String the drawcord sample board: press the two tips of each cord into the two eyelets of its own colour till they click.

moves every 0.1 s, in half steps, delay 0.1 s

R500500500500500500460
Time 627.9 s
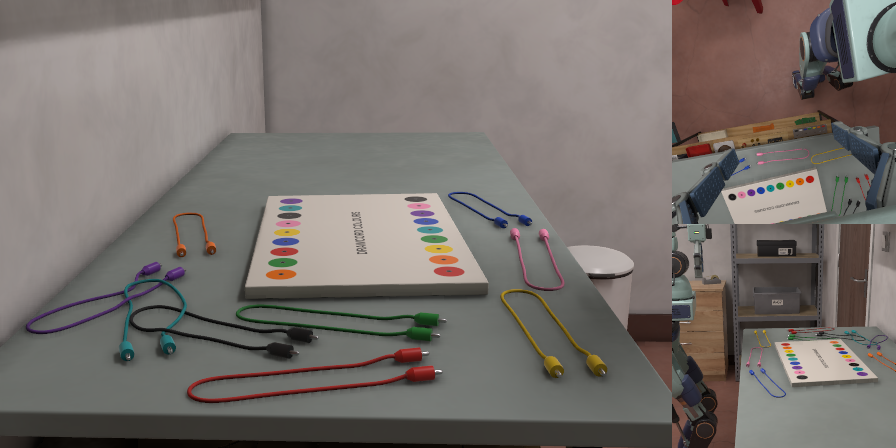C516 R613507490499600501504501400138e664418421

R494506496500498500460
R483514491500492500460
R461528485498480502460
R436544483498464504460
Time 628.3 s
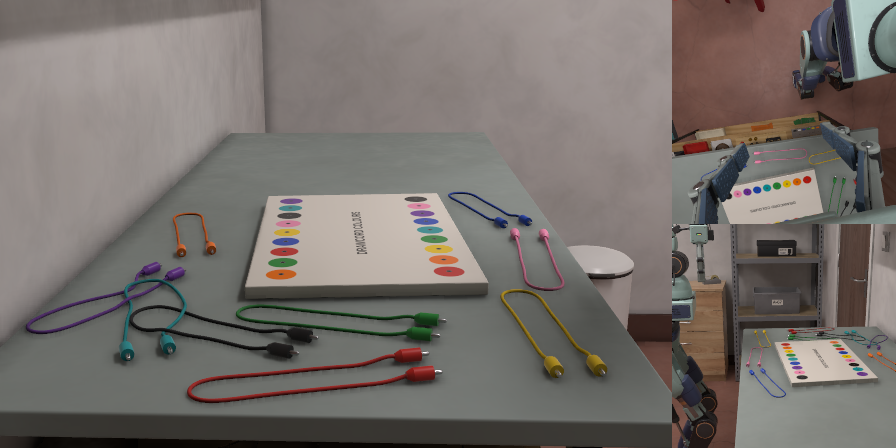C516 R611509489499600500508500400106e663418421

R416556481498452506460
R404558480499448508460
R400558478497450508460
R398556476497452508473
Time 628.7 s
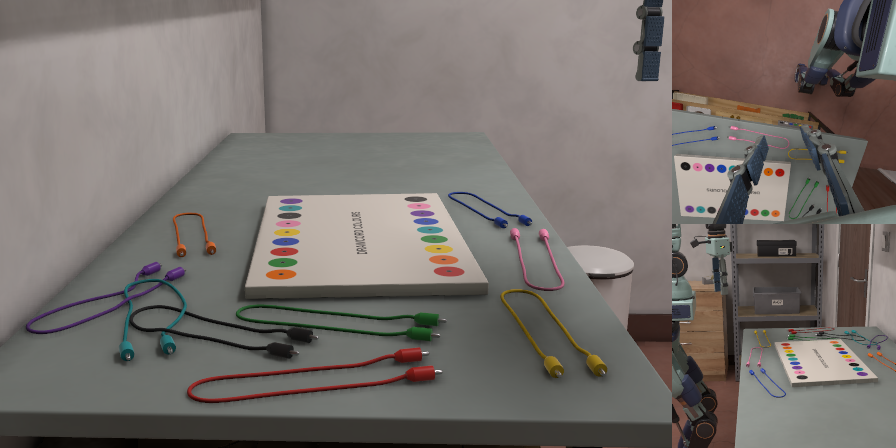C516 R592521485496600497542499409048e647416423

R399554472495454510500
R403552466493454513500
R410552455491454513500
R419554438489452513500
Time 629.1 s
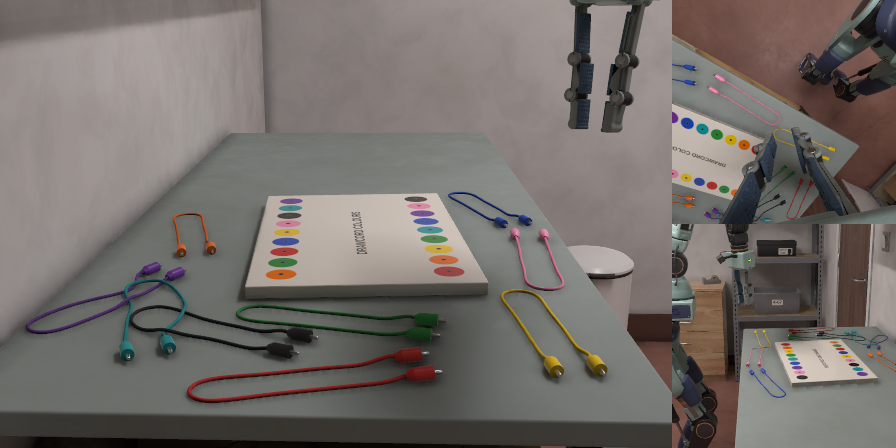C516 R570533478492599490571499430029e619419420

R434552423487452511500
R451550410485454511500
R464550401483456511500
R474548396483456509500e470514496
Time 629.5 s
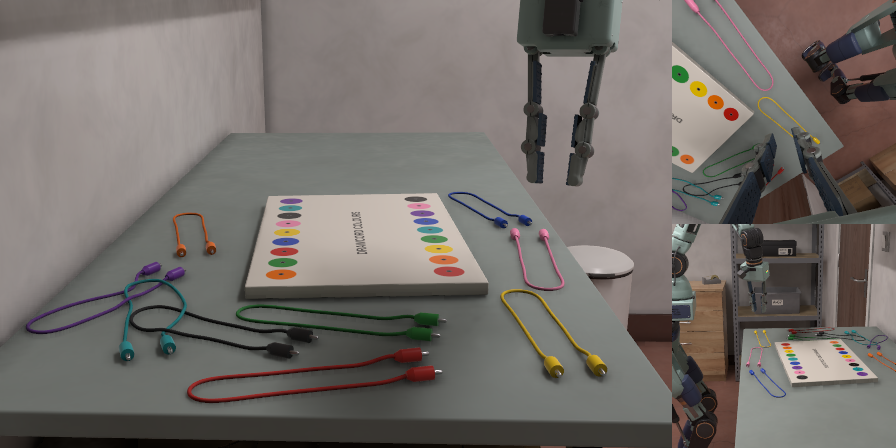C516 R557545460491597477591499459029e607424421

R482548395483460507500e465518493
R485550393480462506500
R488550401480464504500
R489548409480466502500
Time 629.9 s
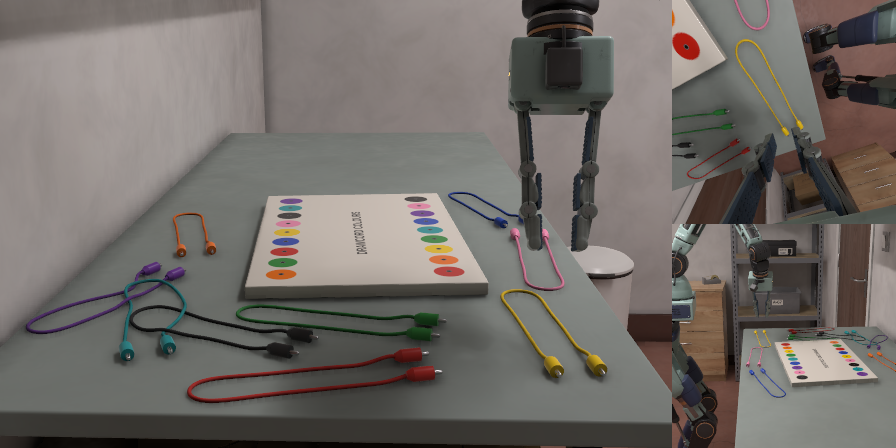C516 R553556438496592462599500489029e599428420

R491538433484472501500
R493526460488482501500
R497512484492490501500
hold
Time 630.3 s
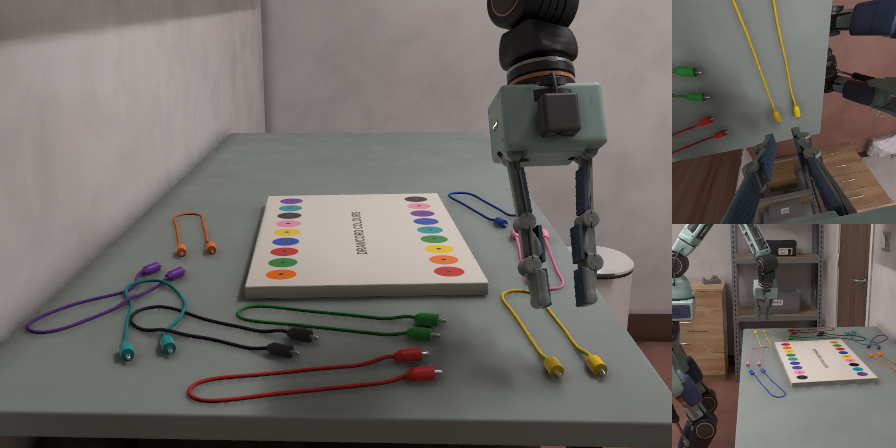C516 R551563425504588453600500507029e590434421

hold
hold
hold
hold
R498504502498500500500
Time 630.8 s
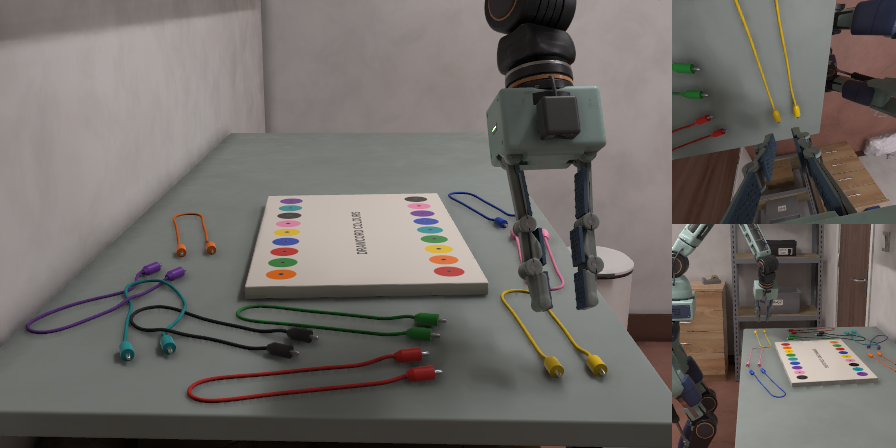C516 R551563425504588452600500508029e589434421

R498508506494500500500
R499510508494502500500
R498508506494502500500
R498508504
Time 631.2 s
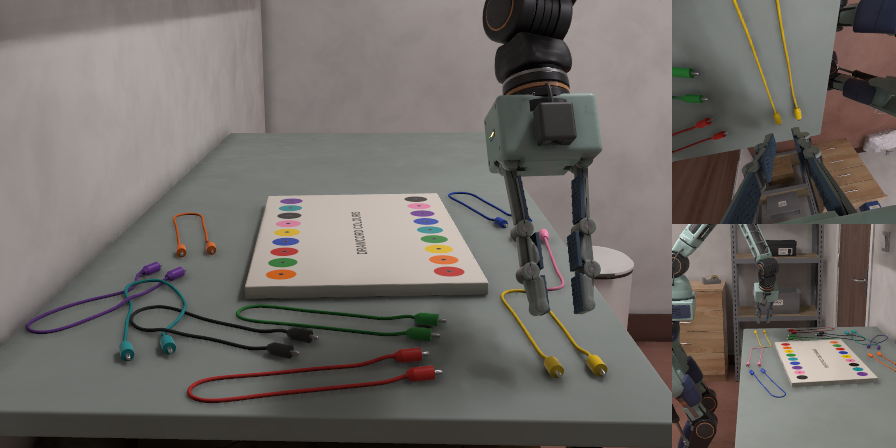C516 R551565426503586449600501507029e588436424

R498510504496500498500
R498512502496500498500
R498512502496500500500e484514503
R498510502496500500500
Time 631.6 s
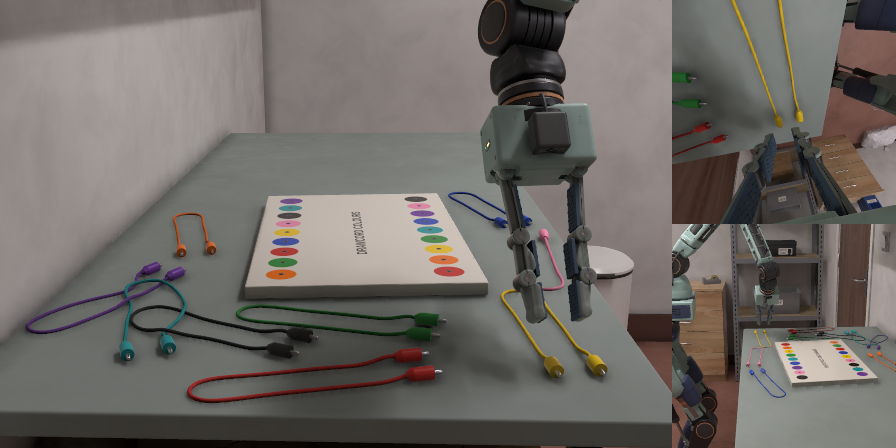C516 R550567427504584446600500507029e585439426

R498510502496500500500
R498510504496500500500
R498510504496500500500
R498510502496500500500
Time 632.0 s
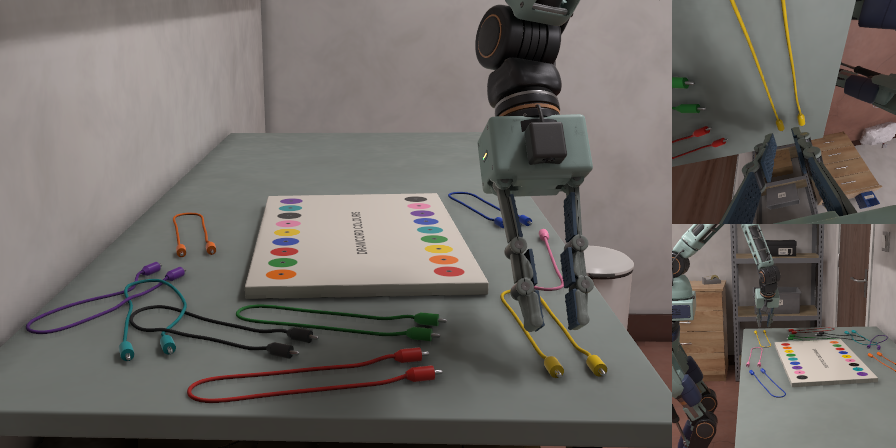C516 R550569428504582443600500507029e582441427

R498512502496502500500
R498512502496502498500
R498510502
R500510500498500500500
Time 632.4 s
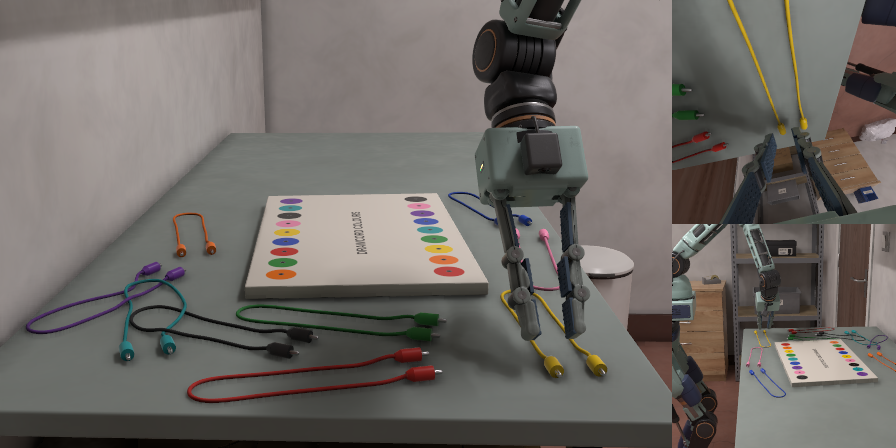C516 R549572428504581441600500507029e580444430

R500510498
R500512496498500500500
R498512496
R498510498498500500500
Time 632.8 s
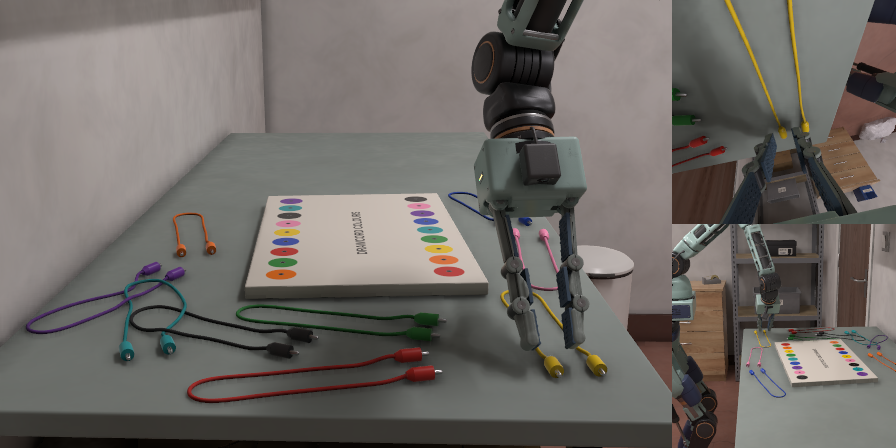C516 R549574427504580440600500507029e578446431

R498510498498500500500
R500510498498500500500
R500508496
R500506494
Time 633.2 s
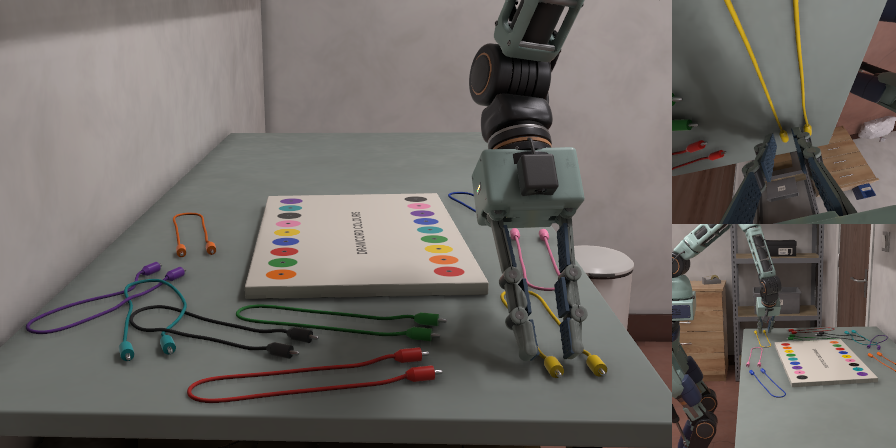C516 R549576427504579439600500507029e577448432

R500508494
R500508494
R500506494
R500500500
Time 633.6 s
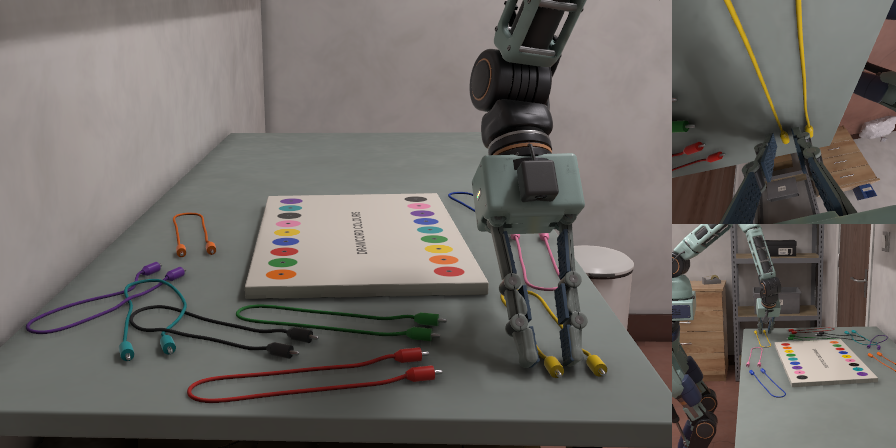C516 R549578426504579439600501507028e576449432

hold
hold
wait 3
R502500500500500500471
hold
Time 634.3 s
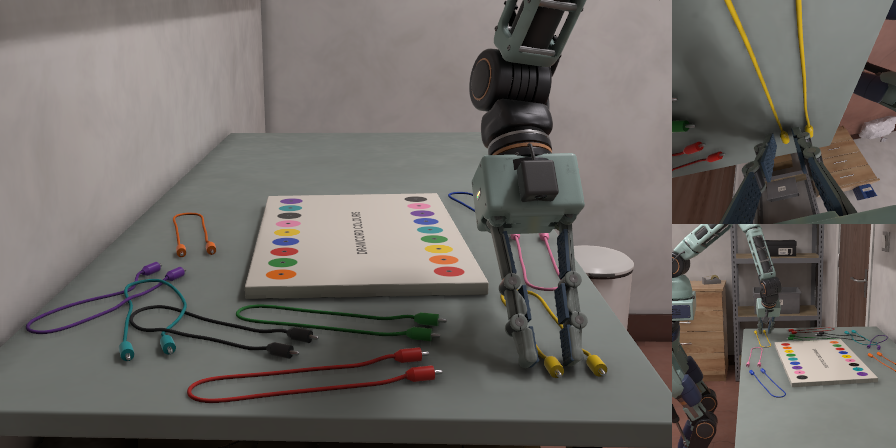C516 R549578426504579439600500507029e576449432

R500500500
hold
hold
hold
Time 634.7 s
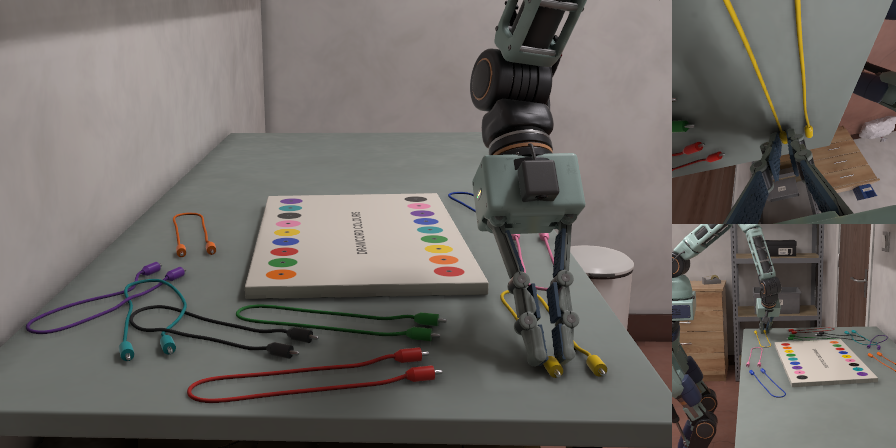C516 R549578426504579439600501507012e576449432

hold
hold
R500484502
R502464506504500500500
R512442519516496501500
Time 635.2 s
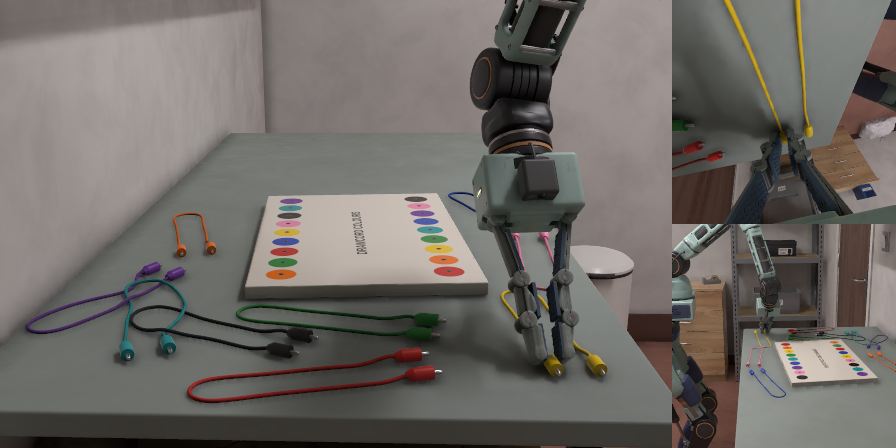C516 R549576426504579439600500507012e577448432

R521426536528492502500
R530424554542488503500
R538432567551486506500
R542448575555482508500
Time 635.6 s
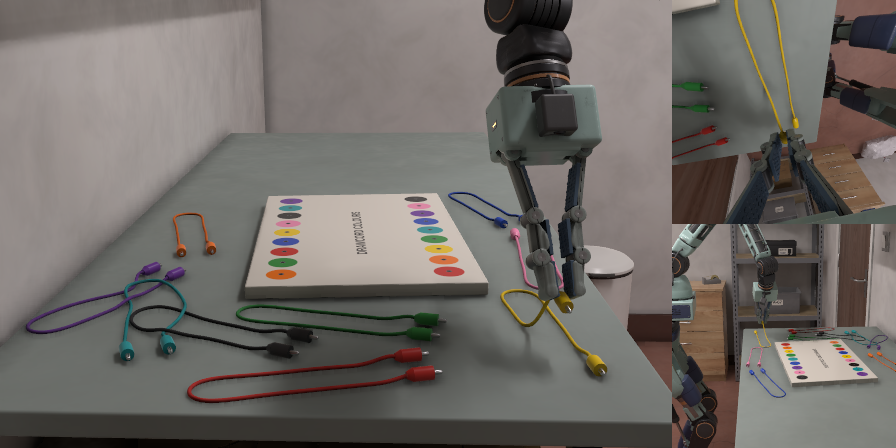C516 R553562434504590456599501512012e591433423

R543464583555478508500e585454457
R531480588553476510500e568468468
R515492589551474512500e549480480
R493498593549470516500e527488484
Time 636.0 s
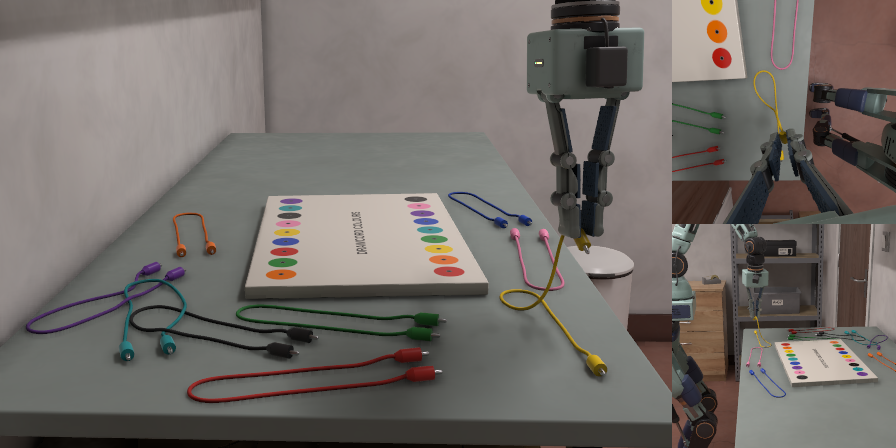C516 R562553451501600494597501526012e610422415

R471500593548466518500
R453502590544466521500
R443504587540464523500
R442506581534466521500
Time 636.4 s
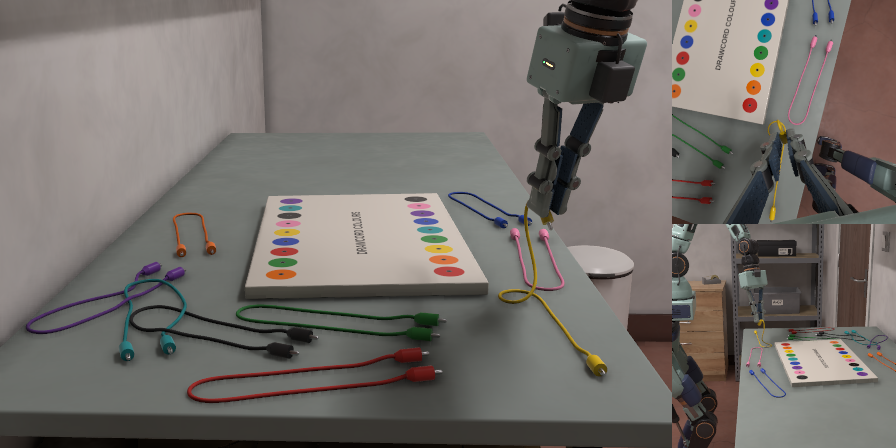C516 R557553471484595527587501549012e612421413

R444506573530468522500
R455508562526468522500e476514548
R472510550522470522500e478514548
R487514541518468523500e474518552
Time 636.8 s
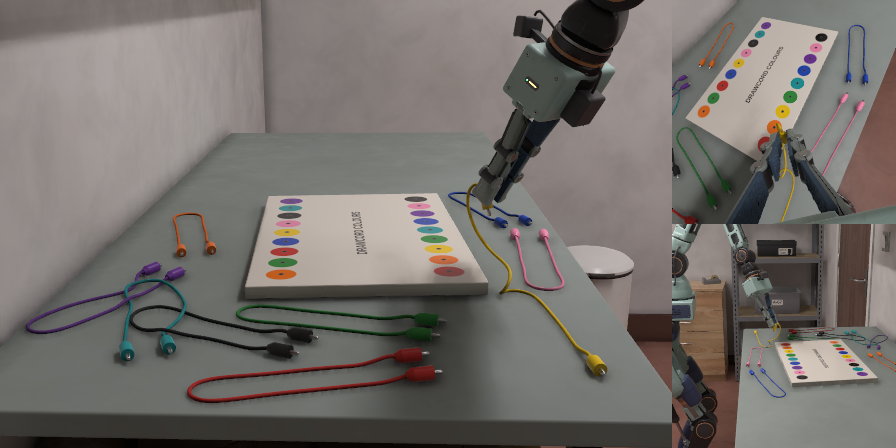C516 R545554487462583541573499568012e606424421

R499520536518466523500e467526559
R508528527516466525500e457538568
R513532517514470523500e452548572
R515528507509478517500e459544560
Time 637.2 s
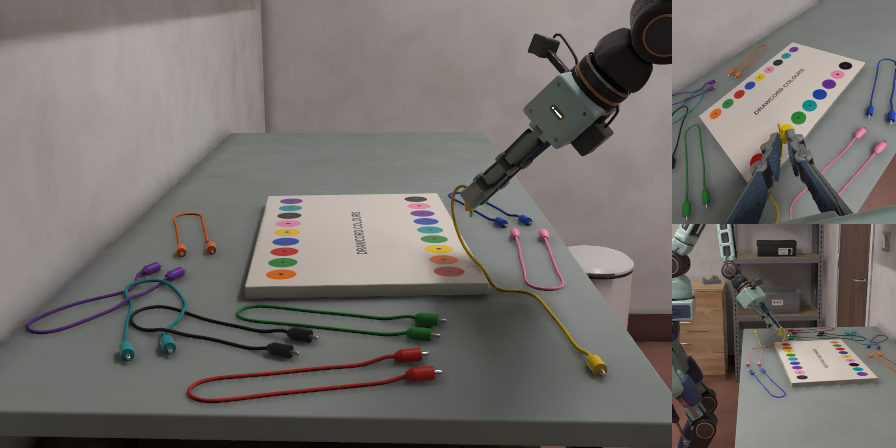C516 R544558495439569539554500584012e599430433

R514522499505486510500
R508512497
R502504500500498502500
R500500500
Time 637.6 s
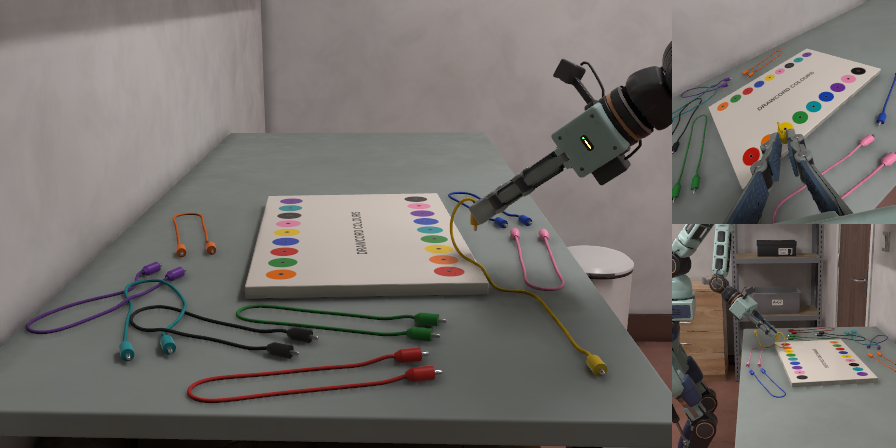C516 R547563495429562535544500590012e592437442

hold
hold
R485504507
R467508517
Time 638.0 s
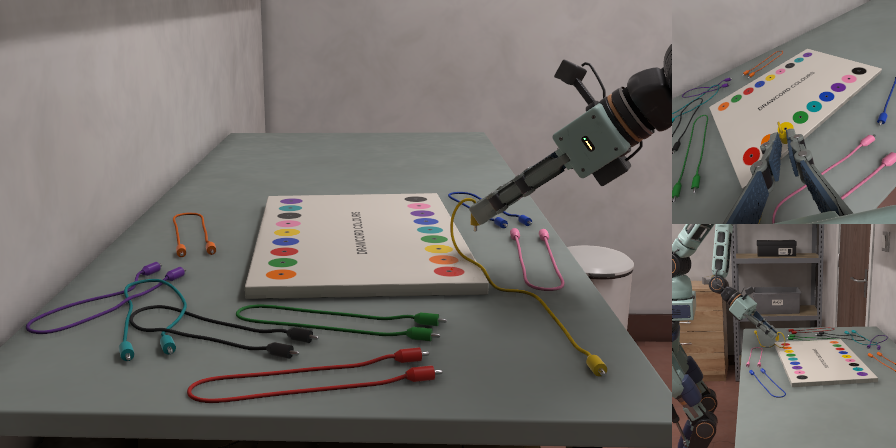C516 R547563495429561535544500590012e592437442

R459512519
R459516519
R469520515
R481522510
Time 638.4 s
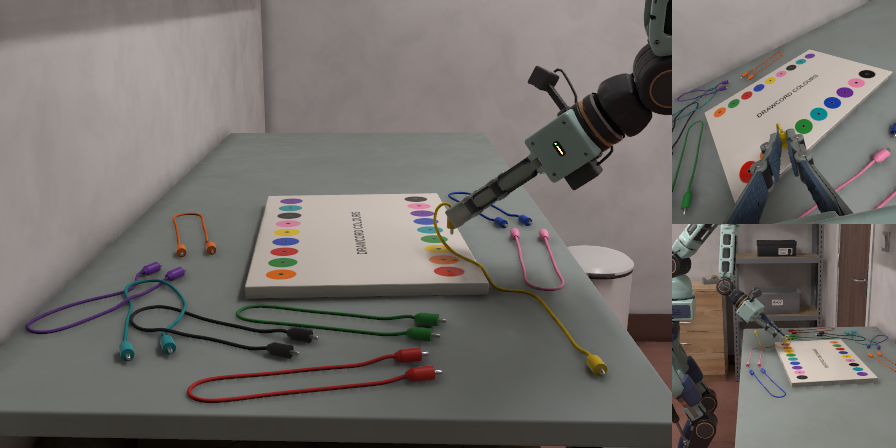C516 R539565499429561534544501590012e588440443

R491518507
R496516502
R500514500
R500514500
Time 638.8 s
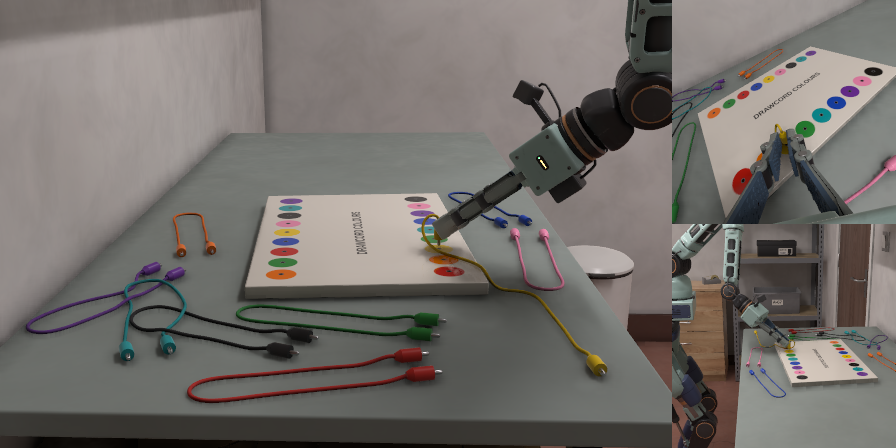C516 R536569501429561535544500590012e585445445

R500514500
R498518500
R498522500500500498500
R498524500
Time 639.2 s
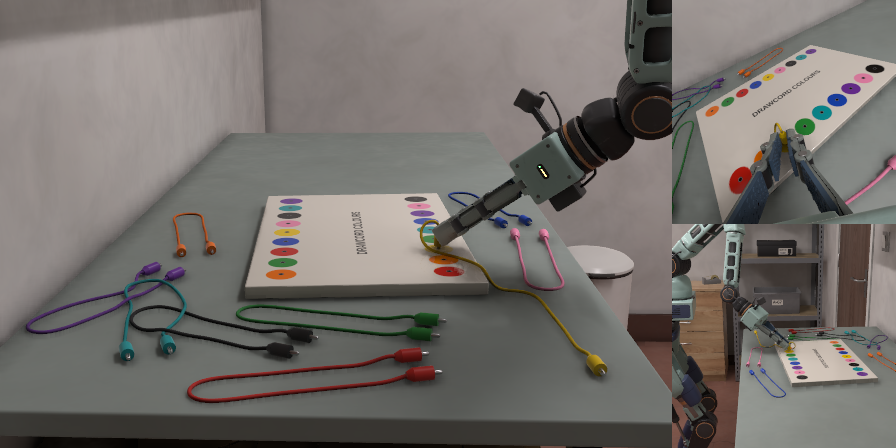C516 R536571501428560535544500590012e583447446

R500520500
hold
hold
R500508500
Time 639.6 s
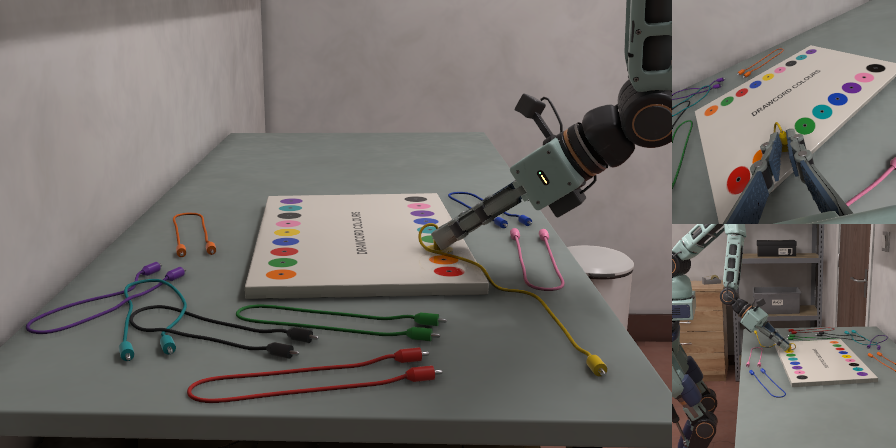C516 R536572501428559535544500590012e581449446

R500498500
R500496500
hold
hold
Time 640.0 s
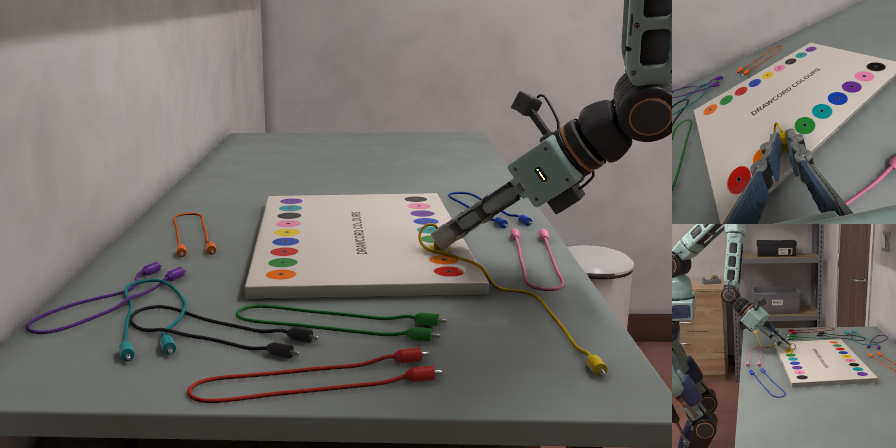C516 R536572501429562535544500590012e582447445

R500498500500500500514
R500498500500500500510
hold
R502500500
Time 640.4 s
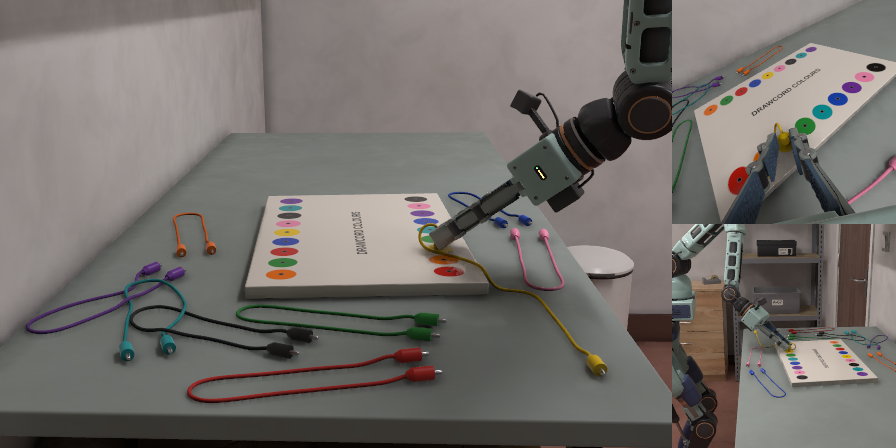C516 R536572501429562535544500590022e583447445

R506492498
R513476493502500500500
R515460489500504494500
R509450485495510488500
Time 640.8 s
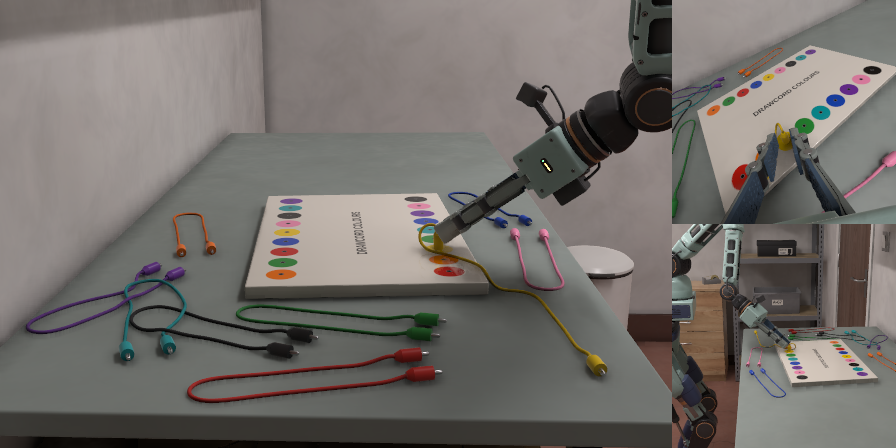C516 R538568500430562535544499590022e584445444

R500450478488516481500
R497460468482522471500
R504468452479526468507
R517474436477528466500
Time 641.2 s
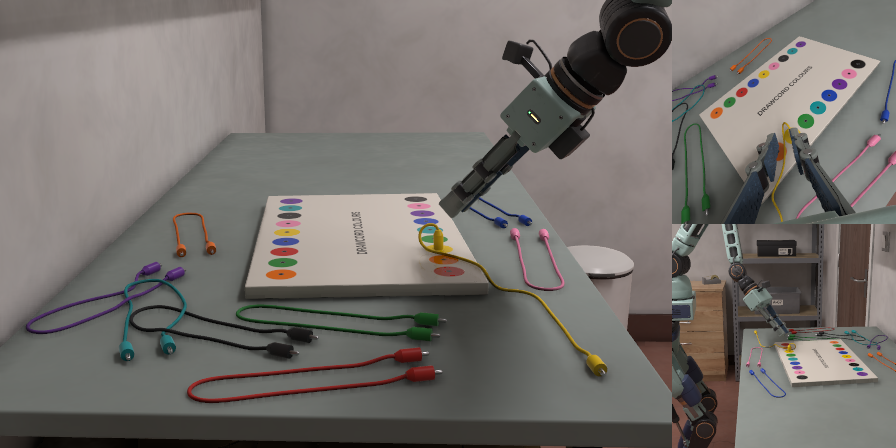C516 R538559494446576536556500583022e597431433

R526480426473528466500
R532484421471530468500
R531490417467530469500e529490512
R527496412461532467500
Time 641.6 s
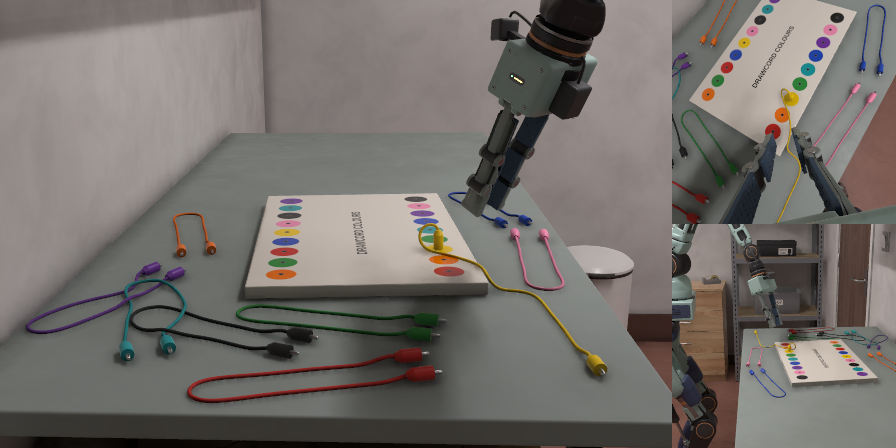C516 R544554477474592528573499568029e611423430

R523500412457532469500
R523500412456534471500
R523502414454532476500
R521504414454532478500
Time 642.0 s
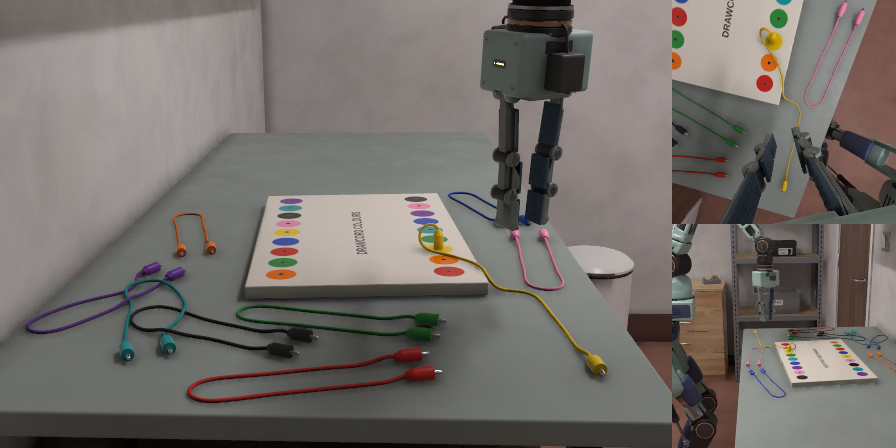C516 R550553458499600502588500548029e610424432

R523508412450534480500
R527512410451534484500
R529522409451534488500
R529532411453532490500
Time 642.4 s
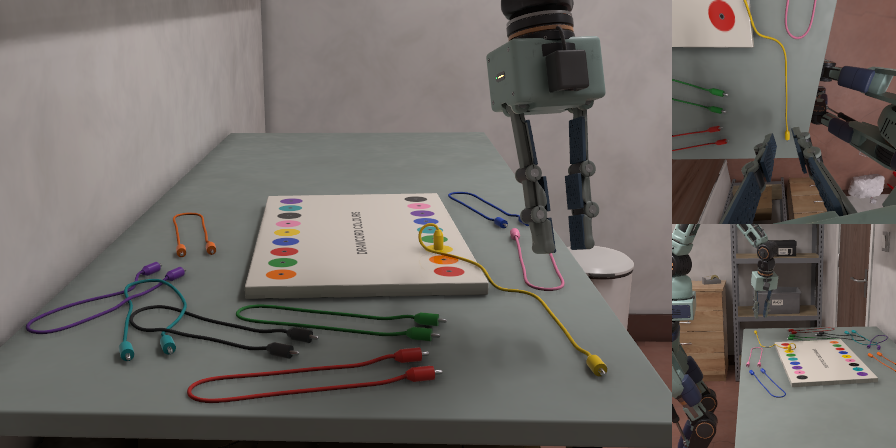C516 R555555439508594466597500525029e607427439

R522536430459526493500
R513534461474518498500
R505528486486510499500
R502514496
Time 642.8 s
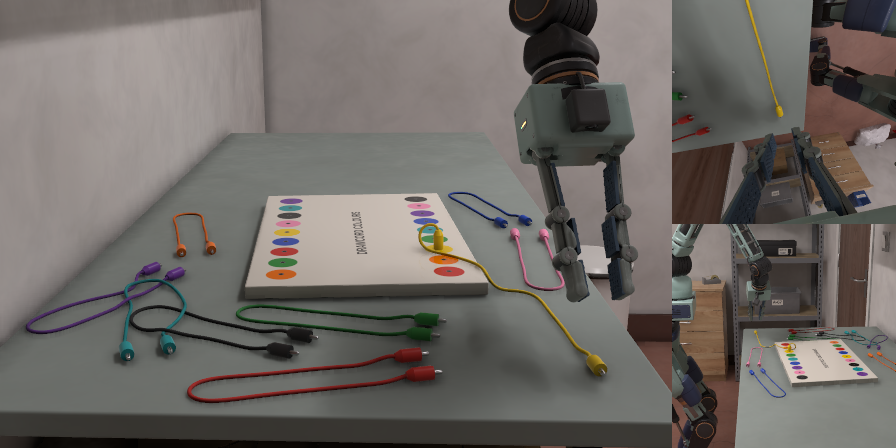C516 R559562426505582443600501509029e604432448

R500504500498502500500
hold
hold
hold
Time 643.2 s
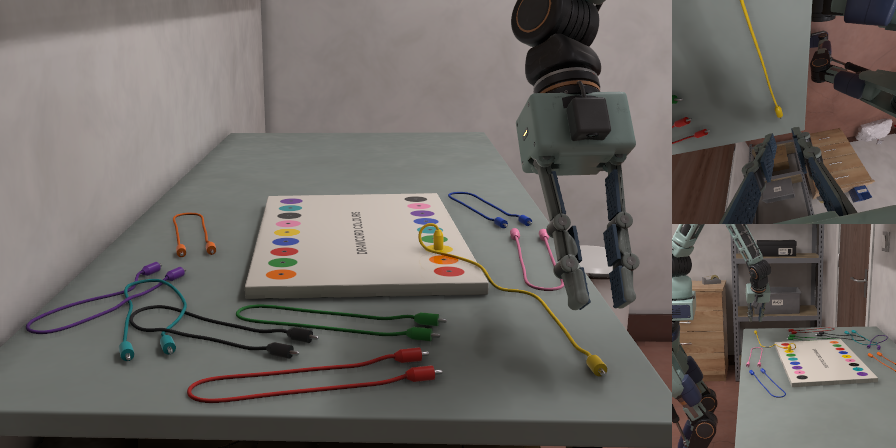C516 R559563426504581442600501508029e603434450

R500510500494500500500
R500522502488500499500
R498538504484500499500
R498548504482502499500e468554549
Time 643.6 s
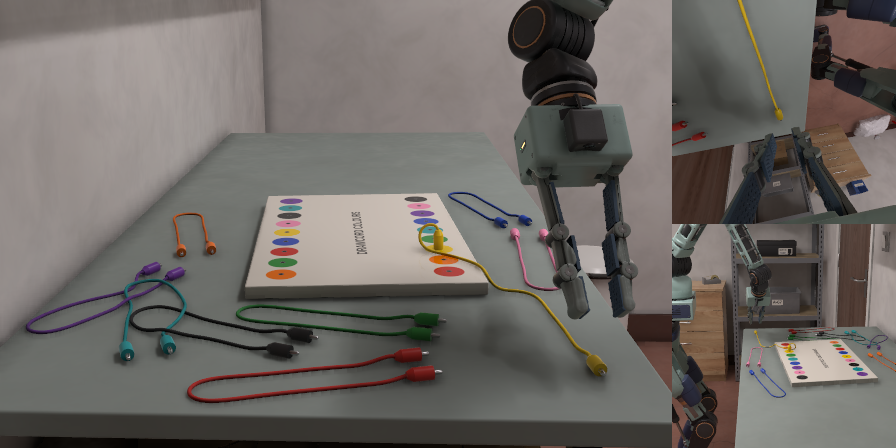C516 R559567426504578437600501508029e601437454

R500548502486502499500
R500544502492500499500
R500530500496500500500
R500518500
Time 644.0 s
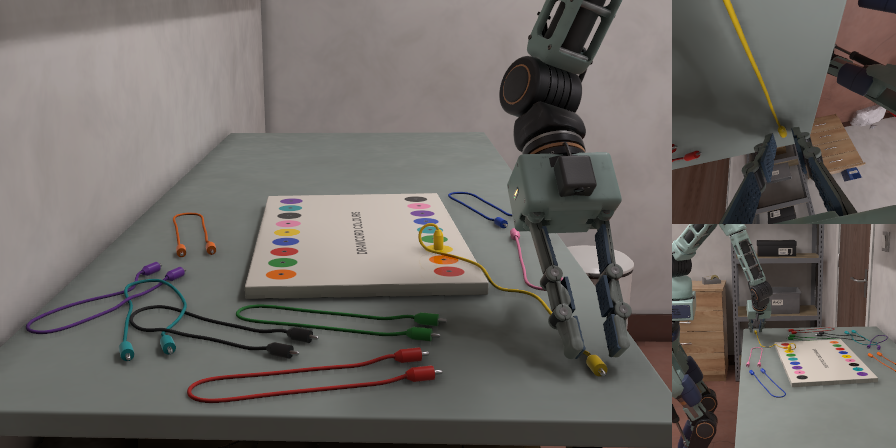C516 R559577427505571430600501507029e595448463

hold
R500502500
R500502500500500500490
R500502500500500500490
R500502500500500500490
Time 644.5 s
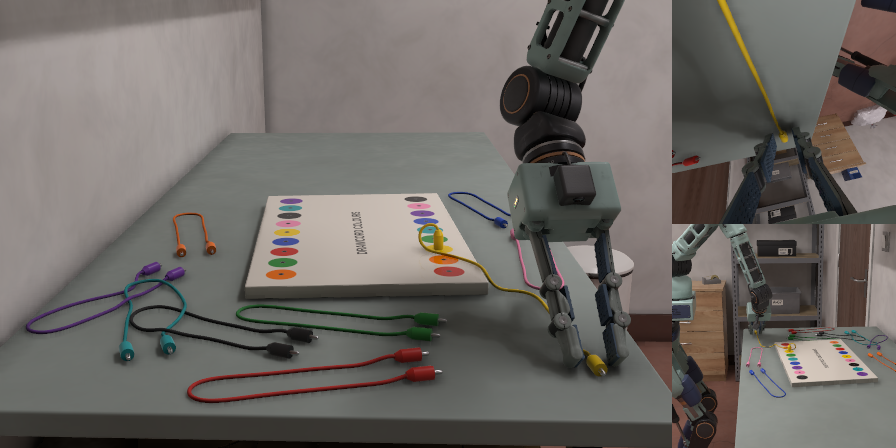C516 R559578427504571430600501507029e594450465

R500500500500500500478
hold
hold
hold
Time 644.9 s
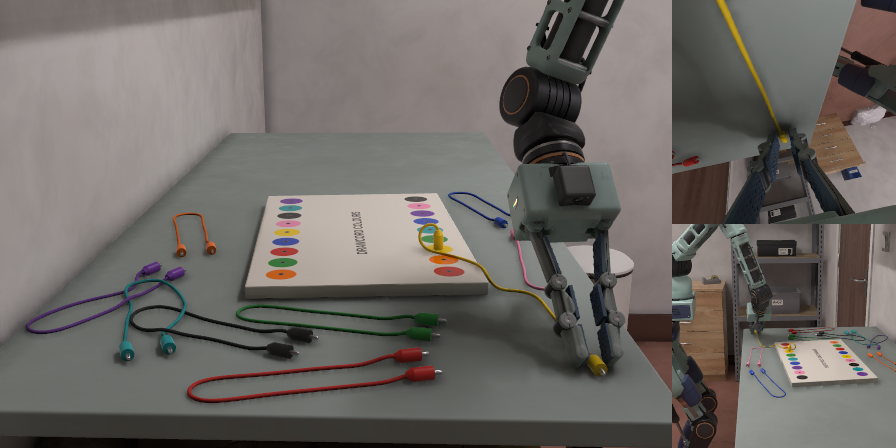C516 R559578427504571429600501507019e594450465

hold
hold
hold
hold
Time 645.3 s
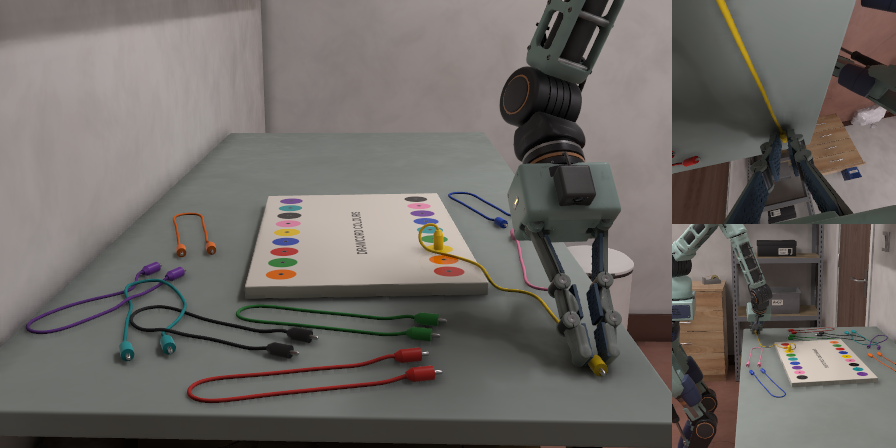C516 R559578427504571430600501507012e594450465

hold
R500484502502500500500
R500464504506500502500
R501448516522496502500
R503440532538492503500
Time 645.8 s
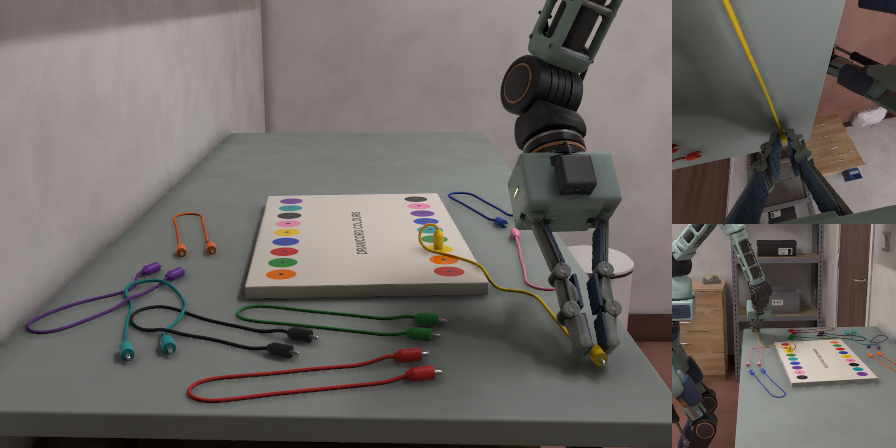C516 R559574427504572431600501507012e596446462

R504440544550490504500
R504448554557488505500
R501456564559486507500
R498462572559484509500
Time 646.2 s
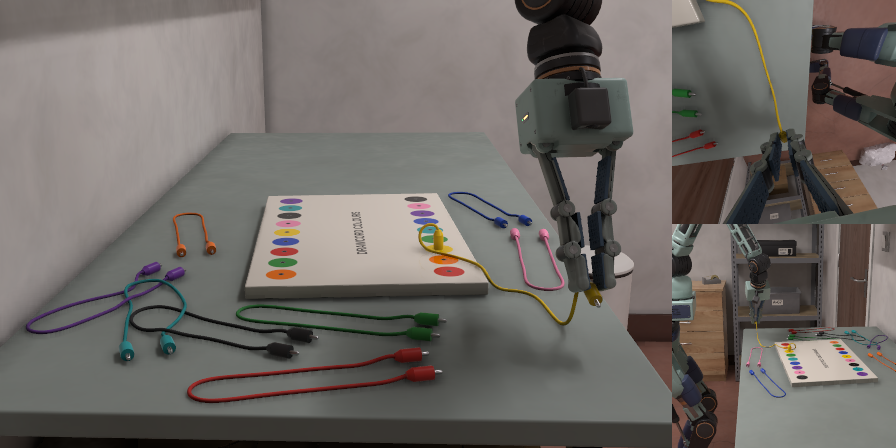C516 R560562436504592461599501514012e607428442

R495470587557480511500
R494478597555478512500
R488486605553478514500
R483492610549476516500
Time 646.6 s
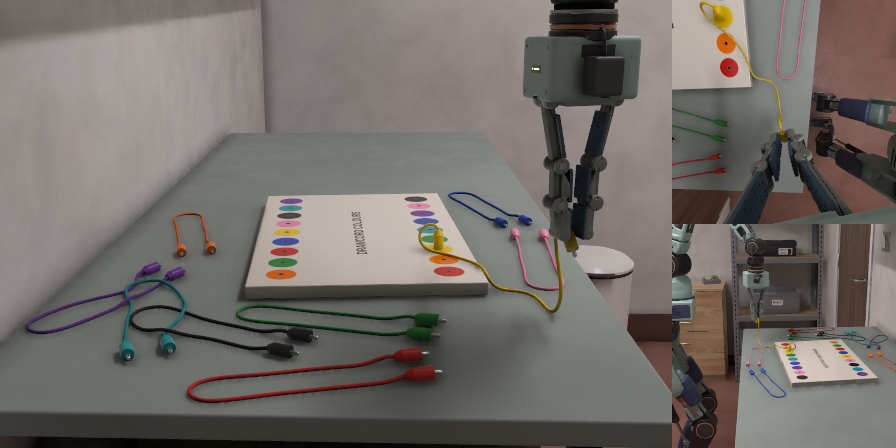C516 R560554454498600502596501528012e616421429

R475496612546472518500
R467500609540468519500
R454502604535466517500
R442502601532462520500
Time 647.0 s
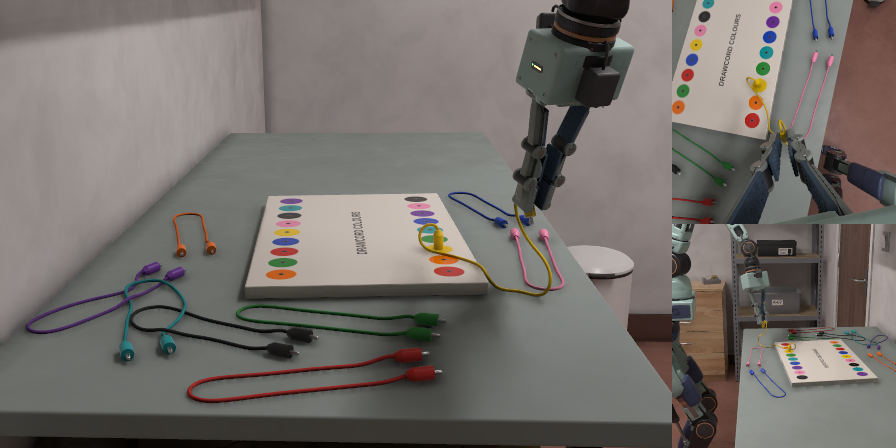C516 R555553478482593532588501547012e615421427

R431502592526460518500
R421502587522456518500
R412502581517454517500
R406504574515454515500
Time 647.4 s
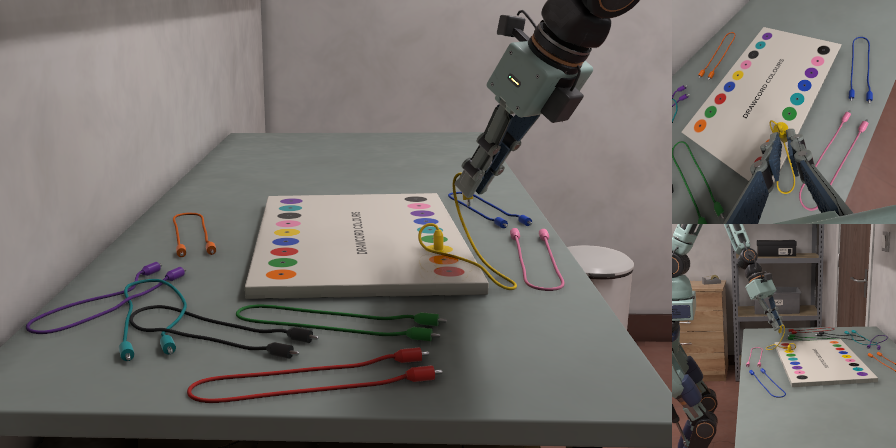C516 R540554498459582540570500571012e602427428

R401506568511452515500
R397508562507450513500
R396514558505446512500
R398518554503446510500
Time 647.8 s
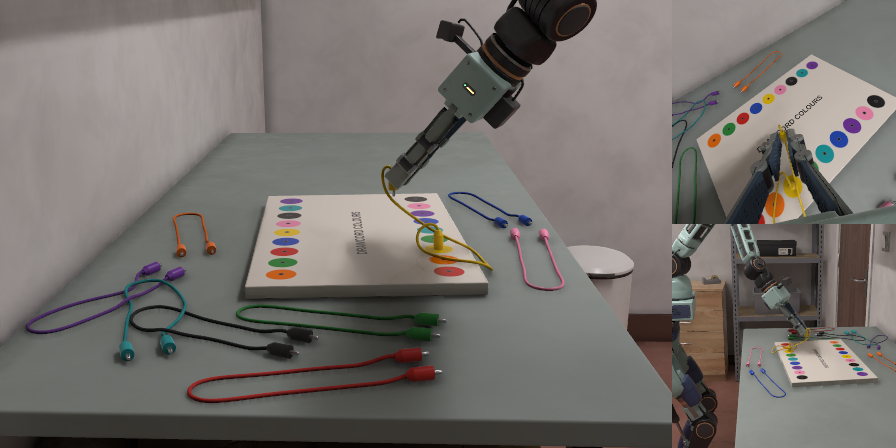C516 R519554513439574528541499591012e590438441

R410526547503448508500
R429532536500452504500
R456530522500464504500
R483524511500478502500
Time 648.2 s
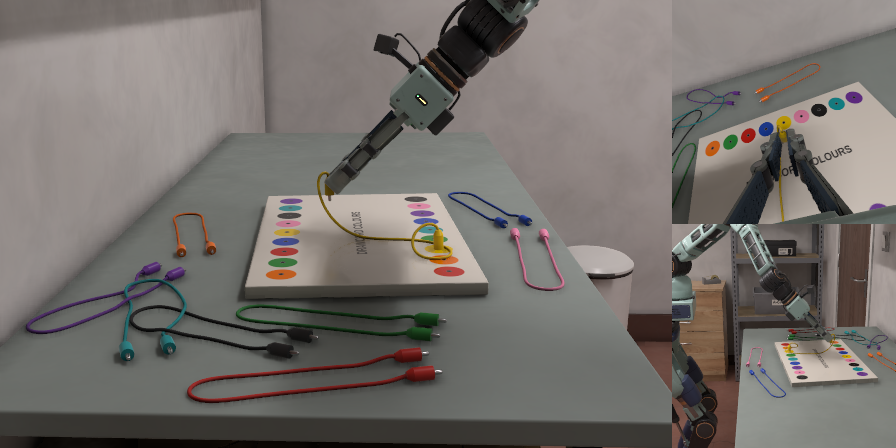C516 R499559523430572502503499600012e582457458

R494514504
hold
hold
hold
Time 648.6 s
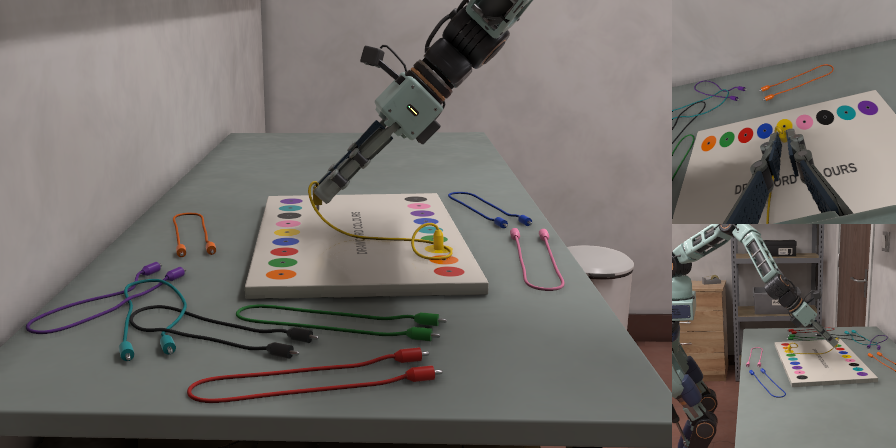C516 R497562524430571496493499600012e580464463

R484504499
R468508497
R457514495
R460516497
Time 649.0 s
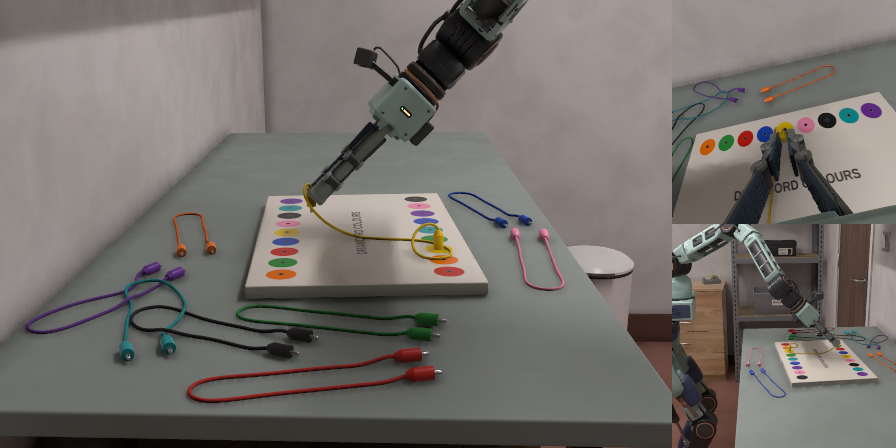C516 R494563524430571495493499600012e579466463

R468520501
R480522500502500502500
R490520499
R496516500
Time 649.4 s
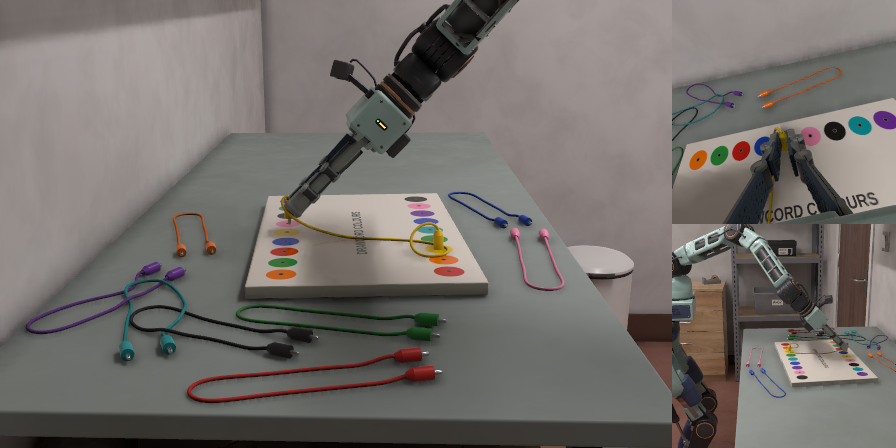C516 R487567523430571496493499600012e576472463

R500514500
R500514500
R500518498
R500522498
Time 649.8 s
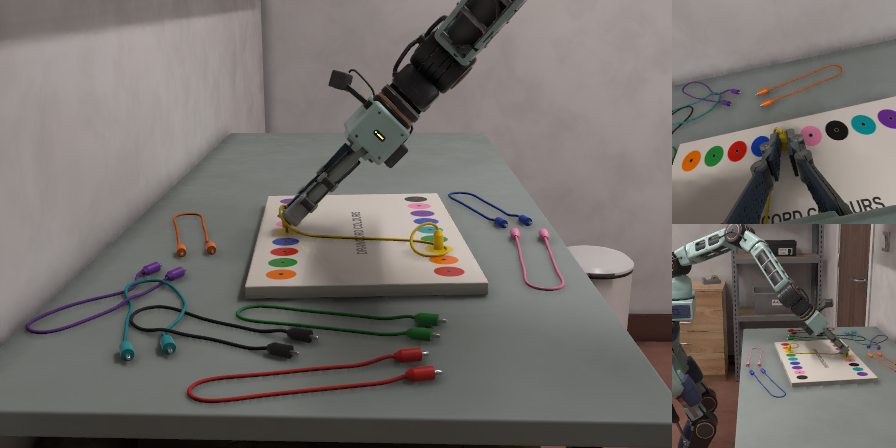C516 R486570523429571496493498600012e575474464

R500528498
R500532498
R498526498
R500526500
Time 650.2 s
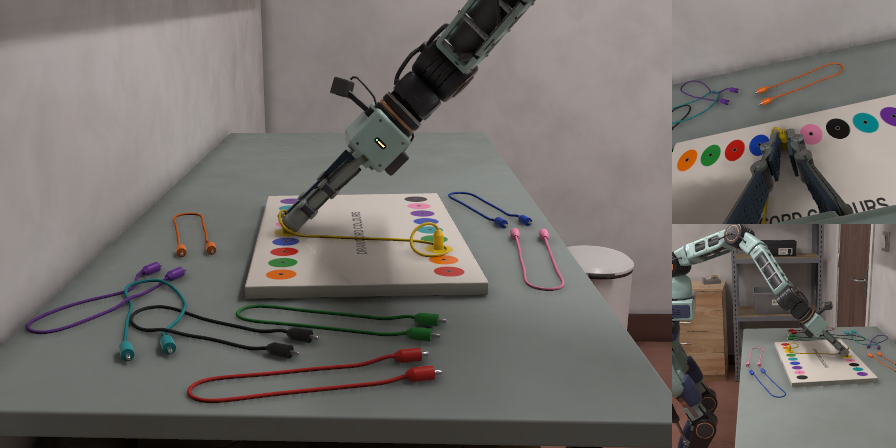C516 R486572523428569496493498600012e575475465

hold
hold
R500512498
R500500500
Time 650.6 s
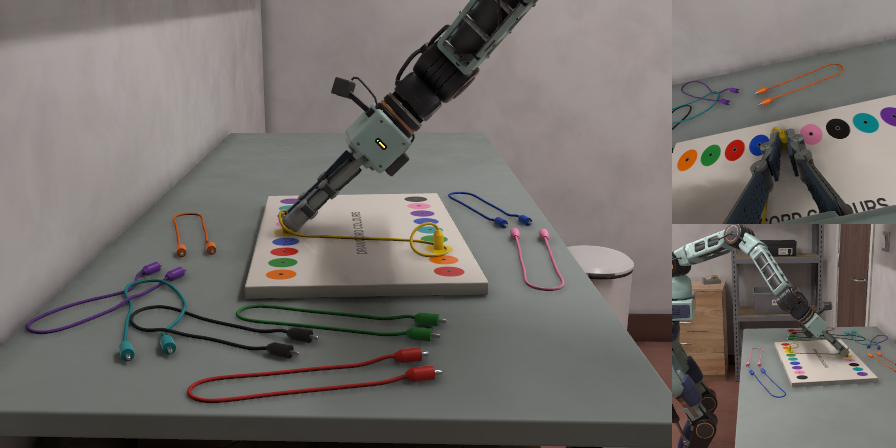C516 R486572523428569496493498600012e576476465

R500498500
R500498500
hold
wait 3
R500496500
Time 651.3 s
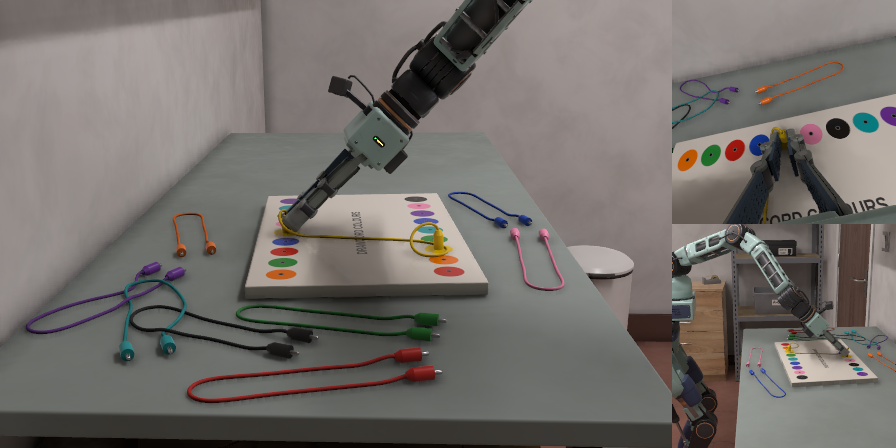C516 R486572523430571496493499600012e575475464

hold
hold
R500496500500500500514
R500496500500500500510
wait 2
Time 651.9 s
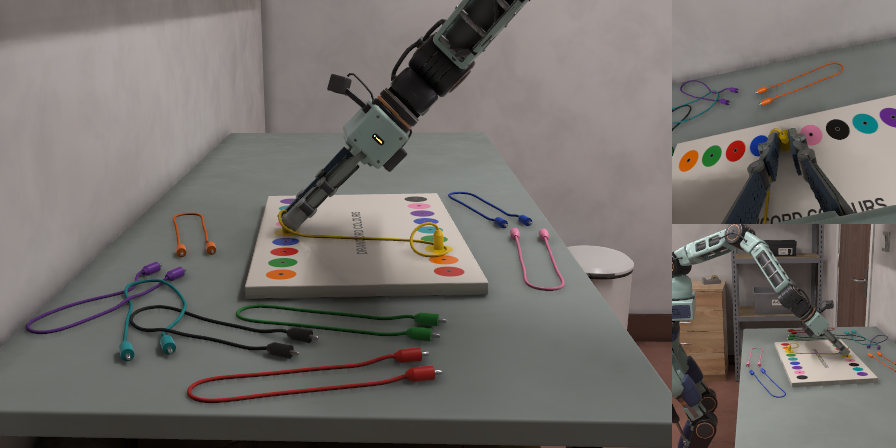C516 R486571523430571496493498600022e575475464

R506494500
R514478501
R526458502502494496500
R543444505501484486500
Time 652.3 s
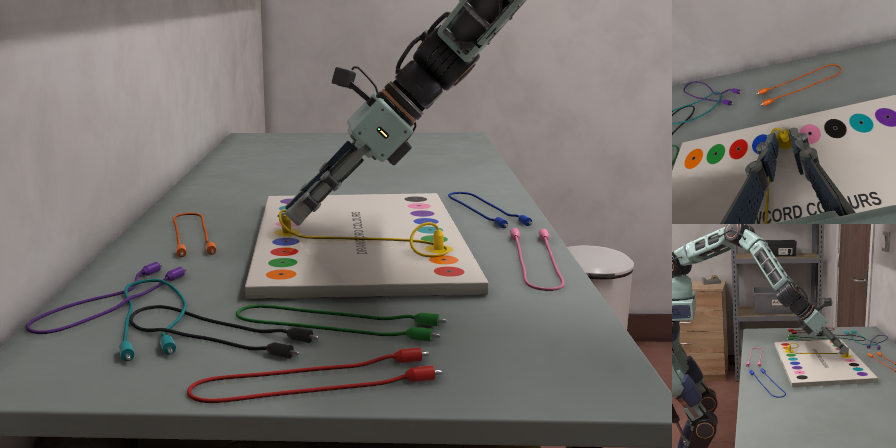C516 R488568523430571496493498600022e576472464

R556442503502474476500
R563454505507464467500
R567470505511458461507
R571480504513456459500
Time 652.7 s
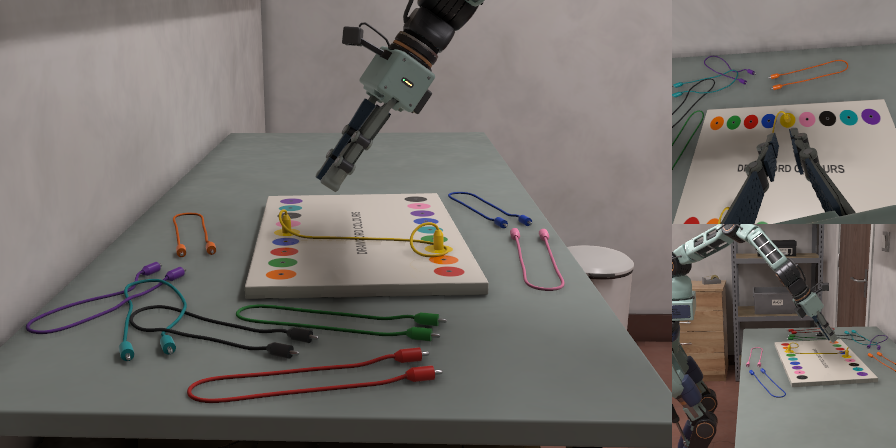C516 R500557524447584486471497596022e578467462

R574488502515458463500
R580490502517458465500
R586494501521456464500
R588496499525456466500
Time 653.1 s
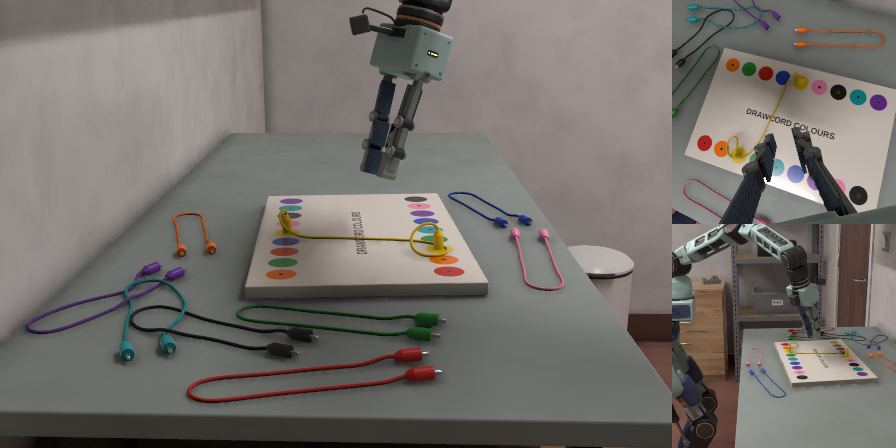C516 R517554525476596486443498582029e577468462

R592498497528456468500
R592500499528458472500
R594502498530458474500
R598504496534456475500e490458404
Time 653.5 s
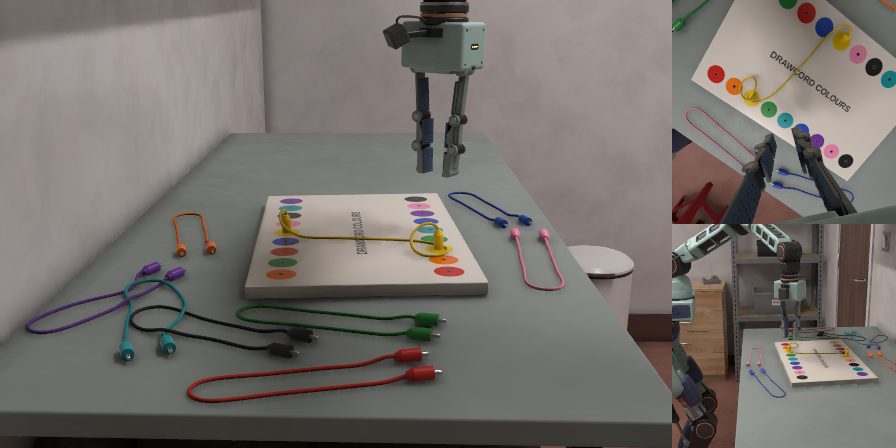C516 R537554525500600503419498559029e575460450

R602506496536456479500e487468393
R606510497537458481500e500466402
R604518498537460483500
R594530496533464487500
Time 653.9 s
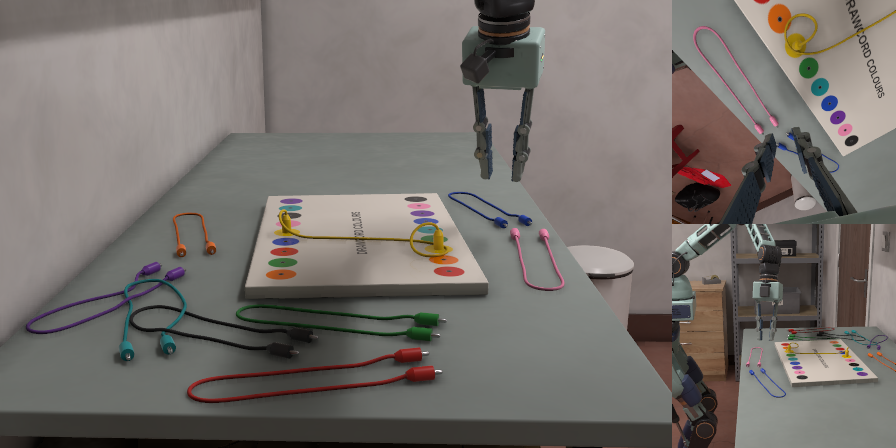C516 R559556524508595531405498530029e574451429

R570532496525472492500
R542530499518480495500
R516520499510490495500
R504510500
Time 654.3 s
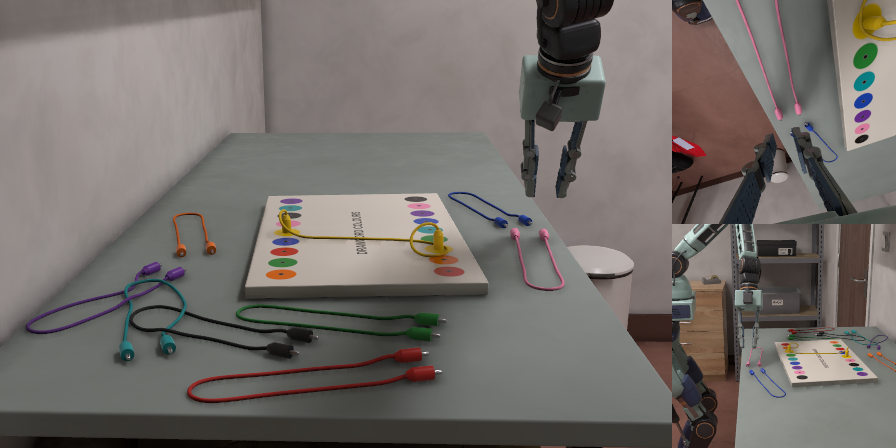C516 R572562523505588548401499511029e579444424

hold
R502500500500500500500
hold
hold
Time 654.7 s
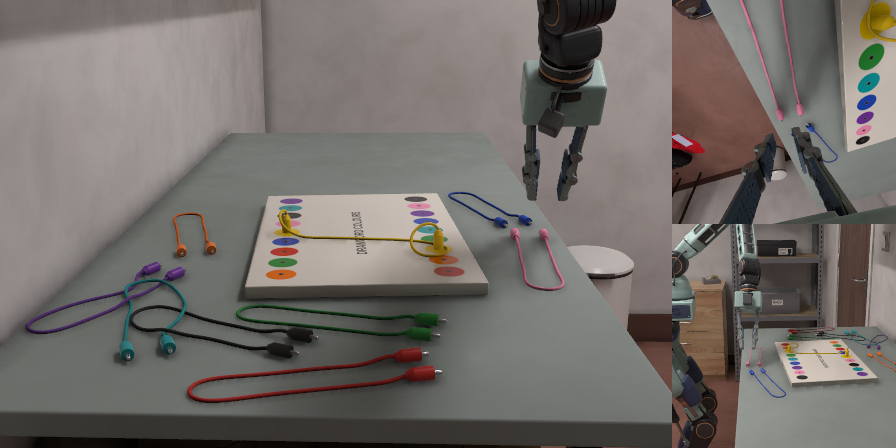C516 R572563523505587549401500511029e579444424

R498512498504500500491
R496522498510502499500
R496536498516502499500
R498546498520502498500
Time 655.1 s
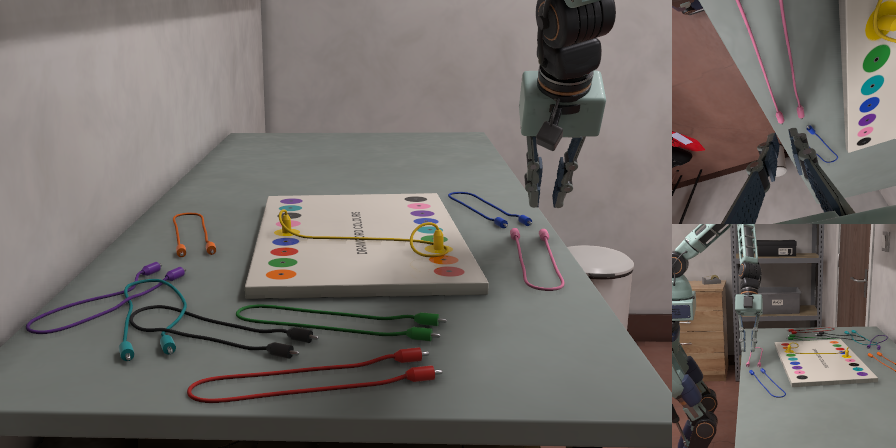C516 R571566523506585553401500512020e576447423

R500552496516502499500
R498544498510500499500
R500532500
R500516500502500500500
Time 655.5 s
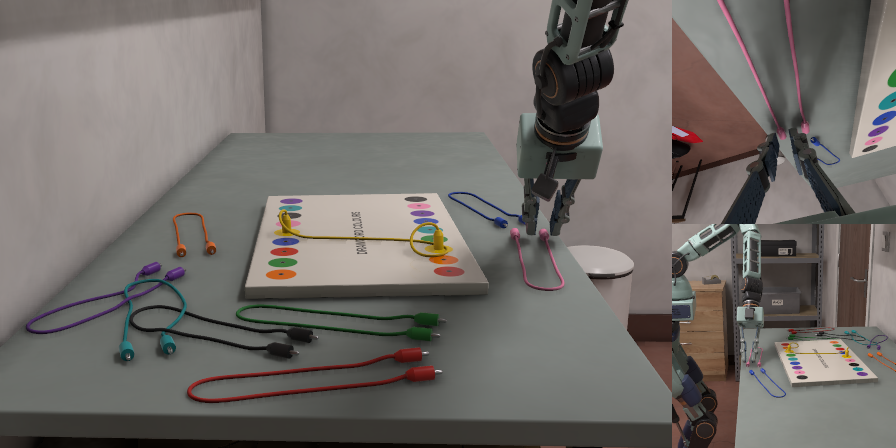C516 R571576523507579561401500512020e569456420

R502508498
R502502498
R504500500
hold
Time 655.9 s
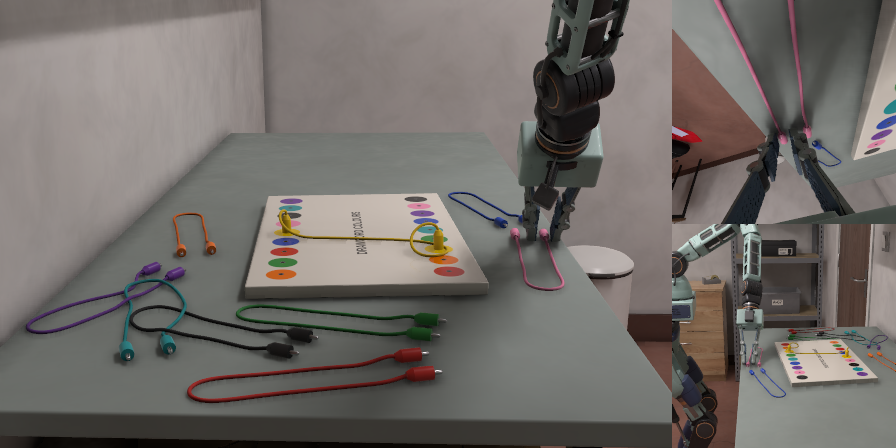C516 R571578522507579561401500512020e568458421

hold
R500500500500500500480
hold
hold
hold
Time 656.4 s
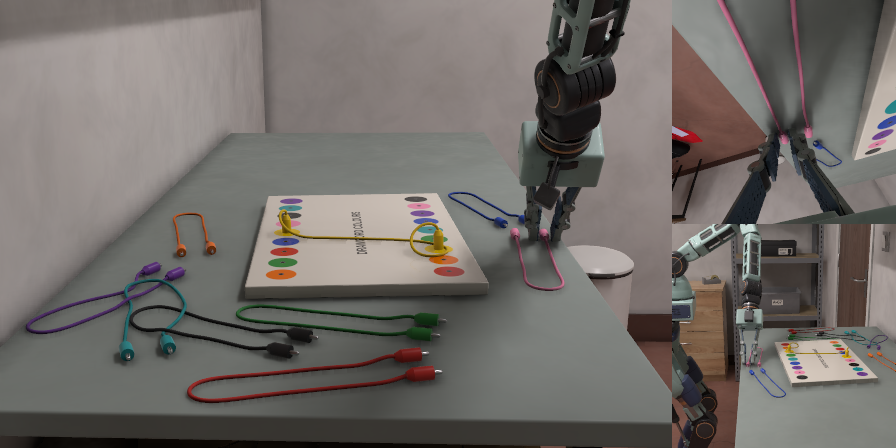C516 R571578522507579561401500512013e568457421

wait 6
R500502500
hold
hold
R498486500498500500500
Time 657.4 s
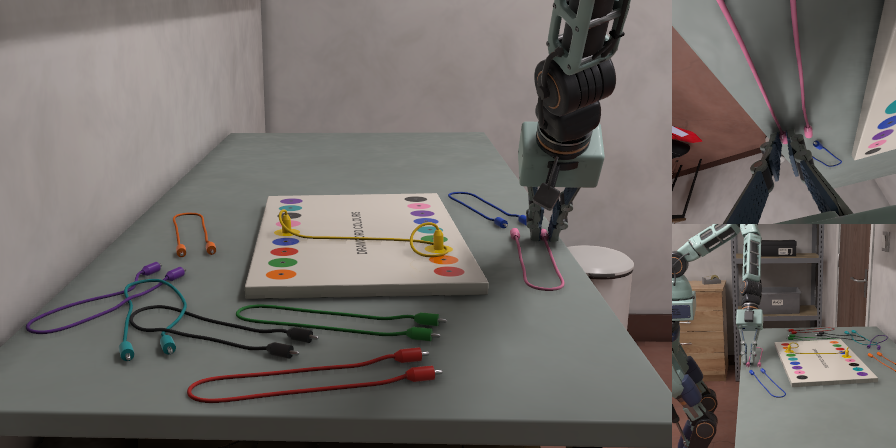C516 R571578522507579561401500512012e568458421

R494466498496502500500
R479444492486504501500
R461432485474508504500
R442432479462512507500
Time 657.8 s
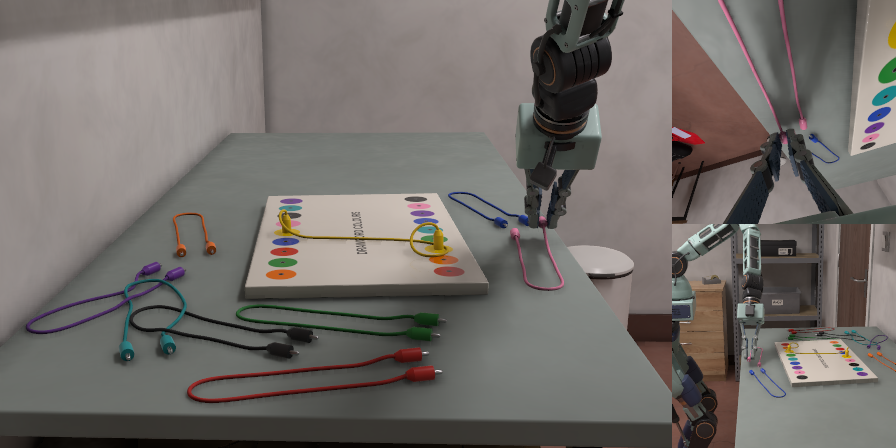C516 R569571522508582557401500514012e570454418

R428436474455516510500
R419448466451520510500
R413460463449522512500
R409474465451526516500
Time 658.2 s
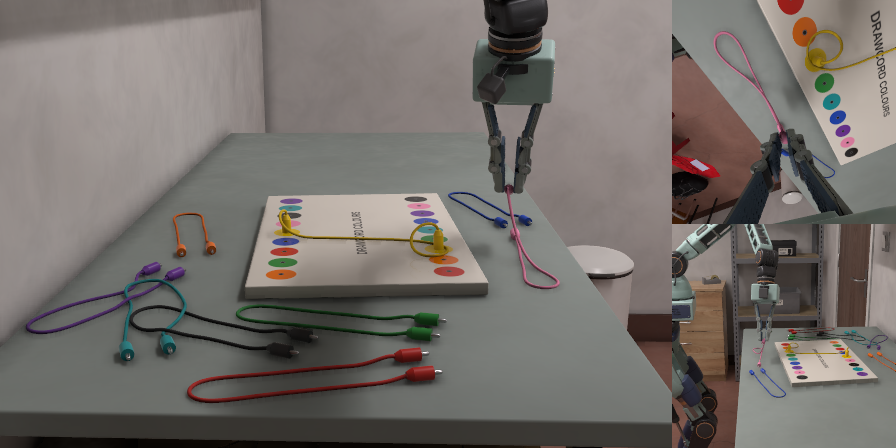C516 R555557516507596528403500525012e574449422

R409486469453530520500
R414496481456532522500
R419498494458536525500
R425502512460538527500
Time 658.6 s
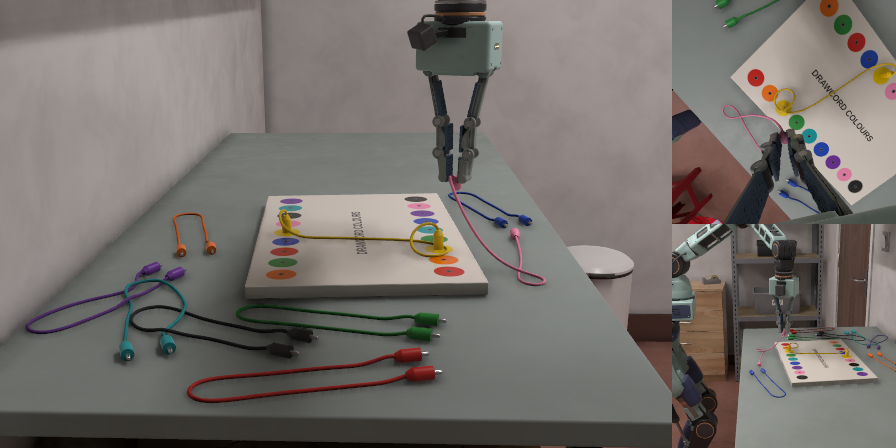C516 R536553509497600494411500545012e573455439

R428504528464540529500
R431506542468542529500
R436506549472544530500
R438508555476546532500
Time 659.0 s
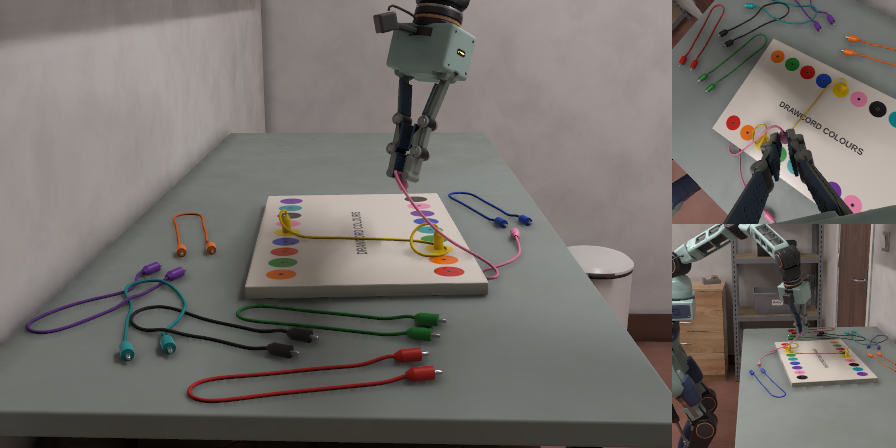C516 R521553514474593473428500569012e576465458

R439512559479548534500
R437516561483548533500
R437520561487548533500
R442526553490546531500
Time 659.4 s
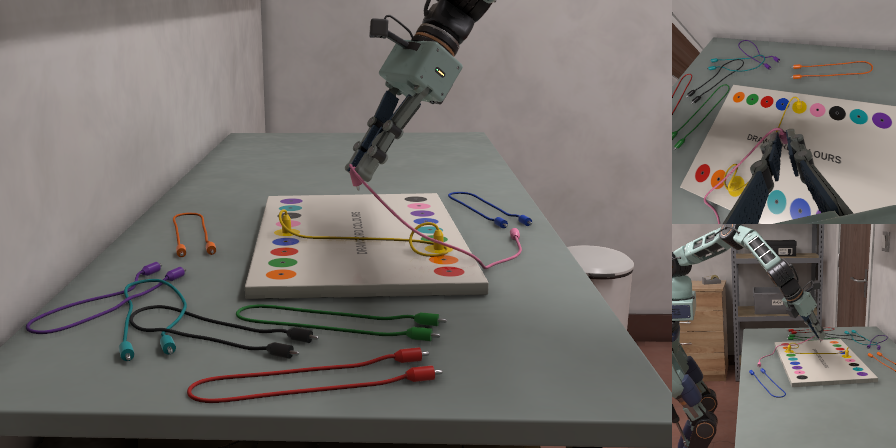C516 R507555527444578472455500589012e580473470

R453530542492542529500
R472530526496532522500
R487524513499522512500
R496512504500512504500
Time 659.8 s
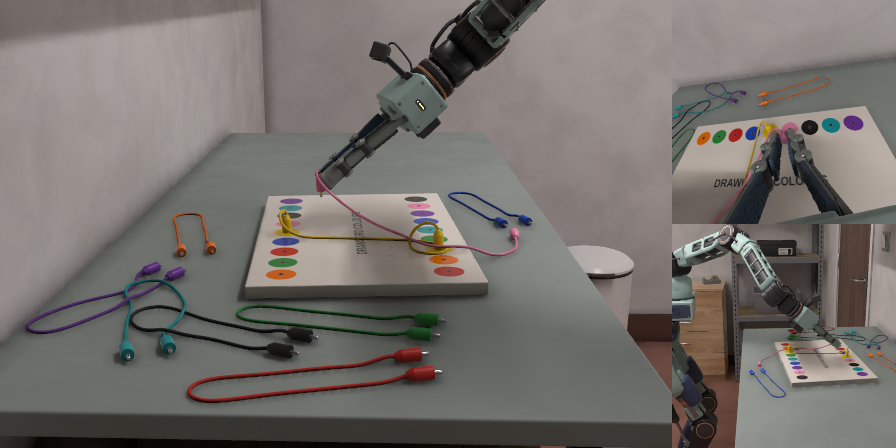C516 R497561535424563486482499598012e582477473

hold
R500502500500500500500
hold
hold
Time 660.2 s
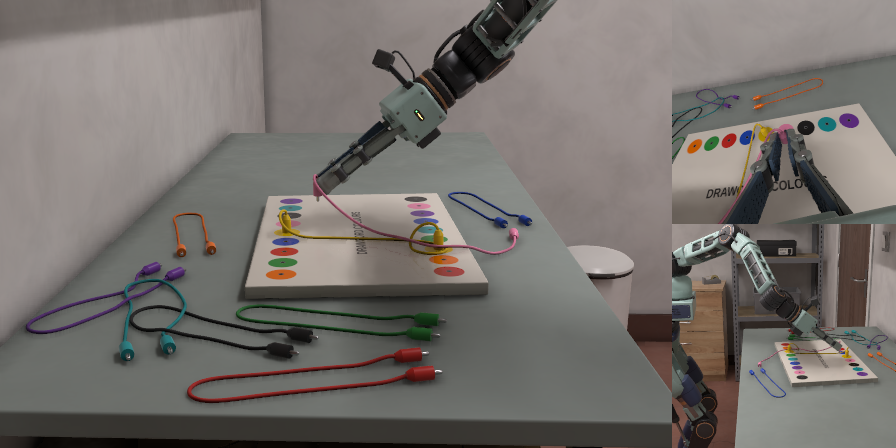C516 R497562536422562491487499599012e581476472

hold
hold
hold
hold
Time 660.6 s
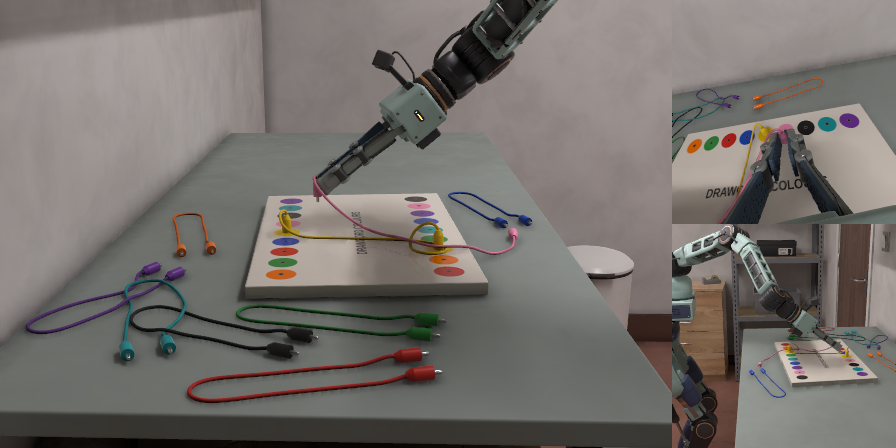C516 R497562536422562490487499599012e581476473

R486504497
R470506496
R459512495
R459516495
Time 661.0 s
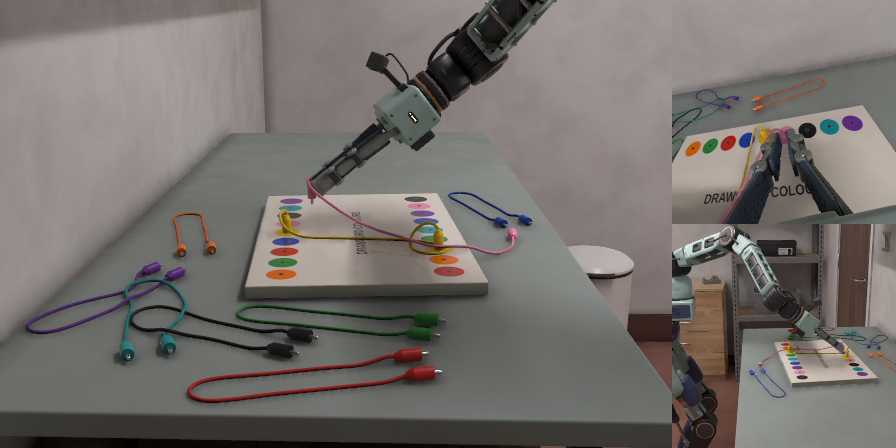C516 R494563535422562490487499599012e580478472

R468520497
R480522498
R490518499
R496516498
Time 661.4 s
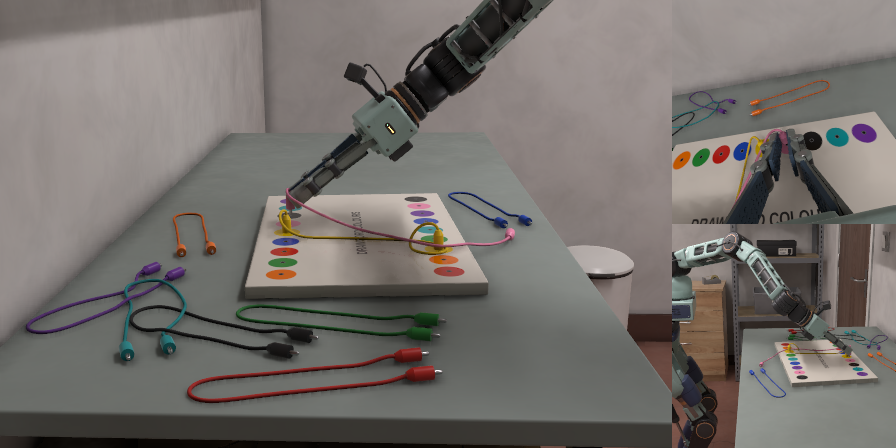C516 R487567535422562490487499599012e578484473

R500514500
R500514500
R500516500
R500522500
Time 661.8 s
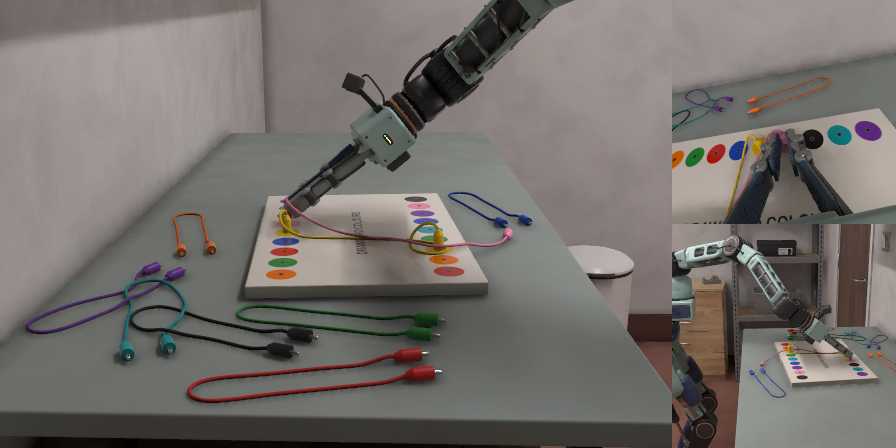C516 R486570535422562490487499599012e578487473

R498528500
R498530500
R498526500
hold
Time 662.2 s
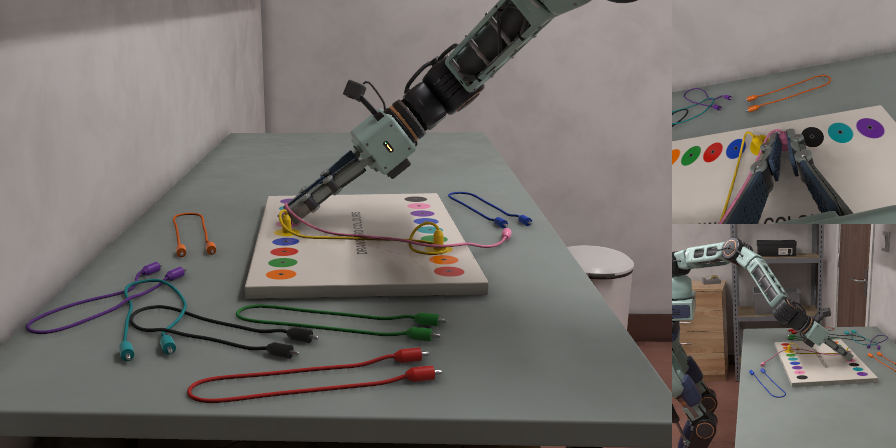C516 R486572535421561490487499599012e578489474

hold
hold
R500510500
R500498500
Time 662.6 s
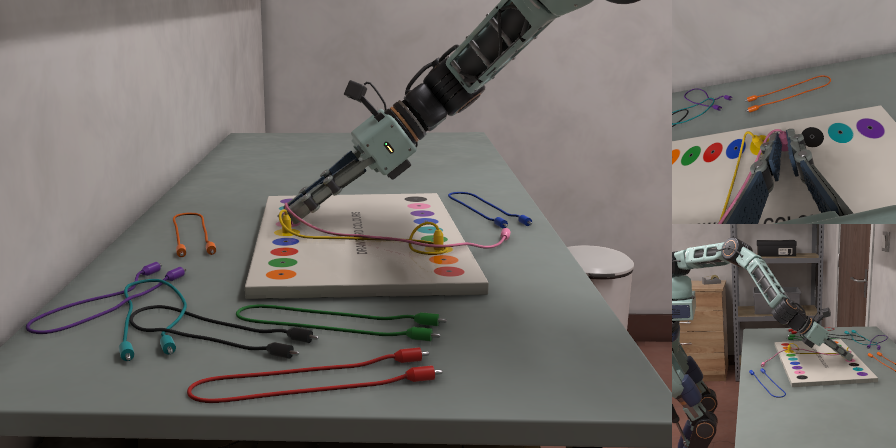C516 R486572535421560490487499599012e578489474

R500496500
hold
hold
hold
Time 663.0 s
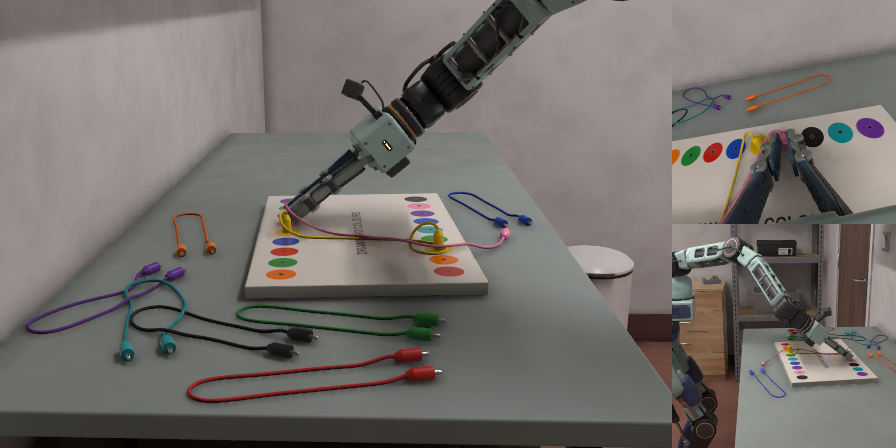C516 R486572535422562490487499599012e578488473

hold
hold
hold
hold
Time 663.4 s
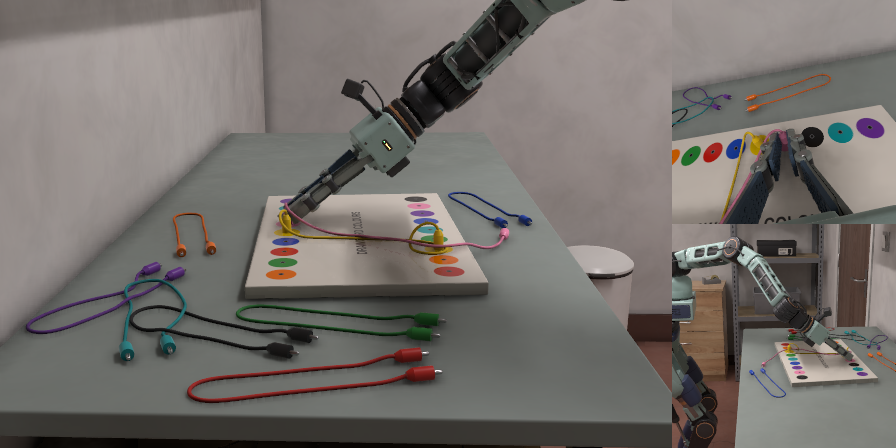C516 R486572535422562490487499599012e578488473

hold
hold
hold
hold
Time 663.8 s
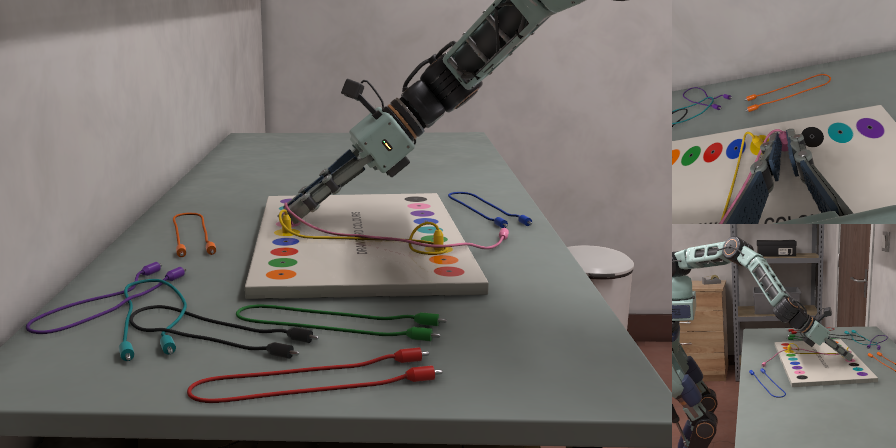C516 R486572535422562490487499599012e578488473

hold
hold
hold
hold
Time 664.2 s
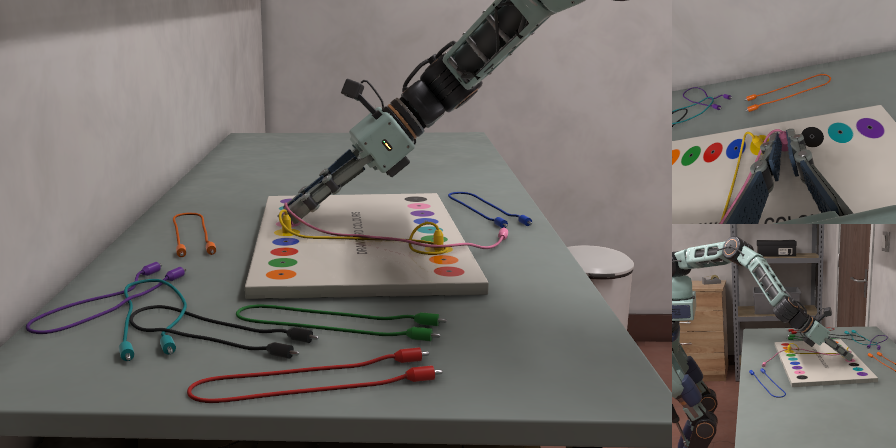C516 R486572535422562490487499599012e578488473

hold
hold
hold
hold
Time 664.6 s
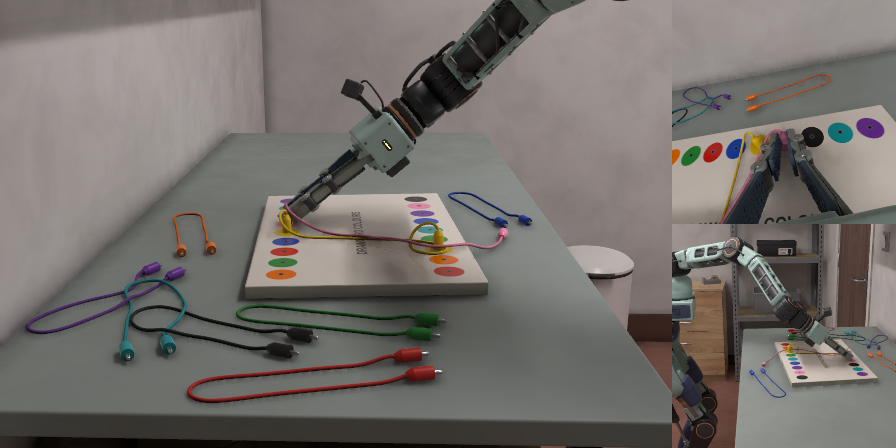C516 R486572535422562490487499599012e578488473

hold
hold
hold
hold
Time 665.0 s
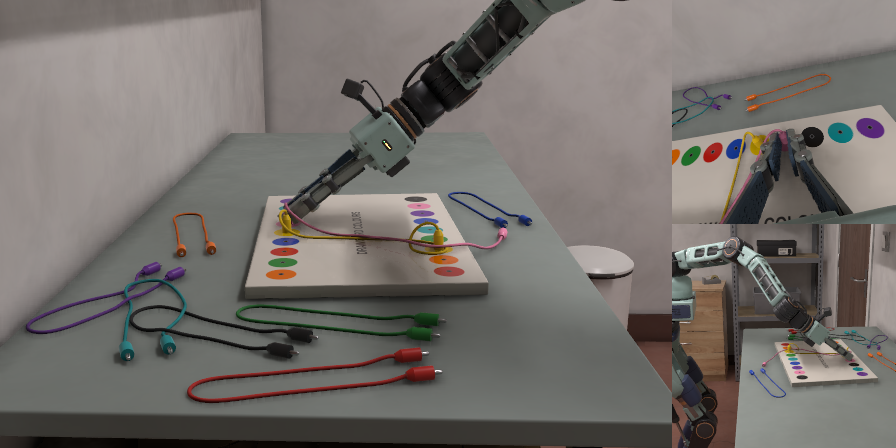C516 R486572535422562490487499599012e578488473

hold
hold
hold
hold
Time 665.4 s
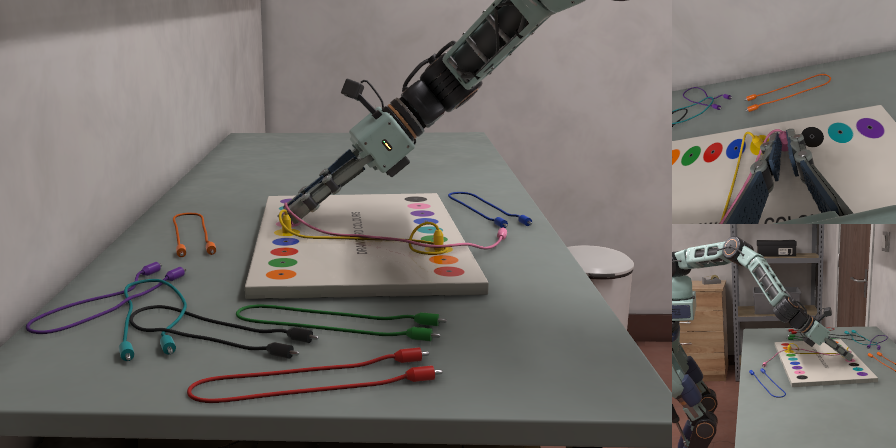C516 R486572535422562490487499599012e578488473

hold
hold
hold
hold
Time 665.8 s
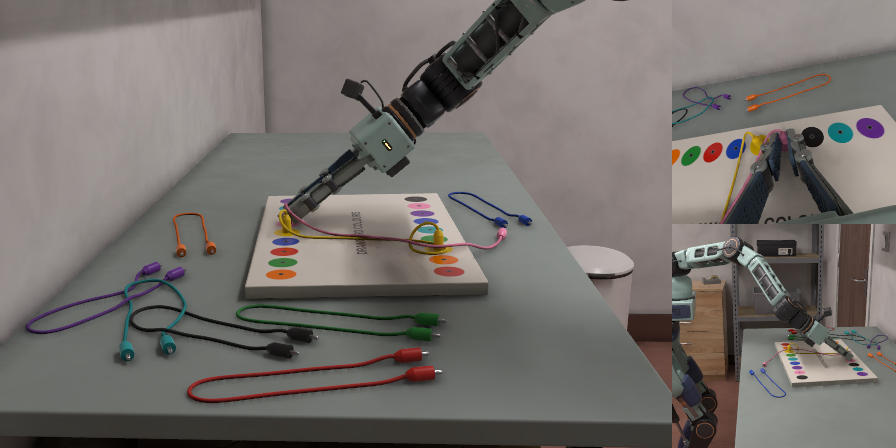C516 R486572535422562490487499599012e578488473

hold
hold
hold
hold
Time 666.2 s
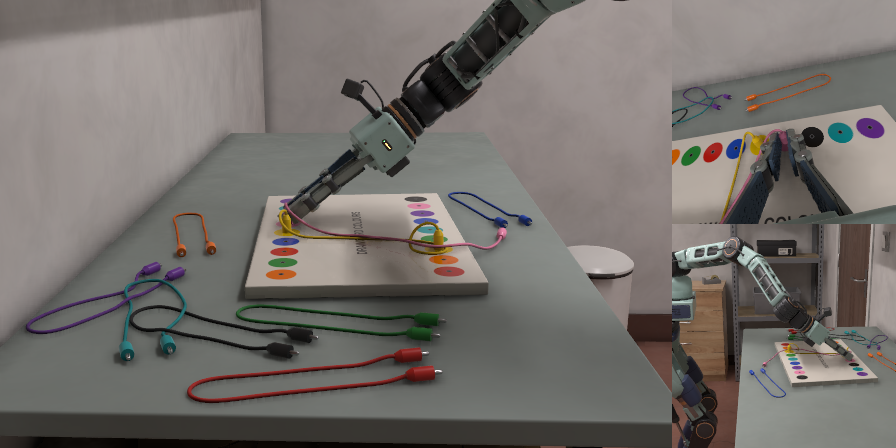C516 R486572535422562490487499599012e578488473

hold
hold
hold
hold
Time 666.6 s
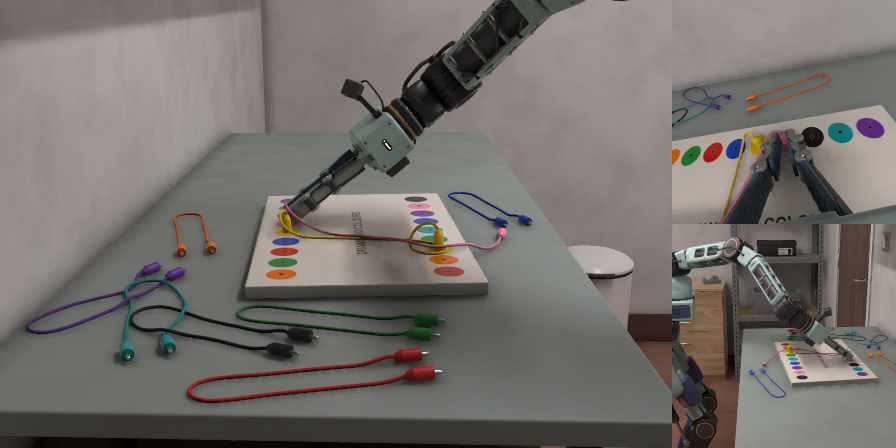C516 R486572535422562490487499599012e578488473

R500500500500500500500
hold
hold
hold
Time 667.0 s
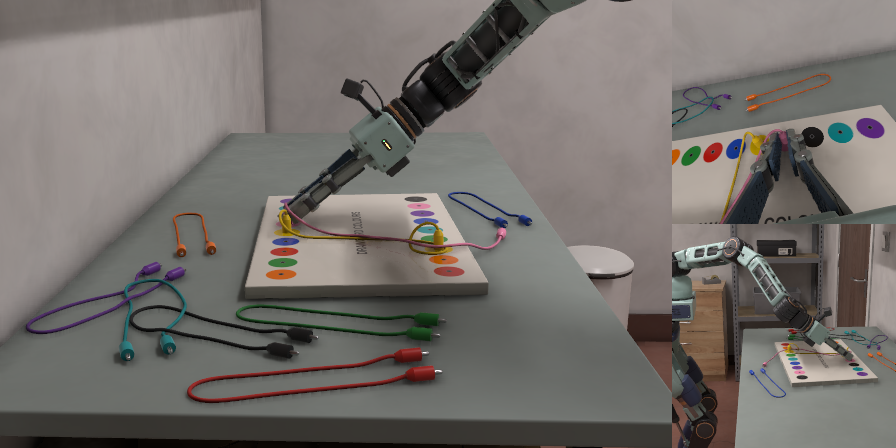C516 R486572535422562490487499599012e578488473

hold
hold
hold
hold
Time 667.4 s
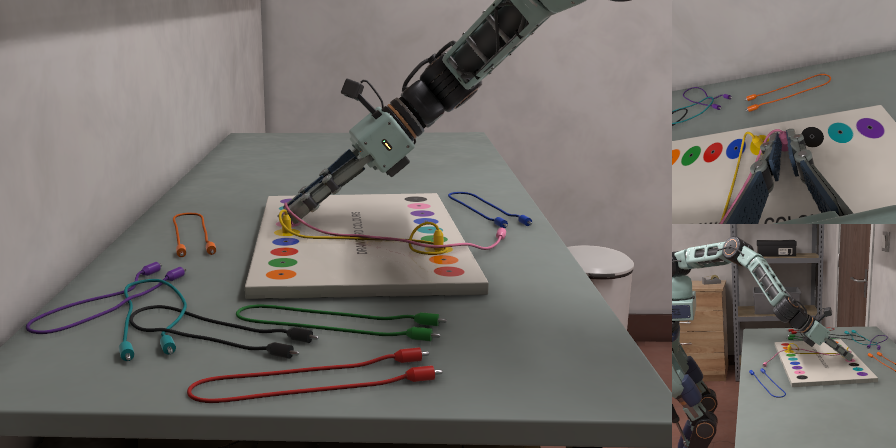C516 R486572535422562490487499599012e578488473

R500500500500500500514
R500500500500500500510
hold
hold
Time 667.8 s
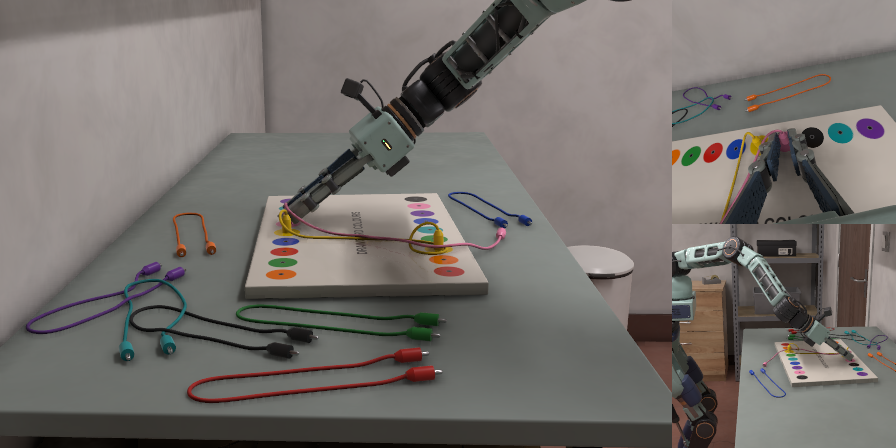C516 R486572535422562490487499599021e578488473

hold
R506490500
R516472501
R534452503502492494500
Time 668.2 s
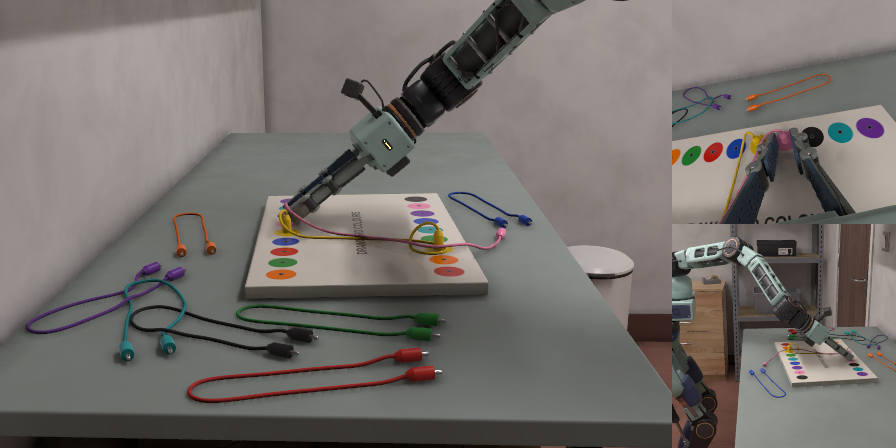C516 R486572535422562490487499599022e578487473

R554440502504482480500
R566442495507472467500
R571456484511464459507
R575470480514458455500
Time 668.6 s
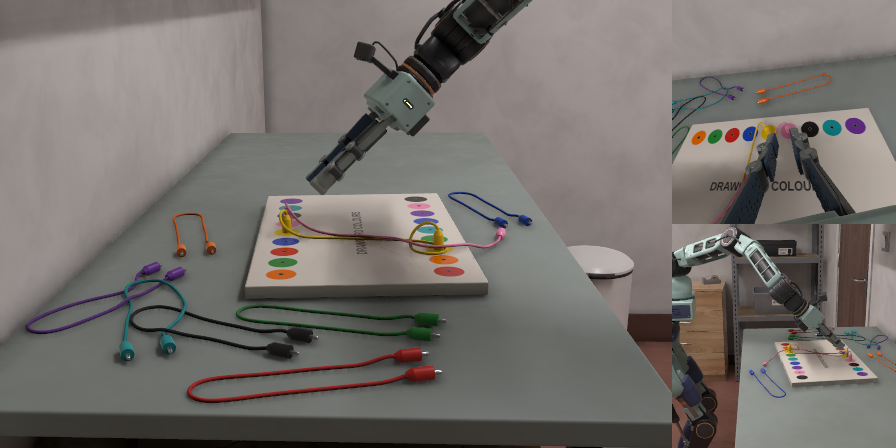C516 R497560534432572484475498597022e579479472

R577478480518456454500
R575484484523458456500
R569490488525458458500
R568494493529458460500
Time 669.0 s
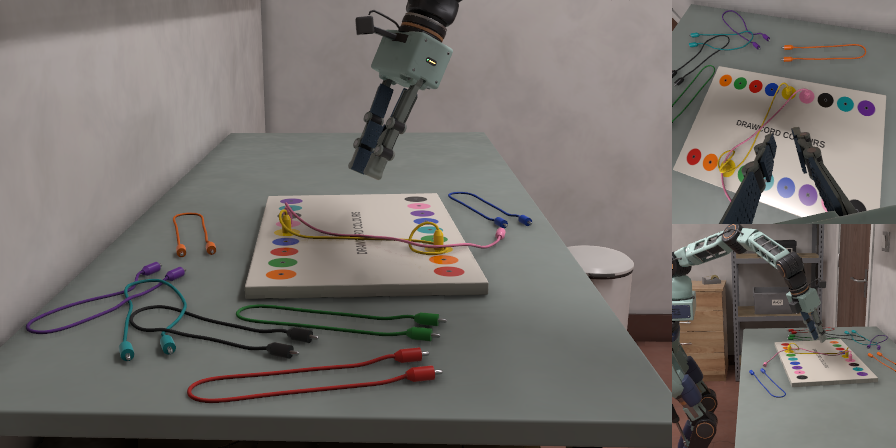C516 R513555530465592480447498585029e577476468

R566498495531458463500
R566498497535456465500
R566500497537458467500
R572502494542458469500
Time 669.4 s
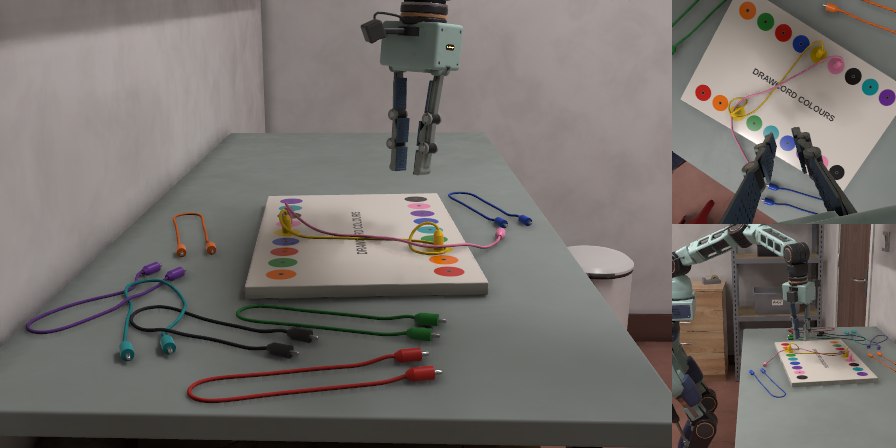C516 R527554529495600496423498564029e572471455

R576504492542458475500
R583508489542458479500
R591512487545460480500
R589520485543462485500
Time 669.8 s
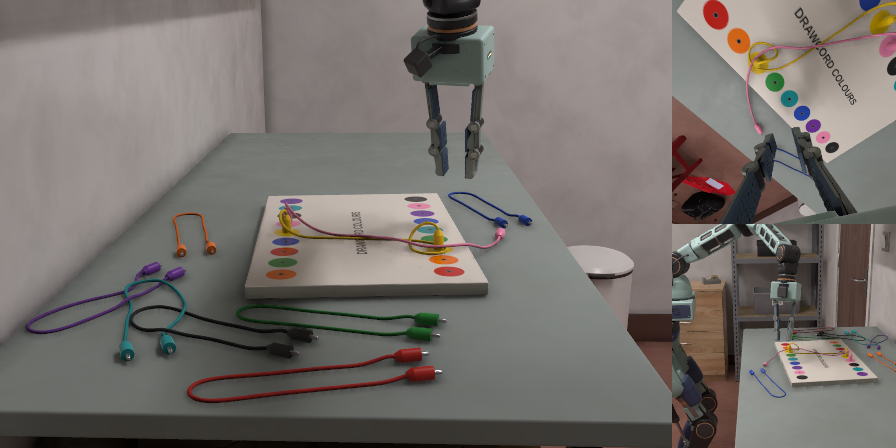C516 R543555528509596528407498537029e568461431

R581528485539466487500
R563532489529474490500
R534526493518484495500
R514518497510492497500
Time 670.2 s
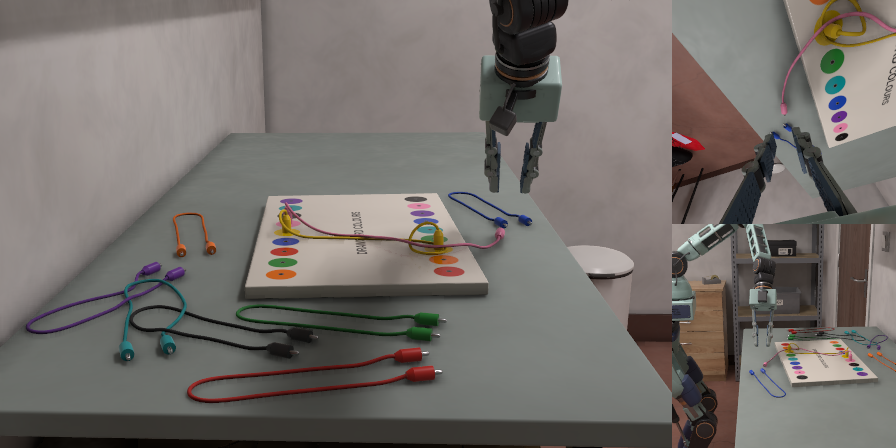C516 R560561524506584555401499513029e571453415

hold
hold
hold
R496510500504506498500
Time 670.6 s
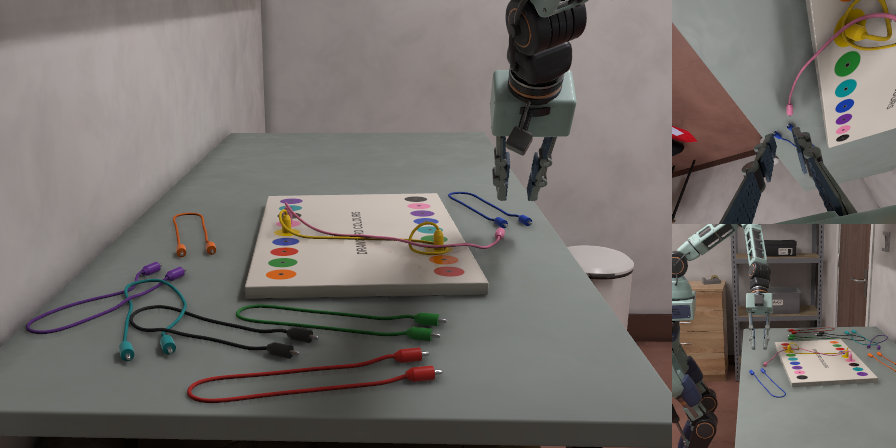C516 R562563524505581558400500509029e571453414

R488520501510510497500
R478534502516516497500
R476546502520520496500
R480550502516516497500
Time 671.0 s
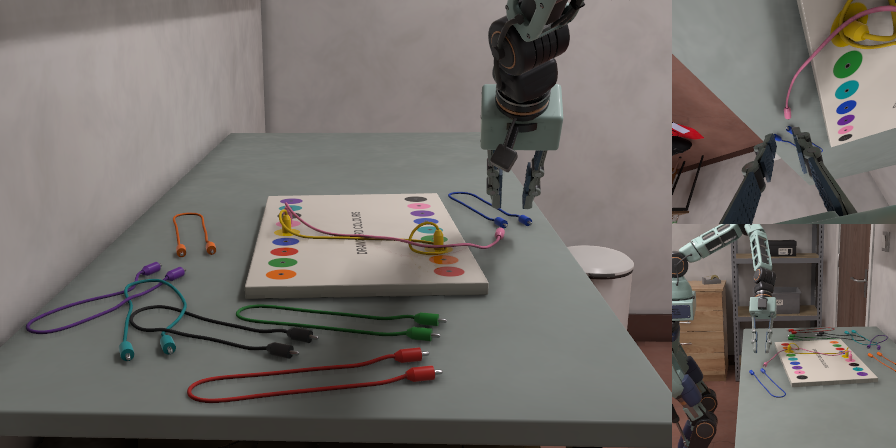C516 R559567524511577563401501516029e564466408

R488546501512510499500
R494534500506506500500
R496518500
hold
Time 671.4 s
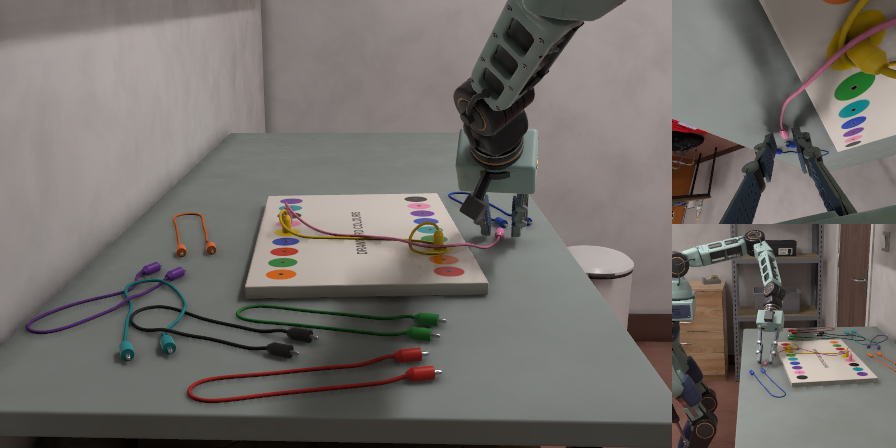C516 R556577524519571568403501526029e557486401

R500502500
hold
R500502500500500500471
hold
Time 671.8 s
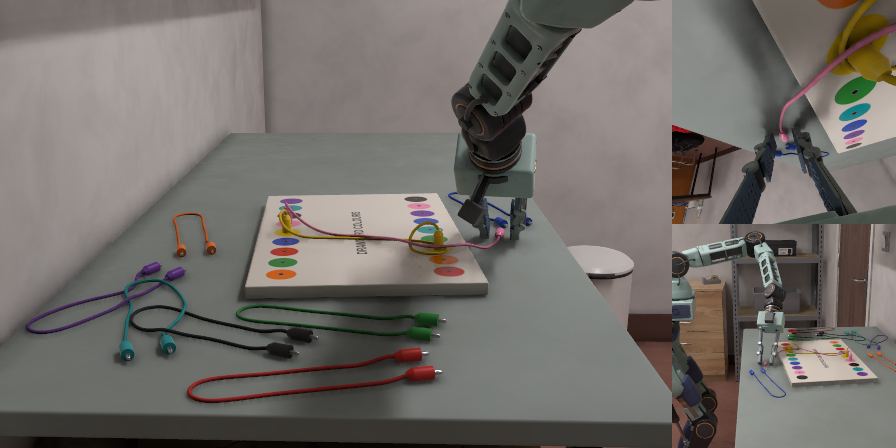C516 R556578524519571568403501526029e557487401

hold
hold
hold
R500500500
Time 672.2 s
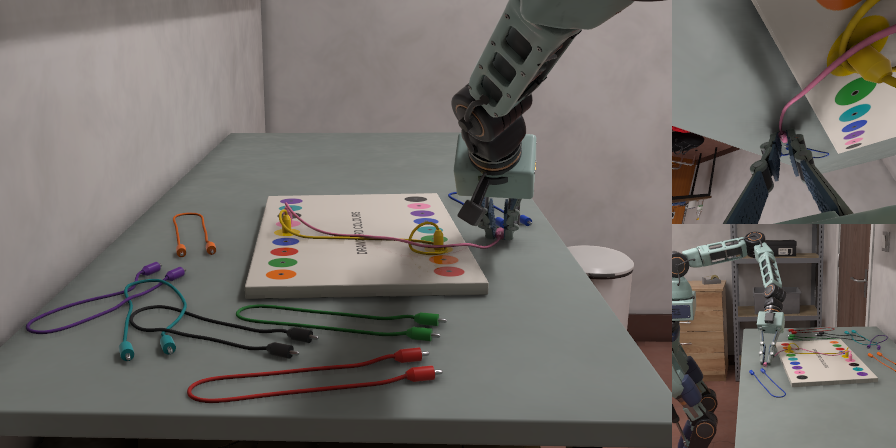C516 R556578524518571568403501526012e557487401

hold
hold
R500484500
R498464502496500500500
R495440512482504505500
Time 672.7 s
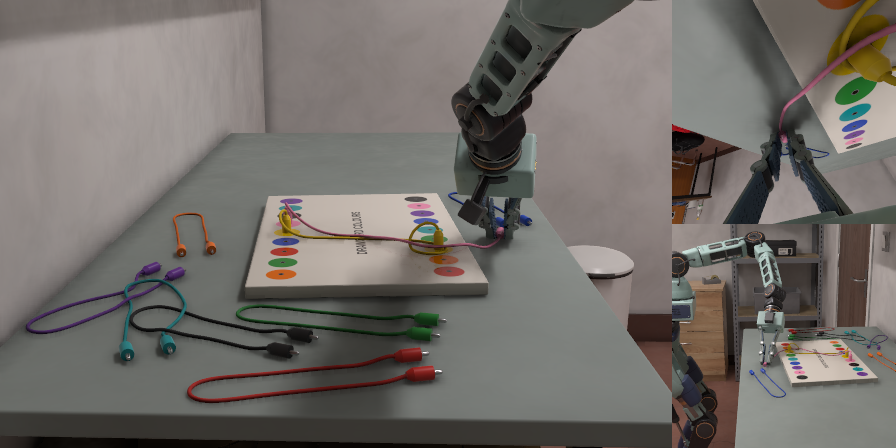C516 R556577524519571568403501526012e557486401

R492424525469508509500
R489424537457512513500
R485434543449516516500
R486450547447518520500
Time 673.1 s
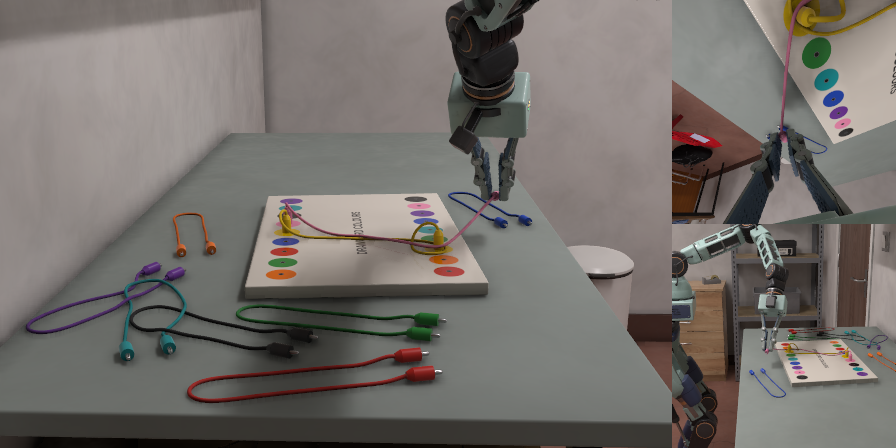C516 R554562529517584551405501531012e562468415

R486464547450520522500
R487478541452524524500
R489488539454528526500
R493498537456530528500
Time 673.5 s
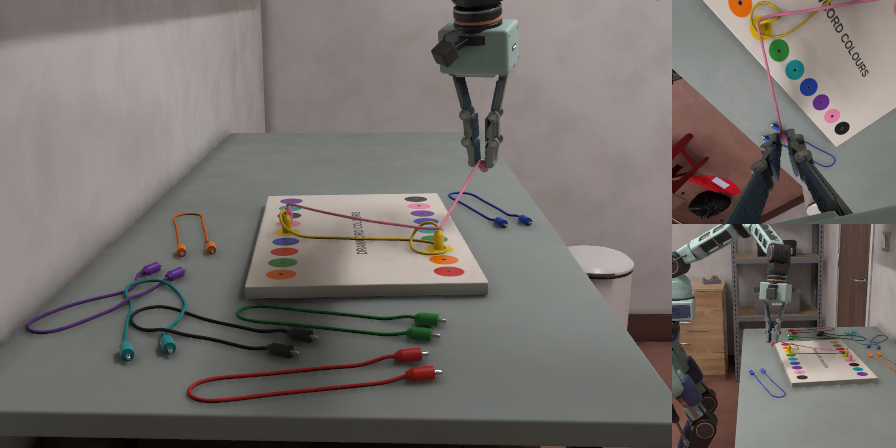C516 R551553538509599515411501545012e571464447

R495500533460532529500
R496504528462534531500
R496506524467536533500
R496508526469540535500
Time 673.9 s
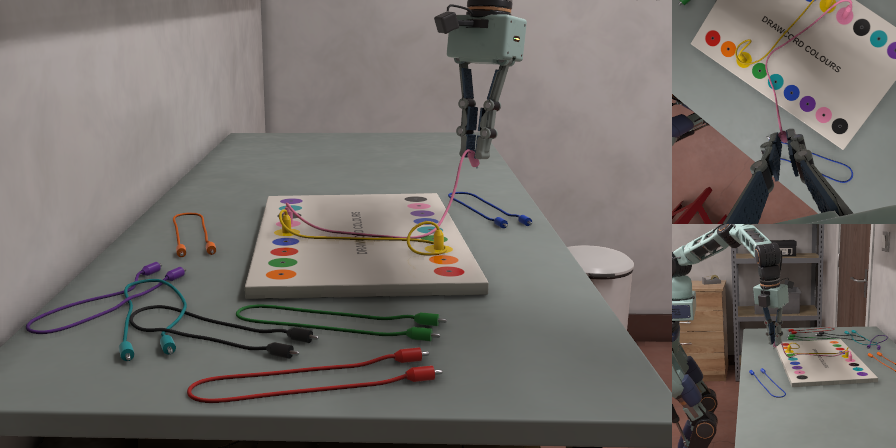C516 R550553546488598485424500565012e584472473

R494510529473540534500
R491516535475542534500
R485520543479542536500
R486528547485542535500
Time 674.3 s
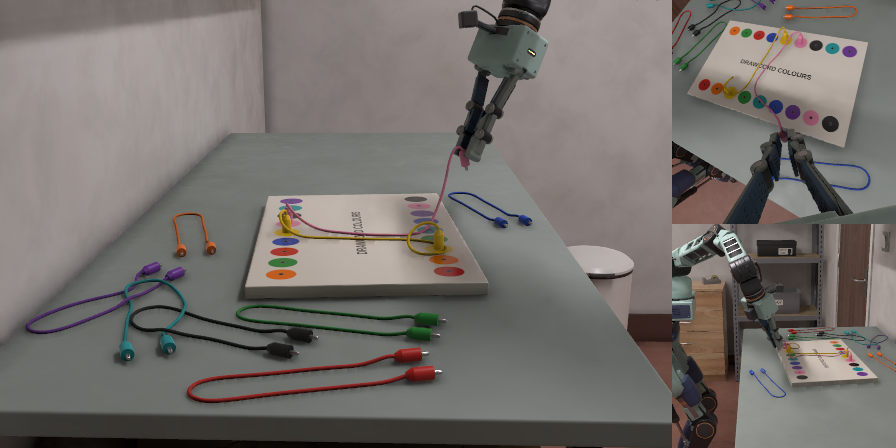C516 R549554552459587474446500584012e596478486

R487534543488538531500
R490532529492528521500
R495528516497518512500
R498516504500508506500
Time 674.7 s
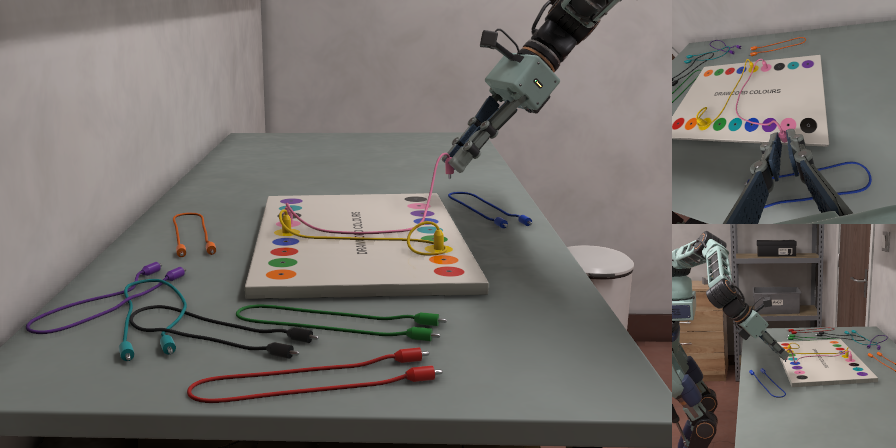C516 R547561561434573479470500595012e603483492

R500506500
hold
hold
hold
R484504495
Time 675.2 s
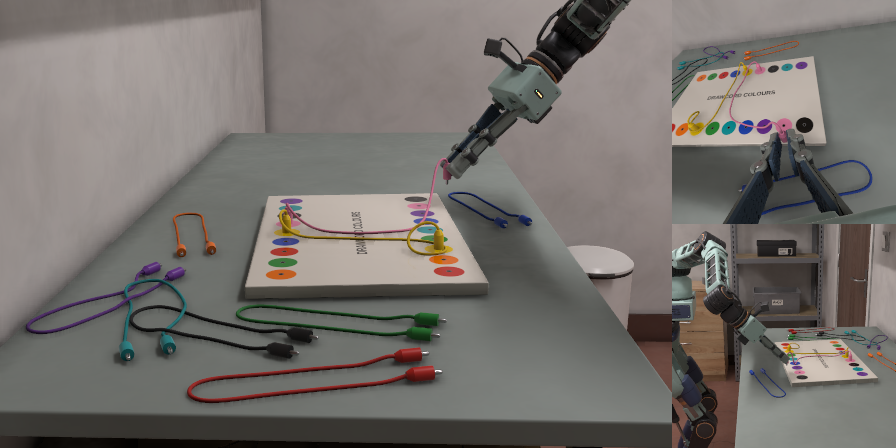C516 R546563561432571482473499596012e603483492

R467508491
R457512485
R459516487
R467520491
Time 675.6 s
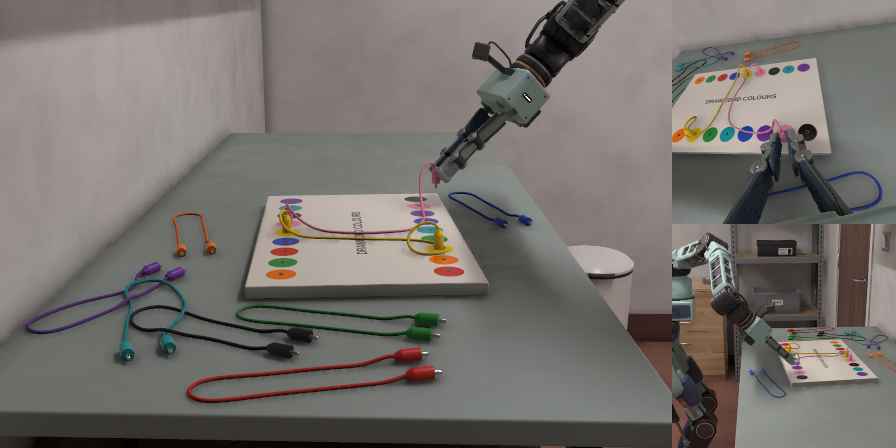C516 R540564560432571482473499596012e601484491

R479522494
R490520497
R496516498
R500514500
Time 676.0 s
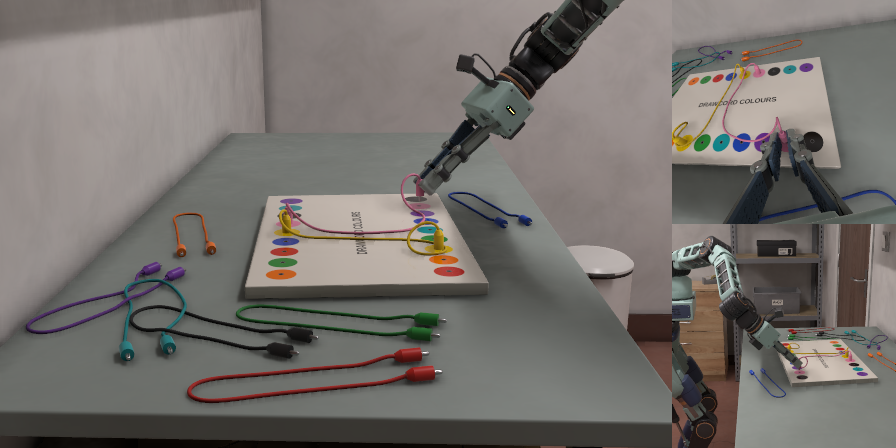C516 R535569558432571482473499596012e598488491

R500514500
R500516500
R500520500
R498526500
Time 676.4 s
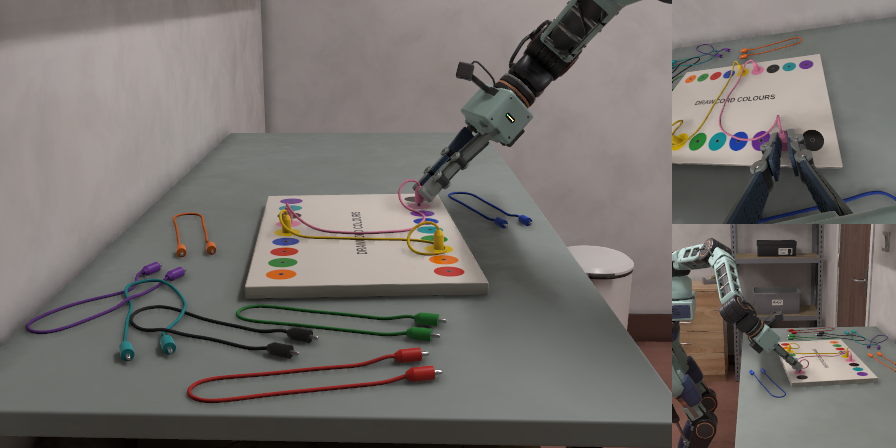C516 R535571558431571482473498596012e599489491

R498530498
hold
R500522498
hold
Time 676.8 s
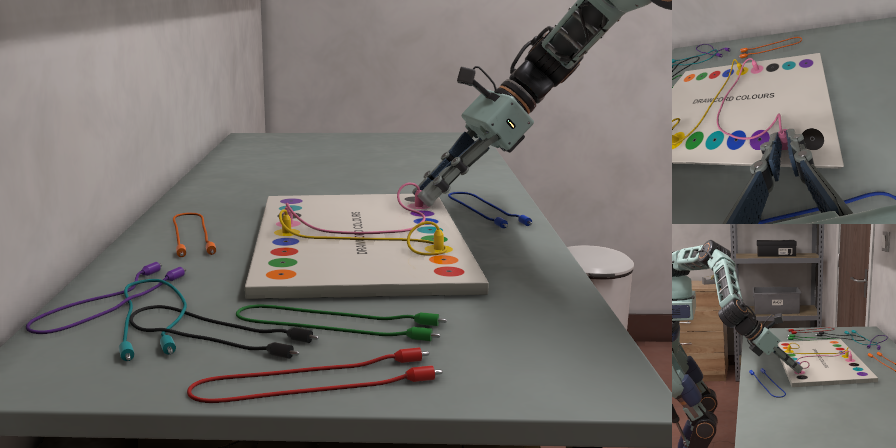C516 R535573558431570482473498596012e599491492

hold
R500510498
R500500498
R500498498
hold
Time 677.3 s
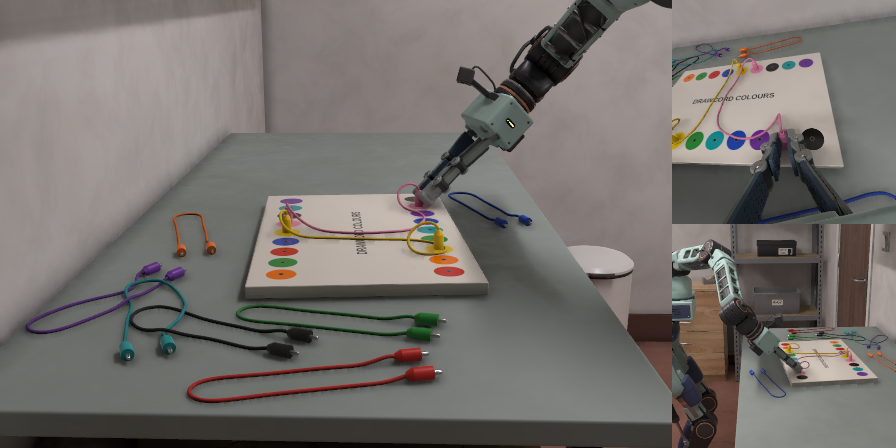C516 R535573558431570482473498596012e599490491

hold
R500498498498500500515
R500498498498500500510
hold
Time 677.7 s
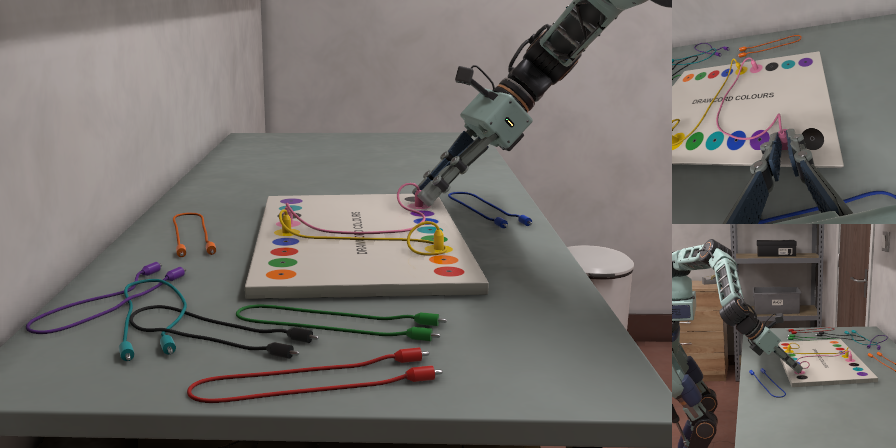C516 R535573558432571482473499596014e598490491

hold
R504492502
R508480503
R516460505
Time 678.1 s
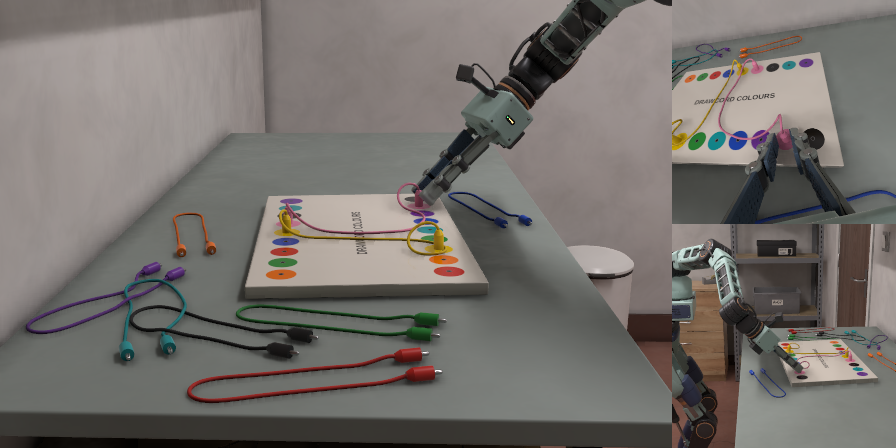C516 R536571558432571482473499596022e599490491

R523438506500500498500
R523420508501500492500
R516416505503500486500
R508426501505500484507
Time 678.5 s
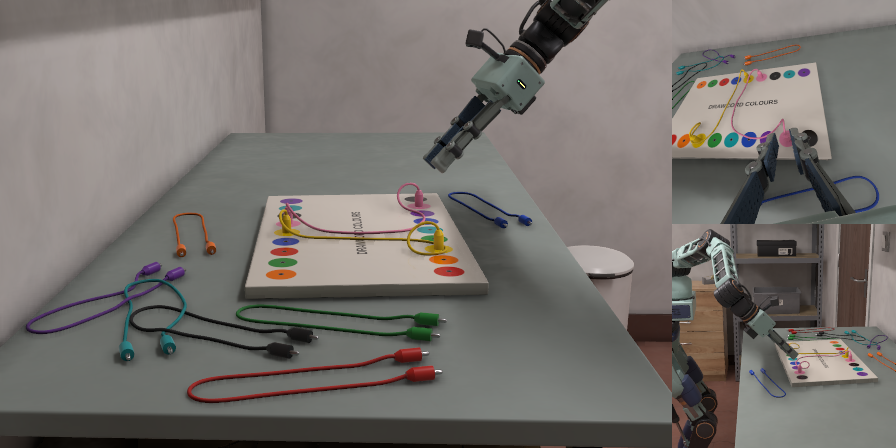C516 R540557560434573483474499596022e600482490

R504448500505500486500
R500470502503500490500
hold
R500500500500500498500
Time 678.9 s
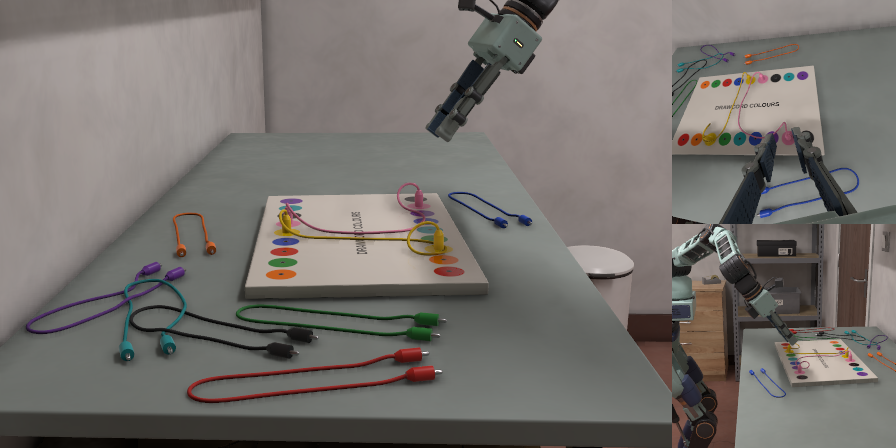C516 R541547560441580485474499597029e598474486

hold
hold
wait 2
B500499500
B502495499
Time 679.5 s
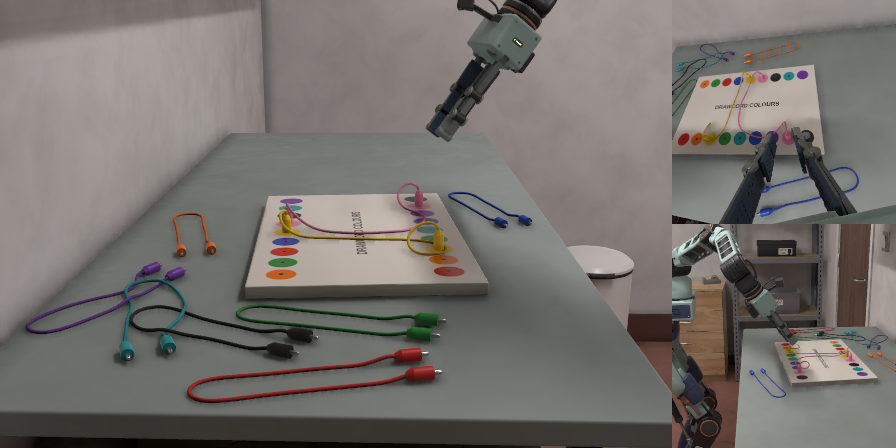C516 R541547560442580485474499597029e598474486

B504489497
B506483496
B508477495
B510473494
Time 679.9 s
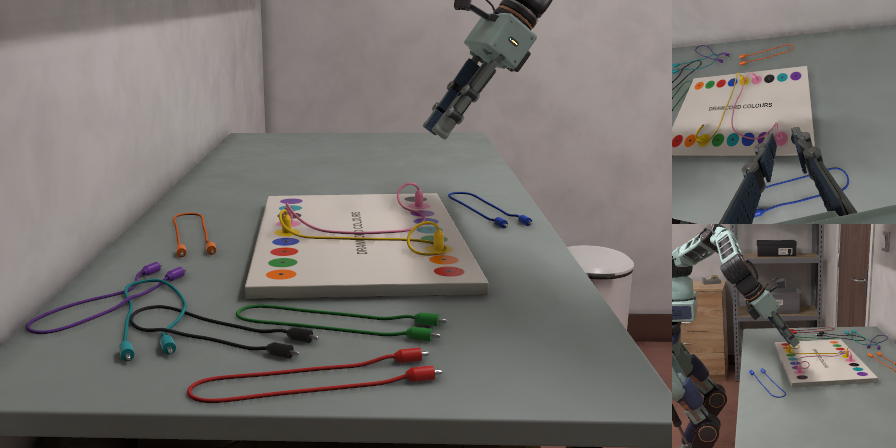C516 R540547566442580486475499597029e596474490

B511469493
B512468493
B512466493
B513465492
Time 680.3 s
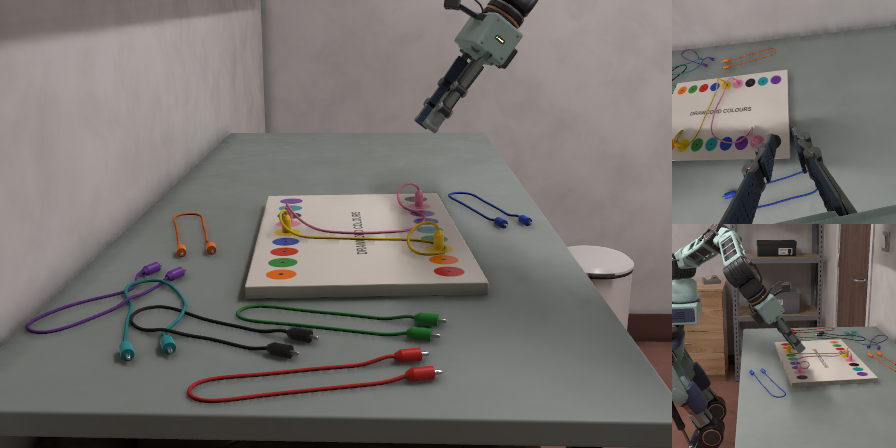C516 R538547582441580487477499597029e593474504

B513464492
B512466492
B511468493
B510472494
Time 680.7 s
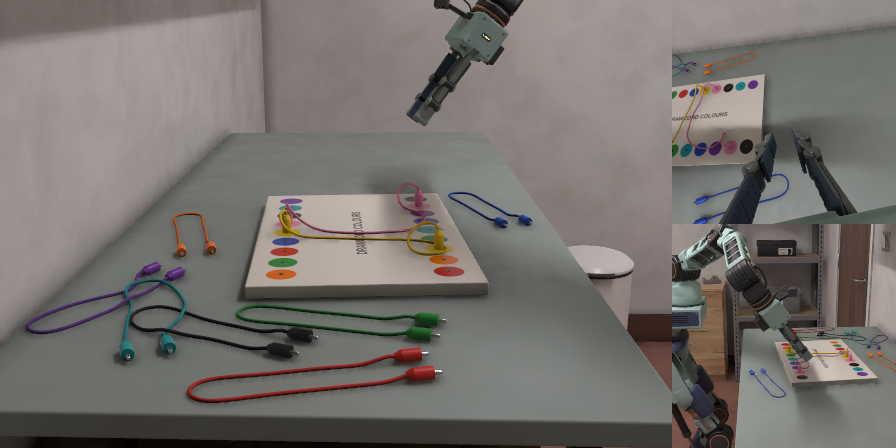C516 R536547600441580488479499598029e589474521

B509476495
B507480495
B506484496
B504491498
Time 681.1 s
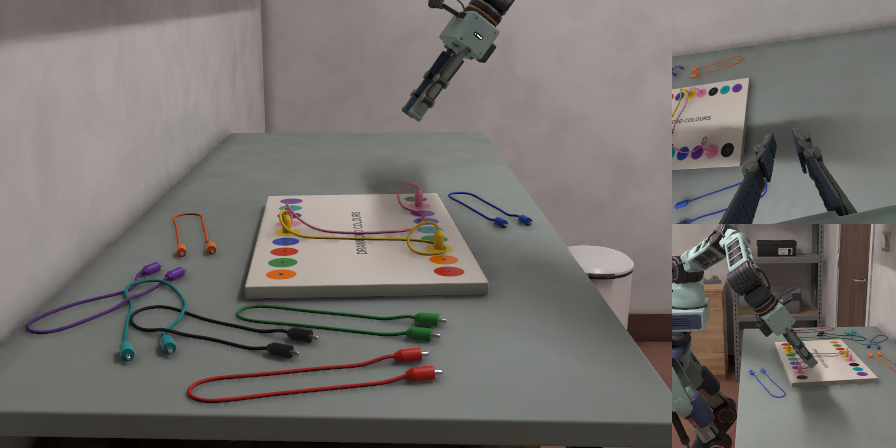C516 R535547612441580489481499598029e587475533

B501497500
hold
hold
hold
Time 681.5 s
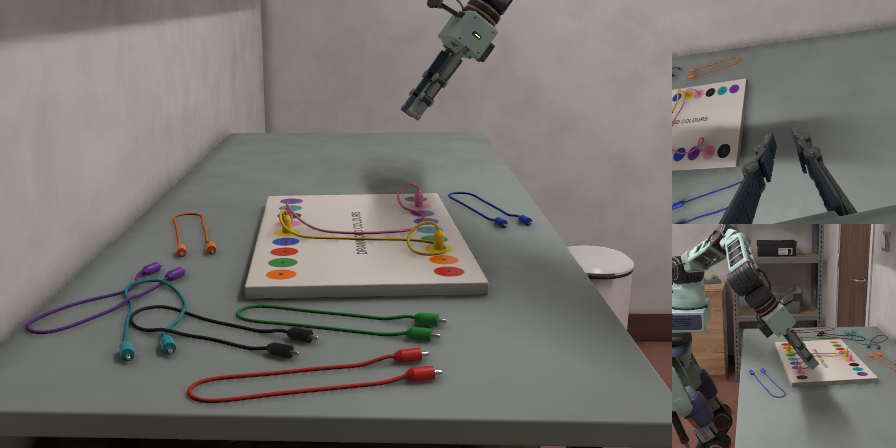C516 R535547613441580489481499598029e586475535

hold
hold
R504502494500502498500
R507504485502506494500
R514506469503518484500
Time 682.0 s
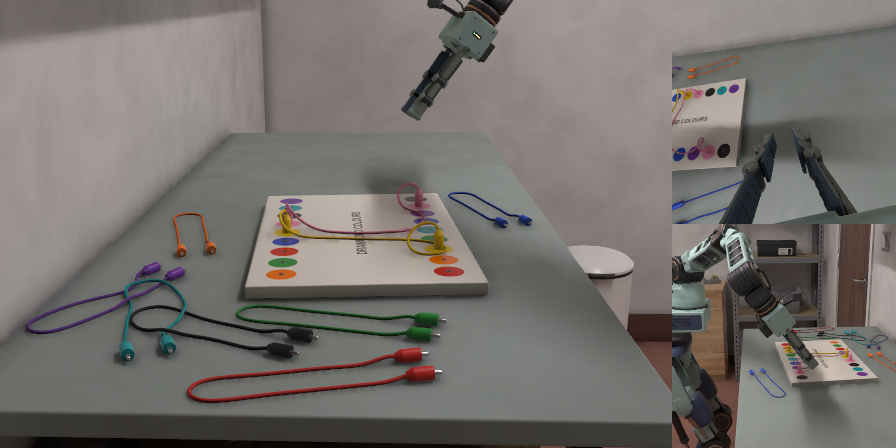C516 R535547613441580489481499598029e586474535

R522508452502530472500
R527510438501540464500
R531512435499546458500
R533512433494546456500
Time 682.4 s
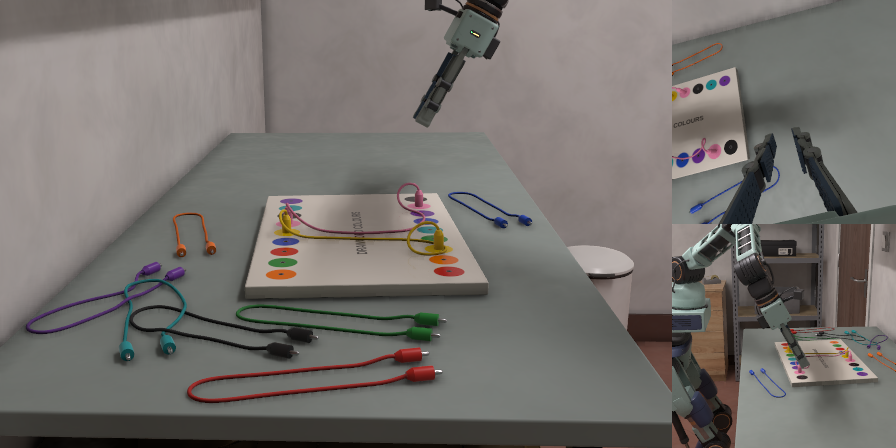C516 R539549603455589501502500600029e575460519

R533512431490546457500
R535510431487548457500
R537510431485548459500
R537510431479548460500
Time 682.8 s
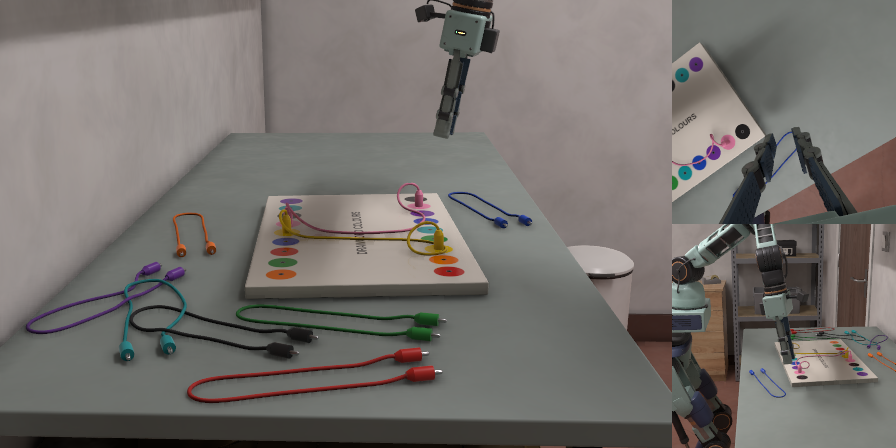C516 R546552588485599506537500593029e562457501

R537508431475548462500
R539508433473548464500
R542508428469548466500
R544512426466546471500
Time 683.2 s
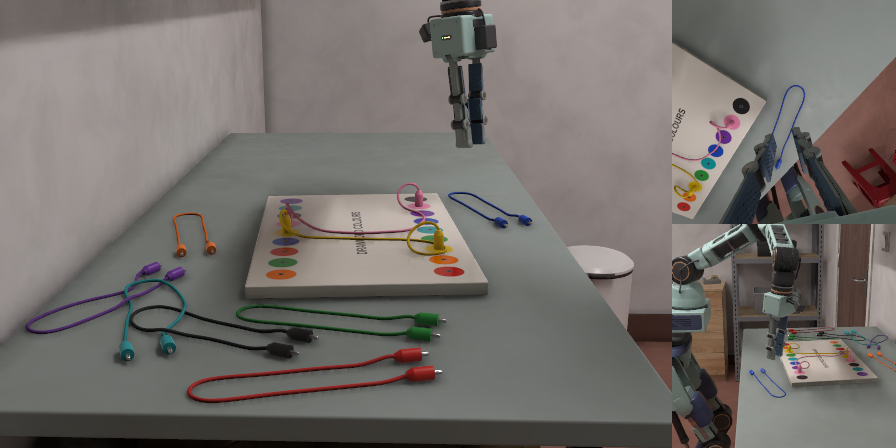C516 R554554573512599489567500574029e555465496

R548516424464546475500
R550524422464544479500
R548532428467540483500e498538528
R530534451475530488500
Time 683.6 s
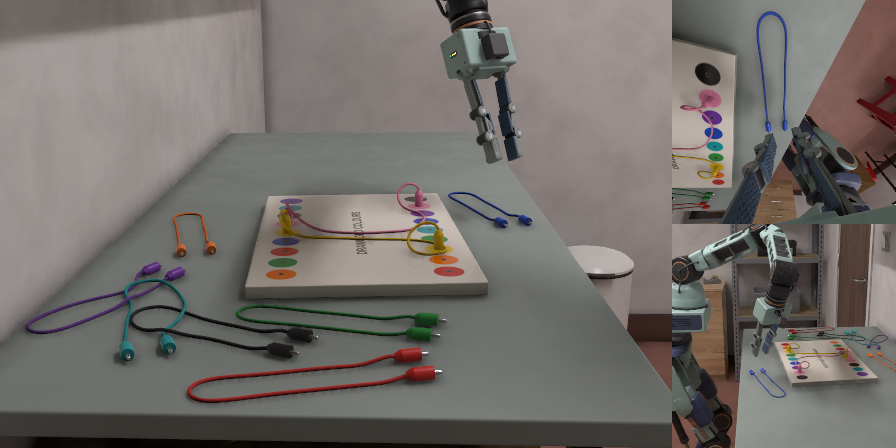C516 R564557557521589459588501547029e554471501

R516530477483518493500
R507518491492508497500
hold
hold
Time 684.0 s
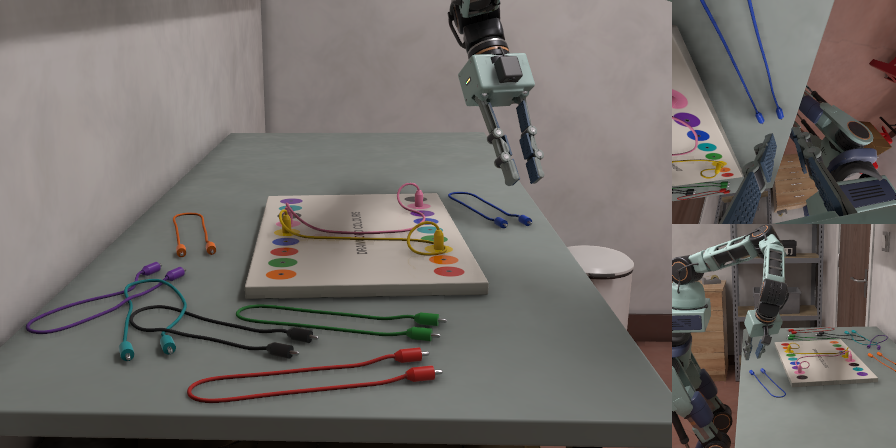C516 R569563550519581445595500532029e554477506

hold
R500510500494500498500
R500522500488502497500
R502538502486502497500
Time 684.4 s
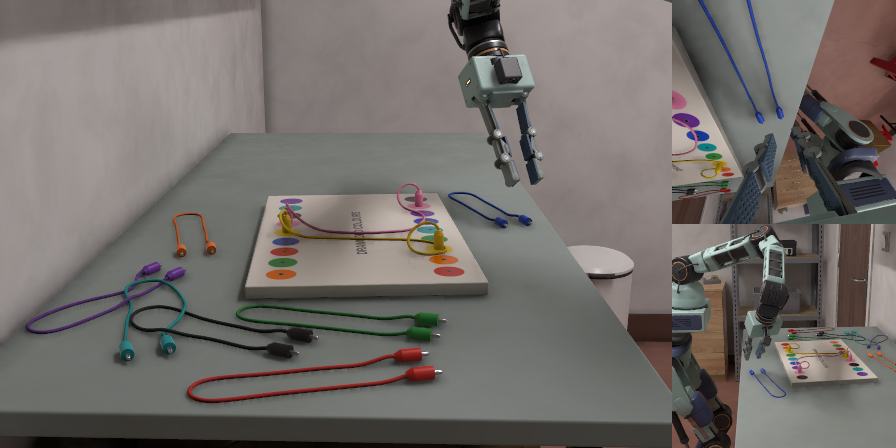C516 R569564549519580443595500532029e554479507

R502546500484502495500
R500548498486504495500
R500544500490502497500
R500530500
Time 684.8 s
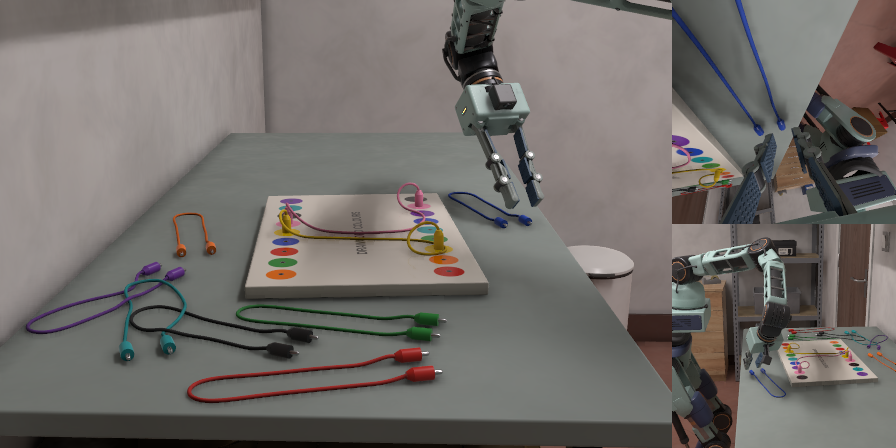C516 R569573550521572434595501531029e557489515

R500518500
hold
hold
R500500500500500500471
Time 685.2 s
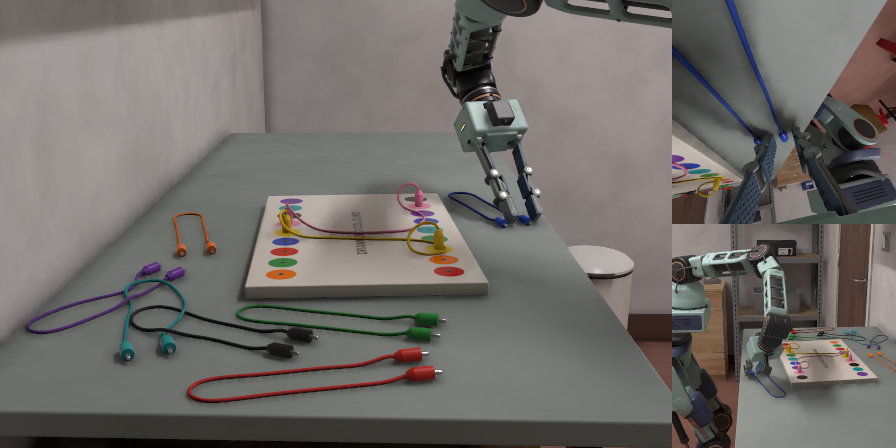C516 R569578549521571432595501530029e557493517

hold
hold
hold
hold
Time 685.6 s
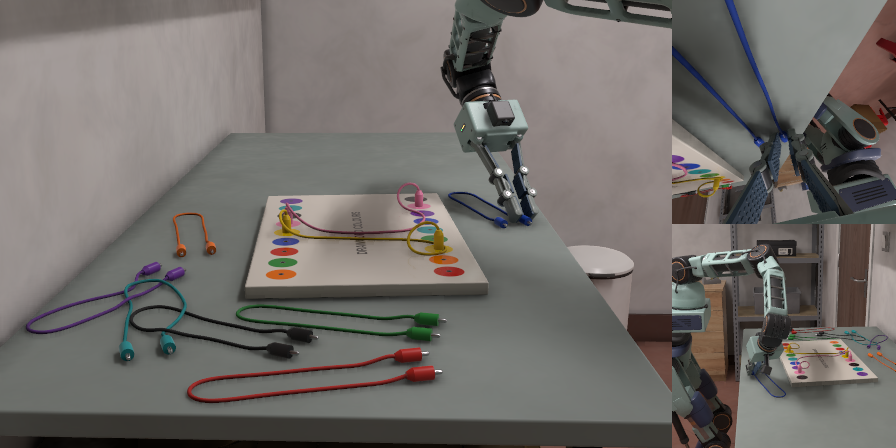C516 R569578549521571432595501530012e557493517

hold
hold
hold
R498484500502500502500
R494464500506500504500
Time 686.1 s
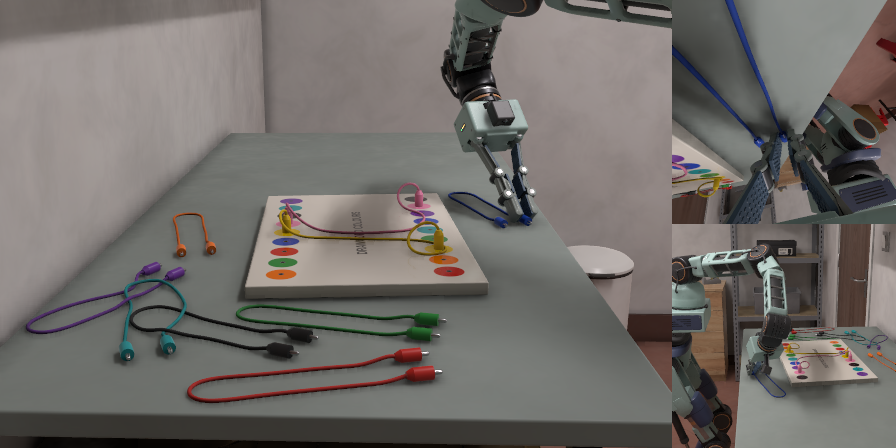C516 R569578549521571432595501530012e557493517

R482448499521494506500
R466438499535486511500
R452438496547482516500
R444446497552480520500e477406367
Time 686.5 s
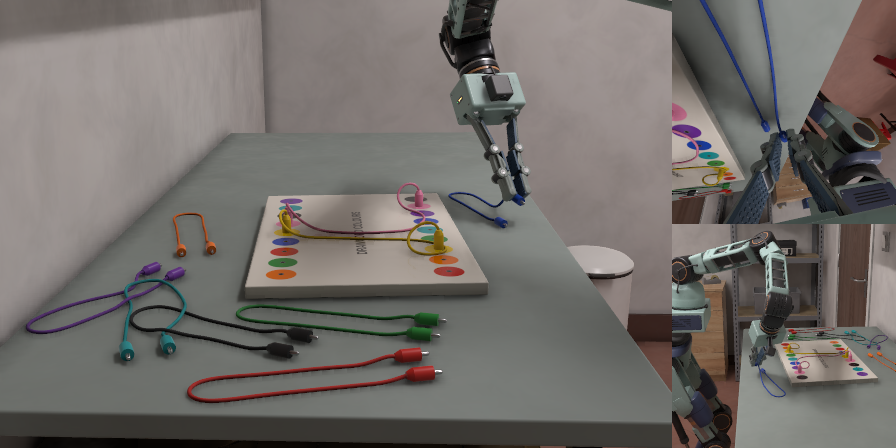C516 R565567550519581445594502535012e554480506

R440454499552480524500e489420366
R432460501552480526500
R428468500550482528500
R418476501551480530500
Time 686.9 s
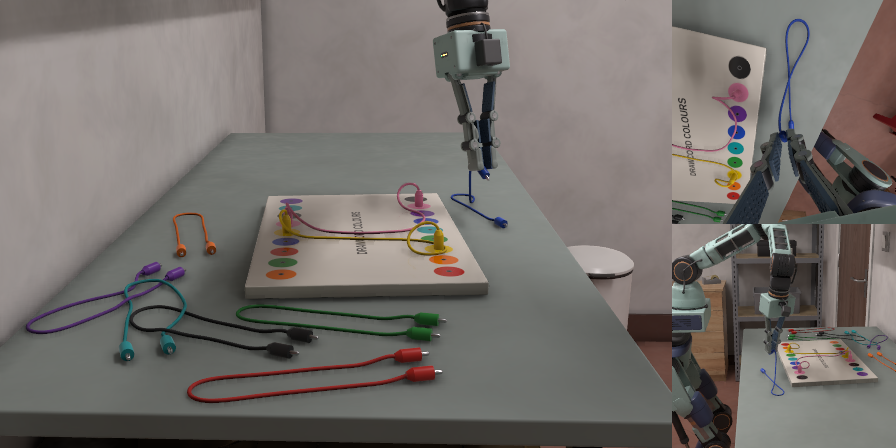C516 R552557549508598483587501549012e551461478

R407484497551480532500
R401492492549482534500
R398498480545482535500e531470417
R399500464541482535500e532474429
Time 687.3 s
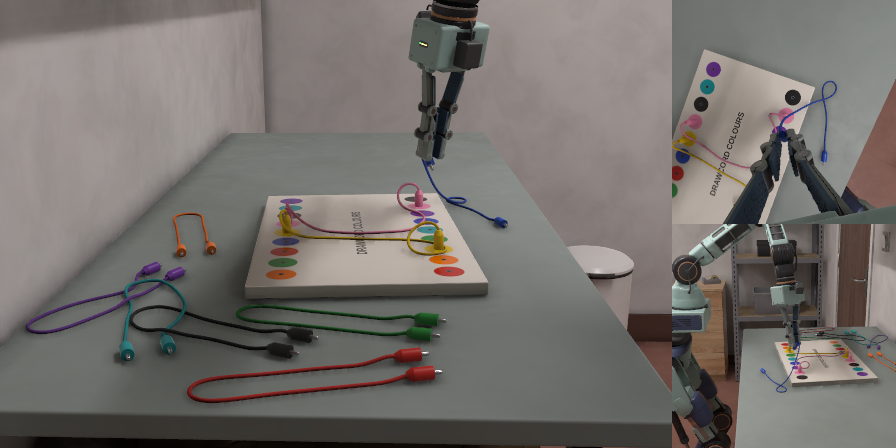C516 R532553548484597520579501561012e556451455

R409502443535484531500
R424504426528488526500
R435508411522490520500e519512414
R444510404517492515500e511540393
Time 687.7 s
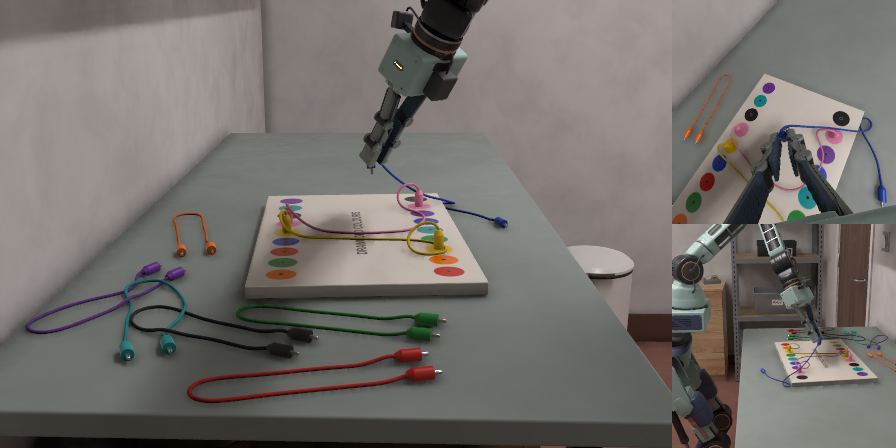C516 R512553537459582541571501570012e564446441

R446510396513494513500
R447512396509496511500
R450522402505496508500
R455530413502498504500
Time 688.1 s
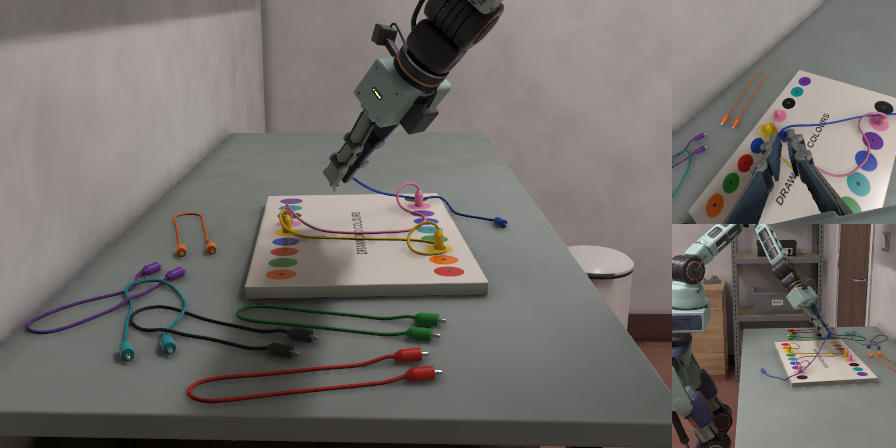C516 R500556515450573547568500573012e568454418

R471532440502498502500
R486526471
R495516490
hold
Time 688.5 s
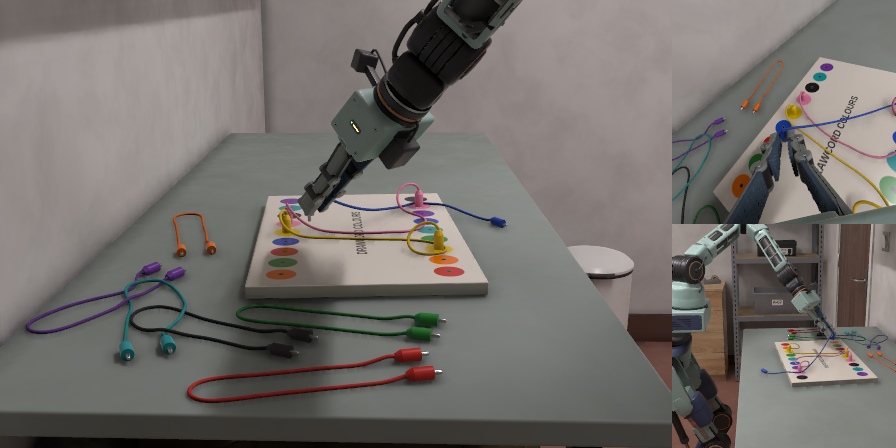C516 R493562501448571548567499574012e569461409

hold
hold
hold
hold
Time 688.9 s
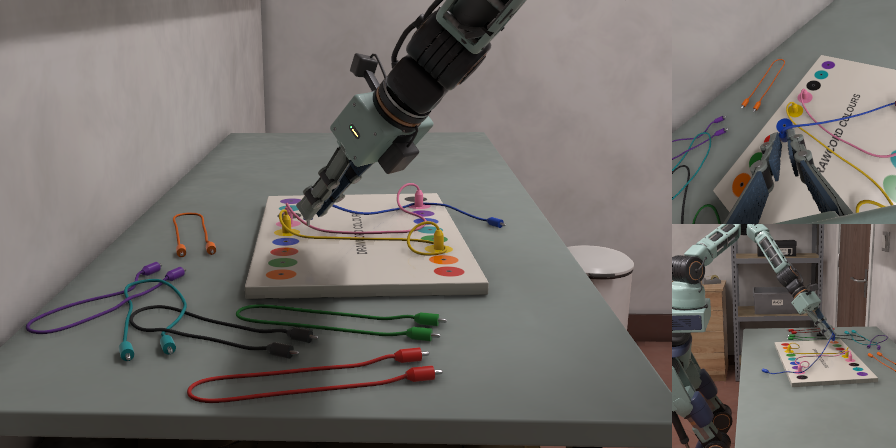C516 R493563501448571547567500574012e569462409

hold
hold
R487502511
R474506522
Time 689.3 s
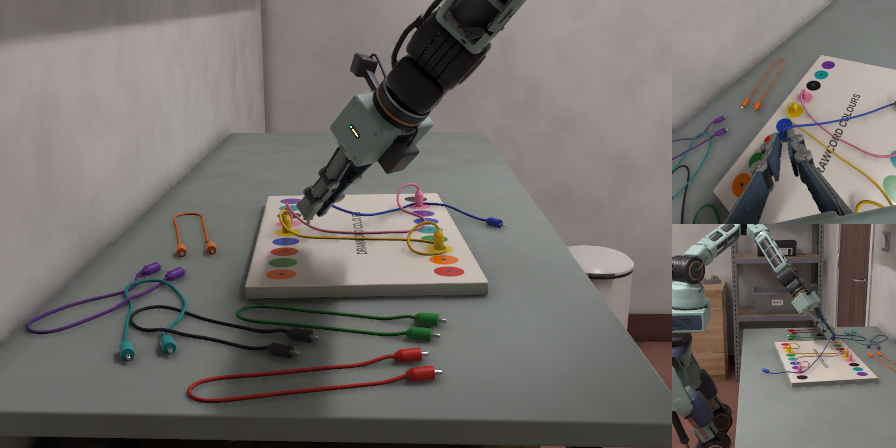C516 R493563501448571547567500574012e569462409

R468514529
R470518528
R476520522
R485520513
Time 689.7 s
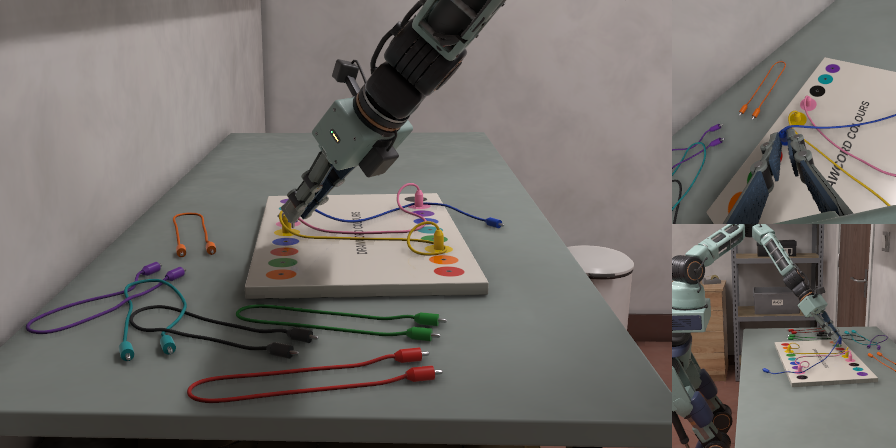C516 R487565507448571548567500574012e563464414

R493518507
R498516502
R500514500
R500514500
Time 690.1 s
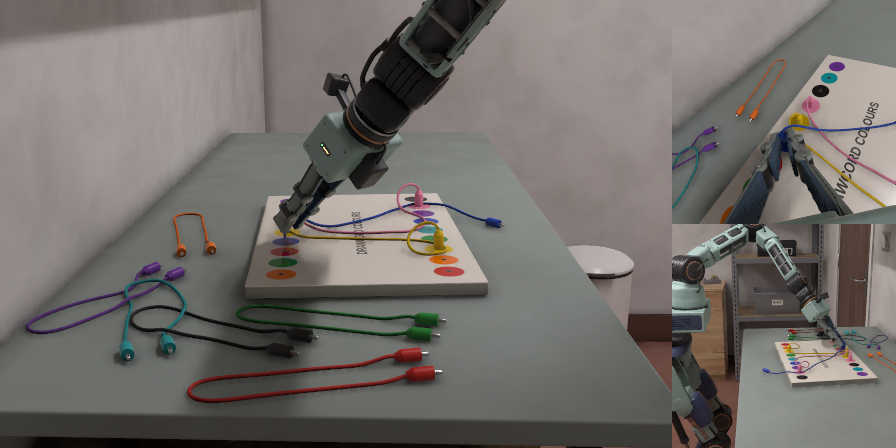C516 R485570509448571547567500574012e560469415

R500516500
R498518500
R498522500
R498524500
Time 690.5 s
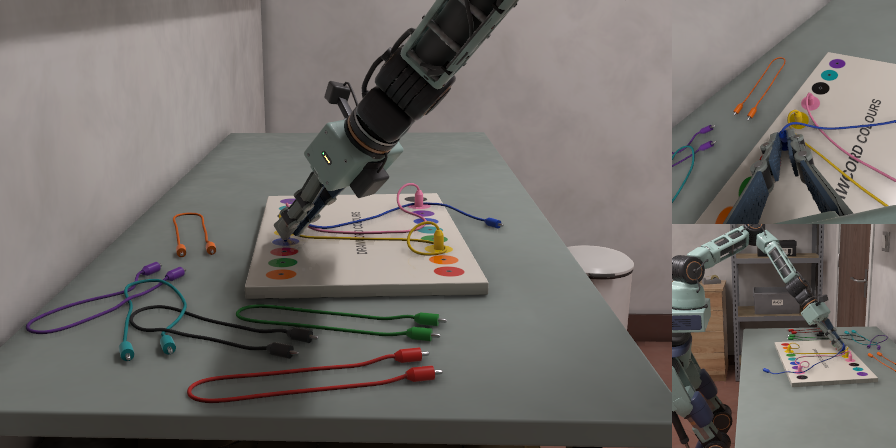C516 R485572509448571548567500574012e559473413

R498520500
hold
hold
hold
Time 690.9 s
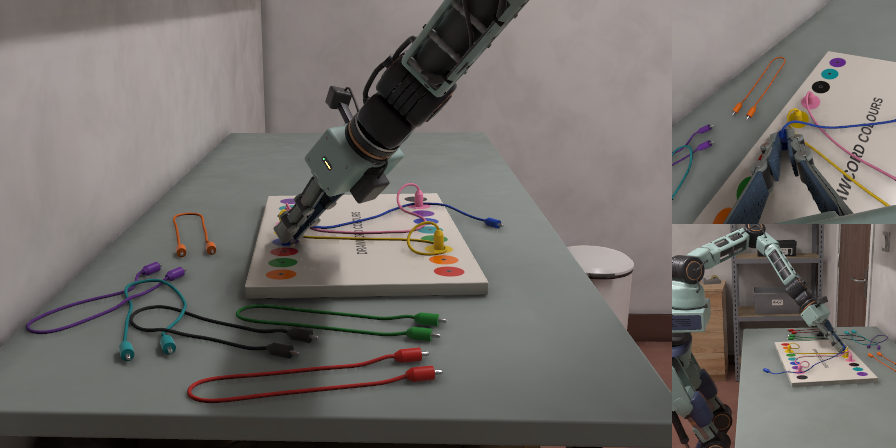C516 R485573509447570548567500574012e558476412

R498508500
R498498500
R500496500498500498500
hold
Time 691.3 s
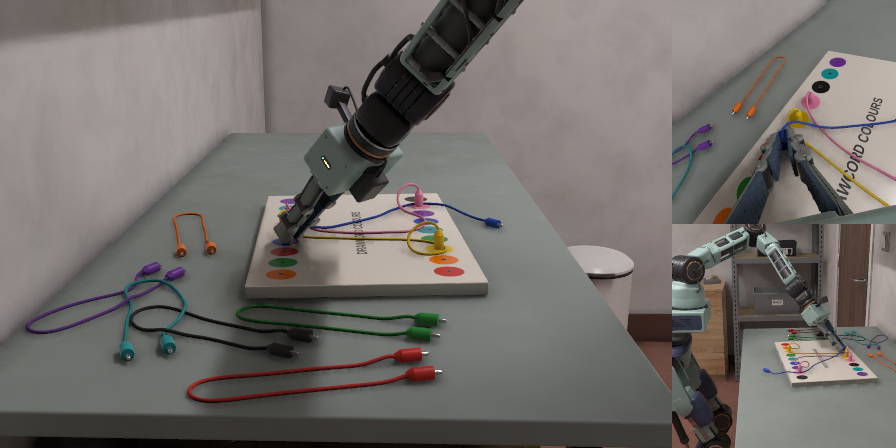C516 R485573509448571548567499574012e558474413

hold
hold
hold
hold
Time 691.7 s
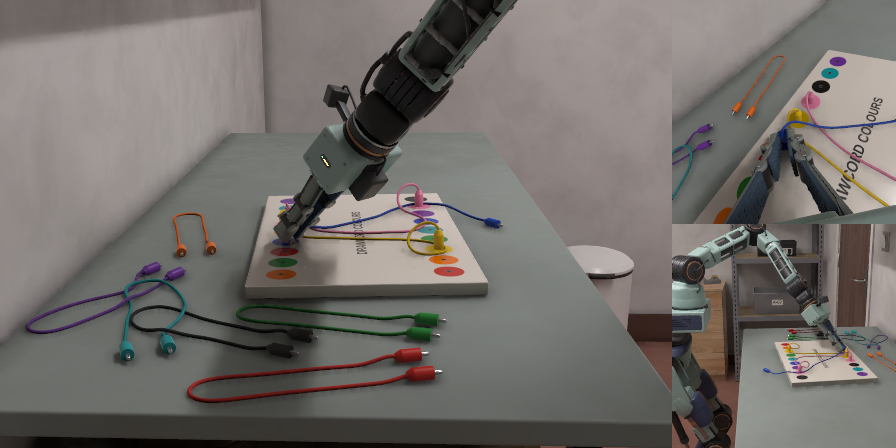C516 R485573509448571547567500574012e558473414

hold
hold
hold
hold
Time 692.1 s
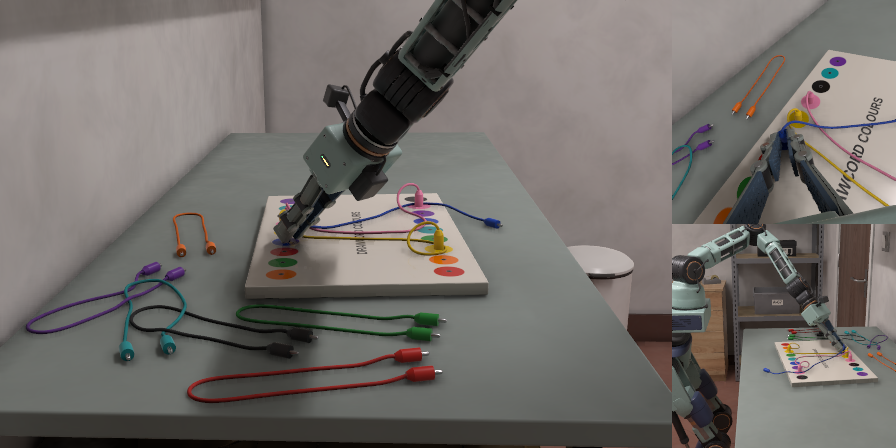C516 R485573509448571547567500574012e558473414

hold
hold
hold
R500500500500500500500
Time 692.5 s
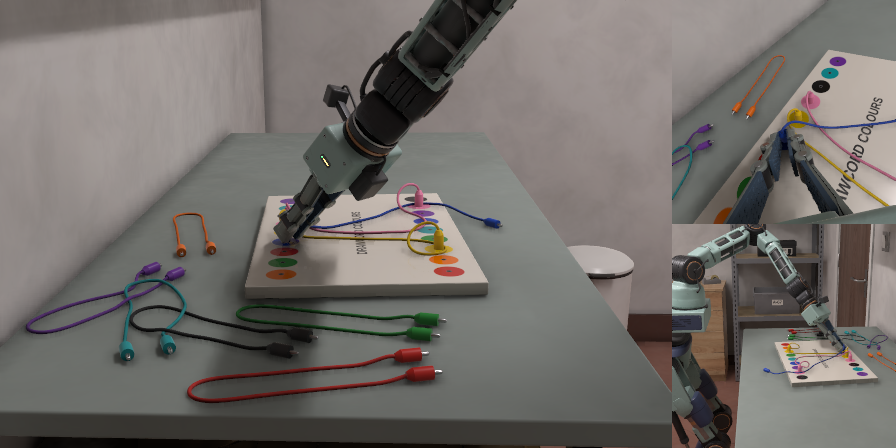C516 R485573509448571547567500574012e558473414

hold
hold
hold
hold
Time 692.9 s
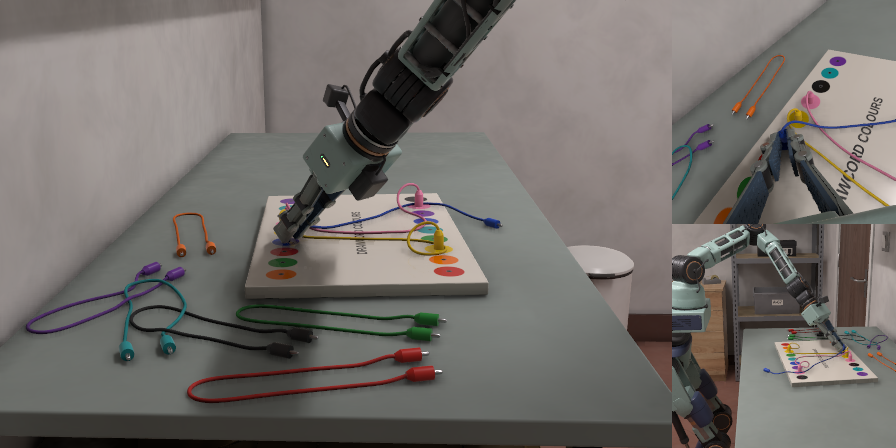C516 R485573509448571547567500574012e558472414

hold
hold
hold
R500500500500500500514
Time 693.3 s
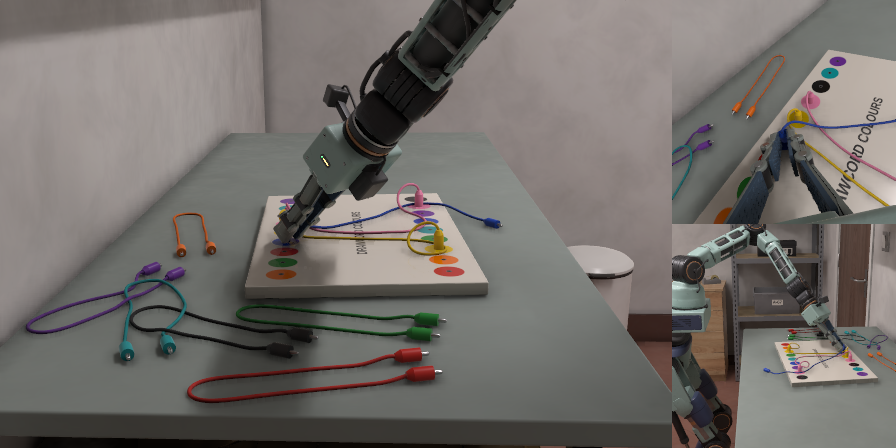C516 R485573509448571547567500574012e558473414

R500500500500500500510
hold
hold
hold
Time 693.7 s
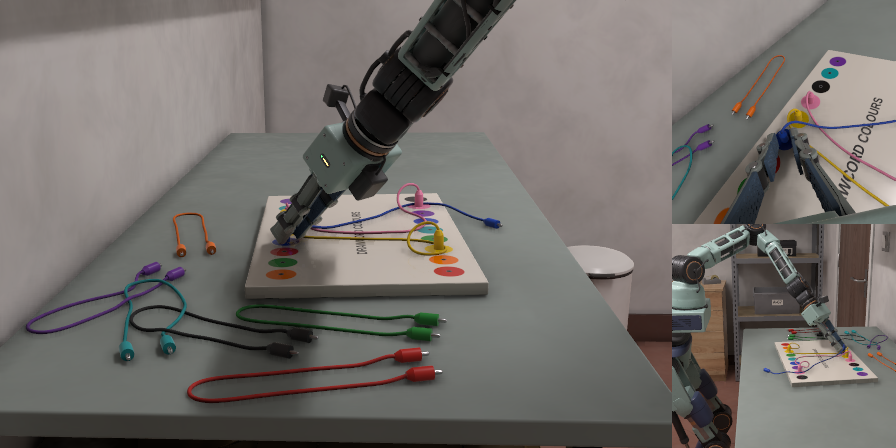C516 R485573509448571547567500574022e558473414

R506486496
R513468491
R526448504498500498500
R540434525494502494500
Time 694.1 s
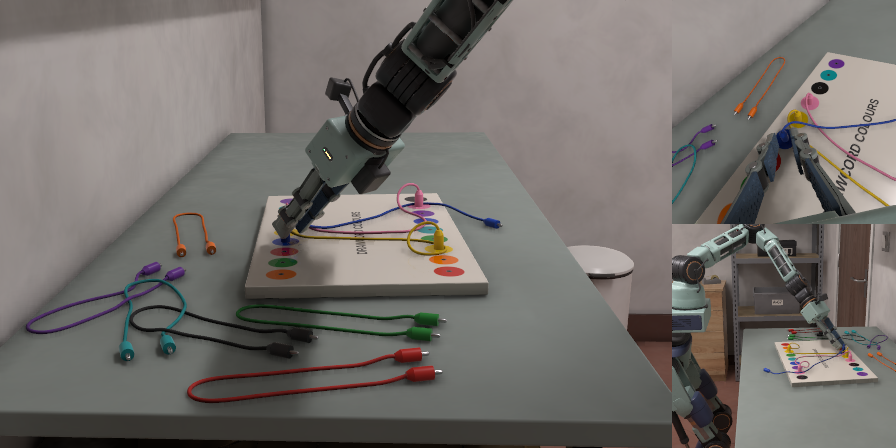C516 R486569508448571547567500574022e560469414

R548444550489502491500
R548462572487502487507
R540476575487504487500e519416633
R529482564489502489500e514452595
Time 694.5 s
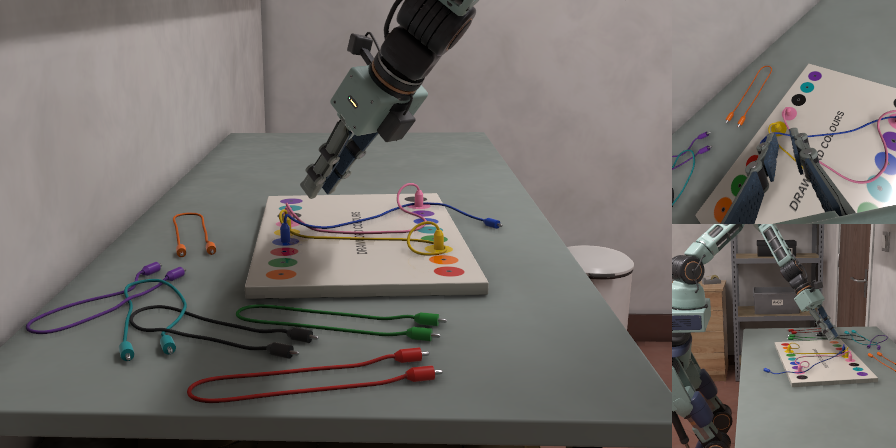C516 R496558518454577543568500573022e566447433

R526490554491502489500e501482558
R526494552489502489500e486506529
R537496561485502483500
R552496574478504478500
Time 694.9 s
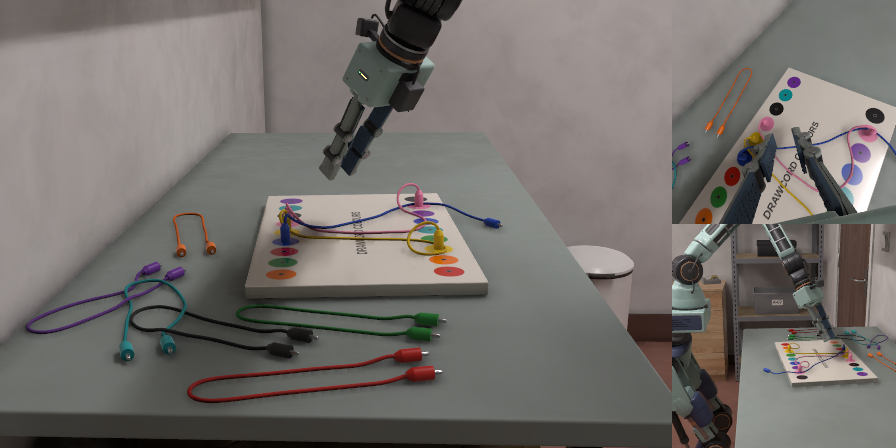C516 R502555531460584537569501572029e567441447

R572498570470506470500
R591498555463508463500
R601500530459508459500
R605502510457508459500
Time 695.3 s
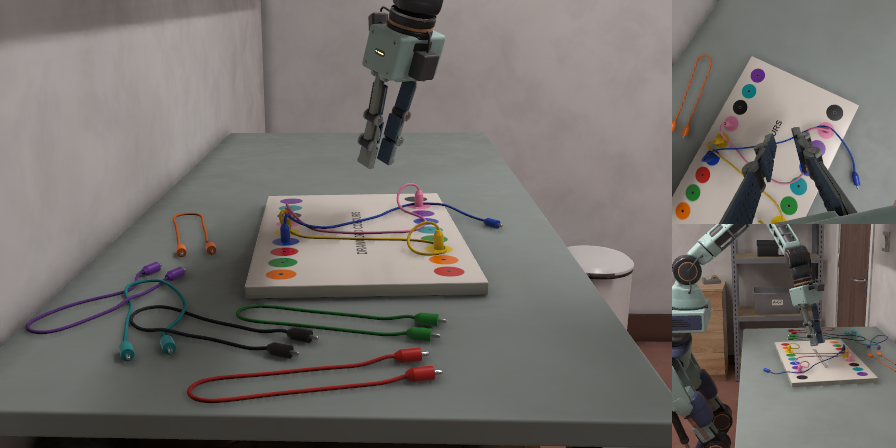C516 R517554545482597519573501569029e559448458

R608508497457508461500
R608516493455508461500
R600526492455508463500
R586534495459506467500
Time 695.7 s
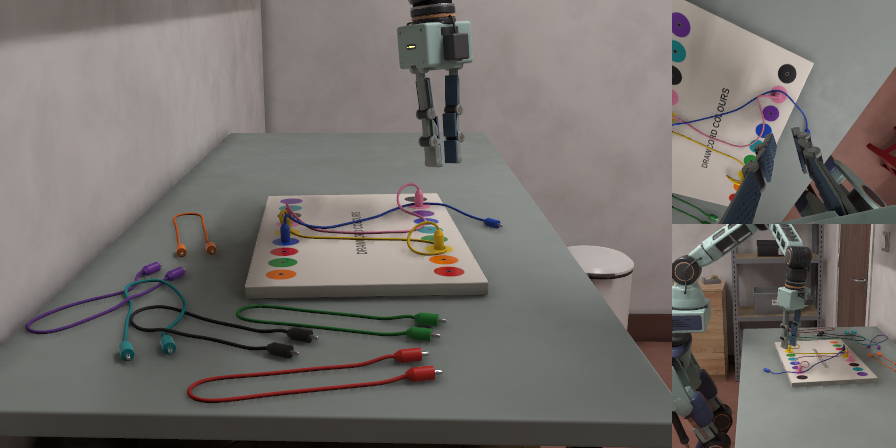C516 R542555546512598486577500564029e554456476

R556534496468504476500
R528530498479502486500
R510518499489502493500
R502508500
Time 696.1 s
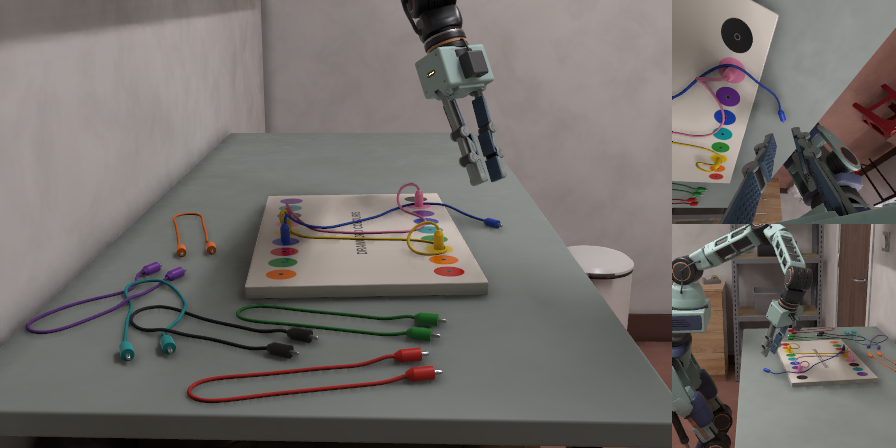C516 R555562545528588463579500561029e552468491

hold
hold
R500510500498500498500
R500520500492500495500
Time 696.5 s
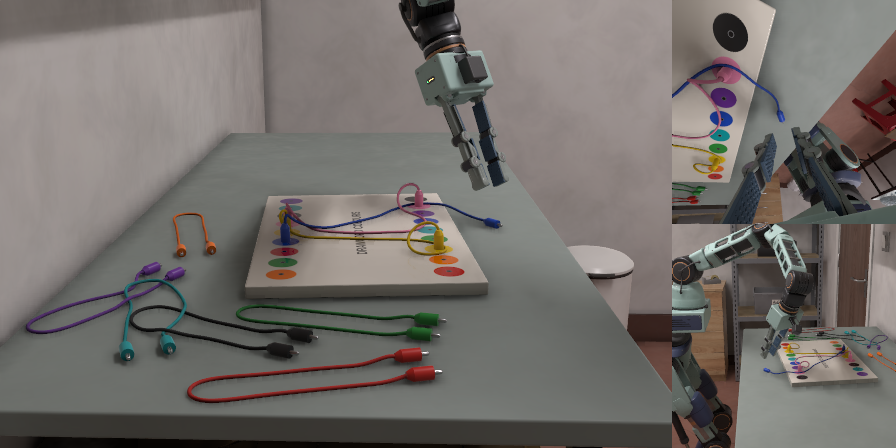C516 R555563545529587461580500560029e551469493

R500536500487502491500
R500548500487502489500
R500548500489502493500
R500542500492502497500
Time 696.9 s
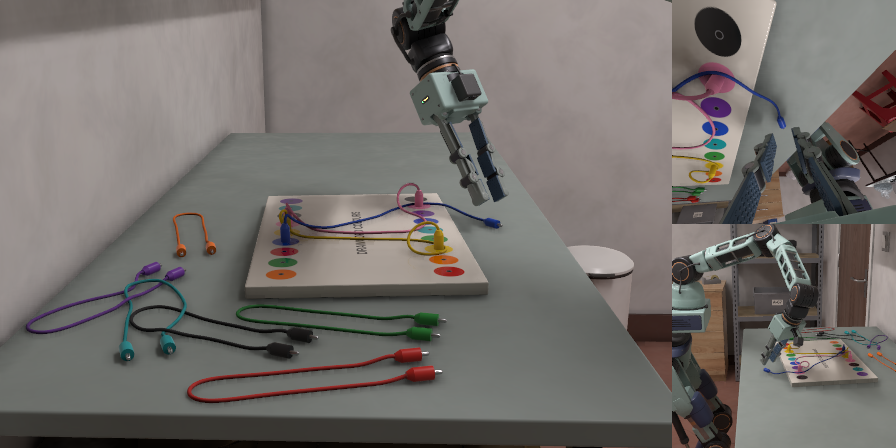C516 R555570545534582454580500560029e550478499

R500530500496502498500
R500516500
R500506500
hold
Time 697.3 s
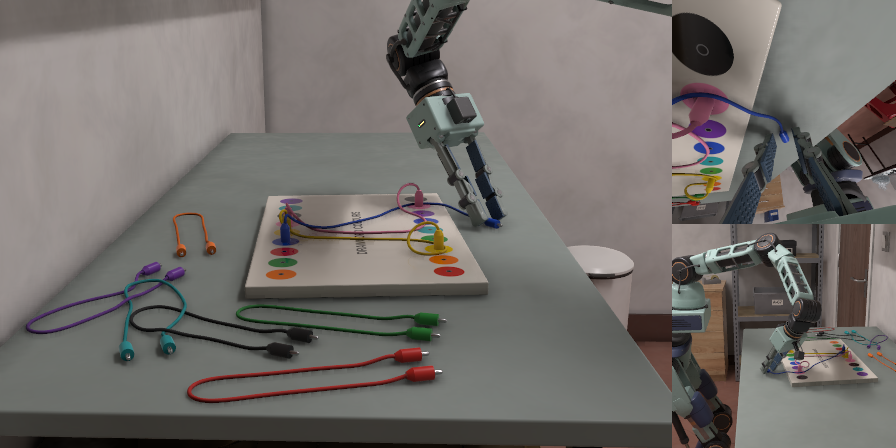C516 R555577545535579450581501559029e550485503

hold
R500500500500500500471
hold
hold
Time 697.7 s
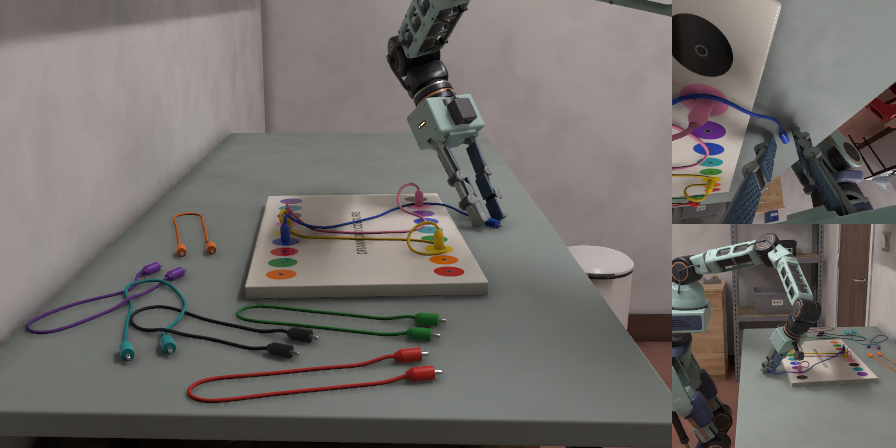C516 R555577545535580451581501559026e550485503

hold
hold
hold
hold
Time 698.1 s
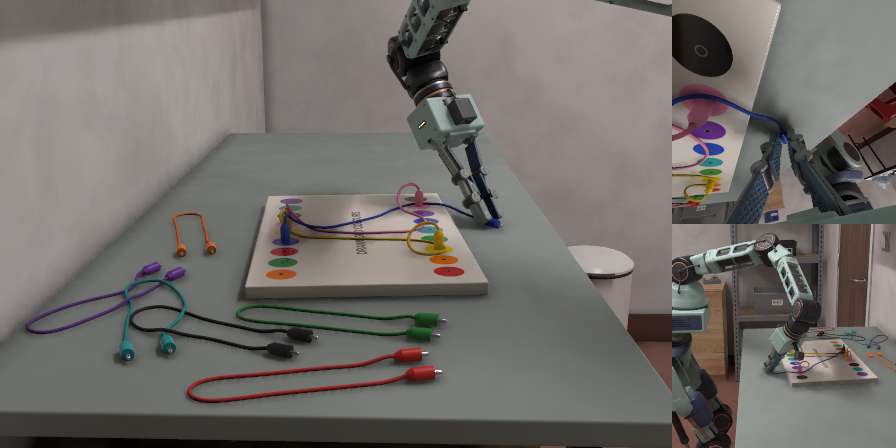C516 R555577545535580451581501559012e550485503

hold
R500484500502500500500
R500468498504500502500
R497452490515500511500
R497442484526502518500
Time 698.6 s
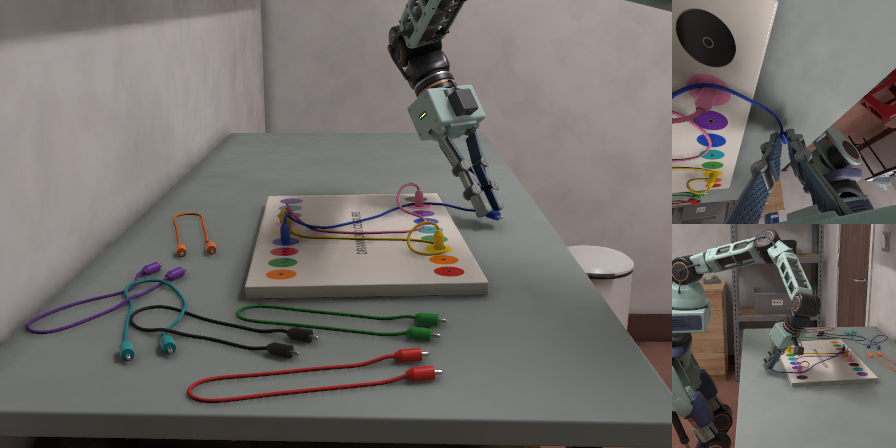C516 R555573545534582453581500559012e550482501

R496440478536502525500e510392395
R494446476544504529500
R490454475547504530500
R484460475547504530500
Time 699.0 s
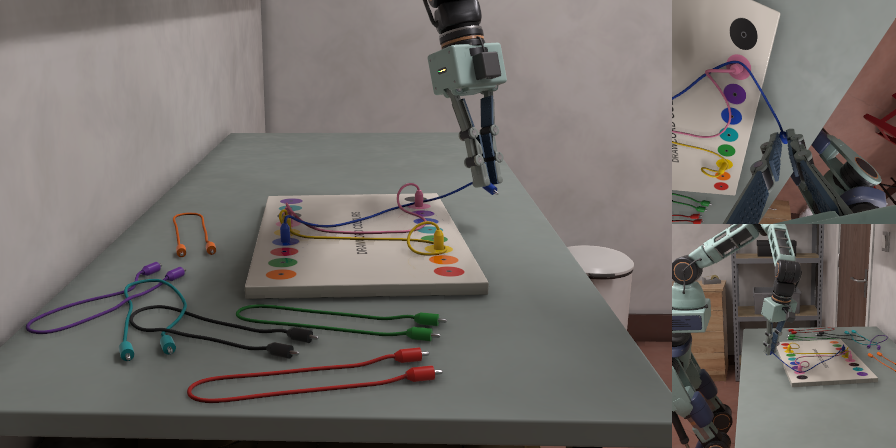C516 R554561540514597479583501556012e553459480

R476468478546506528500
R470474478546506528500
R458482479548508528500
R450490482548510528500
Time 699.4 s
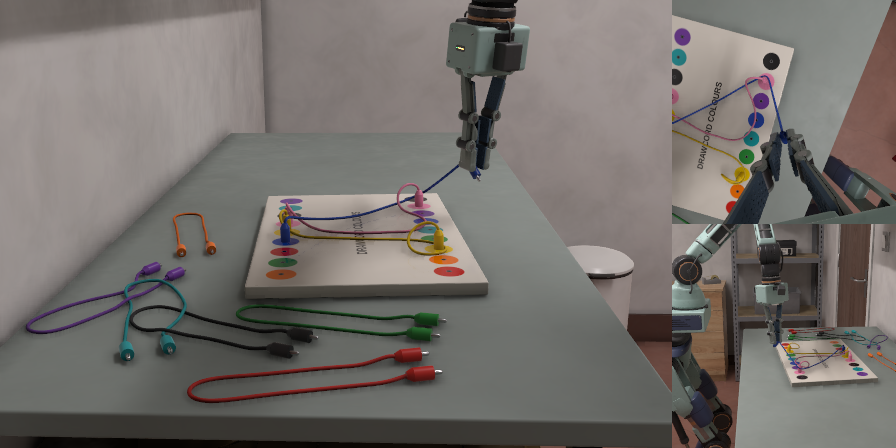C516 R548554535491599514585501553012e566440455

R436496483548512526500
R430500482548512524500
R432502479544514523500
R448506478539518517500e512490499
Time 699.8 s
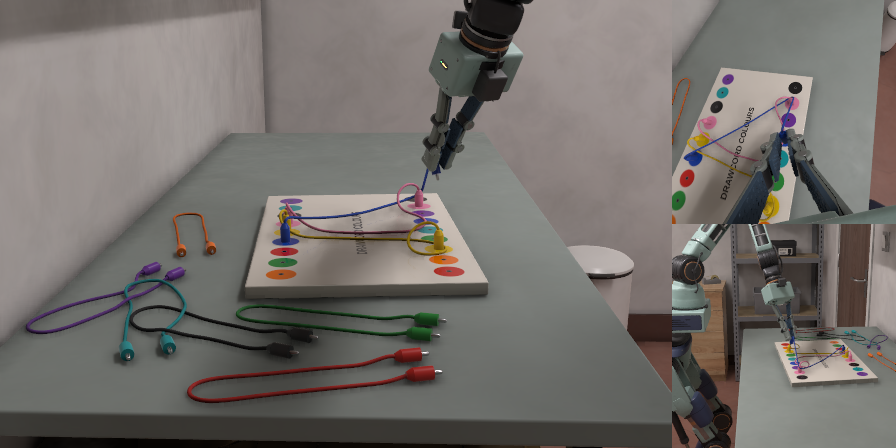C516 R534554531476584549589500545012e575436438

R460506473535522513500e496504494
R467504467531524514500e481528463
R503516464527530510500e474542448
R535528463520532504500e476542454
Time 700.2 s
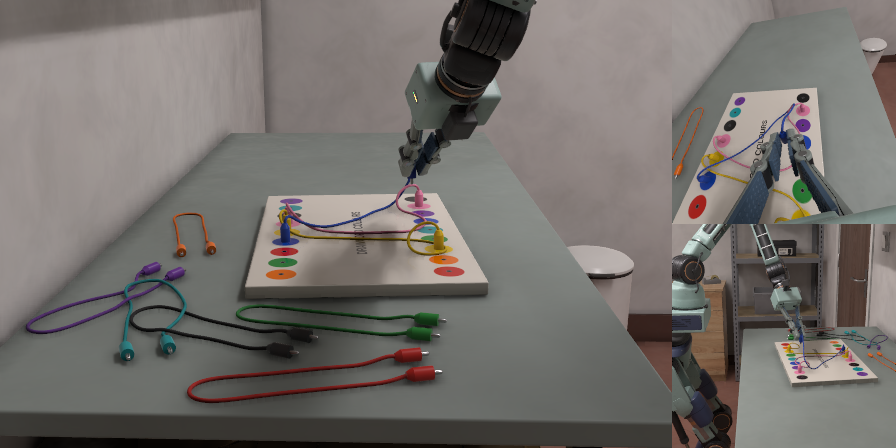C516 R527555524479566572596500528012e575438434

R538534473510528501500
R521536486504518500500
R506526498500510498500
hold
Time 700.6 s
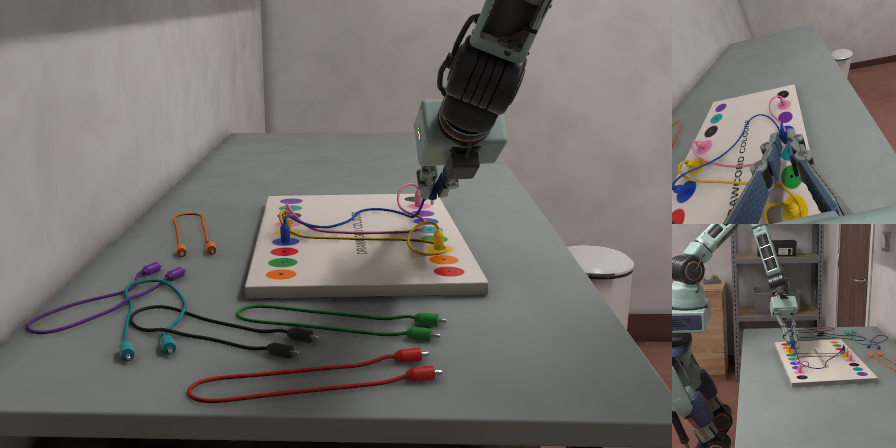C516 R533563519492560580599499511012e569447426

R500500500498500500500
hold
hold
R500506520
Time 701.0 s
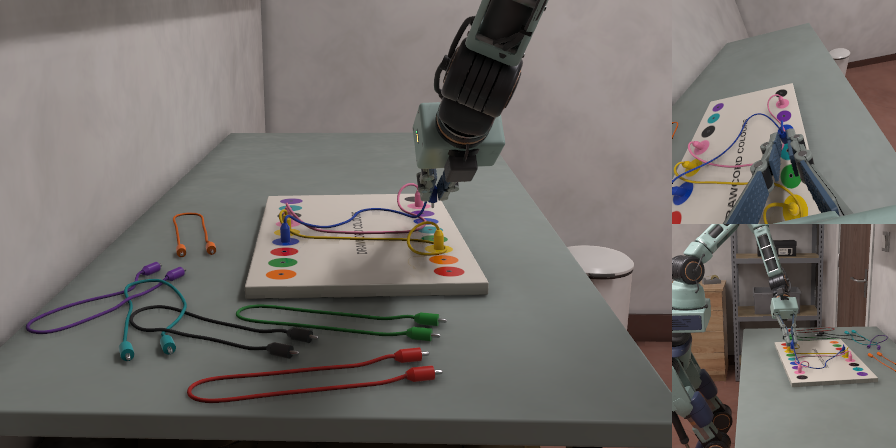C516 R533563519492561579599499510012e568447427

R499514540
R500518544
R501520534
R502522520
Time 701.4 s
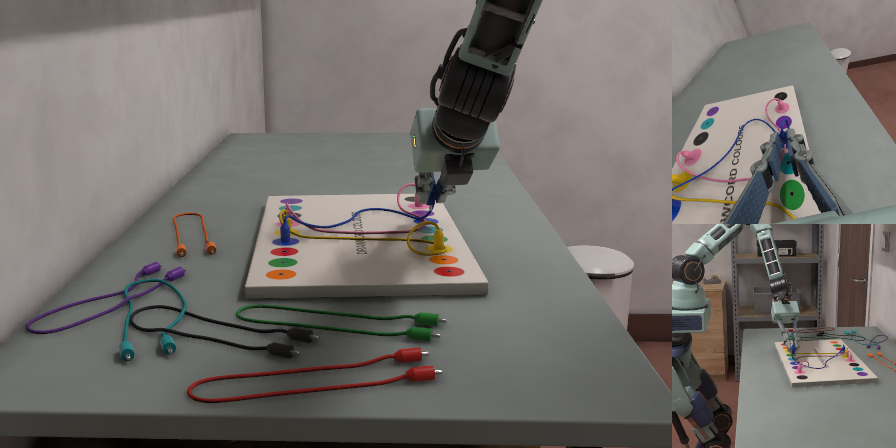C516 R533566527493561579600499510012e564451428

R499520510
R498516502
R498510500
R494506498
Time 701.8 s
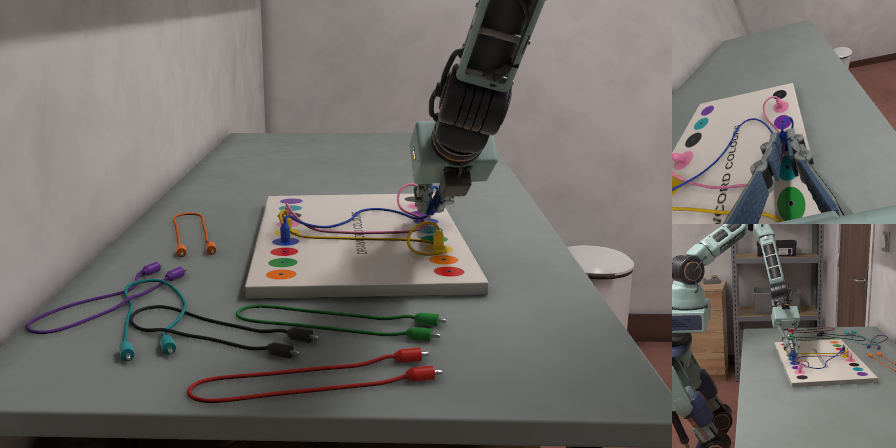C516 R533570529492560579600499510012e560457426

R486502499
R482500501
R482500501
R488498503
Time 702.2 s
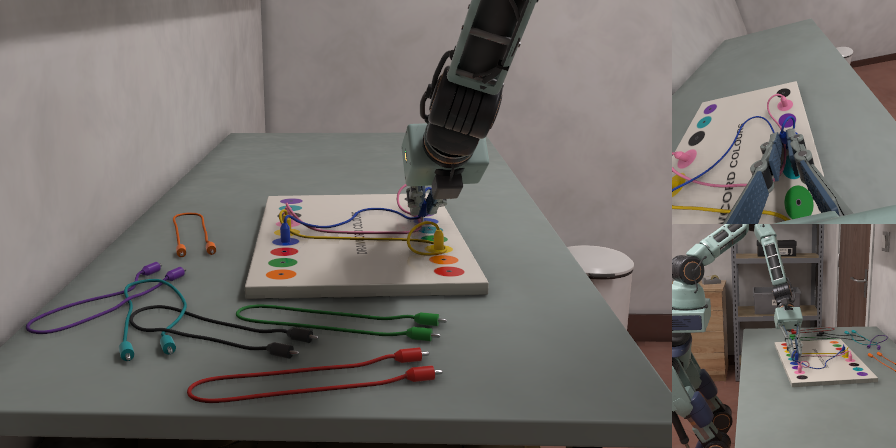C516 R530570529492561579599499510012e559457428

R496496504
R508496505
R516496505
R514496503
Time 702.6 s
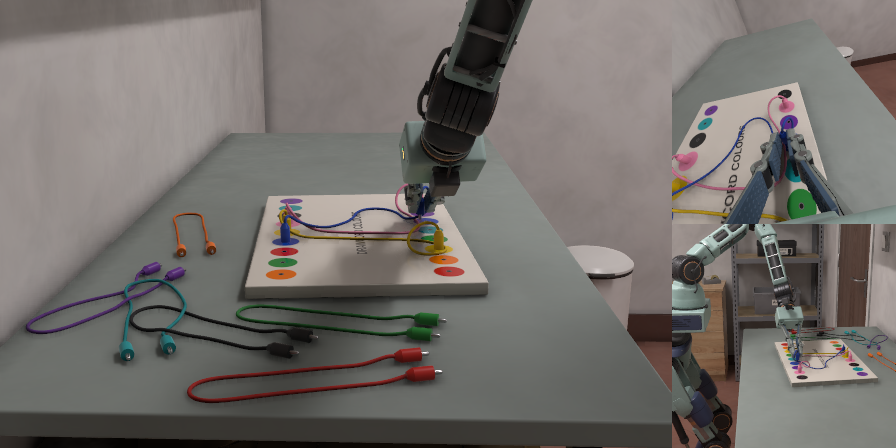C516 R530570530492561579599499510012e559457429

R510500501
R504504502
R500506500
R500508500
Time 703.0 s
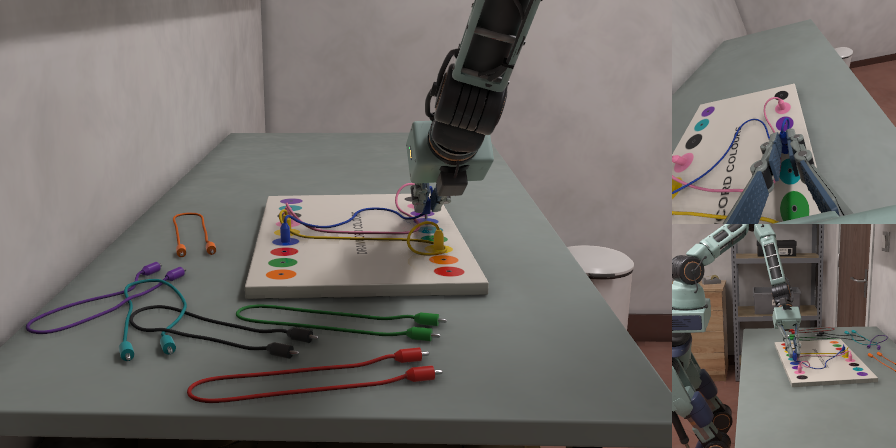C516 R532570530492560579599499510012e560457427

R500512500
R500514500
R500516500
R500520502
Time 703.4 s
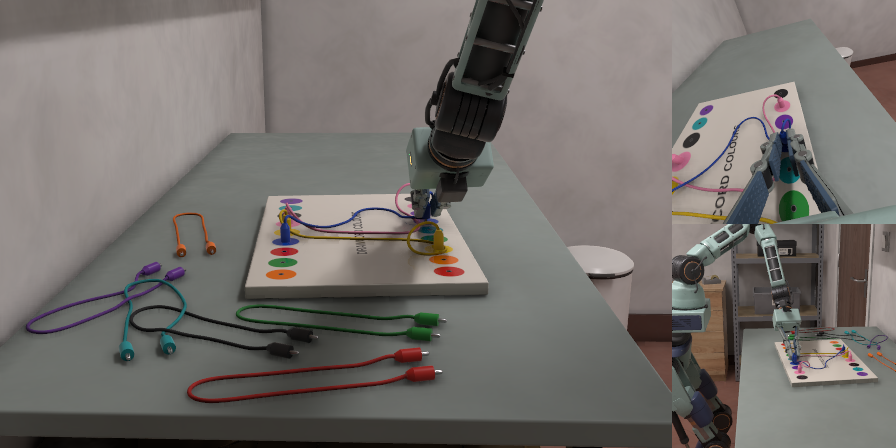C516 R532572530492560580599500510012e558460426

R500522502
hold
R498514500
hold
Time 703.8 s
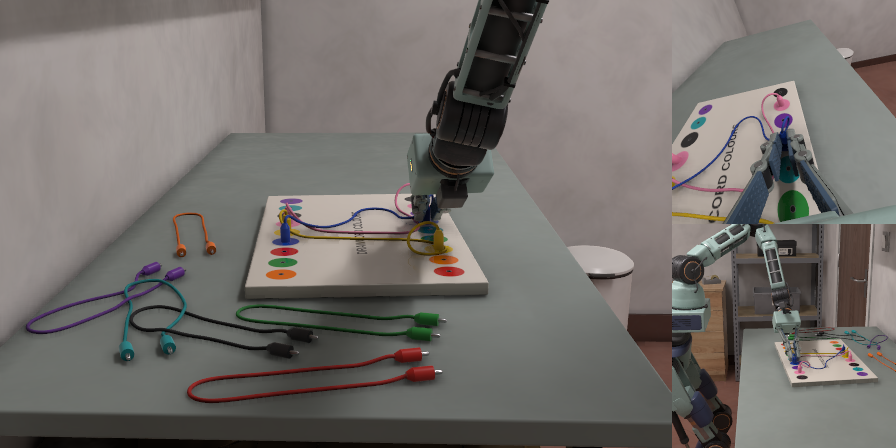C516 R532573530492559580600500510012e557463424

hold
hold
R500506500
R500498500
hold
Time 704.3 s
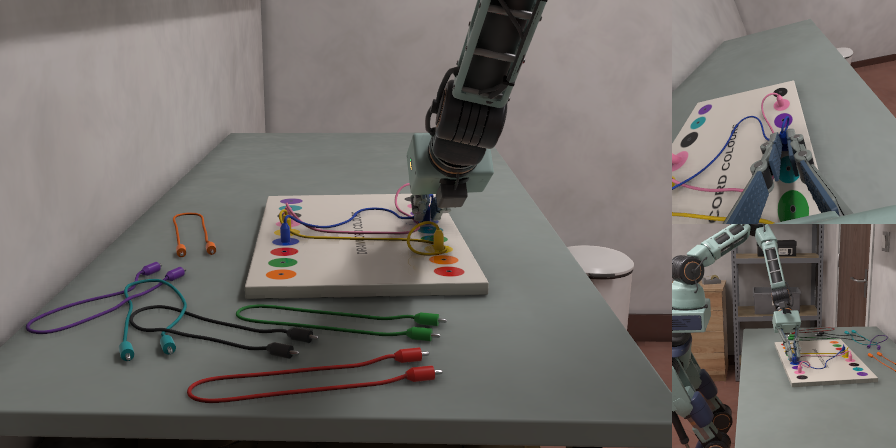C516 R532573530492560580600500510012e558462425

R500498500
hold
hold
R500498500500500500514
R500498500500500500510
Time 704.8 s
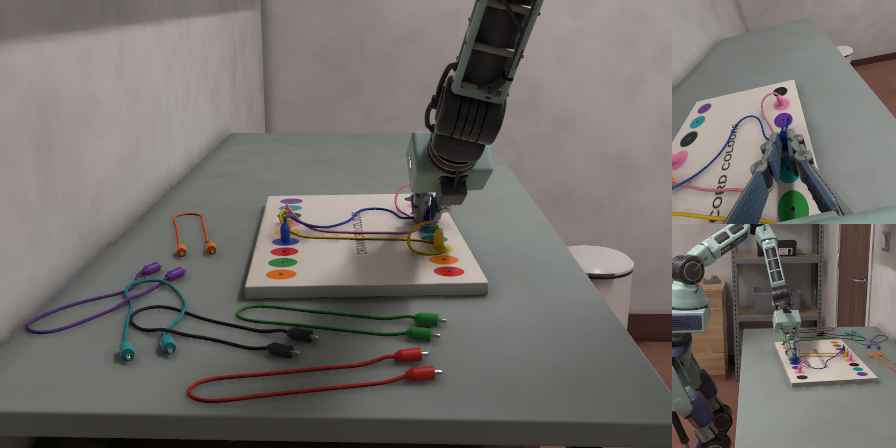C516 R532573530492561579599499510012e558461426

hold
hold
R500492494
R501476484500500502500
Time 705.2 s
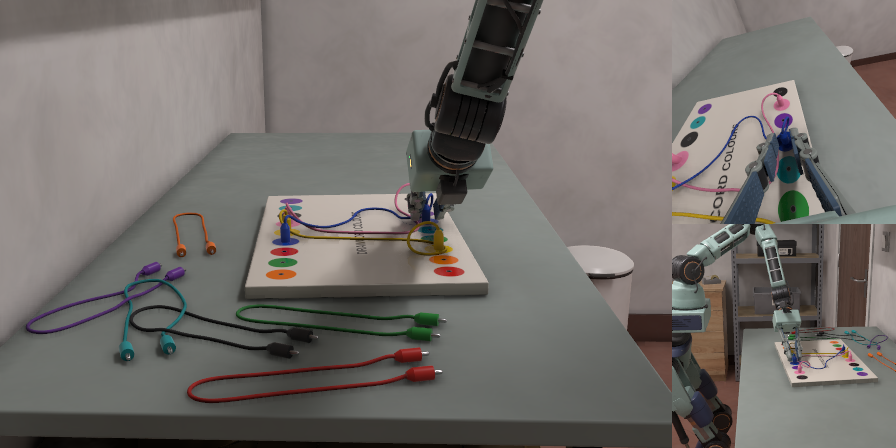C516 R532573530492561579599499510022e558461426

R501458468494498502500
R500446452482496499500
R499446442467492495500
R497458438459490491500
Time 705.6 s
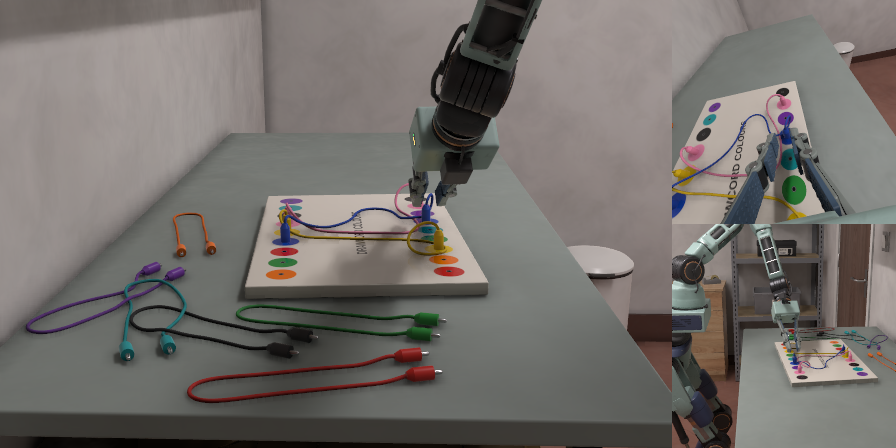C516 R531564523490565575599501512022e567446431

R493468434455486492507
R491476433455484492500
R490482431457482489500
R488488429459480489500
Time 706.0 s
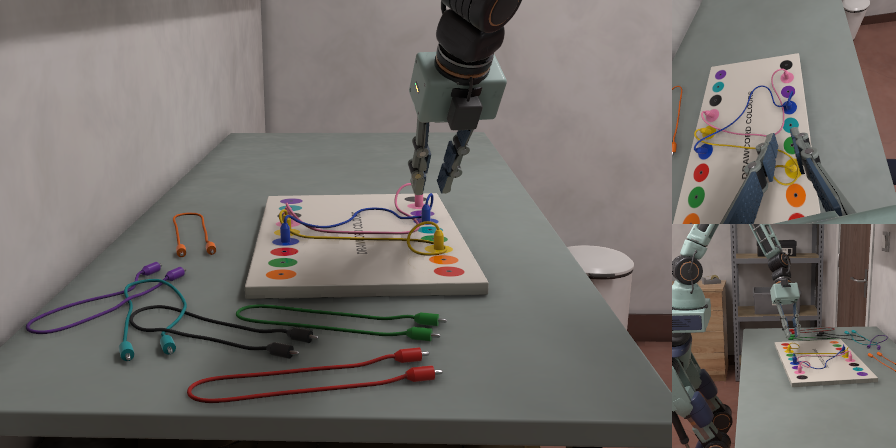C516 R531556510488585551598500522028e586426455

R486492425457476487500
R485496419457474485500
R483498413456470481500
R483500407456464477500
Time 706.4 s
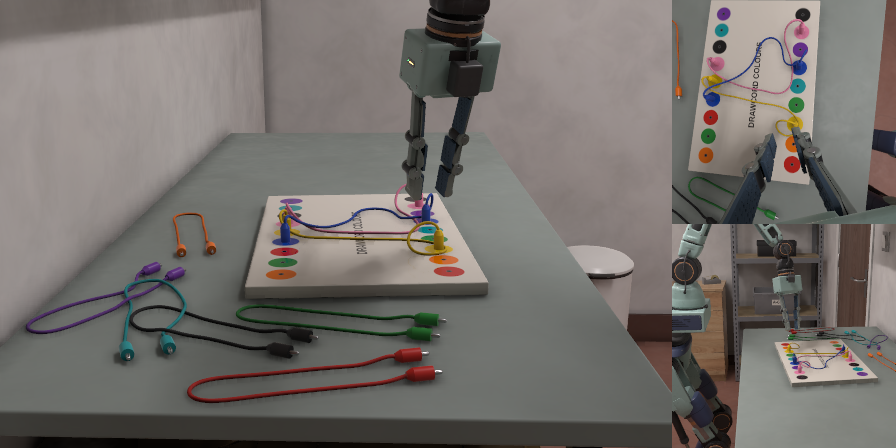C516 R528554493491597522593500538029e593423466

R483502407458460477500
R483504409462458475500
R481504409464456473500
R481508411468454471500e417554519
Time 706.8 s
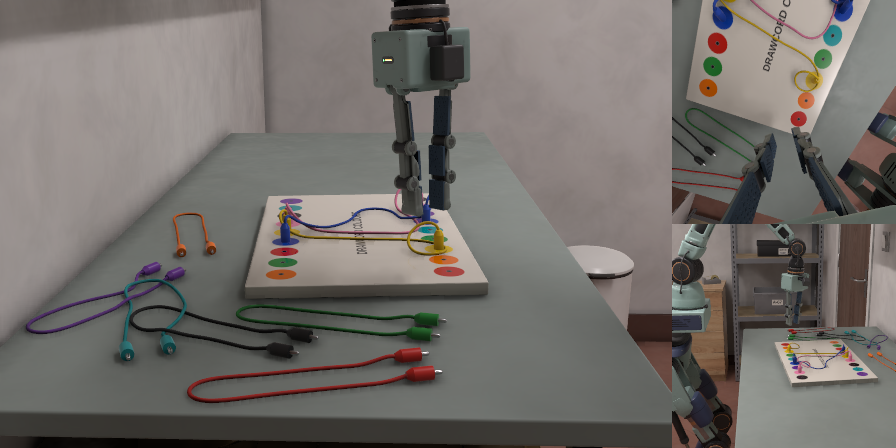C516 R524554474507600493578500563029e586427474

R481512409471452468500
R481516409477454468500
R483524415481454469500
R486532427486456471500
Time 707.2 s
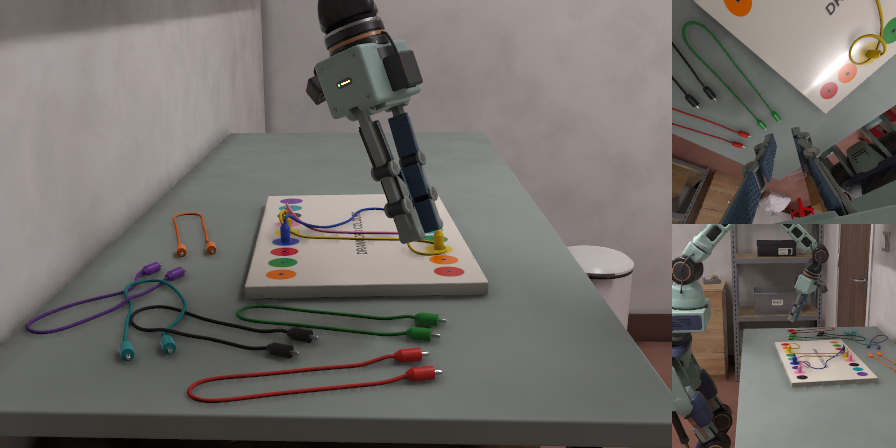C516 R520556454535592480551500586029e567441475

R490534445490464477500
R493530468493476485500
R499518490495488492500
R500508498
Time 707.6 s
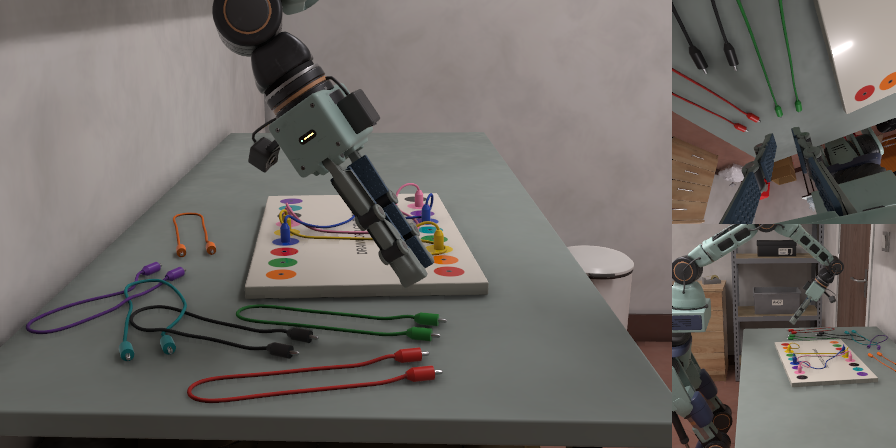C516 R518562442555582485526500597029e551459470

hold
hold
hold
R498510502500500496500
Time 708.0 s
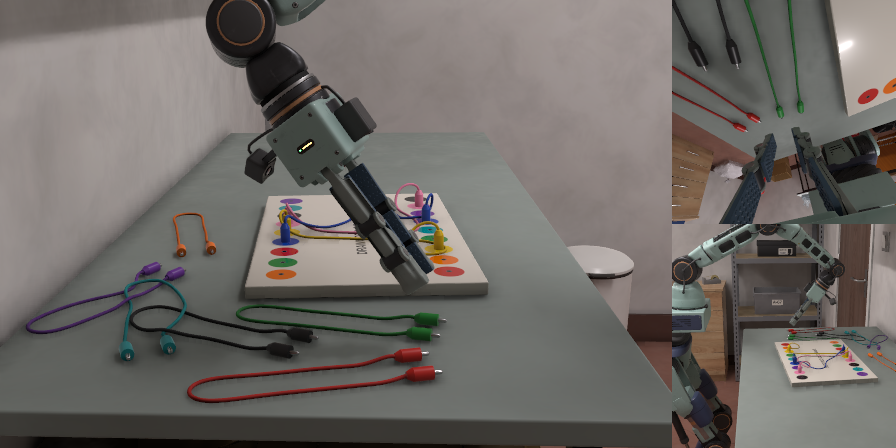C516 R518563442557581485524501597029e550460470

R498522502497502490500
R498536502497502484500
R498546502497502482500
R500550500497502486500
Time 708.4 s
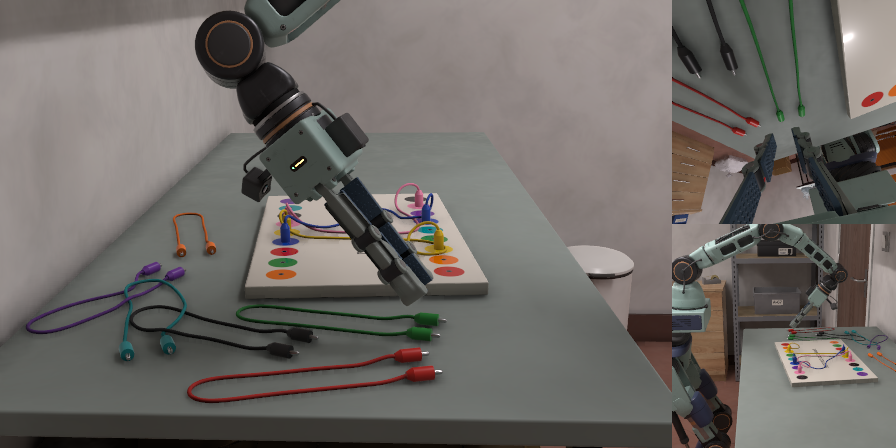C516 R517568442562577484525501597029e546467471

R500544500497502492500
R500530502
R500516500
R500506500500500500500
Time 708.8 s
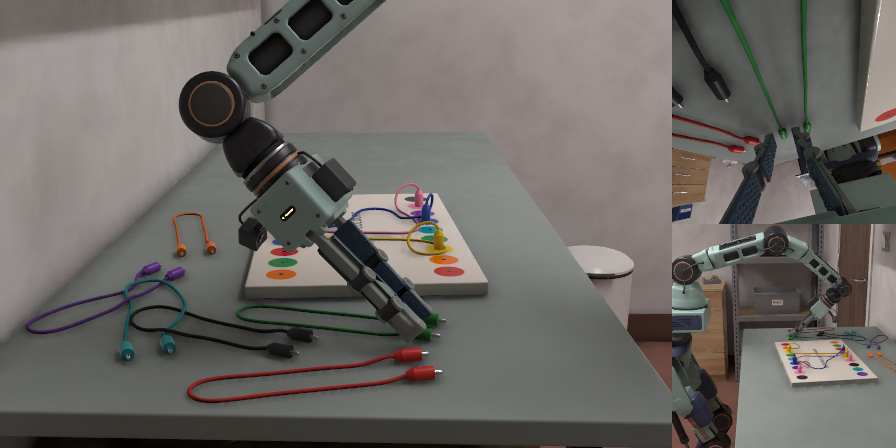C516 R517577442567572482526501597029e542479471

hold
hold
R500500500500500500471
hold
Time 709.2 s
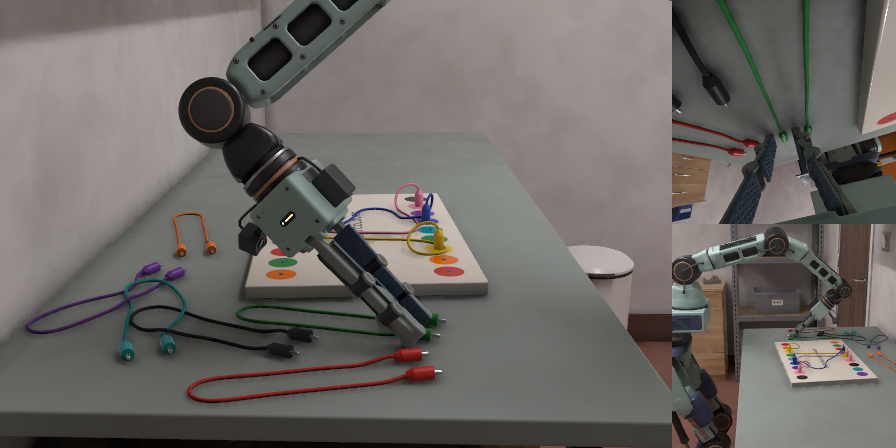C516 R517578442567572482526501597029e542479471

hold
hold
hold
hold
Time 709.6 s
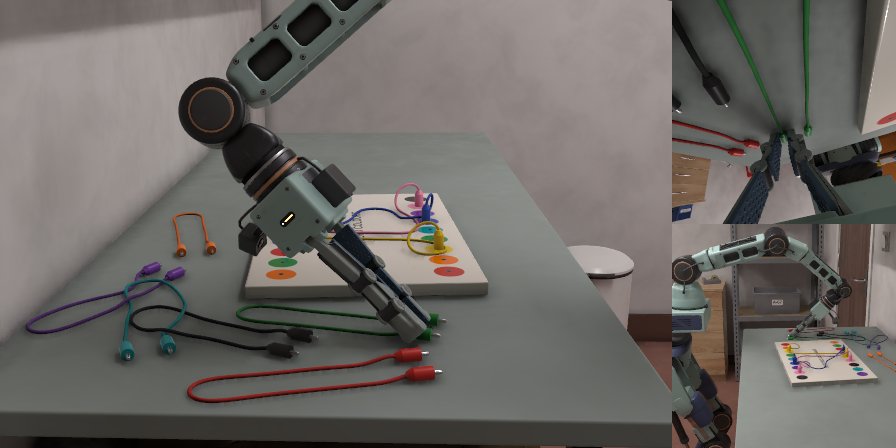C516 R517578442567572481526501597012e542480471

hold
hold
R500484500
R500466502502500504500
R503450512506498520500
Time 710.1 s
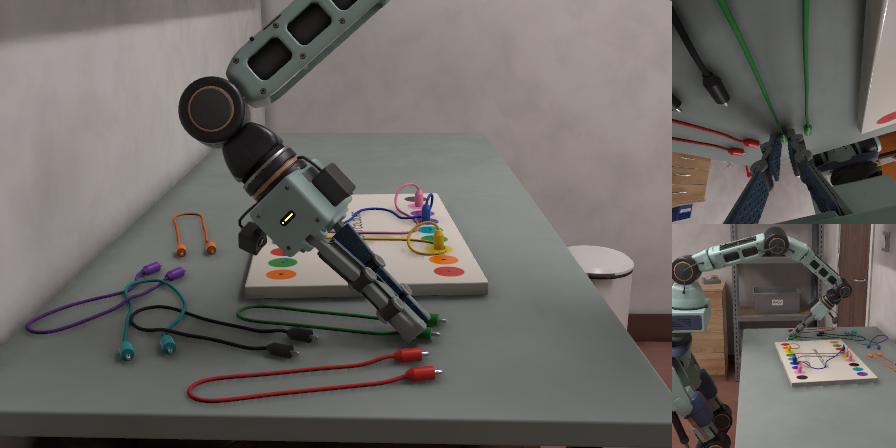C516 R517577442567572481526501597012e542479471

R506442522509498533500e556376503
R507440532512496545500e580358502
R507446536512494551500e598362500
R507454540512494553500e608376495
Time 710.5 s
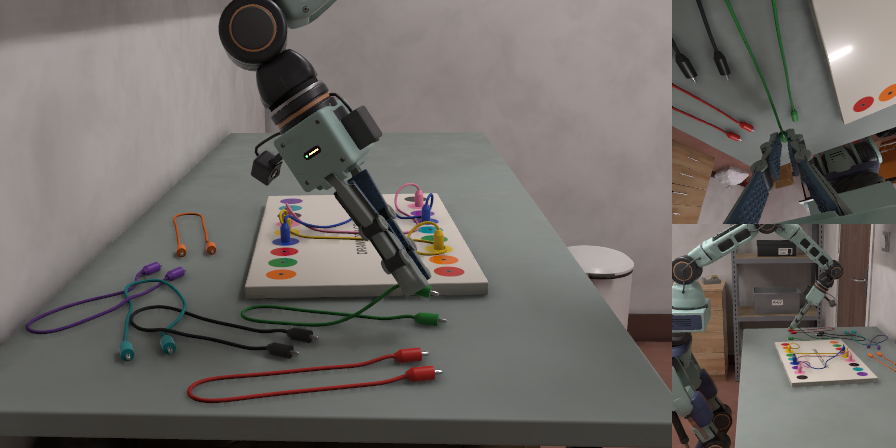C516 R518565447549586488524500597012e554455472

R507460542512496553500
R504468544512494553500
R500474546512494553500
R492482553510494553500
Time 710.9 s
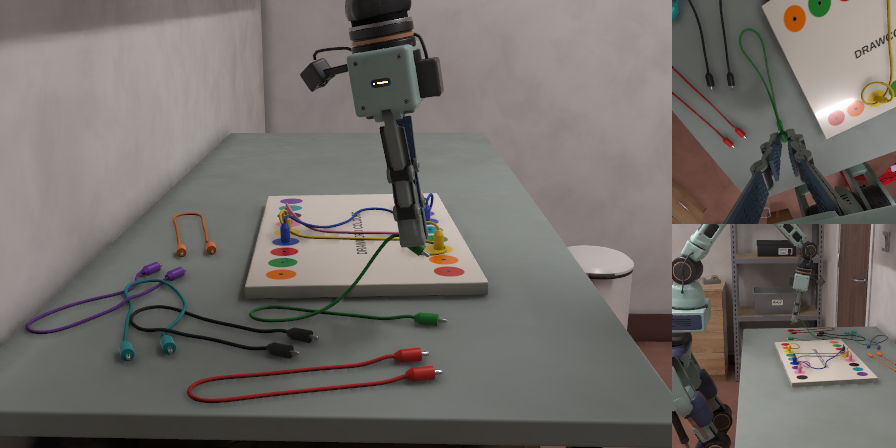C516 R519556456510599498520500598012e578431470

R485488557510494553500
R469494563510492553500
R457498564508492554500
R446502556506492548500
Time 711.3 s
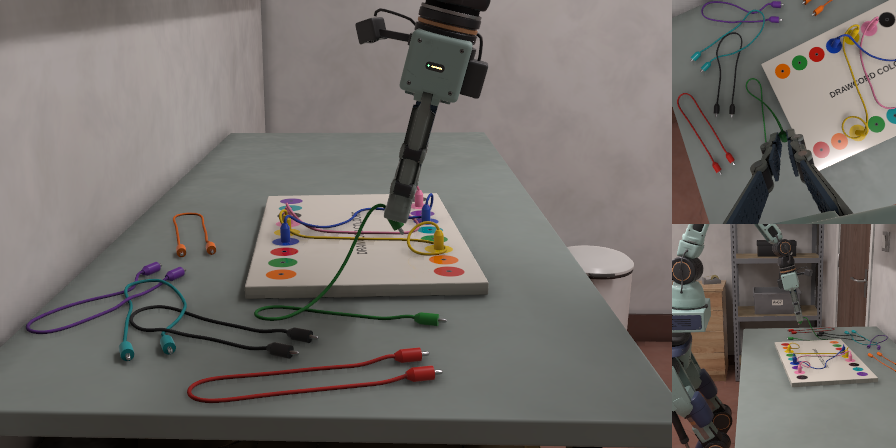C516 R516553468470595505515499599012e595422468

R442504549503492540500
R432504550505492536500
R426508556505492536500e434532483
R446520556505490532500e428538502
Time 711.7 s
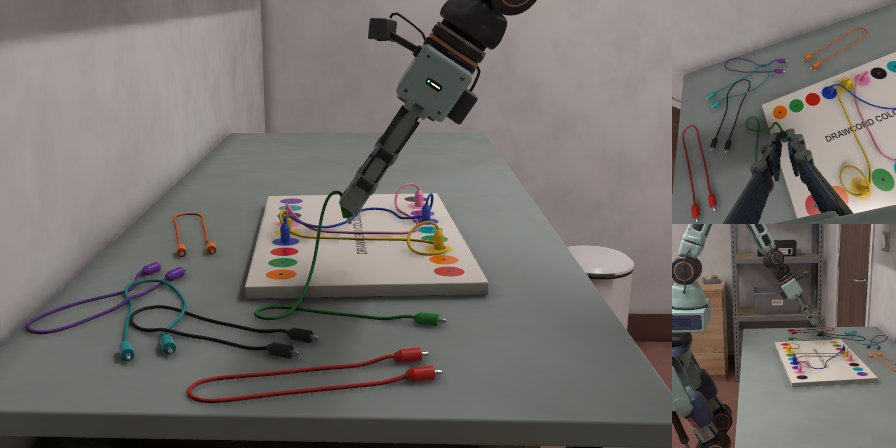C516 R504554479442581505509500600012e591423465

R476534552502488524500e431540520
R499536534501492514500e447534518
R507534513
R504520502502498500500
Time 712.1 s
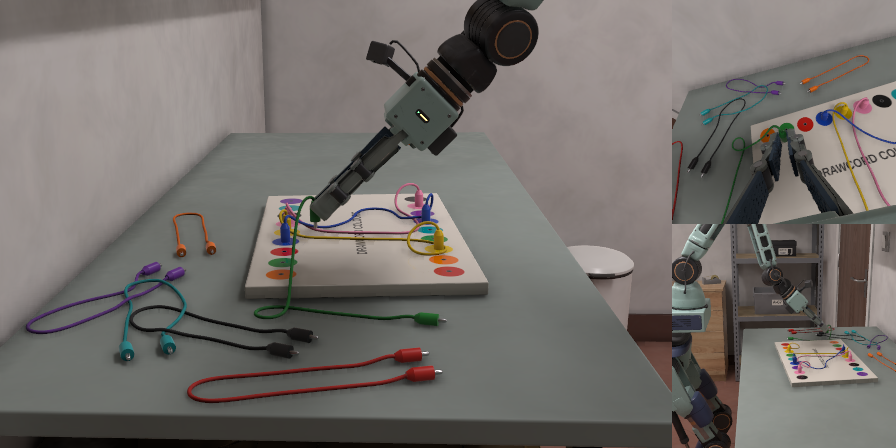C516 R497560490428570501501500600012e577431468

hold
R500500500500500500500
hold
hold
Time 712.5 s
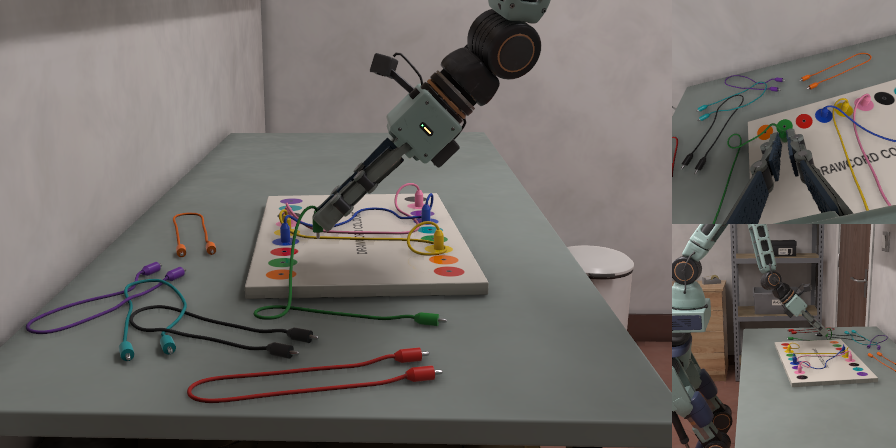C516 R498562490428570501500499600012e575433468

R482504501
R466508501
R458514499
R458516499
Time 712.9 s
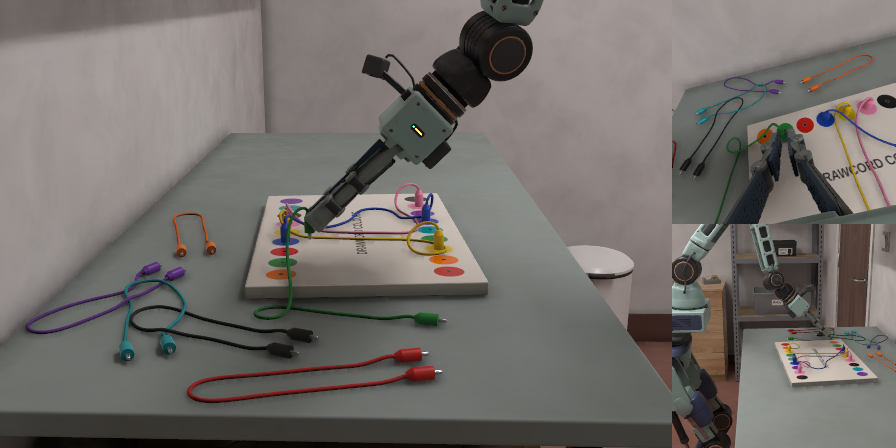C516 R494563490428570501500499600012e573434468

R466520501
R478522502
R490520501
R498516500e483514489
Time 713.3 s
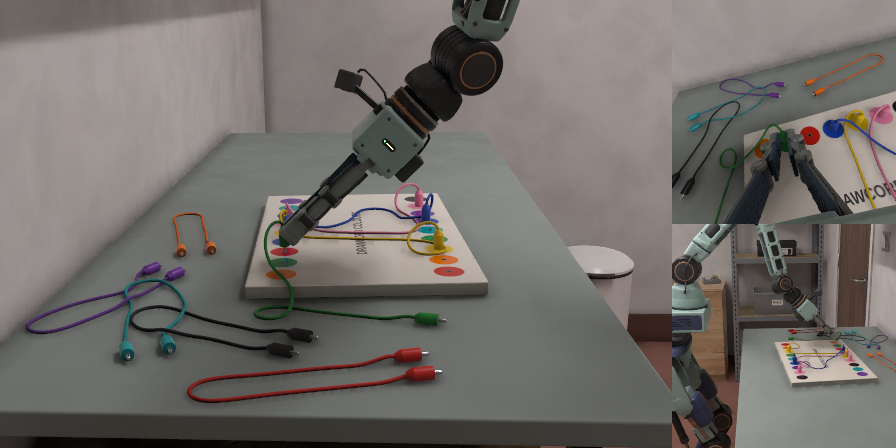C516 R487567490428570501500499600012e567439468

R500514500e485514485
R500514500e485514485
R500516500
R500518500
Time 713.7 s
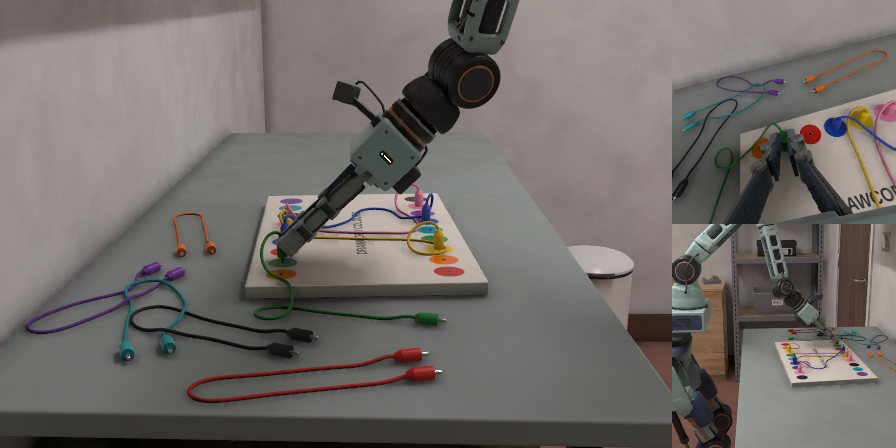C516 R487570490428569501500499600012e564442466

R498522500
R498524500
R498520500
hold
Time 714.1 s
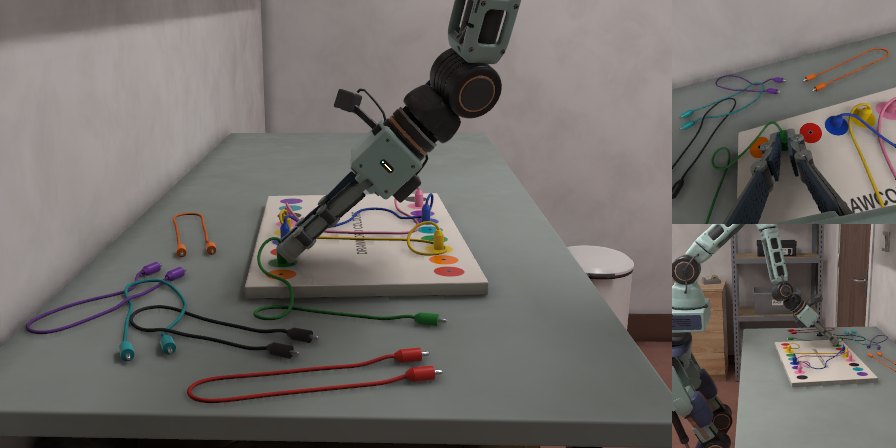C516 R487572490427568501500499600012e562444465

hold
R500508500
R500498500
hold
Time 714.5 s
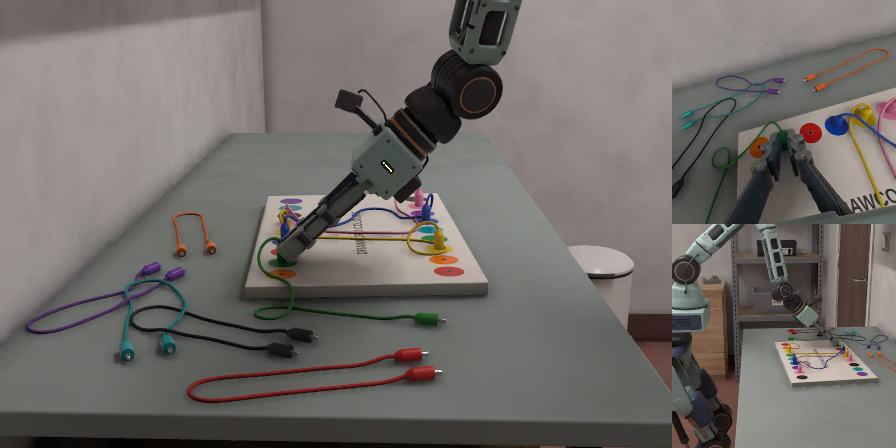C516 R487572490427568501500499600012e562444465

R500498500
hold
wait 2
R500498500500500500514
R500498500500500500510
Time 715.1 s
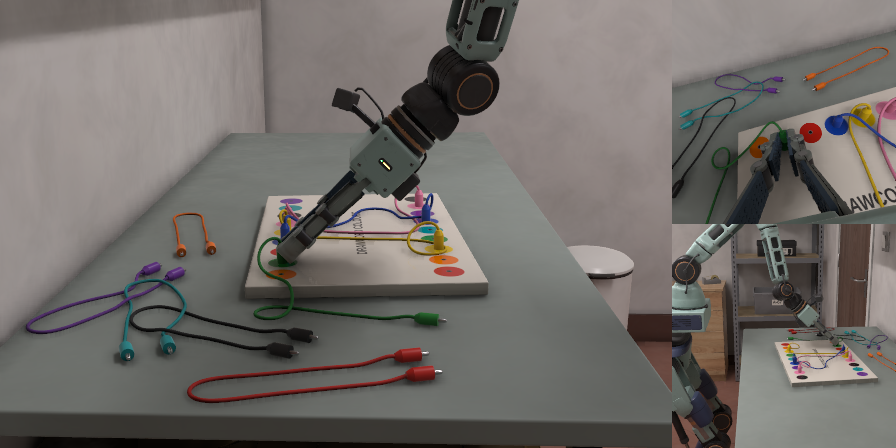C516 R486572490428570501500499600012e563443465

hold
hold
hold
hold
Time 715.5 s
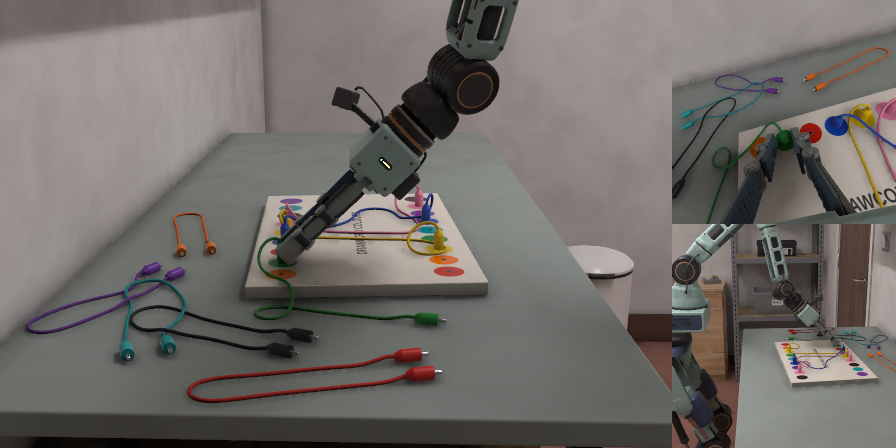C516 R486572490428570501500499600026e563443465

R500498502
R508484501
R516468497500500498500
R523452484499504490500
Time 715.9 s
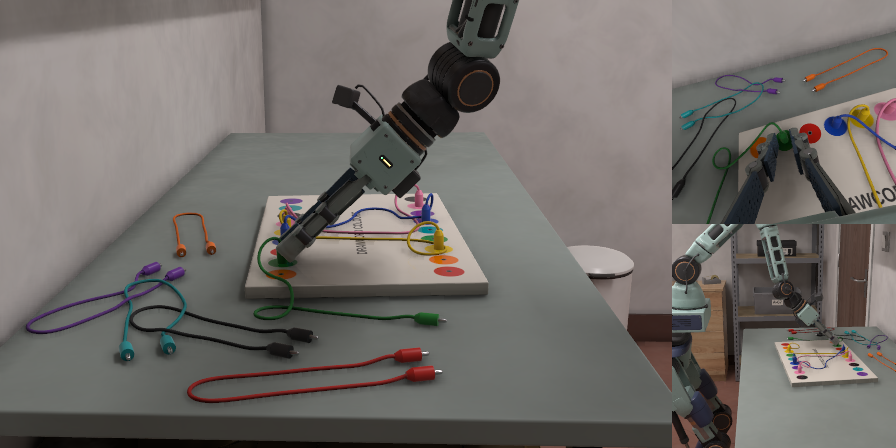C516 R487570490428570501500499600022e564442465

R526442472499506482500
R521452462498508474500
R513468461498510472507
R505480465500510474500
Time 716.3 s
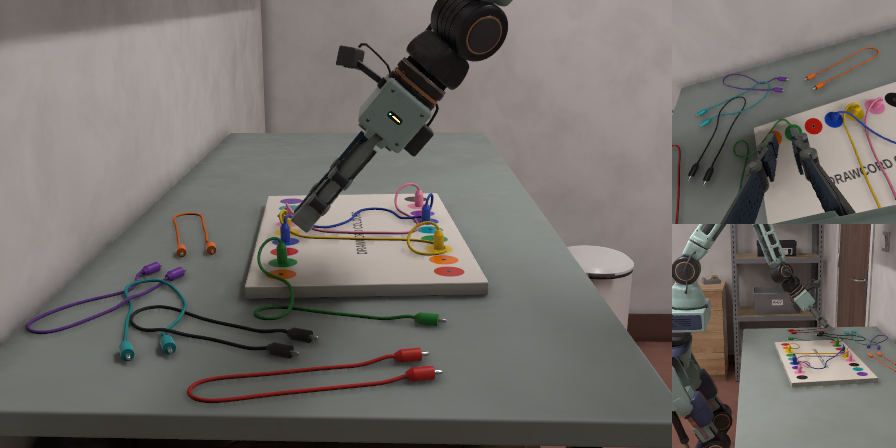C516 R492560485437578503504500600022e578431465

R502486472498508478500
R498490476499506482500
R498492476497504484500
R499492462496506478500
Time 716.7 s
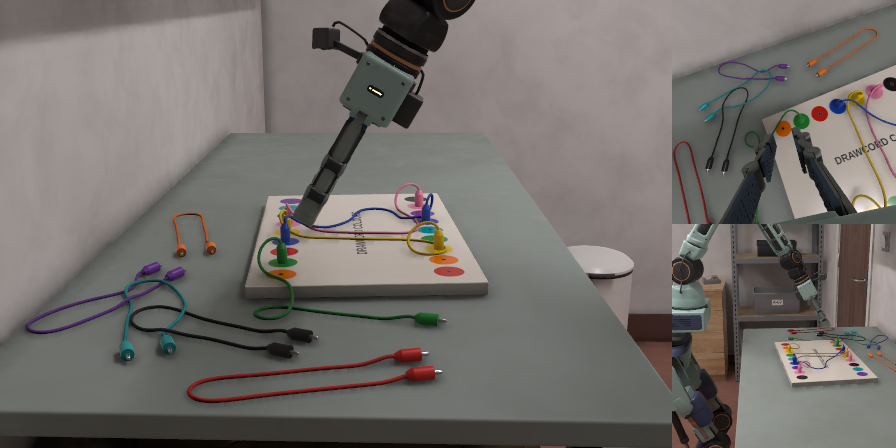C516 R493556479452587506511499599029e583428475

R500492452496510470500
R505494435493512458500
R512496429490512449500
R529498437488510445500
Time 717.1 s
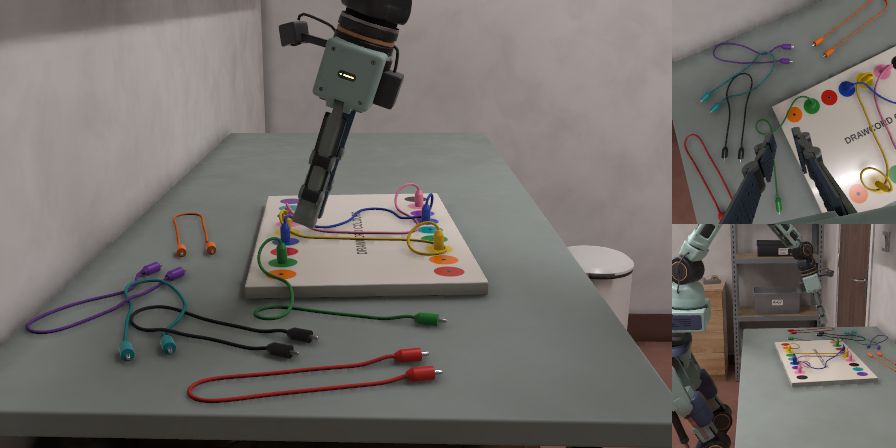C516 R493554468473596506518499598029e579433481

R548502448486508445500
R569508462486508445500
R586514471486506445500
R588526477488504449500
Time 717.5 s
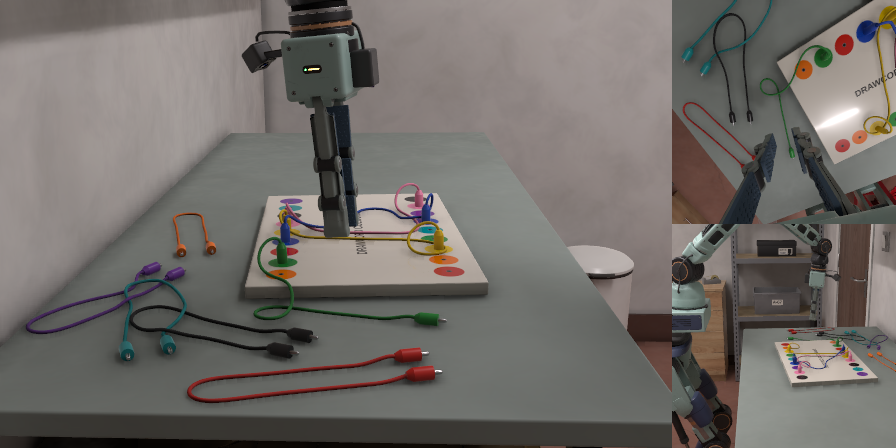C516 R503554457513599496525500597029e567443484

R583536479489502457500
R557540485491500469500
R526534494497500482500
R510520497499500492500
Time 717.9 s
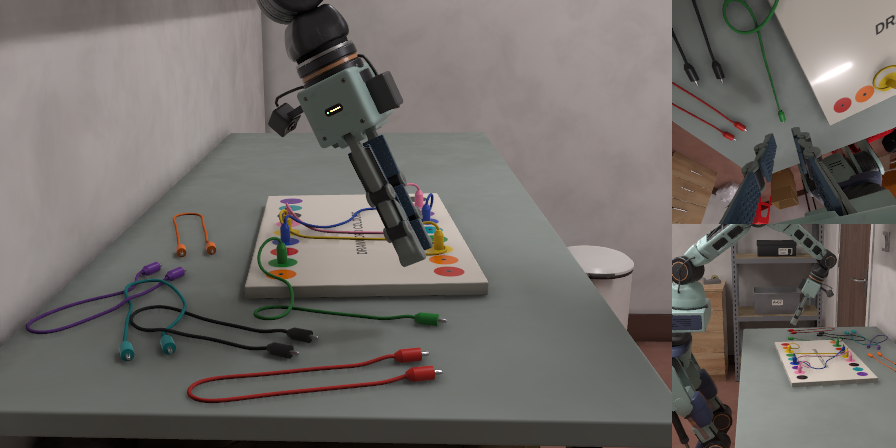C516 R519561452543590488527500596029e559453487

hold
hold
hold
R498510500498500494500
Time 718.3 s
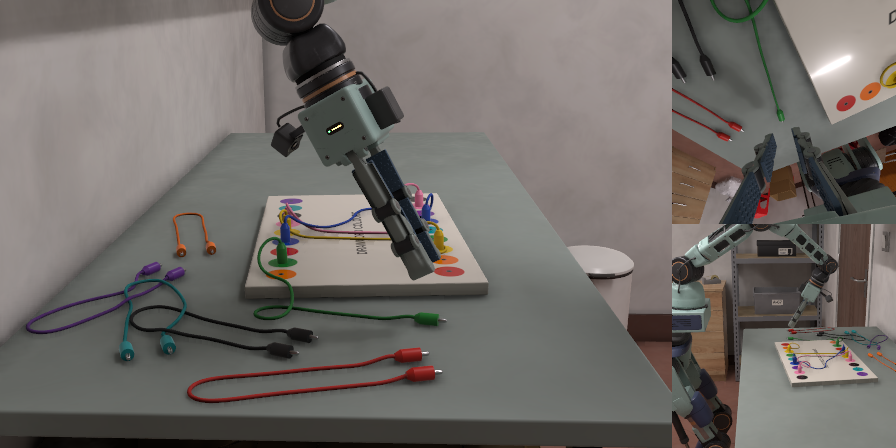C516 R521563452546588487527500596029e558455487

R498522502495500490500
R498538502495500484500
R498546500497500482500
R498548500497500486500
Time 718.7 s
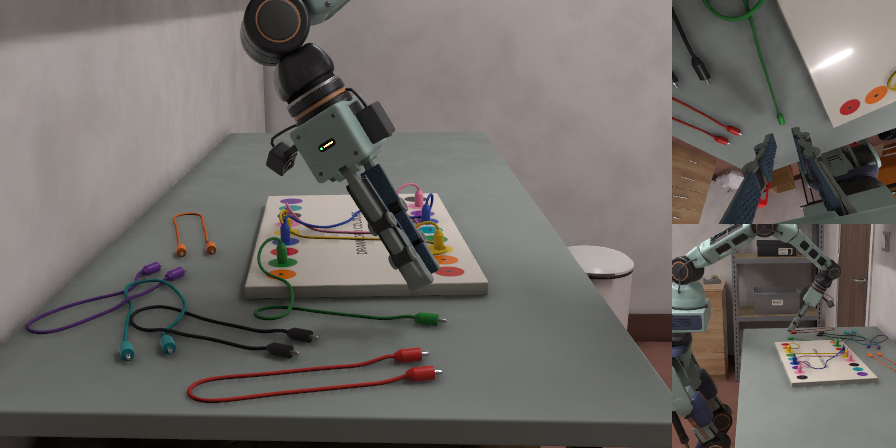C516 R520568452552584485527501596029e553462488

R500544502497500492500
R502530502
R500518500
R498506500500500500500
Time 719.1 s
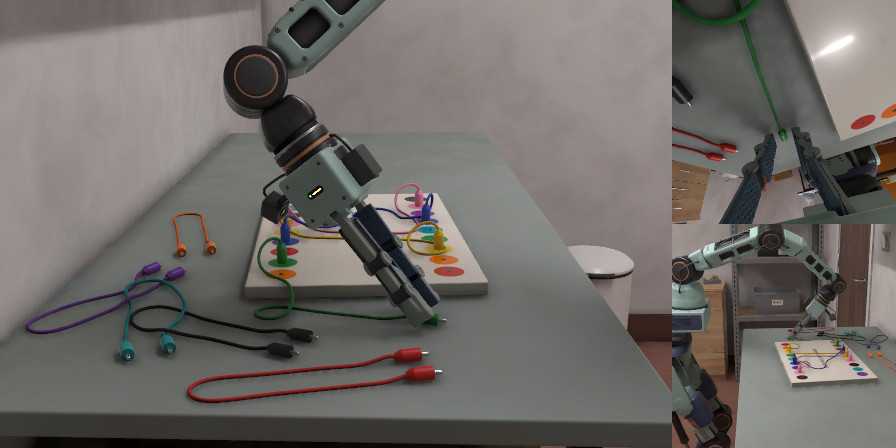C516 R520577452558579483527501596029e548472488

hold
R500502500
R500502500500500500471
hold
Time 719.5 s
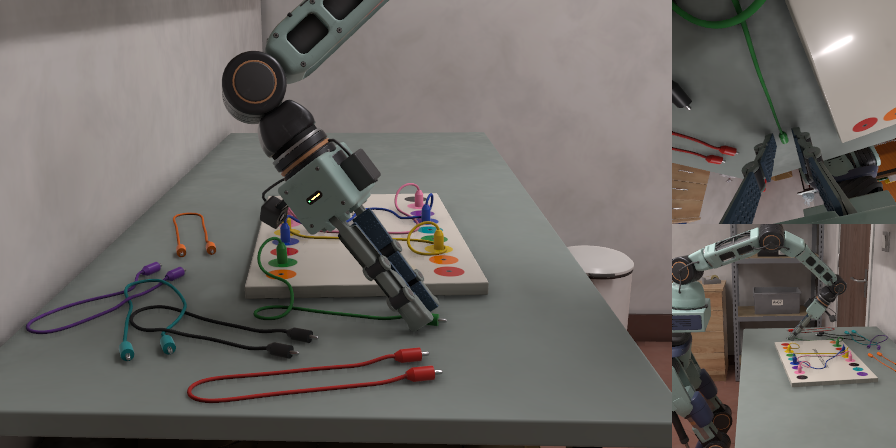C516 R520578452559579483527500596029e548473488

hold
hold
hold
hold
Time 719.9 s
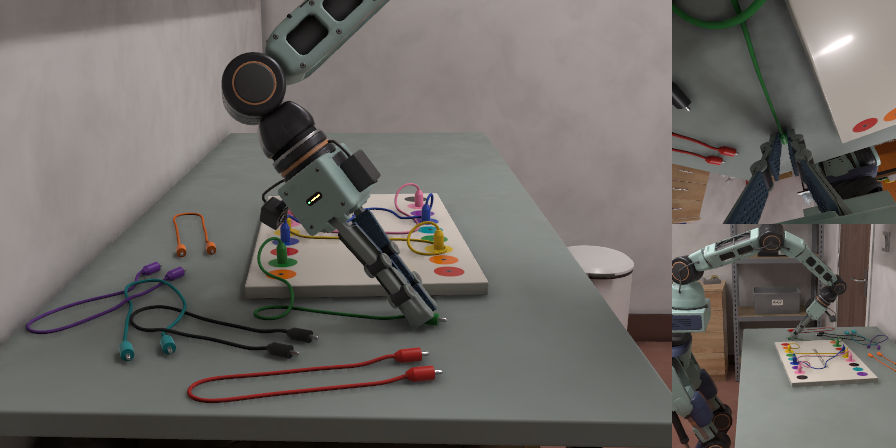C516 R520578452559579484527500596012e548473488

hold
hold
R500484500500502502500
R498464504500504504500
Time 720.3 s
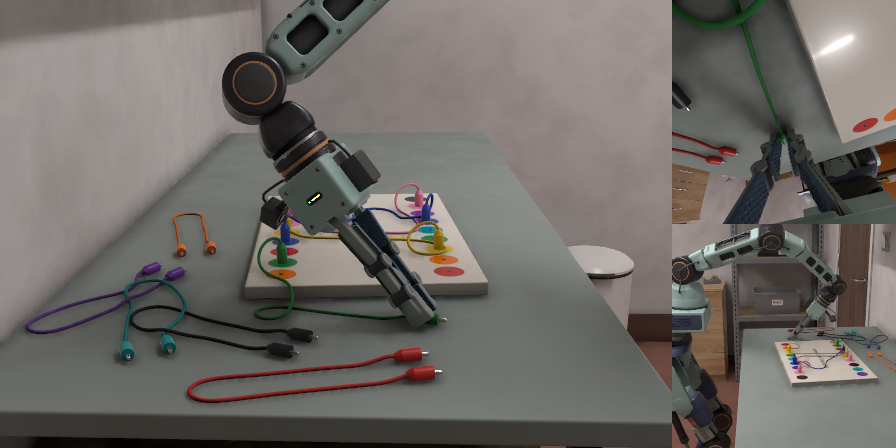C516 R520578452559579483527500596011e548473488

R495444518505512514500
R491432535508522523500
R486430547513530533500
R484438555517534537500
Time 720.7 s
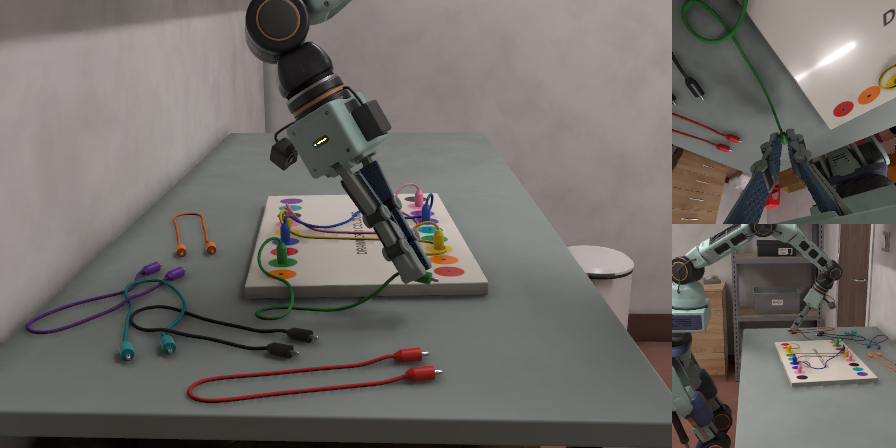C516 R519565457545587481538501592011e556460491

R481450558521536536500
R477462558523536534500
R474474556527536534500
R474484556529536534500
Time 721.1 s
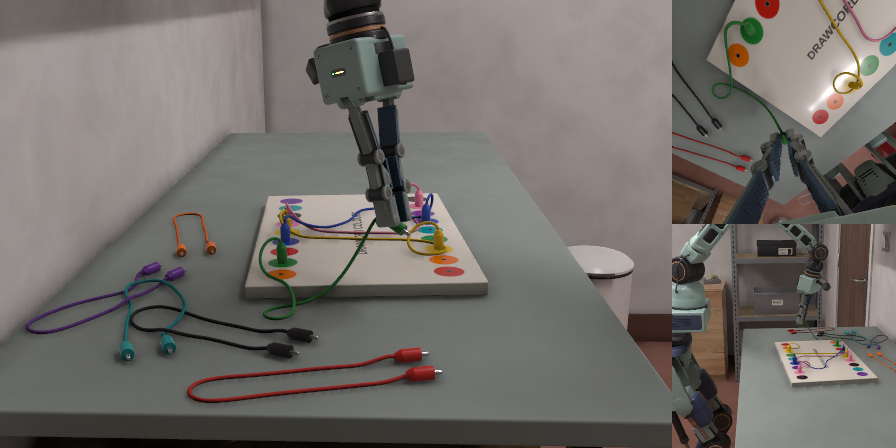C516 R514555470515598488562500579011e574439491

R480490556533536531500
R486496553534536527500
R498500548534534525500
R510502545536532523500
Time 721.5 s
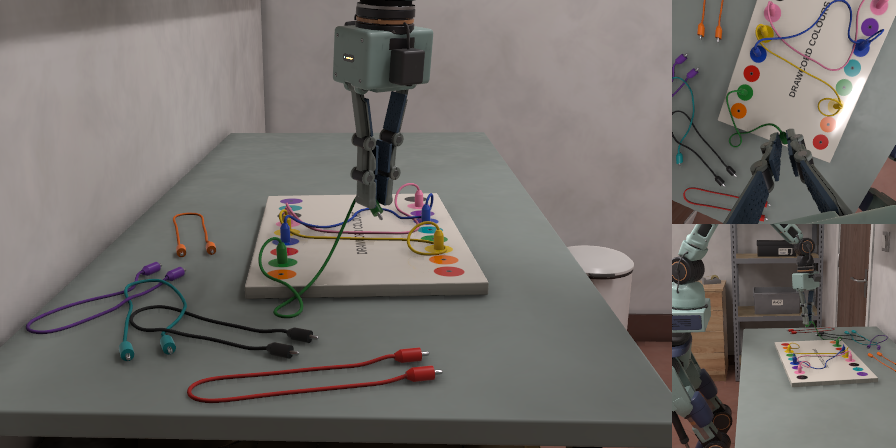C516 R510553482492599511581500559011e584429481

R519502543536532519500
R525502538533530515500
R533504539535530513500
R542506543537530511500
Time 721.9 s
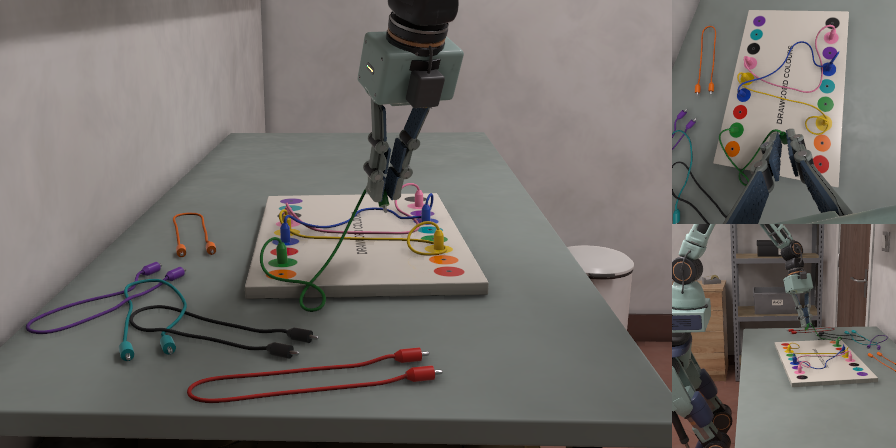C516 R515554491484591537593501538011e586426469

R548508550539532509500
R553514558543534509500
R551520560543532507500
R547524556540530503500
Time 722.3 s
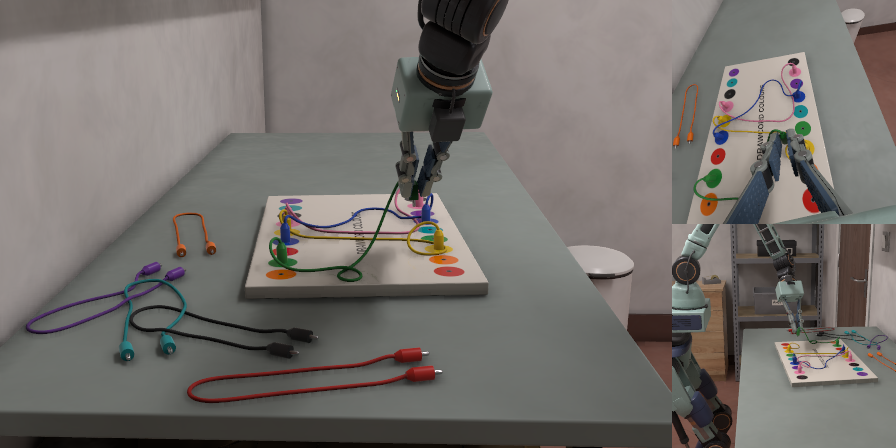C516 R526556502490576565599500515011e581428459

R531524538528522502500
R516522519518514501500
R507512507
R500504502504502500500
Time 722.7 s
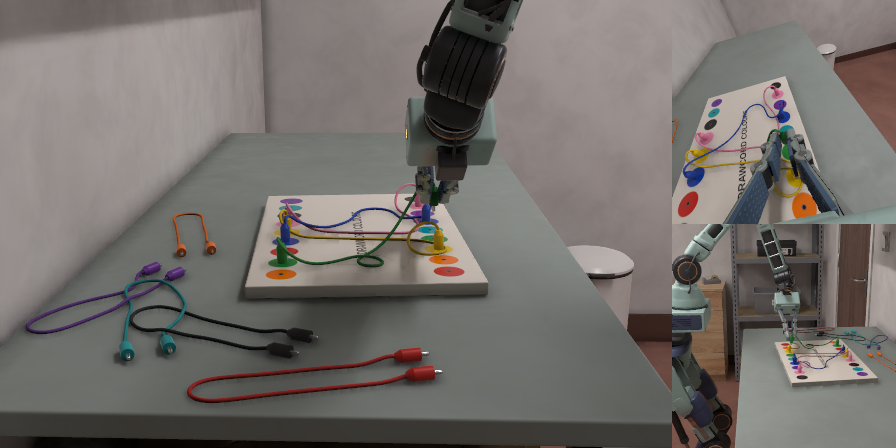C516 R532561509500562578600500500011e569437453

R500500500
hold
hold
R500514500498500500500
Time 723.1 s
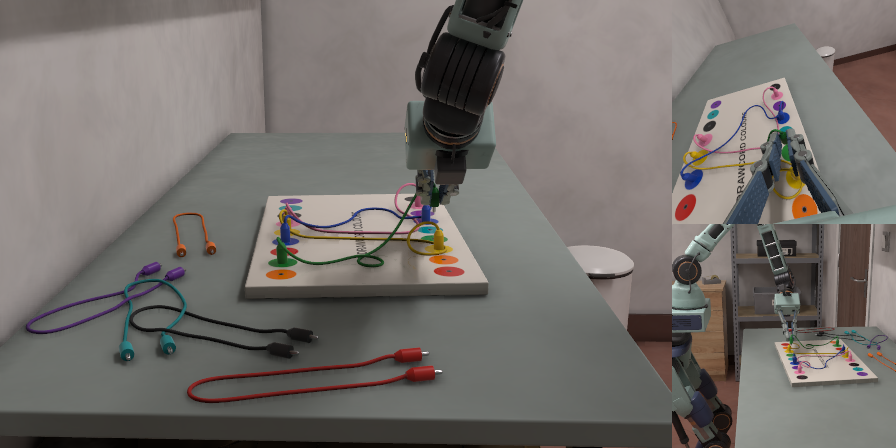C516 R532561509500561579600500500011e568439452

R500526498
R500532500
R500528500
R502524500
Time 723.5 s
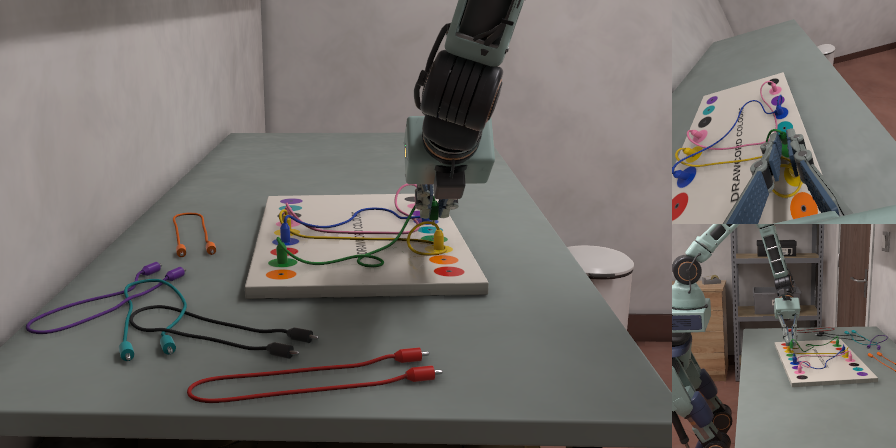C516 R532567509500562579600500500011e565442451

R502520498
R500516498
R498514500
R500514502
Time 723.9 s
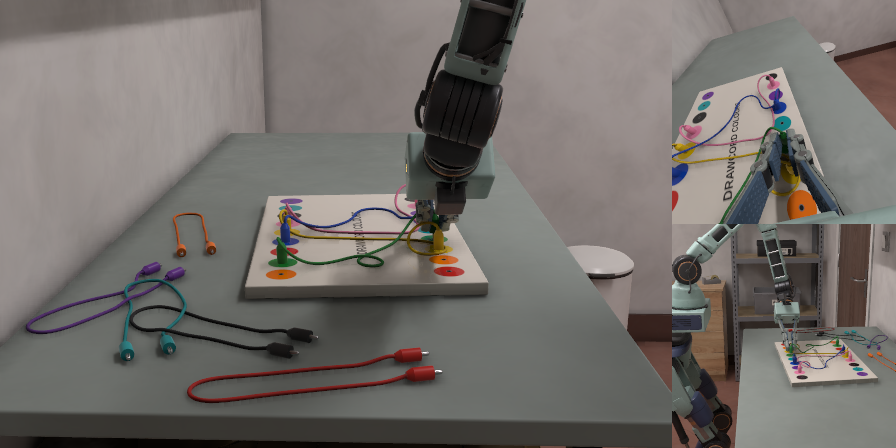C516 R532571509500562579600500500012e562445451

R500516502
R500520502
R500522502
R500516502
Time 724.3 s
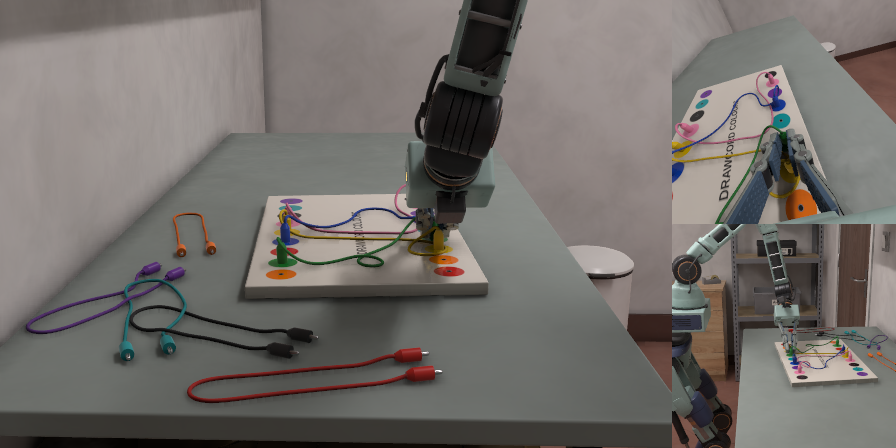C516 R532573509500561579600500500012e560447450

hold
hold
R500506502
R500500500
R500498500
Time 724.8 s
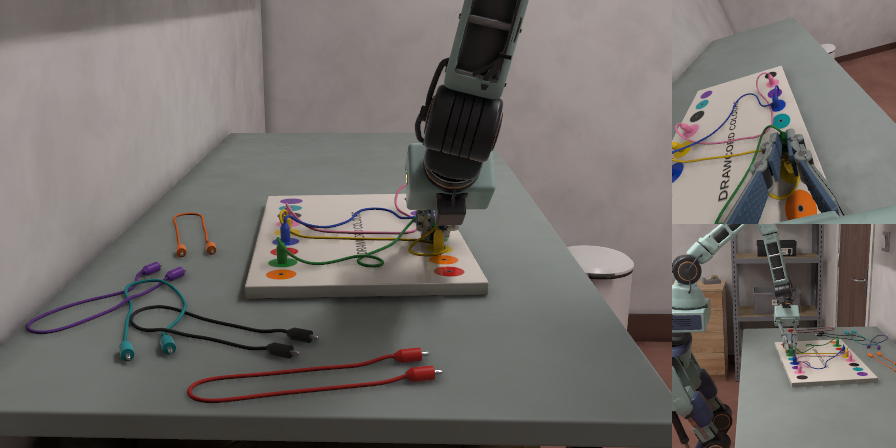C516 R532573509500561579600500500011e560447450

hold
R500498500
hold
R500498500500500500514
R500498500500500500510
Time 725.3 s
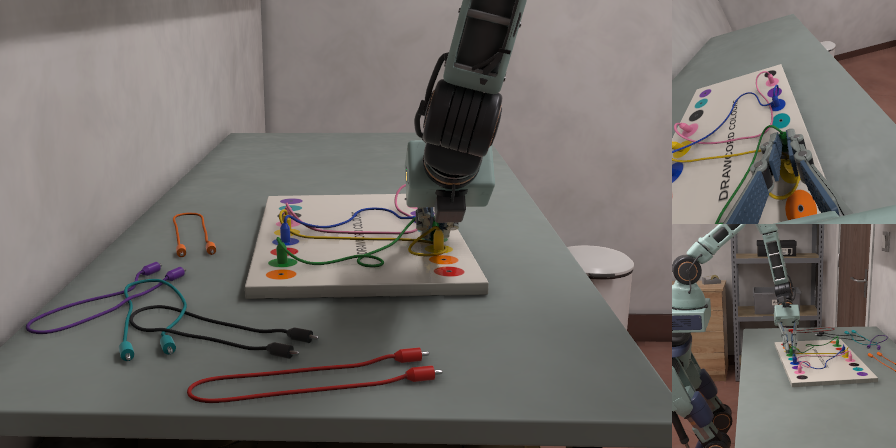C516 R532573509500562578600500500011e560447450

hold
hold
R500498498
R499484490
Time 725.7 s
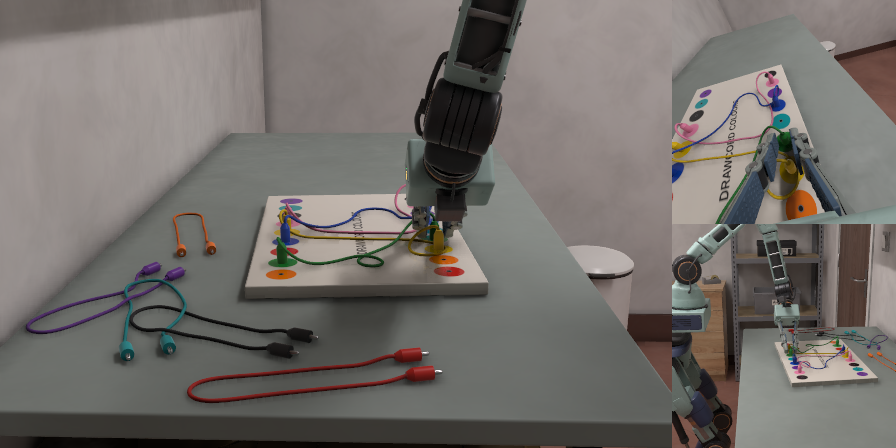C516 R532573509500562578600500500022e561446450

R500468478498500500500
R499450458486496499500
R497440440472490498500
R494446428458484497500
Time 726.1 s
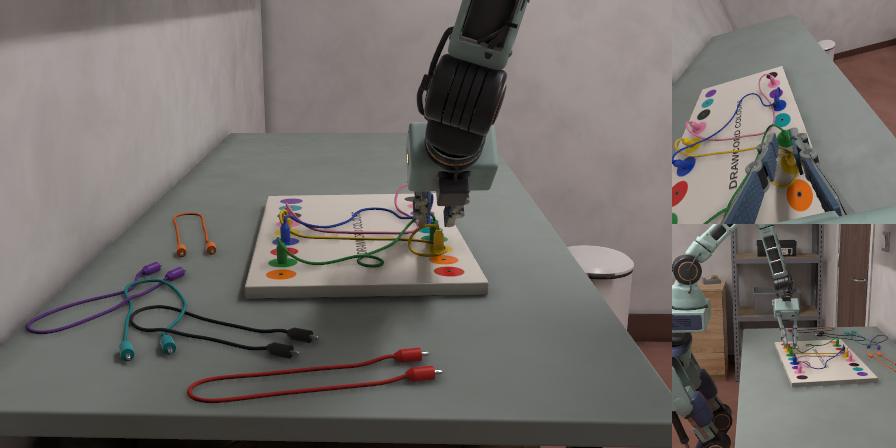C516 R531566504499565576600500501022e567440451

R492460422449478494507
R487472419447472492500
R487482419451468490500
R485488419455466488500
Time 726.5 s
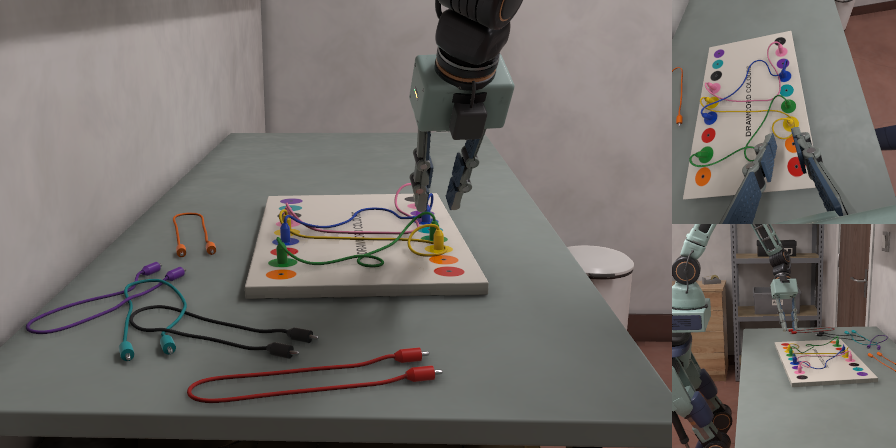C516 R530556487491587548598500518029e588425460

R486494421459464485500
R484496421461462485500
R483498419463458483500
R484500421464456479500
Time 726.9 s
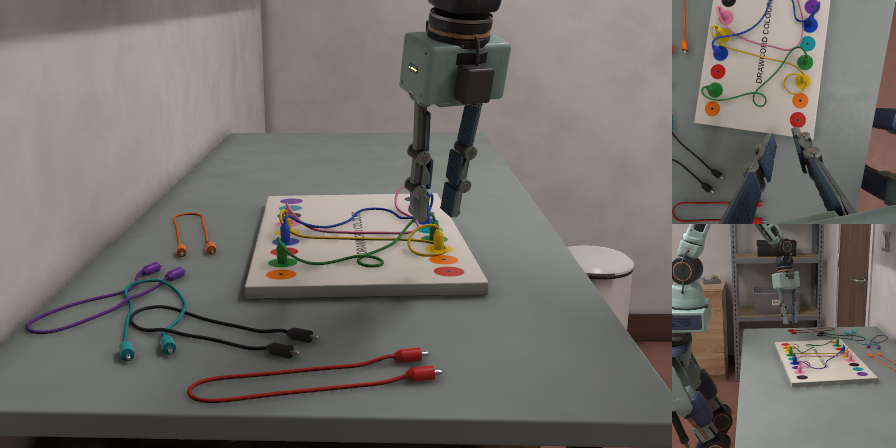C516 R527554470492598517590500544029e593423467

R484502423468454476500
R484504425472450476500
R484504425474448474500
R482504425478448474500
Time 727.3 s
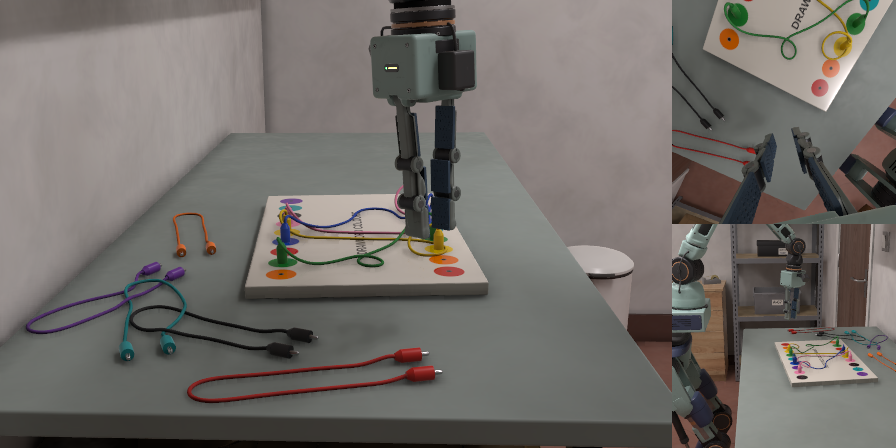C516 R523554453507600495569499572029e583428475

R482506429482450473500
R484508427486448473500
R484512427488446473500
R486516427492446473500
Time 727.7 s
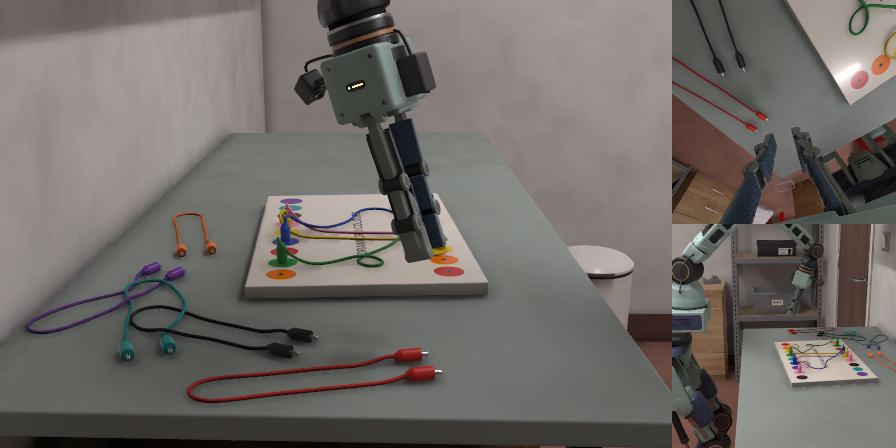C516 R520555437531594489535500594029e565442477

R486520431496448472500
R487526439500452476500
R490530451502456480500
R496528470503466486500
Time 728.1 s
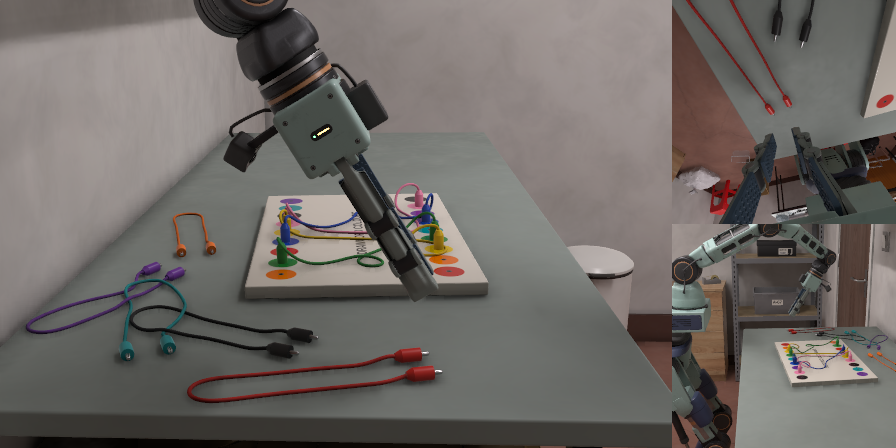C516 R516559422552585502496500600029e548464464

R499522488501480492500
hold
R500504500500498500500
hold
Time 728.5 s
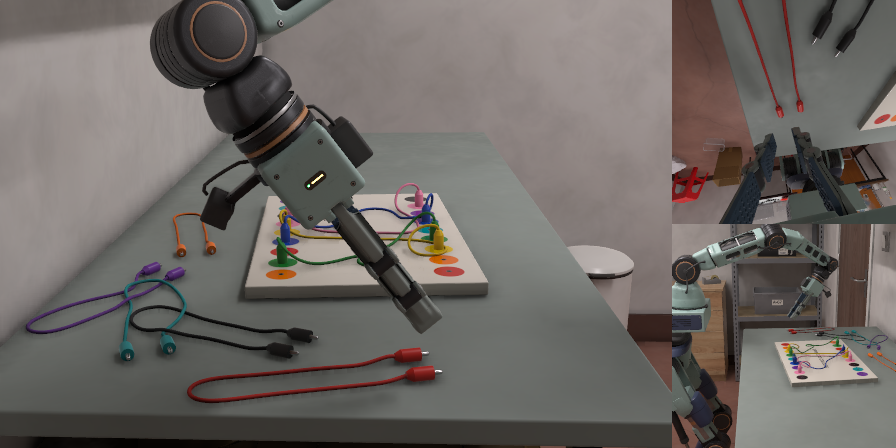C516 R516563418558581512479500598029e543475455

hold
R498508500502500496500
R496520500501502490500
R496538498503502486500
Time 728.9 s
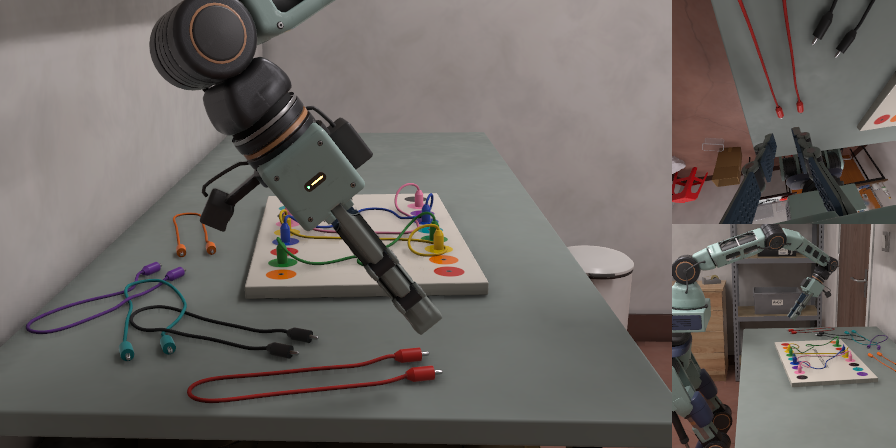C516 R516564418558580513479500598029e543476454

R498546500503502484500
R500548500503500488500
R500544500503500492500
R500530500502500496500
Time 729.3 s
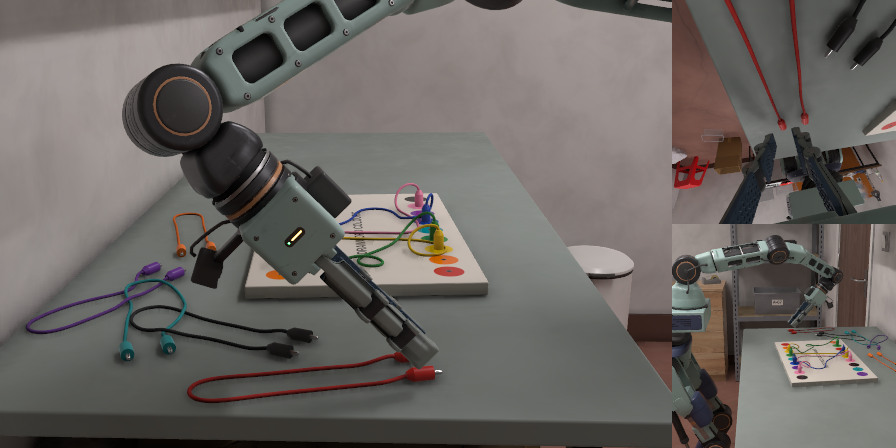C516 R515573418567573513480500598029e539491450

R500518500
hold
hold
R500500500500500500490
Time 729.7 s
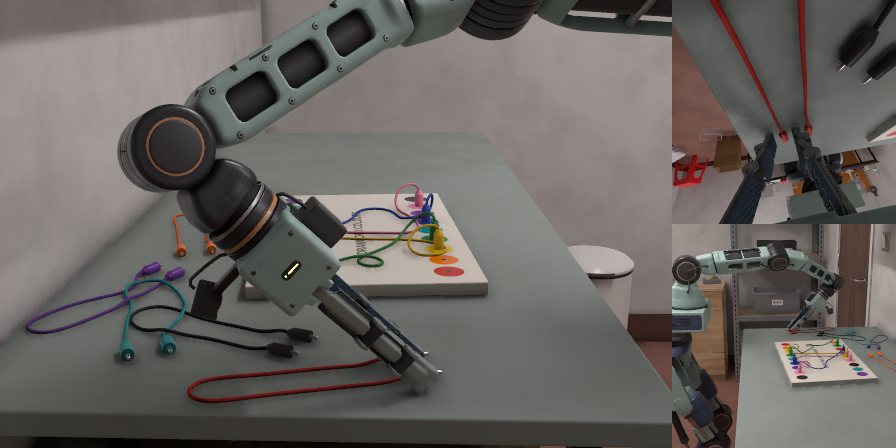C516 R515578418568572514480500598029e539496448

R500500500500500500471
hold
hold
hold
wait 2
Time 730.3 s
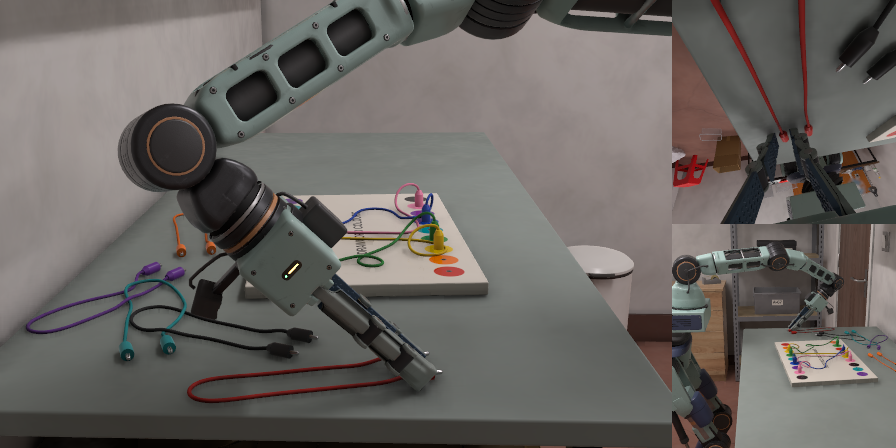C516 R515578418568572514480500598016e539496448

hold
hold
hold
R498484502500502500500
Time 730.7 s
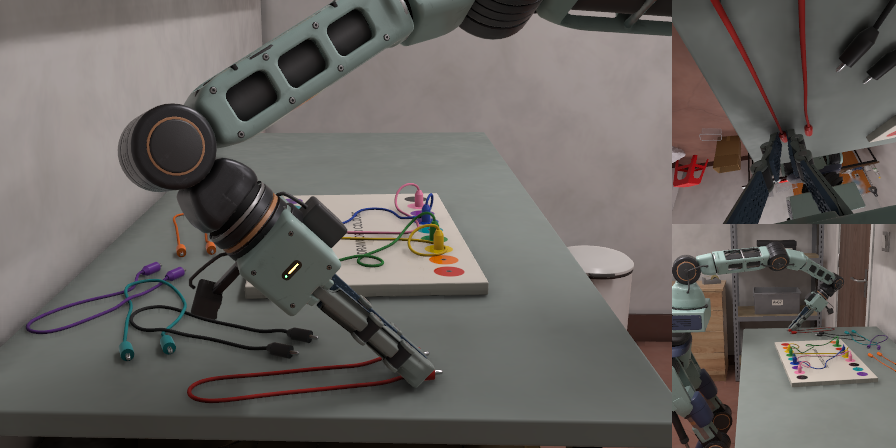C516 R515578418568572514480500598012e539496448

R498466504498504502500
R499452514497514510500
R500444526497528518500
R499442536498540526500
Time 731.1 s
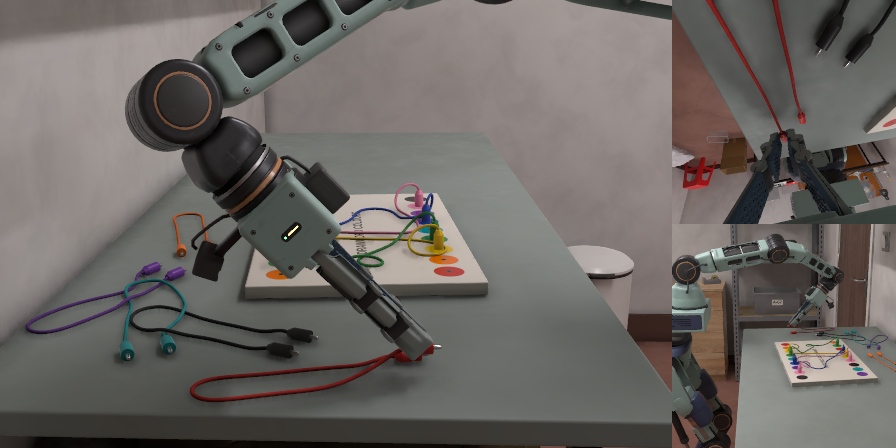C516 R515570420565575508487500599012e540488453

R499446542500546530500
R498454544503548532500
R496460544505548532500
R494466545509548533500
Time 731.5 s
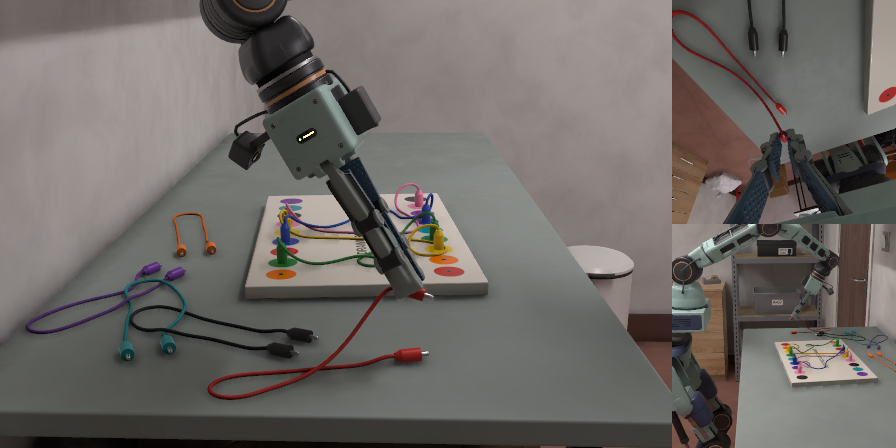C516 R515559429545589490522500598012e550461471

R494472547513546533500
R494480547517544531500
R494486549519544531500
R498492546523540532500
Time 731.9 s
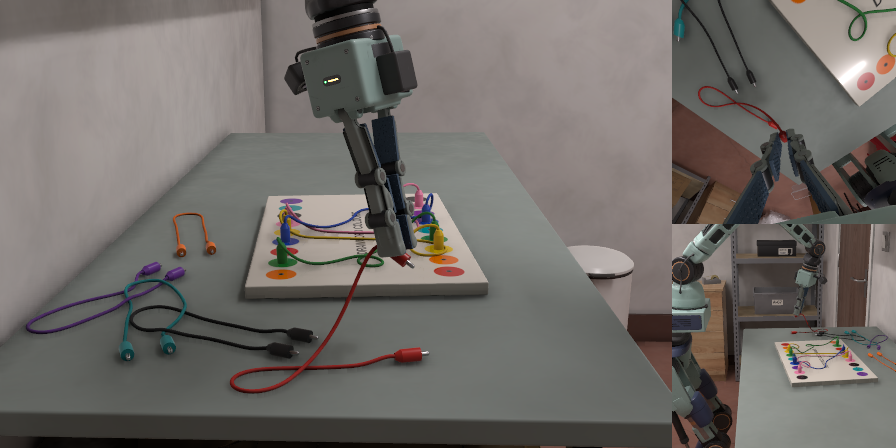C516 R513554439518598488554500584012e567440477

R502494546529538532500
R509498541532536529500
R517500539532534528500
R527502534534530527500
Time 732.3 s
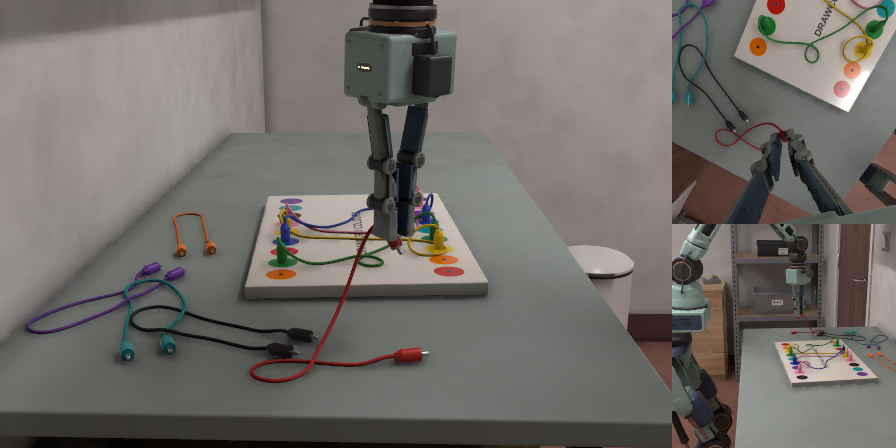C516 R515553449494600507576500565012e581429469

R534502529536524525500
R536504525536518521500
R538506523536516519500
R544512527538514519500
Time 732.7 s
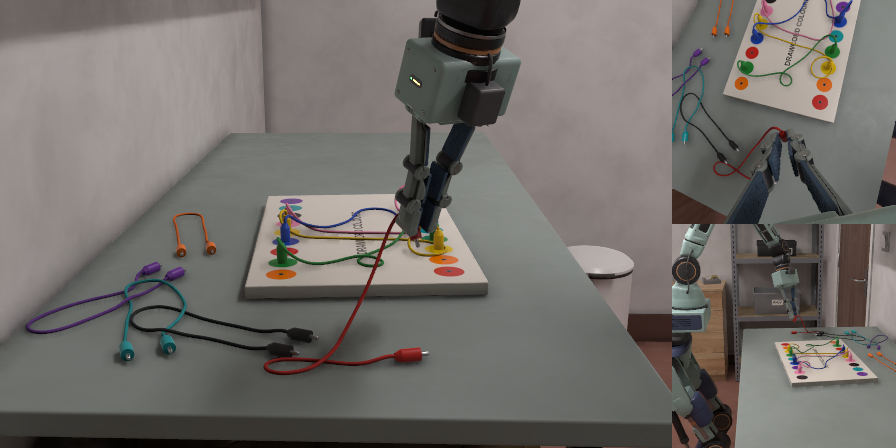C516 R522554455479592533586501551012e590424456

R551518532538510521500
R557526540536506519500
R561530539531504516500
R546528528521502510500
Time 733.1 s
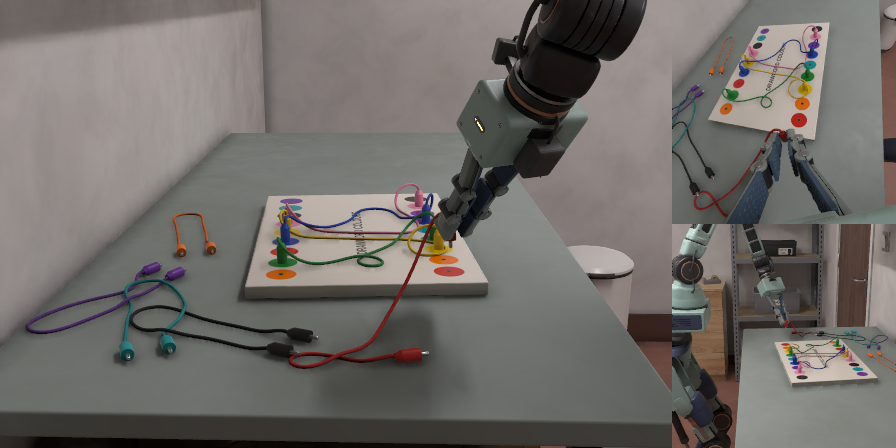C516 R534559463470576557589501546012e588426445

R528522518512502505500
R513514509
hold
hold
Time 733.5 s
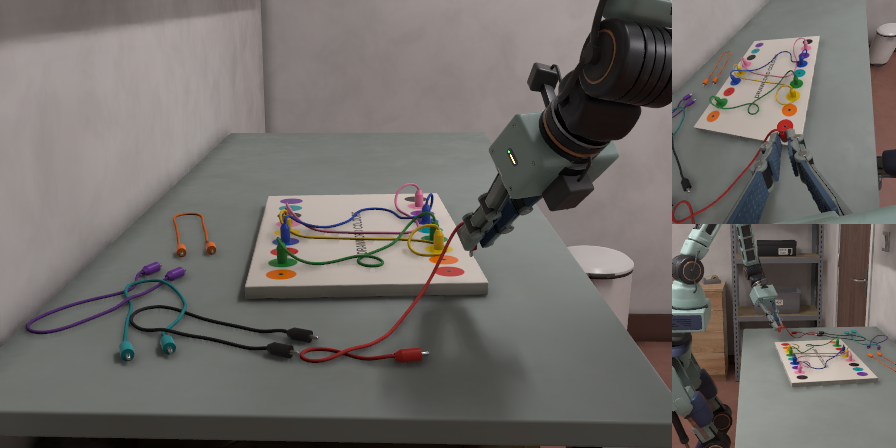C516 R539563466468570564589500545012e584430438

hold
R493502515
R484506529
R481512538
R481516538
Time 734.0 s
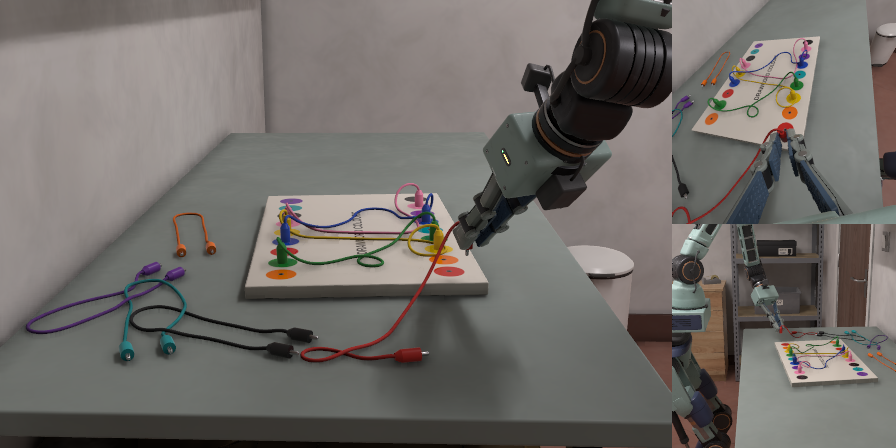C516 R538563469468570564590500544012e583431439

R486520527
R491522517
R497520508
R498516504
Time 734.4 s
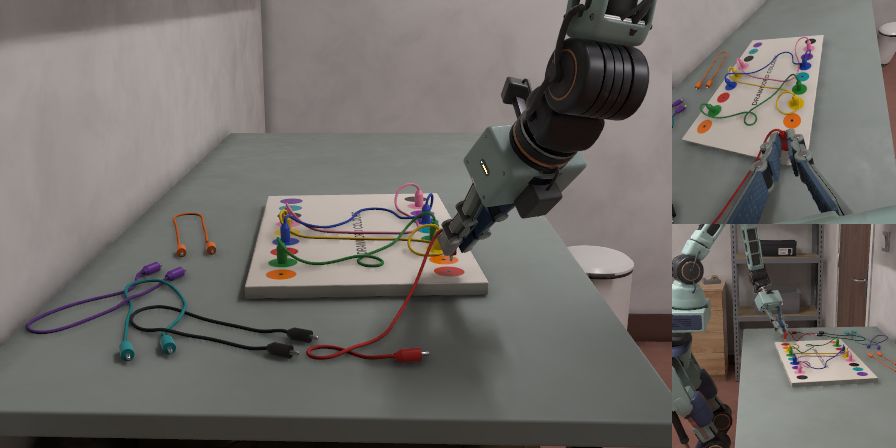C516 R535567475468570564590500545012e578434440

R500514500
R500514500
R500514500
R500514502
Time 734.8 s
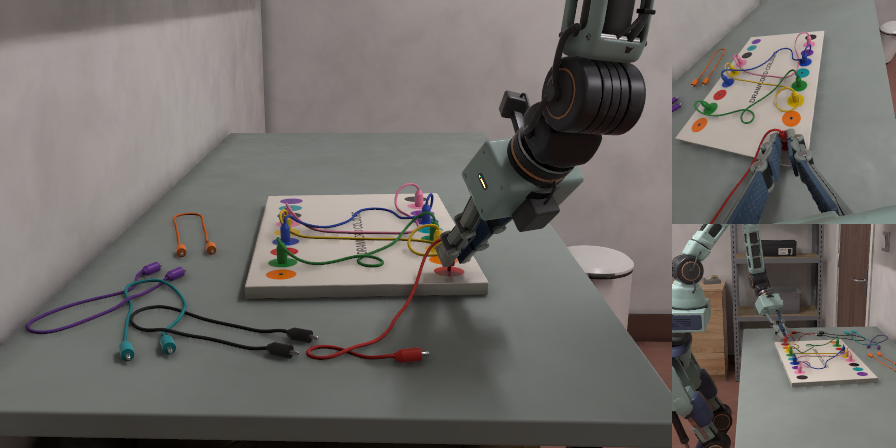C516 R535571476468570564590500545012e575436438

R498518502
R498520502
hold
hold
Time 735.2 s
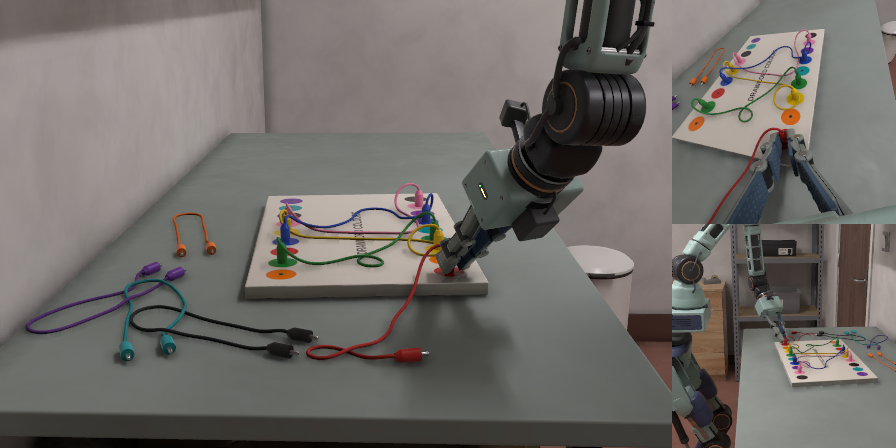C516 R535573476468569565590500544012e573438437

R500504500
R500498500
R500496500
hold
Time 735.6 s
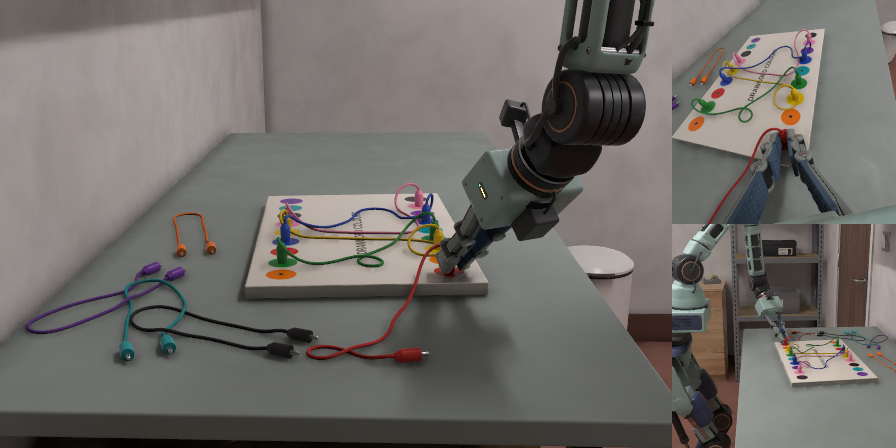C516 R535573476468570564590500545012e573438437

hold
R500500500
hold
hold
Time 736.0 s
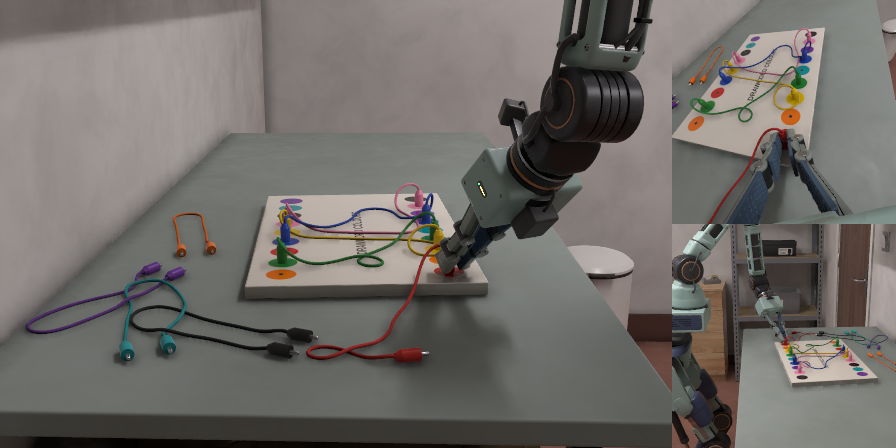C516 R535573476468570564590500545012e573438438

hold
R500500500500500500514
R500500500500500500510
hold
hold
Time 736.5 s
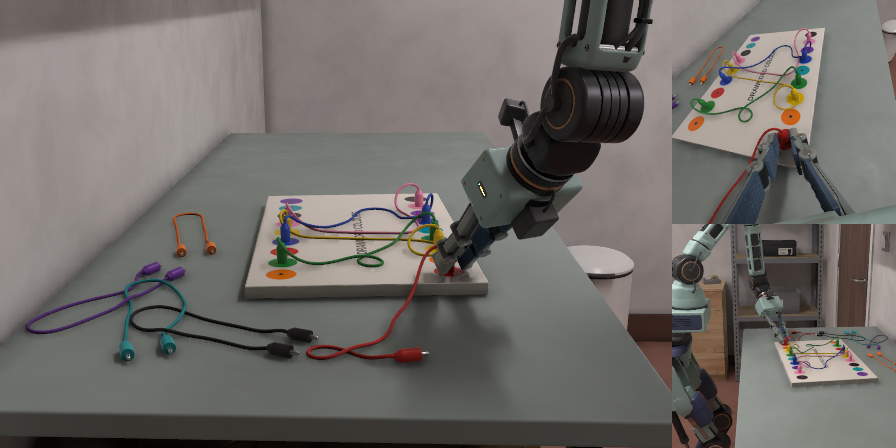C516 R534573476468570564590500545022e573438438

R502494496
R505476490
R500460478498498500500
R481450459492496497500
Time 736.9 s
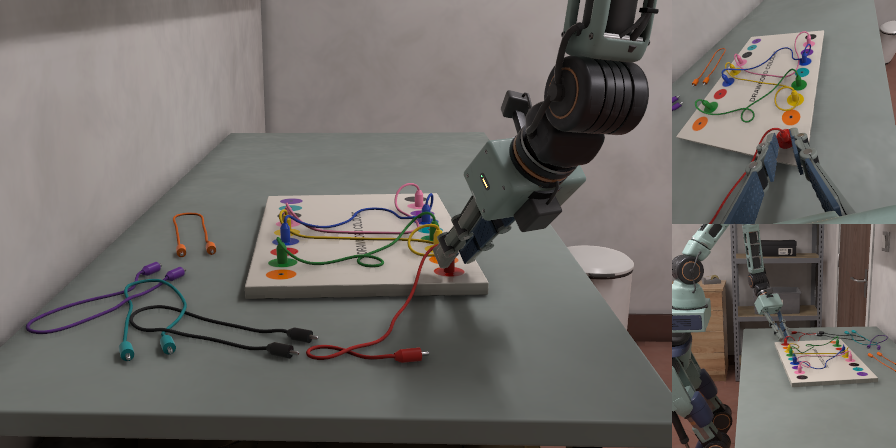C516 R535569474468570563589500545022e575436438

R462450447485494491500
R449456442477492486500
R456466447468488482507
R483472461464482479500
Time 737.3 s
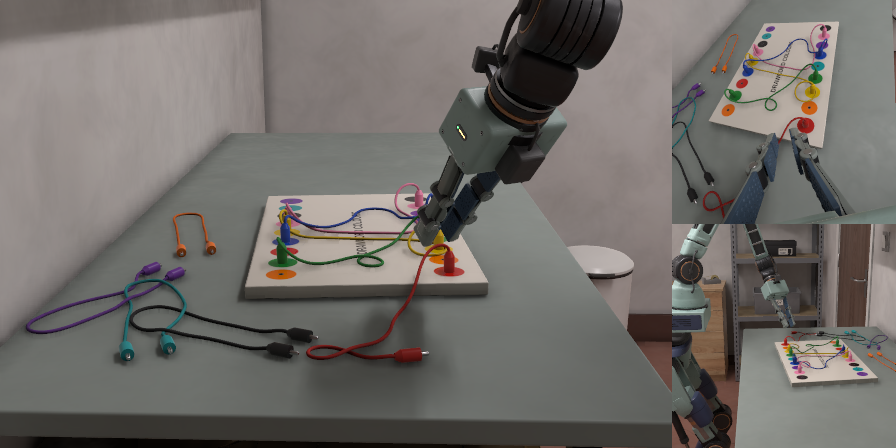C516 R527559463470580552587500550022e586428445

R508478473464478477500
R514484479466478479500
R508492477470476478500
R500496474474474478500
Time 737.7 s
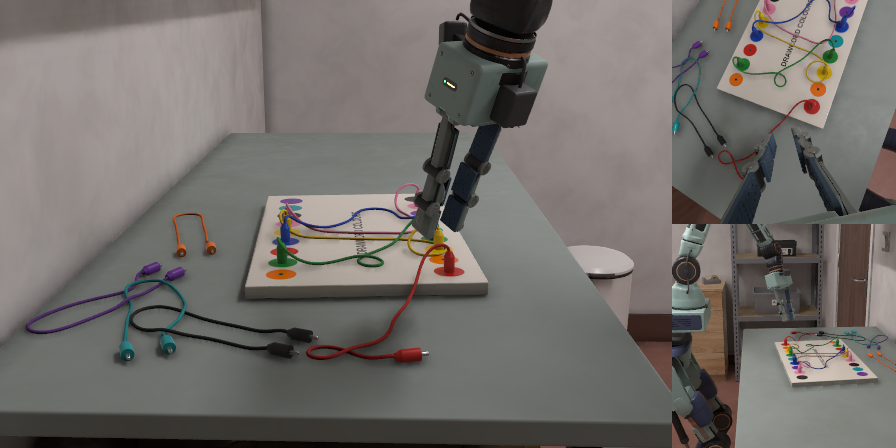C516 R528554457479594526578501563029e595422457

R492498471474470476500
R487500465474466472500
R483502461475460468500
R479502460477454468500
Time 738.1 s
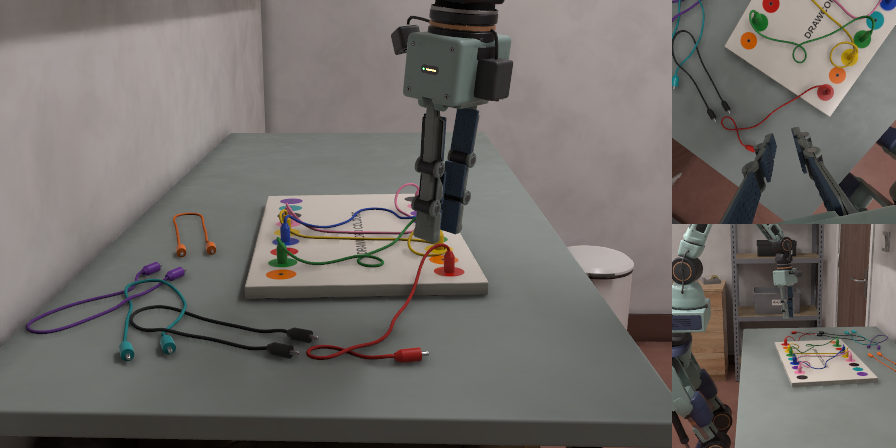C516 R525554450494600504561500579029e592423466

R477504458479452466500
R476506456485450467500
R476510452489448467500
R474514448491448469500
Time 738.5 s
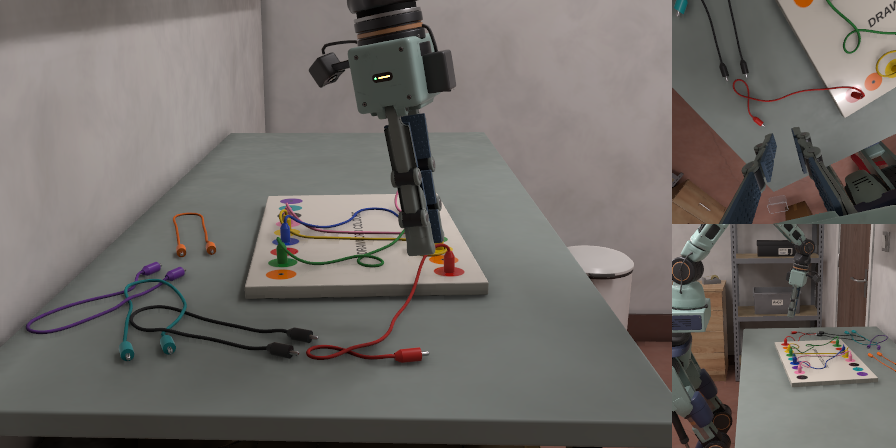C516 R520554441520598494528500596029e575434474

R474522448496450470500
R478530452500452472500
R483534457502458478500
R490530475503472486500
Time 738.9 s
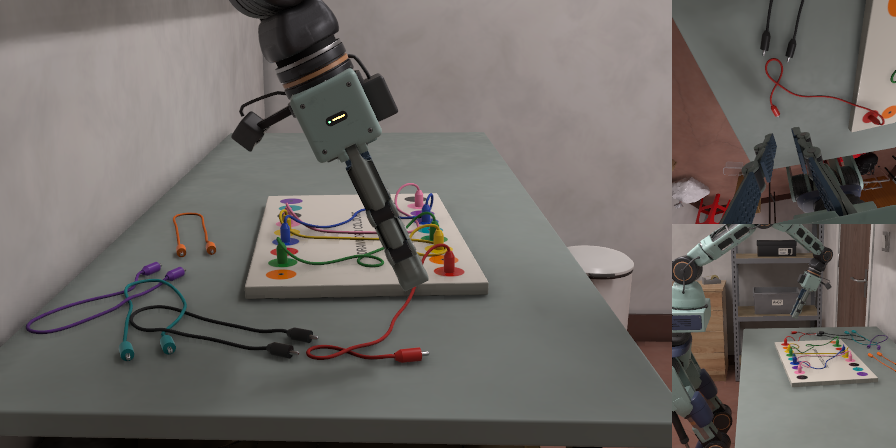C516 R515559430543590503491501600029e554454468

R497522490501484492500
hold
R500504500
hold
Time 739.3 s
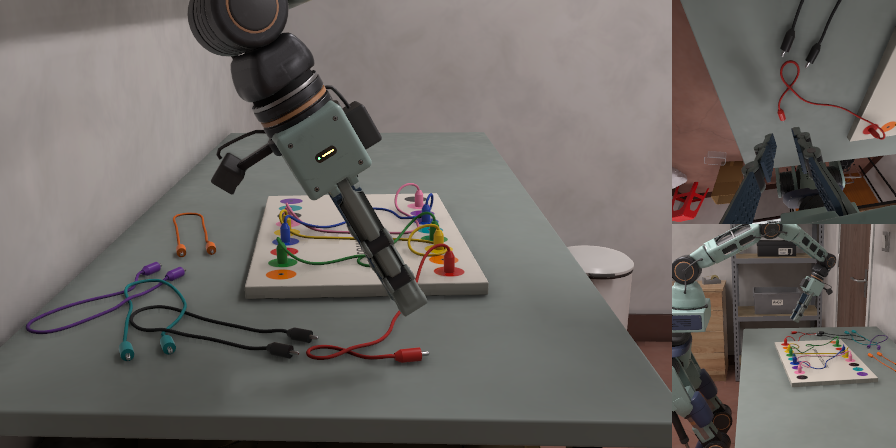C516 R514563428547588509480501598029e548463463

hold
R498510500502500496500
R496520500503500490500
R496536500505500484500
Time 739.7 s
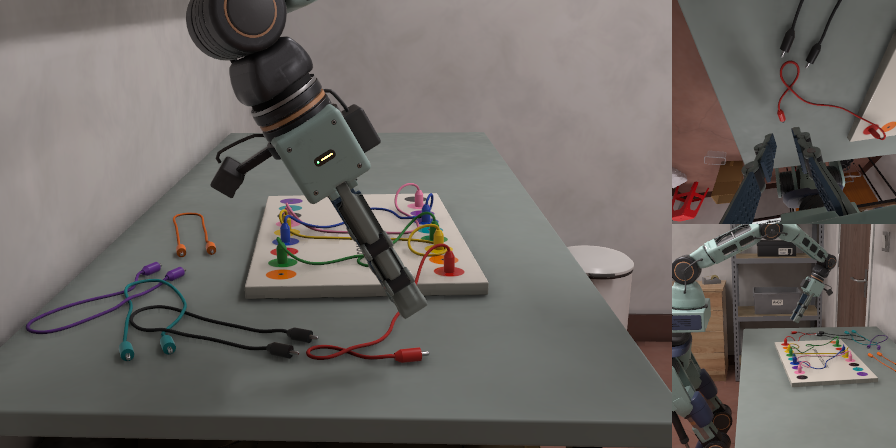C516 R514565428549587510480500598029e548464462

R498546502505500484500
R500550502503500488500
R500544502501500492500
R500530502
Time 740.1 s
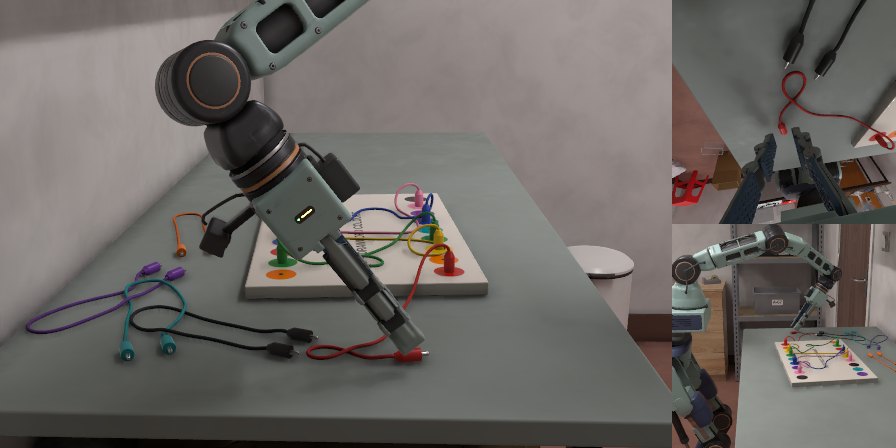C516 R513574428558580511481500598029e542478458

R498516500500500498500
hold
hold
R500500500
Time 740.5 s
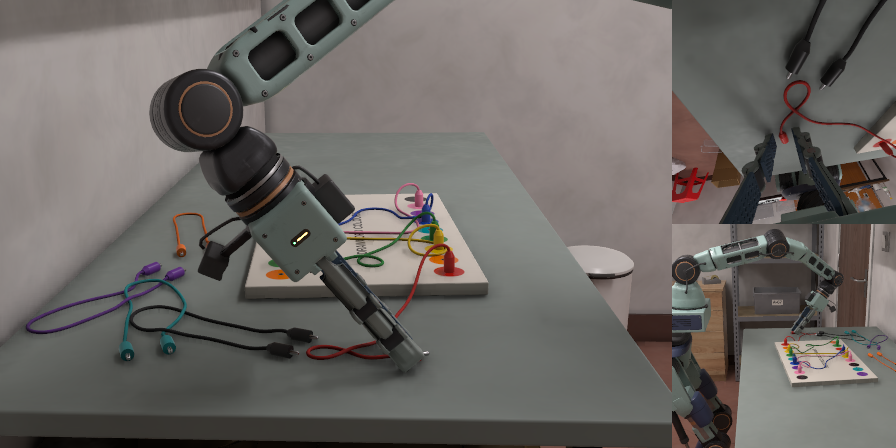C516 R513577428560579511481500598029e540483457

R500500500500500502471
hold
R500500500
hold
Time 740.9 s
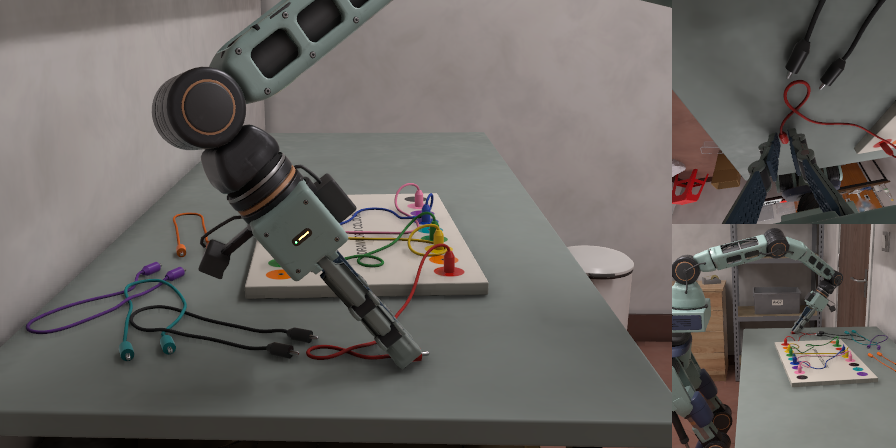C516 R513577428559580512481500598013e541482458

hold
hold
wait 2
R500484500
R498462504500502504500
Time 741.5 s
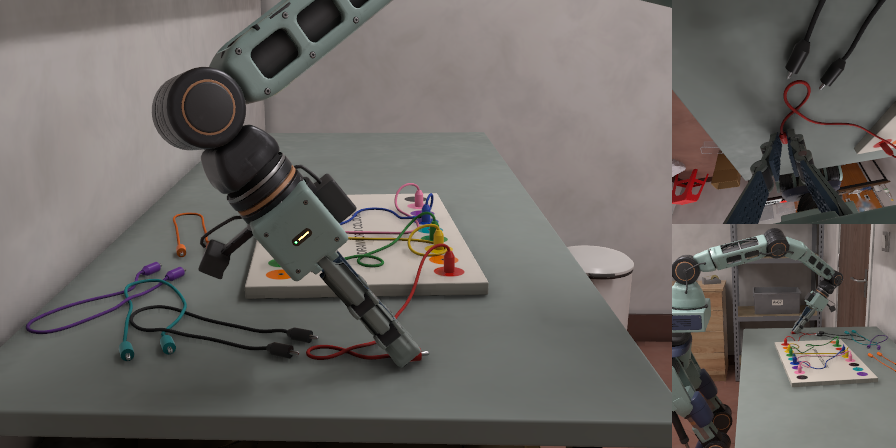C516 R513577428559580512481500598012e541482458

R496438522497506516500
R492424545494510531500
R487420565492514545500
R486430575492514553500
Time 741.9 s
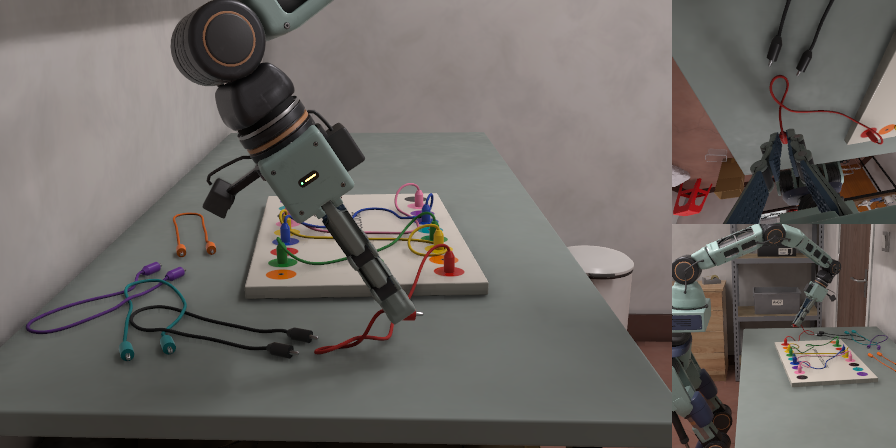C516 R512566433549587508485499599012e547465465

R485446583495516559500
R483466588497514558500
R481484590499512558500
R479494592499512558500
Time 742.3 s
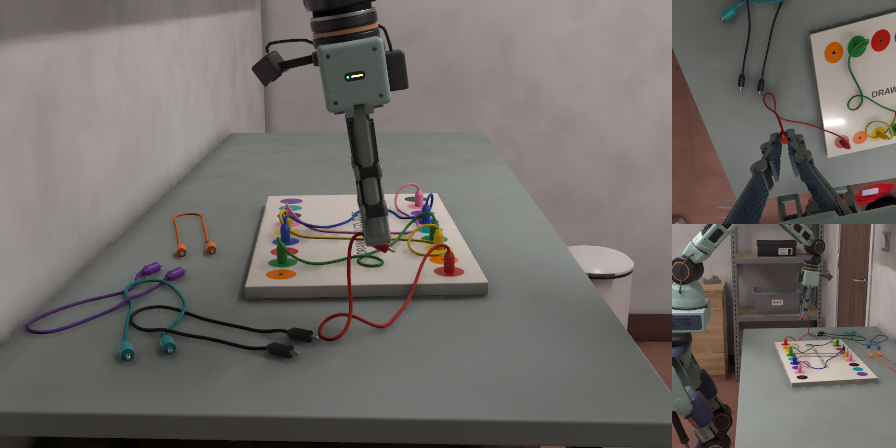C516 R509554451508600501496499600012e571437478

R479498594499510560500
R477502590500508556500
R478504578502506548500
R479504564503504540500
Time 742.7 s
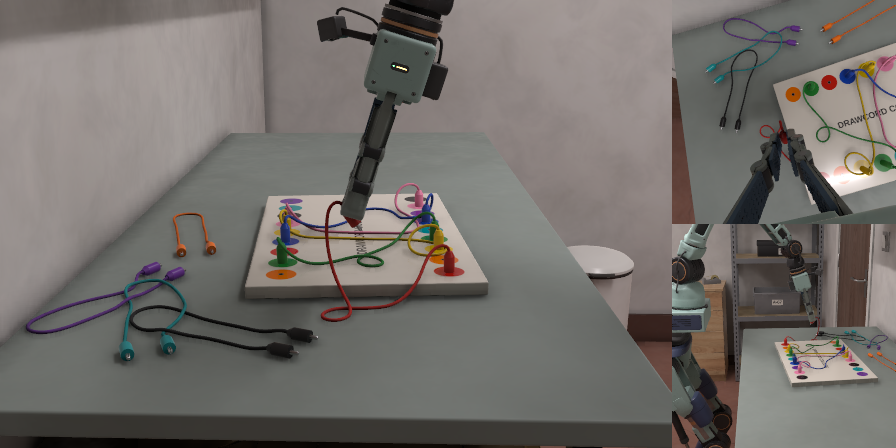C516 R504553472465594502504500600012e590426480

R482506552503504532500
R483504541502502524500
R480508550504502526500e469512468
R477512564504502530500e455522490
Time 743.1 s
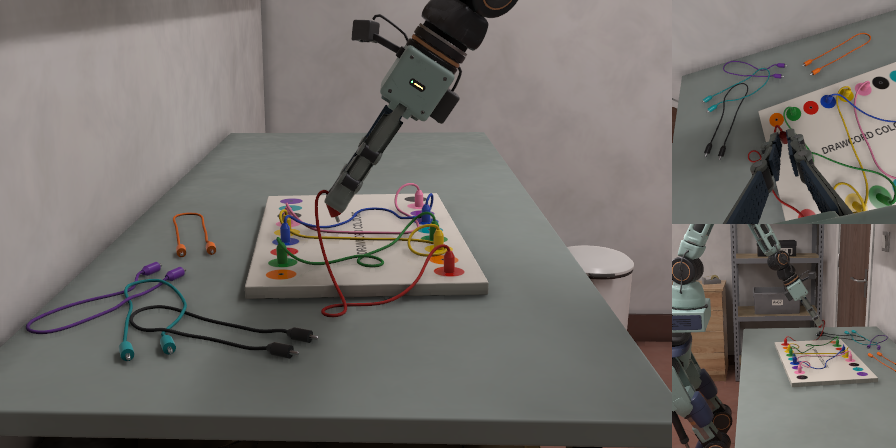C516 R501554483443582503506500600012e590425471

R482522570503502534500e436536505
R487532565503502534500e420550508
R496532546504500528500e426552502
R502524522503500518500e446542496
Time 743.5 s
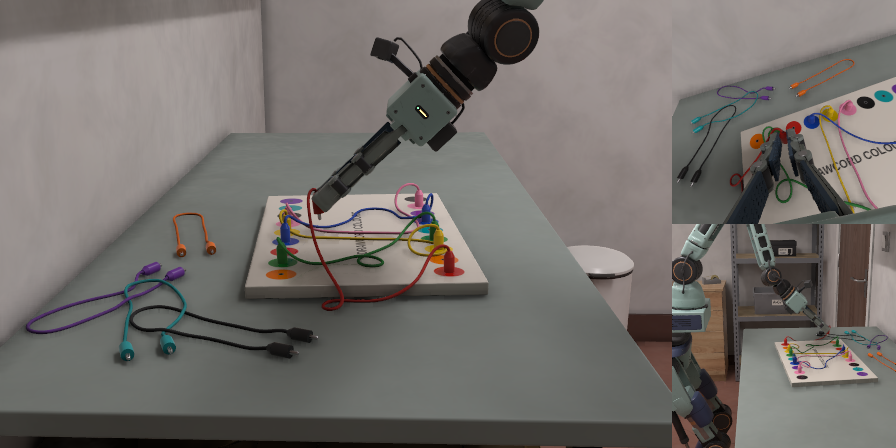C516 R497559497426567505507500600012e577432472

R504514506e471522494
R502506500
R500502498500500500500
hold
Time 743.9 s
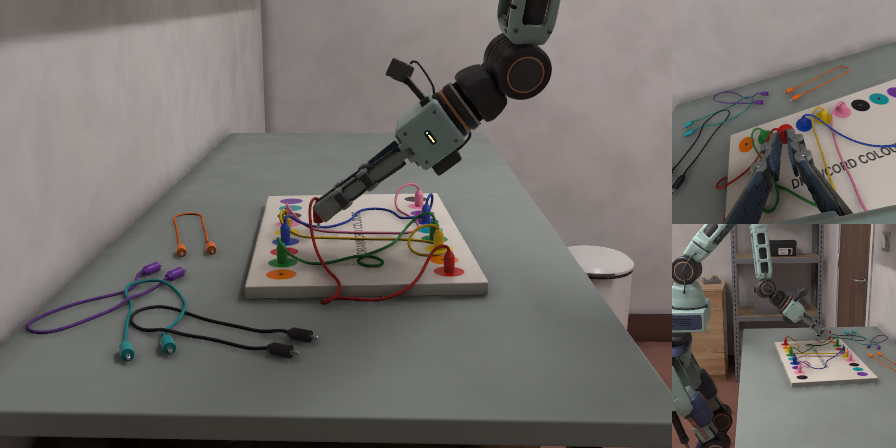C516 R498562500421560506507499600012e569437471

hold
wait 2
R482502501e489508489
R466506503e478518480
R458512503e474522482
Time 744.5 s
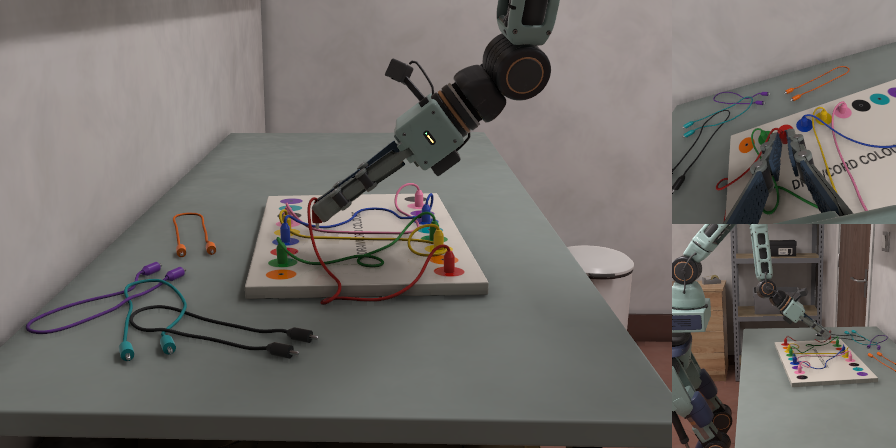C516 R497562500420560506507499600012e568438470

R458516503e475524492
R468520503e478524498
R480522502e478524500
R490520501e482520501
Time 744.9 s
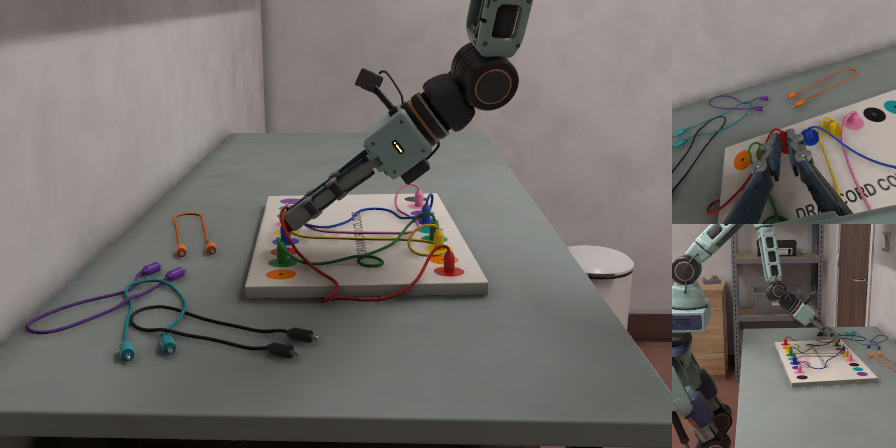C516 R488566501421560506507499600012e563443468

R496516500
R500514500
R500512500e485516489
R500516500e482520481
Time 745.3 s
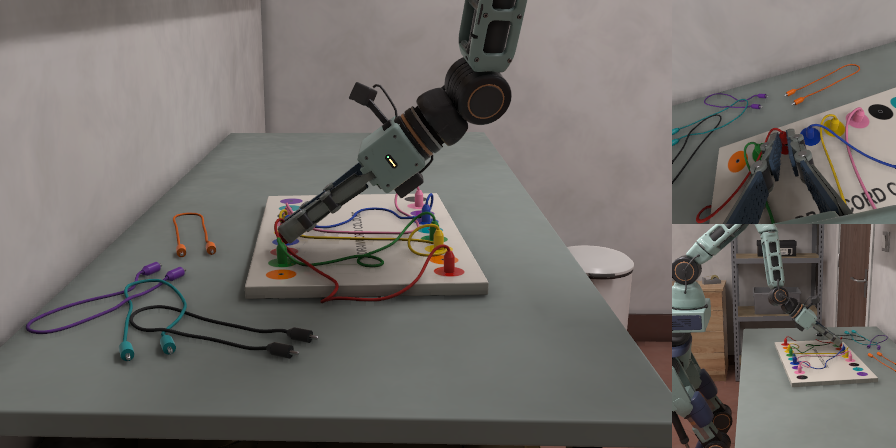C516 R487570501420560506507499600012e560447468

R500518500e483520483
R500522500
R498524500
hold
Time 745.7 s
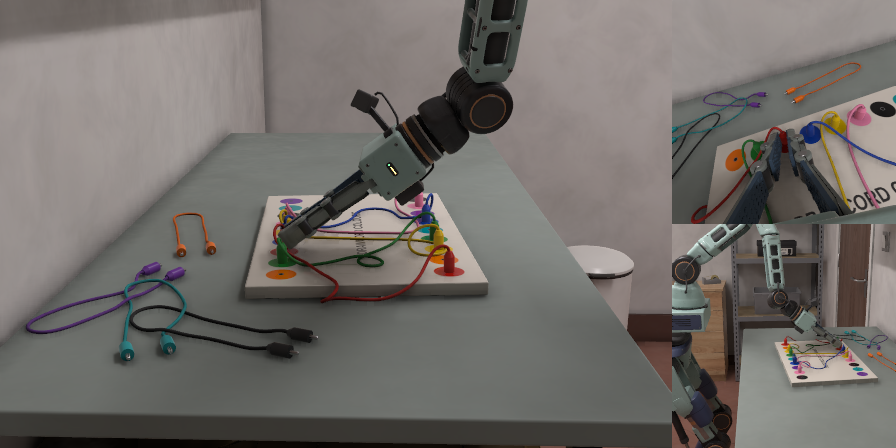C516 R487572501420559506507499600012e557450465

R500516500
hold
hold
R500506500
R500496500
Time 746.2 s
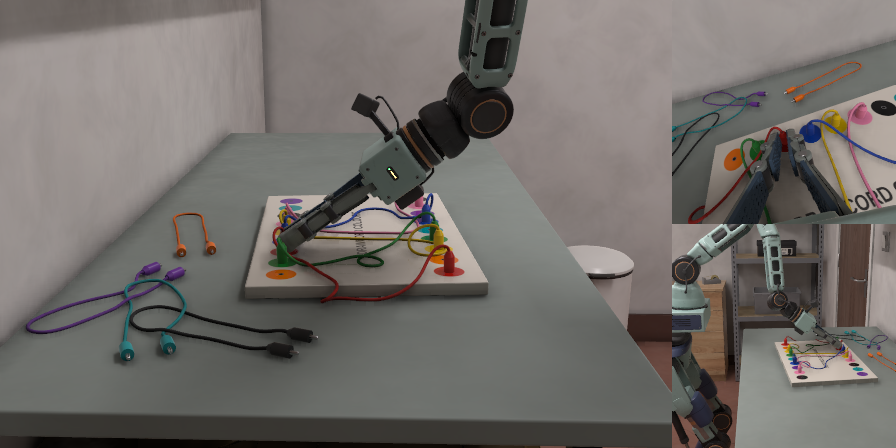C516 R486572501419559506507499600012e556451465

hold
R500496500
R500496500500500502500
hold
hold
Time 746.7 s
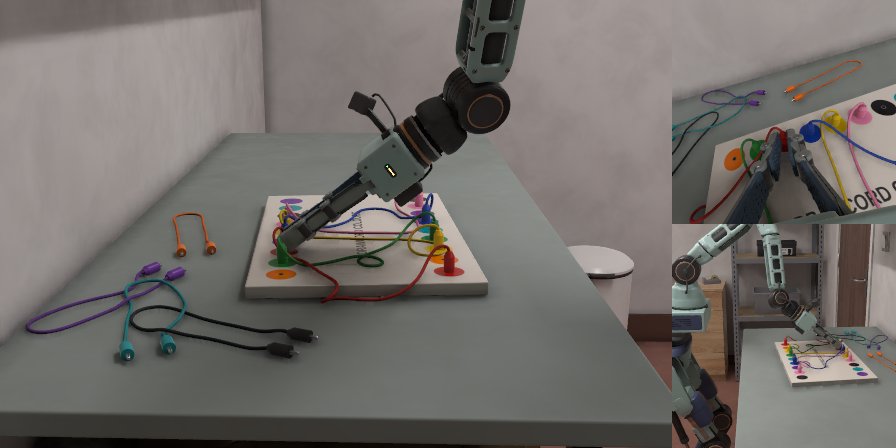C516 R486572501421560506507499600012e557450465

R500500500500500500500
hold
hold
hold
R500500500500500500514
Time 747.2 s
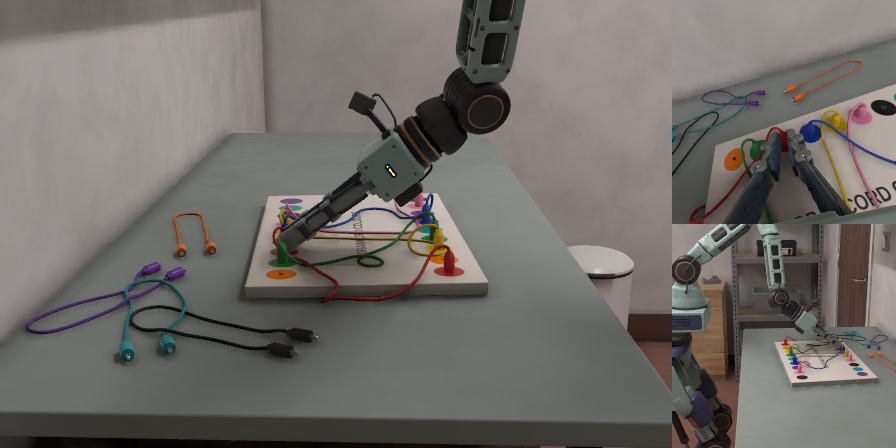C516 R486572501421560506507499600012e557450465

R500500500500500500510
hold
hold
R502500500
R508486499
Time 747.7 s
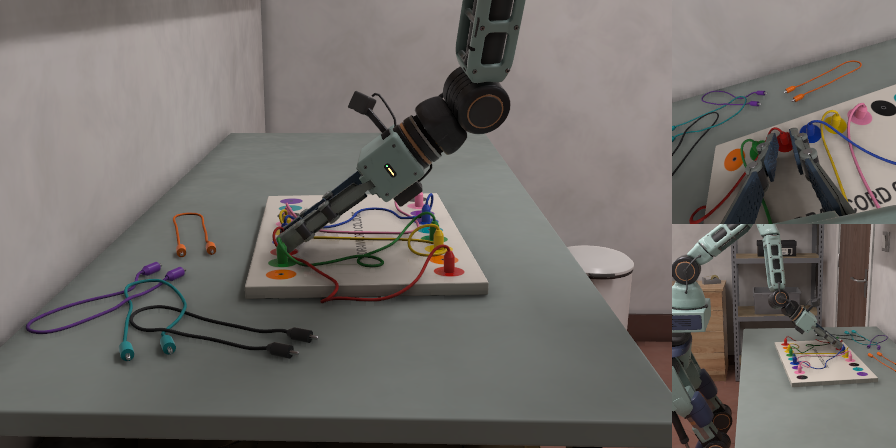C516 R486572501420560506507499600022e557450465

R514470499498502500500
R516452499498508496500
R512442499499518488500
R496444498496528480500
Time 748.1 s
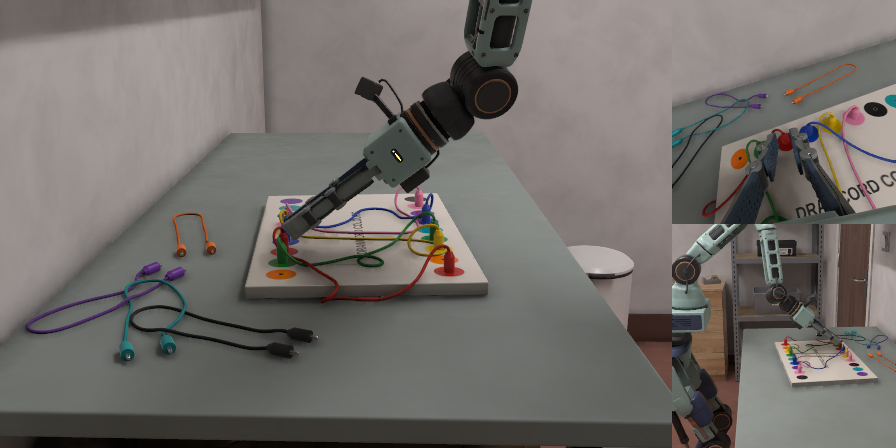C516 R489566501421561508509500600022e562444464

R478458498494538474507
R464470501494544472500
R458478499492546475500
R456484500488548477500
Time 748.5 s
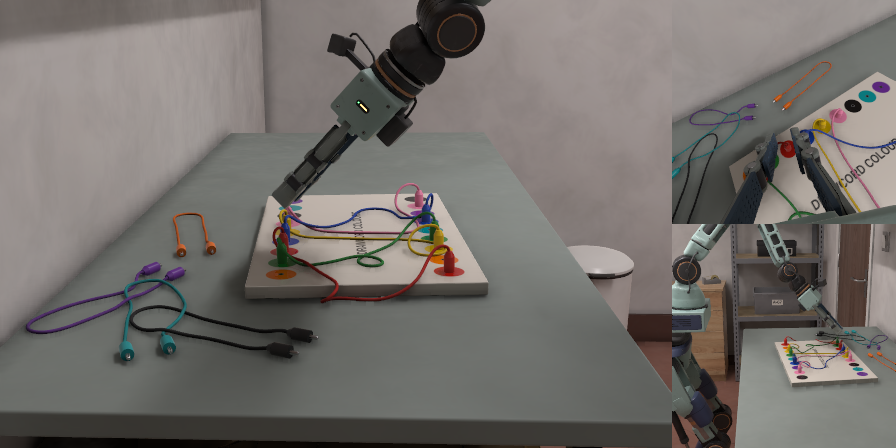C516 R485557501437574524535500594029e573434457

R456492502486550479500
R454496502486552481500
R454500502489552485500
R452504504489554491500e440568477
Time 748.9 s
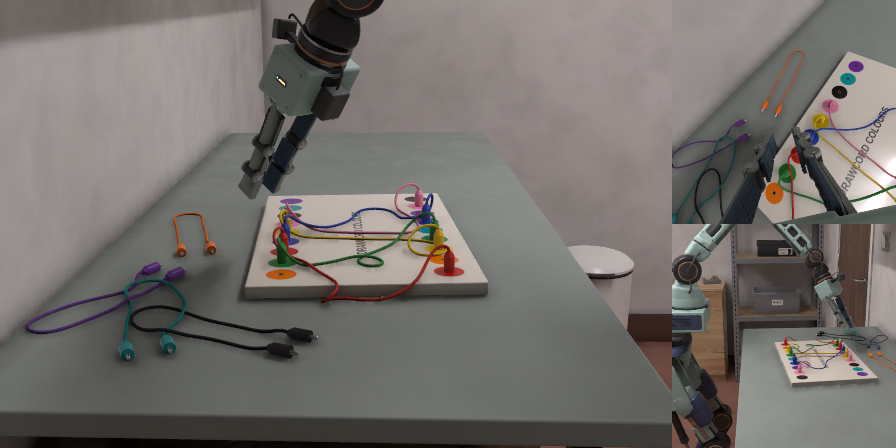C516 R475554501461586534567501574029e567440453

R448510504492554495500
R446520502494550496500
R448530506498544498500
R462536505500532500500
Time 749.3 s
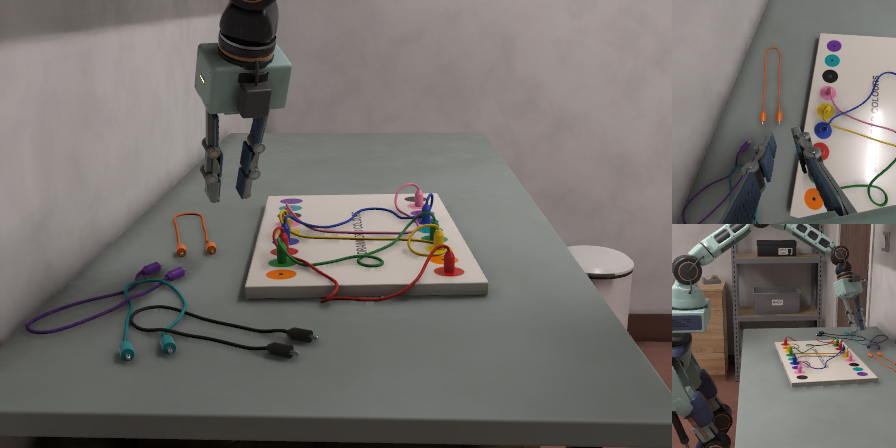C516 R464556501482590539591500542029e553456450

R480536502500518502500
R492520501500508502500
R498506500
hold
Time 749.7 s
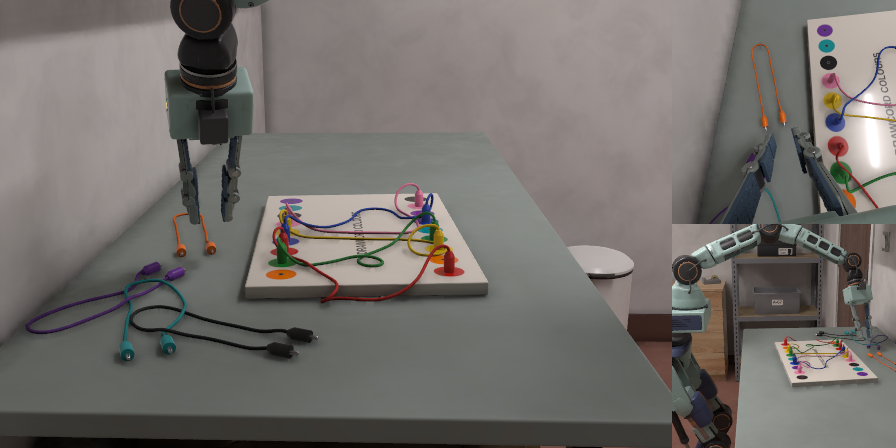C516 R459563502489590541597500526029e546469451

hold
R497502508
R495510516
R494520529
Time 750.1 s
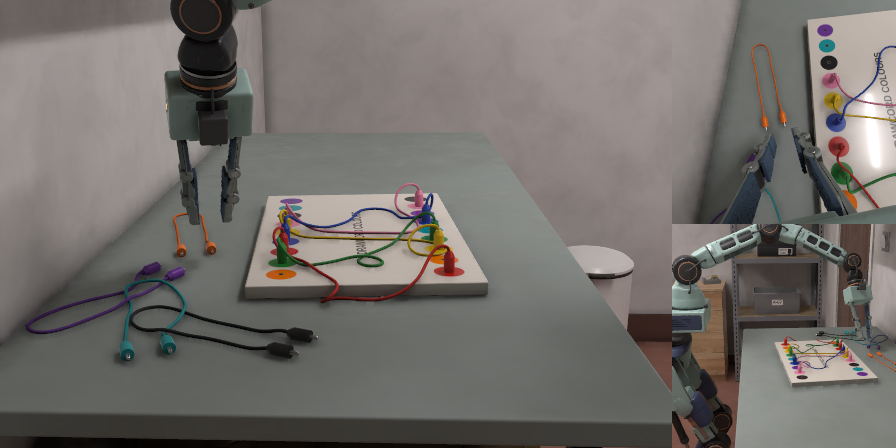C516 R459563503489590542597500526029e546469451

R491526537498500502500
R491532539
R493536535
R494538525
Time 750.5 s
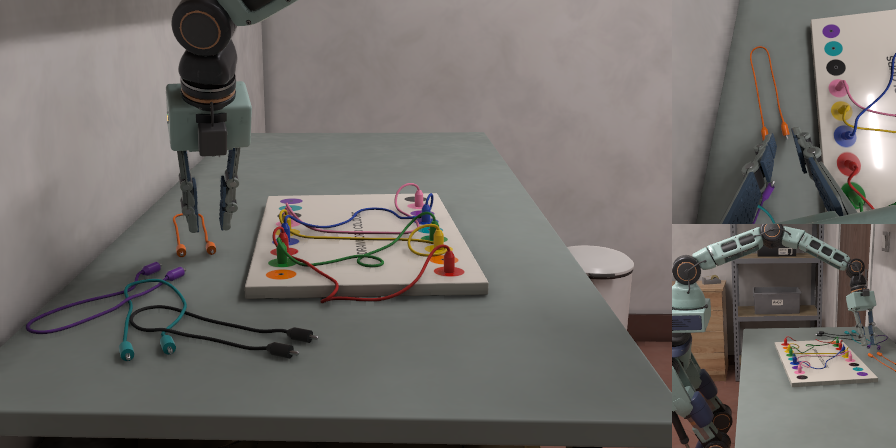C516 R457568510488591541597501526029e543474457

R495534518
R497524510
R498516506
hold
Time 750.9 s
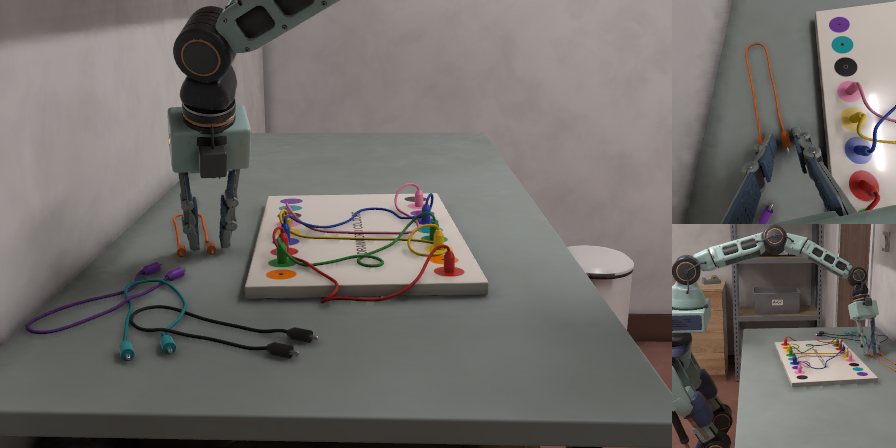C516 R456576514488591541597501526029e541479460

hold
hold
R500500500500500500471
hold
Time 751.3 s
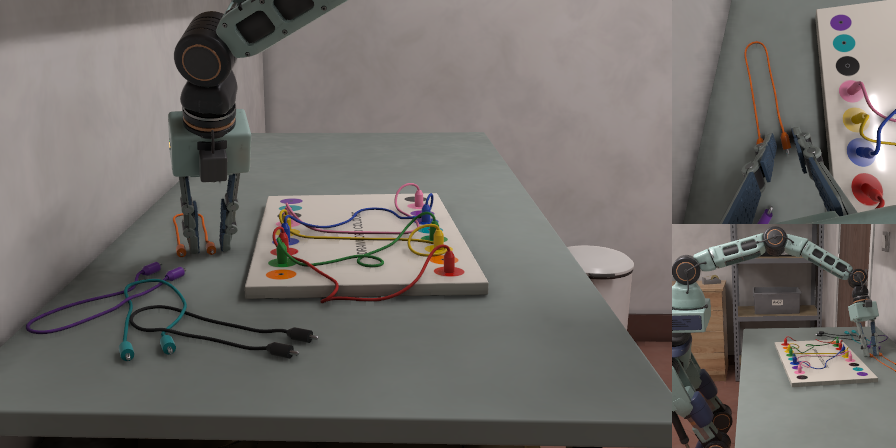C516 R456577514488591541597501526029e541480460

hold
hold
hold
hold
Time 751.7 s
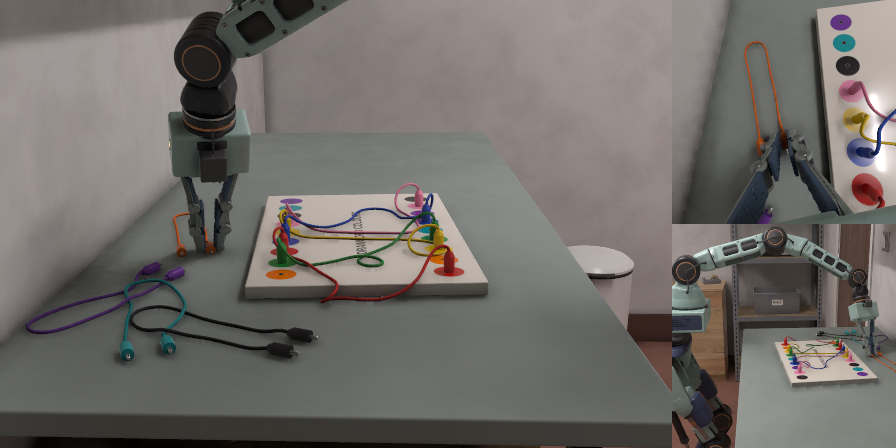C516 R456577514488591541597501526012e541480460

hold
hold
R502486498
R504470496
R513450483500502500500
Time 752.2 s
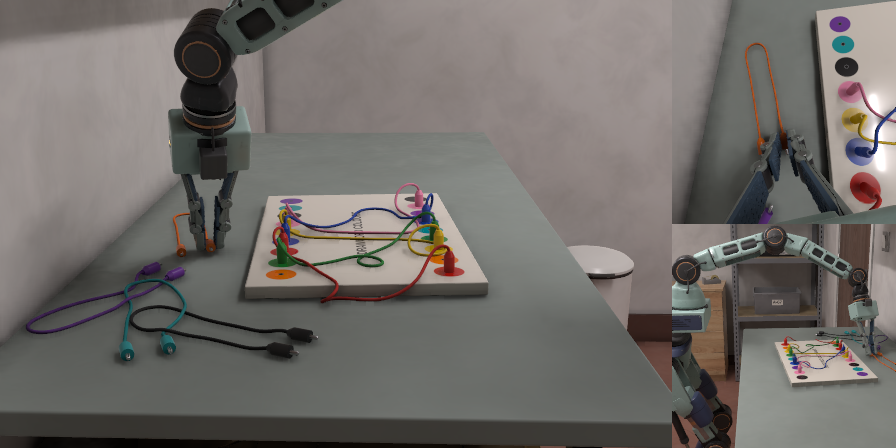C516 R456575514488590541597501526012e541479460

R526442468500504498500
R536438449500508498500e530442449
R545446438500510498500
R551458430502510498500
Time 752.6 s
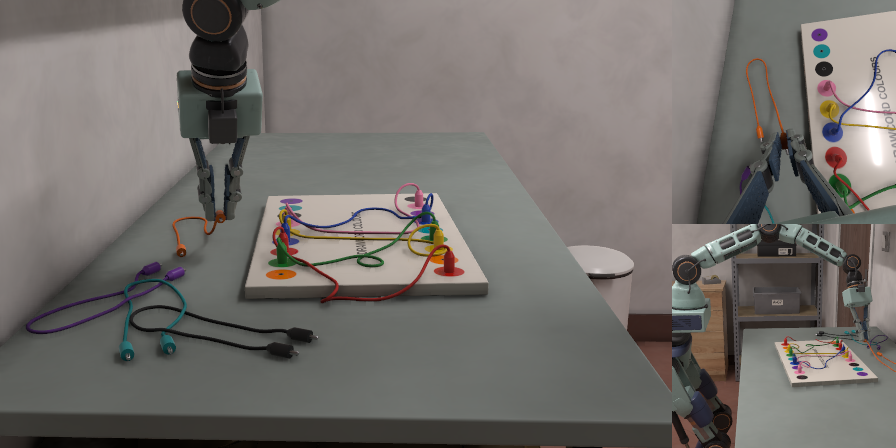C516 R462562506489591541597502522012e546468453

R556470425502510498500
R558484423500508498500
R560490421500508498500
R560496421500508498500
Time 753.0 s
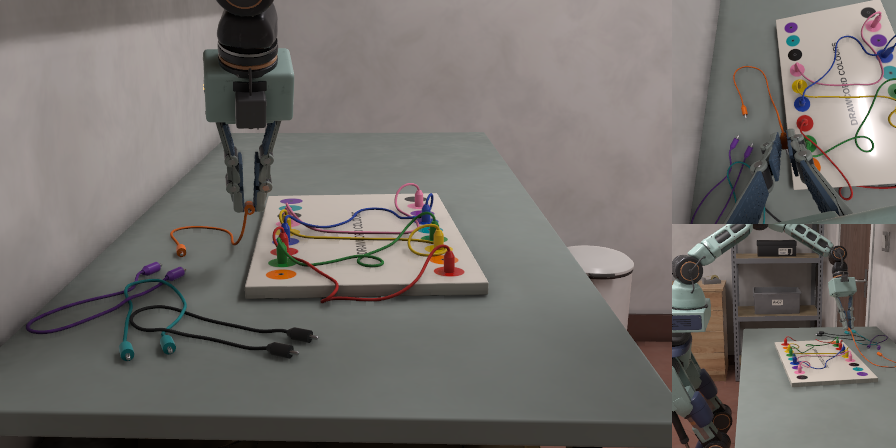C516 R474557489492590542599502516012e555456441

R560500419500508498500
R560502421500508498500
R558502421500508498500e542482448
R558506421500508498500
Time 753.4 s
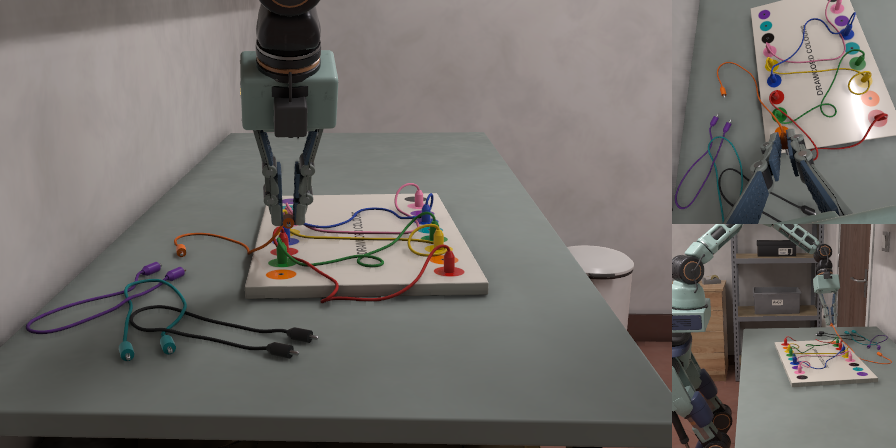C516 R487556472494591542599501511012e565449430

R558510421500508498500
R556518427500508498500
R551524434500506500500
R543528440500506500500
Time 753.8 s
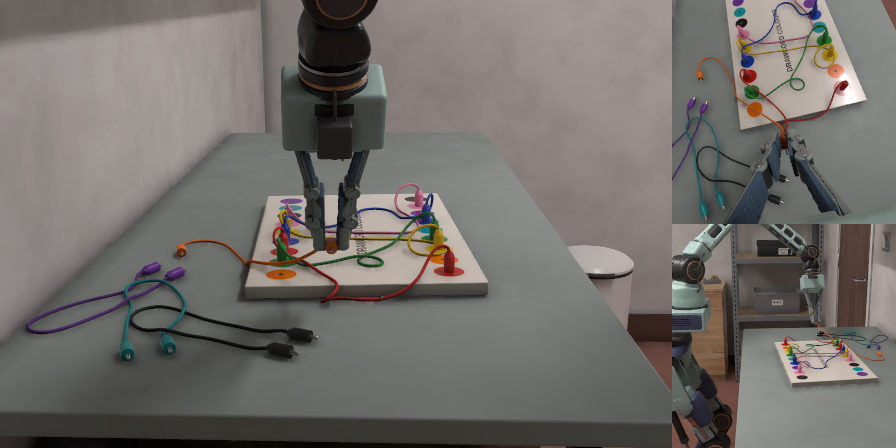C516 R500559455497591542600501505012e573447420

R536532451
R533540457500504498500
R529544462498504498500
R522548472e500524474
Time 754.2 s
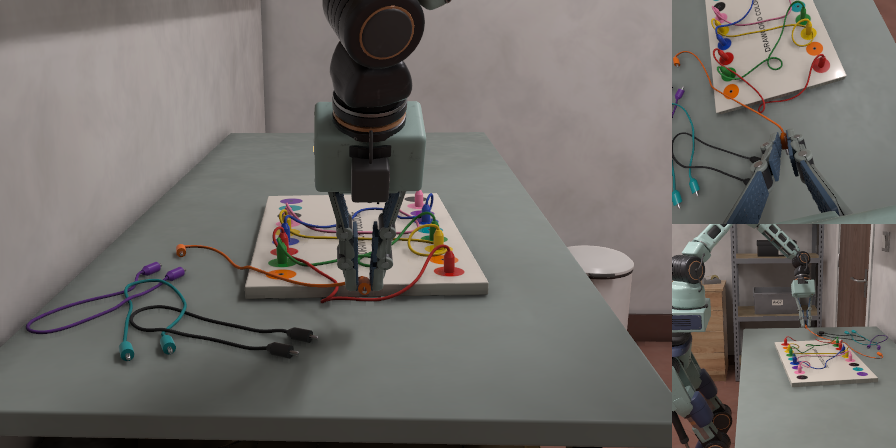C516 R507567444498590543600501502012e577448413

R515546483500502500500e496526476
R507536489e493522487
R504524494e495514492
R502512498498500500500
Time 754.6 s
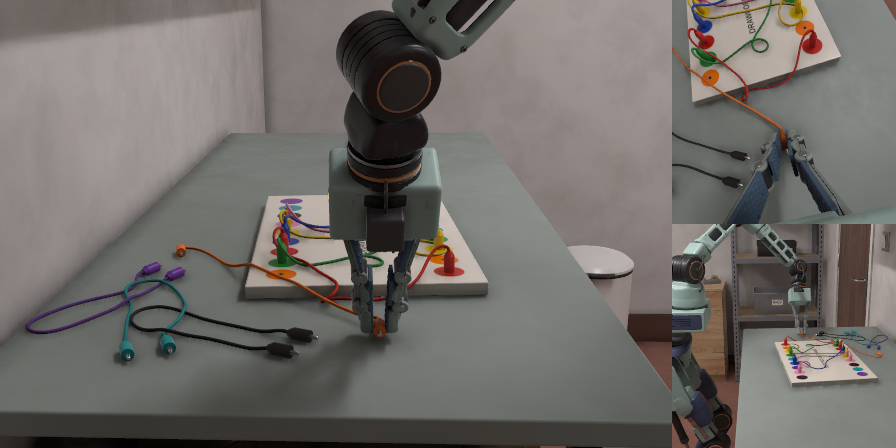C516 R510576441499590543600501501012e576454409

hold
hold
hold
hold
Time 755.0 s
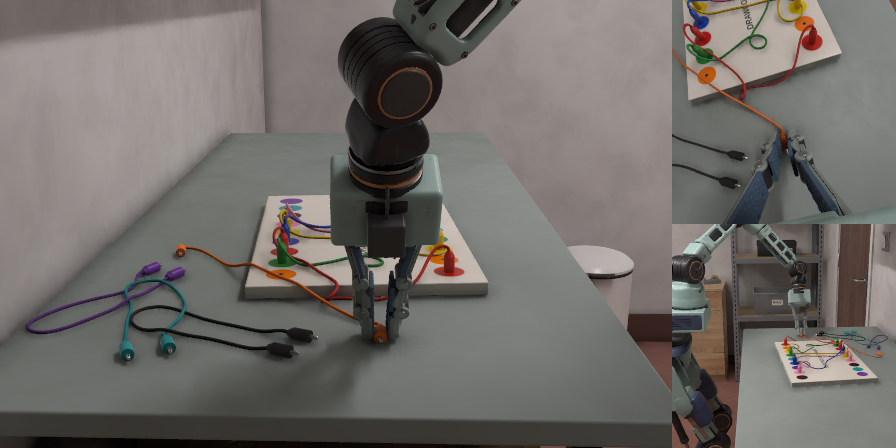C516 R510577441499591542600501501012e575454409

hold
R500500500500500500517
hold
hold
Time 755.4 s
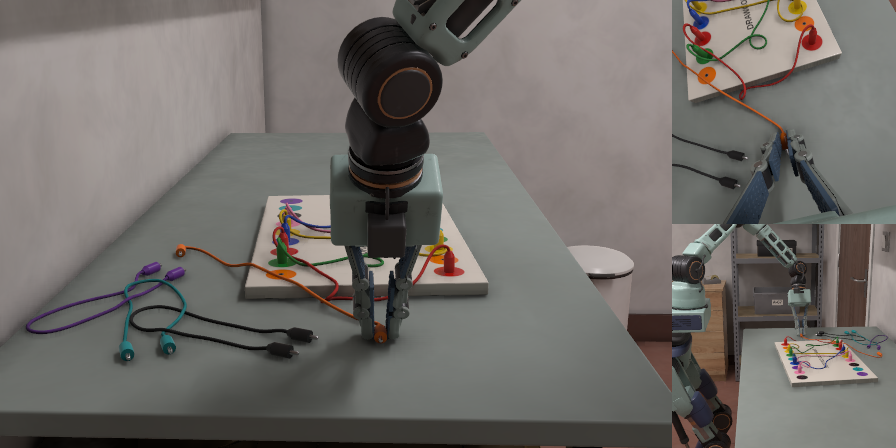C516 R510577441499591542600501501014e575454409

hold
hold
hold
R500490496
R499472492
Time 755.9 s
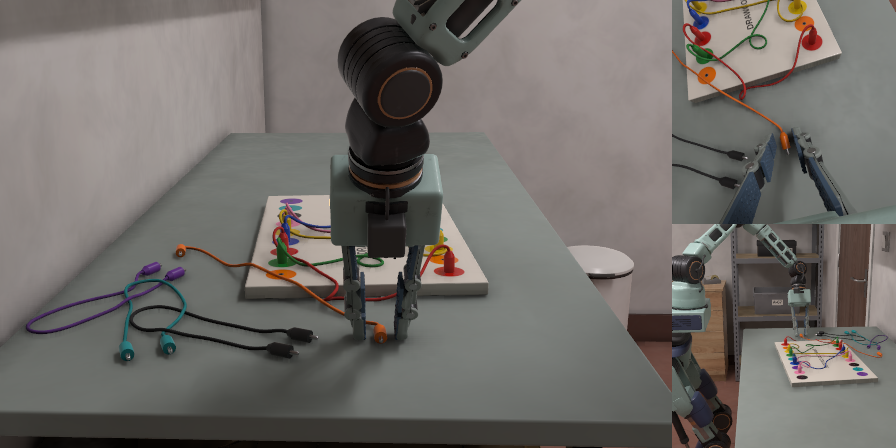C516 R510577441499591542600501501029e575454409

R499446490494500500500
R499418490482500501500
R500412498466500501500
R503428508450502498500
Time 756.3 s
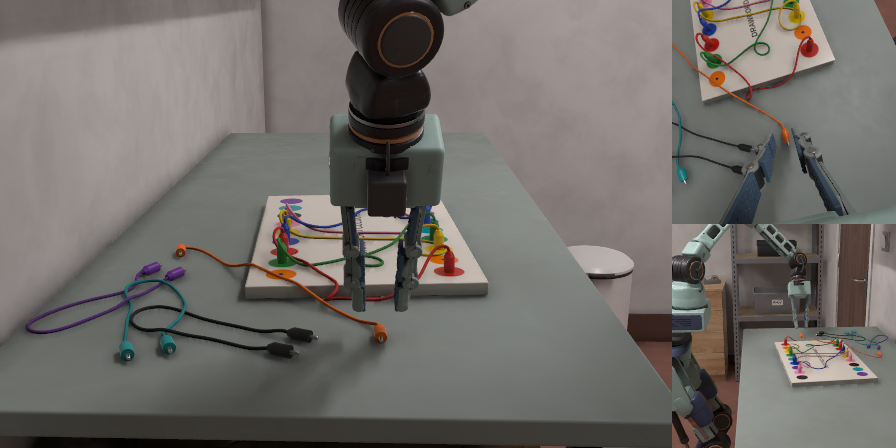C516 R510566438498593536600502501029e580445414

R501452514442500497500e504436622
R499474514438500499500e491460615
R499492512436500499500e479480610
R499502516438500499500
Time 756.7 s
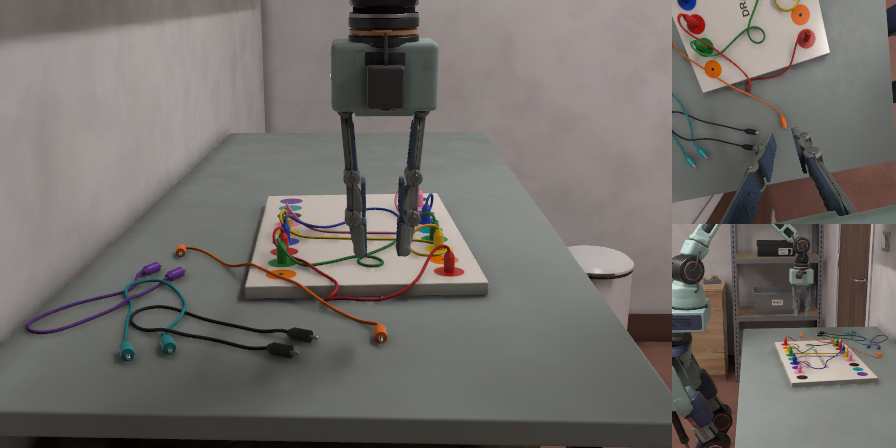C516 R511554441499600496600501500029e581431439

R499514516440500499500
R499528514442500501500
R497538510452502502500
R499540508470502500500
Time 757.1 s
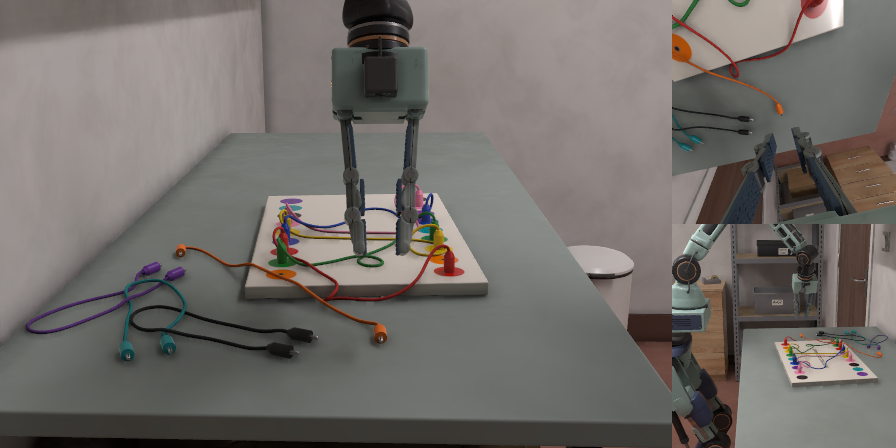C516 R511557444499589454600501500029e573434460

R502532502484500501500
R500516500
R500504502
hold
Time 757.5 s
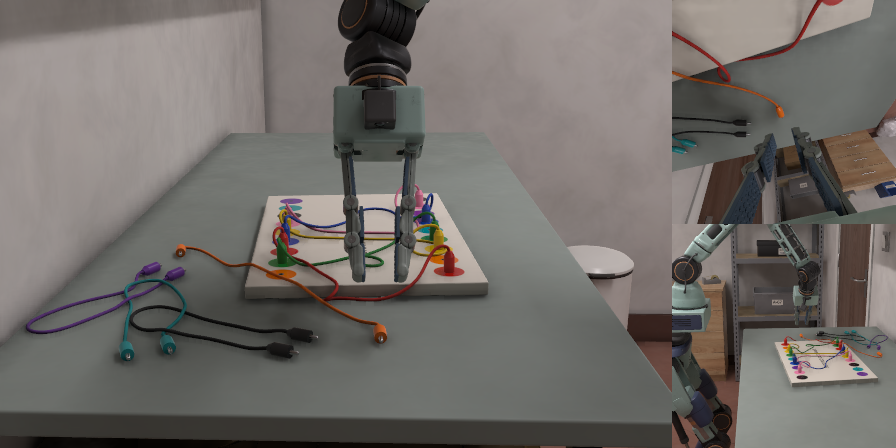C516 R510563445498581441600502500029e566440468

hold
R500510500494498498500
R500522502488496497500
R498538504484494497500e460546523
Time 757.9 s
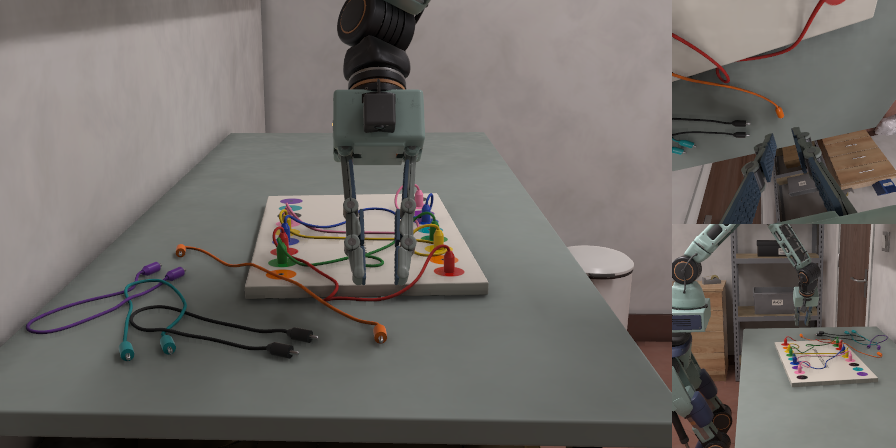C516 R511565445499579439600502501029e565441469

R500548502482492499500
R500548500486494499500
R500542500490496499500
R500530500
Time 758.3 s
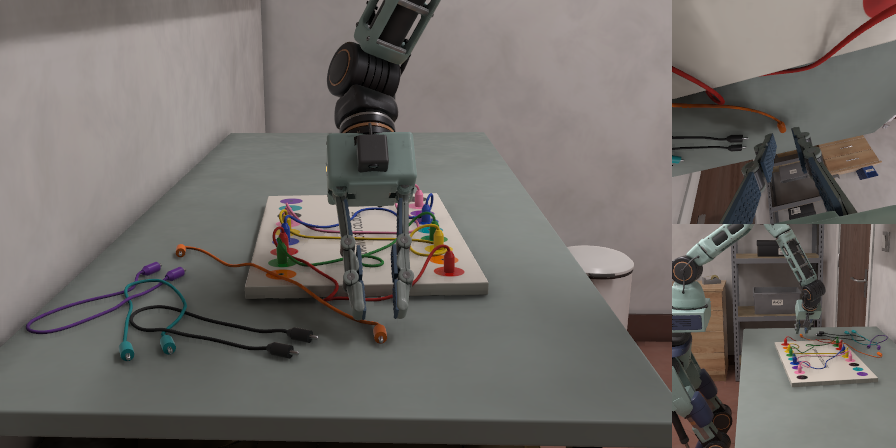C516 R510574446504572431600500506029e556452475

R500518500
hold
R500502502
hold
R500502500500500500471
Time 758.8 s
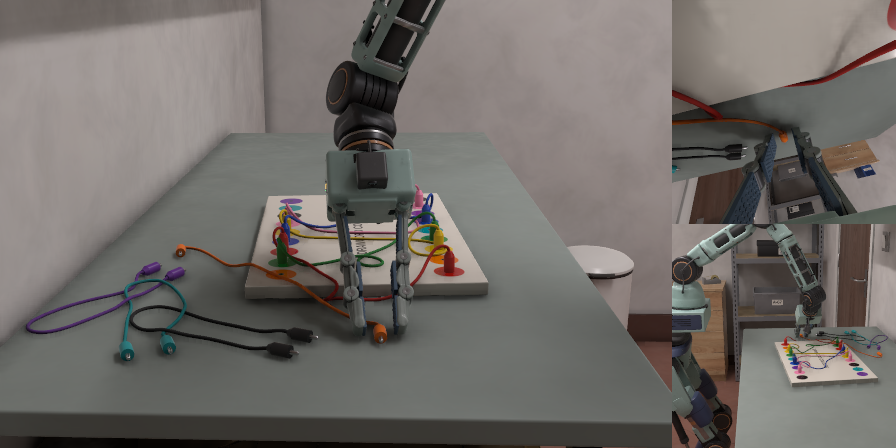C516 R510578446504571430600501506029e554456477

hold
hold
hold
hold
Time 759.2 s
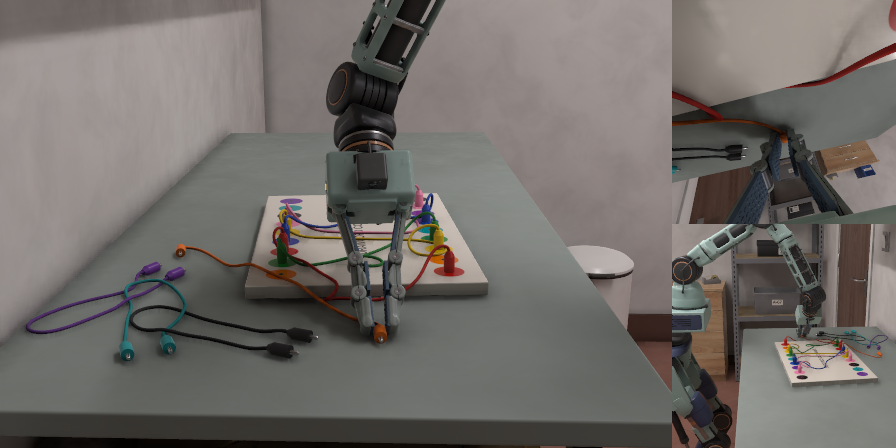C516 R510578446504571430600501506012e554456477

R500500500
hold
hold
R500482500
R504462502504498500500
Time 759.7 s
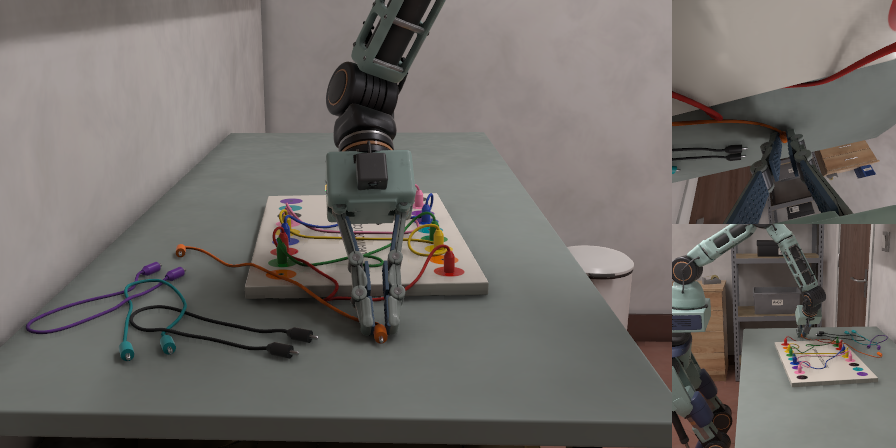C516 R510578446504571430600501506012e554456477

R519436511520494502500
R534420519536488503500
R550420526550484504500
R563432531559484505500
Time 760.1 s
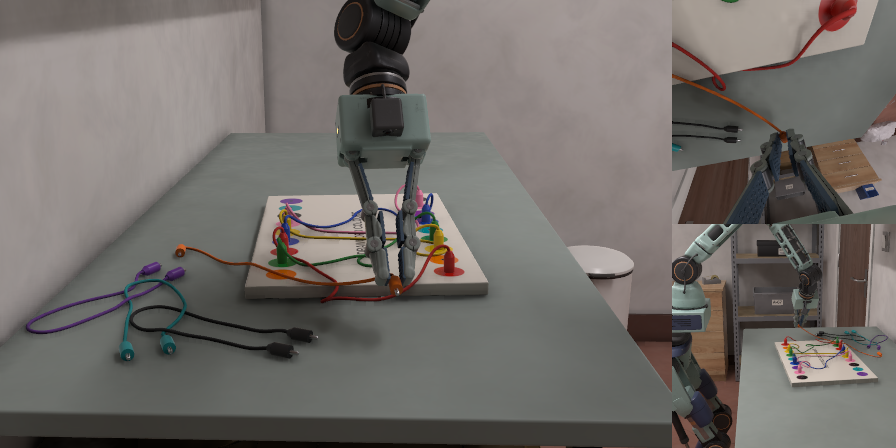C516 R515563449505583444599501511012e564442470

R569450533561484509500
R571466532563484511500
R563484537563486511500
R550494544563488513500
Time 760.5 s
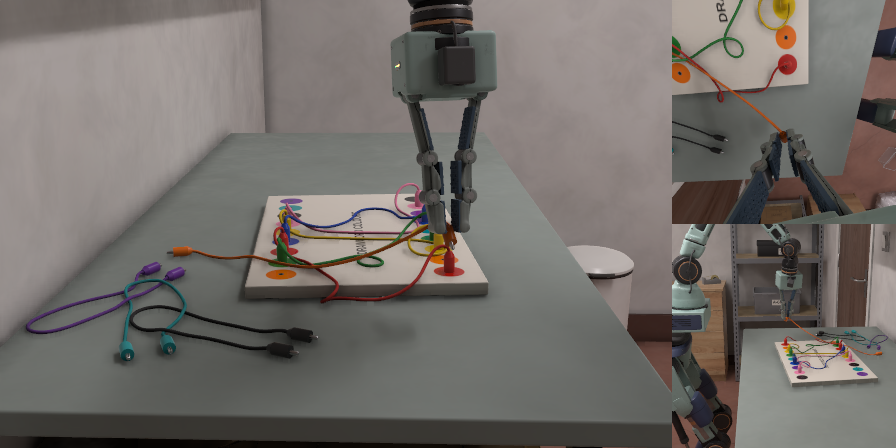C516 R530553455502599486597501523012e588425456

R528500554563490515500e550488448
R507502562562492517500e525504434
R486508573562494517500
R475514582562494519500
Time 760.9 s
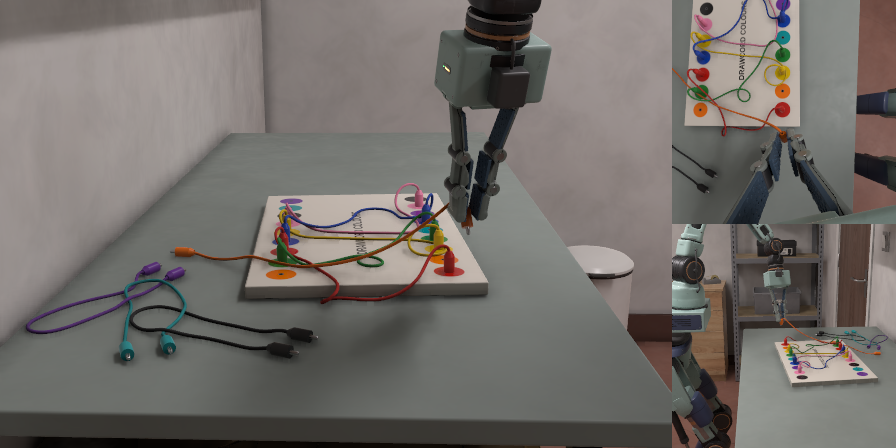C516 R535554468490595531596500529012e600421445

R481522586556496520500
R494528581548496518500
R504526556535498513500
R508520525521498506500
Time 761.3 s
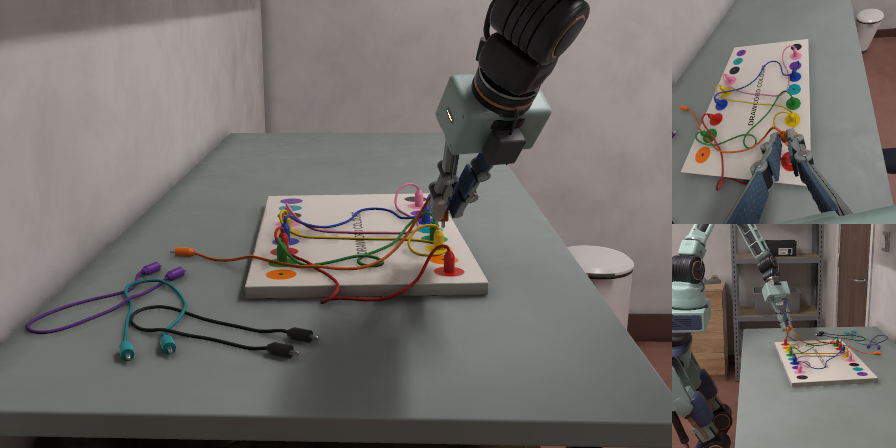C516 R533559485479575562595500532012e594434418

R507512511510500503500
hold
hold
hold
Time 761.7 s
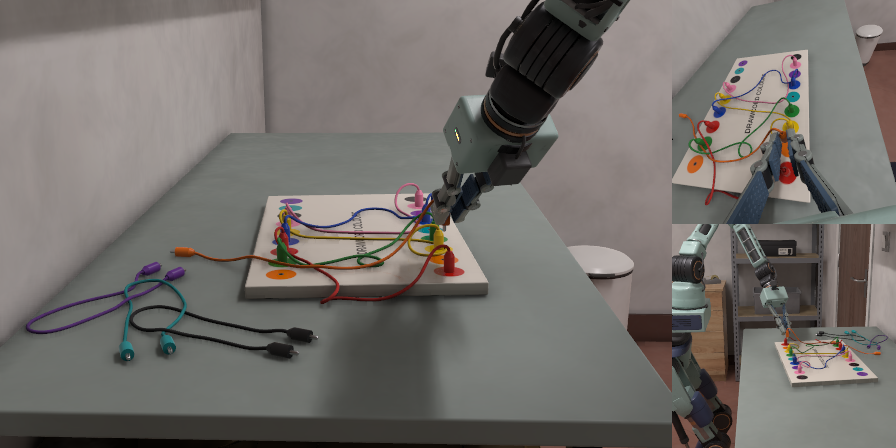C516 R534561487477570567595500532012e593443406

R498514498
R498526498
R498530500
R500528500
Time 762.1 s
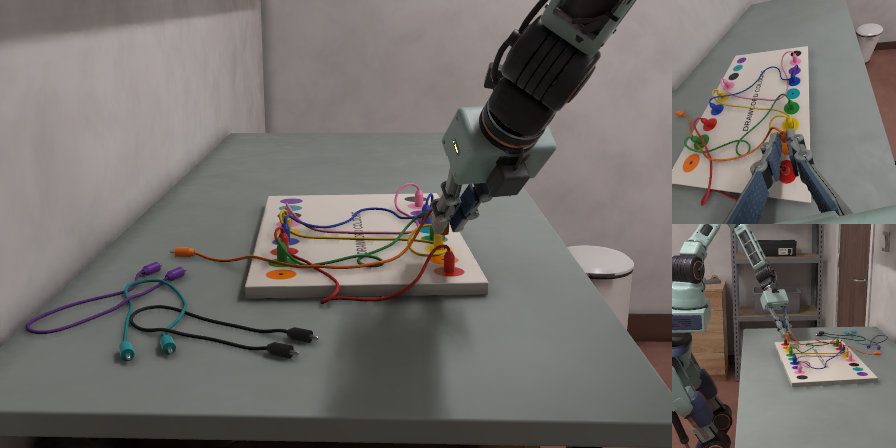C516 R534565487478570567595500532012e591446404

R500524500
R500518498
R500516498
R500514500
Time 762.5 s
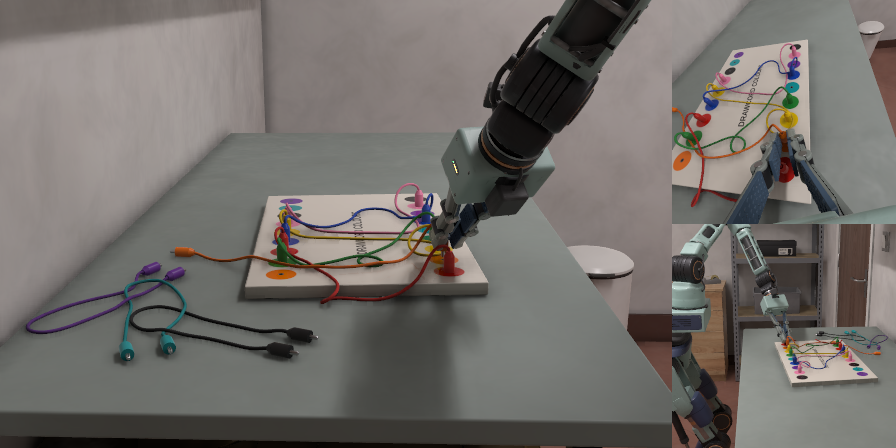C516 R534570486477571567595500532012e588451401

R500514502
R498516502
R498518502
R498520500
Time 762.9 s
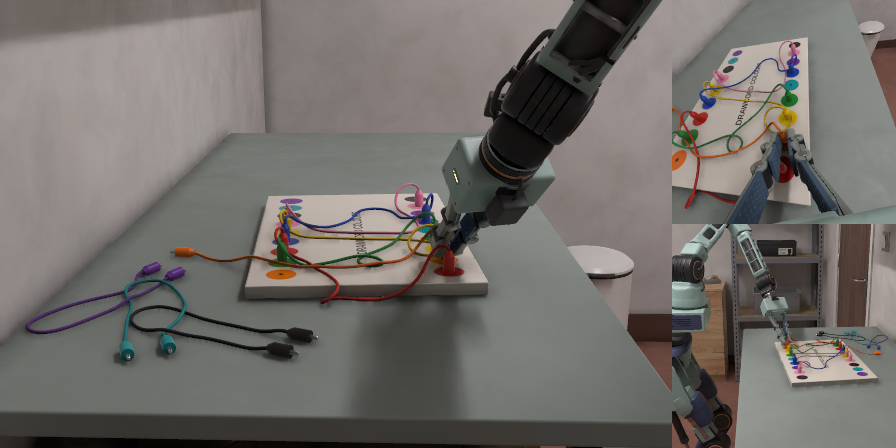C516 R534572487477570568595500532012e587455399

hold
hold
R498506500
R500500500
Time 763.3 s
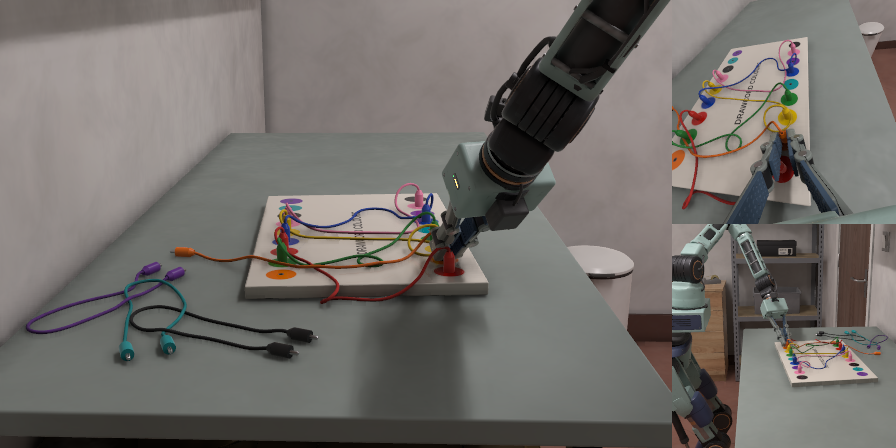C516 R534573487477569568595500531012e586456398

R500498500
hold
hold
R500498500500500500514
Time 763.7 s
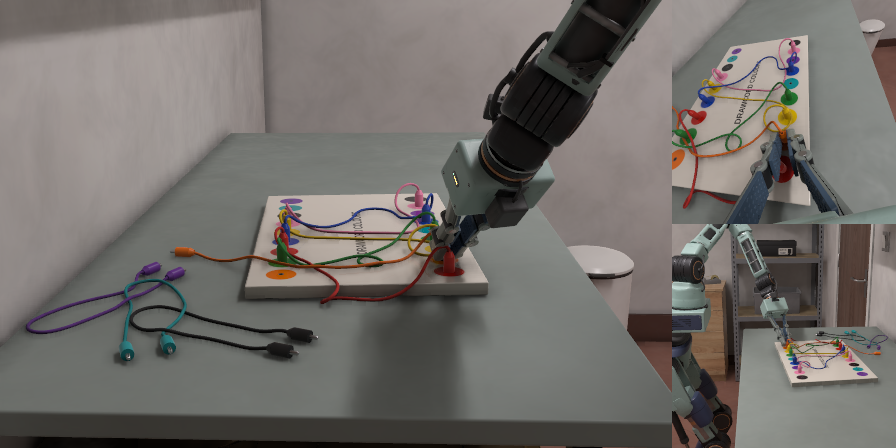C516 R534573487477571567595500532012e586455399

R500498500500500500510
hold
hold
R502492496
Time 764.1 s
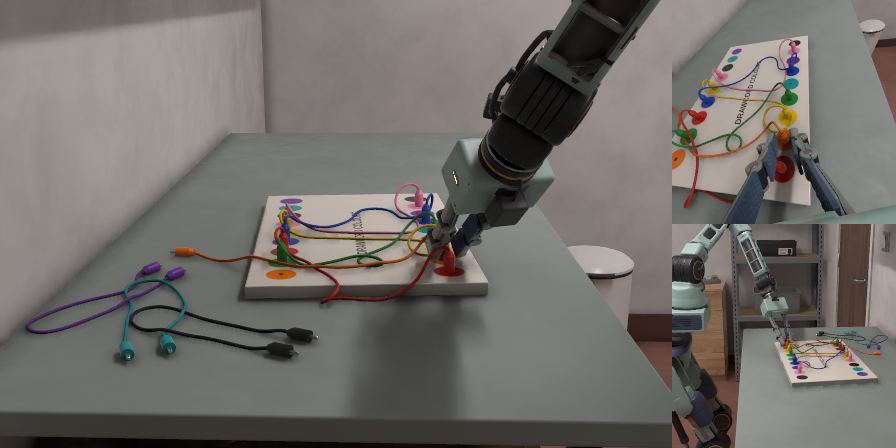C516 R534573487477571567595500532022e586455400

R503474488
R495458482496508498500
R481448483490520497500
R463450493480532496500e475424616
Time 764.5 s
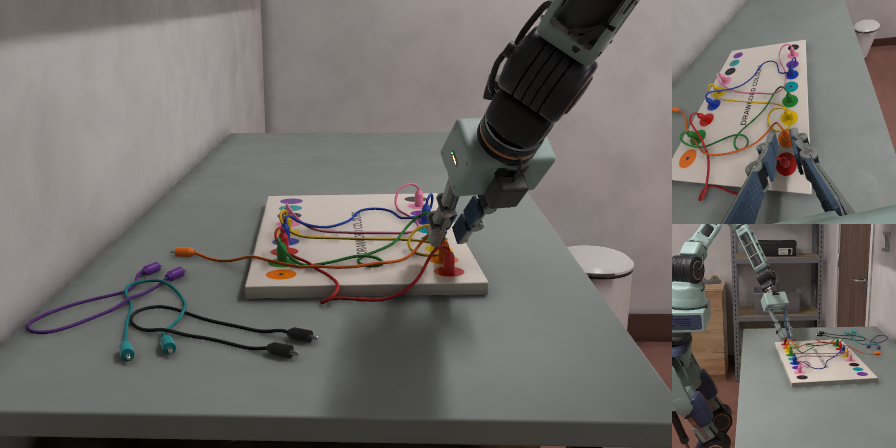C516 R533566484481572566596500528022e589447405

R452458504473542494500
R447472514470548496507
R441478519468552501500
R436484523466552503500
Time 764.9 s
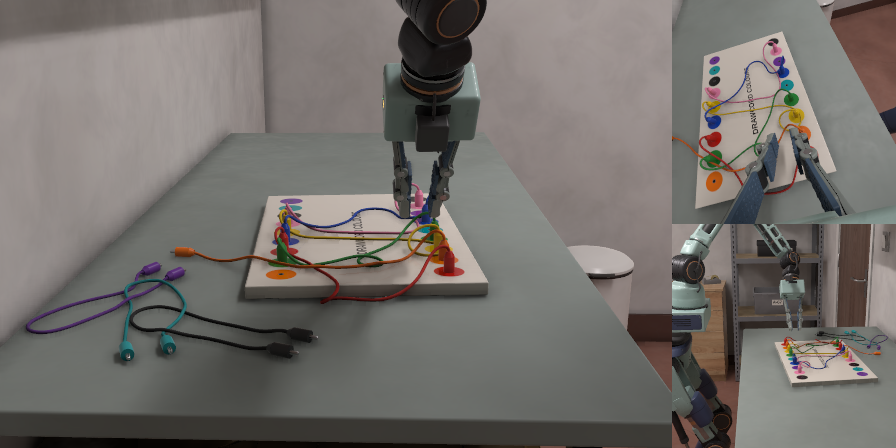C516 R523557486502584553600500495025e581435429

R432488524466550507500
R428492526469550511500
R424494528471552514500
R422498528471552516500
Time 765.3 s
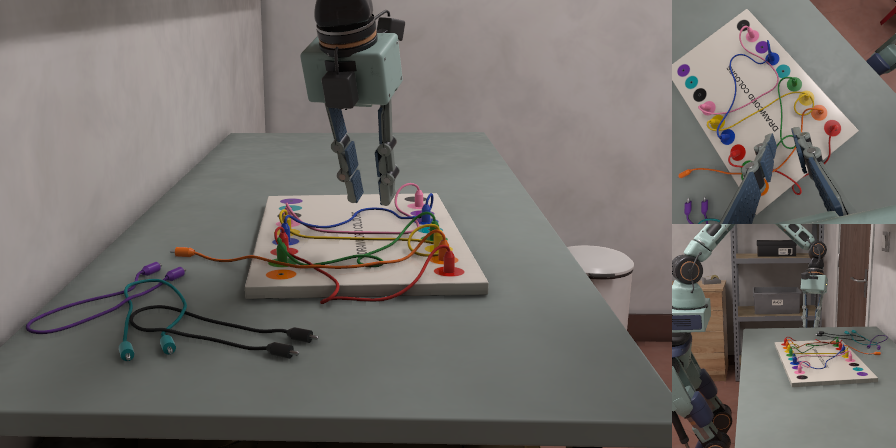C516 R508554491513595529591500458029e569439446

R422500528474552520500
R420502528476550522500e466534553
R420502528478550524500e472532548
R420502528480552528500e480524546
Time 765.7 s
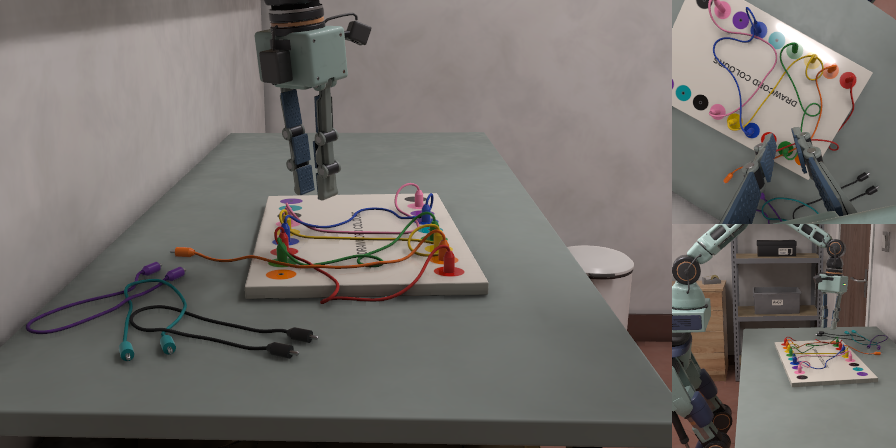C516 R491554497506600506568500427029e560446459

R420502528482552530500
R422506524486552531500
R422508524488552531500
R420510525491552533500
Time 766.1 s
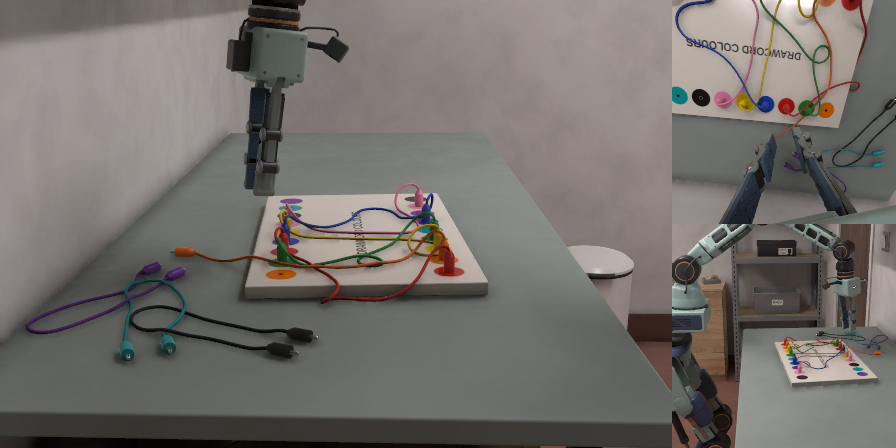C516 R473554503484599495535501406029e556451468

R418514525495552535500
R422524522499550532500
R429532518500546530500
R447534514502540526500
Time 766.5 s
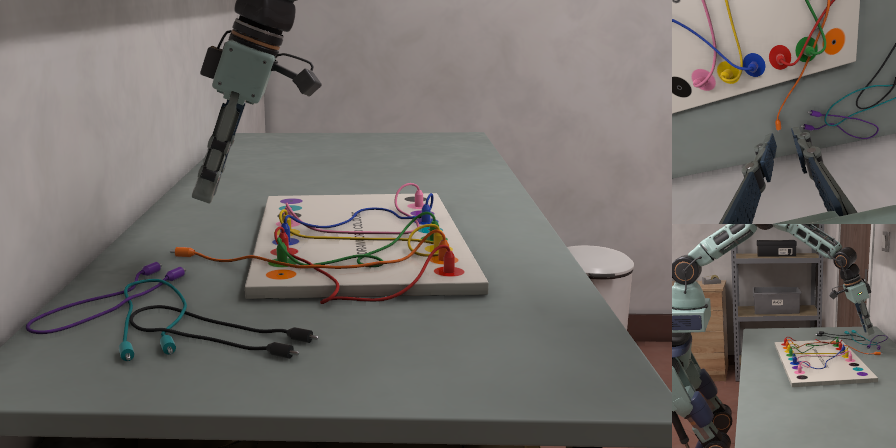C516 R456557508461592501498500400029e553455469

R472532506503526518500
R488522503505514510500
R498512502502506504500
R500504500
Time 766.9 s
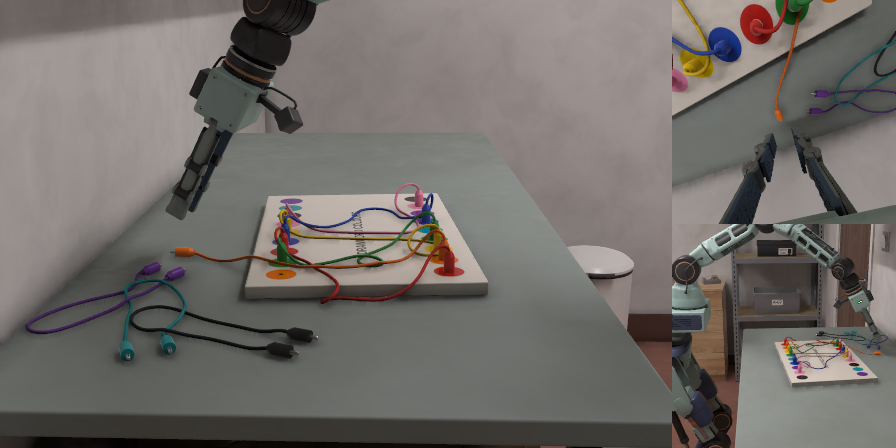C516 R450563509452587510481501402029e551459466

hold
hold
hold
R500510500502500506500
R502522500503500512500
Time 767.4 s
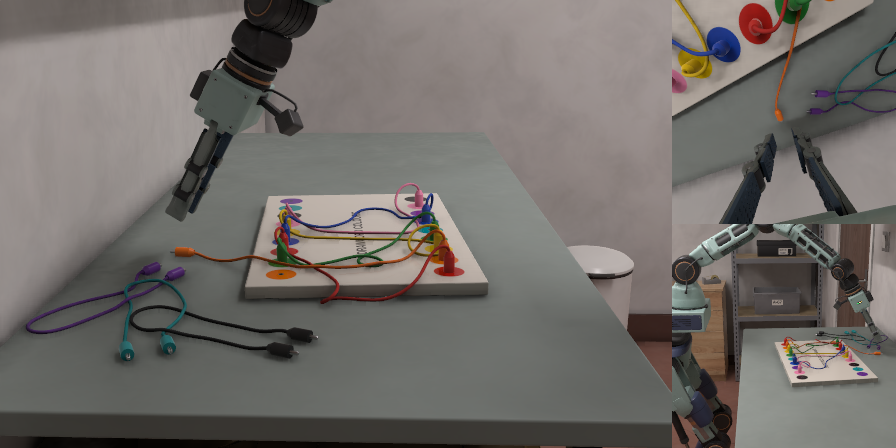C516 R450563510451587510481501402029e551459466

R506536502503498516500
R506546504503498518500
R504546504503498514500
R504542502501498510500
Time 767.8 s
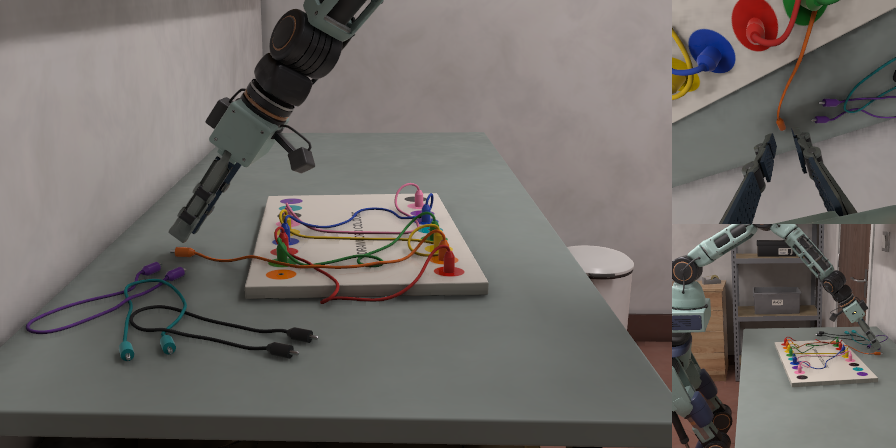C516 R451572510441580512482501402029e553457475

R502526500
R502516500
hold
hold
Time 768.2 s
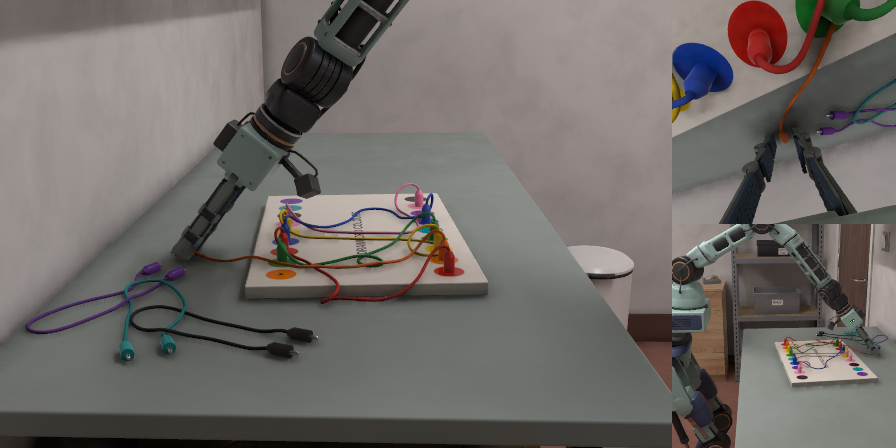C516 R451577510439578512482501402029e554460487

hold
R498500500500500500471
hold
R500500500
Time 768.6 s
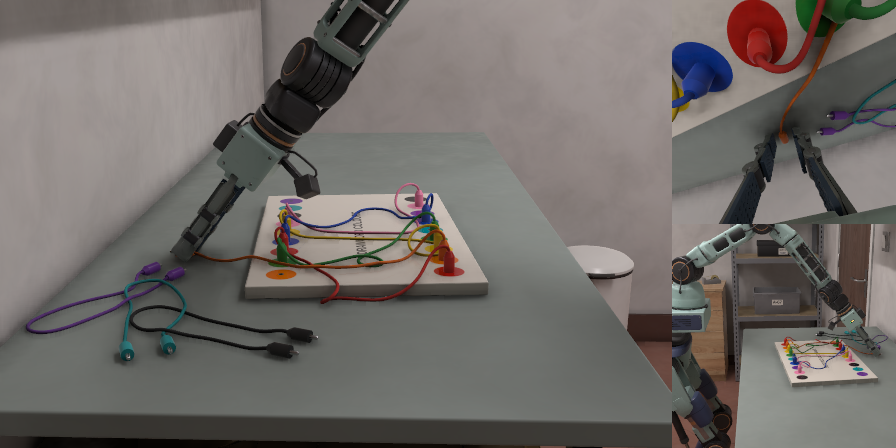C516 R451577510439578512483501402026e554460487

hold
hold
hold
hold
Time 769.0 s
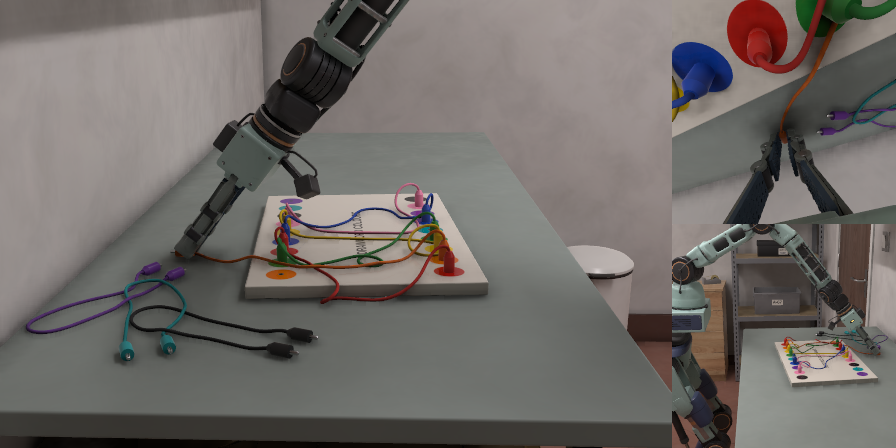C516 R451577510439578512482501402012e554460487

hold
R500484500
R502464498500496500500
R511438487500482494500e515460461
R520424474499466488500e520452452
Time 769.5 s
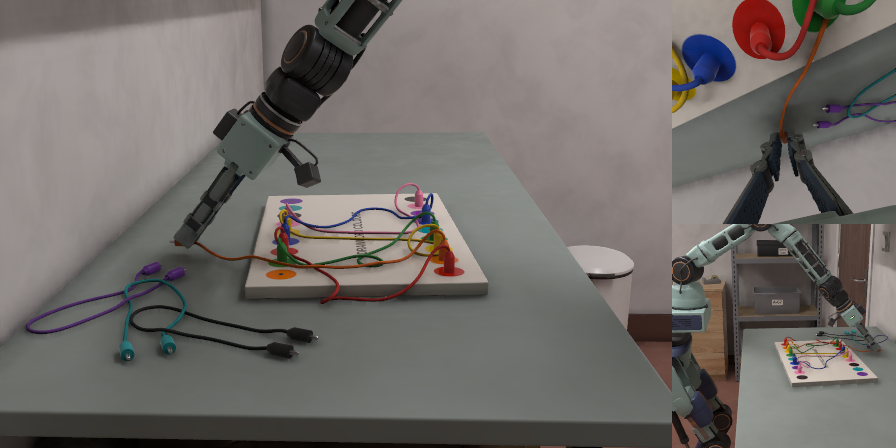C516 R452572510439579510485501401012e555458486

R527422464500454480500e519460458
R531436459502448476500e512476473
R531454457504446472500
R531470455507446467500
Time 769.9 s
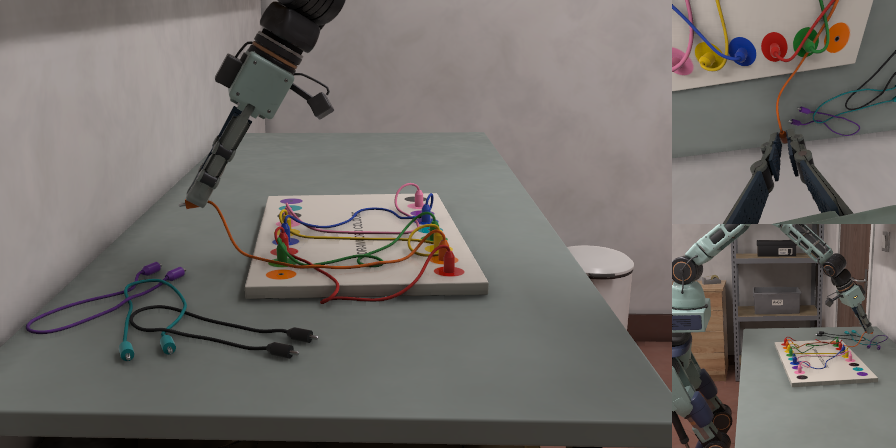C516 R458556502451587491520502402012e559449478

R529484458513448465500
R527492458517452465500
R525496458521454464500
R523500458527456464500
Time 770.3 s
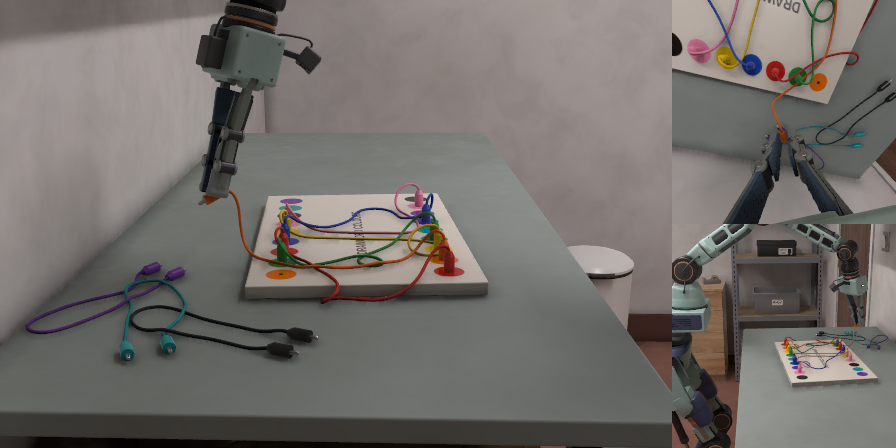C516 R464552492479597488555501417012e556452473

R521502458531460465500
R521502456533460465500
R523504456537462467500
R523508456540464471500
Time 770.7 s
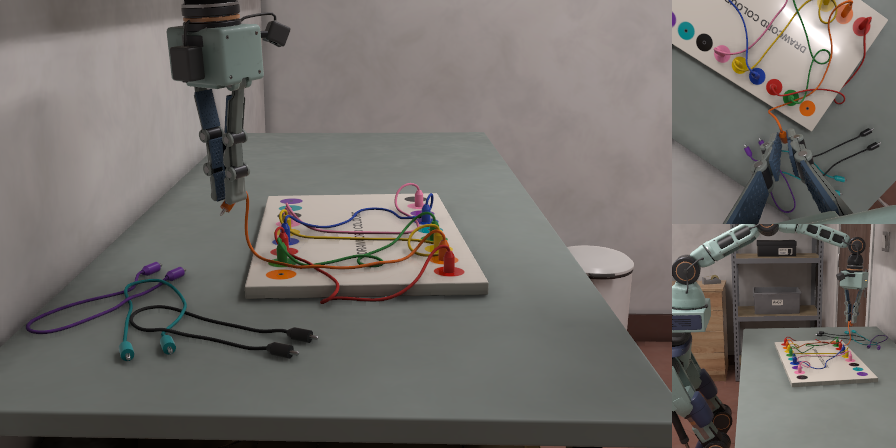C516 R468552483506599509578501437012e549462462

R524510454544464472500
R526512454546466474500
R528516454548468478500
R530520451549468482500
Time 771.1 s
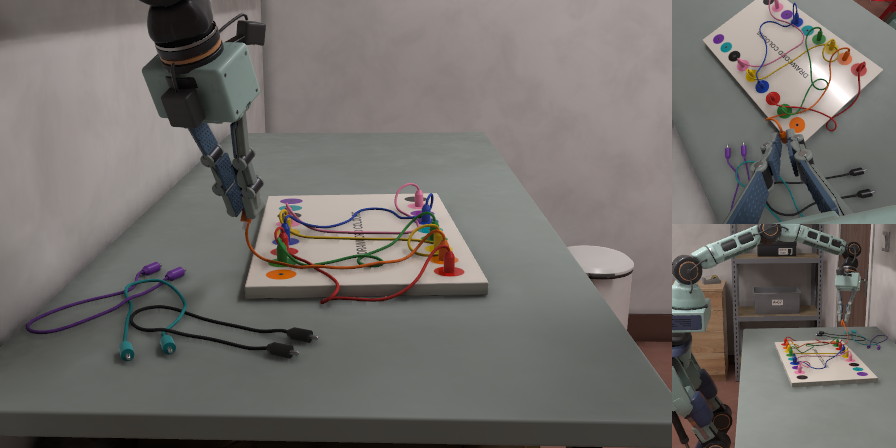C516 R474554473518588543592501460012e546471444

R531526455547470484500
R525530464543476489500e519554410
R516530477531484491500
R507522487520488494500
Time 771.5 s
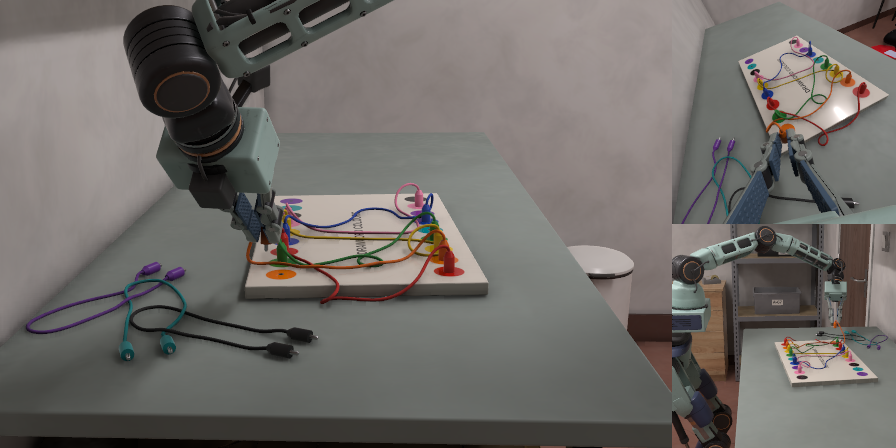C516 R479560464515567573598501479012e550481423

R504512498
hold
R500500500
hold
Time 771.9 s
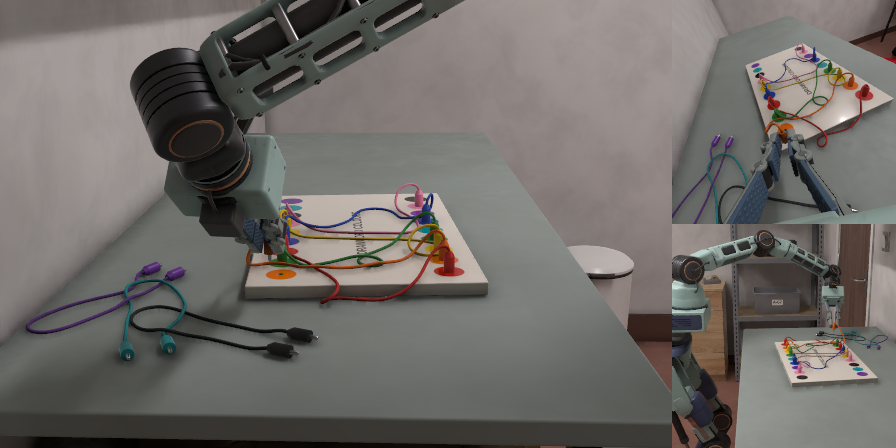C516 R480562463513562577599500483012e551485418

hold
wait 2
R503504518
R505506534
R505512542
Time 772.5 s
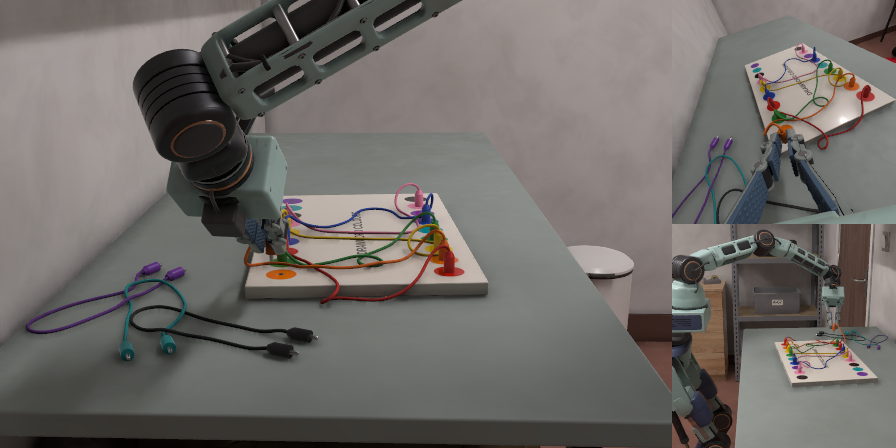C516 R481563466513562577599500483012e551484419

R507516542
R507520534
R504522522
R503522510
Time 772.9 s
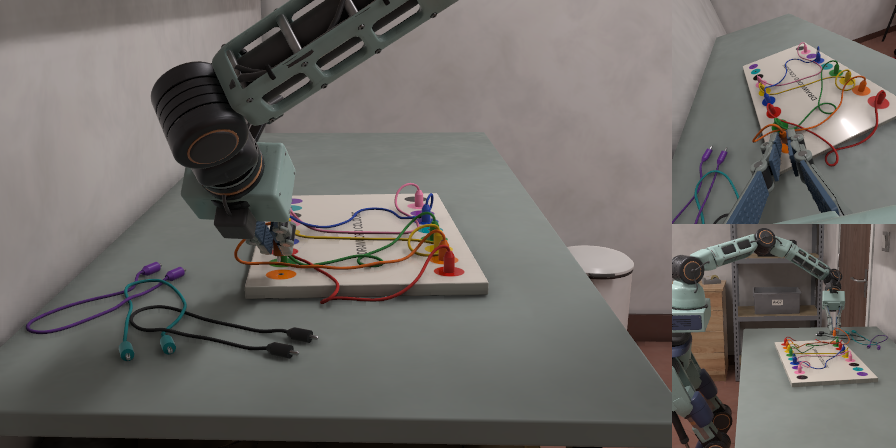C516 R482567473513562577599500483012e550483421

R502518504
R500514500
R500514500
R500516500
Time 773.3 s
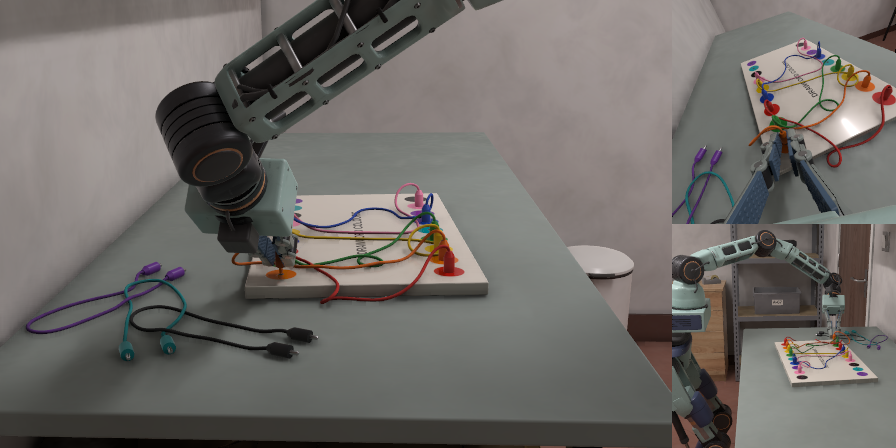C516 R482571474513562577599500483012e550485421

R500518500
R500522502500500500500
R500526502
R500522502
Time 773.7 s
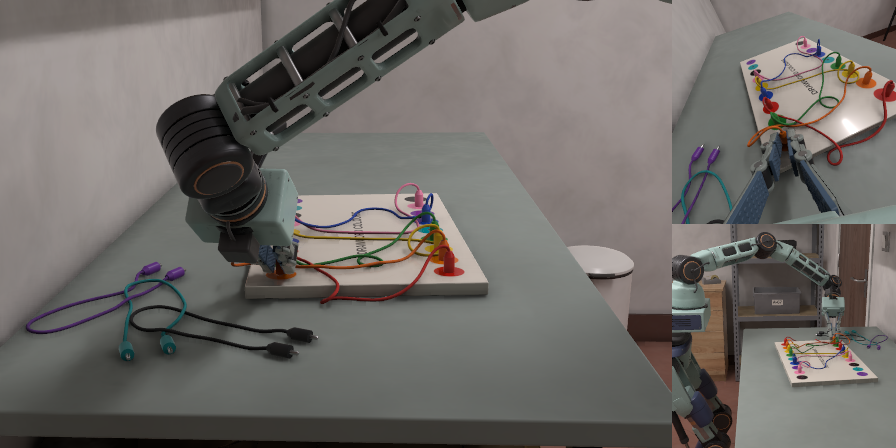C516 R482573474513561578599500483012e549487421

hold
hold
R500508502
R500498502
R500496502
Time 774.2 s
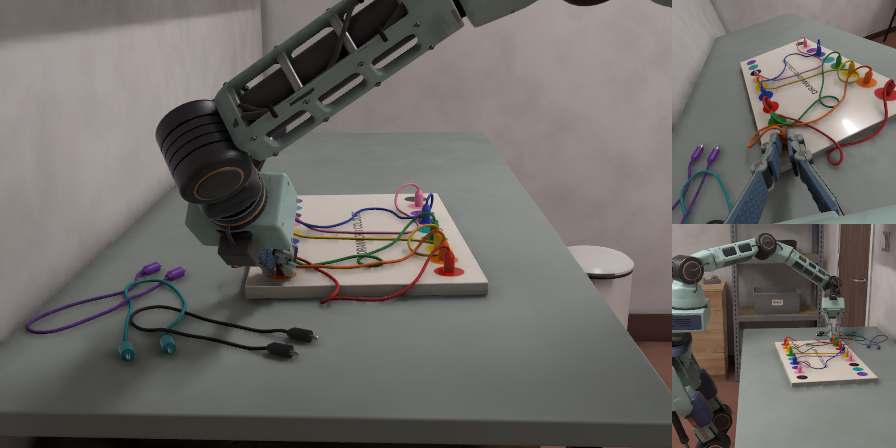C516 R482573474513561578599501483012e549488421

hold
hold
R500498500502500500514
R500498500502500500510
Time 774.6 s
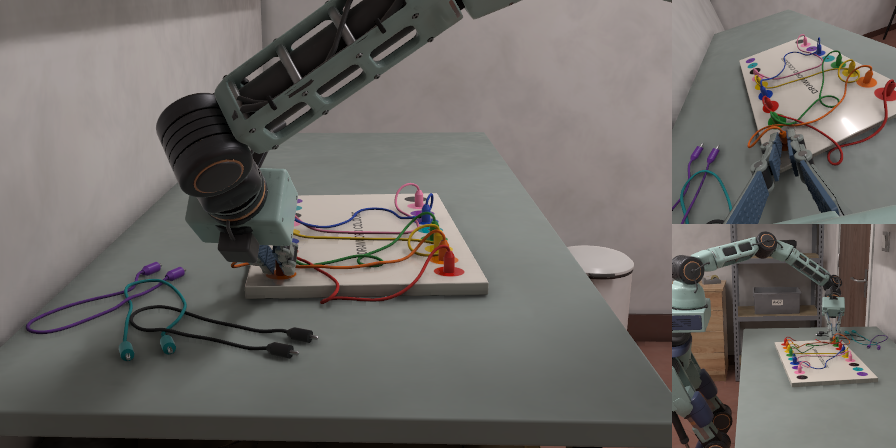C516 R482573474513562577599500483012e549486421

hold
hold
R500494496
R499482490
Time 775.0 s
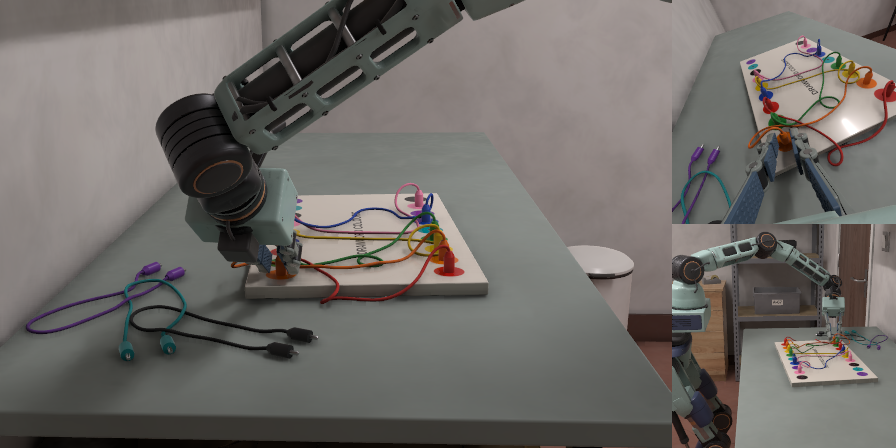C516 R482572474513562578599500483022e549487421

R496462480498500500500
R496440472
R496424474494500502500
R497418482486500503500
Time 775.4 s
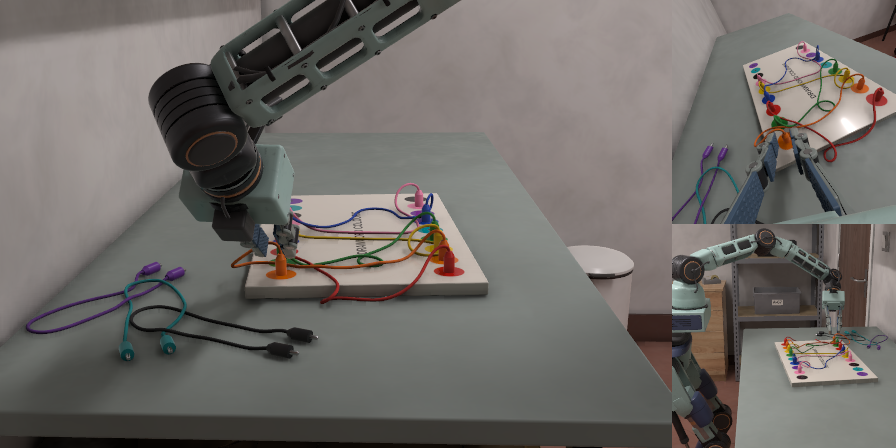C516 R481564471513562577599500483022e551482420

R497428490482500501507
R500448496484502501500
R500472500490502501500
R500488500496500500500
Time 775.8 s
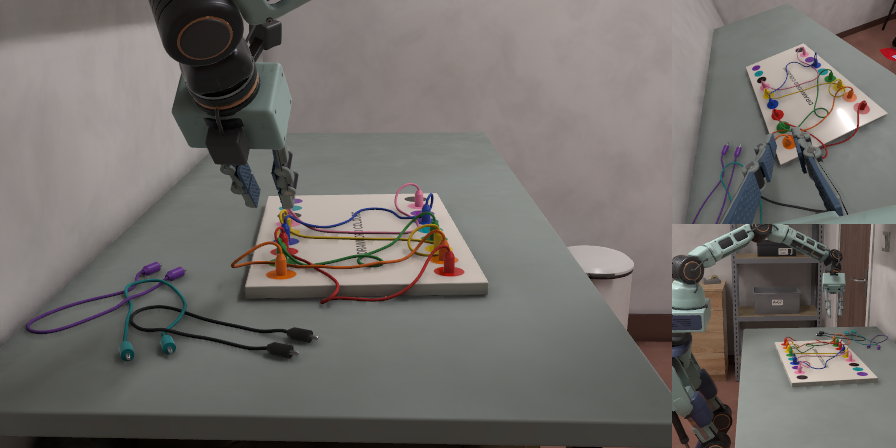C516 R481549468512571570599501483029e554469424

hold
R500500500500500500500
hold
hold
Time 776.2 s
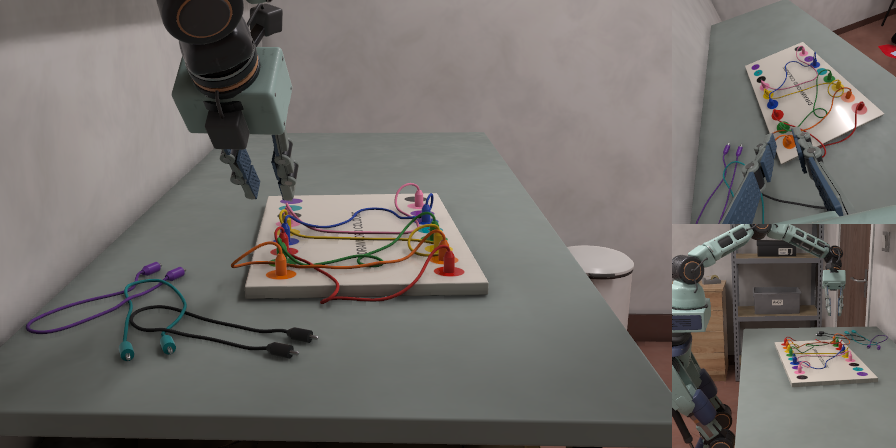C516 R481548468511572568599500483029e555467425

hold
hold
B500496500
B500489500
B500481500
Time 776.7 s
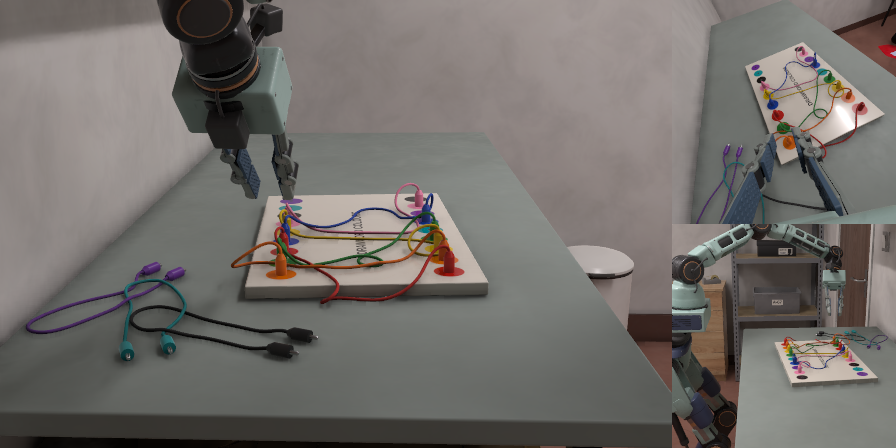C516 R481548469511572568599500483029e555467425

B500474500
B500470500
B500468500
B500469500
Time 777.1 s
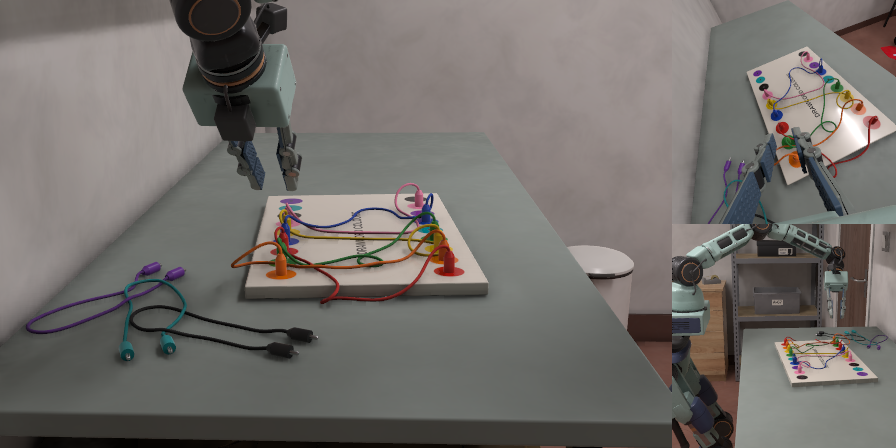C516 R481548481512572568599500483029e555467436

B500472500
B500478500
B500485500
B500492500
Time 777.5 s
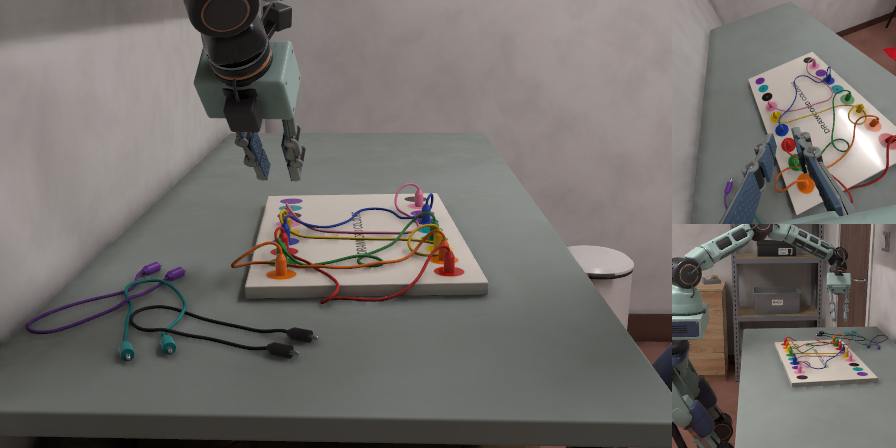C516 R482548492512572568599500483029e556467448

hold
hold
R500500498
R501502492496494500500
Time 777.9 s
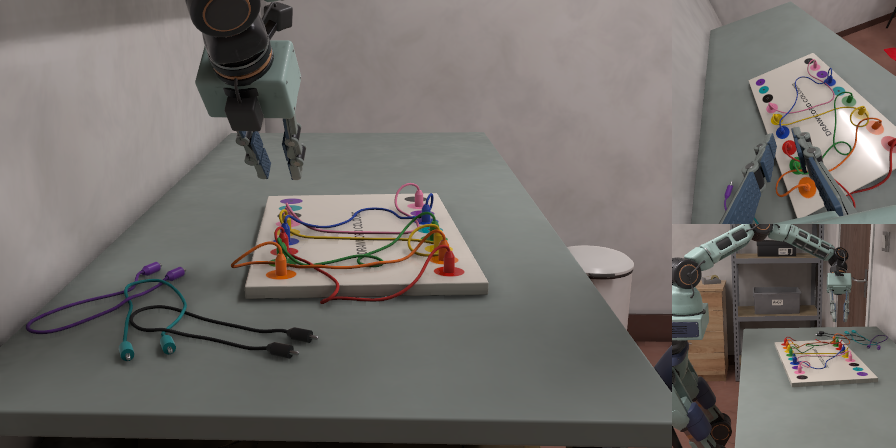C516 R482548493512572568599500483029e556467450

R503506482492486501500
R505508463486474501500
R508514445478462500500
R511514435474456498500
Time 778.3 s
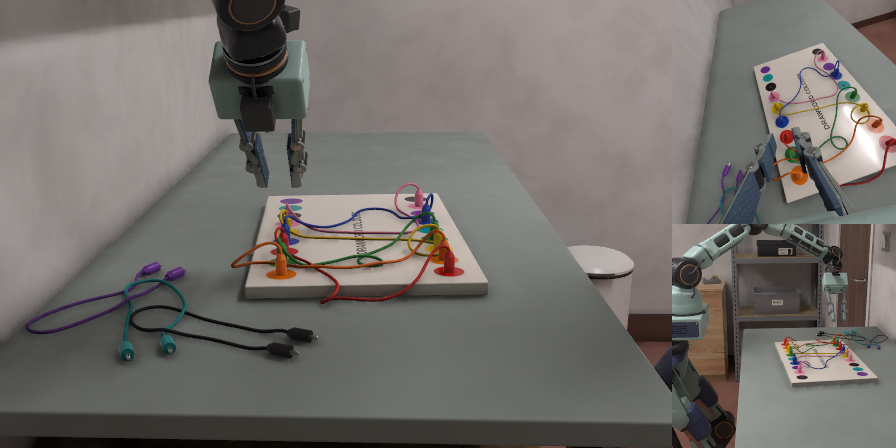C516 R482549487502577563600500498029e560461449

R511514431472452498500
R508514429471452494500
R506512429473452490500
R504508427473450488500
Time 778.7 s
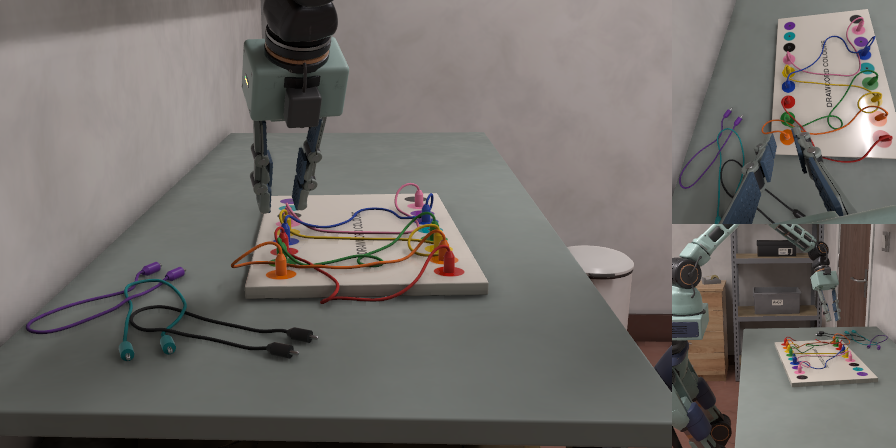C516 R485552472485589543594500534029e569447452

R504506427473452486500
R504504425475452484500
R504506425476452482500
R503508415478452480500
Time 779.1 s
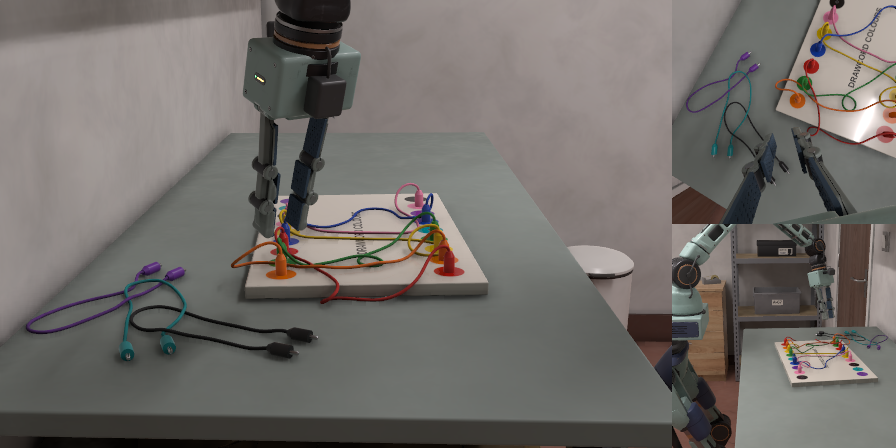C516 R485554456483596520575500566029e570442461

R503514411480452480500e467528513
R503530409484454479500
R501540418488462481500
R500542444491474487500
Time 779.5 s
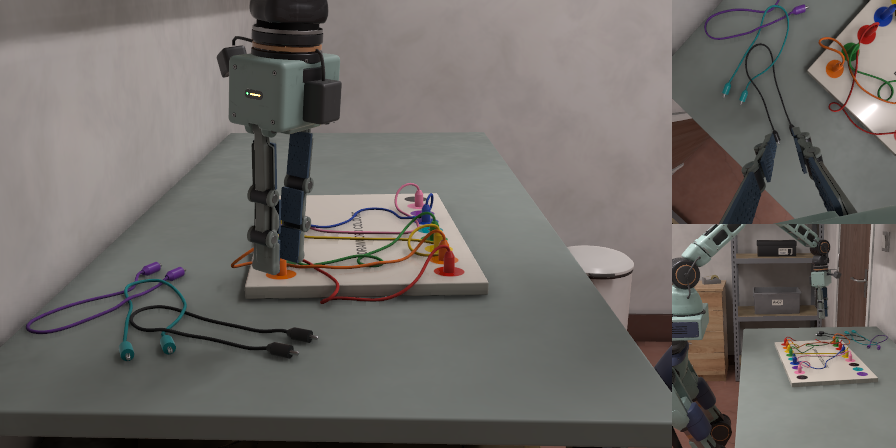C516 R486558437494600504548500588029e564447464

R500534474493484493500
R502518494
R500506498
R500500500500500500500
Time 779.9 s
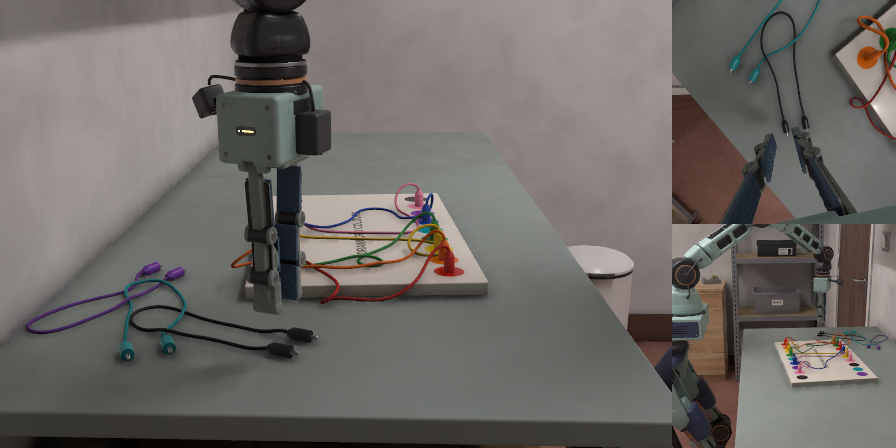C516 R486564431499600500539500592029e558455464

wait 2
R500500500
hold
R500504500
R500514502500502500500
R502528504500504500500
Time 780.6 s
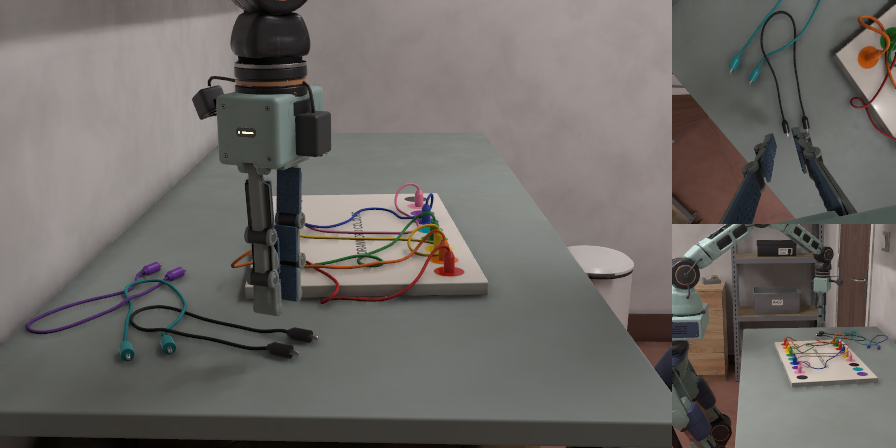C516 R486565431499600500539500592029e558455464

R502540504500506500500
R502546504
R500546502500504500500
R500536502
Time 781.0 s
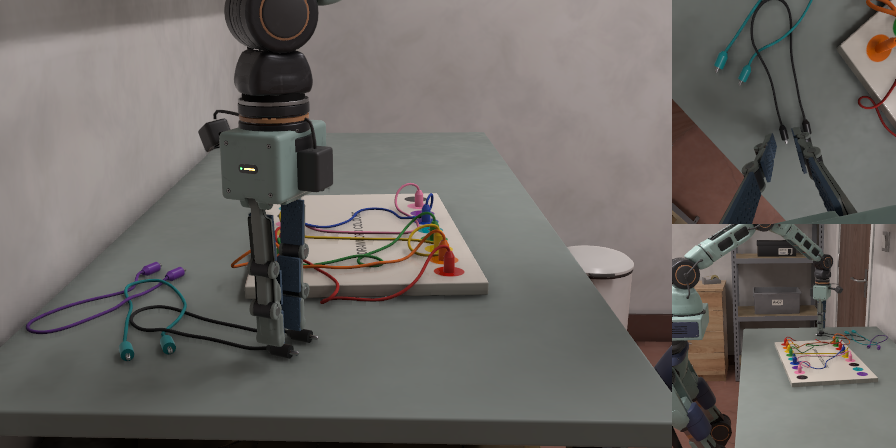C516 R486573432499600500542500591029e556458463

R500522500
R500510500
hold
hold
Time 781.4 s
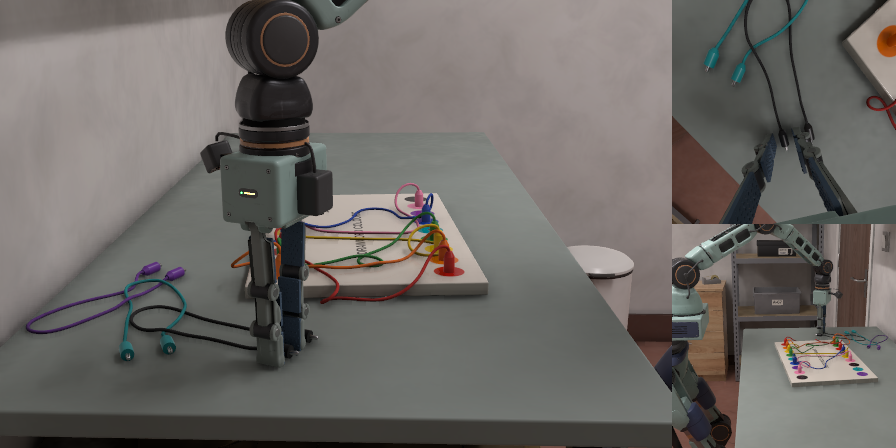C516 R486578432499600500543500590029e554461463

R502500500500500500490
R502500500500500500471
hold
hold
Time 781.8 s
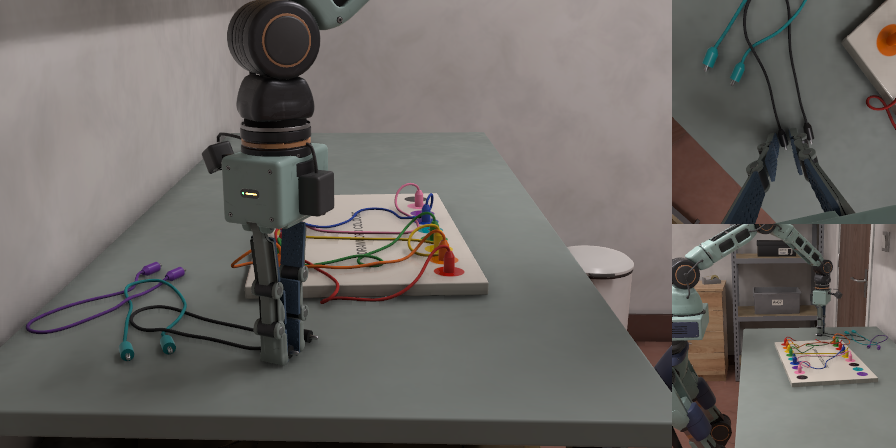C516 R486578432499600500543500590014e554461463

hold
hold
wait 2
R500490500
R502476498500502500500
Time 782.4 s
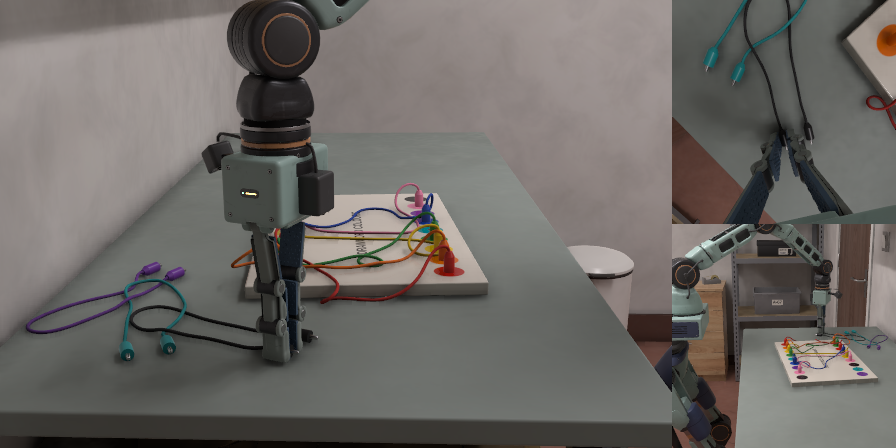C516 R486578432499600500543500590011e554461463

R512462495500512500500
R523458488500526500500
R535470483500538500500
R542488479500546498500
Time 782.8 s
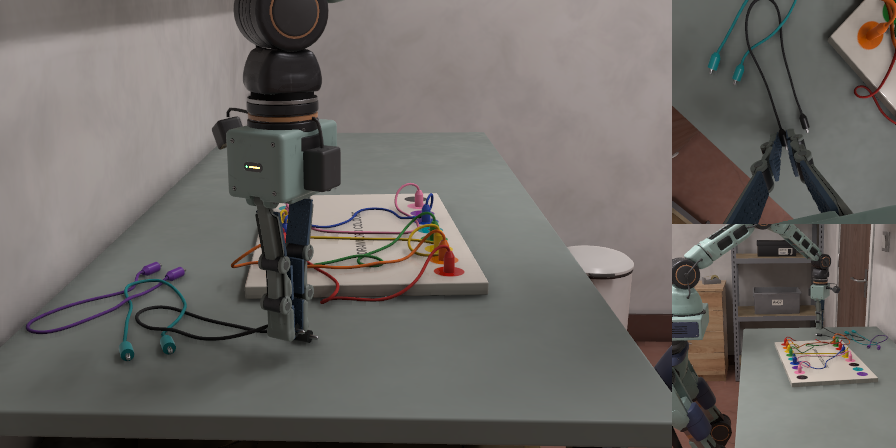C516 R489571431498600500552501586011e558455462

R544506478500546498500
R544518478502542500500
R535530485502528500500
R521536488500518500500e502508478
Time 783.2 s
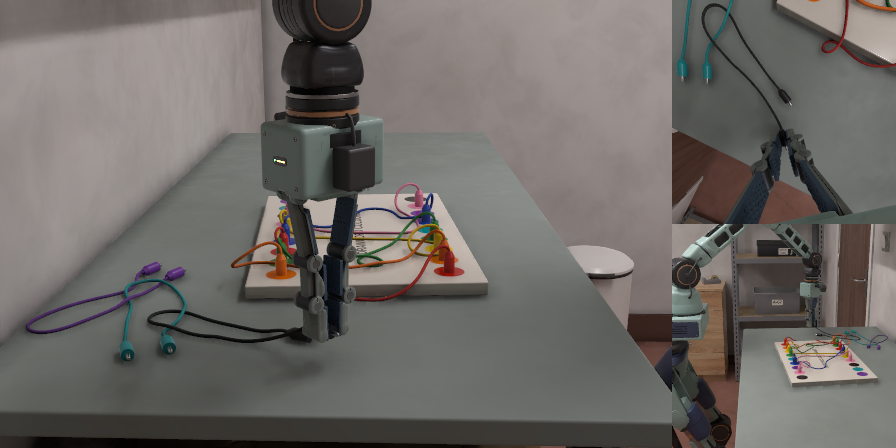C516 R498571426499600500577501564011e563451457

R510532495e497512484
R504520498500504498500
R500510500
hold
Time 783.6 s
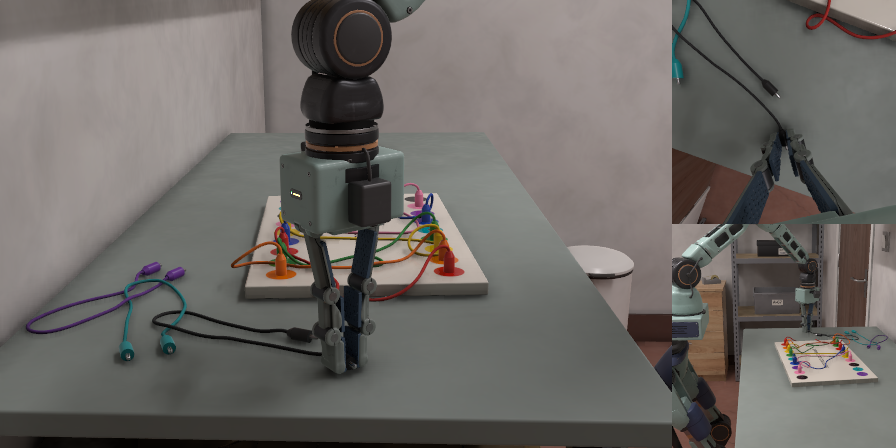C516 R501578424500600500582500557011e563453454

R500500500
hold
R500500500500500502517
hold
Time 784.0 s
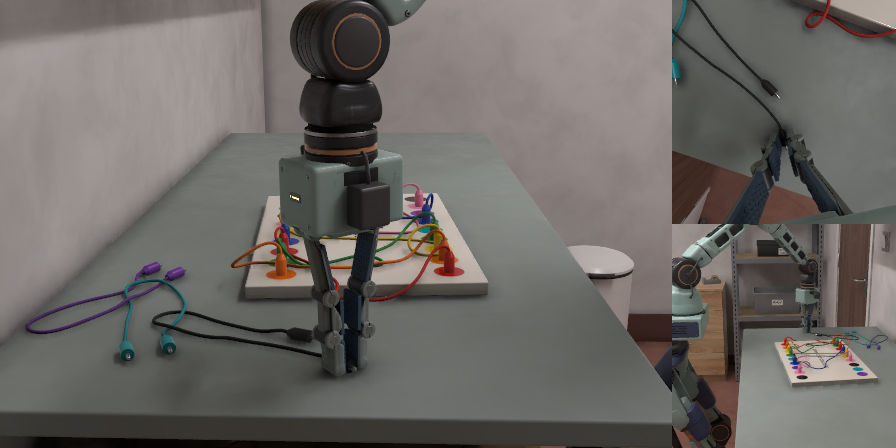C516 R501578424500600500582500557011e563453454

hold
hold
R500498500
R500484500
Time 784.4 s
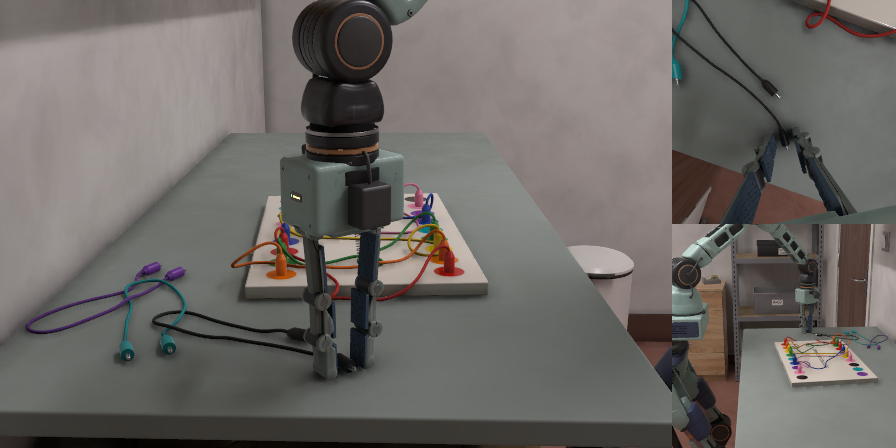C516 R501578424499600500582501557028e563453454

R500466500498500498500
R500442502492500495500
R498428504485500489500
R494440506472500480500
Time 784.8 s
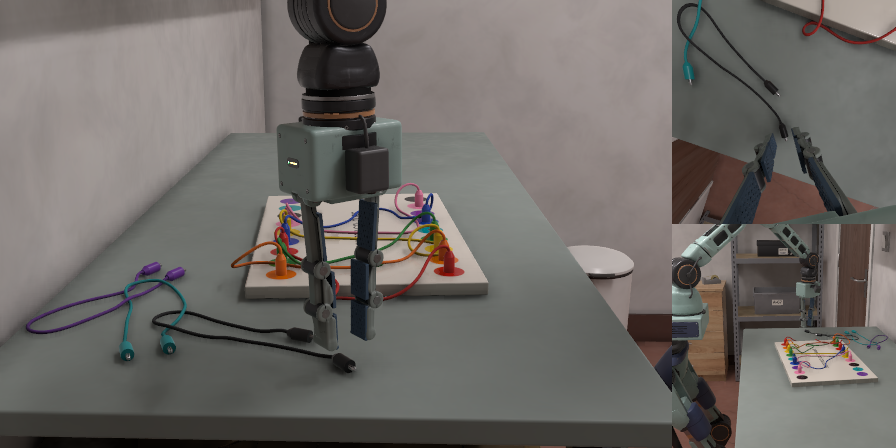C516 R501569425501600496582501557028e565449457

R493462509462500471500
R493484511457500469500
R494496506460500473500
R496508504470500482500
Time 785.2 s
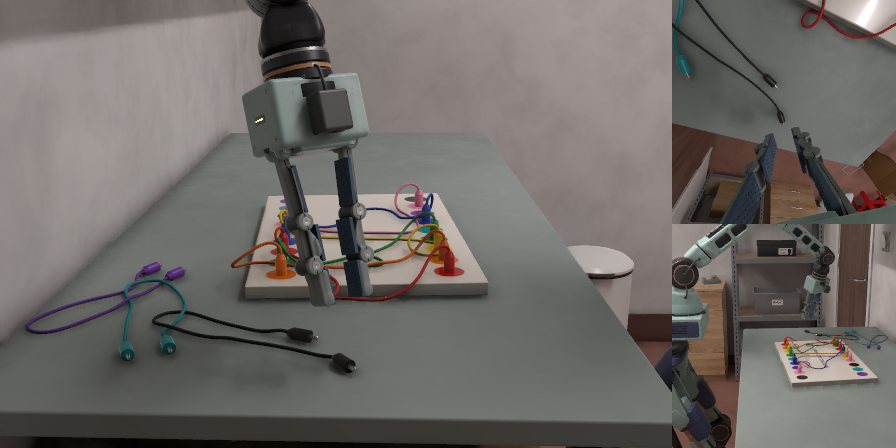C516 R500561427520593470582501557028e558451473

R496514504483500489500
hold
R500504500498500498500
hold
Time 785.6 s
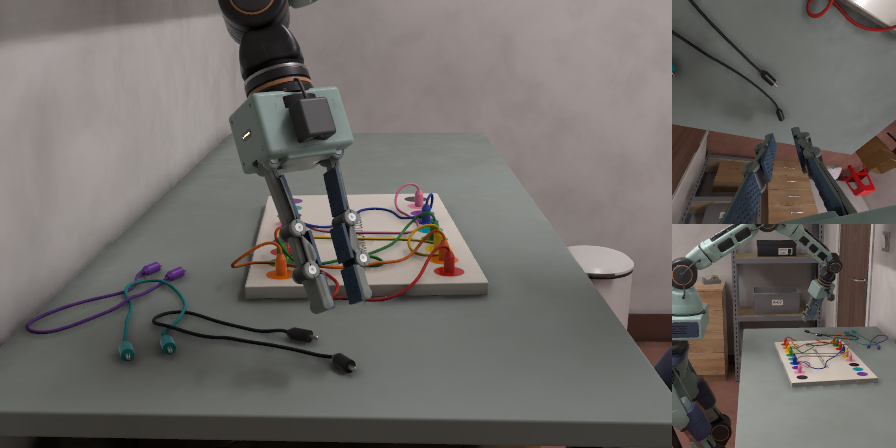C516 R500563427526588460582501557028e553457480

hold
hold
hold
R500510502496500498500
R498522502492500495500
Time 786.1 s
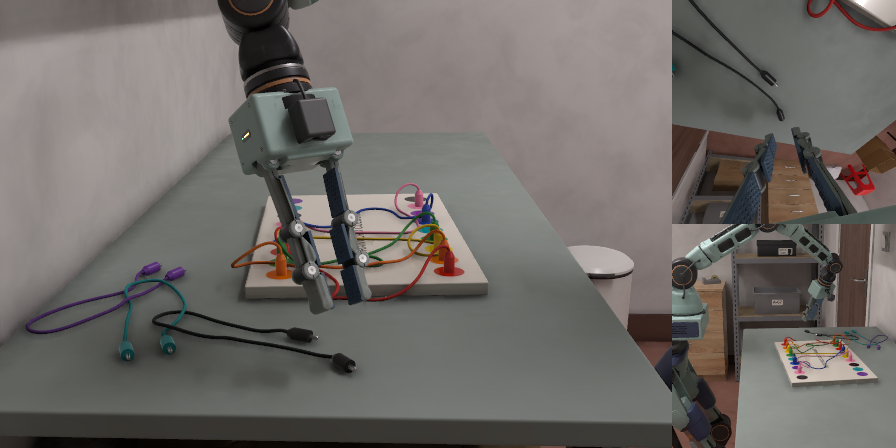C516 R500563427527588460582501557028e553458480

R498536504487502491500
R498546502485502489500
R498548502487500491500e475550512
R498544502492500495500
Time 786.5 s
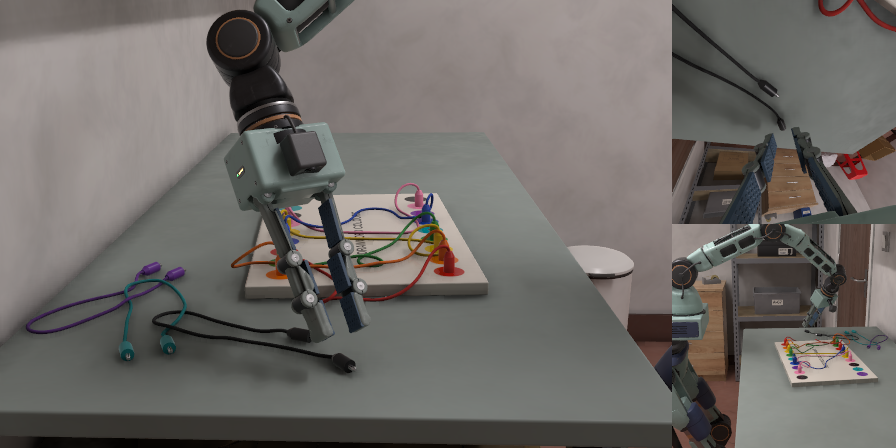C516 R499572428532581452583501556028e548466484

R500530500496500498500
R500516500
R500506500
hold
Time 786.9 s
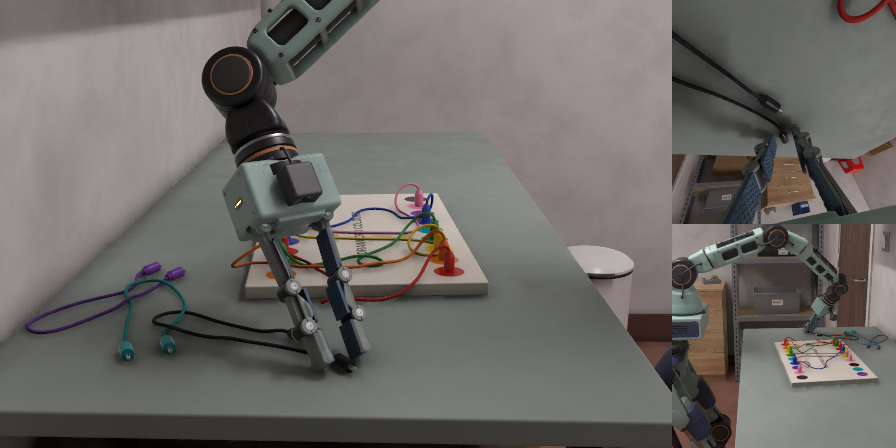C516 R499577428534579449582501557028e545472485

hold
R500502500500500500472
hold
hold
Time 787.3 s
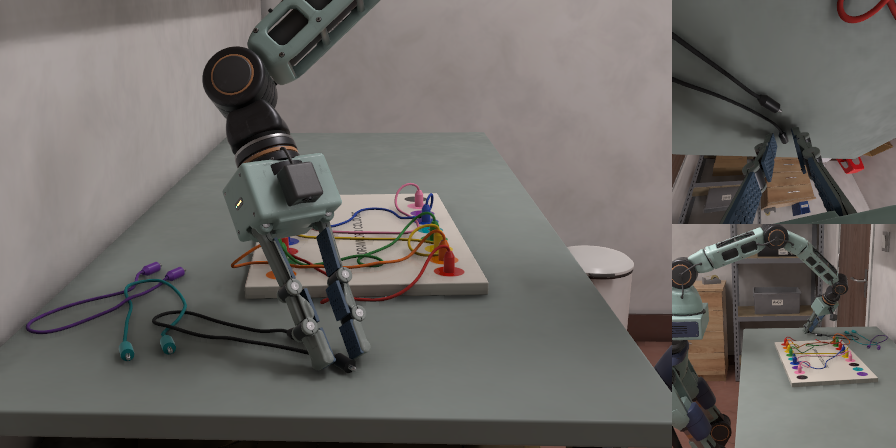C516 R499577428534579449582501557024e545472485

hold
hold
hold
hold
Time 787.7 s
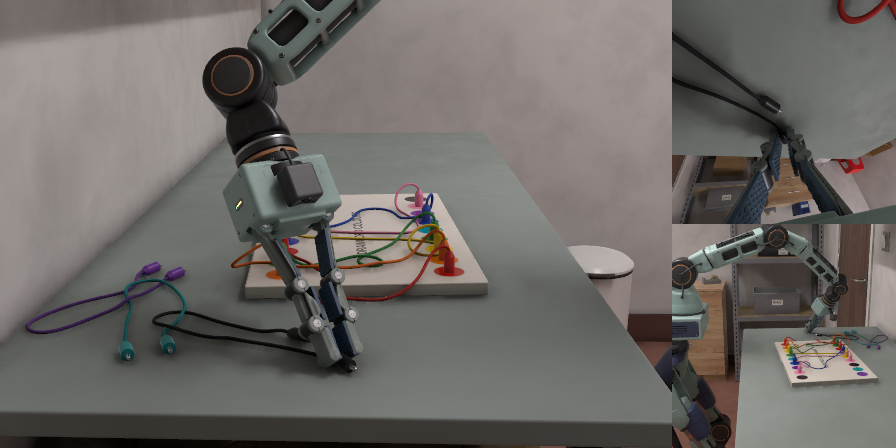C516 R499578428534579449582501557012e545472485

hold
R494486502504500502500
R487468507508500505500
R468448521521498516500
R449440538536494525500
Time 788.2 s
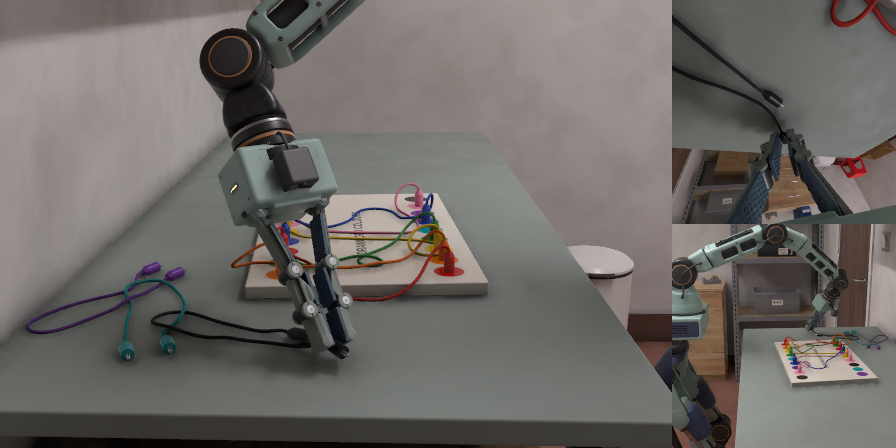C516 R497573430531583453582501557012e546470484

R436438553547494532500
R429444564549494536500
R432452574547492536500
R434460584545492535500
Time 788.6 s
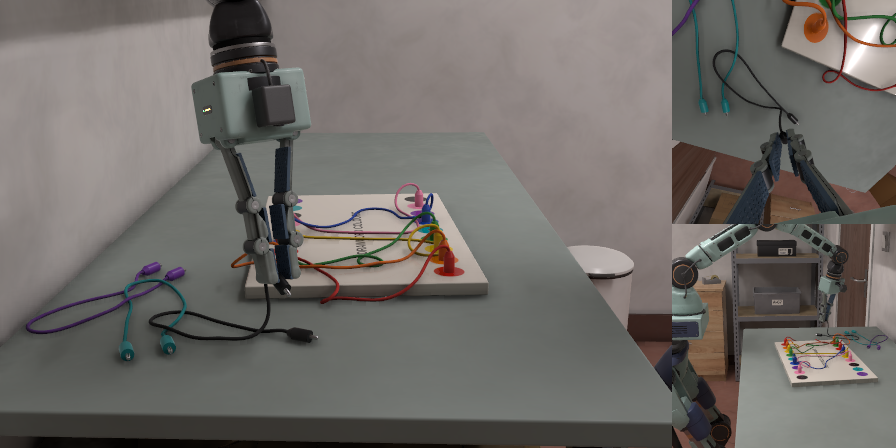C516 R483560442510598484580502561012e553458474

R439464591543494533500
R446470597539494531500
R454478604534494529500
R459482610532494528500e523478486
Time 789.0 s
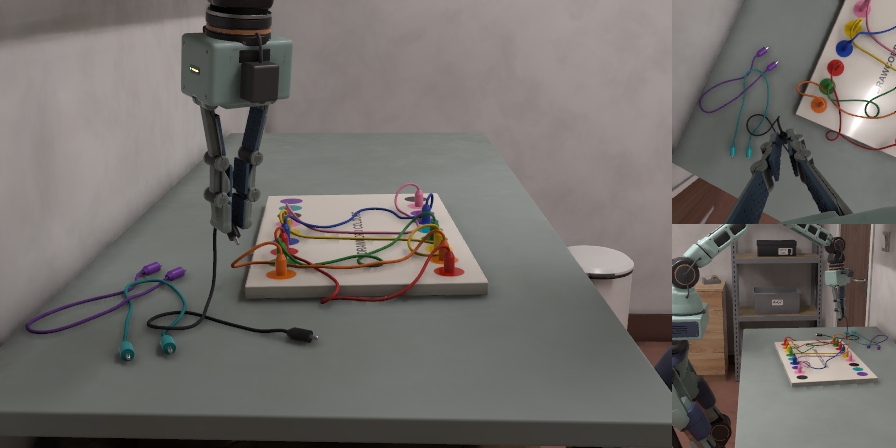C516 R471552462487598514576501565012e559451469

R463486611528494524500e517484491
R467490615524494520500e512488501
R473492617522494518500
R476494620520494518500
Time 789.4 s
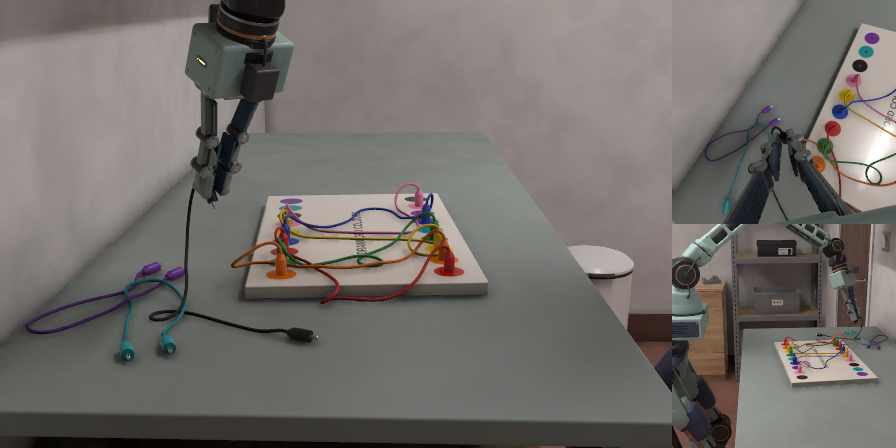C516 R463549486470590531573501568012e562448468

R479496618517494517500
R481498618515494515500
R484500622515494515500
R486500620513494513500
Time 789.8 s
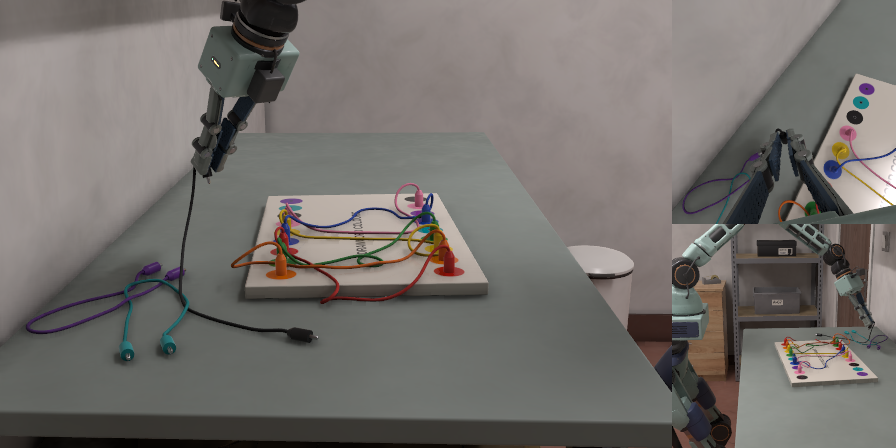C516 R459548512458581540570501572012e562446472

R488500621511494511500
R490502621511494511500
R492502621511494511500
R492502619509494509500
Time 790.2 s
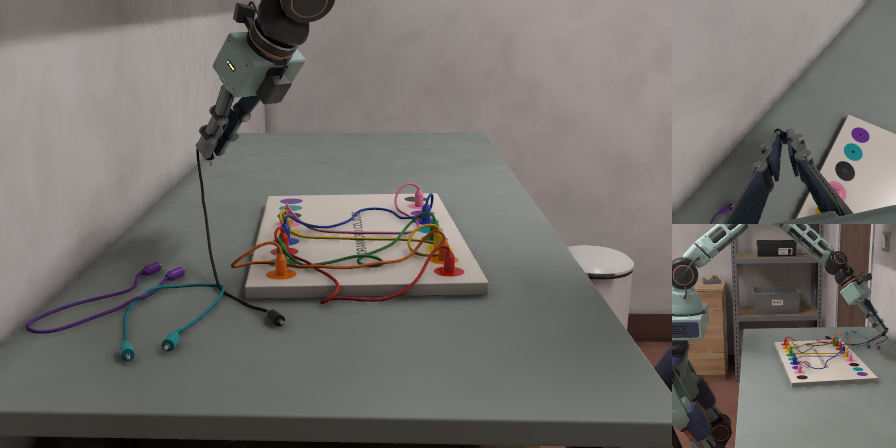C516 R456549539449574545566500575012e560448480

R494502621507494509500
R496504623507494509500
R495502619507494509500
R498504621507492509500
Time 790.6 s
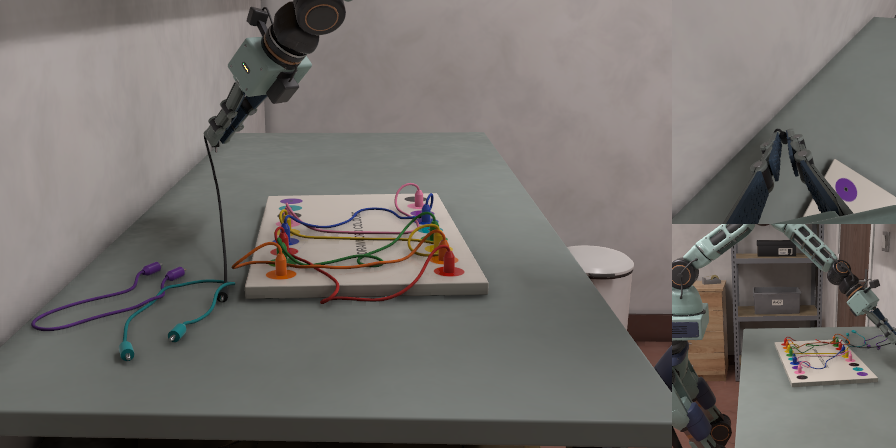C516 R455549565443568546563500578012e557451494

R502504620507490509500
R509504616505490508500
R529502592505484508500
R550500554502476506500e553482584
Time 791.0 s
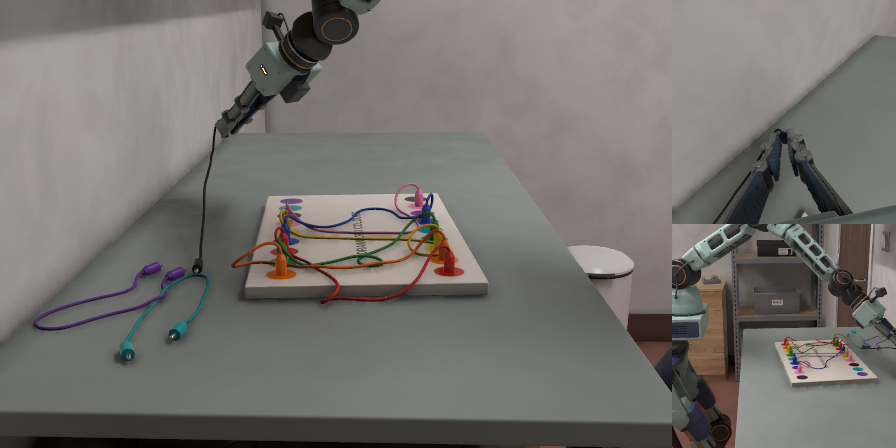C516 R456550591436562545557500582012e558456514

R565496489502472504500e556458544
R573494436500472500500
R573498404500472498500
R570502396500472498500
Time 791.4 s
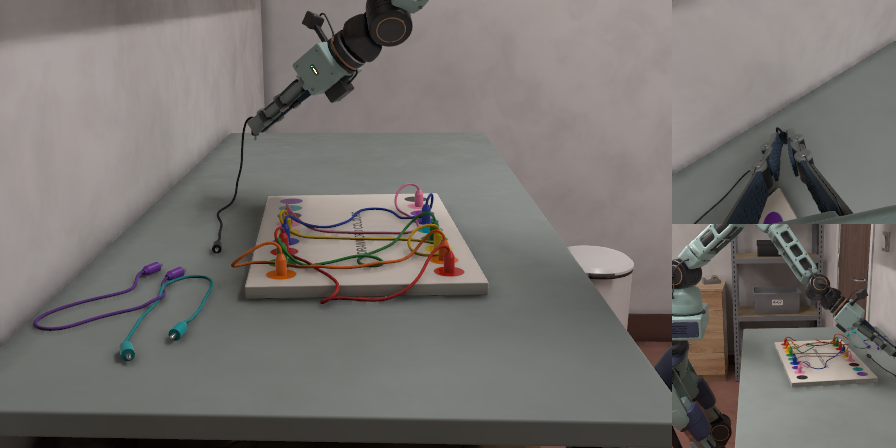C516 R471549586426560532540500592012e569449522

R566506398498472498500
R564510399498470498500
R564516399498468498500
R562524401500466498500
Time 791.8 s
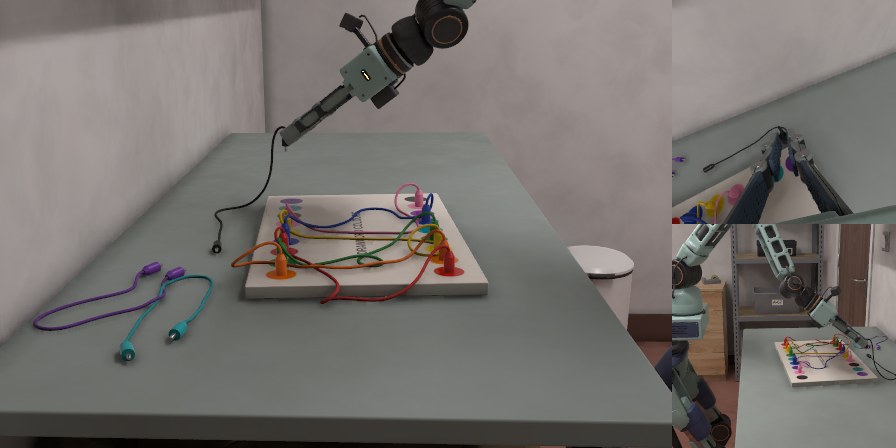C516 R485550564422560516519499598012e576439517

R554536417500464498500e511500517
R543550436498466498500
R527550462498476498500
R513540481
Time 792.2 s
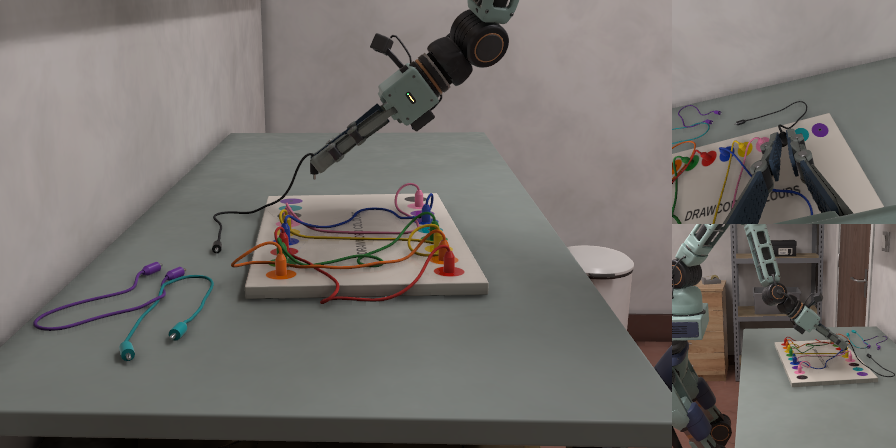C516 R496559548420561497495499600012e579438519

R504522494500496498500
R502506500
hold
hold
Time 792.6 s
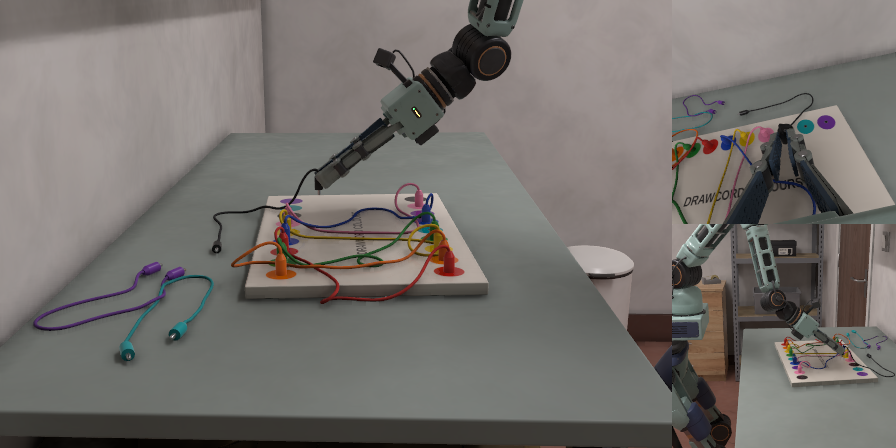C516 R497562546421561494492499600012e576441521

hold
hold
R482504497
R466508497
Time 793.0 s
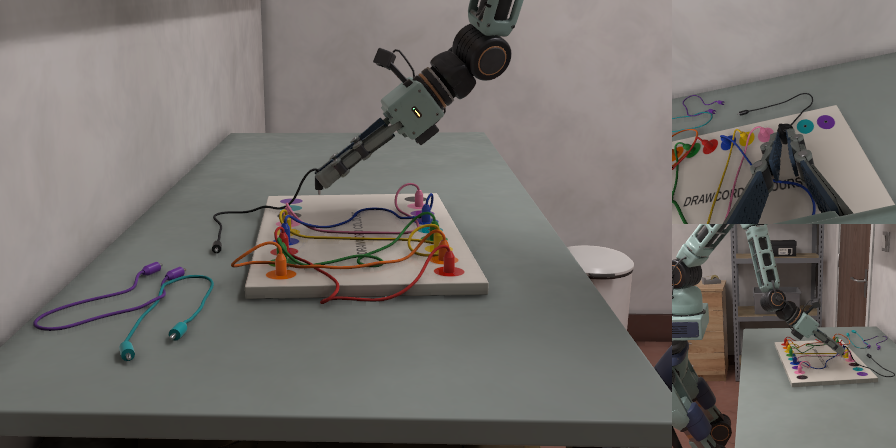C516 R497563547421561495492499600012e576441521

R456512496
R457514495
R468520497
R480522500
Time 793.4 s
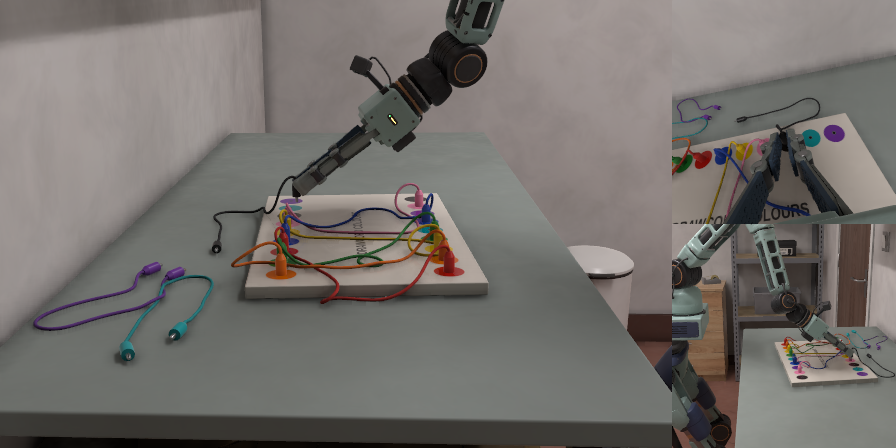C516 R488565546421561494492499600012e572444521

R490520499
R496516498
R500514500
R500514502
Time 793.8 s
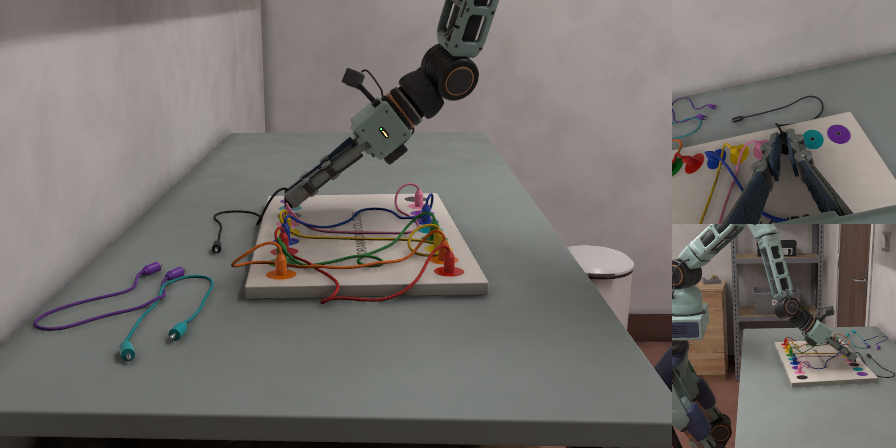C516 R486570545421561494492499600012e568448521

R500516500
R500520500
R500524500
R498526500500500498500
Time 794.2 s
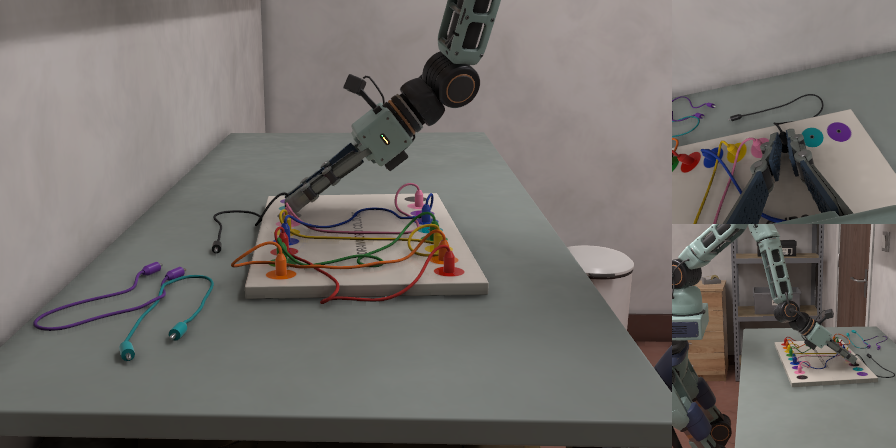C516 R486572545420560494492499600012e567450522

R498520500
hold
hold
R500508500
R500498500
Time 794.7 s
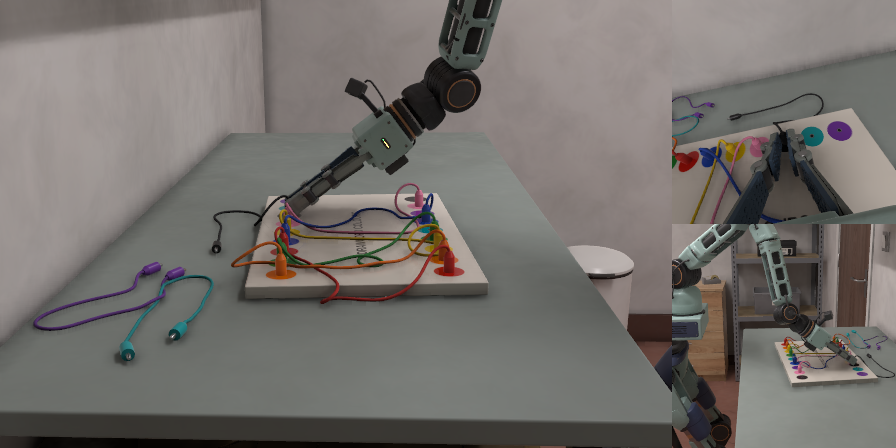C516 R486572545419559494492499600012e566452523

R500496500
hold
hold
R500498500500500500514
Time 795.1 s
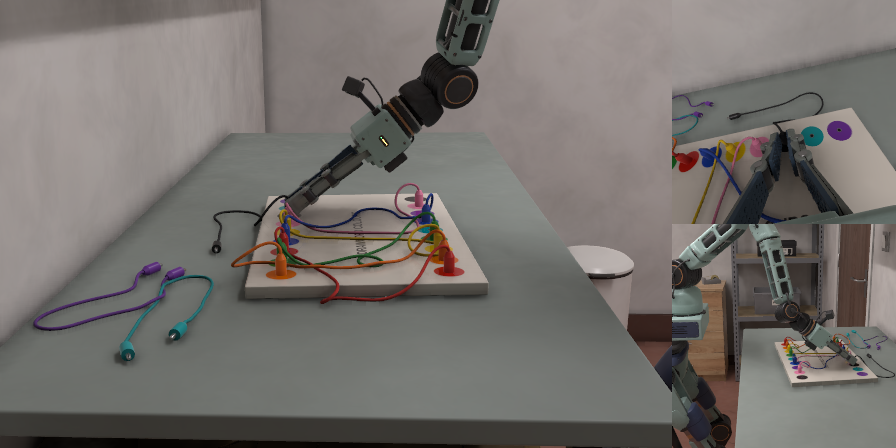C516 R485572545421561494492499600012e567451522

R500498500500500500510
hold
R500500500
R504492500
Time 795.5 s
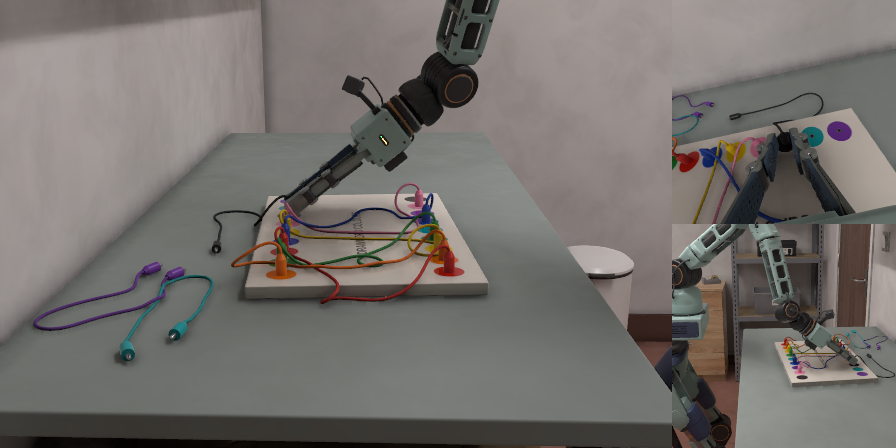C516 R485572545421561494492499600022e567450522

R514476501
R514458497500508496500
R505444490499520490500
R484444481501532482500
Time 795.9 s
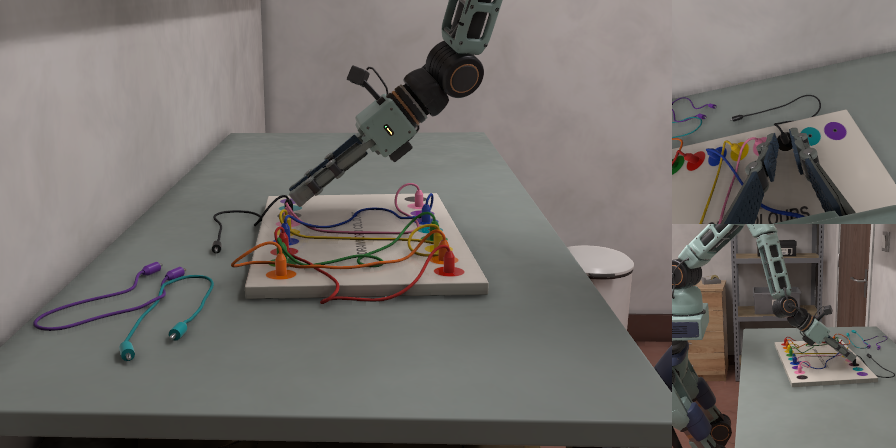C516 R488567546421562496495499600022e570446520

R464454475498544476500
R445468470496550474507
R437478471494554476500
R435486471492554479500
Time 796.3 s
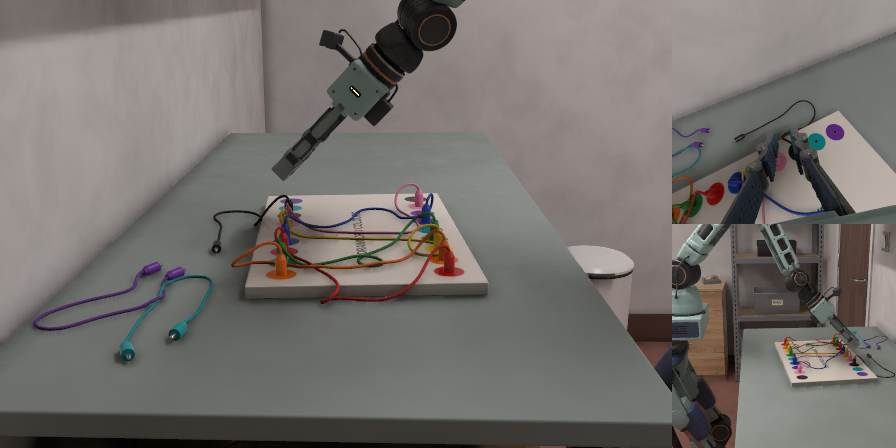C516 R481557541434573517524500597022e574436504

R433490471490554481500
R437494467491556483500e443548434
R447498460491554485500e443556436
R458498447491554489500
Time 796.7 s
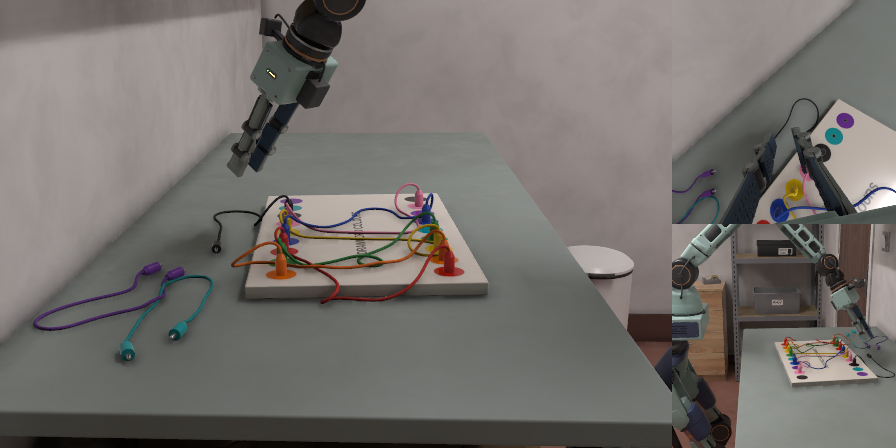C516 R467554535456584533561500579029e564443490

R471500442491556493500
R482504431494556494500
R489508419494556496500
R493518414496556498500
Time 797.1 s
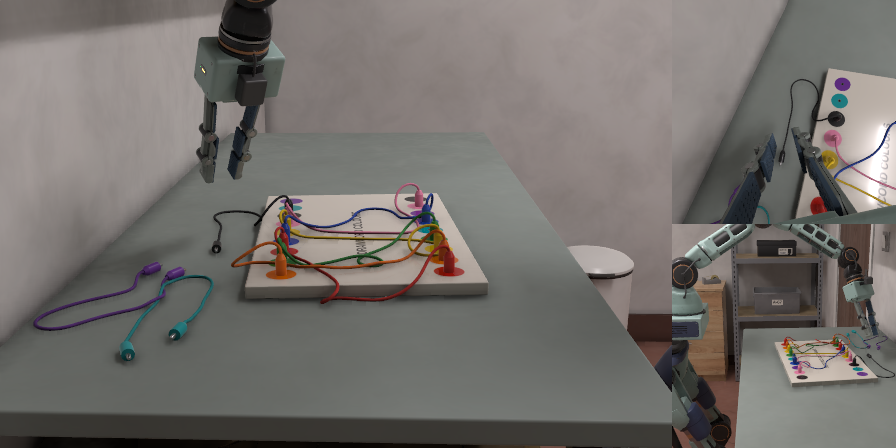C516 R460554522478589540588500547029e554456479

R493530414498552500500
R492536430498540500500
R495536462498526500500
R499526486498514500500
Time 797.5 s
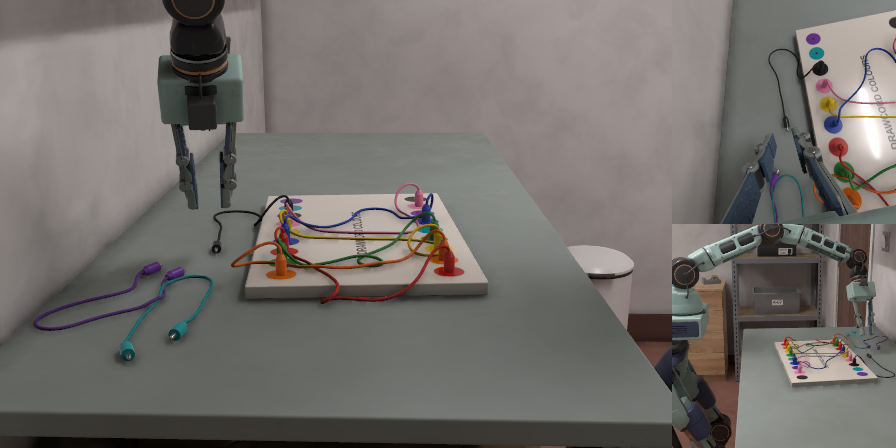C516 R458560504494590543599501512029e546472470

hold
R500502500
R500500502500500500500
hold
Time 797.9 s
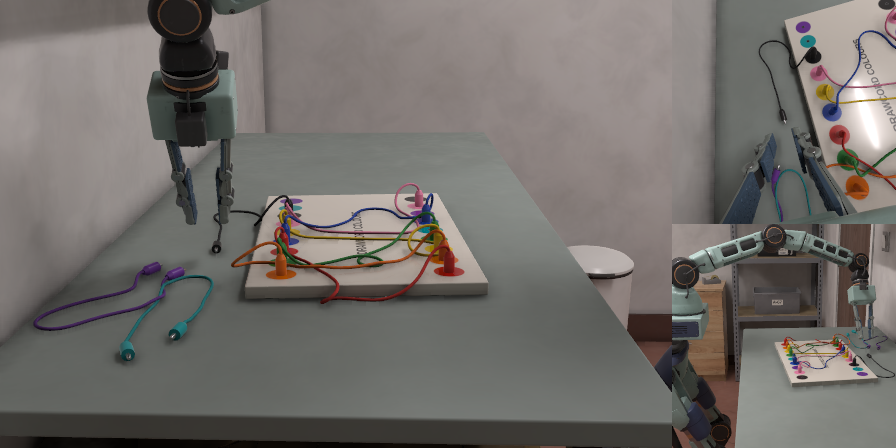C516 R458563502497590543600501506029e545477470

hold
R499504508
R499508518500498500500
R500518530500496500500
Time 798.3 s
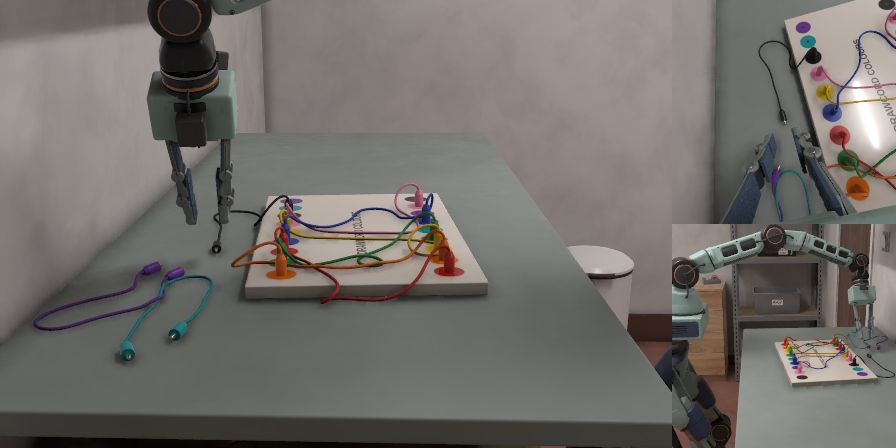C516 R458563503497590543600501505029e544477470

R501524540500496500500
R499532542500494500500
R499536538
R500538530500496500500
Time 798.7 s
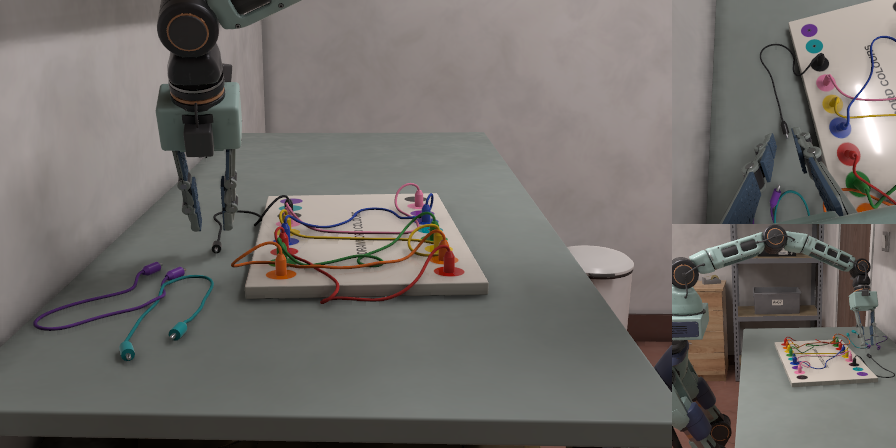C516 R458569510496590543600500509029e544478474

R500536522
R499526512
R500514504
R500508500
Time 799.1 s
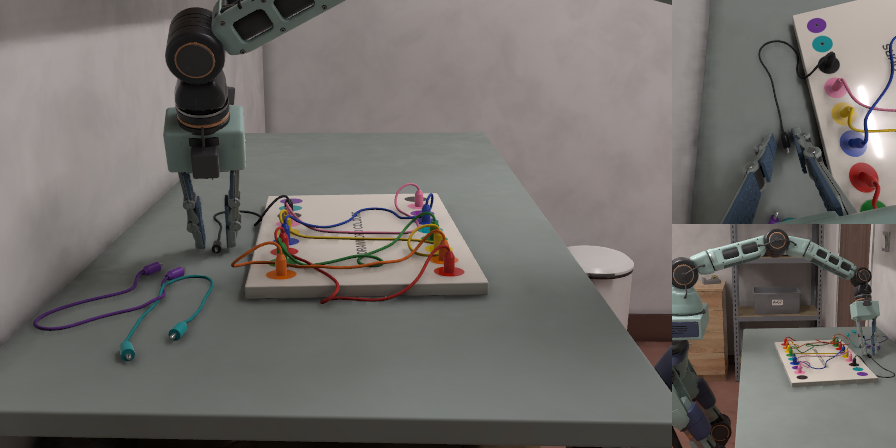C516 R458576515495590543599500510029e542481476

hold
R500500500
R500500500500500500471
hold
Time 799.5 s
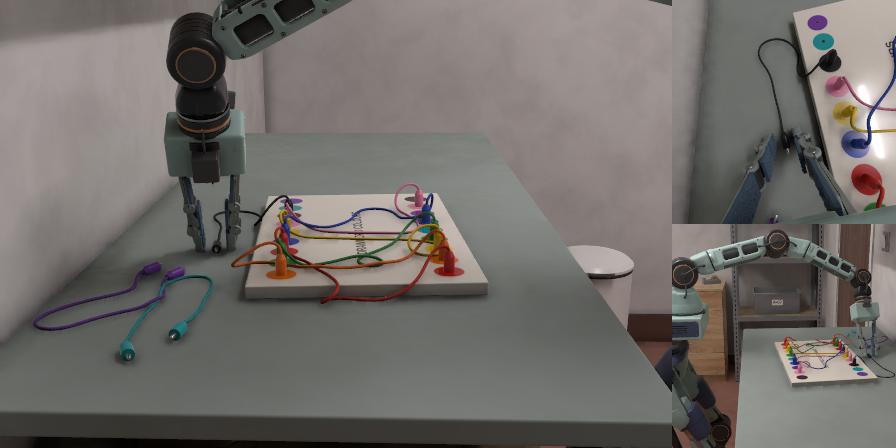C516 R458577515495590543599500511029e542482476

hold
hold
hold
hold
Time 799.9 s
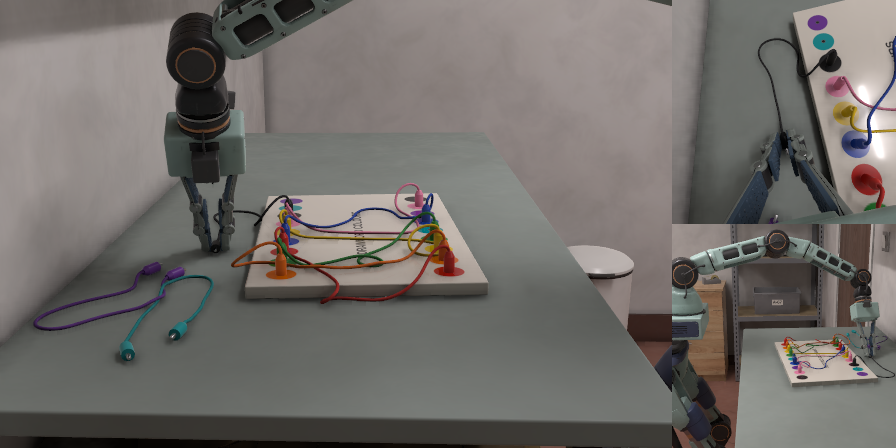C516 R458577515495590543599500511012e542482476

hold
hold
R502486500
R504470504
R513450515498504500500
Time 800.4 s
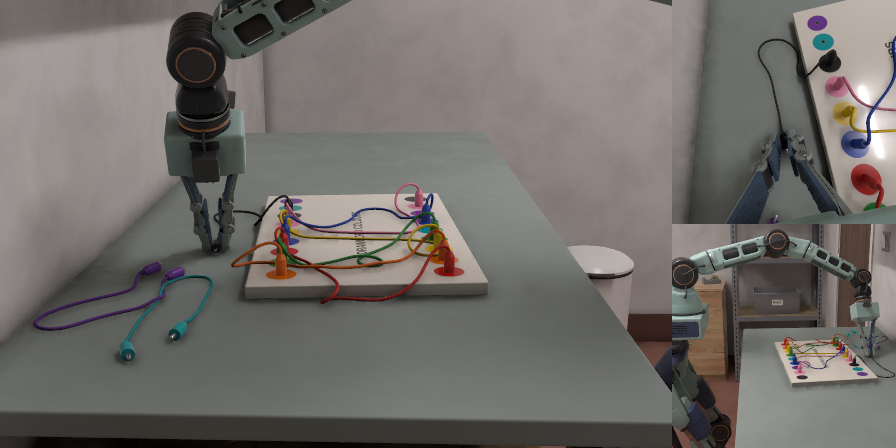C516 R458576515495590543599500511011e542481476

R526438530500510500500
R542436545500516500500e521446506
R550442554500518500500e523446508
R557456564500520498500
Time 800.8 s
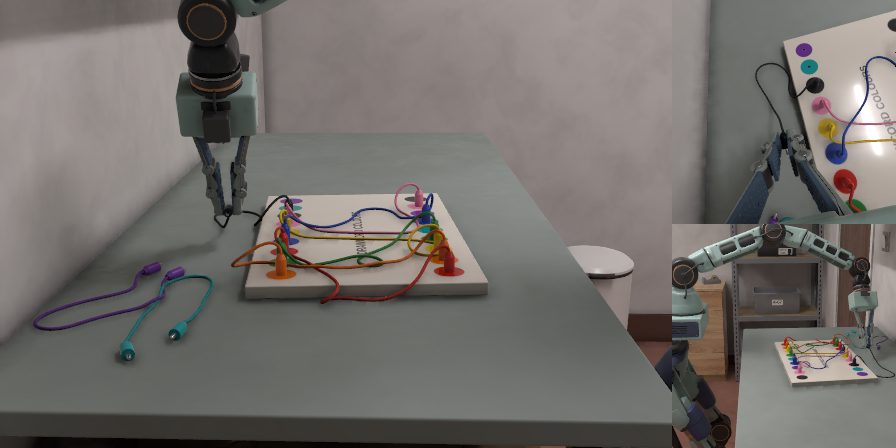C516 R464564521497590543600501504011e546470477

R564470569500522498500
R564484569500522498500
R566492571502522498500
R566498571500520498500
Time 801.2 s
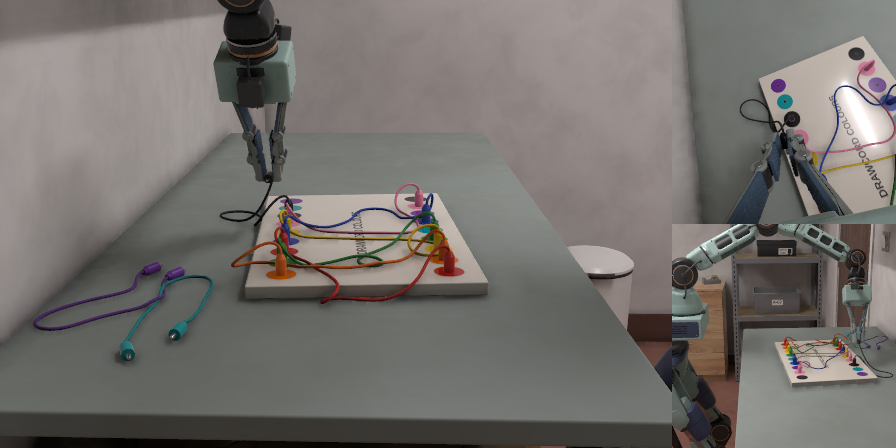C516 R477557536504591542599501488011e551460482

R566502571500520500500
R568506573500520500500
R564510569500518500500
R557518562500514500500
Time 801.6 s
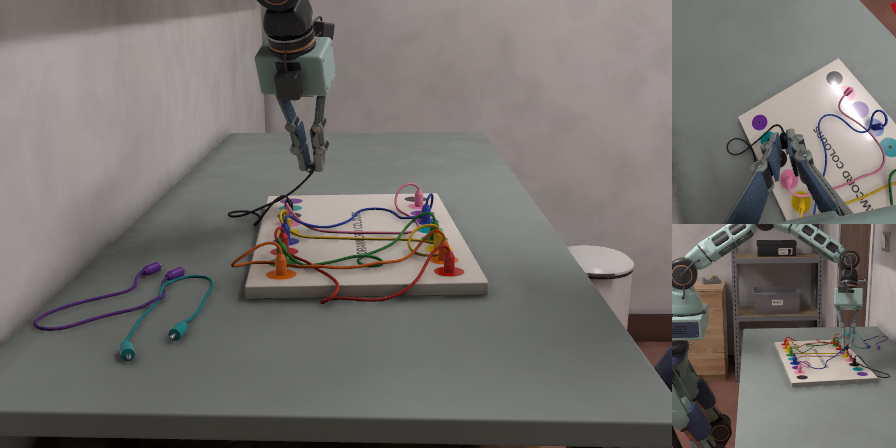C516 R492557552511591541596501473011e554455487

R550522554502512500500
R544530547502510498500
R537536539500508498500e491514515
R526542530500508500500
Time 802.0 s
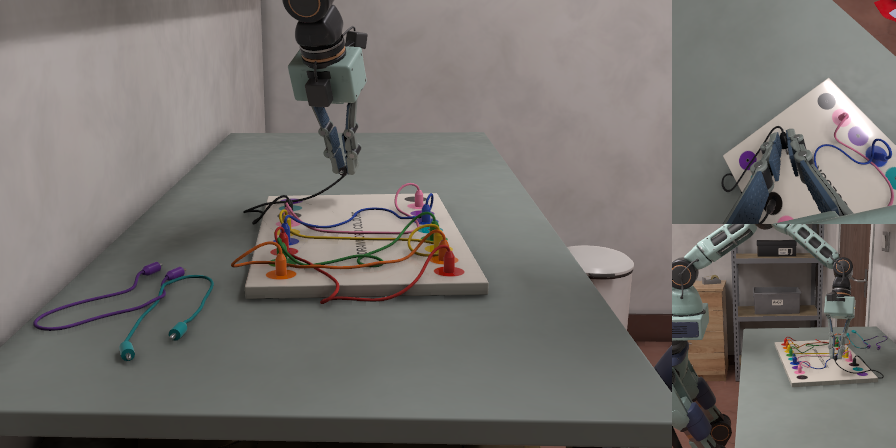C516 R503562564515591540593500464011e555454493

R520544520500506500500
R511536511
R506524506500502500500
R500510500
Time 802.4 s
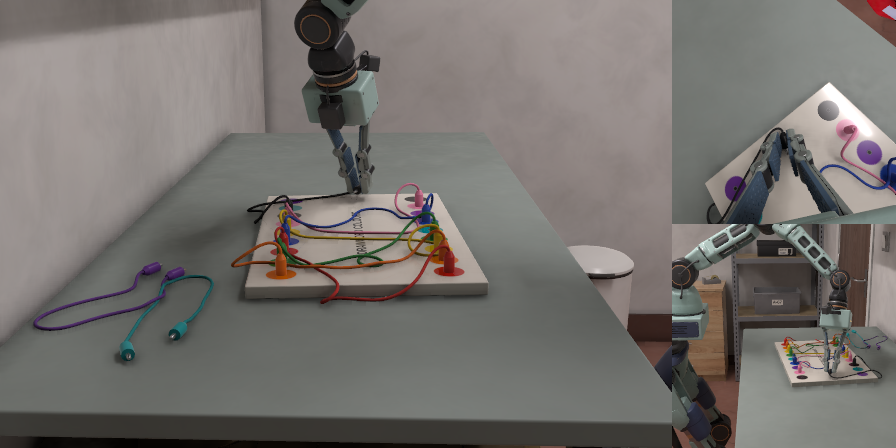C516 R508571569517591539592500460011e552459496

hold
hold
hold
R500500502500500500517
hold
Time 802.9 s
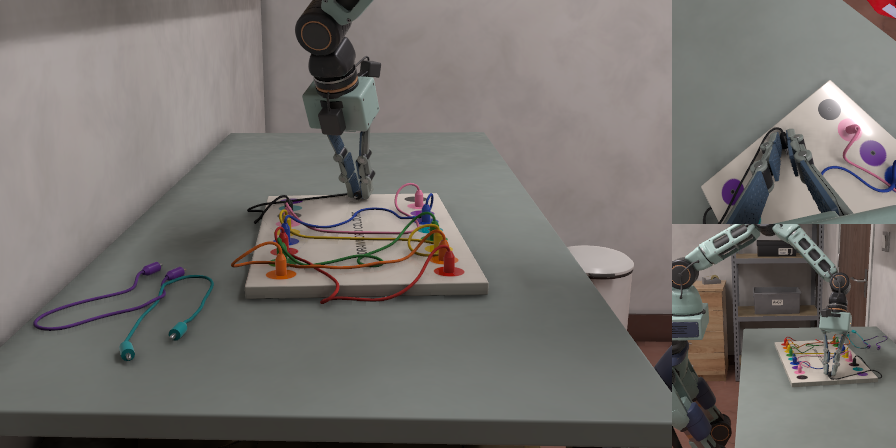C516 R508572569517591539592500460011e552459496

R500500500
hold
R500496498
R500482496
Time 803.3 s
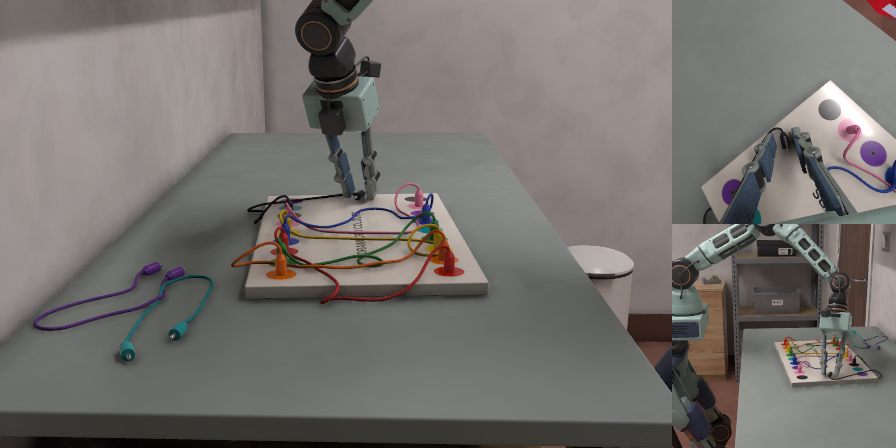C516 R508572569517591539592500460029e552459496

R497464492498500502500
R495438490489500507500
R497424492477500510500
R500434502461500515500
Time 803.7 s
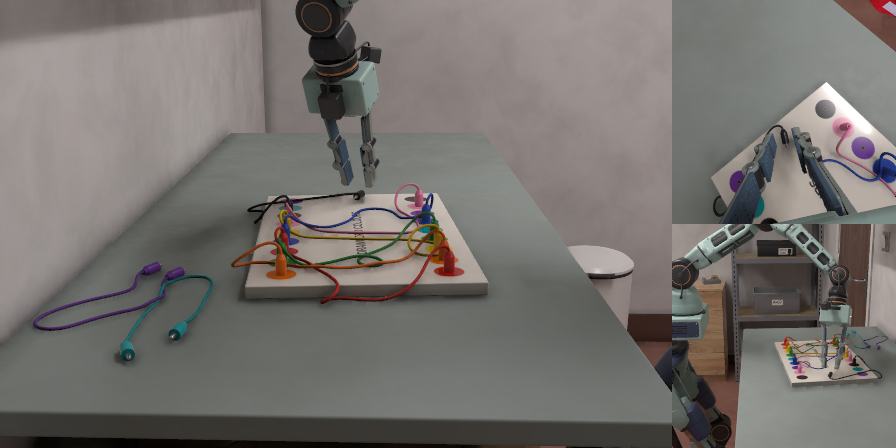C516 R507565567515592536592501460029e555454497

R505458510449500520500
R505476516442500525500
R505490514442500527500e541510607
R505500512444500527500
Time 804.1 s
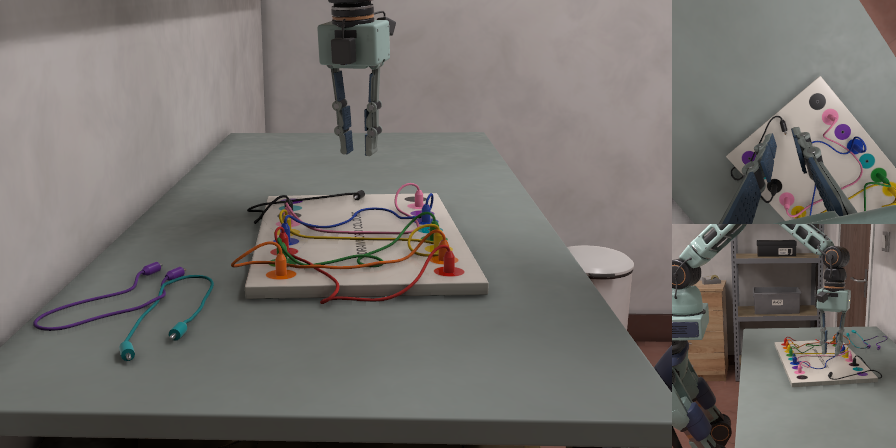C516 R508554569501600503592500460029e567446515

R503506514444500525500
R505510516446500524500
R505516514450500522500
R503518508463500517500
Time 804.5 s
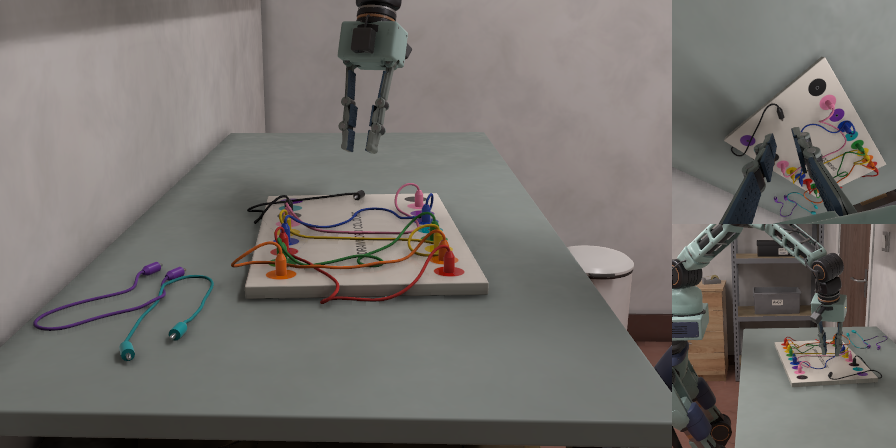C516 R509555572484592464592500460029e574455537

R502520506477502512500
R502512502489502507500
hold
hold
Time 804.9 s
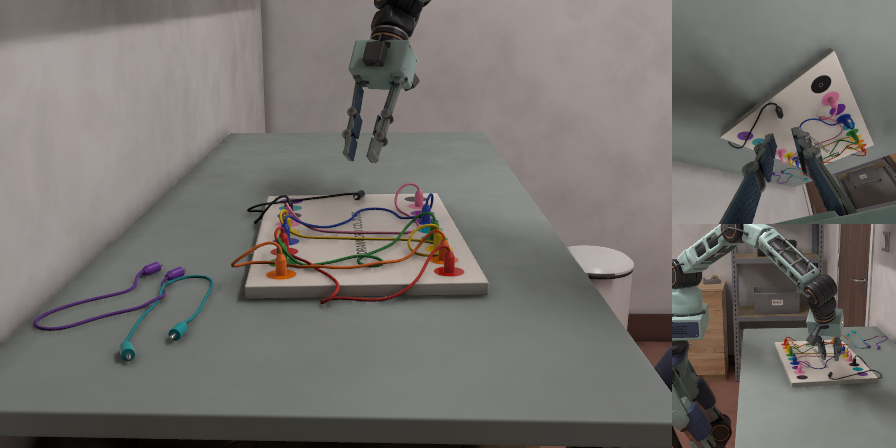C516 R510558573476581447591501459029e577464548

R500510500496500502500
R500522500490500505500
R500538502484500505500
R500550502485500507500
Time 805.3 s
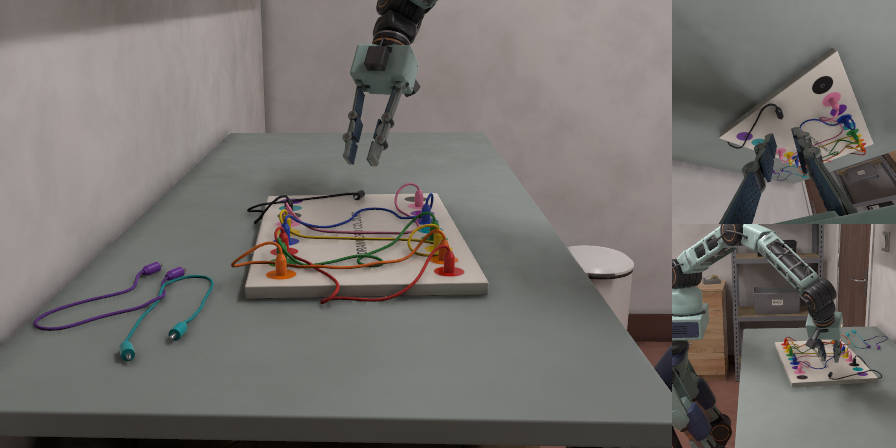C516 R510560573474579444591501459029e577467550

R500552500487500507500
R498544500490500505500
R500530500
R500518500
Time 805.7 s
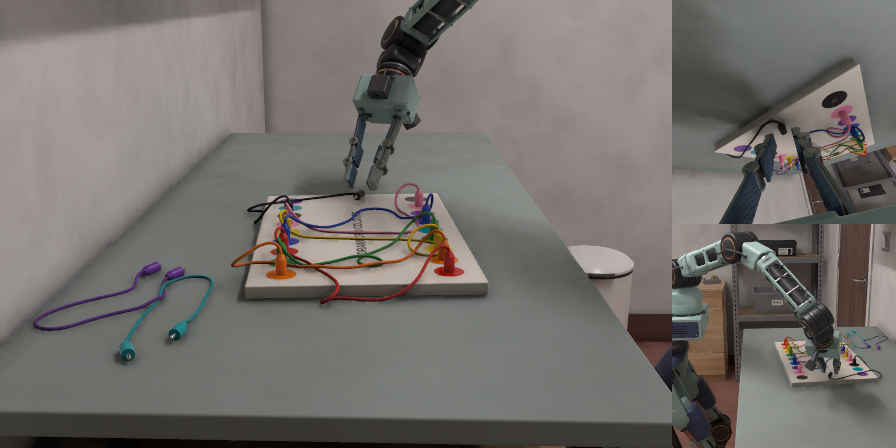C516 R510571573471572437591501460029e578480556

R500506500
hold
R500502500500500500471
hold
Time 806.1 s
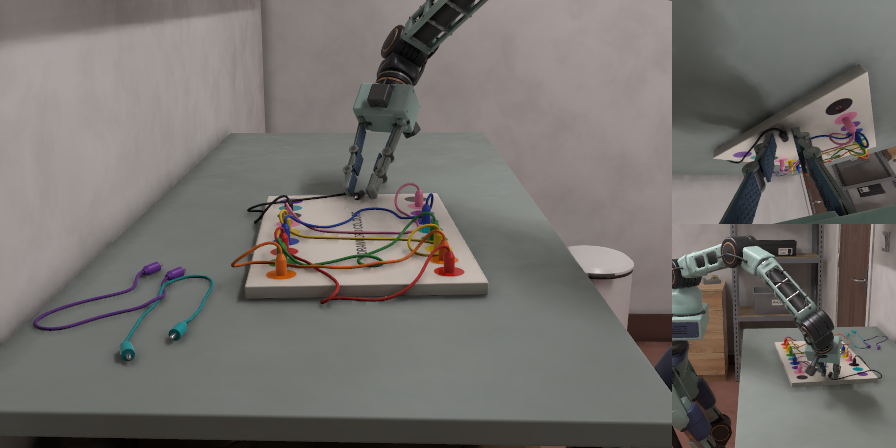C516 R510573573471571436591501459029e578481557

hold
R500500500
hold
hold
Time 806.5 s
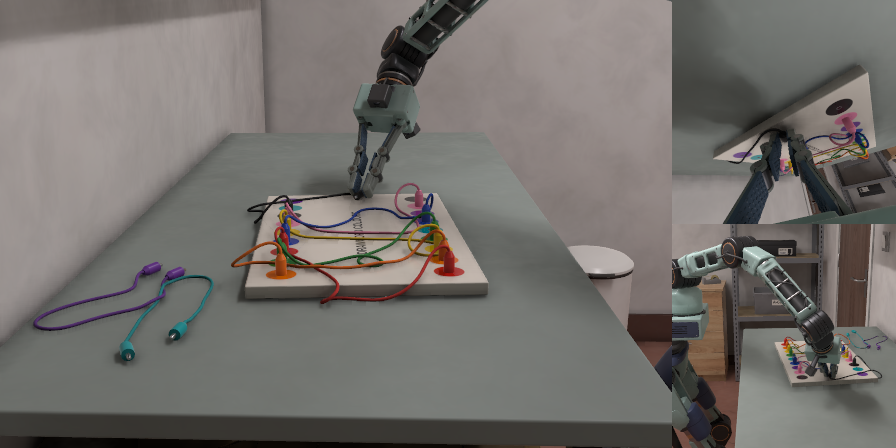C516 R510573573471571436591501459012e578481557

hold
hold
R500484500
R500464500504502498500
R504446496515508493500
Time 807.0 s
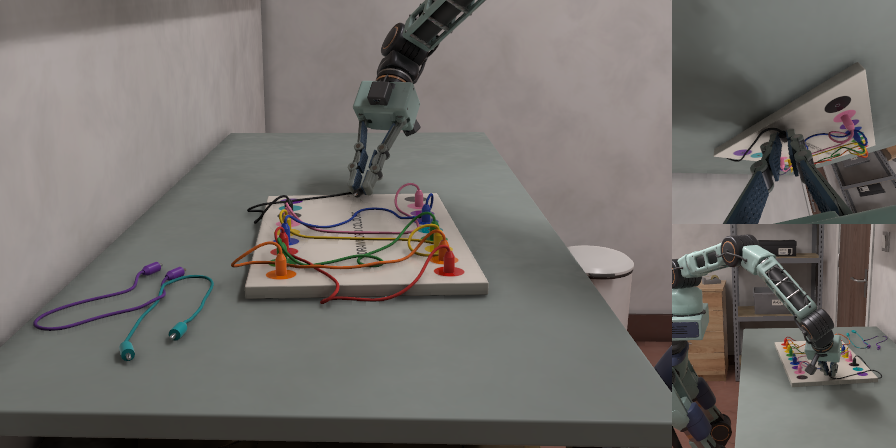C516 R510571573471572437591501459012e578480557

R507436489529516486500
R509438487538522479500
R511450487542524473500e487388391
R509464487544526468500e479412383
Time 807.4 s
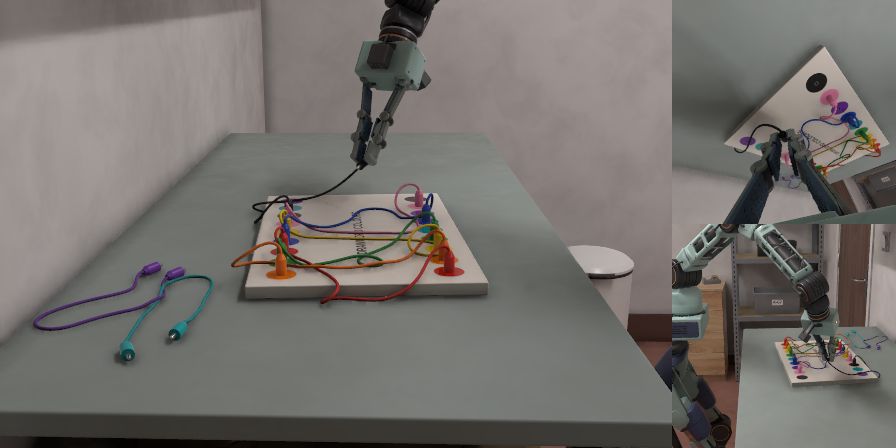C516 R512558571473587459585501447012e579457544

R507474485543526466500e475440390
R507484485541524463500
R507492487539526461500
R505498488539526461500
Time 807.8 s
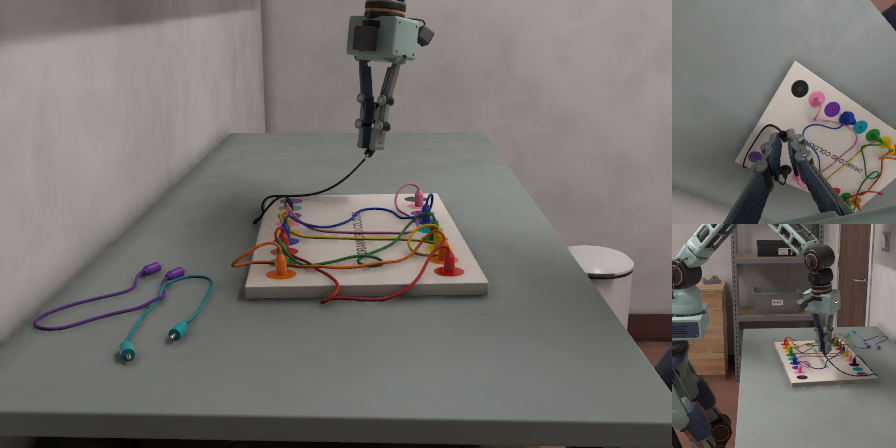C516 R513553568492599491573500432012e574443520

R503502490537526459500
R503504490535526457500
R503506490532526453500
R505512490530526453500
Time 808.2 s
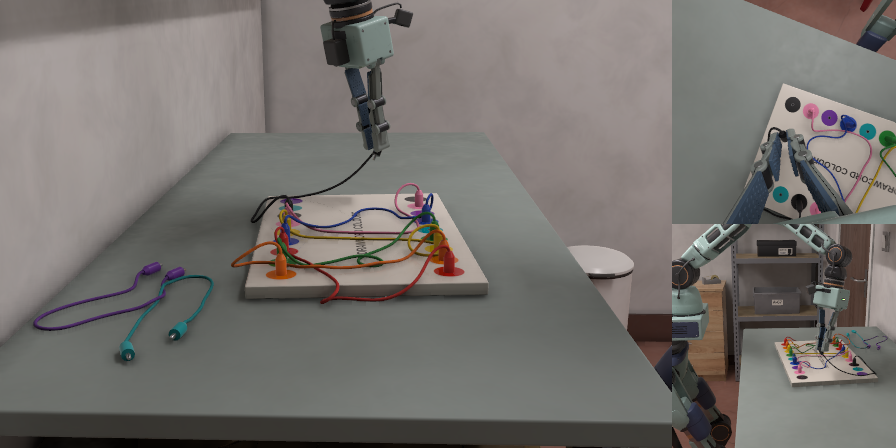C516 R514553566522596516558500418012e562448504

R507520489528526454500
R507530491524524454500
R507540493519520458500
R508542495512516471500
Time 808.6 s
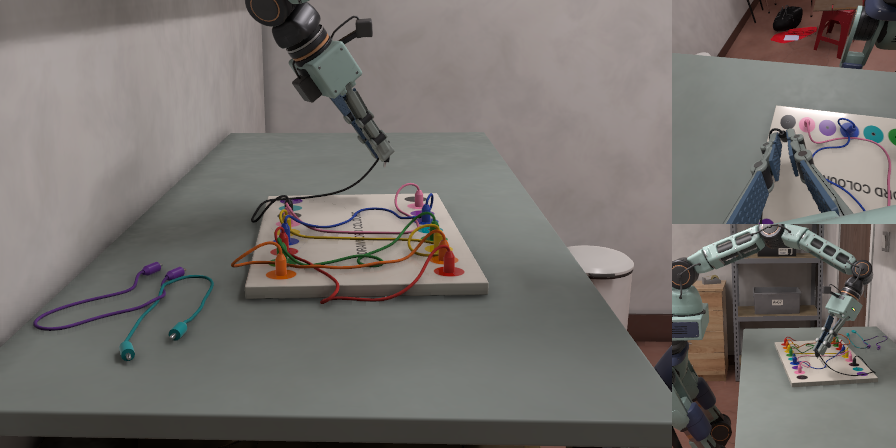C516 R516557563556579526542500409012e547470499

R504532498507510483500
R502518498501504492500
hold
hold
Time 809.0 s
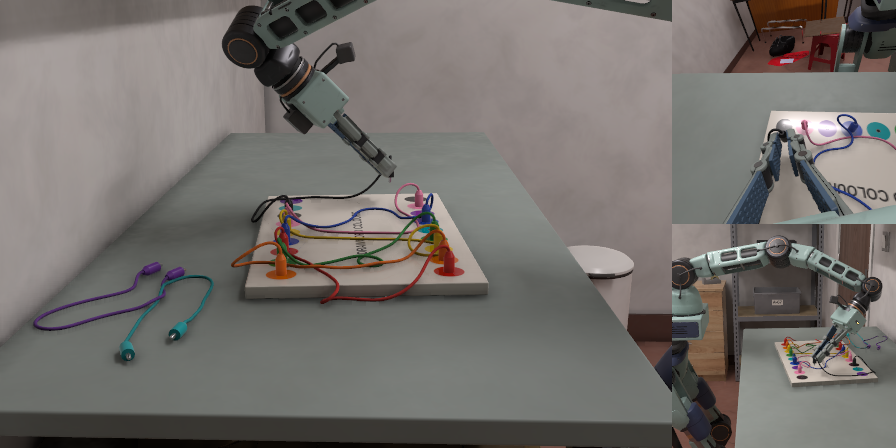C516 R516563563566570525536500407012e542487503

hold
R517504507
R533508511
R541510515
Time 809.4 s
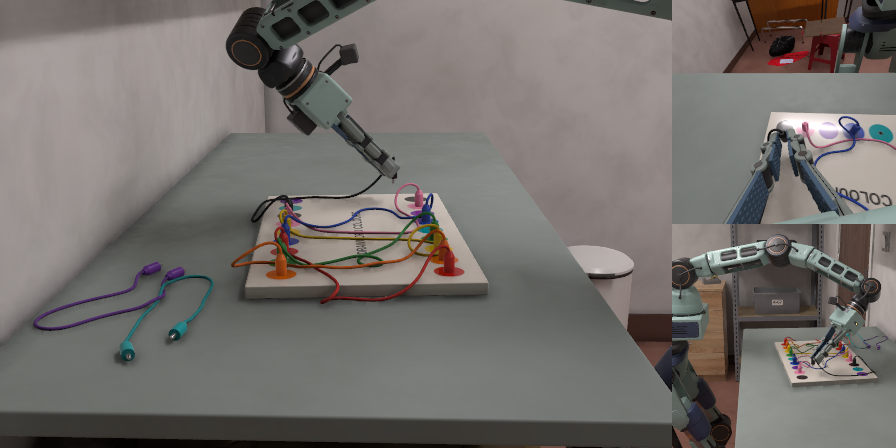C516 R519563564566571525536499407012e542486502

R539514515
R531520512
R519522507
R508520503
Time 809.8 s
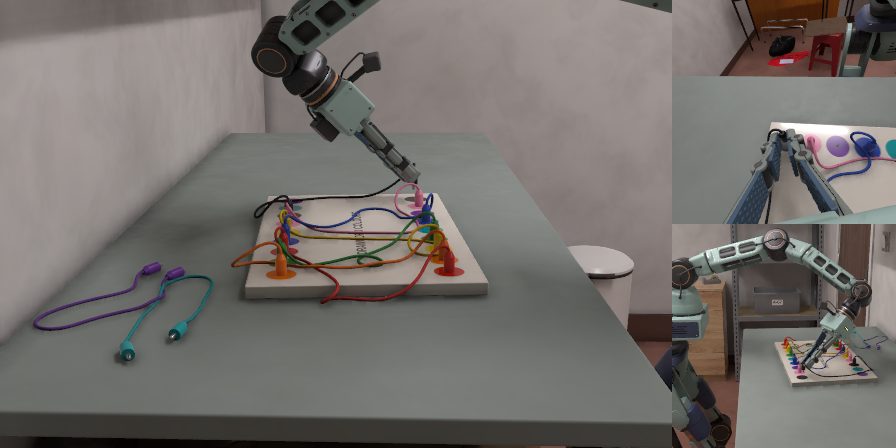C516 R526567567566571525536499407012e543481501

R504518502
R502516500
R500514500e496512494
R500514500
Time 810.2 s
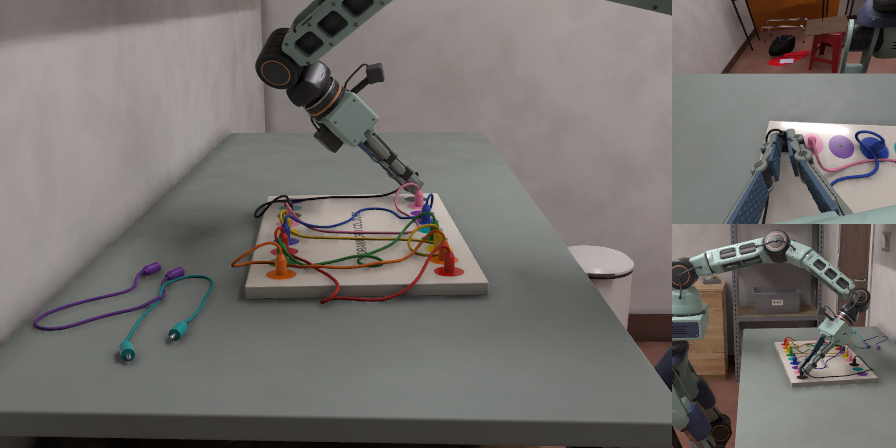C516 R527571567566571525536499407012e543482501

R502518500
R502522500
R502524500
R502520500
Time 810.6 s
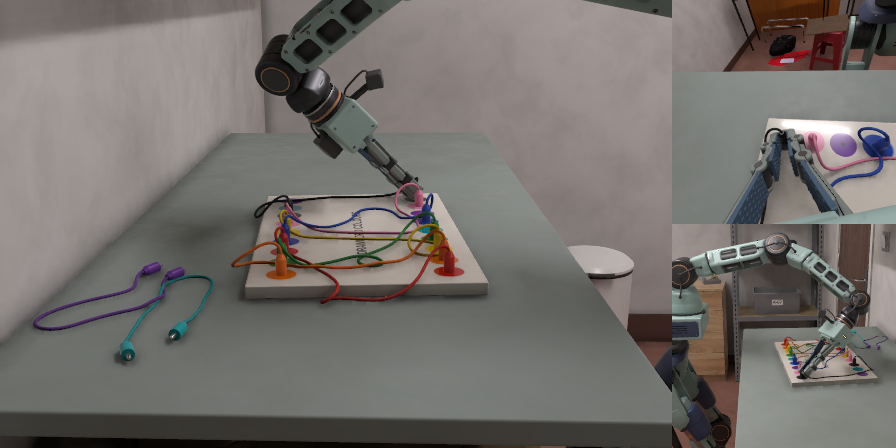C516 R527573567567570526536500407012e542485501

hold
hold
R502508500
R502498500
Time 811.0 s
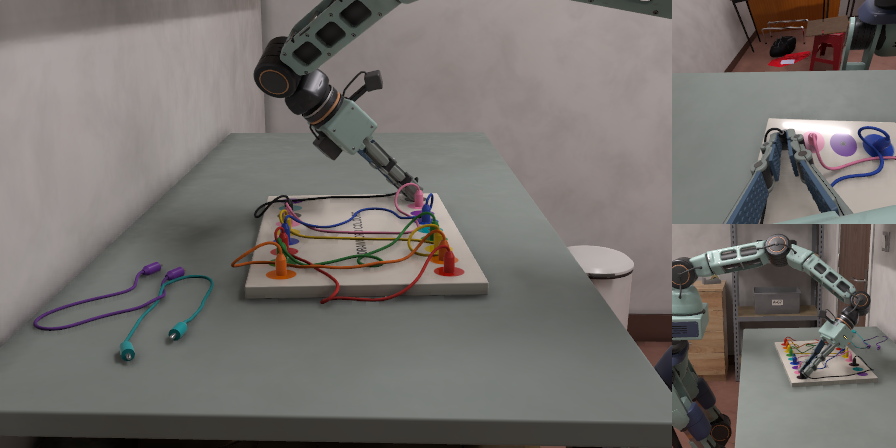C516 R527573567567570526536500407012e542486501

R502496500
hold
hold
R502498500500500500515
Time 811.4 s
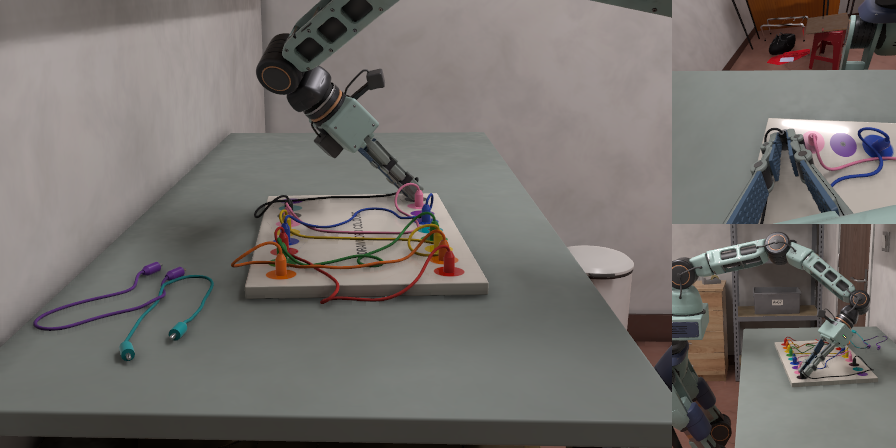C516 R527573567566571525536499407012e542484501

R502498500500500500510
hold
R498500500
R494492498
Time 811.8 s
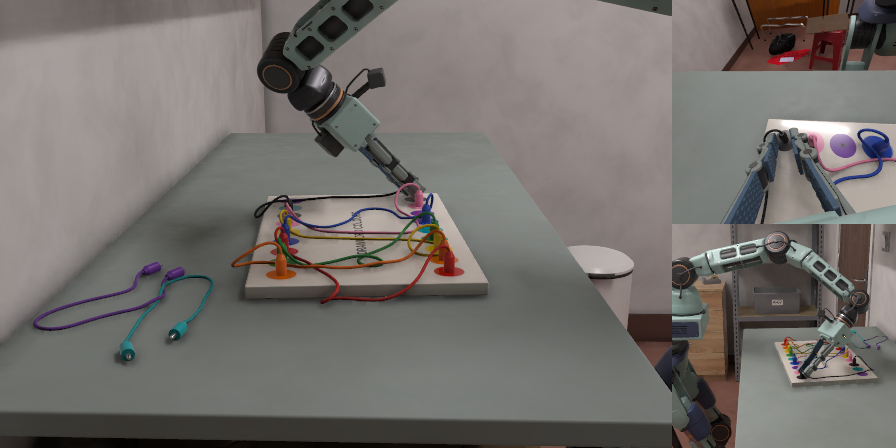C516 R527572567566571525536499407022e542483500

R488476495502500500500
R476456482500498506500
R465438465493496519500
R457434441488492529500
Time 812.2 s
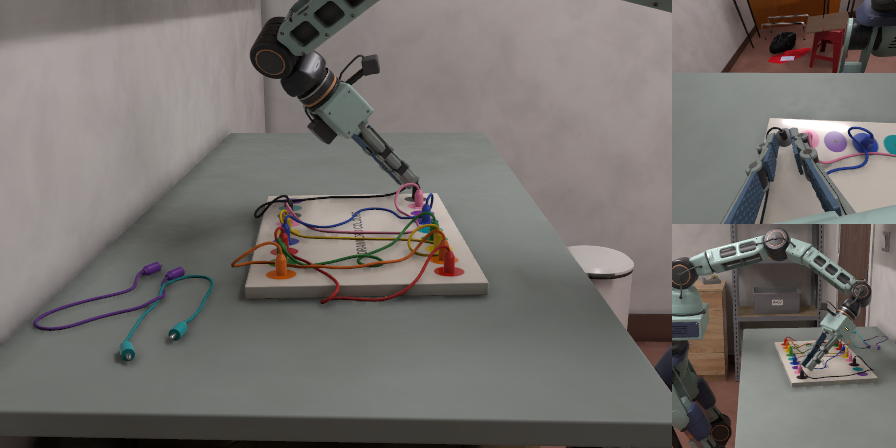C516 R523566564563573526537500407022e543480499

R453450417483488537500
R450468400481484538507
R447478394483484535500
R447488394482484530500e541442461
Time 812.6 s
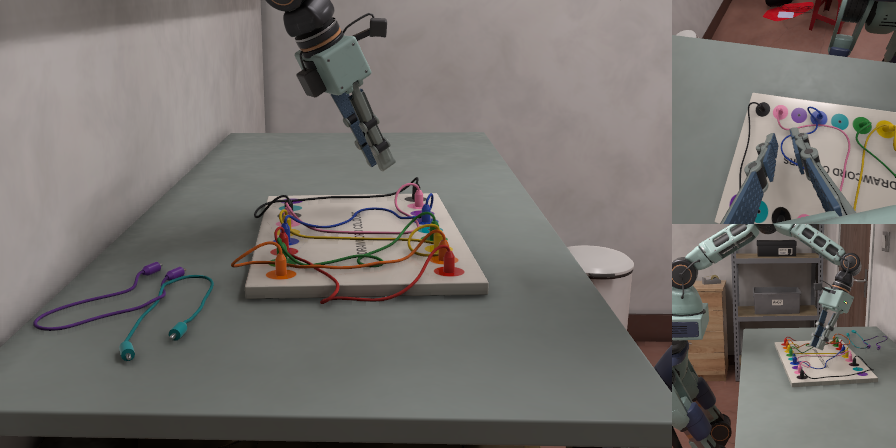C516 R513555545538590521546501411027e552458490

R445494394482484526500e533458465
R445496392484482523500
R445496392484482523500
R445498390484482521500
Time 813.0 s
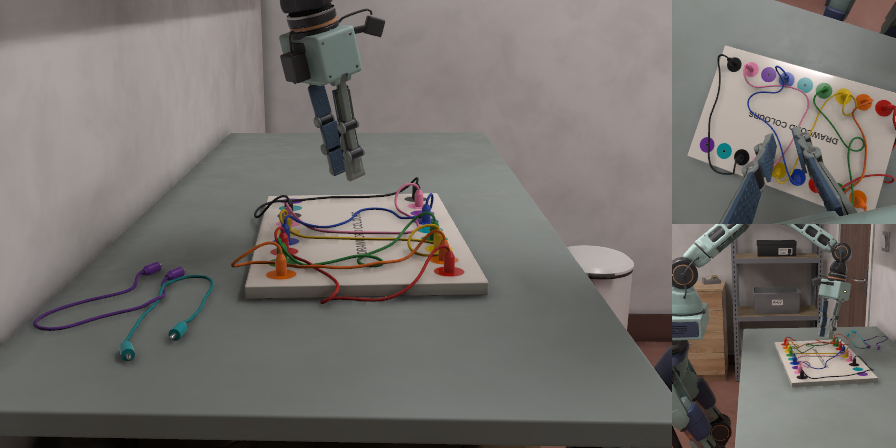C516 R501554522517598513558501418029e560447482

R443500392482480522500
R443500394482478520500
R445500394482476520500
R443500392480474520500
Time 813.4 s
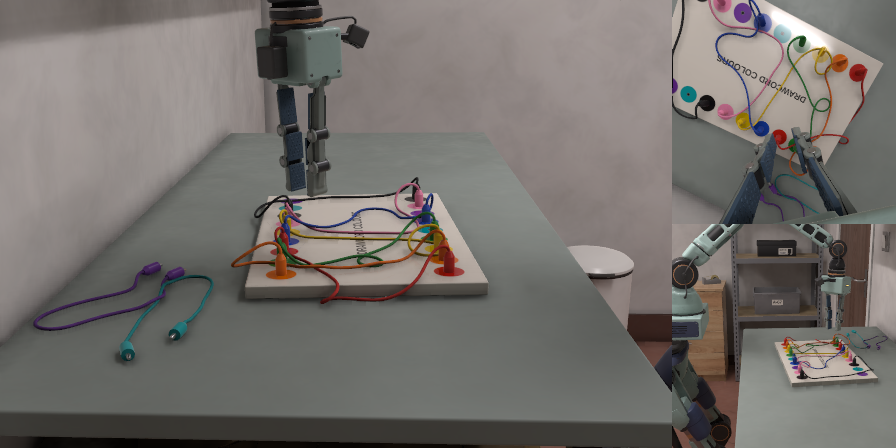C516 R488554498501600502570501428029e563444479

R443502392479472518500e494508496
R442504396477470516500e486518499
R442506396475470516500
R442508396473466516500
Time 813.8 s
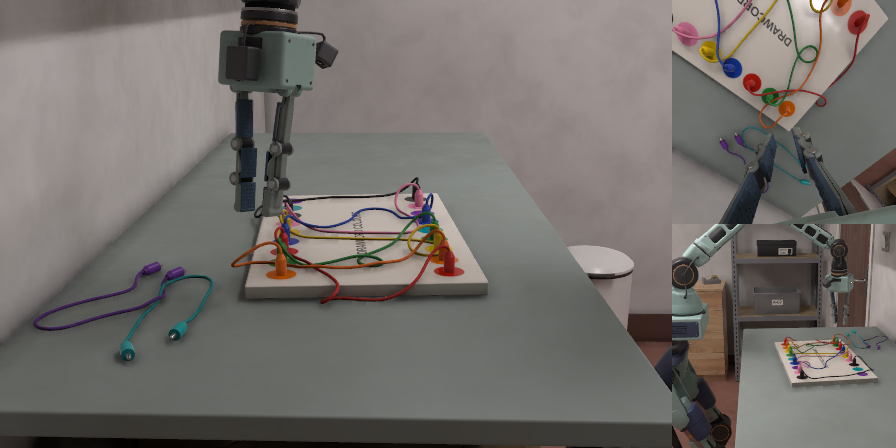C516 R476554475490598486584501445029e562446478

R442512396473462514500
R442520402471460512500
R449530418471462510500
R463534443475466508500
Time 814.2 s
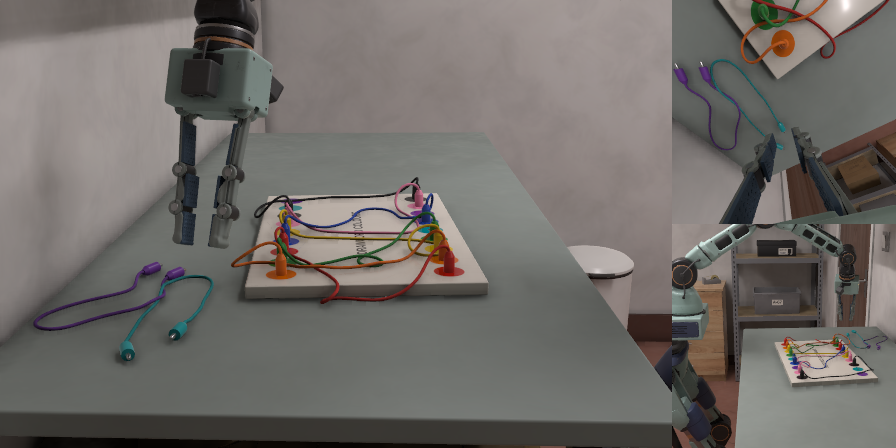C516 R463557453488592463596501471029e554456481

R480530472482476505500
R491522491490488503500
hold
hold
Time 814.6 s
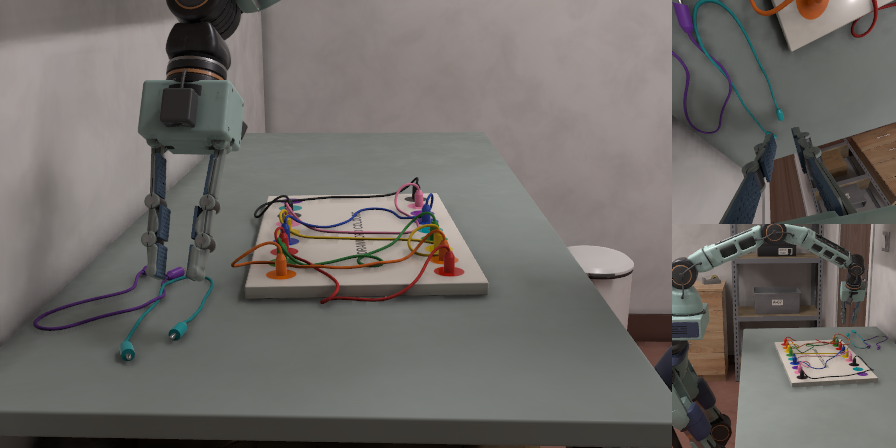C516 R459563447492588453599501485029e546469486

hold
hold
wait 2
R500502502
hold
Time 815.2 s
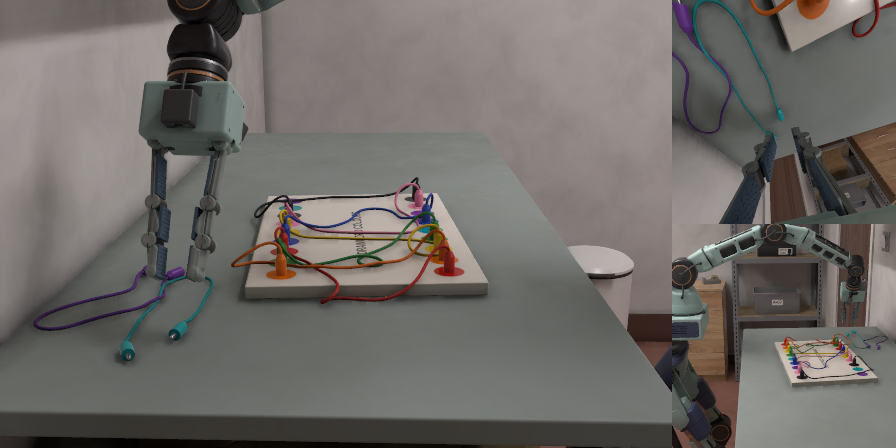C516 R459563447492588452599501485029e546469486

hold
hold
R500510500494498502500
R500520502488498503500
R500536504484500501500
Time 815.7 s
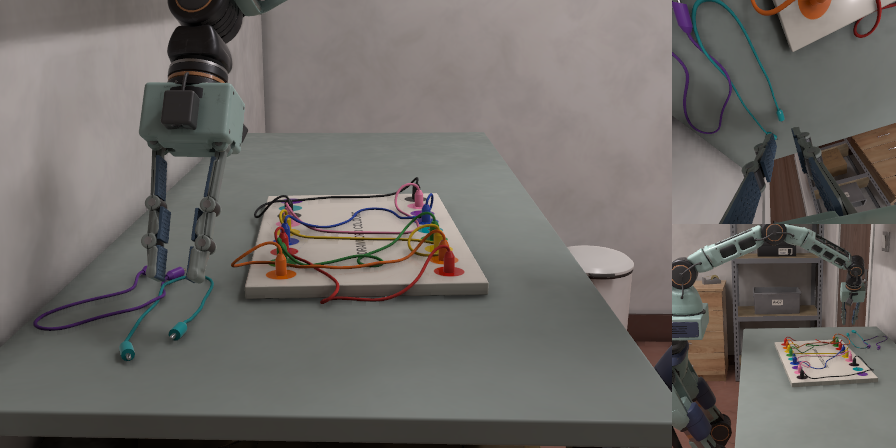C516 R459564447491587451599502486029e546469487

R500544504482500503500
R500548502484500503500
R500540502490500501500
R500530502496500500500
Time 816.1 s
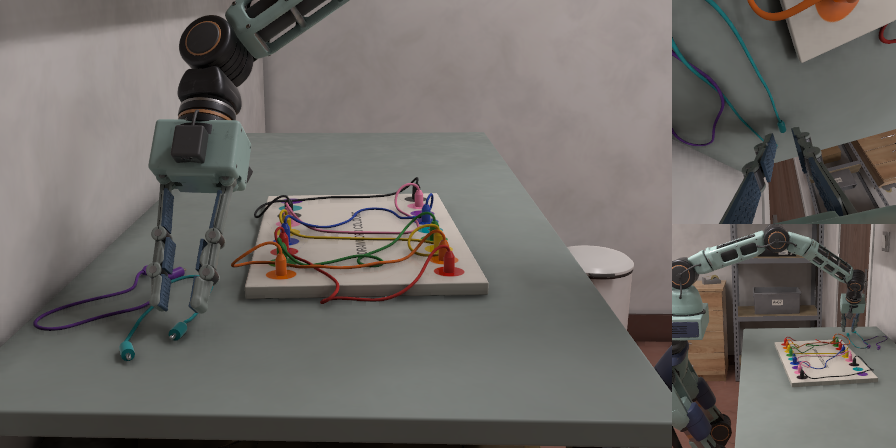C516 R459573448490580441599502486029e544476494

R500516500
R500506500
hold
R500500500500500500471
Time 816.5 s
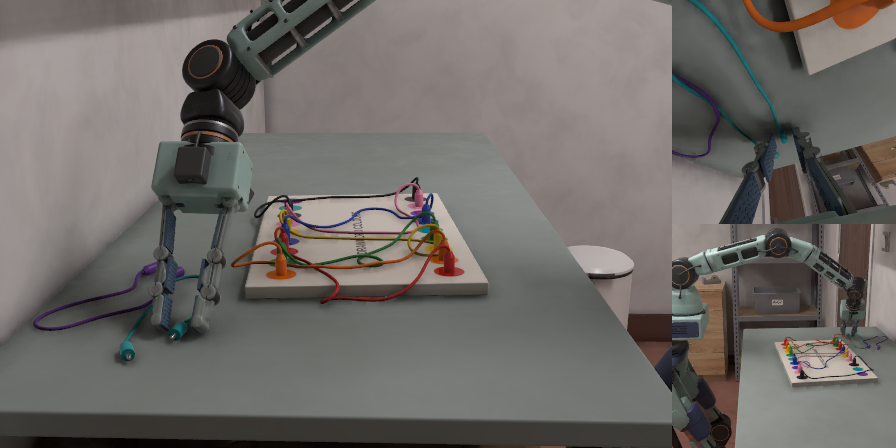C516 R459577448490579440599502486029e543479495

hold
hold
hold
hold
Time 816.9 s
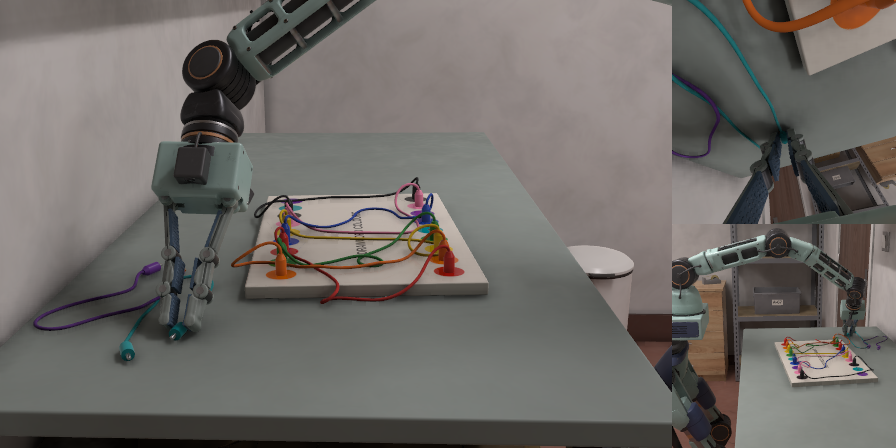C516 R459577448490579439599502486012e543479495

hold
hold
hold
R498486502504500500500
R499470508510500499500
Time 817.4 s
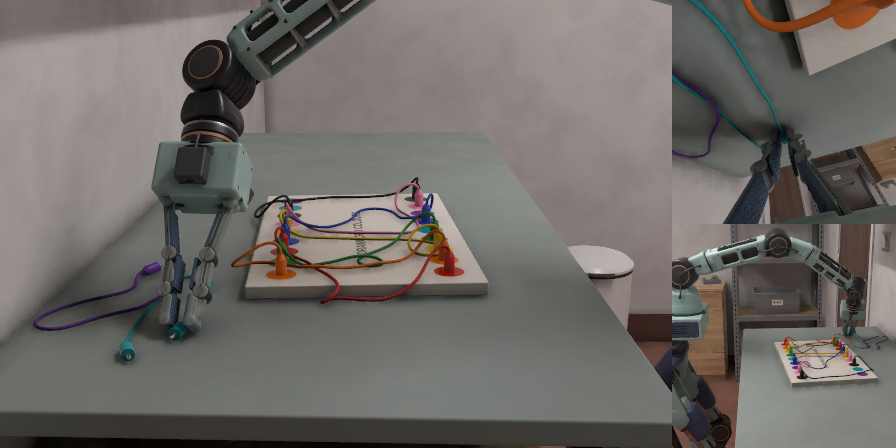C516 R459577448490579440599502486012e543479495

R498450522526500496500
R497440538542500493500
R494438553554500492500
R497444564559500491500
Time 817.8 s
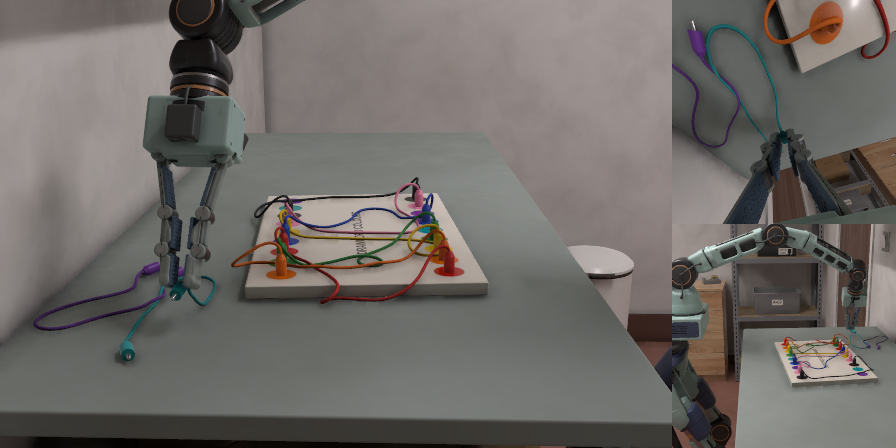C516 R459566454493591459599501486012e545472488

R504452576561500491500e509496431
R511456585559500491500e507502441
R515462593556500492500e507502457
R520470601552500492500e505500467
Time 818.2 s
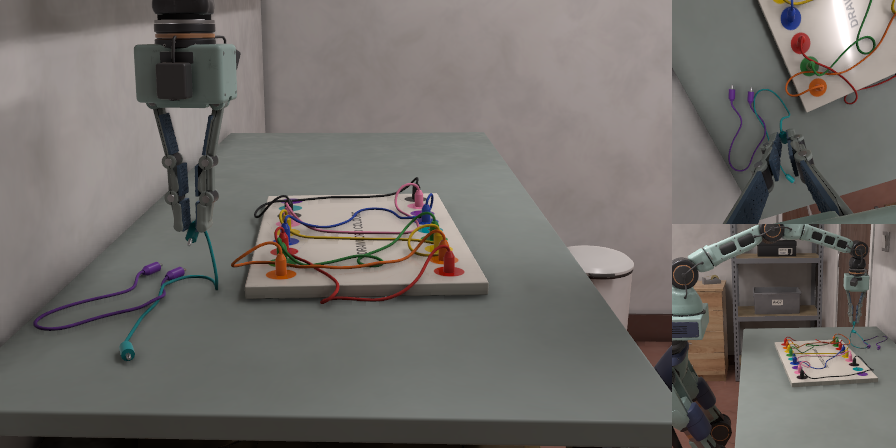C516 R460555471499600501599501486012e547469475

R522478605546500492500
R525482606540500495500
R525486608536500495500
R527488608532500495500
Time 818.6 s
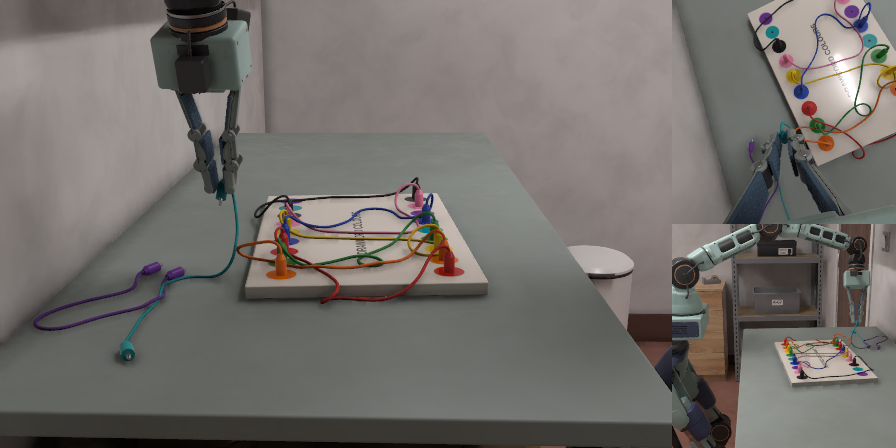C516 R465550494503595532599501486012e549467470

R525492610530500496500
R525494612526500496500
R521496613524500496500
R517496615522500496500e495508510
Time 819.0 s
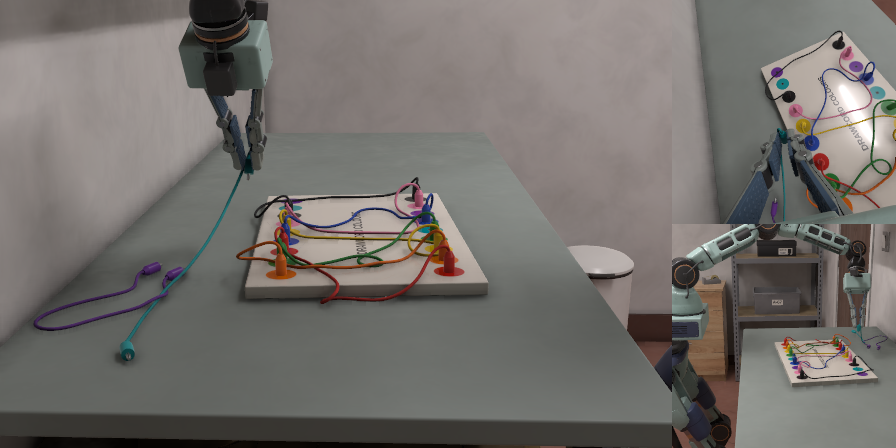C516 R471549518506586550599501486012e550464471

R511498613522500496500
R509500612520500498500
R507500616518500499500
R509500616516500499500
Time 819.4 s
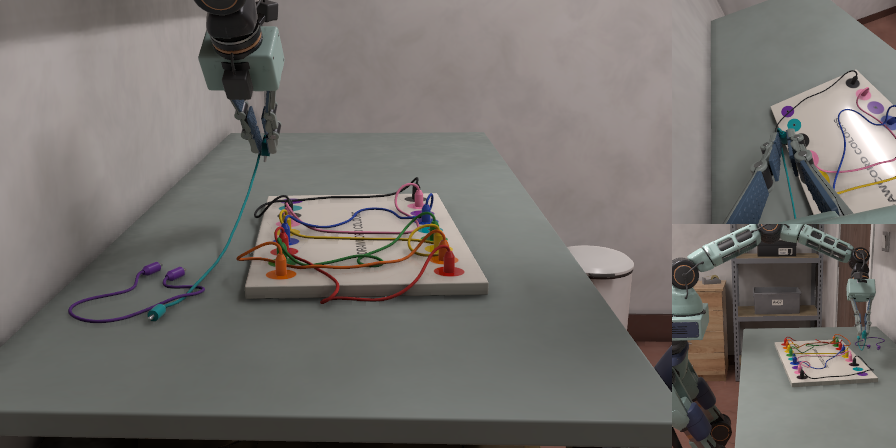C516 R474548543509577563599500486012e548467475

R509502612514500499500
R511502613514500499500
R515504615514500497500
R517504615514498499500
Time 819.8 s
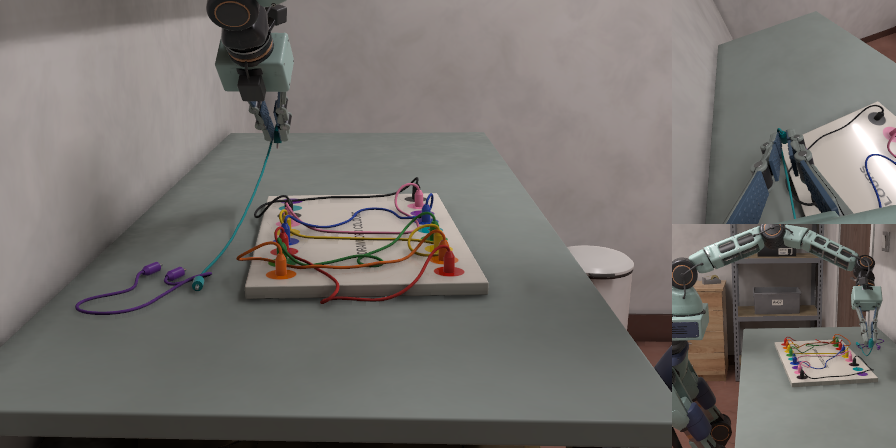C516 R476549568510570570599500485012e545471484

R521504613512498499500
R523502607510500499500
R515500585510500499500
R506500552508498499500
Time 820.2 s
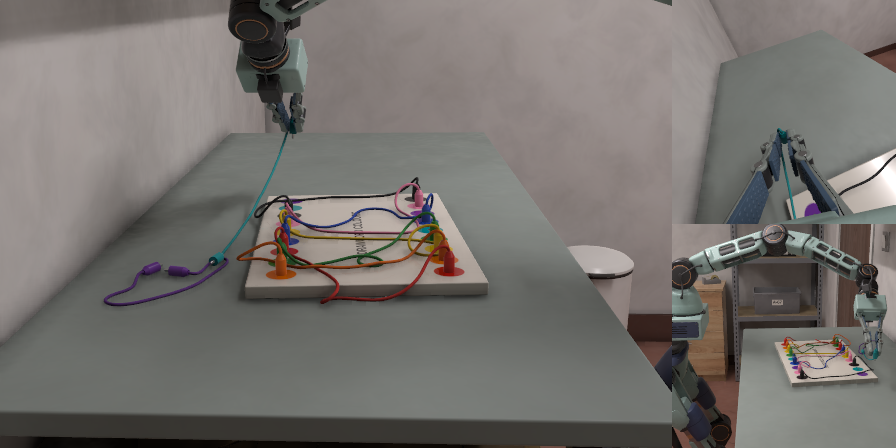C516 R481549592511564576599500485012e544476494

R490496481506498500500e494508474
R477496418
R475498384
R486502381
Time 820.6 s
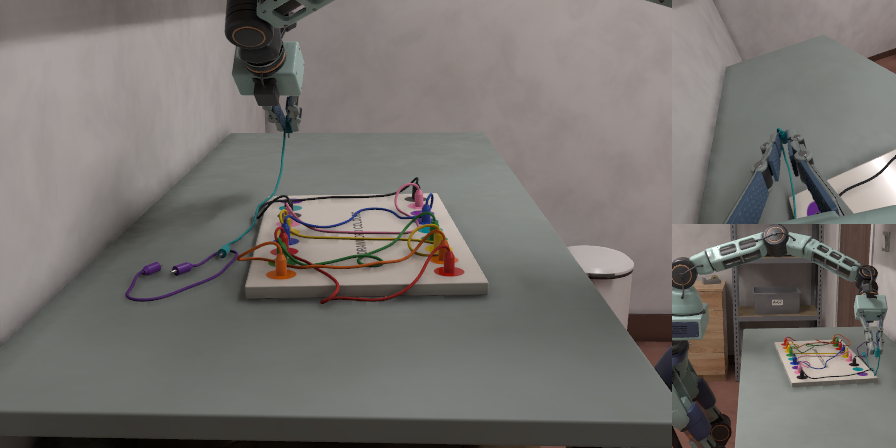C516 R478549584510561578599500487012e543478491

R499510384
R509518387
R516534404
R520548424
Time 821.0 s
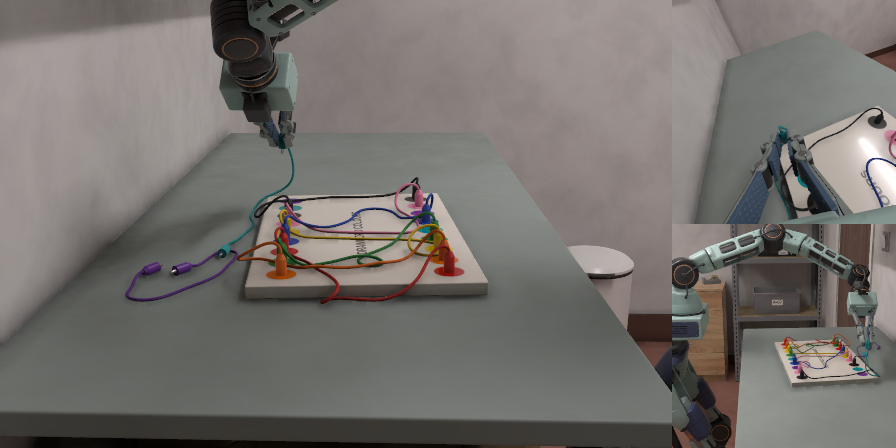C516 R478552560510561578599500487012e545475475

R515548457
R507538481
R502518498
hold
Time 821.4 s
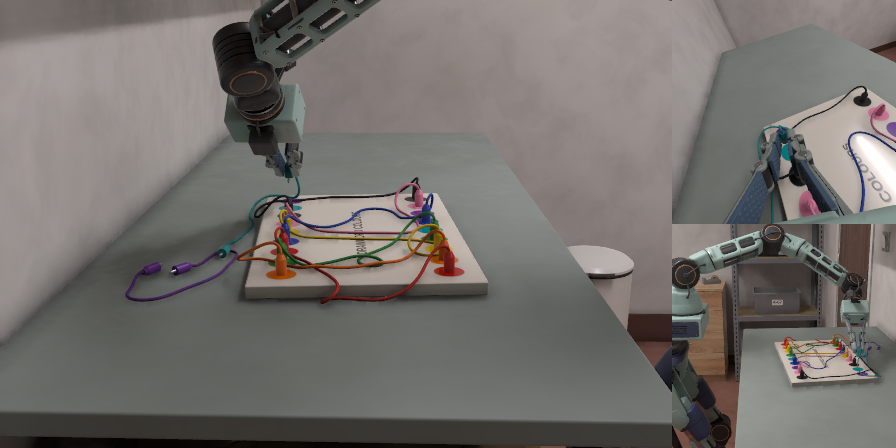C516 R480561551511561578599500486012e545477468

R500500500
hold
hold
hold
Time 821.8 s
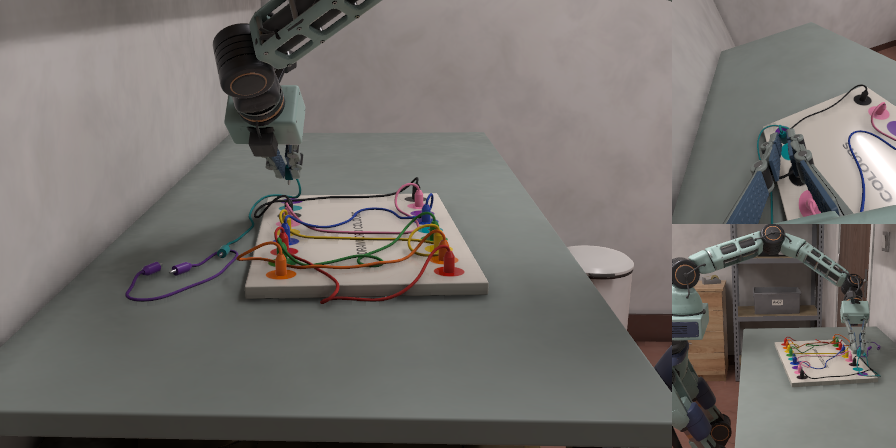C516 R480561551511562578599500486012e545477468

hold
hold
R500512500
R498526500e494522496
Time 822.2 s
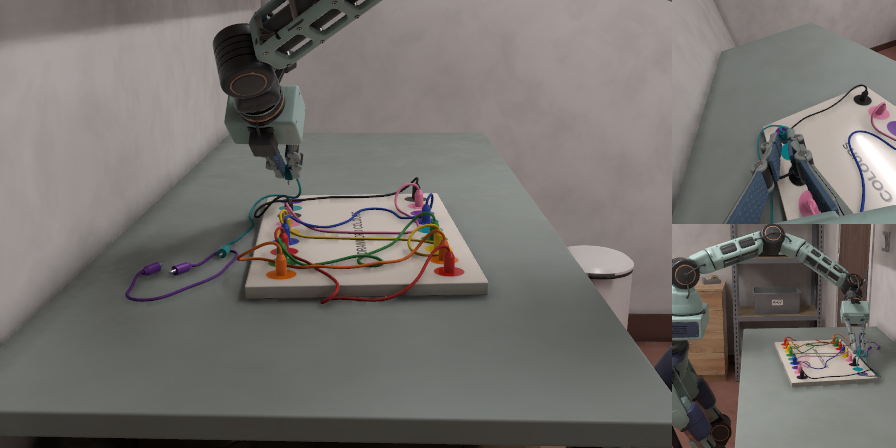C516 R480561551511562578599500486012e545477468

R498532502e494526494
R500528500
R502524500
R500520500
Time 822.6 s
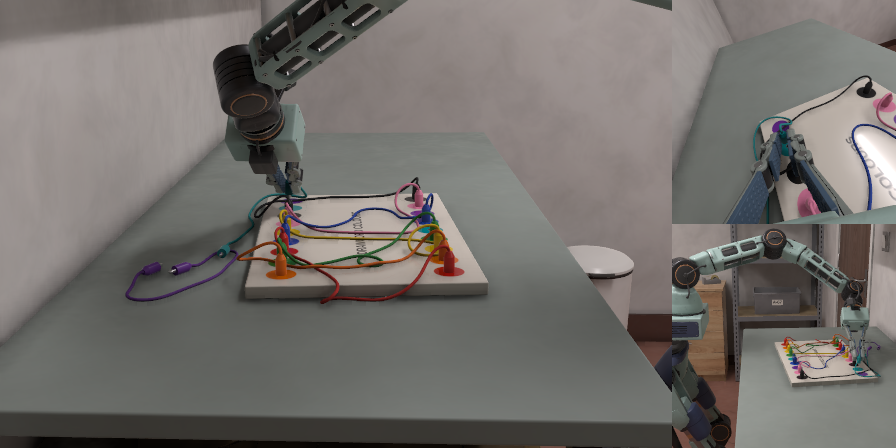C516 R480568551511562578599500486012e544482467

R500518500
R500516500
R500514500
R498518500
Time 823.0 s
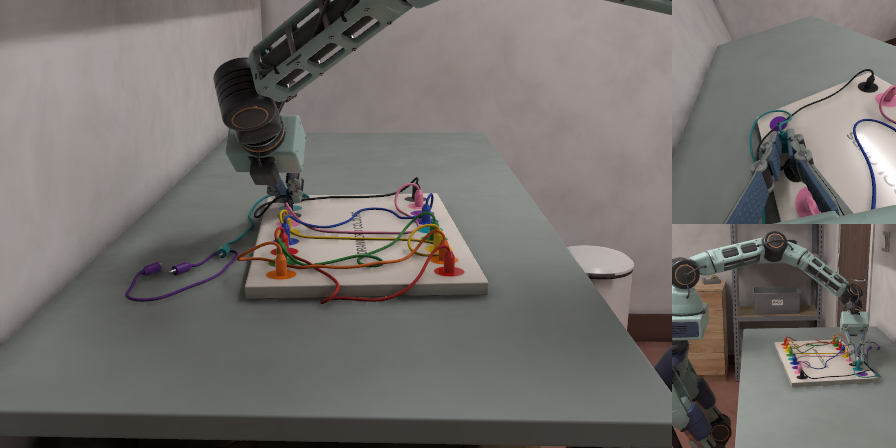C516 R480571551511561578599500486012e543485467

R498524500
R500528502
hold
hold
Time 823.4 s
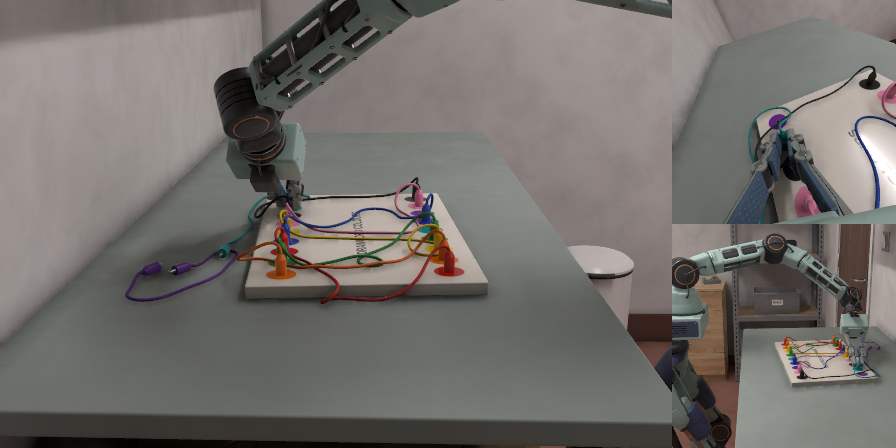C516 R480573551511560579599500486012e542487467

R500508502
R500498500
hold
R500496500
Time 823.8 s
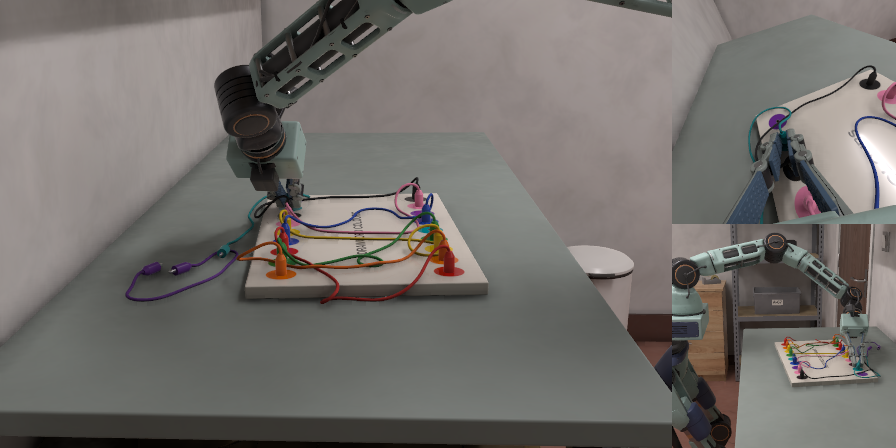C516 R480573551511562578599500486012e543486467

hold
hold
R500498500500500500514
R500498500500500500510
hold
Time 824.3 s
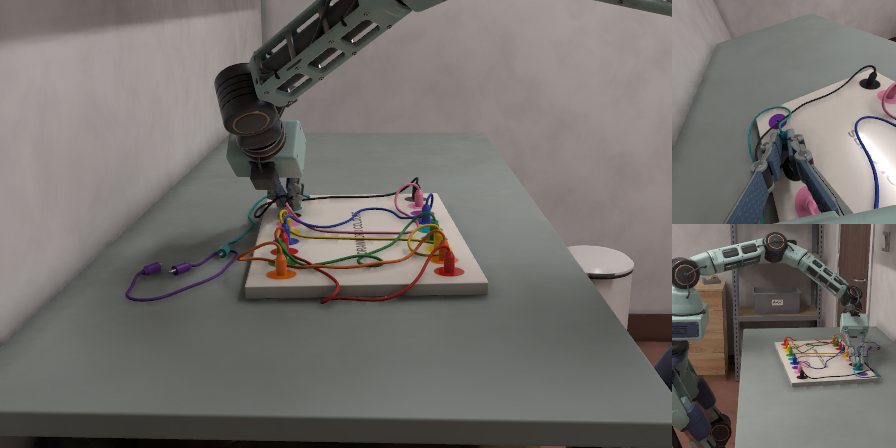C516 R480572552511562578599500486014e543485468

hold
R500490494
R499472486
R492448471494504500500
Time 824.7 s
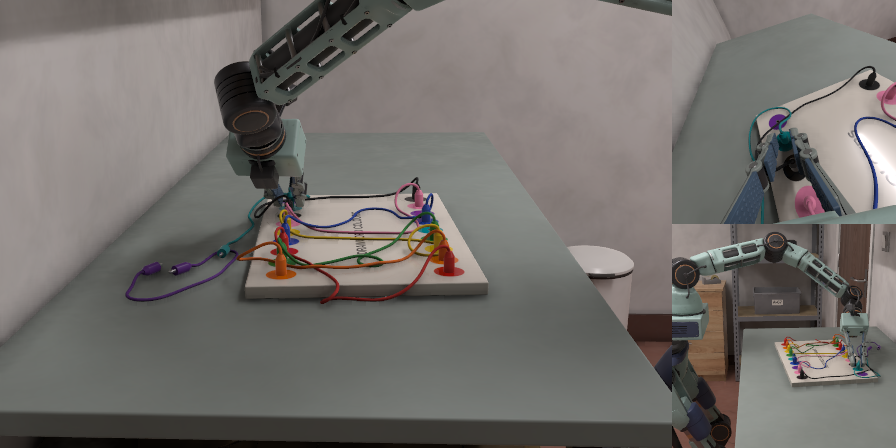C516 R480572551511562578599500486022e543485468

R482426453482508503500
R475428442466512507500
R471450436453516510500
R465474437447520512507
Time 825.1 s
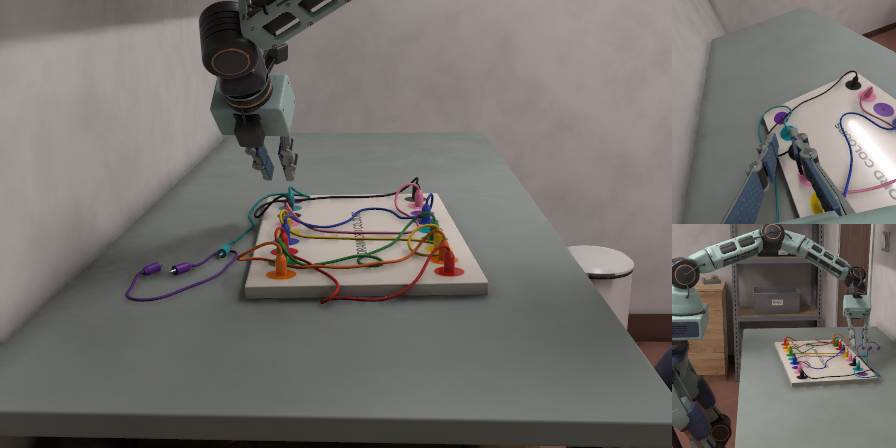C516 R477558542512572568598501481022e546474471

R465488437445522514500
R467494436445520516500
R469496436443520519500
R467500434443520521500
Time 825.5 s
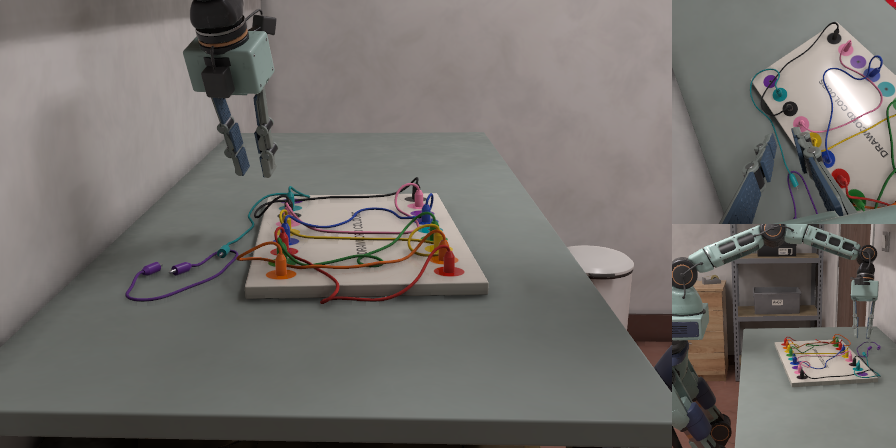C516 R470554528511593534594501467029e546470485

R463502435446520524500
R458504429448520526500
R456508425448520528500
R454518421450520528500e515482531
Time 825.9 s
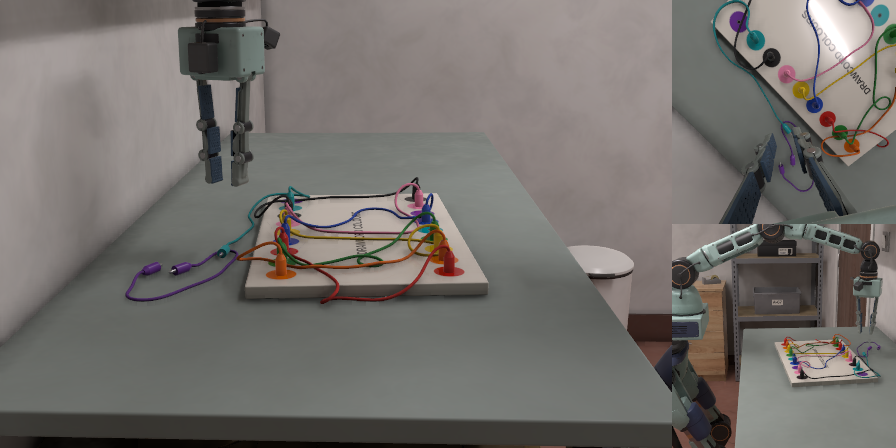C516 R462554514496600495588501453029e548467496

R455530419454518528500e510490525
R465536435466514523500
R481536463479510516500
R493526485489506511500
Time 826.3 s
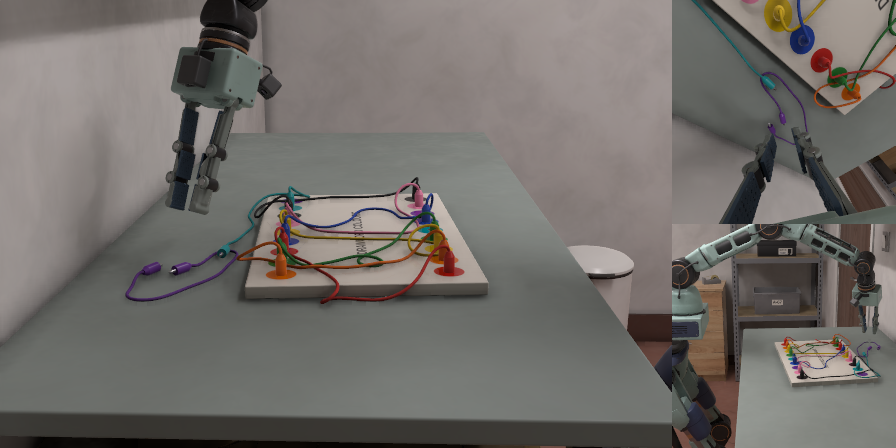C516 R453560498475591466582501442029e550465502

hold
hold
R500500500
R500502500
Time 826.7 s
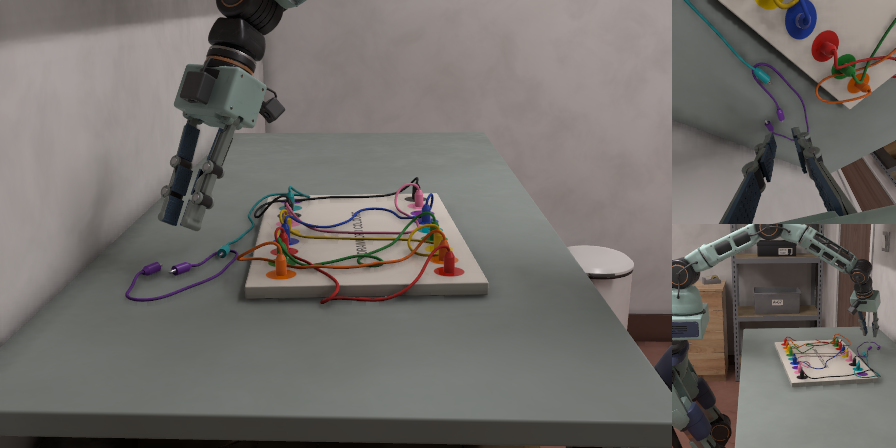C516 R452563496470588462580502440029e550464504

hold
R500500500
R500492504502496498500
R503480508506490494500
R509466515513480491500
R518460523521470486500
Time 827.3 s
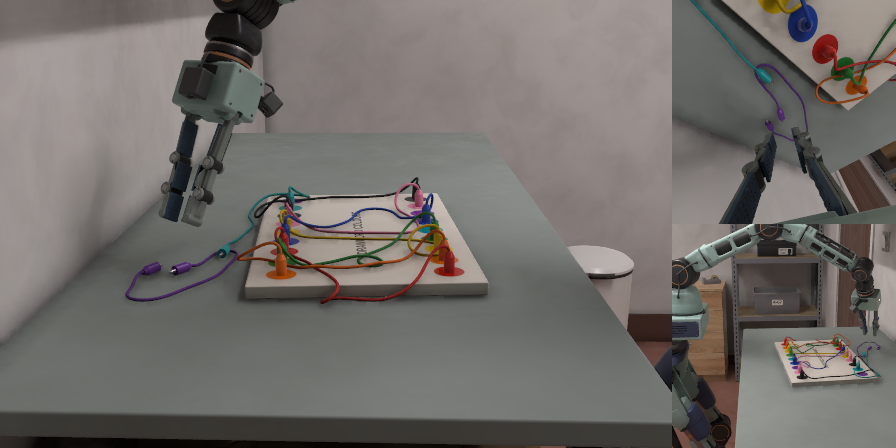C516 R452561497473589463582501443029e550465503

R526466528527464486500
R532484529529462486500
R536494529531460489500
R533506531531462491500
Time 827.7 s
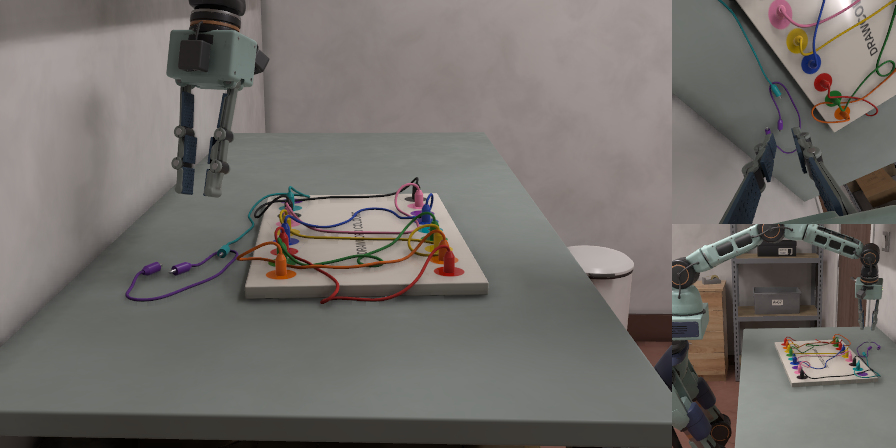C516 R457554502490597476594501466029e548468500

R519522535530466494500
R503540536526470494500
R494544527516480497500
R495536512508490499500
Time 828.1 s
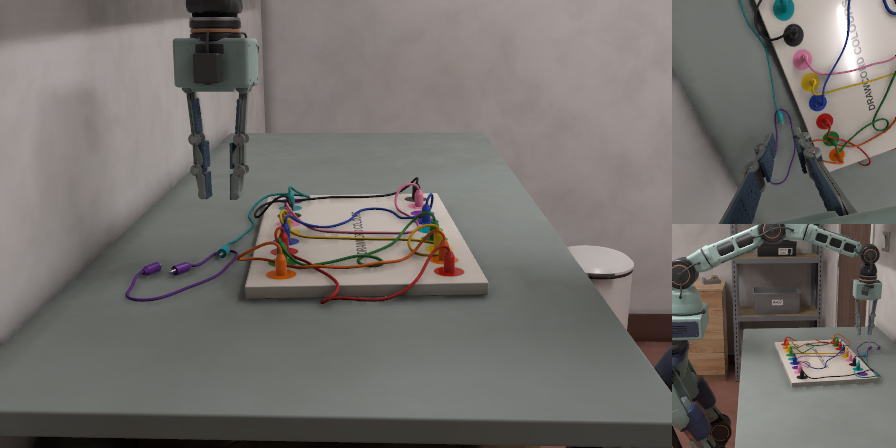C516 R462558510499600496600500491029e546470495

R498520504
hold
hold
hold
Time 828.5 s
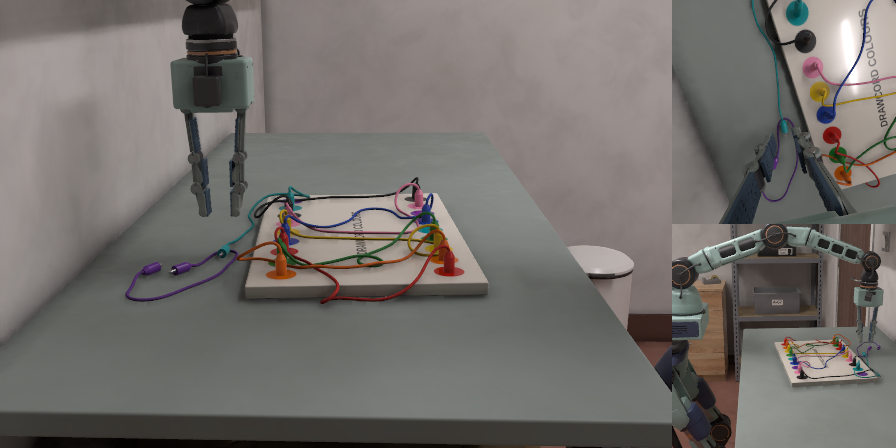C516 R461563511500600500600500496029e545473495

R500508498500502500495
R500518498502502502500
R500534500502502502500
R502544500500504500500
R502546500
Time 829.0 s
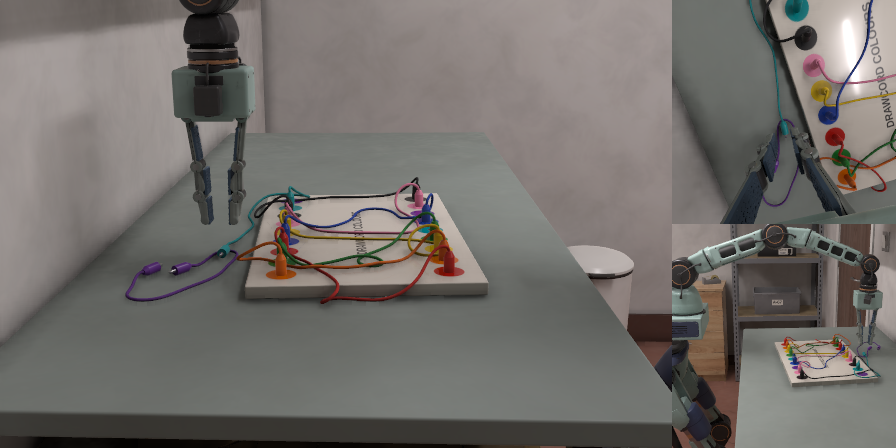C516 R461567511499600501600501495024e545474494

R500540500
R500528500
R500516500
R500506500
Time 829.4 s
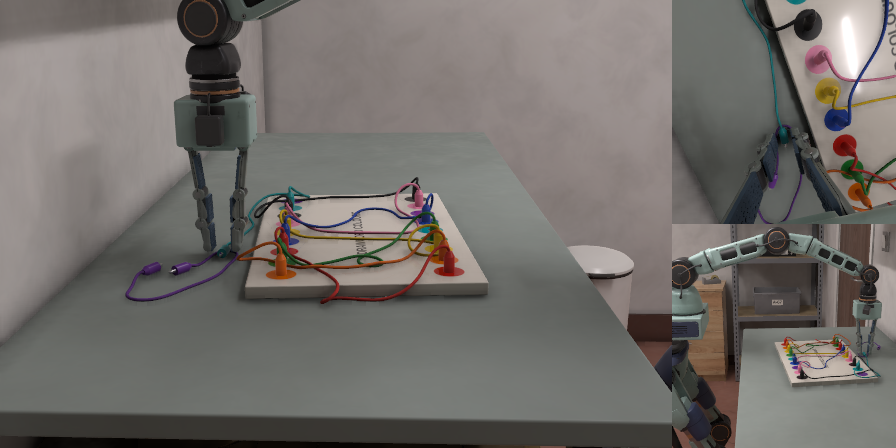C516 R461576511499600500600501493024e543478495

hold
hold
R500500500502500500476
hold
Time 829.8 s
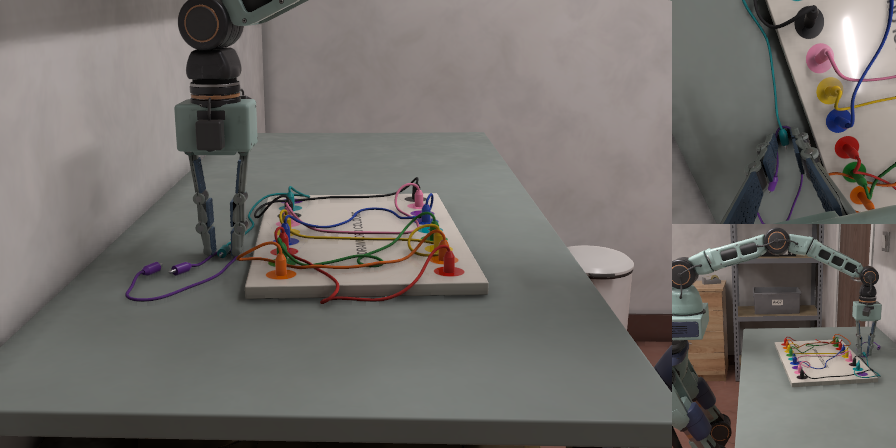C516 R461577511499600500600501493024e543478495

hold
R500500500
hold
hold
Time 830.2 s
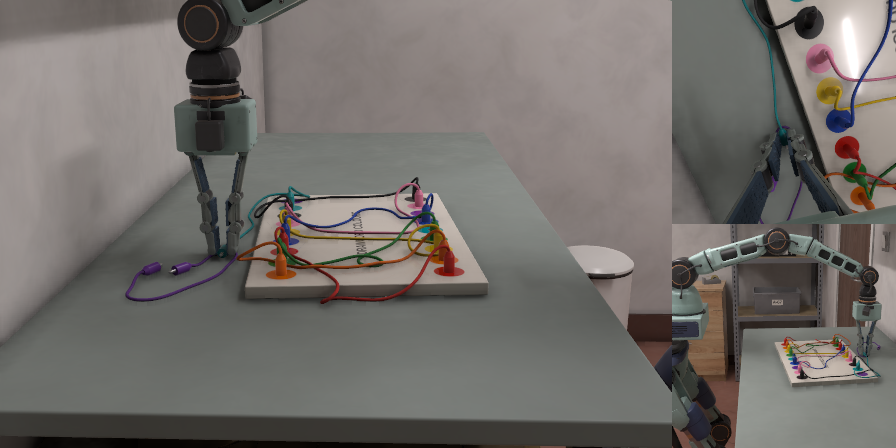C516 R461577511499600501600501493012e543478494

hold
hold
R500486502
R502468504500502500500
R513448515500506500500
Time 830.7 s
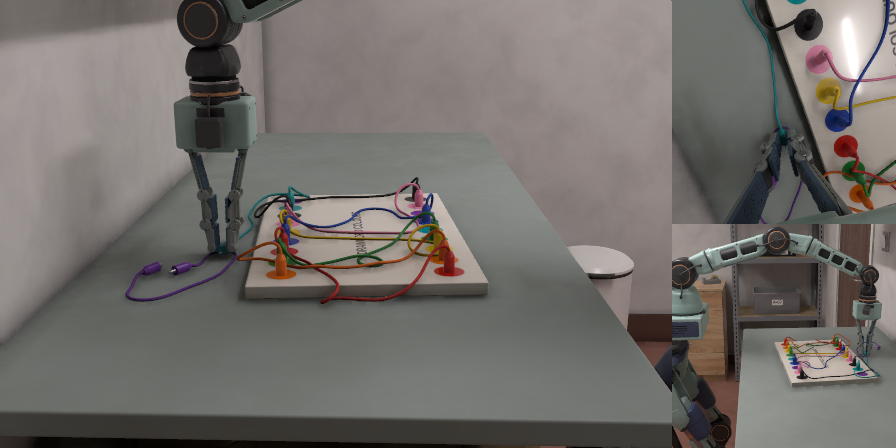C516 R461575511499600501600501493012e543478494

R524436530500510500500
R536432545498514500500e529438510
R547440556498518498500
R553456566500522498500
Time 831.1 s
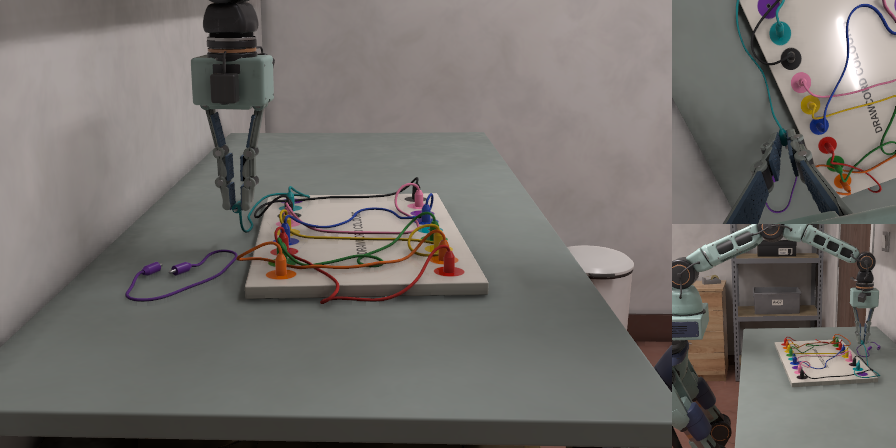C516 R467561519498600501599502485012e548466496

R558470572500524498500
R560484575500524500500
R562496575500522500500
R562504575500522498500
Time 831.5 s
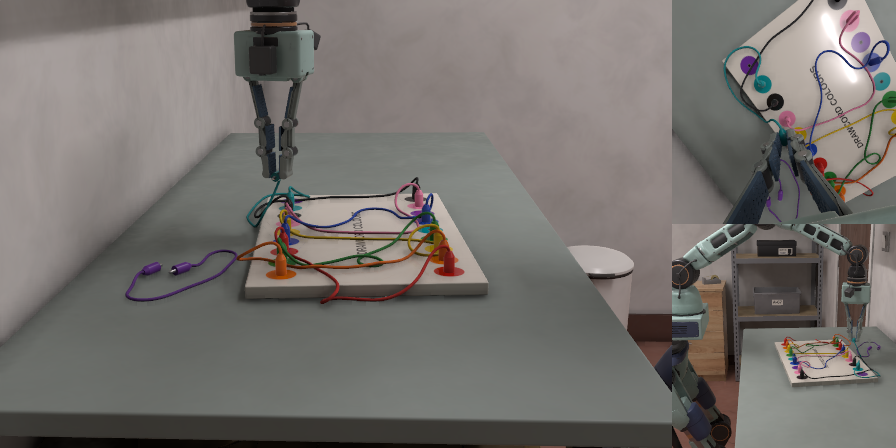C516 R480556535498600501595502467012e555455500

R560510573502522498500
R556518568502518498500
R549524560500514500500
R542532551500512500500
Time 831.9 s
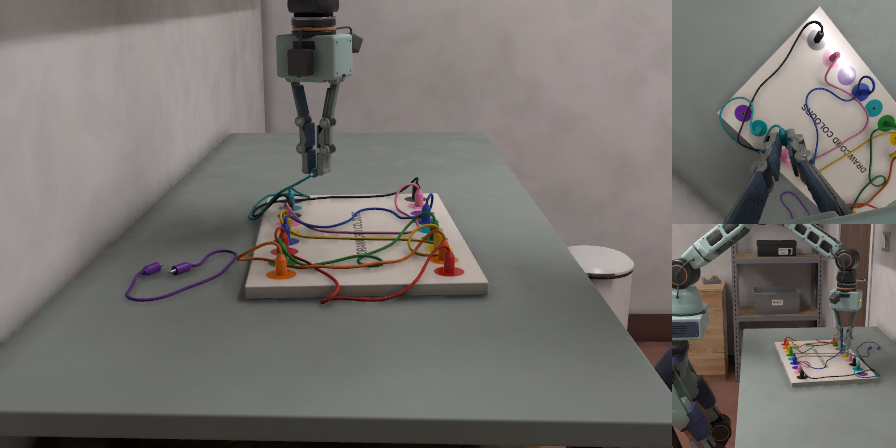C516 R493559550499600501589501454012e560451507

R533538539500508500500
R524544530502506500500e493516511
R518546523502506500500e489520507
R509536511500504500500
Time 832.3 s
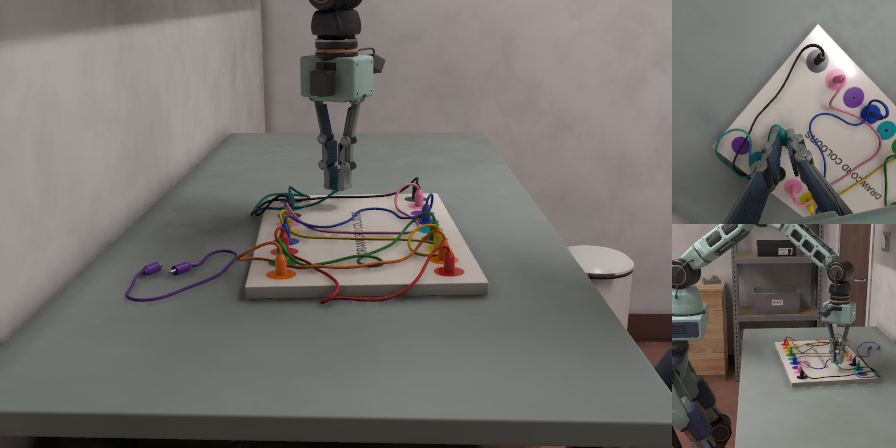C516 R500568558499600501586501448012e560452511

R504524506
hold
R500504498
hold
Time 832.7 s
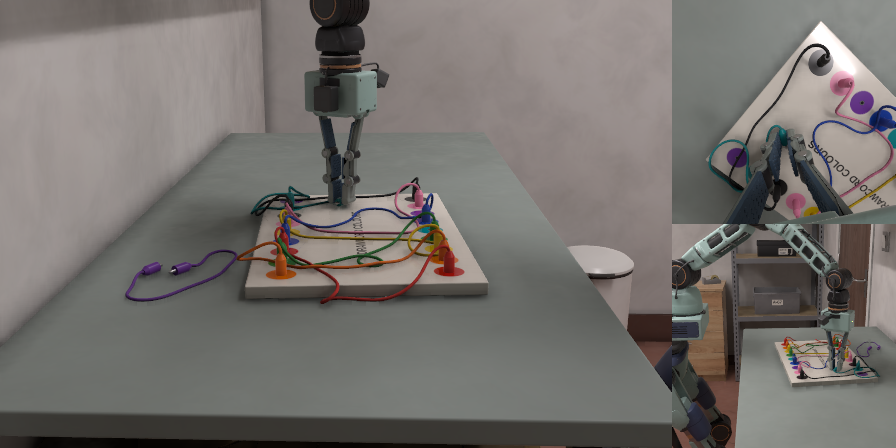C516 R501572559499600501585501447012e559455513

hold
R500498500500500500517
hold
hold
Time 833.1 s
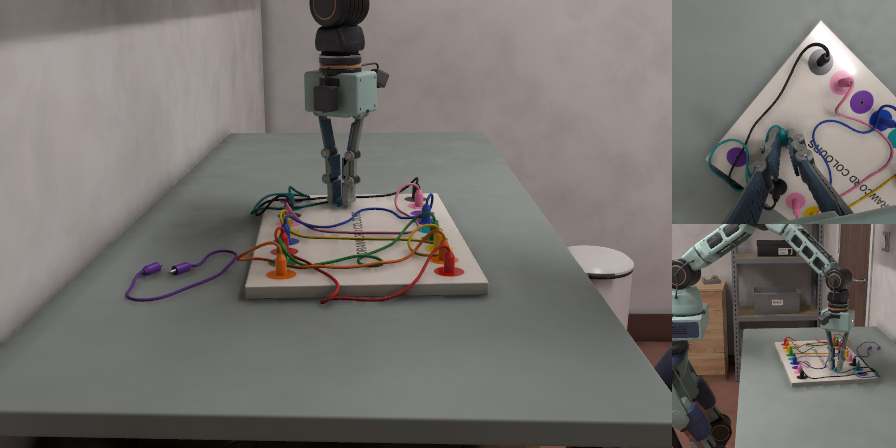C516 R501572559499600501585501447018e559455513

hold
R500498500
R500482500
R500460500
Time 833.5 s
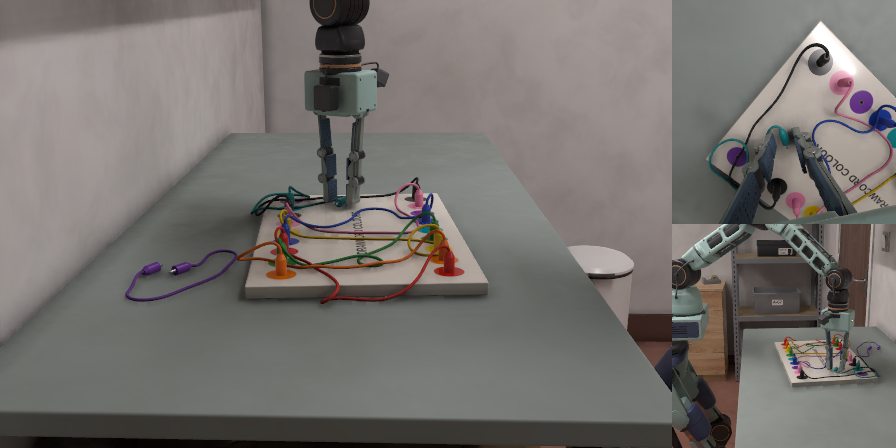C516 R501572559499600501585501447029e559455513

R502430502491500507500
R502414504479500514500
R507434509464500521500
R505466510450500528500
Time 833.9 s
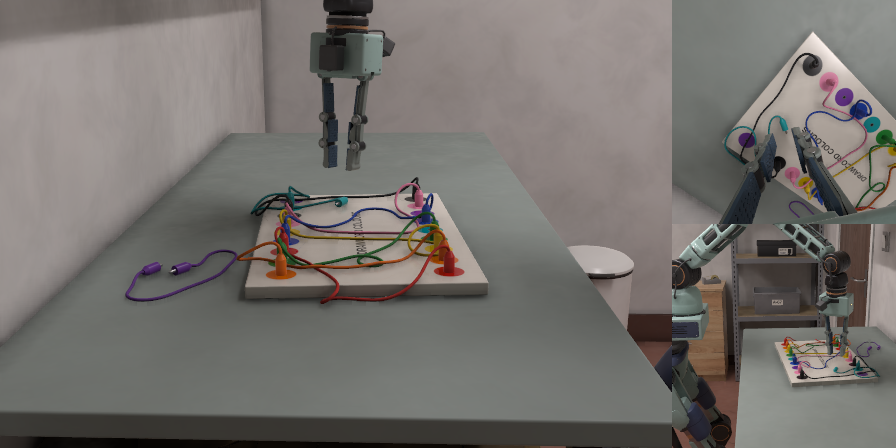C516 R502556559492599491585502447029e566448515

R505494512448500530500
R505508510452500530500
R503518508464500525500
R502524506477502516500e508534548
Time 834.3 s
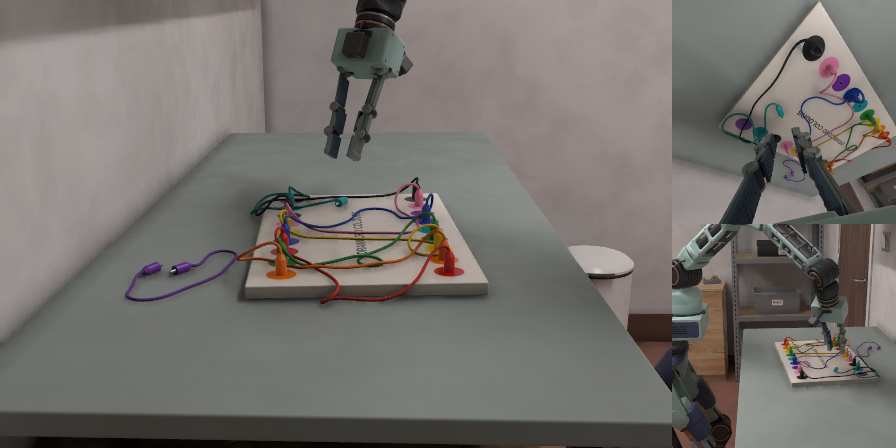C516 R503555562472586458585501447029e575451534

R500516502489502507500
R500506500496500502500
R502502500
hold
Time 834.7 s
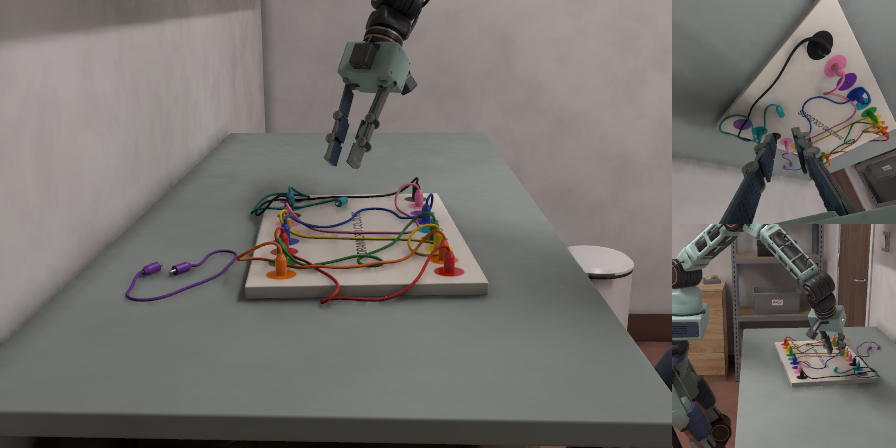C516 R503558562468581451585501447029e576456541

hold
hold
R500510500494496502491
R500522500490490505500
R498538502487486507500
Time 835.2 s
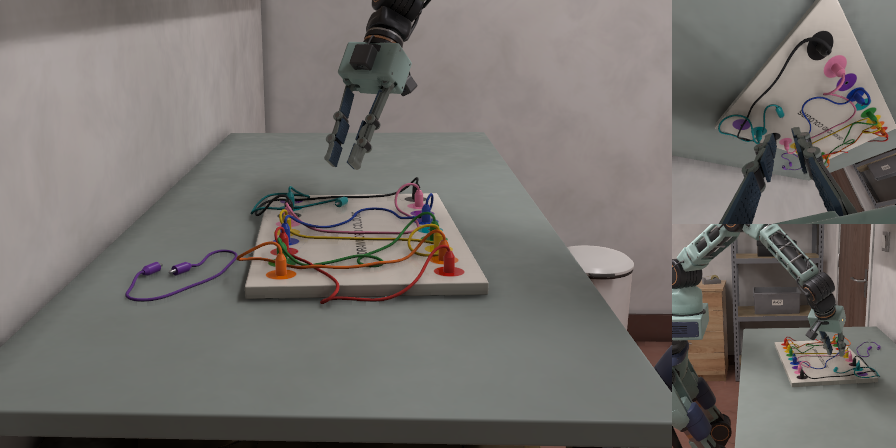C516 R503559562468580450585501448029e576458542

R498546502485484509500
R500550502487488507500
R500546500490492505500
R498530500
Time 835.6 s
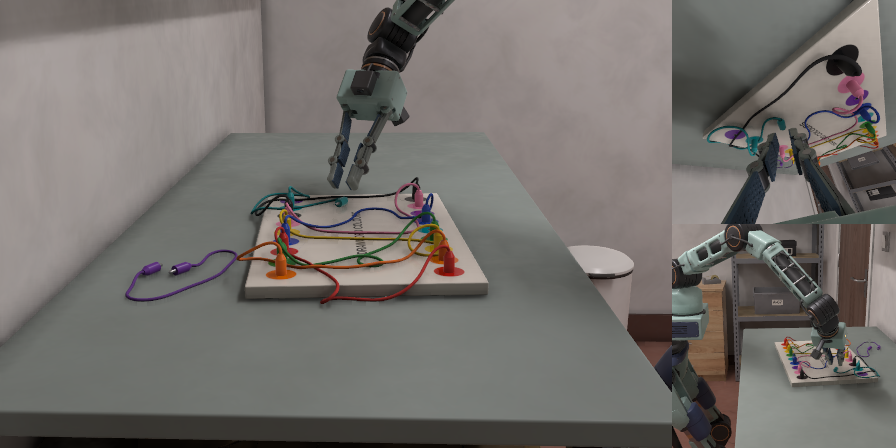C516 R503568563470573439590501457020e574472550

R500516500498498502500
R500506500
hold
hold
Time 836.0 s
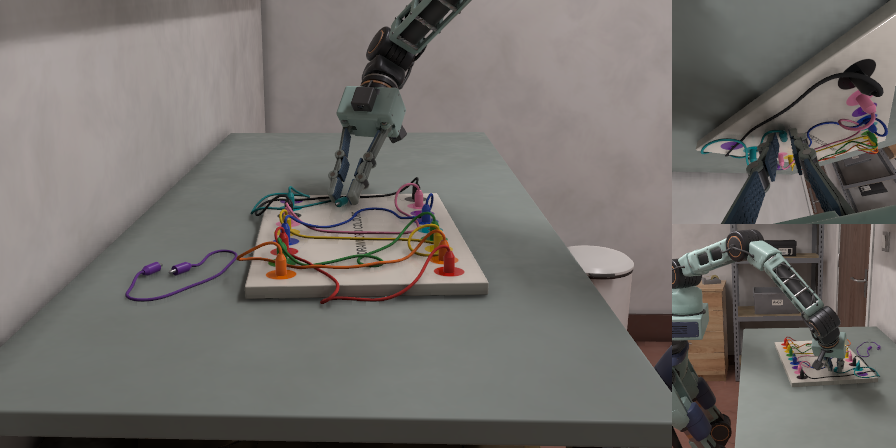C516 R503573562471571436591501459020e574477552

R500500500500502500480
hold
R500500500500500500500
R500500500
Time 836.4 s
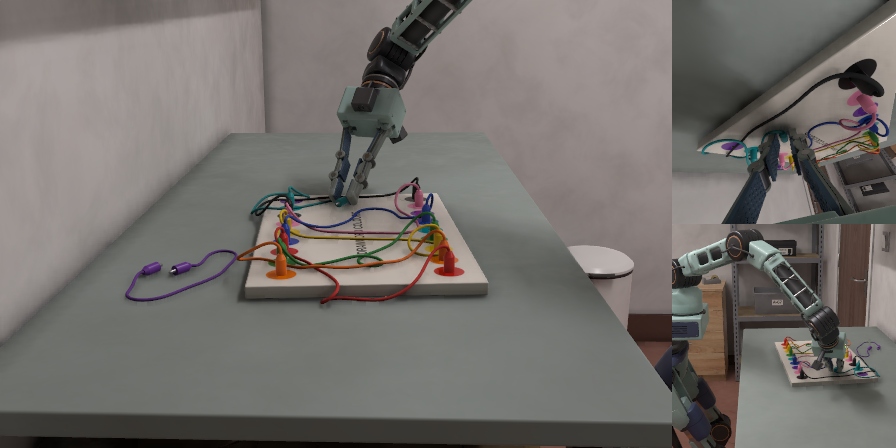C516 R503573563470571436591501459013e574477552

hold
hold
hold
hold
R500484500
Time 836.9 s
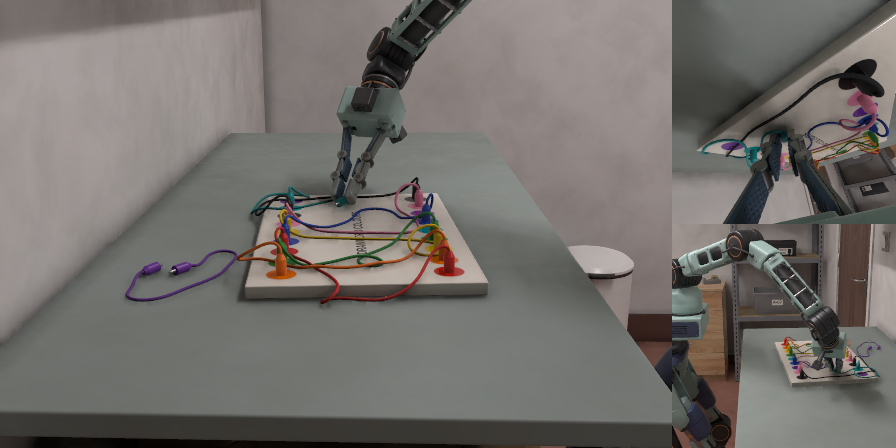C516 R503573563470571436591501459012e574477552

R502466498504502498500
R505450488513510493500
R510442475523516488500
R513442467533524481500
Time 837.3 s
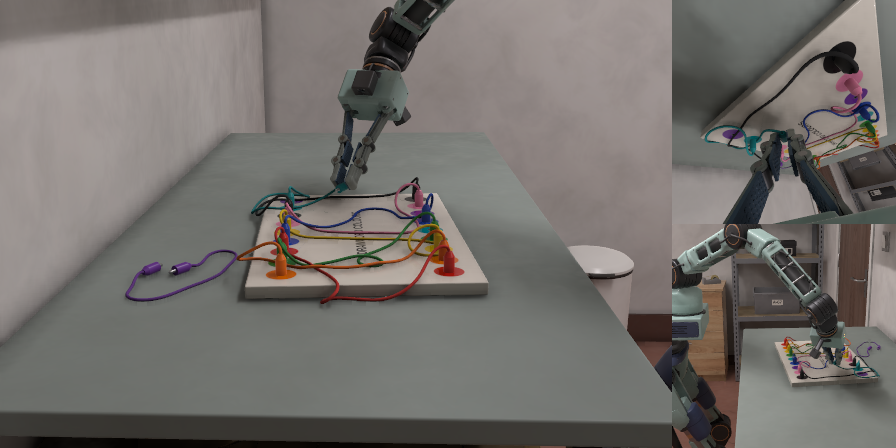C516 R504565561469576443589501454012e575468549

R517452463536528475500
R517462459538530471500
R515472461538530469500
R513480461535530467500
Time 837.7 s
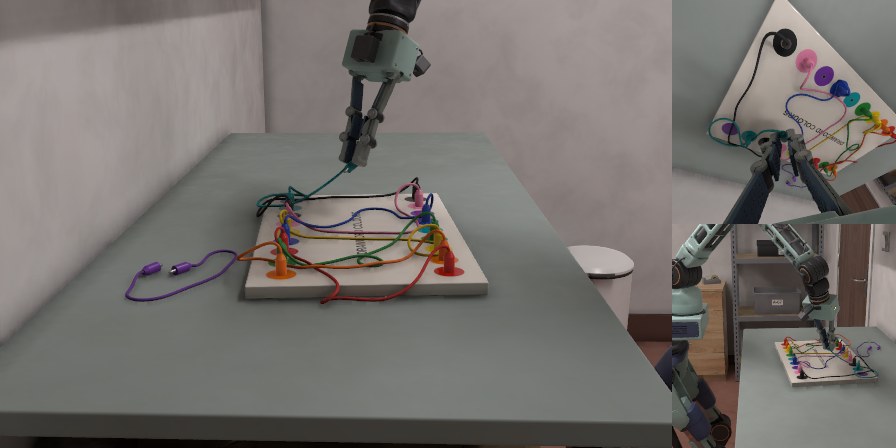C516 R507555552475592471577501436012e578443527

R513486459533530465500e475476386
R513494459531530463500
R511498459531532459500
R509500463529532460500
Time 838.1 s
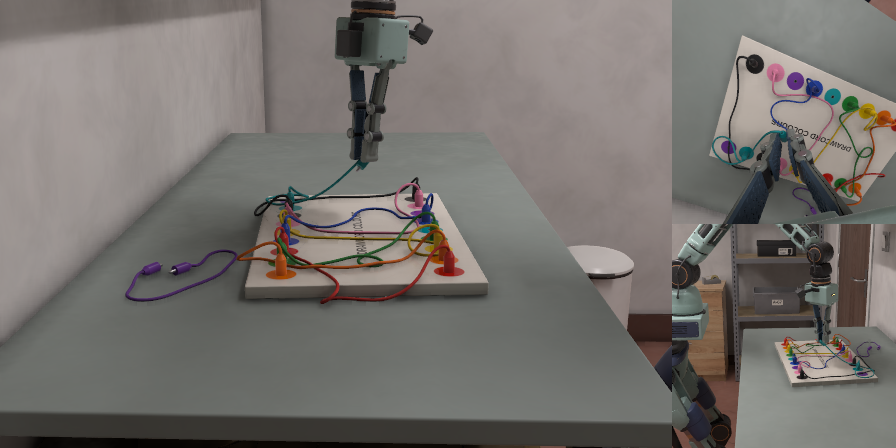C516 R510553543496600498560501420012e573436503

R509502463527532458500
R511506463523530456500
R511508461518530454500
R515512457516532455500
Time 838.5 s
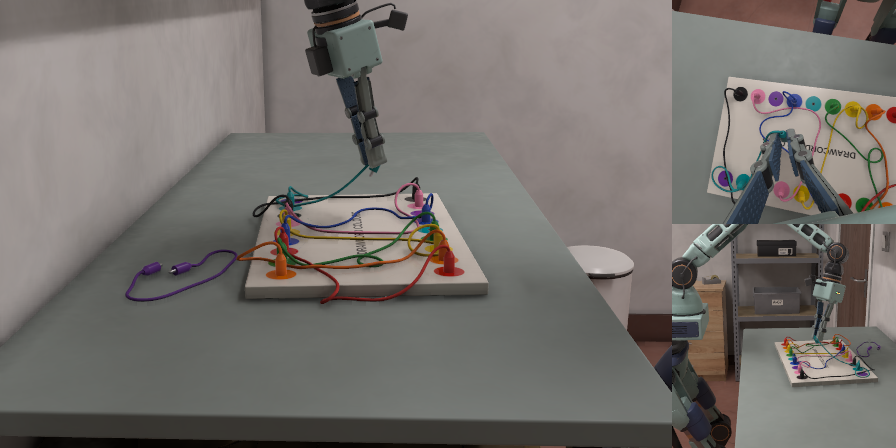C516 R512553535528595513539501408012e562445488

R517518457514530455500
R517530457510528455500
R515538461507526459500
R512538473504520470500
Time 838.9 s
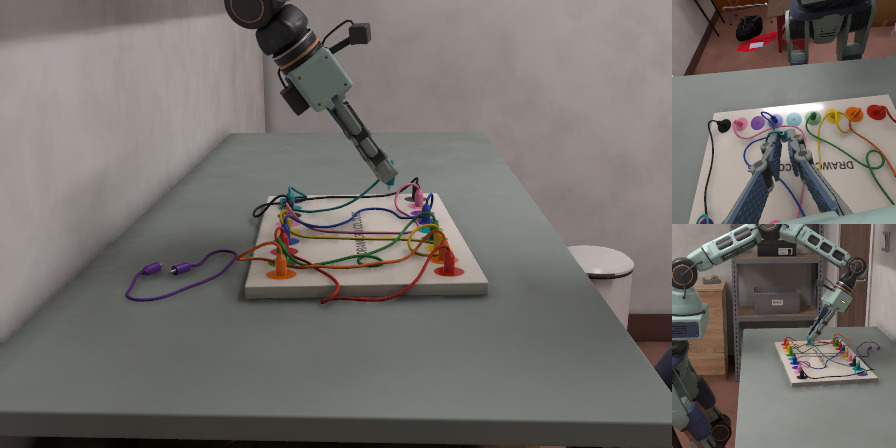C516 R515557526560579512519501402012e548465484

R507532485501512482500
R504518494499506492500
hold
hold
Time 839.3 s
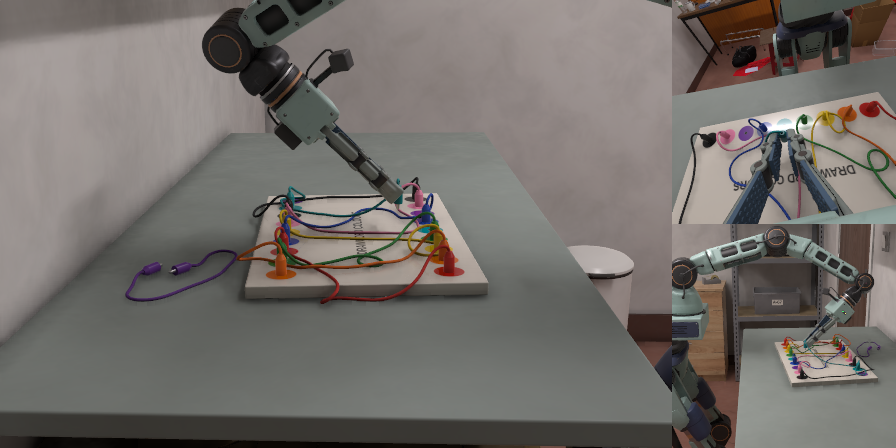C516 R516563523570571508511500401012e542479486

hold
R516504503
R533508505
R543510505
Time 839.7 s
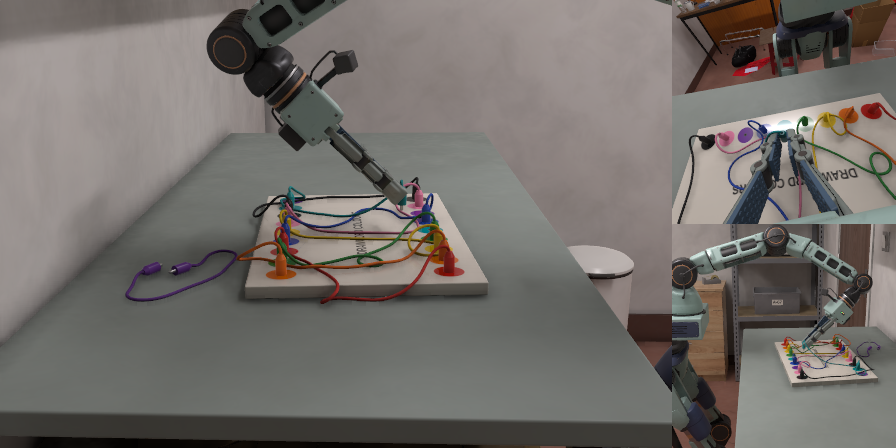C516 R519563523570571508511500401012e543478486

R543514505
R532520503
R520522502
R510520501
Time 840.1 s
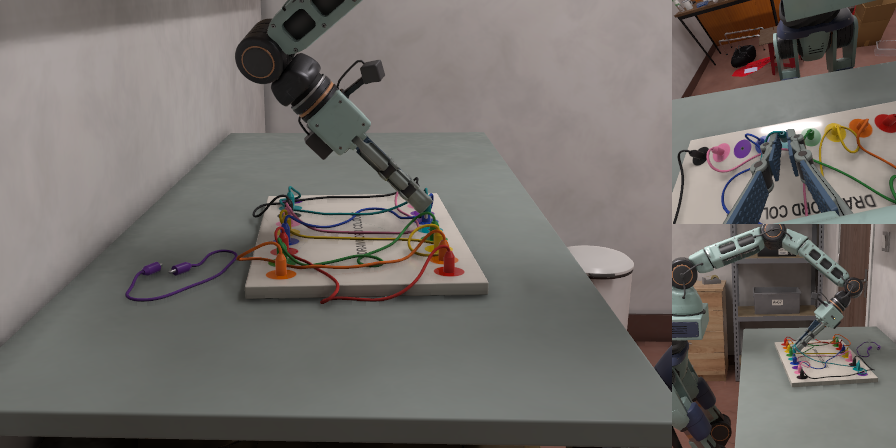C516 R527567524570571508511500401012e545472484

R504518500e496512494
R500516500
R500514500
R500514502
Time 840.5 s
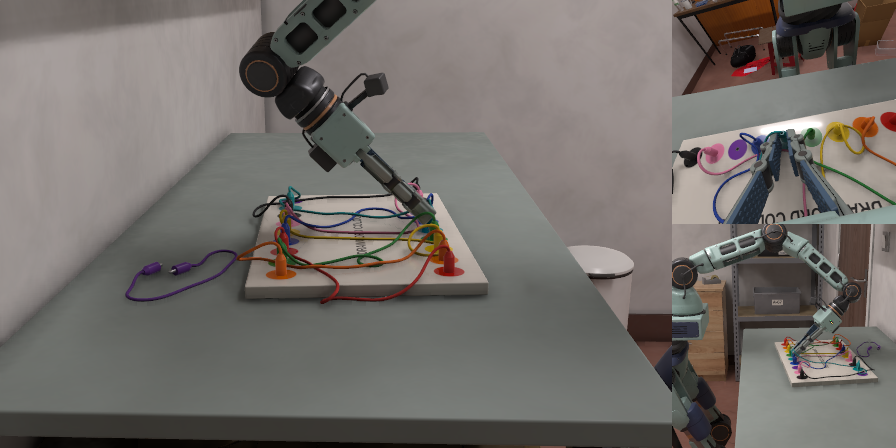C516 R528571524570571508511500401012e544474483

R500516502
R500520502
R502522502
R502518502
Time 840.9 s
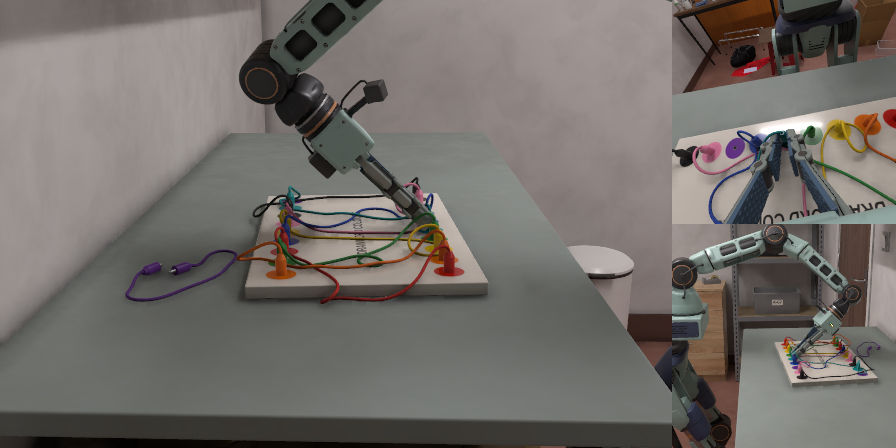C516 R528573524570571508511500401012e543476483

hold
hold
R502508502
R500500500
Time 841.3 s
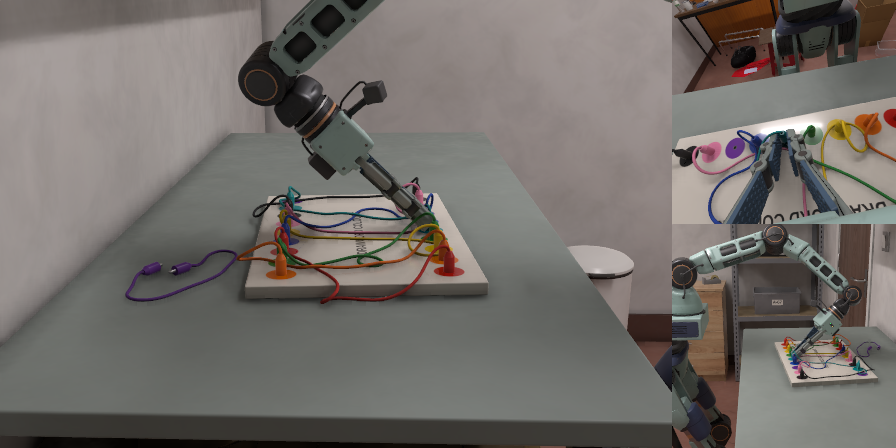C516 R528573524570571508511500401012e543477484

R500498500
hold
hold
hold
R500498500500500500514
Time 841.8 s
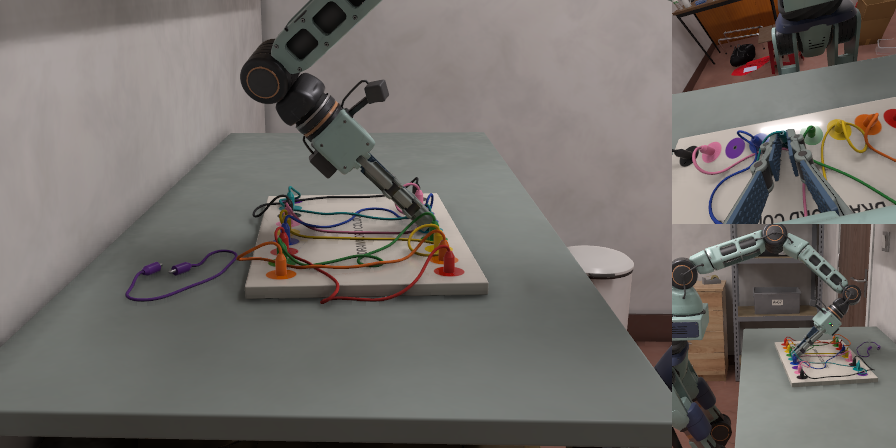C516 R528573524570571508511500401012e544475483

R500498500500500500510
hold
hold
R498498500
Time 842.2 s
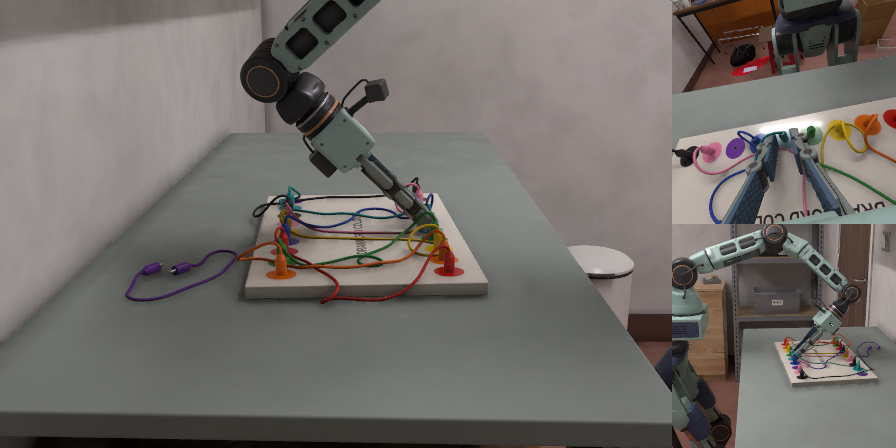C516 R528572524570571508511500401022e544475483

R492484501
R482466497500500502500
R461446489497492512500
R442434481496484524500
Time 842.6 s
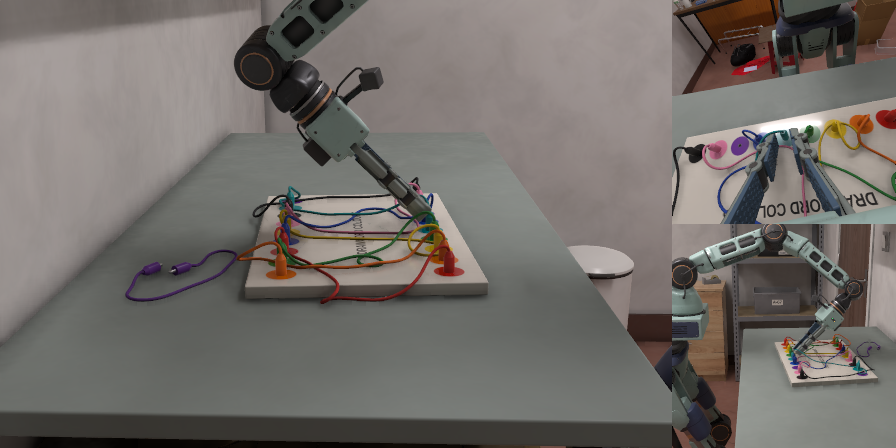C516 R525567523568573508512500401022e544474484

R429442472493476537500
R421458466488470547507
R415472463484468549500e547426480
R408482459482468550500e541442491
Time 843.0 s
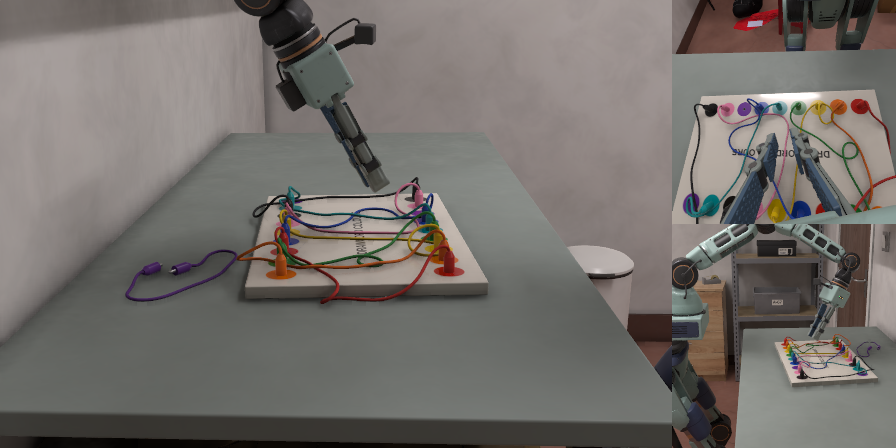C516 R509556517542590513531500405027e552458480

R400492460480468550500
R400496460478468546500
R396500460472468546500
R394502460469468545500
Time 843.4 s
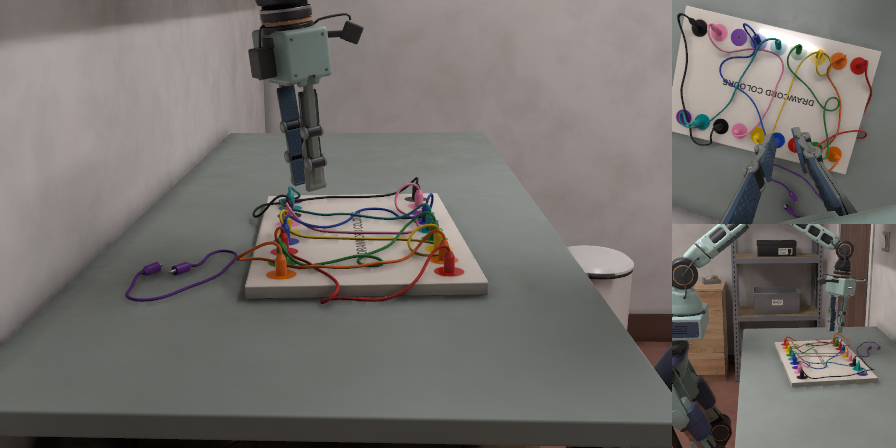C516 R487554508505600504553500415029e559449481

R389506461467468543500
R388514459467468539500
R393526462467472535500
R407534469468476529500
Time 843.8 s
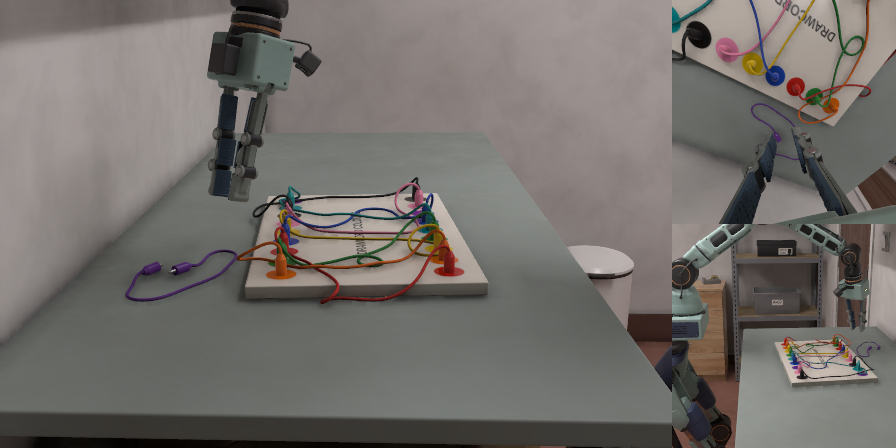C516 R463556499479595479572501431029e557452493

R438536481478482520500
R469532490485490513500
R490520497493496509500
R498508500
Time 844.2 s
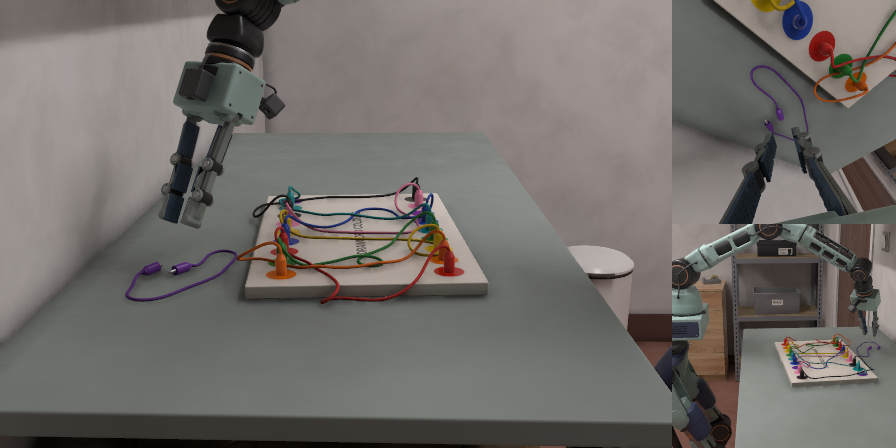C516 R452562496470588463580501439029e551464504

hold
hold
R500510502494500502500e500504506
R502522502489500507500
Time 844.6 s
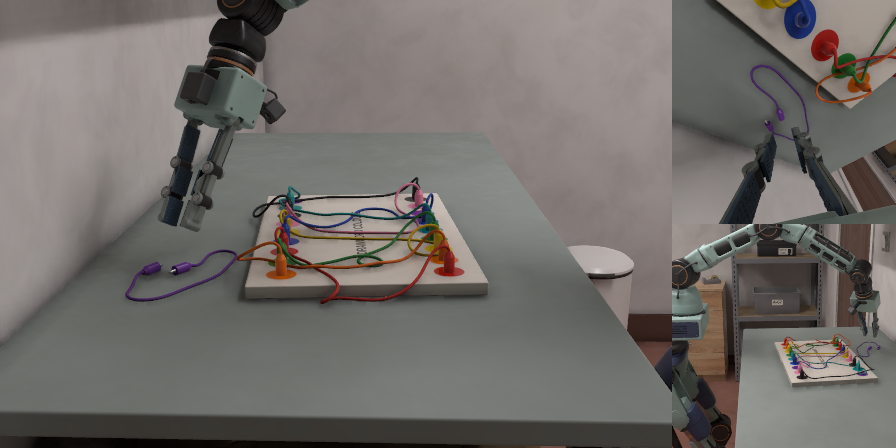C516 R452563496469587462580502440029e551465505

R502538504487500509500
R502546504485500511500
R502548502489500509500
R502542502493502507500
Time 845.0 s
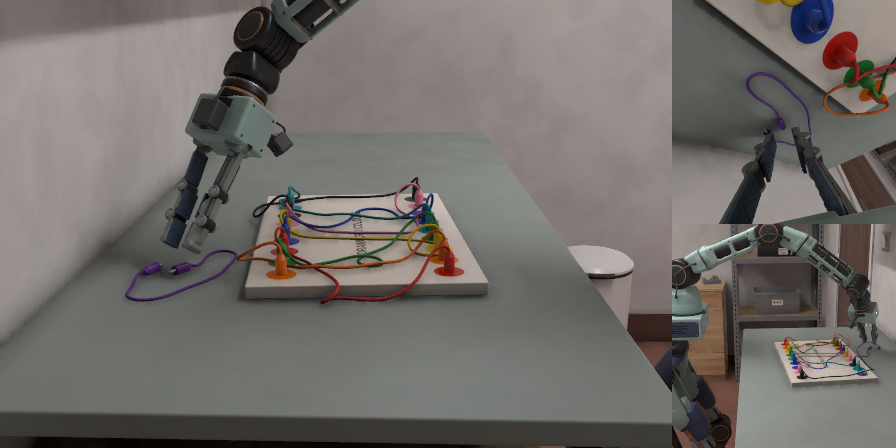C516 R452572497464581453580501439029e550468512

R502530500
R502518502
R500506500
hold
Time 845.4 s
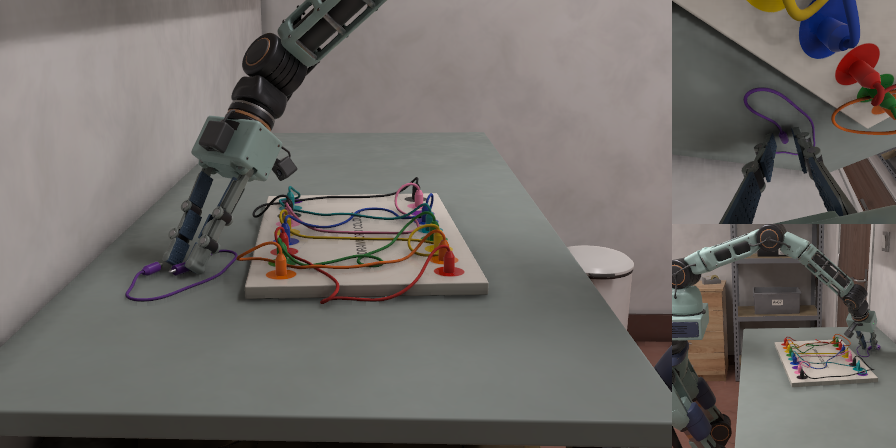C516 R452577497461579452579501439029e550472516

R500502500500500500471
hold
hold
hold
hold
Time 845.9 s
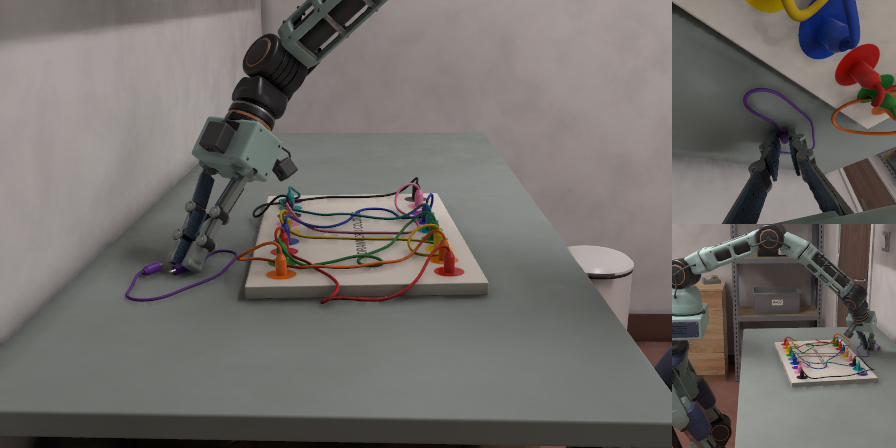C516 R452577497462579452579501439012e550472516

hold
hold
hold
R500484500500498500500
R502466502502496498500
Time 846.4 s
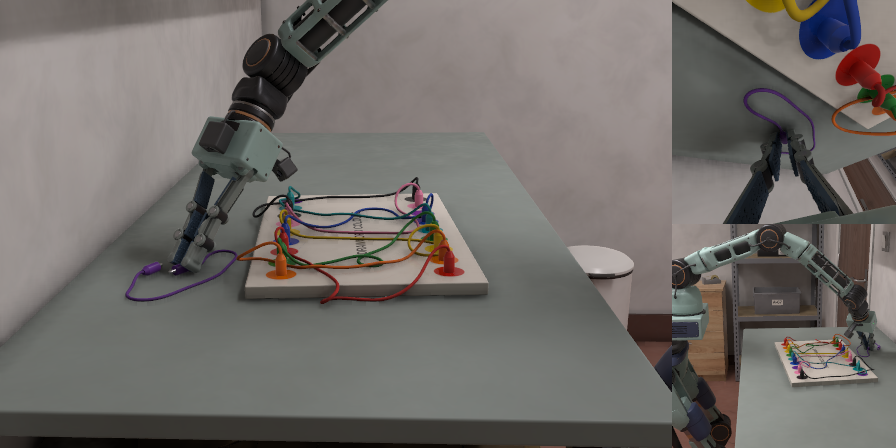C516 R452577497461579452579501439012e550472516

R515446509509484493500
R527438514519470488500
R538440519527462486500
R546446520531456483500
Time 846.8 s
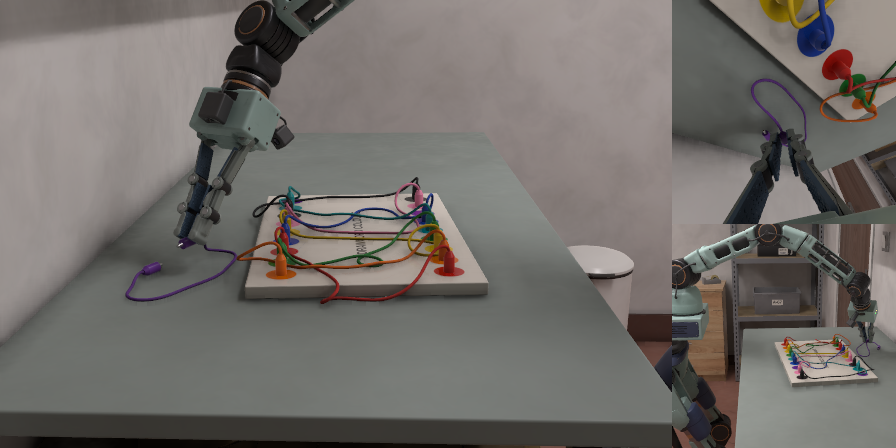C516 R455567498470583454586502449012e551467512

R550454522533452485500
R554462524535452487500
R560472523535454491500
R566478525536452495500
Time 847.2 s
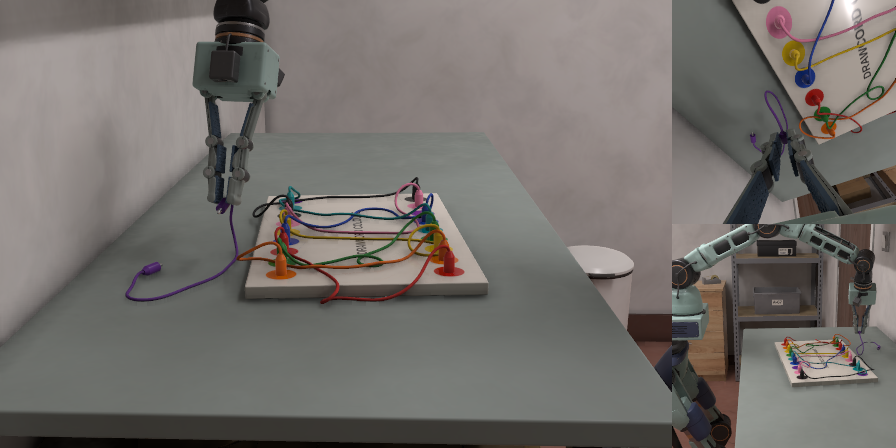C516 R466557503492595469598502480012e552462505

R568482527538452499500e534438451
R567488529538452501500e540436449
R565492533536452503500e547438456
R561496539535454507500
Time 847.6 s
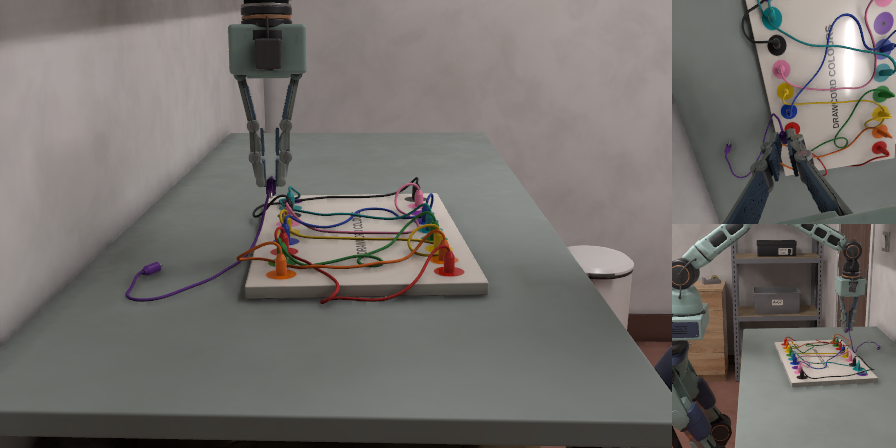C516 R480553509499600495599502515012e559449495

R556500546533454509500
R546500548533454513500
R535502557531452516500
R525500564530454518500
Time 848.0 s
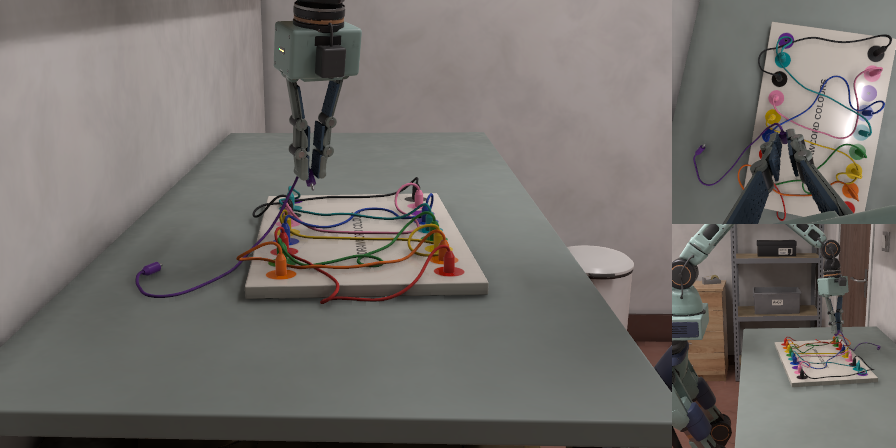C516 R492553518489598519587501549012e571436489

R516502571526454522500
R510506575524454524500
R507508582522456526500
R501510590520454528500
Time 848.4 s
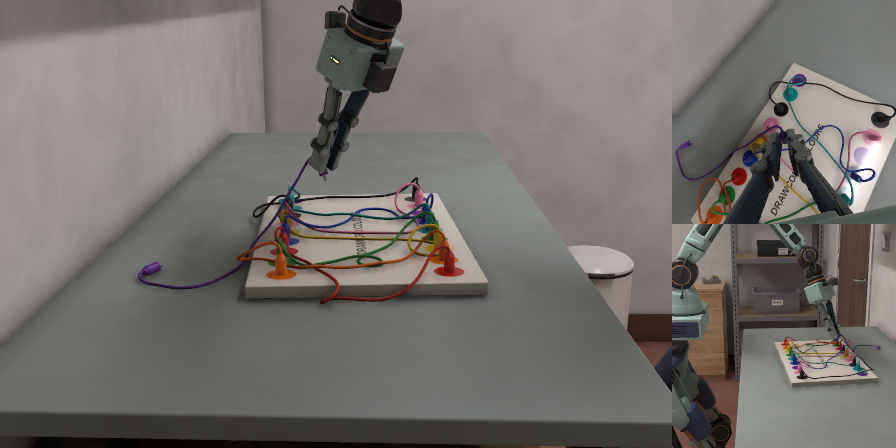C516 R496553533465589530565500576012e579430490

R498512594516454529500
R498518594513456531500
R497526589511458531500
R500530576508462527500e478550604
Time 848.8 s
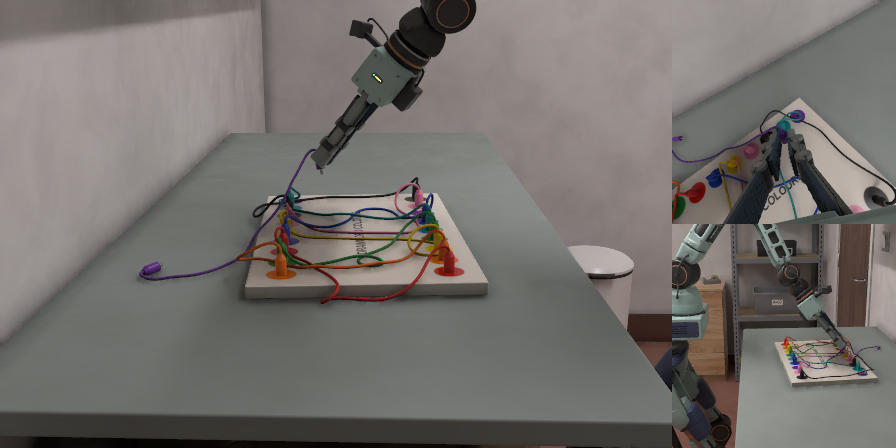C516 R496556553437574524535499594012e579433504

R500528550504472520500
R502524526501484514500
R499514508
R498504504
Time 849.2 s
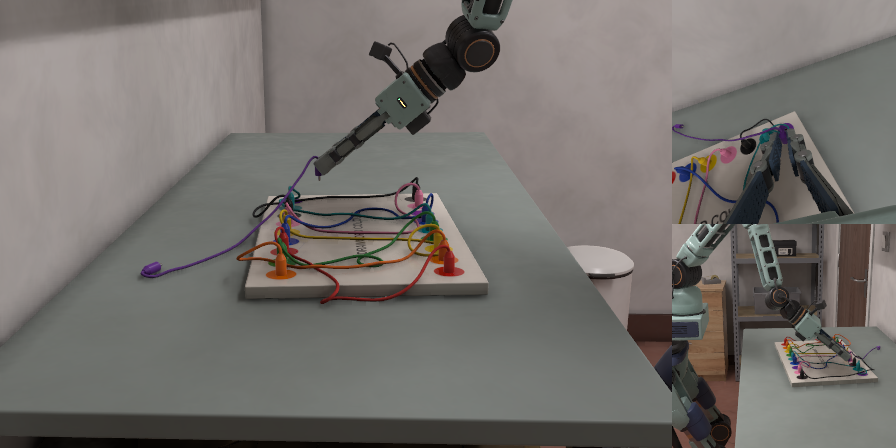C516 R496562565423563511514499599012e575442521

R500500502500500500500
hold
hold
R478506504
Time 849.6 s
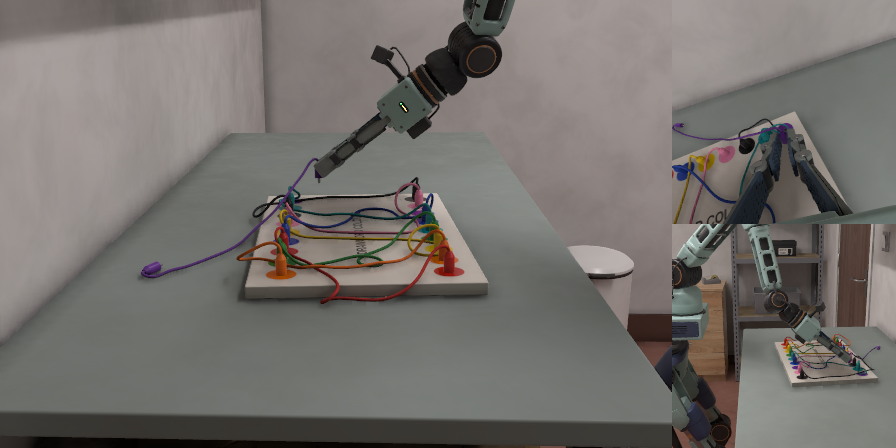C516 R496563565422562511513499599012e575443522

R457512510
R455518510
R465518509
R478520506
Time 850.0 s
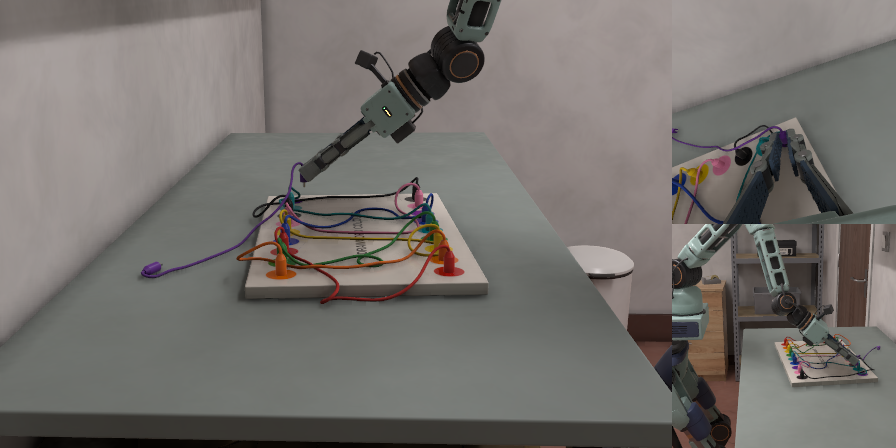C516 R489565567422562511513499599012e571446523

R490522503
R498516500
R500510502
R496504504
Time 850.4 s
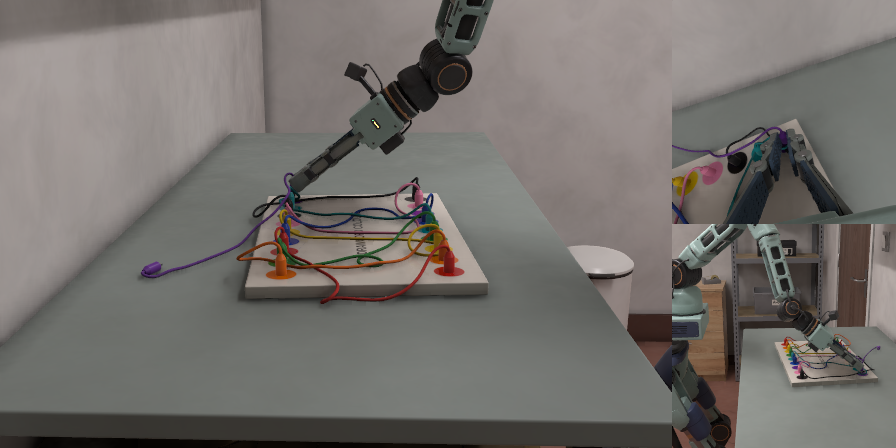C516 R486569567422562511513499599012e568450524

R493502509
R491500511
R491500511
R492500505
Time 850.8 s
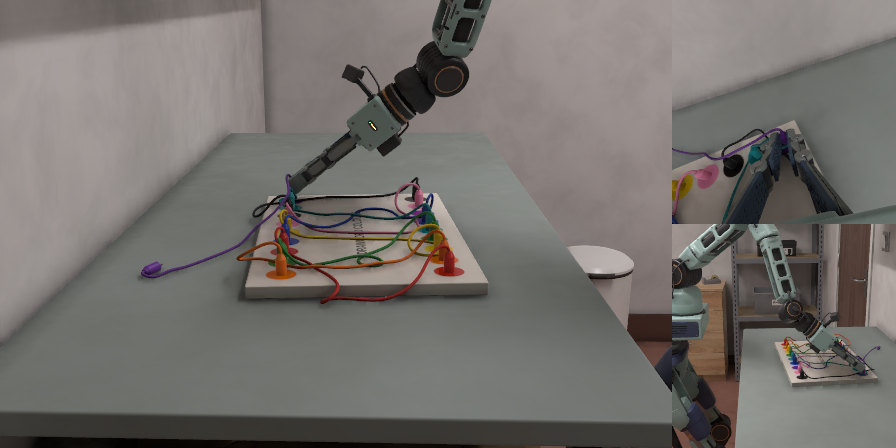C516 R485570569422562511514499599012e567452525

R496498498
R501494490
R505492484
R507496487
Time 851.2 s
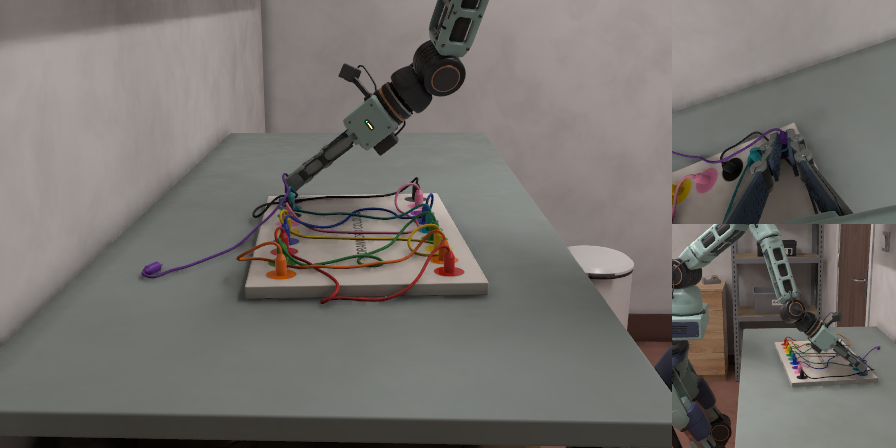C516 R484569569422562511514499599012e567451525

R506502494
R502504496
R500506498
R500508500
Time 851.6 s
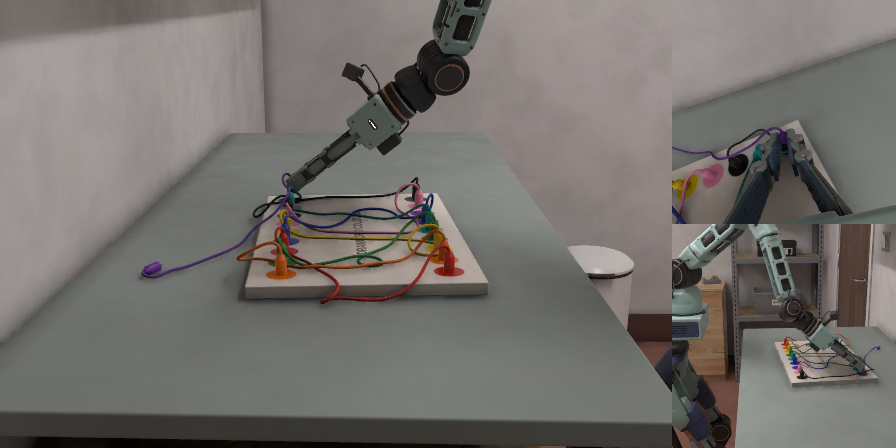C516 R485569567422562511514499599012e567451524

R500512500
R500516500
R500520500
R498524500
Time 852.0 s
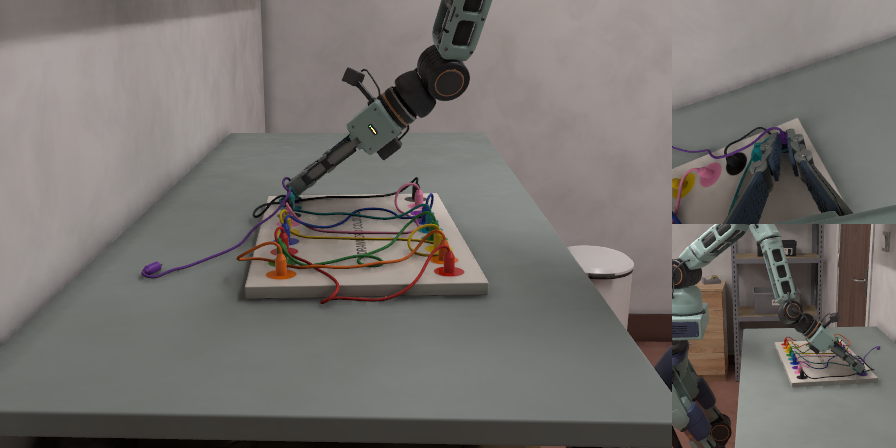C516 R485571567422561511514499599012e566452524

R498526500
R498522500
hold
hold
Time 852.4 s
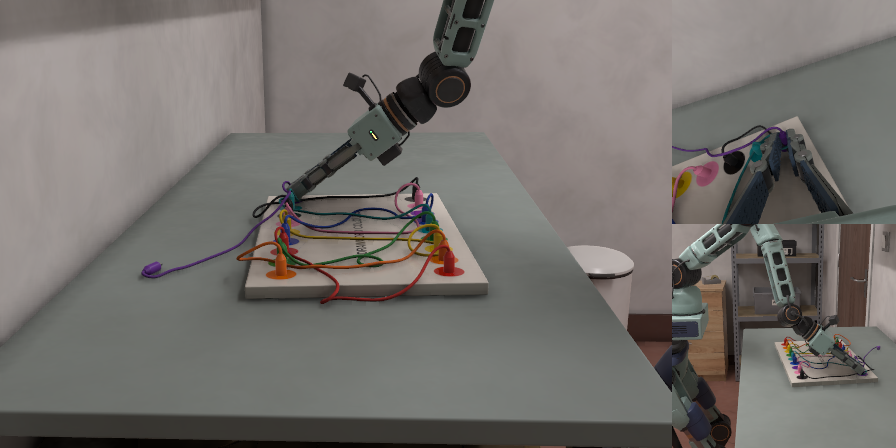C516 R485572567421560511513499599012e565454525

R500508500
R500498500
R500496500
hold
hold
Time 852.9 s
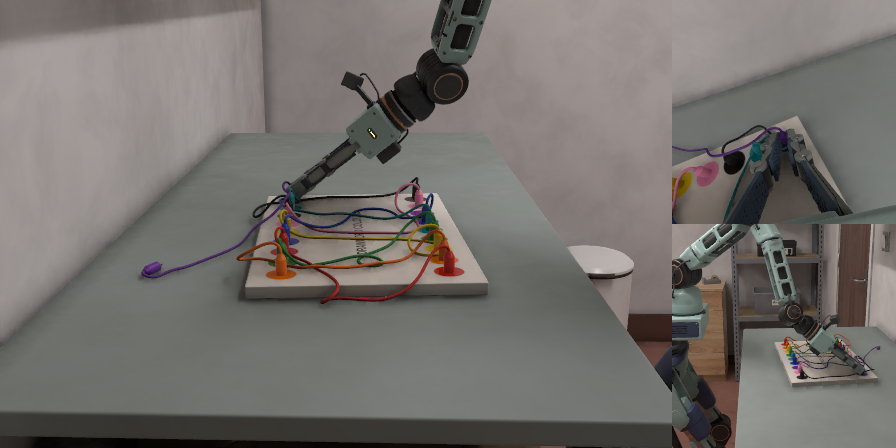C516 R485572567422562511514499599012e566453524

R500496500500500500515
R500496500500500500510
hold
hold
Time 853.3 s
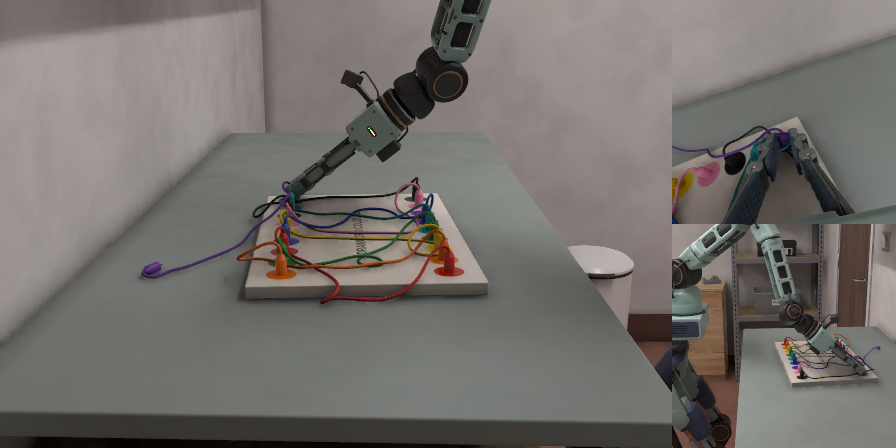C516 R485572567422562511513499599022e566453524

R504492500
R514478497
R515456485500492500500
R507438465500478500500
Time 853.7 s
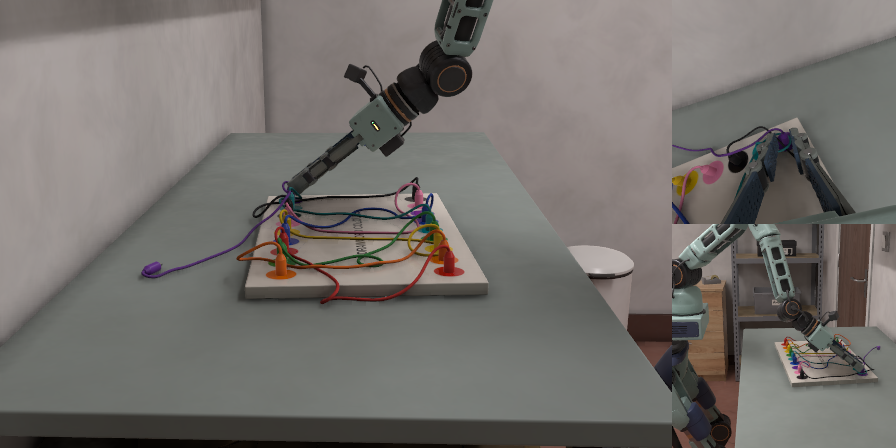C516 R487568566422562511513499599022e567451523

R483438441500464500500
R457452419500450498500
R436470405500442496508
R430484399500442494500
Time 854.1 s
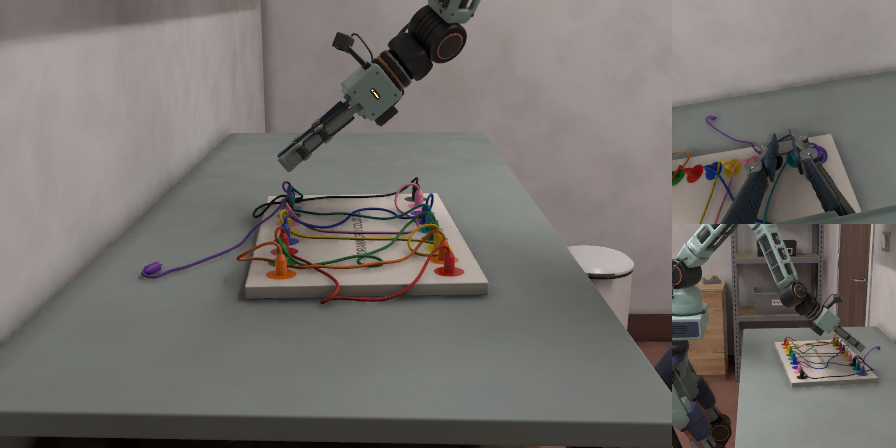C516 R481556552423563488483498599022e573444522

R430494397500444494500
R429500395502444496500
R429504395504446496500
R427506395504450496500
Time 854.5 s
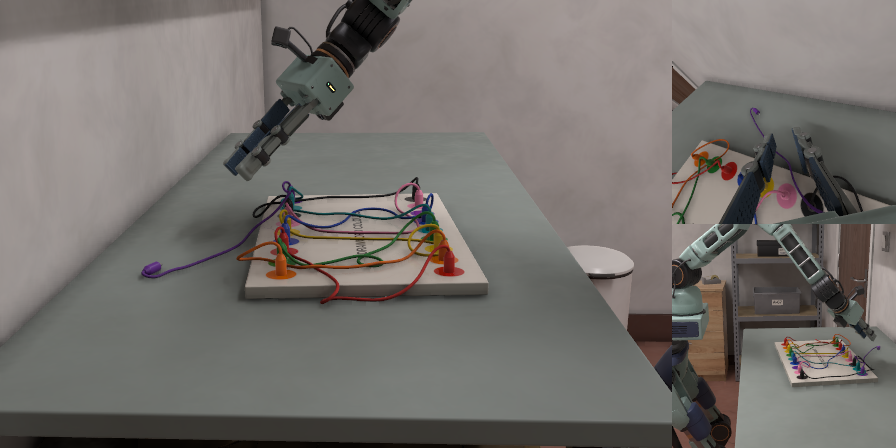C516 R465555529438566458444499583030e565451519

R432514401504456496500
R438526409504462498500
R452532428504472500500
R471532458502482500500
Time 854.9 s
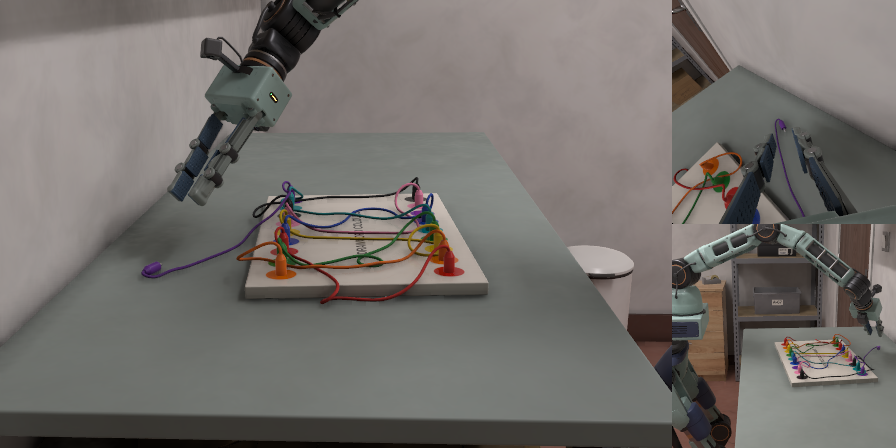C516 R451560508457570444420499560030e552467514

R487520485502492502500
R496508498500498502500
hold
hold
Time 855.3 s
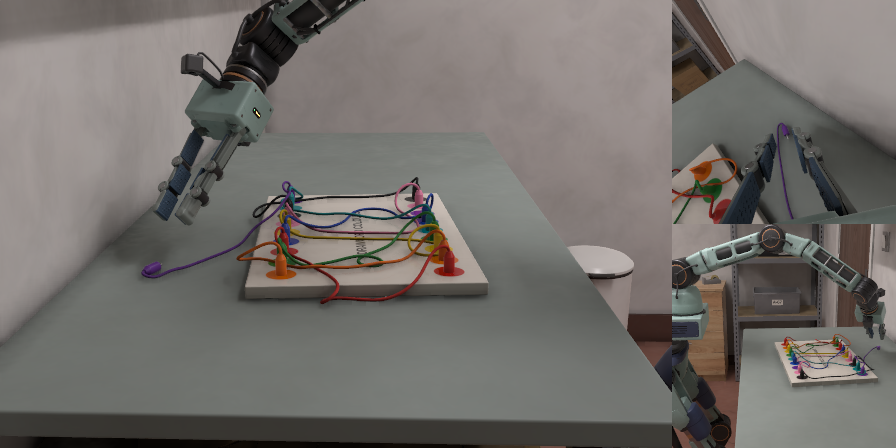C516 R449563505460571442417499555030e548475512

R500500500
R498502496
R493506491
R488514481
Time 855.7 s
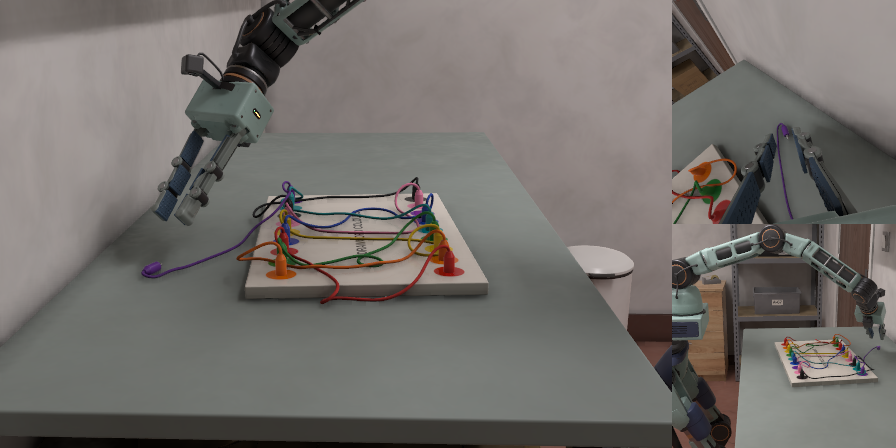C516 R448564505460571442417499556030e548475512

R482522473500502500500
R479532470
R479536470
R484538473500502502500
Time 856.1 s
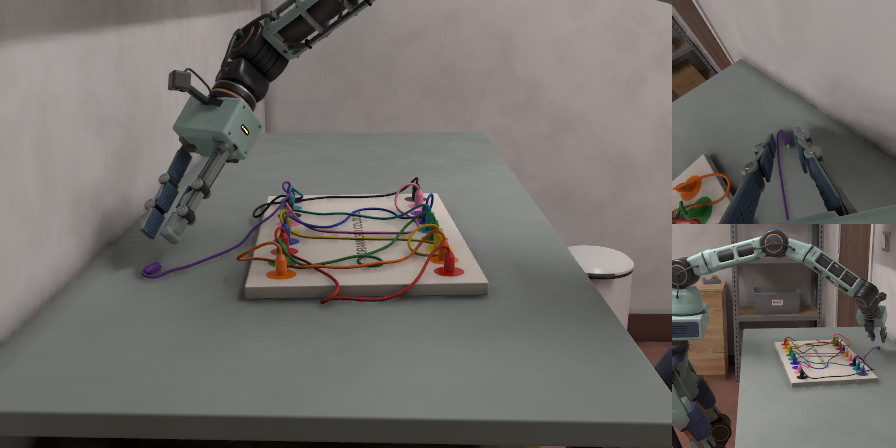C516 R444569499460571442417499556030e546479510

R486536481
R493530489500502500500
R496520494
R498510498
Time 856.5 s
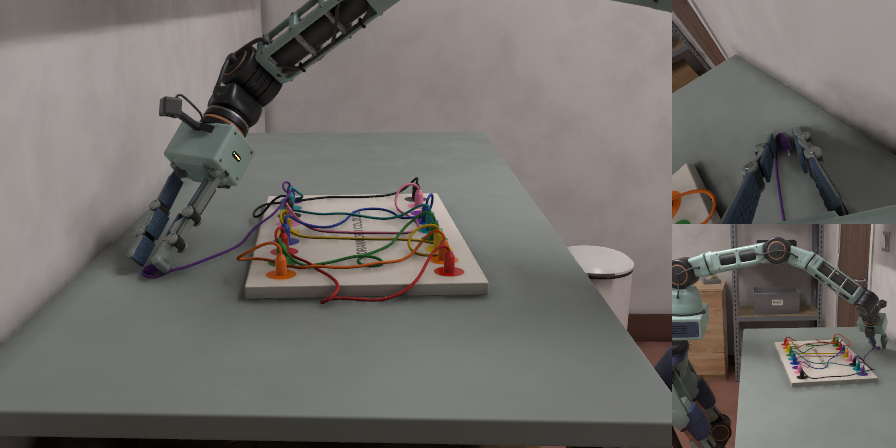C516 R442576495459571442418499557030e543485508

hold
R500506500
R500506500500500500470
hold
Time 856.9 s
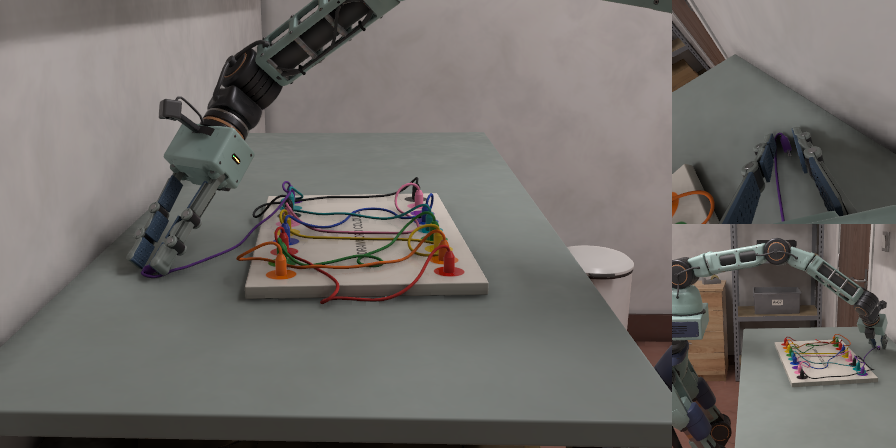C516 R442576495459570442418499557030e543486508

hold
hold
hold
hold
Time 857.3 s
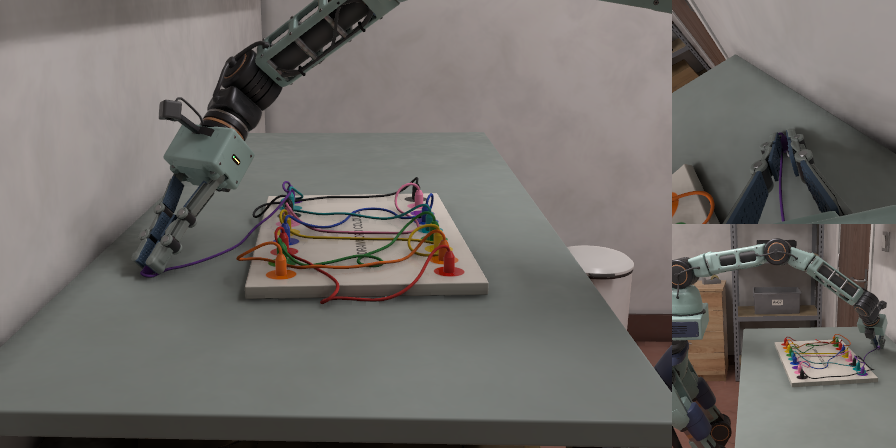C516 R442577495459570442418499557012e543486508

hold
hold
R500490502
R501474508
R502452524500502500500
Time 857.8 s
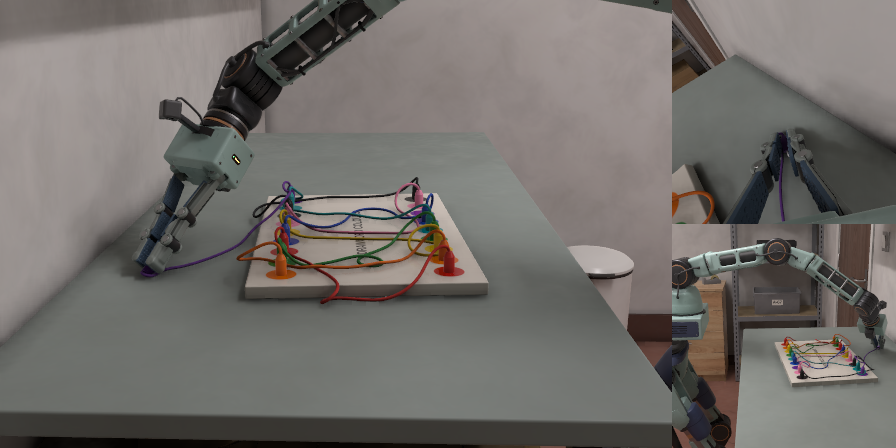C516 R442576495459570442418499557012e543486508

R505440542500506500500
R511440561500508500500
R514448575500508500500
R517458587500506500500
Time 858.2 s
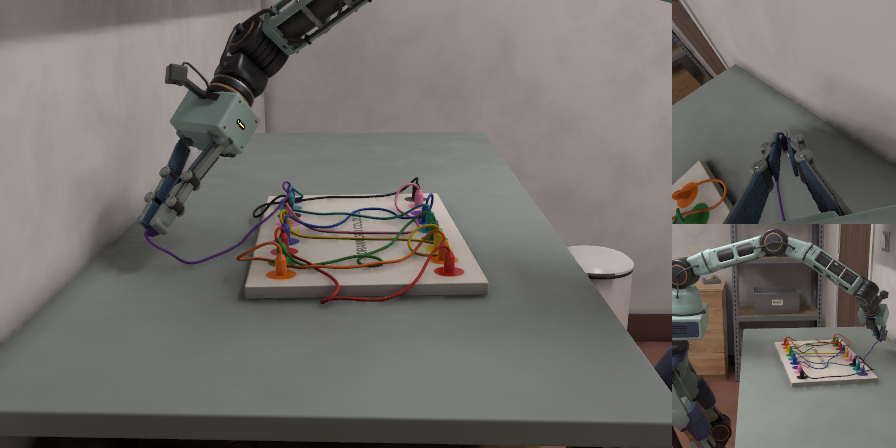C516 R443565503456570444420498560012e546478511

R521468591500506498500
R525478592500506500500
R527484590500506500500
R531490590500506500500
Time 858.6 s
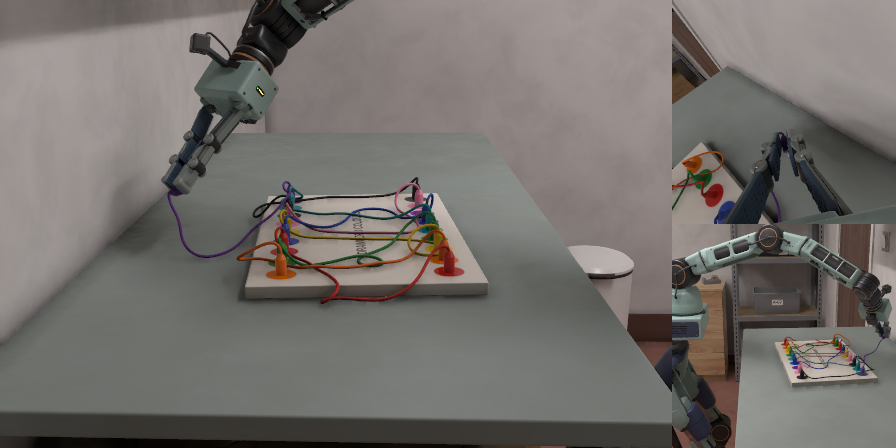C516 R448557523454571447423498564012e550475519

R535492591500506500500
R537496589
R543498587500504500500e524506548
R547500585500506500500e528500546
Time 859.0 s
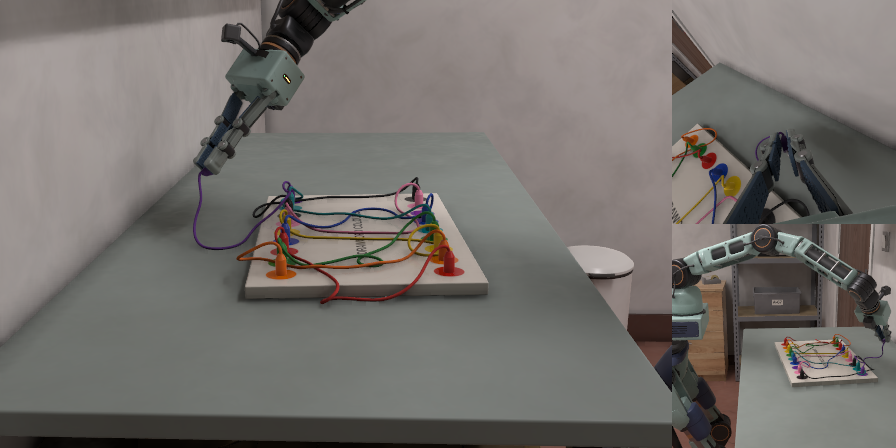C516 R456555543451571449426498567012e554475528

R553498582500506500500
R561500579500506498500
R564500571
R570500567500504500500
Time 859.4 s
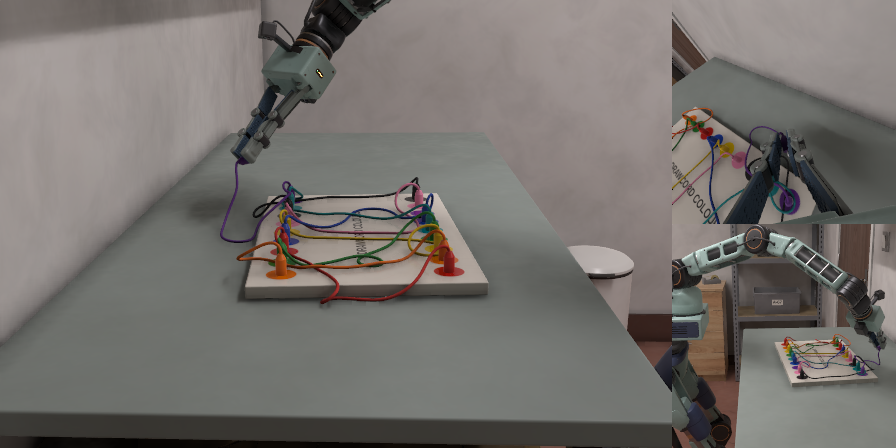C516 R468555561449571451429499571012e561475537

R573502562500506500500
R579504560500506500500
R583504556500504498500
R584508549500504498500
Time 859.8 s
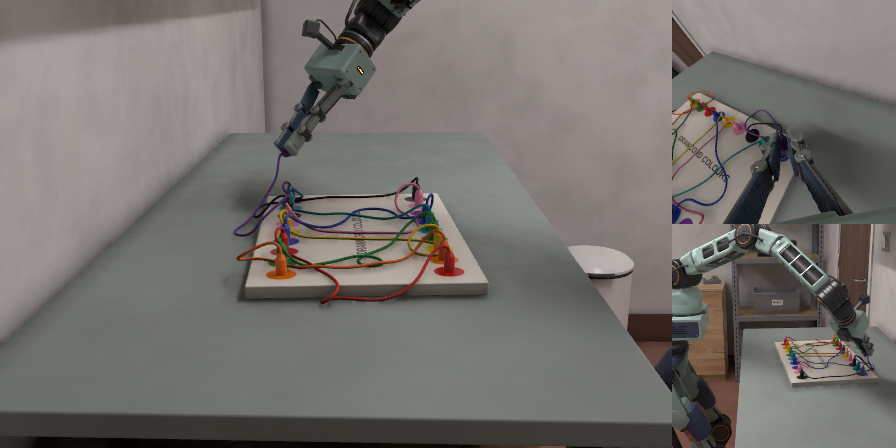C516 R484555575447570453432498574012e568470543

R584510545500504500500
R584514541500504500500
R579518538500504498500
R573522530500504498500
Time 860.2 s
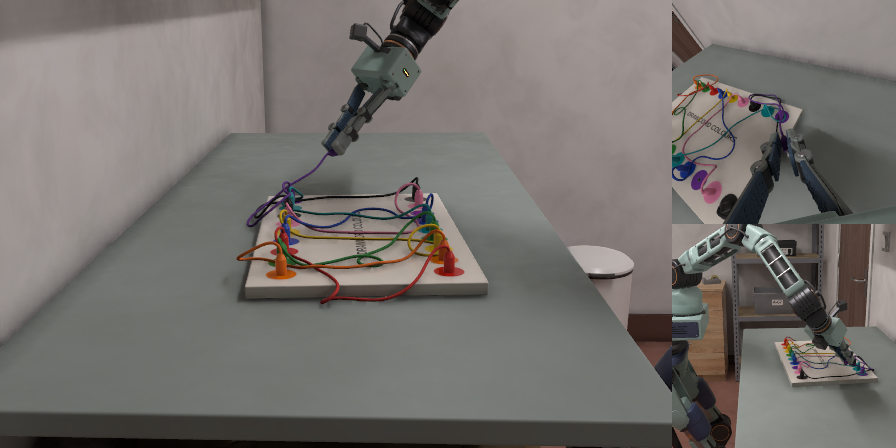C516 R502558585445570455435498576012e575466548

R564526527
R560528523500502500500
R556532520500504500500
R549536516
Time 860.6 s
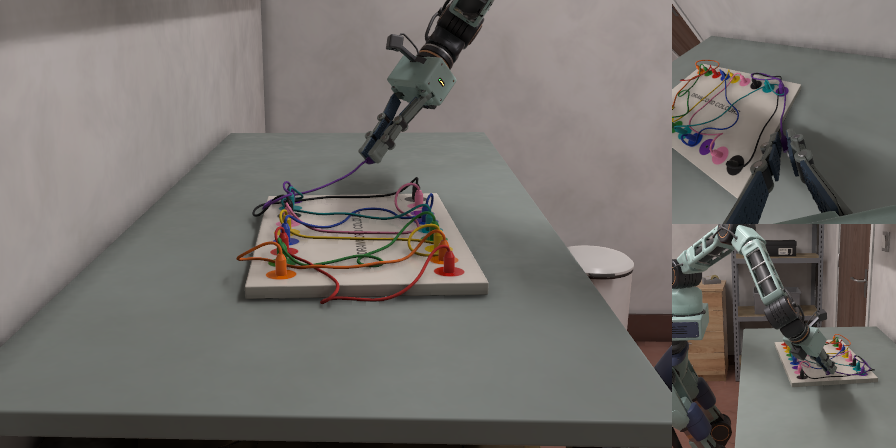C516 R517563591444571456437498577012e581467552

R543540515500502498500
R535546511500502498500
R527546508500504498500
R514534505
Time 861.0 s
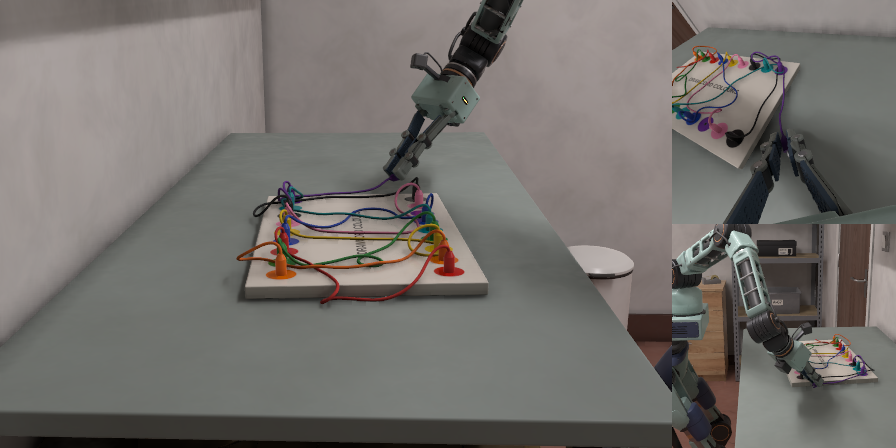C516 R527572594444571457438499579012e584470556

R506522502
R502510502
hold
hold
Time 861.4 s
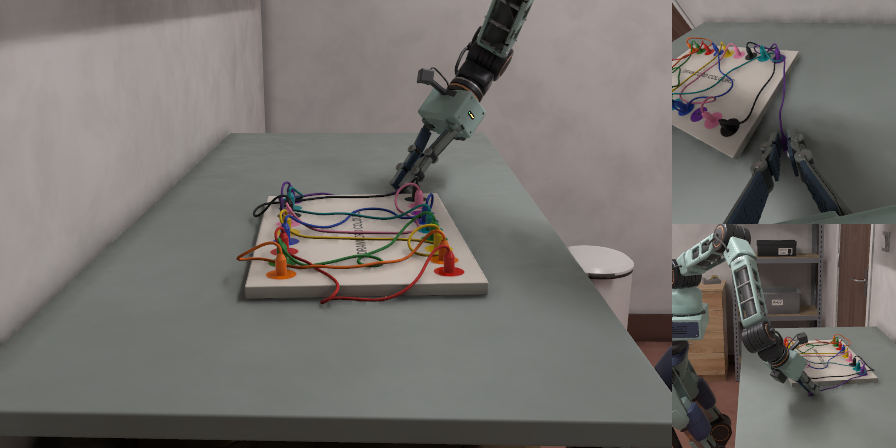C516 R529577595443571458439499580012e584473558

R500502500500500500517
hold
hold
hold
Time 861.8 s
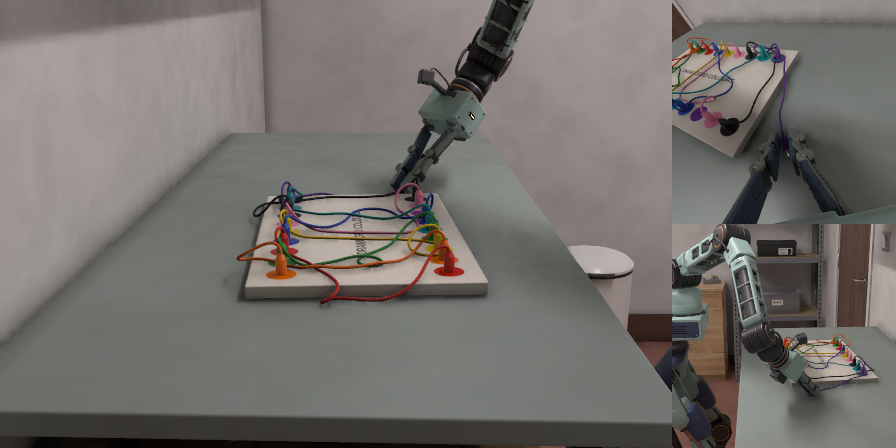C516 R529577595443571458439499580020e584473558

hold
hold
R502492504
R509476507
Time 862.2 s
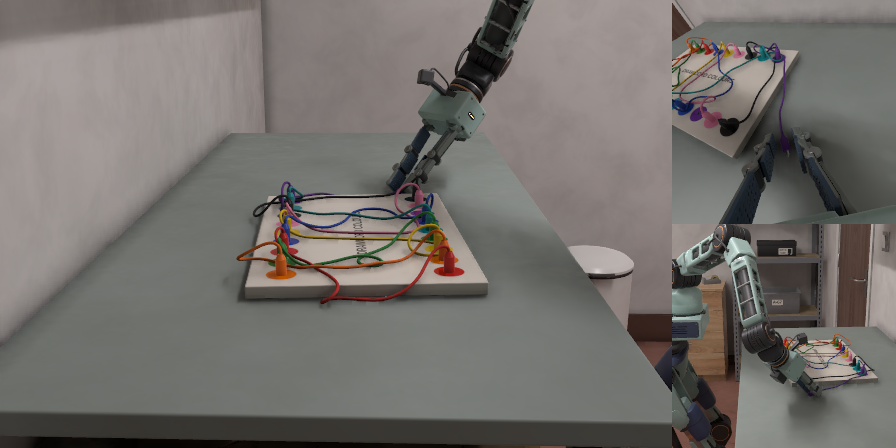C516 R529577595443571458439499580029e584473558

R513450513506500494500
R513424517513500485500
R501418516522500472500
R489428513529500460500
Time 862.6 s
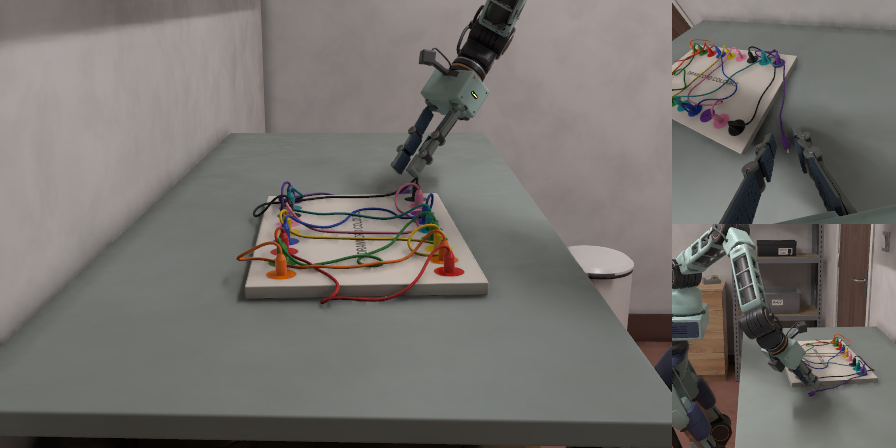C516 R531567597447575461440498580029e584465554

R479448508534500451500
R475468508536500449500
R474482504538500451500
R480494500538500451500
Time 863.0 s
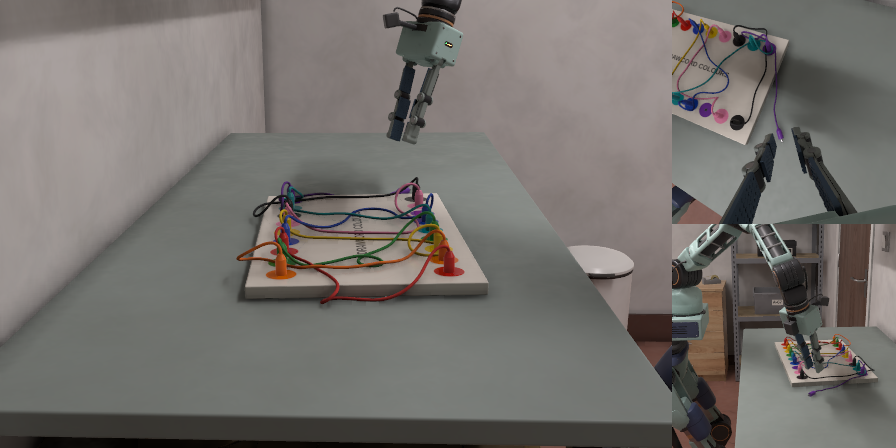C516 R528555600476595482440500580029e573455536

R487500489538498451500e416534406
R492506479538500449500e407558391
R498516470536500451500e411580387
R500530470535500455500e423596396
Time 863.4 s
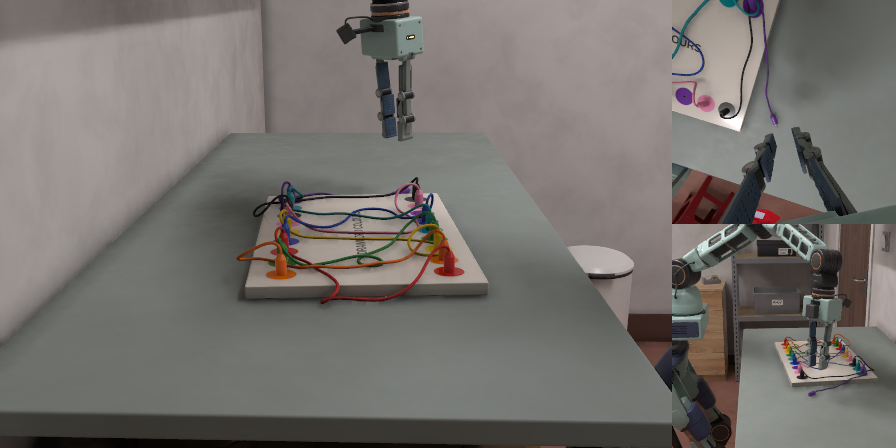C516 R525554598512599509440500580029e556462516

R500538476527498464500e443598414
R499538484518498476500e462584449
R502528494509500487500e480556474
R502514498
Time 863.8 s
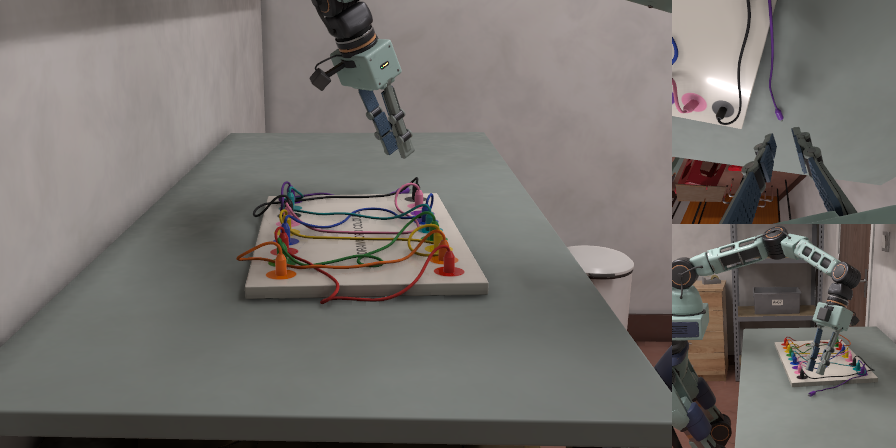C516 R525561592536589528439500579029e543481499

hold
R500502500500500500500
hold
R500506500502498498500
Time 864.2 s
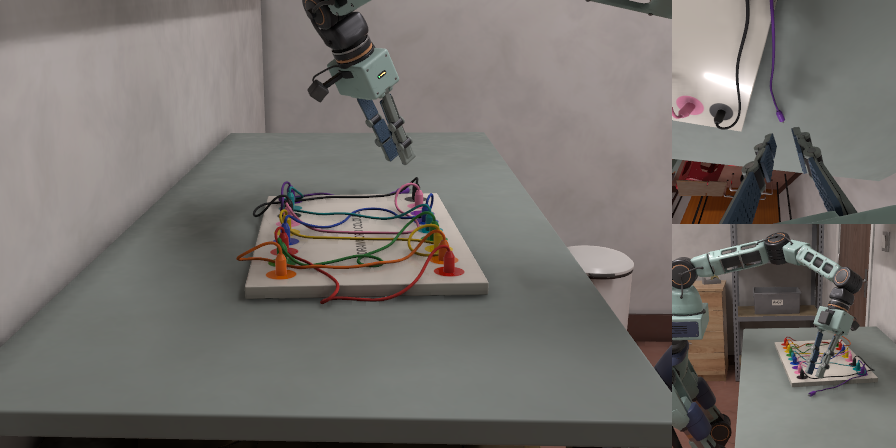C516 R525563592538588529439500580029e542484498

R500514500506496494500
R500528498509496489500
R500542498511494485500e486564479
R500548498511494485500e488572477
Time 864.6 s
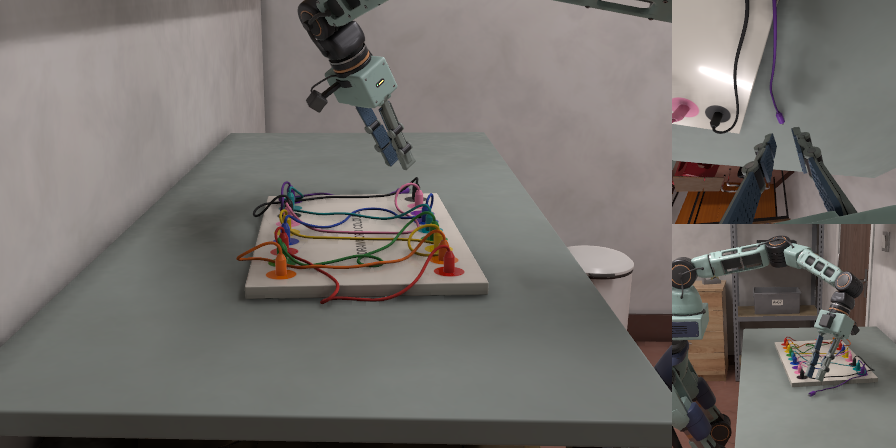C516 R525566592541585533438500578029e541488496

R500548498509496489500e493556485
R500536500506498496500e497536490
R500524500502498498500e498522498
R500512500e500506500
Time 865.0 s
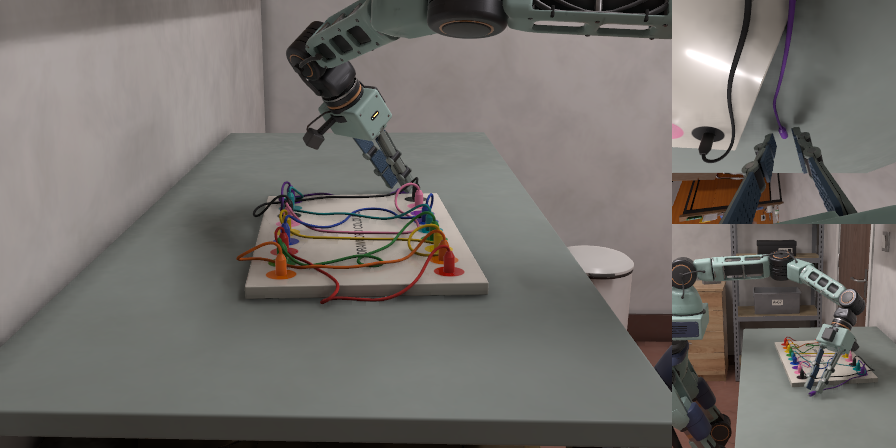C516 R525576592547579540435500576029e539500493

hold
hold
hold
R500502500500500500471
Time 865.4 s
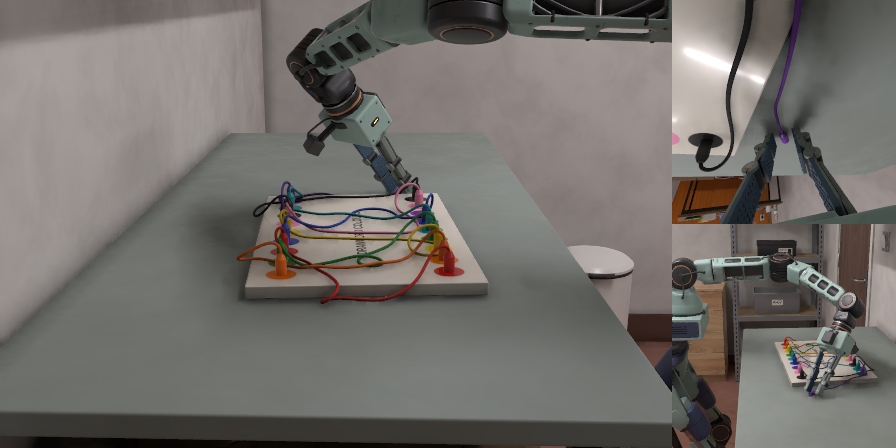C516 R525577591547579540435500576029e539501493

hold
hold
R500500500
hold
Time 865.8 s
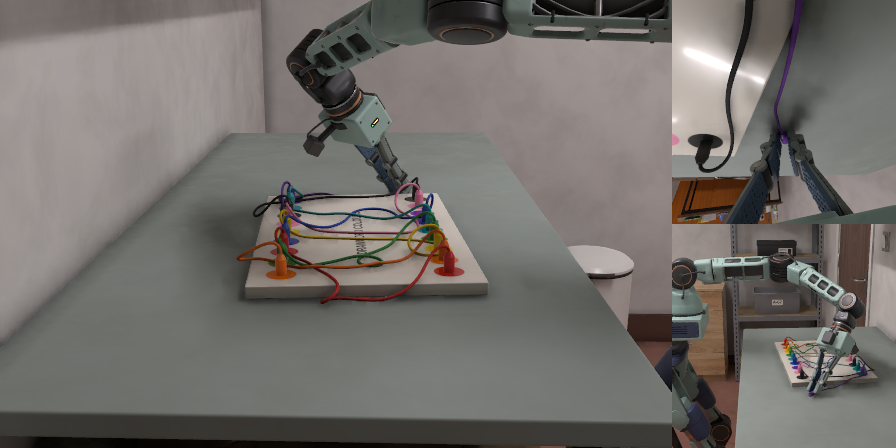C516 R525578591547579540435500576012e539501493

hold
hold
hold
R500484500
R502466498498502504500
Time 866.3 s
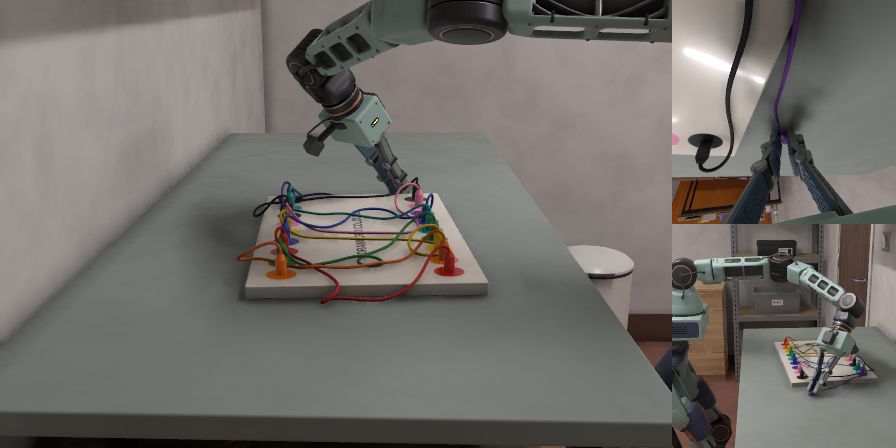C516 R525577591547579540435500576011e539501493

R507442487491506513500
R512426477482510524500
R518424468475514534500
R523434462469518539500
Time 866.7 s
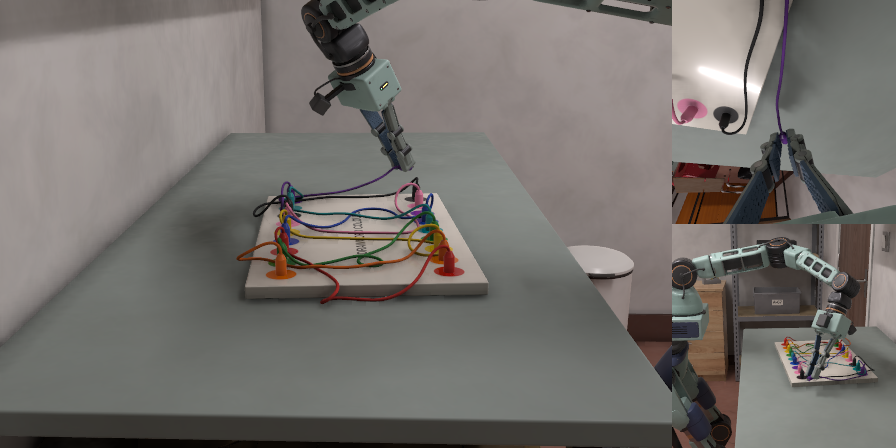C516 R527564588538588530439499579011e540488491

R523450458469518541500
R523464458471518542500
R525478456471518544500e549410516
R526488454472518546500e554416520
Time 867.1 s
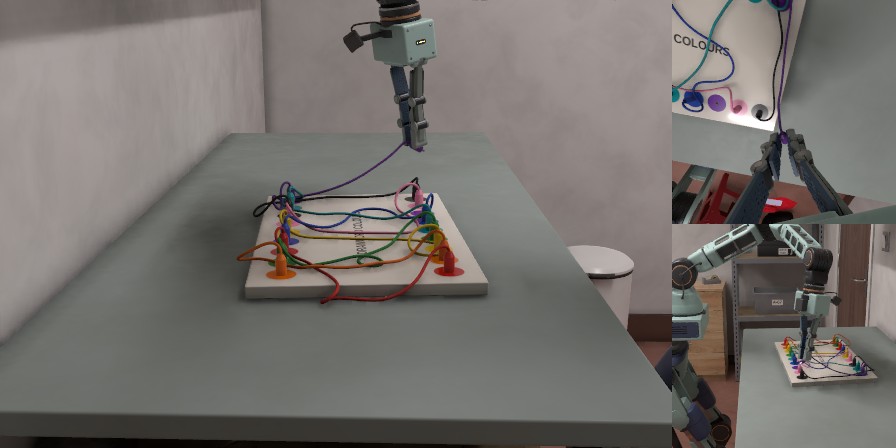C516 R532554579509599507450499587011e549463493

R527496456476518546500e558422525
R526500454478518548500e563428531
R526502454478518550500e563438535
R524506454480516550500e558450544
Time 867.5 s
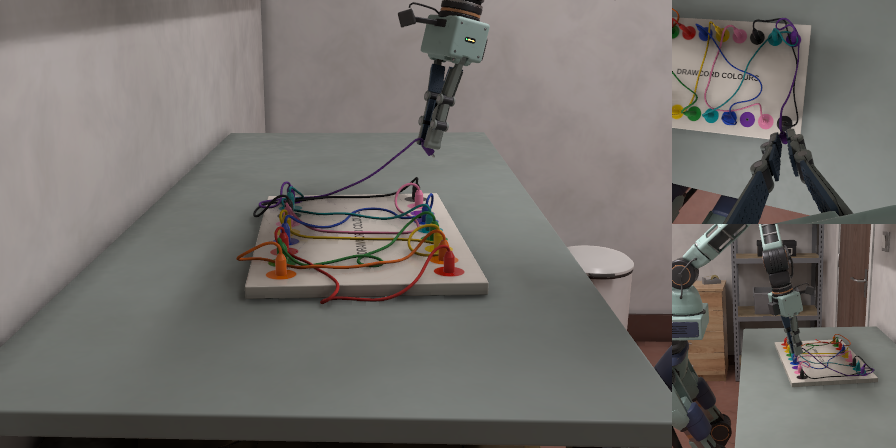C516 R537553569472596490463499593011e562446498

R524512450482516550500e550464550
R526516448484516549500e539484557
R527526442486514545500e519506563
R527534442489514541500e500528570
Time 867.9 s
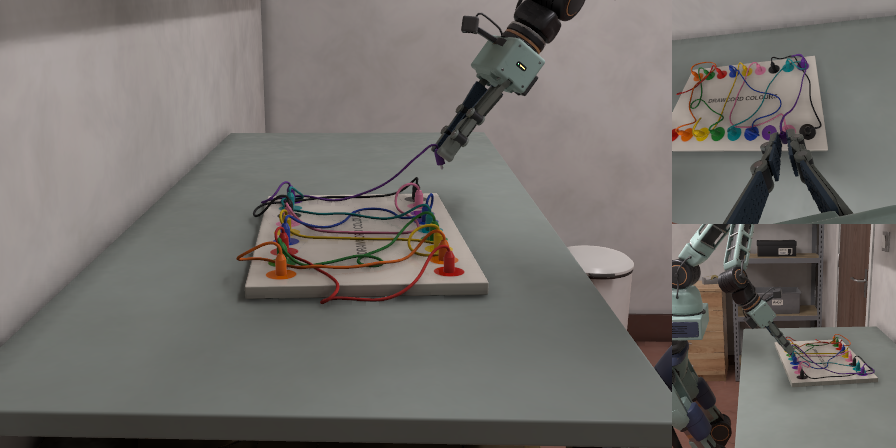C516 R543556558437577485476499597011e573438509

R521534456494510531500
R512526475497506516500
R505516488496500506500
hold
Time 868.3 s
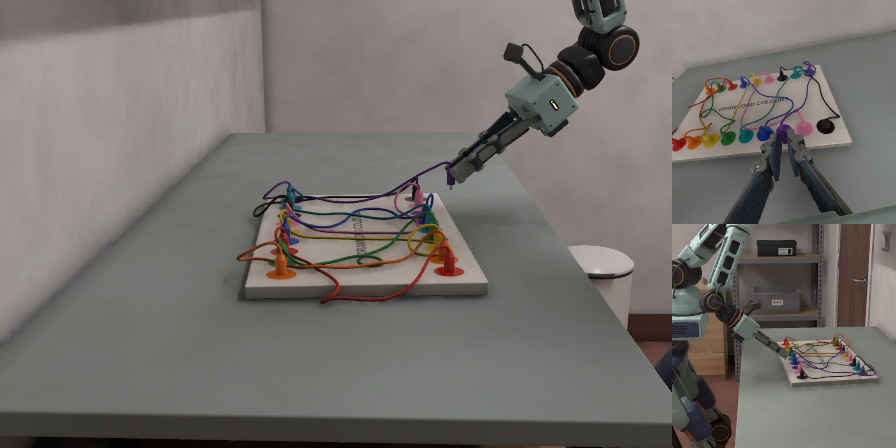C516 R547563549423562487483499598011e572444521

hold
hold
R484504497
R467506493
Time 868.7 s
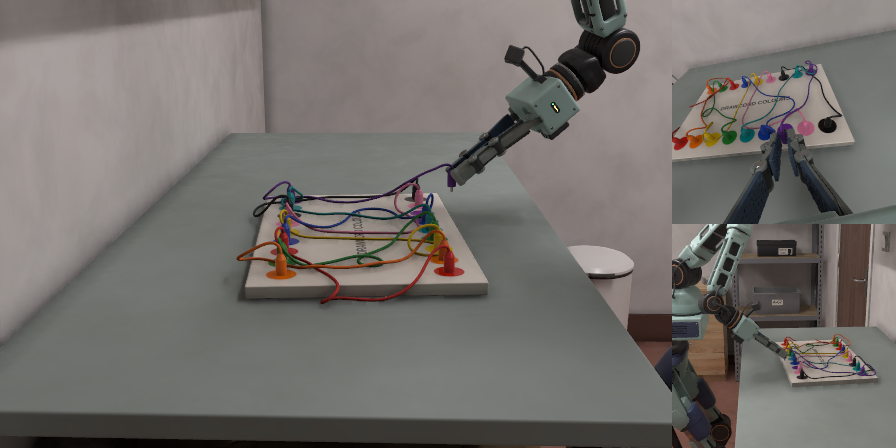C516 R546563549423562486482499598011e572445522

R459512491
R459516491
R467520495
R480522496
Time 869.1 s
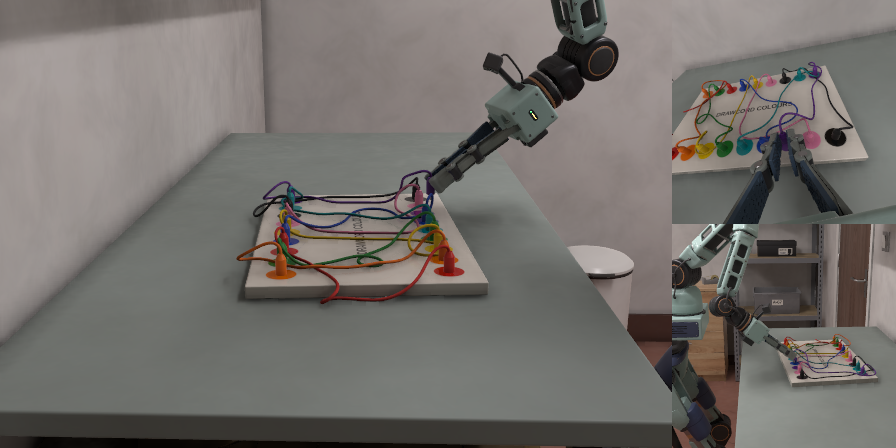C516 R538566547423562486482499598011e569447519

R492520499
R498516500
R500514500
R500514500
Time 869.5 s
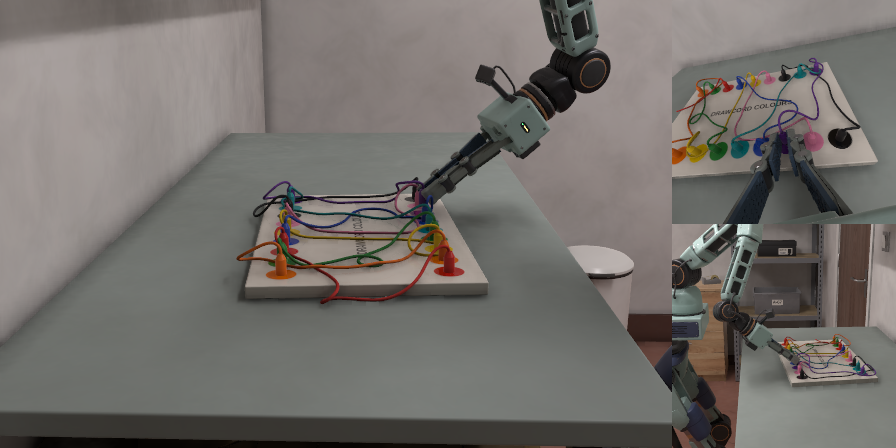C516 R536570547423562486482499598011e566450520

R500514500
R498516500
R498520500
R498520498
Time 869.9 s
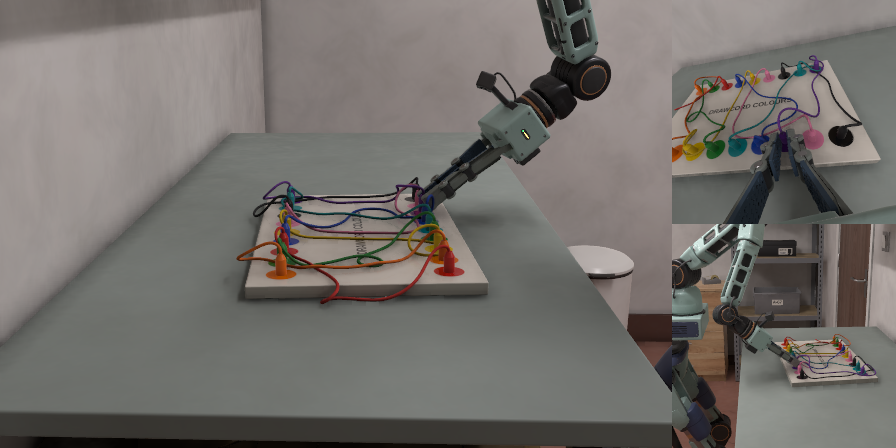C516 R536572547422561486482499598011e565453522

R498516500
hold
hold
hold
R500506500
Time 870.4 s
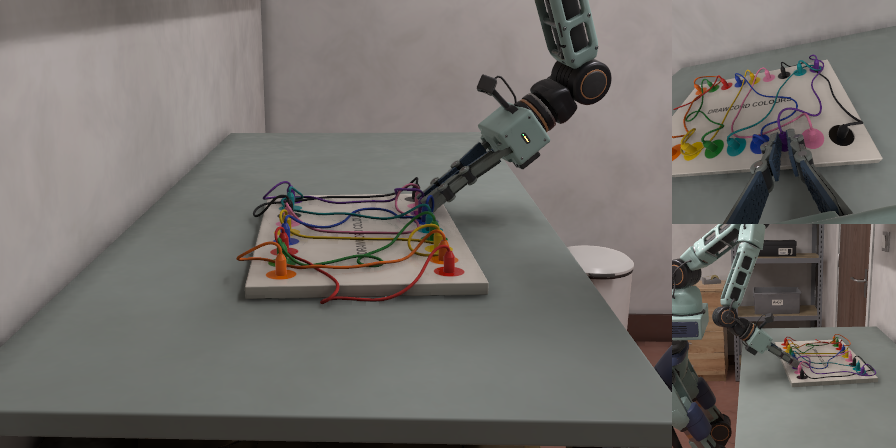C516 R536573547422560486482499598011e564454523

R500498500
hold
hold
R500498500
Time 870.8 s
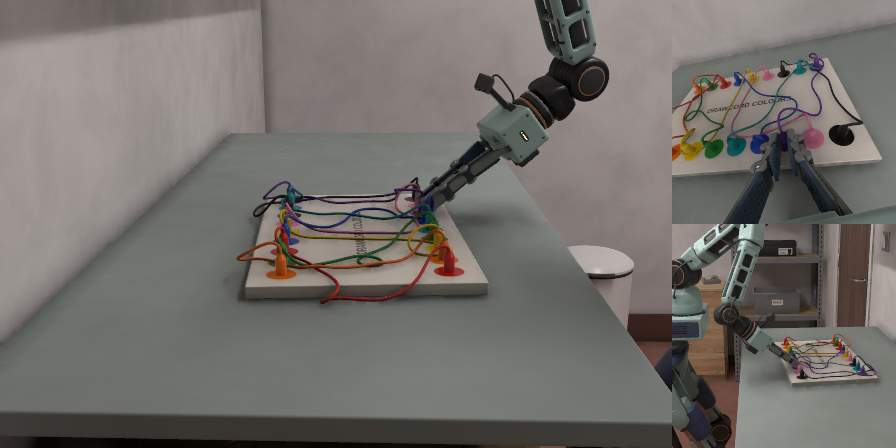C516 R536573547423562486482499598011e565453522

hold
R500496500
hold
hold
R500500500500500500500
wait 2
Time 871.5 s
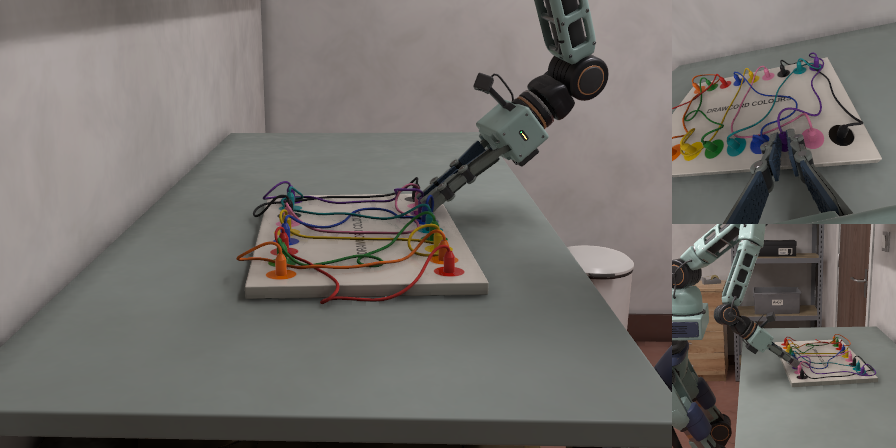C516 R536573547423563486482499598011e565453521

hold
R500500500500500500515
R500500500500500500510
hold
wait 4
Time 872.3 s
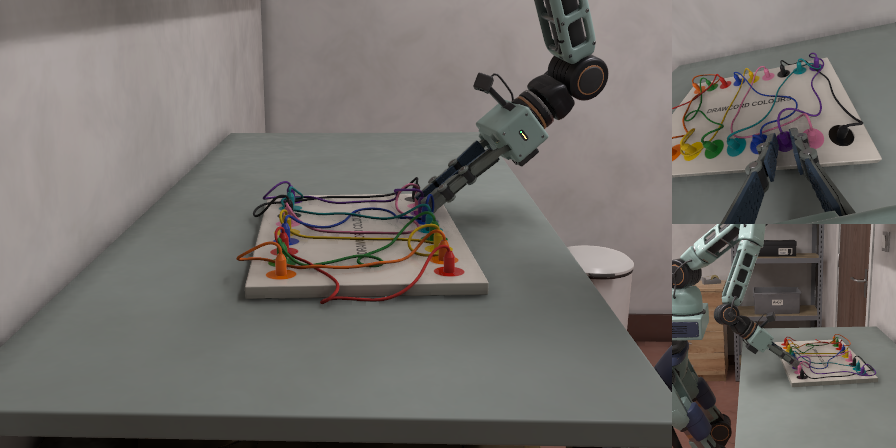C516 R535573547423563486482499598022e565453521

hold
R504496500
R508484501500500502500
R514470503
R520454504
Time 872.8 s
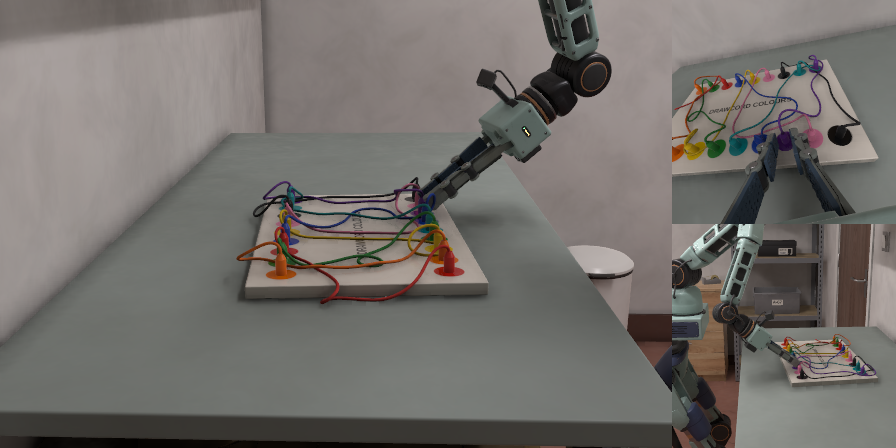C516 R537570547423562486482499598022e566451521

R522440504502500498500
R518430503502500496500
R512424503502500494500
R508424501501500490500
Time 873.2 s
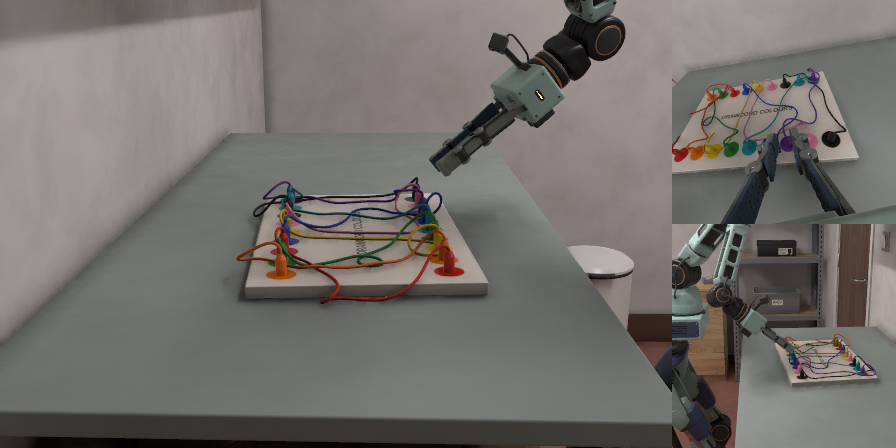C516 R541557548424564488482498598022e575440516

R504422502501500490500
R502424500501500488500
R500438500501500488507e574456448
R498454500501498492500
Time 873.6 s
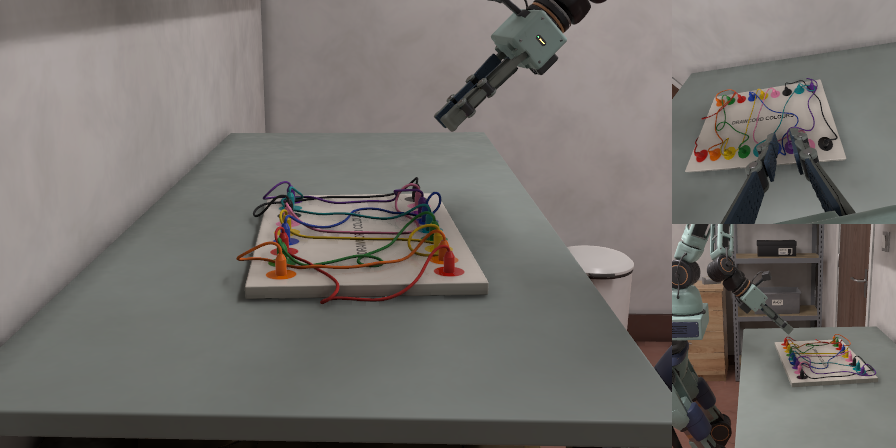C516 R542540548430570489483499598022e592425502

R498472500
R498488502500500498500
hold
hold
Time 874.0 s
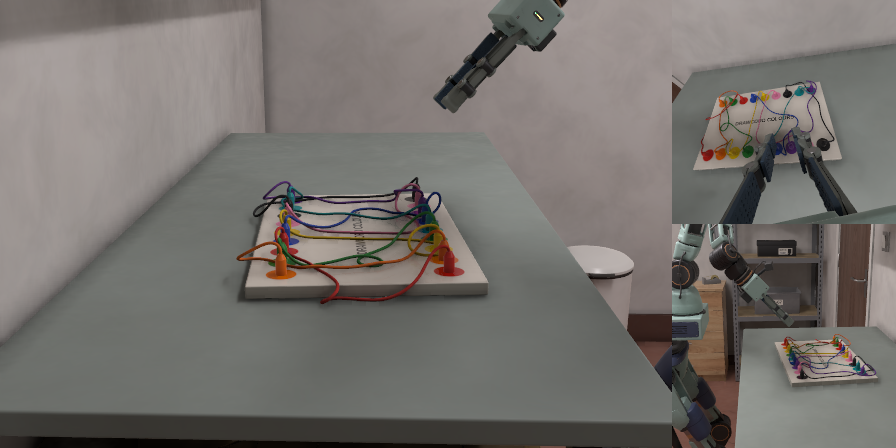C516 R542535548432573488482499598029e600421497

hold
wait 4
R500502498
hold
hold
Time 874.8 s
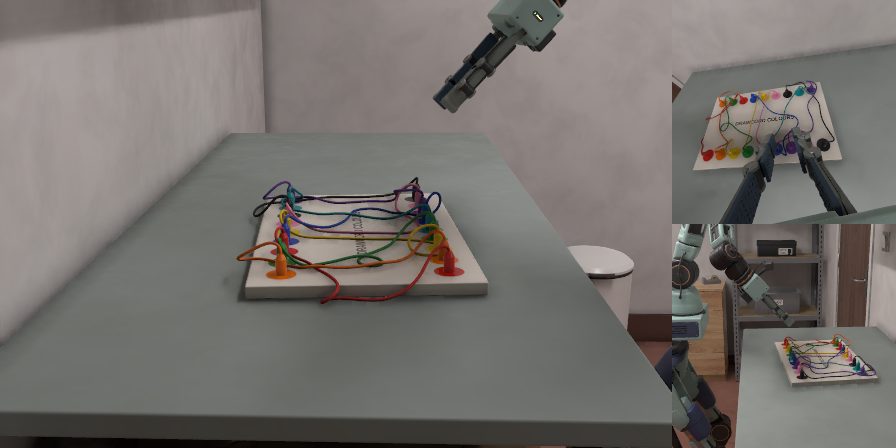C516 R542535548432572488482499598029e600421497

hold
hold
hold
hold
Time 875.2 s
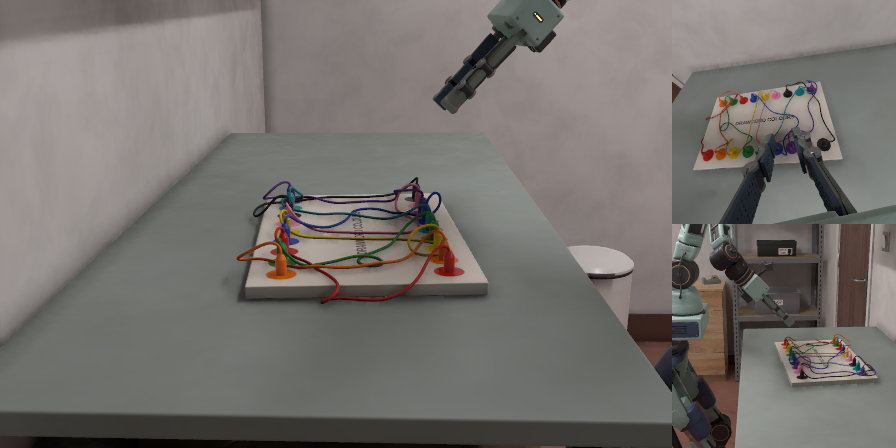C516 R542535548432572488482499598029e600421497

hold
hold
hold
hold
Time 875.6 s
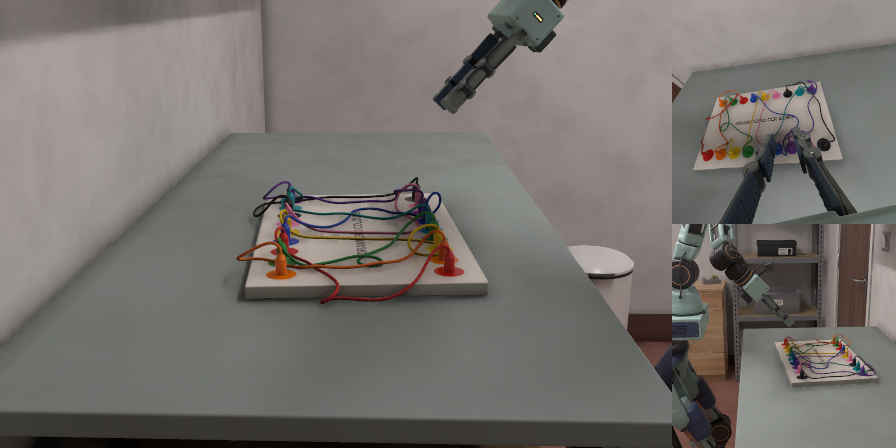C516 R542535548432572488482499598029e600421497

done
